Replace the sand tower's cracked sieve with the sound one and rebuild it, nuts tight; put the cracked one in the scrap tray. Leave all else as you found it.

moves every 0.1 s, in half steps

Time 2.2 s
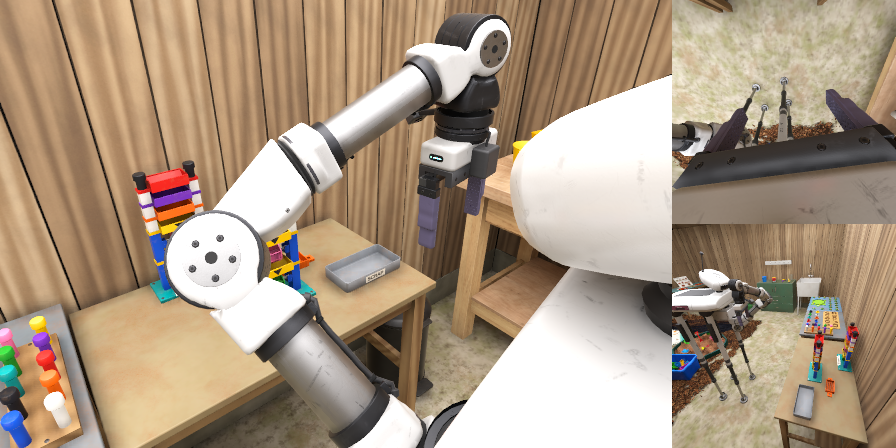C528 R534575381499600500568500573110e466560341

hold
R500496500
R500488500e500488500
R500474500e500474500
R500460500e500460500
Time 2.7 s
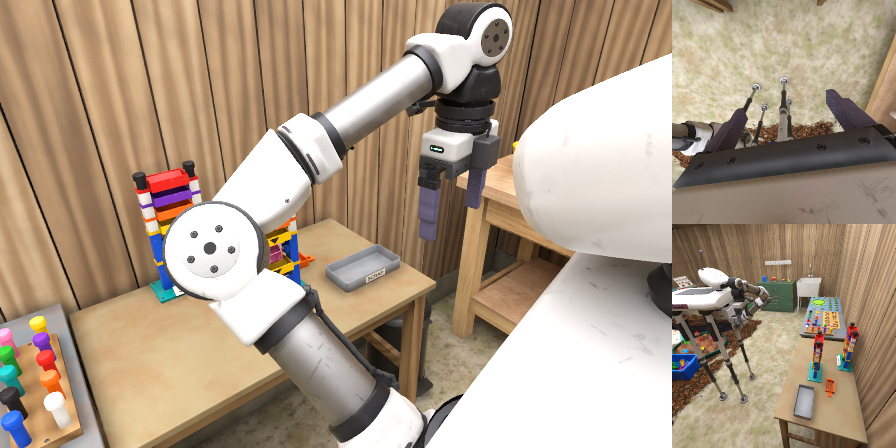C528 R534571381499600500568500573110e466558341

R500450500e502454501
R500444500e504450501
R500450500e502452501
R500454500e500454500
R500456500e500454500
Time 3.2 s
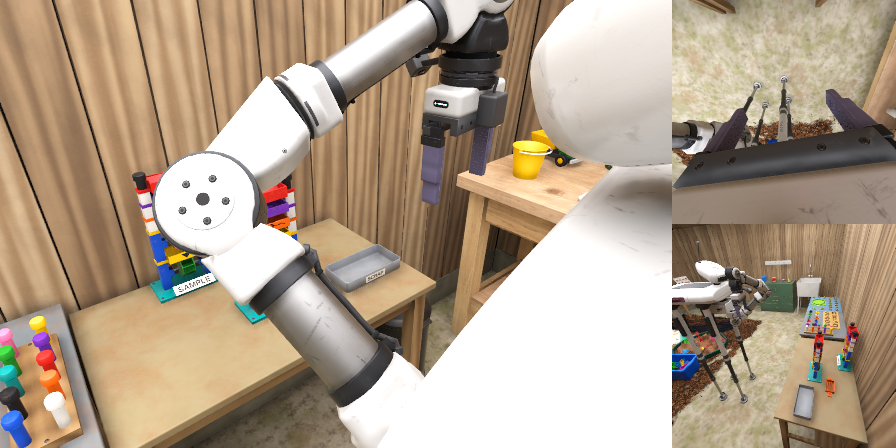C528 R534558381499600500568500573110e467546341

R500456500e500454500
R500456500e500454500
R500454500e500454500
R500454500e500454500
R500456500e500454500
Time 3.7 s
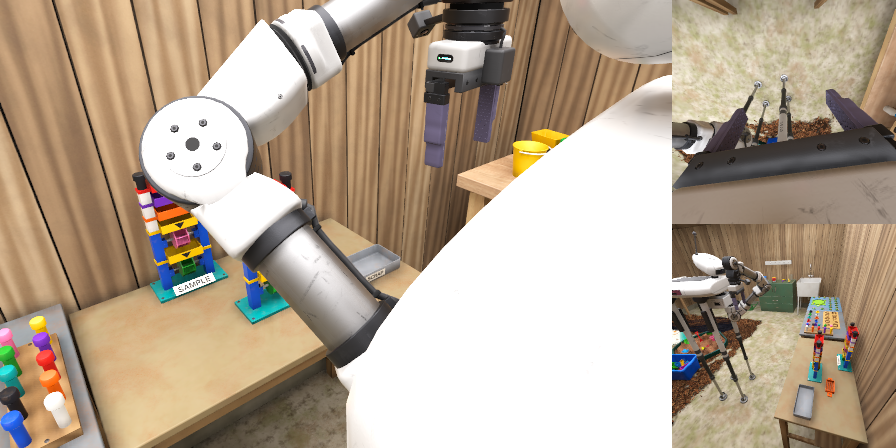C528 R534546381499600500568500573110e467534341

R500456500e500454500
R500456500e500454500
R500456500e500456500
R500462500e498460499
R500472500e496466501
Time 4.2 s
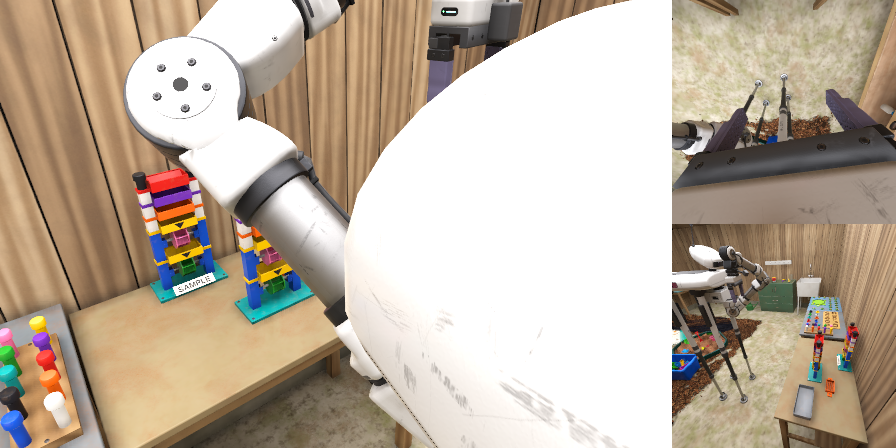C528 R534536381499600500568500573110e467523341

hold
hold
hold
hold
hold
hold
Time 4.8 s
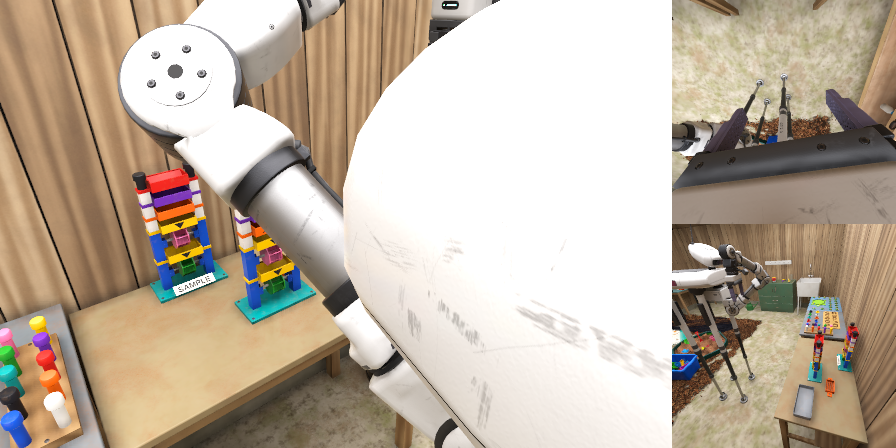C528 R534535381499600500568500573110e466520341

B501498500
B502494500
B503491500
B504487500
B505484500
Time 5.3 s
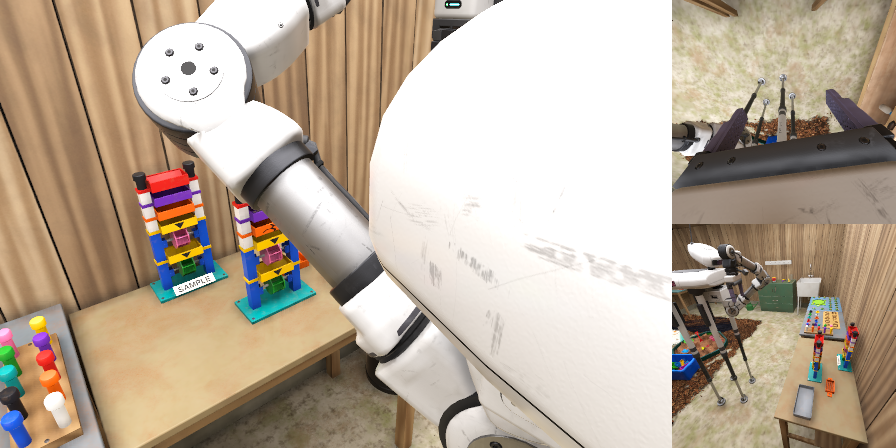C528 R535535385499600500568500573110e468520344

B506481500
B507478500
B508475500
B509472500
B510469500
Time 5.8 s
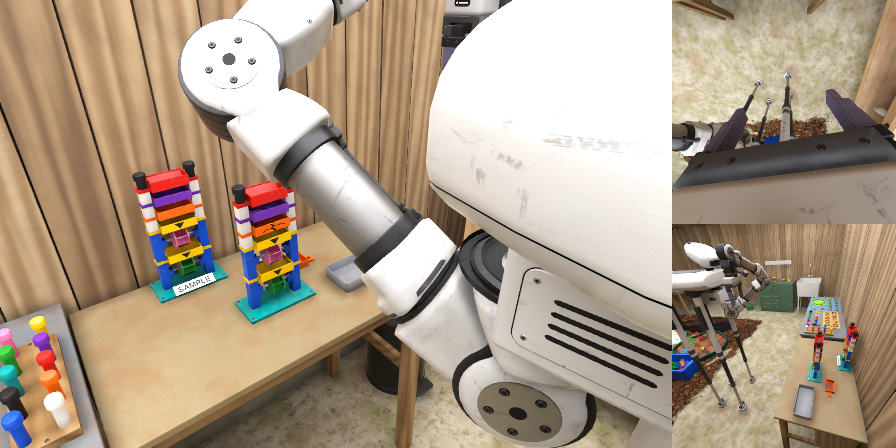C528 R541535397499600500568500573110e473520355

B510466500
B511464500
B512462500
B513460500
B513458500
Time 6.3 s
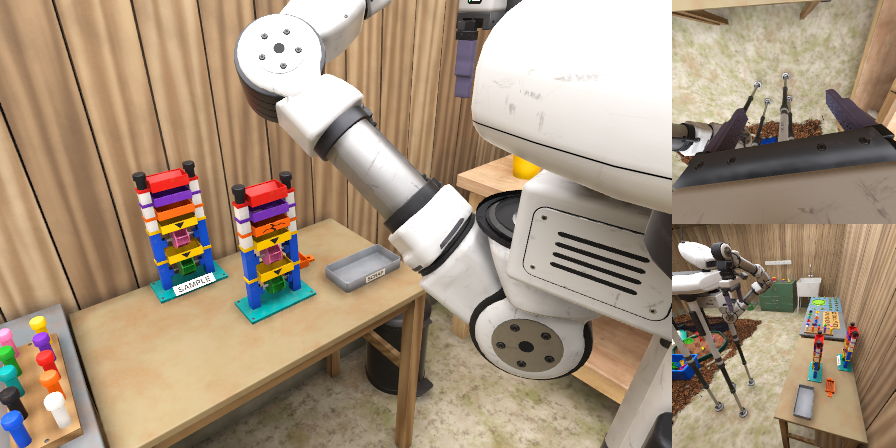C528 R550535415499600500568500573110e481520373

B514457500
B514455500
B515454501
B515453501
B515453500
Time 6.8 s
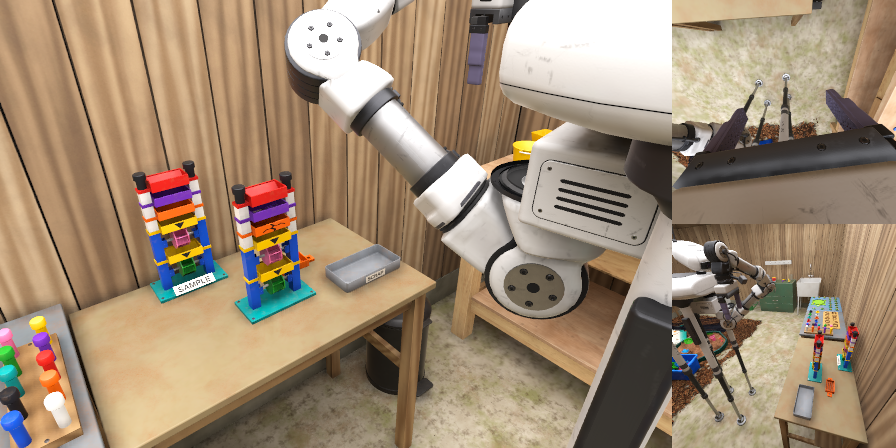C528 R560535437499600500568500573110e492520395

B515452500
B515452500
B515452500
B515452500
B515452500
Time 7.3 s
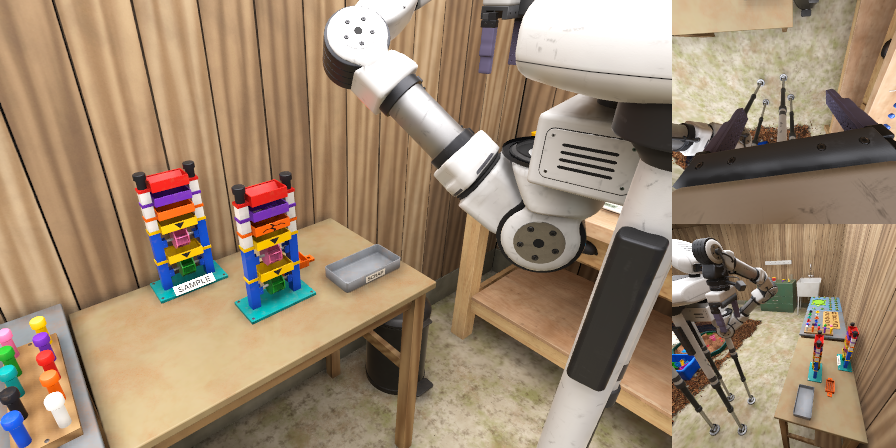C528 R571535460499600500568500573110e503520418

B515453500
B514455500
B514457500
B514458500
B513459500
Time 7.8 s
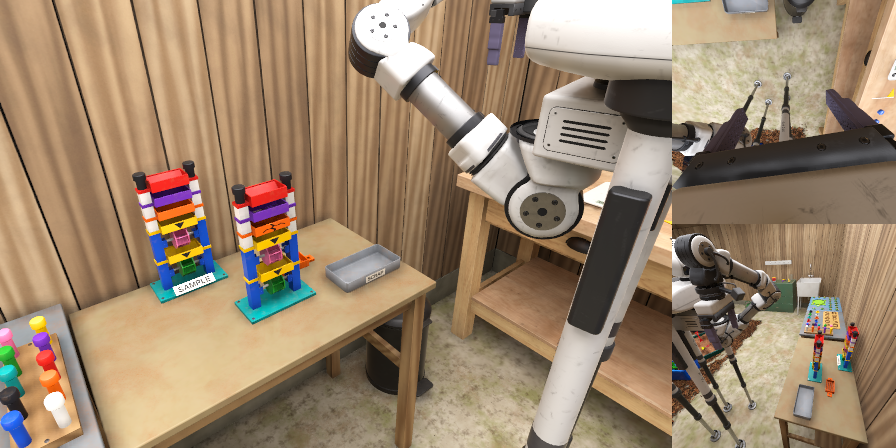C528 R581535482499600500568500573110e513520440

B512461500
B511463500
B511466500
B510468500
B509471500
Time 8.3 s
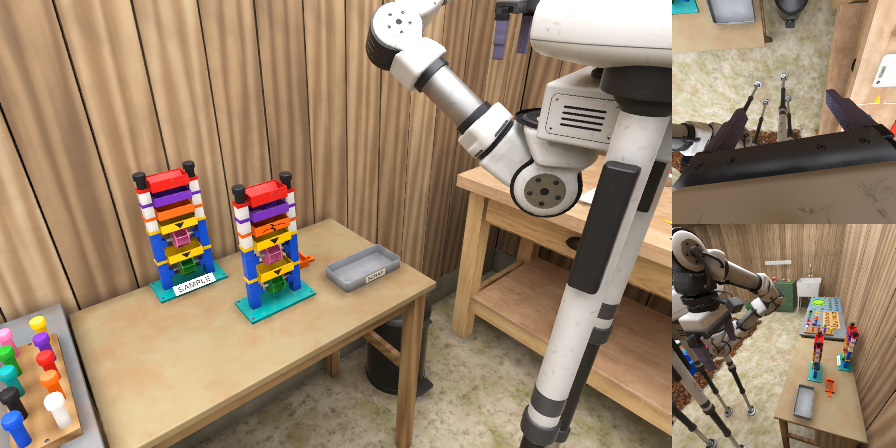C528 R589535499499600500568500573110e521520457

B508474500
B508477500
B507480500
B505483500
B504487500
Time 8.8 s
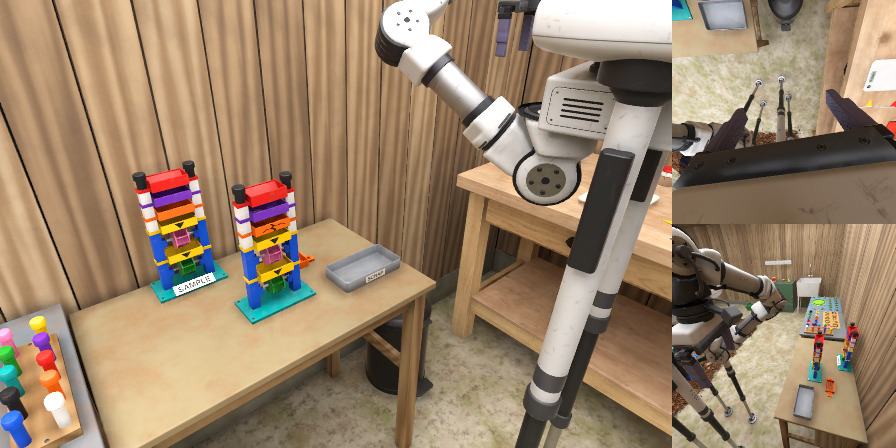C528 R594535509499600500568501573110e526520468

B503490500
B502493500
hold
hold
hold
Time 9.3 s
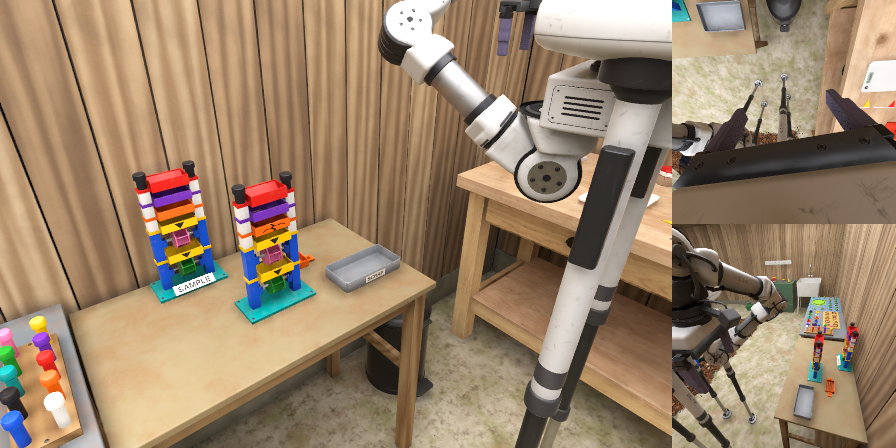C528 R595535511499600500568500573110e528520471

hold
hold
hold
hold
R485504493e489504484
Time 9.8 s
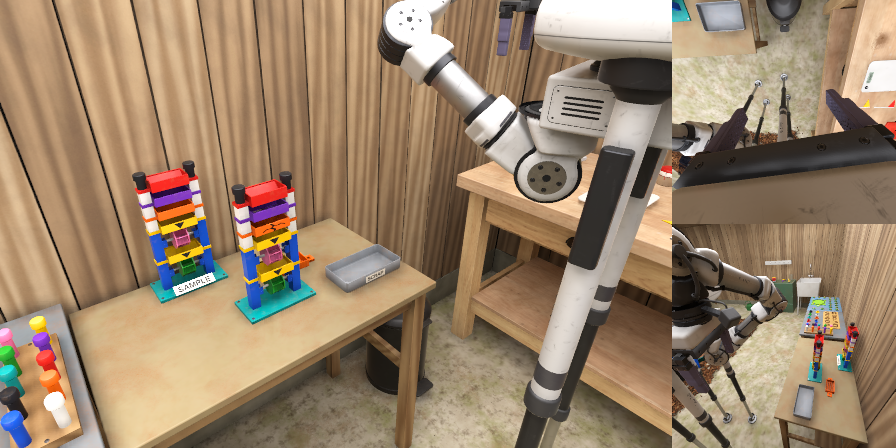C528 R595535511499600500568500573110e528520471

R468512483e475510469
R442520471502498501500e457520446
R425524461e447526426
R410528454502498501500e445530404
R405530450e451532393
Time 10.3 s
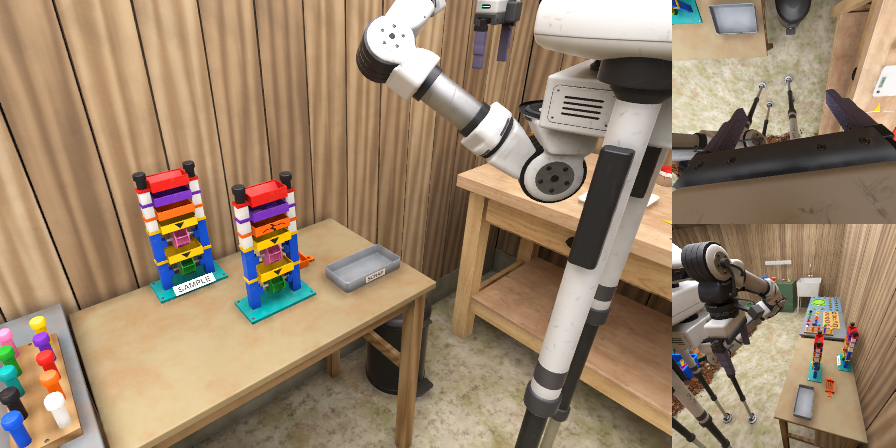C528 R578541502499600502567499574110e518525456

R405532450501498503500e460532386
R405532450e469532383
R405532450501498503500e478532381
R405532450e489532381
R405532450501498503500e498532384
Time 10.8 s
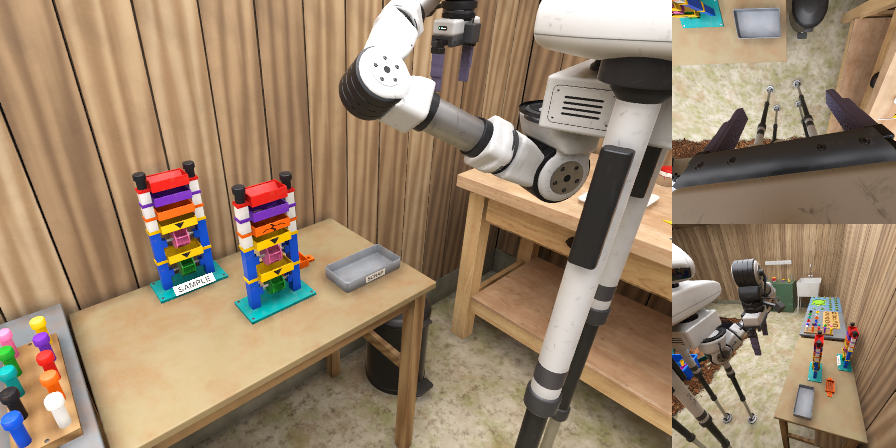C528 R554549489498600503566499575110e510534426

R405532450e507534389
R403530449501498503500e513534395
R402532451e520530399
R404532452501498503500e535516400
R405532450e549502400
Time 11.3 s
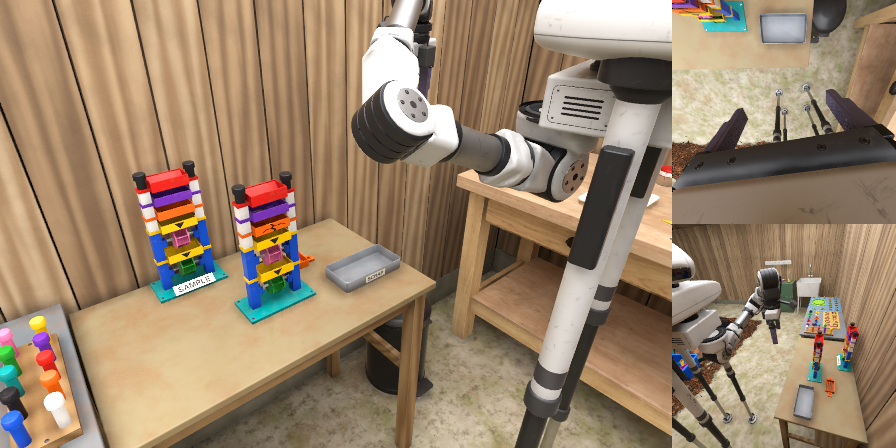C528 R529558476497600504565499576110e515542398

R405530450501498504500e560488406
R405530450e560484419
R405532450501498503500e553488435
R403532449501498503500e539500452
R402532451503498503500e522518465
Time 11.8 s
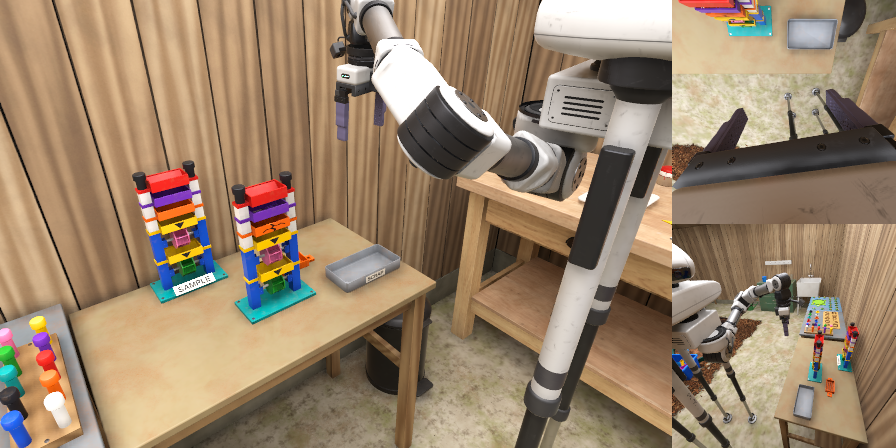C528 R505566462495600504564500577110e528540379

R404530452e506532475
R408530453501498503500
R414528455
R433524466e507504492
R454514479501500504500e517480493
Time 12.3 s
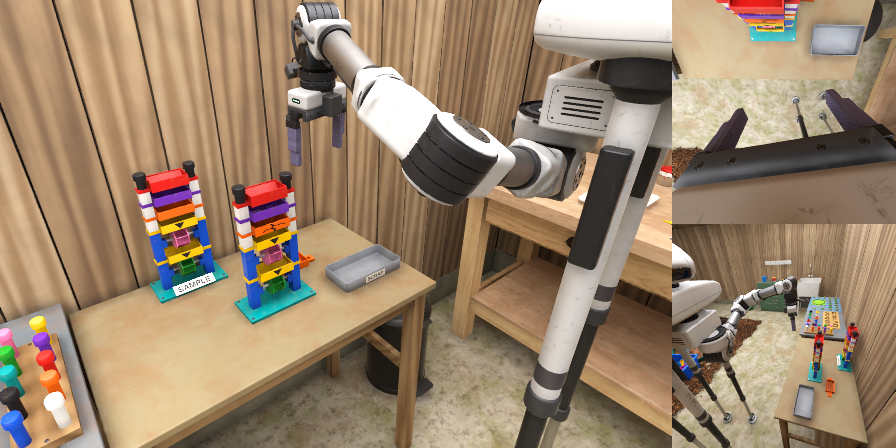C528 R485573451495600505563499577110e529547375

R478506491
hold
R497500501500498500500
hold
hold
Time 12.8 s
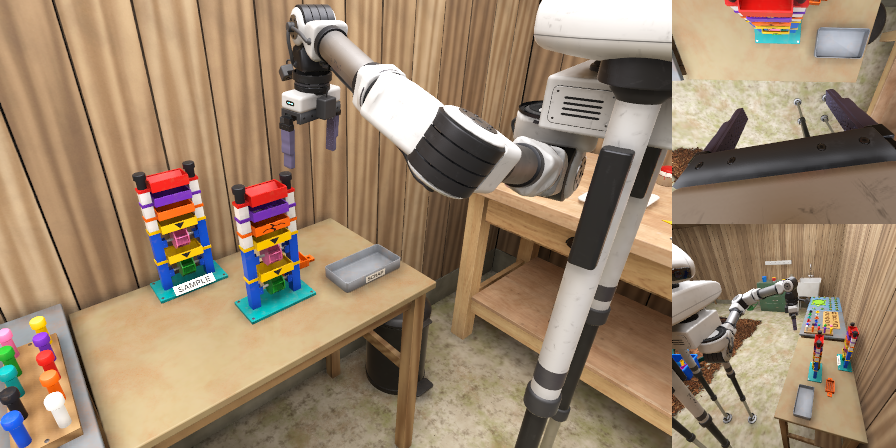C528 R483573450493600506563500578110e531545374

hold
hold
R499486502
R499474504500502500500
R492472516498504499500
R483484532499506497460
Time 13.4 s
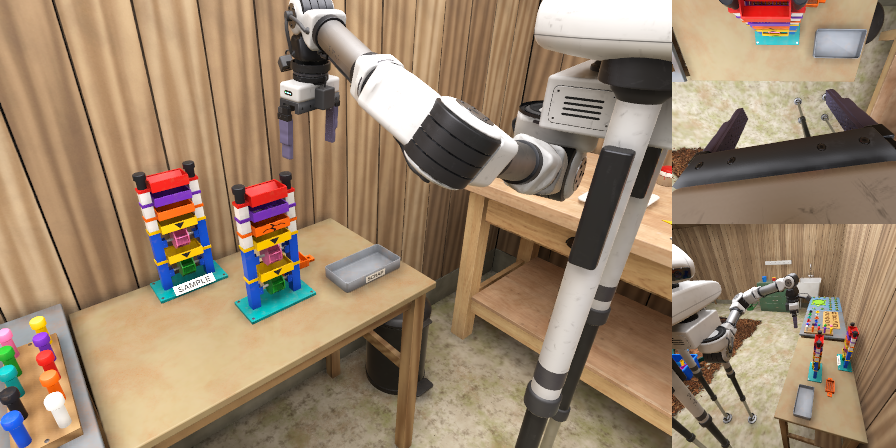C528 R482569452494600505564500577110e530543376

R475506551497510497460
R467526561497514497460
R461540574497516497500
R458548583497516497460
R457552587495518496460
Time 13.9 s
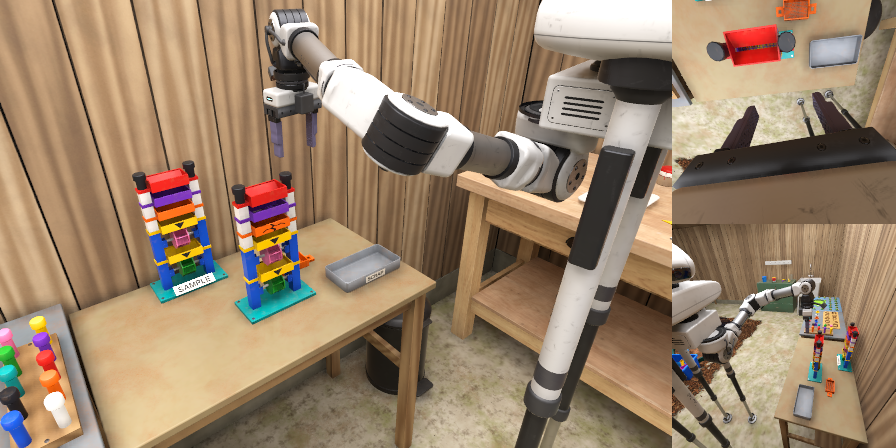C528 R472577470498600503573500568070e518544391

R457552585495518496470
R462548570496514499500
R472544554498510499500
R483542532500508500500
R491538516e492512512
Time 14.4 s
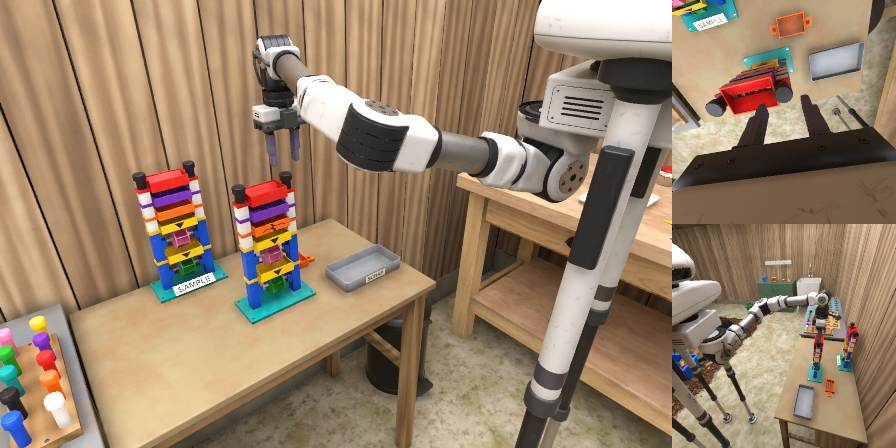C528 R465589484500600500580500560046e508549408

R496524505
R499508502
hold
hold
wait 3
R500516500
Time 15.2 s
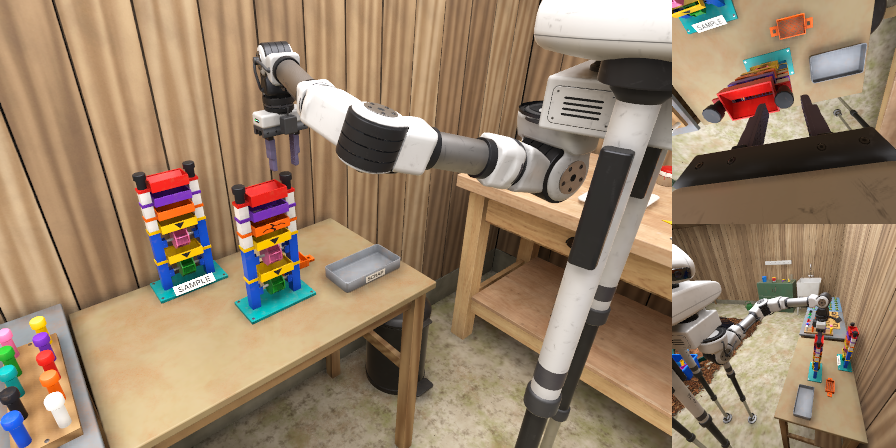C528 R465591484500600500580500560046e508550407

R500534500498500499493
R498542499
R500538500
R500524500
hold
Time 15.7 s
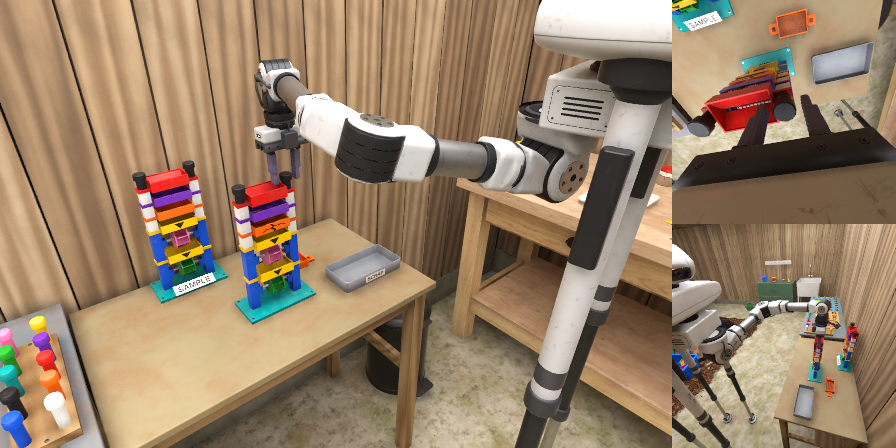C528 R465599484500600499580500560046e507554407

hold
R500498500500500500482
hold
hold
hold
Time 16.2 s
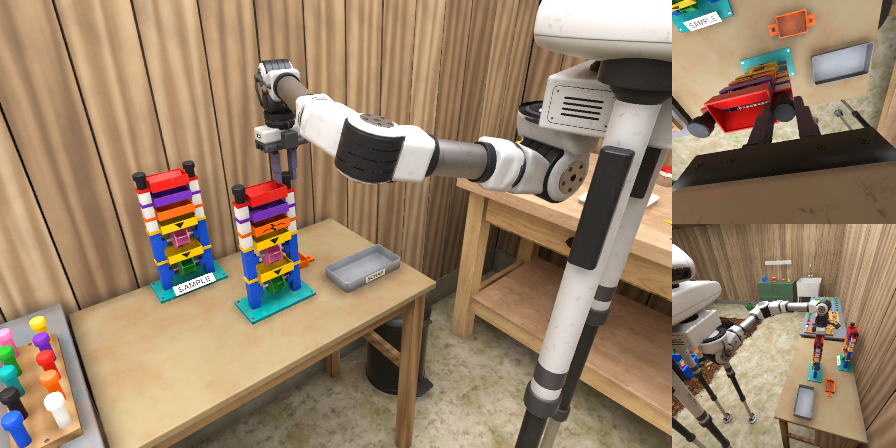C528 R465599484500600499580500559028e507554407

R500498500500500500491
hold
hold
R498498499500454500500
R498498499500406500500
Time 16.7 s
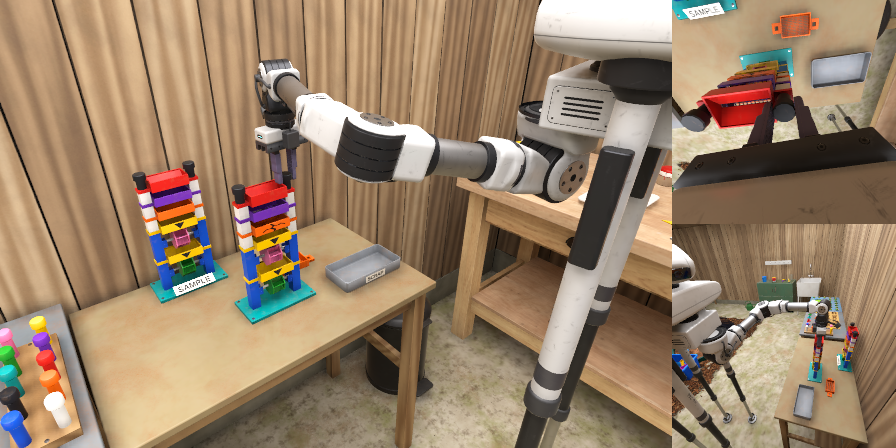C528 R465599484501600499567500574028e507554407

R498498499500382500500
R498498499500380500500
R500498500500380500500
R500498500500380500500
R500498500500380500500
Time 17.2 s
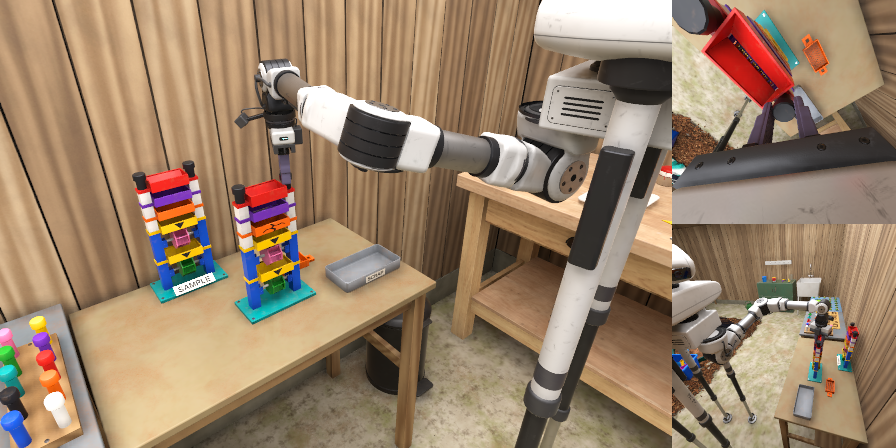C528 R465599484500600500470500595028e509549406

R500498500500380500500
R500498500500380500500
R500498500500380500500
R498498499500380500500e501494503
R497498501500382500500
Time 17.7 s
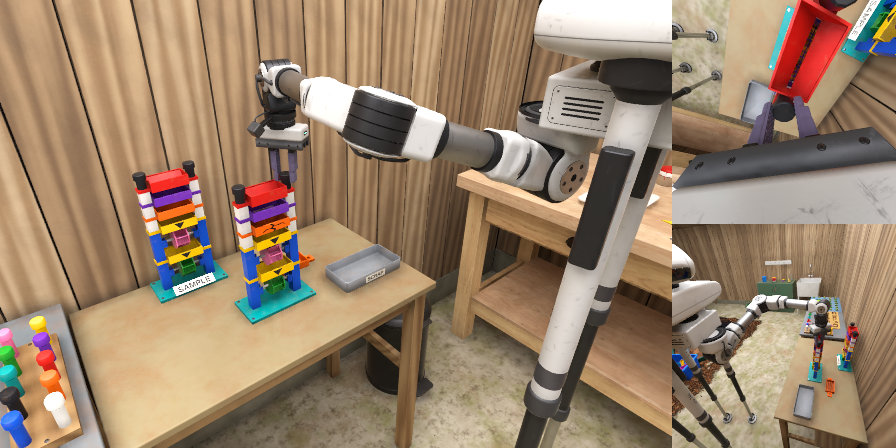C528 R465599484500600500402500521028e511544407

R497498501500382500500e501494504
R497498501500380500500e497502503
R497498501500380500500
R497498501500382500500e501494503
R497498501500382500500e497506503
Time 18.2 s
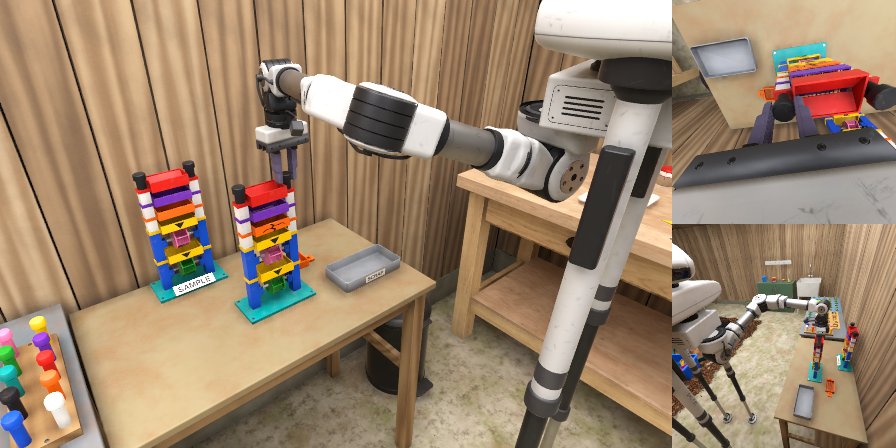C528 R465599484500600499433499426028e511543407

R497498501500380500500
R497498501502380501500e498504499
R497498501502380501500e498504499
R496498501502382501500
R498498499500382500500e502496501
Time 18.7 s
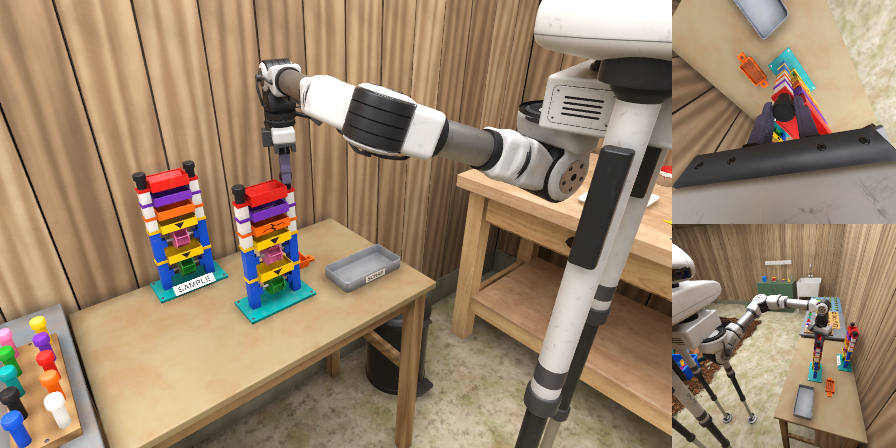C528 R465599484500600499530499405028e511543407

R496498499500380500500e498506499
R498498499500380500500
R498498499499380502500e500498500
R498498499499382502500e500502500
R498498499500382500500
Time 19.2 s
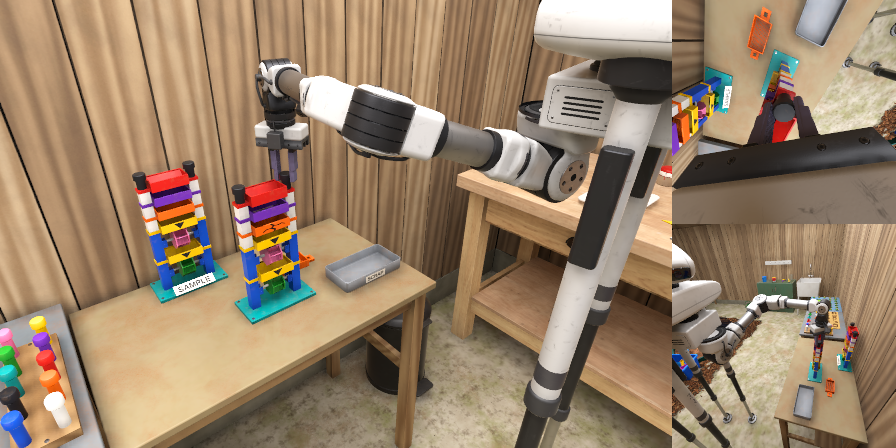C528 R465599484500600499598500479028e510544407

R498498499500388500511
R498498499500426500500
hold
hold
R498498499500500500500
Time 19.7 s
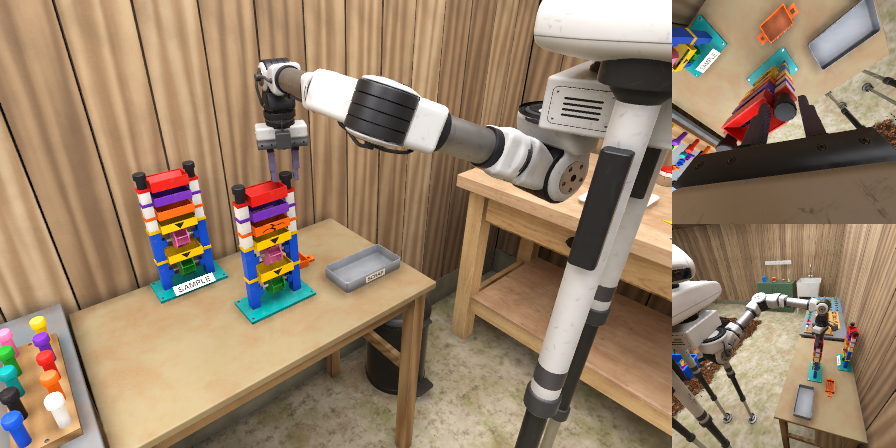C528 R464599484500600500598500522039e512541408

hold
hold
hold
R500500500500548500500
R500500500500594500500
R500500500500616500500
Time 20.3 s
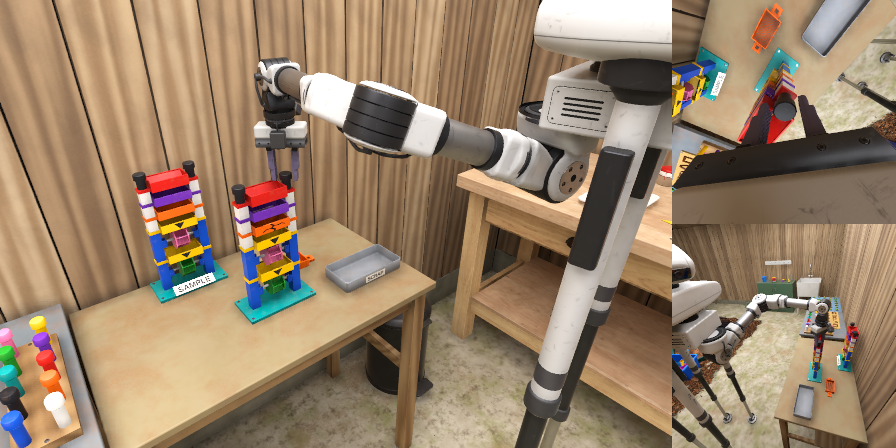C528 R464598484500600499598500481039e511542408

R501502498500618500500e489532494
R500500500500618500500
R500502500500618500500
R500500500499620502500
R500500500500620500500
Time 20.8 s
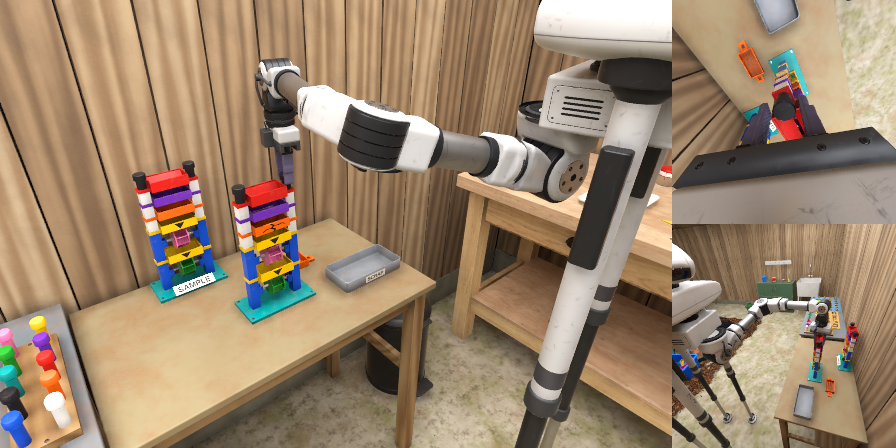C528 R464598484500600499532499405039e509549407

R500500500500618500500
R500500500500618500500
R500500500502620501500
R500500500500620500500
R500500500500618500500
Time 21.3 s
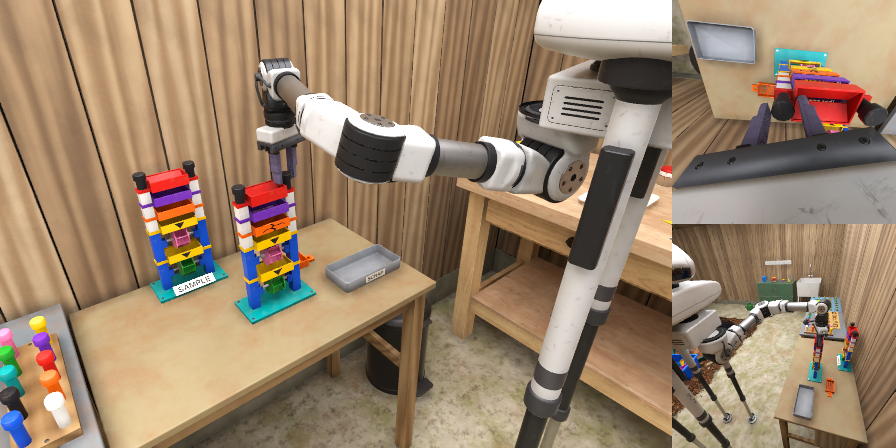C528 R464598484500600499434499425039e508554406

R500500500500618500500
R500502500500618500500
R500500500500620500500
R500500500500620500500e503492499
R500500500500618500500
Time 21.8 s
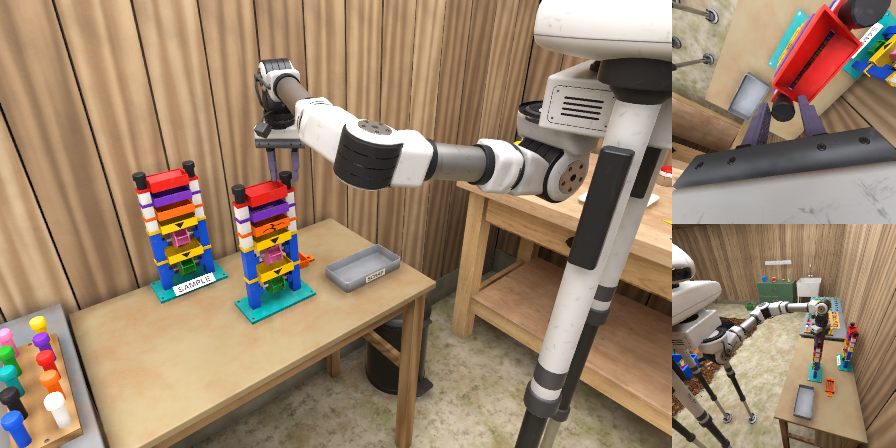C528 R464599484500600500402500519039e507556407

R500500500500618500500
R502500501500618500500
R500500500500618500500e497508503
R500500500500618500500e502488501
R500500500500620500500
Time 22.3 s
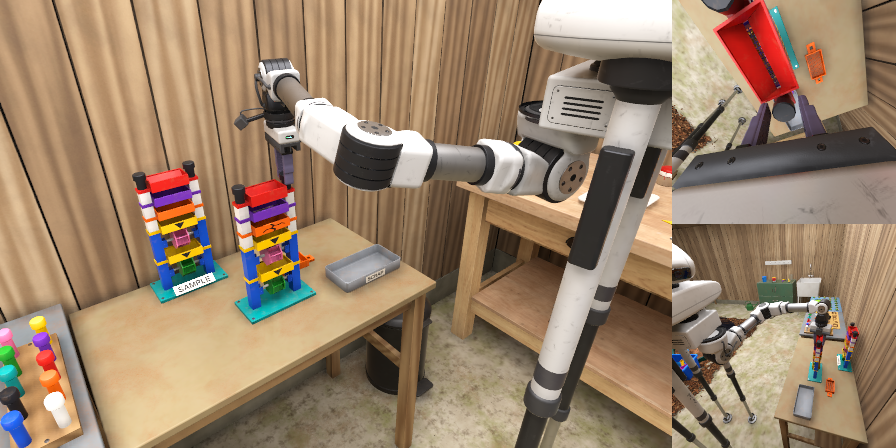C528 R464599484500600500467500594039e507557407

R500500500500620500500
R500502500500620500500
R500500500500618500485
R500500500500618500500
R500500500500604500500
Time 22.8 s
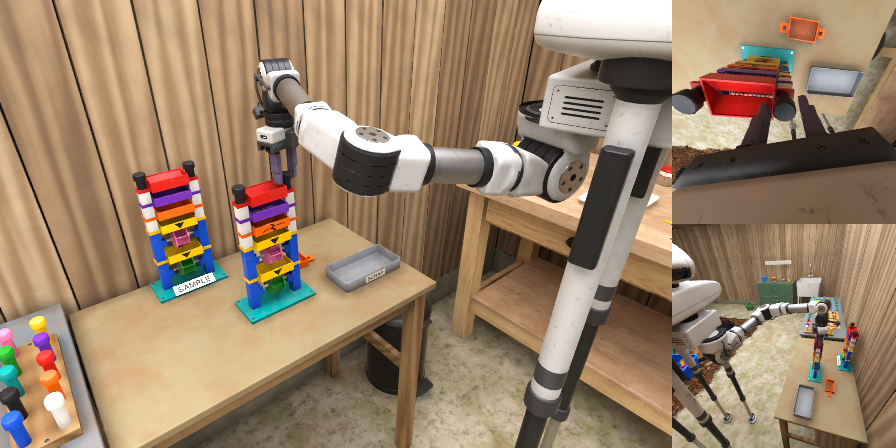C528 R464599484500600500565500576039e506559407

R500500500500526500500
R500500500500440500500
R498498499500392500500
R498498499500382500500
R498498499500380500495
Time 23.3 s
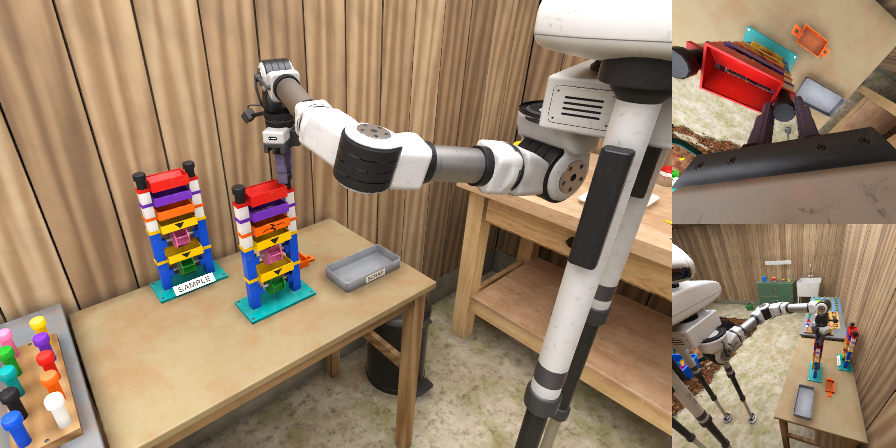C528 R465599484500600500511500599028e507558407

R500498500500380500500
R500498500498380499500
R498498499498382499500
R498498499500382500500
R498498499500380500500
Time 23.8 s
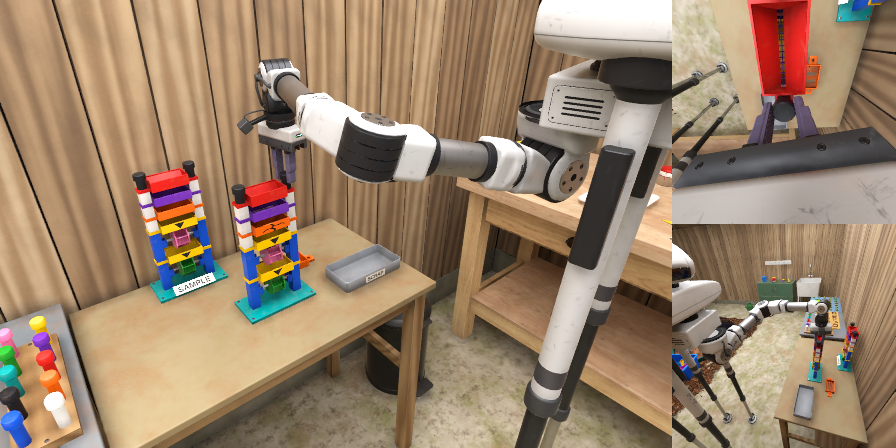C528 R465599484500600500426500567028e508554406

R498498499498380499500
R498498499498380499500
R498498499500382500500
R497498501500382500500
R497498501500380500500
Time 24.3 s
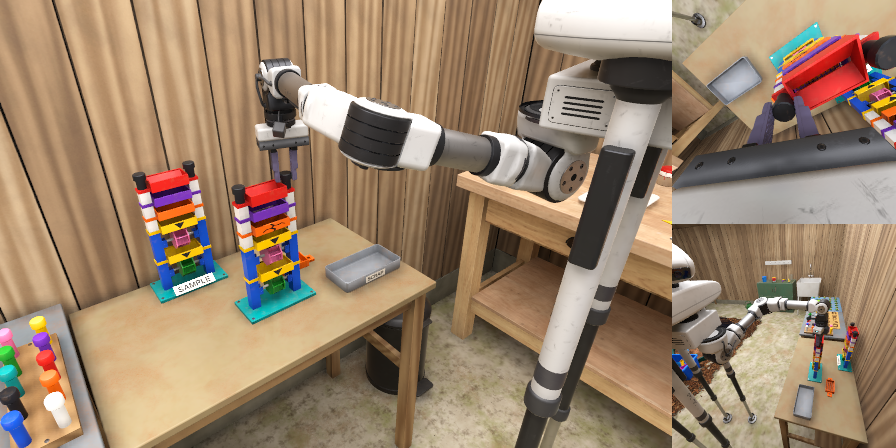C528 R465599484500600499408500460028e509548406

R497498501500380500500
R497498501500380500500
R498498499500382500500e506484502
R498498499500382500500e502496501
R498498499500380500500
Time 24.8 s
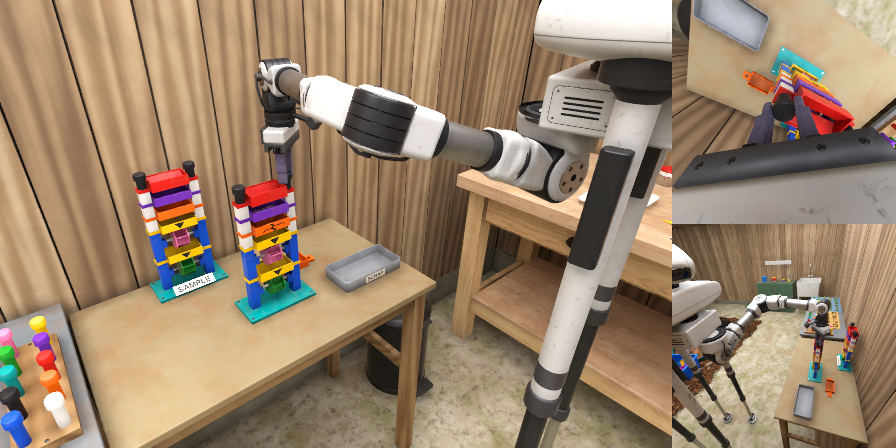C528 R465599484500600499489499401028e511544407

R498498499500380500500e498504499
R498498499499380502500e498504499
R498498499499382502500
R498498499500382500500e499500502
R498498499500380500500e497504501
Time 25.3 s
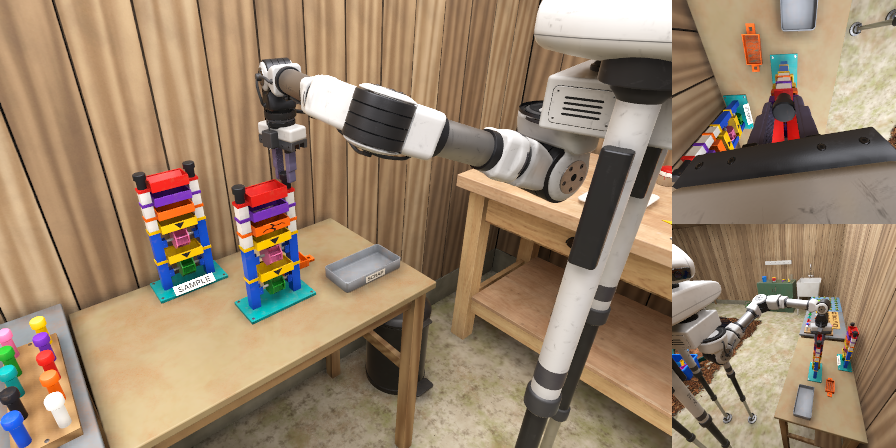C528 R465599484500600500581500441028e511543407

R498498499500380500500
R498498499500380500500
R498498499500388500511
R498498499498428499500
R498498499498470499500
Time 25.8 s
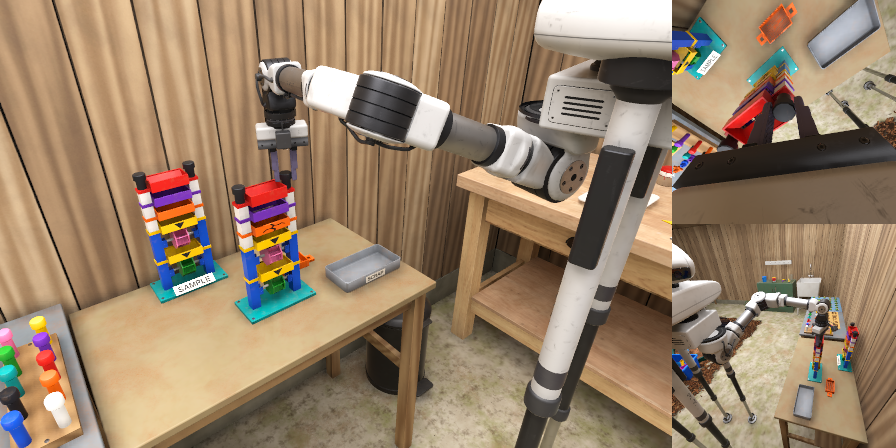C528 R465599484500600499598500521028e512539408

hold
hold
hold
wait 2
R500500500500548500500
R500500500500594500500
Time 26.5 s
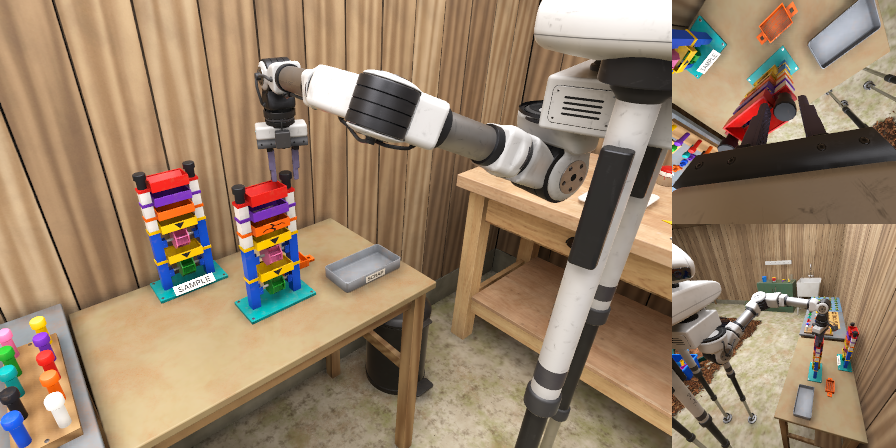C528 R464598484500600499599500511039e512539408

R500500500500616500500
R500500500500618500500
R501500498500618500500
R500500500500620500500
R500502500500620500500
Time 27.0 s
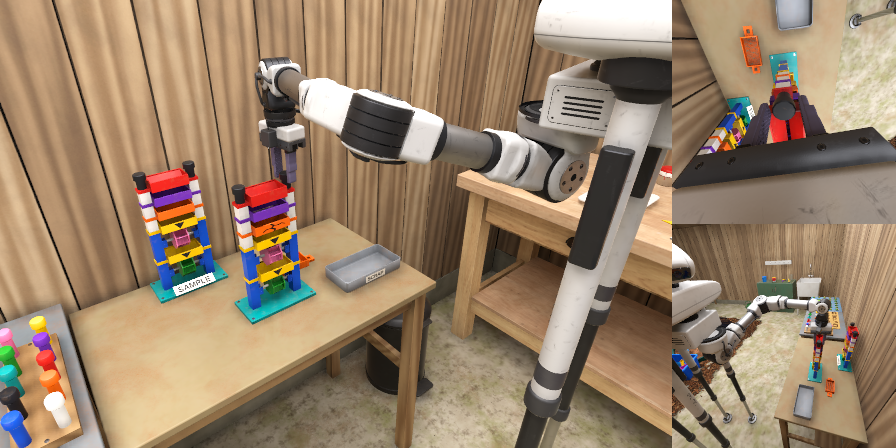C528 R464598484500600499560499420039e510546407

R499500502500618500500e492528498
R500500500500618500500
R500500500500618500500
R500500500500620500500
R500500500500620500500
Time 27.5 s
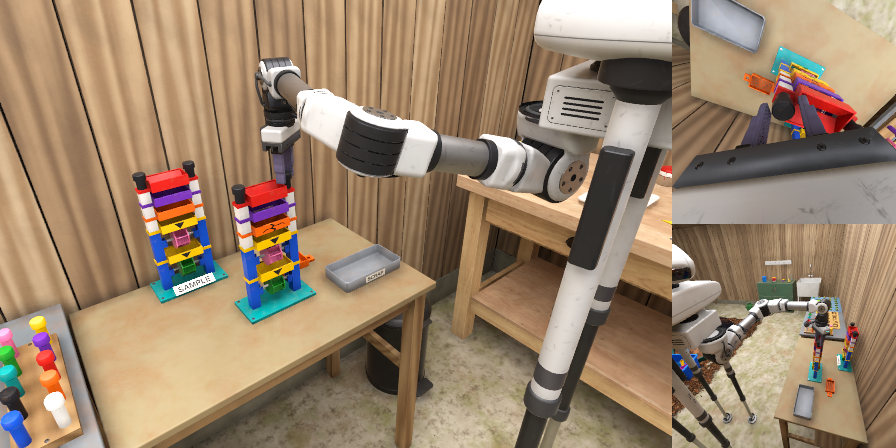C528 R464598484500600499471499404039e508552407

R500502500500618500500
R500500500500618500500
R500500500500618500500
R500500500500618500500
R502500501500620500500
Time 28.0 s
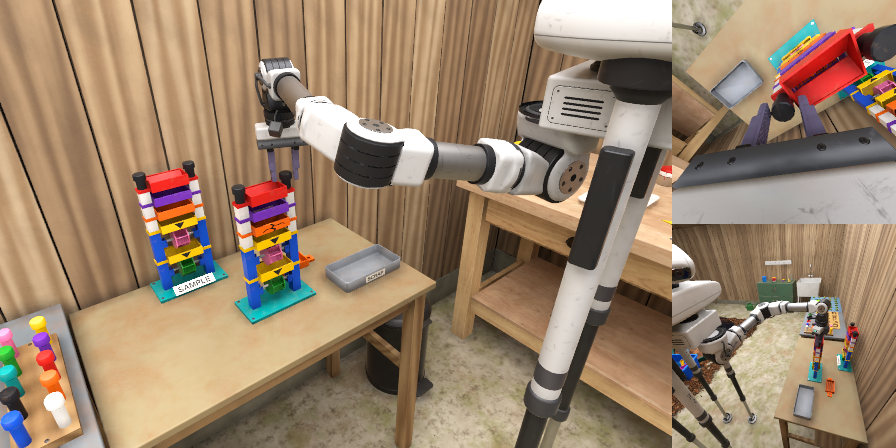C528 R464598484500600500401500487039e507556407

R500500500500620500500e503492499
R500500500500618500500
R500500500500618500500
R500500500500620500500
R500502500500620500500e499496502
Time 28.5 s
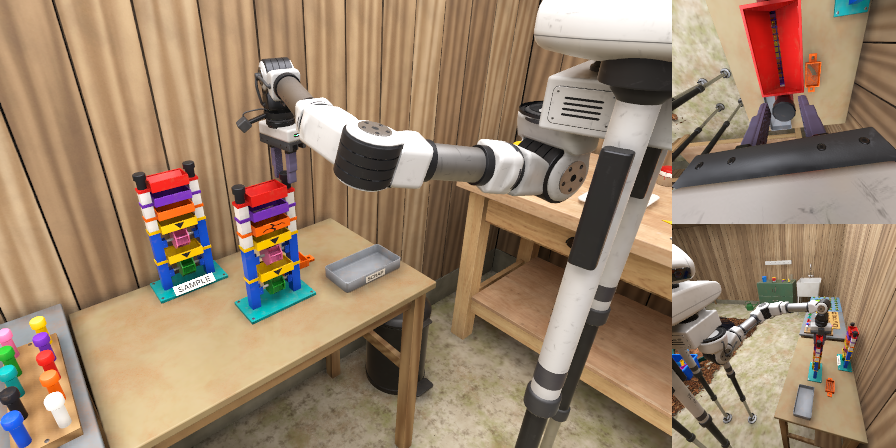C528 R464598484500600500440500580039e507557407

R500500500500618500500e504482499
R500498500500618500500
R500500500500618500500
R500500500500618500485
R500500500500618500500
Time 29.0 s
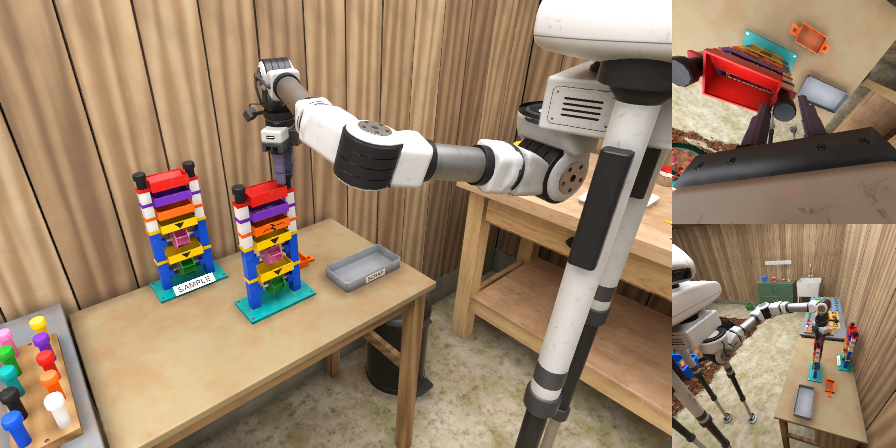C528 R464598484500600500539500592039e507557407

R500500500500604500500
R500500500500526500500
R500500500500442500500
R498500499500392500500
R500500500500382500500
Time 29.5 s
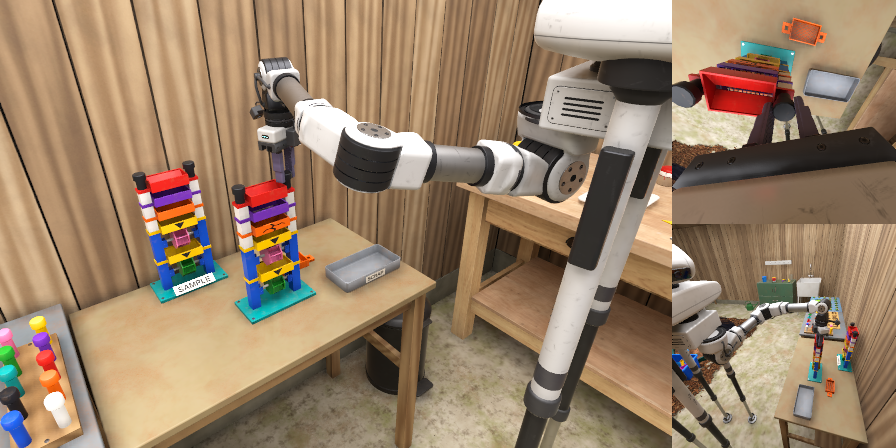C528 R465598484501600500550500586028e507557407

R500500500500380500495
R500500500498380499500
R498500499498380499500
R498500499498382499500
R498500499498382499500
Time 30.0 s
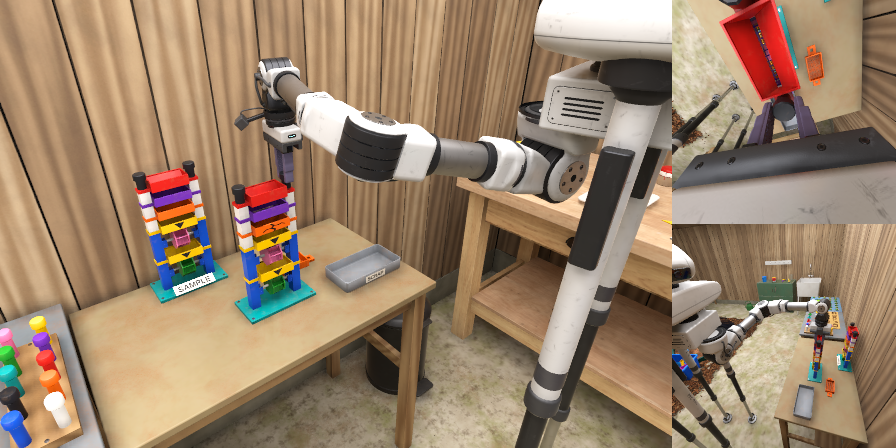C528 R465598484500600500441500581028e508553406

R498500499498380499500
R498500499500380500500
R498500499500380500500
R497500501500382500500
R497500501500382500500
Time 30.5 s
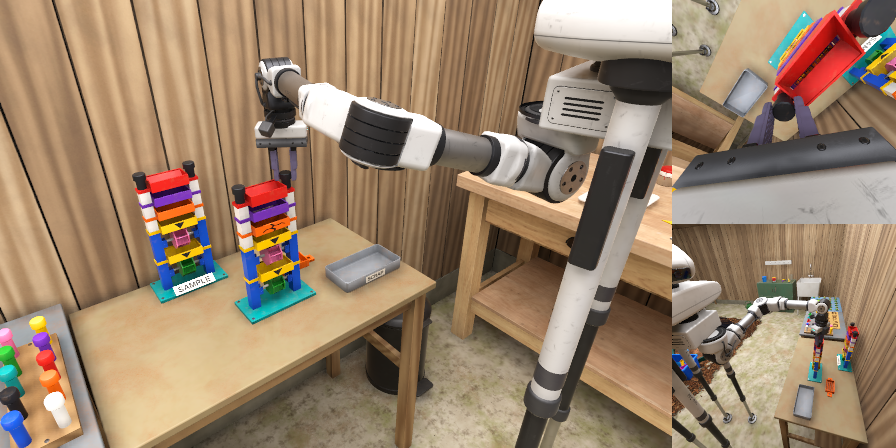C528 R465598484500600500401500490028e510547406

R497500501500382500500
R497500501500380500500
R497500501500380500500e499496502
R497500501500380500500
R497500501500382500500e501494503
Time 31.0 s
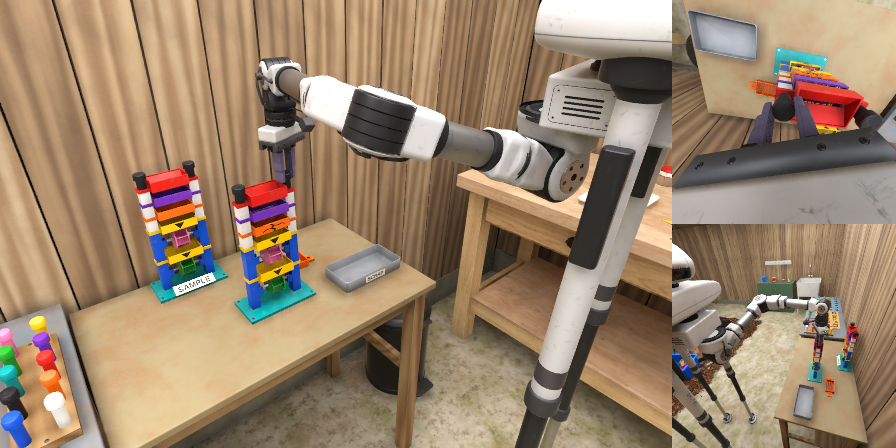C528 R465598484500600499459499409028e511543407

R498500499500382500500e498506499
R498500499500380500500
R498500499500380500500e504490501
R498500499500380500500e497506501
R498500499500382500500
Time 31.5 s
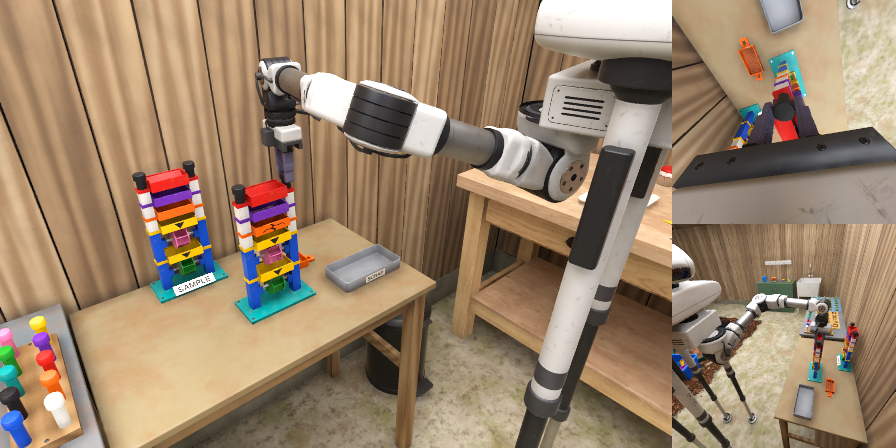C528 R465598484500600499559499419028e511543407

R498500499500382500500e502494501
R498500499500380500500e497504501
R498500499498380499500
R498500499500388500511e503490503
R498500499500428500500
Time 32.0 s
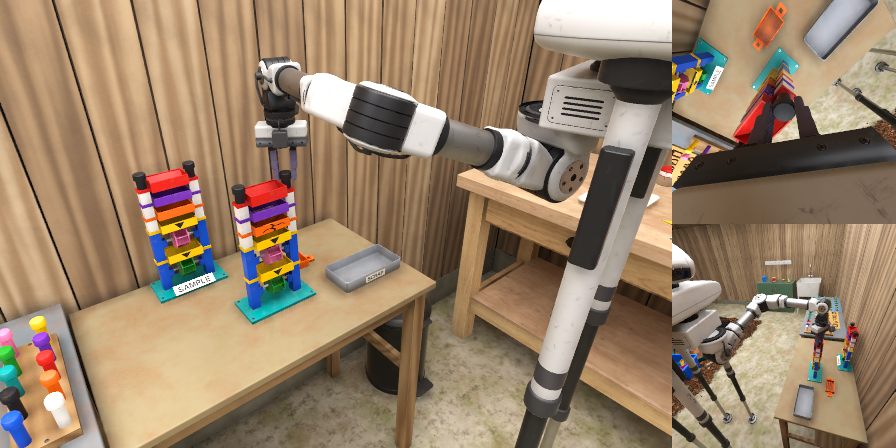C528 R465598484500600500600500509028e511542407

R498500499500470500500
hold
hold
hold
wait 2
R500500500500546500500
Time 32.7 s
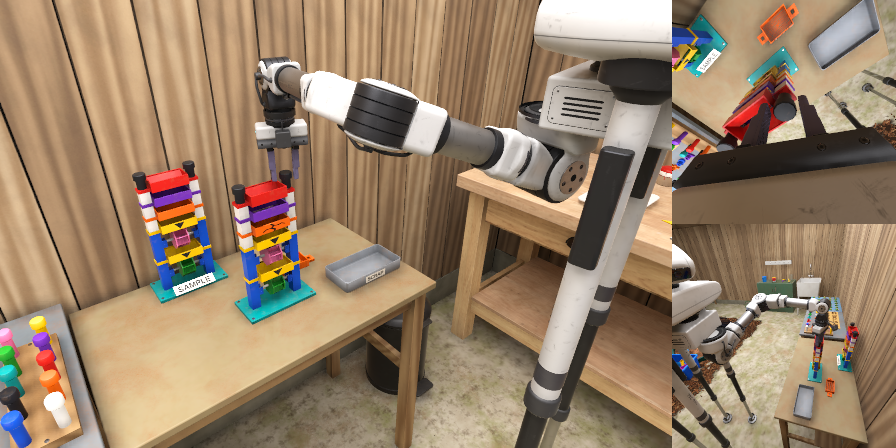C528 R464598484500600500598500522039e511542407

R500500500500594500500
R500500500500618500500
R500500500500618500500
R500500500500618500500
R500500500500618500500
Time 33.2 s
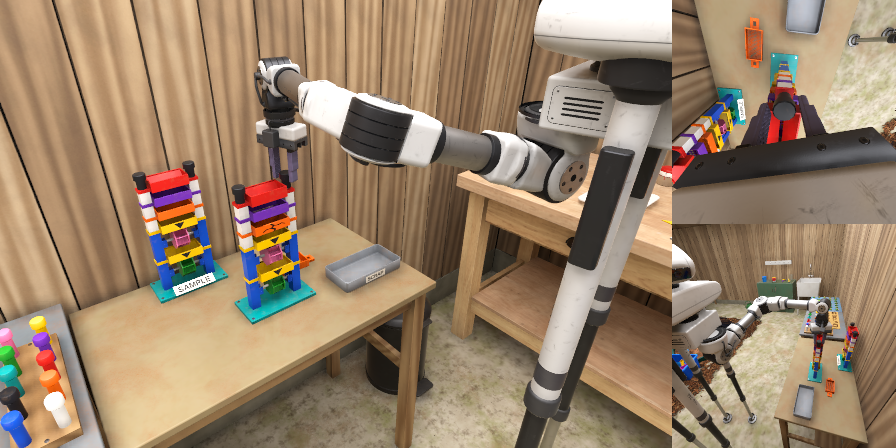C528 R464598484500600500575499434039e509547407

R500500500499620502500
R500500500500620500500
R500500500500618500500
R500500500500618500500
R500500500500618500500
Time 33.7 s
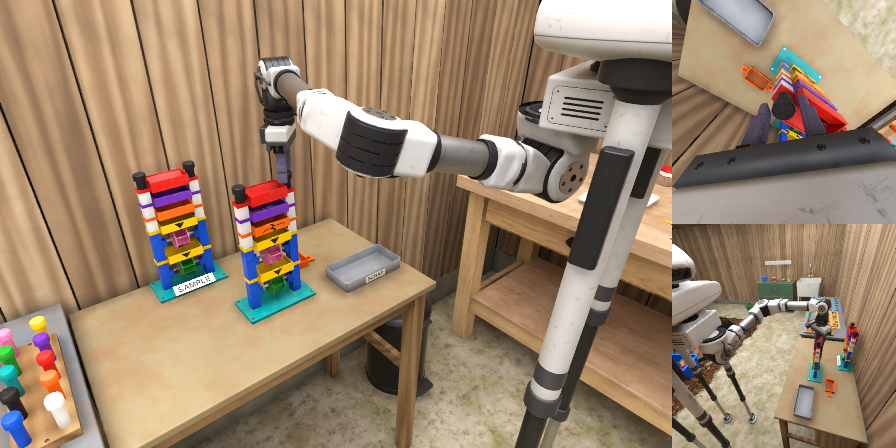C528 R464598484500600499481499402039e508552407

R500502500500620500500
R499500502502620501500
R502500501500618500500
R502500501500618500500e498508499
R500500500500618500500e499496502
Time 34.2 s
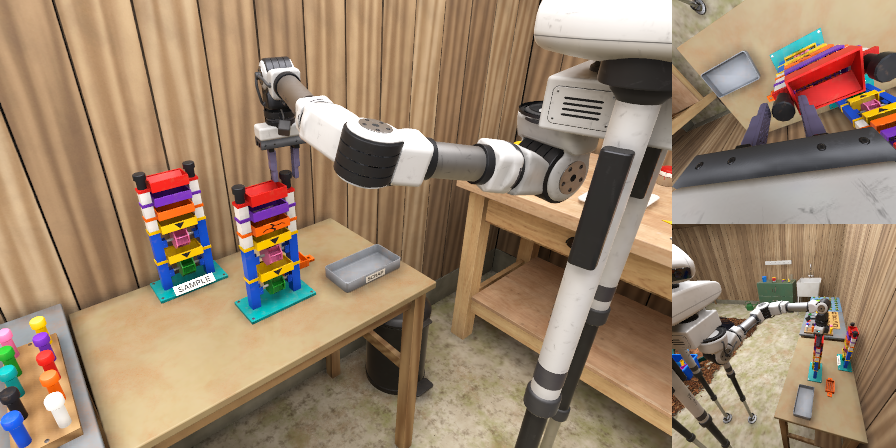C528 R465598484500600500405500467039e507556407

R498500499500620500500
R500500500500620500500
R500500500500618500500
R500502500500618500500e503494499
R500500500500618500500e504484499
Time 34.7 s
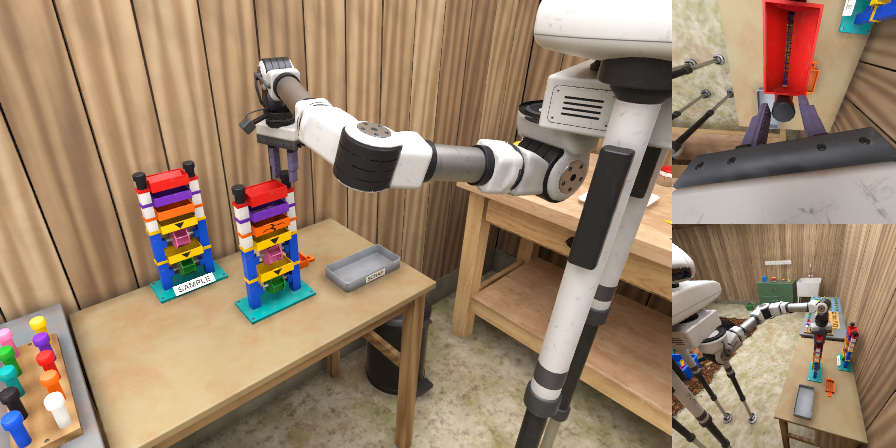C528 R464598484500600500424500566039e507557407

R500498500500618500500
R500498500500620500500
R500502500500620500500
R500502500500618500500e503490499
R500500500500618500485
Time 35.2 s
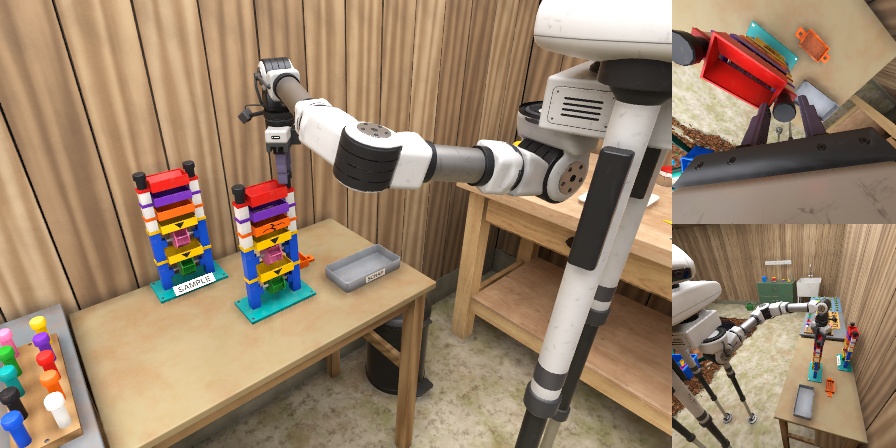C528 R464598484500600500519500598039e507556407

R500498500500618500500
R500500500500604500500
R500502500500526500500
R500500500500440500500e506482496
R498500499500392500500
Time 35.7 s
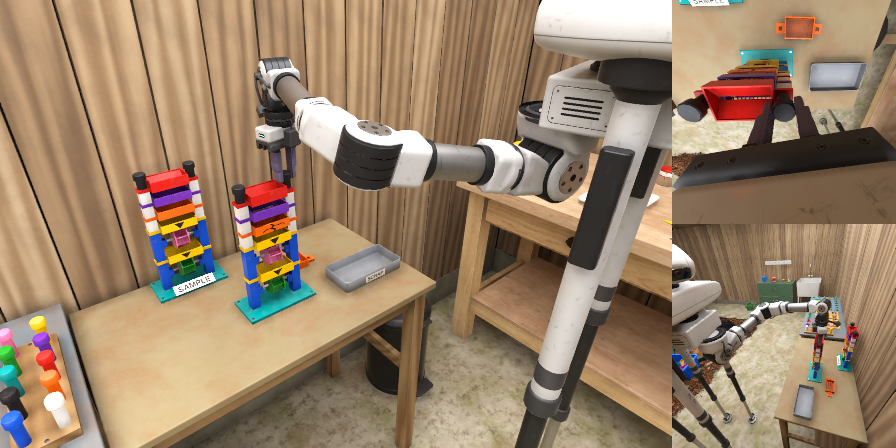C528 R465598484500600500566500575029e507556407

R500500500500382500500
R500498500500380500495
R500498500500380500500
R500498500500382500500
R500498500500382500500
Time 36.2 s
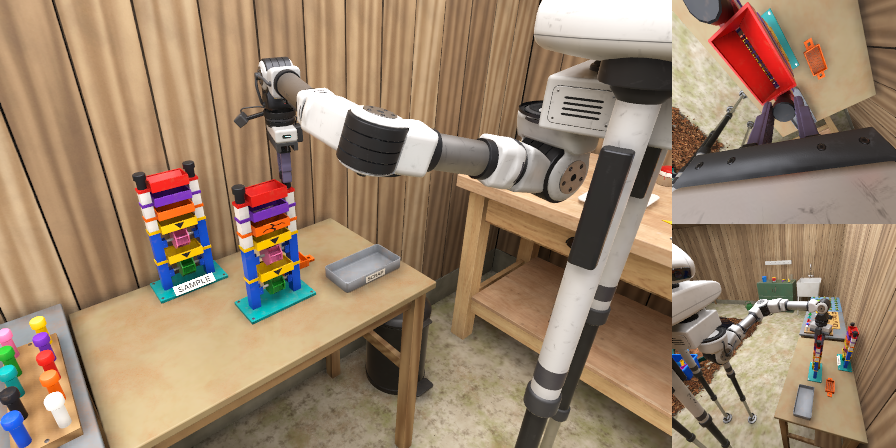C528 R465598484500600500459500591028e508550406

R500498500500380500500
R500498500500380500500
R500498500500382500500
R497498501500382500500
R497498501501380498500
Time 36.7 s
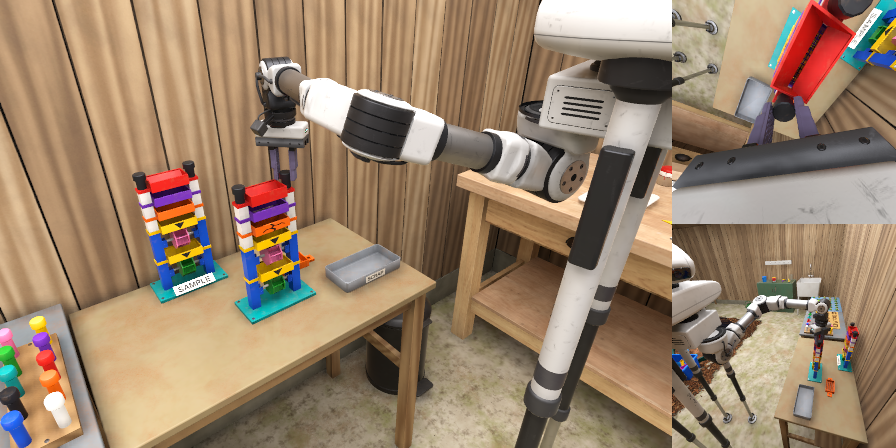C528 R465598484500600500401500511028e510545407

R497498501501380498500e501494504
R497498501500382500500e497504501
R497498501500382500500
R497498501500380500500e497506501
R497498501500380500500
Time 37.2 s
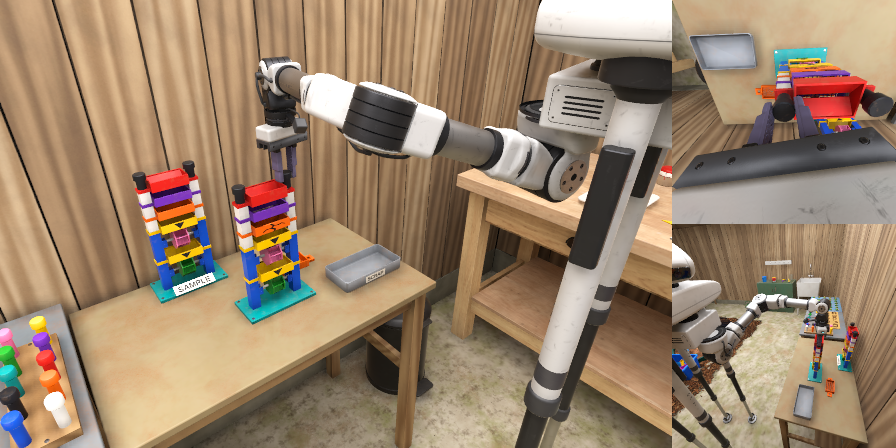C528 R465598484500600499433499426028e511543407

R497498501500382500500
R497498501499382502500e500502500
R497498501499380502500
R496498499502380501500e503494499
R496498499500380500500e498504499
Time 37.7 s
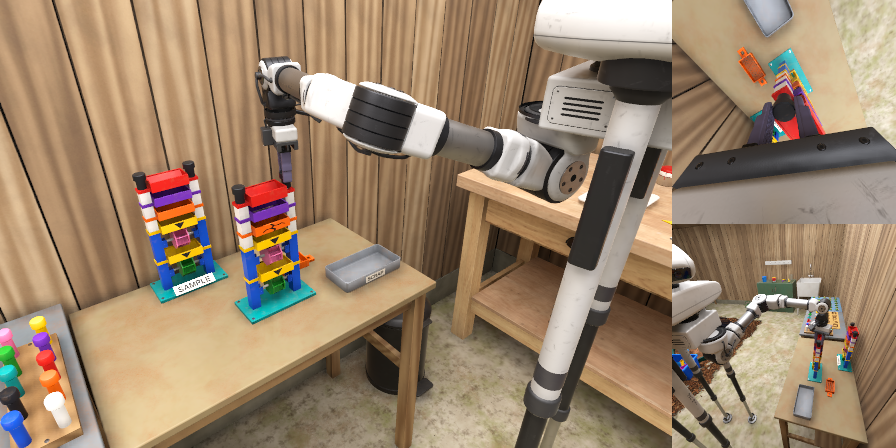C528 R465598484500600500540499409028e511542407

R496498499499380502500
R498498499499382502500e502494501
R498498499500382500500e497504501
R498498499500380500500
R498498499500388500511e504490501
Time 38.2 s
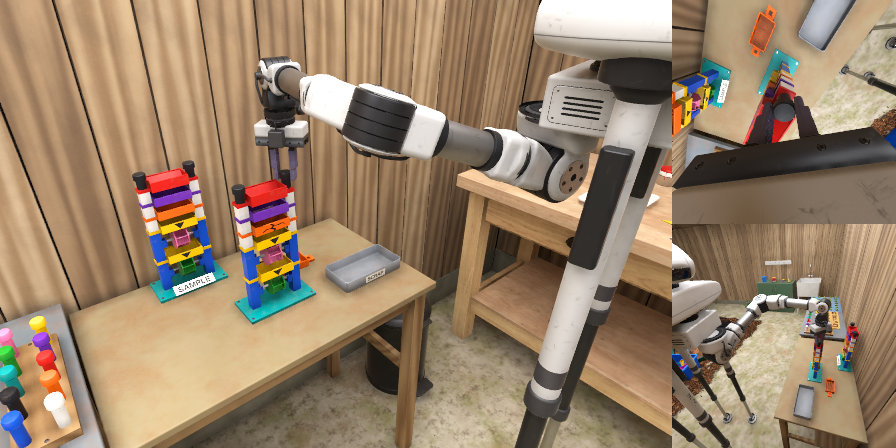C528 R465598484500600500599500489028e511543407

R498498499500428500500
R498498499500470500500
hold
hold
hold
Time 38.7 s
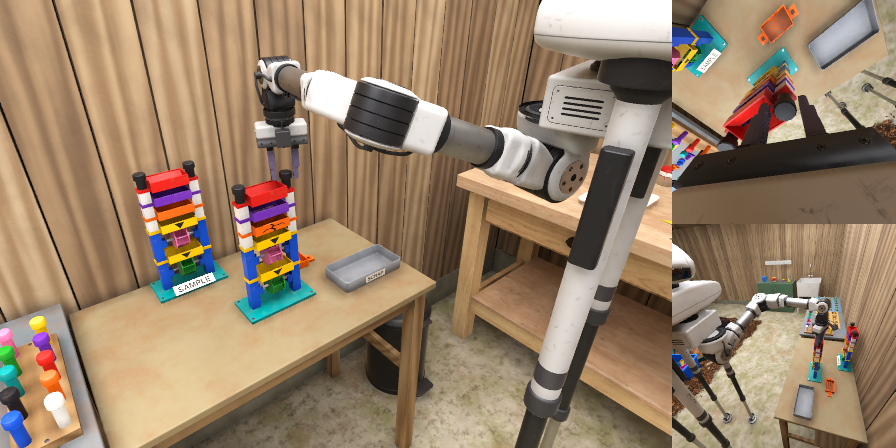C528 R464598484500600500598500522039e511541407

R500500500500548500500
R500500500500594500500
R500502500500616500500
R500500500499618502500
R501500498499620502500
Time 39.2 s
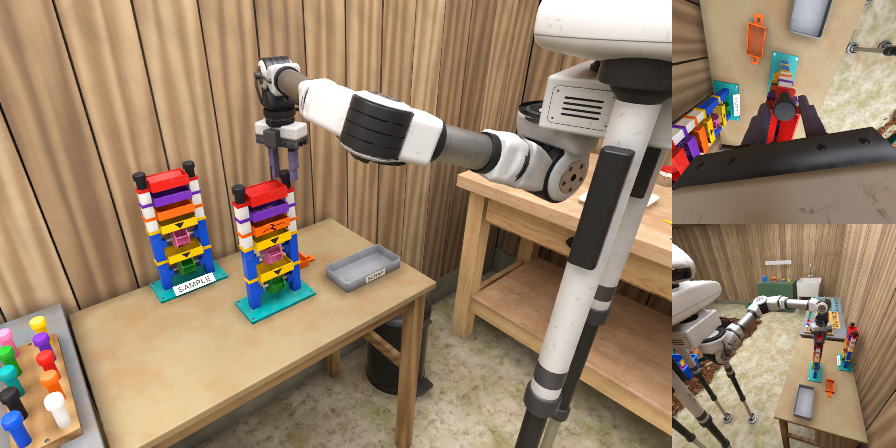C528 R464598484500600500582500442039e510546407

R500500500500620500500
R500502500500618500500
R499500502500618500500
R500500500500618500500
R500500500500618500500
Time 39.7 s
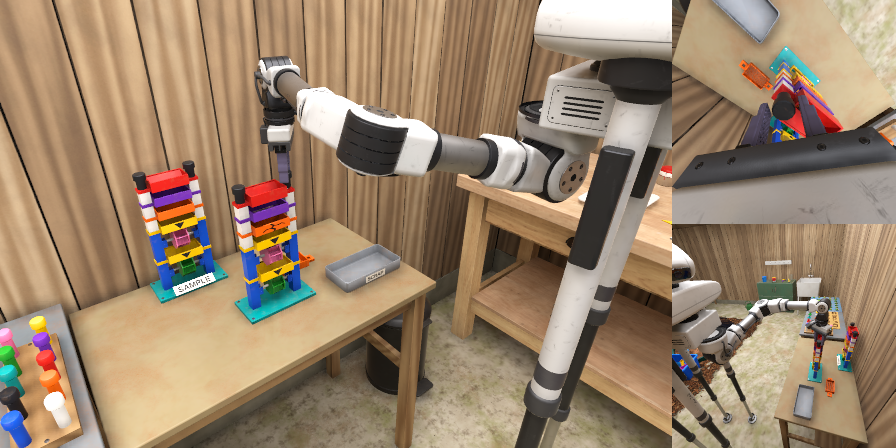C528 R464598484500600500491500400039e508551407

R500500500500618500500e494526500
R500500500500620500500
R500500500500620500500
R500500500500618500500
R502500501500618500500e501498498
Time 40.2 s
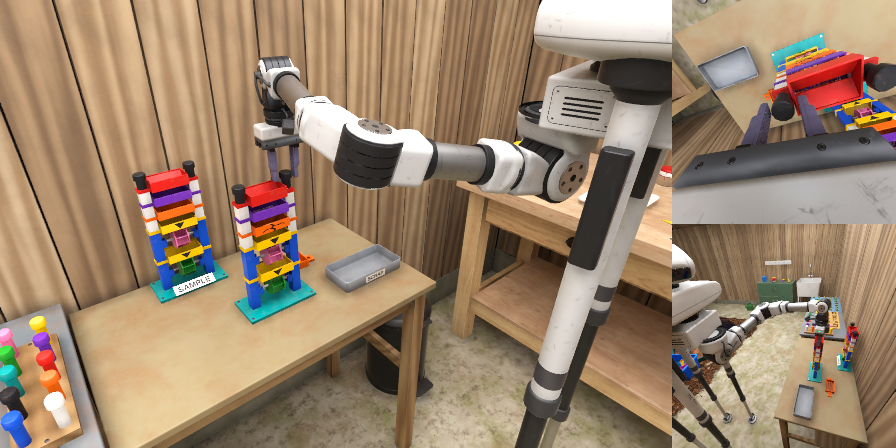C528 R464598484500600500409500457039e507556407

R500500500500618500500e503490499
R500500500500620500500
R500500500500620500500
R500500500500620500500
R500502500500618500500e503490499
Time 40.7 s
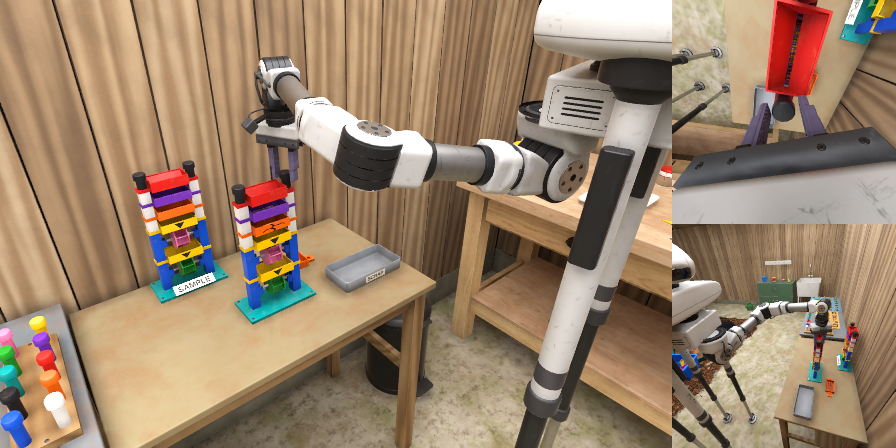C528 R464598484500600499418500558039e507557407

R500500500500618500500
R500498500500618500500
R500500500501618498500
R500502500500618500500e500502500
R500500500500620500500e505482497
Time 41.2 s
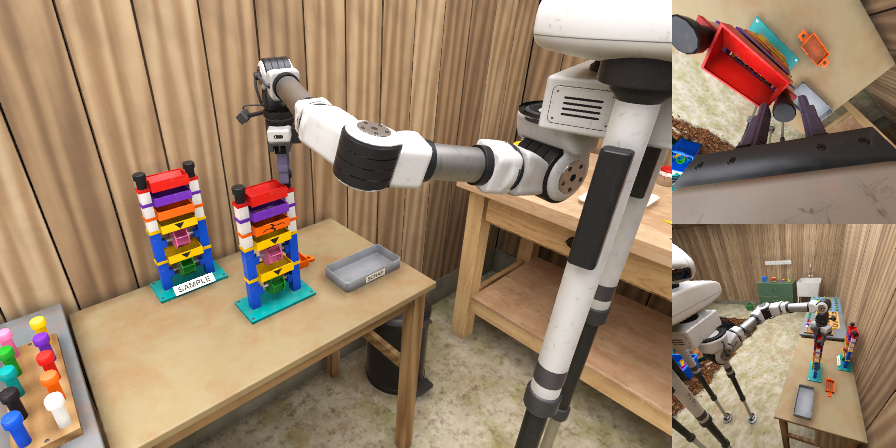C528 R464598484500600500508500600039e507557407

R500498500500620500485
R500500500500618500500
R500502500500604500500
R500500500500526500500
R500500500500440500500
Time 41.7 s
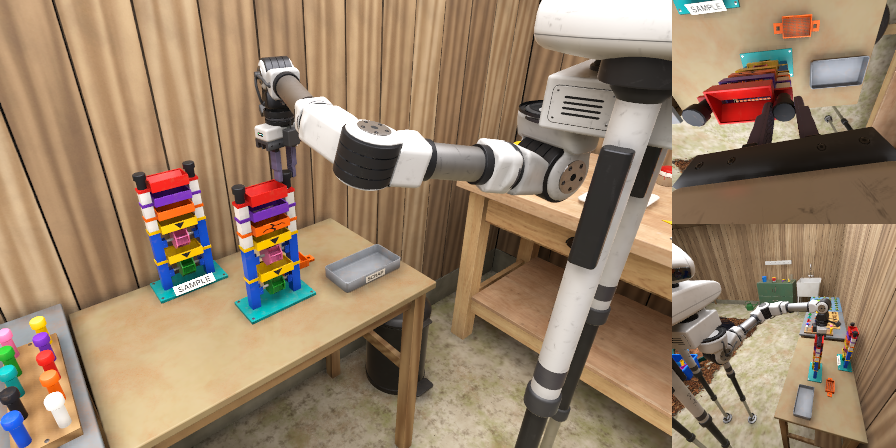C528 R465598484500600500566500575028e507557407

R500500500500392500500
R500500500500382500495
R500500500500380500500
R500500500500380500500
R500498500500382500500
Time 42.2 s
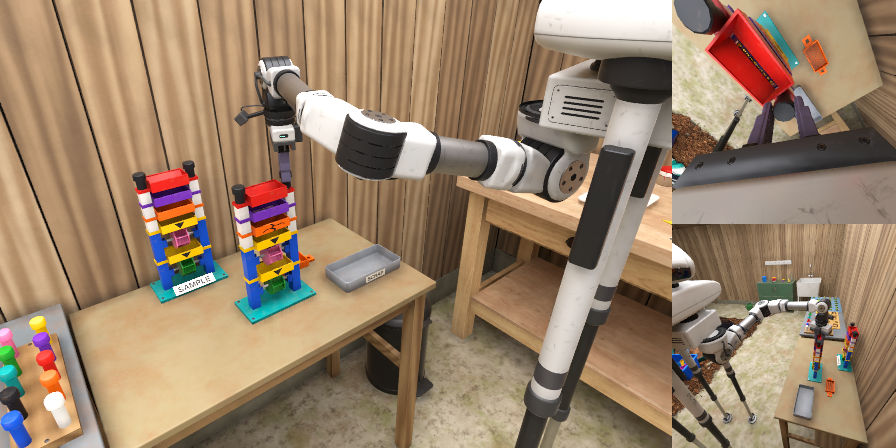C528 R465598484500600500469500595028e508553407

R500498500500382500500
R500498500500380500500e508472501
R500498500500380500500
R500498500500382500500
R497498501500382500500
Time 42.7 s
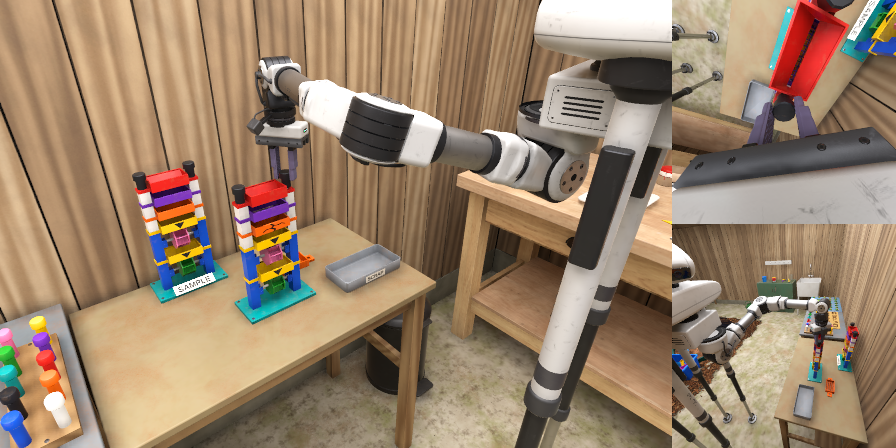C528 R465598484500600500402500521028e510546407

R497498501500380500500
R497498501500380500500e505484504
R497496501500382500500e502498501
R498496499500382500500
R498496499500380500500e498504499
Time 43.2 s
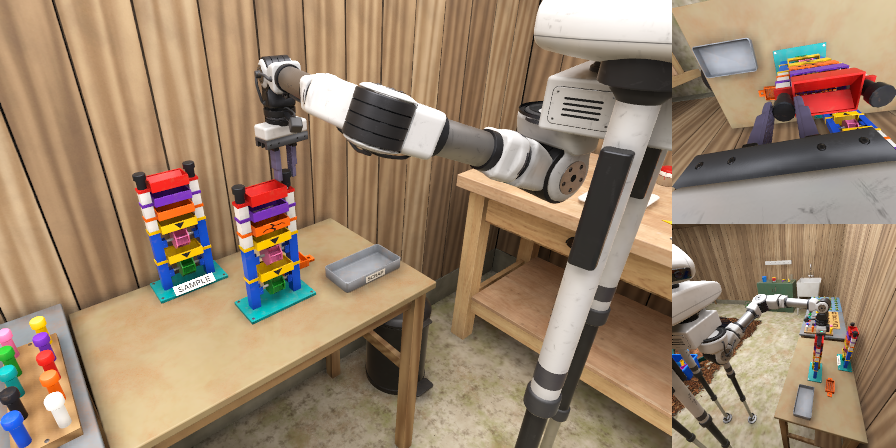C528 R465597484500600499433500426028e511543407

R497496501500380500500
R500496500500382500500e502492501
R500496500499390502500e498504499
R500498500499428502500
R500500500500470500500
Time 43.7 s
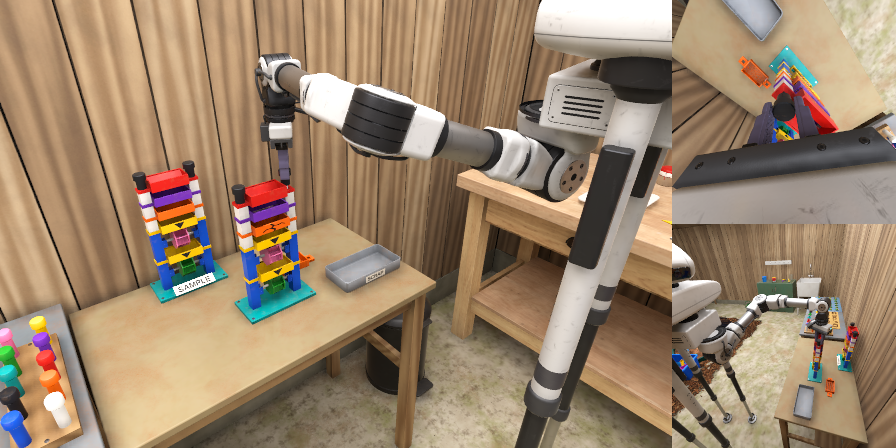C528 R464596484500600499511499401028e510543407

R500500500
hold
R500498500500500500504
R500482500
R500464500500502500500
R504452508500506500500
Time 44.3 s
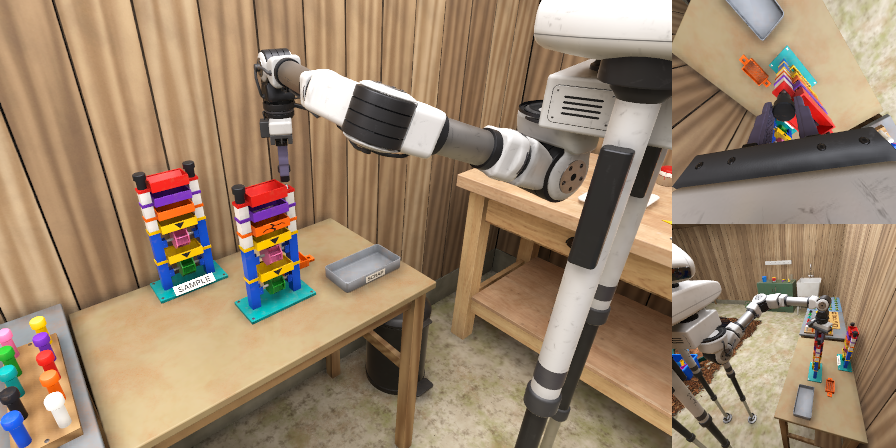C528 R464593484500600499511499401028e511542408

R511452516500514500500
R521468532500526500500
R531488548500540500500
R538506563500556500500
R543520569500568500500
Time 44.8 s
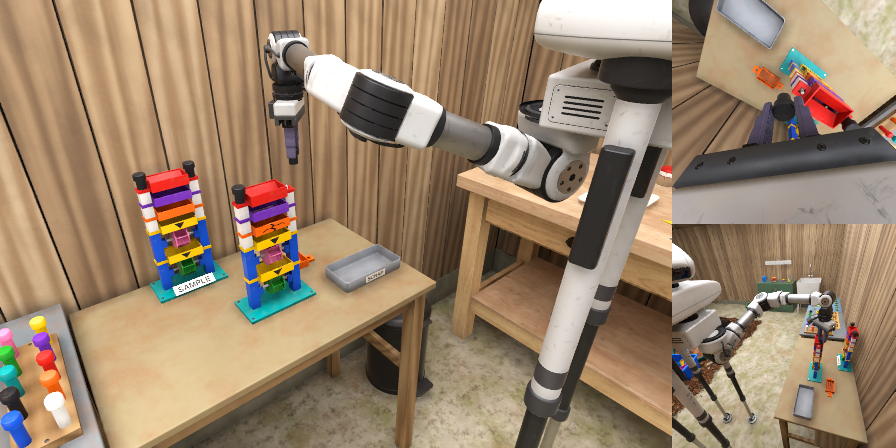C528 R470587494500600499483499401028e510540414

R538544563500574500500
R533566553500574500500
R526584544501574498500
R525594540501576498500
R524598537500578500500
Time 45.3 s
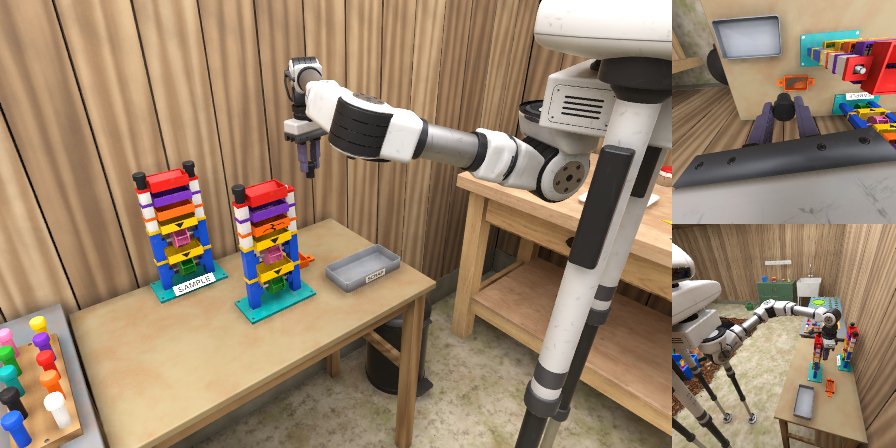C528 R478604507500600499426500433028e504551422

R524598537502578501500e483564526
R524598537502578501500e486564525
R524600537500578500500e488560530
R524598537500578500500e491554535
R524600537500578500500e493556534
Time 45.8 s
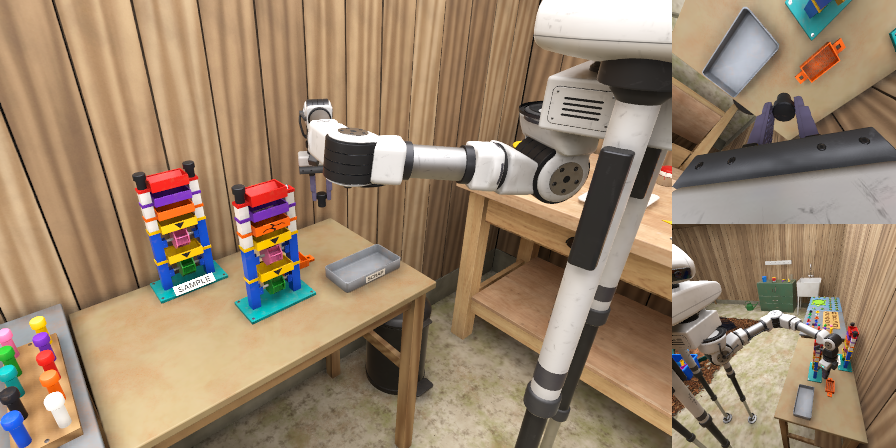C528 R484629517500600499400500496028e501566429

R524598537502578501500
R524598537502578501500
R523598539502578501500
R522598537500576500500
R519594532500568500500
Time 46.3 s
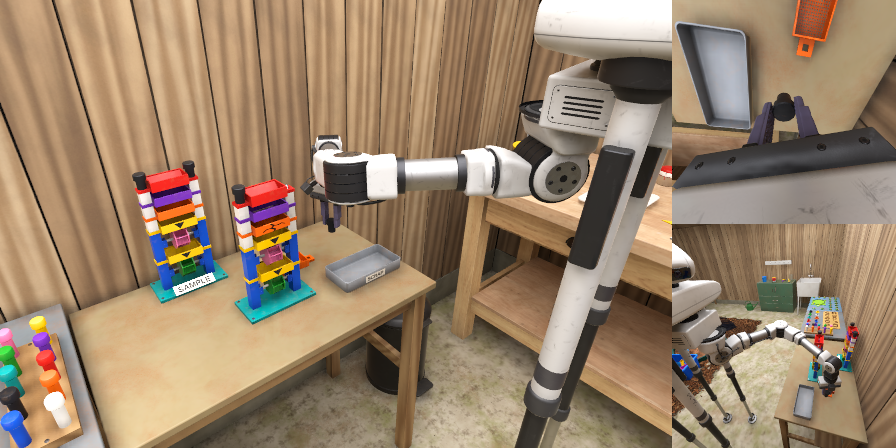C528 R489652526500600500417500555028e501580439

R517588526500556500500
R510578516502534501500
R504566508502514501500
R500550500
R500532500
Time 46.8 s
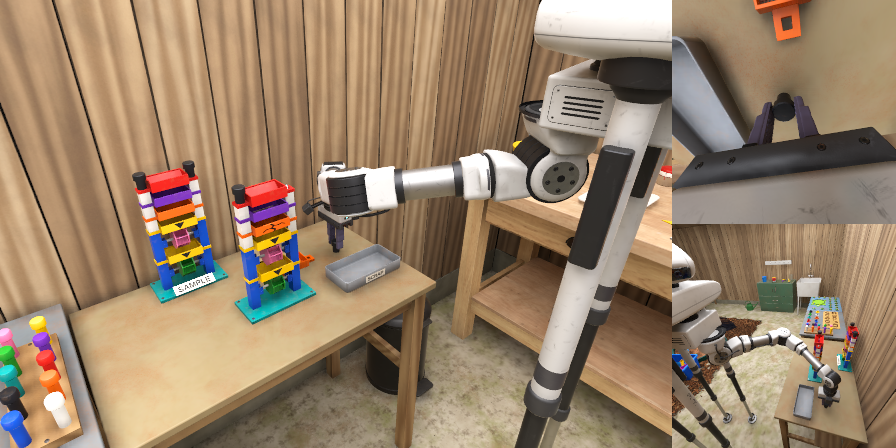C528 R492673530500600500440500580028e502589444

R500516500
hold
hold
R500506500500500500516
hold
hold
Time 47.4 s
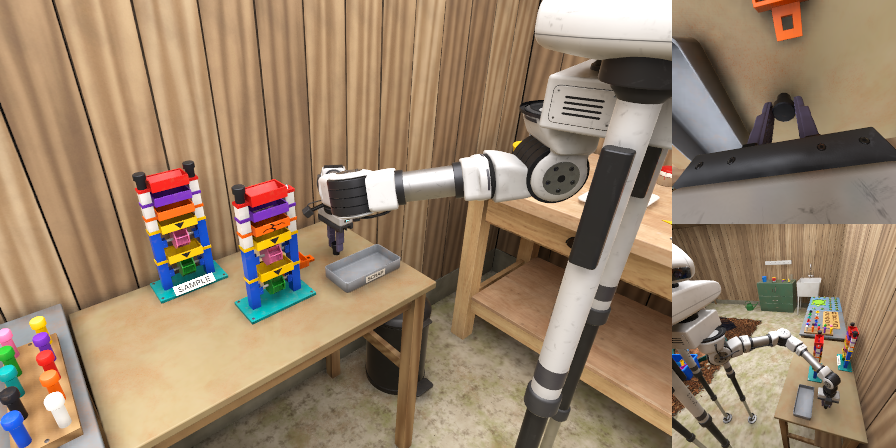C528 R492675530500600500440500580029e502590445

hold
hold
hold
hold
hold
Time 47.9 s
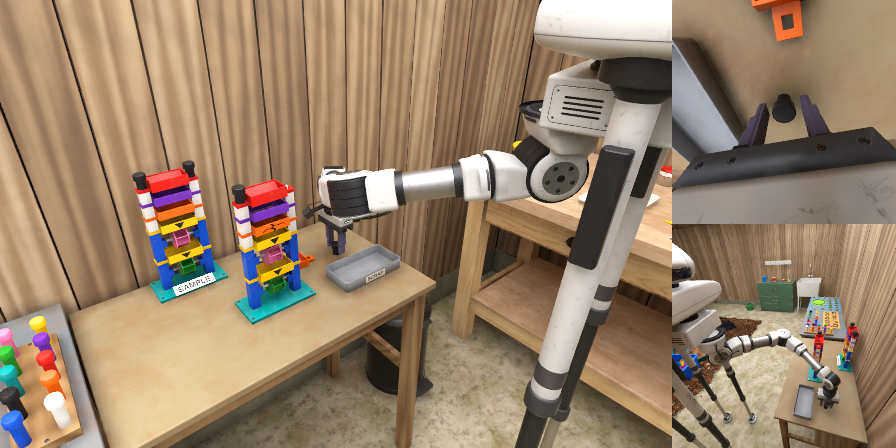C528 R492675530500600500440500580044e502590445

R500480500
R500460500
R497434497500502500500
R494418492500508500500
R485402482500516500500e493454477
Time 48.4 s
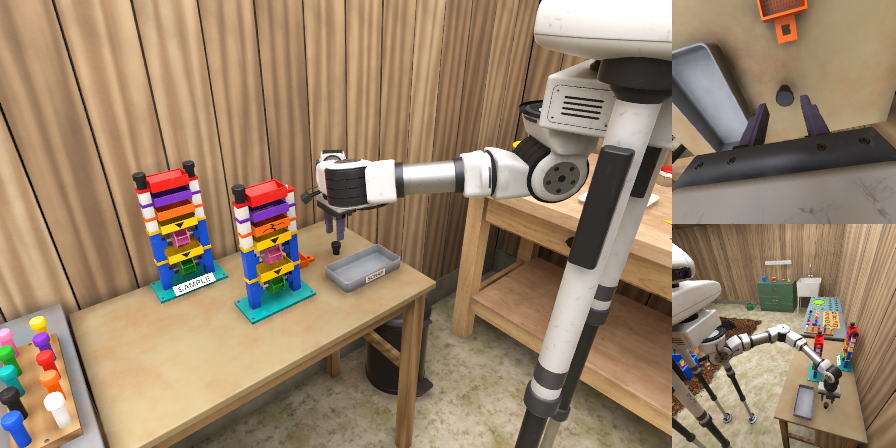C528 R491661529500600500443500582044e501584442

R479396474498526499500
R475390469498530499500
R475390469500532500500
R473388468500532500500
R473390468500532500500
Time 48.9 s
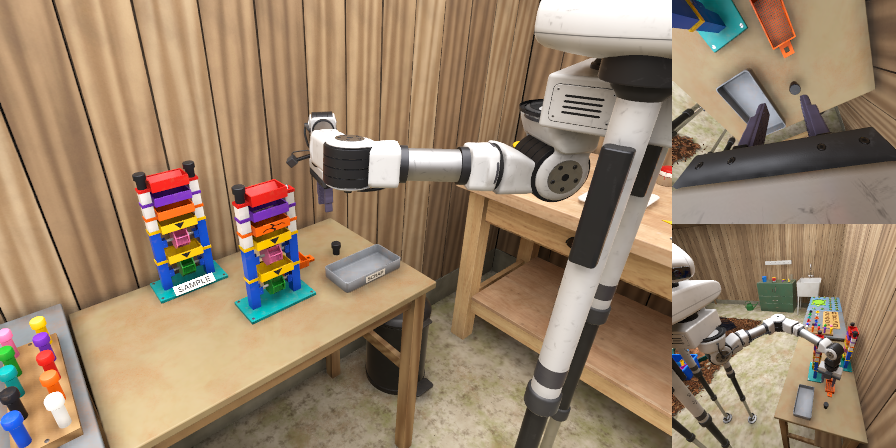C528 R485633521500600500467500594044e500569433

R473390468500530500500
R473390468501530498500
R473390466498532499500
R470392463498532499500
R462400454500534500500
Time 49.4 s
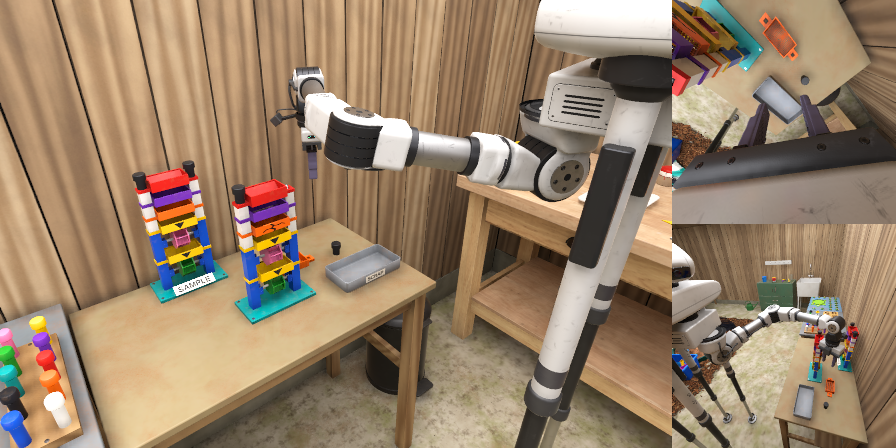C528 R478605512500600500494500600044e502556427

R453410445500536500500
R444424433500538500500
R438438425500536500500
R433458417500536500500
R427474413500536500500
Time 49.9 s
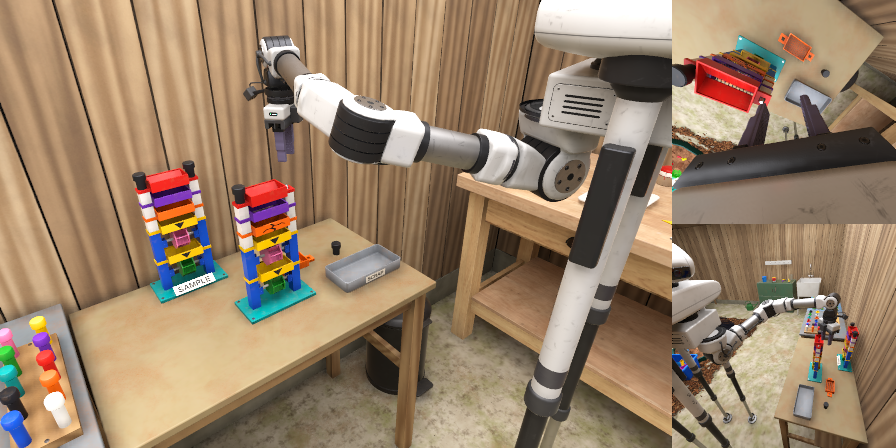C528 R463588493500600500526500596044e505550418

R424488410497534501500
R424496410497532501500
R427500413499530502500
R432502419500528500500
R446508434500524500500
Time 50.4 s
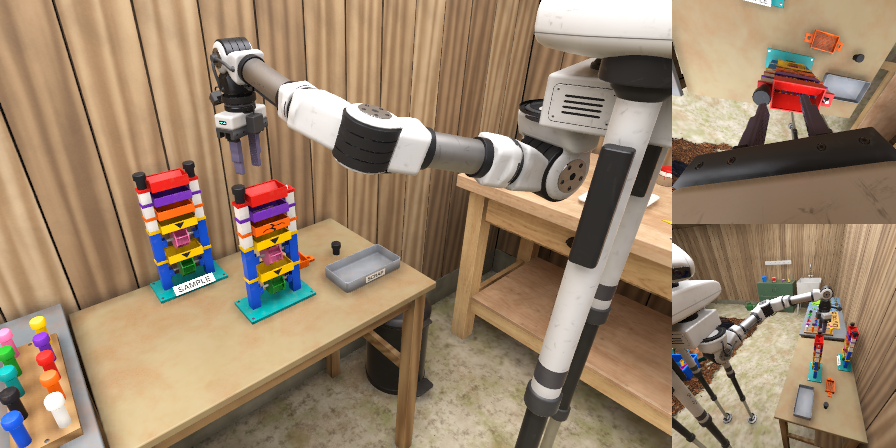C528 R446587473501600500549500587044e507551411

R459518451499518502500
R476534471499510502500
R489546488499504502495
R498548499
R500540500
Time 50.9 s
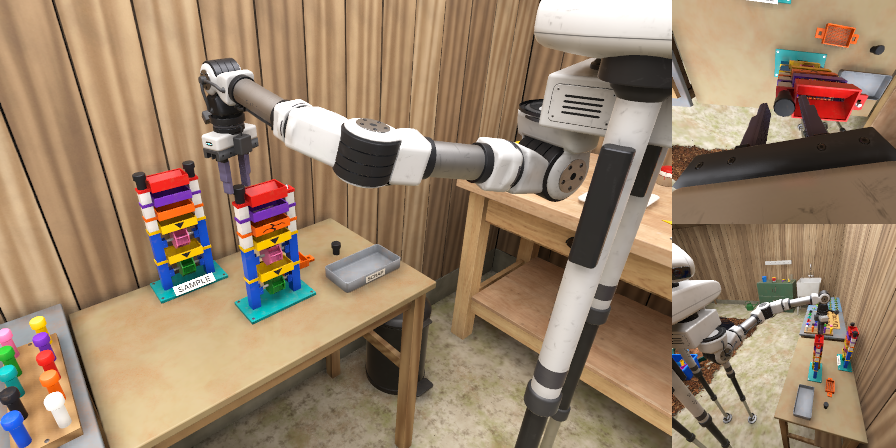C528 R441597466500600500557500582039e506556408

R500524500
hold
hold
R500498500500500500482
hold
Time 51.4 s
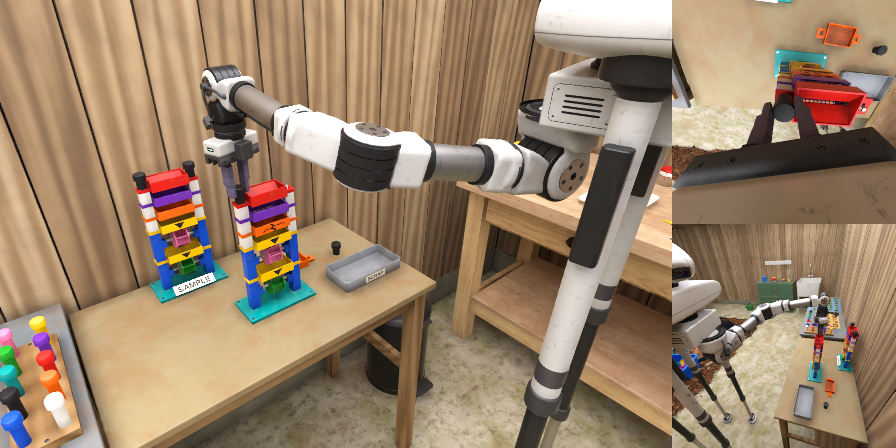C528 R441599466500600500556500583028e506558407

hold
hold
R500500500500500500491
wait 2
R498500499500454500500
R498500499500406500500
R498498499500382500500
R500498500501380498500
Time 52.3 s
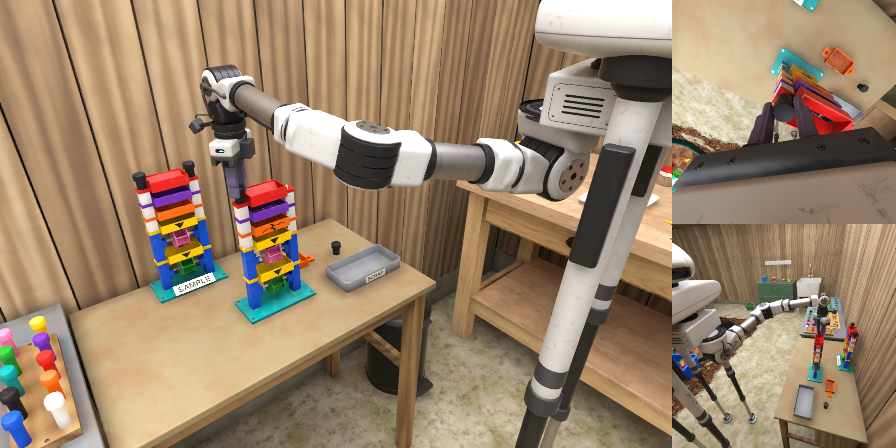C528 R441599466500600500509500600028e507557407

R500498500500380500500
R500498500500380500500
R500498500500382500500
R499498502500382500500
R499498502500380500500
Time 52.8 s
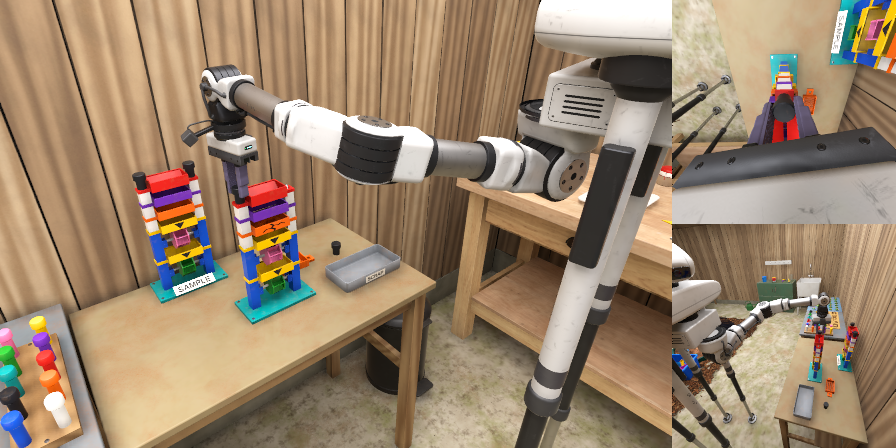C528 R441599466500600499418500558028e507554407

R497498501500380500500
R497498501500380500500
R497498501500380500500e501496504
R497498501502380501500
R497498503502382501500
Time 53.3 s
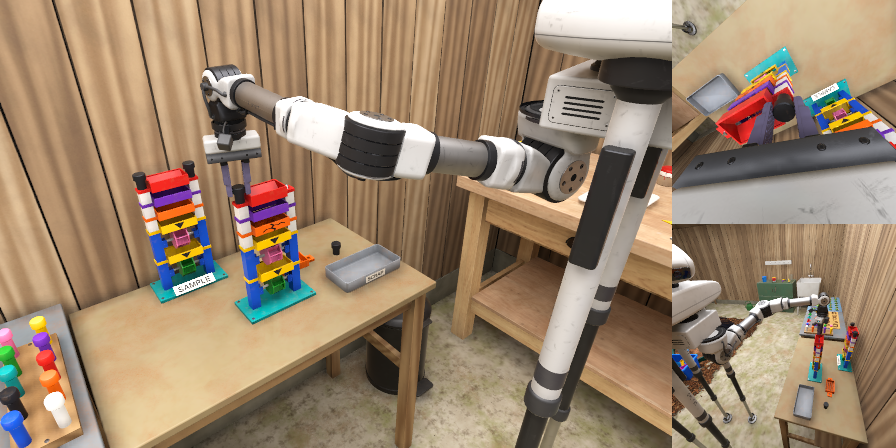C528 R441599466500600499409500458028e508553407

R497498503500382500500
R495498503500380500500
R496498501502380501500
R496498501501380503500
R496498501501382503500
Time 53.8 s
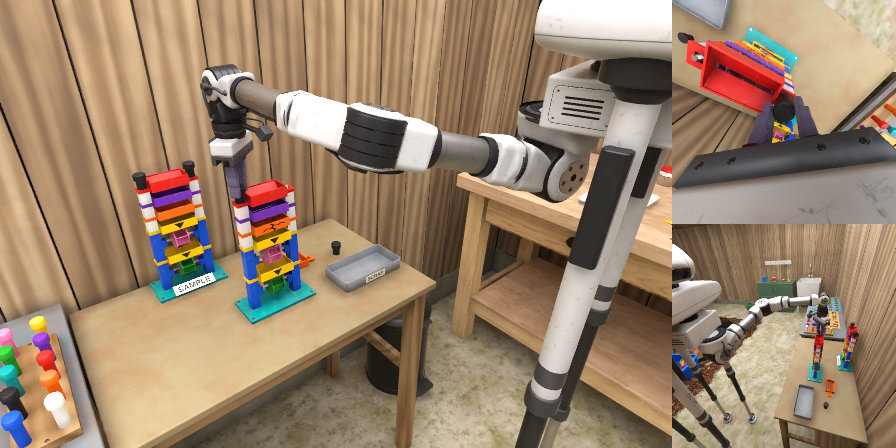C528 R441599466501600499481499402028e508550408

R496498501499382502500
R496498501499380502500
R494498500499380502500
R494498498499380502500
R496498499499380502500
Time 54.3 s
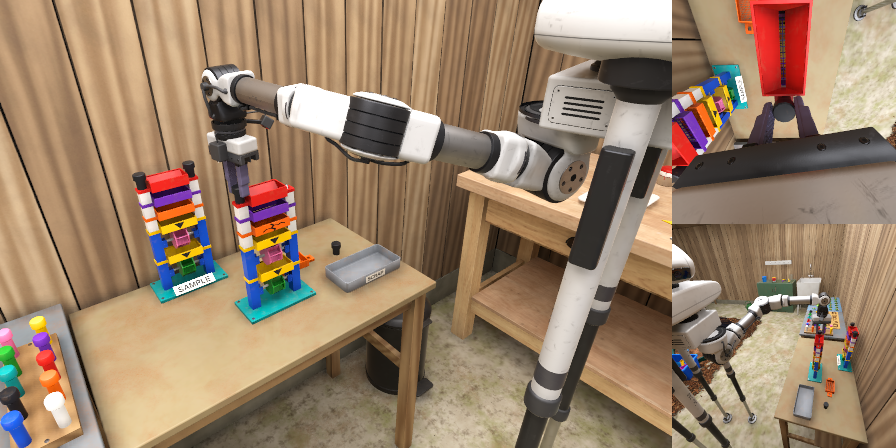C528 R441599466501600500575499434028e509546408

R496498499500382500500
R496498499500382500500
R496498499500380500500
R496498499498388499511
R496498499498428499500
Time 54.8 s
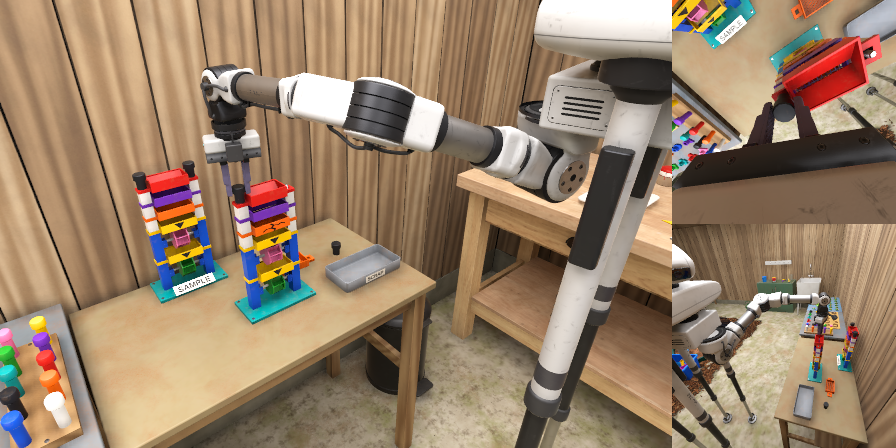C528 R441599466500600500591500541028e511541410

R498498499500470500500
hold
R501500498
hold
hold
hold
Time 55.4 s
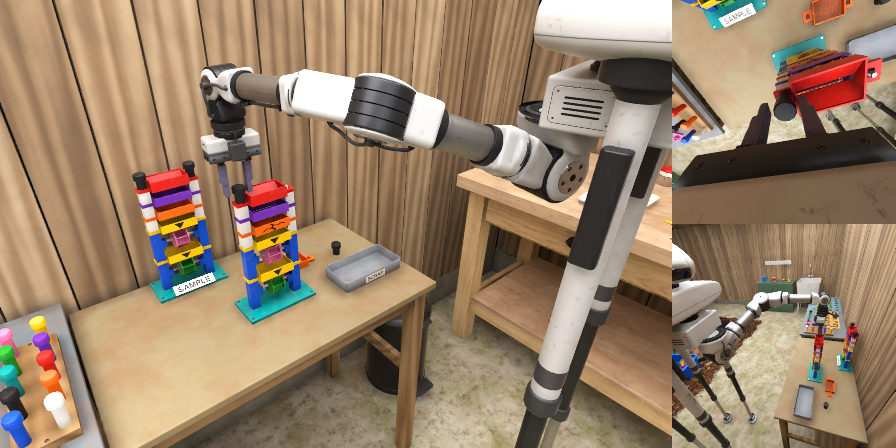C528 R440598466500600500585500552039e511540410

R500500500500546500500
R500500500500594500500
R500500500500618500500
R500500500499618502500
R500500500499618502500
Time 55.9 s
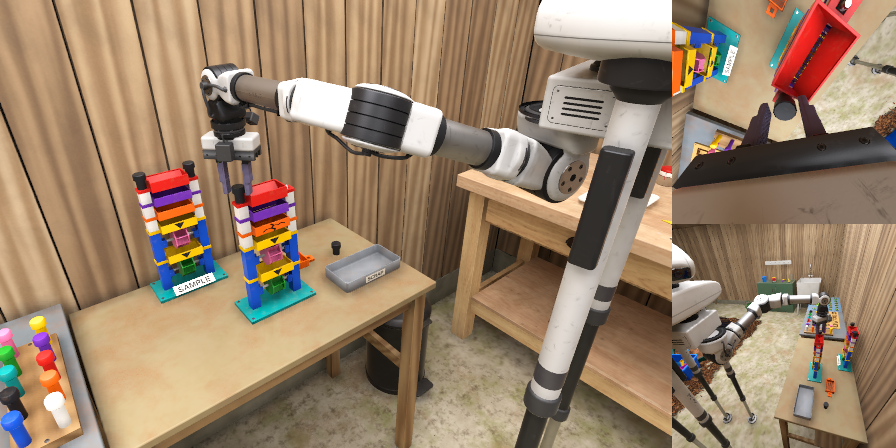C528 R441599466500600500596500473039e510543409

R500500500500618500500
R500500500500618500500
R500502500500620500500
R500500500499620502500
R499500502500618500500
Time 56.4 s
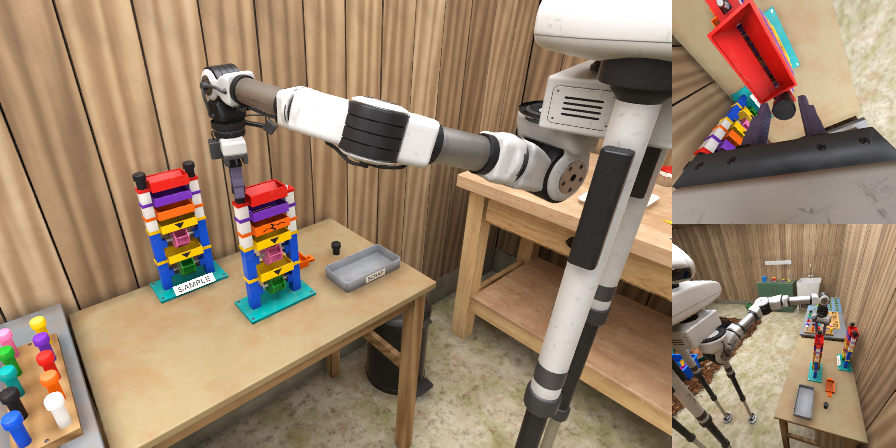C528 R440598466500600500524500403039e509548408

R500500500500618500500
R500500500500618500500
R500500500499620502500
R500502500500620500500
R500500500500618500500
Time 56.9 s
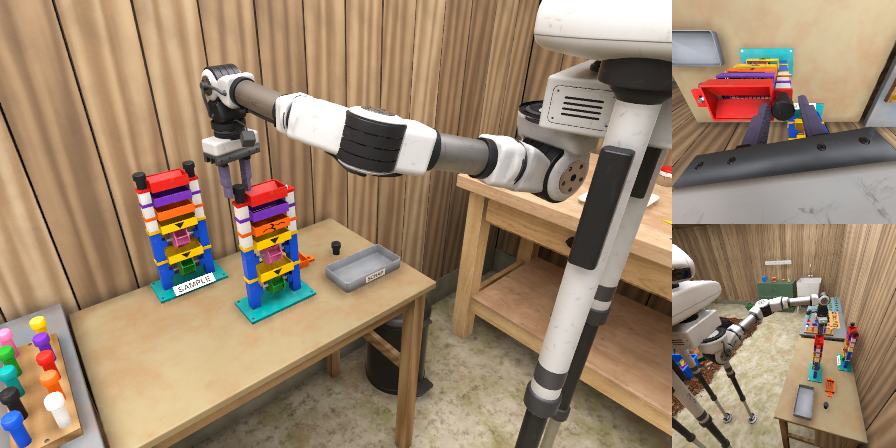C528 R440599466500600500436500423039e508551407

R500500500500618500500
R500500500500618500500
R500500500500620500500
R500500500500620500500
R500500500500618500500
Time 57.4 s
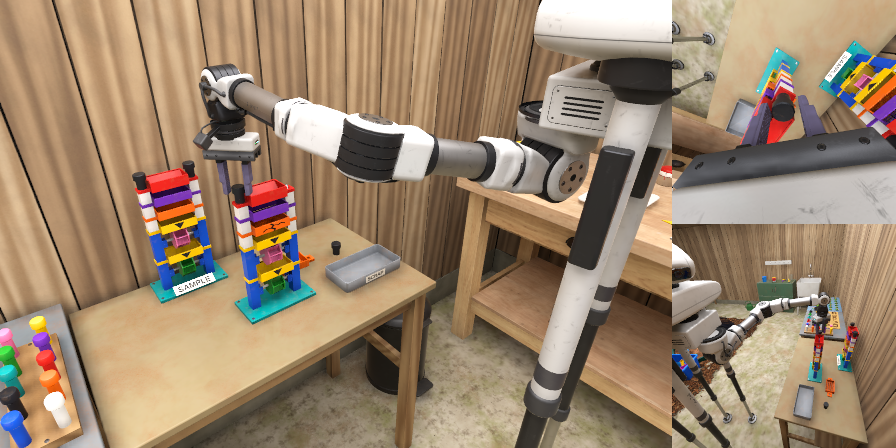C528 R440598466500600500404500528039e507554407

R500500500500618500500
R500502500499618502500
R500502500500620500500
R500500500500620500500
R500498500500618500500
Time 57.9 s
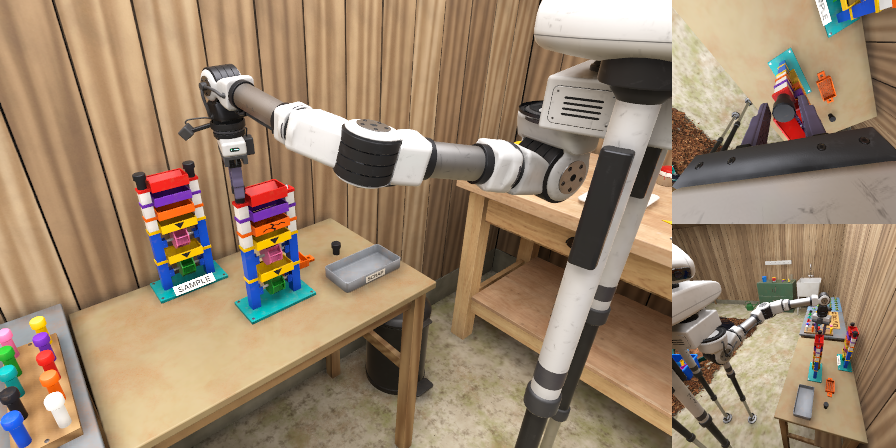C528 R440599466500600500476500597039e507556407

R500500500500618500485
R500500500500618500500
R500500500500604500500
R500500500500526500500
R501500498500440500500
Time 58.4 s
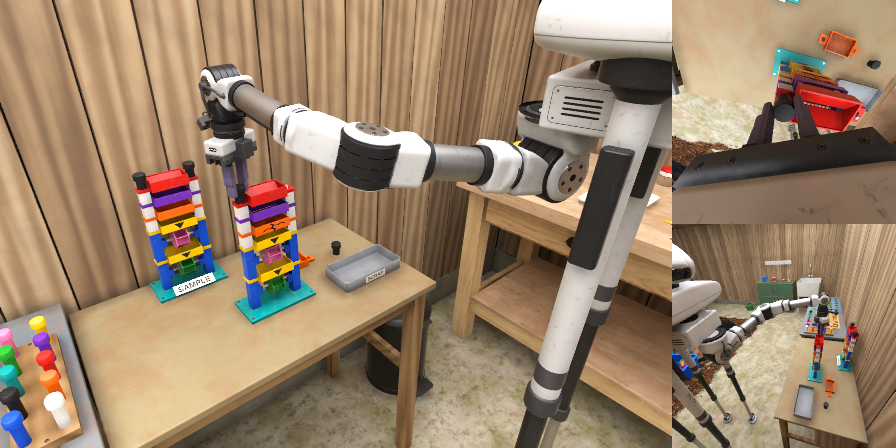C528 R440599466501600500538500593028e506558408

R500500500500392500500
R500500500498382499495
R500500500500380500500
R500500500500380500500
R500500500498382499500
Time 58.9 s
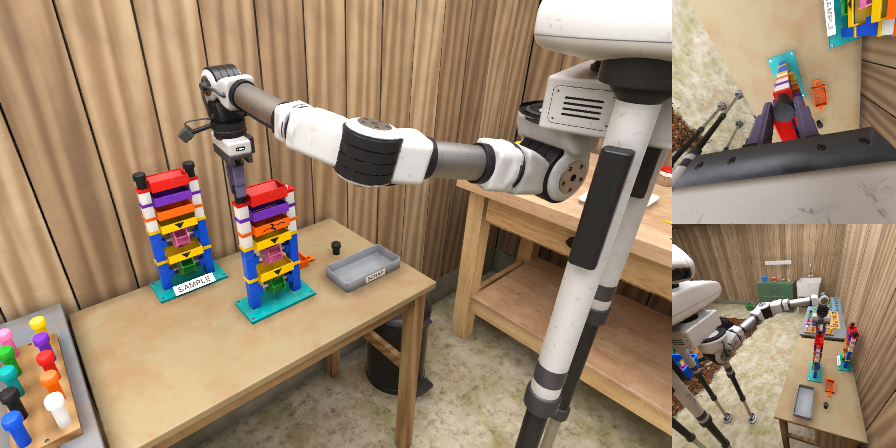C528 R441599466500600500439500580028e507556407

R499500502500382500500
R499500502500382500500
R499500502500380500500
R499500502500380500500e499496502
R497500503500382500500
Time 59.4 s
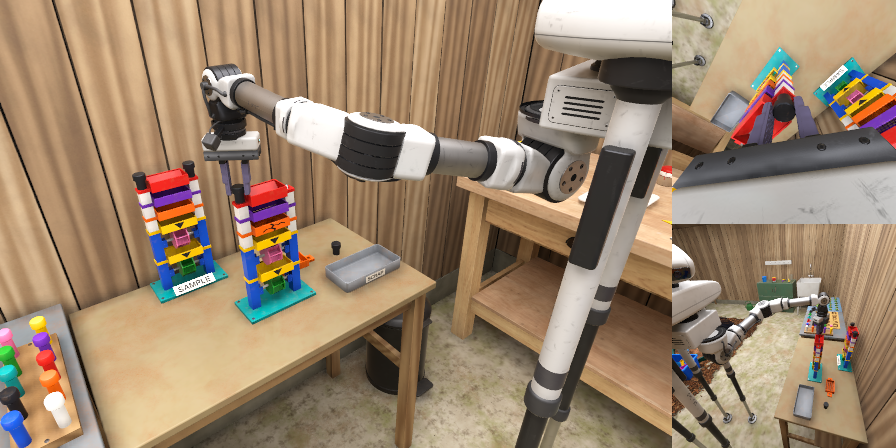C528 R441598466500600499401500487028e507553407

R497500503500382500500
R497500503502380501500
R497500503502380501500
R495500503502382501500
R495500503502382501500
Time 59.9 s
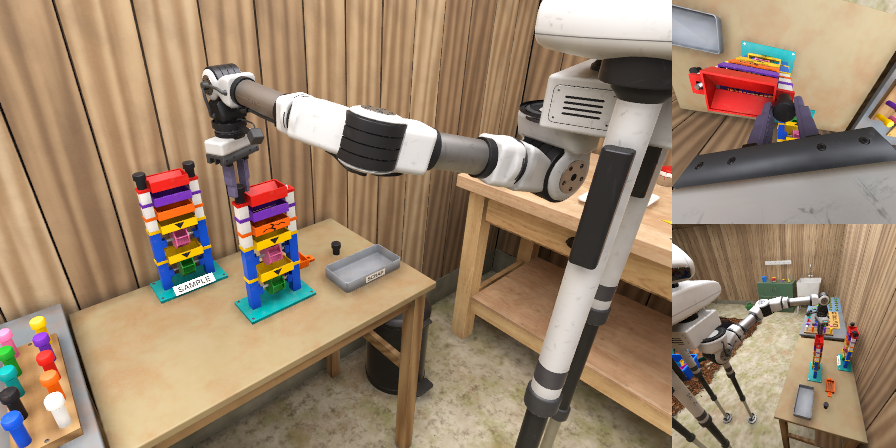C528 R441598466500600499461499408028e508551407

R495500503501380503500
R496498501501380503500
R494498500499380502500
R494498500500382500500
R494498500499382502500
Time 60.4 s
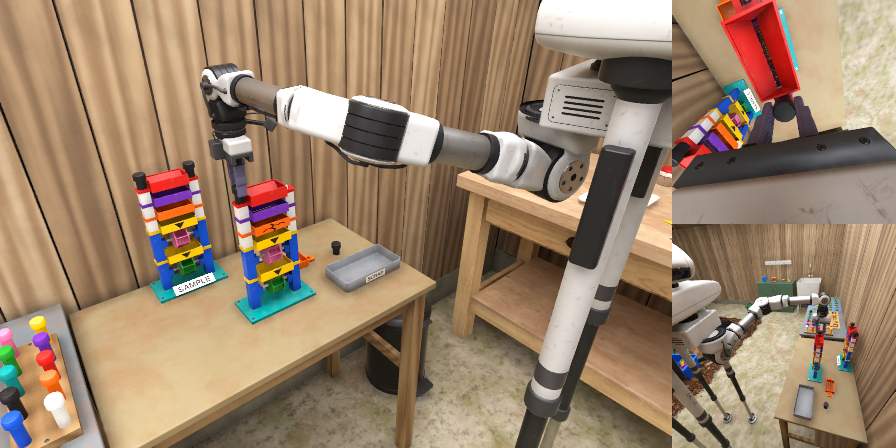C528 R441598466501600500560499420028e509547408

R494498498499380502500
R494498498499380502500
R494498498499380502500
R496498499499380502500
R497498497500380500500
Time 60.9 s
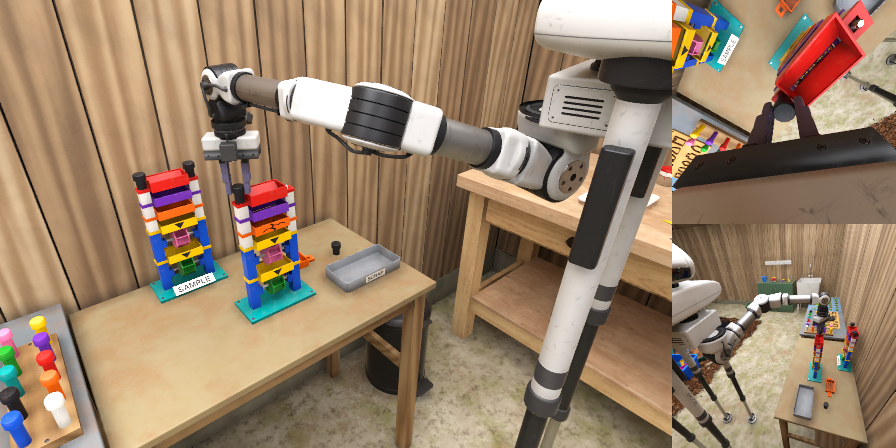C528 R441598466500600500600500502028e510543409

R497498497500388500511
R497498497500428500500
R499498497498470499500
hold
hold
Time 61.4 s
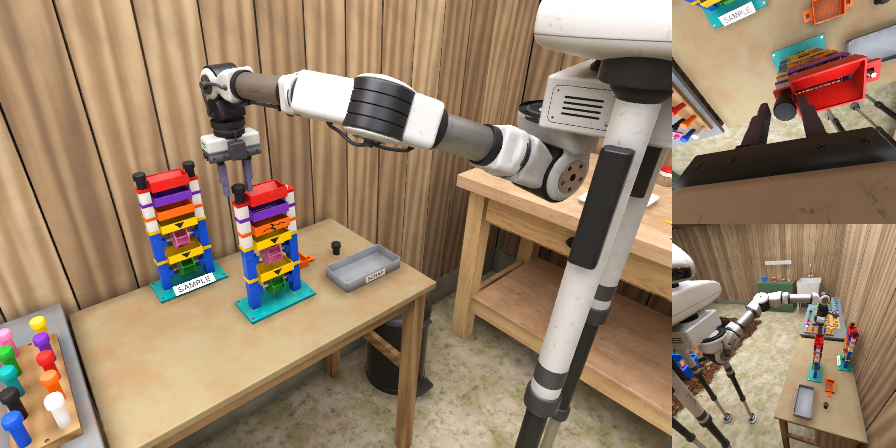C528 R441598466501600499585500553039e511540410

hold
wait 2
R500500500500548500500
R500500500500594500500
R498500499500616500500
R500500500500618500500
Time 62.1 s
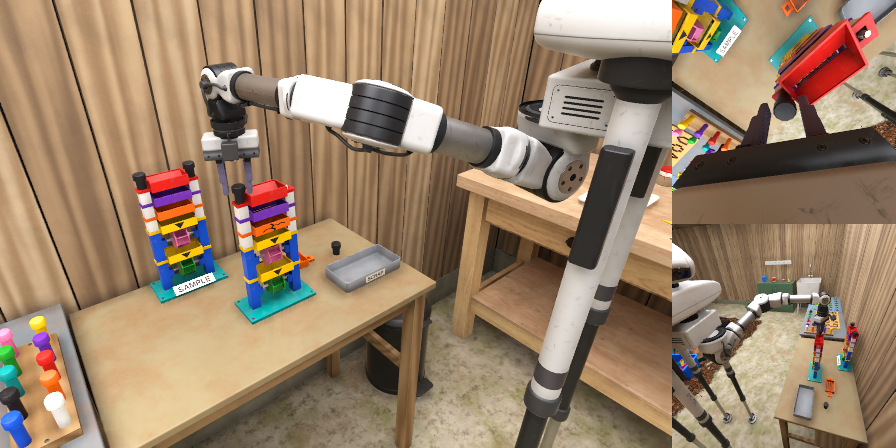C528 R441598466501600499599500514039e510543410

R500502500500618500500
R500502500500620500500
R500500500500620500500
R500500500500618500500
R500500500500618500500
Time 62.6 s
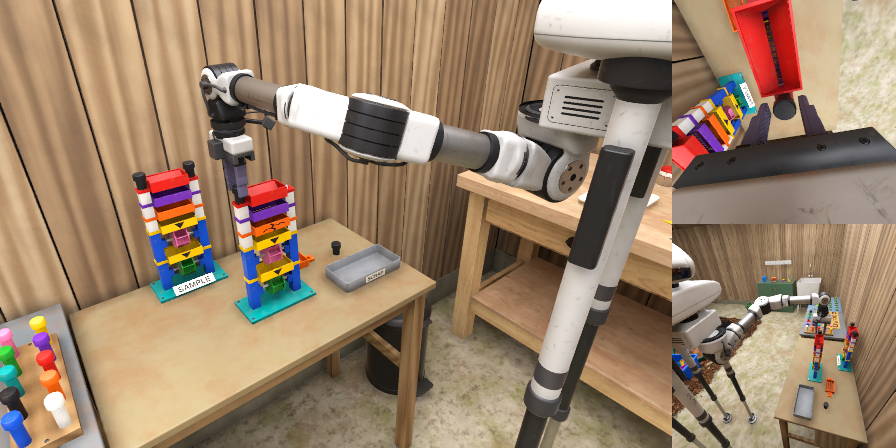C528 R440598466500600499553499415039e509547408

R500500500500618500500
R500500500500620500500
R500500500500620500500
R500500500500618500500
R500502500500618500500
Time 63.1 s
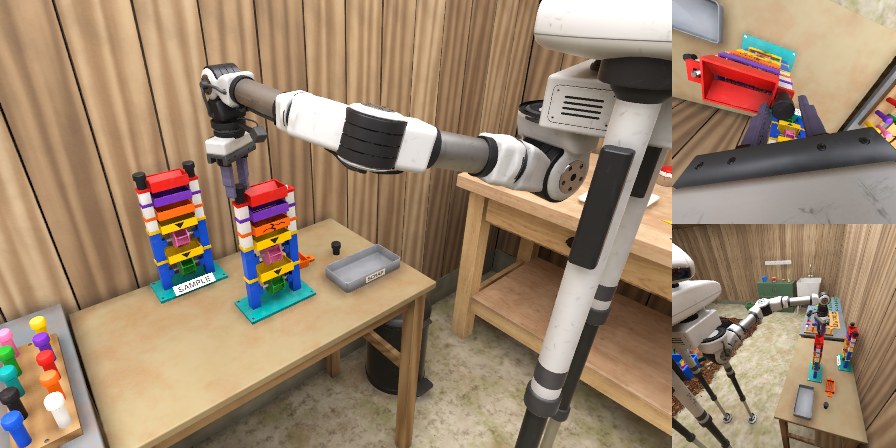C528 R440598466500600499453499412039e508550408

R500500500500618500500
R500500500500620500500
R500500500500620500500
R500500500500618500500
R502500501500618500500
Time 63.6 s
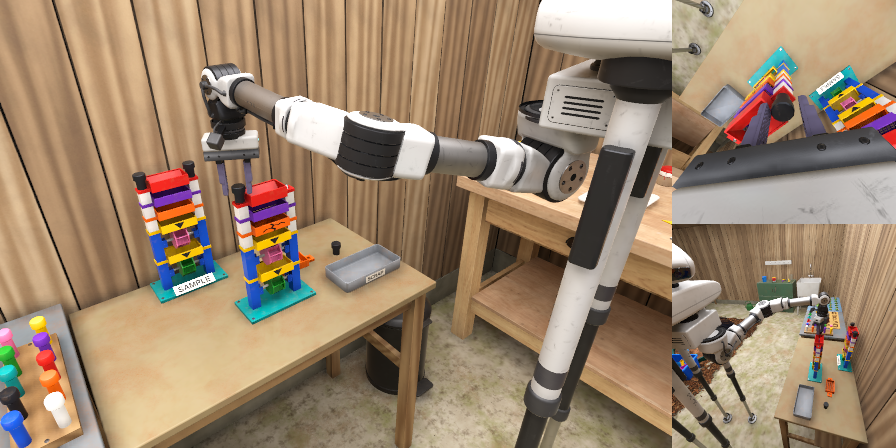C528 R440598466500600500400500496039e507553407

R499500502500618500500
R500500500500620500500
R500502500500620500500
R500500500500618500500
R500500500500618500500
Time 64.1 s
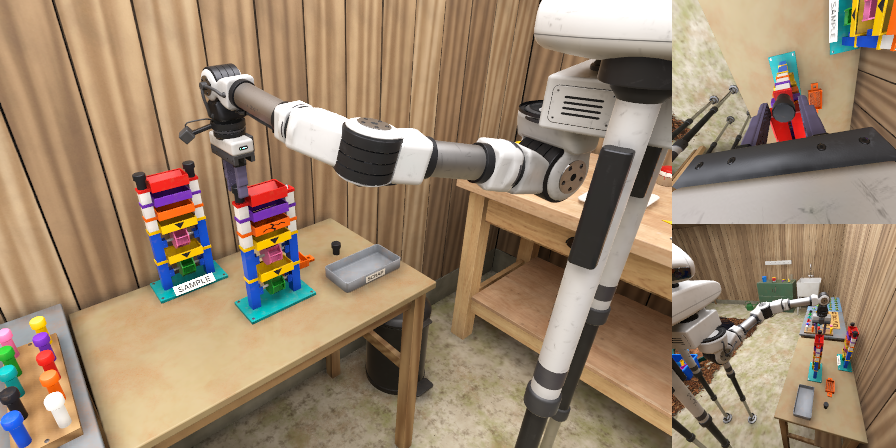C528 R440598466500600500447500585039e507556407

R500500500500618500500
R500500500500618500484
R500500500500620500500
R500500500499604502500
R500500500499526502500
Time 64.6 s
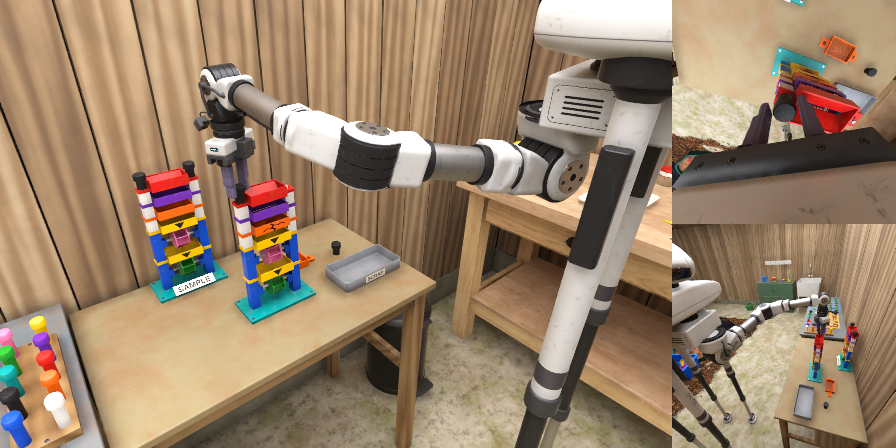C528 R440598466500600500544500590030e506557408

R500500500500440500500
R501500498498392499500
R500500500498382499500
R500500500500380500500
R500500500500380500500
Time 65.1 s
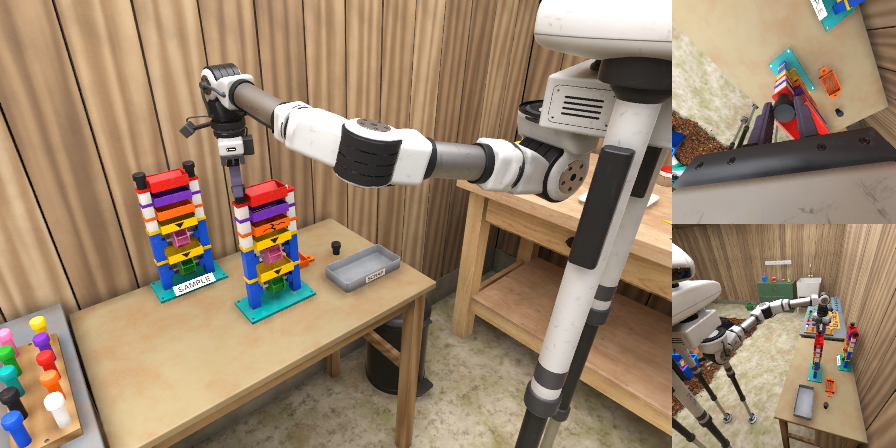C528 R440598466500600500467500594028e507556407

R500500500500382500500
R499500502500382500500
R499500502500380500500e502496501
R499500502500380500500
R499500502500382500500
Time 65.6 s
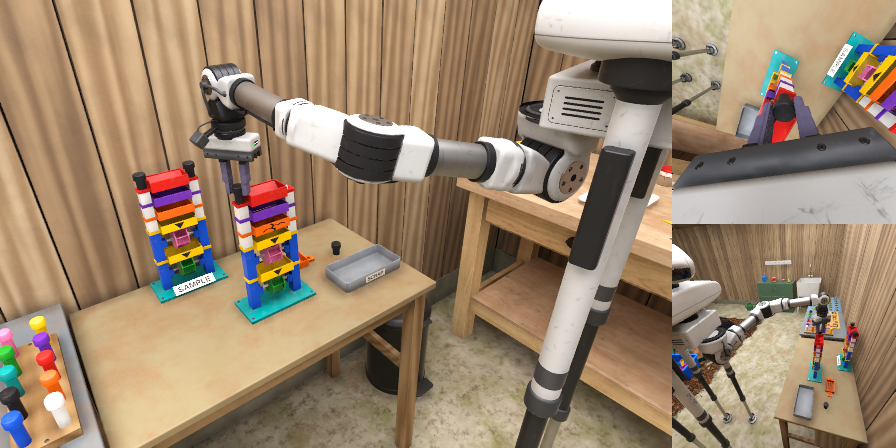C528 R441598466500600499402500519028e507554407

R497498503500382500500
R497498503502382501500
R497498503502380501500
R497498503502380501500
R495498503502380501500
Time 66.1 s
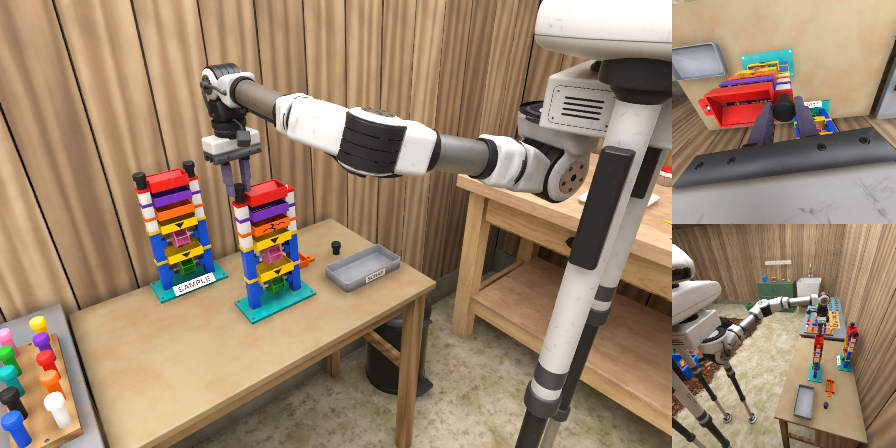C528 R441598466500600499434500424028e508551407

R495498503499382502500
R495498503499382502500
R496498501501380503500
R494498500499380502500
R494498500499380502500e501492503
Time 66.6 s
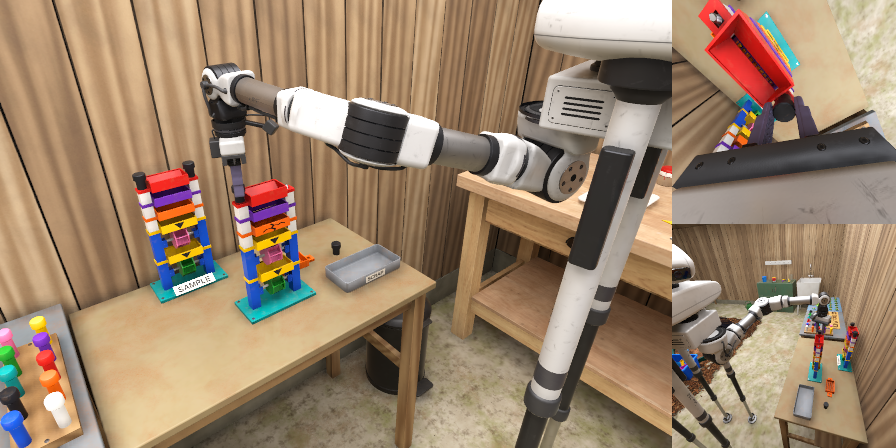C528 R441598466501600499532499405028e509548408

R494498500499380502500
R494498498499382502500
R494498498499382502500
R496498499499380502500
R496498499499380502500
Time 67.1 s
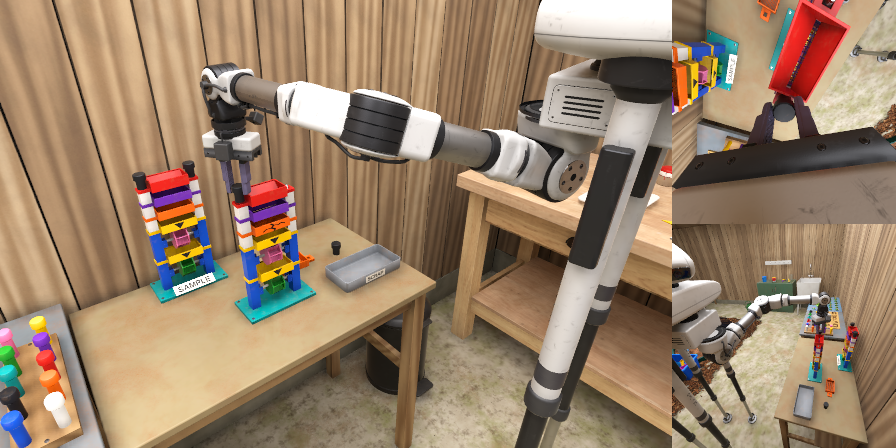C528 R441598466500600500598499481028e509545409

R497498497500380500500
R497498497500388500511
R497498497498428499500
R499498497498470499500
hold
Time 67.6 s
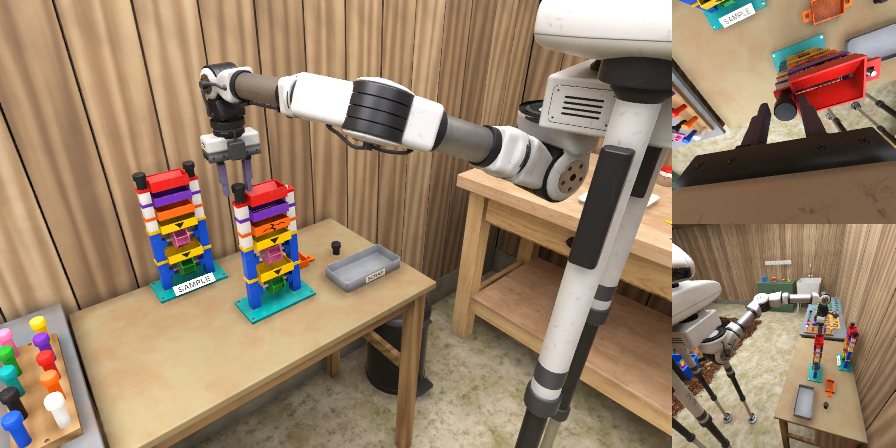C528 R440598466501600499585500552039e510541410

R500500500
hold
hold
hold
R500500500500546500500
R500500500500594500500
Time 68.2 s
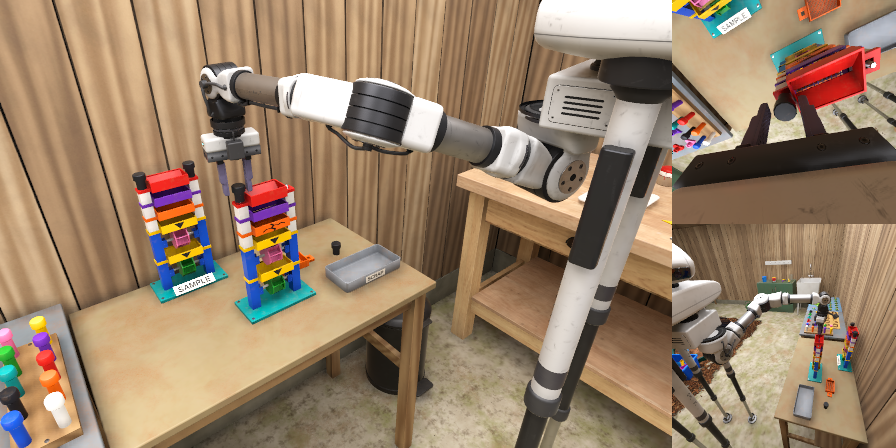C528 R440598466500600499590500543039e510542410

R500500500500618500500
R500500500500618500500
R500500500500618500500
R500500500500618500500
R500502500500620500500
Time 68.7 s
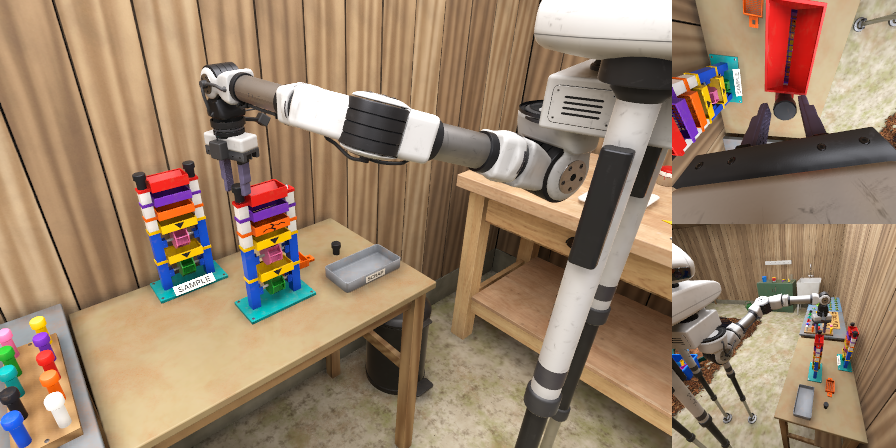C528 R440598466500600499577499436039e509546409

R500500500500620500500
R500500500500618500500
R500500500502618501500
R500500500502618501500
R500500500500620500500
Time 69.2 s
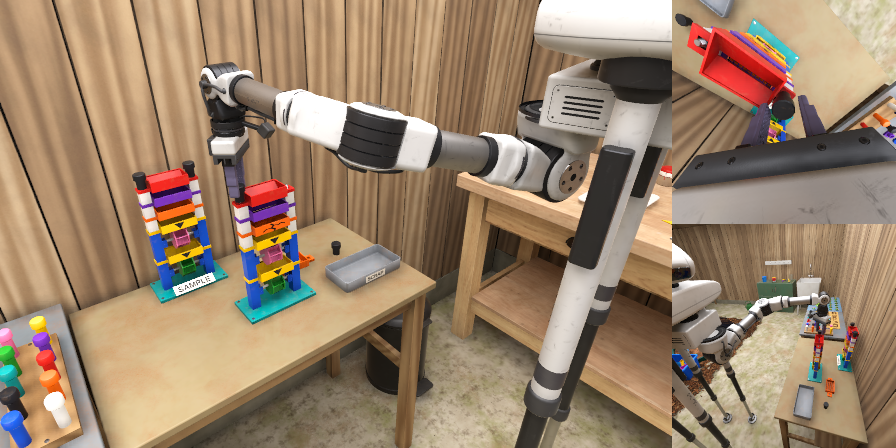C528 R440598466500600500493500400039e508550408

R500502500500620500500
R500500500499618502500
R500500500500618500500
R500500500500620500500
R500502500500620500500
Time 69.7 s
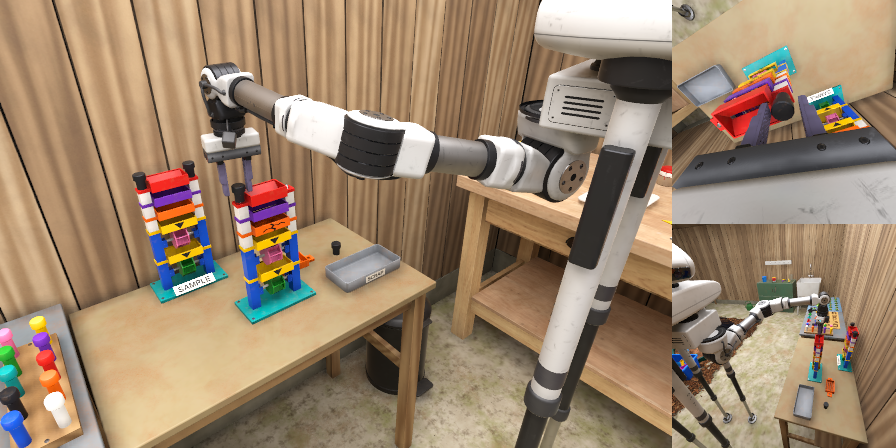C528 R440598466500600500406500466039e507553408

R500500500500618500500
R500500500500618500500
R499500502500618500500
R500502500500618500500
R500500500500620500500
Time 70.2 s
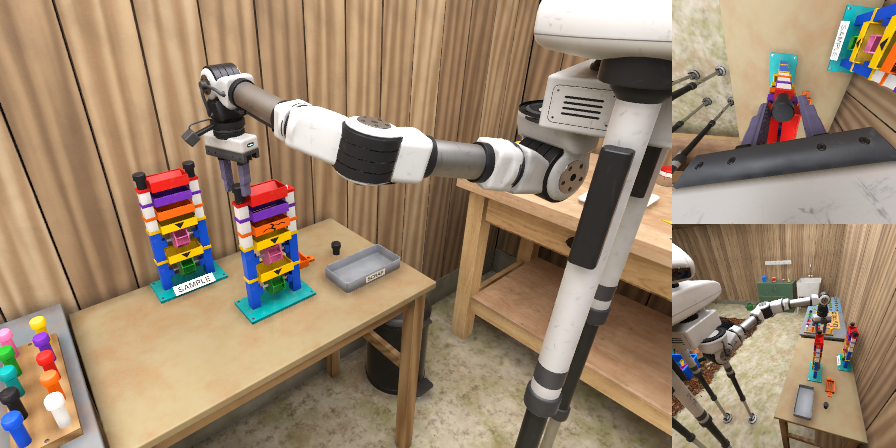C528 R440598466500600500423500564039e507555408

R500500500500620500500
R500498500500618500500
R500500500500618500500
R500500500500618500484
R500500500500620500500
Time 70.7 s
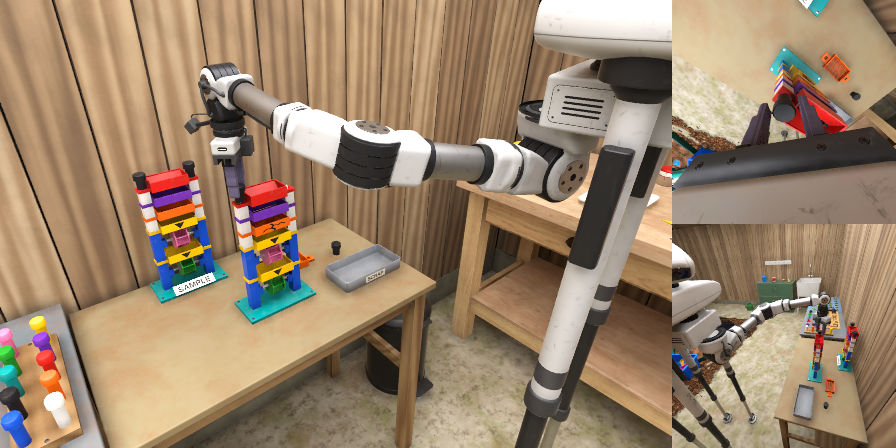C528 R440598466501600500517500599039e506557408

R500500500499604502500
R500500500499526502500
R501500498500440500500
R501500498500392500500
R501500498500382500500
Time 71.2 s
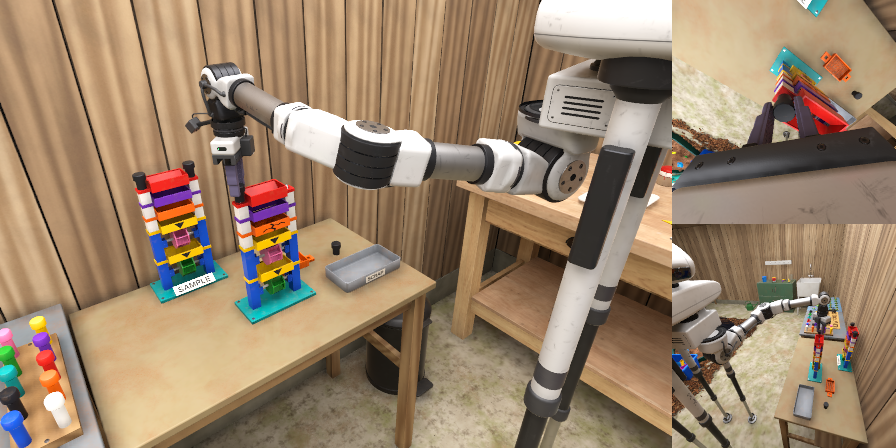C528 R440598466500600500498500600028e506557408

R500500500500380500500
R500500500501380498500
R499500502500380500500
R499500502500382500500
R499500502500382500500
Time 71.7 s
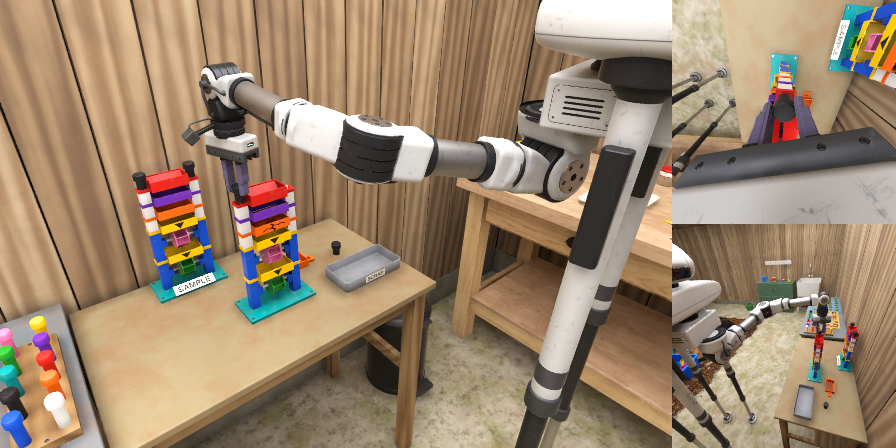C528 R441598466500600499413500548028e507555407

R499500502500382500500
R499500504500380500500
R499500504502380501500e499498502
R497500503502382501500
R497500503502382501500
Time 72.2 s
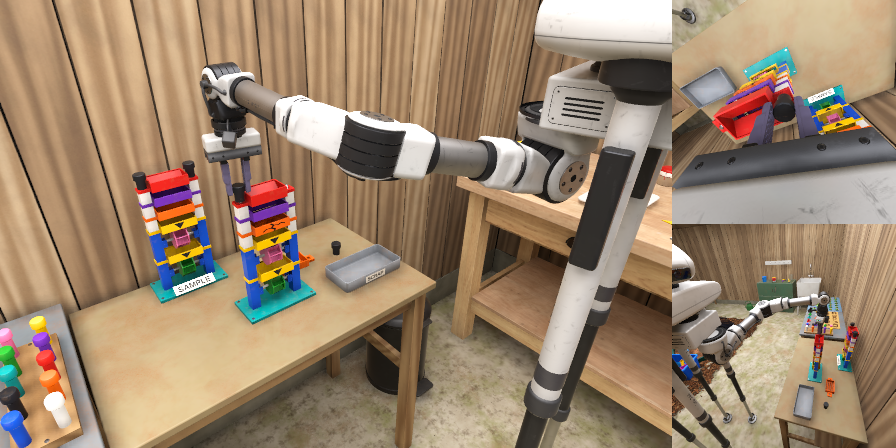C528 R441598466500600499414500449028e508553407

R495500503502380501500
R495500503500380500500
R495500503499382502500
R495500503501382503500
R493500502501380503500
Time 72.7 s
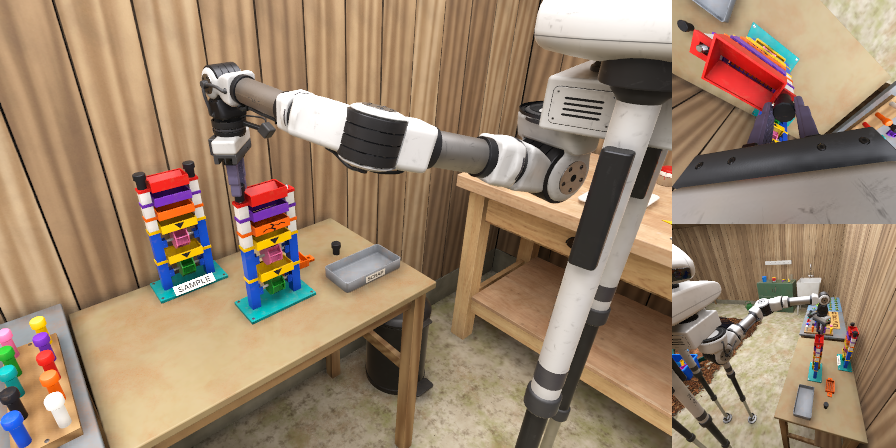C528 R441598466501600500501500400028e508550408

R494500500499380502500
R494500500499380502500
R494500500499382502500
R494500498499382502500
R494500498499380502500
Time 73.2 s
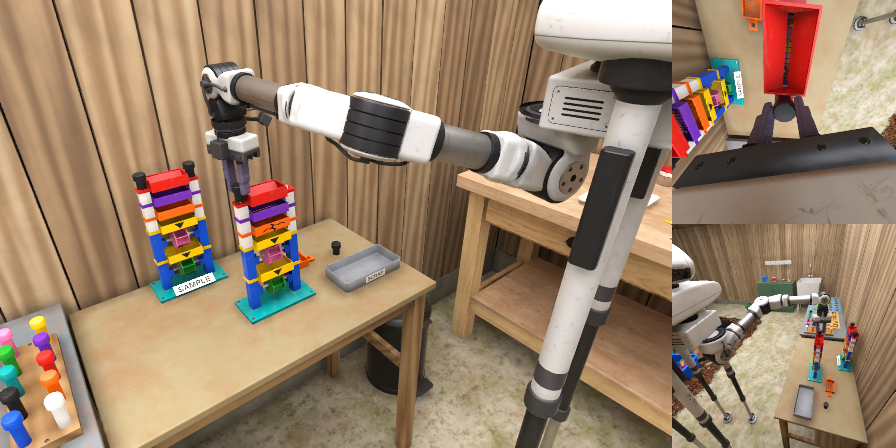C528 R441598467501600500587500451028e509546408

R494500498497380501500
R495500496498380499500
R497498497500380500500
R497498497500388500511
R497498497500428500500
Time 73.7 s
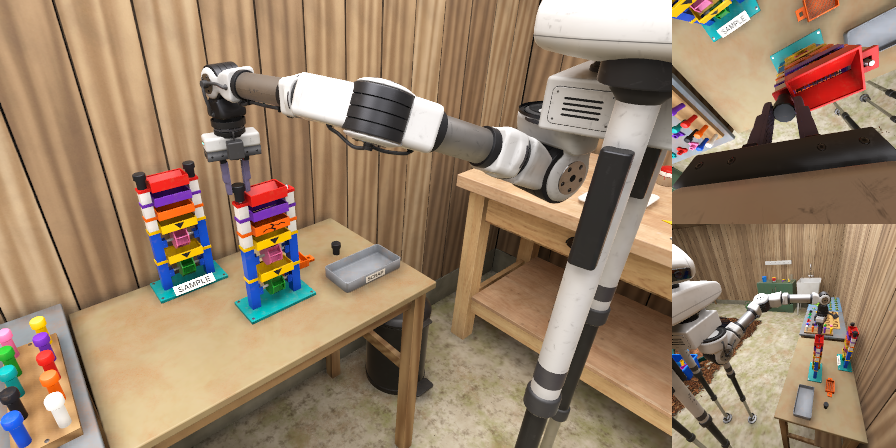C528 R441598467500600500591500541028e511542410

R499498497500470500500
hold
hold
hold
hold
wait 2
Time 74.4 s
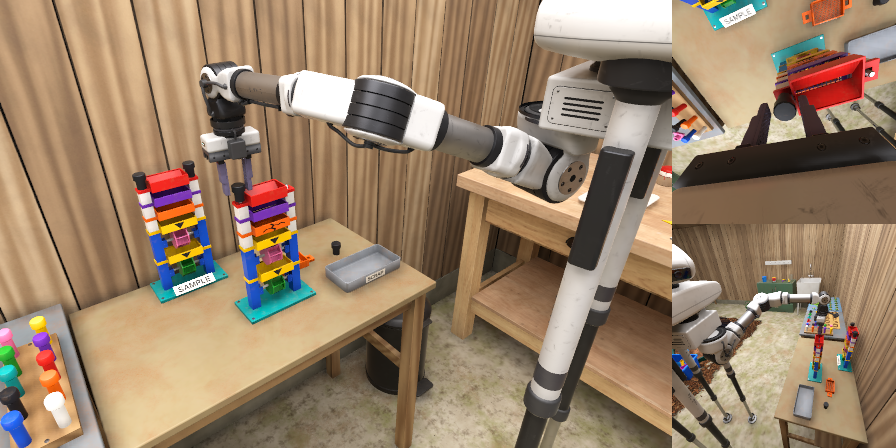C528 R441597466500600500585500552039e511541410

R500502500498546499500
R500502500498594499500
R500500500500618500500
R498500499500618500500
R500500500500618500500
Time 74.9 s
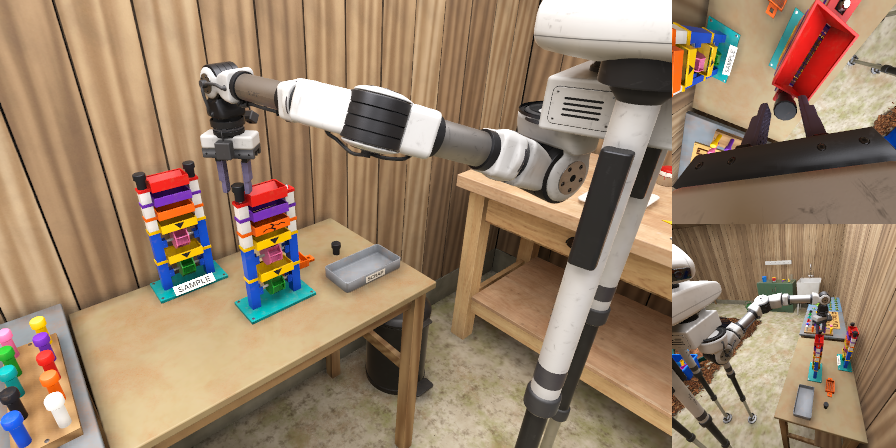C528 R440598466500600499596499473039e510544409

R500500500500618500500
R500500500500618500500
R500500500500620500500
R500500500500620500500
R500502500500618500500
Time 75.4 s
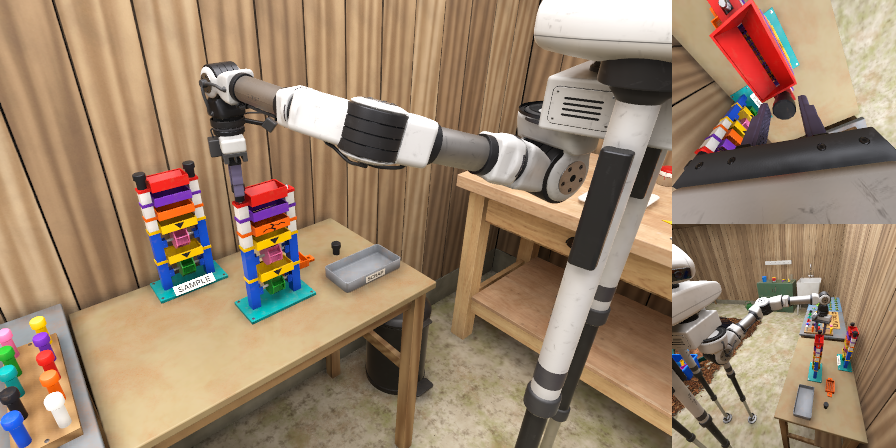C528 R440597466500600499534499406039e509548409

R500502500500618500500
R500500500500620500500
R500500500500620500500
R500500500502618501500
R500500500500618500500
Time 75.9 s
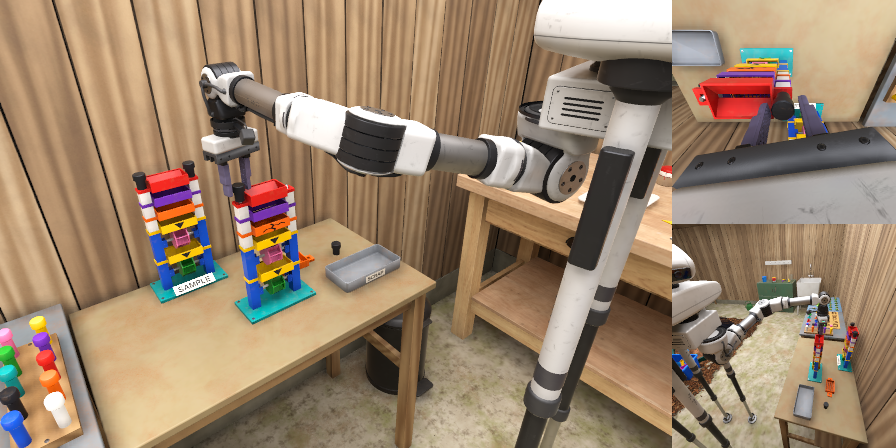C528 R440598466500600500436500423039e508551408

R500500500500618500500
R502500501500620500500
R500500500500618500500
R500500500500618500500
R499500502500618500500
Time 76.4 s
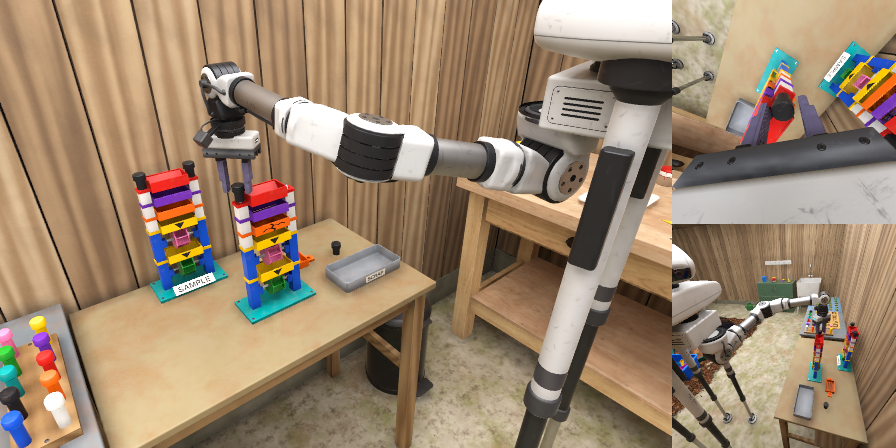C528 R440598466500600500404500527039e507554408

R500502500500620500500
R500500500500620500500
R500500500500618500500
R500500500500618500500
R500500500500618500500
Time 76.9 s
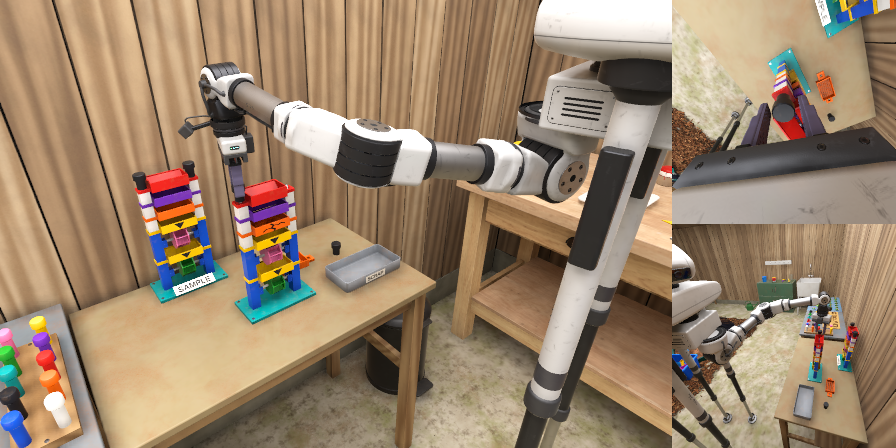C528 R440598466500600500465500594039e507556408

R500500500500620500485
R500500500500620500500
R500500500499604502500
R500500500499526502500
R501500498500440500500
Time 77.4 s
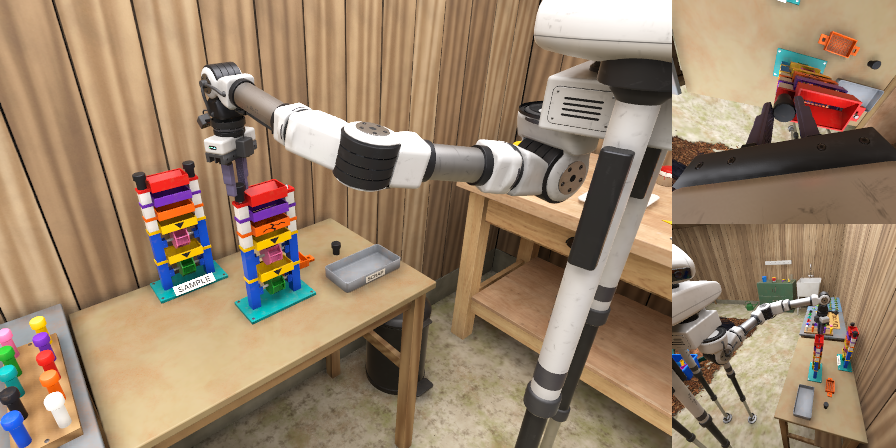C528 R440598466500600500538500593029e506557408

R501500498500392500500
R500500500500382500500
R500498500501380498500
R500498500501380498495
R500498500500380500500
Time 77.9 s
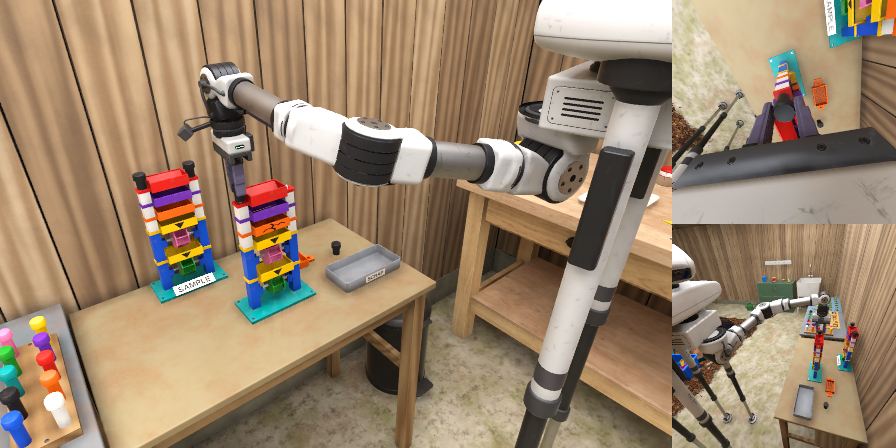C528 R441598466501600500440501580028e507556408

R499498502500382500500
R499498502500382500500e500498500
R499498502500382500500
R499498502500380500500
R497498503500380500500
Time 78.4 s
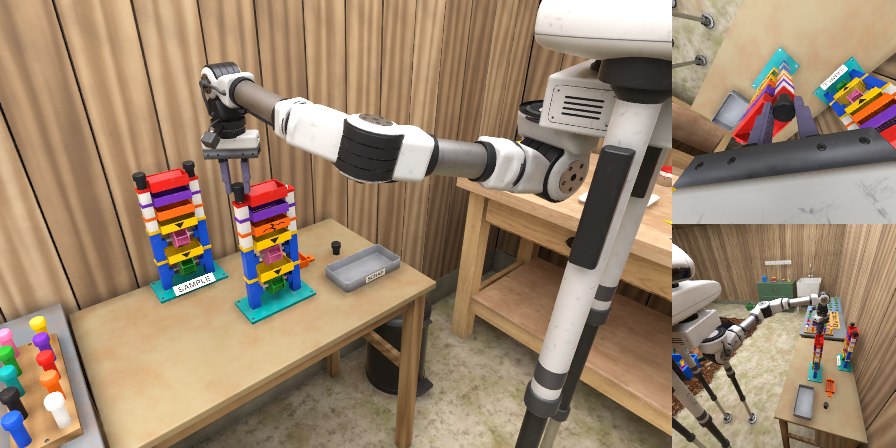C528 R441598466500600500401500488028e507554407

R497498503500380500500
R497496503500382500500
R497496503501382503500
R497496501501382503500
R497496501499380502500
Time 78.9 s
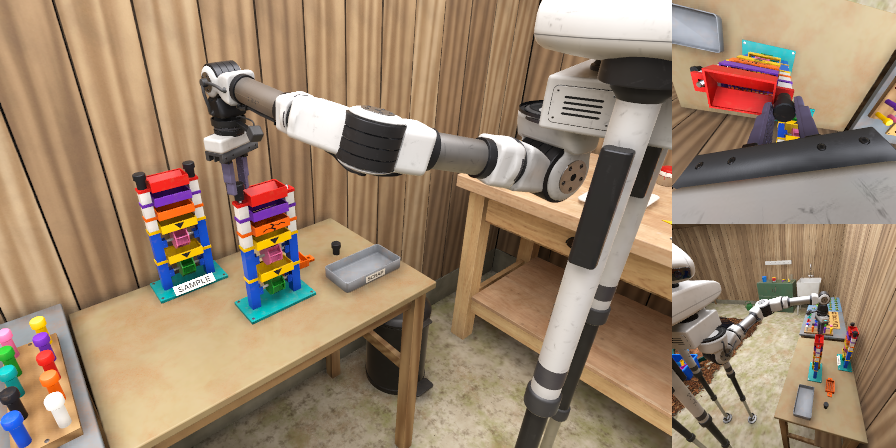C528 R441597466500600500461500408028e508551408

R497496501500380500500
R497496501500382500500
R498496499500390500500
R500498500500428500500
R501500498500470500500
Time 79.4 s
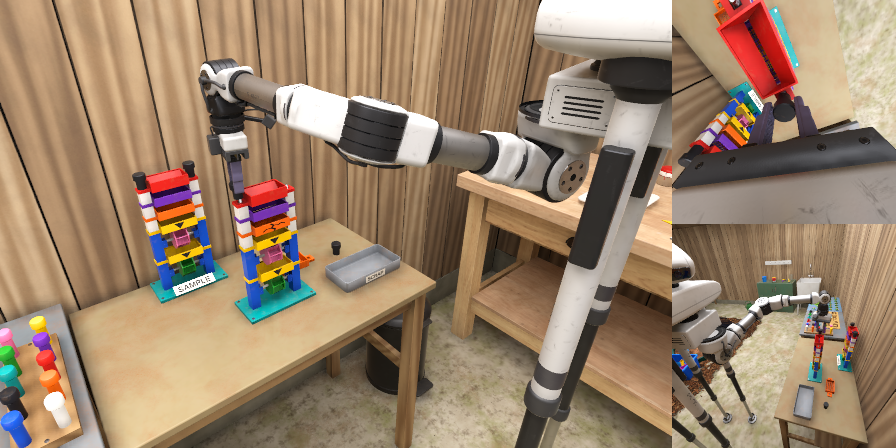C528 R440596466500600499543499409028e509548409

hold
hold
R502482501500500500504
R500464500500502500500
R499450497500512500500
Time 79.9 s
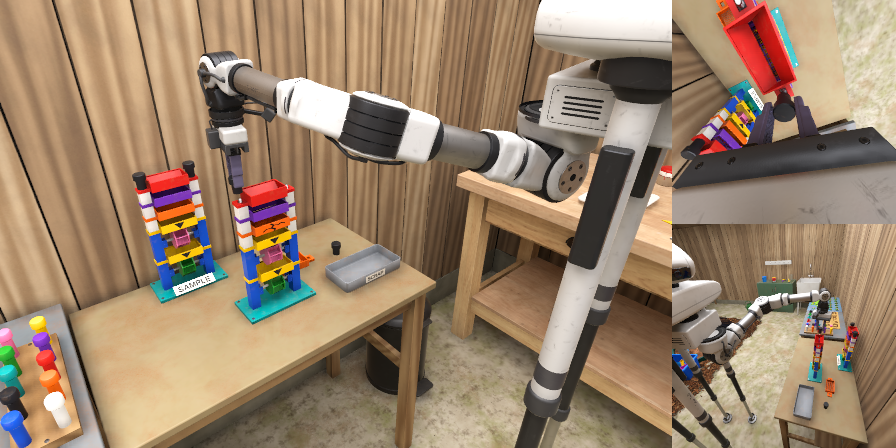C528 R440592466500600499542500409028e509546409

R495454490500526500500
R488468479500550500500
R483486469500572500500
R480498464500588500500
R479502462500594500500
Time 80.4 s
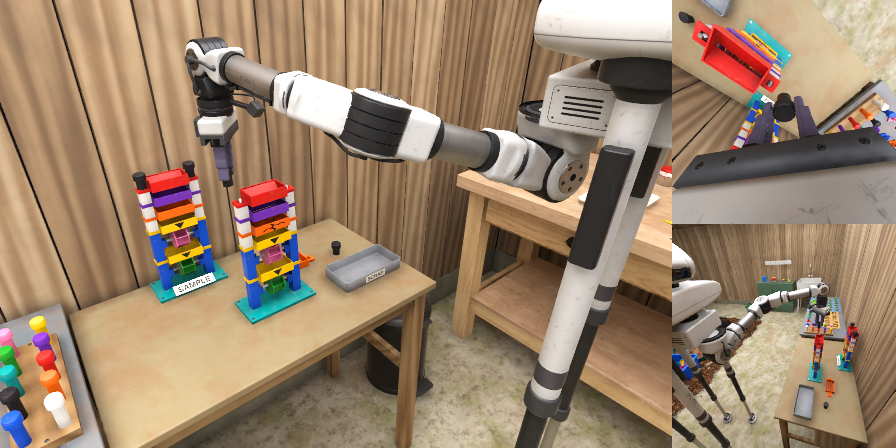C528 R437586459500600500487500401028e509545409

R479506462499596502500
R481510462499598502500
R480514464500598500500
R480516466498598499500
R480520466500598500500
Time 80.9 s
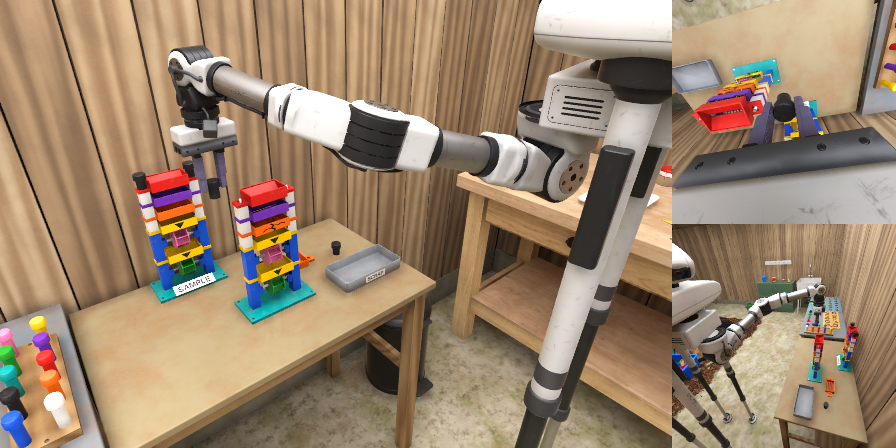C528 R432589450500600499417500445028e509549407

R481522467499598502500
R482522465499596502500
R482522465500596500500
R482530465500598500500
R481540467498598499500
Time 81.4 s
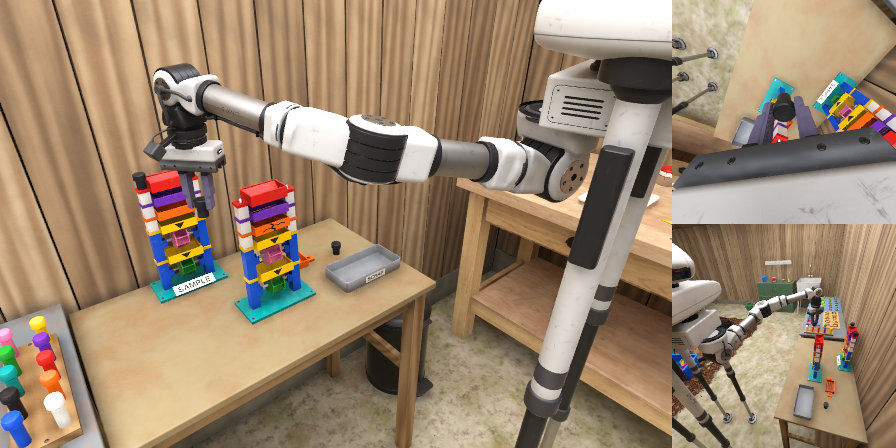C528 R428595442500600500402500518028e508554405

R481556467497596501500
R481574468500590500500
R485594474500572500500
R491606482500550500500
R495614490500528500500
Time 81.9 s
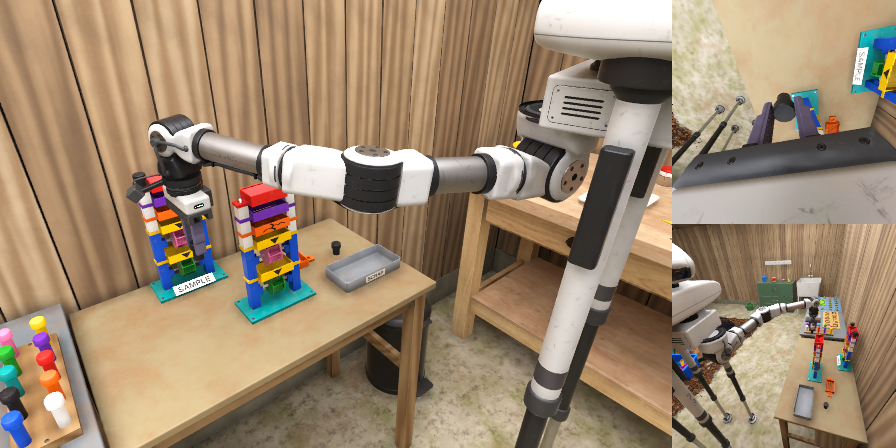C528 R424618435500600500438500578028e507564402

R497616495
R500618500
R501618503
R500618500
R500616500
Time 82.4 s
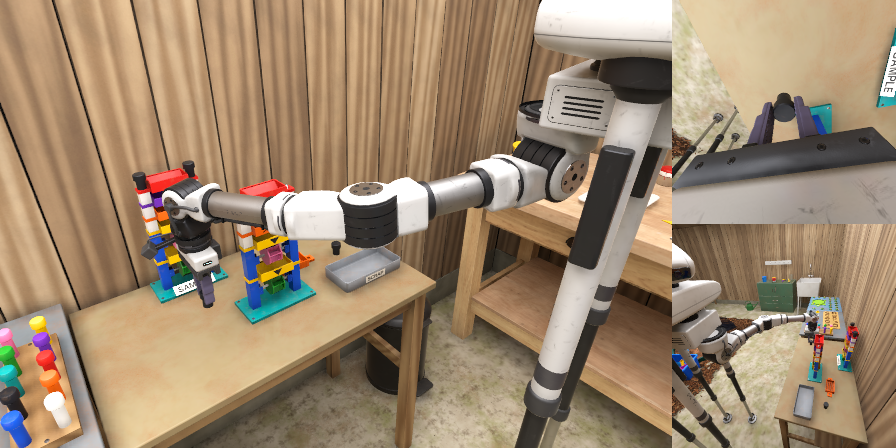C528 R424648434501600500440500580028e507579401

R500614500
R500610500
R501594498
R500574500
R500550500499500502500
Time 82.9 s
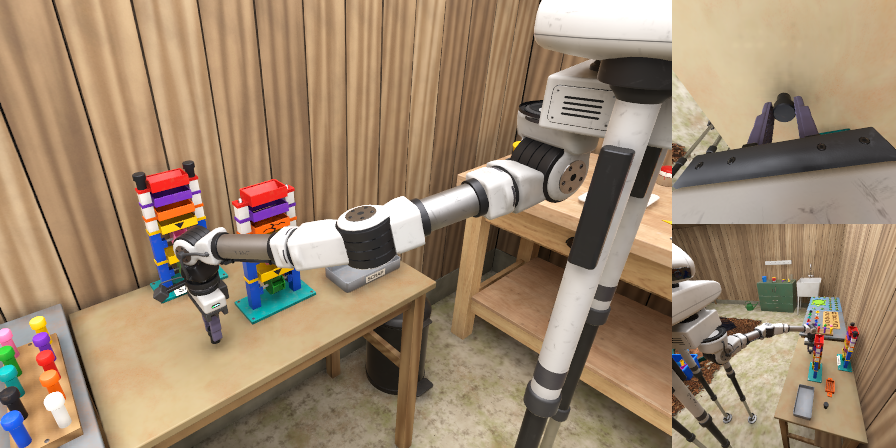C528 R424672434501600500440500580028e507592406

R500532500
R500514500
hold
R500504500
hold
R500504500500500500516
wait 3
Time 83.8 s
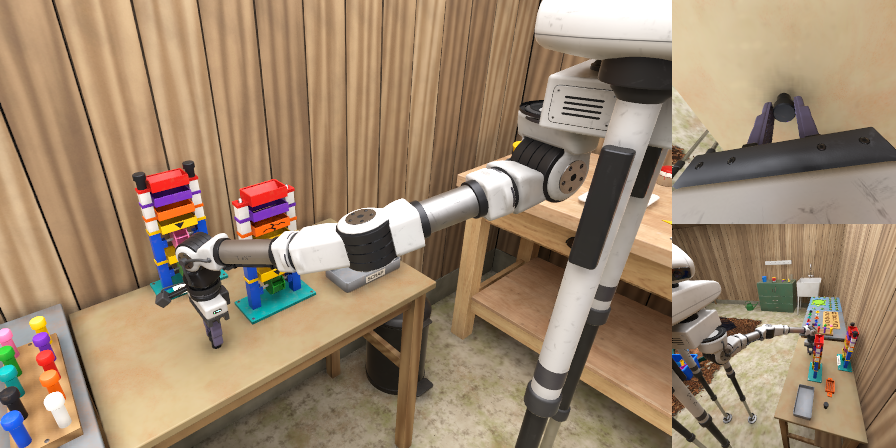C528 R424675434500600500440500580028e507594407

hold
hold
hold
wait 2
R500482500
R500462500
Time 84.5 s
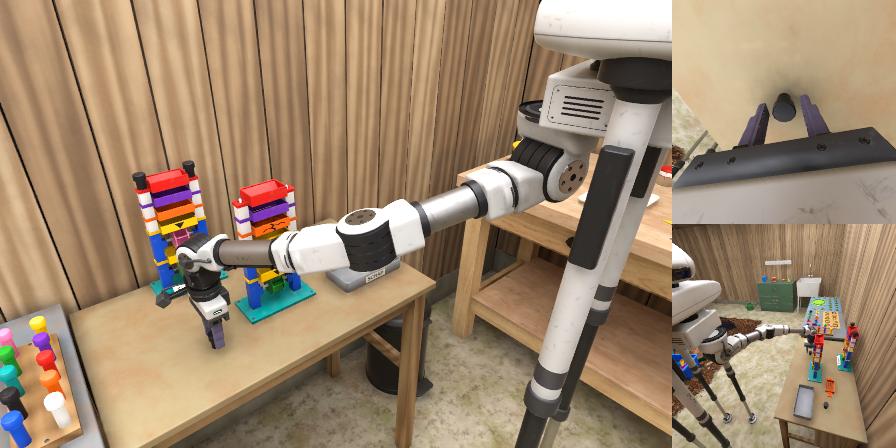C528 R424674434500600500440500580044e507594407

R502436501
R506420502500500500536
R513402504
R520394509
R524388510e506450468
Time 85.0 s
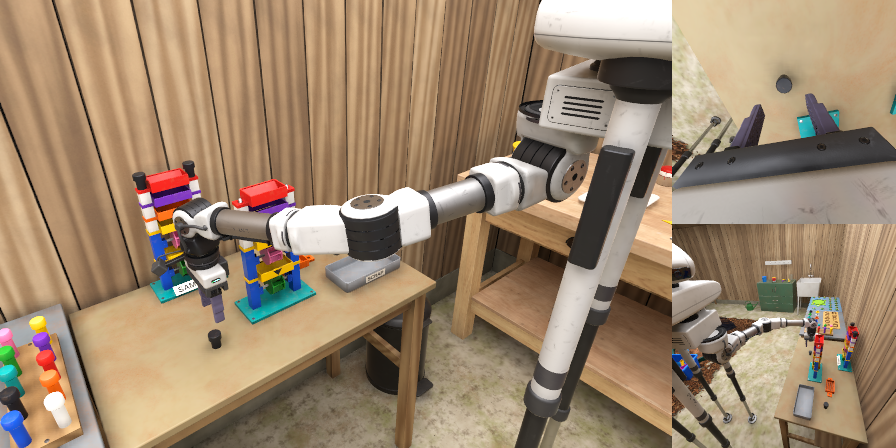C528 R426653435499600500440500580065e508583399

R526388511
R526388511
R527386509501500498500
R527386509
R527386509
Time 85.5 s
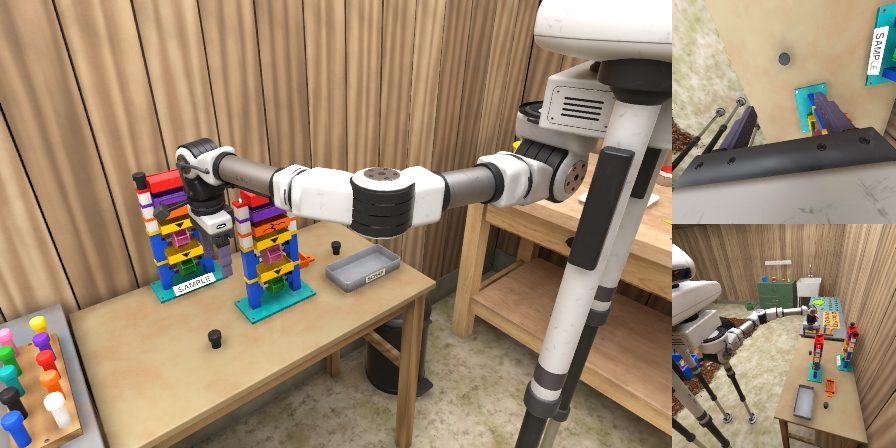C528 R433624438500600500439500580080e511569393

R525388513
R528390518
R533398534
R537410554
R542438579
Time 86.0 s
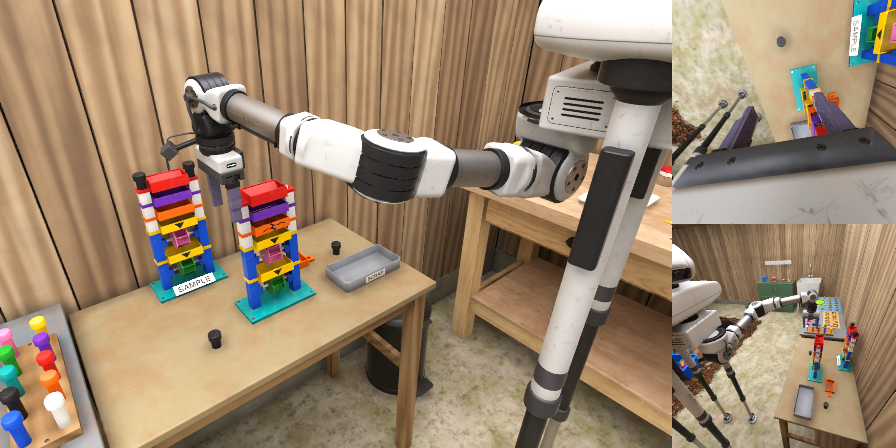C528 R440597445500600500439500580080e513555394

R542462596
R544484605
R540494602
R533506585
R525512565
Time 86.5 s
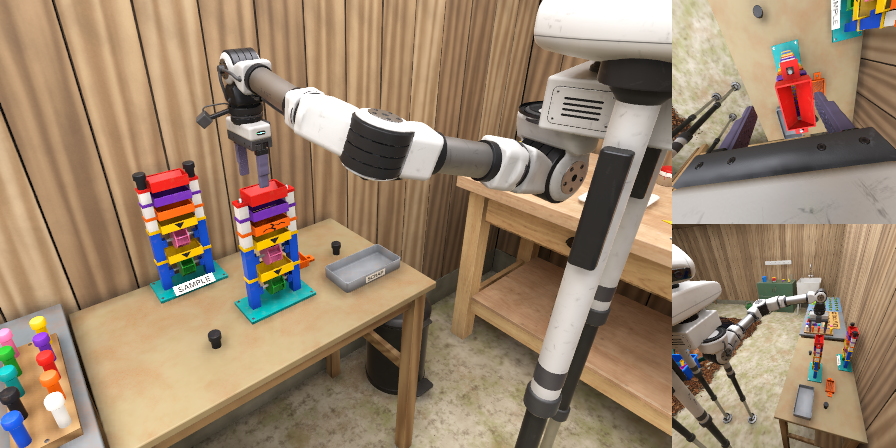C528 R450592468500600500440500580080e509551404

R514522540
R508530521
R502524507
hold
hold
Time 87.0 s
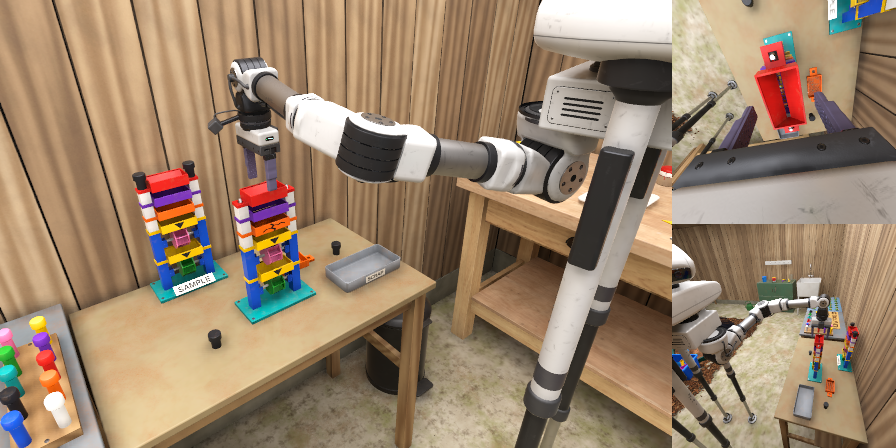C528 R452597475500600500440500580080e508553406

hold
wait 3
R500514500
R500528500500502500487
R500538500
R500534500
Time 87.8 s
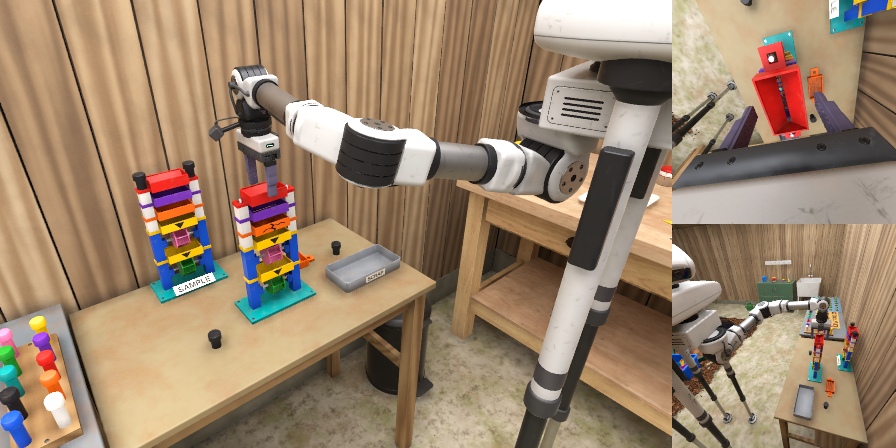C528 R452601475500600500440500580073e508556405

R500522500
hold
hold
R500500500500500500484
hold
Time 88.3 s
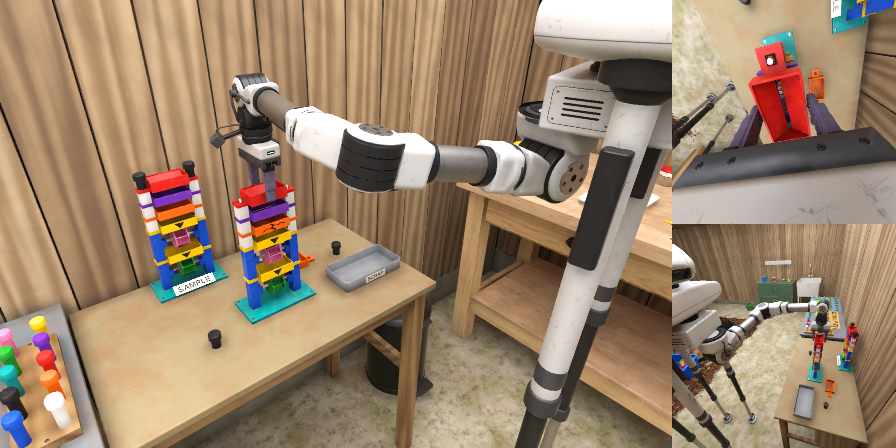C528 R452604475500600500440500580056e507557405

hold
hold
R500500500500500500495
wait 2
R500482500500500500504
R500462500
R501446498
R501442490
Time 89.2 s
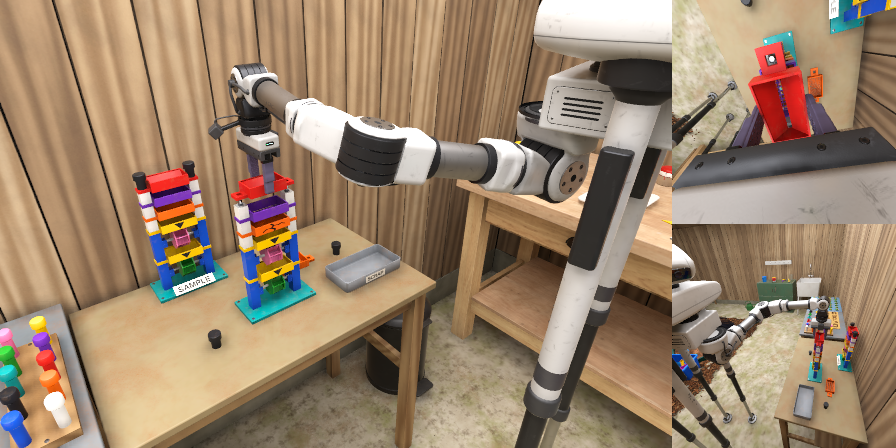C528 R452598475500600500440500580055e508554406

R499456472
R495474450
R491490424
R490500402
R487516391
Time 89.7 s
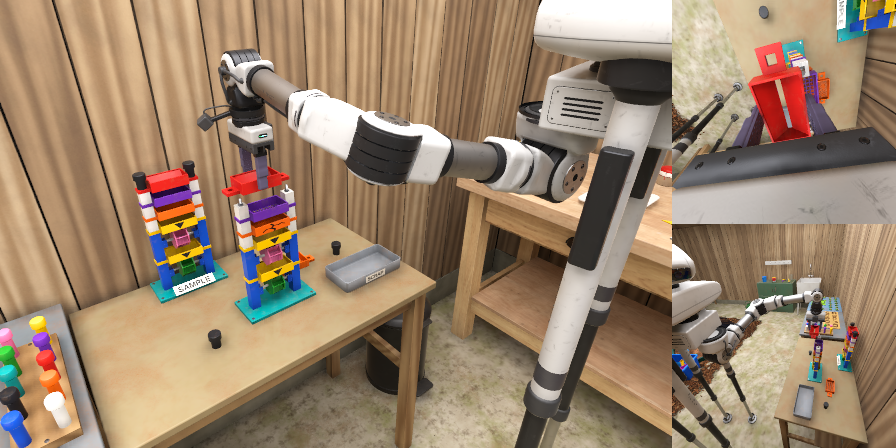C528 R451592460500600500440500580055e512551397

R485532392
R479558405
R473578422
R470596438
R471602448
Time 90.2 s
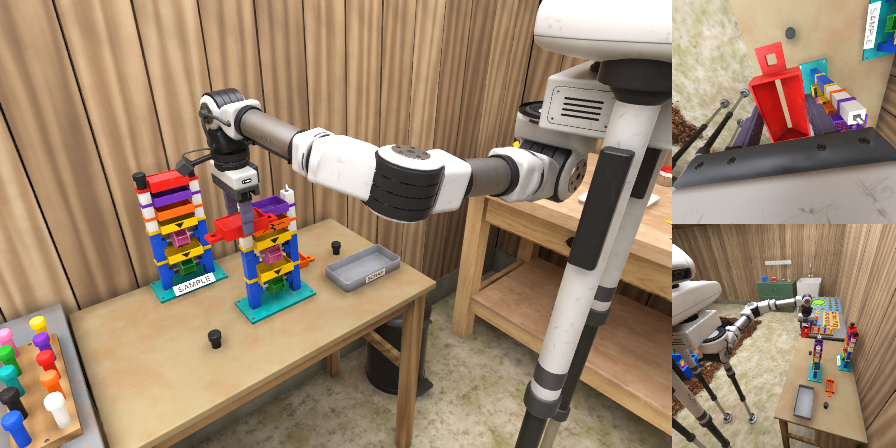C528 R446607438500600500440500580055e517560384

R471606453
R471604453
R469604452
R469604452500498500500
R469604452
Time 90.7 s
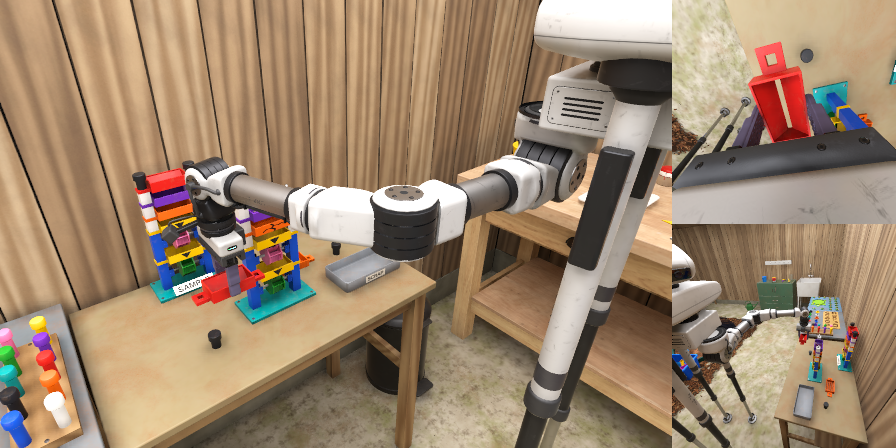C528 R439635425501600500440500580055e517574382

R469604452
R471604453
R471604455
R473602460
R478596465
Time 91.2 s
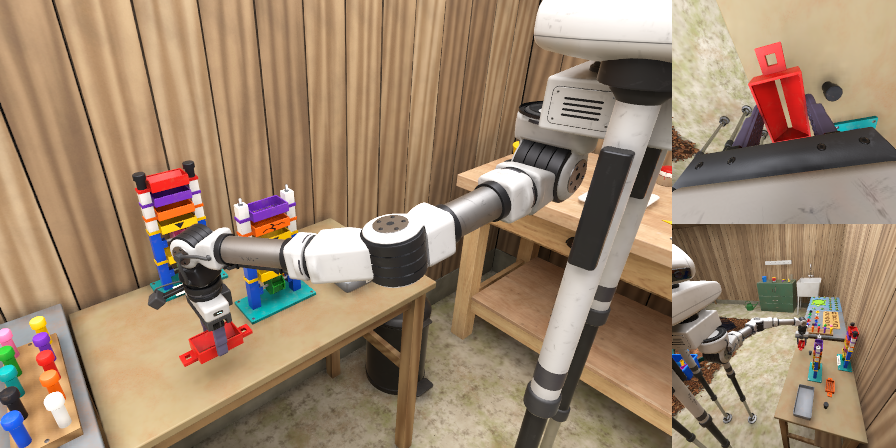C528 R431661413501600500440501580055e515587387

R486586479
R493572489
R498550499
R500532500
R499514502499500502500
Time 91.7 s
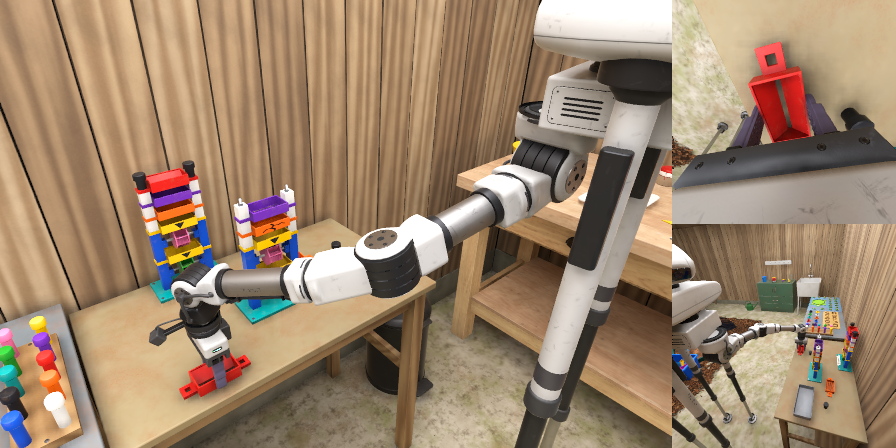C528 R429678410501600500440500580055e514596392

hold
hold
R500504500500500500516
hold
hold
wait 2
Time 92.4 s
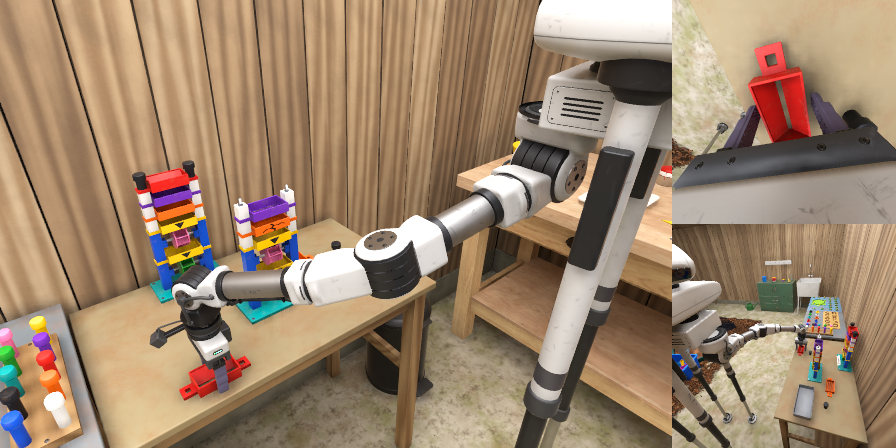C528 R429679410501600500440500580071e514596392

hold
hold
hold
R500482500
R499462502
R503438503
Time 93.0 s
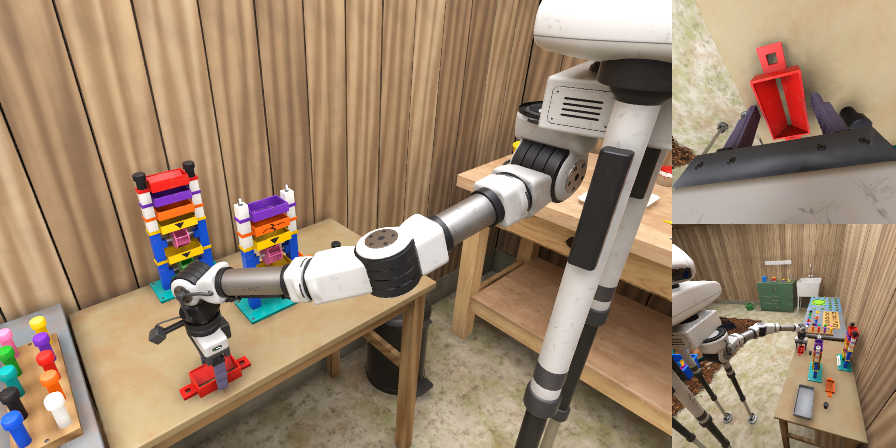C528 R429676410500600500440500580071e514594391

R508426509500500500473
R517416520e512464470
R525414538
R533410547
R538406552
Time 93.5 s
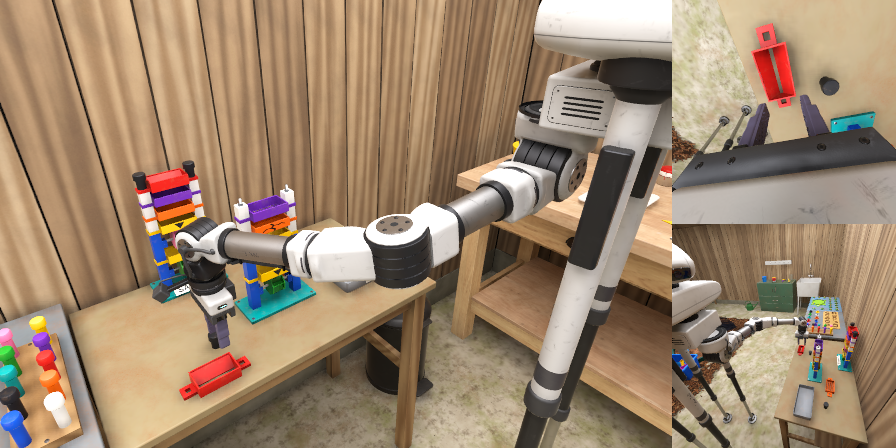C528 R434654417500600500440500580044e517584384

R539402553
R541402554
R539404553
R539404555
R539404555
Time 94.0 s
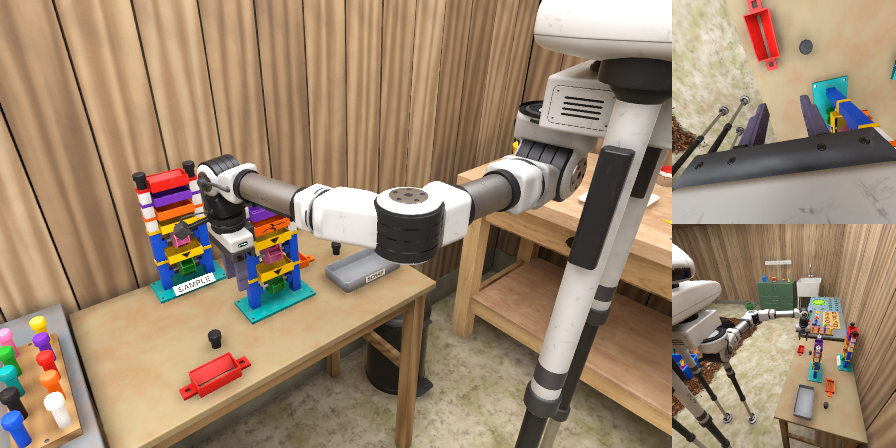C528 R443632429500600500440500580044e519571381

R539402553
R539402553
R539404555
R538410563
R540418572
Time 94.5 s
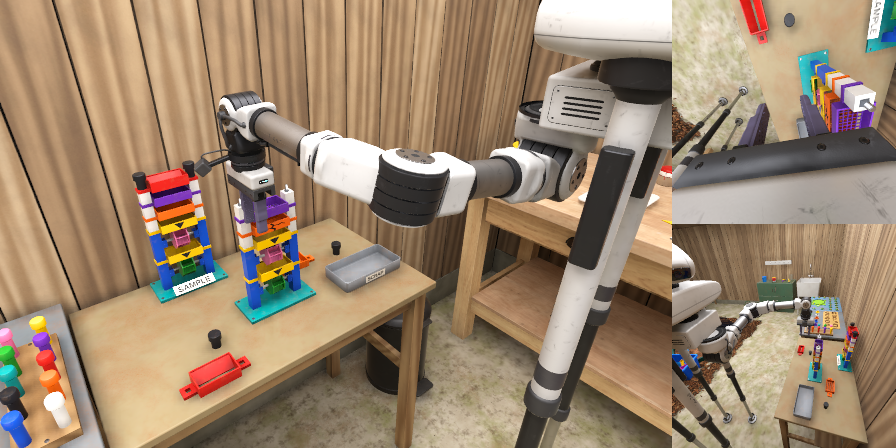C528 R454605445500600500440500580044e518558384

R537436586
R533454599
R530474609
R525488609
R520498599
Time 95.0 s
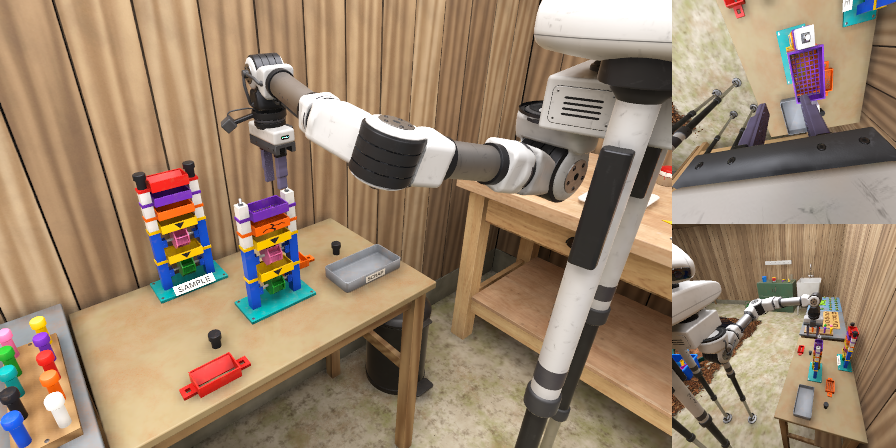C528 R462594470500600499440501580044e512552397

R515504583
R510520558
R507538536
R505558518
R502568507500502500491
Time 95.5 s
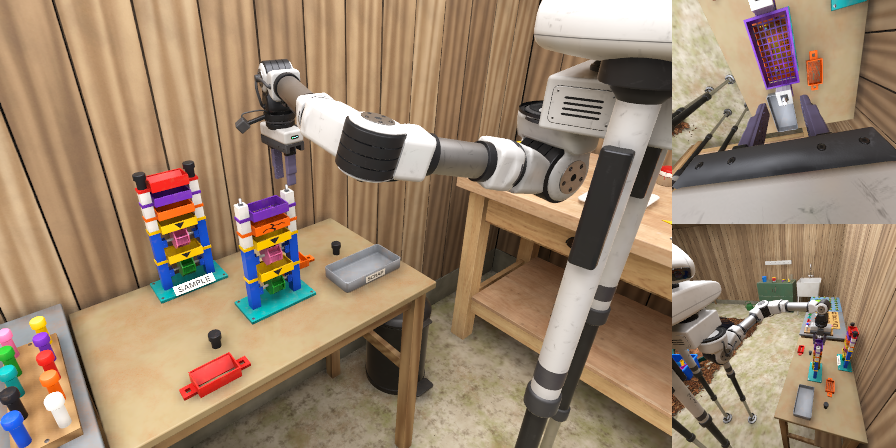C528 R464601484500600499440500580044e508554406

R500564500
R499548497
R499526497
R500508500
hold
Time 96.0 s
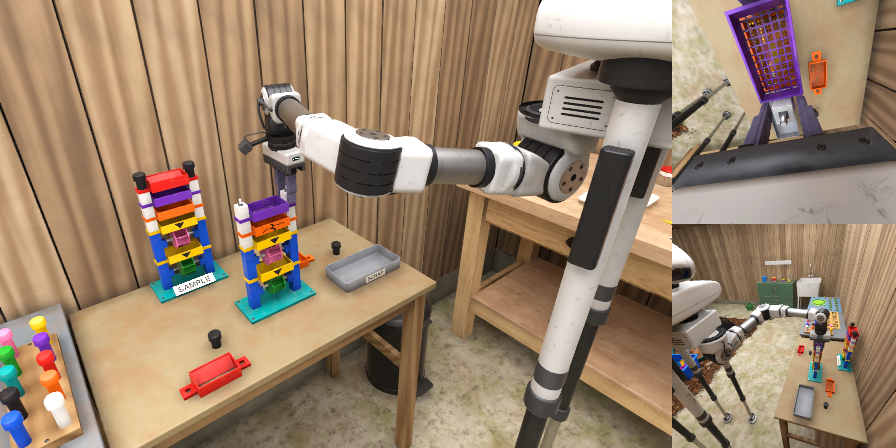C528 R464611484500600499440501580035e507559405

R500498500500500500484
hold
R500500500
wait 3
R500482500500500500504
R500462500
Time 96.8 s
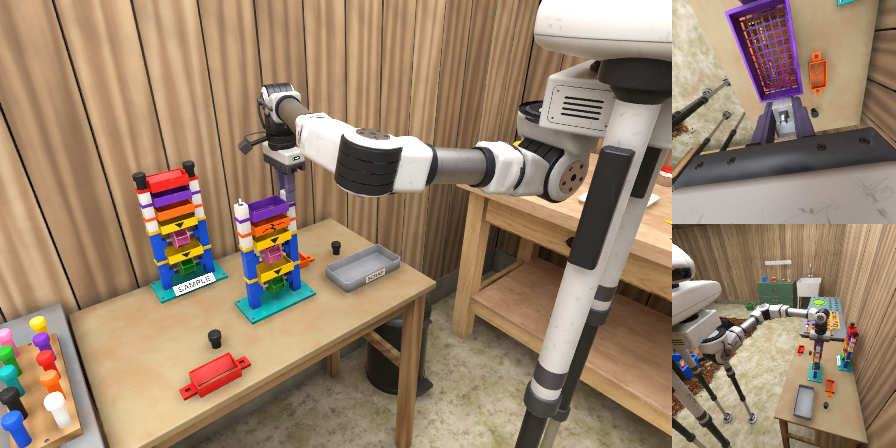C528 R464610484500600499440501580023e507559405

R500442500
R500436500
R503436499
R506442494
R517466480
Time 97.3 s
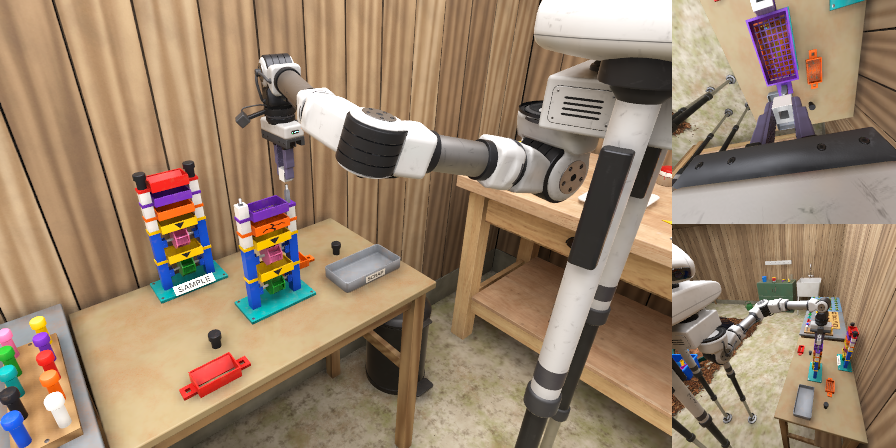C528 R465595484500600499440501580023e508551406

R528494465e513506460
R544524449e521520435
R554544438
R557566435
R555582440
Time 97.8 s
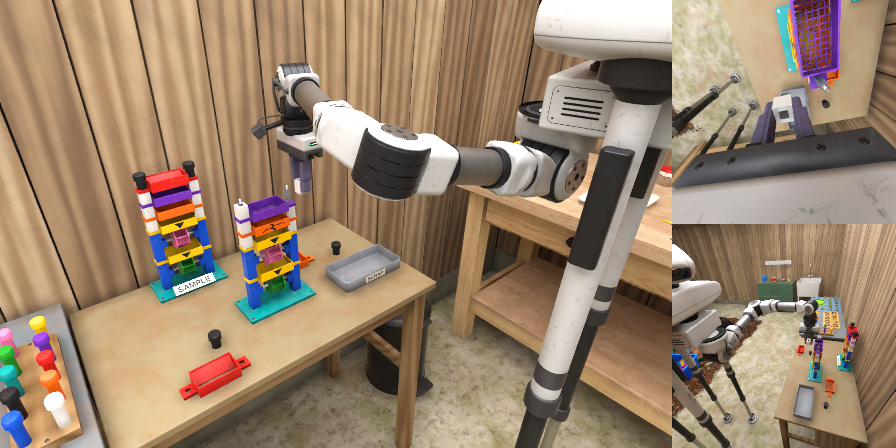C528 R476601471499600499440500580023e514555391

R545598454
R534608467501498498500
R529614476
R526616479
R523616482
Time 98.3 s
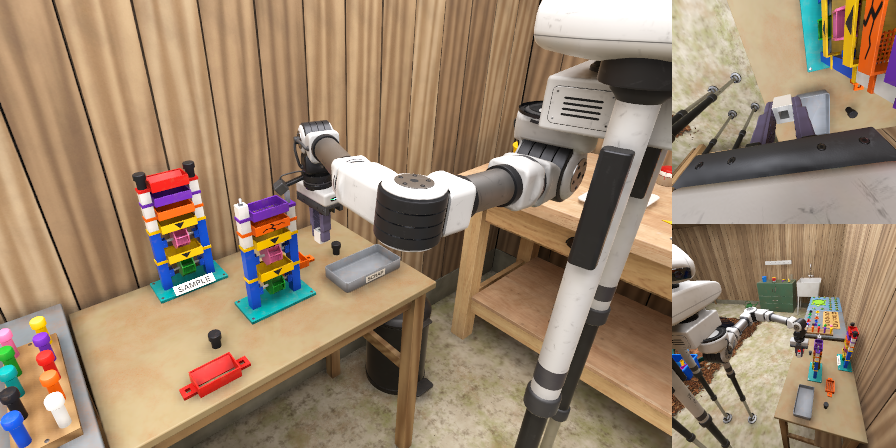C528 R486629463500600500440500580023e520569379

R520618483
R515618486
R512618489
R506618494e506566500
R503614497
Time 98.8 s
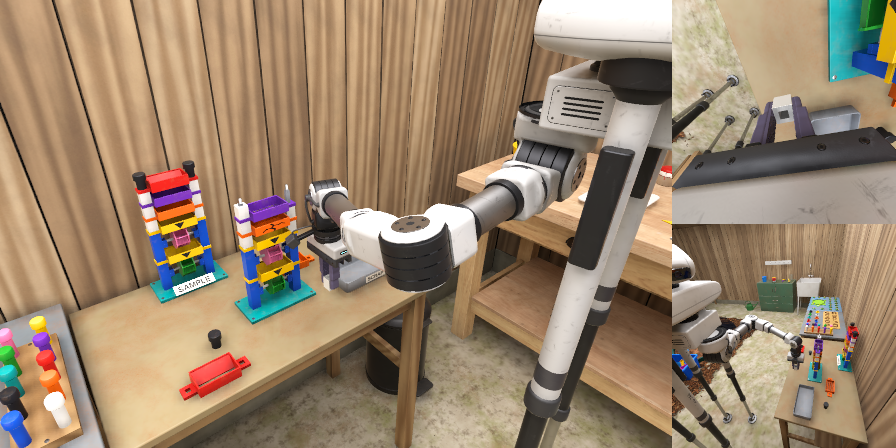C528 R489659459501600500440500580023e522584377

R501598498
R501576498
R500552500
R500534500
R500516500
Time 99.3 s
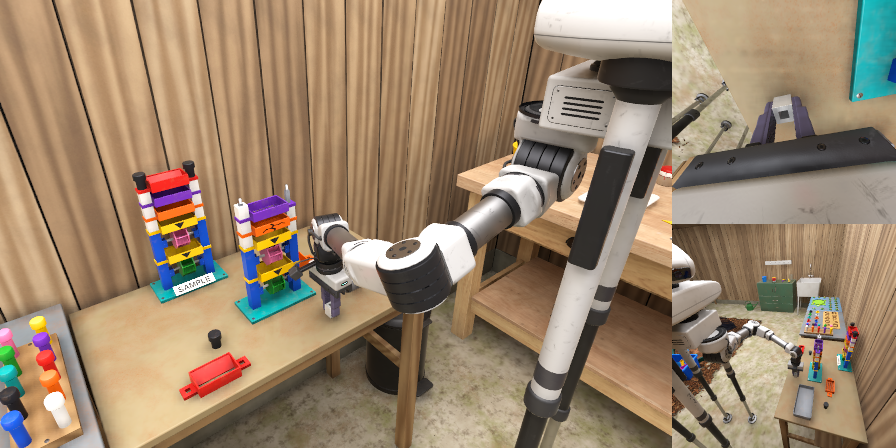C528 R490677459501600500440500580023e522593379

hold
hold
R500504500500500500516
hold
hold
hold
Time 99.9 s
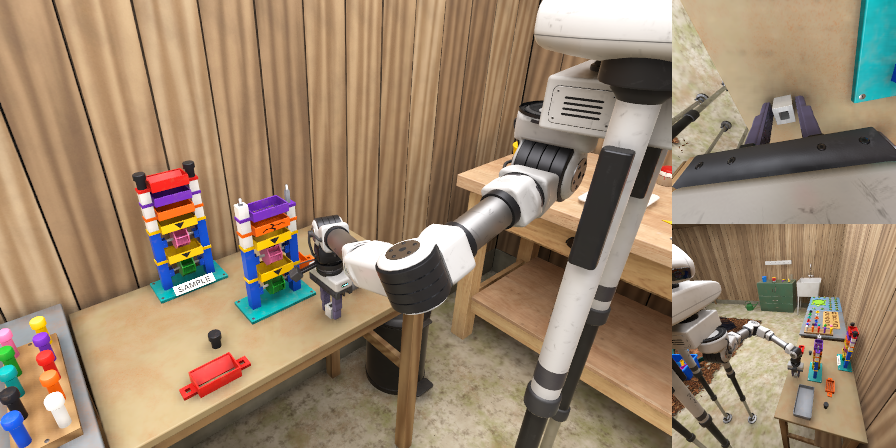C528 R490678459500600500440500580039e522593379

R500502500
hold
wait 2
R500480500
R500458500
R498434499e501472492
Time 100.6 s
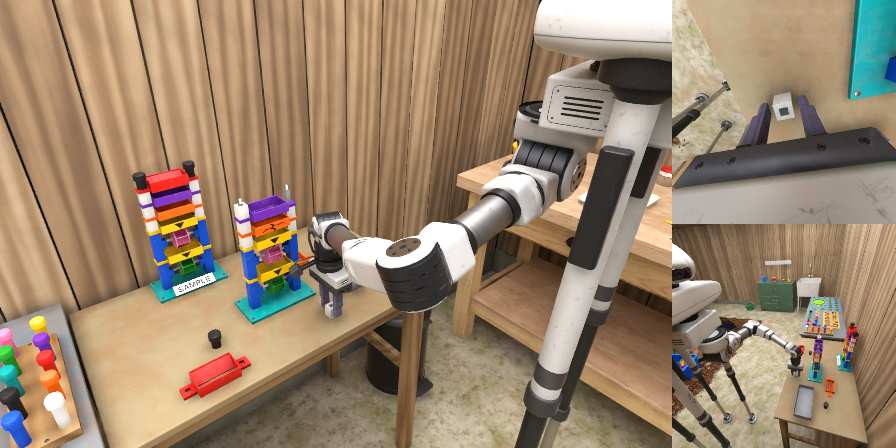C528 R490676459500600500440500580039e522591379

R498420499
R496400501
R491388503
R484382505
R475382505500500500505e492444504
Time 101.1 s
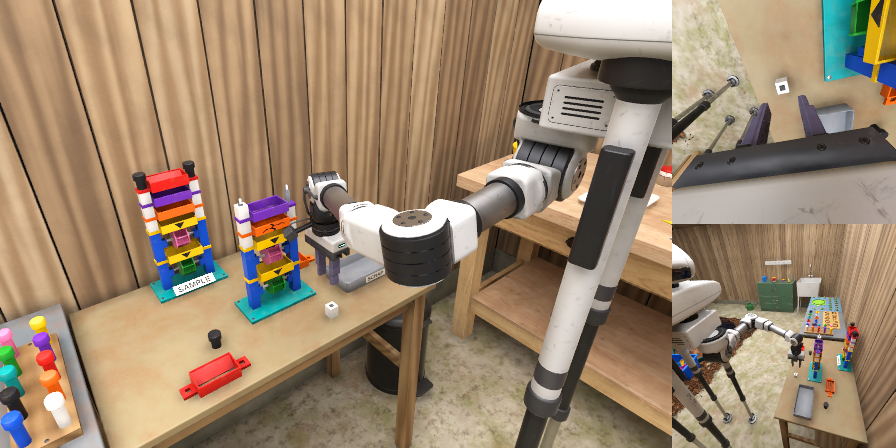C528 R488649460500600500440500580039e522578377

R469384505
R463386505
R456388507
R451390507
R449392508
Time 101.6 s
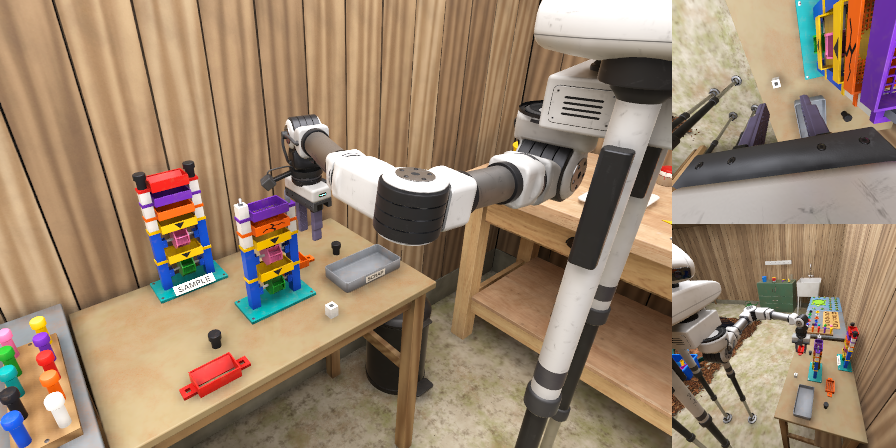C528 R478619461500600500440500580044e519564381

R447394508
R440402510
R431414511
R413438514
R402462516
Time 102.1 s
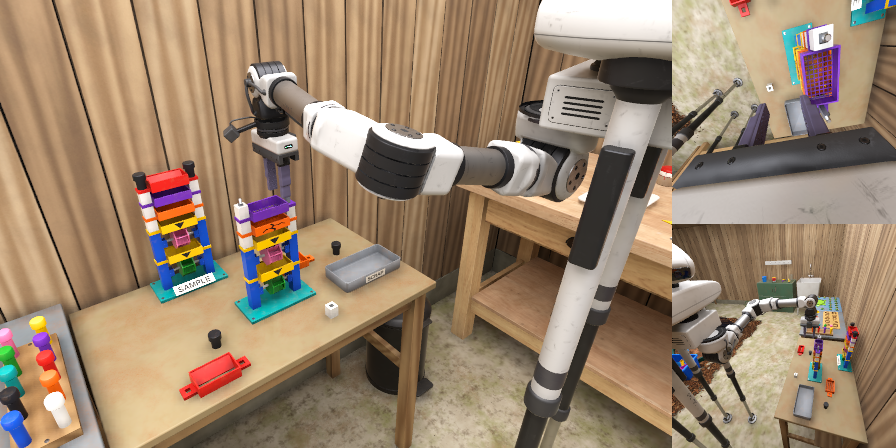C528 R461596463500600500440500580044e514553393

R403484514
R412500511
R434520508
R456538507
R476560503
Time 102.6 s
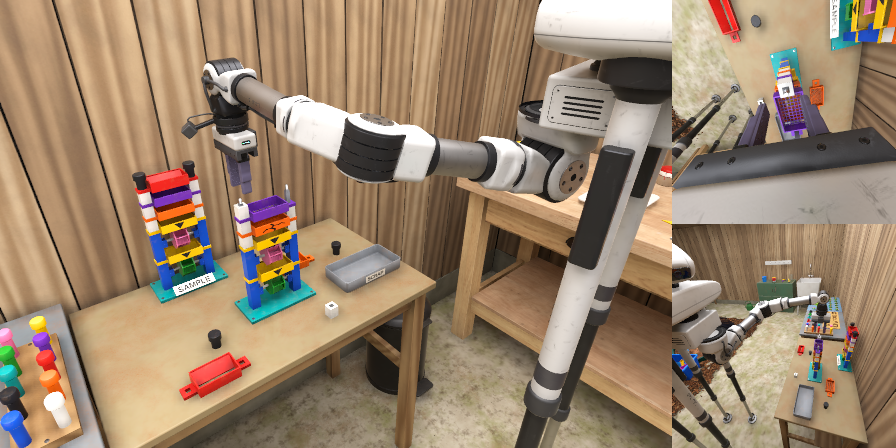C528 R443596466501600500440501580044e507554407

R491570501499502502491
R500566500
R500552500
R500528500
hold
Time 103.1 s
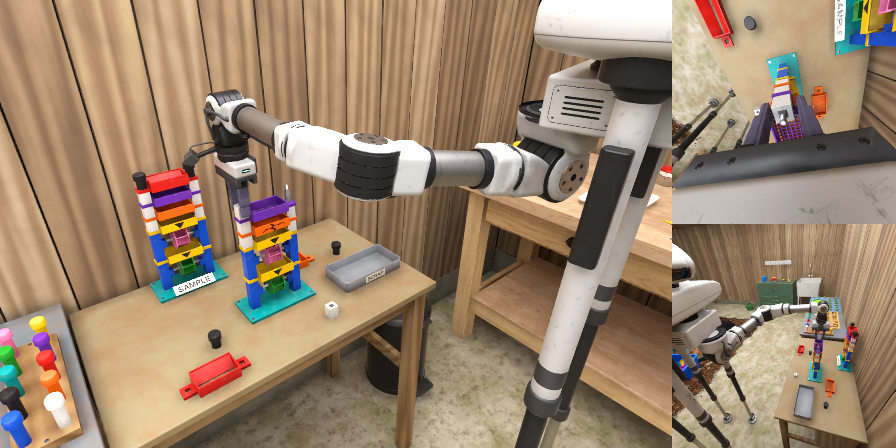C528 R441611466500600500440500580035e506561406

hold
R501500498500500500484
hold
hold
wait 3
R500484500500500500504
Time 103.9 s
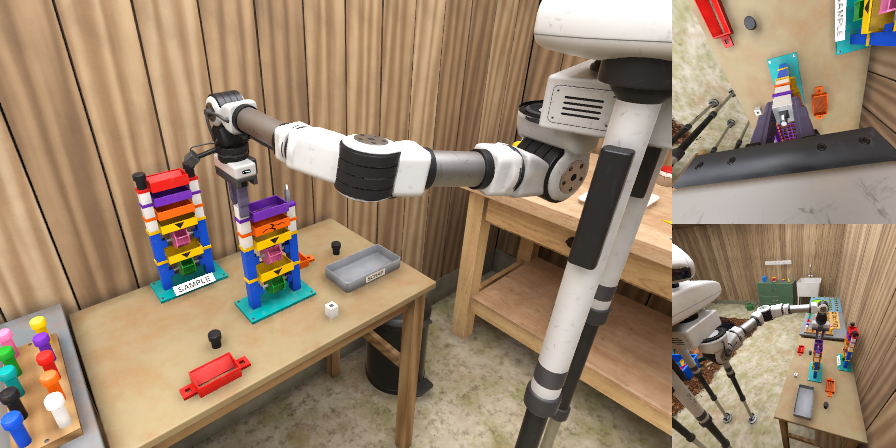C528 R441611466500600500440500580023e506561405

R500464500
R500446500
R499440502
R501436503
R504442501
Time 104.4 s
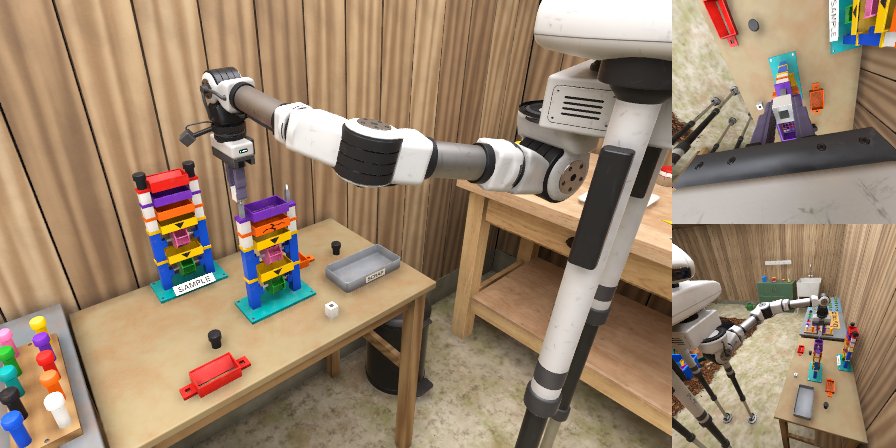C528 R441598466500600500440500580023e507555407

R521460499
R539482498
R559506498
R577524498
R593538499
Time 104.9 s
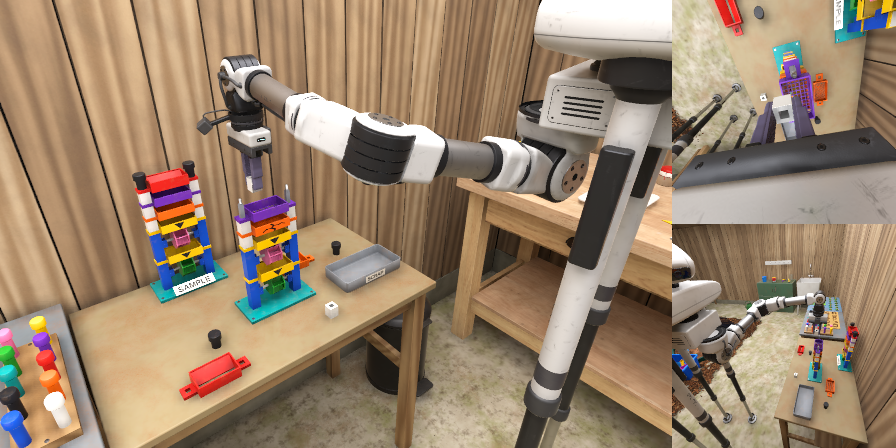C528 R452595466499600499440500580023e511553400

R601546499
R601556499
R595566498
R587576499e515544461
R578584498e513546466
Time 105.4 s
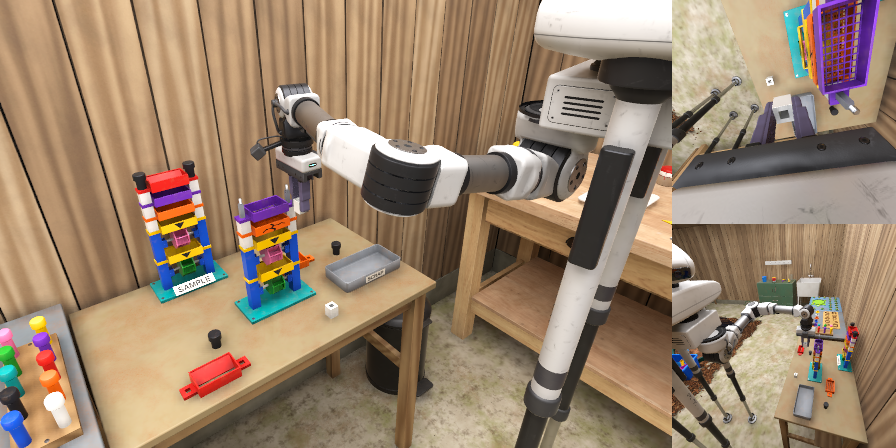C528 R476610466499600499440500580023e517559386

R570592500501498498500
R566594498
R566596498
R564596498
R561596499
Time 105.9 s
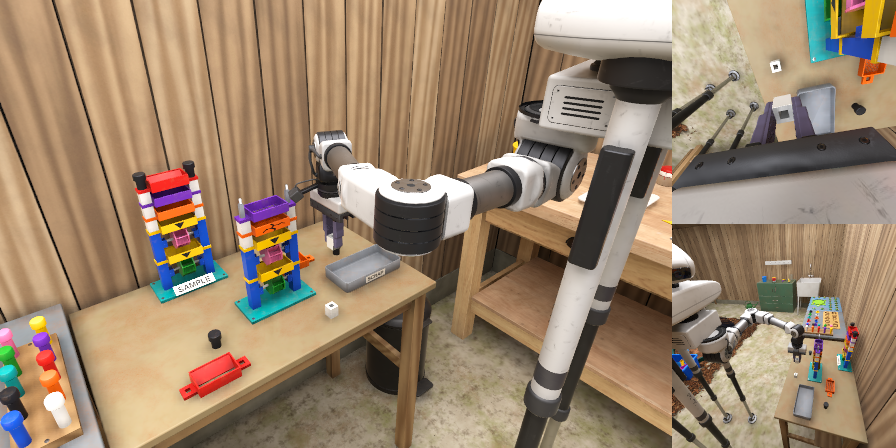C528 R494634466500600500440500580023e519570380

R557598500
R551602500
R540606499e504558499
R530606499e503560503
R519604500e504562508
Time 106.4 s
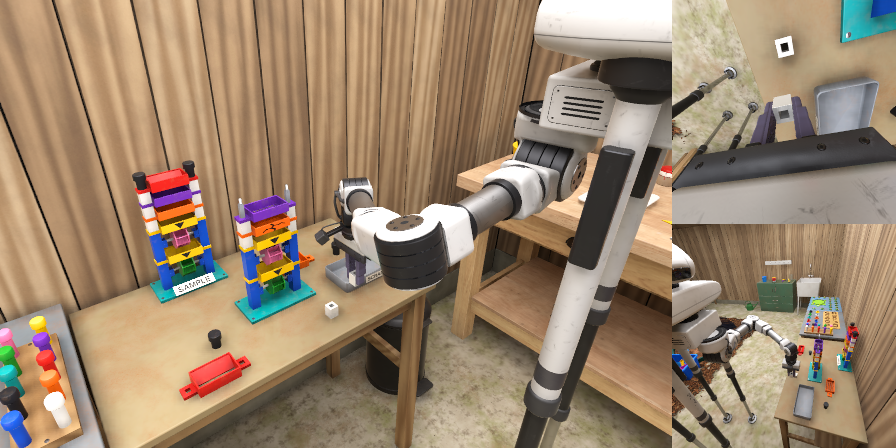C528 R505658466500600500440500580023e521584379

R509590499
R503572499
R500548500
R500530500
R500514500
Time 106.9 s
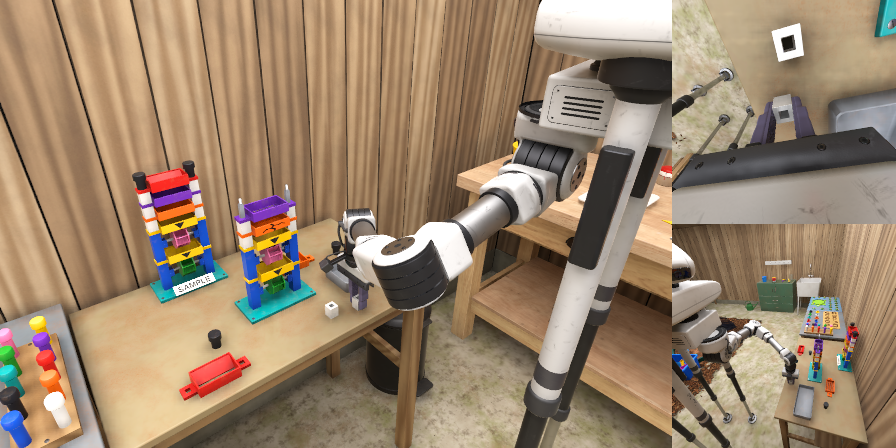C528 R507677466500600500440500580023e521593381

hold
hold
R500504500498500499516
hold
R500504500500500500500
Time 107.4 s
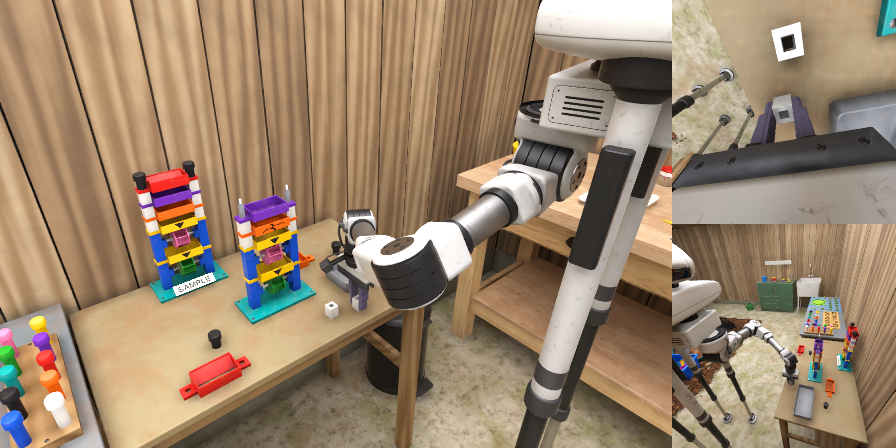C528 R507677466500600499440501580023e521593381

hold
hold
hold
hold
hold
R498482499
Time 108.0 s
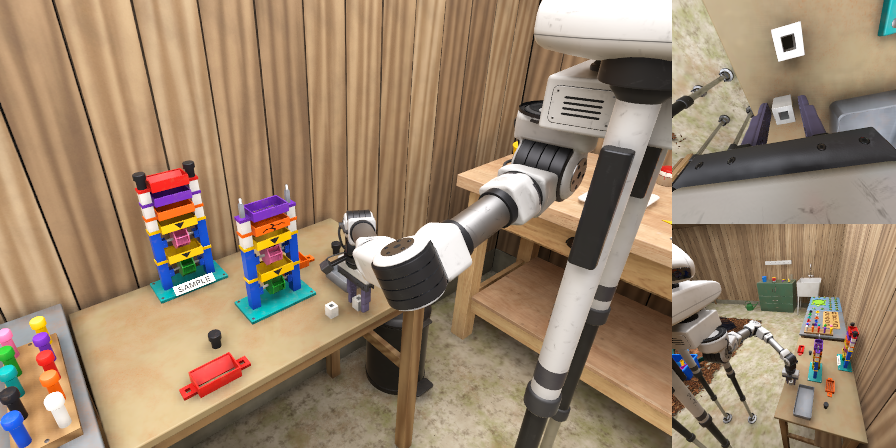C528 R507678466500600500440500580039e521593381

R498462499
R498440499
R494426500500500500540e499462491
R480410498500500500540e501458492
R467398498500500500540e500452494
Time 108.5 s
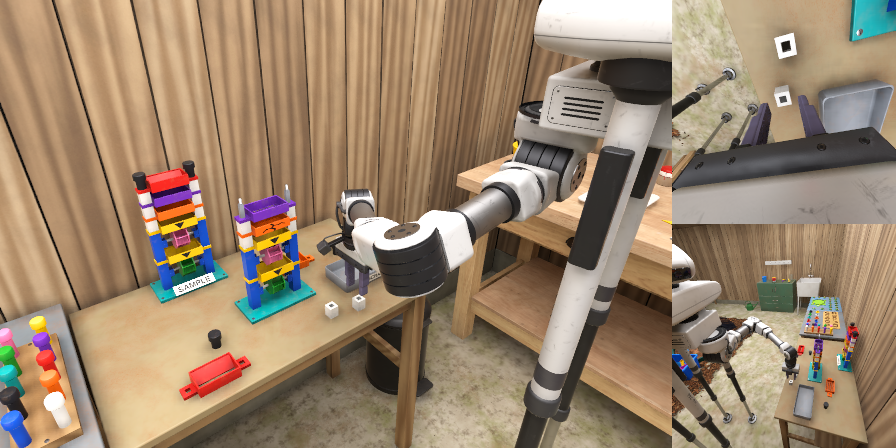C528 R505662466500600500440500580041e521585379

R461392498500500500539
R456394498
R456394498
R456392500
R456392498
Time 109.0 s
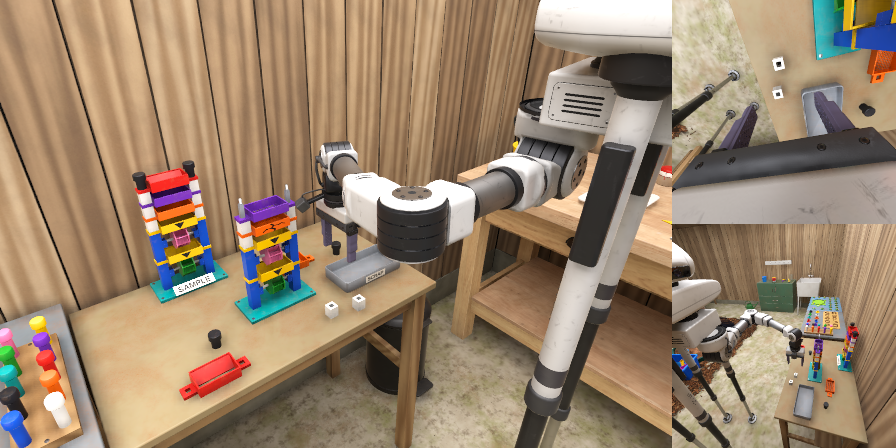C528 R494634465500600500440500580080e520570379

R456394498
R456394498
R454394498
R452396499
R448404504
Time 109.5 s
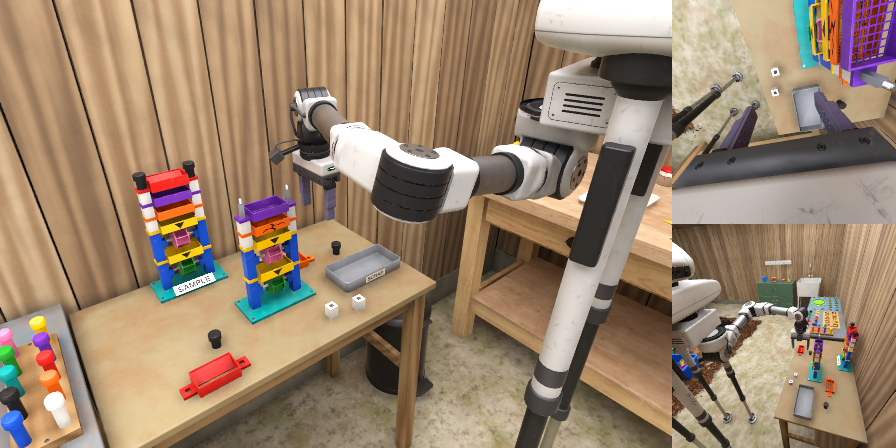C528 R482607464500600500440500580080e519556383

R434422516
R418442526
R408468535
R407488539
R419502535
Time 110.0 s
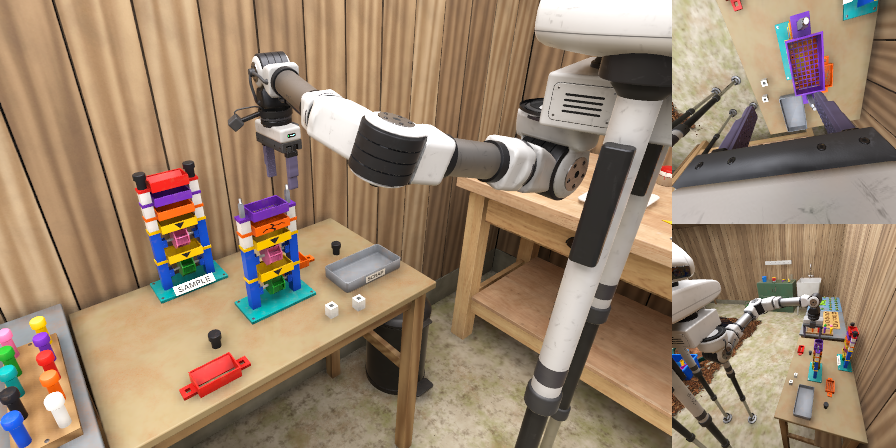C528 R462594471501600500440501580080e512551398

R436512528
R460532519
R478552510
R491570503
R497576501500500500487
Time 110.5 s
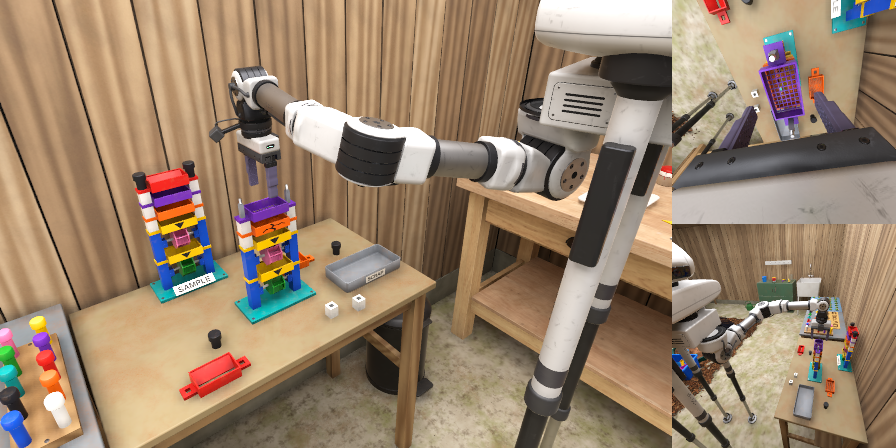C528 R452603475500600499440501580080e507556405

R500566500
R500550500
R500526500
hold
R500500500
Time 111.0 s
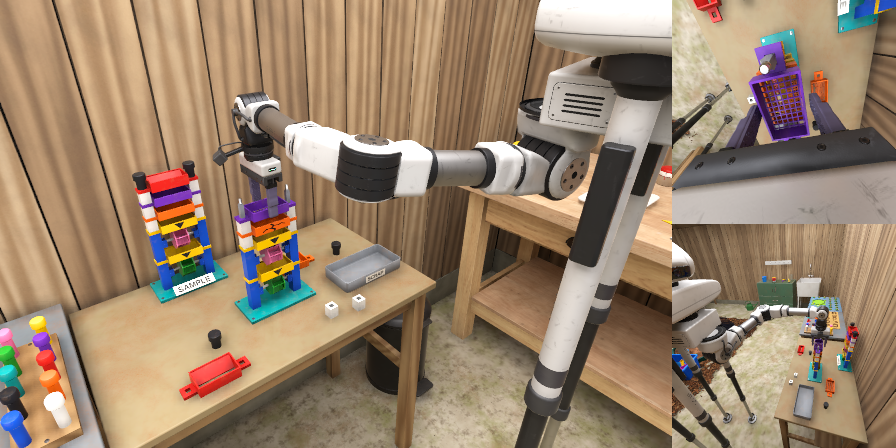C528 R452614475500600499440501580067e507561404

R500500500500500500484
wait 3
R500500500500500500495
hold
hold
R500482500500500500504
R500462500
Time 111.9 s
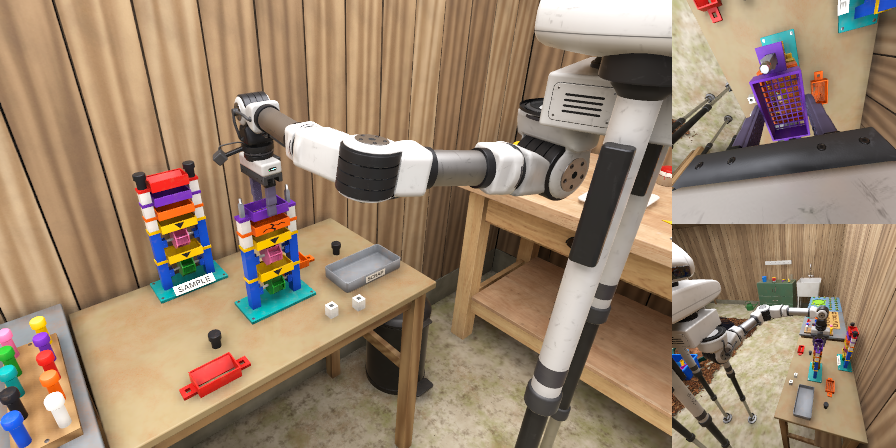C528 R452614475500600499440501580055e507560404

R500444500
R502436501
R500432500
R501434496
R506446483
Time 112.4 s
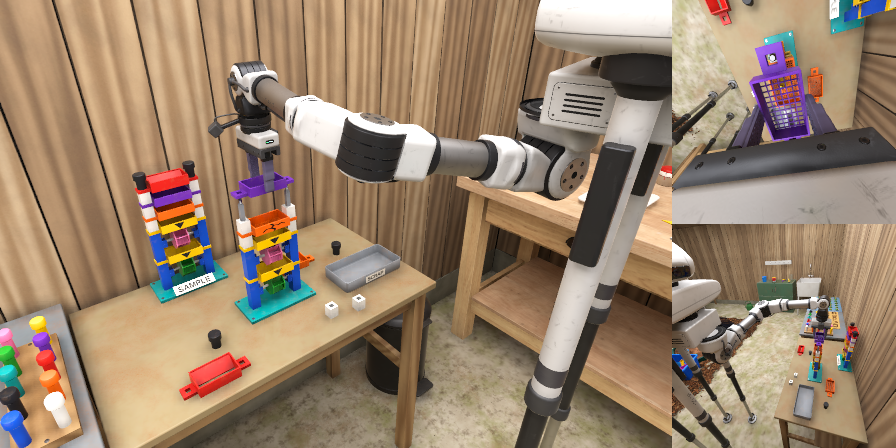C528 R453597475500600499440501580055e508553406

R512462468
R519484447
R523506436
R524534434
R521558442
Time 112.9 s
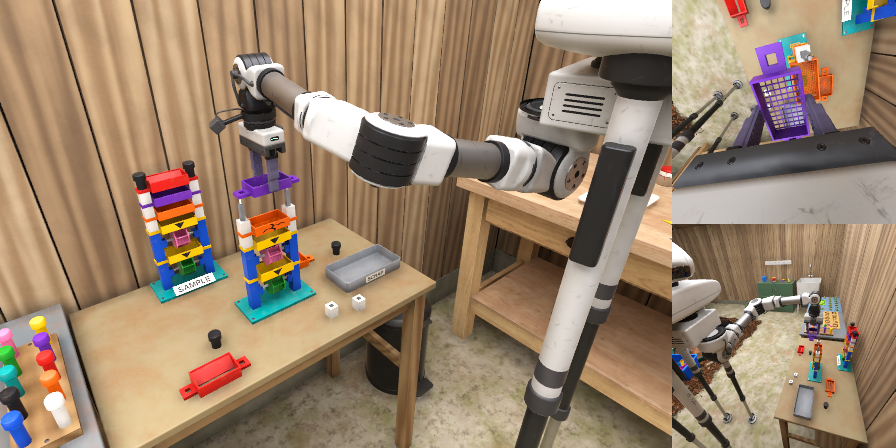C528 R457595462500600500440500580055e513552394

R521580442
R522594440
R523600442
R522604446
R517608455
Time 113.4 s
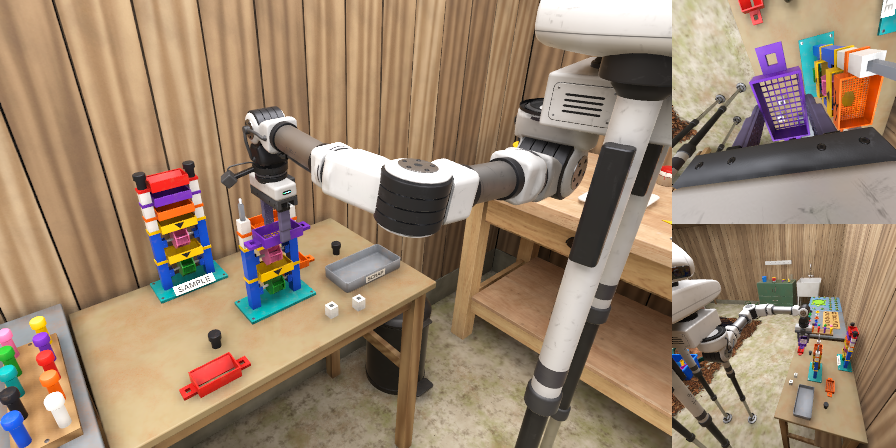C528 R463618448500600499440501580055e521563379

R512612462
R509614471
R507616479
R506618489
R501618496
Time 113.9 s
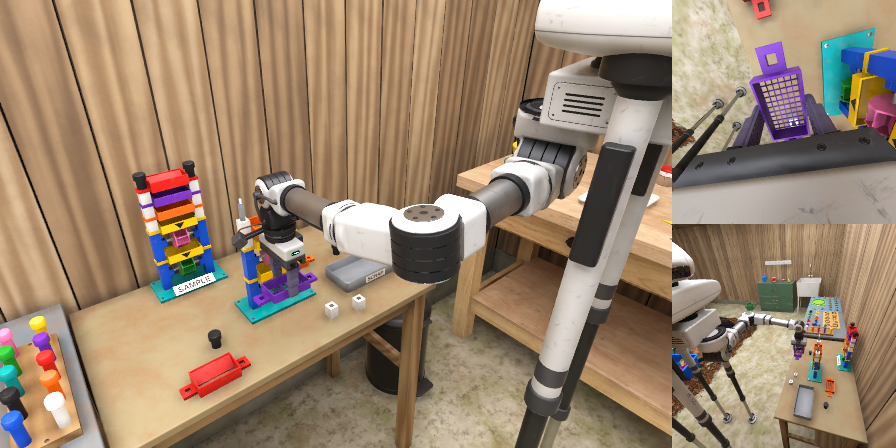C528 R466648441501600499440501580055e524578374

R500618500e502564507
R500614500e500566513
R500598500
R500576500
R500550500
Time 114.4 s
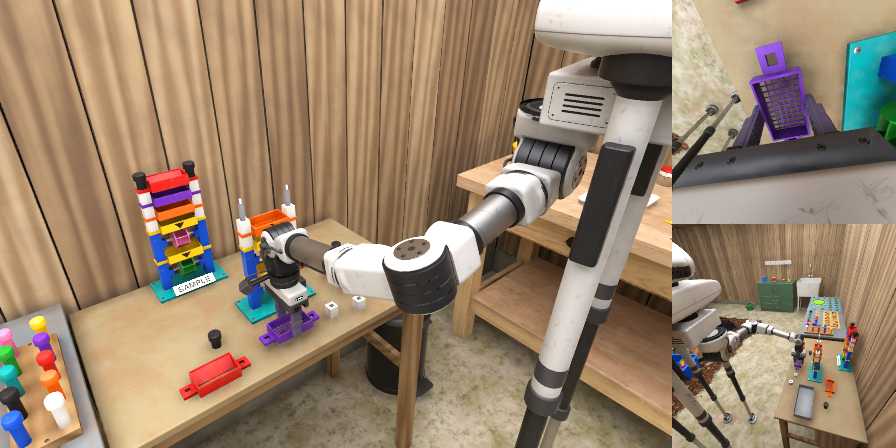C528 R466674441501600500440501580055e524592377

R500532500
R500514500
R500506500
hold
hold
R500504500500500500516
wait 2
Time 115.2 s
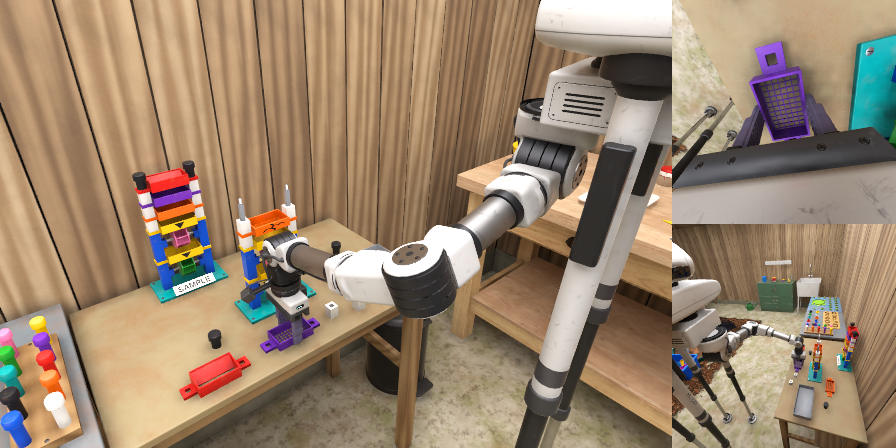C528 R466678441500600500440501580055e524594378

hold
hold
hold
hold
hold
R500480500
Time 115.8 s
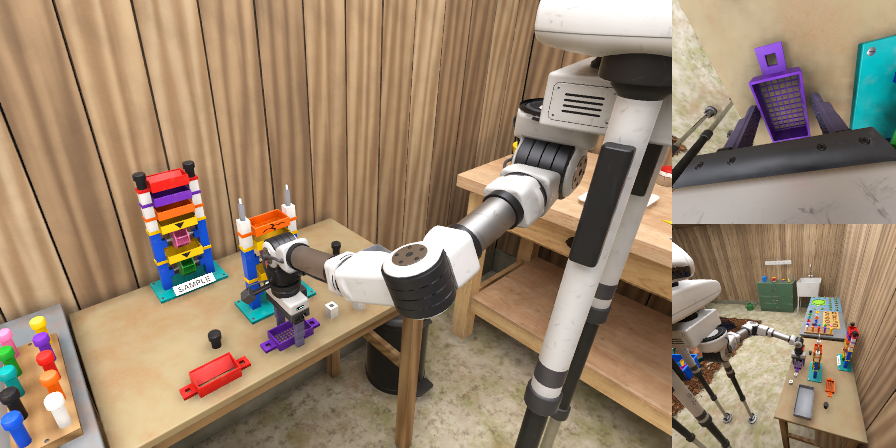C528 R466678441500600500440501580071e524594378

R500460500
R500434500
R500416500
R500396500e502452486
R500386500
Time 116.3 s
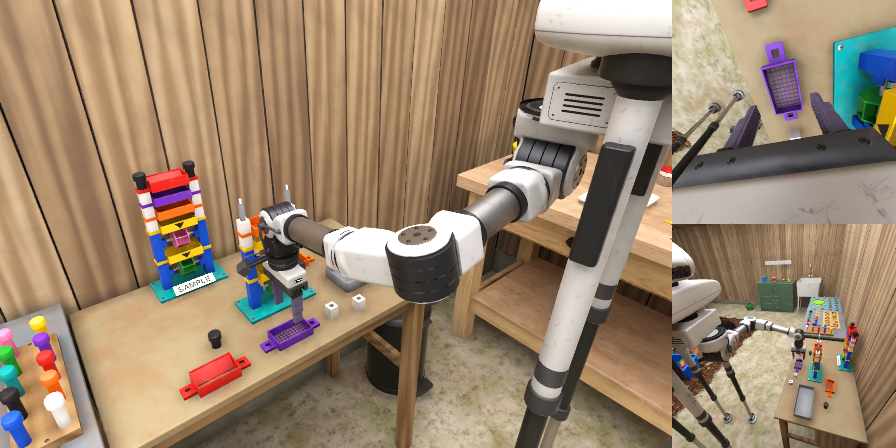C528 R466658441500600500440500580071e524585375

R499382504
R499382508
R501384517
R500386527500500500473
R500390540
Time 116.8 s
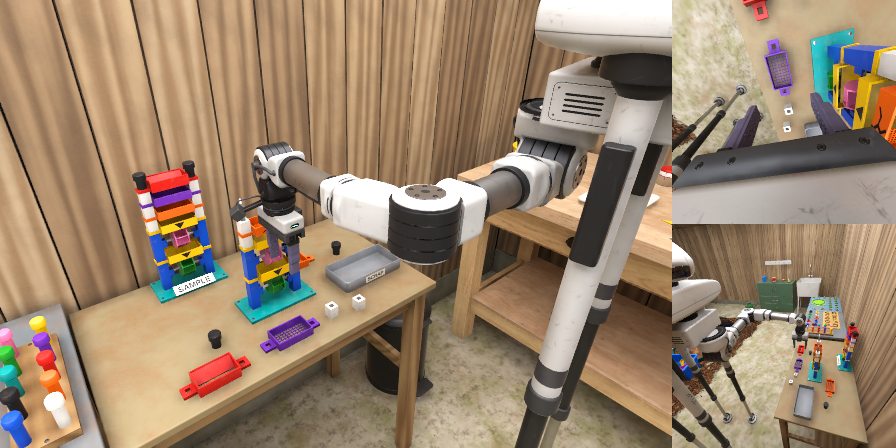C528 R466631444500600500440500580071e523569375

R499394548
R499400561
R498404569
R499410573
R499416573
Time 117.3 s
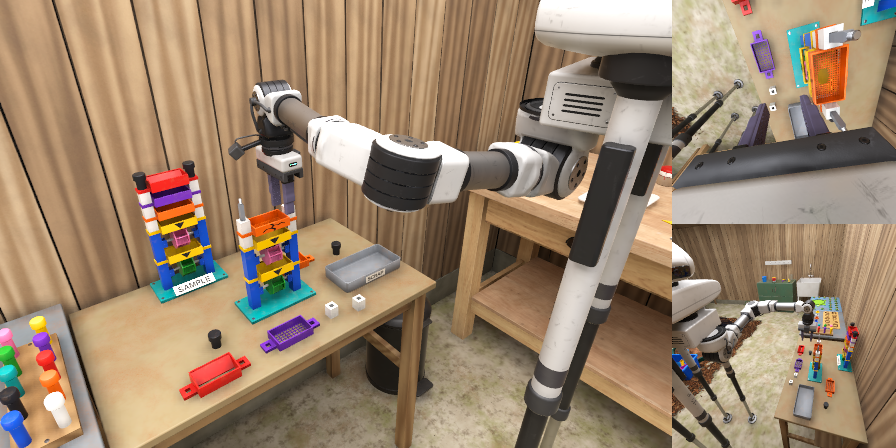C528 R465603462500600499440500580044e517556387

R498430575
R499448580
R499474580
R498494575
R498520556
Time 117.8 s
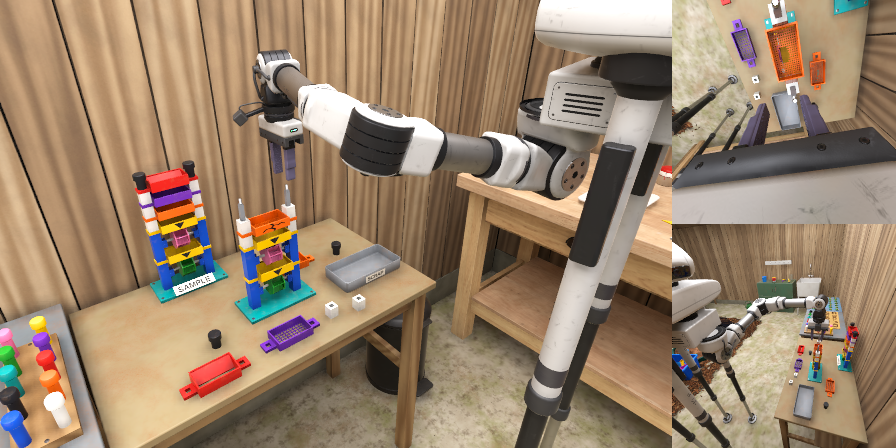C528 R465594481500600499440501580044e510550403

R499540535
R499562516
R501576504
R500584500
R498582499500500500491
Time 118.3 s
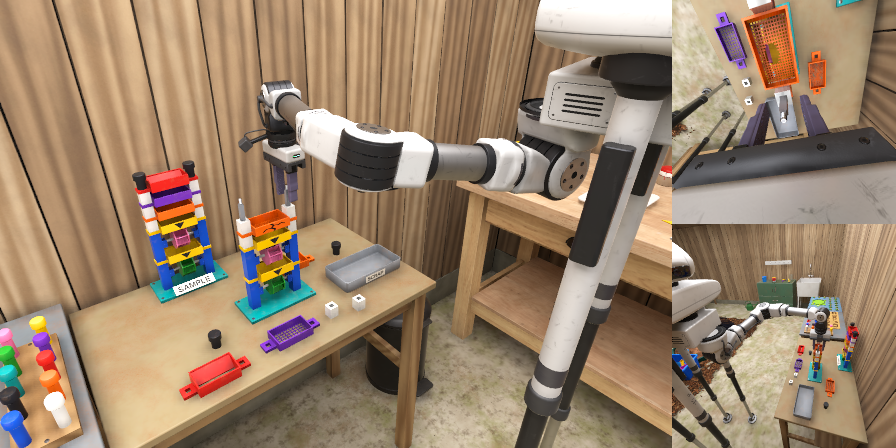C528 R464612484500600499440501580044e507557405

R500568500
R500548500
R501526498
hold
hold
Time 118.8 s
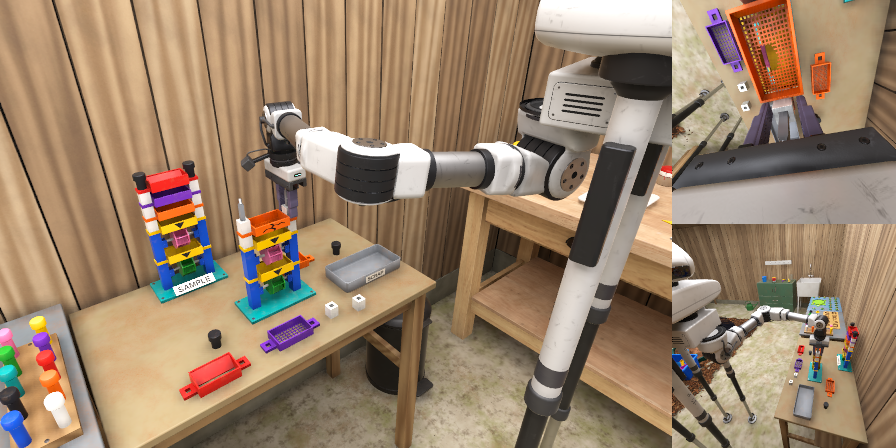C528 R465621484500600499440501580035e506562405

R500498500500500500484
hold
hold
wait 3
R500484500500500500504
R500464500
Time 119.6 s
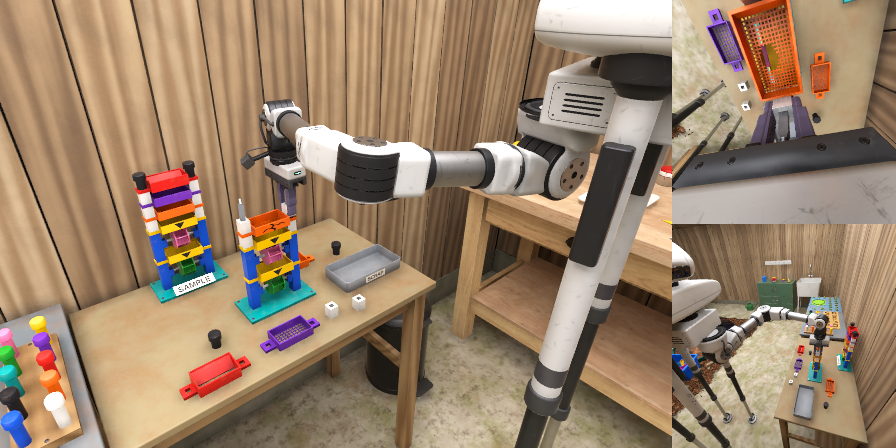C528 R464618484500600499440501580023e506562405

R500446500
R500438500
R500434500
R499432502
R500432500
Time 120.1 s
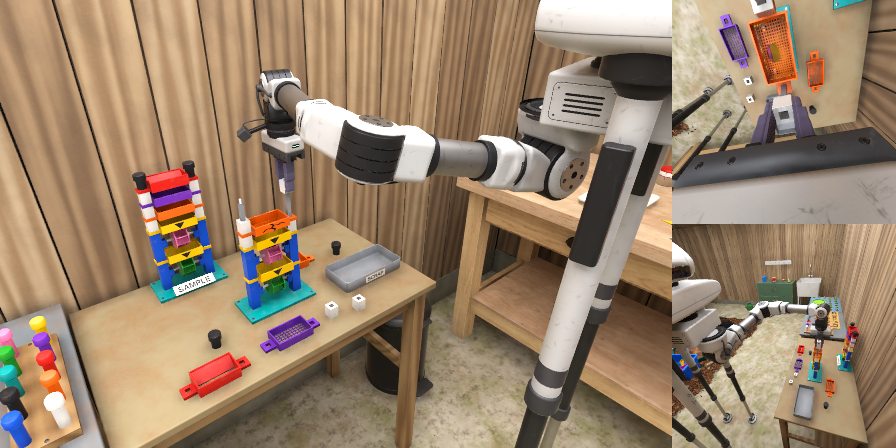C528 R464602484500600499440500580023e507554406

R502434501
R511444499
R524456497
R540480494
R551504492e510506470
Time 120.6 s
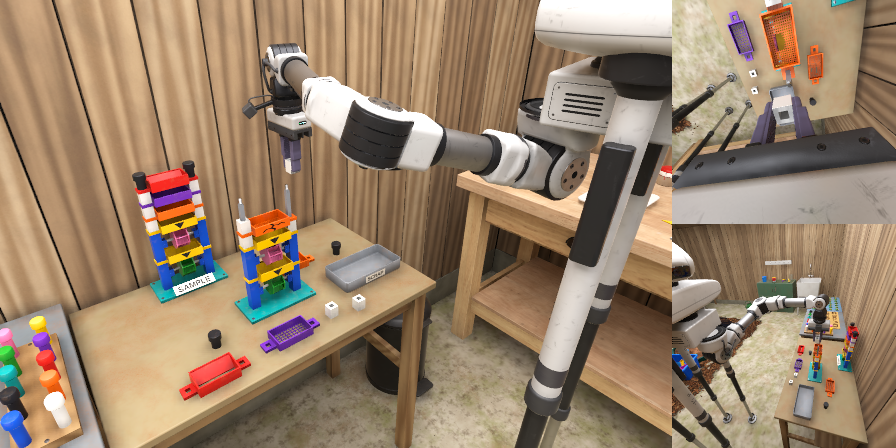C528 R470592483500600499440500580023e509548405

R551532492
R549554493501500498500
R553578492
R558592490
R562598491
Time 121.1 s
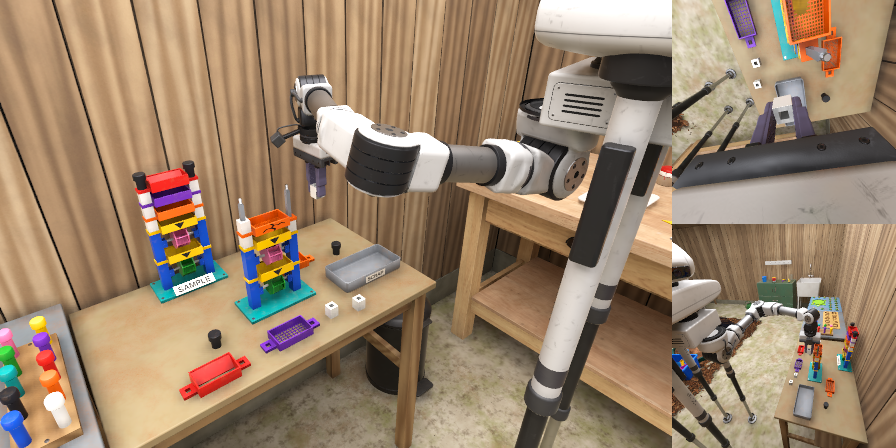C528 R484609481500600499440500580023e511555397

R562598491
R562598491
R562598491
R562598491
R562598491
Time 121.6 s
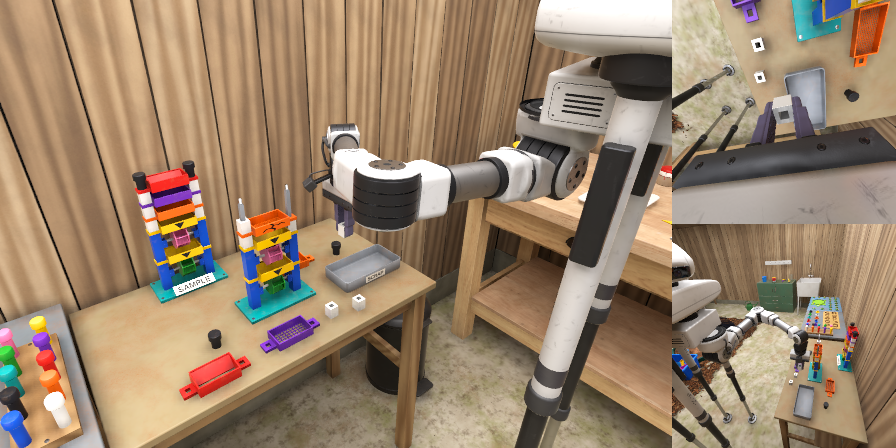C528 R500634479500600500440500580023e512566391

R562598491
R562598491
R563598489
R560596490e504556495
R553592492e504558501
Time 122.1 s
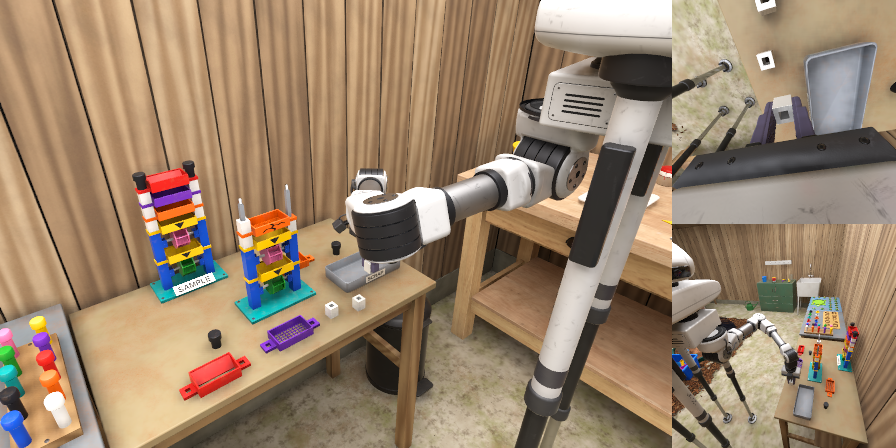C528 R516659477500600500440500580023e513579389

R542588493e505558504
R527578496
R511568497
R503548499
R500532500
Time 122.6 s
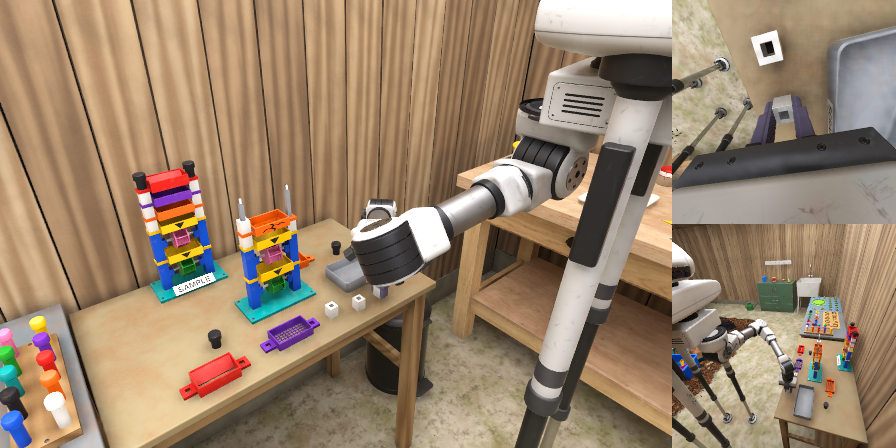C528 R521676476500600500440500580023e514590391

R498514499
hold
R498502499
hold
R498502499500500500516
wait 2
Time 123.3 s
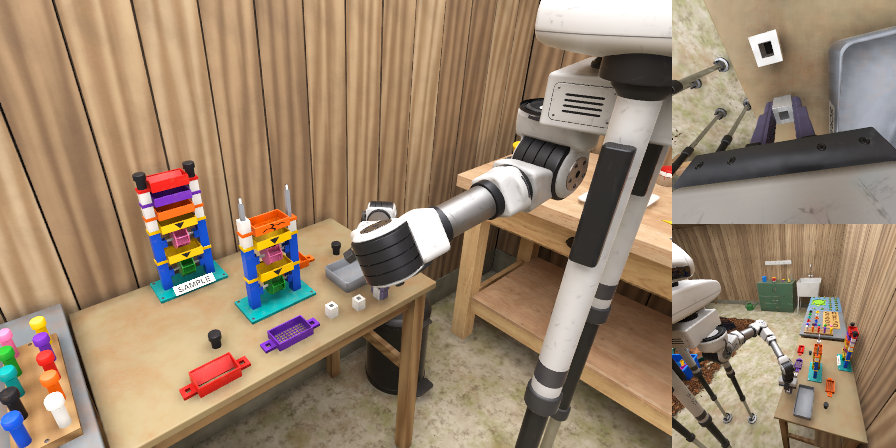C528 R521677476500600500440500580024e514590391

hold
R500500500
hold
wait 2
R500482500
R500462500
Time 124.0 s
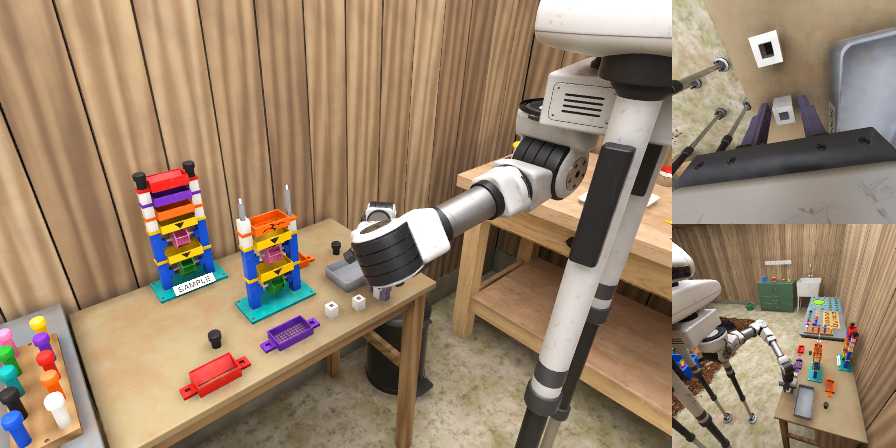C528 R521677476500600500440500580039e514590391

R496442499
R490430499500500500505e501466490
R471426493
R453426489
R436422483
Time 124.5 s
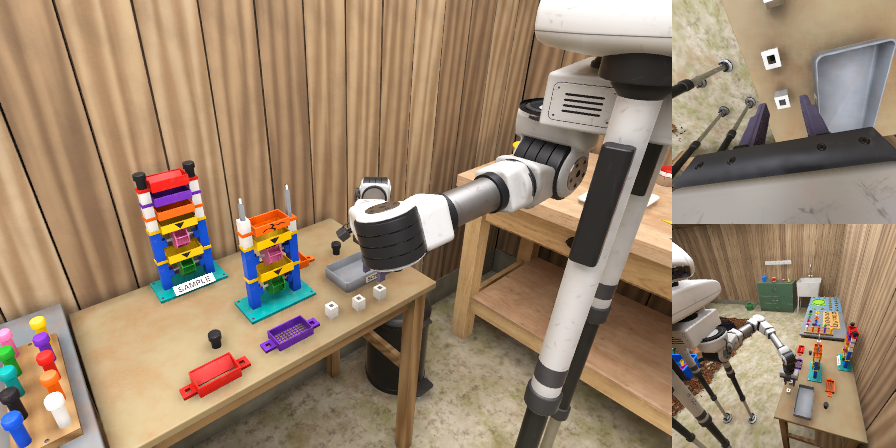C528 R515660475500600500440500580044e514580387

R428416483
R424414481
R424414481e511456487
R425414480e510462489
R425412480e509462492
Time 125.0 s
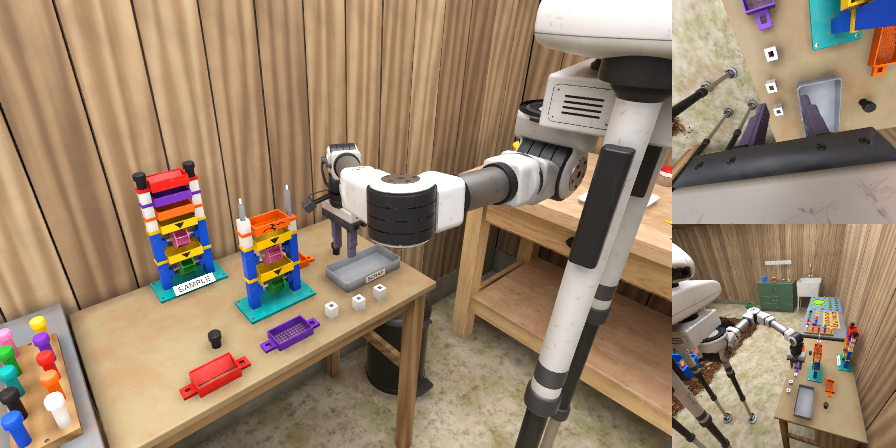C528 R496638470500600500440500580044e517567383

R424412481
R424416481
R424414481
R425414480
R424412481
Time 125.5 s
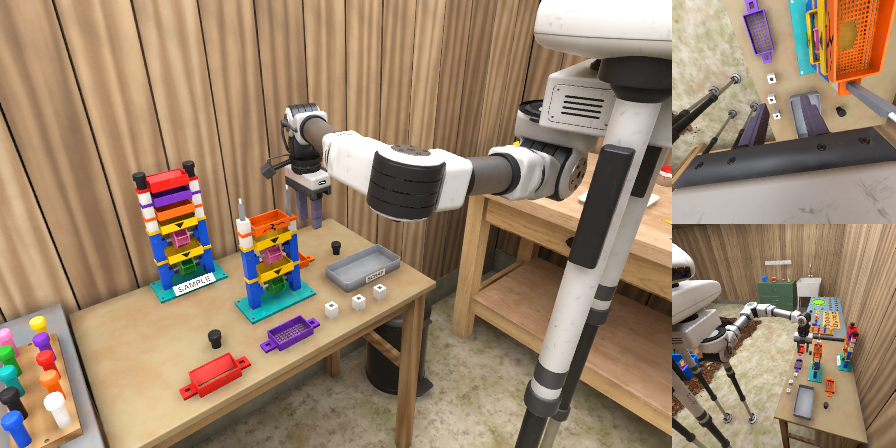C528 R477615465501600500440501580044e518558385

R424414481
R425420484
R424428488
R415446502
R412466513
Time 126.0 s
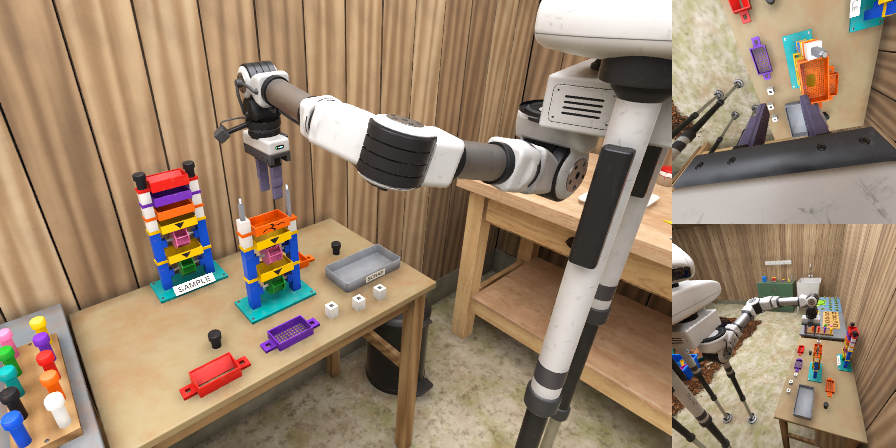C528 R457596461501600500440501580044e514550393

R417486523
R427502524
R448522519
R467544510
R484564505
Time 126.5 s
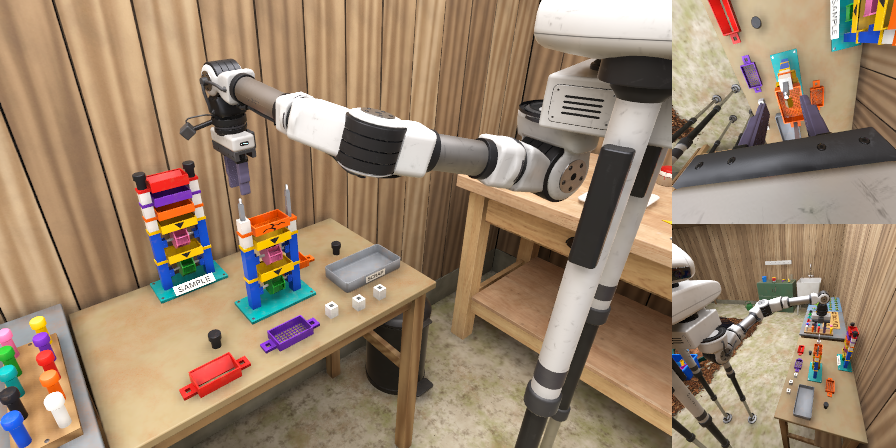C528 R441598466501600500440501580044e508552407

R495578503
R499584502
R500582500499500502491
R500568500
R500548500
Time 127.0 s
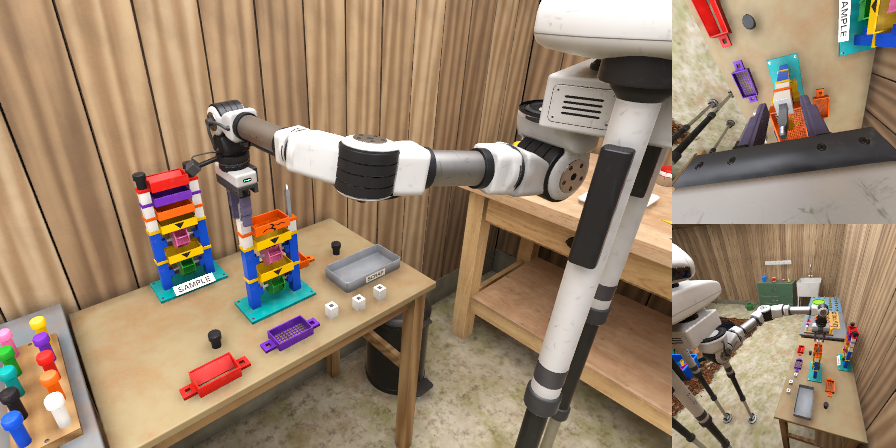C528 R440617466500600499440501580042e506562405

R500526500
hold
hold
R500498500502500501484
hold
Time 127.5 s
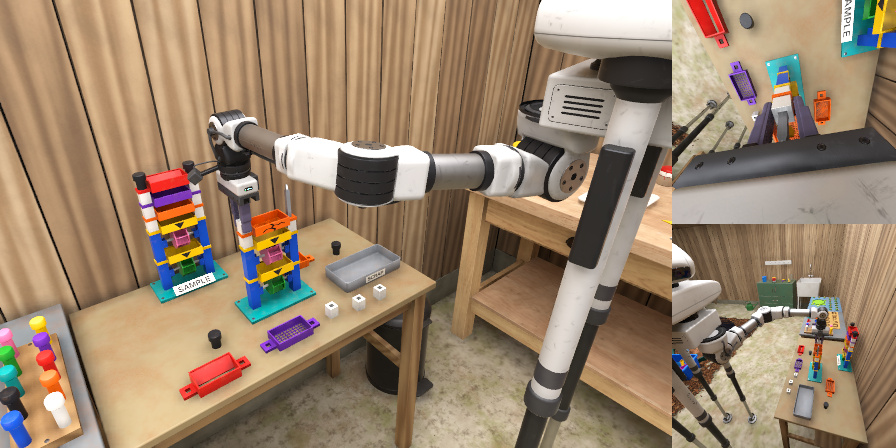C528 R441621466500600499440501580024e506563405

R500500500
hold
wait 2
R500482500500500500504
R500464500
R500446500
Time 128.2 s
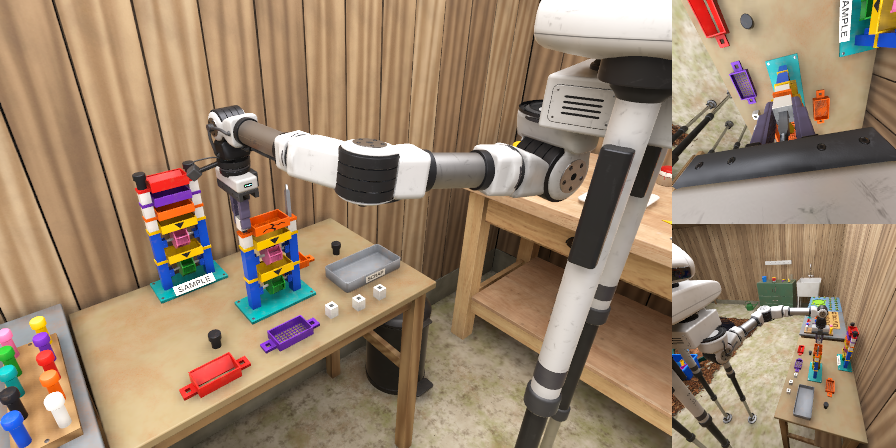C528 R440617466500600500440500580023e507562405

R500438500
R500432500
R500432500
R500434500
R502436501
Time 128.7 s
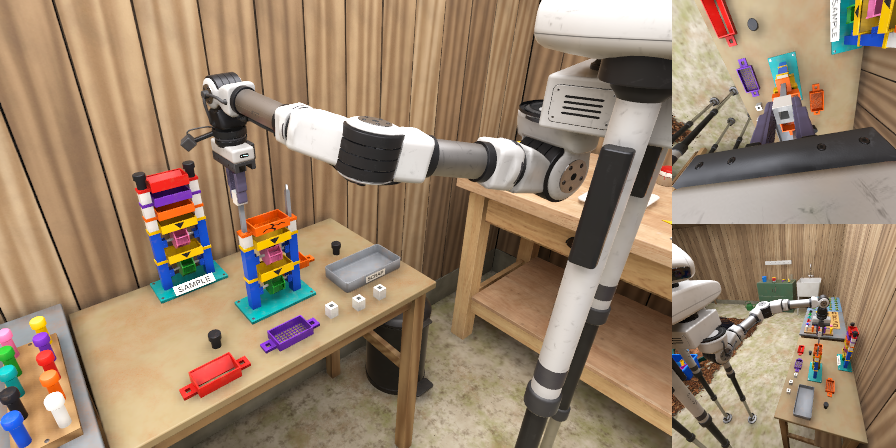C528 R441601466500600500440500580023e507554407

R513448500
R527464500
R547492499
R564514498
R583532496
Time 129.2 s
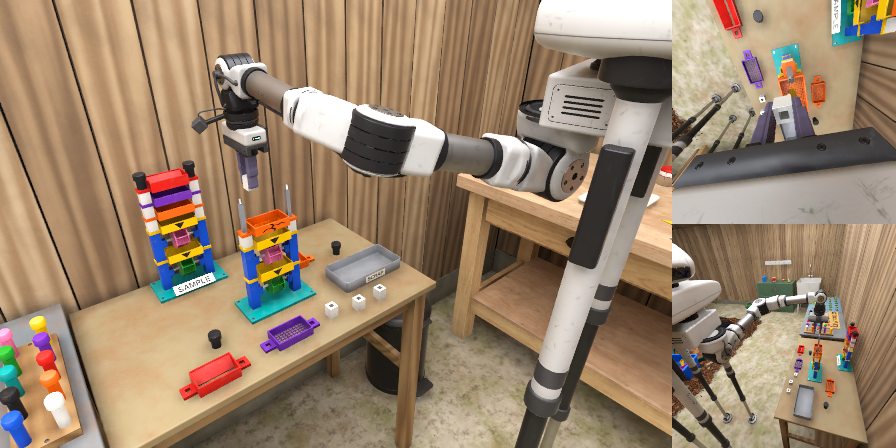C528 R449594466499600500440500580023e511550401

R597540498
R608546499
R606550503
R603558506
R597564511499500497500
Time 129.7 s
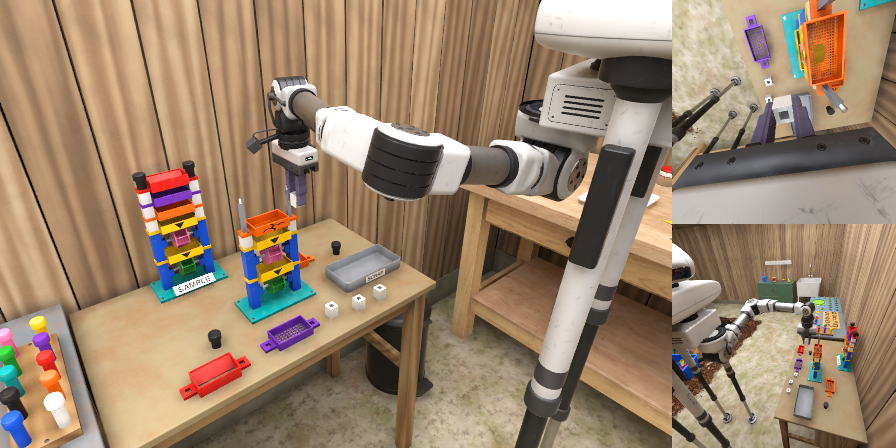C528 R475606467499600500440500580023e517553387

R593570518
R587574522
R582580525
R577582527
R577582529
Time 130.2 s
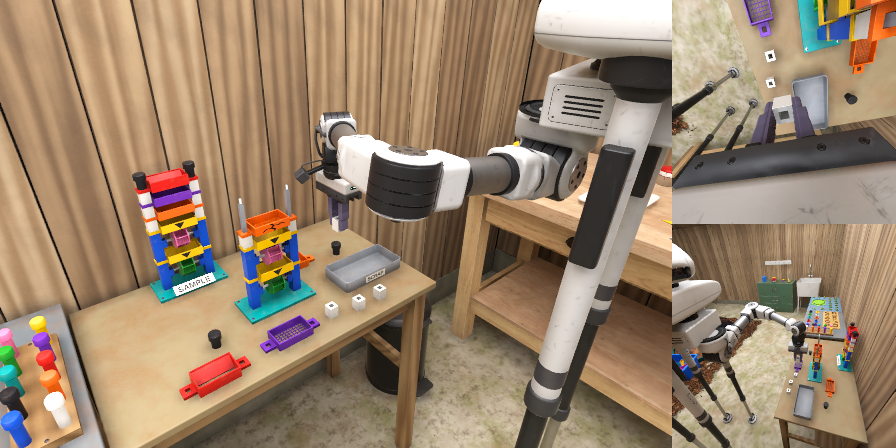C528 R497626472500600499440500580023e517560385

R577582529
R577584529e479544525
R577584529e477550530
R577584527e477550532
R575582527
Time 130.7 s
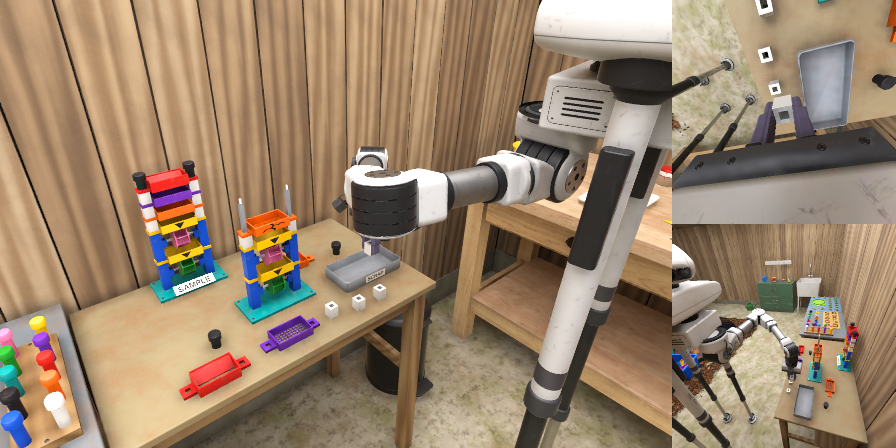C528 R517647480500600499440500580023e511571392

R575580529
R573582528
R561576524
R547570517e491554535
R527564509e498548520
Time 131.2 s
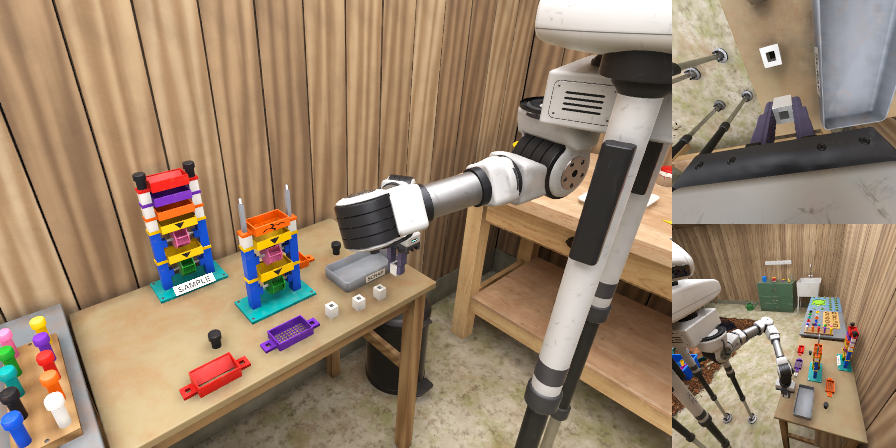C528 R532665486500600500440500580023e507584404

R510562503e503542511
R500548500
R500532500
R500514500
hold
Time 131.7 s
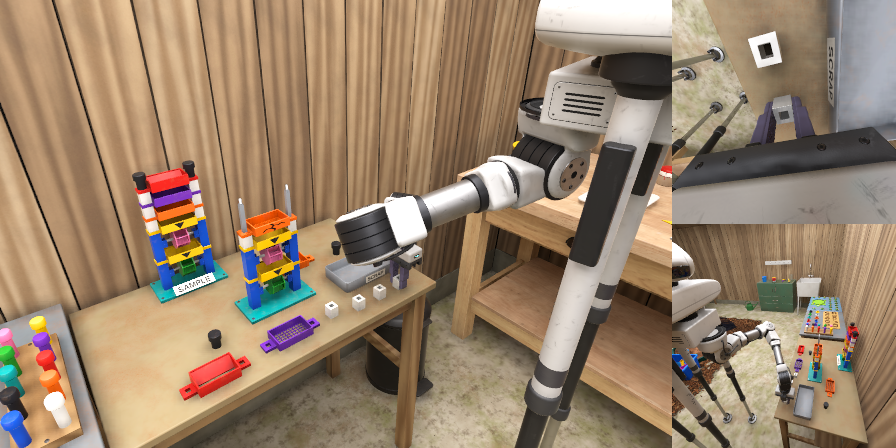C528 R534677487500600500440500580023e507591406

hold
R500504500500500500516
hold
hold
hold
R500500500
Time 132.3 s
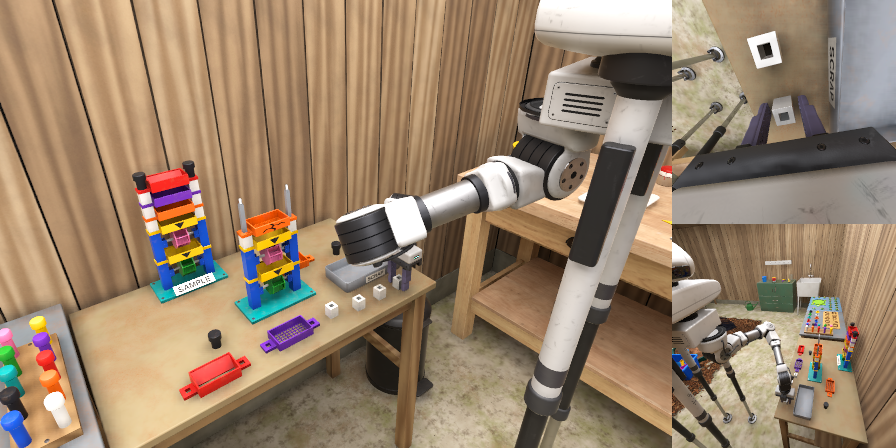C528 R534678487500600500440500580039e507591406

hold
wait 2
R500482500
R500460500
R496440501
R488428498500500500540
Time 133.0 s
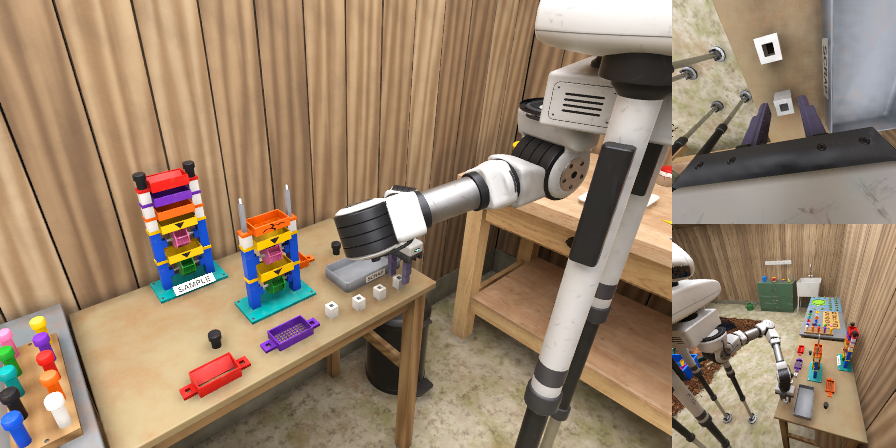C528 R534671487500600500440500580039e507587405

R470420496500500500540e502452480
R454416493501500498540e508450469
R440412491499500497540
R432408490500500500527
R429406491
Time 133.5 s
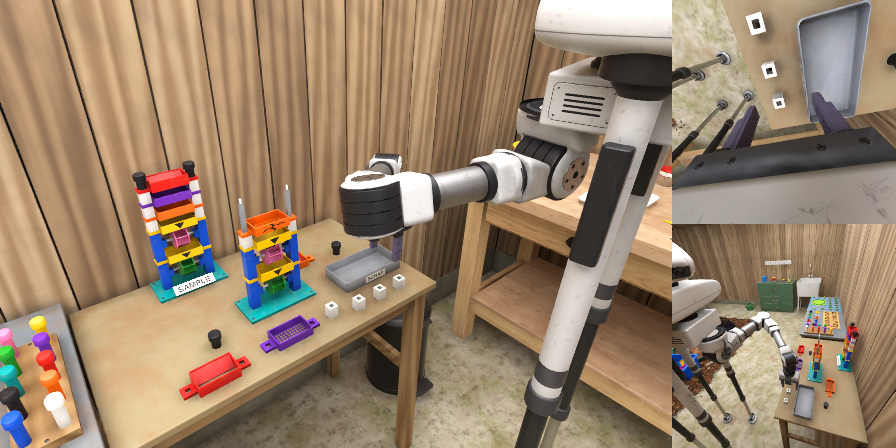C528 R522649485500600500440500580080e508573398

R429406491e514452477
R427404491e513460479
R427406491e512460483
R429406491
R429406491
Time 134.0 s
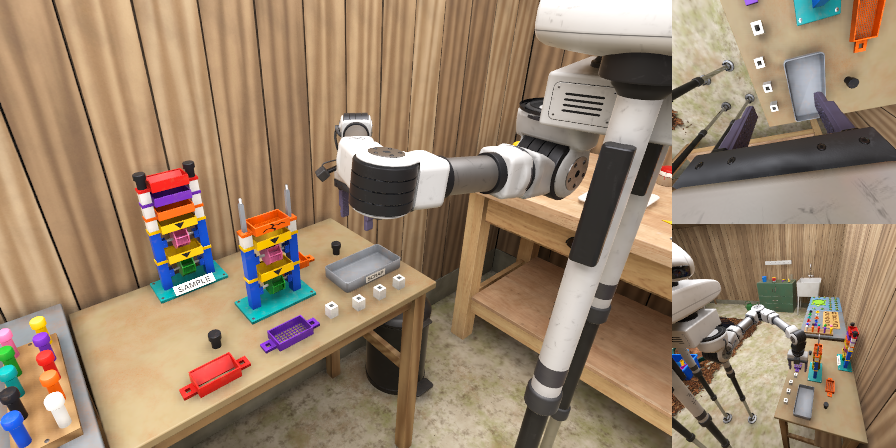C528 R504625483500600500440500580080e512561393

R429406491
R427406491
R423410490
R419416490
R409432489
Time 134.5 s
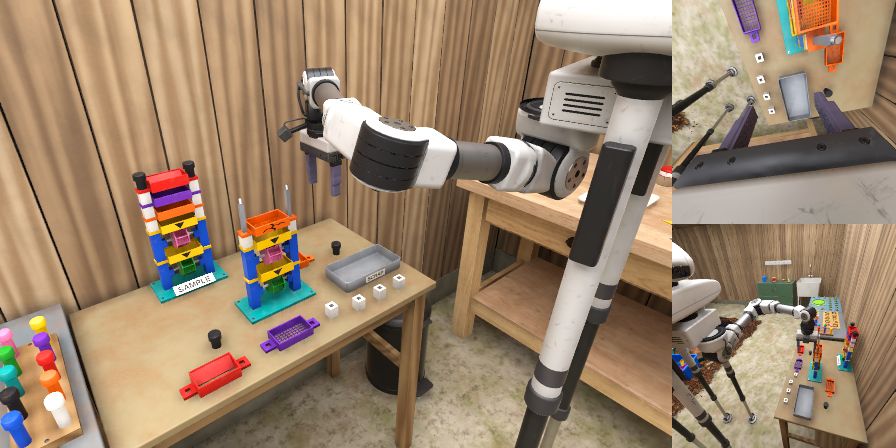C528 R485601480500600500440500580080e513551395

R397450487
R389472485
R391490485
R408504487
R428514489
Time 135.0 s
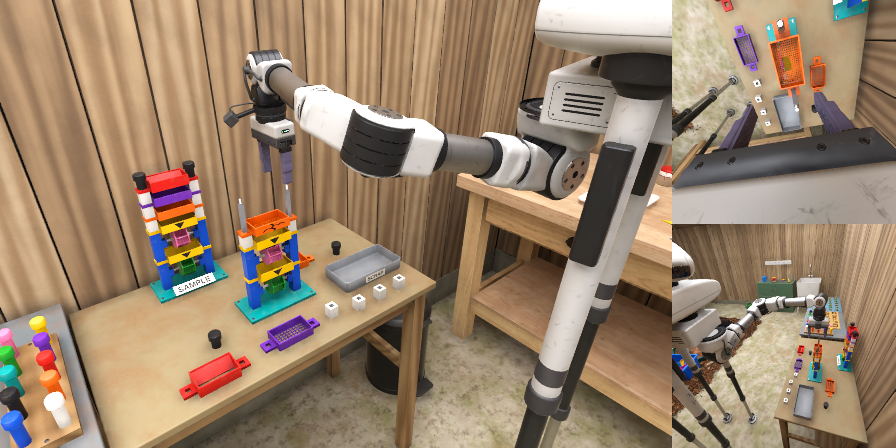C528 R459594476501600500440501580080e509550403

R454532493
R475552498
R490572499
R497582501
R500586500
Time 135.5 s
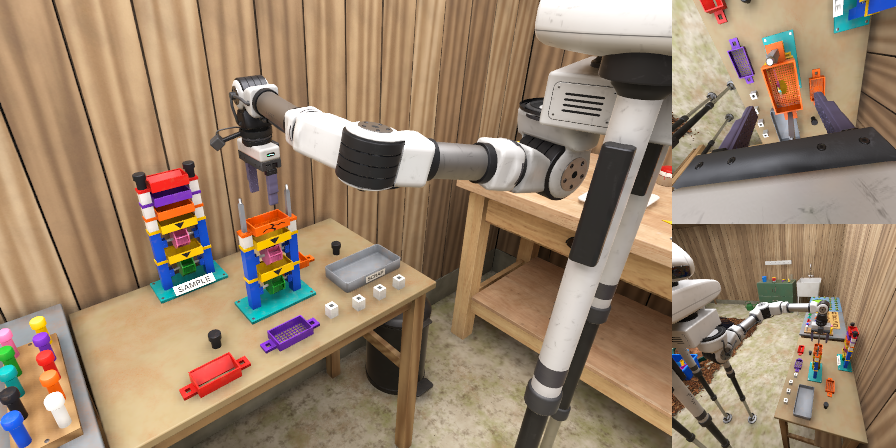C528 R452608475500600500440501580080e507557405

R500584500500500500487
R500570500
R500550500
R500526500
hold
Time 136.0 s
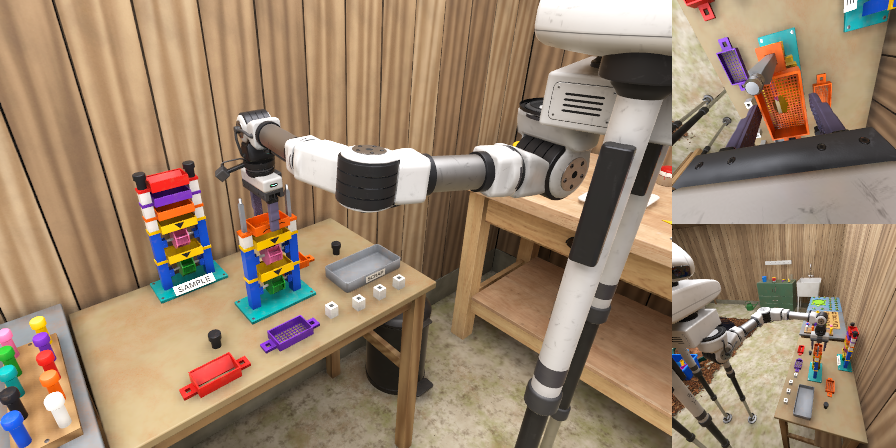C528 R452623475501600500440501580067e506565404

hold
R500500500500500500484
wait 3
R500500500500500500495
hold
hold
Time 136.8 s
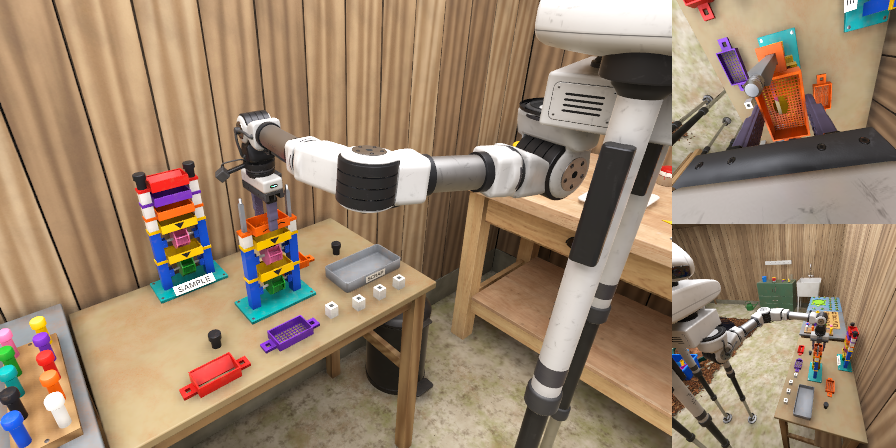C528 R452623475500600500440501580055e506565403

R500482500500500500504
R500464500
R500446500
R502438501
R500434500
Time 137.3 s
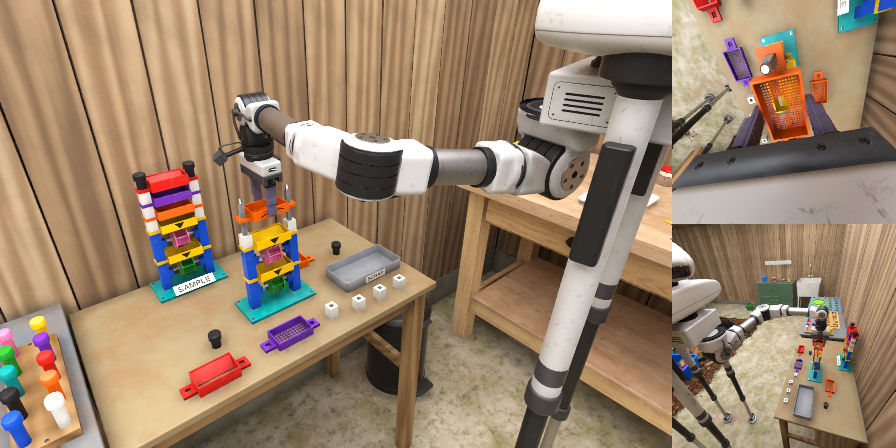C528 R453612475500600500440501580055e507560404

R500434500
R500432500
R502434501
R506438502
R514446502
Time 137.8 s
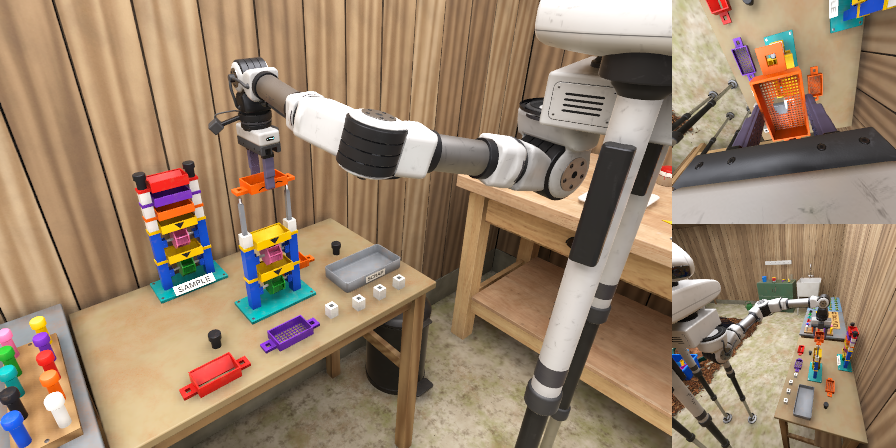C528 R453596475500600500440501580055e508552406

R531462508
R551480510
R577494517
R596498521
R608506525
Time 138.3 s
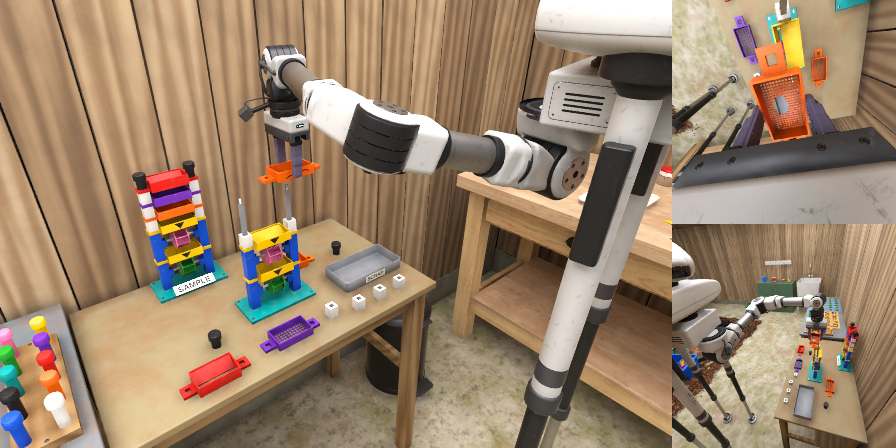C528 R471592479500600499440500580055e511548401

R610514530
R605532532
R596548536501502498500
R581568537
R567584539
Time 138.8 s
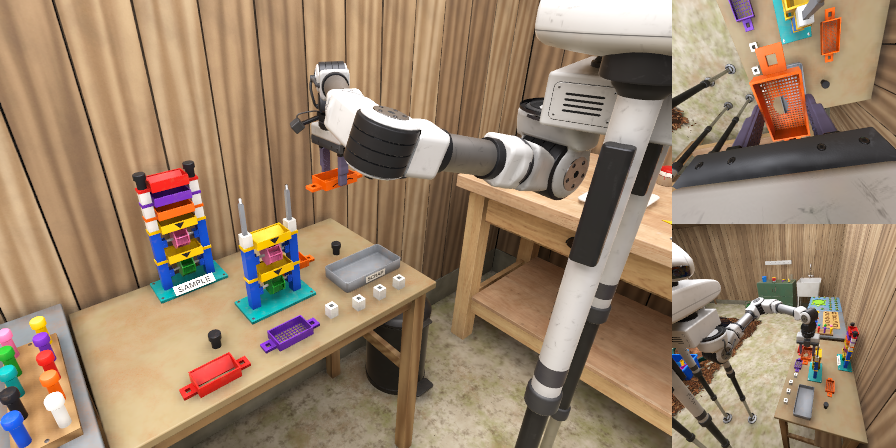C528 R495603488500600499440500580055e511549400

R555596539
R546600538
R542600539
R542600539
R542600539500500500500
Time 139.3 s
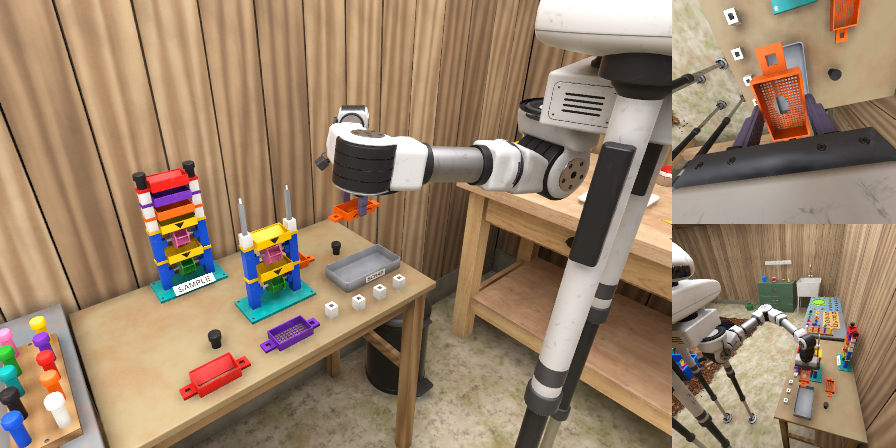C528 R506629498500600500440500580055e506560408

R543600537
R541600536
R539600536
R537596535
R532590530e494556544
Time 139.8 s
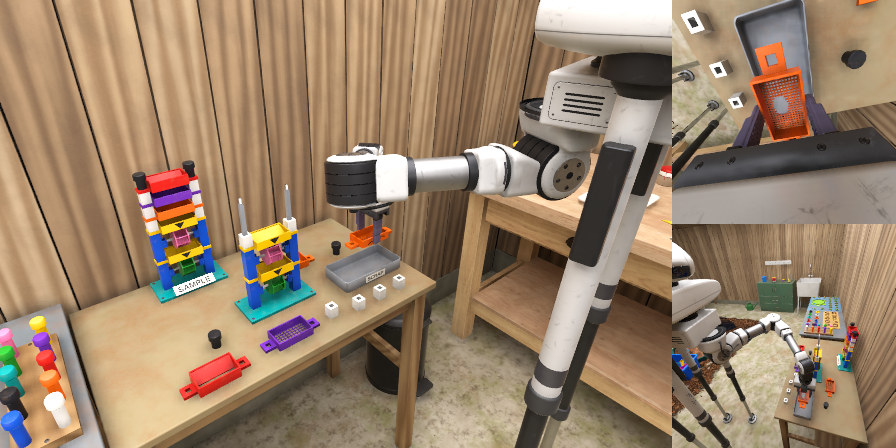C528 R516654508500600499441501580055e502573421

R522572518e498548527
R508550507e500532513
R501524503e501516504
R500508500
hold
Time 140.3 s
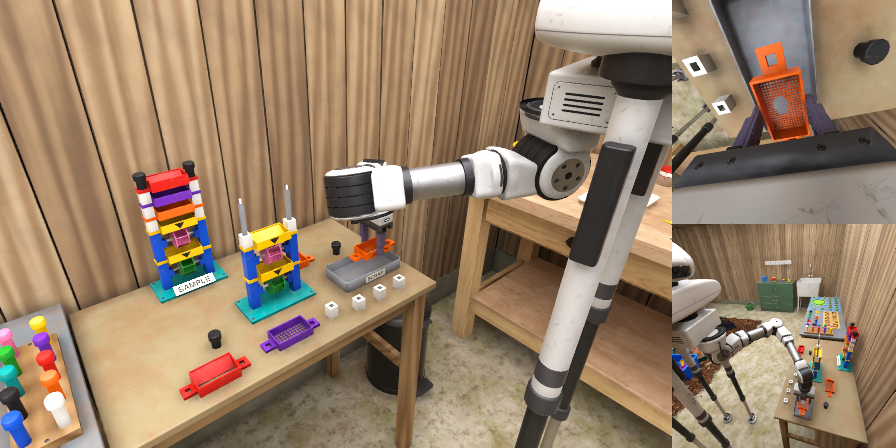C528 R518663509500600500441500580055e501580425

hold
hold
R490504492
R478508484
R469514479
R469518479
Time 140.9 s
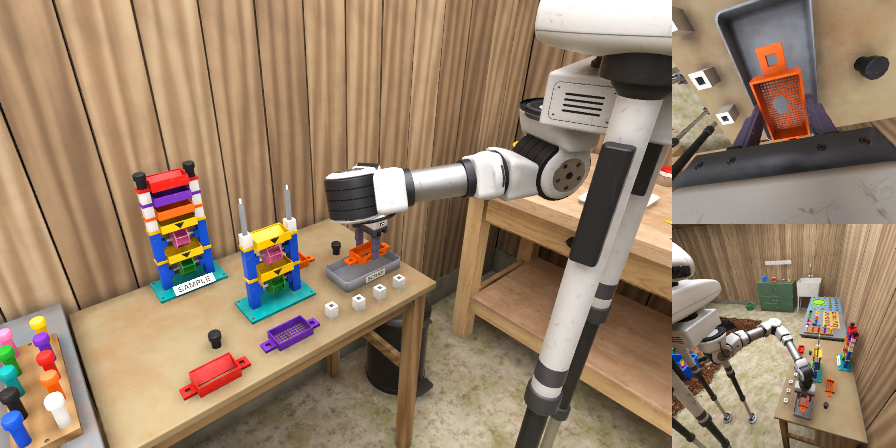C528 R514666506500600500441500580055e502580421

R476528484
R486536491
R495544496
R500546500
R500536500
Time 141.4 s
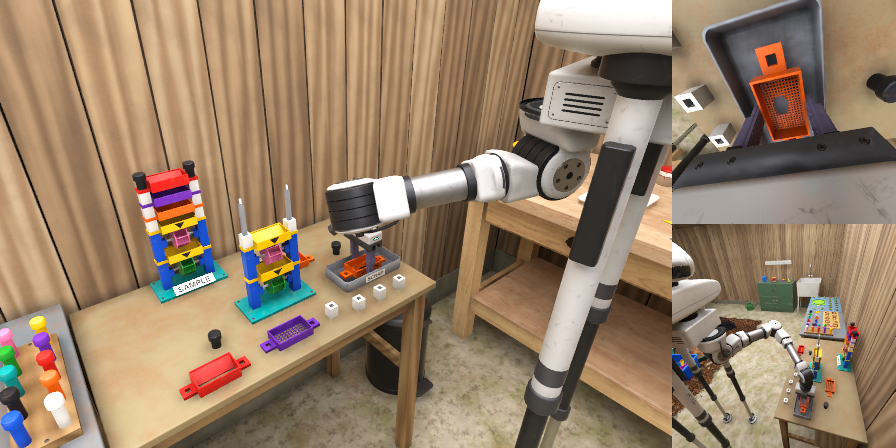C528 R511676505500600500441501580055e502585420

R500524500
R500512500
hold
hold
R501506498500500500513
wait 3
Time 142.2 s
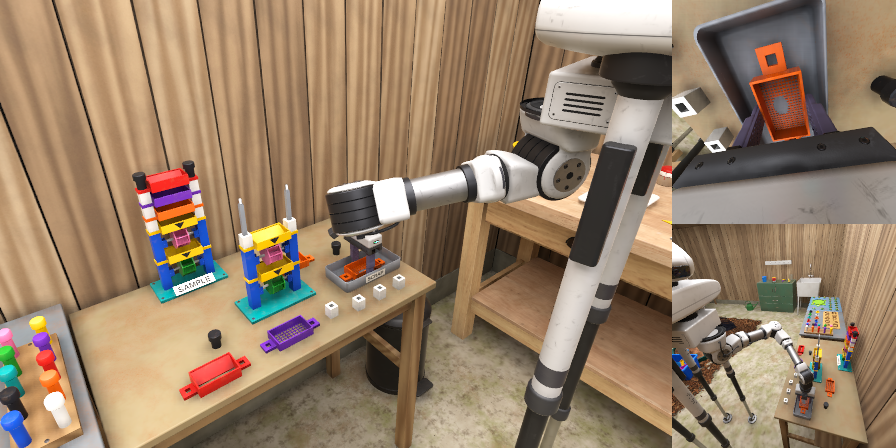C528 R511677505500600500441500580060e502586421

hold
hold
hold
hold
R500482500
R500460500
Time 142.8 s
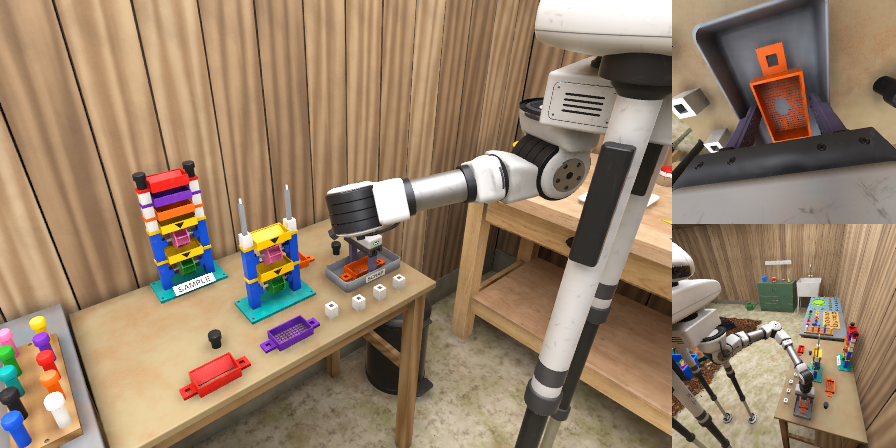C528 R511677504500600500441500580068e502586421

R497442501
R493438502497500501500e497470495
R479444506496502505500
R458456512493502508512
R431472517489502513500
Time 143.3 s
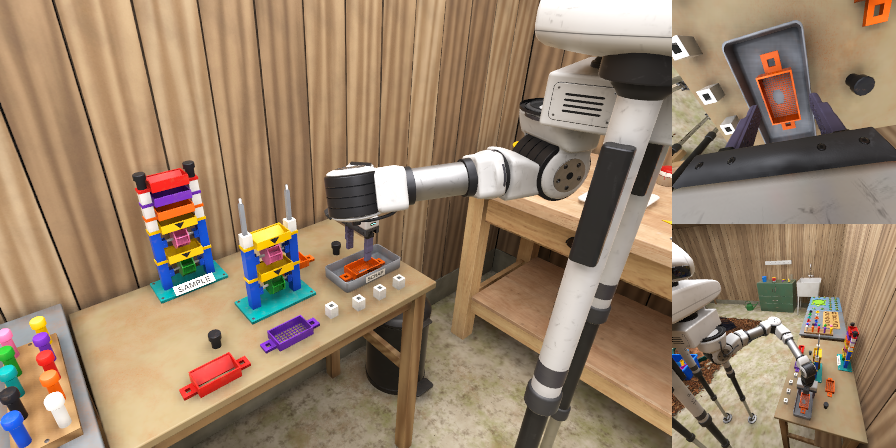C528 R507663505497600498441500581068e502578421

R409484521488502517500
R393494526487504521500
R383496529484504522500
R383498529484504522500
R386500528487502521500
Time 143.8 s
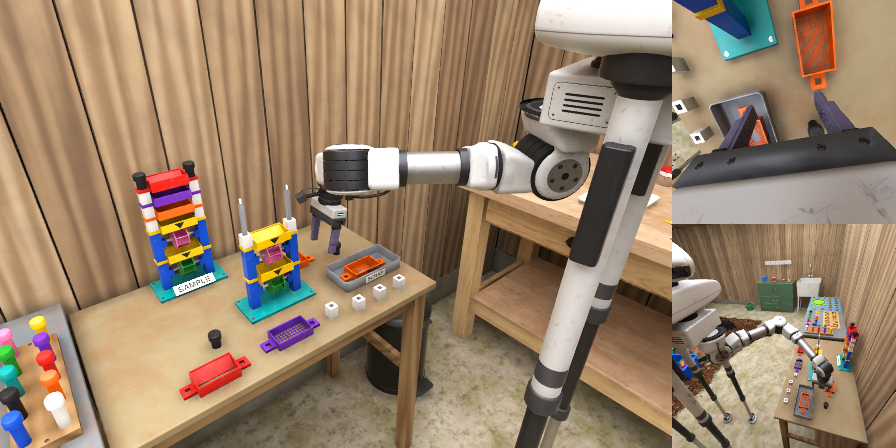C528 R480661512480597485443501582080e500573436

R402502523489502520500
R425508517491502516500
R454520512494502511500
R475530506
R491524501499502504500
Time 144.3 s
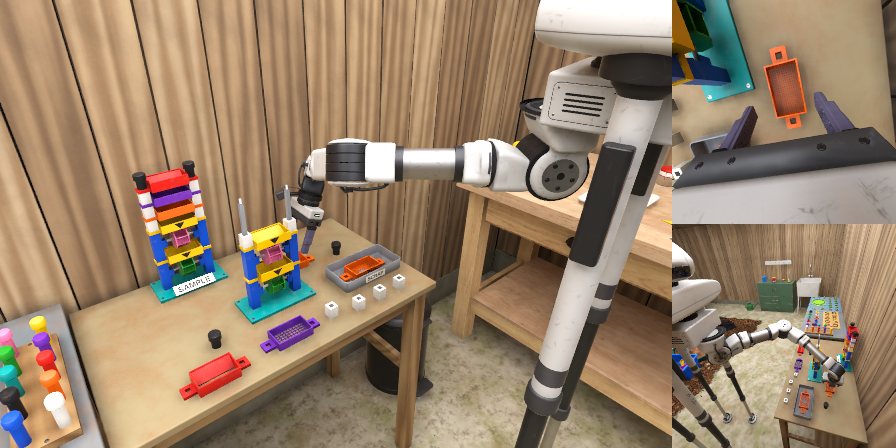C528 R463664515470593479444501583080e501575447

R497510501
hold
R500500500
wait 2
R492512498500498500500
R485526495500496500500
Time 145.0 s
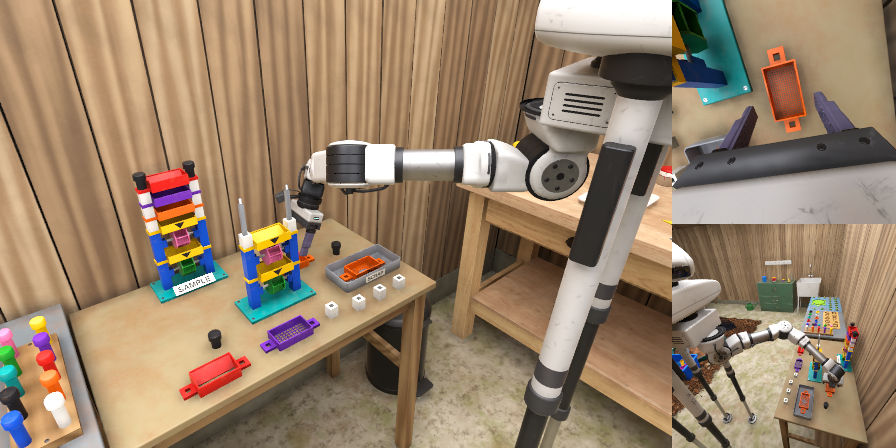C528 R462666515469593479445500583080e501576448

R477542488
R473550485500498500487
R476544484
R483534488
R490518492
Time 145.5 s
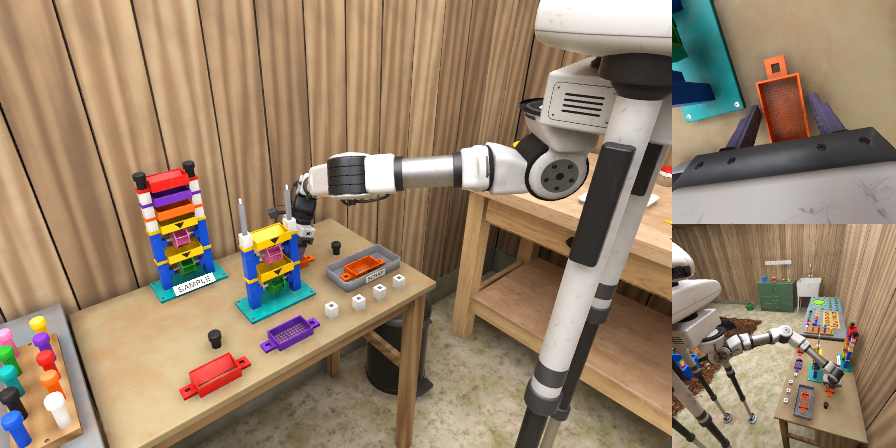C528 R457676512469593478443501582067e502583449

hold
hold
R500500500500500500484
hold
hold
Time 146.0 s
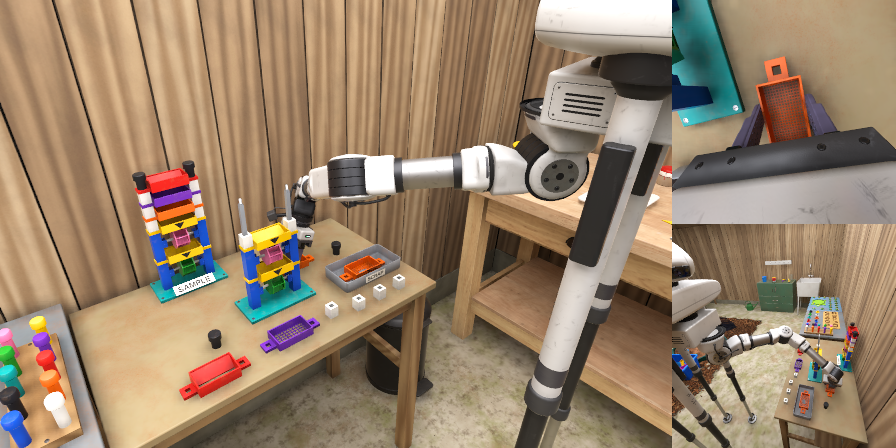C528 R456677512469593478443501582055e502583449

hold
R500500500500500500495
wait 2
R500484500500500500504
R500464500
R500436500
R502416501e495460477
R499398502e495450475
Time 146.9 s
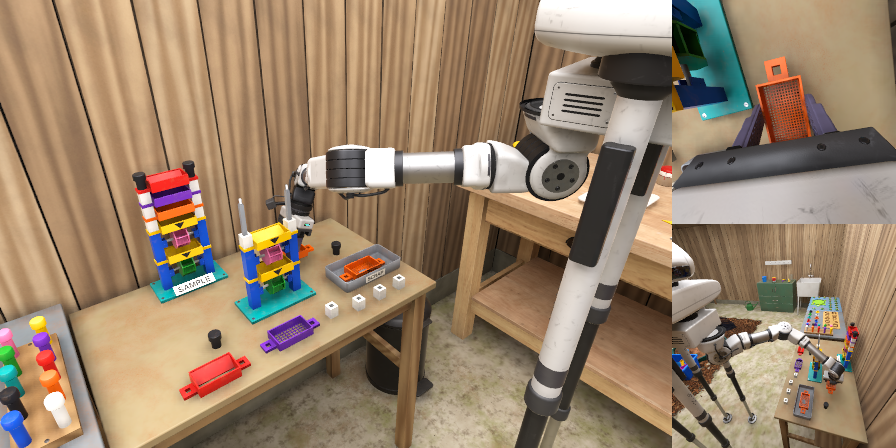C528 R456666512469592478443500582055e501577446

R500392500501500498500e498440480
R498386499e501432485
R499390496e504436482
R499388491e505440478
R499390485
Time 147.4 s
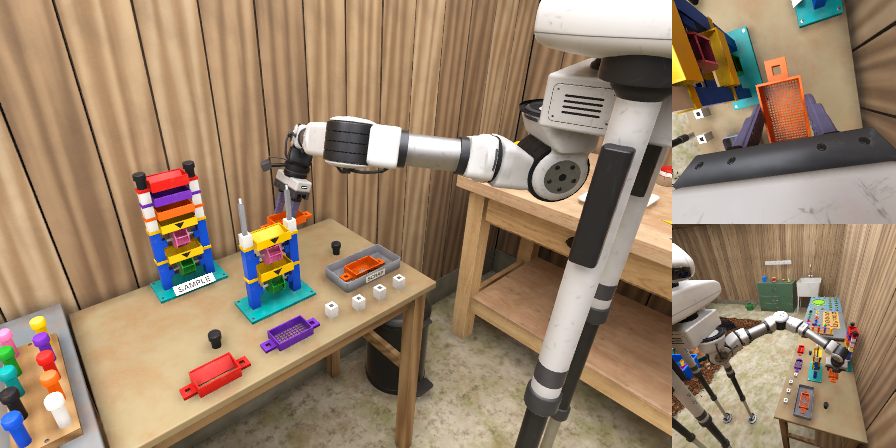C528 R456638511469593479443500582055e501561440

R495392475
R494394468500498500500
R492396461
R493398458500498500500
R492400453498498499500
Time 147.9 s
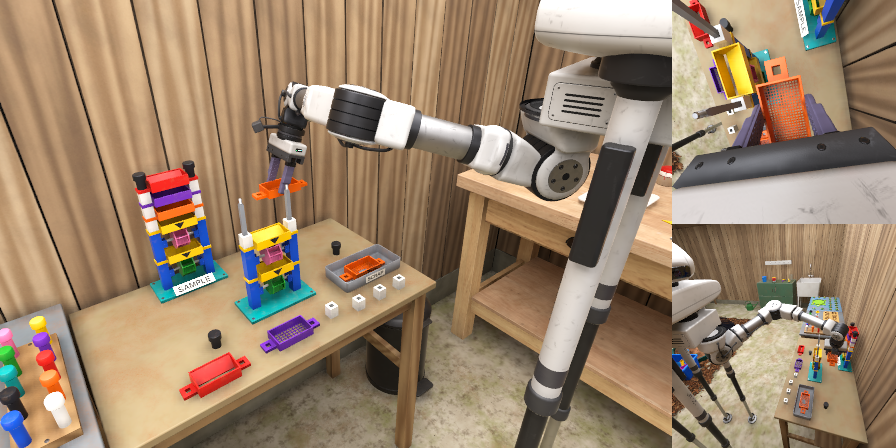C528 R455610503470593479442500582055e504547431

R492406449
R489418444500498500500
R488434435500496500500
R487458424e510500438
R487480418e506518430
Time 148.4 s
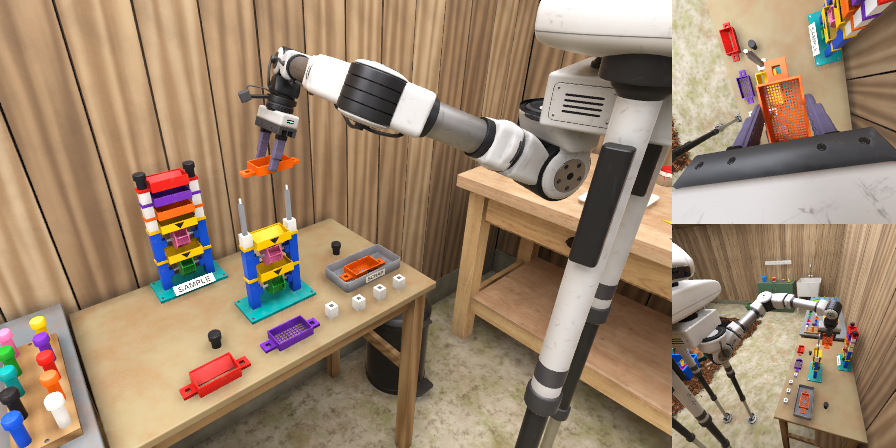C528 R452591487470593477441501580055e509538419

R485500424500498500500e506520437
R486508439
R493522462
R496530480
R498522493
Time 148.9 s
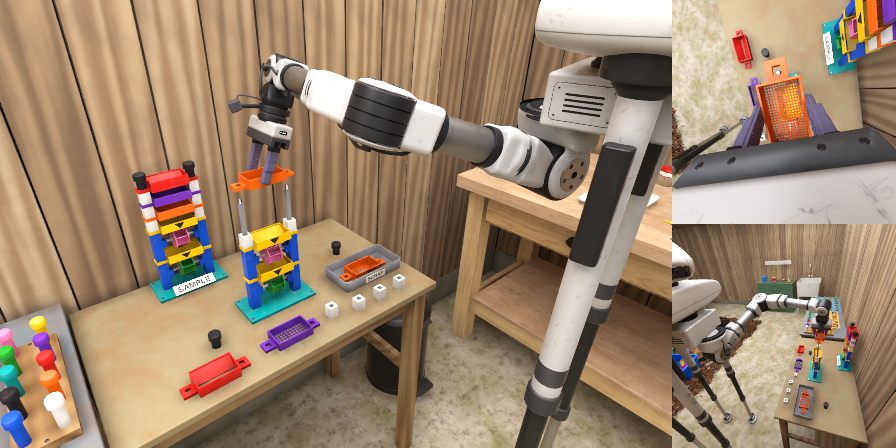C528 R450594474470593477440500580055e511542408

hold
R502500501
hold
R500502500
R500512500
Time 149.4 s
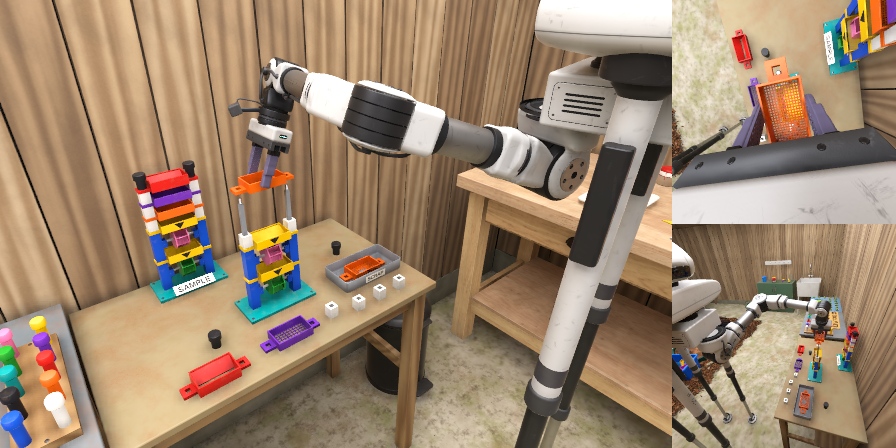C528 R450595473470593477440500580055e510542408

R500522500
R500528500
R500532500
R500538500499500502500
R500546500
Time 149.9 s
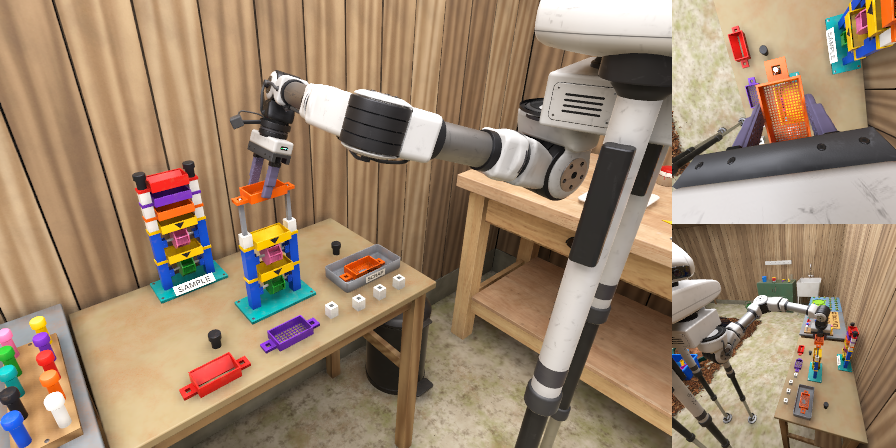C528 R450603473470593477440500580055e509545407

R500556500
R500562500
R500564500
R500560500
R500550500
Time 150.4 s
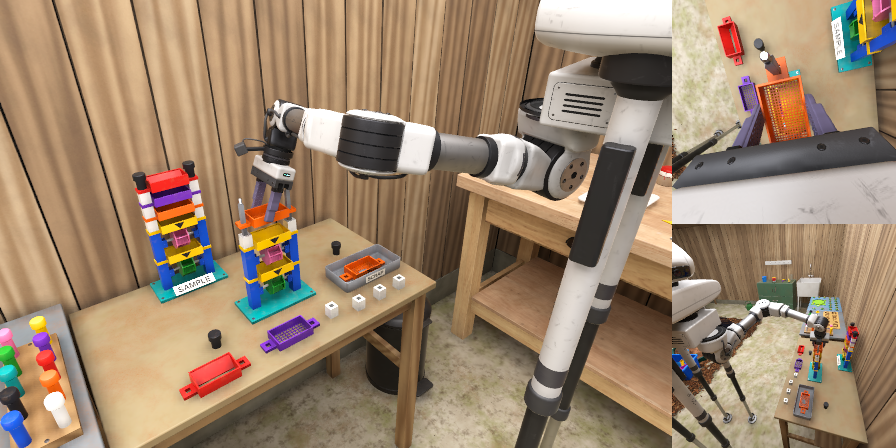C528 R450618473470592477440500580055e508552407

R500536500
R502518501
hold
R500504500
hold
R500504500500500500516
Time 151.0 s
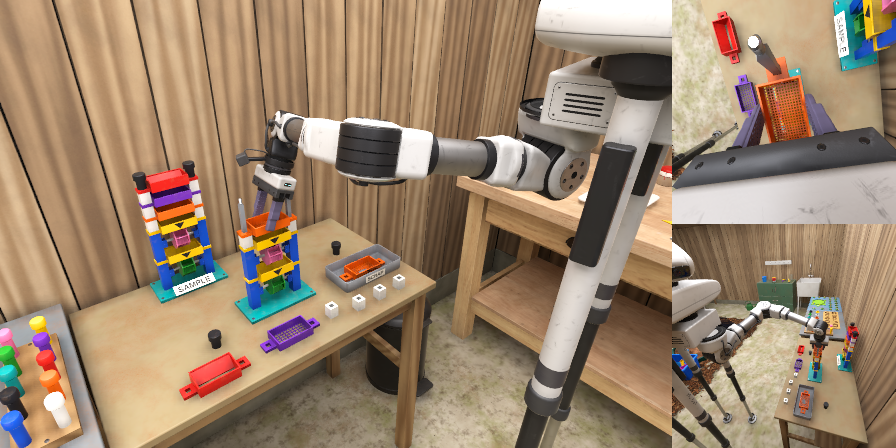C528 R450622473470592477440500580055e507554407

hold
hold
hold
hold
hold
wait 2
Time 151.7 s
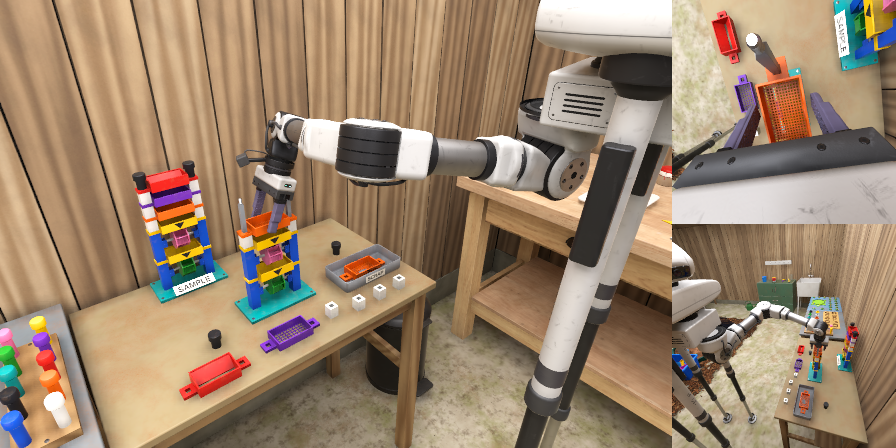C528 R450623473470592477440500580071e507555407

R500482500
R500462500
R498442499
R500434500
R500428500
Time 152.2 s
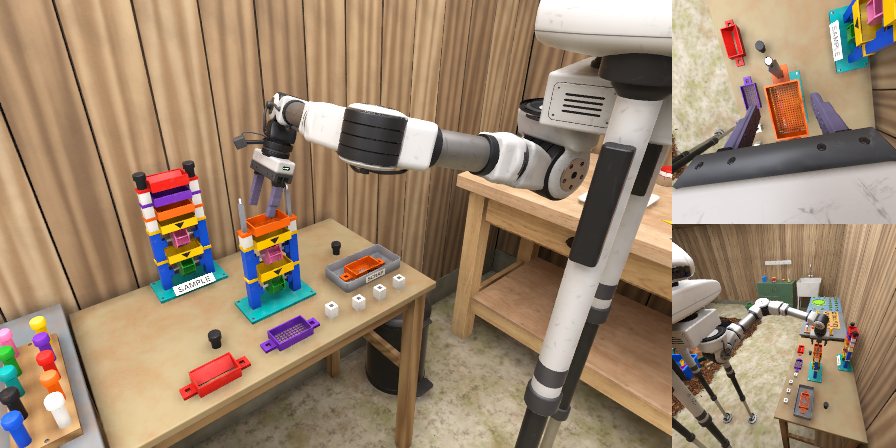C528 R450611473469592477440500580071e508549407

R500428500
R501428498
R507434498
R523444493501500498500
R540456486501500496473
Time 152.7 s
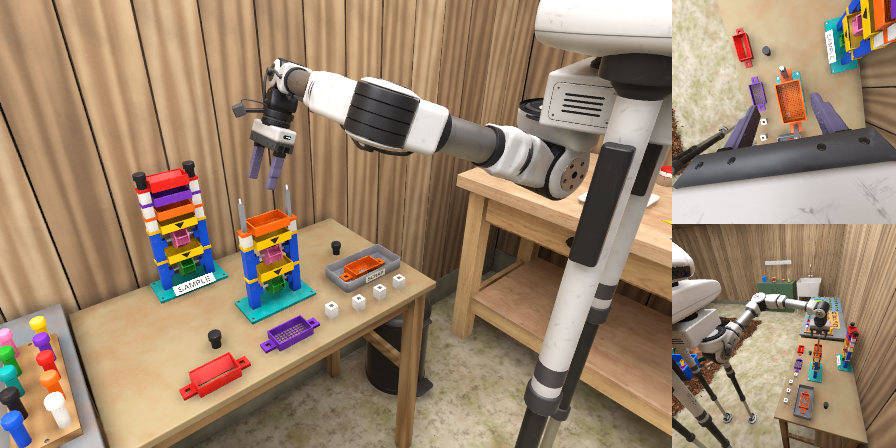C528 R453595472470593477440500580071e511541406

R561466480504500493500
R576476479505500491500e524490453
R585496484505500491500
R587522493505500491500
R582550506507500492500
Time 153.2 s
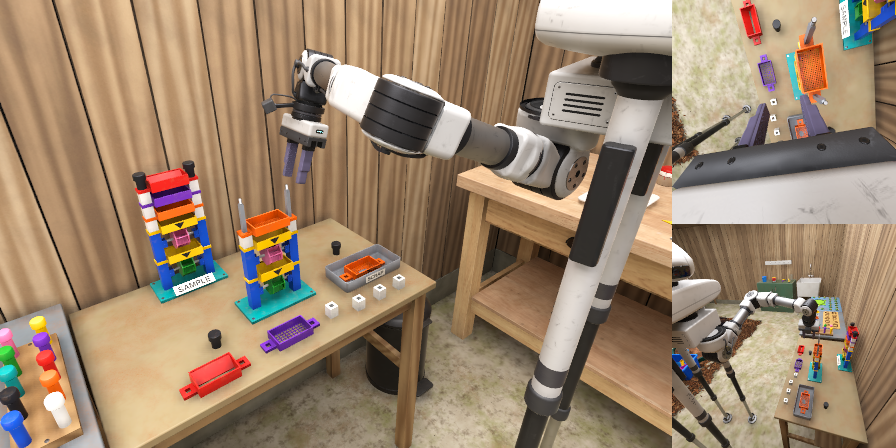C528 R473593469476595482440500580044e517539396

R577570515506500489500
R575582520506500489500
R575588522506500489500
R577588523507500492500
R579588524507500492500
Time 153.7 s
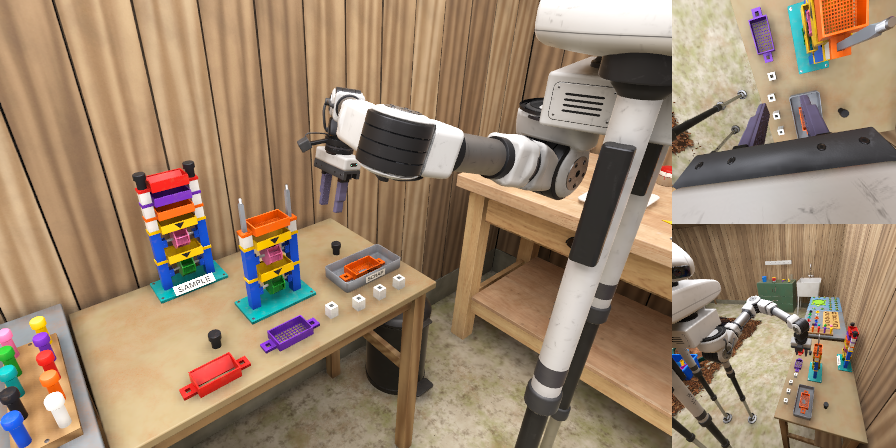C528 R492615475483598487440500580044e515547393

R579588522508500490500
R577588521506500489500
R577588521508500490500
R577588523507500492500
R577588521507500492500e482564517
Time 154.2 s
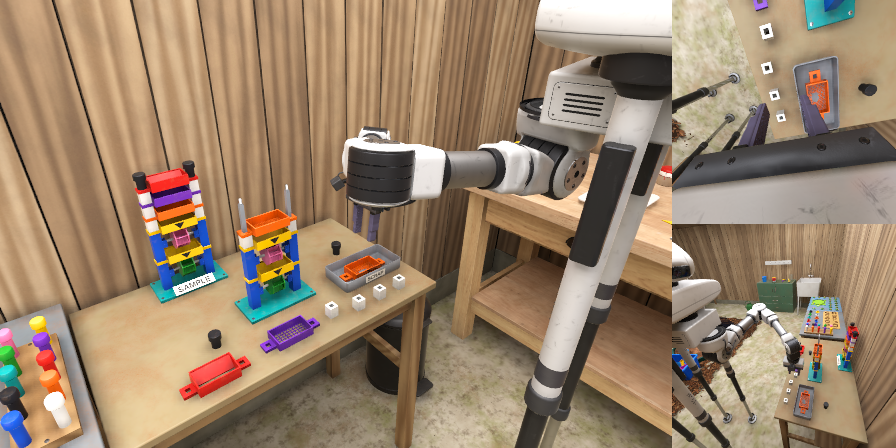C528 R512637480491599493440500580044e510559396

R577588521506500489500
R577588523508500490500
R577586523507500492500
R568580518504500493500
R556572514504500493500
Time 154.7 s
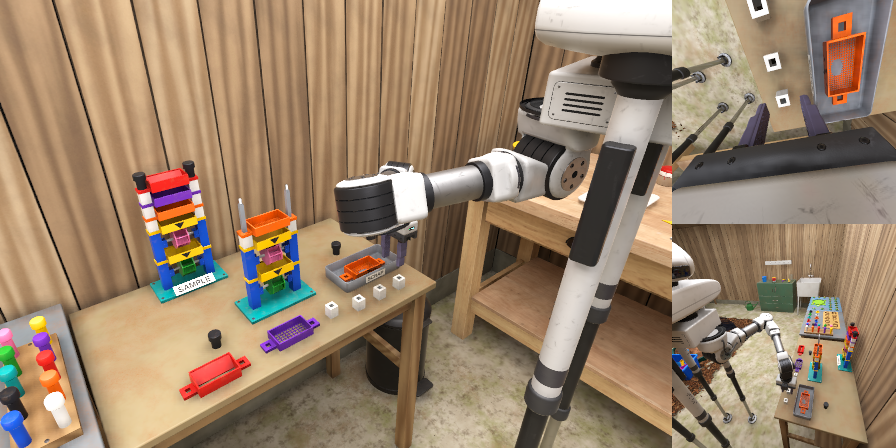C528 R531659486498600498440501580044e506576403

R535560509504500495500
R517546506
R504526501
hold
R500500500
hold
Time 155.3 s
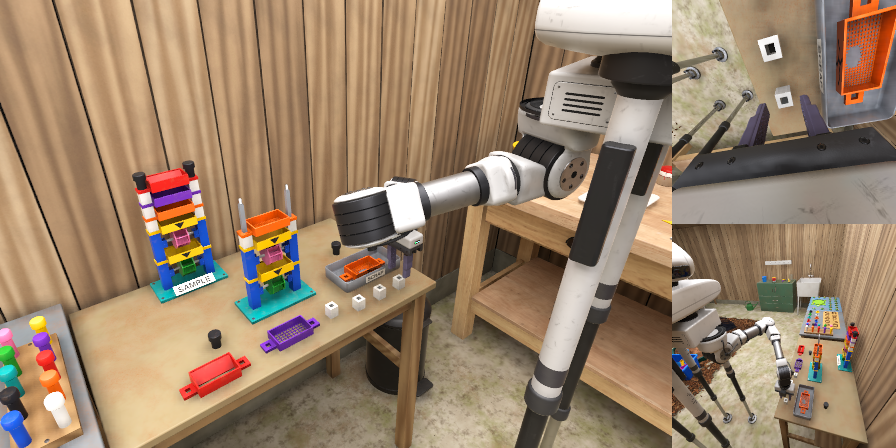C528 R534667487500600499440501580044e506583406

hold
R500510500
R500524500
R499536502e503528505
R499542502500500500491
R500538500
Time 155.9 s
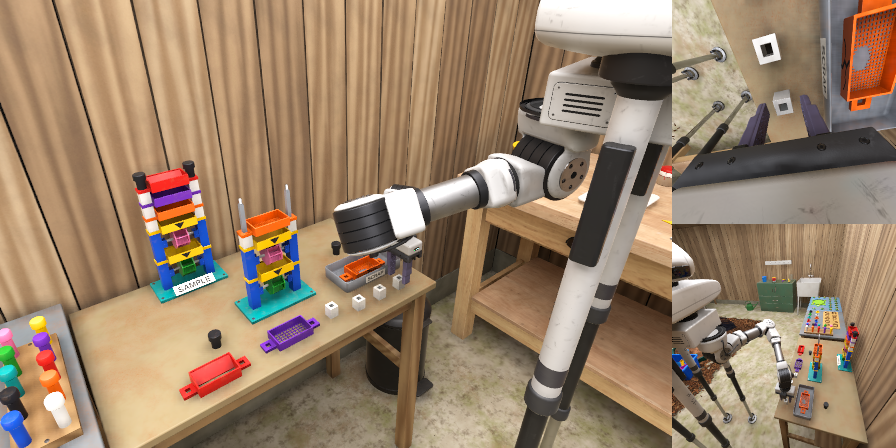C528 R534673487500600499440501580044e506587406

R501530498
R498516499
R500506500
hold
R500500500500500500484
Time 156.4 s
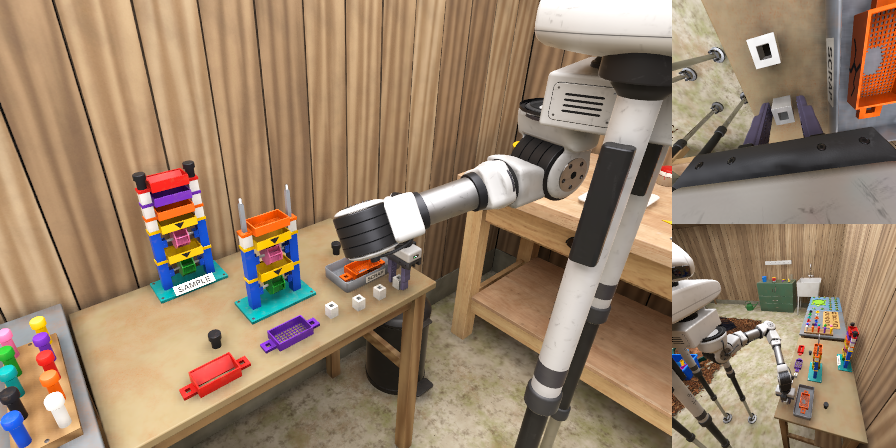C528 R534678487500600499440501580035e506589407

R500500500
hold
hold
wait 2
R500482500500500500504
R498464499
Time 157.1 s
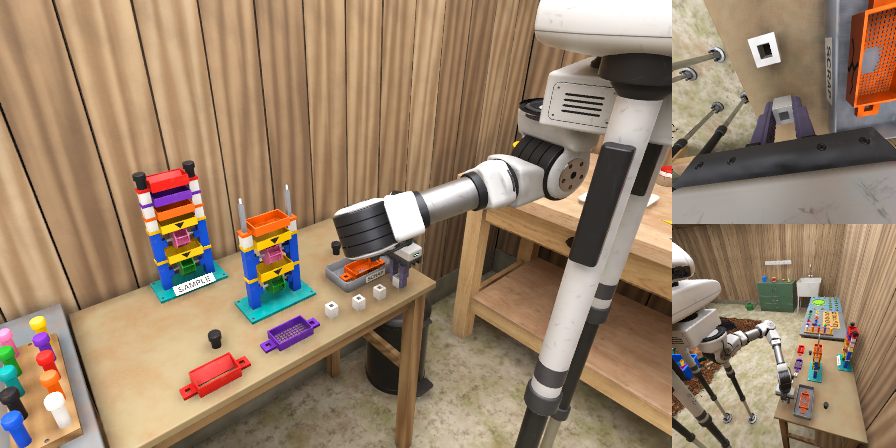C528 R534675487500600500440500580023e506589407

R490444497
R479434493
R463428486e507450465
R446428478e514450456
R435424474
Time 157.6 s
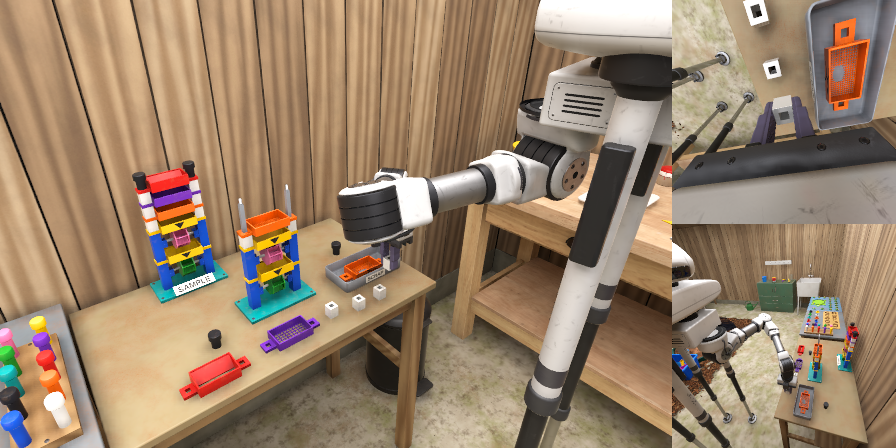C528 R526658484500600499440501580023e508577400

R428420474
R425418473
R425418471
R425418471
R425418471
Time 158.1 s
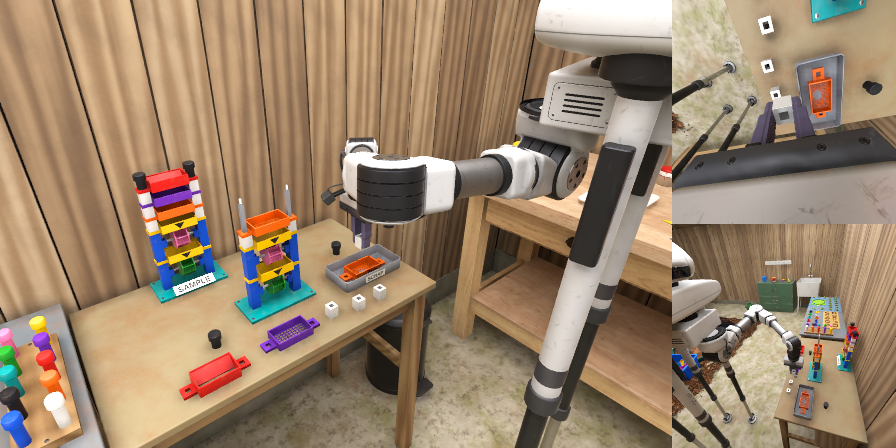C528 R507637476500600499440501580023e514563389

R425416473
R427416474e517472480
R425418473e515472486
R423422473e511472493
R420424476
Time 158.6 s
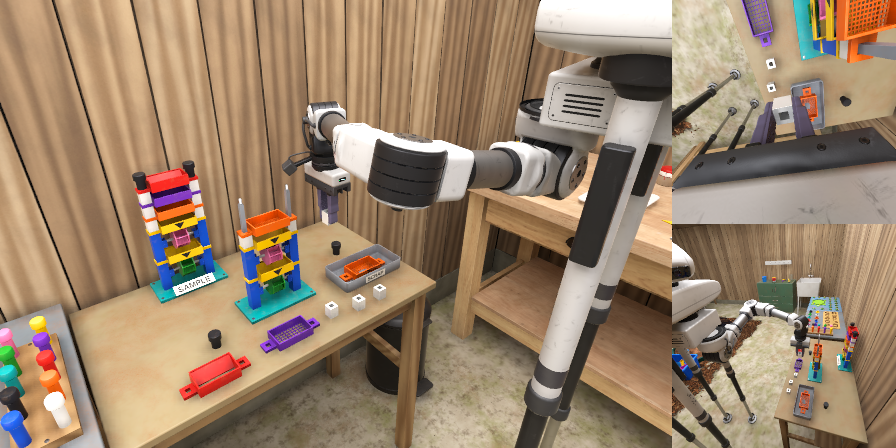C528 R487616469501600499440501580023e518555385

R416428481
R409434487
R404438492
R399446494
R396452497501498503500
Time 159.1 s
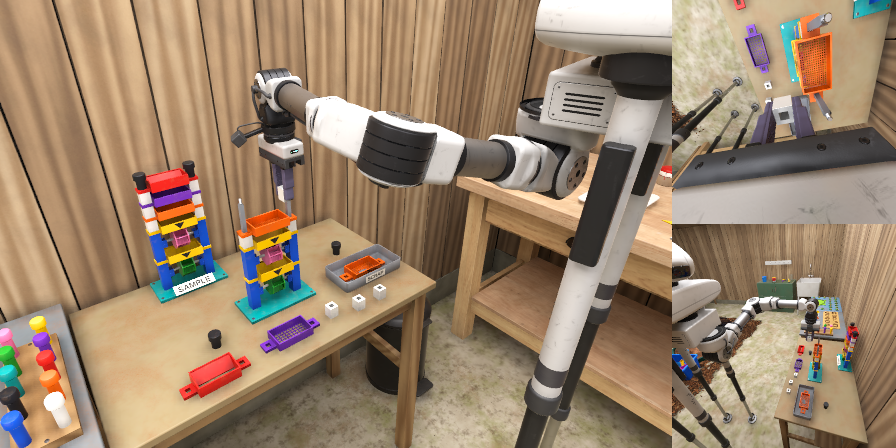C528 R463600466501600499440501580023e515549392

R397458500
R403462502
R417472502
R436484502
R458506501
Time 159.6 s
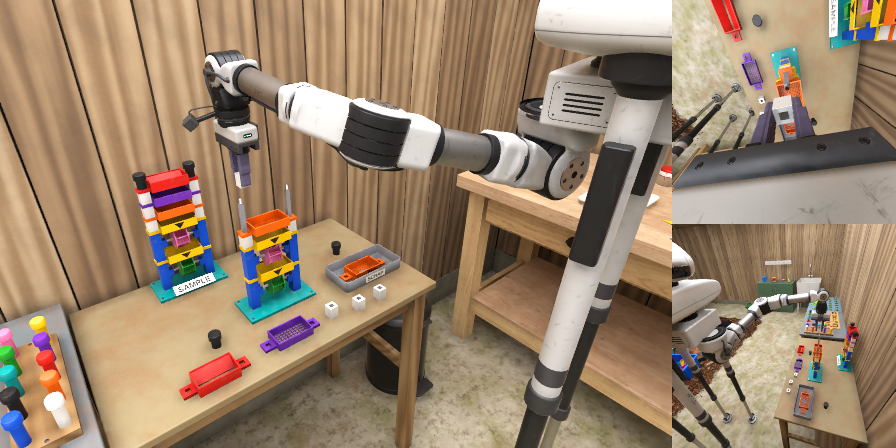C528 R443592466501600500440500580023e509548406

R477522501
R489522501
hold
hold
hold
R500510500
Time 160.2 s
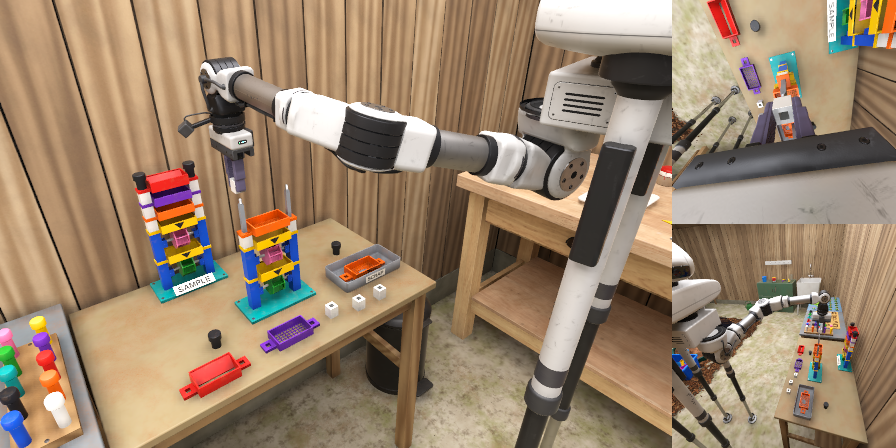C528 R440595466500600500440500580023e508550408

R500520500
R500528500
R500530500
R500536500
R500542500
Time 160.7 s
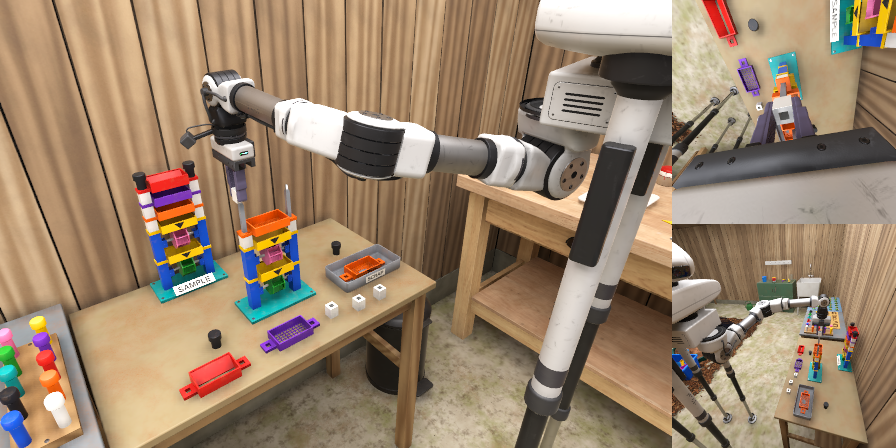C528 R440602466500600500440500580023e507553407

R500552500
R500558500
R500560500
R500558500
R500546500
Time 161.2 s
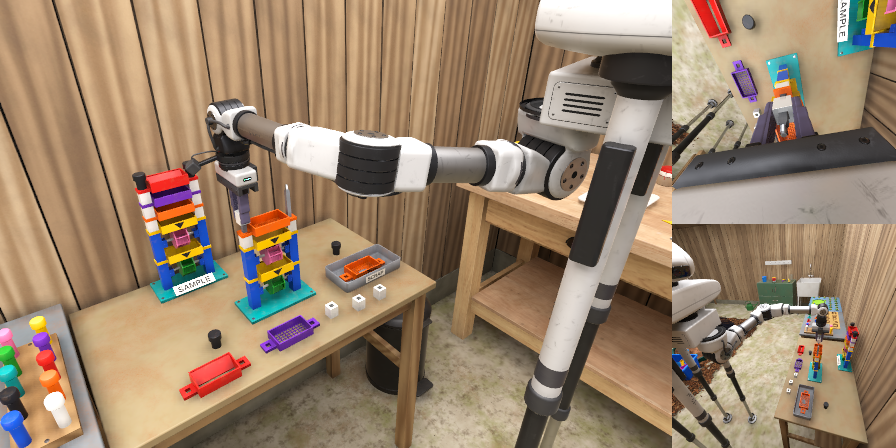C528 R441617466500600500440500580023e507560405

R500532500
R500516500
hold
hold
R500500500500500500516
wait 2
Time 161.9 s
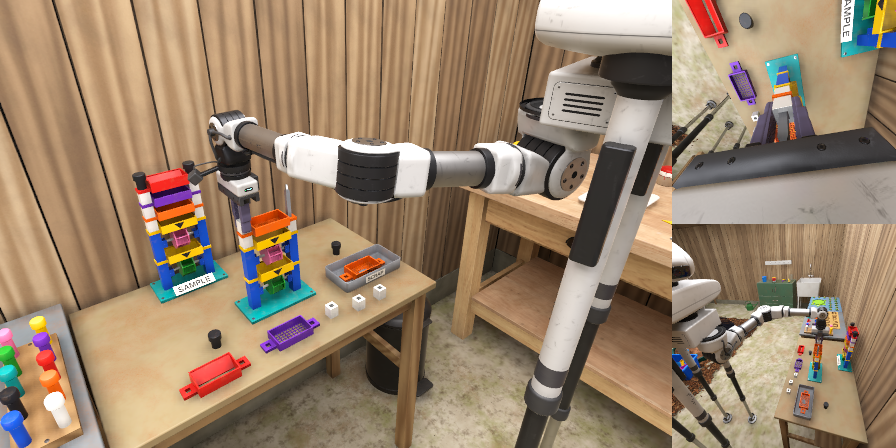C528 R441621466500600500440500580023e506562405

hold
hold
hold
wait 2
R500482500
R500464500
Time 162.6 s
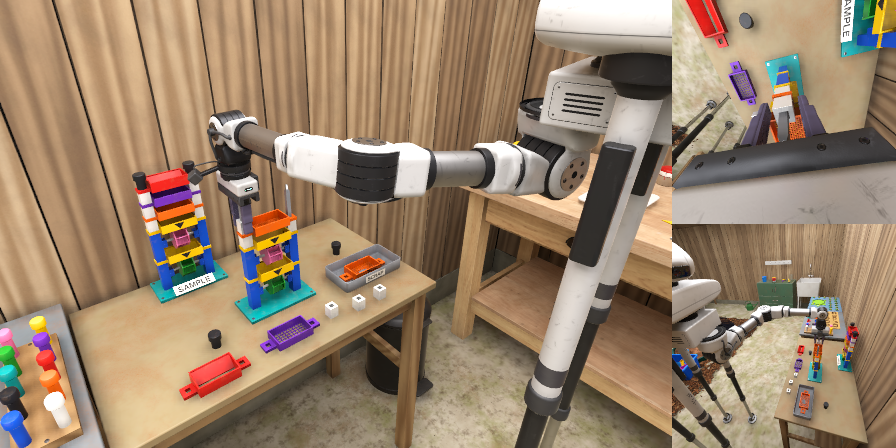C528 R441620466500600500440500580039e506561405

R500446500
R500436500
R500430500
R500430500
R504438499
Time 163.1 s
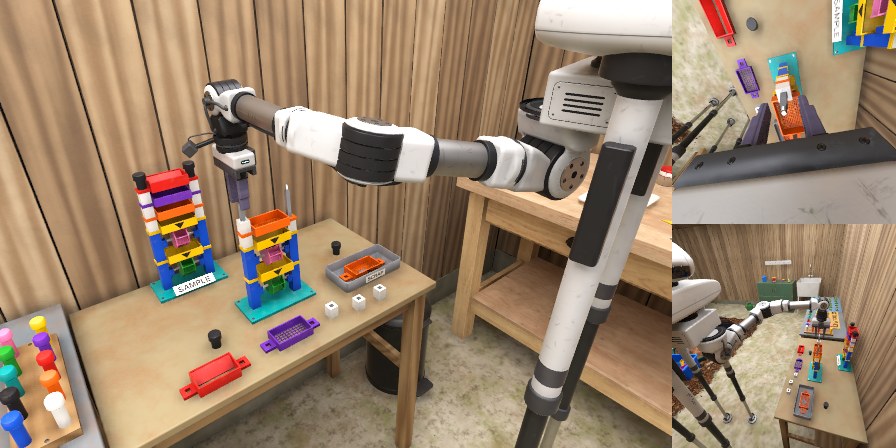C528 R441604466500600500440500580039e507554406

R511446499500500500505
R529472495
R547496492
R569520489
R584532488
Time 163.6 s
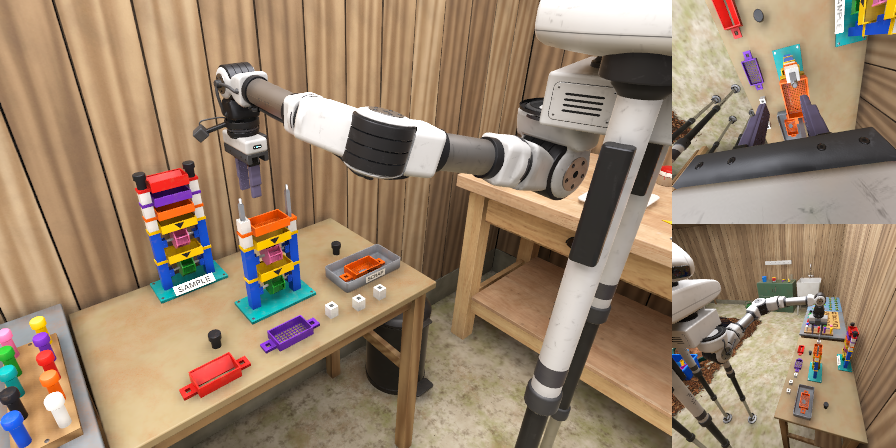C528 R448598465499600500440500580044e511550399

R596542489
R602548491
R601556495
R597562500
R590570508
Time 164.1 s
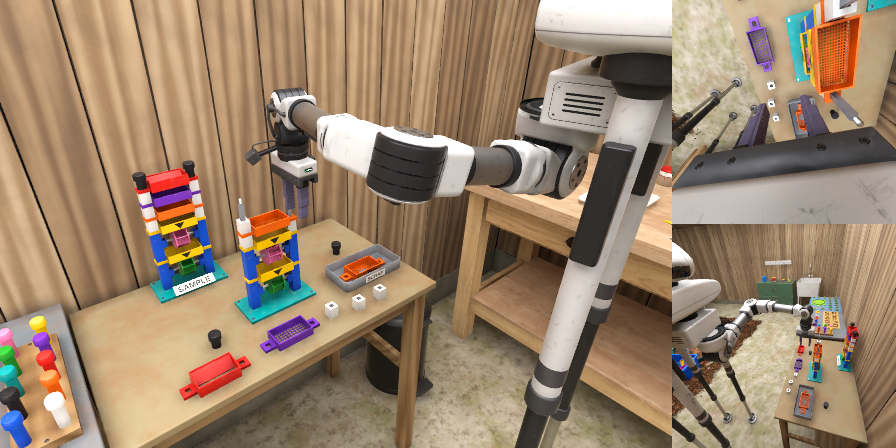C528 R474611463499600500440500580044e518553385

R584576513
R579582517
R575584522499502497500
R572584524
R572584524
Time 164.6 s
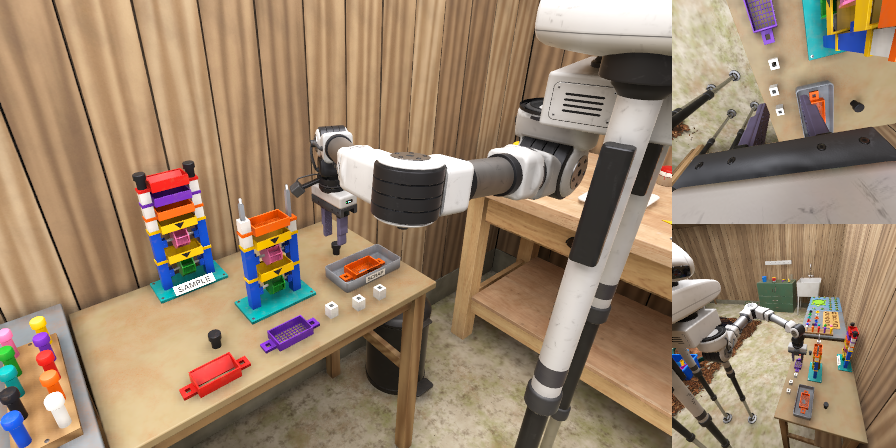C528 R495632468500600499440501580044e518561383

R573584522
R575584522
R573584522
R571584521
R563578519
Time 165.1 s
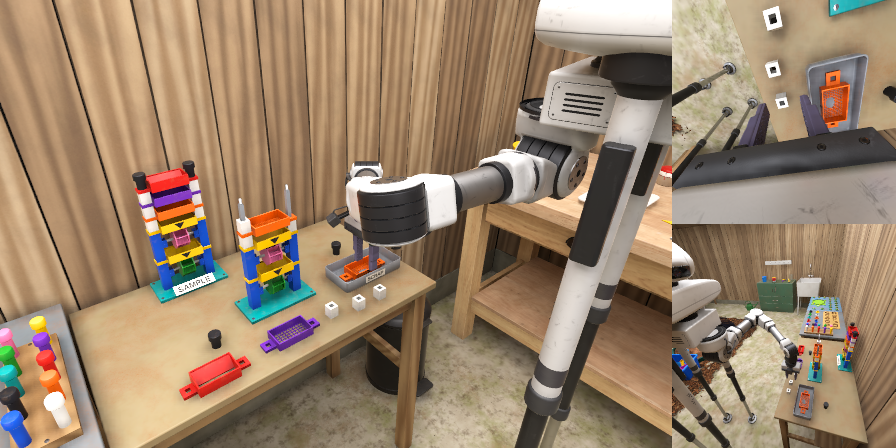C528 R513654474500600499440501580044e514572387

R551570517e487552519
R530558510
R515544505
R504524501
hold
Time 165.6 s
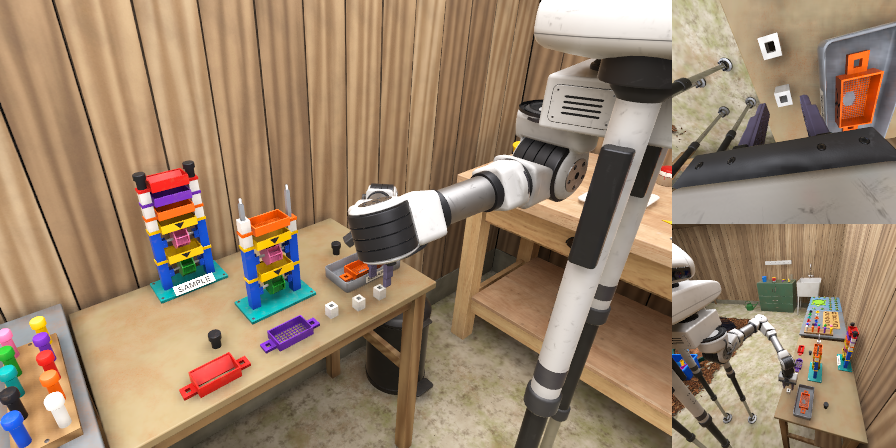C528 R521667477500600499440501580044e512581392

hold
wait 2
R500510500
R500524500
R500536500
R500542500500500500491
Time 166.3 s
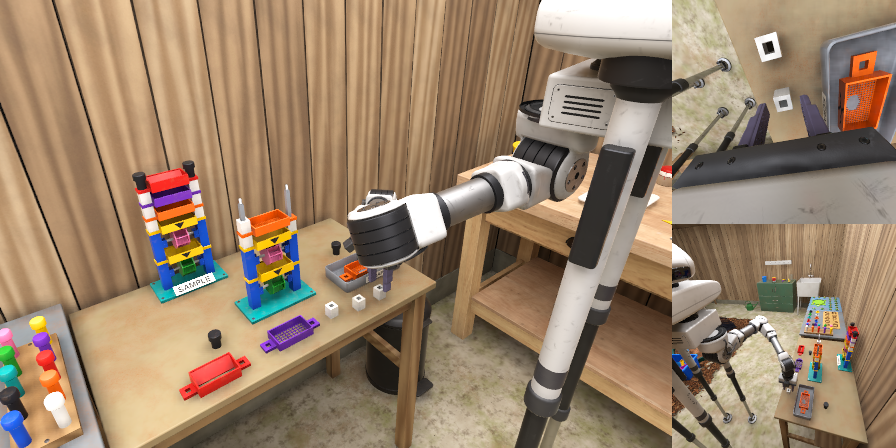C528 R521671477500600499440501580044e512583392

R500540500
R500530500
R500514500
hold
R500500500
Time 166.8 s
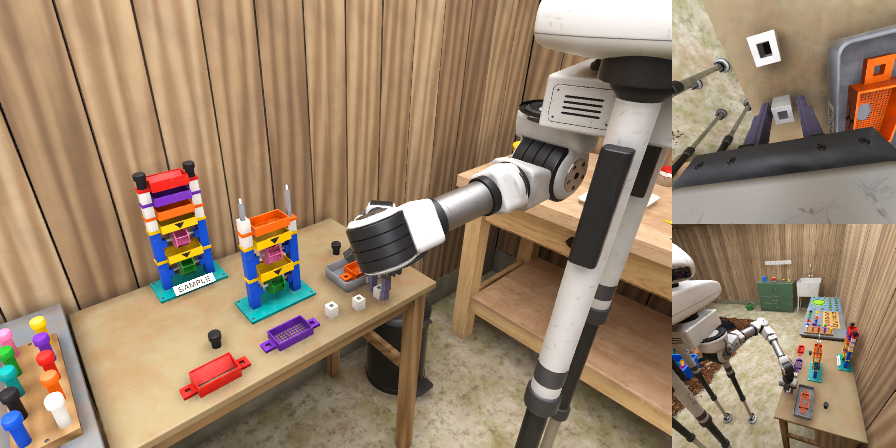C528 R521677477500600499440501580035e512587393

R501500498500500500484
hold
R500500500
hold
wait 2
R498484499500500500504
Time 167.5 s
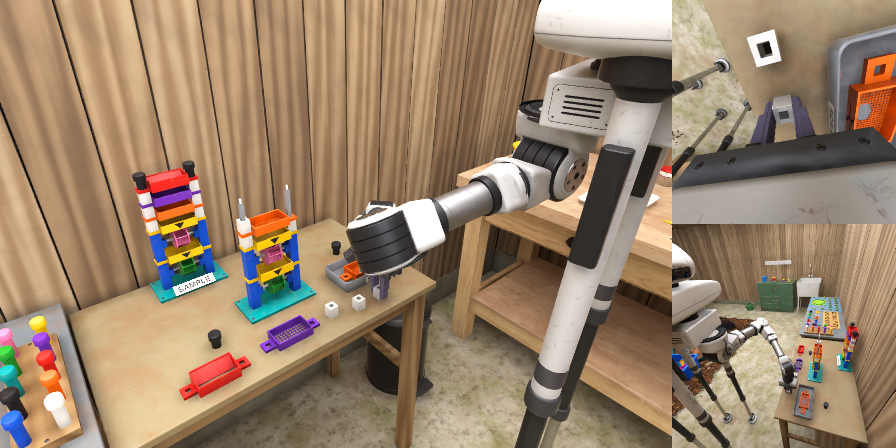C528 R521677477500600499440501580023e512587393

R498464499
R491440501e502468488
R482424503e502458486
R465414505e501448492
R451408507e500446494
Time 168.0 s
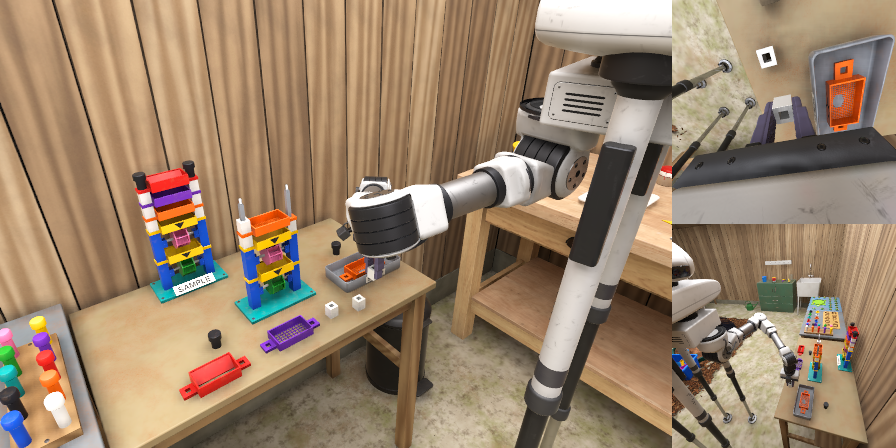C528 R515660477500600499440500580023e512577391

R442404510
R440402510
R440402510
R440402510
R440404510
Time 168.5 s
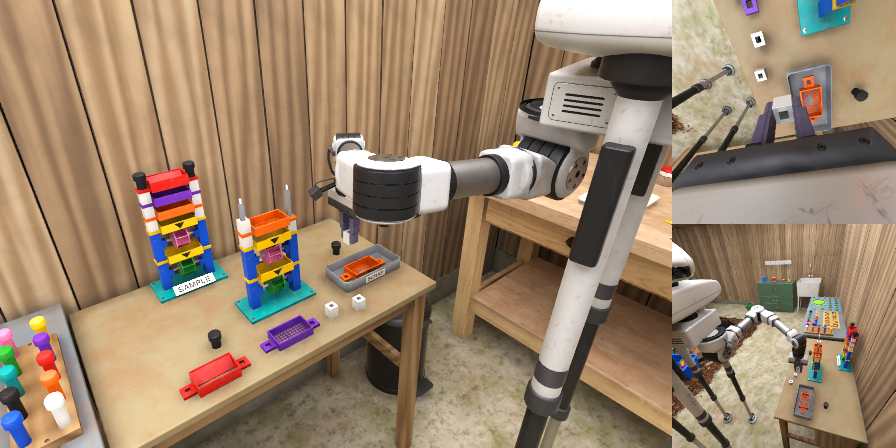C528 R500635479500600499440501580023e512564391

R440404510
R440402510
R438402509
R439402507
R441404508
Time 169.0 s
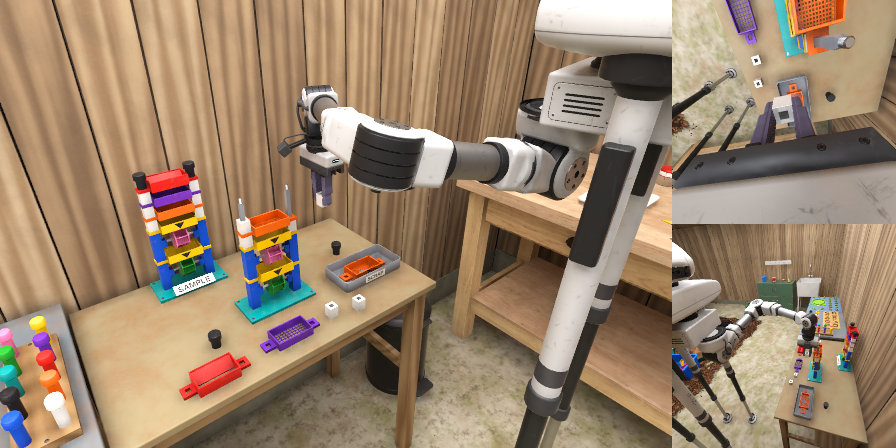C528 R485609481500600499440501580023e512553395

R442406509
R444412509
R447428508
R451450507502498501500
R449476507
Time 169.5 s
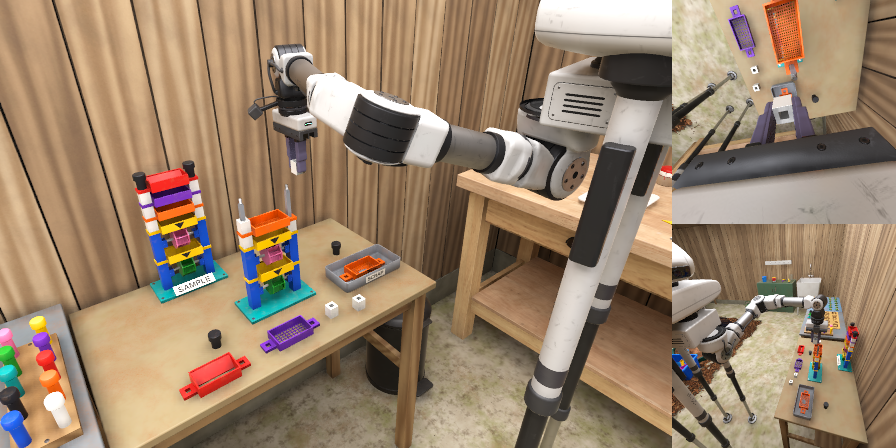C528 R471591483501600500440500580023e511545403

R449498507
R463520505
R480530504
R493522502
R497508501
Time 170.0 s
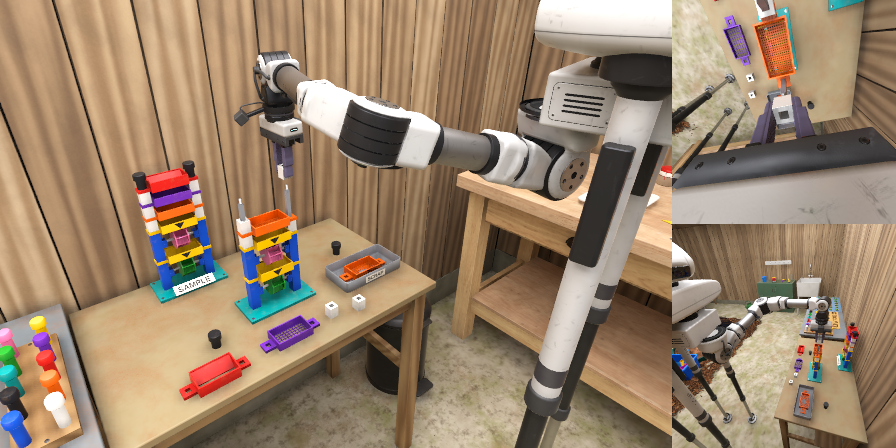C528 R464595484500600500440500580023e509548407

R500502500
hold
hold
hold
R500508500
R500520500
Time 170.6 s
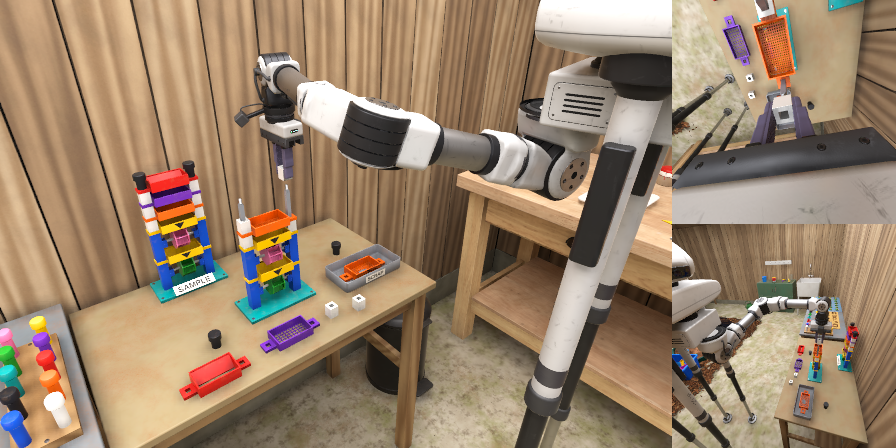C528 R464596484500600500440500580023e509548407

R501528498
R501530498
R500534500
R500542500
R500552500
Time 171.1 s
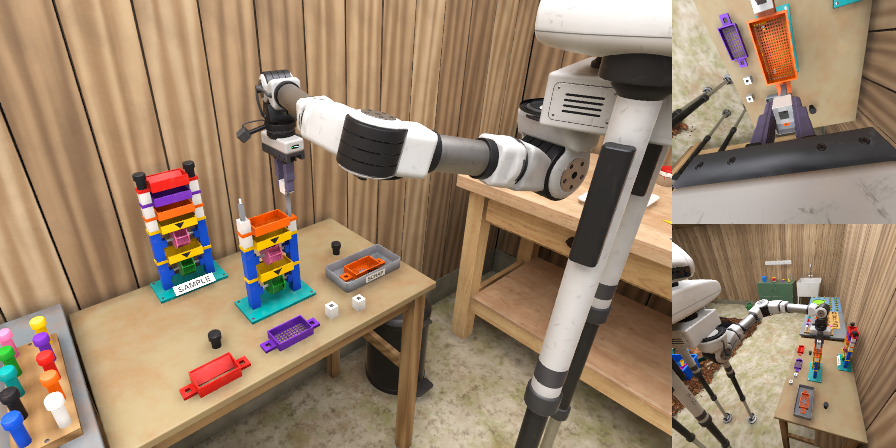C528 R464606484500600500440500580023e508552406

R500558500
R500560500
R500556500
R500546500
R500532500
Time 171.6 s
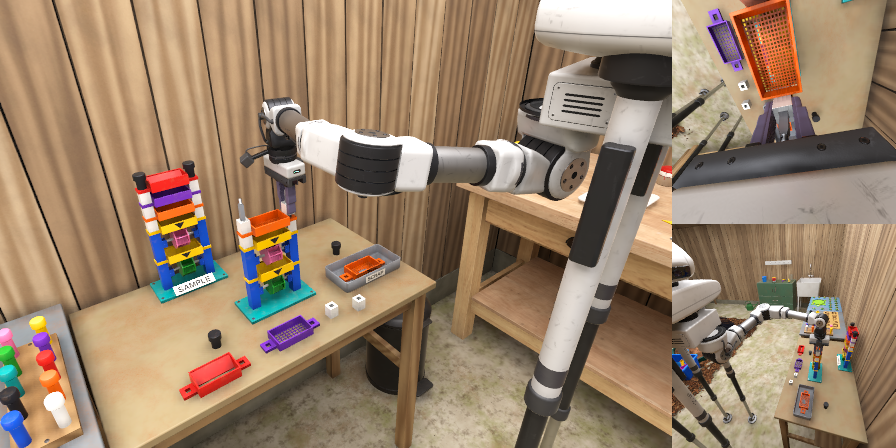C528 R464619484500600500440500580023e507559405

R500516500
R500506500
hold
hold
R500500500498500499516
hold
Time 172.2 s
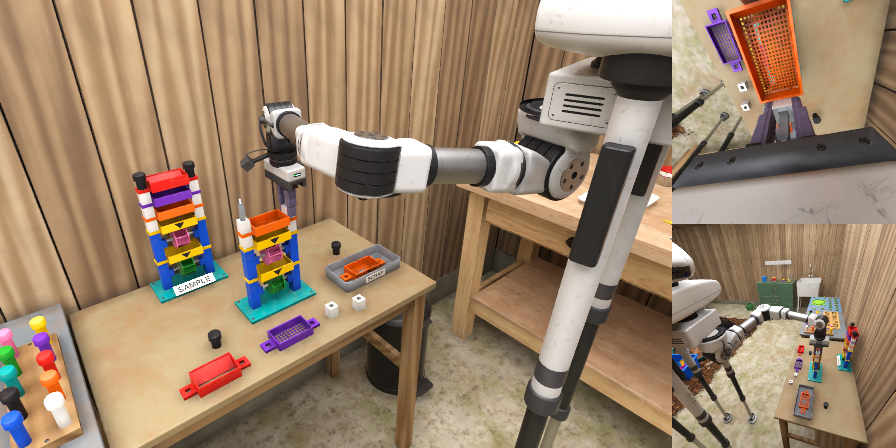C528 R464621484501600499440501580023e507560405

hold
hold
hold
hold
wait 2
R500482500
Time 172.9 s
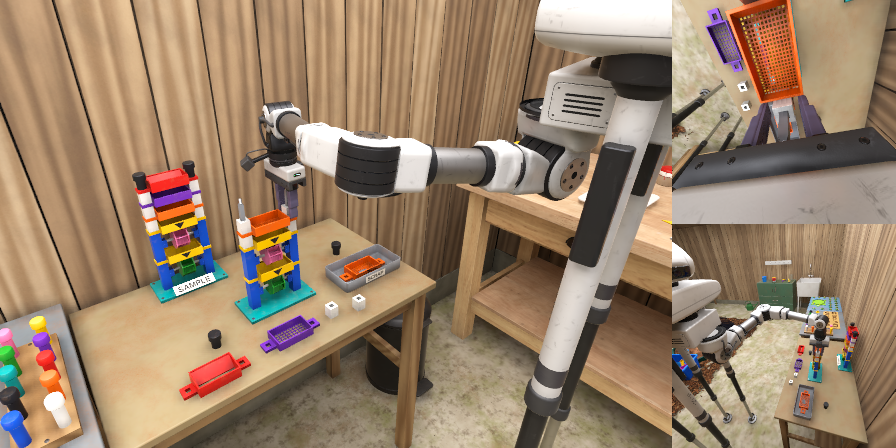C528 R464620484501600499440501580039e507560405

R500462500
R500442500
R500434500
R500428500
R500428500
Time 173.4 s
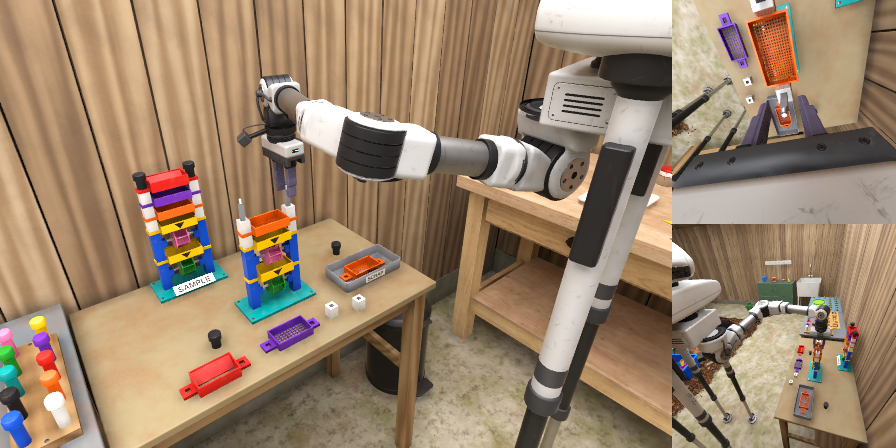C528 R464605484500600499440501580039e508553406

R500434494
R499446483500500500540
R500466462500500500540
R500486441500500500540
R502508423500500500534
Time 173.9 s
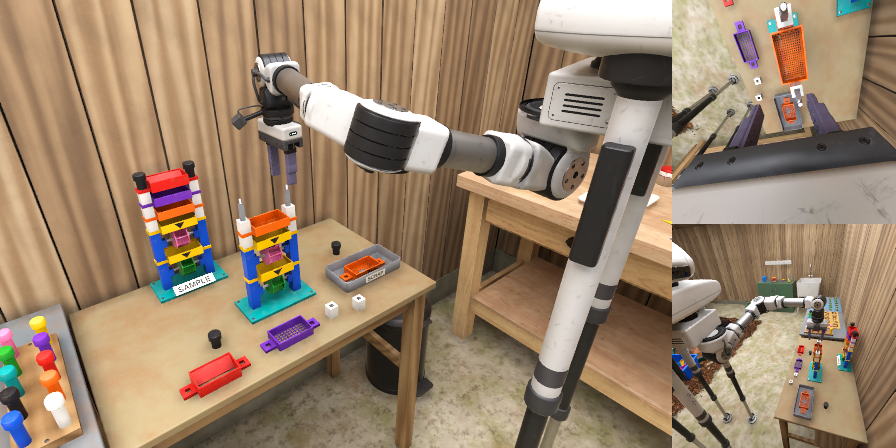C528 R465595475500600499440501580067e511548401

R501528412
R501552408
R501568412
R502580417
R503584421
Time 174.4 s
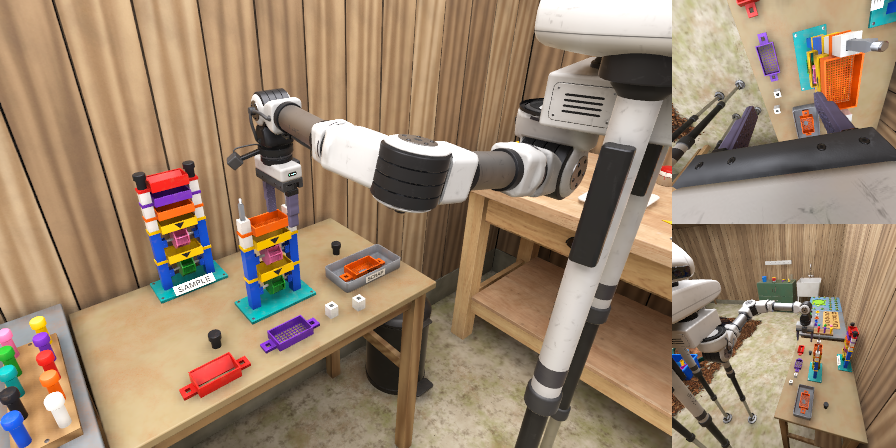C528 R465611453500600499440501580080e519555383

R502594431
R500602443
R500610460
R500614475
R500616487
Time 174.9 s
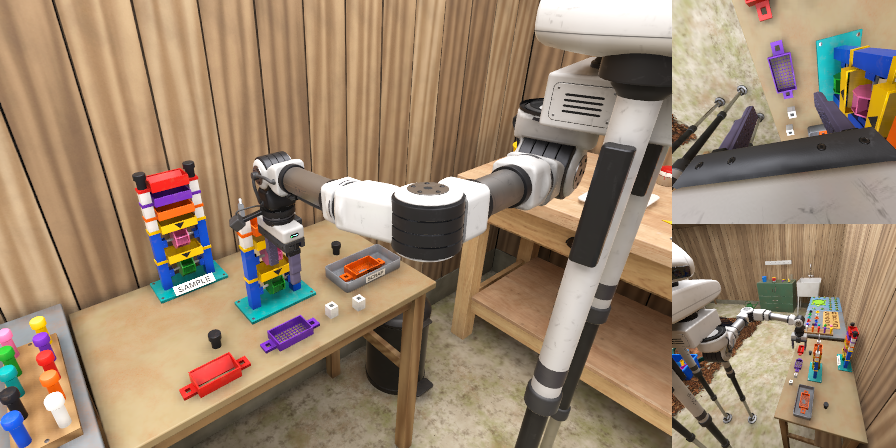C528 R466638441501600500440501580080e524568374

R499616496
R500612500e496564507
R500604500
R500582500
R500556500
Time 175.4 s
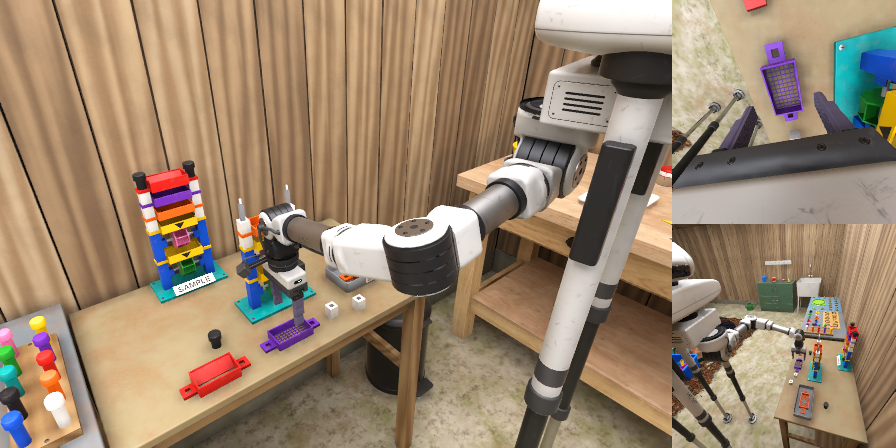C528 R466663441501600500440501580080e523582376

R500528500
hold
hold
hold
hold
R500512500
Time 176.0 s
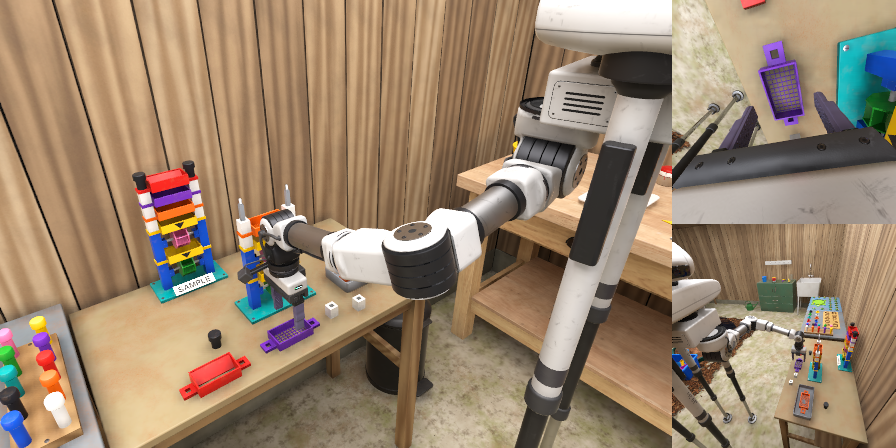C528 R466665441500600499440501580080e523584376

R500528500
R500544500
R500550500499500502487
R500546500
R500536500
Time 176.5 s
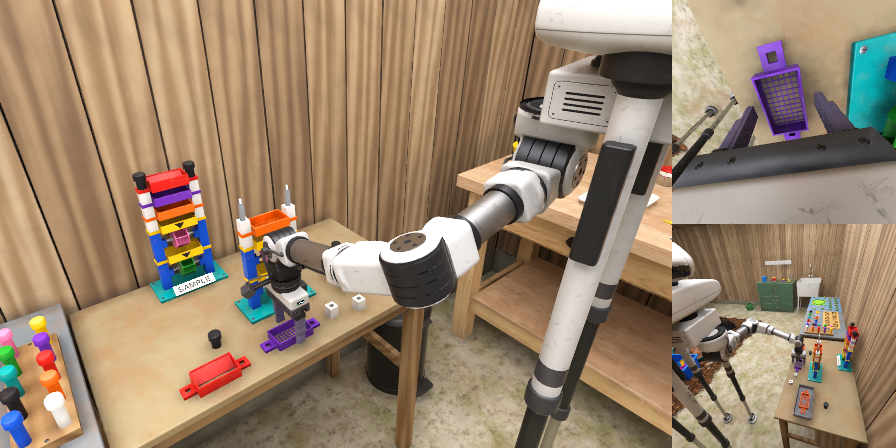C528 R466676441500600499440500580077e523589378

R500518500
hold
R500500500
R500500500500500500484
hold
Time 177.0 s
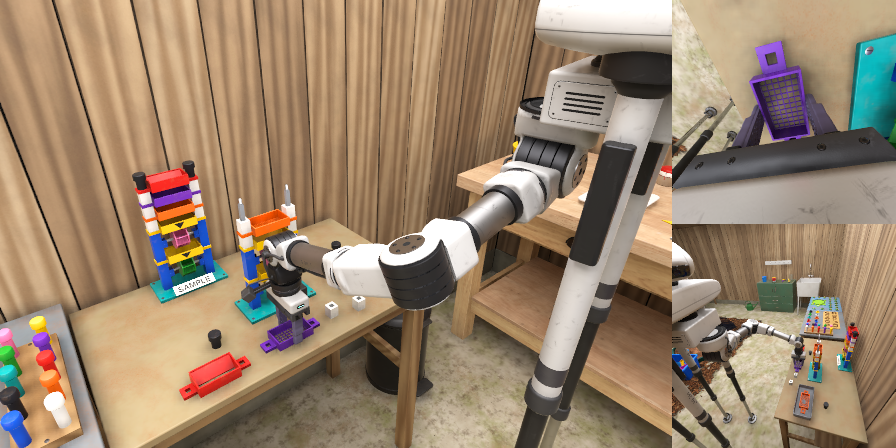C528 R466678441500600499440500580055e523590378

R500500500
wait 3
R500482500500500500504
R500460500
R500430500
R500408500e505460485
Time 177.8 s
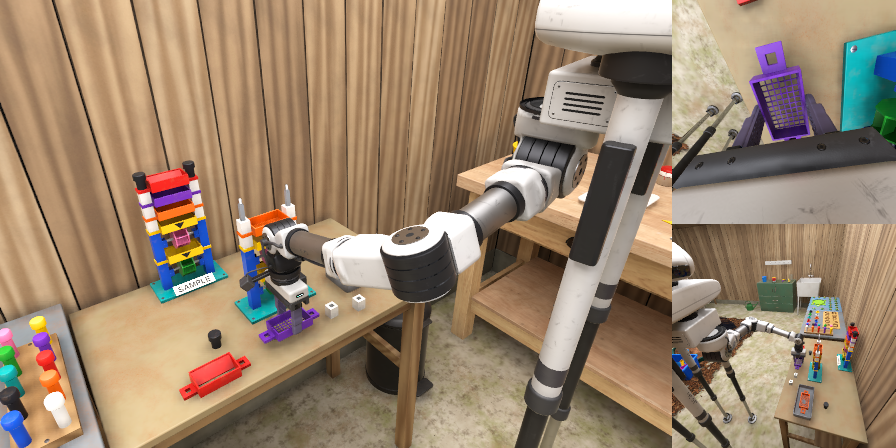C528 R466668441500600499440500580055e523586377

R500390500e504452487
R500384500
R497380503
R497382510
R494382517
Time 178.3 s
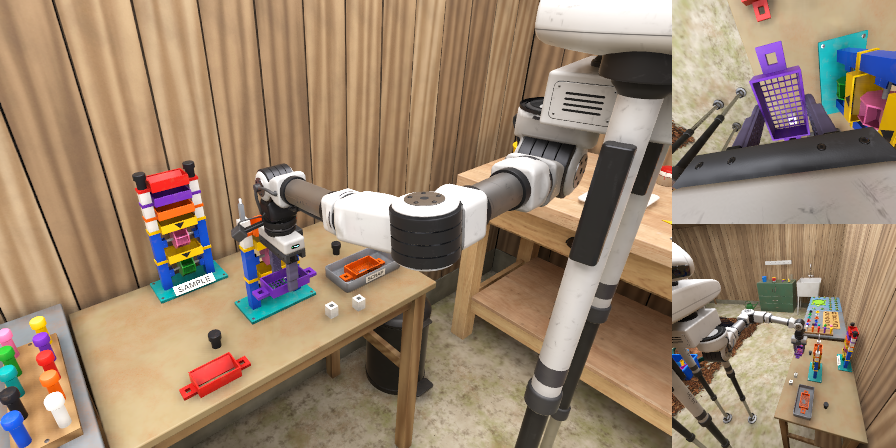C528 R465638442500600499440500580055e524571374

R492384525
R487386534
R484388543
R481392551
R478398554
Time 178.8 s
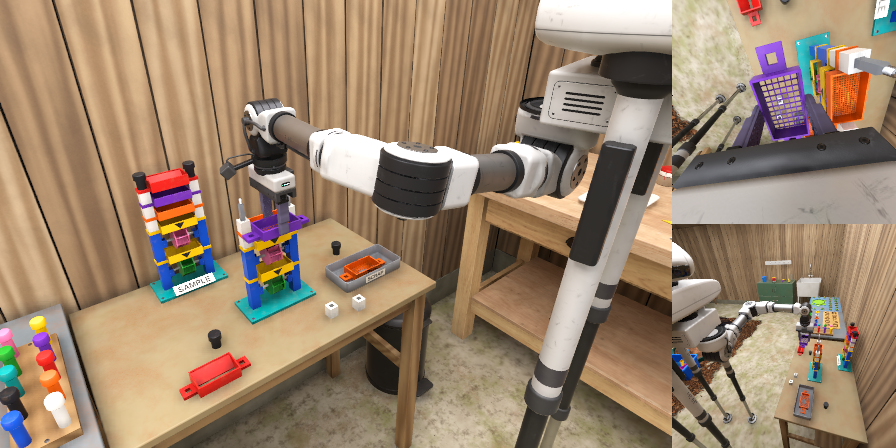C528 R461609452500600499440501580055e519557382

R478404556
R479412556
R479430558
R475452563
R475478563
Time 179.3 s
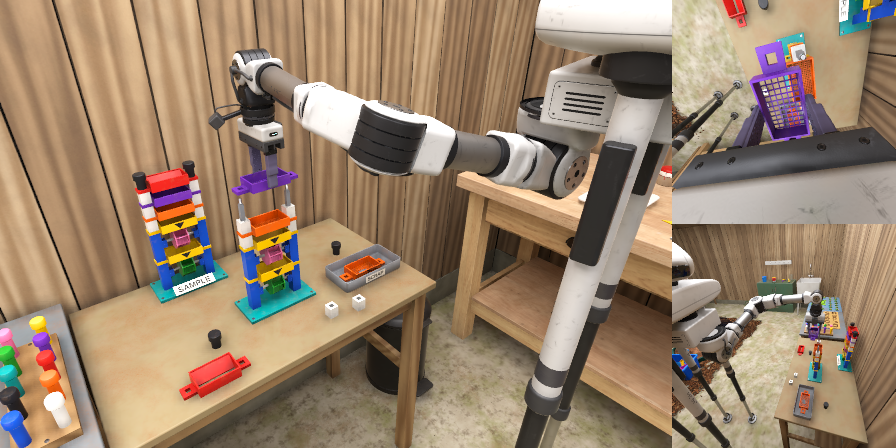C528 R455591468500600499440501580055e513547398

R476500560
R484522541502500501500
R493532523
R496524507
hold
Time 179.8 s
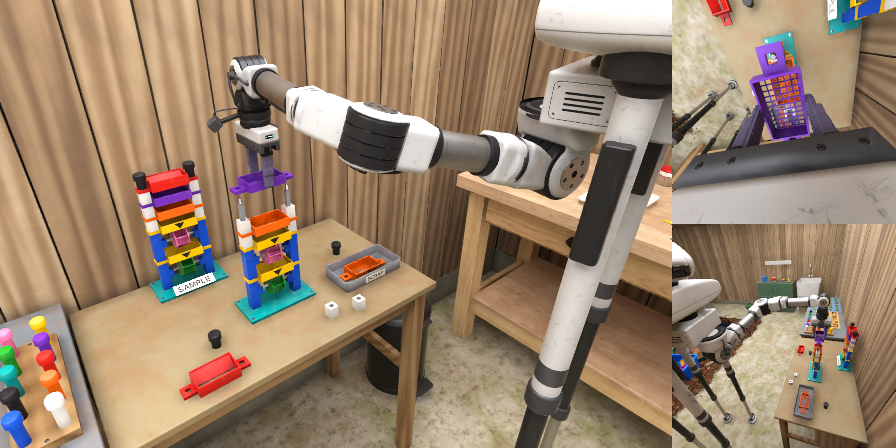C528 R452596475500600500440500580055e509549406

R500500500
hold
R500502500
R500510500
R500518500
R500526500
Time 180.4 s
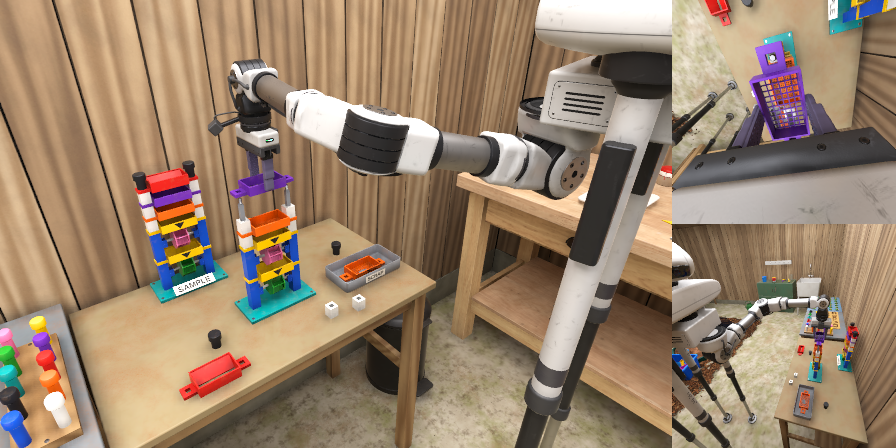C528 R452598475500600500440500580055e508550405

R500528500
R500532500
R500538500
R500546500
R500552500
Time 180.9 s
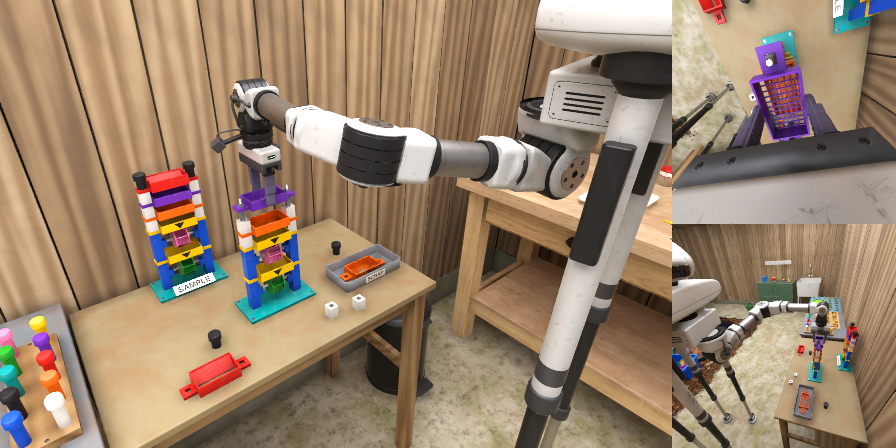C528 R452608475500600500440500580055e508555404

R500544500
R500532500
R500514500
hold
R500502500
hold
R500502500500500500516
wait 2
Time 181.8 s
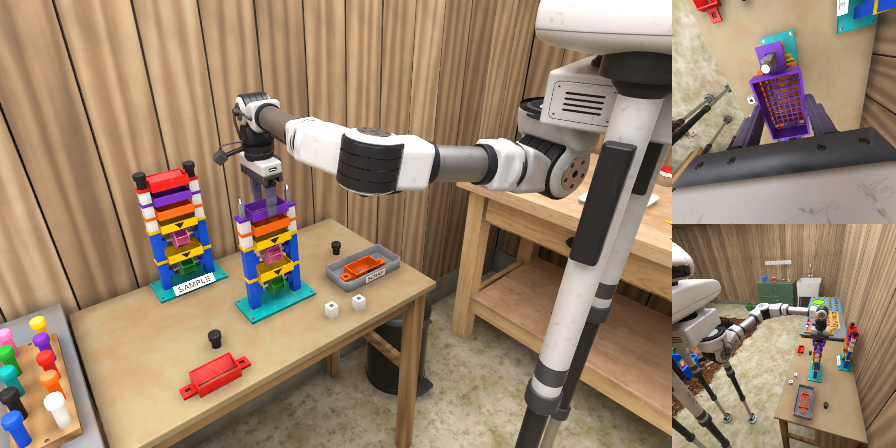C528 R453614475500600500440500580055e507558404

hold
hold
hold
hold
hold
R500482500
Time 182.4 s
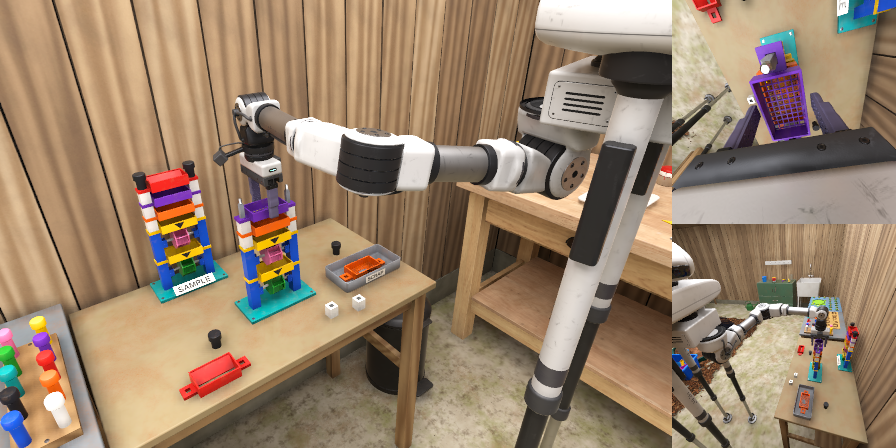C528 R453614475500600500440500580071e507558404

R500464500
R500444500
R502436501
R504434499
R512442496500500500473
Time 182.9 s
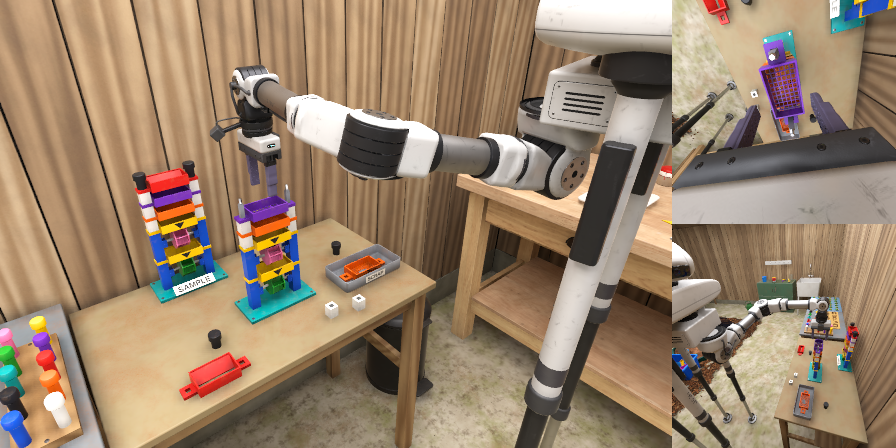C528 R453599475500600500440500580071e508552405

R526460485
R545478479
R568494467
R584502462
R590520462
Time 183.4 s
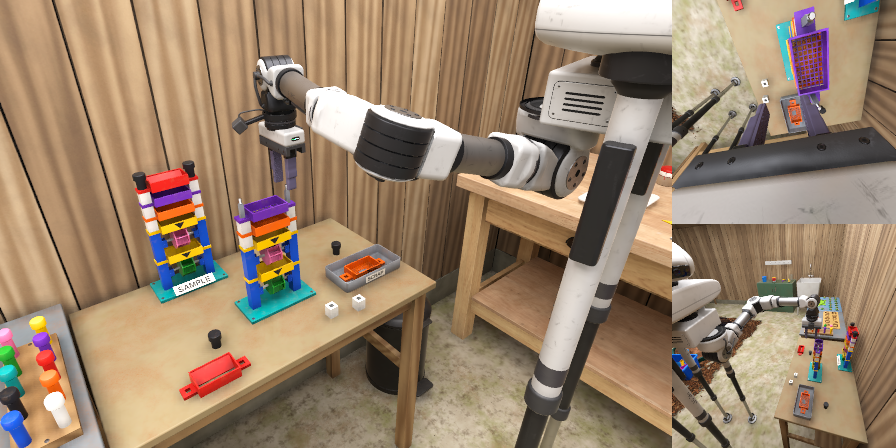C528 R468596468499600500440500580044e514548394

R588540468499500497500
R579566477
R564586490
R554598497
R548602501
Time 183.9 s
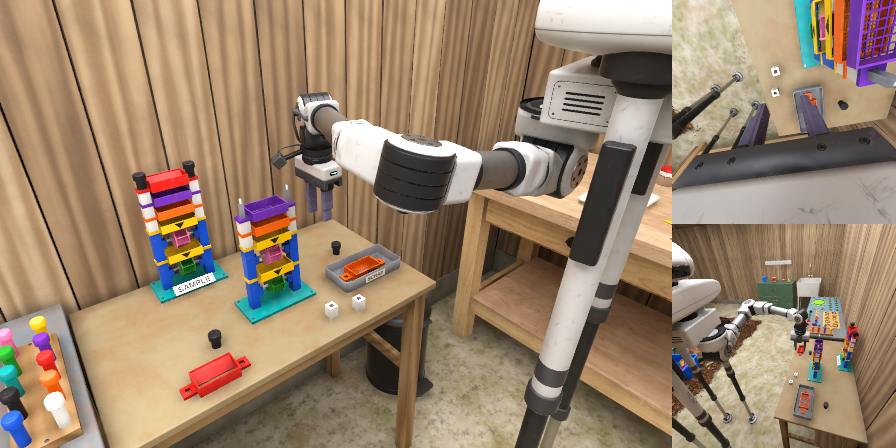C528 R486615464500600499440501580044e520554382

R546606502
R546606502
R546606502
R546604502
R546604502
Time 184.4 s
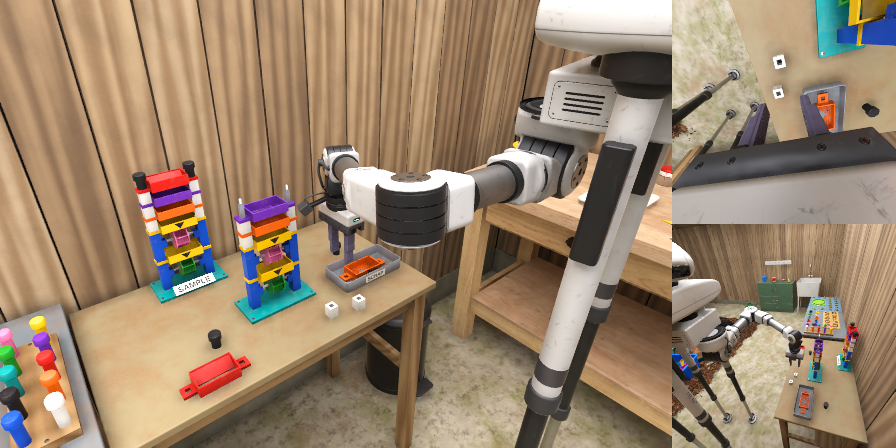C528 R498642465500600499440501580044e520566380

R546604502e496558501
R541600503500498500500
R535594503
R523574501
R511552499
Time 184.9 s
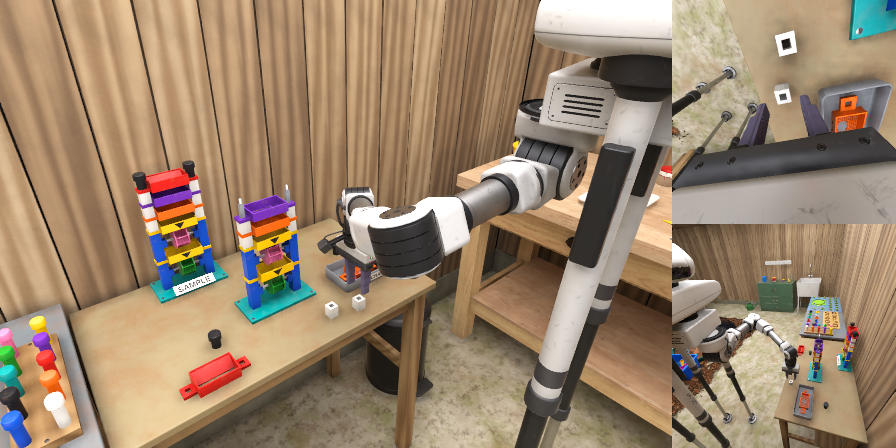C528 R506665466500600499439501579044e519579381

R503526499
hold
hold
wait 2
R500510500500502500500
R502524501
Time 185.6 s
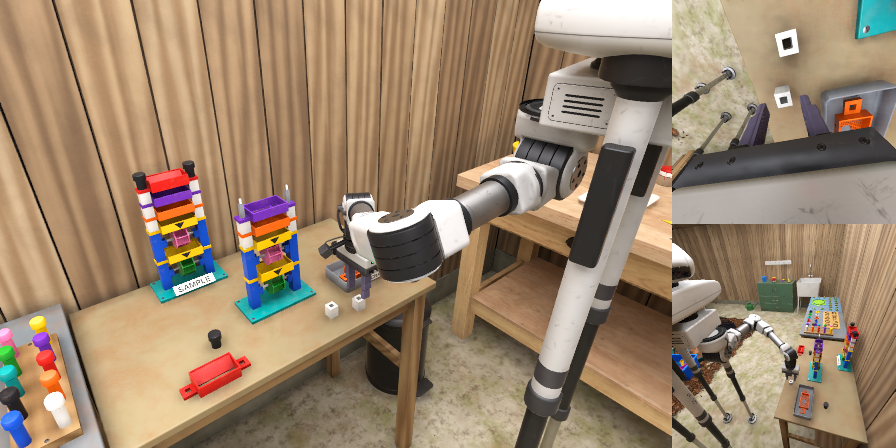C528 R506668466500600499439500580044e519581381

R502538501
R500542500500500500491e501528504
R500538500e503530505
R500530500
R500516500
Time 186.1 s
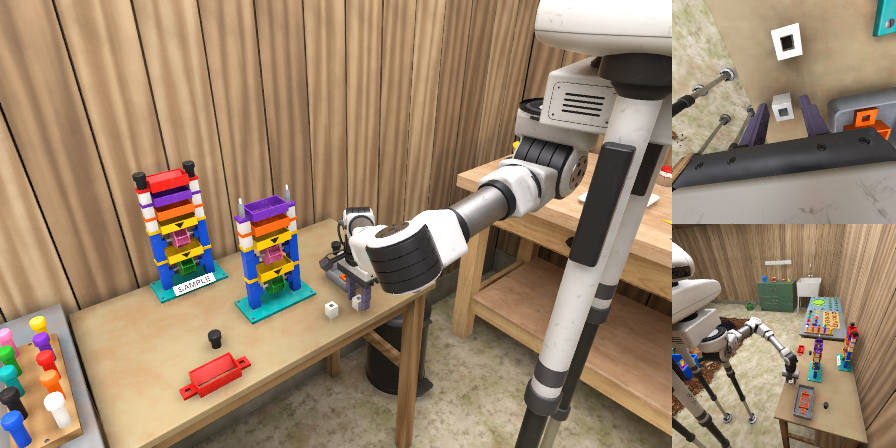C528 R507677466500600499440501580037e519587382

hold
hold
R500500500500500500484
hold
hold
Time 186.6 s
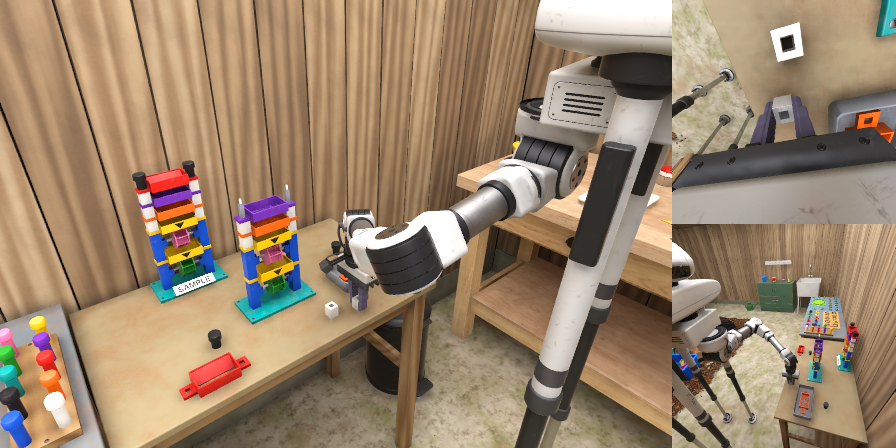C528 R507677466500600499440500580023e519588383

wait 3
R500484500500500500504
R500462500
R497434501
R494414500
R483398501e501442490
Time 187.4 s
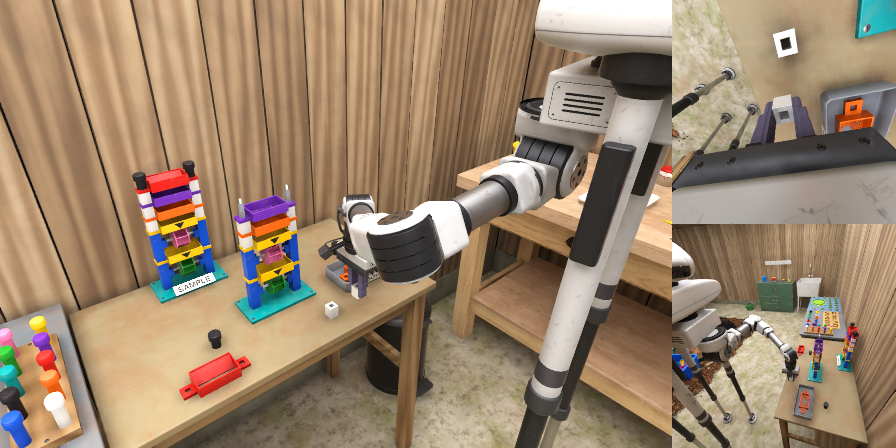C528 R506665466500600500440500580023e519580381

R475392500e502444492
R462392500
R449394500
R442400502
R440400503
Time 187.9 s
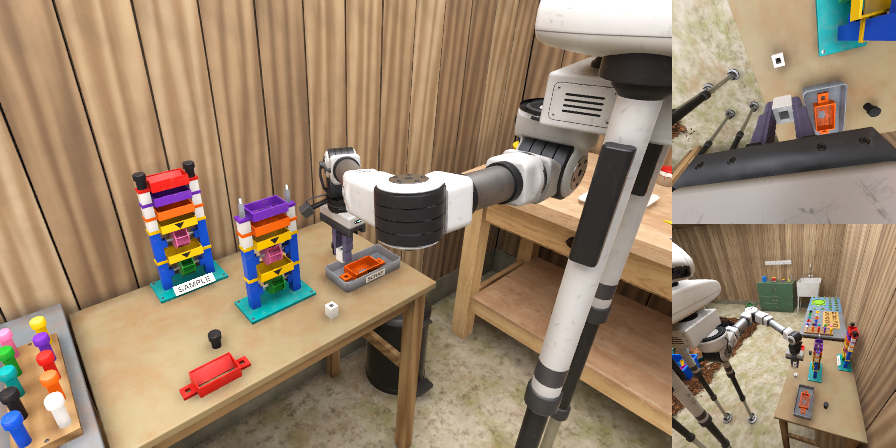C528 R496638466500600499440501580023e519566381

R439402501
R437402500
R434404502
R432408501
R426414501
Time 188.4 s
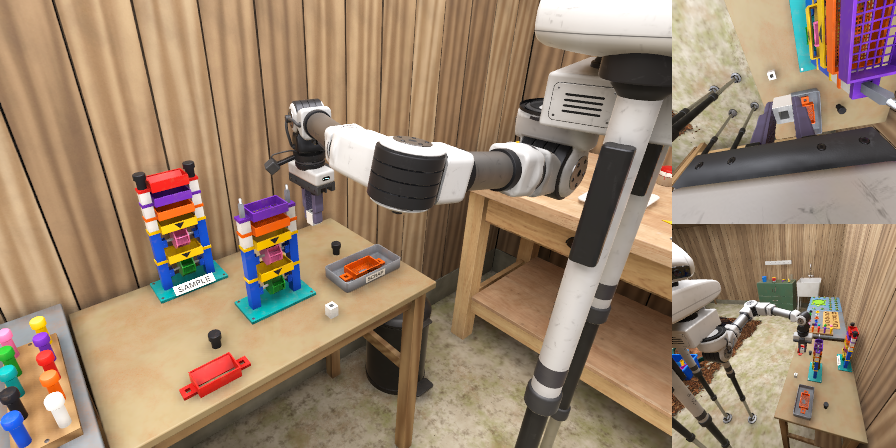C528 R481616466500600499440501580023e518555385

R417420502
R407430501
R401442501
R399452501
R401460501
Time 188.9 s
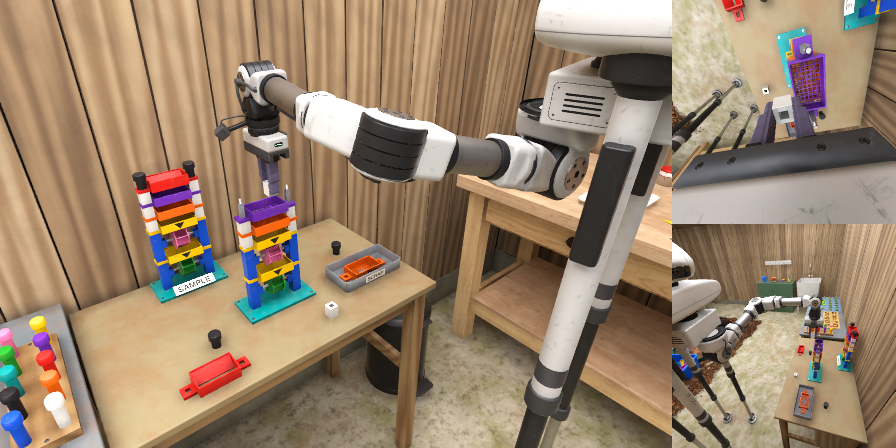C528 R456596466501600499440501580023e512549398

R415470502
R434484502
R456506498
R475524498
R490522499
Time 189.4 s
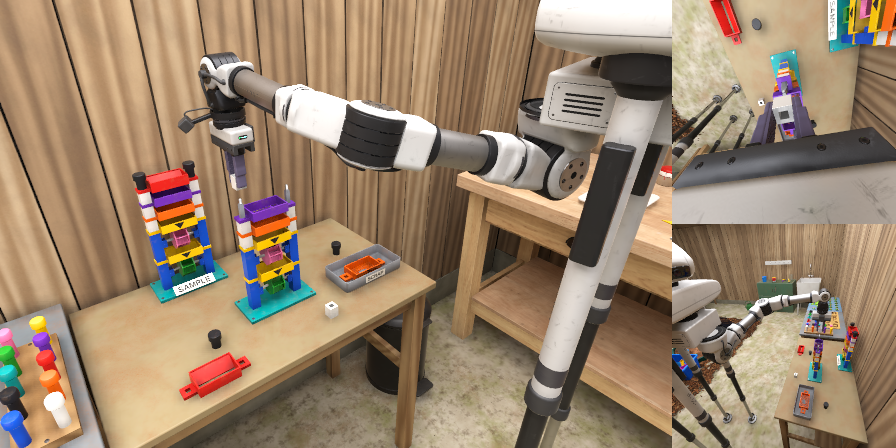C528 R441594466501600499440501580023e508550408

hold
hold
R500500500
R500502500
R500512500
R500522500
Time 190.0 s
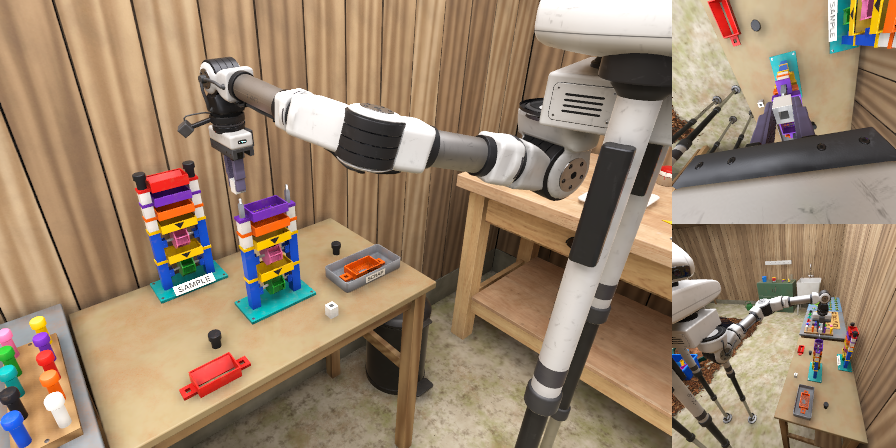C528 R441596466500600499440501580023e508550408

R500530500502500501500
R500536500
R500544500
R499552502
R500548500
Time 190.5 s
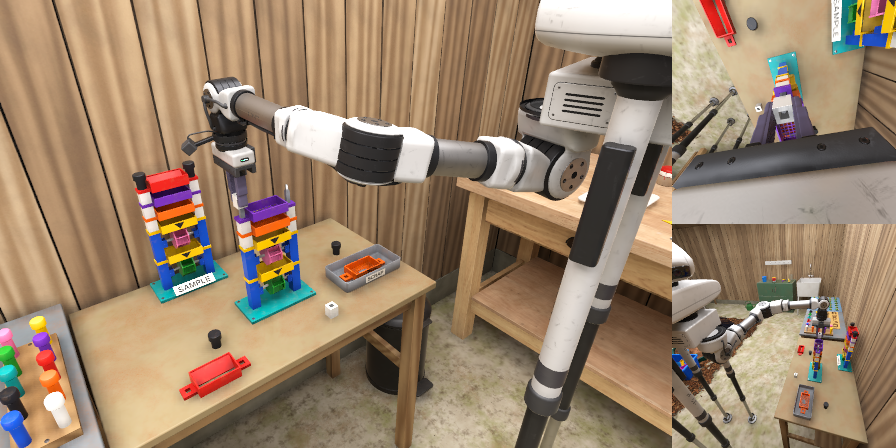C528 R441606466500600500440500580023e507555406

R500538500
R500520500
hold
hold
R500500500500500500516
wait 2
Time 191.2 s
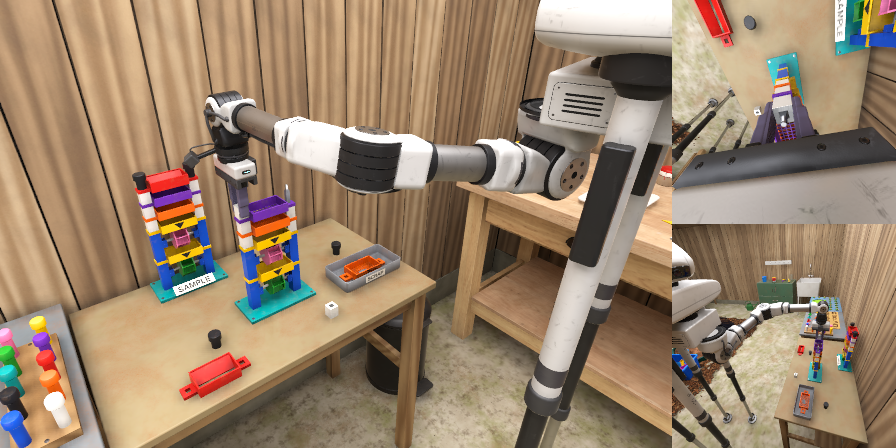C528 R441611466500600500440500580023e507558405

hold
hold
hold
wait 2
R500482500
R500462500
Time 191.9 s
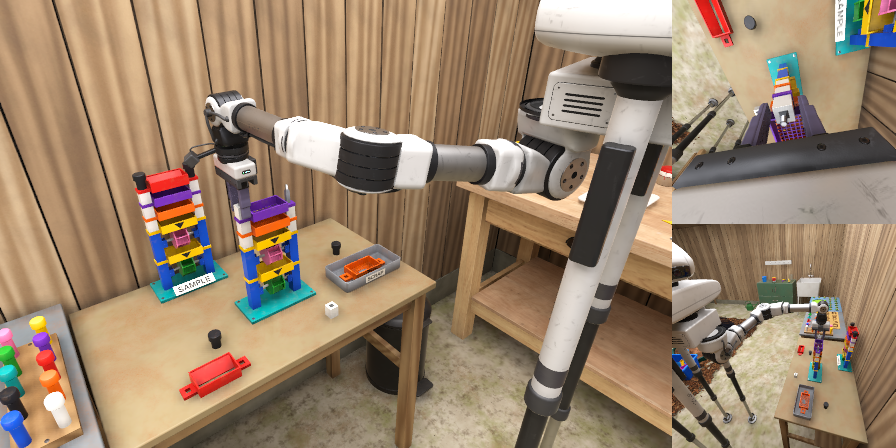C528 R441610466500600500440500580039e507557405

R500442500
R502436501
R513442498
R531456495500500500505
R553474492
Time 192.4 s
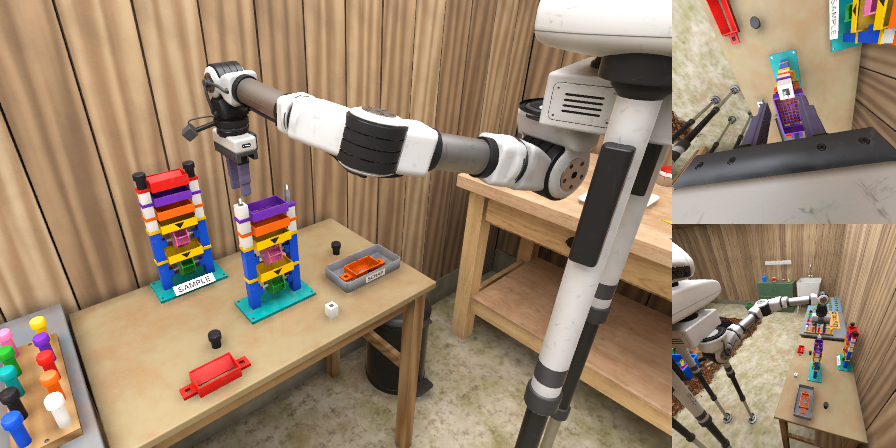C528 R443596466500600500440500580039e509550405

R573492488
R591510486
R600526484
R595550487
R582572487
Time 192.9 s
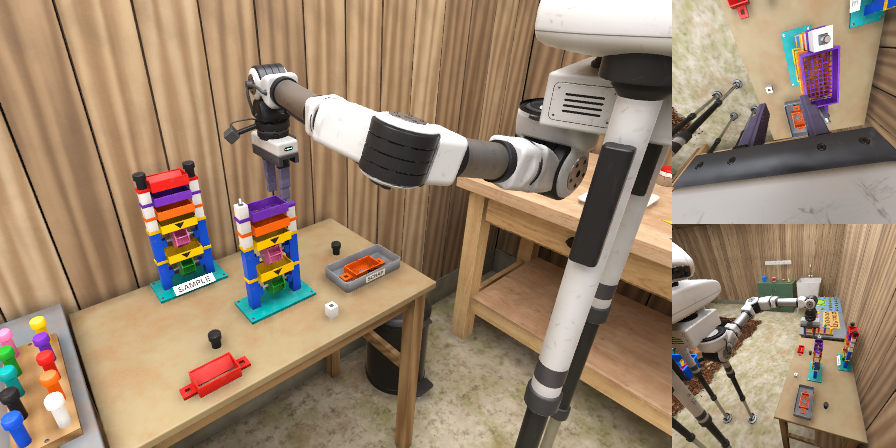C528 R465600463499600500440500580044e517550389

R569592489
R560602490
R555606493
R552606494
R546610494
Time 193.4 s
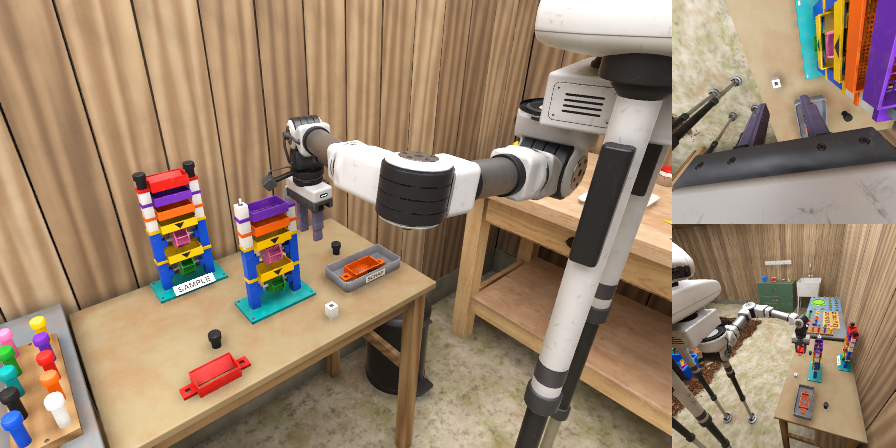C528 R481625461500600500440500580044e520561380

R540612492
R532614494e503560490
R525614495e499562497
R518612497
R511602497
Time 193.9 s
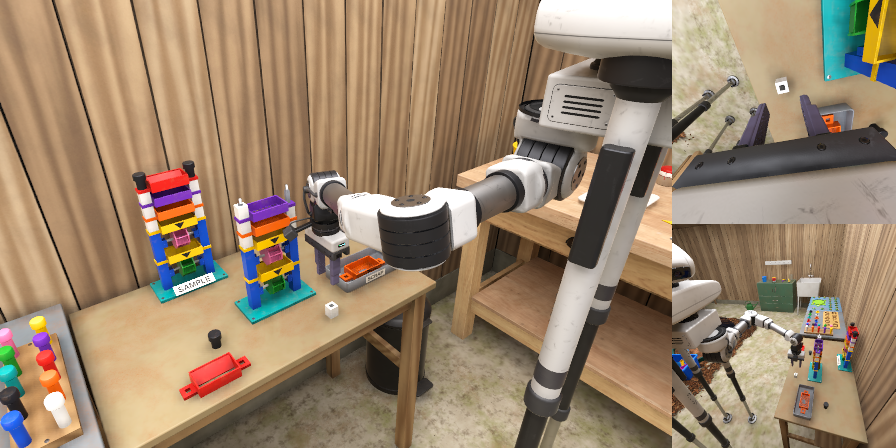C528 R488651460500600500440500580044e521575378

R507584498
R502556501
R500528500
hold
R500500500
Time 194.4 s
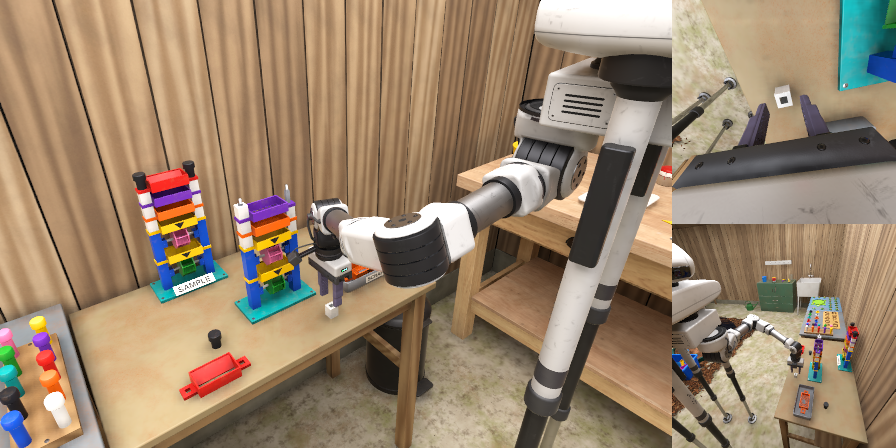C528 R489667459500600500440500580044e521582379

R500500500498500499500
hold
hold
hold
R500510500
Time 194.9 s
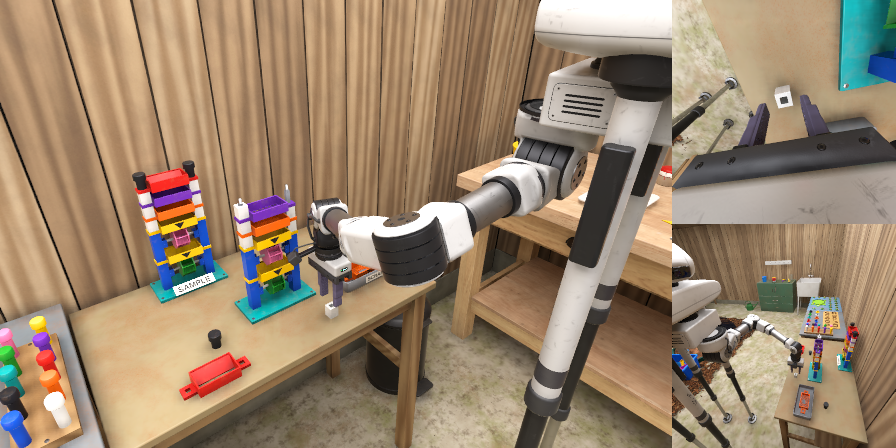C528 R489667459500600499440501580044e520582379

R499522502e502520501
R501536503
R502542501500500500491
R500538500
R498528499
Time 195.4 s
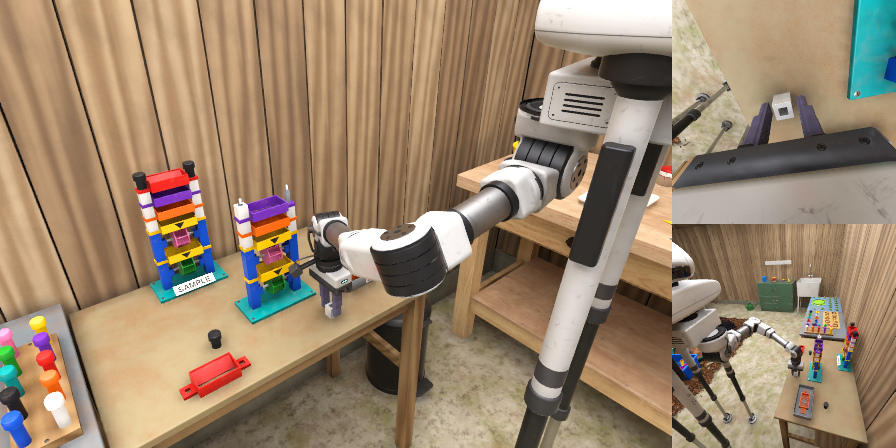C528 R489676460500600499440501580035e520587380

R500516500
hold
hold
R500500500500500500484
hold
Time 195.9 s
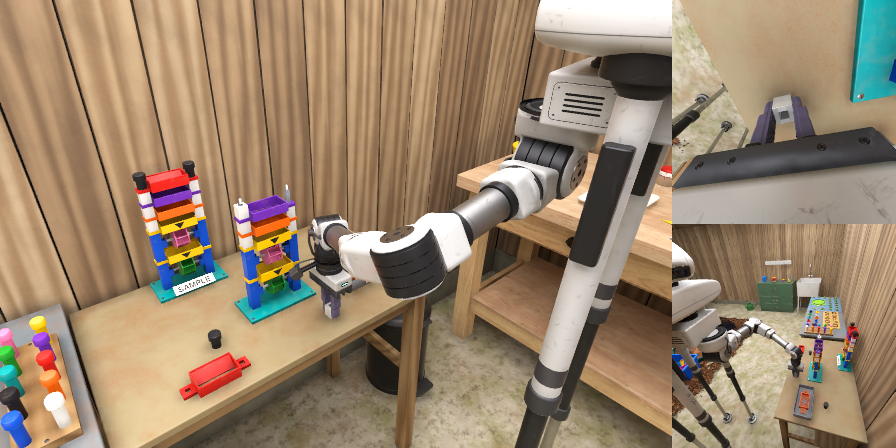C528 R489677460500600499440500580023e520588381

hold
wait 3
R500484500500500500504
R500464500
R500436500
R500416500
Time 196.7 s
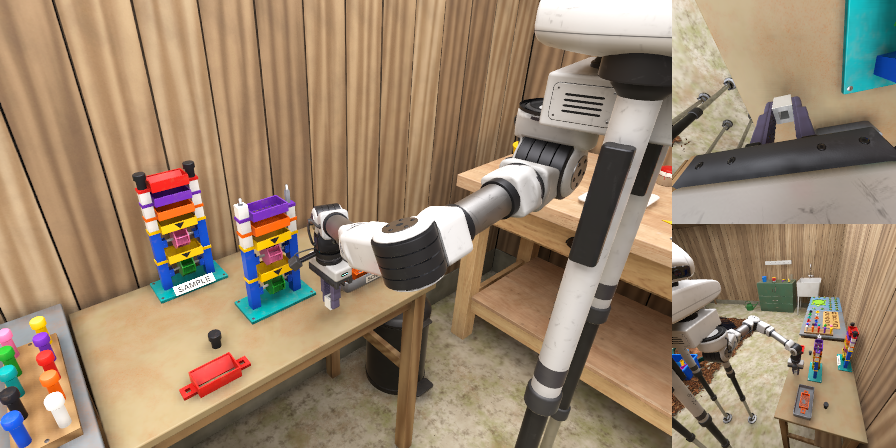C528 R489668460500600500440500580023e520584380

R500400500e504448489
R500392500e506448487
R499388502
R497388501
R494388506
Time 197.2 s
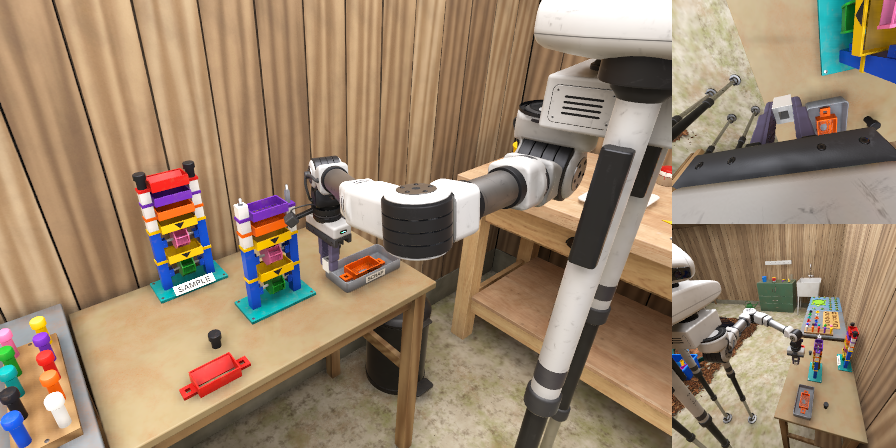C528 R489643460500600499440500580023e522569377

R487390513
R479394520
R470396526
R462400532
R458404539
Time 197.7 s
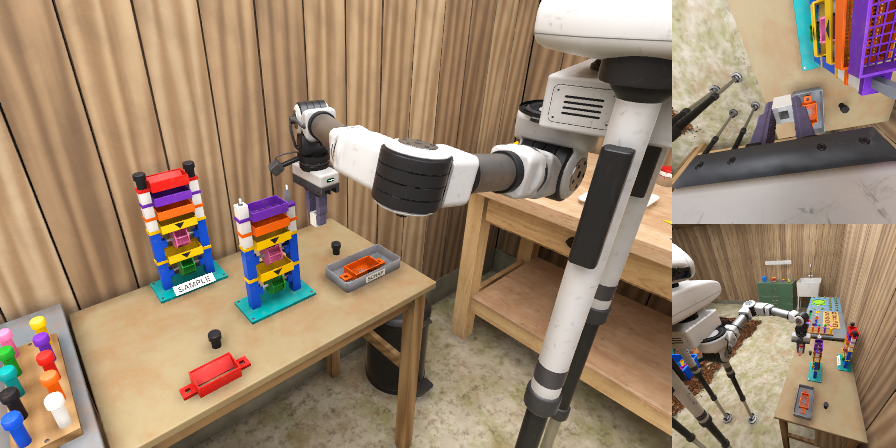C528 R482614466500600499440501580023e519556383

R454408544
R451412547
R447424552
R447438558
R452458556
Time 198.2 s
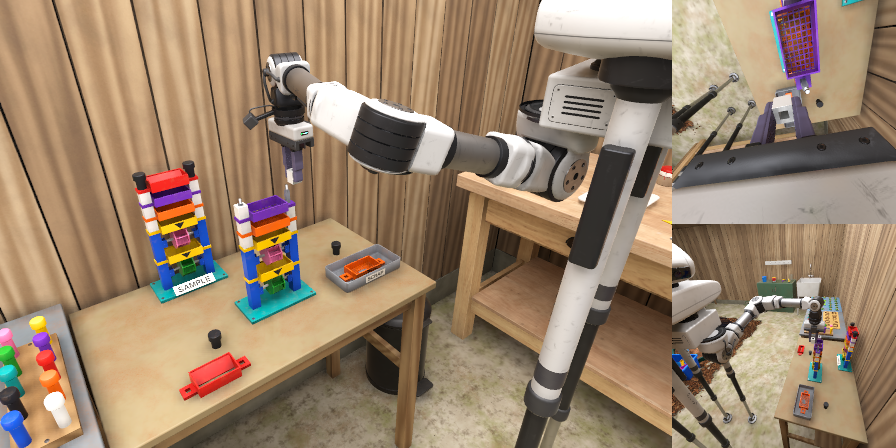C528 R469594479501600499440501580023e512547399

R462478546
R475504530501500503500
R487520515
R494520504
hold
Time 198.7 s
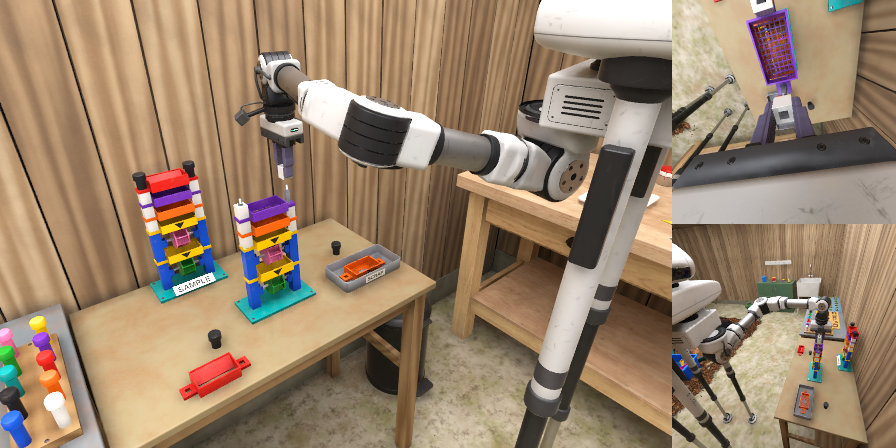C528 R464595484500600500440500580023e509548407

hold
hold
R500512500
R500522500
R501532498
R499536497
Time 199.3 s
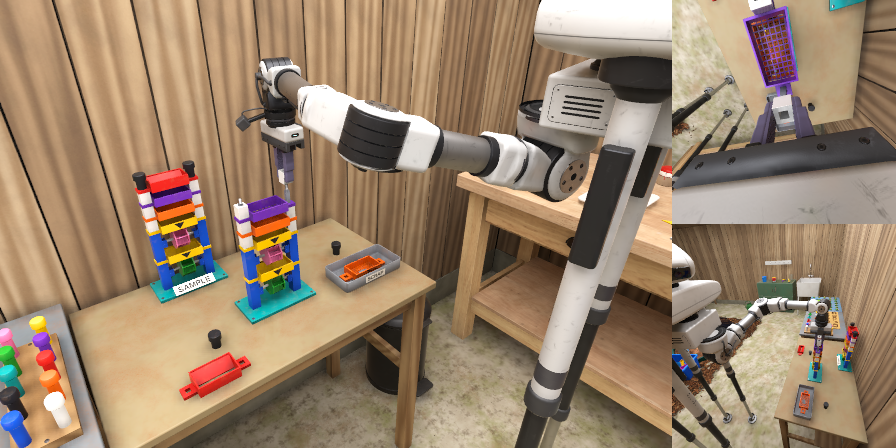C528 R465599484500600500440500580023e509549406

R500544500
R500550500
R500548500
R500538500
R500520500
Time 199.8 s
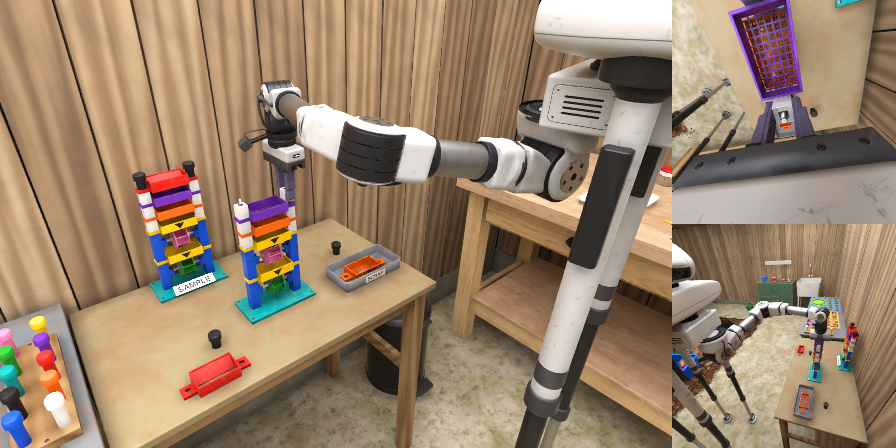C528 R464610484500600500440500580023e508555405

hold
hold
R500500500500500500516
hold
hold
hold
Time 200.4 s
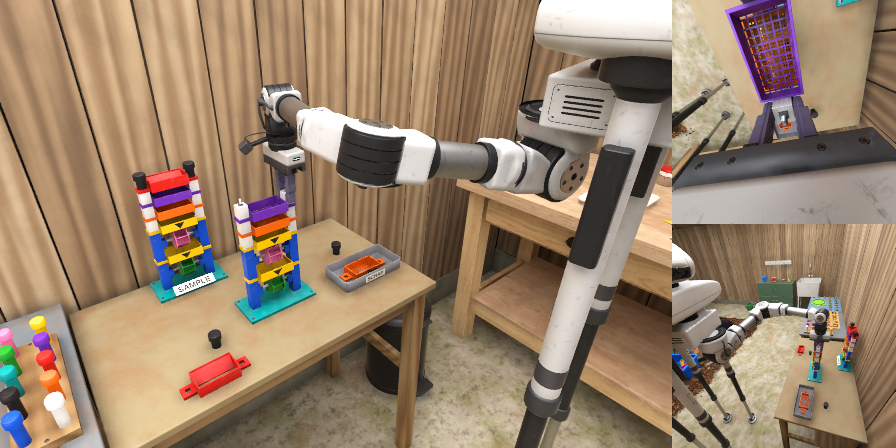C528 R464611484500600500440500580034e508555405

hold
hold
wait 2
R500484500
R500464500
R500444500
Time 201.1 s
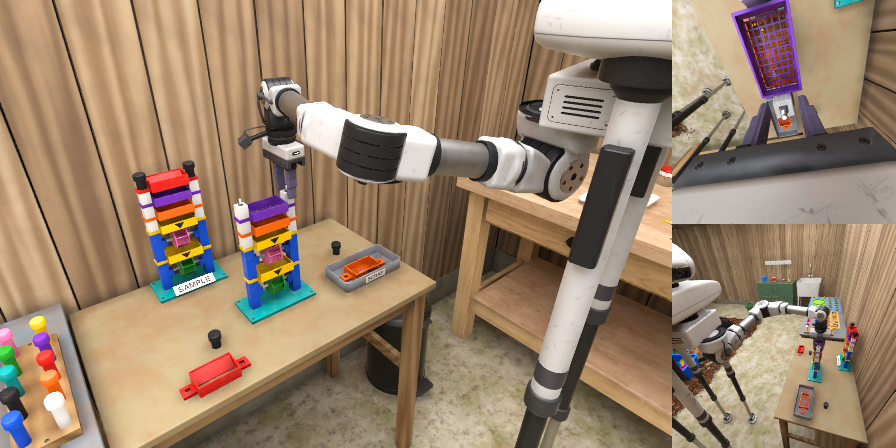C528 R464607484500600500440500580039e508554405

R501438498
R497442489
R495452475500500500540
R492472455501500498540
R487488437500500500540
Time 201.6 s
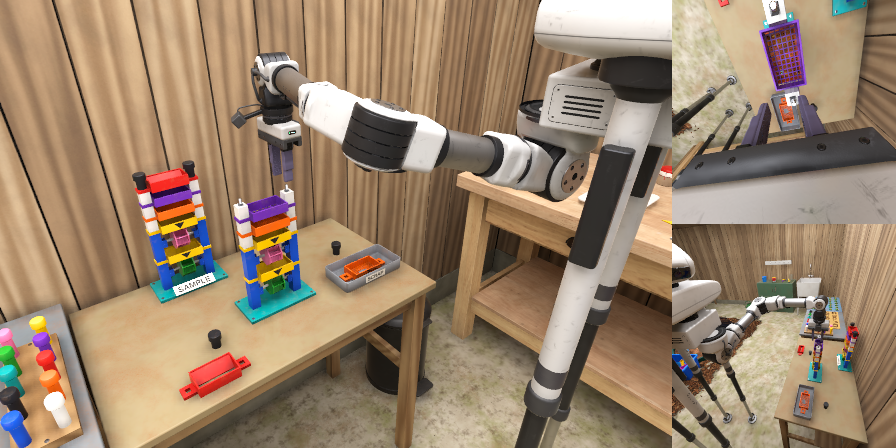C528 R463595478500600500440500580039e510548403

R480500413500500500540
R477504398500500500540
R473514390500498500530
R470526393
R462544403498500499500
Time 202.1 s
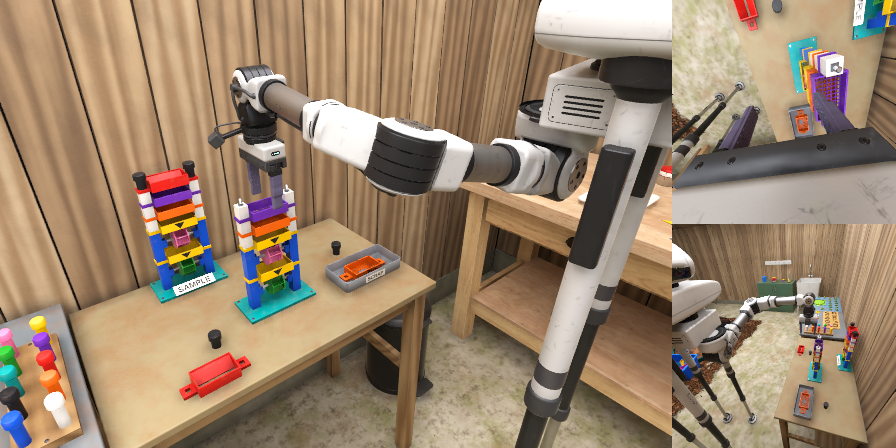C528 R457598452500600500439500579079e518551388

R457560412
R455572424
R455578431
R454582436
R454584436
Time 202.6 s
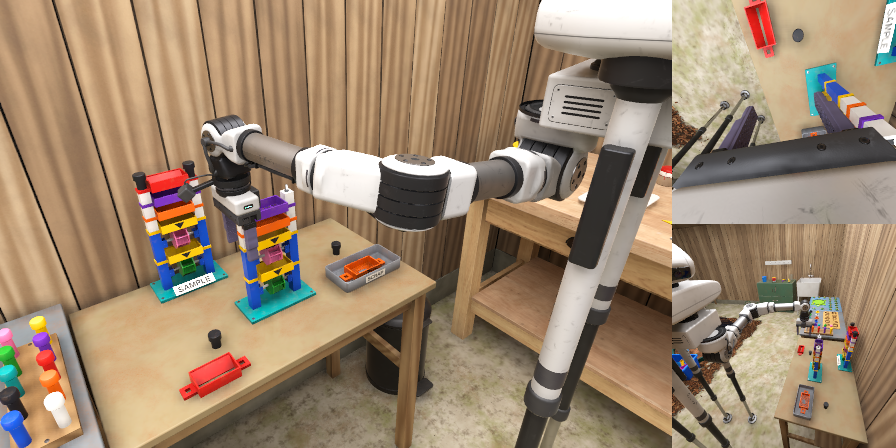C528 R446618433501600500440501580080e519561382

R452584436
R452584436
R453584438
R454586441
R461592447
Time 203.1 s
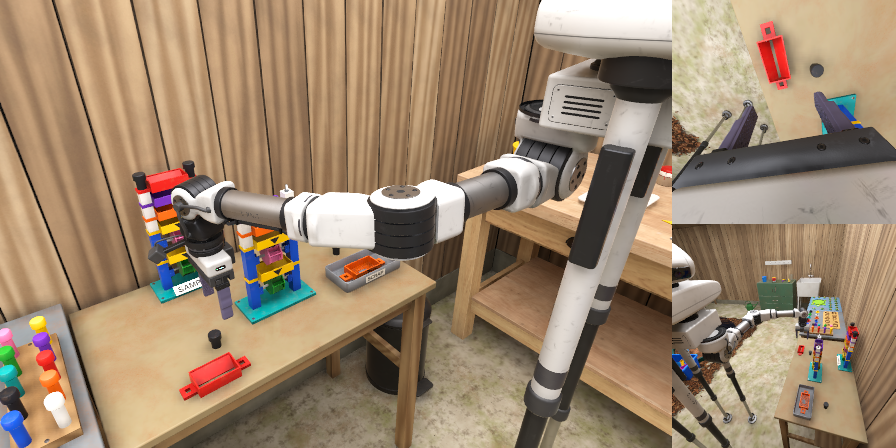C528 R434640417501600500440501580080e517573383

R466598455
R476600469
R484596478499498502500
R491576489
R495552496
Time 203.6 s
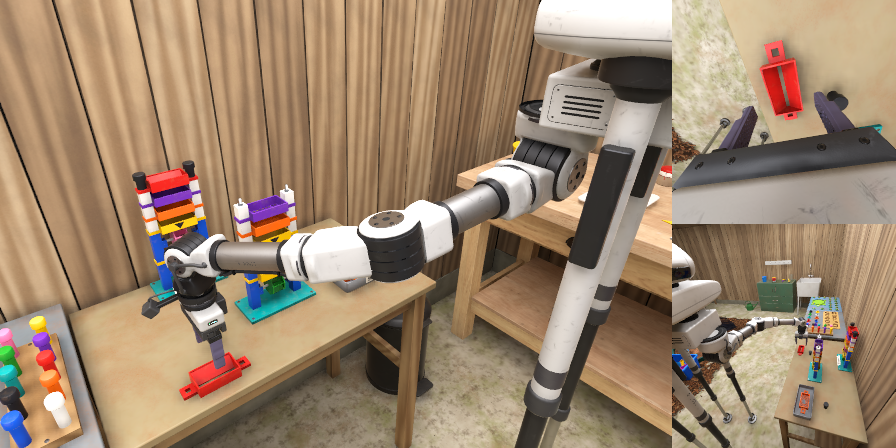C528 R430661411501600500439501579080e515585388

R500526500
hold
R500500500
hold
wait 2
R500514500
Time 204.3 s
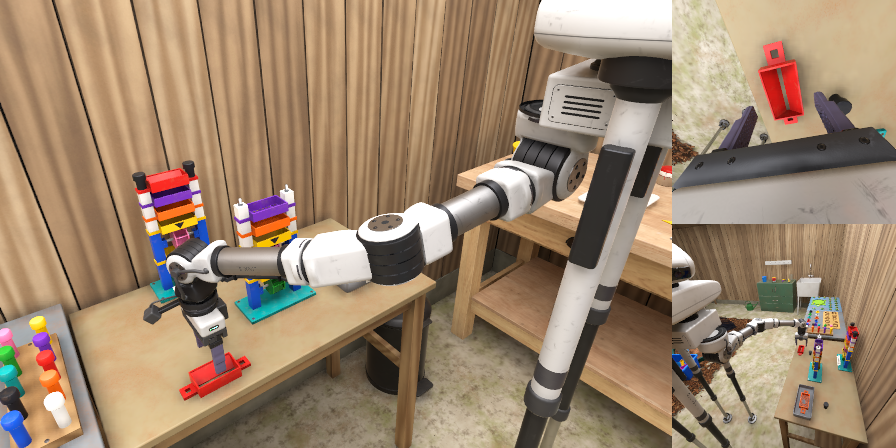C528 R429665411500600500439500579080e515587388

R500530500
R500548500
R498554499500502500487
R500550500
R500538500
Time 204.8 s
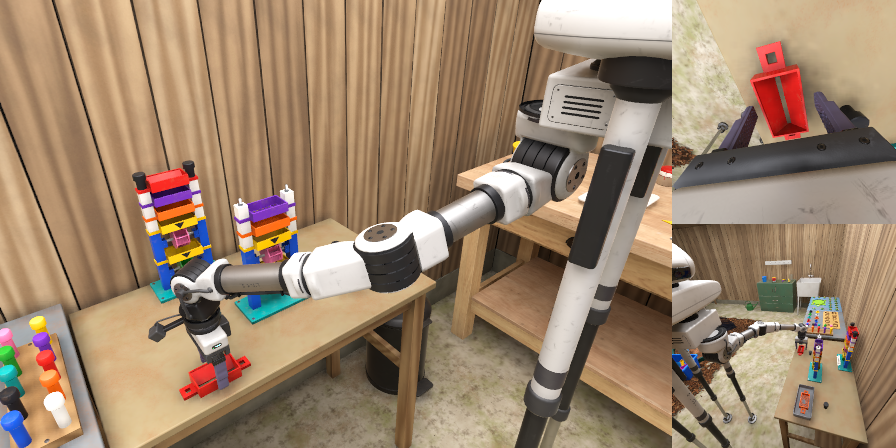C528 R429676411500600500440500580080e514593391

R500520500
hold
R500500500
R500500500500500500484
hold
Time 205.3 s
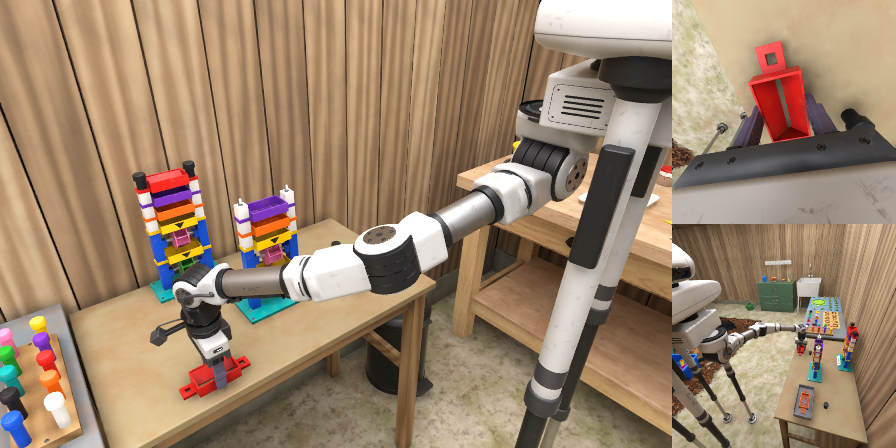C528 R429678411500600500440500580055e514594392

hold
hold
R500500500500498500495
hold
R500500500500500500500
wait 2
R500484500500500500504
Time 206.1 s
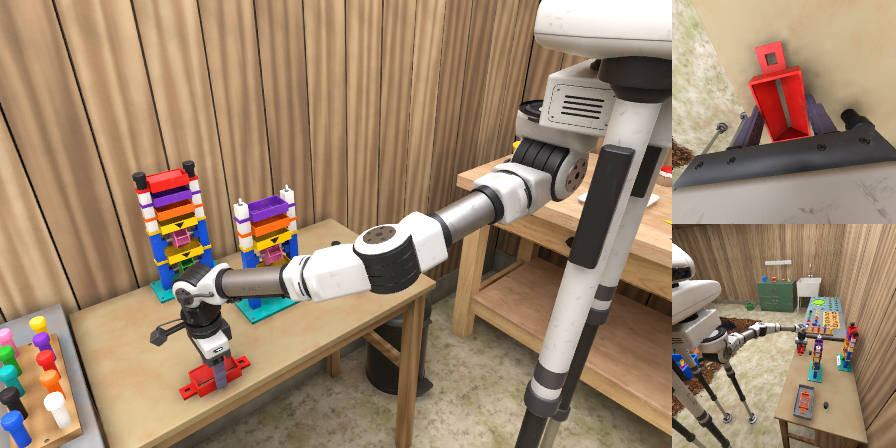C528 R429678411500600500439500580055e514594392

R502464501
R504438506
R510422514
R515408526
R523402539
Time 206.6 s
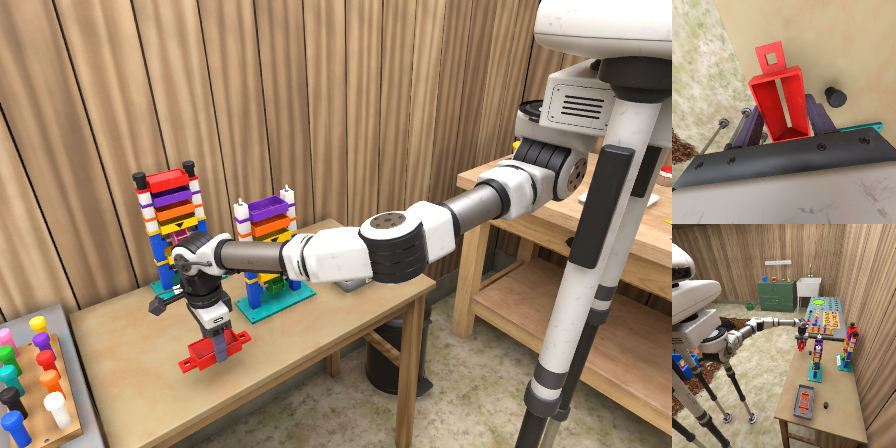C528 R432660414500600499439500580055e515585387

R528400543
R528400543
R528400543
R527400545
R527398545
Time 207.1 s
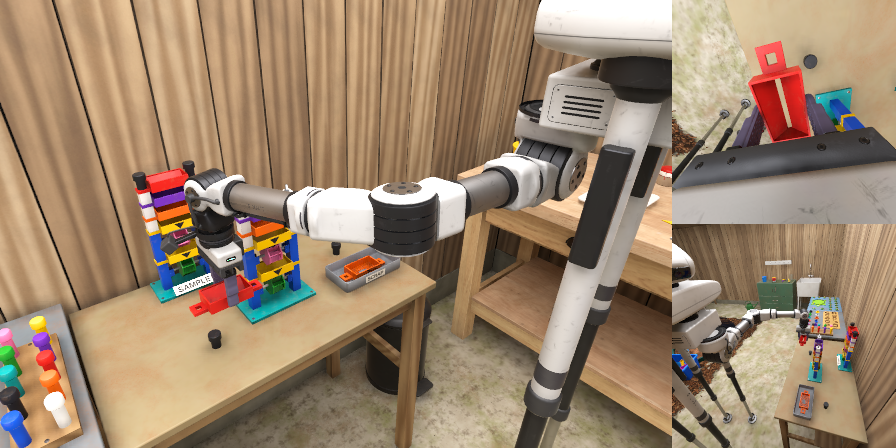C528 R439634426500600499439500580055e517571382

R527398545
R527400545e501458504
R527400545e499458508
R528400543e501452511
R529402545
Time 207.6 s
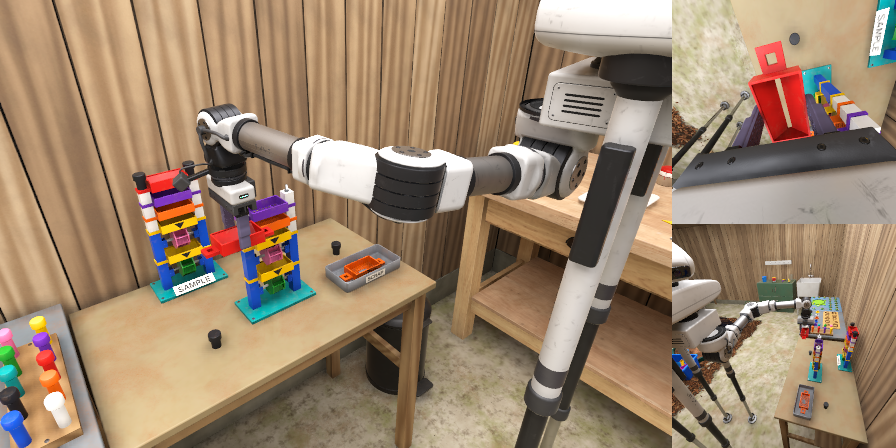C528 R446608437500600499439500579055e518559384

R528406556
R526416568
R521436585
R518456599
R514478606
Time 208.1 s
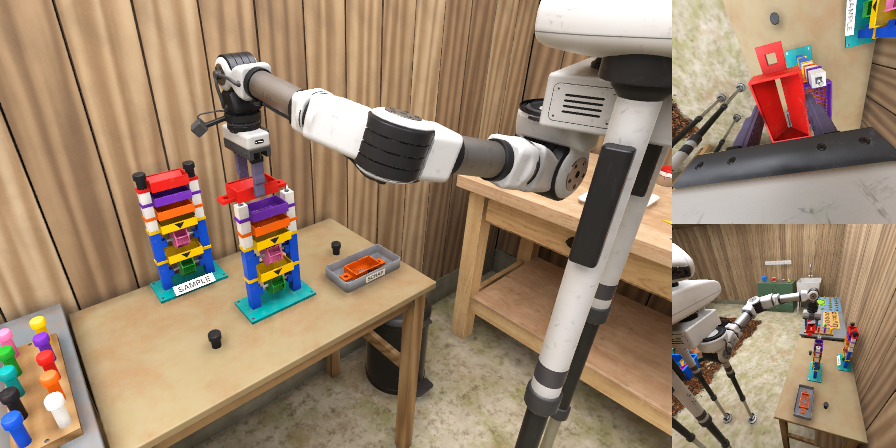C528 R451591458500600499439501580055e515549393

R509492600500502500500
R506504584
R506512565
R503522541
R501528521
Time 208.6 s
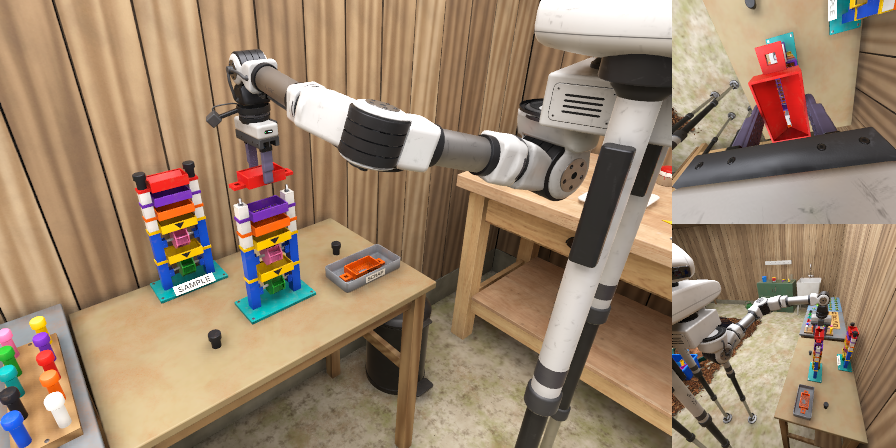C528 R453593474500600499440501580055e509549406

R499522508
hold
hold
hold
R501510498
R501520498
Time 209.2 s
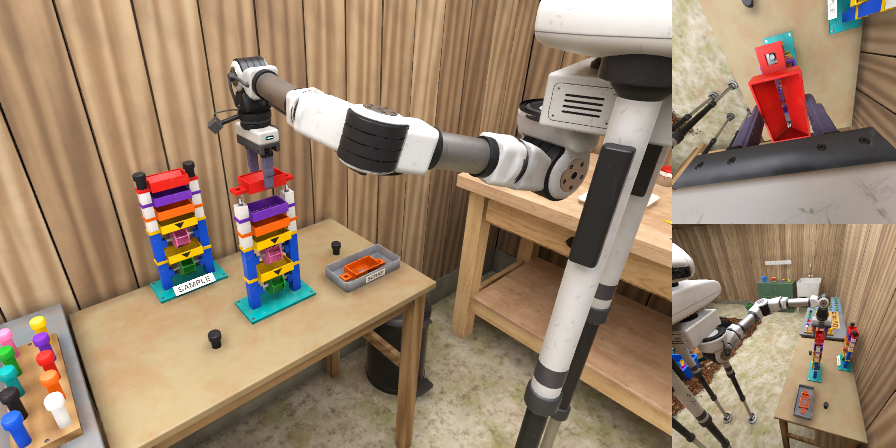C528 R452597475500600499440501580055e508550406

R501528498
R500528500
R500526500
R500524500
R500516500
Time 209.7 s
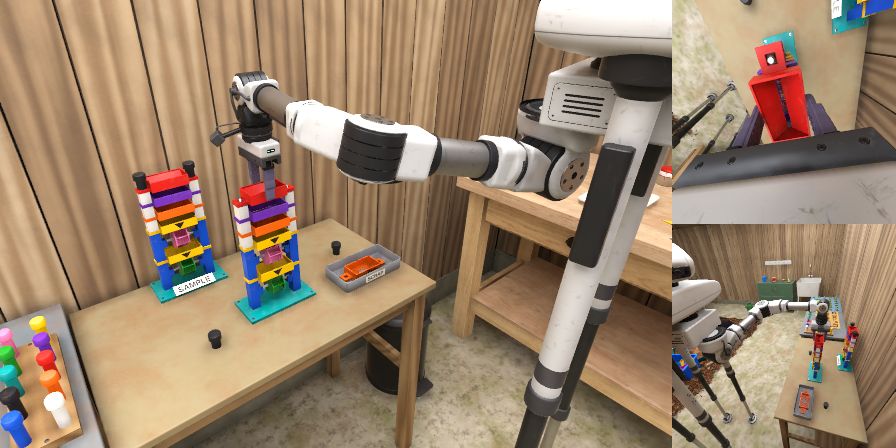C528 R453604475500600499440501580055e508553405

hold
hold
R500500500500500500516
hold
hold
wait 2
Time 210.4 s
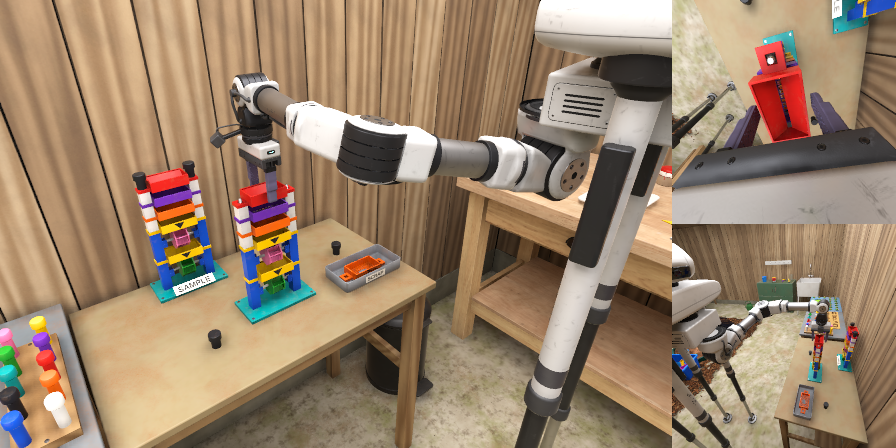C528 R453604475500600499440501580071e508554405

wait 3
R500484500
R500466500
R503450503
R508444509500500500475
R517452525
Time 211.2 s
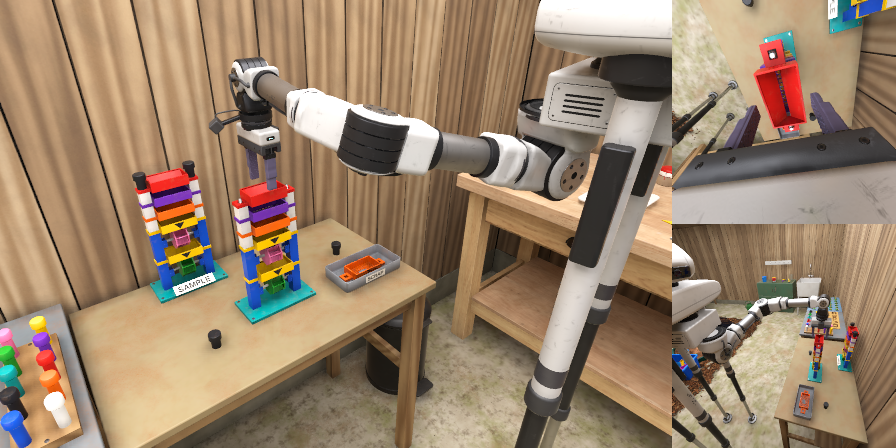C528 R453595476500600499440500580071e509550406

R529468541
R544480559
R554488572
R555506575
R553528574
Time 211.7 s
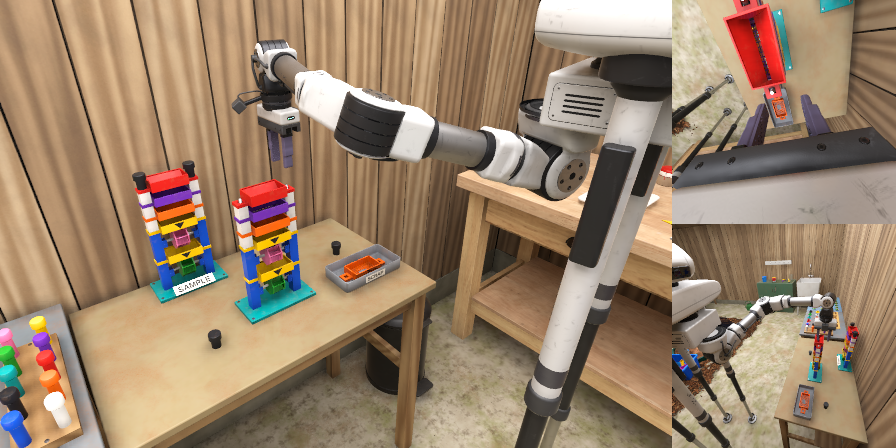C528 R464591491500600499440500580046e507546413

R546556564
R541576555
R536590550
R535594547
R535596547
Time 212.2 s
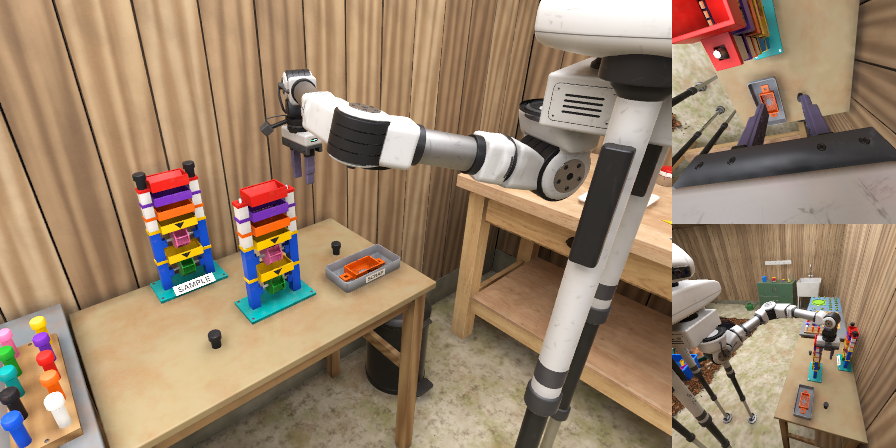C528 R474610505500600499440501580046e504554421

R535596547
R535598547
R535598547
R535596547
R535596547
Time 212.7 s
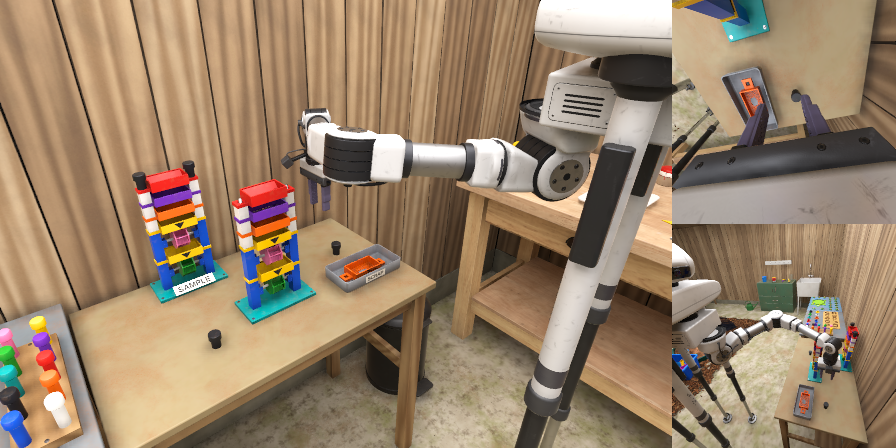C528 R483635518500600499440501580046e501566430

R535596547
R535596547
R532592542
R526584536
R515566524
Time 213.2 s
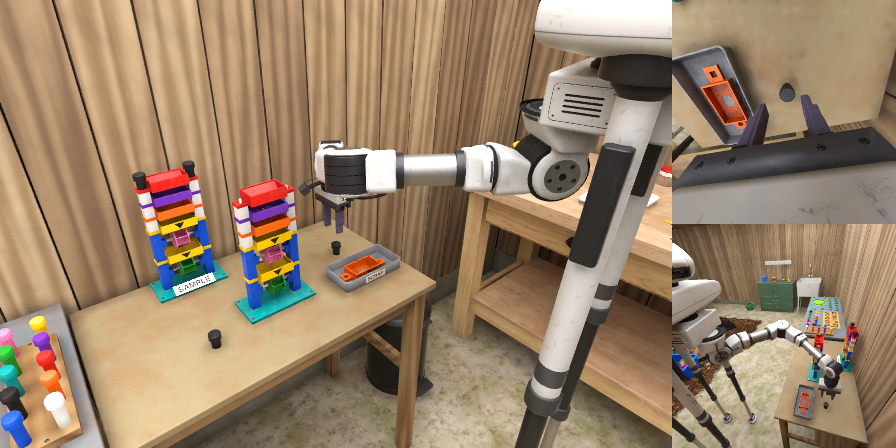C528 R491659529500600499440501580046e501578442

R507548511
R501526503
hold
hold
hold
hold
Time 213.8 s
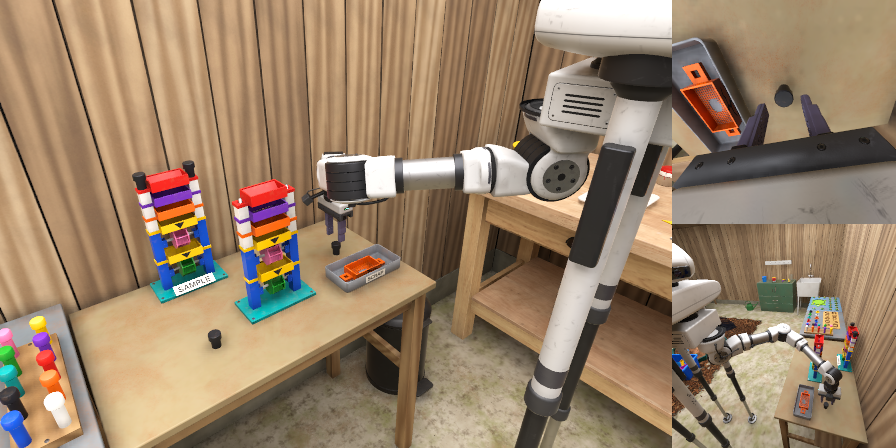C528 R492665530500600500440500580046e501582444

R500518500
R500538500500498500494
R502550501
R500542500
R500526500
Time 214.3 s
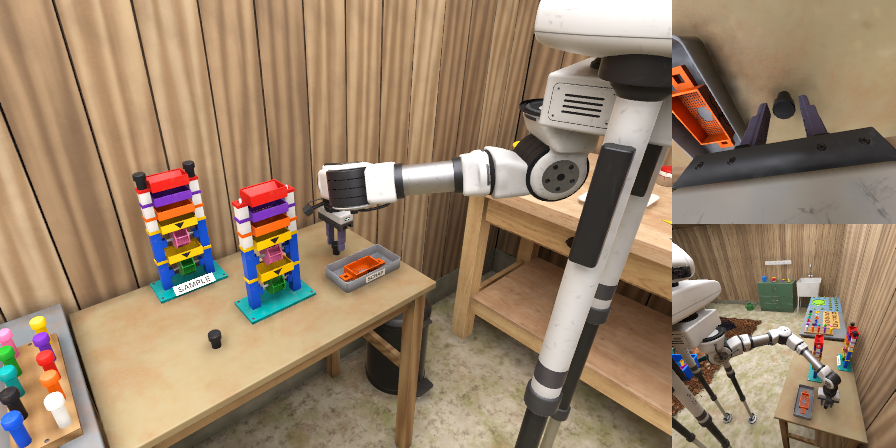C528 R492674530500600499439500580040e502586446

hold
hold
R500500500500500500484
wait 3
R500500500500500500495
hold
hold
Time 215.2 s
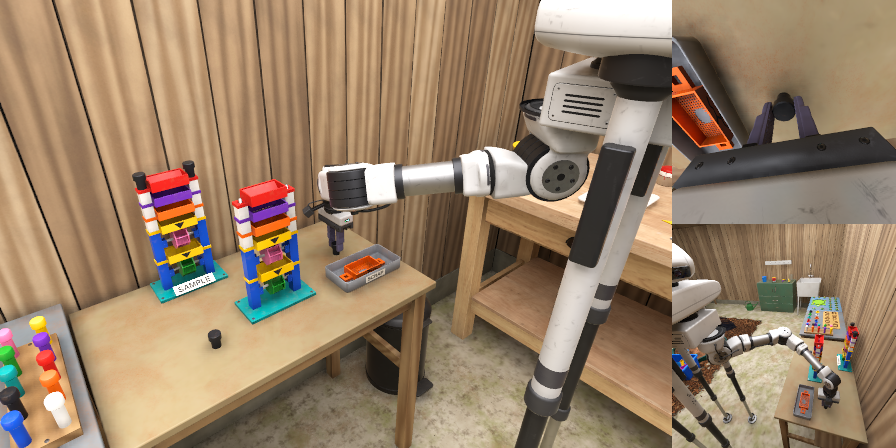C528 R492675530500600500439500580028e502587446

R500482500500500500504
R500462500500498500500
R497440495500484500500
R495430490501466498500
R487424481501438498500
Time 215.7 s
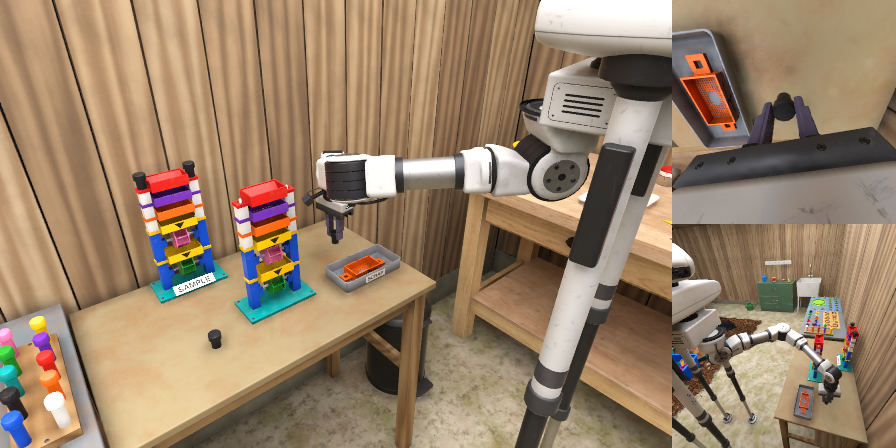C528 R491662529500600500427500569028e501581443

R485426476500416500500
R482426471500406500500
R482424471500402500500e498468468
R482424471498400499500e500468468
R482424471498400499500e502458469
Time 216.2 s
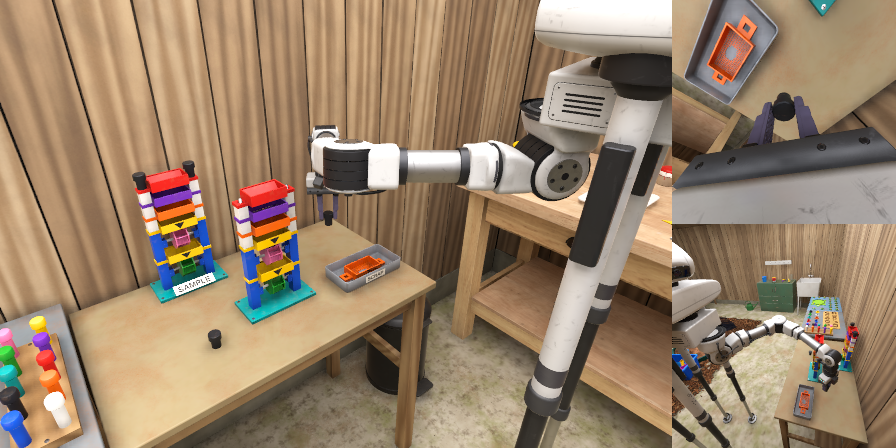C528 R487643522500600500400500491028e500571435

R482424471500402500500
R482424471500402500500
R482424471500400500500
R482424471500400500500
R482424471500400500500
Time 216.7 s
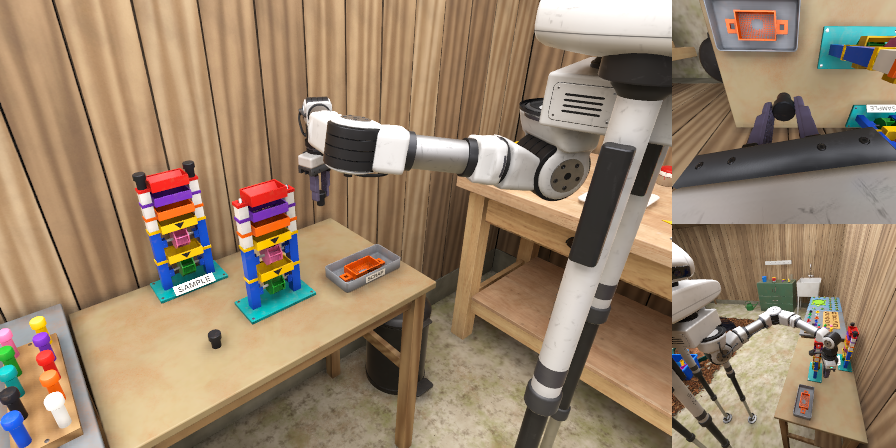C528 R483623514499600500443500418028e502559427

R482424471499400497500
R482424471501400498500
R480424470500400500500
R481424468498402499500
R482424471498402499500
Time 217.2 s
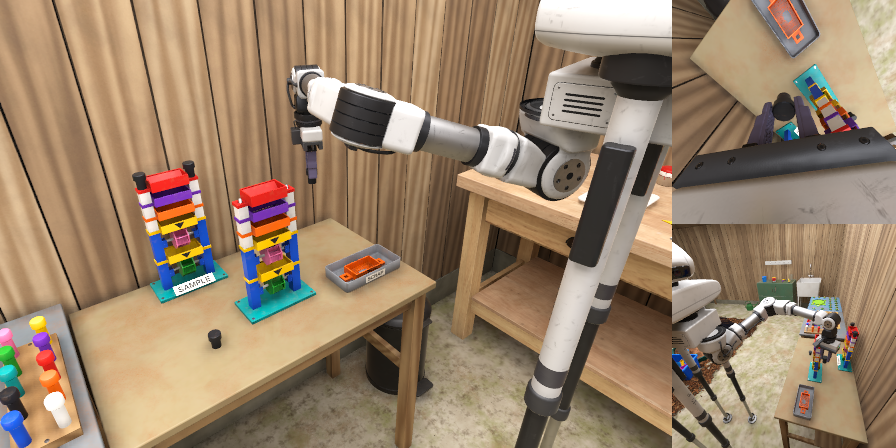C528 R478603506500600499527499404028e506546422

R482426471500400500500e512474483
R481430468500400500500e508486482
R475442460500400500500
R471454455498402499500e510486476
R466472445498402499500e508498469
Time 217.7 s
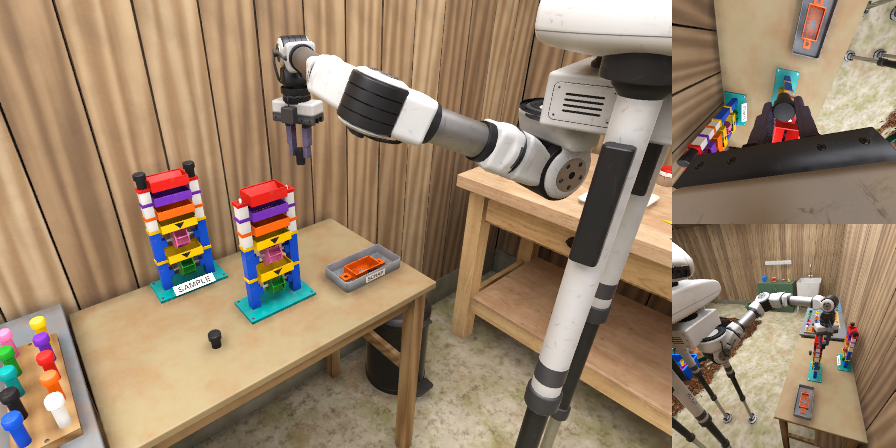C528 R472588497500600499591500460028e509539416

R461488439500404500500e512496464
R462500441500414500500e516488465
R470508450500430500500e511492472
R481520468500454500500
R489530482500476500500
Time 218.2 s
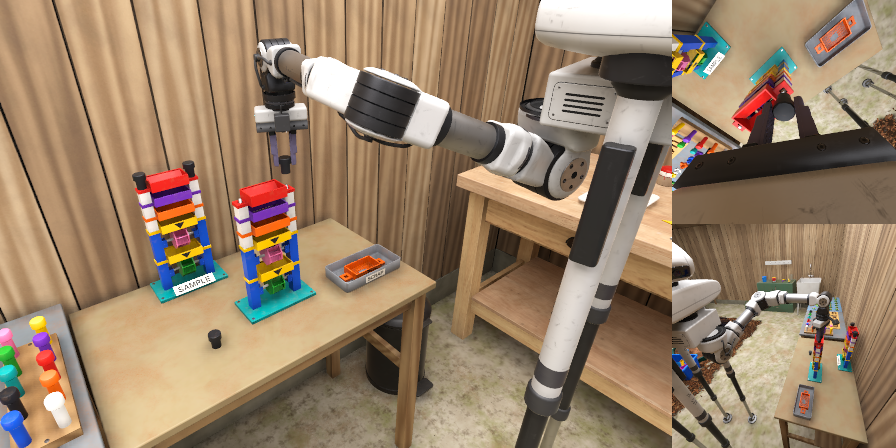C528 R465590485500600500598500519028e512538409

R496524494500490500500
hold
hold
hold
R500508500
R499516497
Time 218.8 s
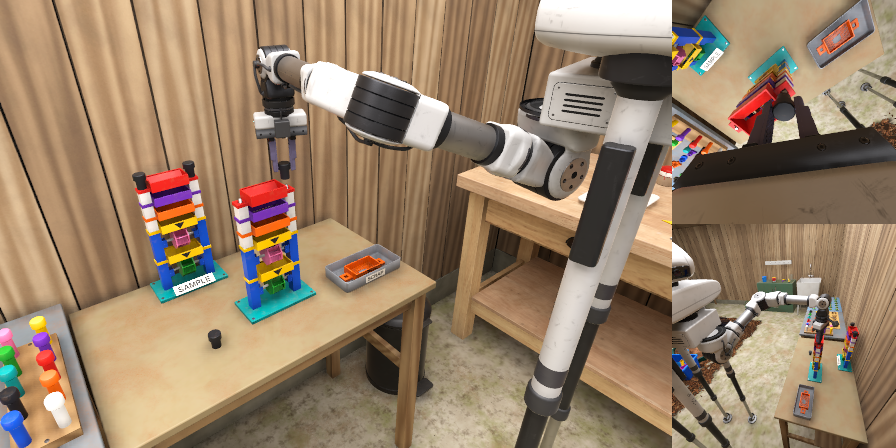C528 R464593484500600500598500522028e512539408

R499520497
R498518499
R500518500
R500518500500508500500
R500512500500542500500
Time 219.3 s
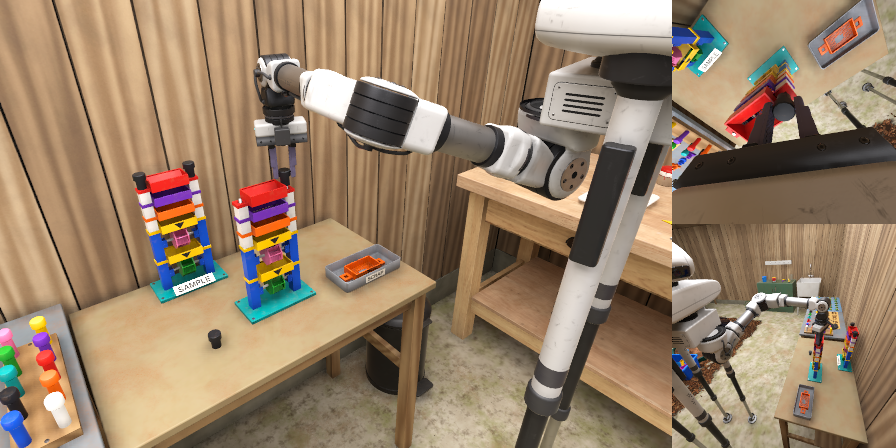C528 R464596484500600500598500520028e511541407

R500514500498582499500
R498512499498604499500
R497504497499608502500
R497504497500608500500
R497504497500608500500
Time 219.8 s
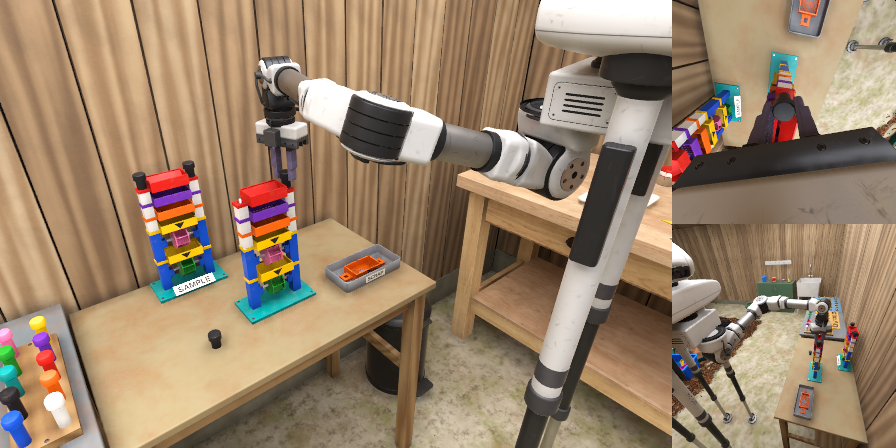C528 R465598484500600499581499441028e509546407

R497504497499608502500
R497504497500608500500
R497504497500608500500
R497504497500608500500
R497504497502610501500
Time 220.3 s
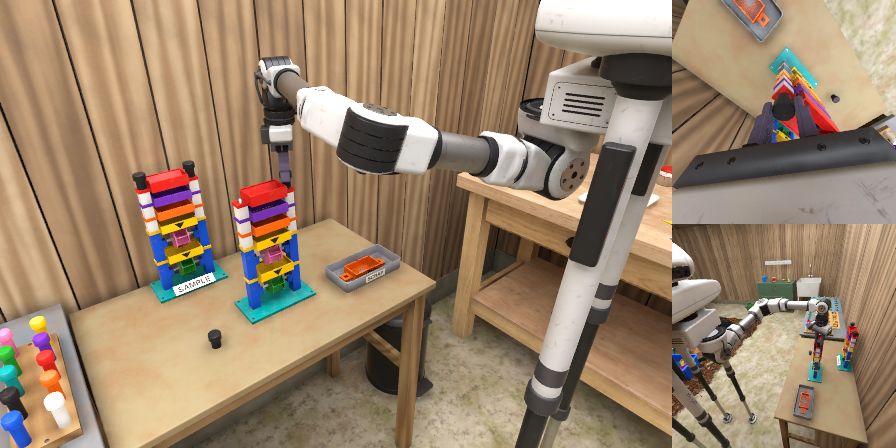C528 R465598484500600499499499400028e508551407

R497504497502610501500
R497504497500608500500
R497504497500608500500e494526500
R497504497500608500500
R497504497500608500500
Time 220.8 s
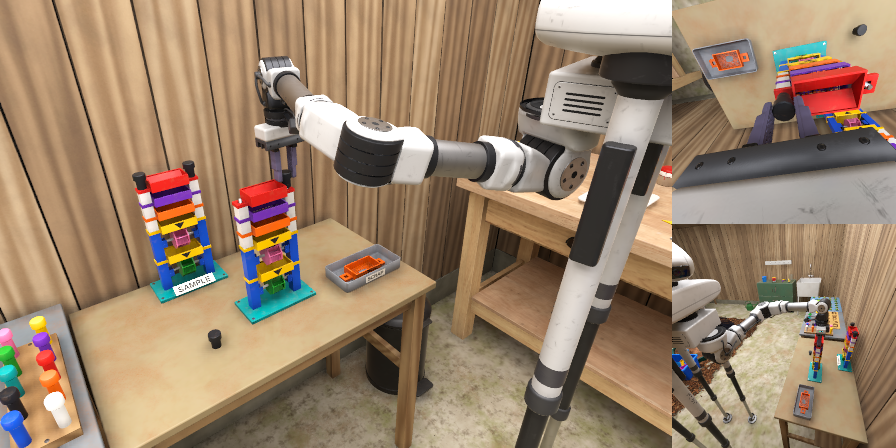C528 R465598484500600500418500443028e507556407

R497504497500608500500
R497504497500610500500e503490499
R497504497500610500500
R497504497500608500500
R497504497500608500500
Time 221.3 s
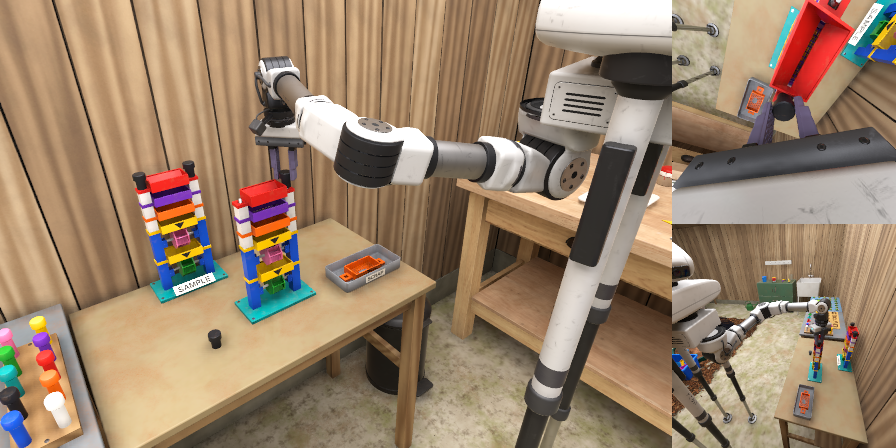C528 R465598484500600500406500533028e507556407

R497504497500610500500
R497502497500614500500e503492499
R497502497500616500500e505480497
R495500496500618500500
R495498496499620502500
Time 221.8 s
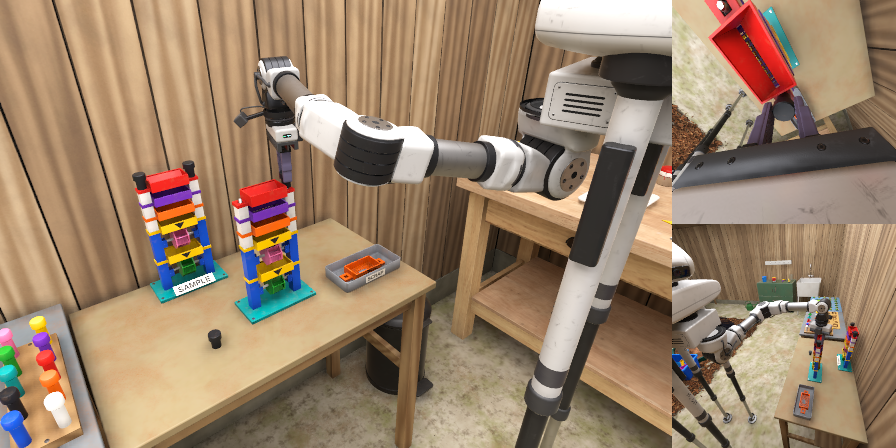C528 R465598484501600500477501597028e507555407

R497498497501620503500
R497496497501620503500
R497494497500618500500
R497494497500612500500
R497492497502574501500
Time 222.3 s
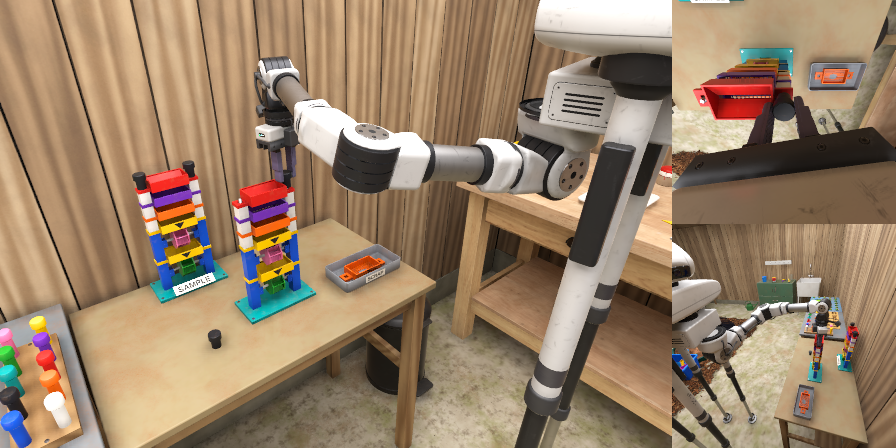C528 R465598484501600499572500570028e506558407

hold
hold
R497492497500500500500
R497492497500500500511
hold
hold
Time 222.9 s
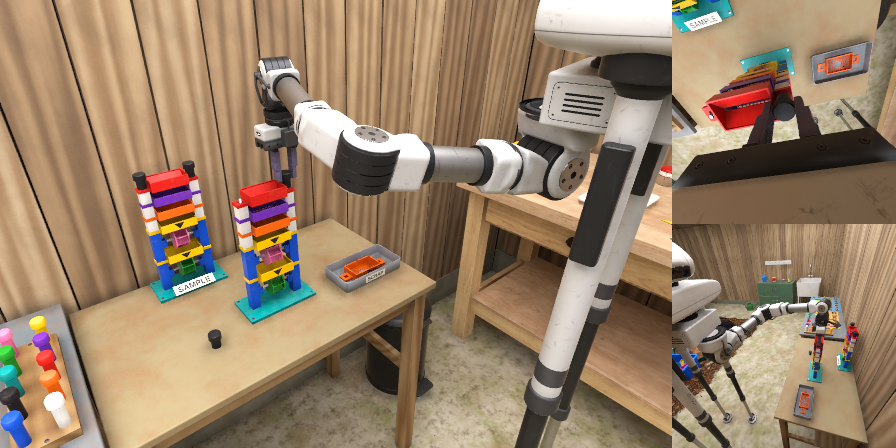C528 R465598484501600499580500559029e506559407

hold
hold
hold
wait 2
R500500500500454500500
R500502500500406500500e508466496
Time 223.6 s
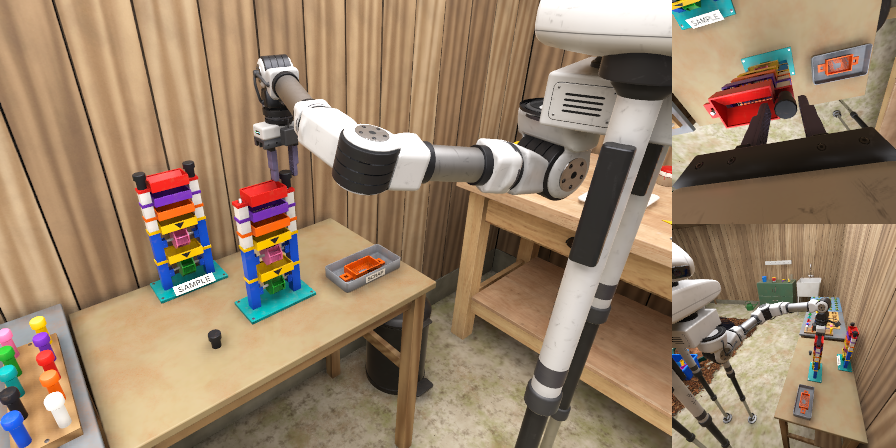C528 R464597484500600500574500568039e506558407

R500502500500382500500
R500500500500382500500e509464499
R500500500500382500500
R498500499500382500500
R500500500500380500500
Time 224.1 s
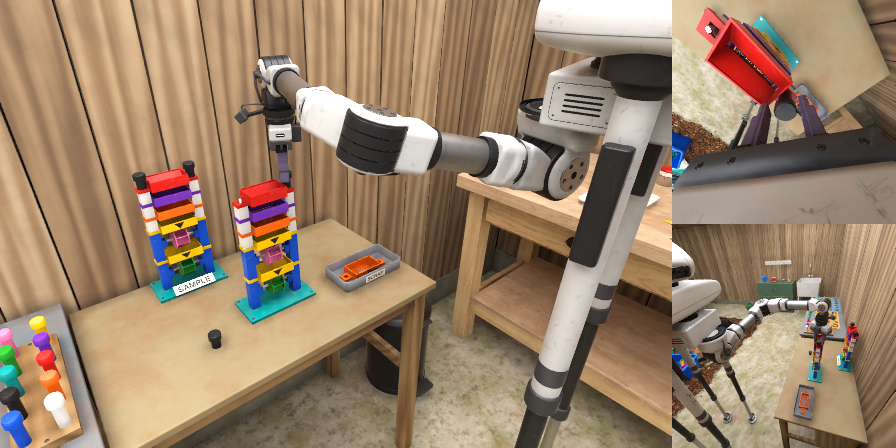C528 R464597484500600499490501599039e508550406

R500500500500380500500
R500500500500382500500e503492499
R500502500500382500500
R500502500500382500500
R500500500500380500500
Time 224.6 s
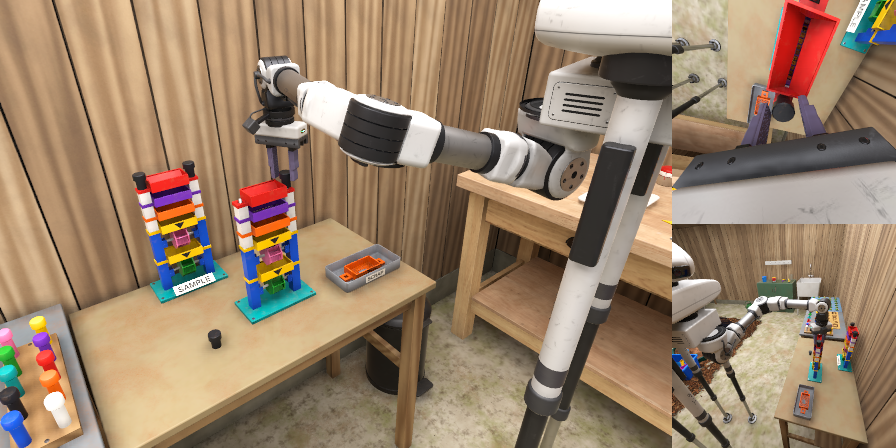C528 R464598484500600499405500531039e509546407

R500500500500380500500
R500500500500382500500
R500500500500382500500e506484502
R500500500500382500500e503496499
R500500500500380500500e497512497
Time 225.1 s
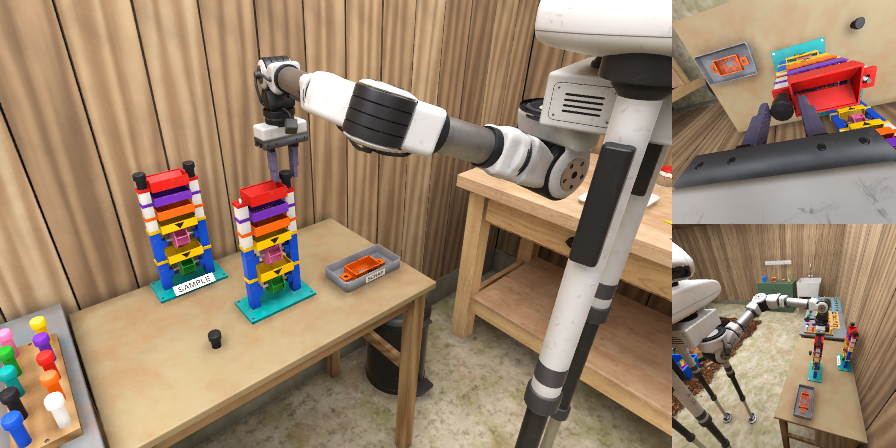C528 R464598484500600499426500433039e511542407

R500500500500380500500
R500502500500382500500e502494501
R500500500500382500500e500502500
R500500500500382500500
R498502499500382500500e498504499
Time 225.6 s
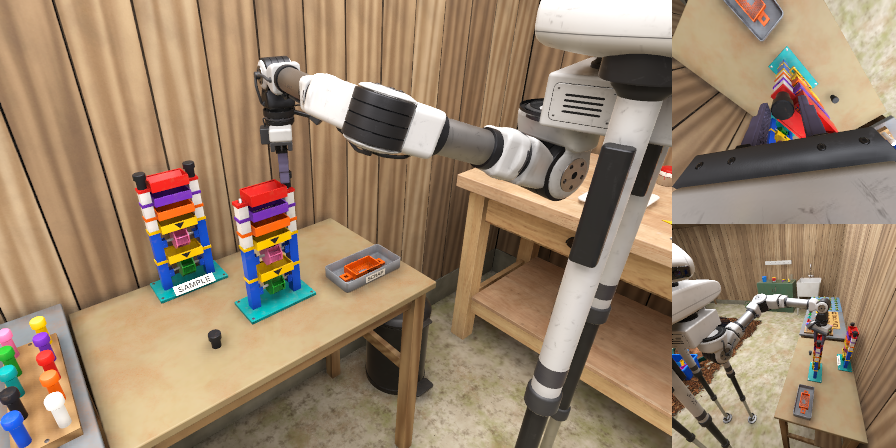C528 R464598484500600500521500402039e511542407

R500500500500380500500e499504497
R500502500500380500500
R500500500500382500500e499500502
R500500500498382499485e497506501
R500502500500382500500
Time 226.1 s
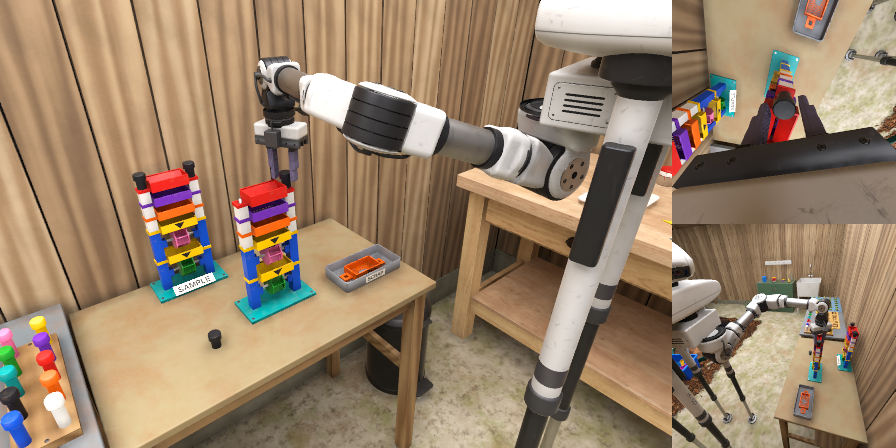C528 R464598484500600499595500469039e510543407

R499502502500396500500
R500500500500474500500
R500500500500560500500
R496500499500608500500
R496500499500618500500
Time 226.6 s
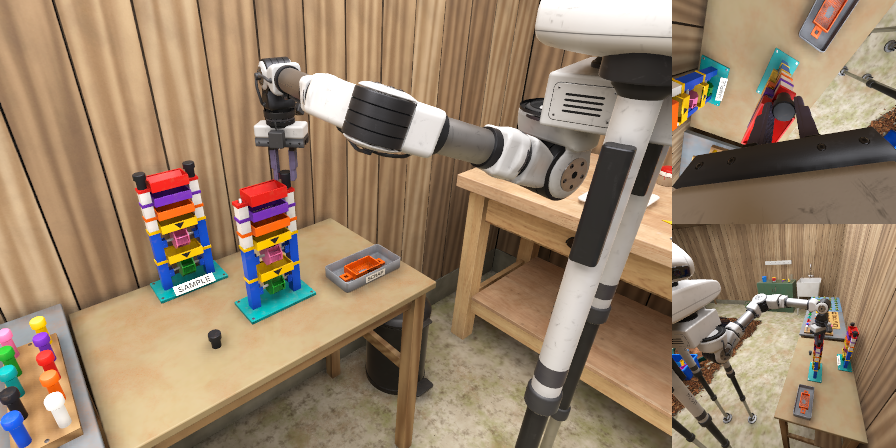C528 R465598484501600499596499472028e510543407

R496500499502620501495
R496500499502622501500e491532495
R496500499501622503500
R496500499501622503500
R497500497501622503500
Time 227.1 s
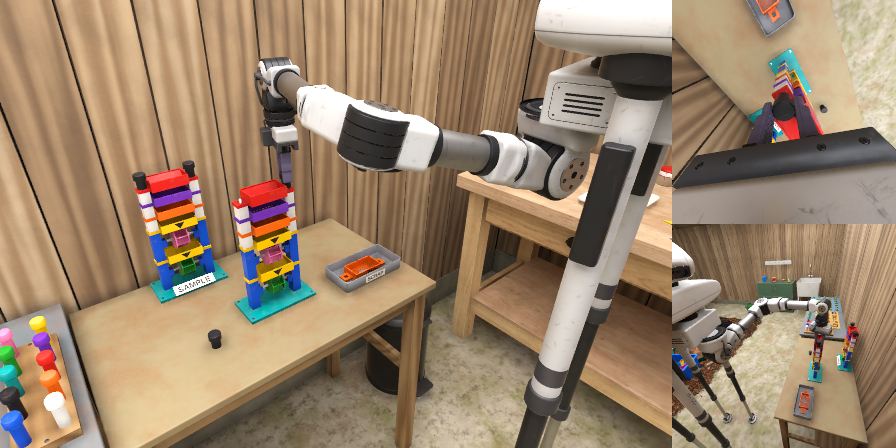C528 R464598484500600499523499403028e508549407

R497500497502622501500
R497500497502620501500
R497500497500620500500
R497500497500622500500
R497500497500622500500
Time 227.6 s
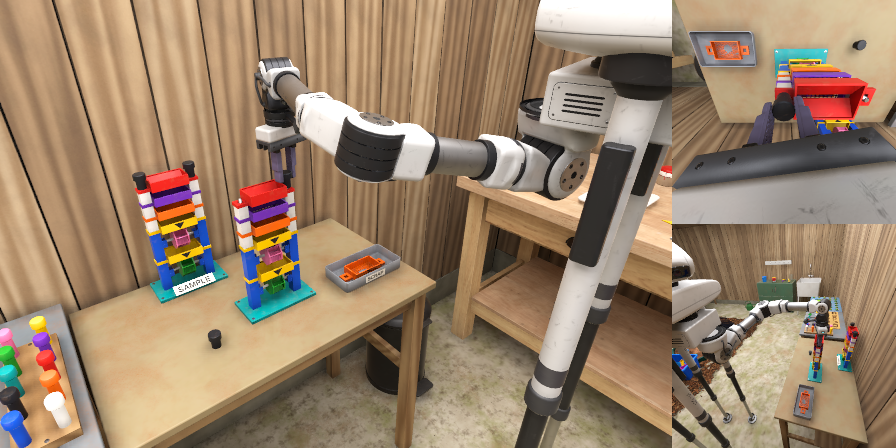C528 R464598484500600499428500431028e507554407

R497500497502622501500
R497500497502620501500
R497500495500620500500e501498498
R497500495499622502500e503490499
R496500494499622502500
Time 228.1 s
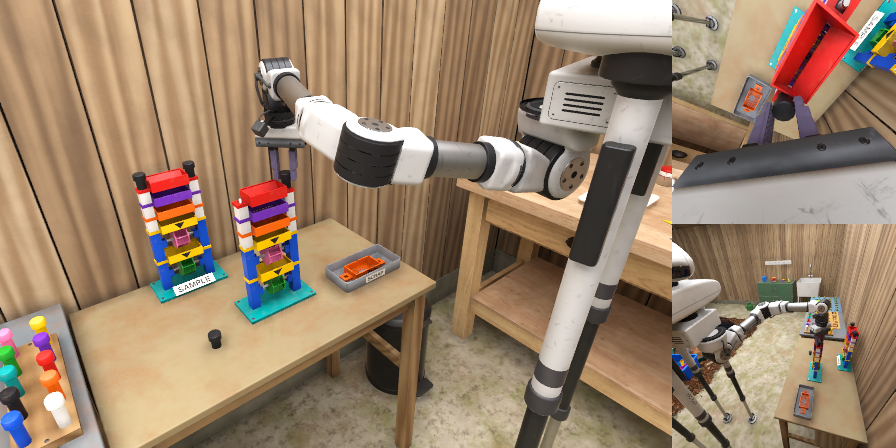C528 R465598484500600500404500528028e507555406

R495500496499622502500
R495500496499620502500
R495500496499620502500e500496500
R495500496499620502500e503486499
R495500496499622502500
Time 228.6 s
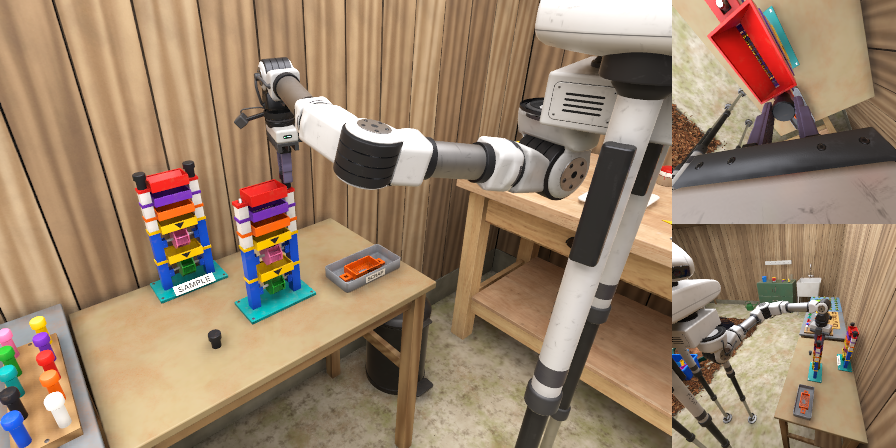C528 R465598484501600500466501594028e507556407

R495500496501622503500
R495500496501622503500
R495500496502620501500
R494500498500614500511
R494500498500574500500
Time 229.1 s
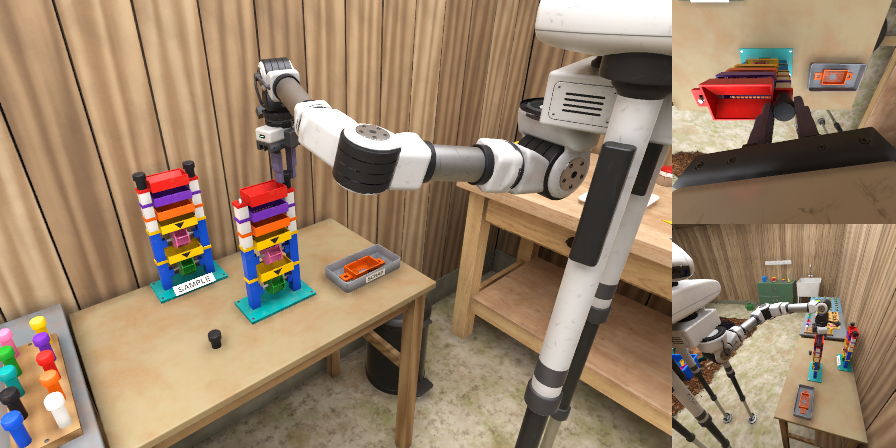C528 R465598484501600499571500570028e506558407

R494500498501532503500
hold
hold
hold
hold
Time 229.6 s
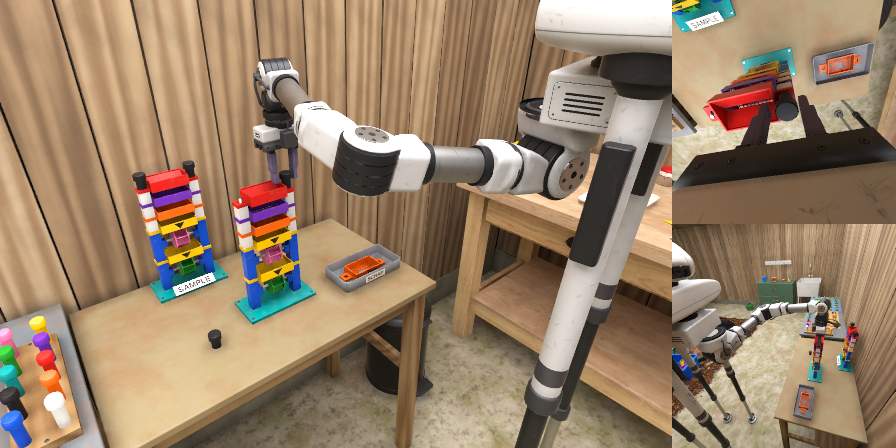C528 R464598484500600500580500560039e506559407

hold
hold
R500500500500454500500
R500500500498408499500
R500500500500384500500
R500500500500382500500
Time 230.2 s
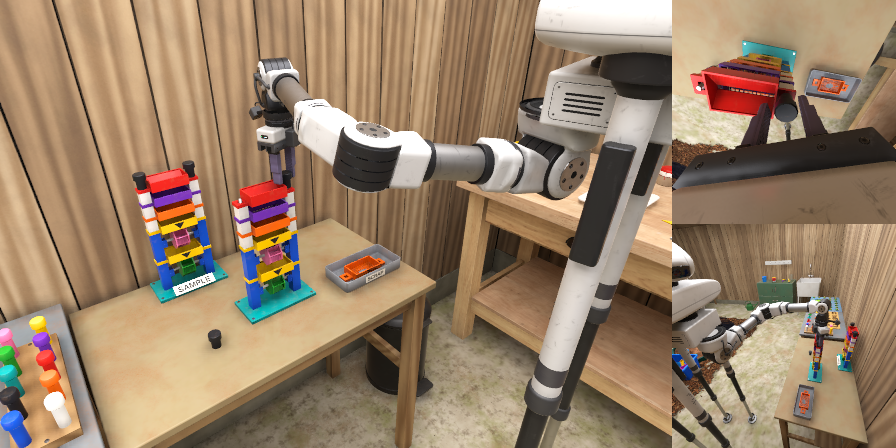C528 R464598484500600499541501591039e506557407

R501500498501380498500
R500498500501380498500
R500498500500380500500
R500500500500382500500
R500502500500382500500
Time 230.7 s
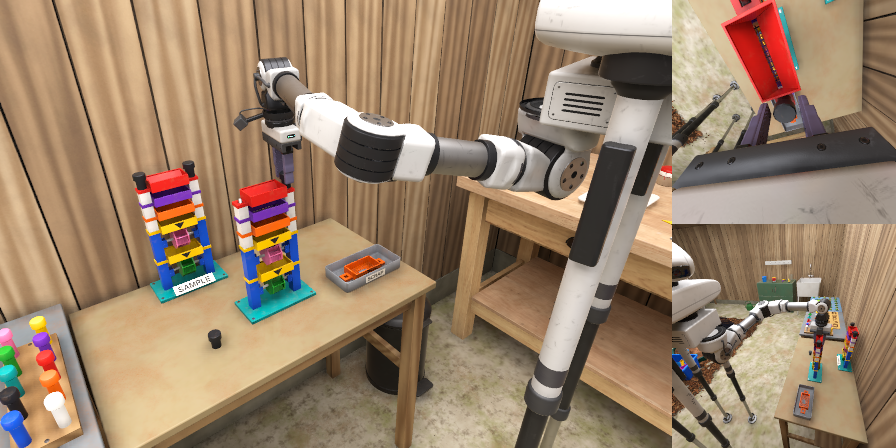C528 R464598484500600500441500581039e507553406

R500500500500382500500
R500500500500380500500
R500500500500380500500
R500498500500382500500
R500500500500382500500
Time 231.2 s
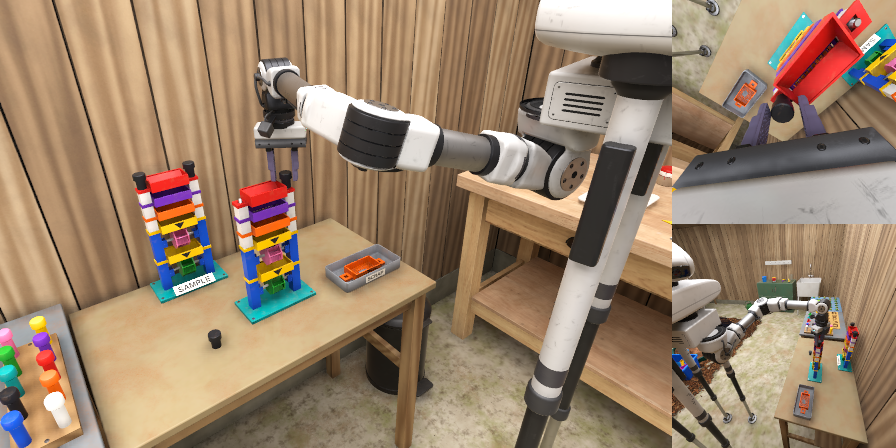C528 R464598484500600500401500489039e509548406

R500500500500382500500
R500500500500380500500
R500498500500380500500
R500500500500382500500e506486502
R500500500500382500500e502498501
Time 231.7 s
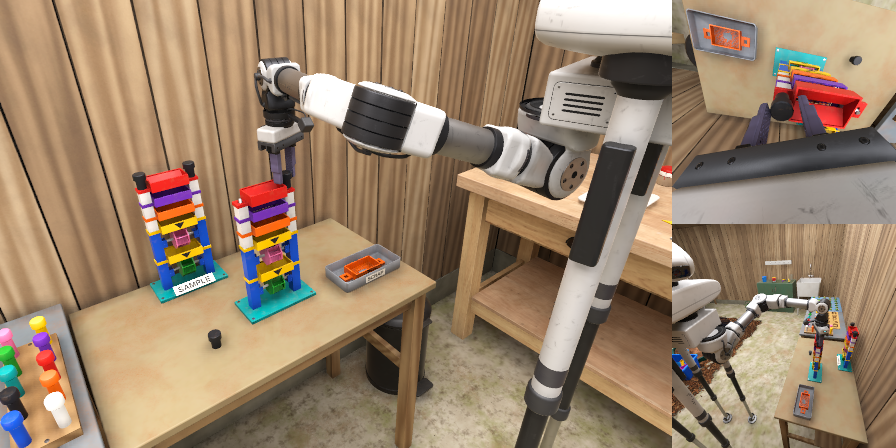C528 R464598484500600499459499409039e511542407

R500500500500382500500
R500498500500382500500e498504499
R500500500500382500500e498504499
R500502500500380500500
R500500500500380500500e500500500
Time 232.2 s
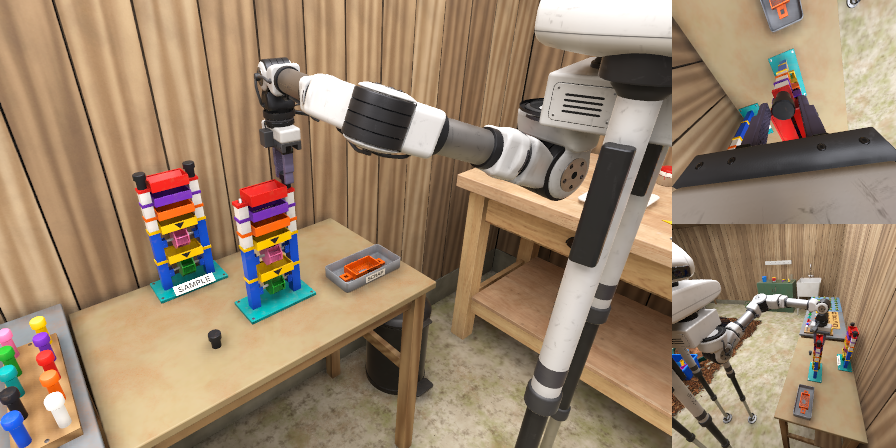C528 R464598484500600499550500413039e511542407

R500498500500382500500e498506499
R500500500500382500484
R500500500500380500500
R500500500500396500500
R500500500500474500500
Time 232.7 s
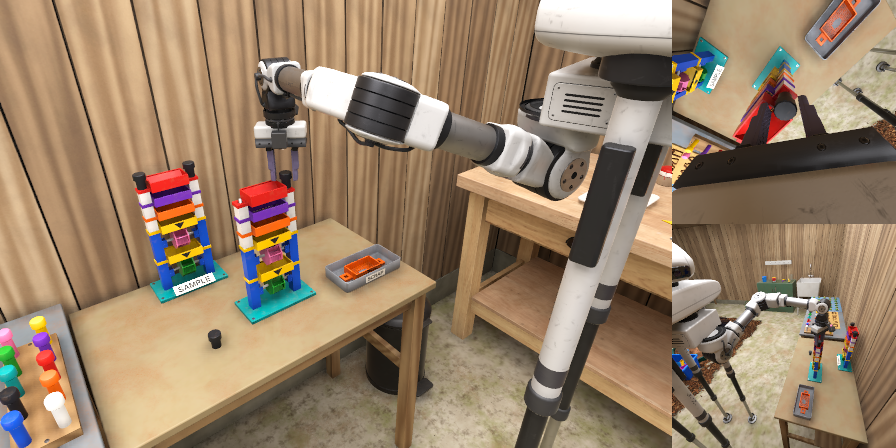C528 R464598484500600499600500507039e512539408

R500500500500560500500
R496500499500608500500
R496500499500620500500
R496500499500622500500
R496500499500622500500e489534494
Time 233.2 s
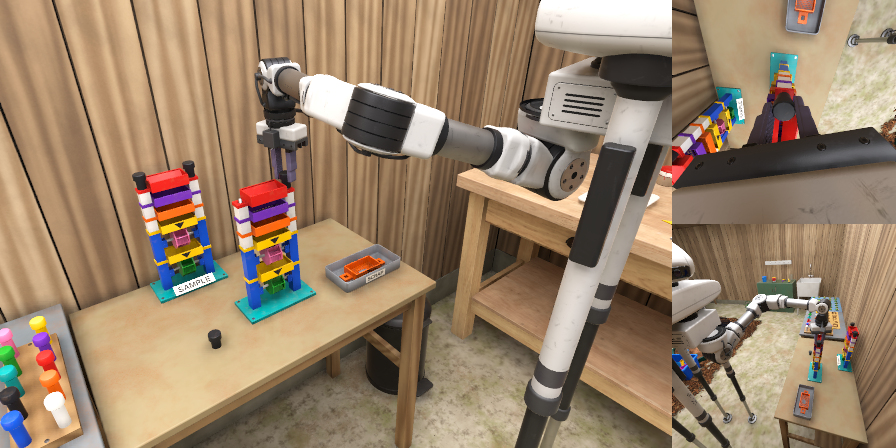C528 R465598484500600499576499435028e510544407

R496500499502620501500
R496500499502620501500
R497500497502622501500
R497500497501622503500
R497500497501622503500
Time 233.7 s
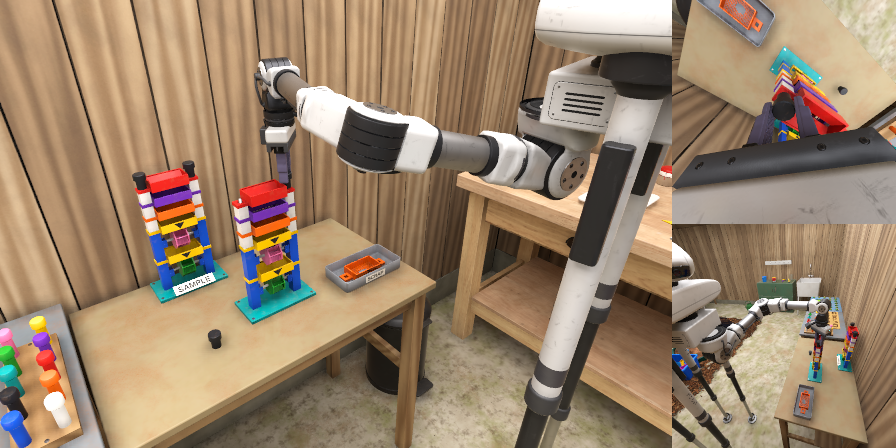C528 R464598484500600499482499402028e508550406

R497500497500622500500
R497500497500620500500
R497500497500620500500
R497500497500622500500
R497502495500622500500
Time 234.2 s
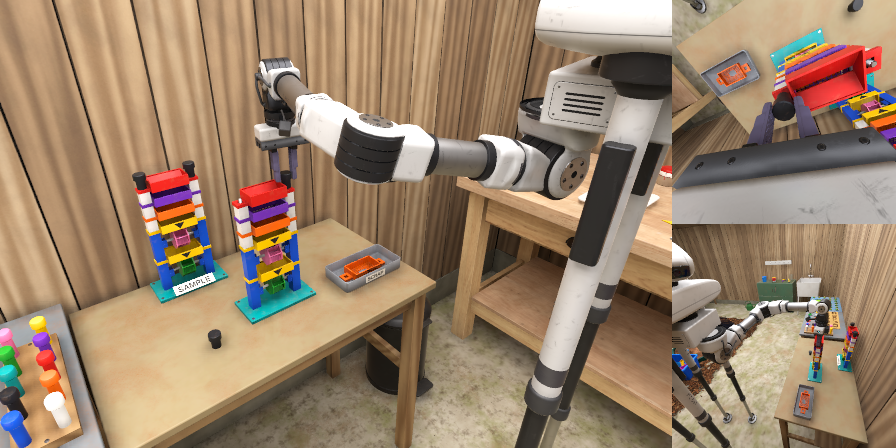C528 R465598484500600500410500457028e507554407

R497502495500622500500
R497502495500620500500
R495502496500620500500e503492499
R495502496500622500500
R495502496499622502500
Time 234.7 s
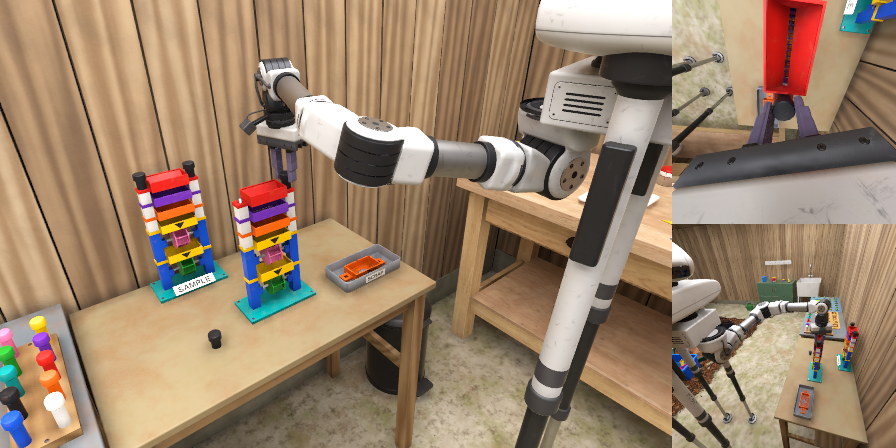C528 R465598484501600500424500565028e507555407

R495502496499620502500
R495502496499620502500e500502500
R495502496499622502500e505484497
R495502496501622503500
R495502496501620503500
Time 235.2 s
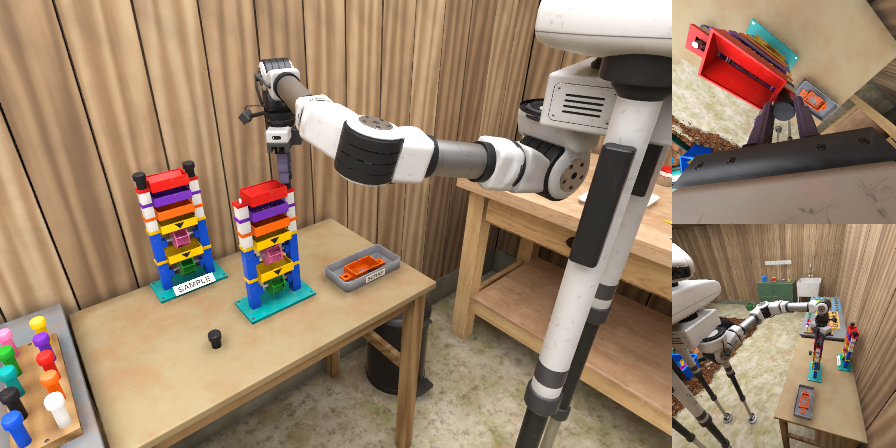C528 R465598484501600499518500598028e507555407

R495502496500620500500
R494502498500614500511
R494502498500576500500
hold
hold
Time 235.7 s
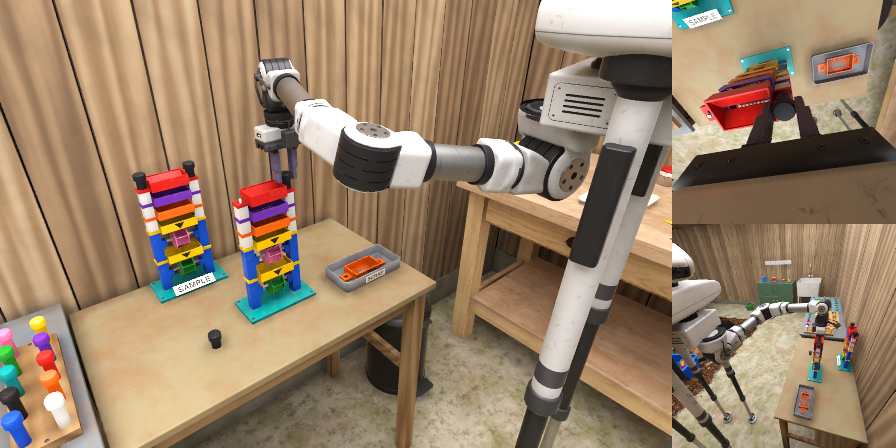C528 R464599484501600499580500560037e506558407

R498500499502502501500
hold
hold
hold
hold
R500500500500454500500
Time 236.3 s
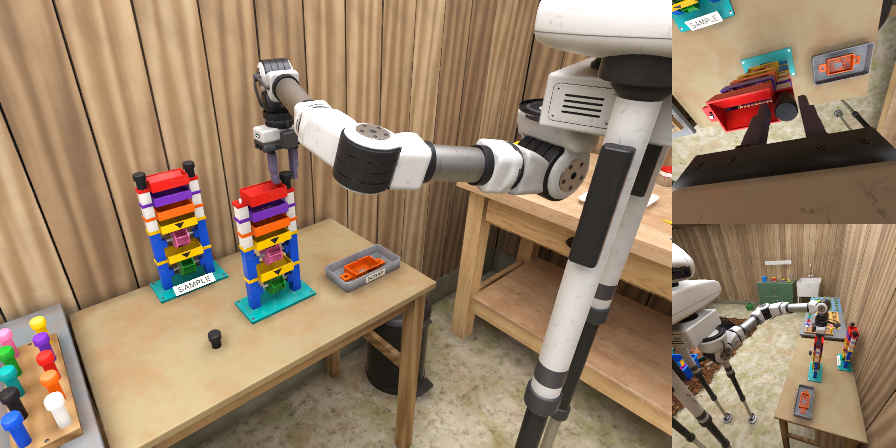C528 R464599484500600500580500560039e506558407

R500500500500408500500
R500500500500384500500
R500500500500382500500
R500500500500380500500
R500500500500380500500
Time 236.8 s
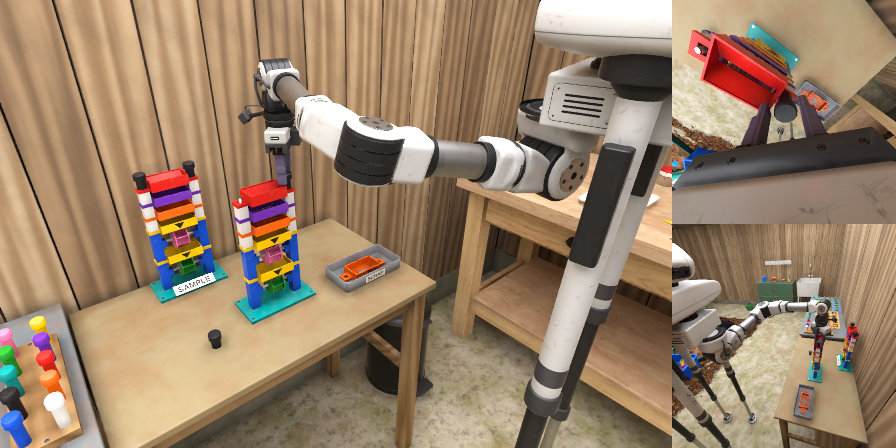C528 R464599484500600500511500599039e507554406

R500500500501382498500
R500500500501382498500
R500500500500380500500
R500500500500380500500
R500498500500382500500
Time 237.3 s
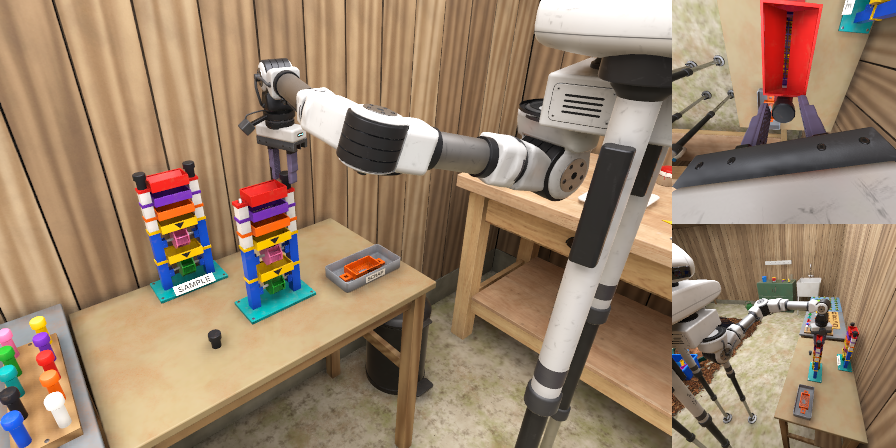C528 R464599484500600500419500558039e508550406

R500500500500382500500
R500500500500382500500
R500500500500380500500
R500500500500380500500
R500500500500382500500
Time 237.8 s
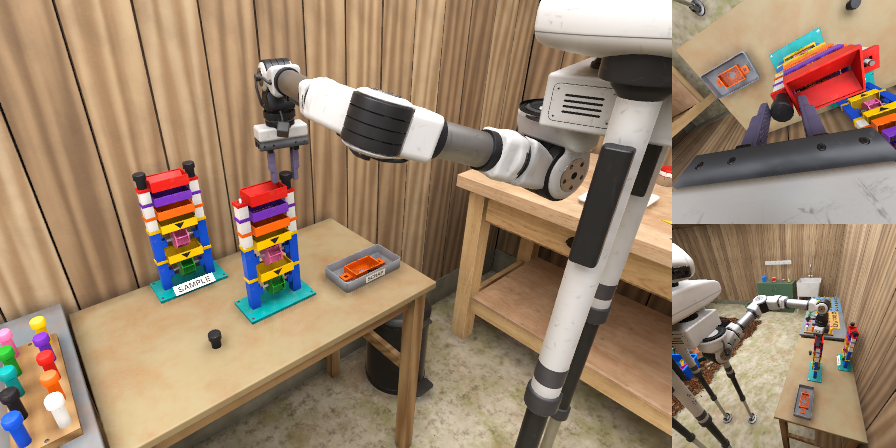C528 R464599484500600499414500450039e510544407

R500500500500382500500e500498500
R500500500500382500500
R500500500500382500500e500498500
R500498500500382500500e498504499
R500500500500380500500
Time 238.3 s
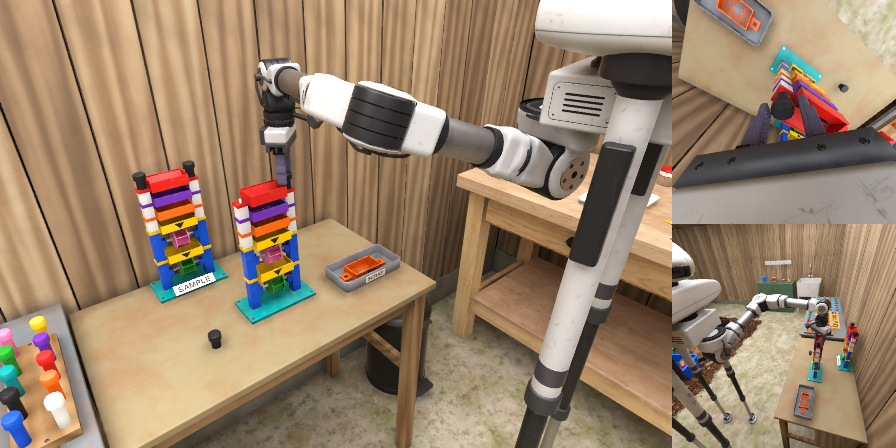C528 R464598484500600499500499400039e510543407

R498502499500380500500e502496501
R500500500500382500500e500504500
R501500498500382500500
R500500500500380500500e502494501
R500498500500380500484e498504499
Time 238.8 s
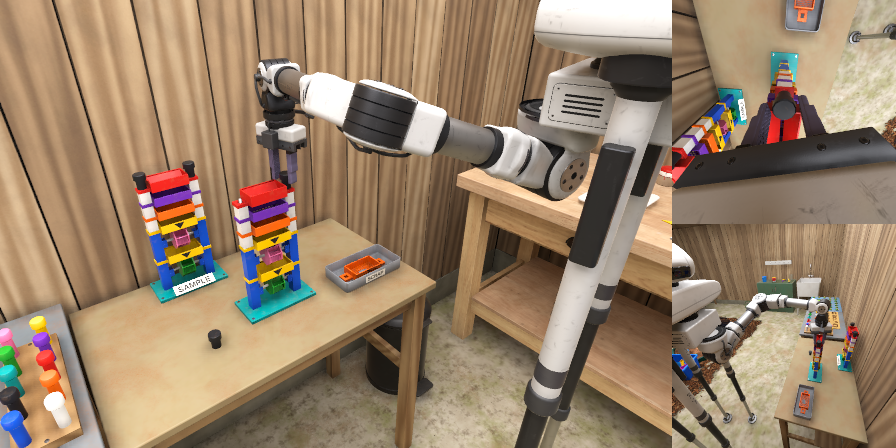C528 R464599484500600499587500450039e511542407

R500500500500382500500
R500500500500398500500
R500500500500474500500
R502500501500558500500
R500502500500608500500e489532494
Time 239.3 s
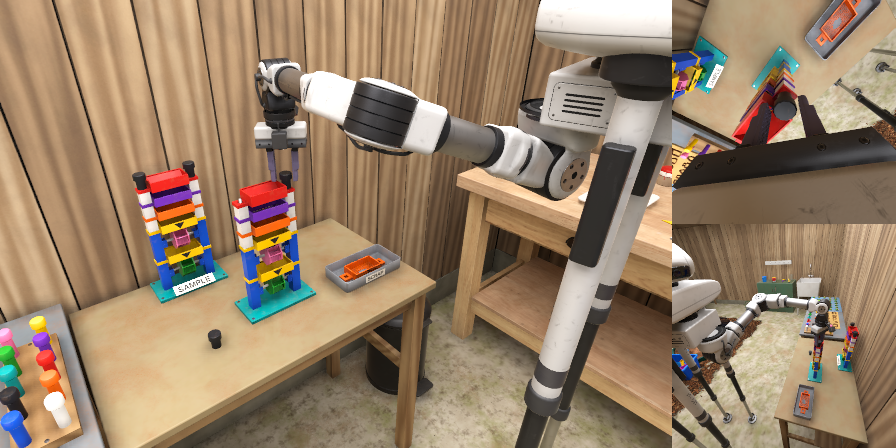C528 R464599484500600499600500491033e511542407

R500500500500618500500
R496500499500620500500
R496500499500620500500
R496500499500618500500
R498500499500618500500
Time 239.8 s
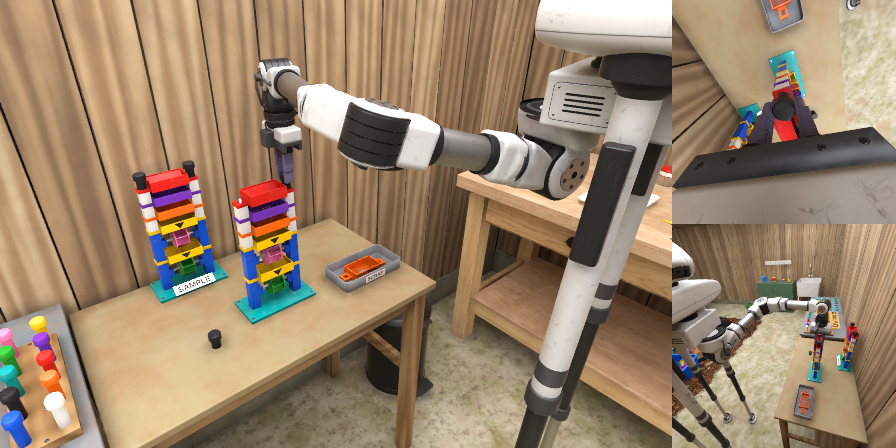C528 R464599484500600499542499409028e509549407

R499500497500618500500
R499500497500620500500
R497500497502620501500
R497500497502618501500
R497500497500618500500
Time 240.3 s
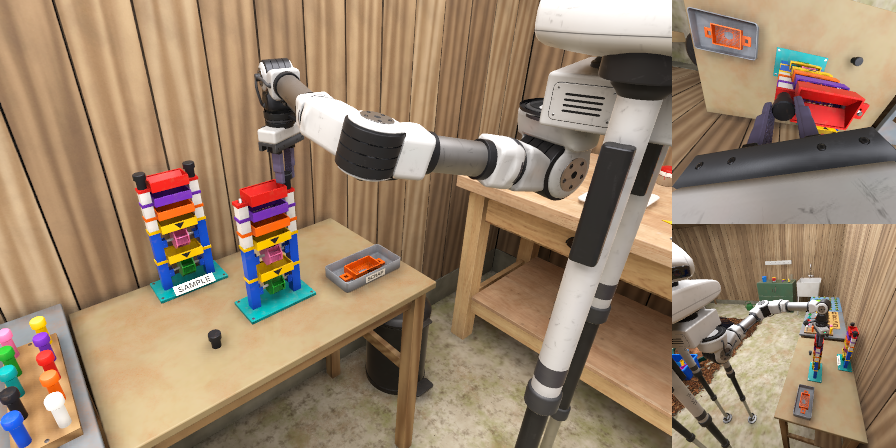C528 R464599484500600500443500418028e507553406

R497500497500618500500
R497500495500620500500
R497500495500620500500
R497500495500618500500
R497500495500618500500e503492497
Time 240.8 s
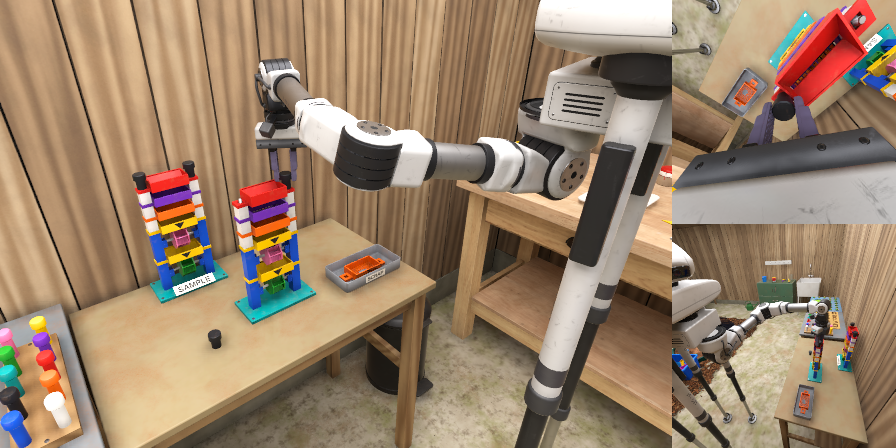C528 R465599484500600500400500509028e507557407

R496500494500618500500
R496500494499618502500
R495500496499618502500
R495500496499620502500e500502500
R495500496501620503500e503486497
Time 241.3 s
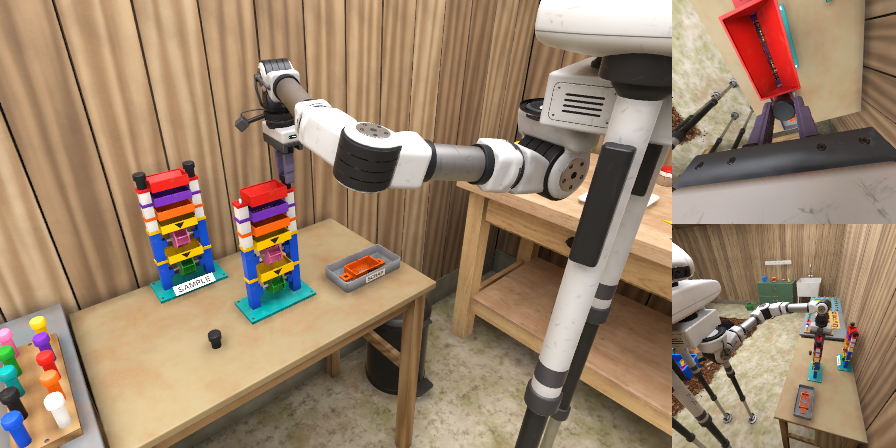C528 R465599484501600500458501591028e506557407

R495500496501618503500
R495500496501618503500
R495500496501618503500
R494500498501620503500
R494500498502612501511
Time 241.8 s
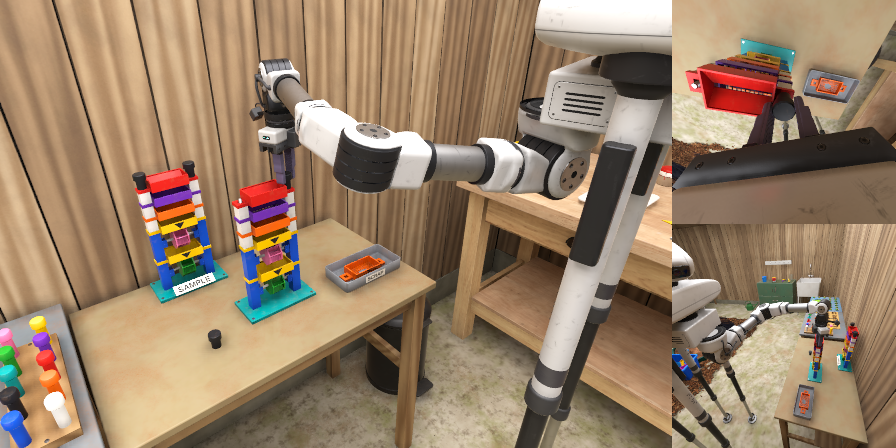C528 R465599484501600499557500582028e506558407

R494500498500572500500
hold
R496500499499504502500
hold
hold
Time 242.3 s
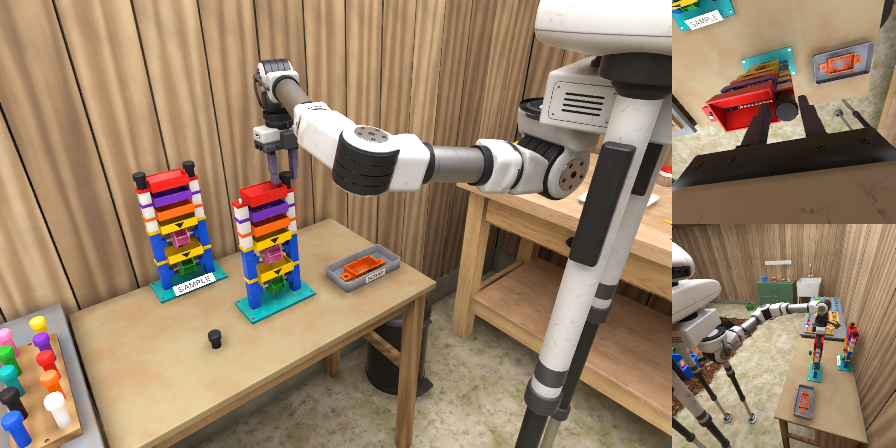C528 R464599484500600499580501560039e506559407

hold
R500500500502454501500
R500500500500408500500
R500500500500384500500
R500500500500382500500
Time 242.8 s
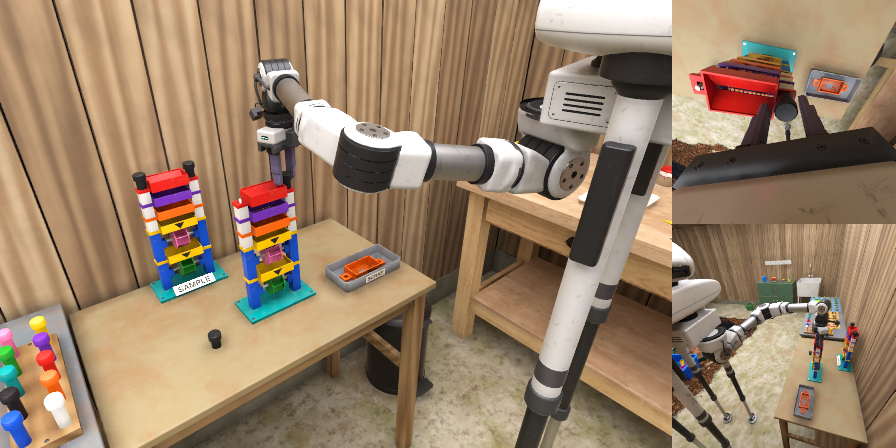C528 R464599484500600499541501591039e506557407

R500502500500380500500
R500500500500380500500
R500498500500382500500
R500500500500382500500
R500500500502382501500
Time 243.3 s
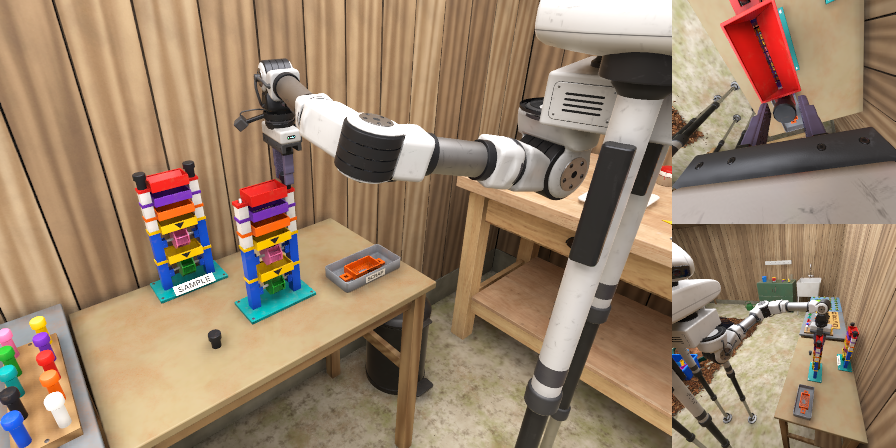C528 R464599484500600499441501581039e507553406

R500500500502380501500
R500500500500380500500
R500500500501382498500
R500498500500382500500
R499500497500382500500
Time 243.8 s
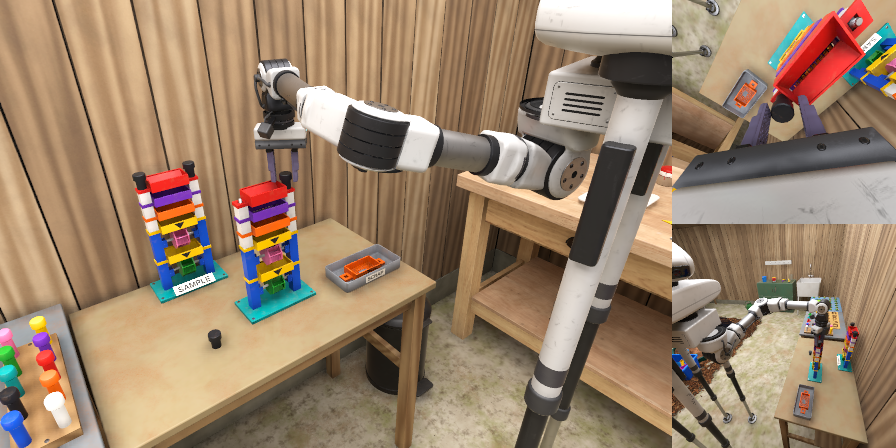C528 R464599484500600500401500489039e509548406

R500500500500382500500
R500500500500380500500
R499498502500380500500
R500500500500382500500e504490501
R500500500500382500500
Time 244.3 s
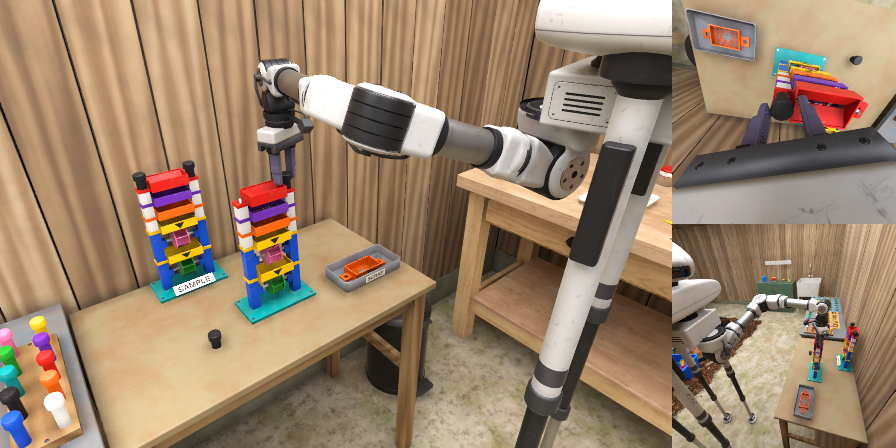C528 R464599484500600499459499409039e510543407

R500500500500382500500e504492501
R500498500500380500500e498504499
R500500500500380500500
R500502500500382500500e502494501
R500500500500382500500e500502500
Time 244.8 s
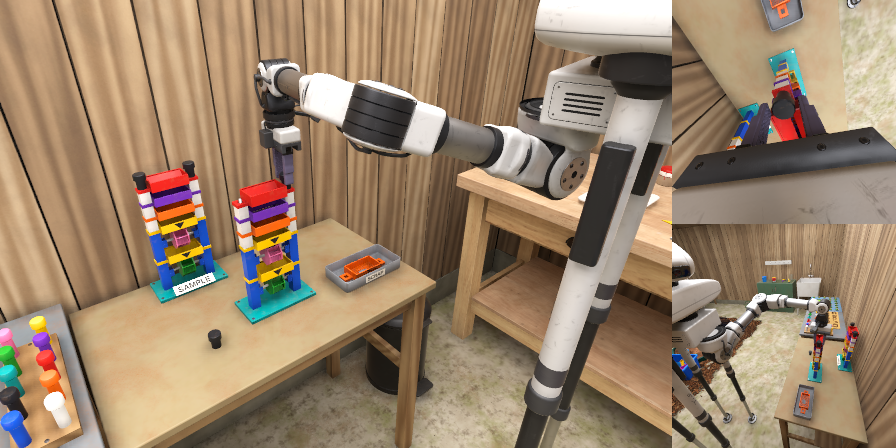C528 R464599484500600499559500419039e511542407

R500500500500382500500e498506499
R500500500500380500480
R500500500500380500500
R500500500500396500500
R500500500500474500500
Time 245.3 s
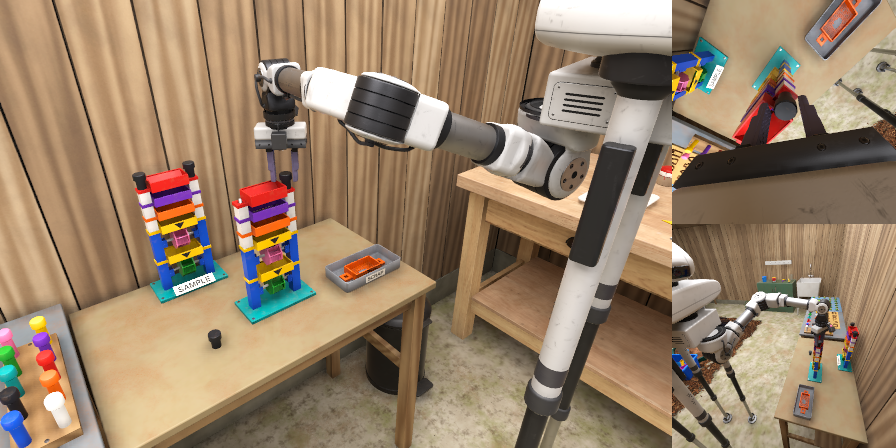C528 R464599484500600499600500507039e512539408

R500500500500560500500
R496500499500608500500
R496500499500620500500
R496500499500622500500e489534494
R496500499500622500500
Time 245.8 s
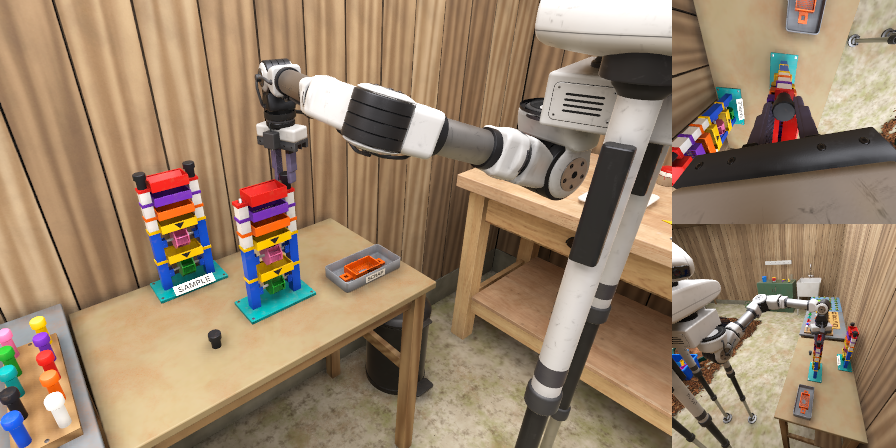C528 R465599484500600499576499435028e510544407

R496500499500622500500
R497500497500620500500
R497500497502620501500
R497500497502622501500
R497500497502622501500
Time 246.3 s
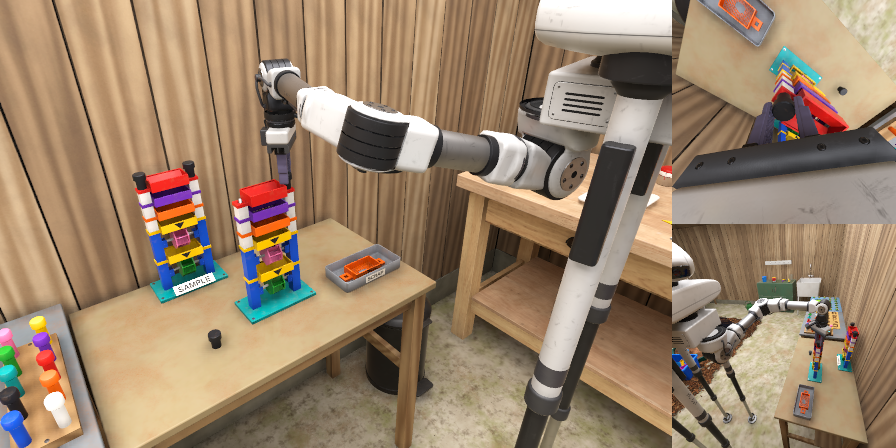C528 R465599484500600499482499402028e508550406

R497500497502622501500
R497500497502622501500
R497500497502622501500
R497500497500622500500
R497500497500622500500
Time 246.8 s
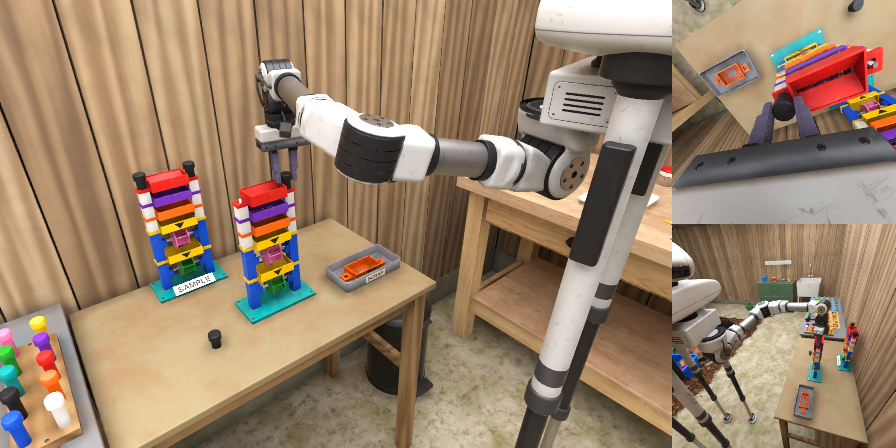C528 R465599484500600500406500466028e507554406

R497500497500622500500
R497500497500622500500
R495500496500622500500e500504500
R495500496500624500500e503492499
R495500496500624500500
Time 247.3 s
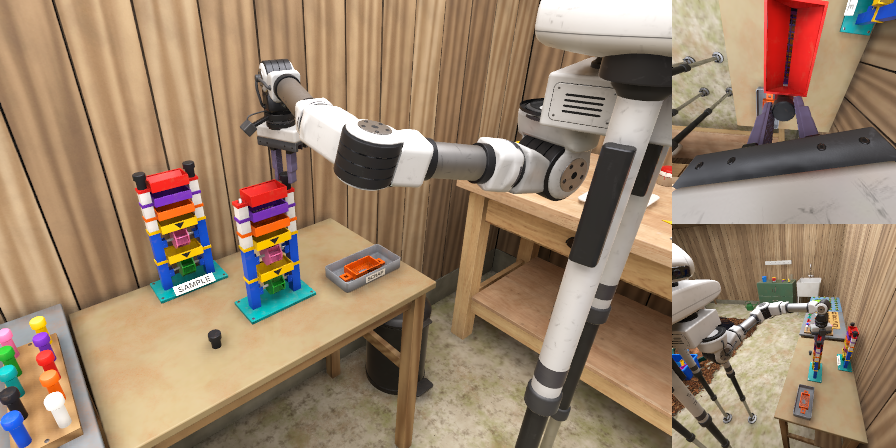C528 R465599484500600500423500564028e507556406

R495500496499622502500
R495500496499622502500
R500500500500624500500e500504500
R504500499498624499500e501488503
R503500497498624499500
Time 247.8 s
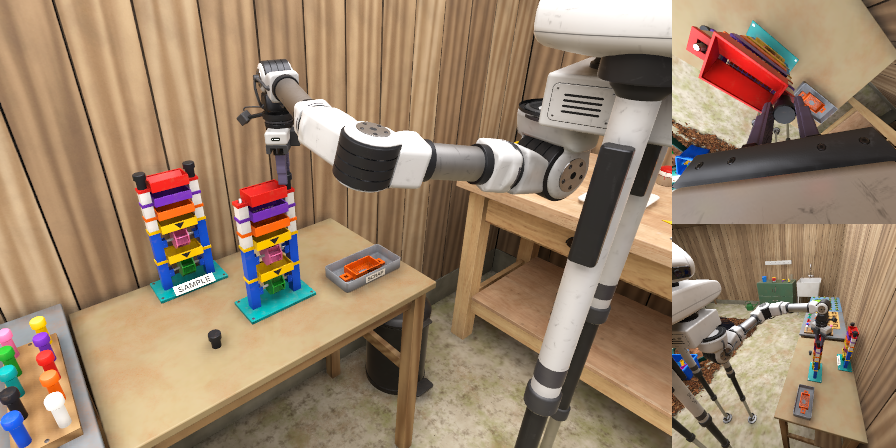C528 R464599484500600500516500599029e507557407

R501500496500626500500
R502500494498618499500
R500500494498578499500
hold
R497500495499510502500
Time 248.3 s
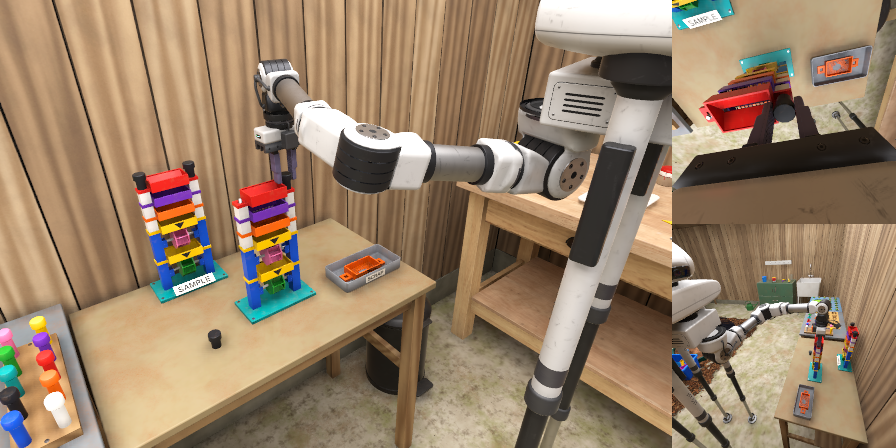C528 R464599485501600500579499561028e506558407

hold
hold
R497500495498504499516
hold
hold
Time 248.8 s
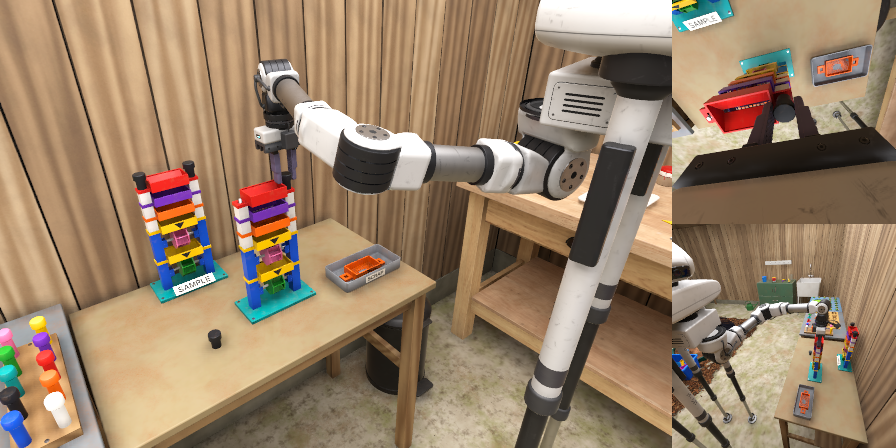C528 R464599485501600500579499561028e506558407

hold
hold
hold
hold
hold
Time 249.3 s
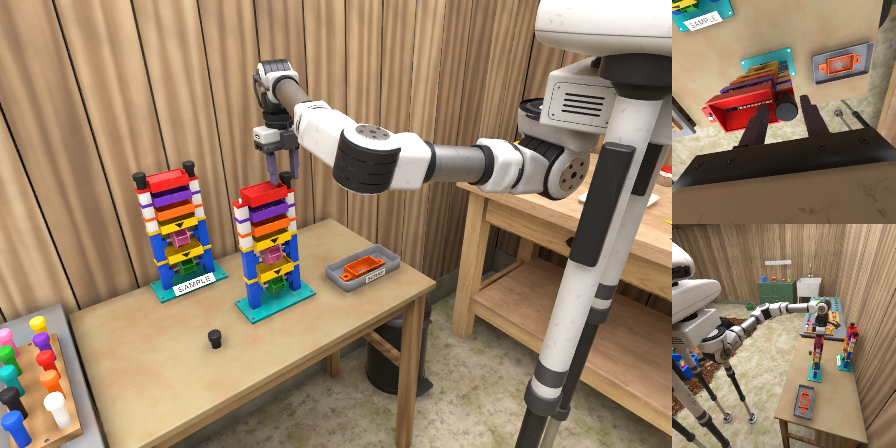C528 R464599484501600500580500560044e506558407

R500482500
R501464498
R499450496500496500500
R496450488500492500500
R486464472500484500500
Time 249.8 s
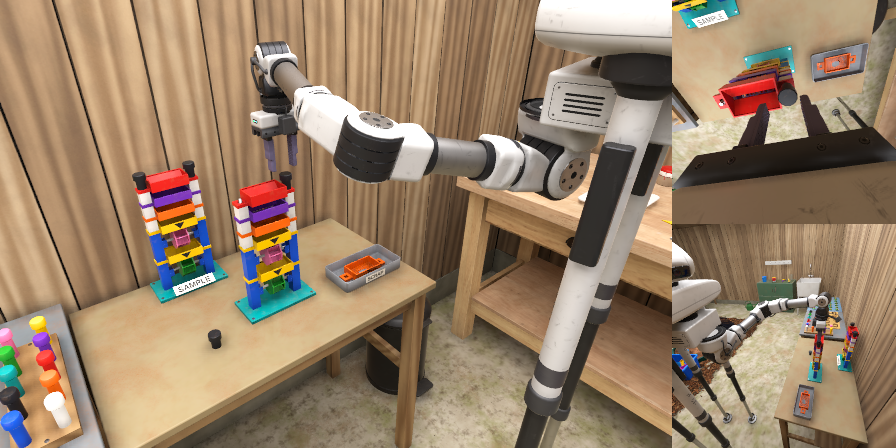C528 R463589482500600500578500563044e507554407

R475480454500472500500
R465494434500460500500
R455498418500450500500
R452502409500444500500
R449504405500440500500
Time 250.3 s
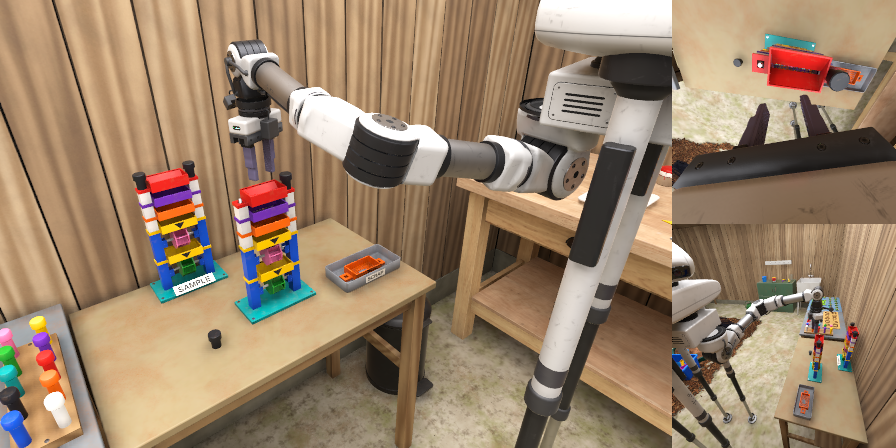C528 R454588463501600500547500588044e511552399

R446512407500438500500
R443522410498436499500
R440538421497434501500
R438554433499434502500
R439570448499436502500
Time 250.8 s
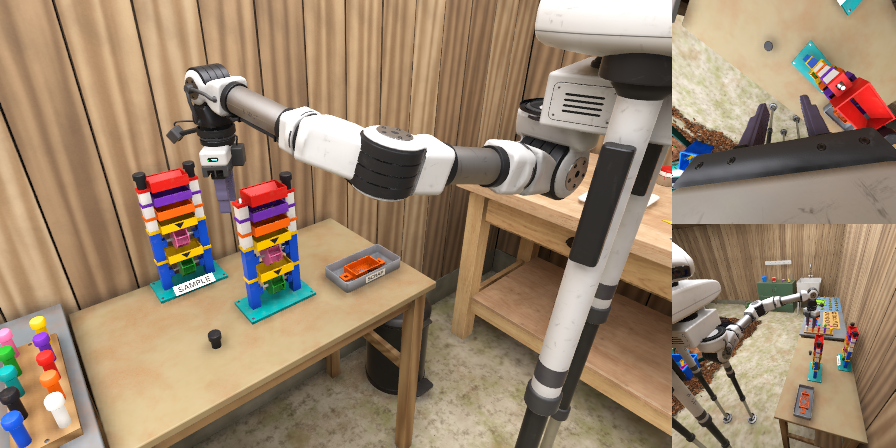C528 R440595444500600500497500600044e513555394

R442580460500438500500
R446588472500442500500
R451596477500448500500
R459602482499458502500
R466606487499466502500
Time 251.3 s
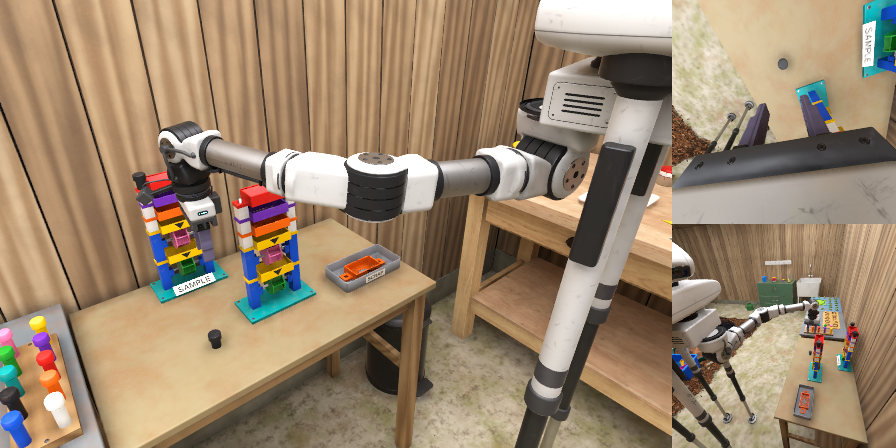C528 R427621436501600500448500585044e509566398

R476610490499476502500
R485612495499486502500
R493614496500494500500
R498614499500498500500
R500610500
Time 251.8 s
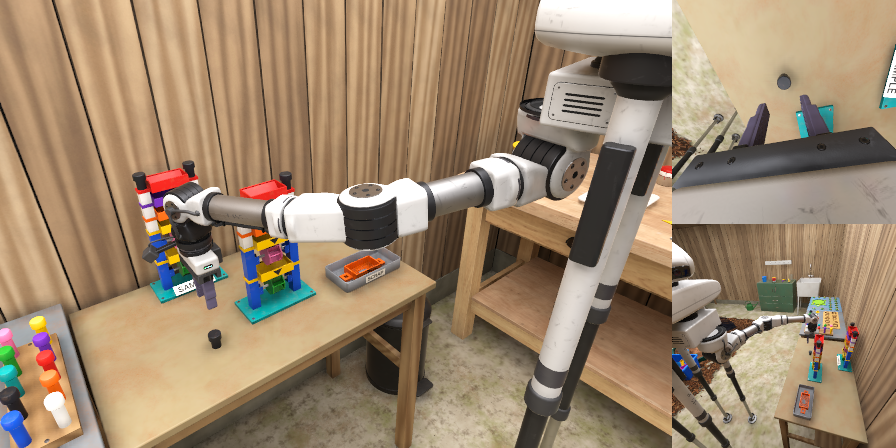C528 R424650435501600500440501580044e507580402

R499600502
R500578500
R500554500
R500526500
hold
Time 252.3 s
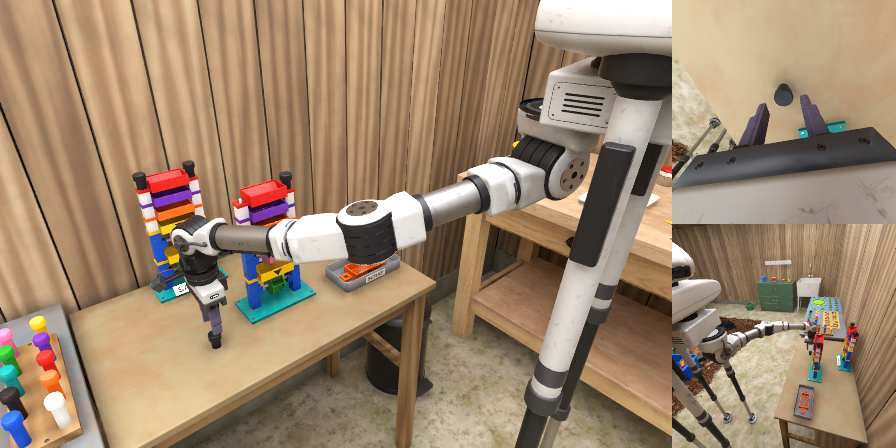C528 R424665435501600500440500580044e507589405

hold
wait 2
R498520499
R498540499500498500496
R500550500
R500542500
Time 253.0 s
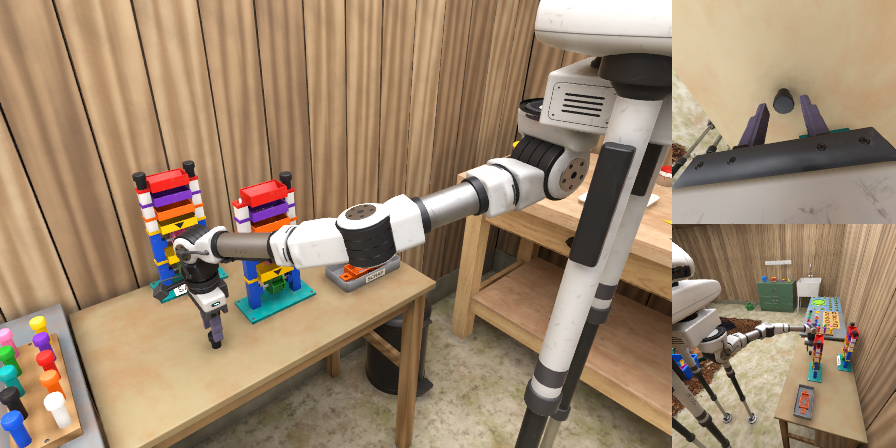C528 R424671435501600500439501579044e507592407

R500526500
hold
hold
R500500500500500500484
hold
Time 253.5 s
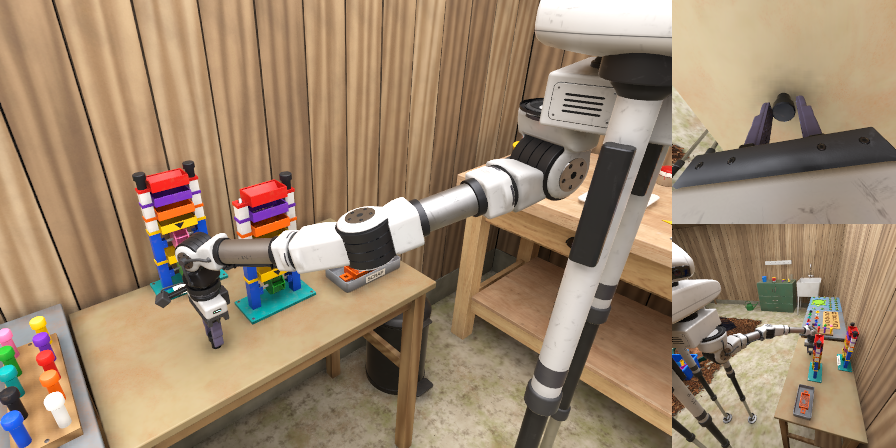C528 R424675434500600500439500580029e507594408

hold
hold
R500500500500500500495
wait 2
R500482500500500500504
R500462500
R500432500
R502412501
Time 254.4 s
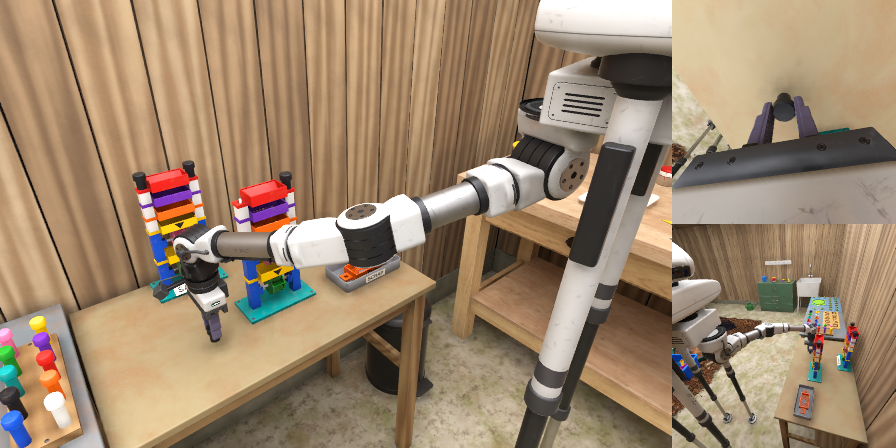C528 R424668435500600500439500580028e507590406

R500396500
R500388500
R499384502
R500384500
R502384501
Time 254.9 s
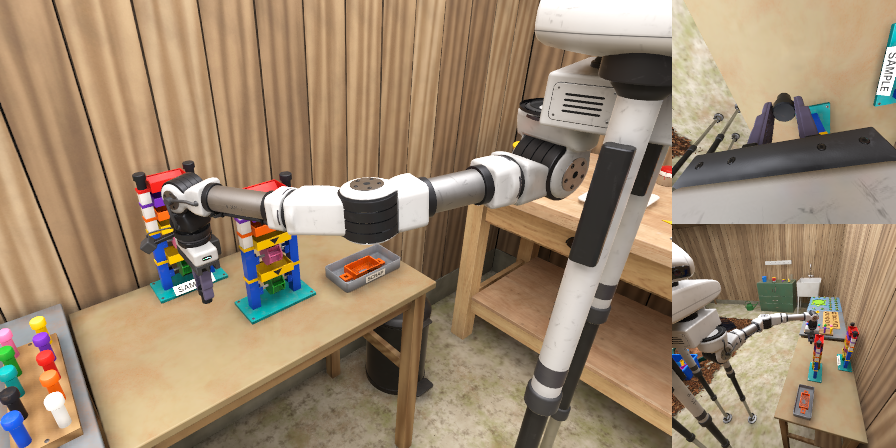C528 R424639435500600500439500579028e507576401

R501384503500494500500
R503386505500480500500
R505390510500462500500
R508398515500438500500
R509410518500420500500
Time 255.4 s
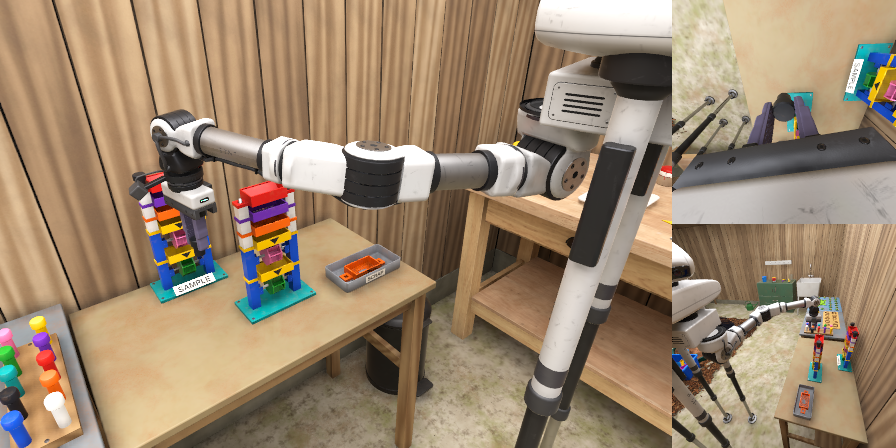C528 R425611436500600500421500561028e508561402

R510428520501408498500
R512446521503406499500
R512460521500404500500
R512468521500404500500
R511474523500404500500
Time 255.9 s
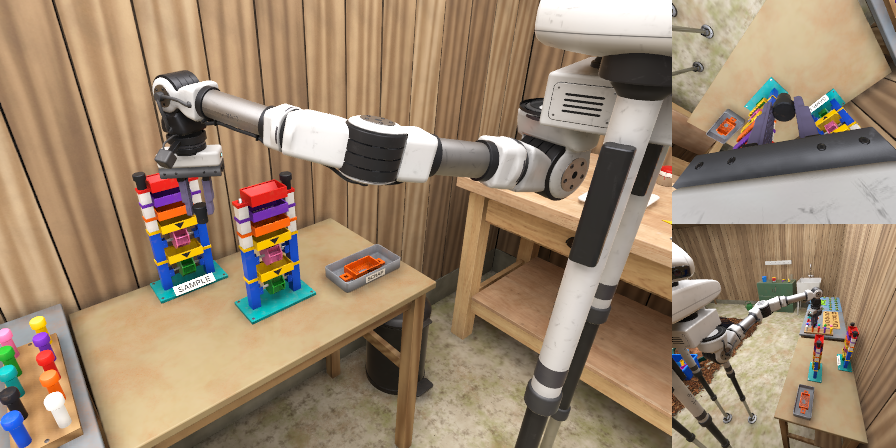C528 R427597442500600500401500483028e508553404

R511480523500404500500
R511484523500404500500
R510486520500404500500
R510486520500404500500
R512486521502404501500
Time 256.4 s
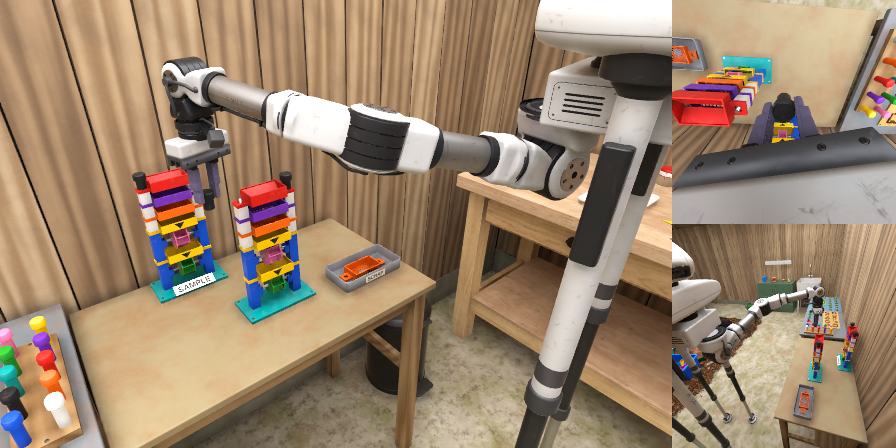C528 R430592447500600499447499415028e509549406

R512486521500404500500
R513488519500402500500
R511488523501404498500e502494507
R511488523500404500500
R511490523500404500500
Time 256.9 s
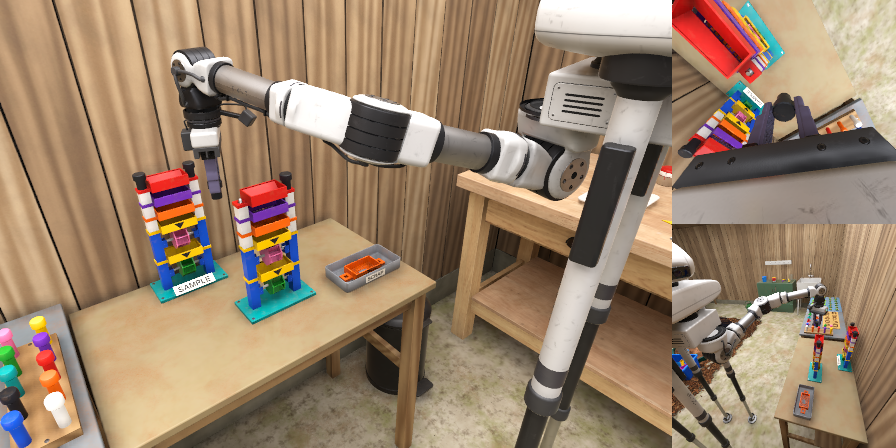C528 R433589453500600499529499404028e509547407

R511492523500404500500
R513494523502404501500
R513496523500404500500
R513496523500402500500
R513498525501402498500
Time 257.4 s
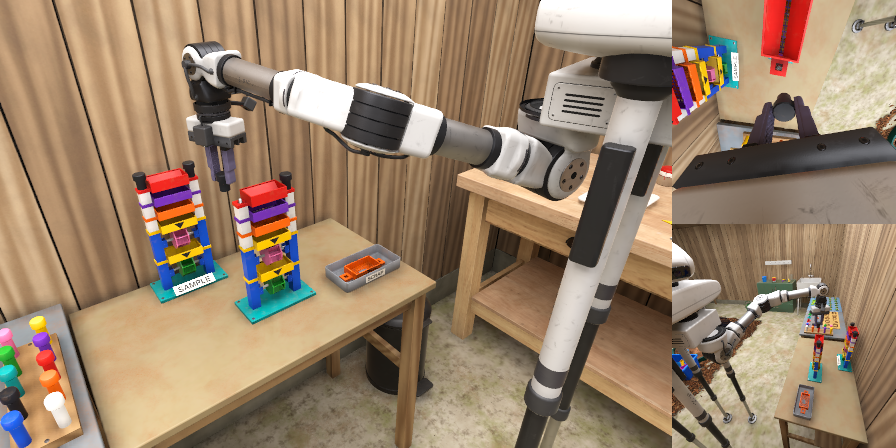C528 R436588459500600499591500459028e510543409

R513500525501404498500
R513500523500406500500
R511502523500408500500
R512510521500414500500
R508522515500438500500
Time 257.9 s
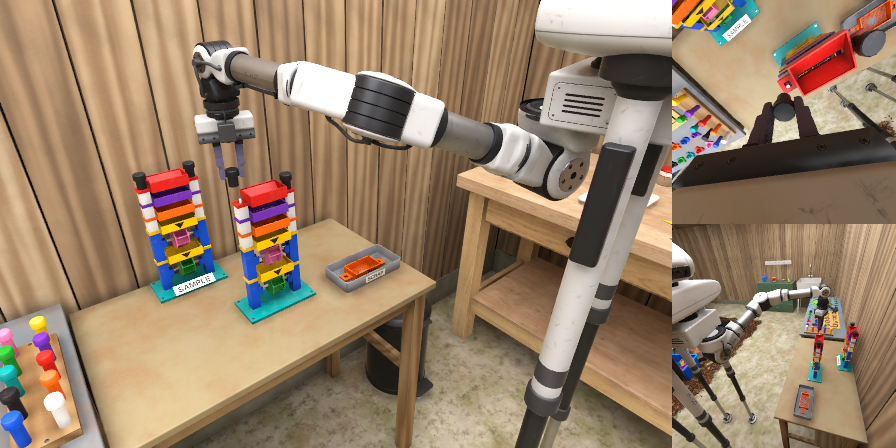C528 R440588465500600499593500538028e511539411

R504528508500464500500
R501522503
R502510501502496501500
hold
hold
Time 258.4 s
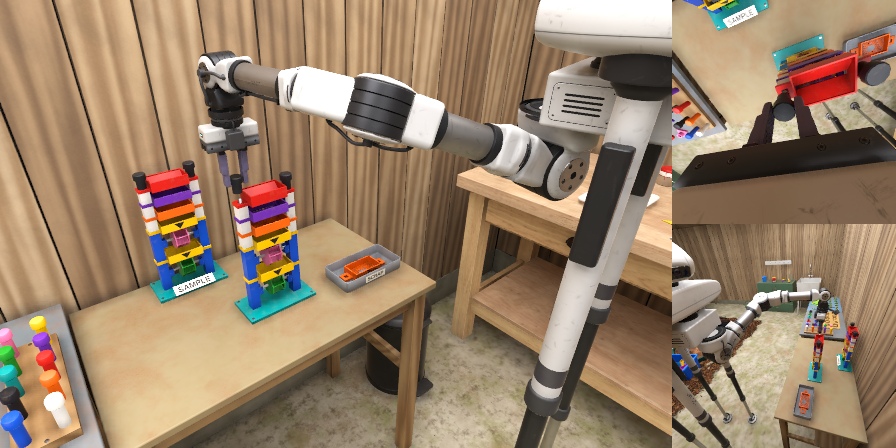C528 R440593466500600500585500552028e511540410

R501506503
R503514505498500499500
R503518505
R501518503
R500518500
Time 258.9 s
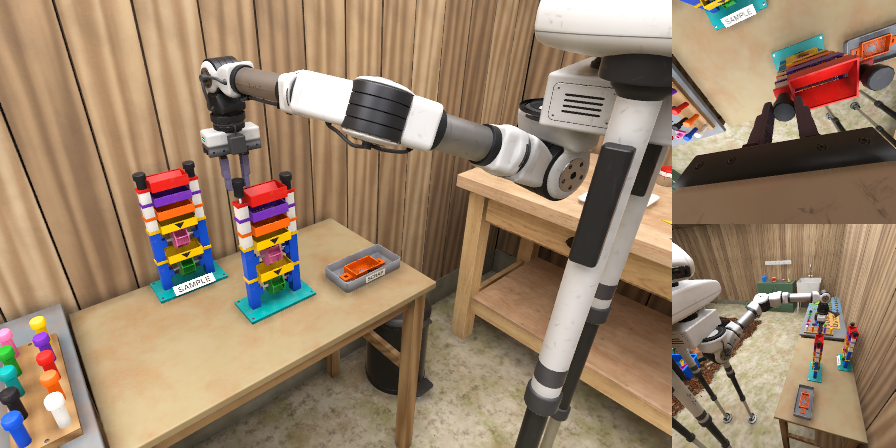C528 R441596467500600499585500552028e510541410

R500518500500506500500
R500512500500542500500
R500506500500580500500
R499504502500602500500
R499504502502608501500
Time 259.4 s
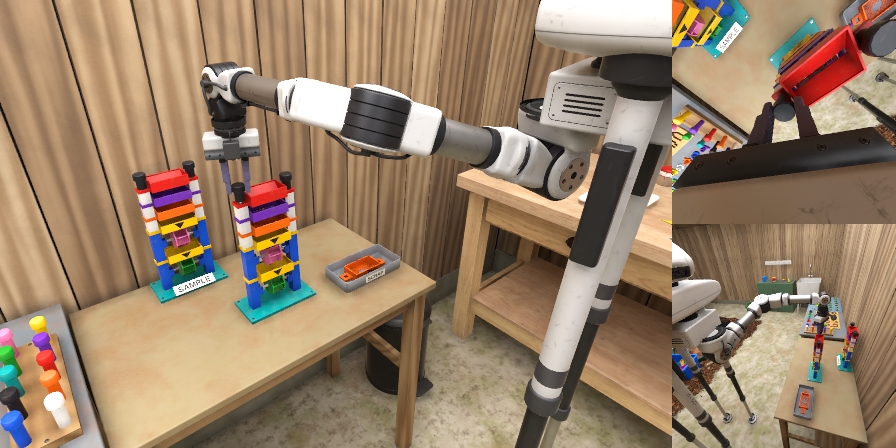C528 R441598466500600499600500510028e509544409

R499504502502610501500
R497504501500610500500
R497504501500610500500
R497504501500610500500
R497504501500610500500
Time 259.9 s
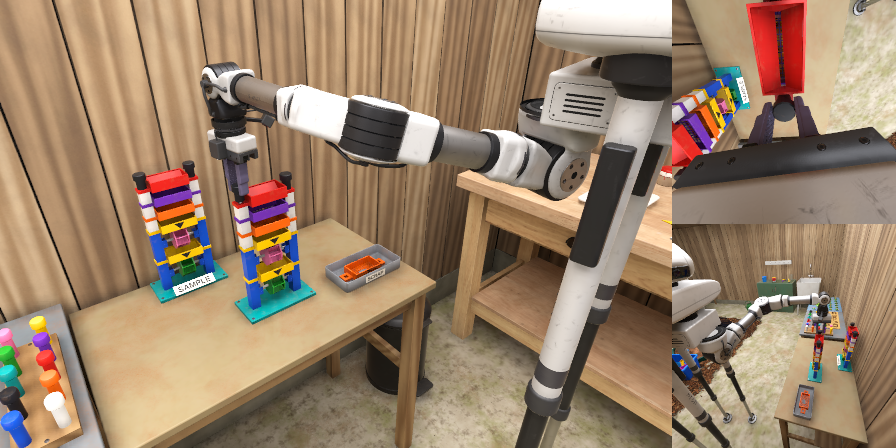C528 R441598466500600499565499424028e509547408

R497504501500608500500
R497504501500608500500
R497504503500610500500
R497504503500610500500
R497504503500610500500
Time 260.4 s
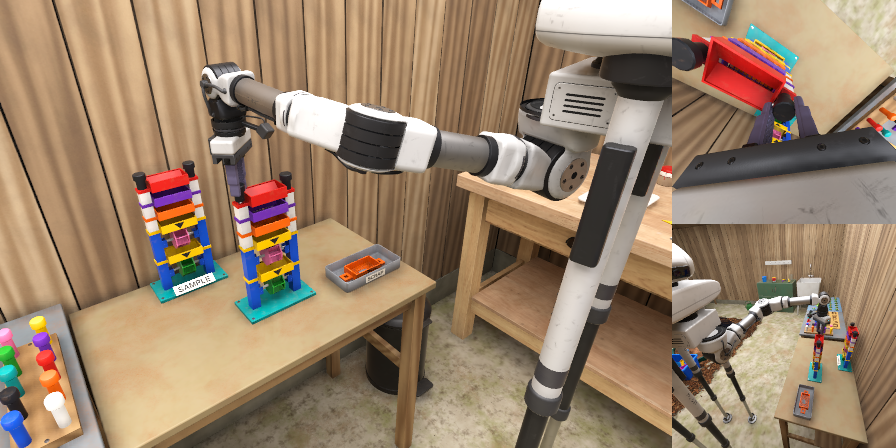C528 R441598466500600499476499403028e508550408

R497504503502610501500
R497504503502610501500
R497504503501608503500
R497504503502608501500
R499504504502610501500
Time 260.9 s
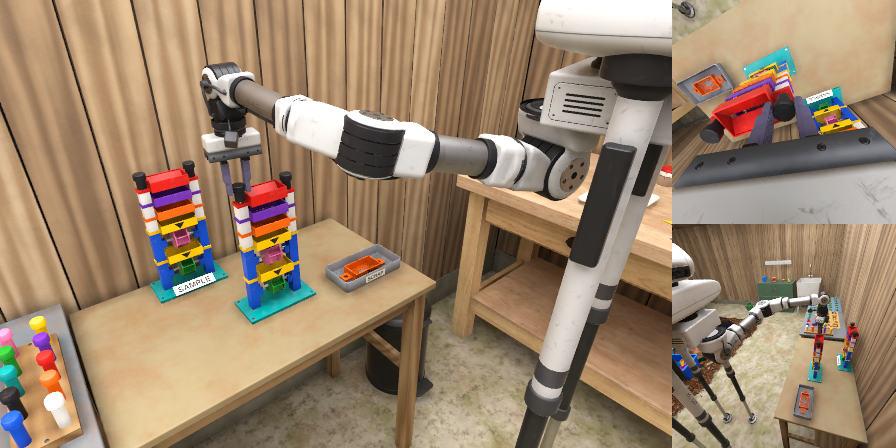C528 R441598466500600500407500463028e507553407

R499504504500610500500
R499504504500610500500
R499504504500610500500
R499502504502614501500
R499500504502618501500
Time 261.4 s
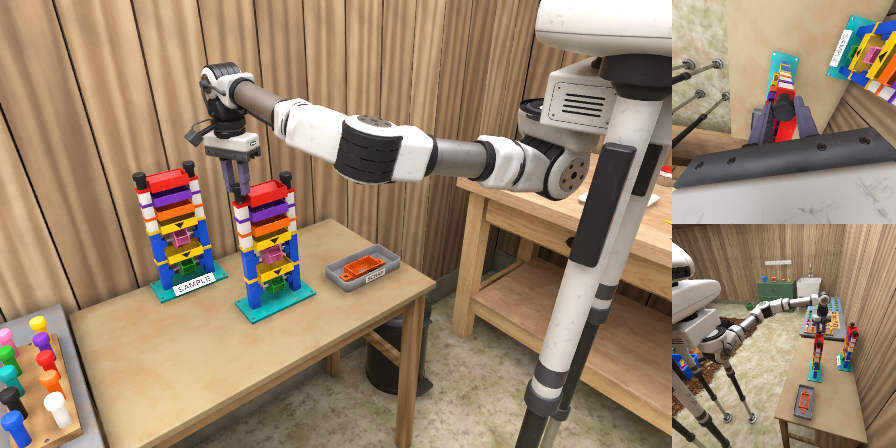C528 R441598466500600499416501555028e507555407

R499500504500620500500
R499498504500620500500
R499496504502620501500
R499496502502620501500
R499494502500620500500
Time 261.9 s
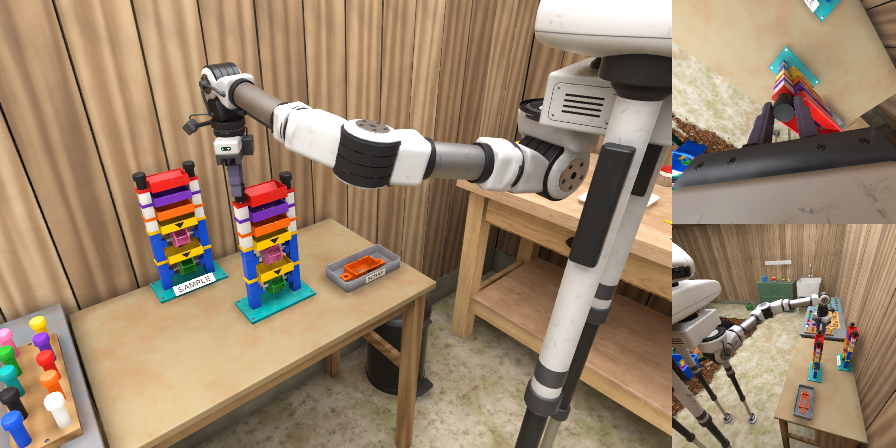C528 R441598466500600499495501600028e506557408

R499492502500612500500
R499492502502572501500
R499492502502530501500
hold
hold
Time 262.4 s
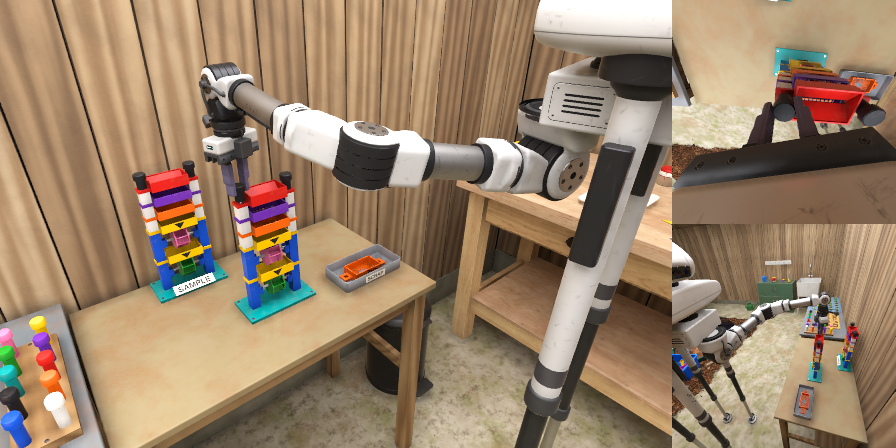C528 R441598466501600499556500583028e506557408

R499492502502498501511
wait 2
R500496500500500500500
hold
R500502500
hold
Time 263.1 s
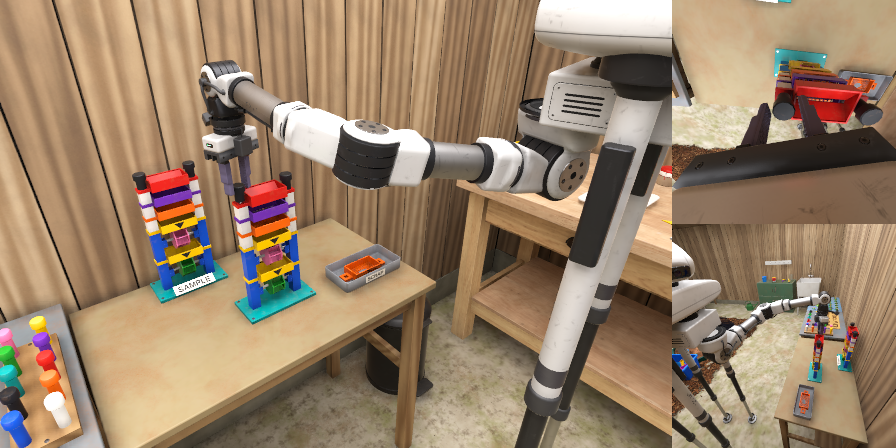C528 R441597467500600499556500583039e506557408

hold
hold
R500500500500454500500
R500500500500406500500
R500500500500382500500
R500500500500382500500
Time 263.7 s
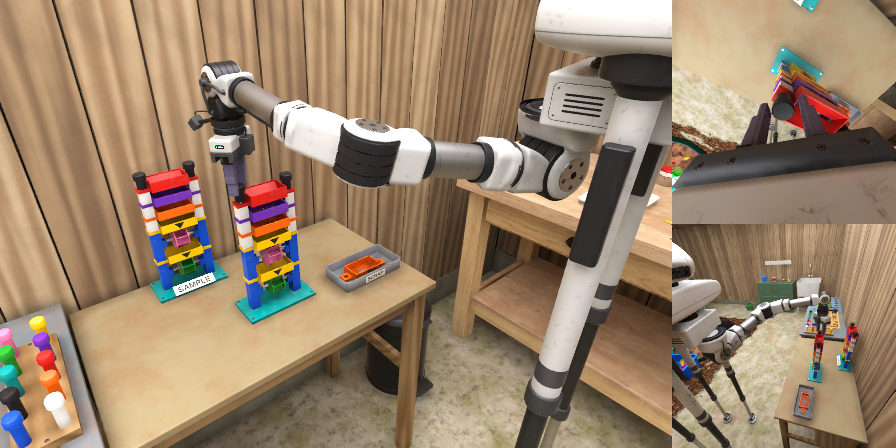C528 R441597467500600499508500600039e506556408

R500500500500382500500
R500500500500382500500e501500498
R500500500500380500500
R500502500500380500500
R500502500500382500500
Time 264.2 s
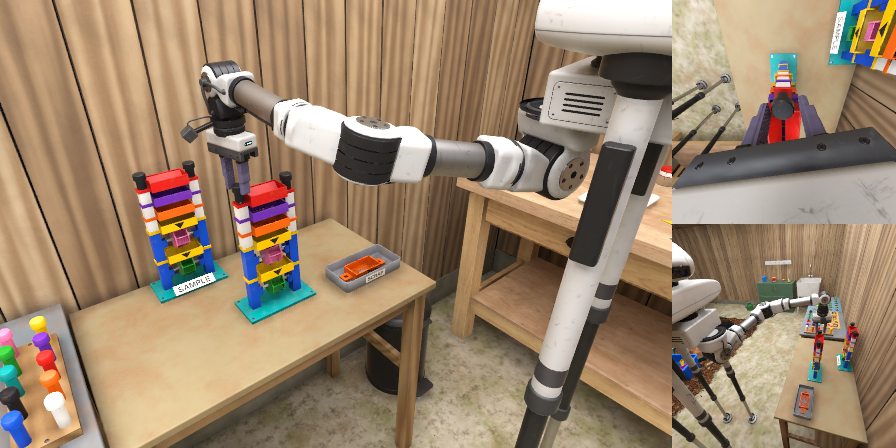C528 R441597466500600499417500557039e507555408

R500500500500382500500
R500500500500382500500
R500500500500380500500
R500500500500380500500
R500500500500382500500
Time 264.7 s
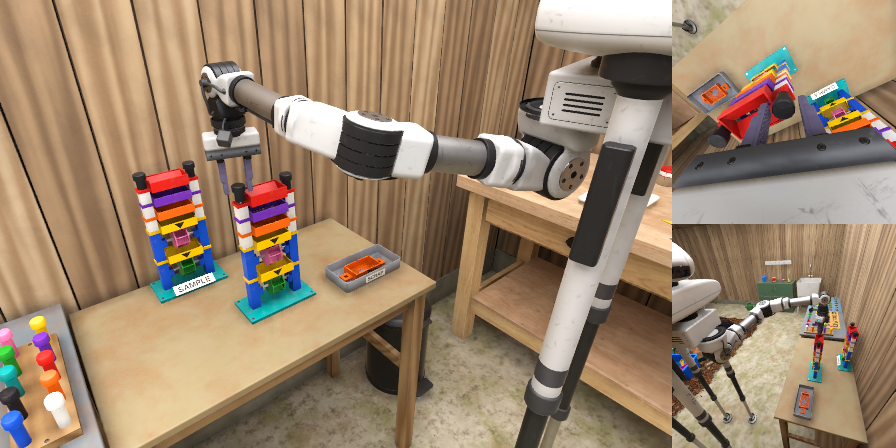C528 R441597466500600499410500457039e507553408

R500500500500382500500
R500500500500382500500
R500500500500380500500
R500500500500380500500
R500502500500382500500
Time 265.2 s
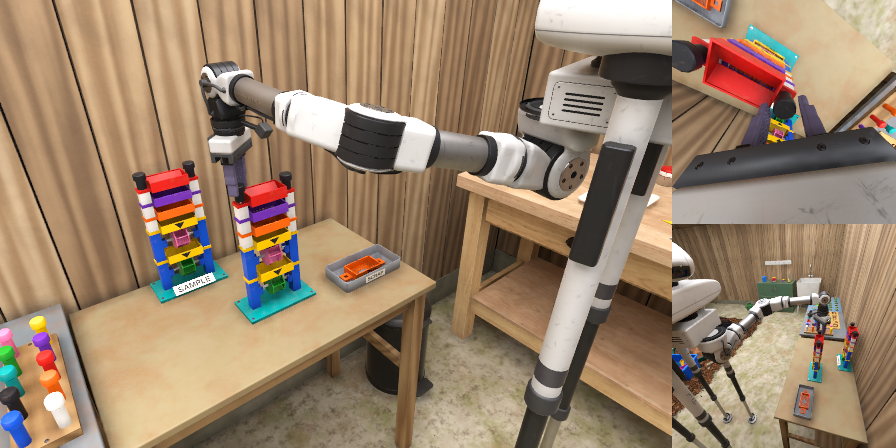C528 R441597466500600499492500400039e508550408

R500502500500382500500
R500500500499382502500
R500500500500380500500
R500500500500380500500e501494503
R500500500500382500500
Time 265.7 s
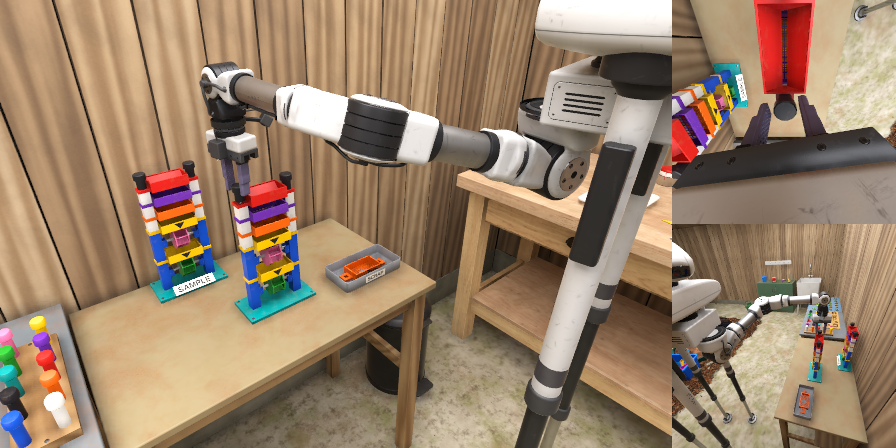C528 R441598466500600500576500435039e509547408

R500500500500382500500
R500500500500382500485
R500500500500382500500
R500502500500396500500
R500500500500474500500
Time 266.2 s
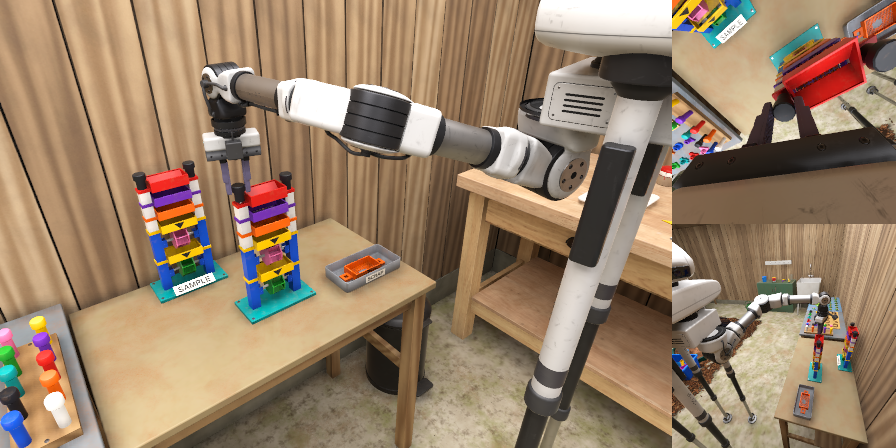C528 R441598466500600499592500540029e510543409

R500500500500560500500
R500502500500608500500
R500502500500618500495
R498502499500620500500
R498502499500620500500
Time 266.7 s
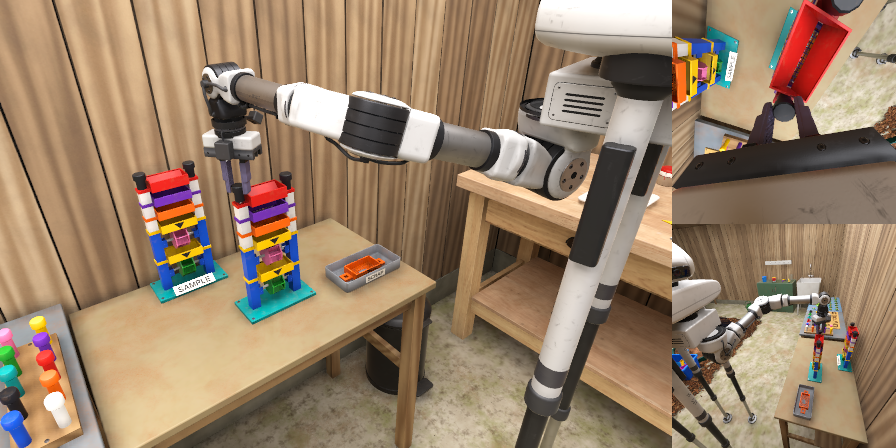C528 R441598466500600499593500463028e509546408

R497502501500618500500
R497502501500618500500
R497502501500620500500
R496502501500620500500
R496502501500618500500
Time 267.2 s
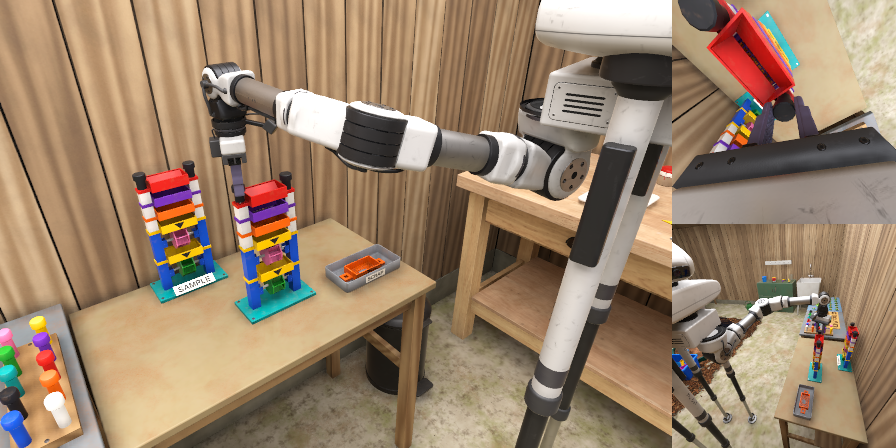C528 R441598466500600499525499403028e508550408

R495502503501618503500
R497502503501620503500
R497502503501620503500
R497502503502620501500
R497502503502618501500
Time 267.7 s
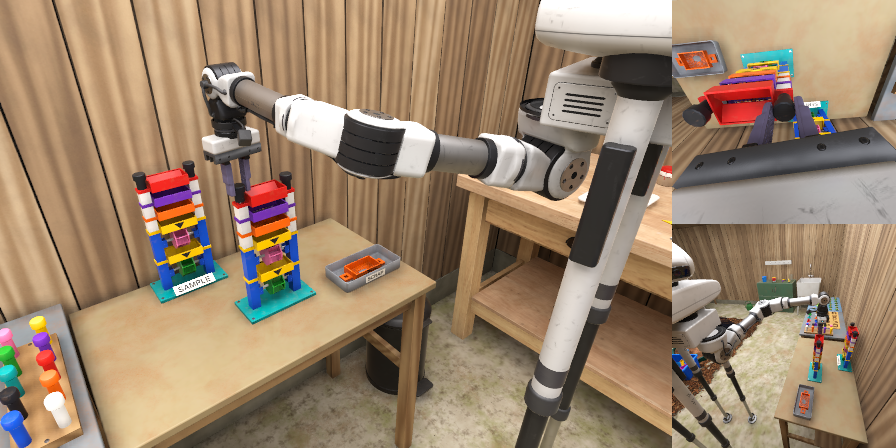C528 R441598466500600499422500438028e507552407

R496502505502618501500
R498502506502620501500
R498502506502620501500
R498502506500620500500
R499502504500620500500
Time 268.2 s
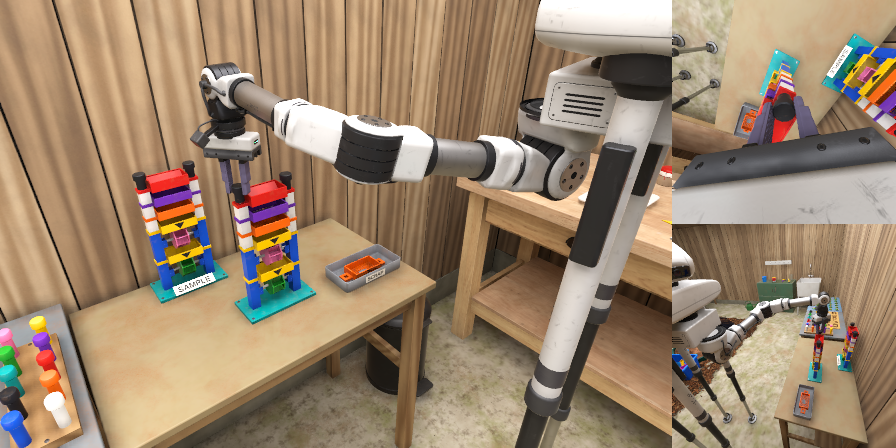C528 R441598466500600499407501536028e507555407

R499502504502620501500
R501502504502618501500
R501502504500618500500
R501502504500620500500
R501502504500620500500
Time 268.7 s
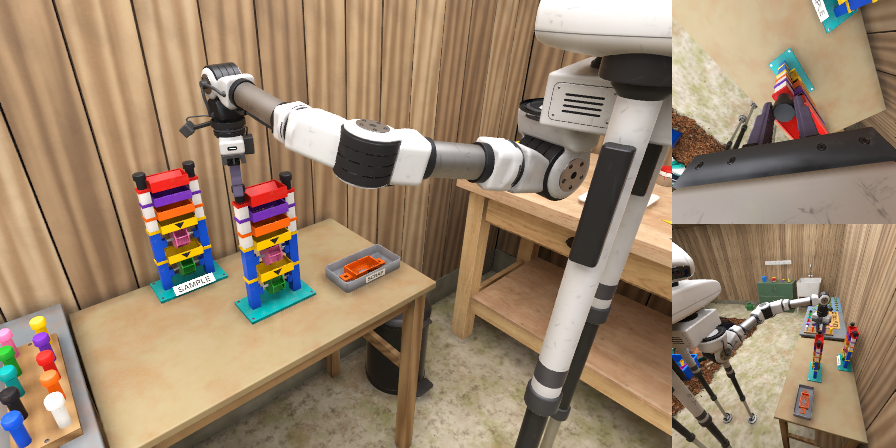C528 R440598466500600499485501599028e506556407

R501502503500620500500
R501502503501612498511
R501502503501572498500
R501502503500530500500
hold
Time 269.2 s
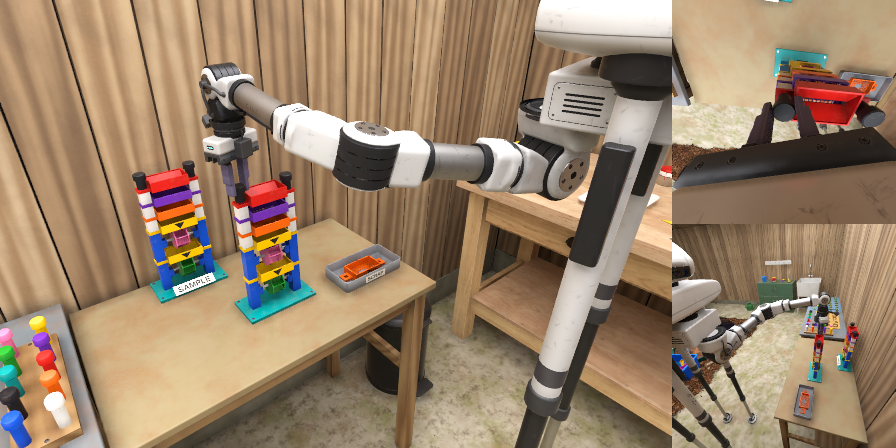C528 R441598467500600499556500583036e506557408

hold
hold
hold
hold
R500500500500452500500
R500500500500406500500
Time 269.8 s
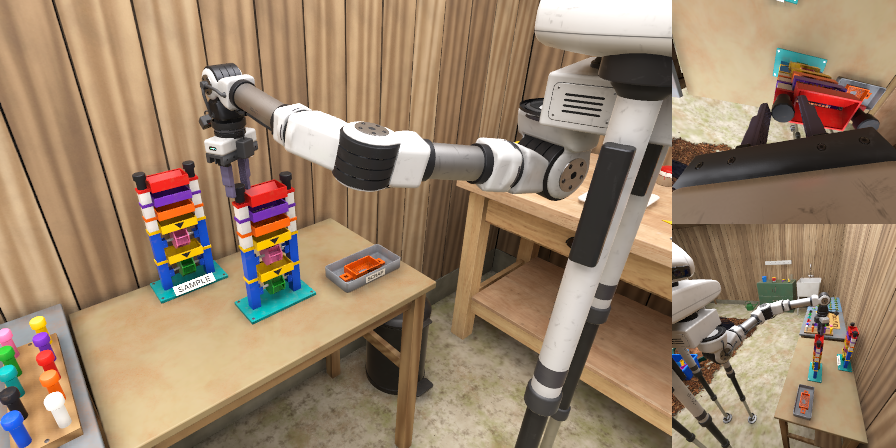C528 R441598467500600499538501593039e506557408

R500500500500384500500
R500500500500382500500
R500500500500380500500
R501498498500380500500
R500500500500382500500e500500500
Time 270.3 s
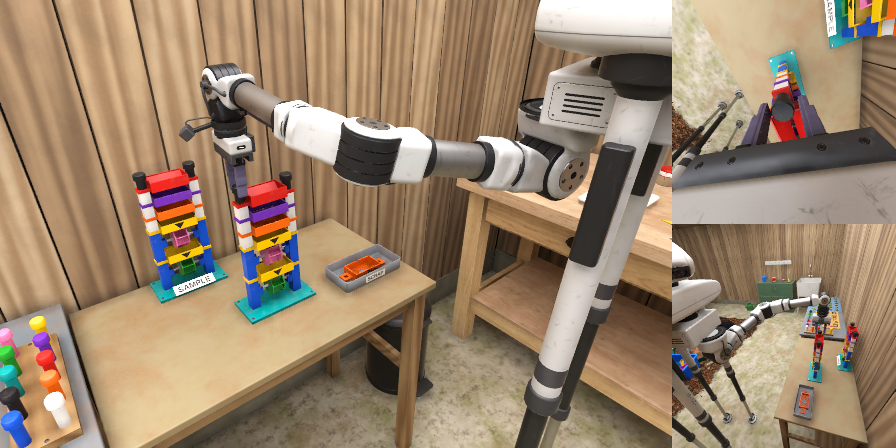C528 R441598466500600499439501579039e507555408

R500500500502382501500
R499502502502382501500
R500500500500382500500
R500500500500382500500
R500498500500380500500
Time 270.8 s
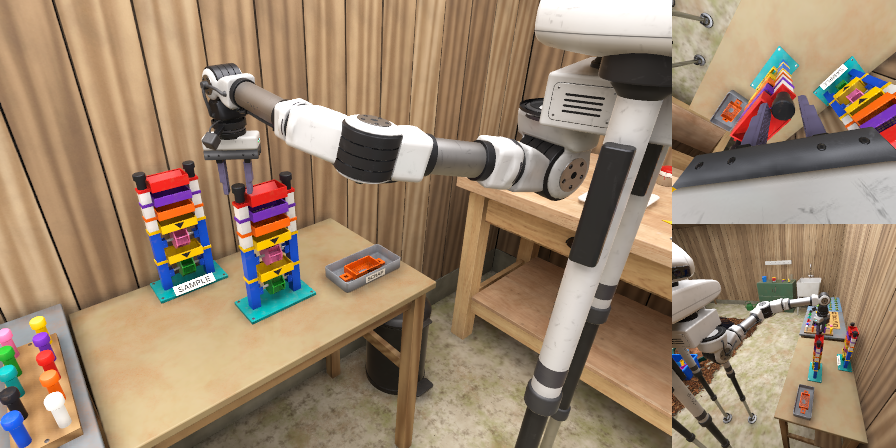C528 R441598467500600500401500487039e507554407

R500498500500380500500
R500500500500382500500
R500500500500382500500
R500500500500382500500
R500500500500380500500
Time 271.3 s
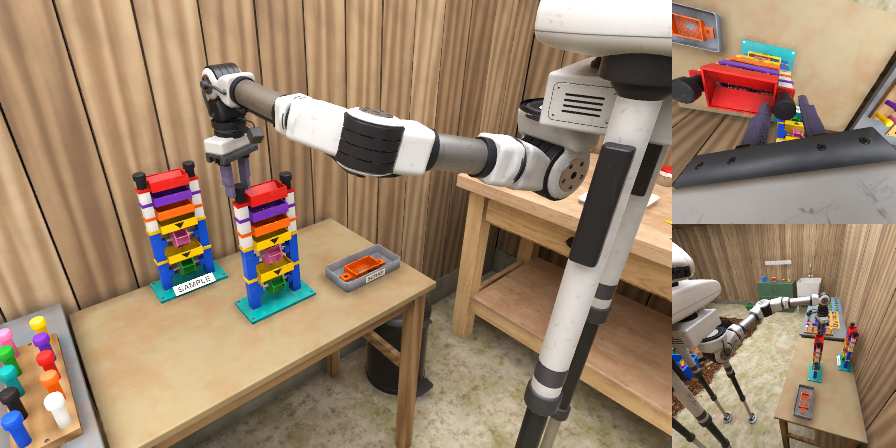C528 R441598466500600499452499412039e507552408

R500500500502380501500
R500500500502382501500
R500500500500382500500
R500500500500382500500
R500500500500382500500e501492503
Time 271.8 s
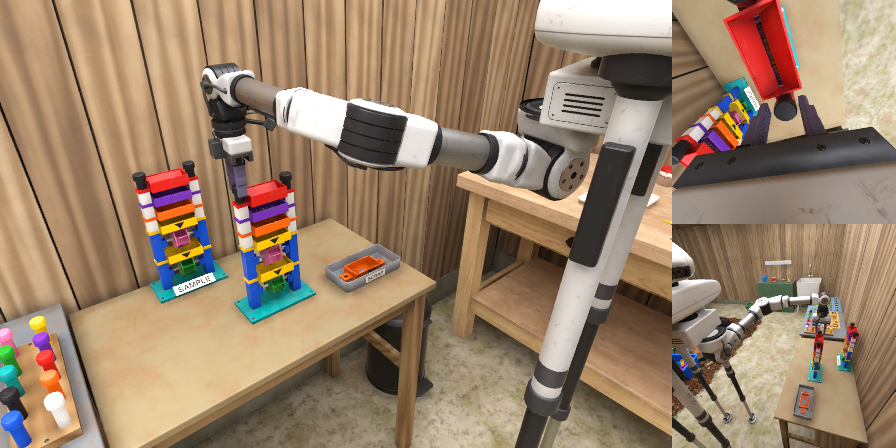C528 R441598467500600499560500420039e508548408

R500500500500380500500
R500498500500380500500
R500498500500382500500
R500500500501382498485
R500500500500382500500
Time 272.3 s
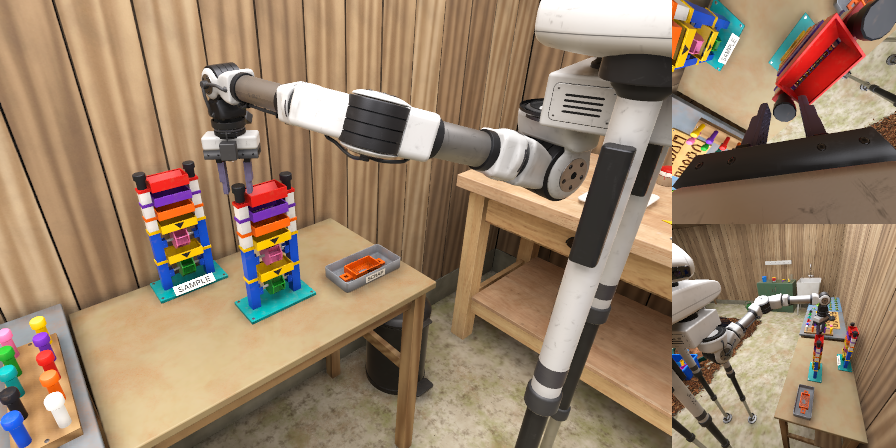C528 R441598466500600499600500502039e509545409

R500500500500396500500
R500500500500474500500
R500500500500558500500
R500500500500608500500
R500500500500618500495
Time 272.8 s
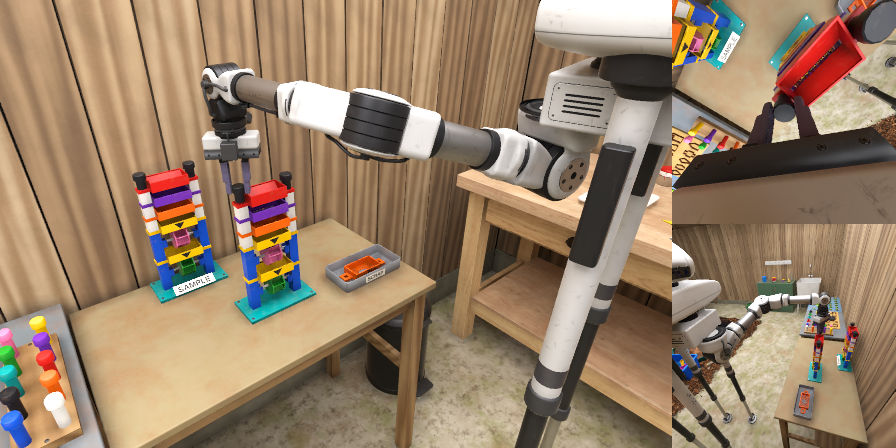C528 R441598467500600499600500494028e509545409

R498500499500620500500
R498502499500620500500
R498502499500620500500
R496502499500618500500
R496502501500618500500
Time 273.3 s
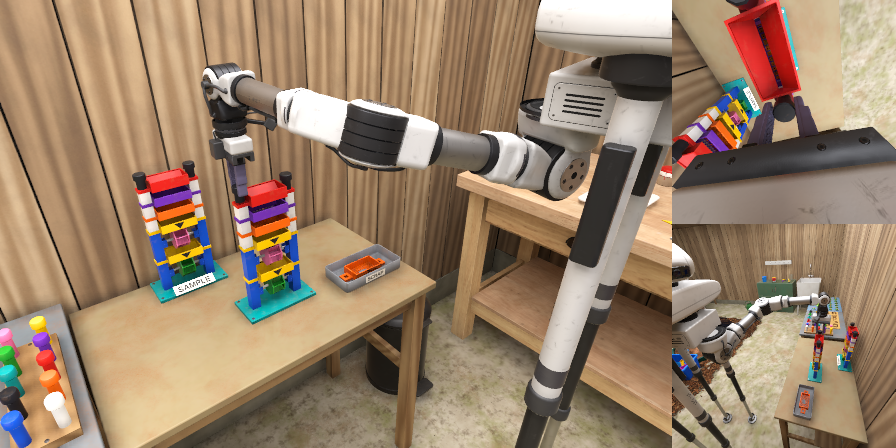C528 R441598466500600500545500410028e508549407

R496502501500618500500
R496502501499620502500
R495502503499620502500
R495502503501618503500
R495502503501618503500
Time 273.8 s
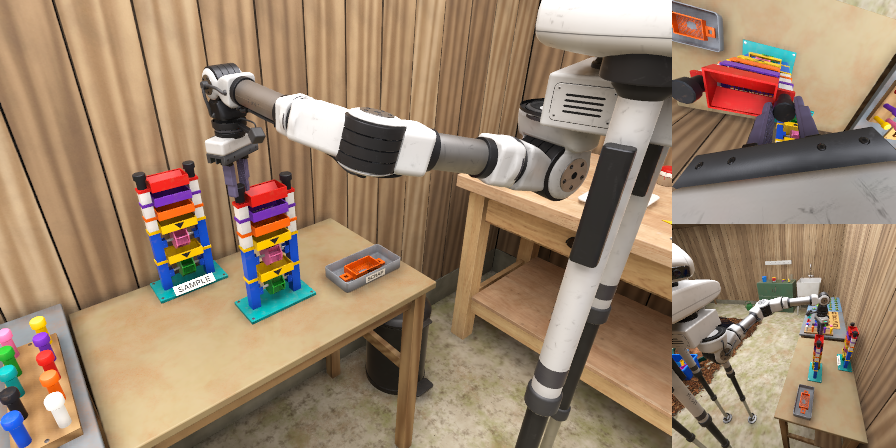C528 R441598466500600499445500416028e508552407

R494502504501620503500
R496502505502620501500
R496502505502620501500
R496502505502620501500
R498502506502618501500
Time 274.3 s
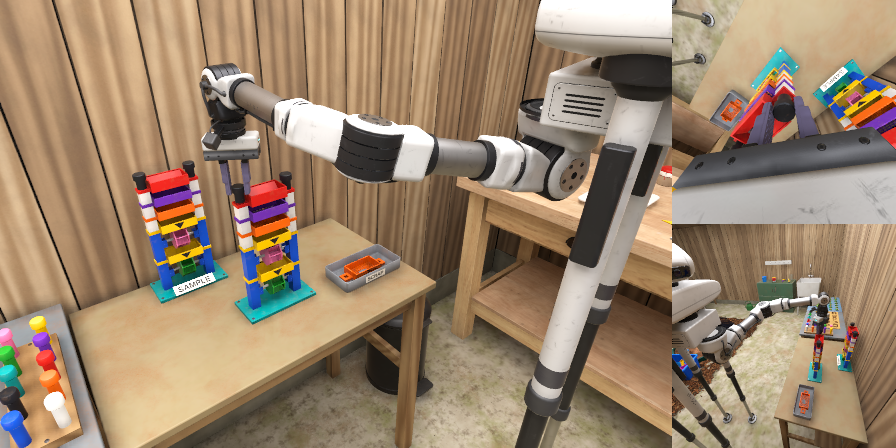C528 R441598466500600499400500506028e507554407

R498502506502618501500
R500502506502620501500
R500502506500620500500
R500502506500620500500
R501502504500620500500
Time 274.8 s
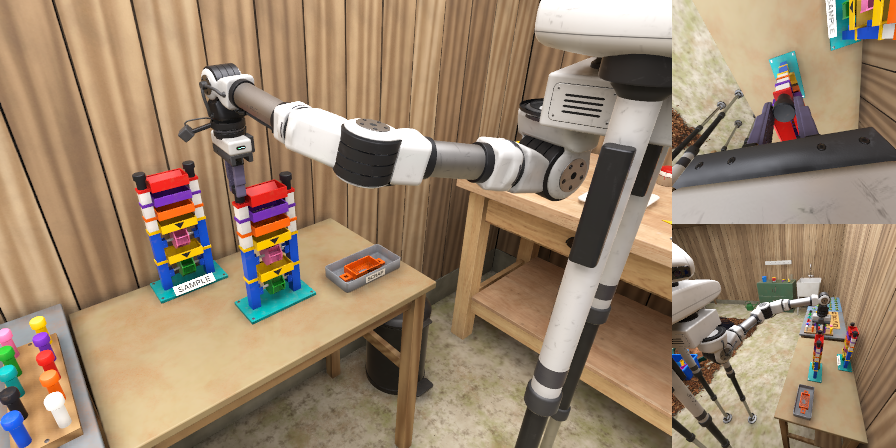C528 R440598466500600499455501589028e506556407

R503502505501620498500
R503502503501620498500
R503502503500620500500
R503502503500612500511
R501502503501572498500
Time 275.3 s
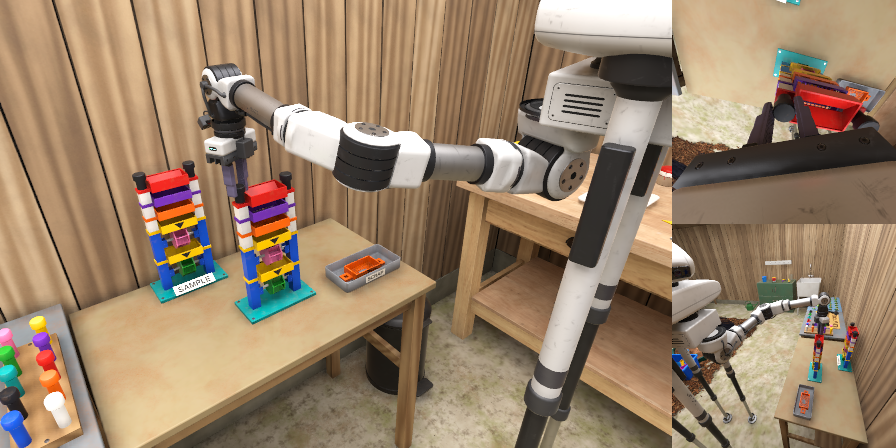C528 R440598466500600499551501586028e506557407

R502502501501530498500
hold
hold
hold
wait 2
R500500500500452500500
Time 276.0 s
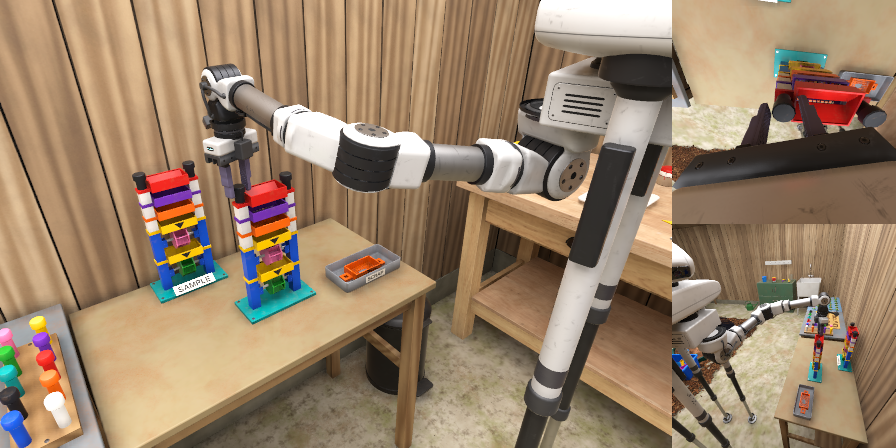C528 R441599466500600500556500583039e506558408

R500500500500406500500
R500500500500384500500
R500500500500382500500
R500498500500380500500
R500498500500380500500e500498500
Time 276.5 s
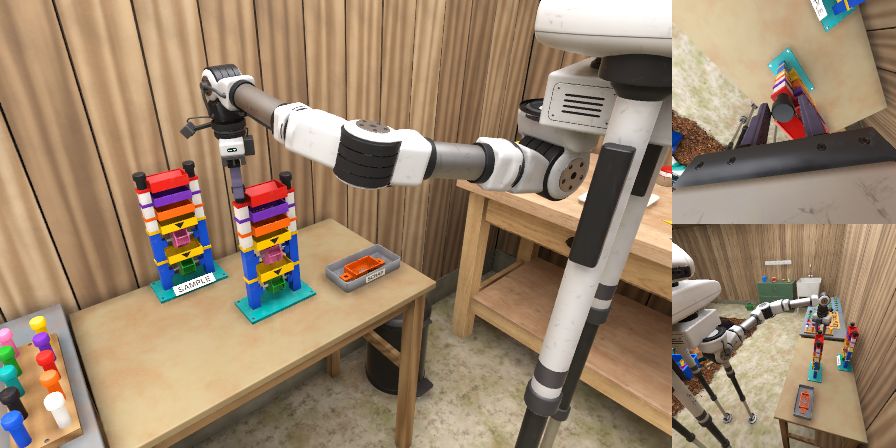C528 R441599466500600500466500594039e507556407

R500500500500382500500
R499502502500382500500
R500500500500382500500
R500500500500382500500
R500500500500382500500
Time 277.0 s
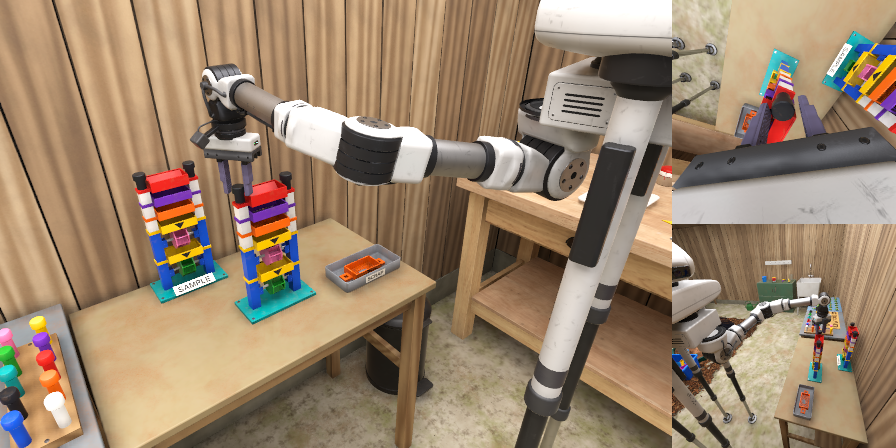C528 R441599466500600499402500519039e507555407

R500500500500380500500
R500500500502380501500
R500500500502382501500
R500500500500382500500
R500500500500380500500
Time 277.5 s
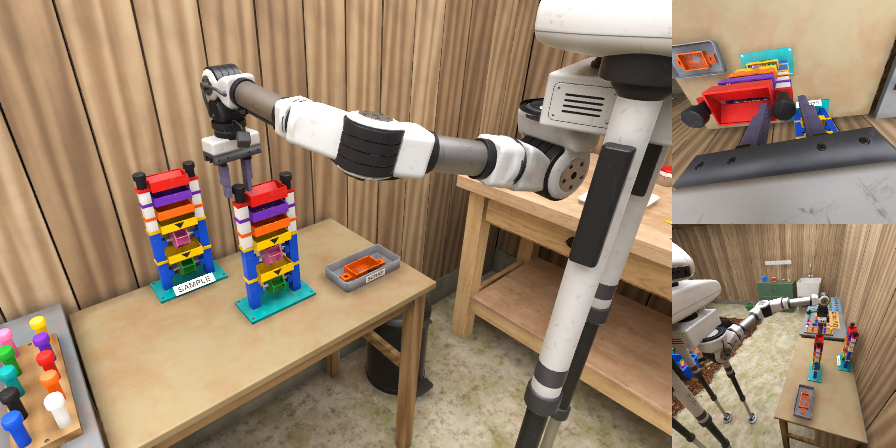C528 R441599466500600500435500424039e507552407

R500500500500380500500
R500498500500382500500
R500498500500382500500e502496501
R500500500500382500500
R500500500500382500500
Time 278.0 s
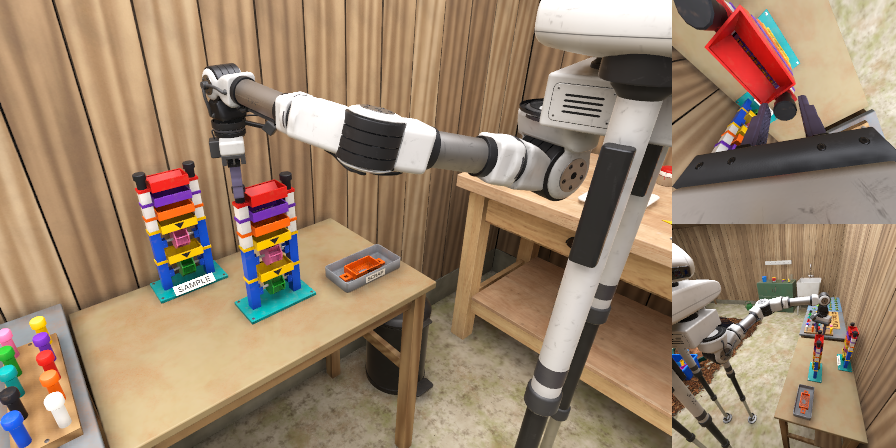C528 R441598466500600499533499406039e508550408

R500500500500382500500
R500500500500380500500
R500500500500380500500
R500500500502382501500
R500500500500382500485
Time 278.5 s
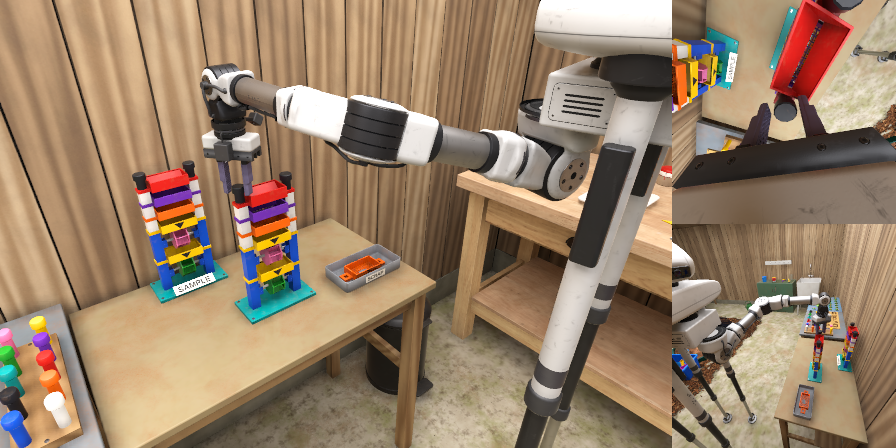C528 R441599466500600499598500481039e509547408

R500500500500380500500
R499500502500396500500
R500500500500474500500
R500500500500560500500
R500500500500608500500
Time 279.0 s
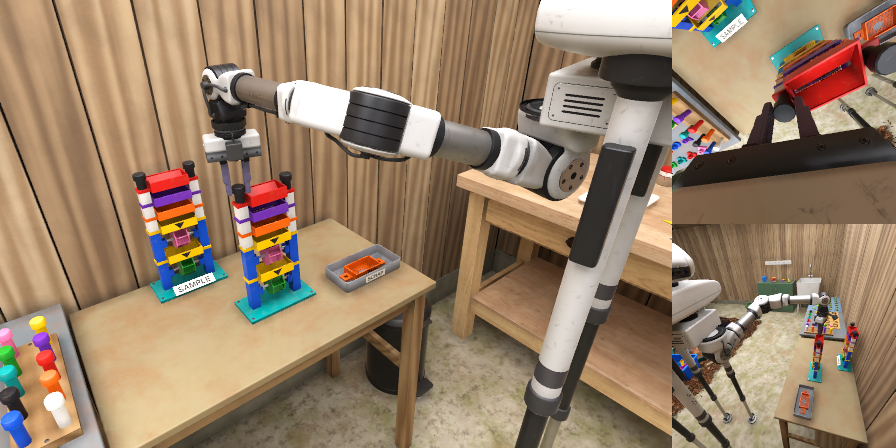C528 R441598467500600499597500525028e509545409

R500500500500618500500
R498500499500620500500
R498500499500620500495
R498500499500620500500
R496500499500620500500
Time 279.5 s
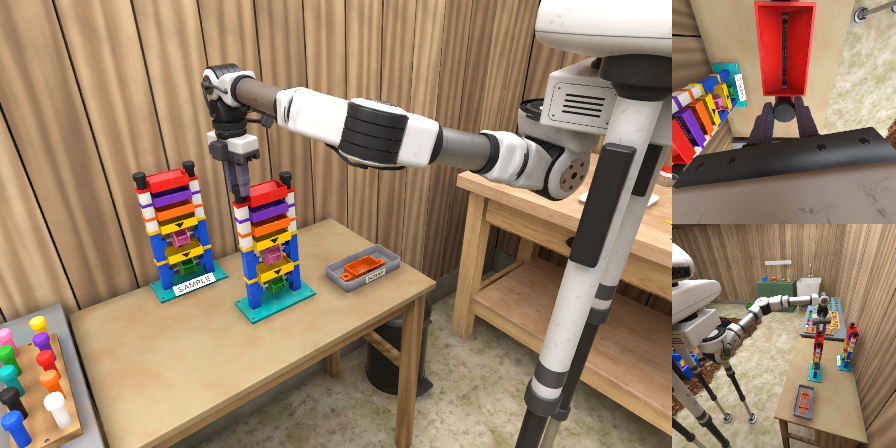C528 R441598467500600499577500436028e508548408

R496500501500620500500
R496500501500618500500
R496500501499620502500
R495500503501620503500
R495500503501620503500
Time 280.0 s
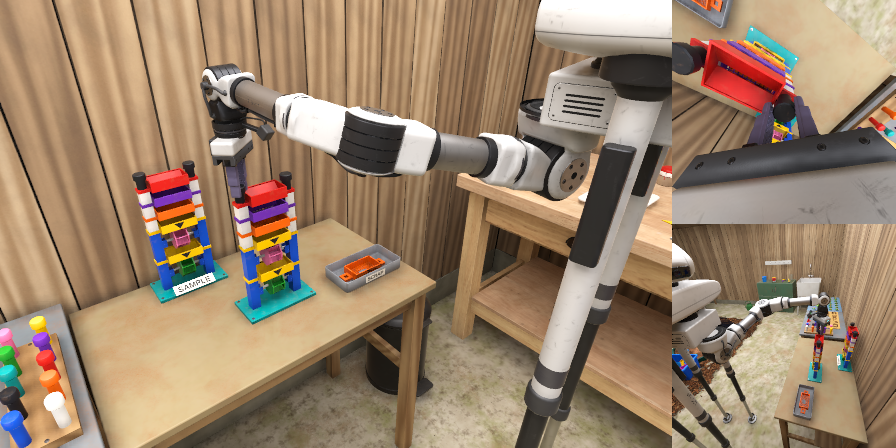C528 R441599466501600499473499404028e508552407

R494502504501620503500
R494502504502620501500
R496502505502620501500
R496502505502620501500
R496502505502620501500
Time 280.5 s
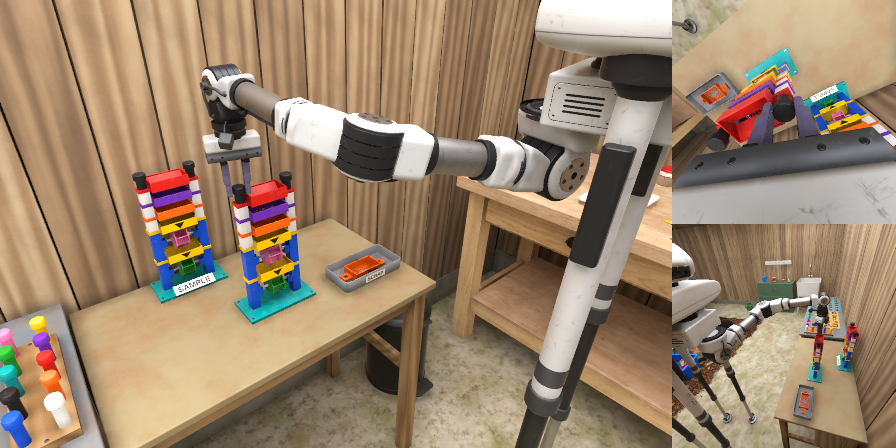C528 R441599466500600499403500475028e507554407

R498502506502620501500
R498502506502620501500
R500502506503620499500
R500502506503620499500
R500502506503620499500
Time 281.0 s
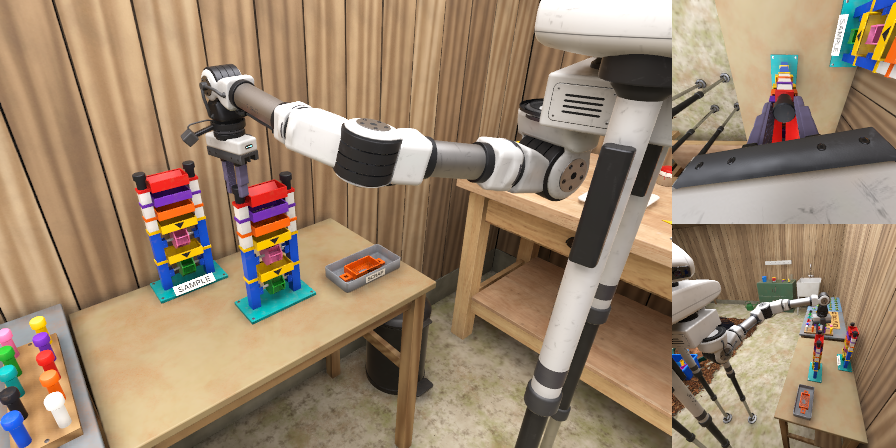C528 R440599466500600499430501571028e507556407

R501502504500620500500
R503502505500620500500
R503502505500620500500
R503502503501620498500
R503502503501612498511
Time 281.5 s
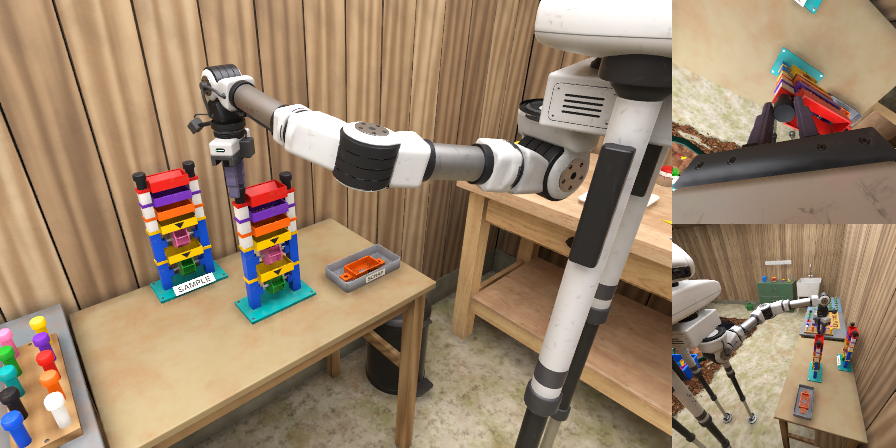C528 R440599466500600499526501596028e506557408

R502502501500574500500
R502502501
hold
hold
hold
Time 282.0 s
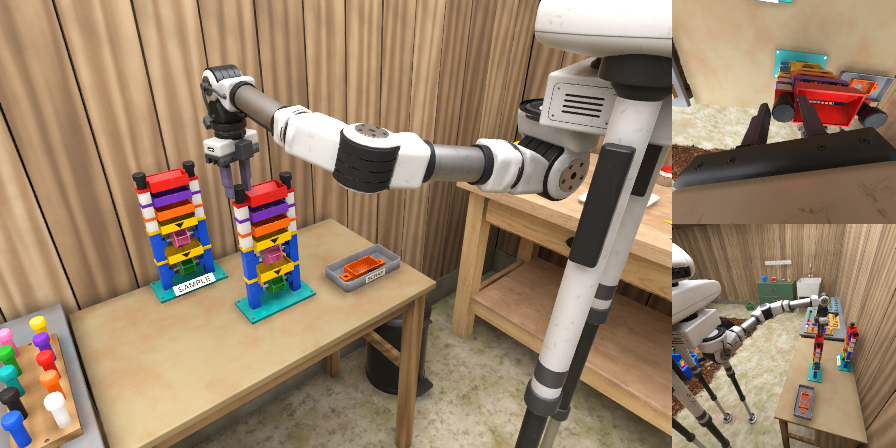C528 R441599466500600499556501583039e506558407

R500500500501454498500
R500500500501408498500
R500500500500384500500
R500500500500382500500
R500498500500380500500
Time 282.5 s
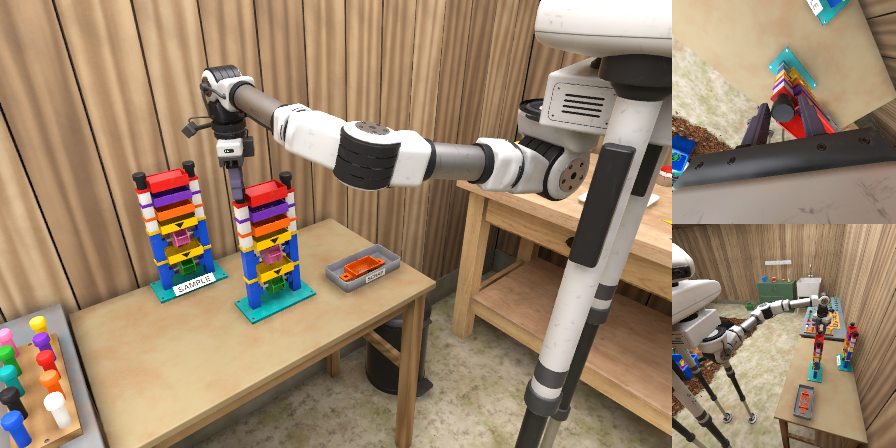C528 R441599466500600500477500597039e506557407

R500498500500380500500e501502498
R500500500500382500500
R500502500500382500500
R500500500500382500500
R500498500500380500500
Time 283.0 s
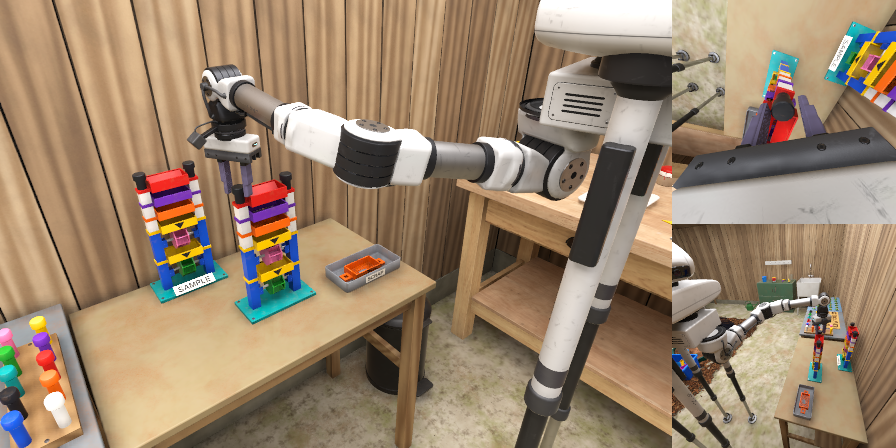C528 R441599466500600500404500529039e506556407

R500500500500380500500
R500500500500382500500
R500500500500382500500
R500498500500382500500
R500500500500380500500
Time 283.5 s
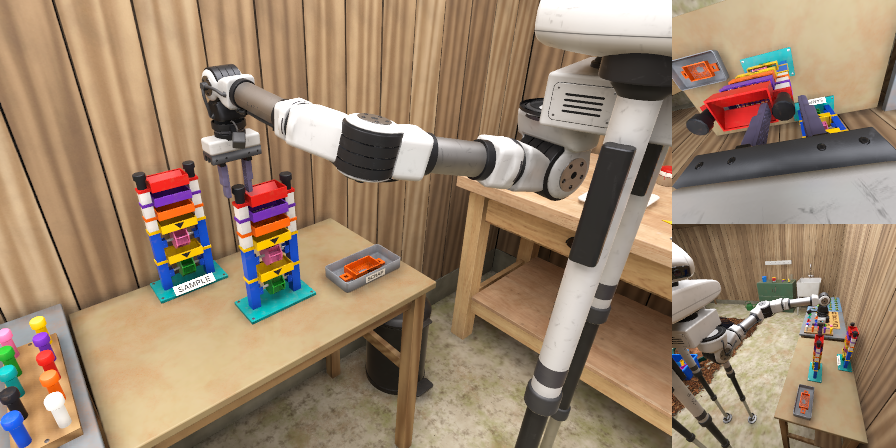C528 R441599466500600499427500431039e507554407

R499500502502380501500
R500500500502382501500
R500500500500382500500
R500500500500382500500
R499500502500382500500
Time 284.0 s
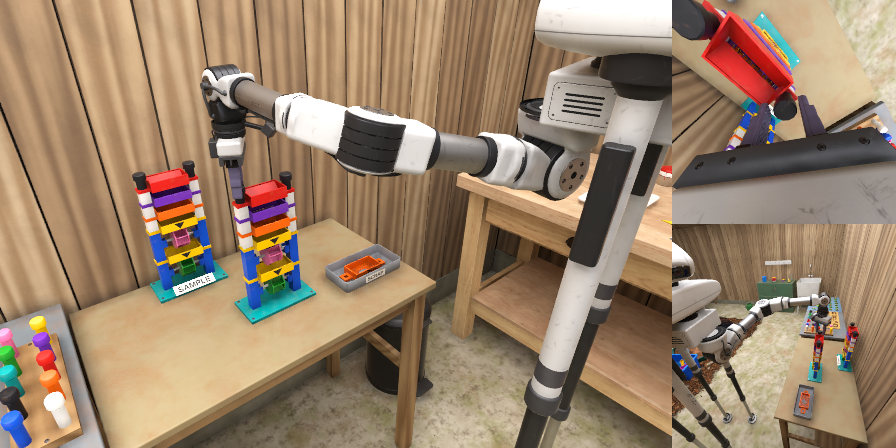C528 R441599467500600500523500403039e508551407

R500500500500382500500
R500500500500380500500
R500498500500380500500
R500500500500382500500
R500500500500382500500
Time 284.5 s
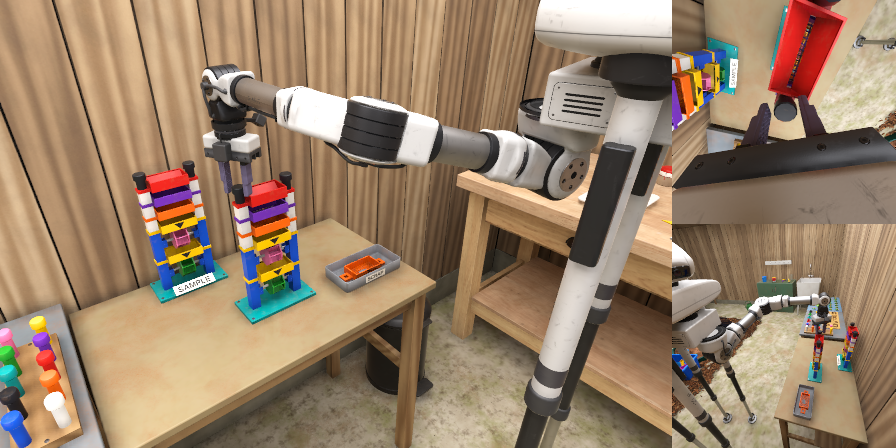C528 R441599466500600499596500471039e508547408

R500500500500380500480
R500498500502380501500e502492501
R500500500500396500500
R500500500501474498500
R502500501500560500500
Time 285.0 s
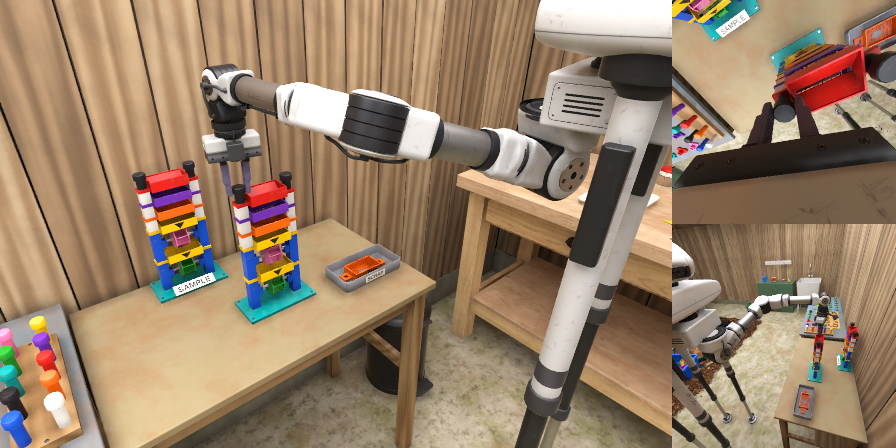C528 R441599467500600499594500534028e509545409

R501500498500608500500
R501500498500620500500
R499500497500620500500
R498500499500620500500
R496500499500618500500
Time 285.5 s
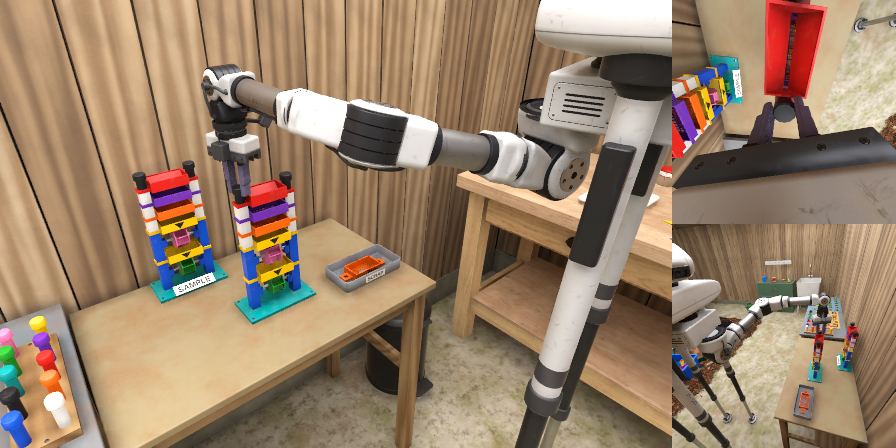C528 R441599467500600499577499436028e508549408

R496500499500618500500
R496500499500618500500
R496500501499620502500
R494500500499620502500
R493500502501620503500
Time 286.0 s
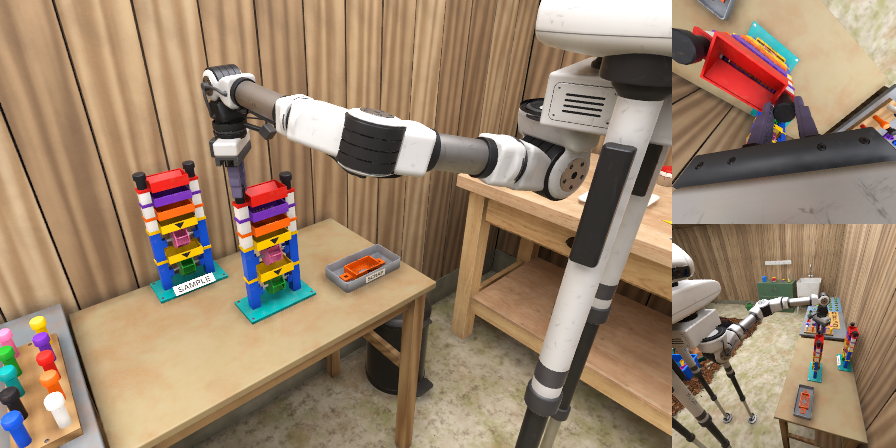C528 R441599466501600499494499400028e508552407

R493500502501620503500
R494500504501620503500
R494500504502620501500
R494500504502620501500
R496500505502620501500
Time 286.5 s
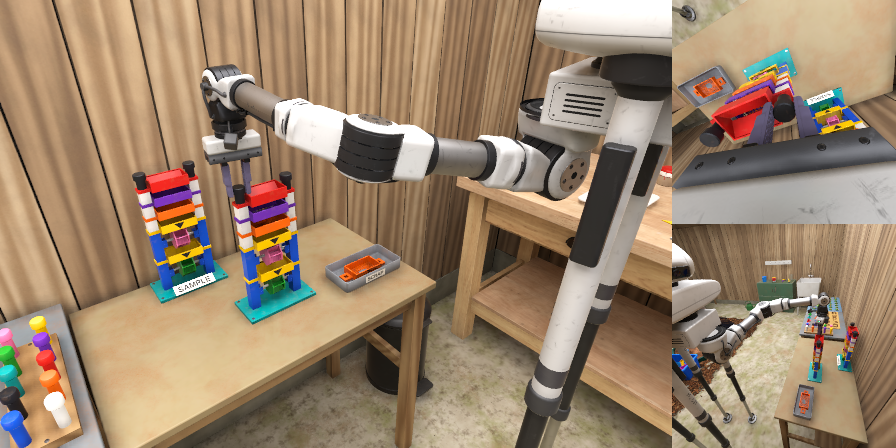C528 R441599466500600499406500465028e507554407

R496500507502620501500
R498500508502620501500
R498500508502620501500
R500500506503620499500
R500500506503622499500
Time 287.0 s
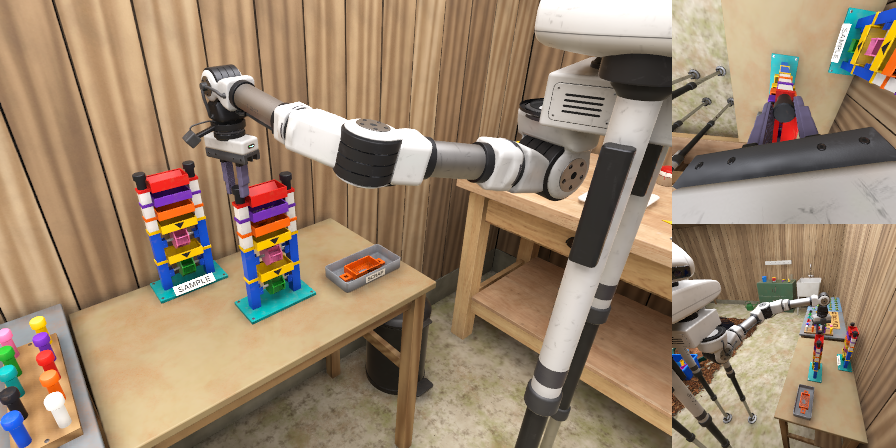C528 R440599466500600499422501563028e507556407

R500500506503622499500
R503500505500622500500
R503500505500620500500
R503500505500620500500
R503500503500622500500
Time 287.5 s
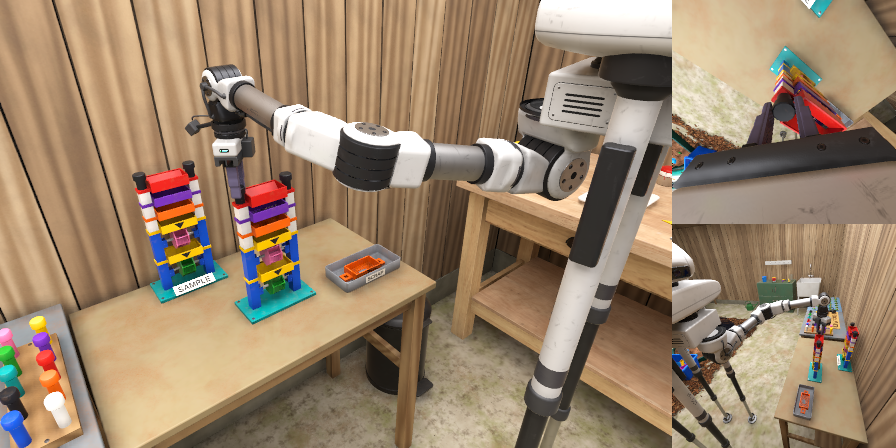C528 R441599466500600499514501599029e506557407

R499500502502616501500
R499500504502578501500
R499502502500534500500
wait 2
R502500501500504500516
hold
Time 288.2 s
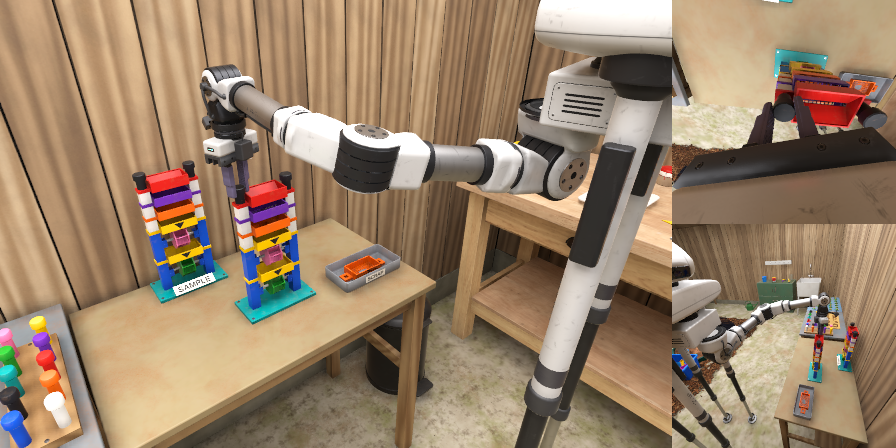C528 R441599466500600500555500584028e506558407

hold
hold
hold
hold
hold
hold
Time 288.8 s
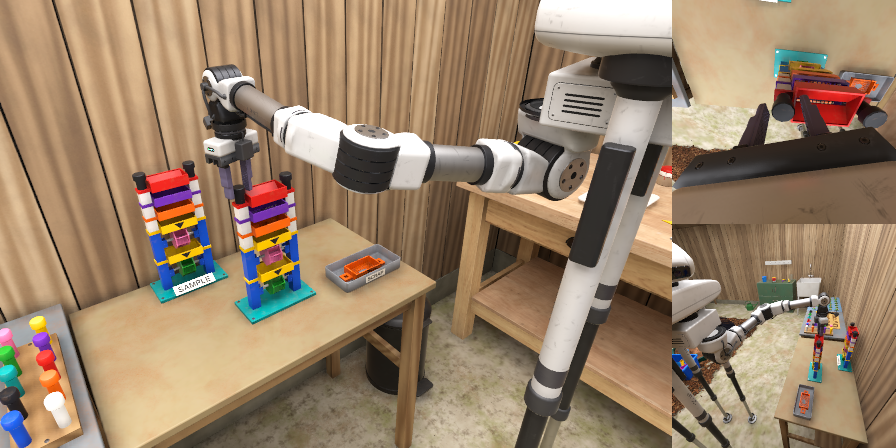C528 R441599466500600500556500583044e506558407

R500484500
R500464500
R504442499
R515434494501500503540
R536444487503502503540
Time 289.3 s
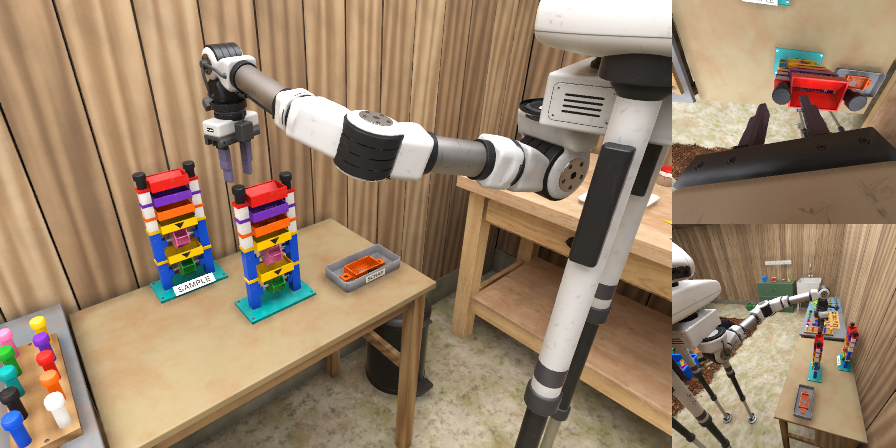C528 R443587466499600500556501583046e507553408

R556460478504504506540
R575472470506504508540
R589476466507504511540
R598480463510506509527e550512405
R600480463510506509500
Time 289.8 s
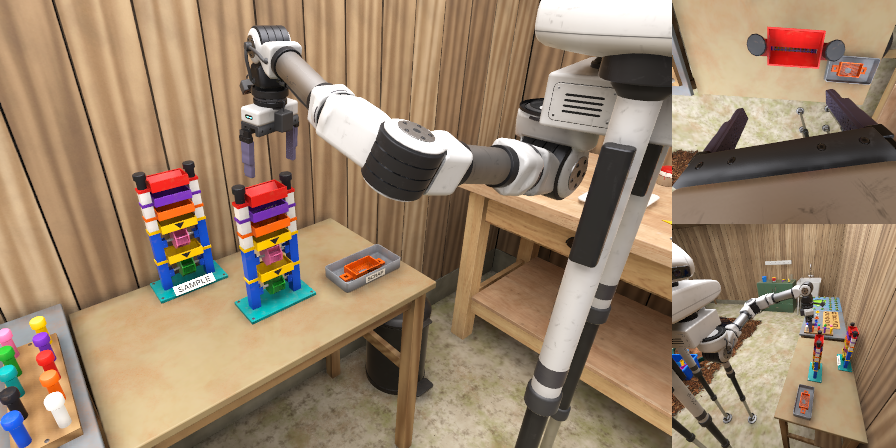C528 R464581458490599506560501580109e517552387

R598480463510506509500
R593482465508506509500
R572486473506504506500
R550492483505504504500
R526496492
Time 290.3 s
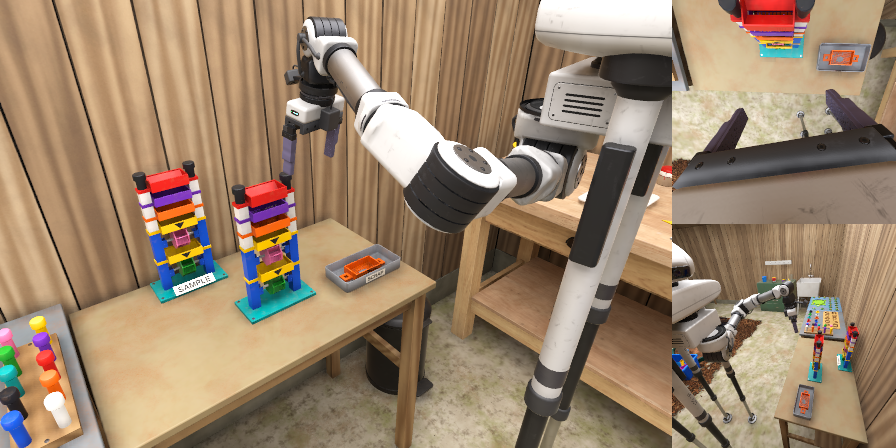C528 R482577451483598513563501578109e530555371

hold
hold
hold
hold
hold
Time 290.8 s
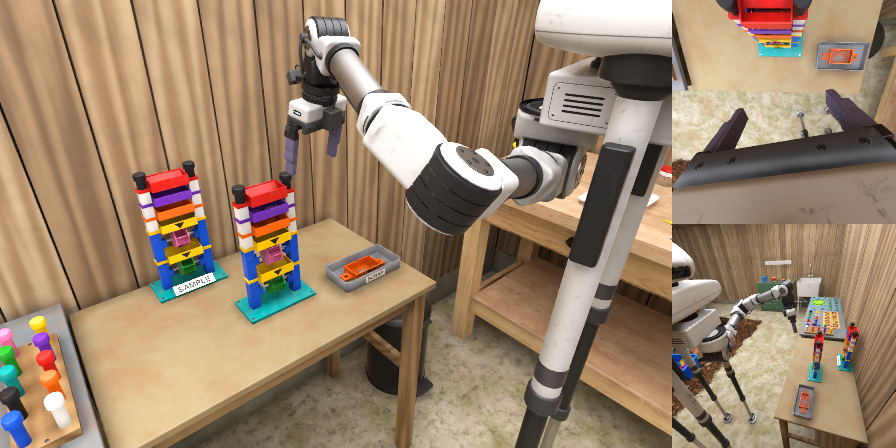C528 R483577451484598513563500578109e530555371

hold
hold
hold
hold
hold
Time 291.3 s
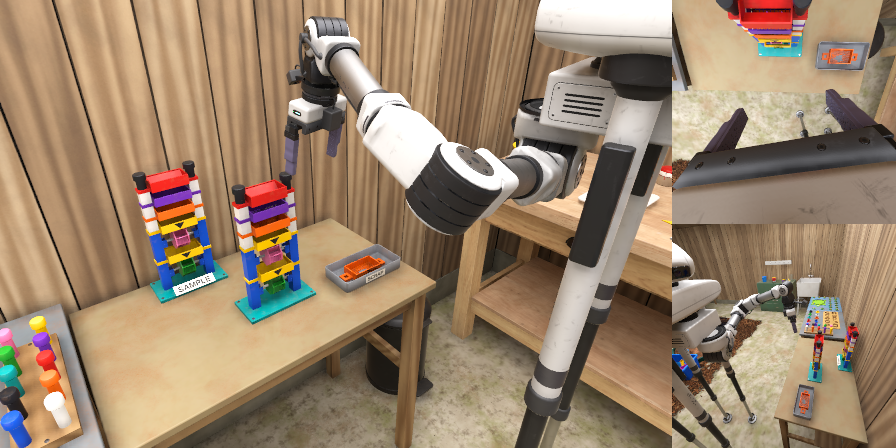C528 R483577451484598513563500578109e530555371

done
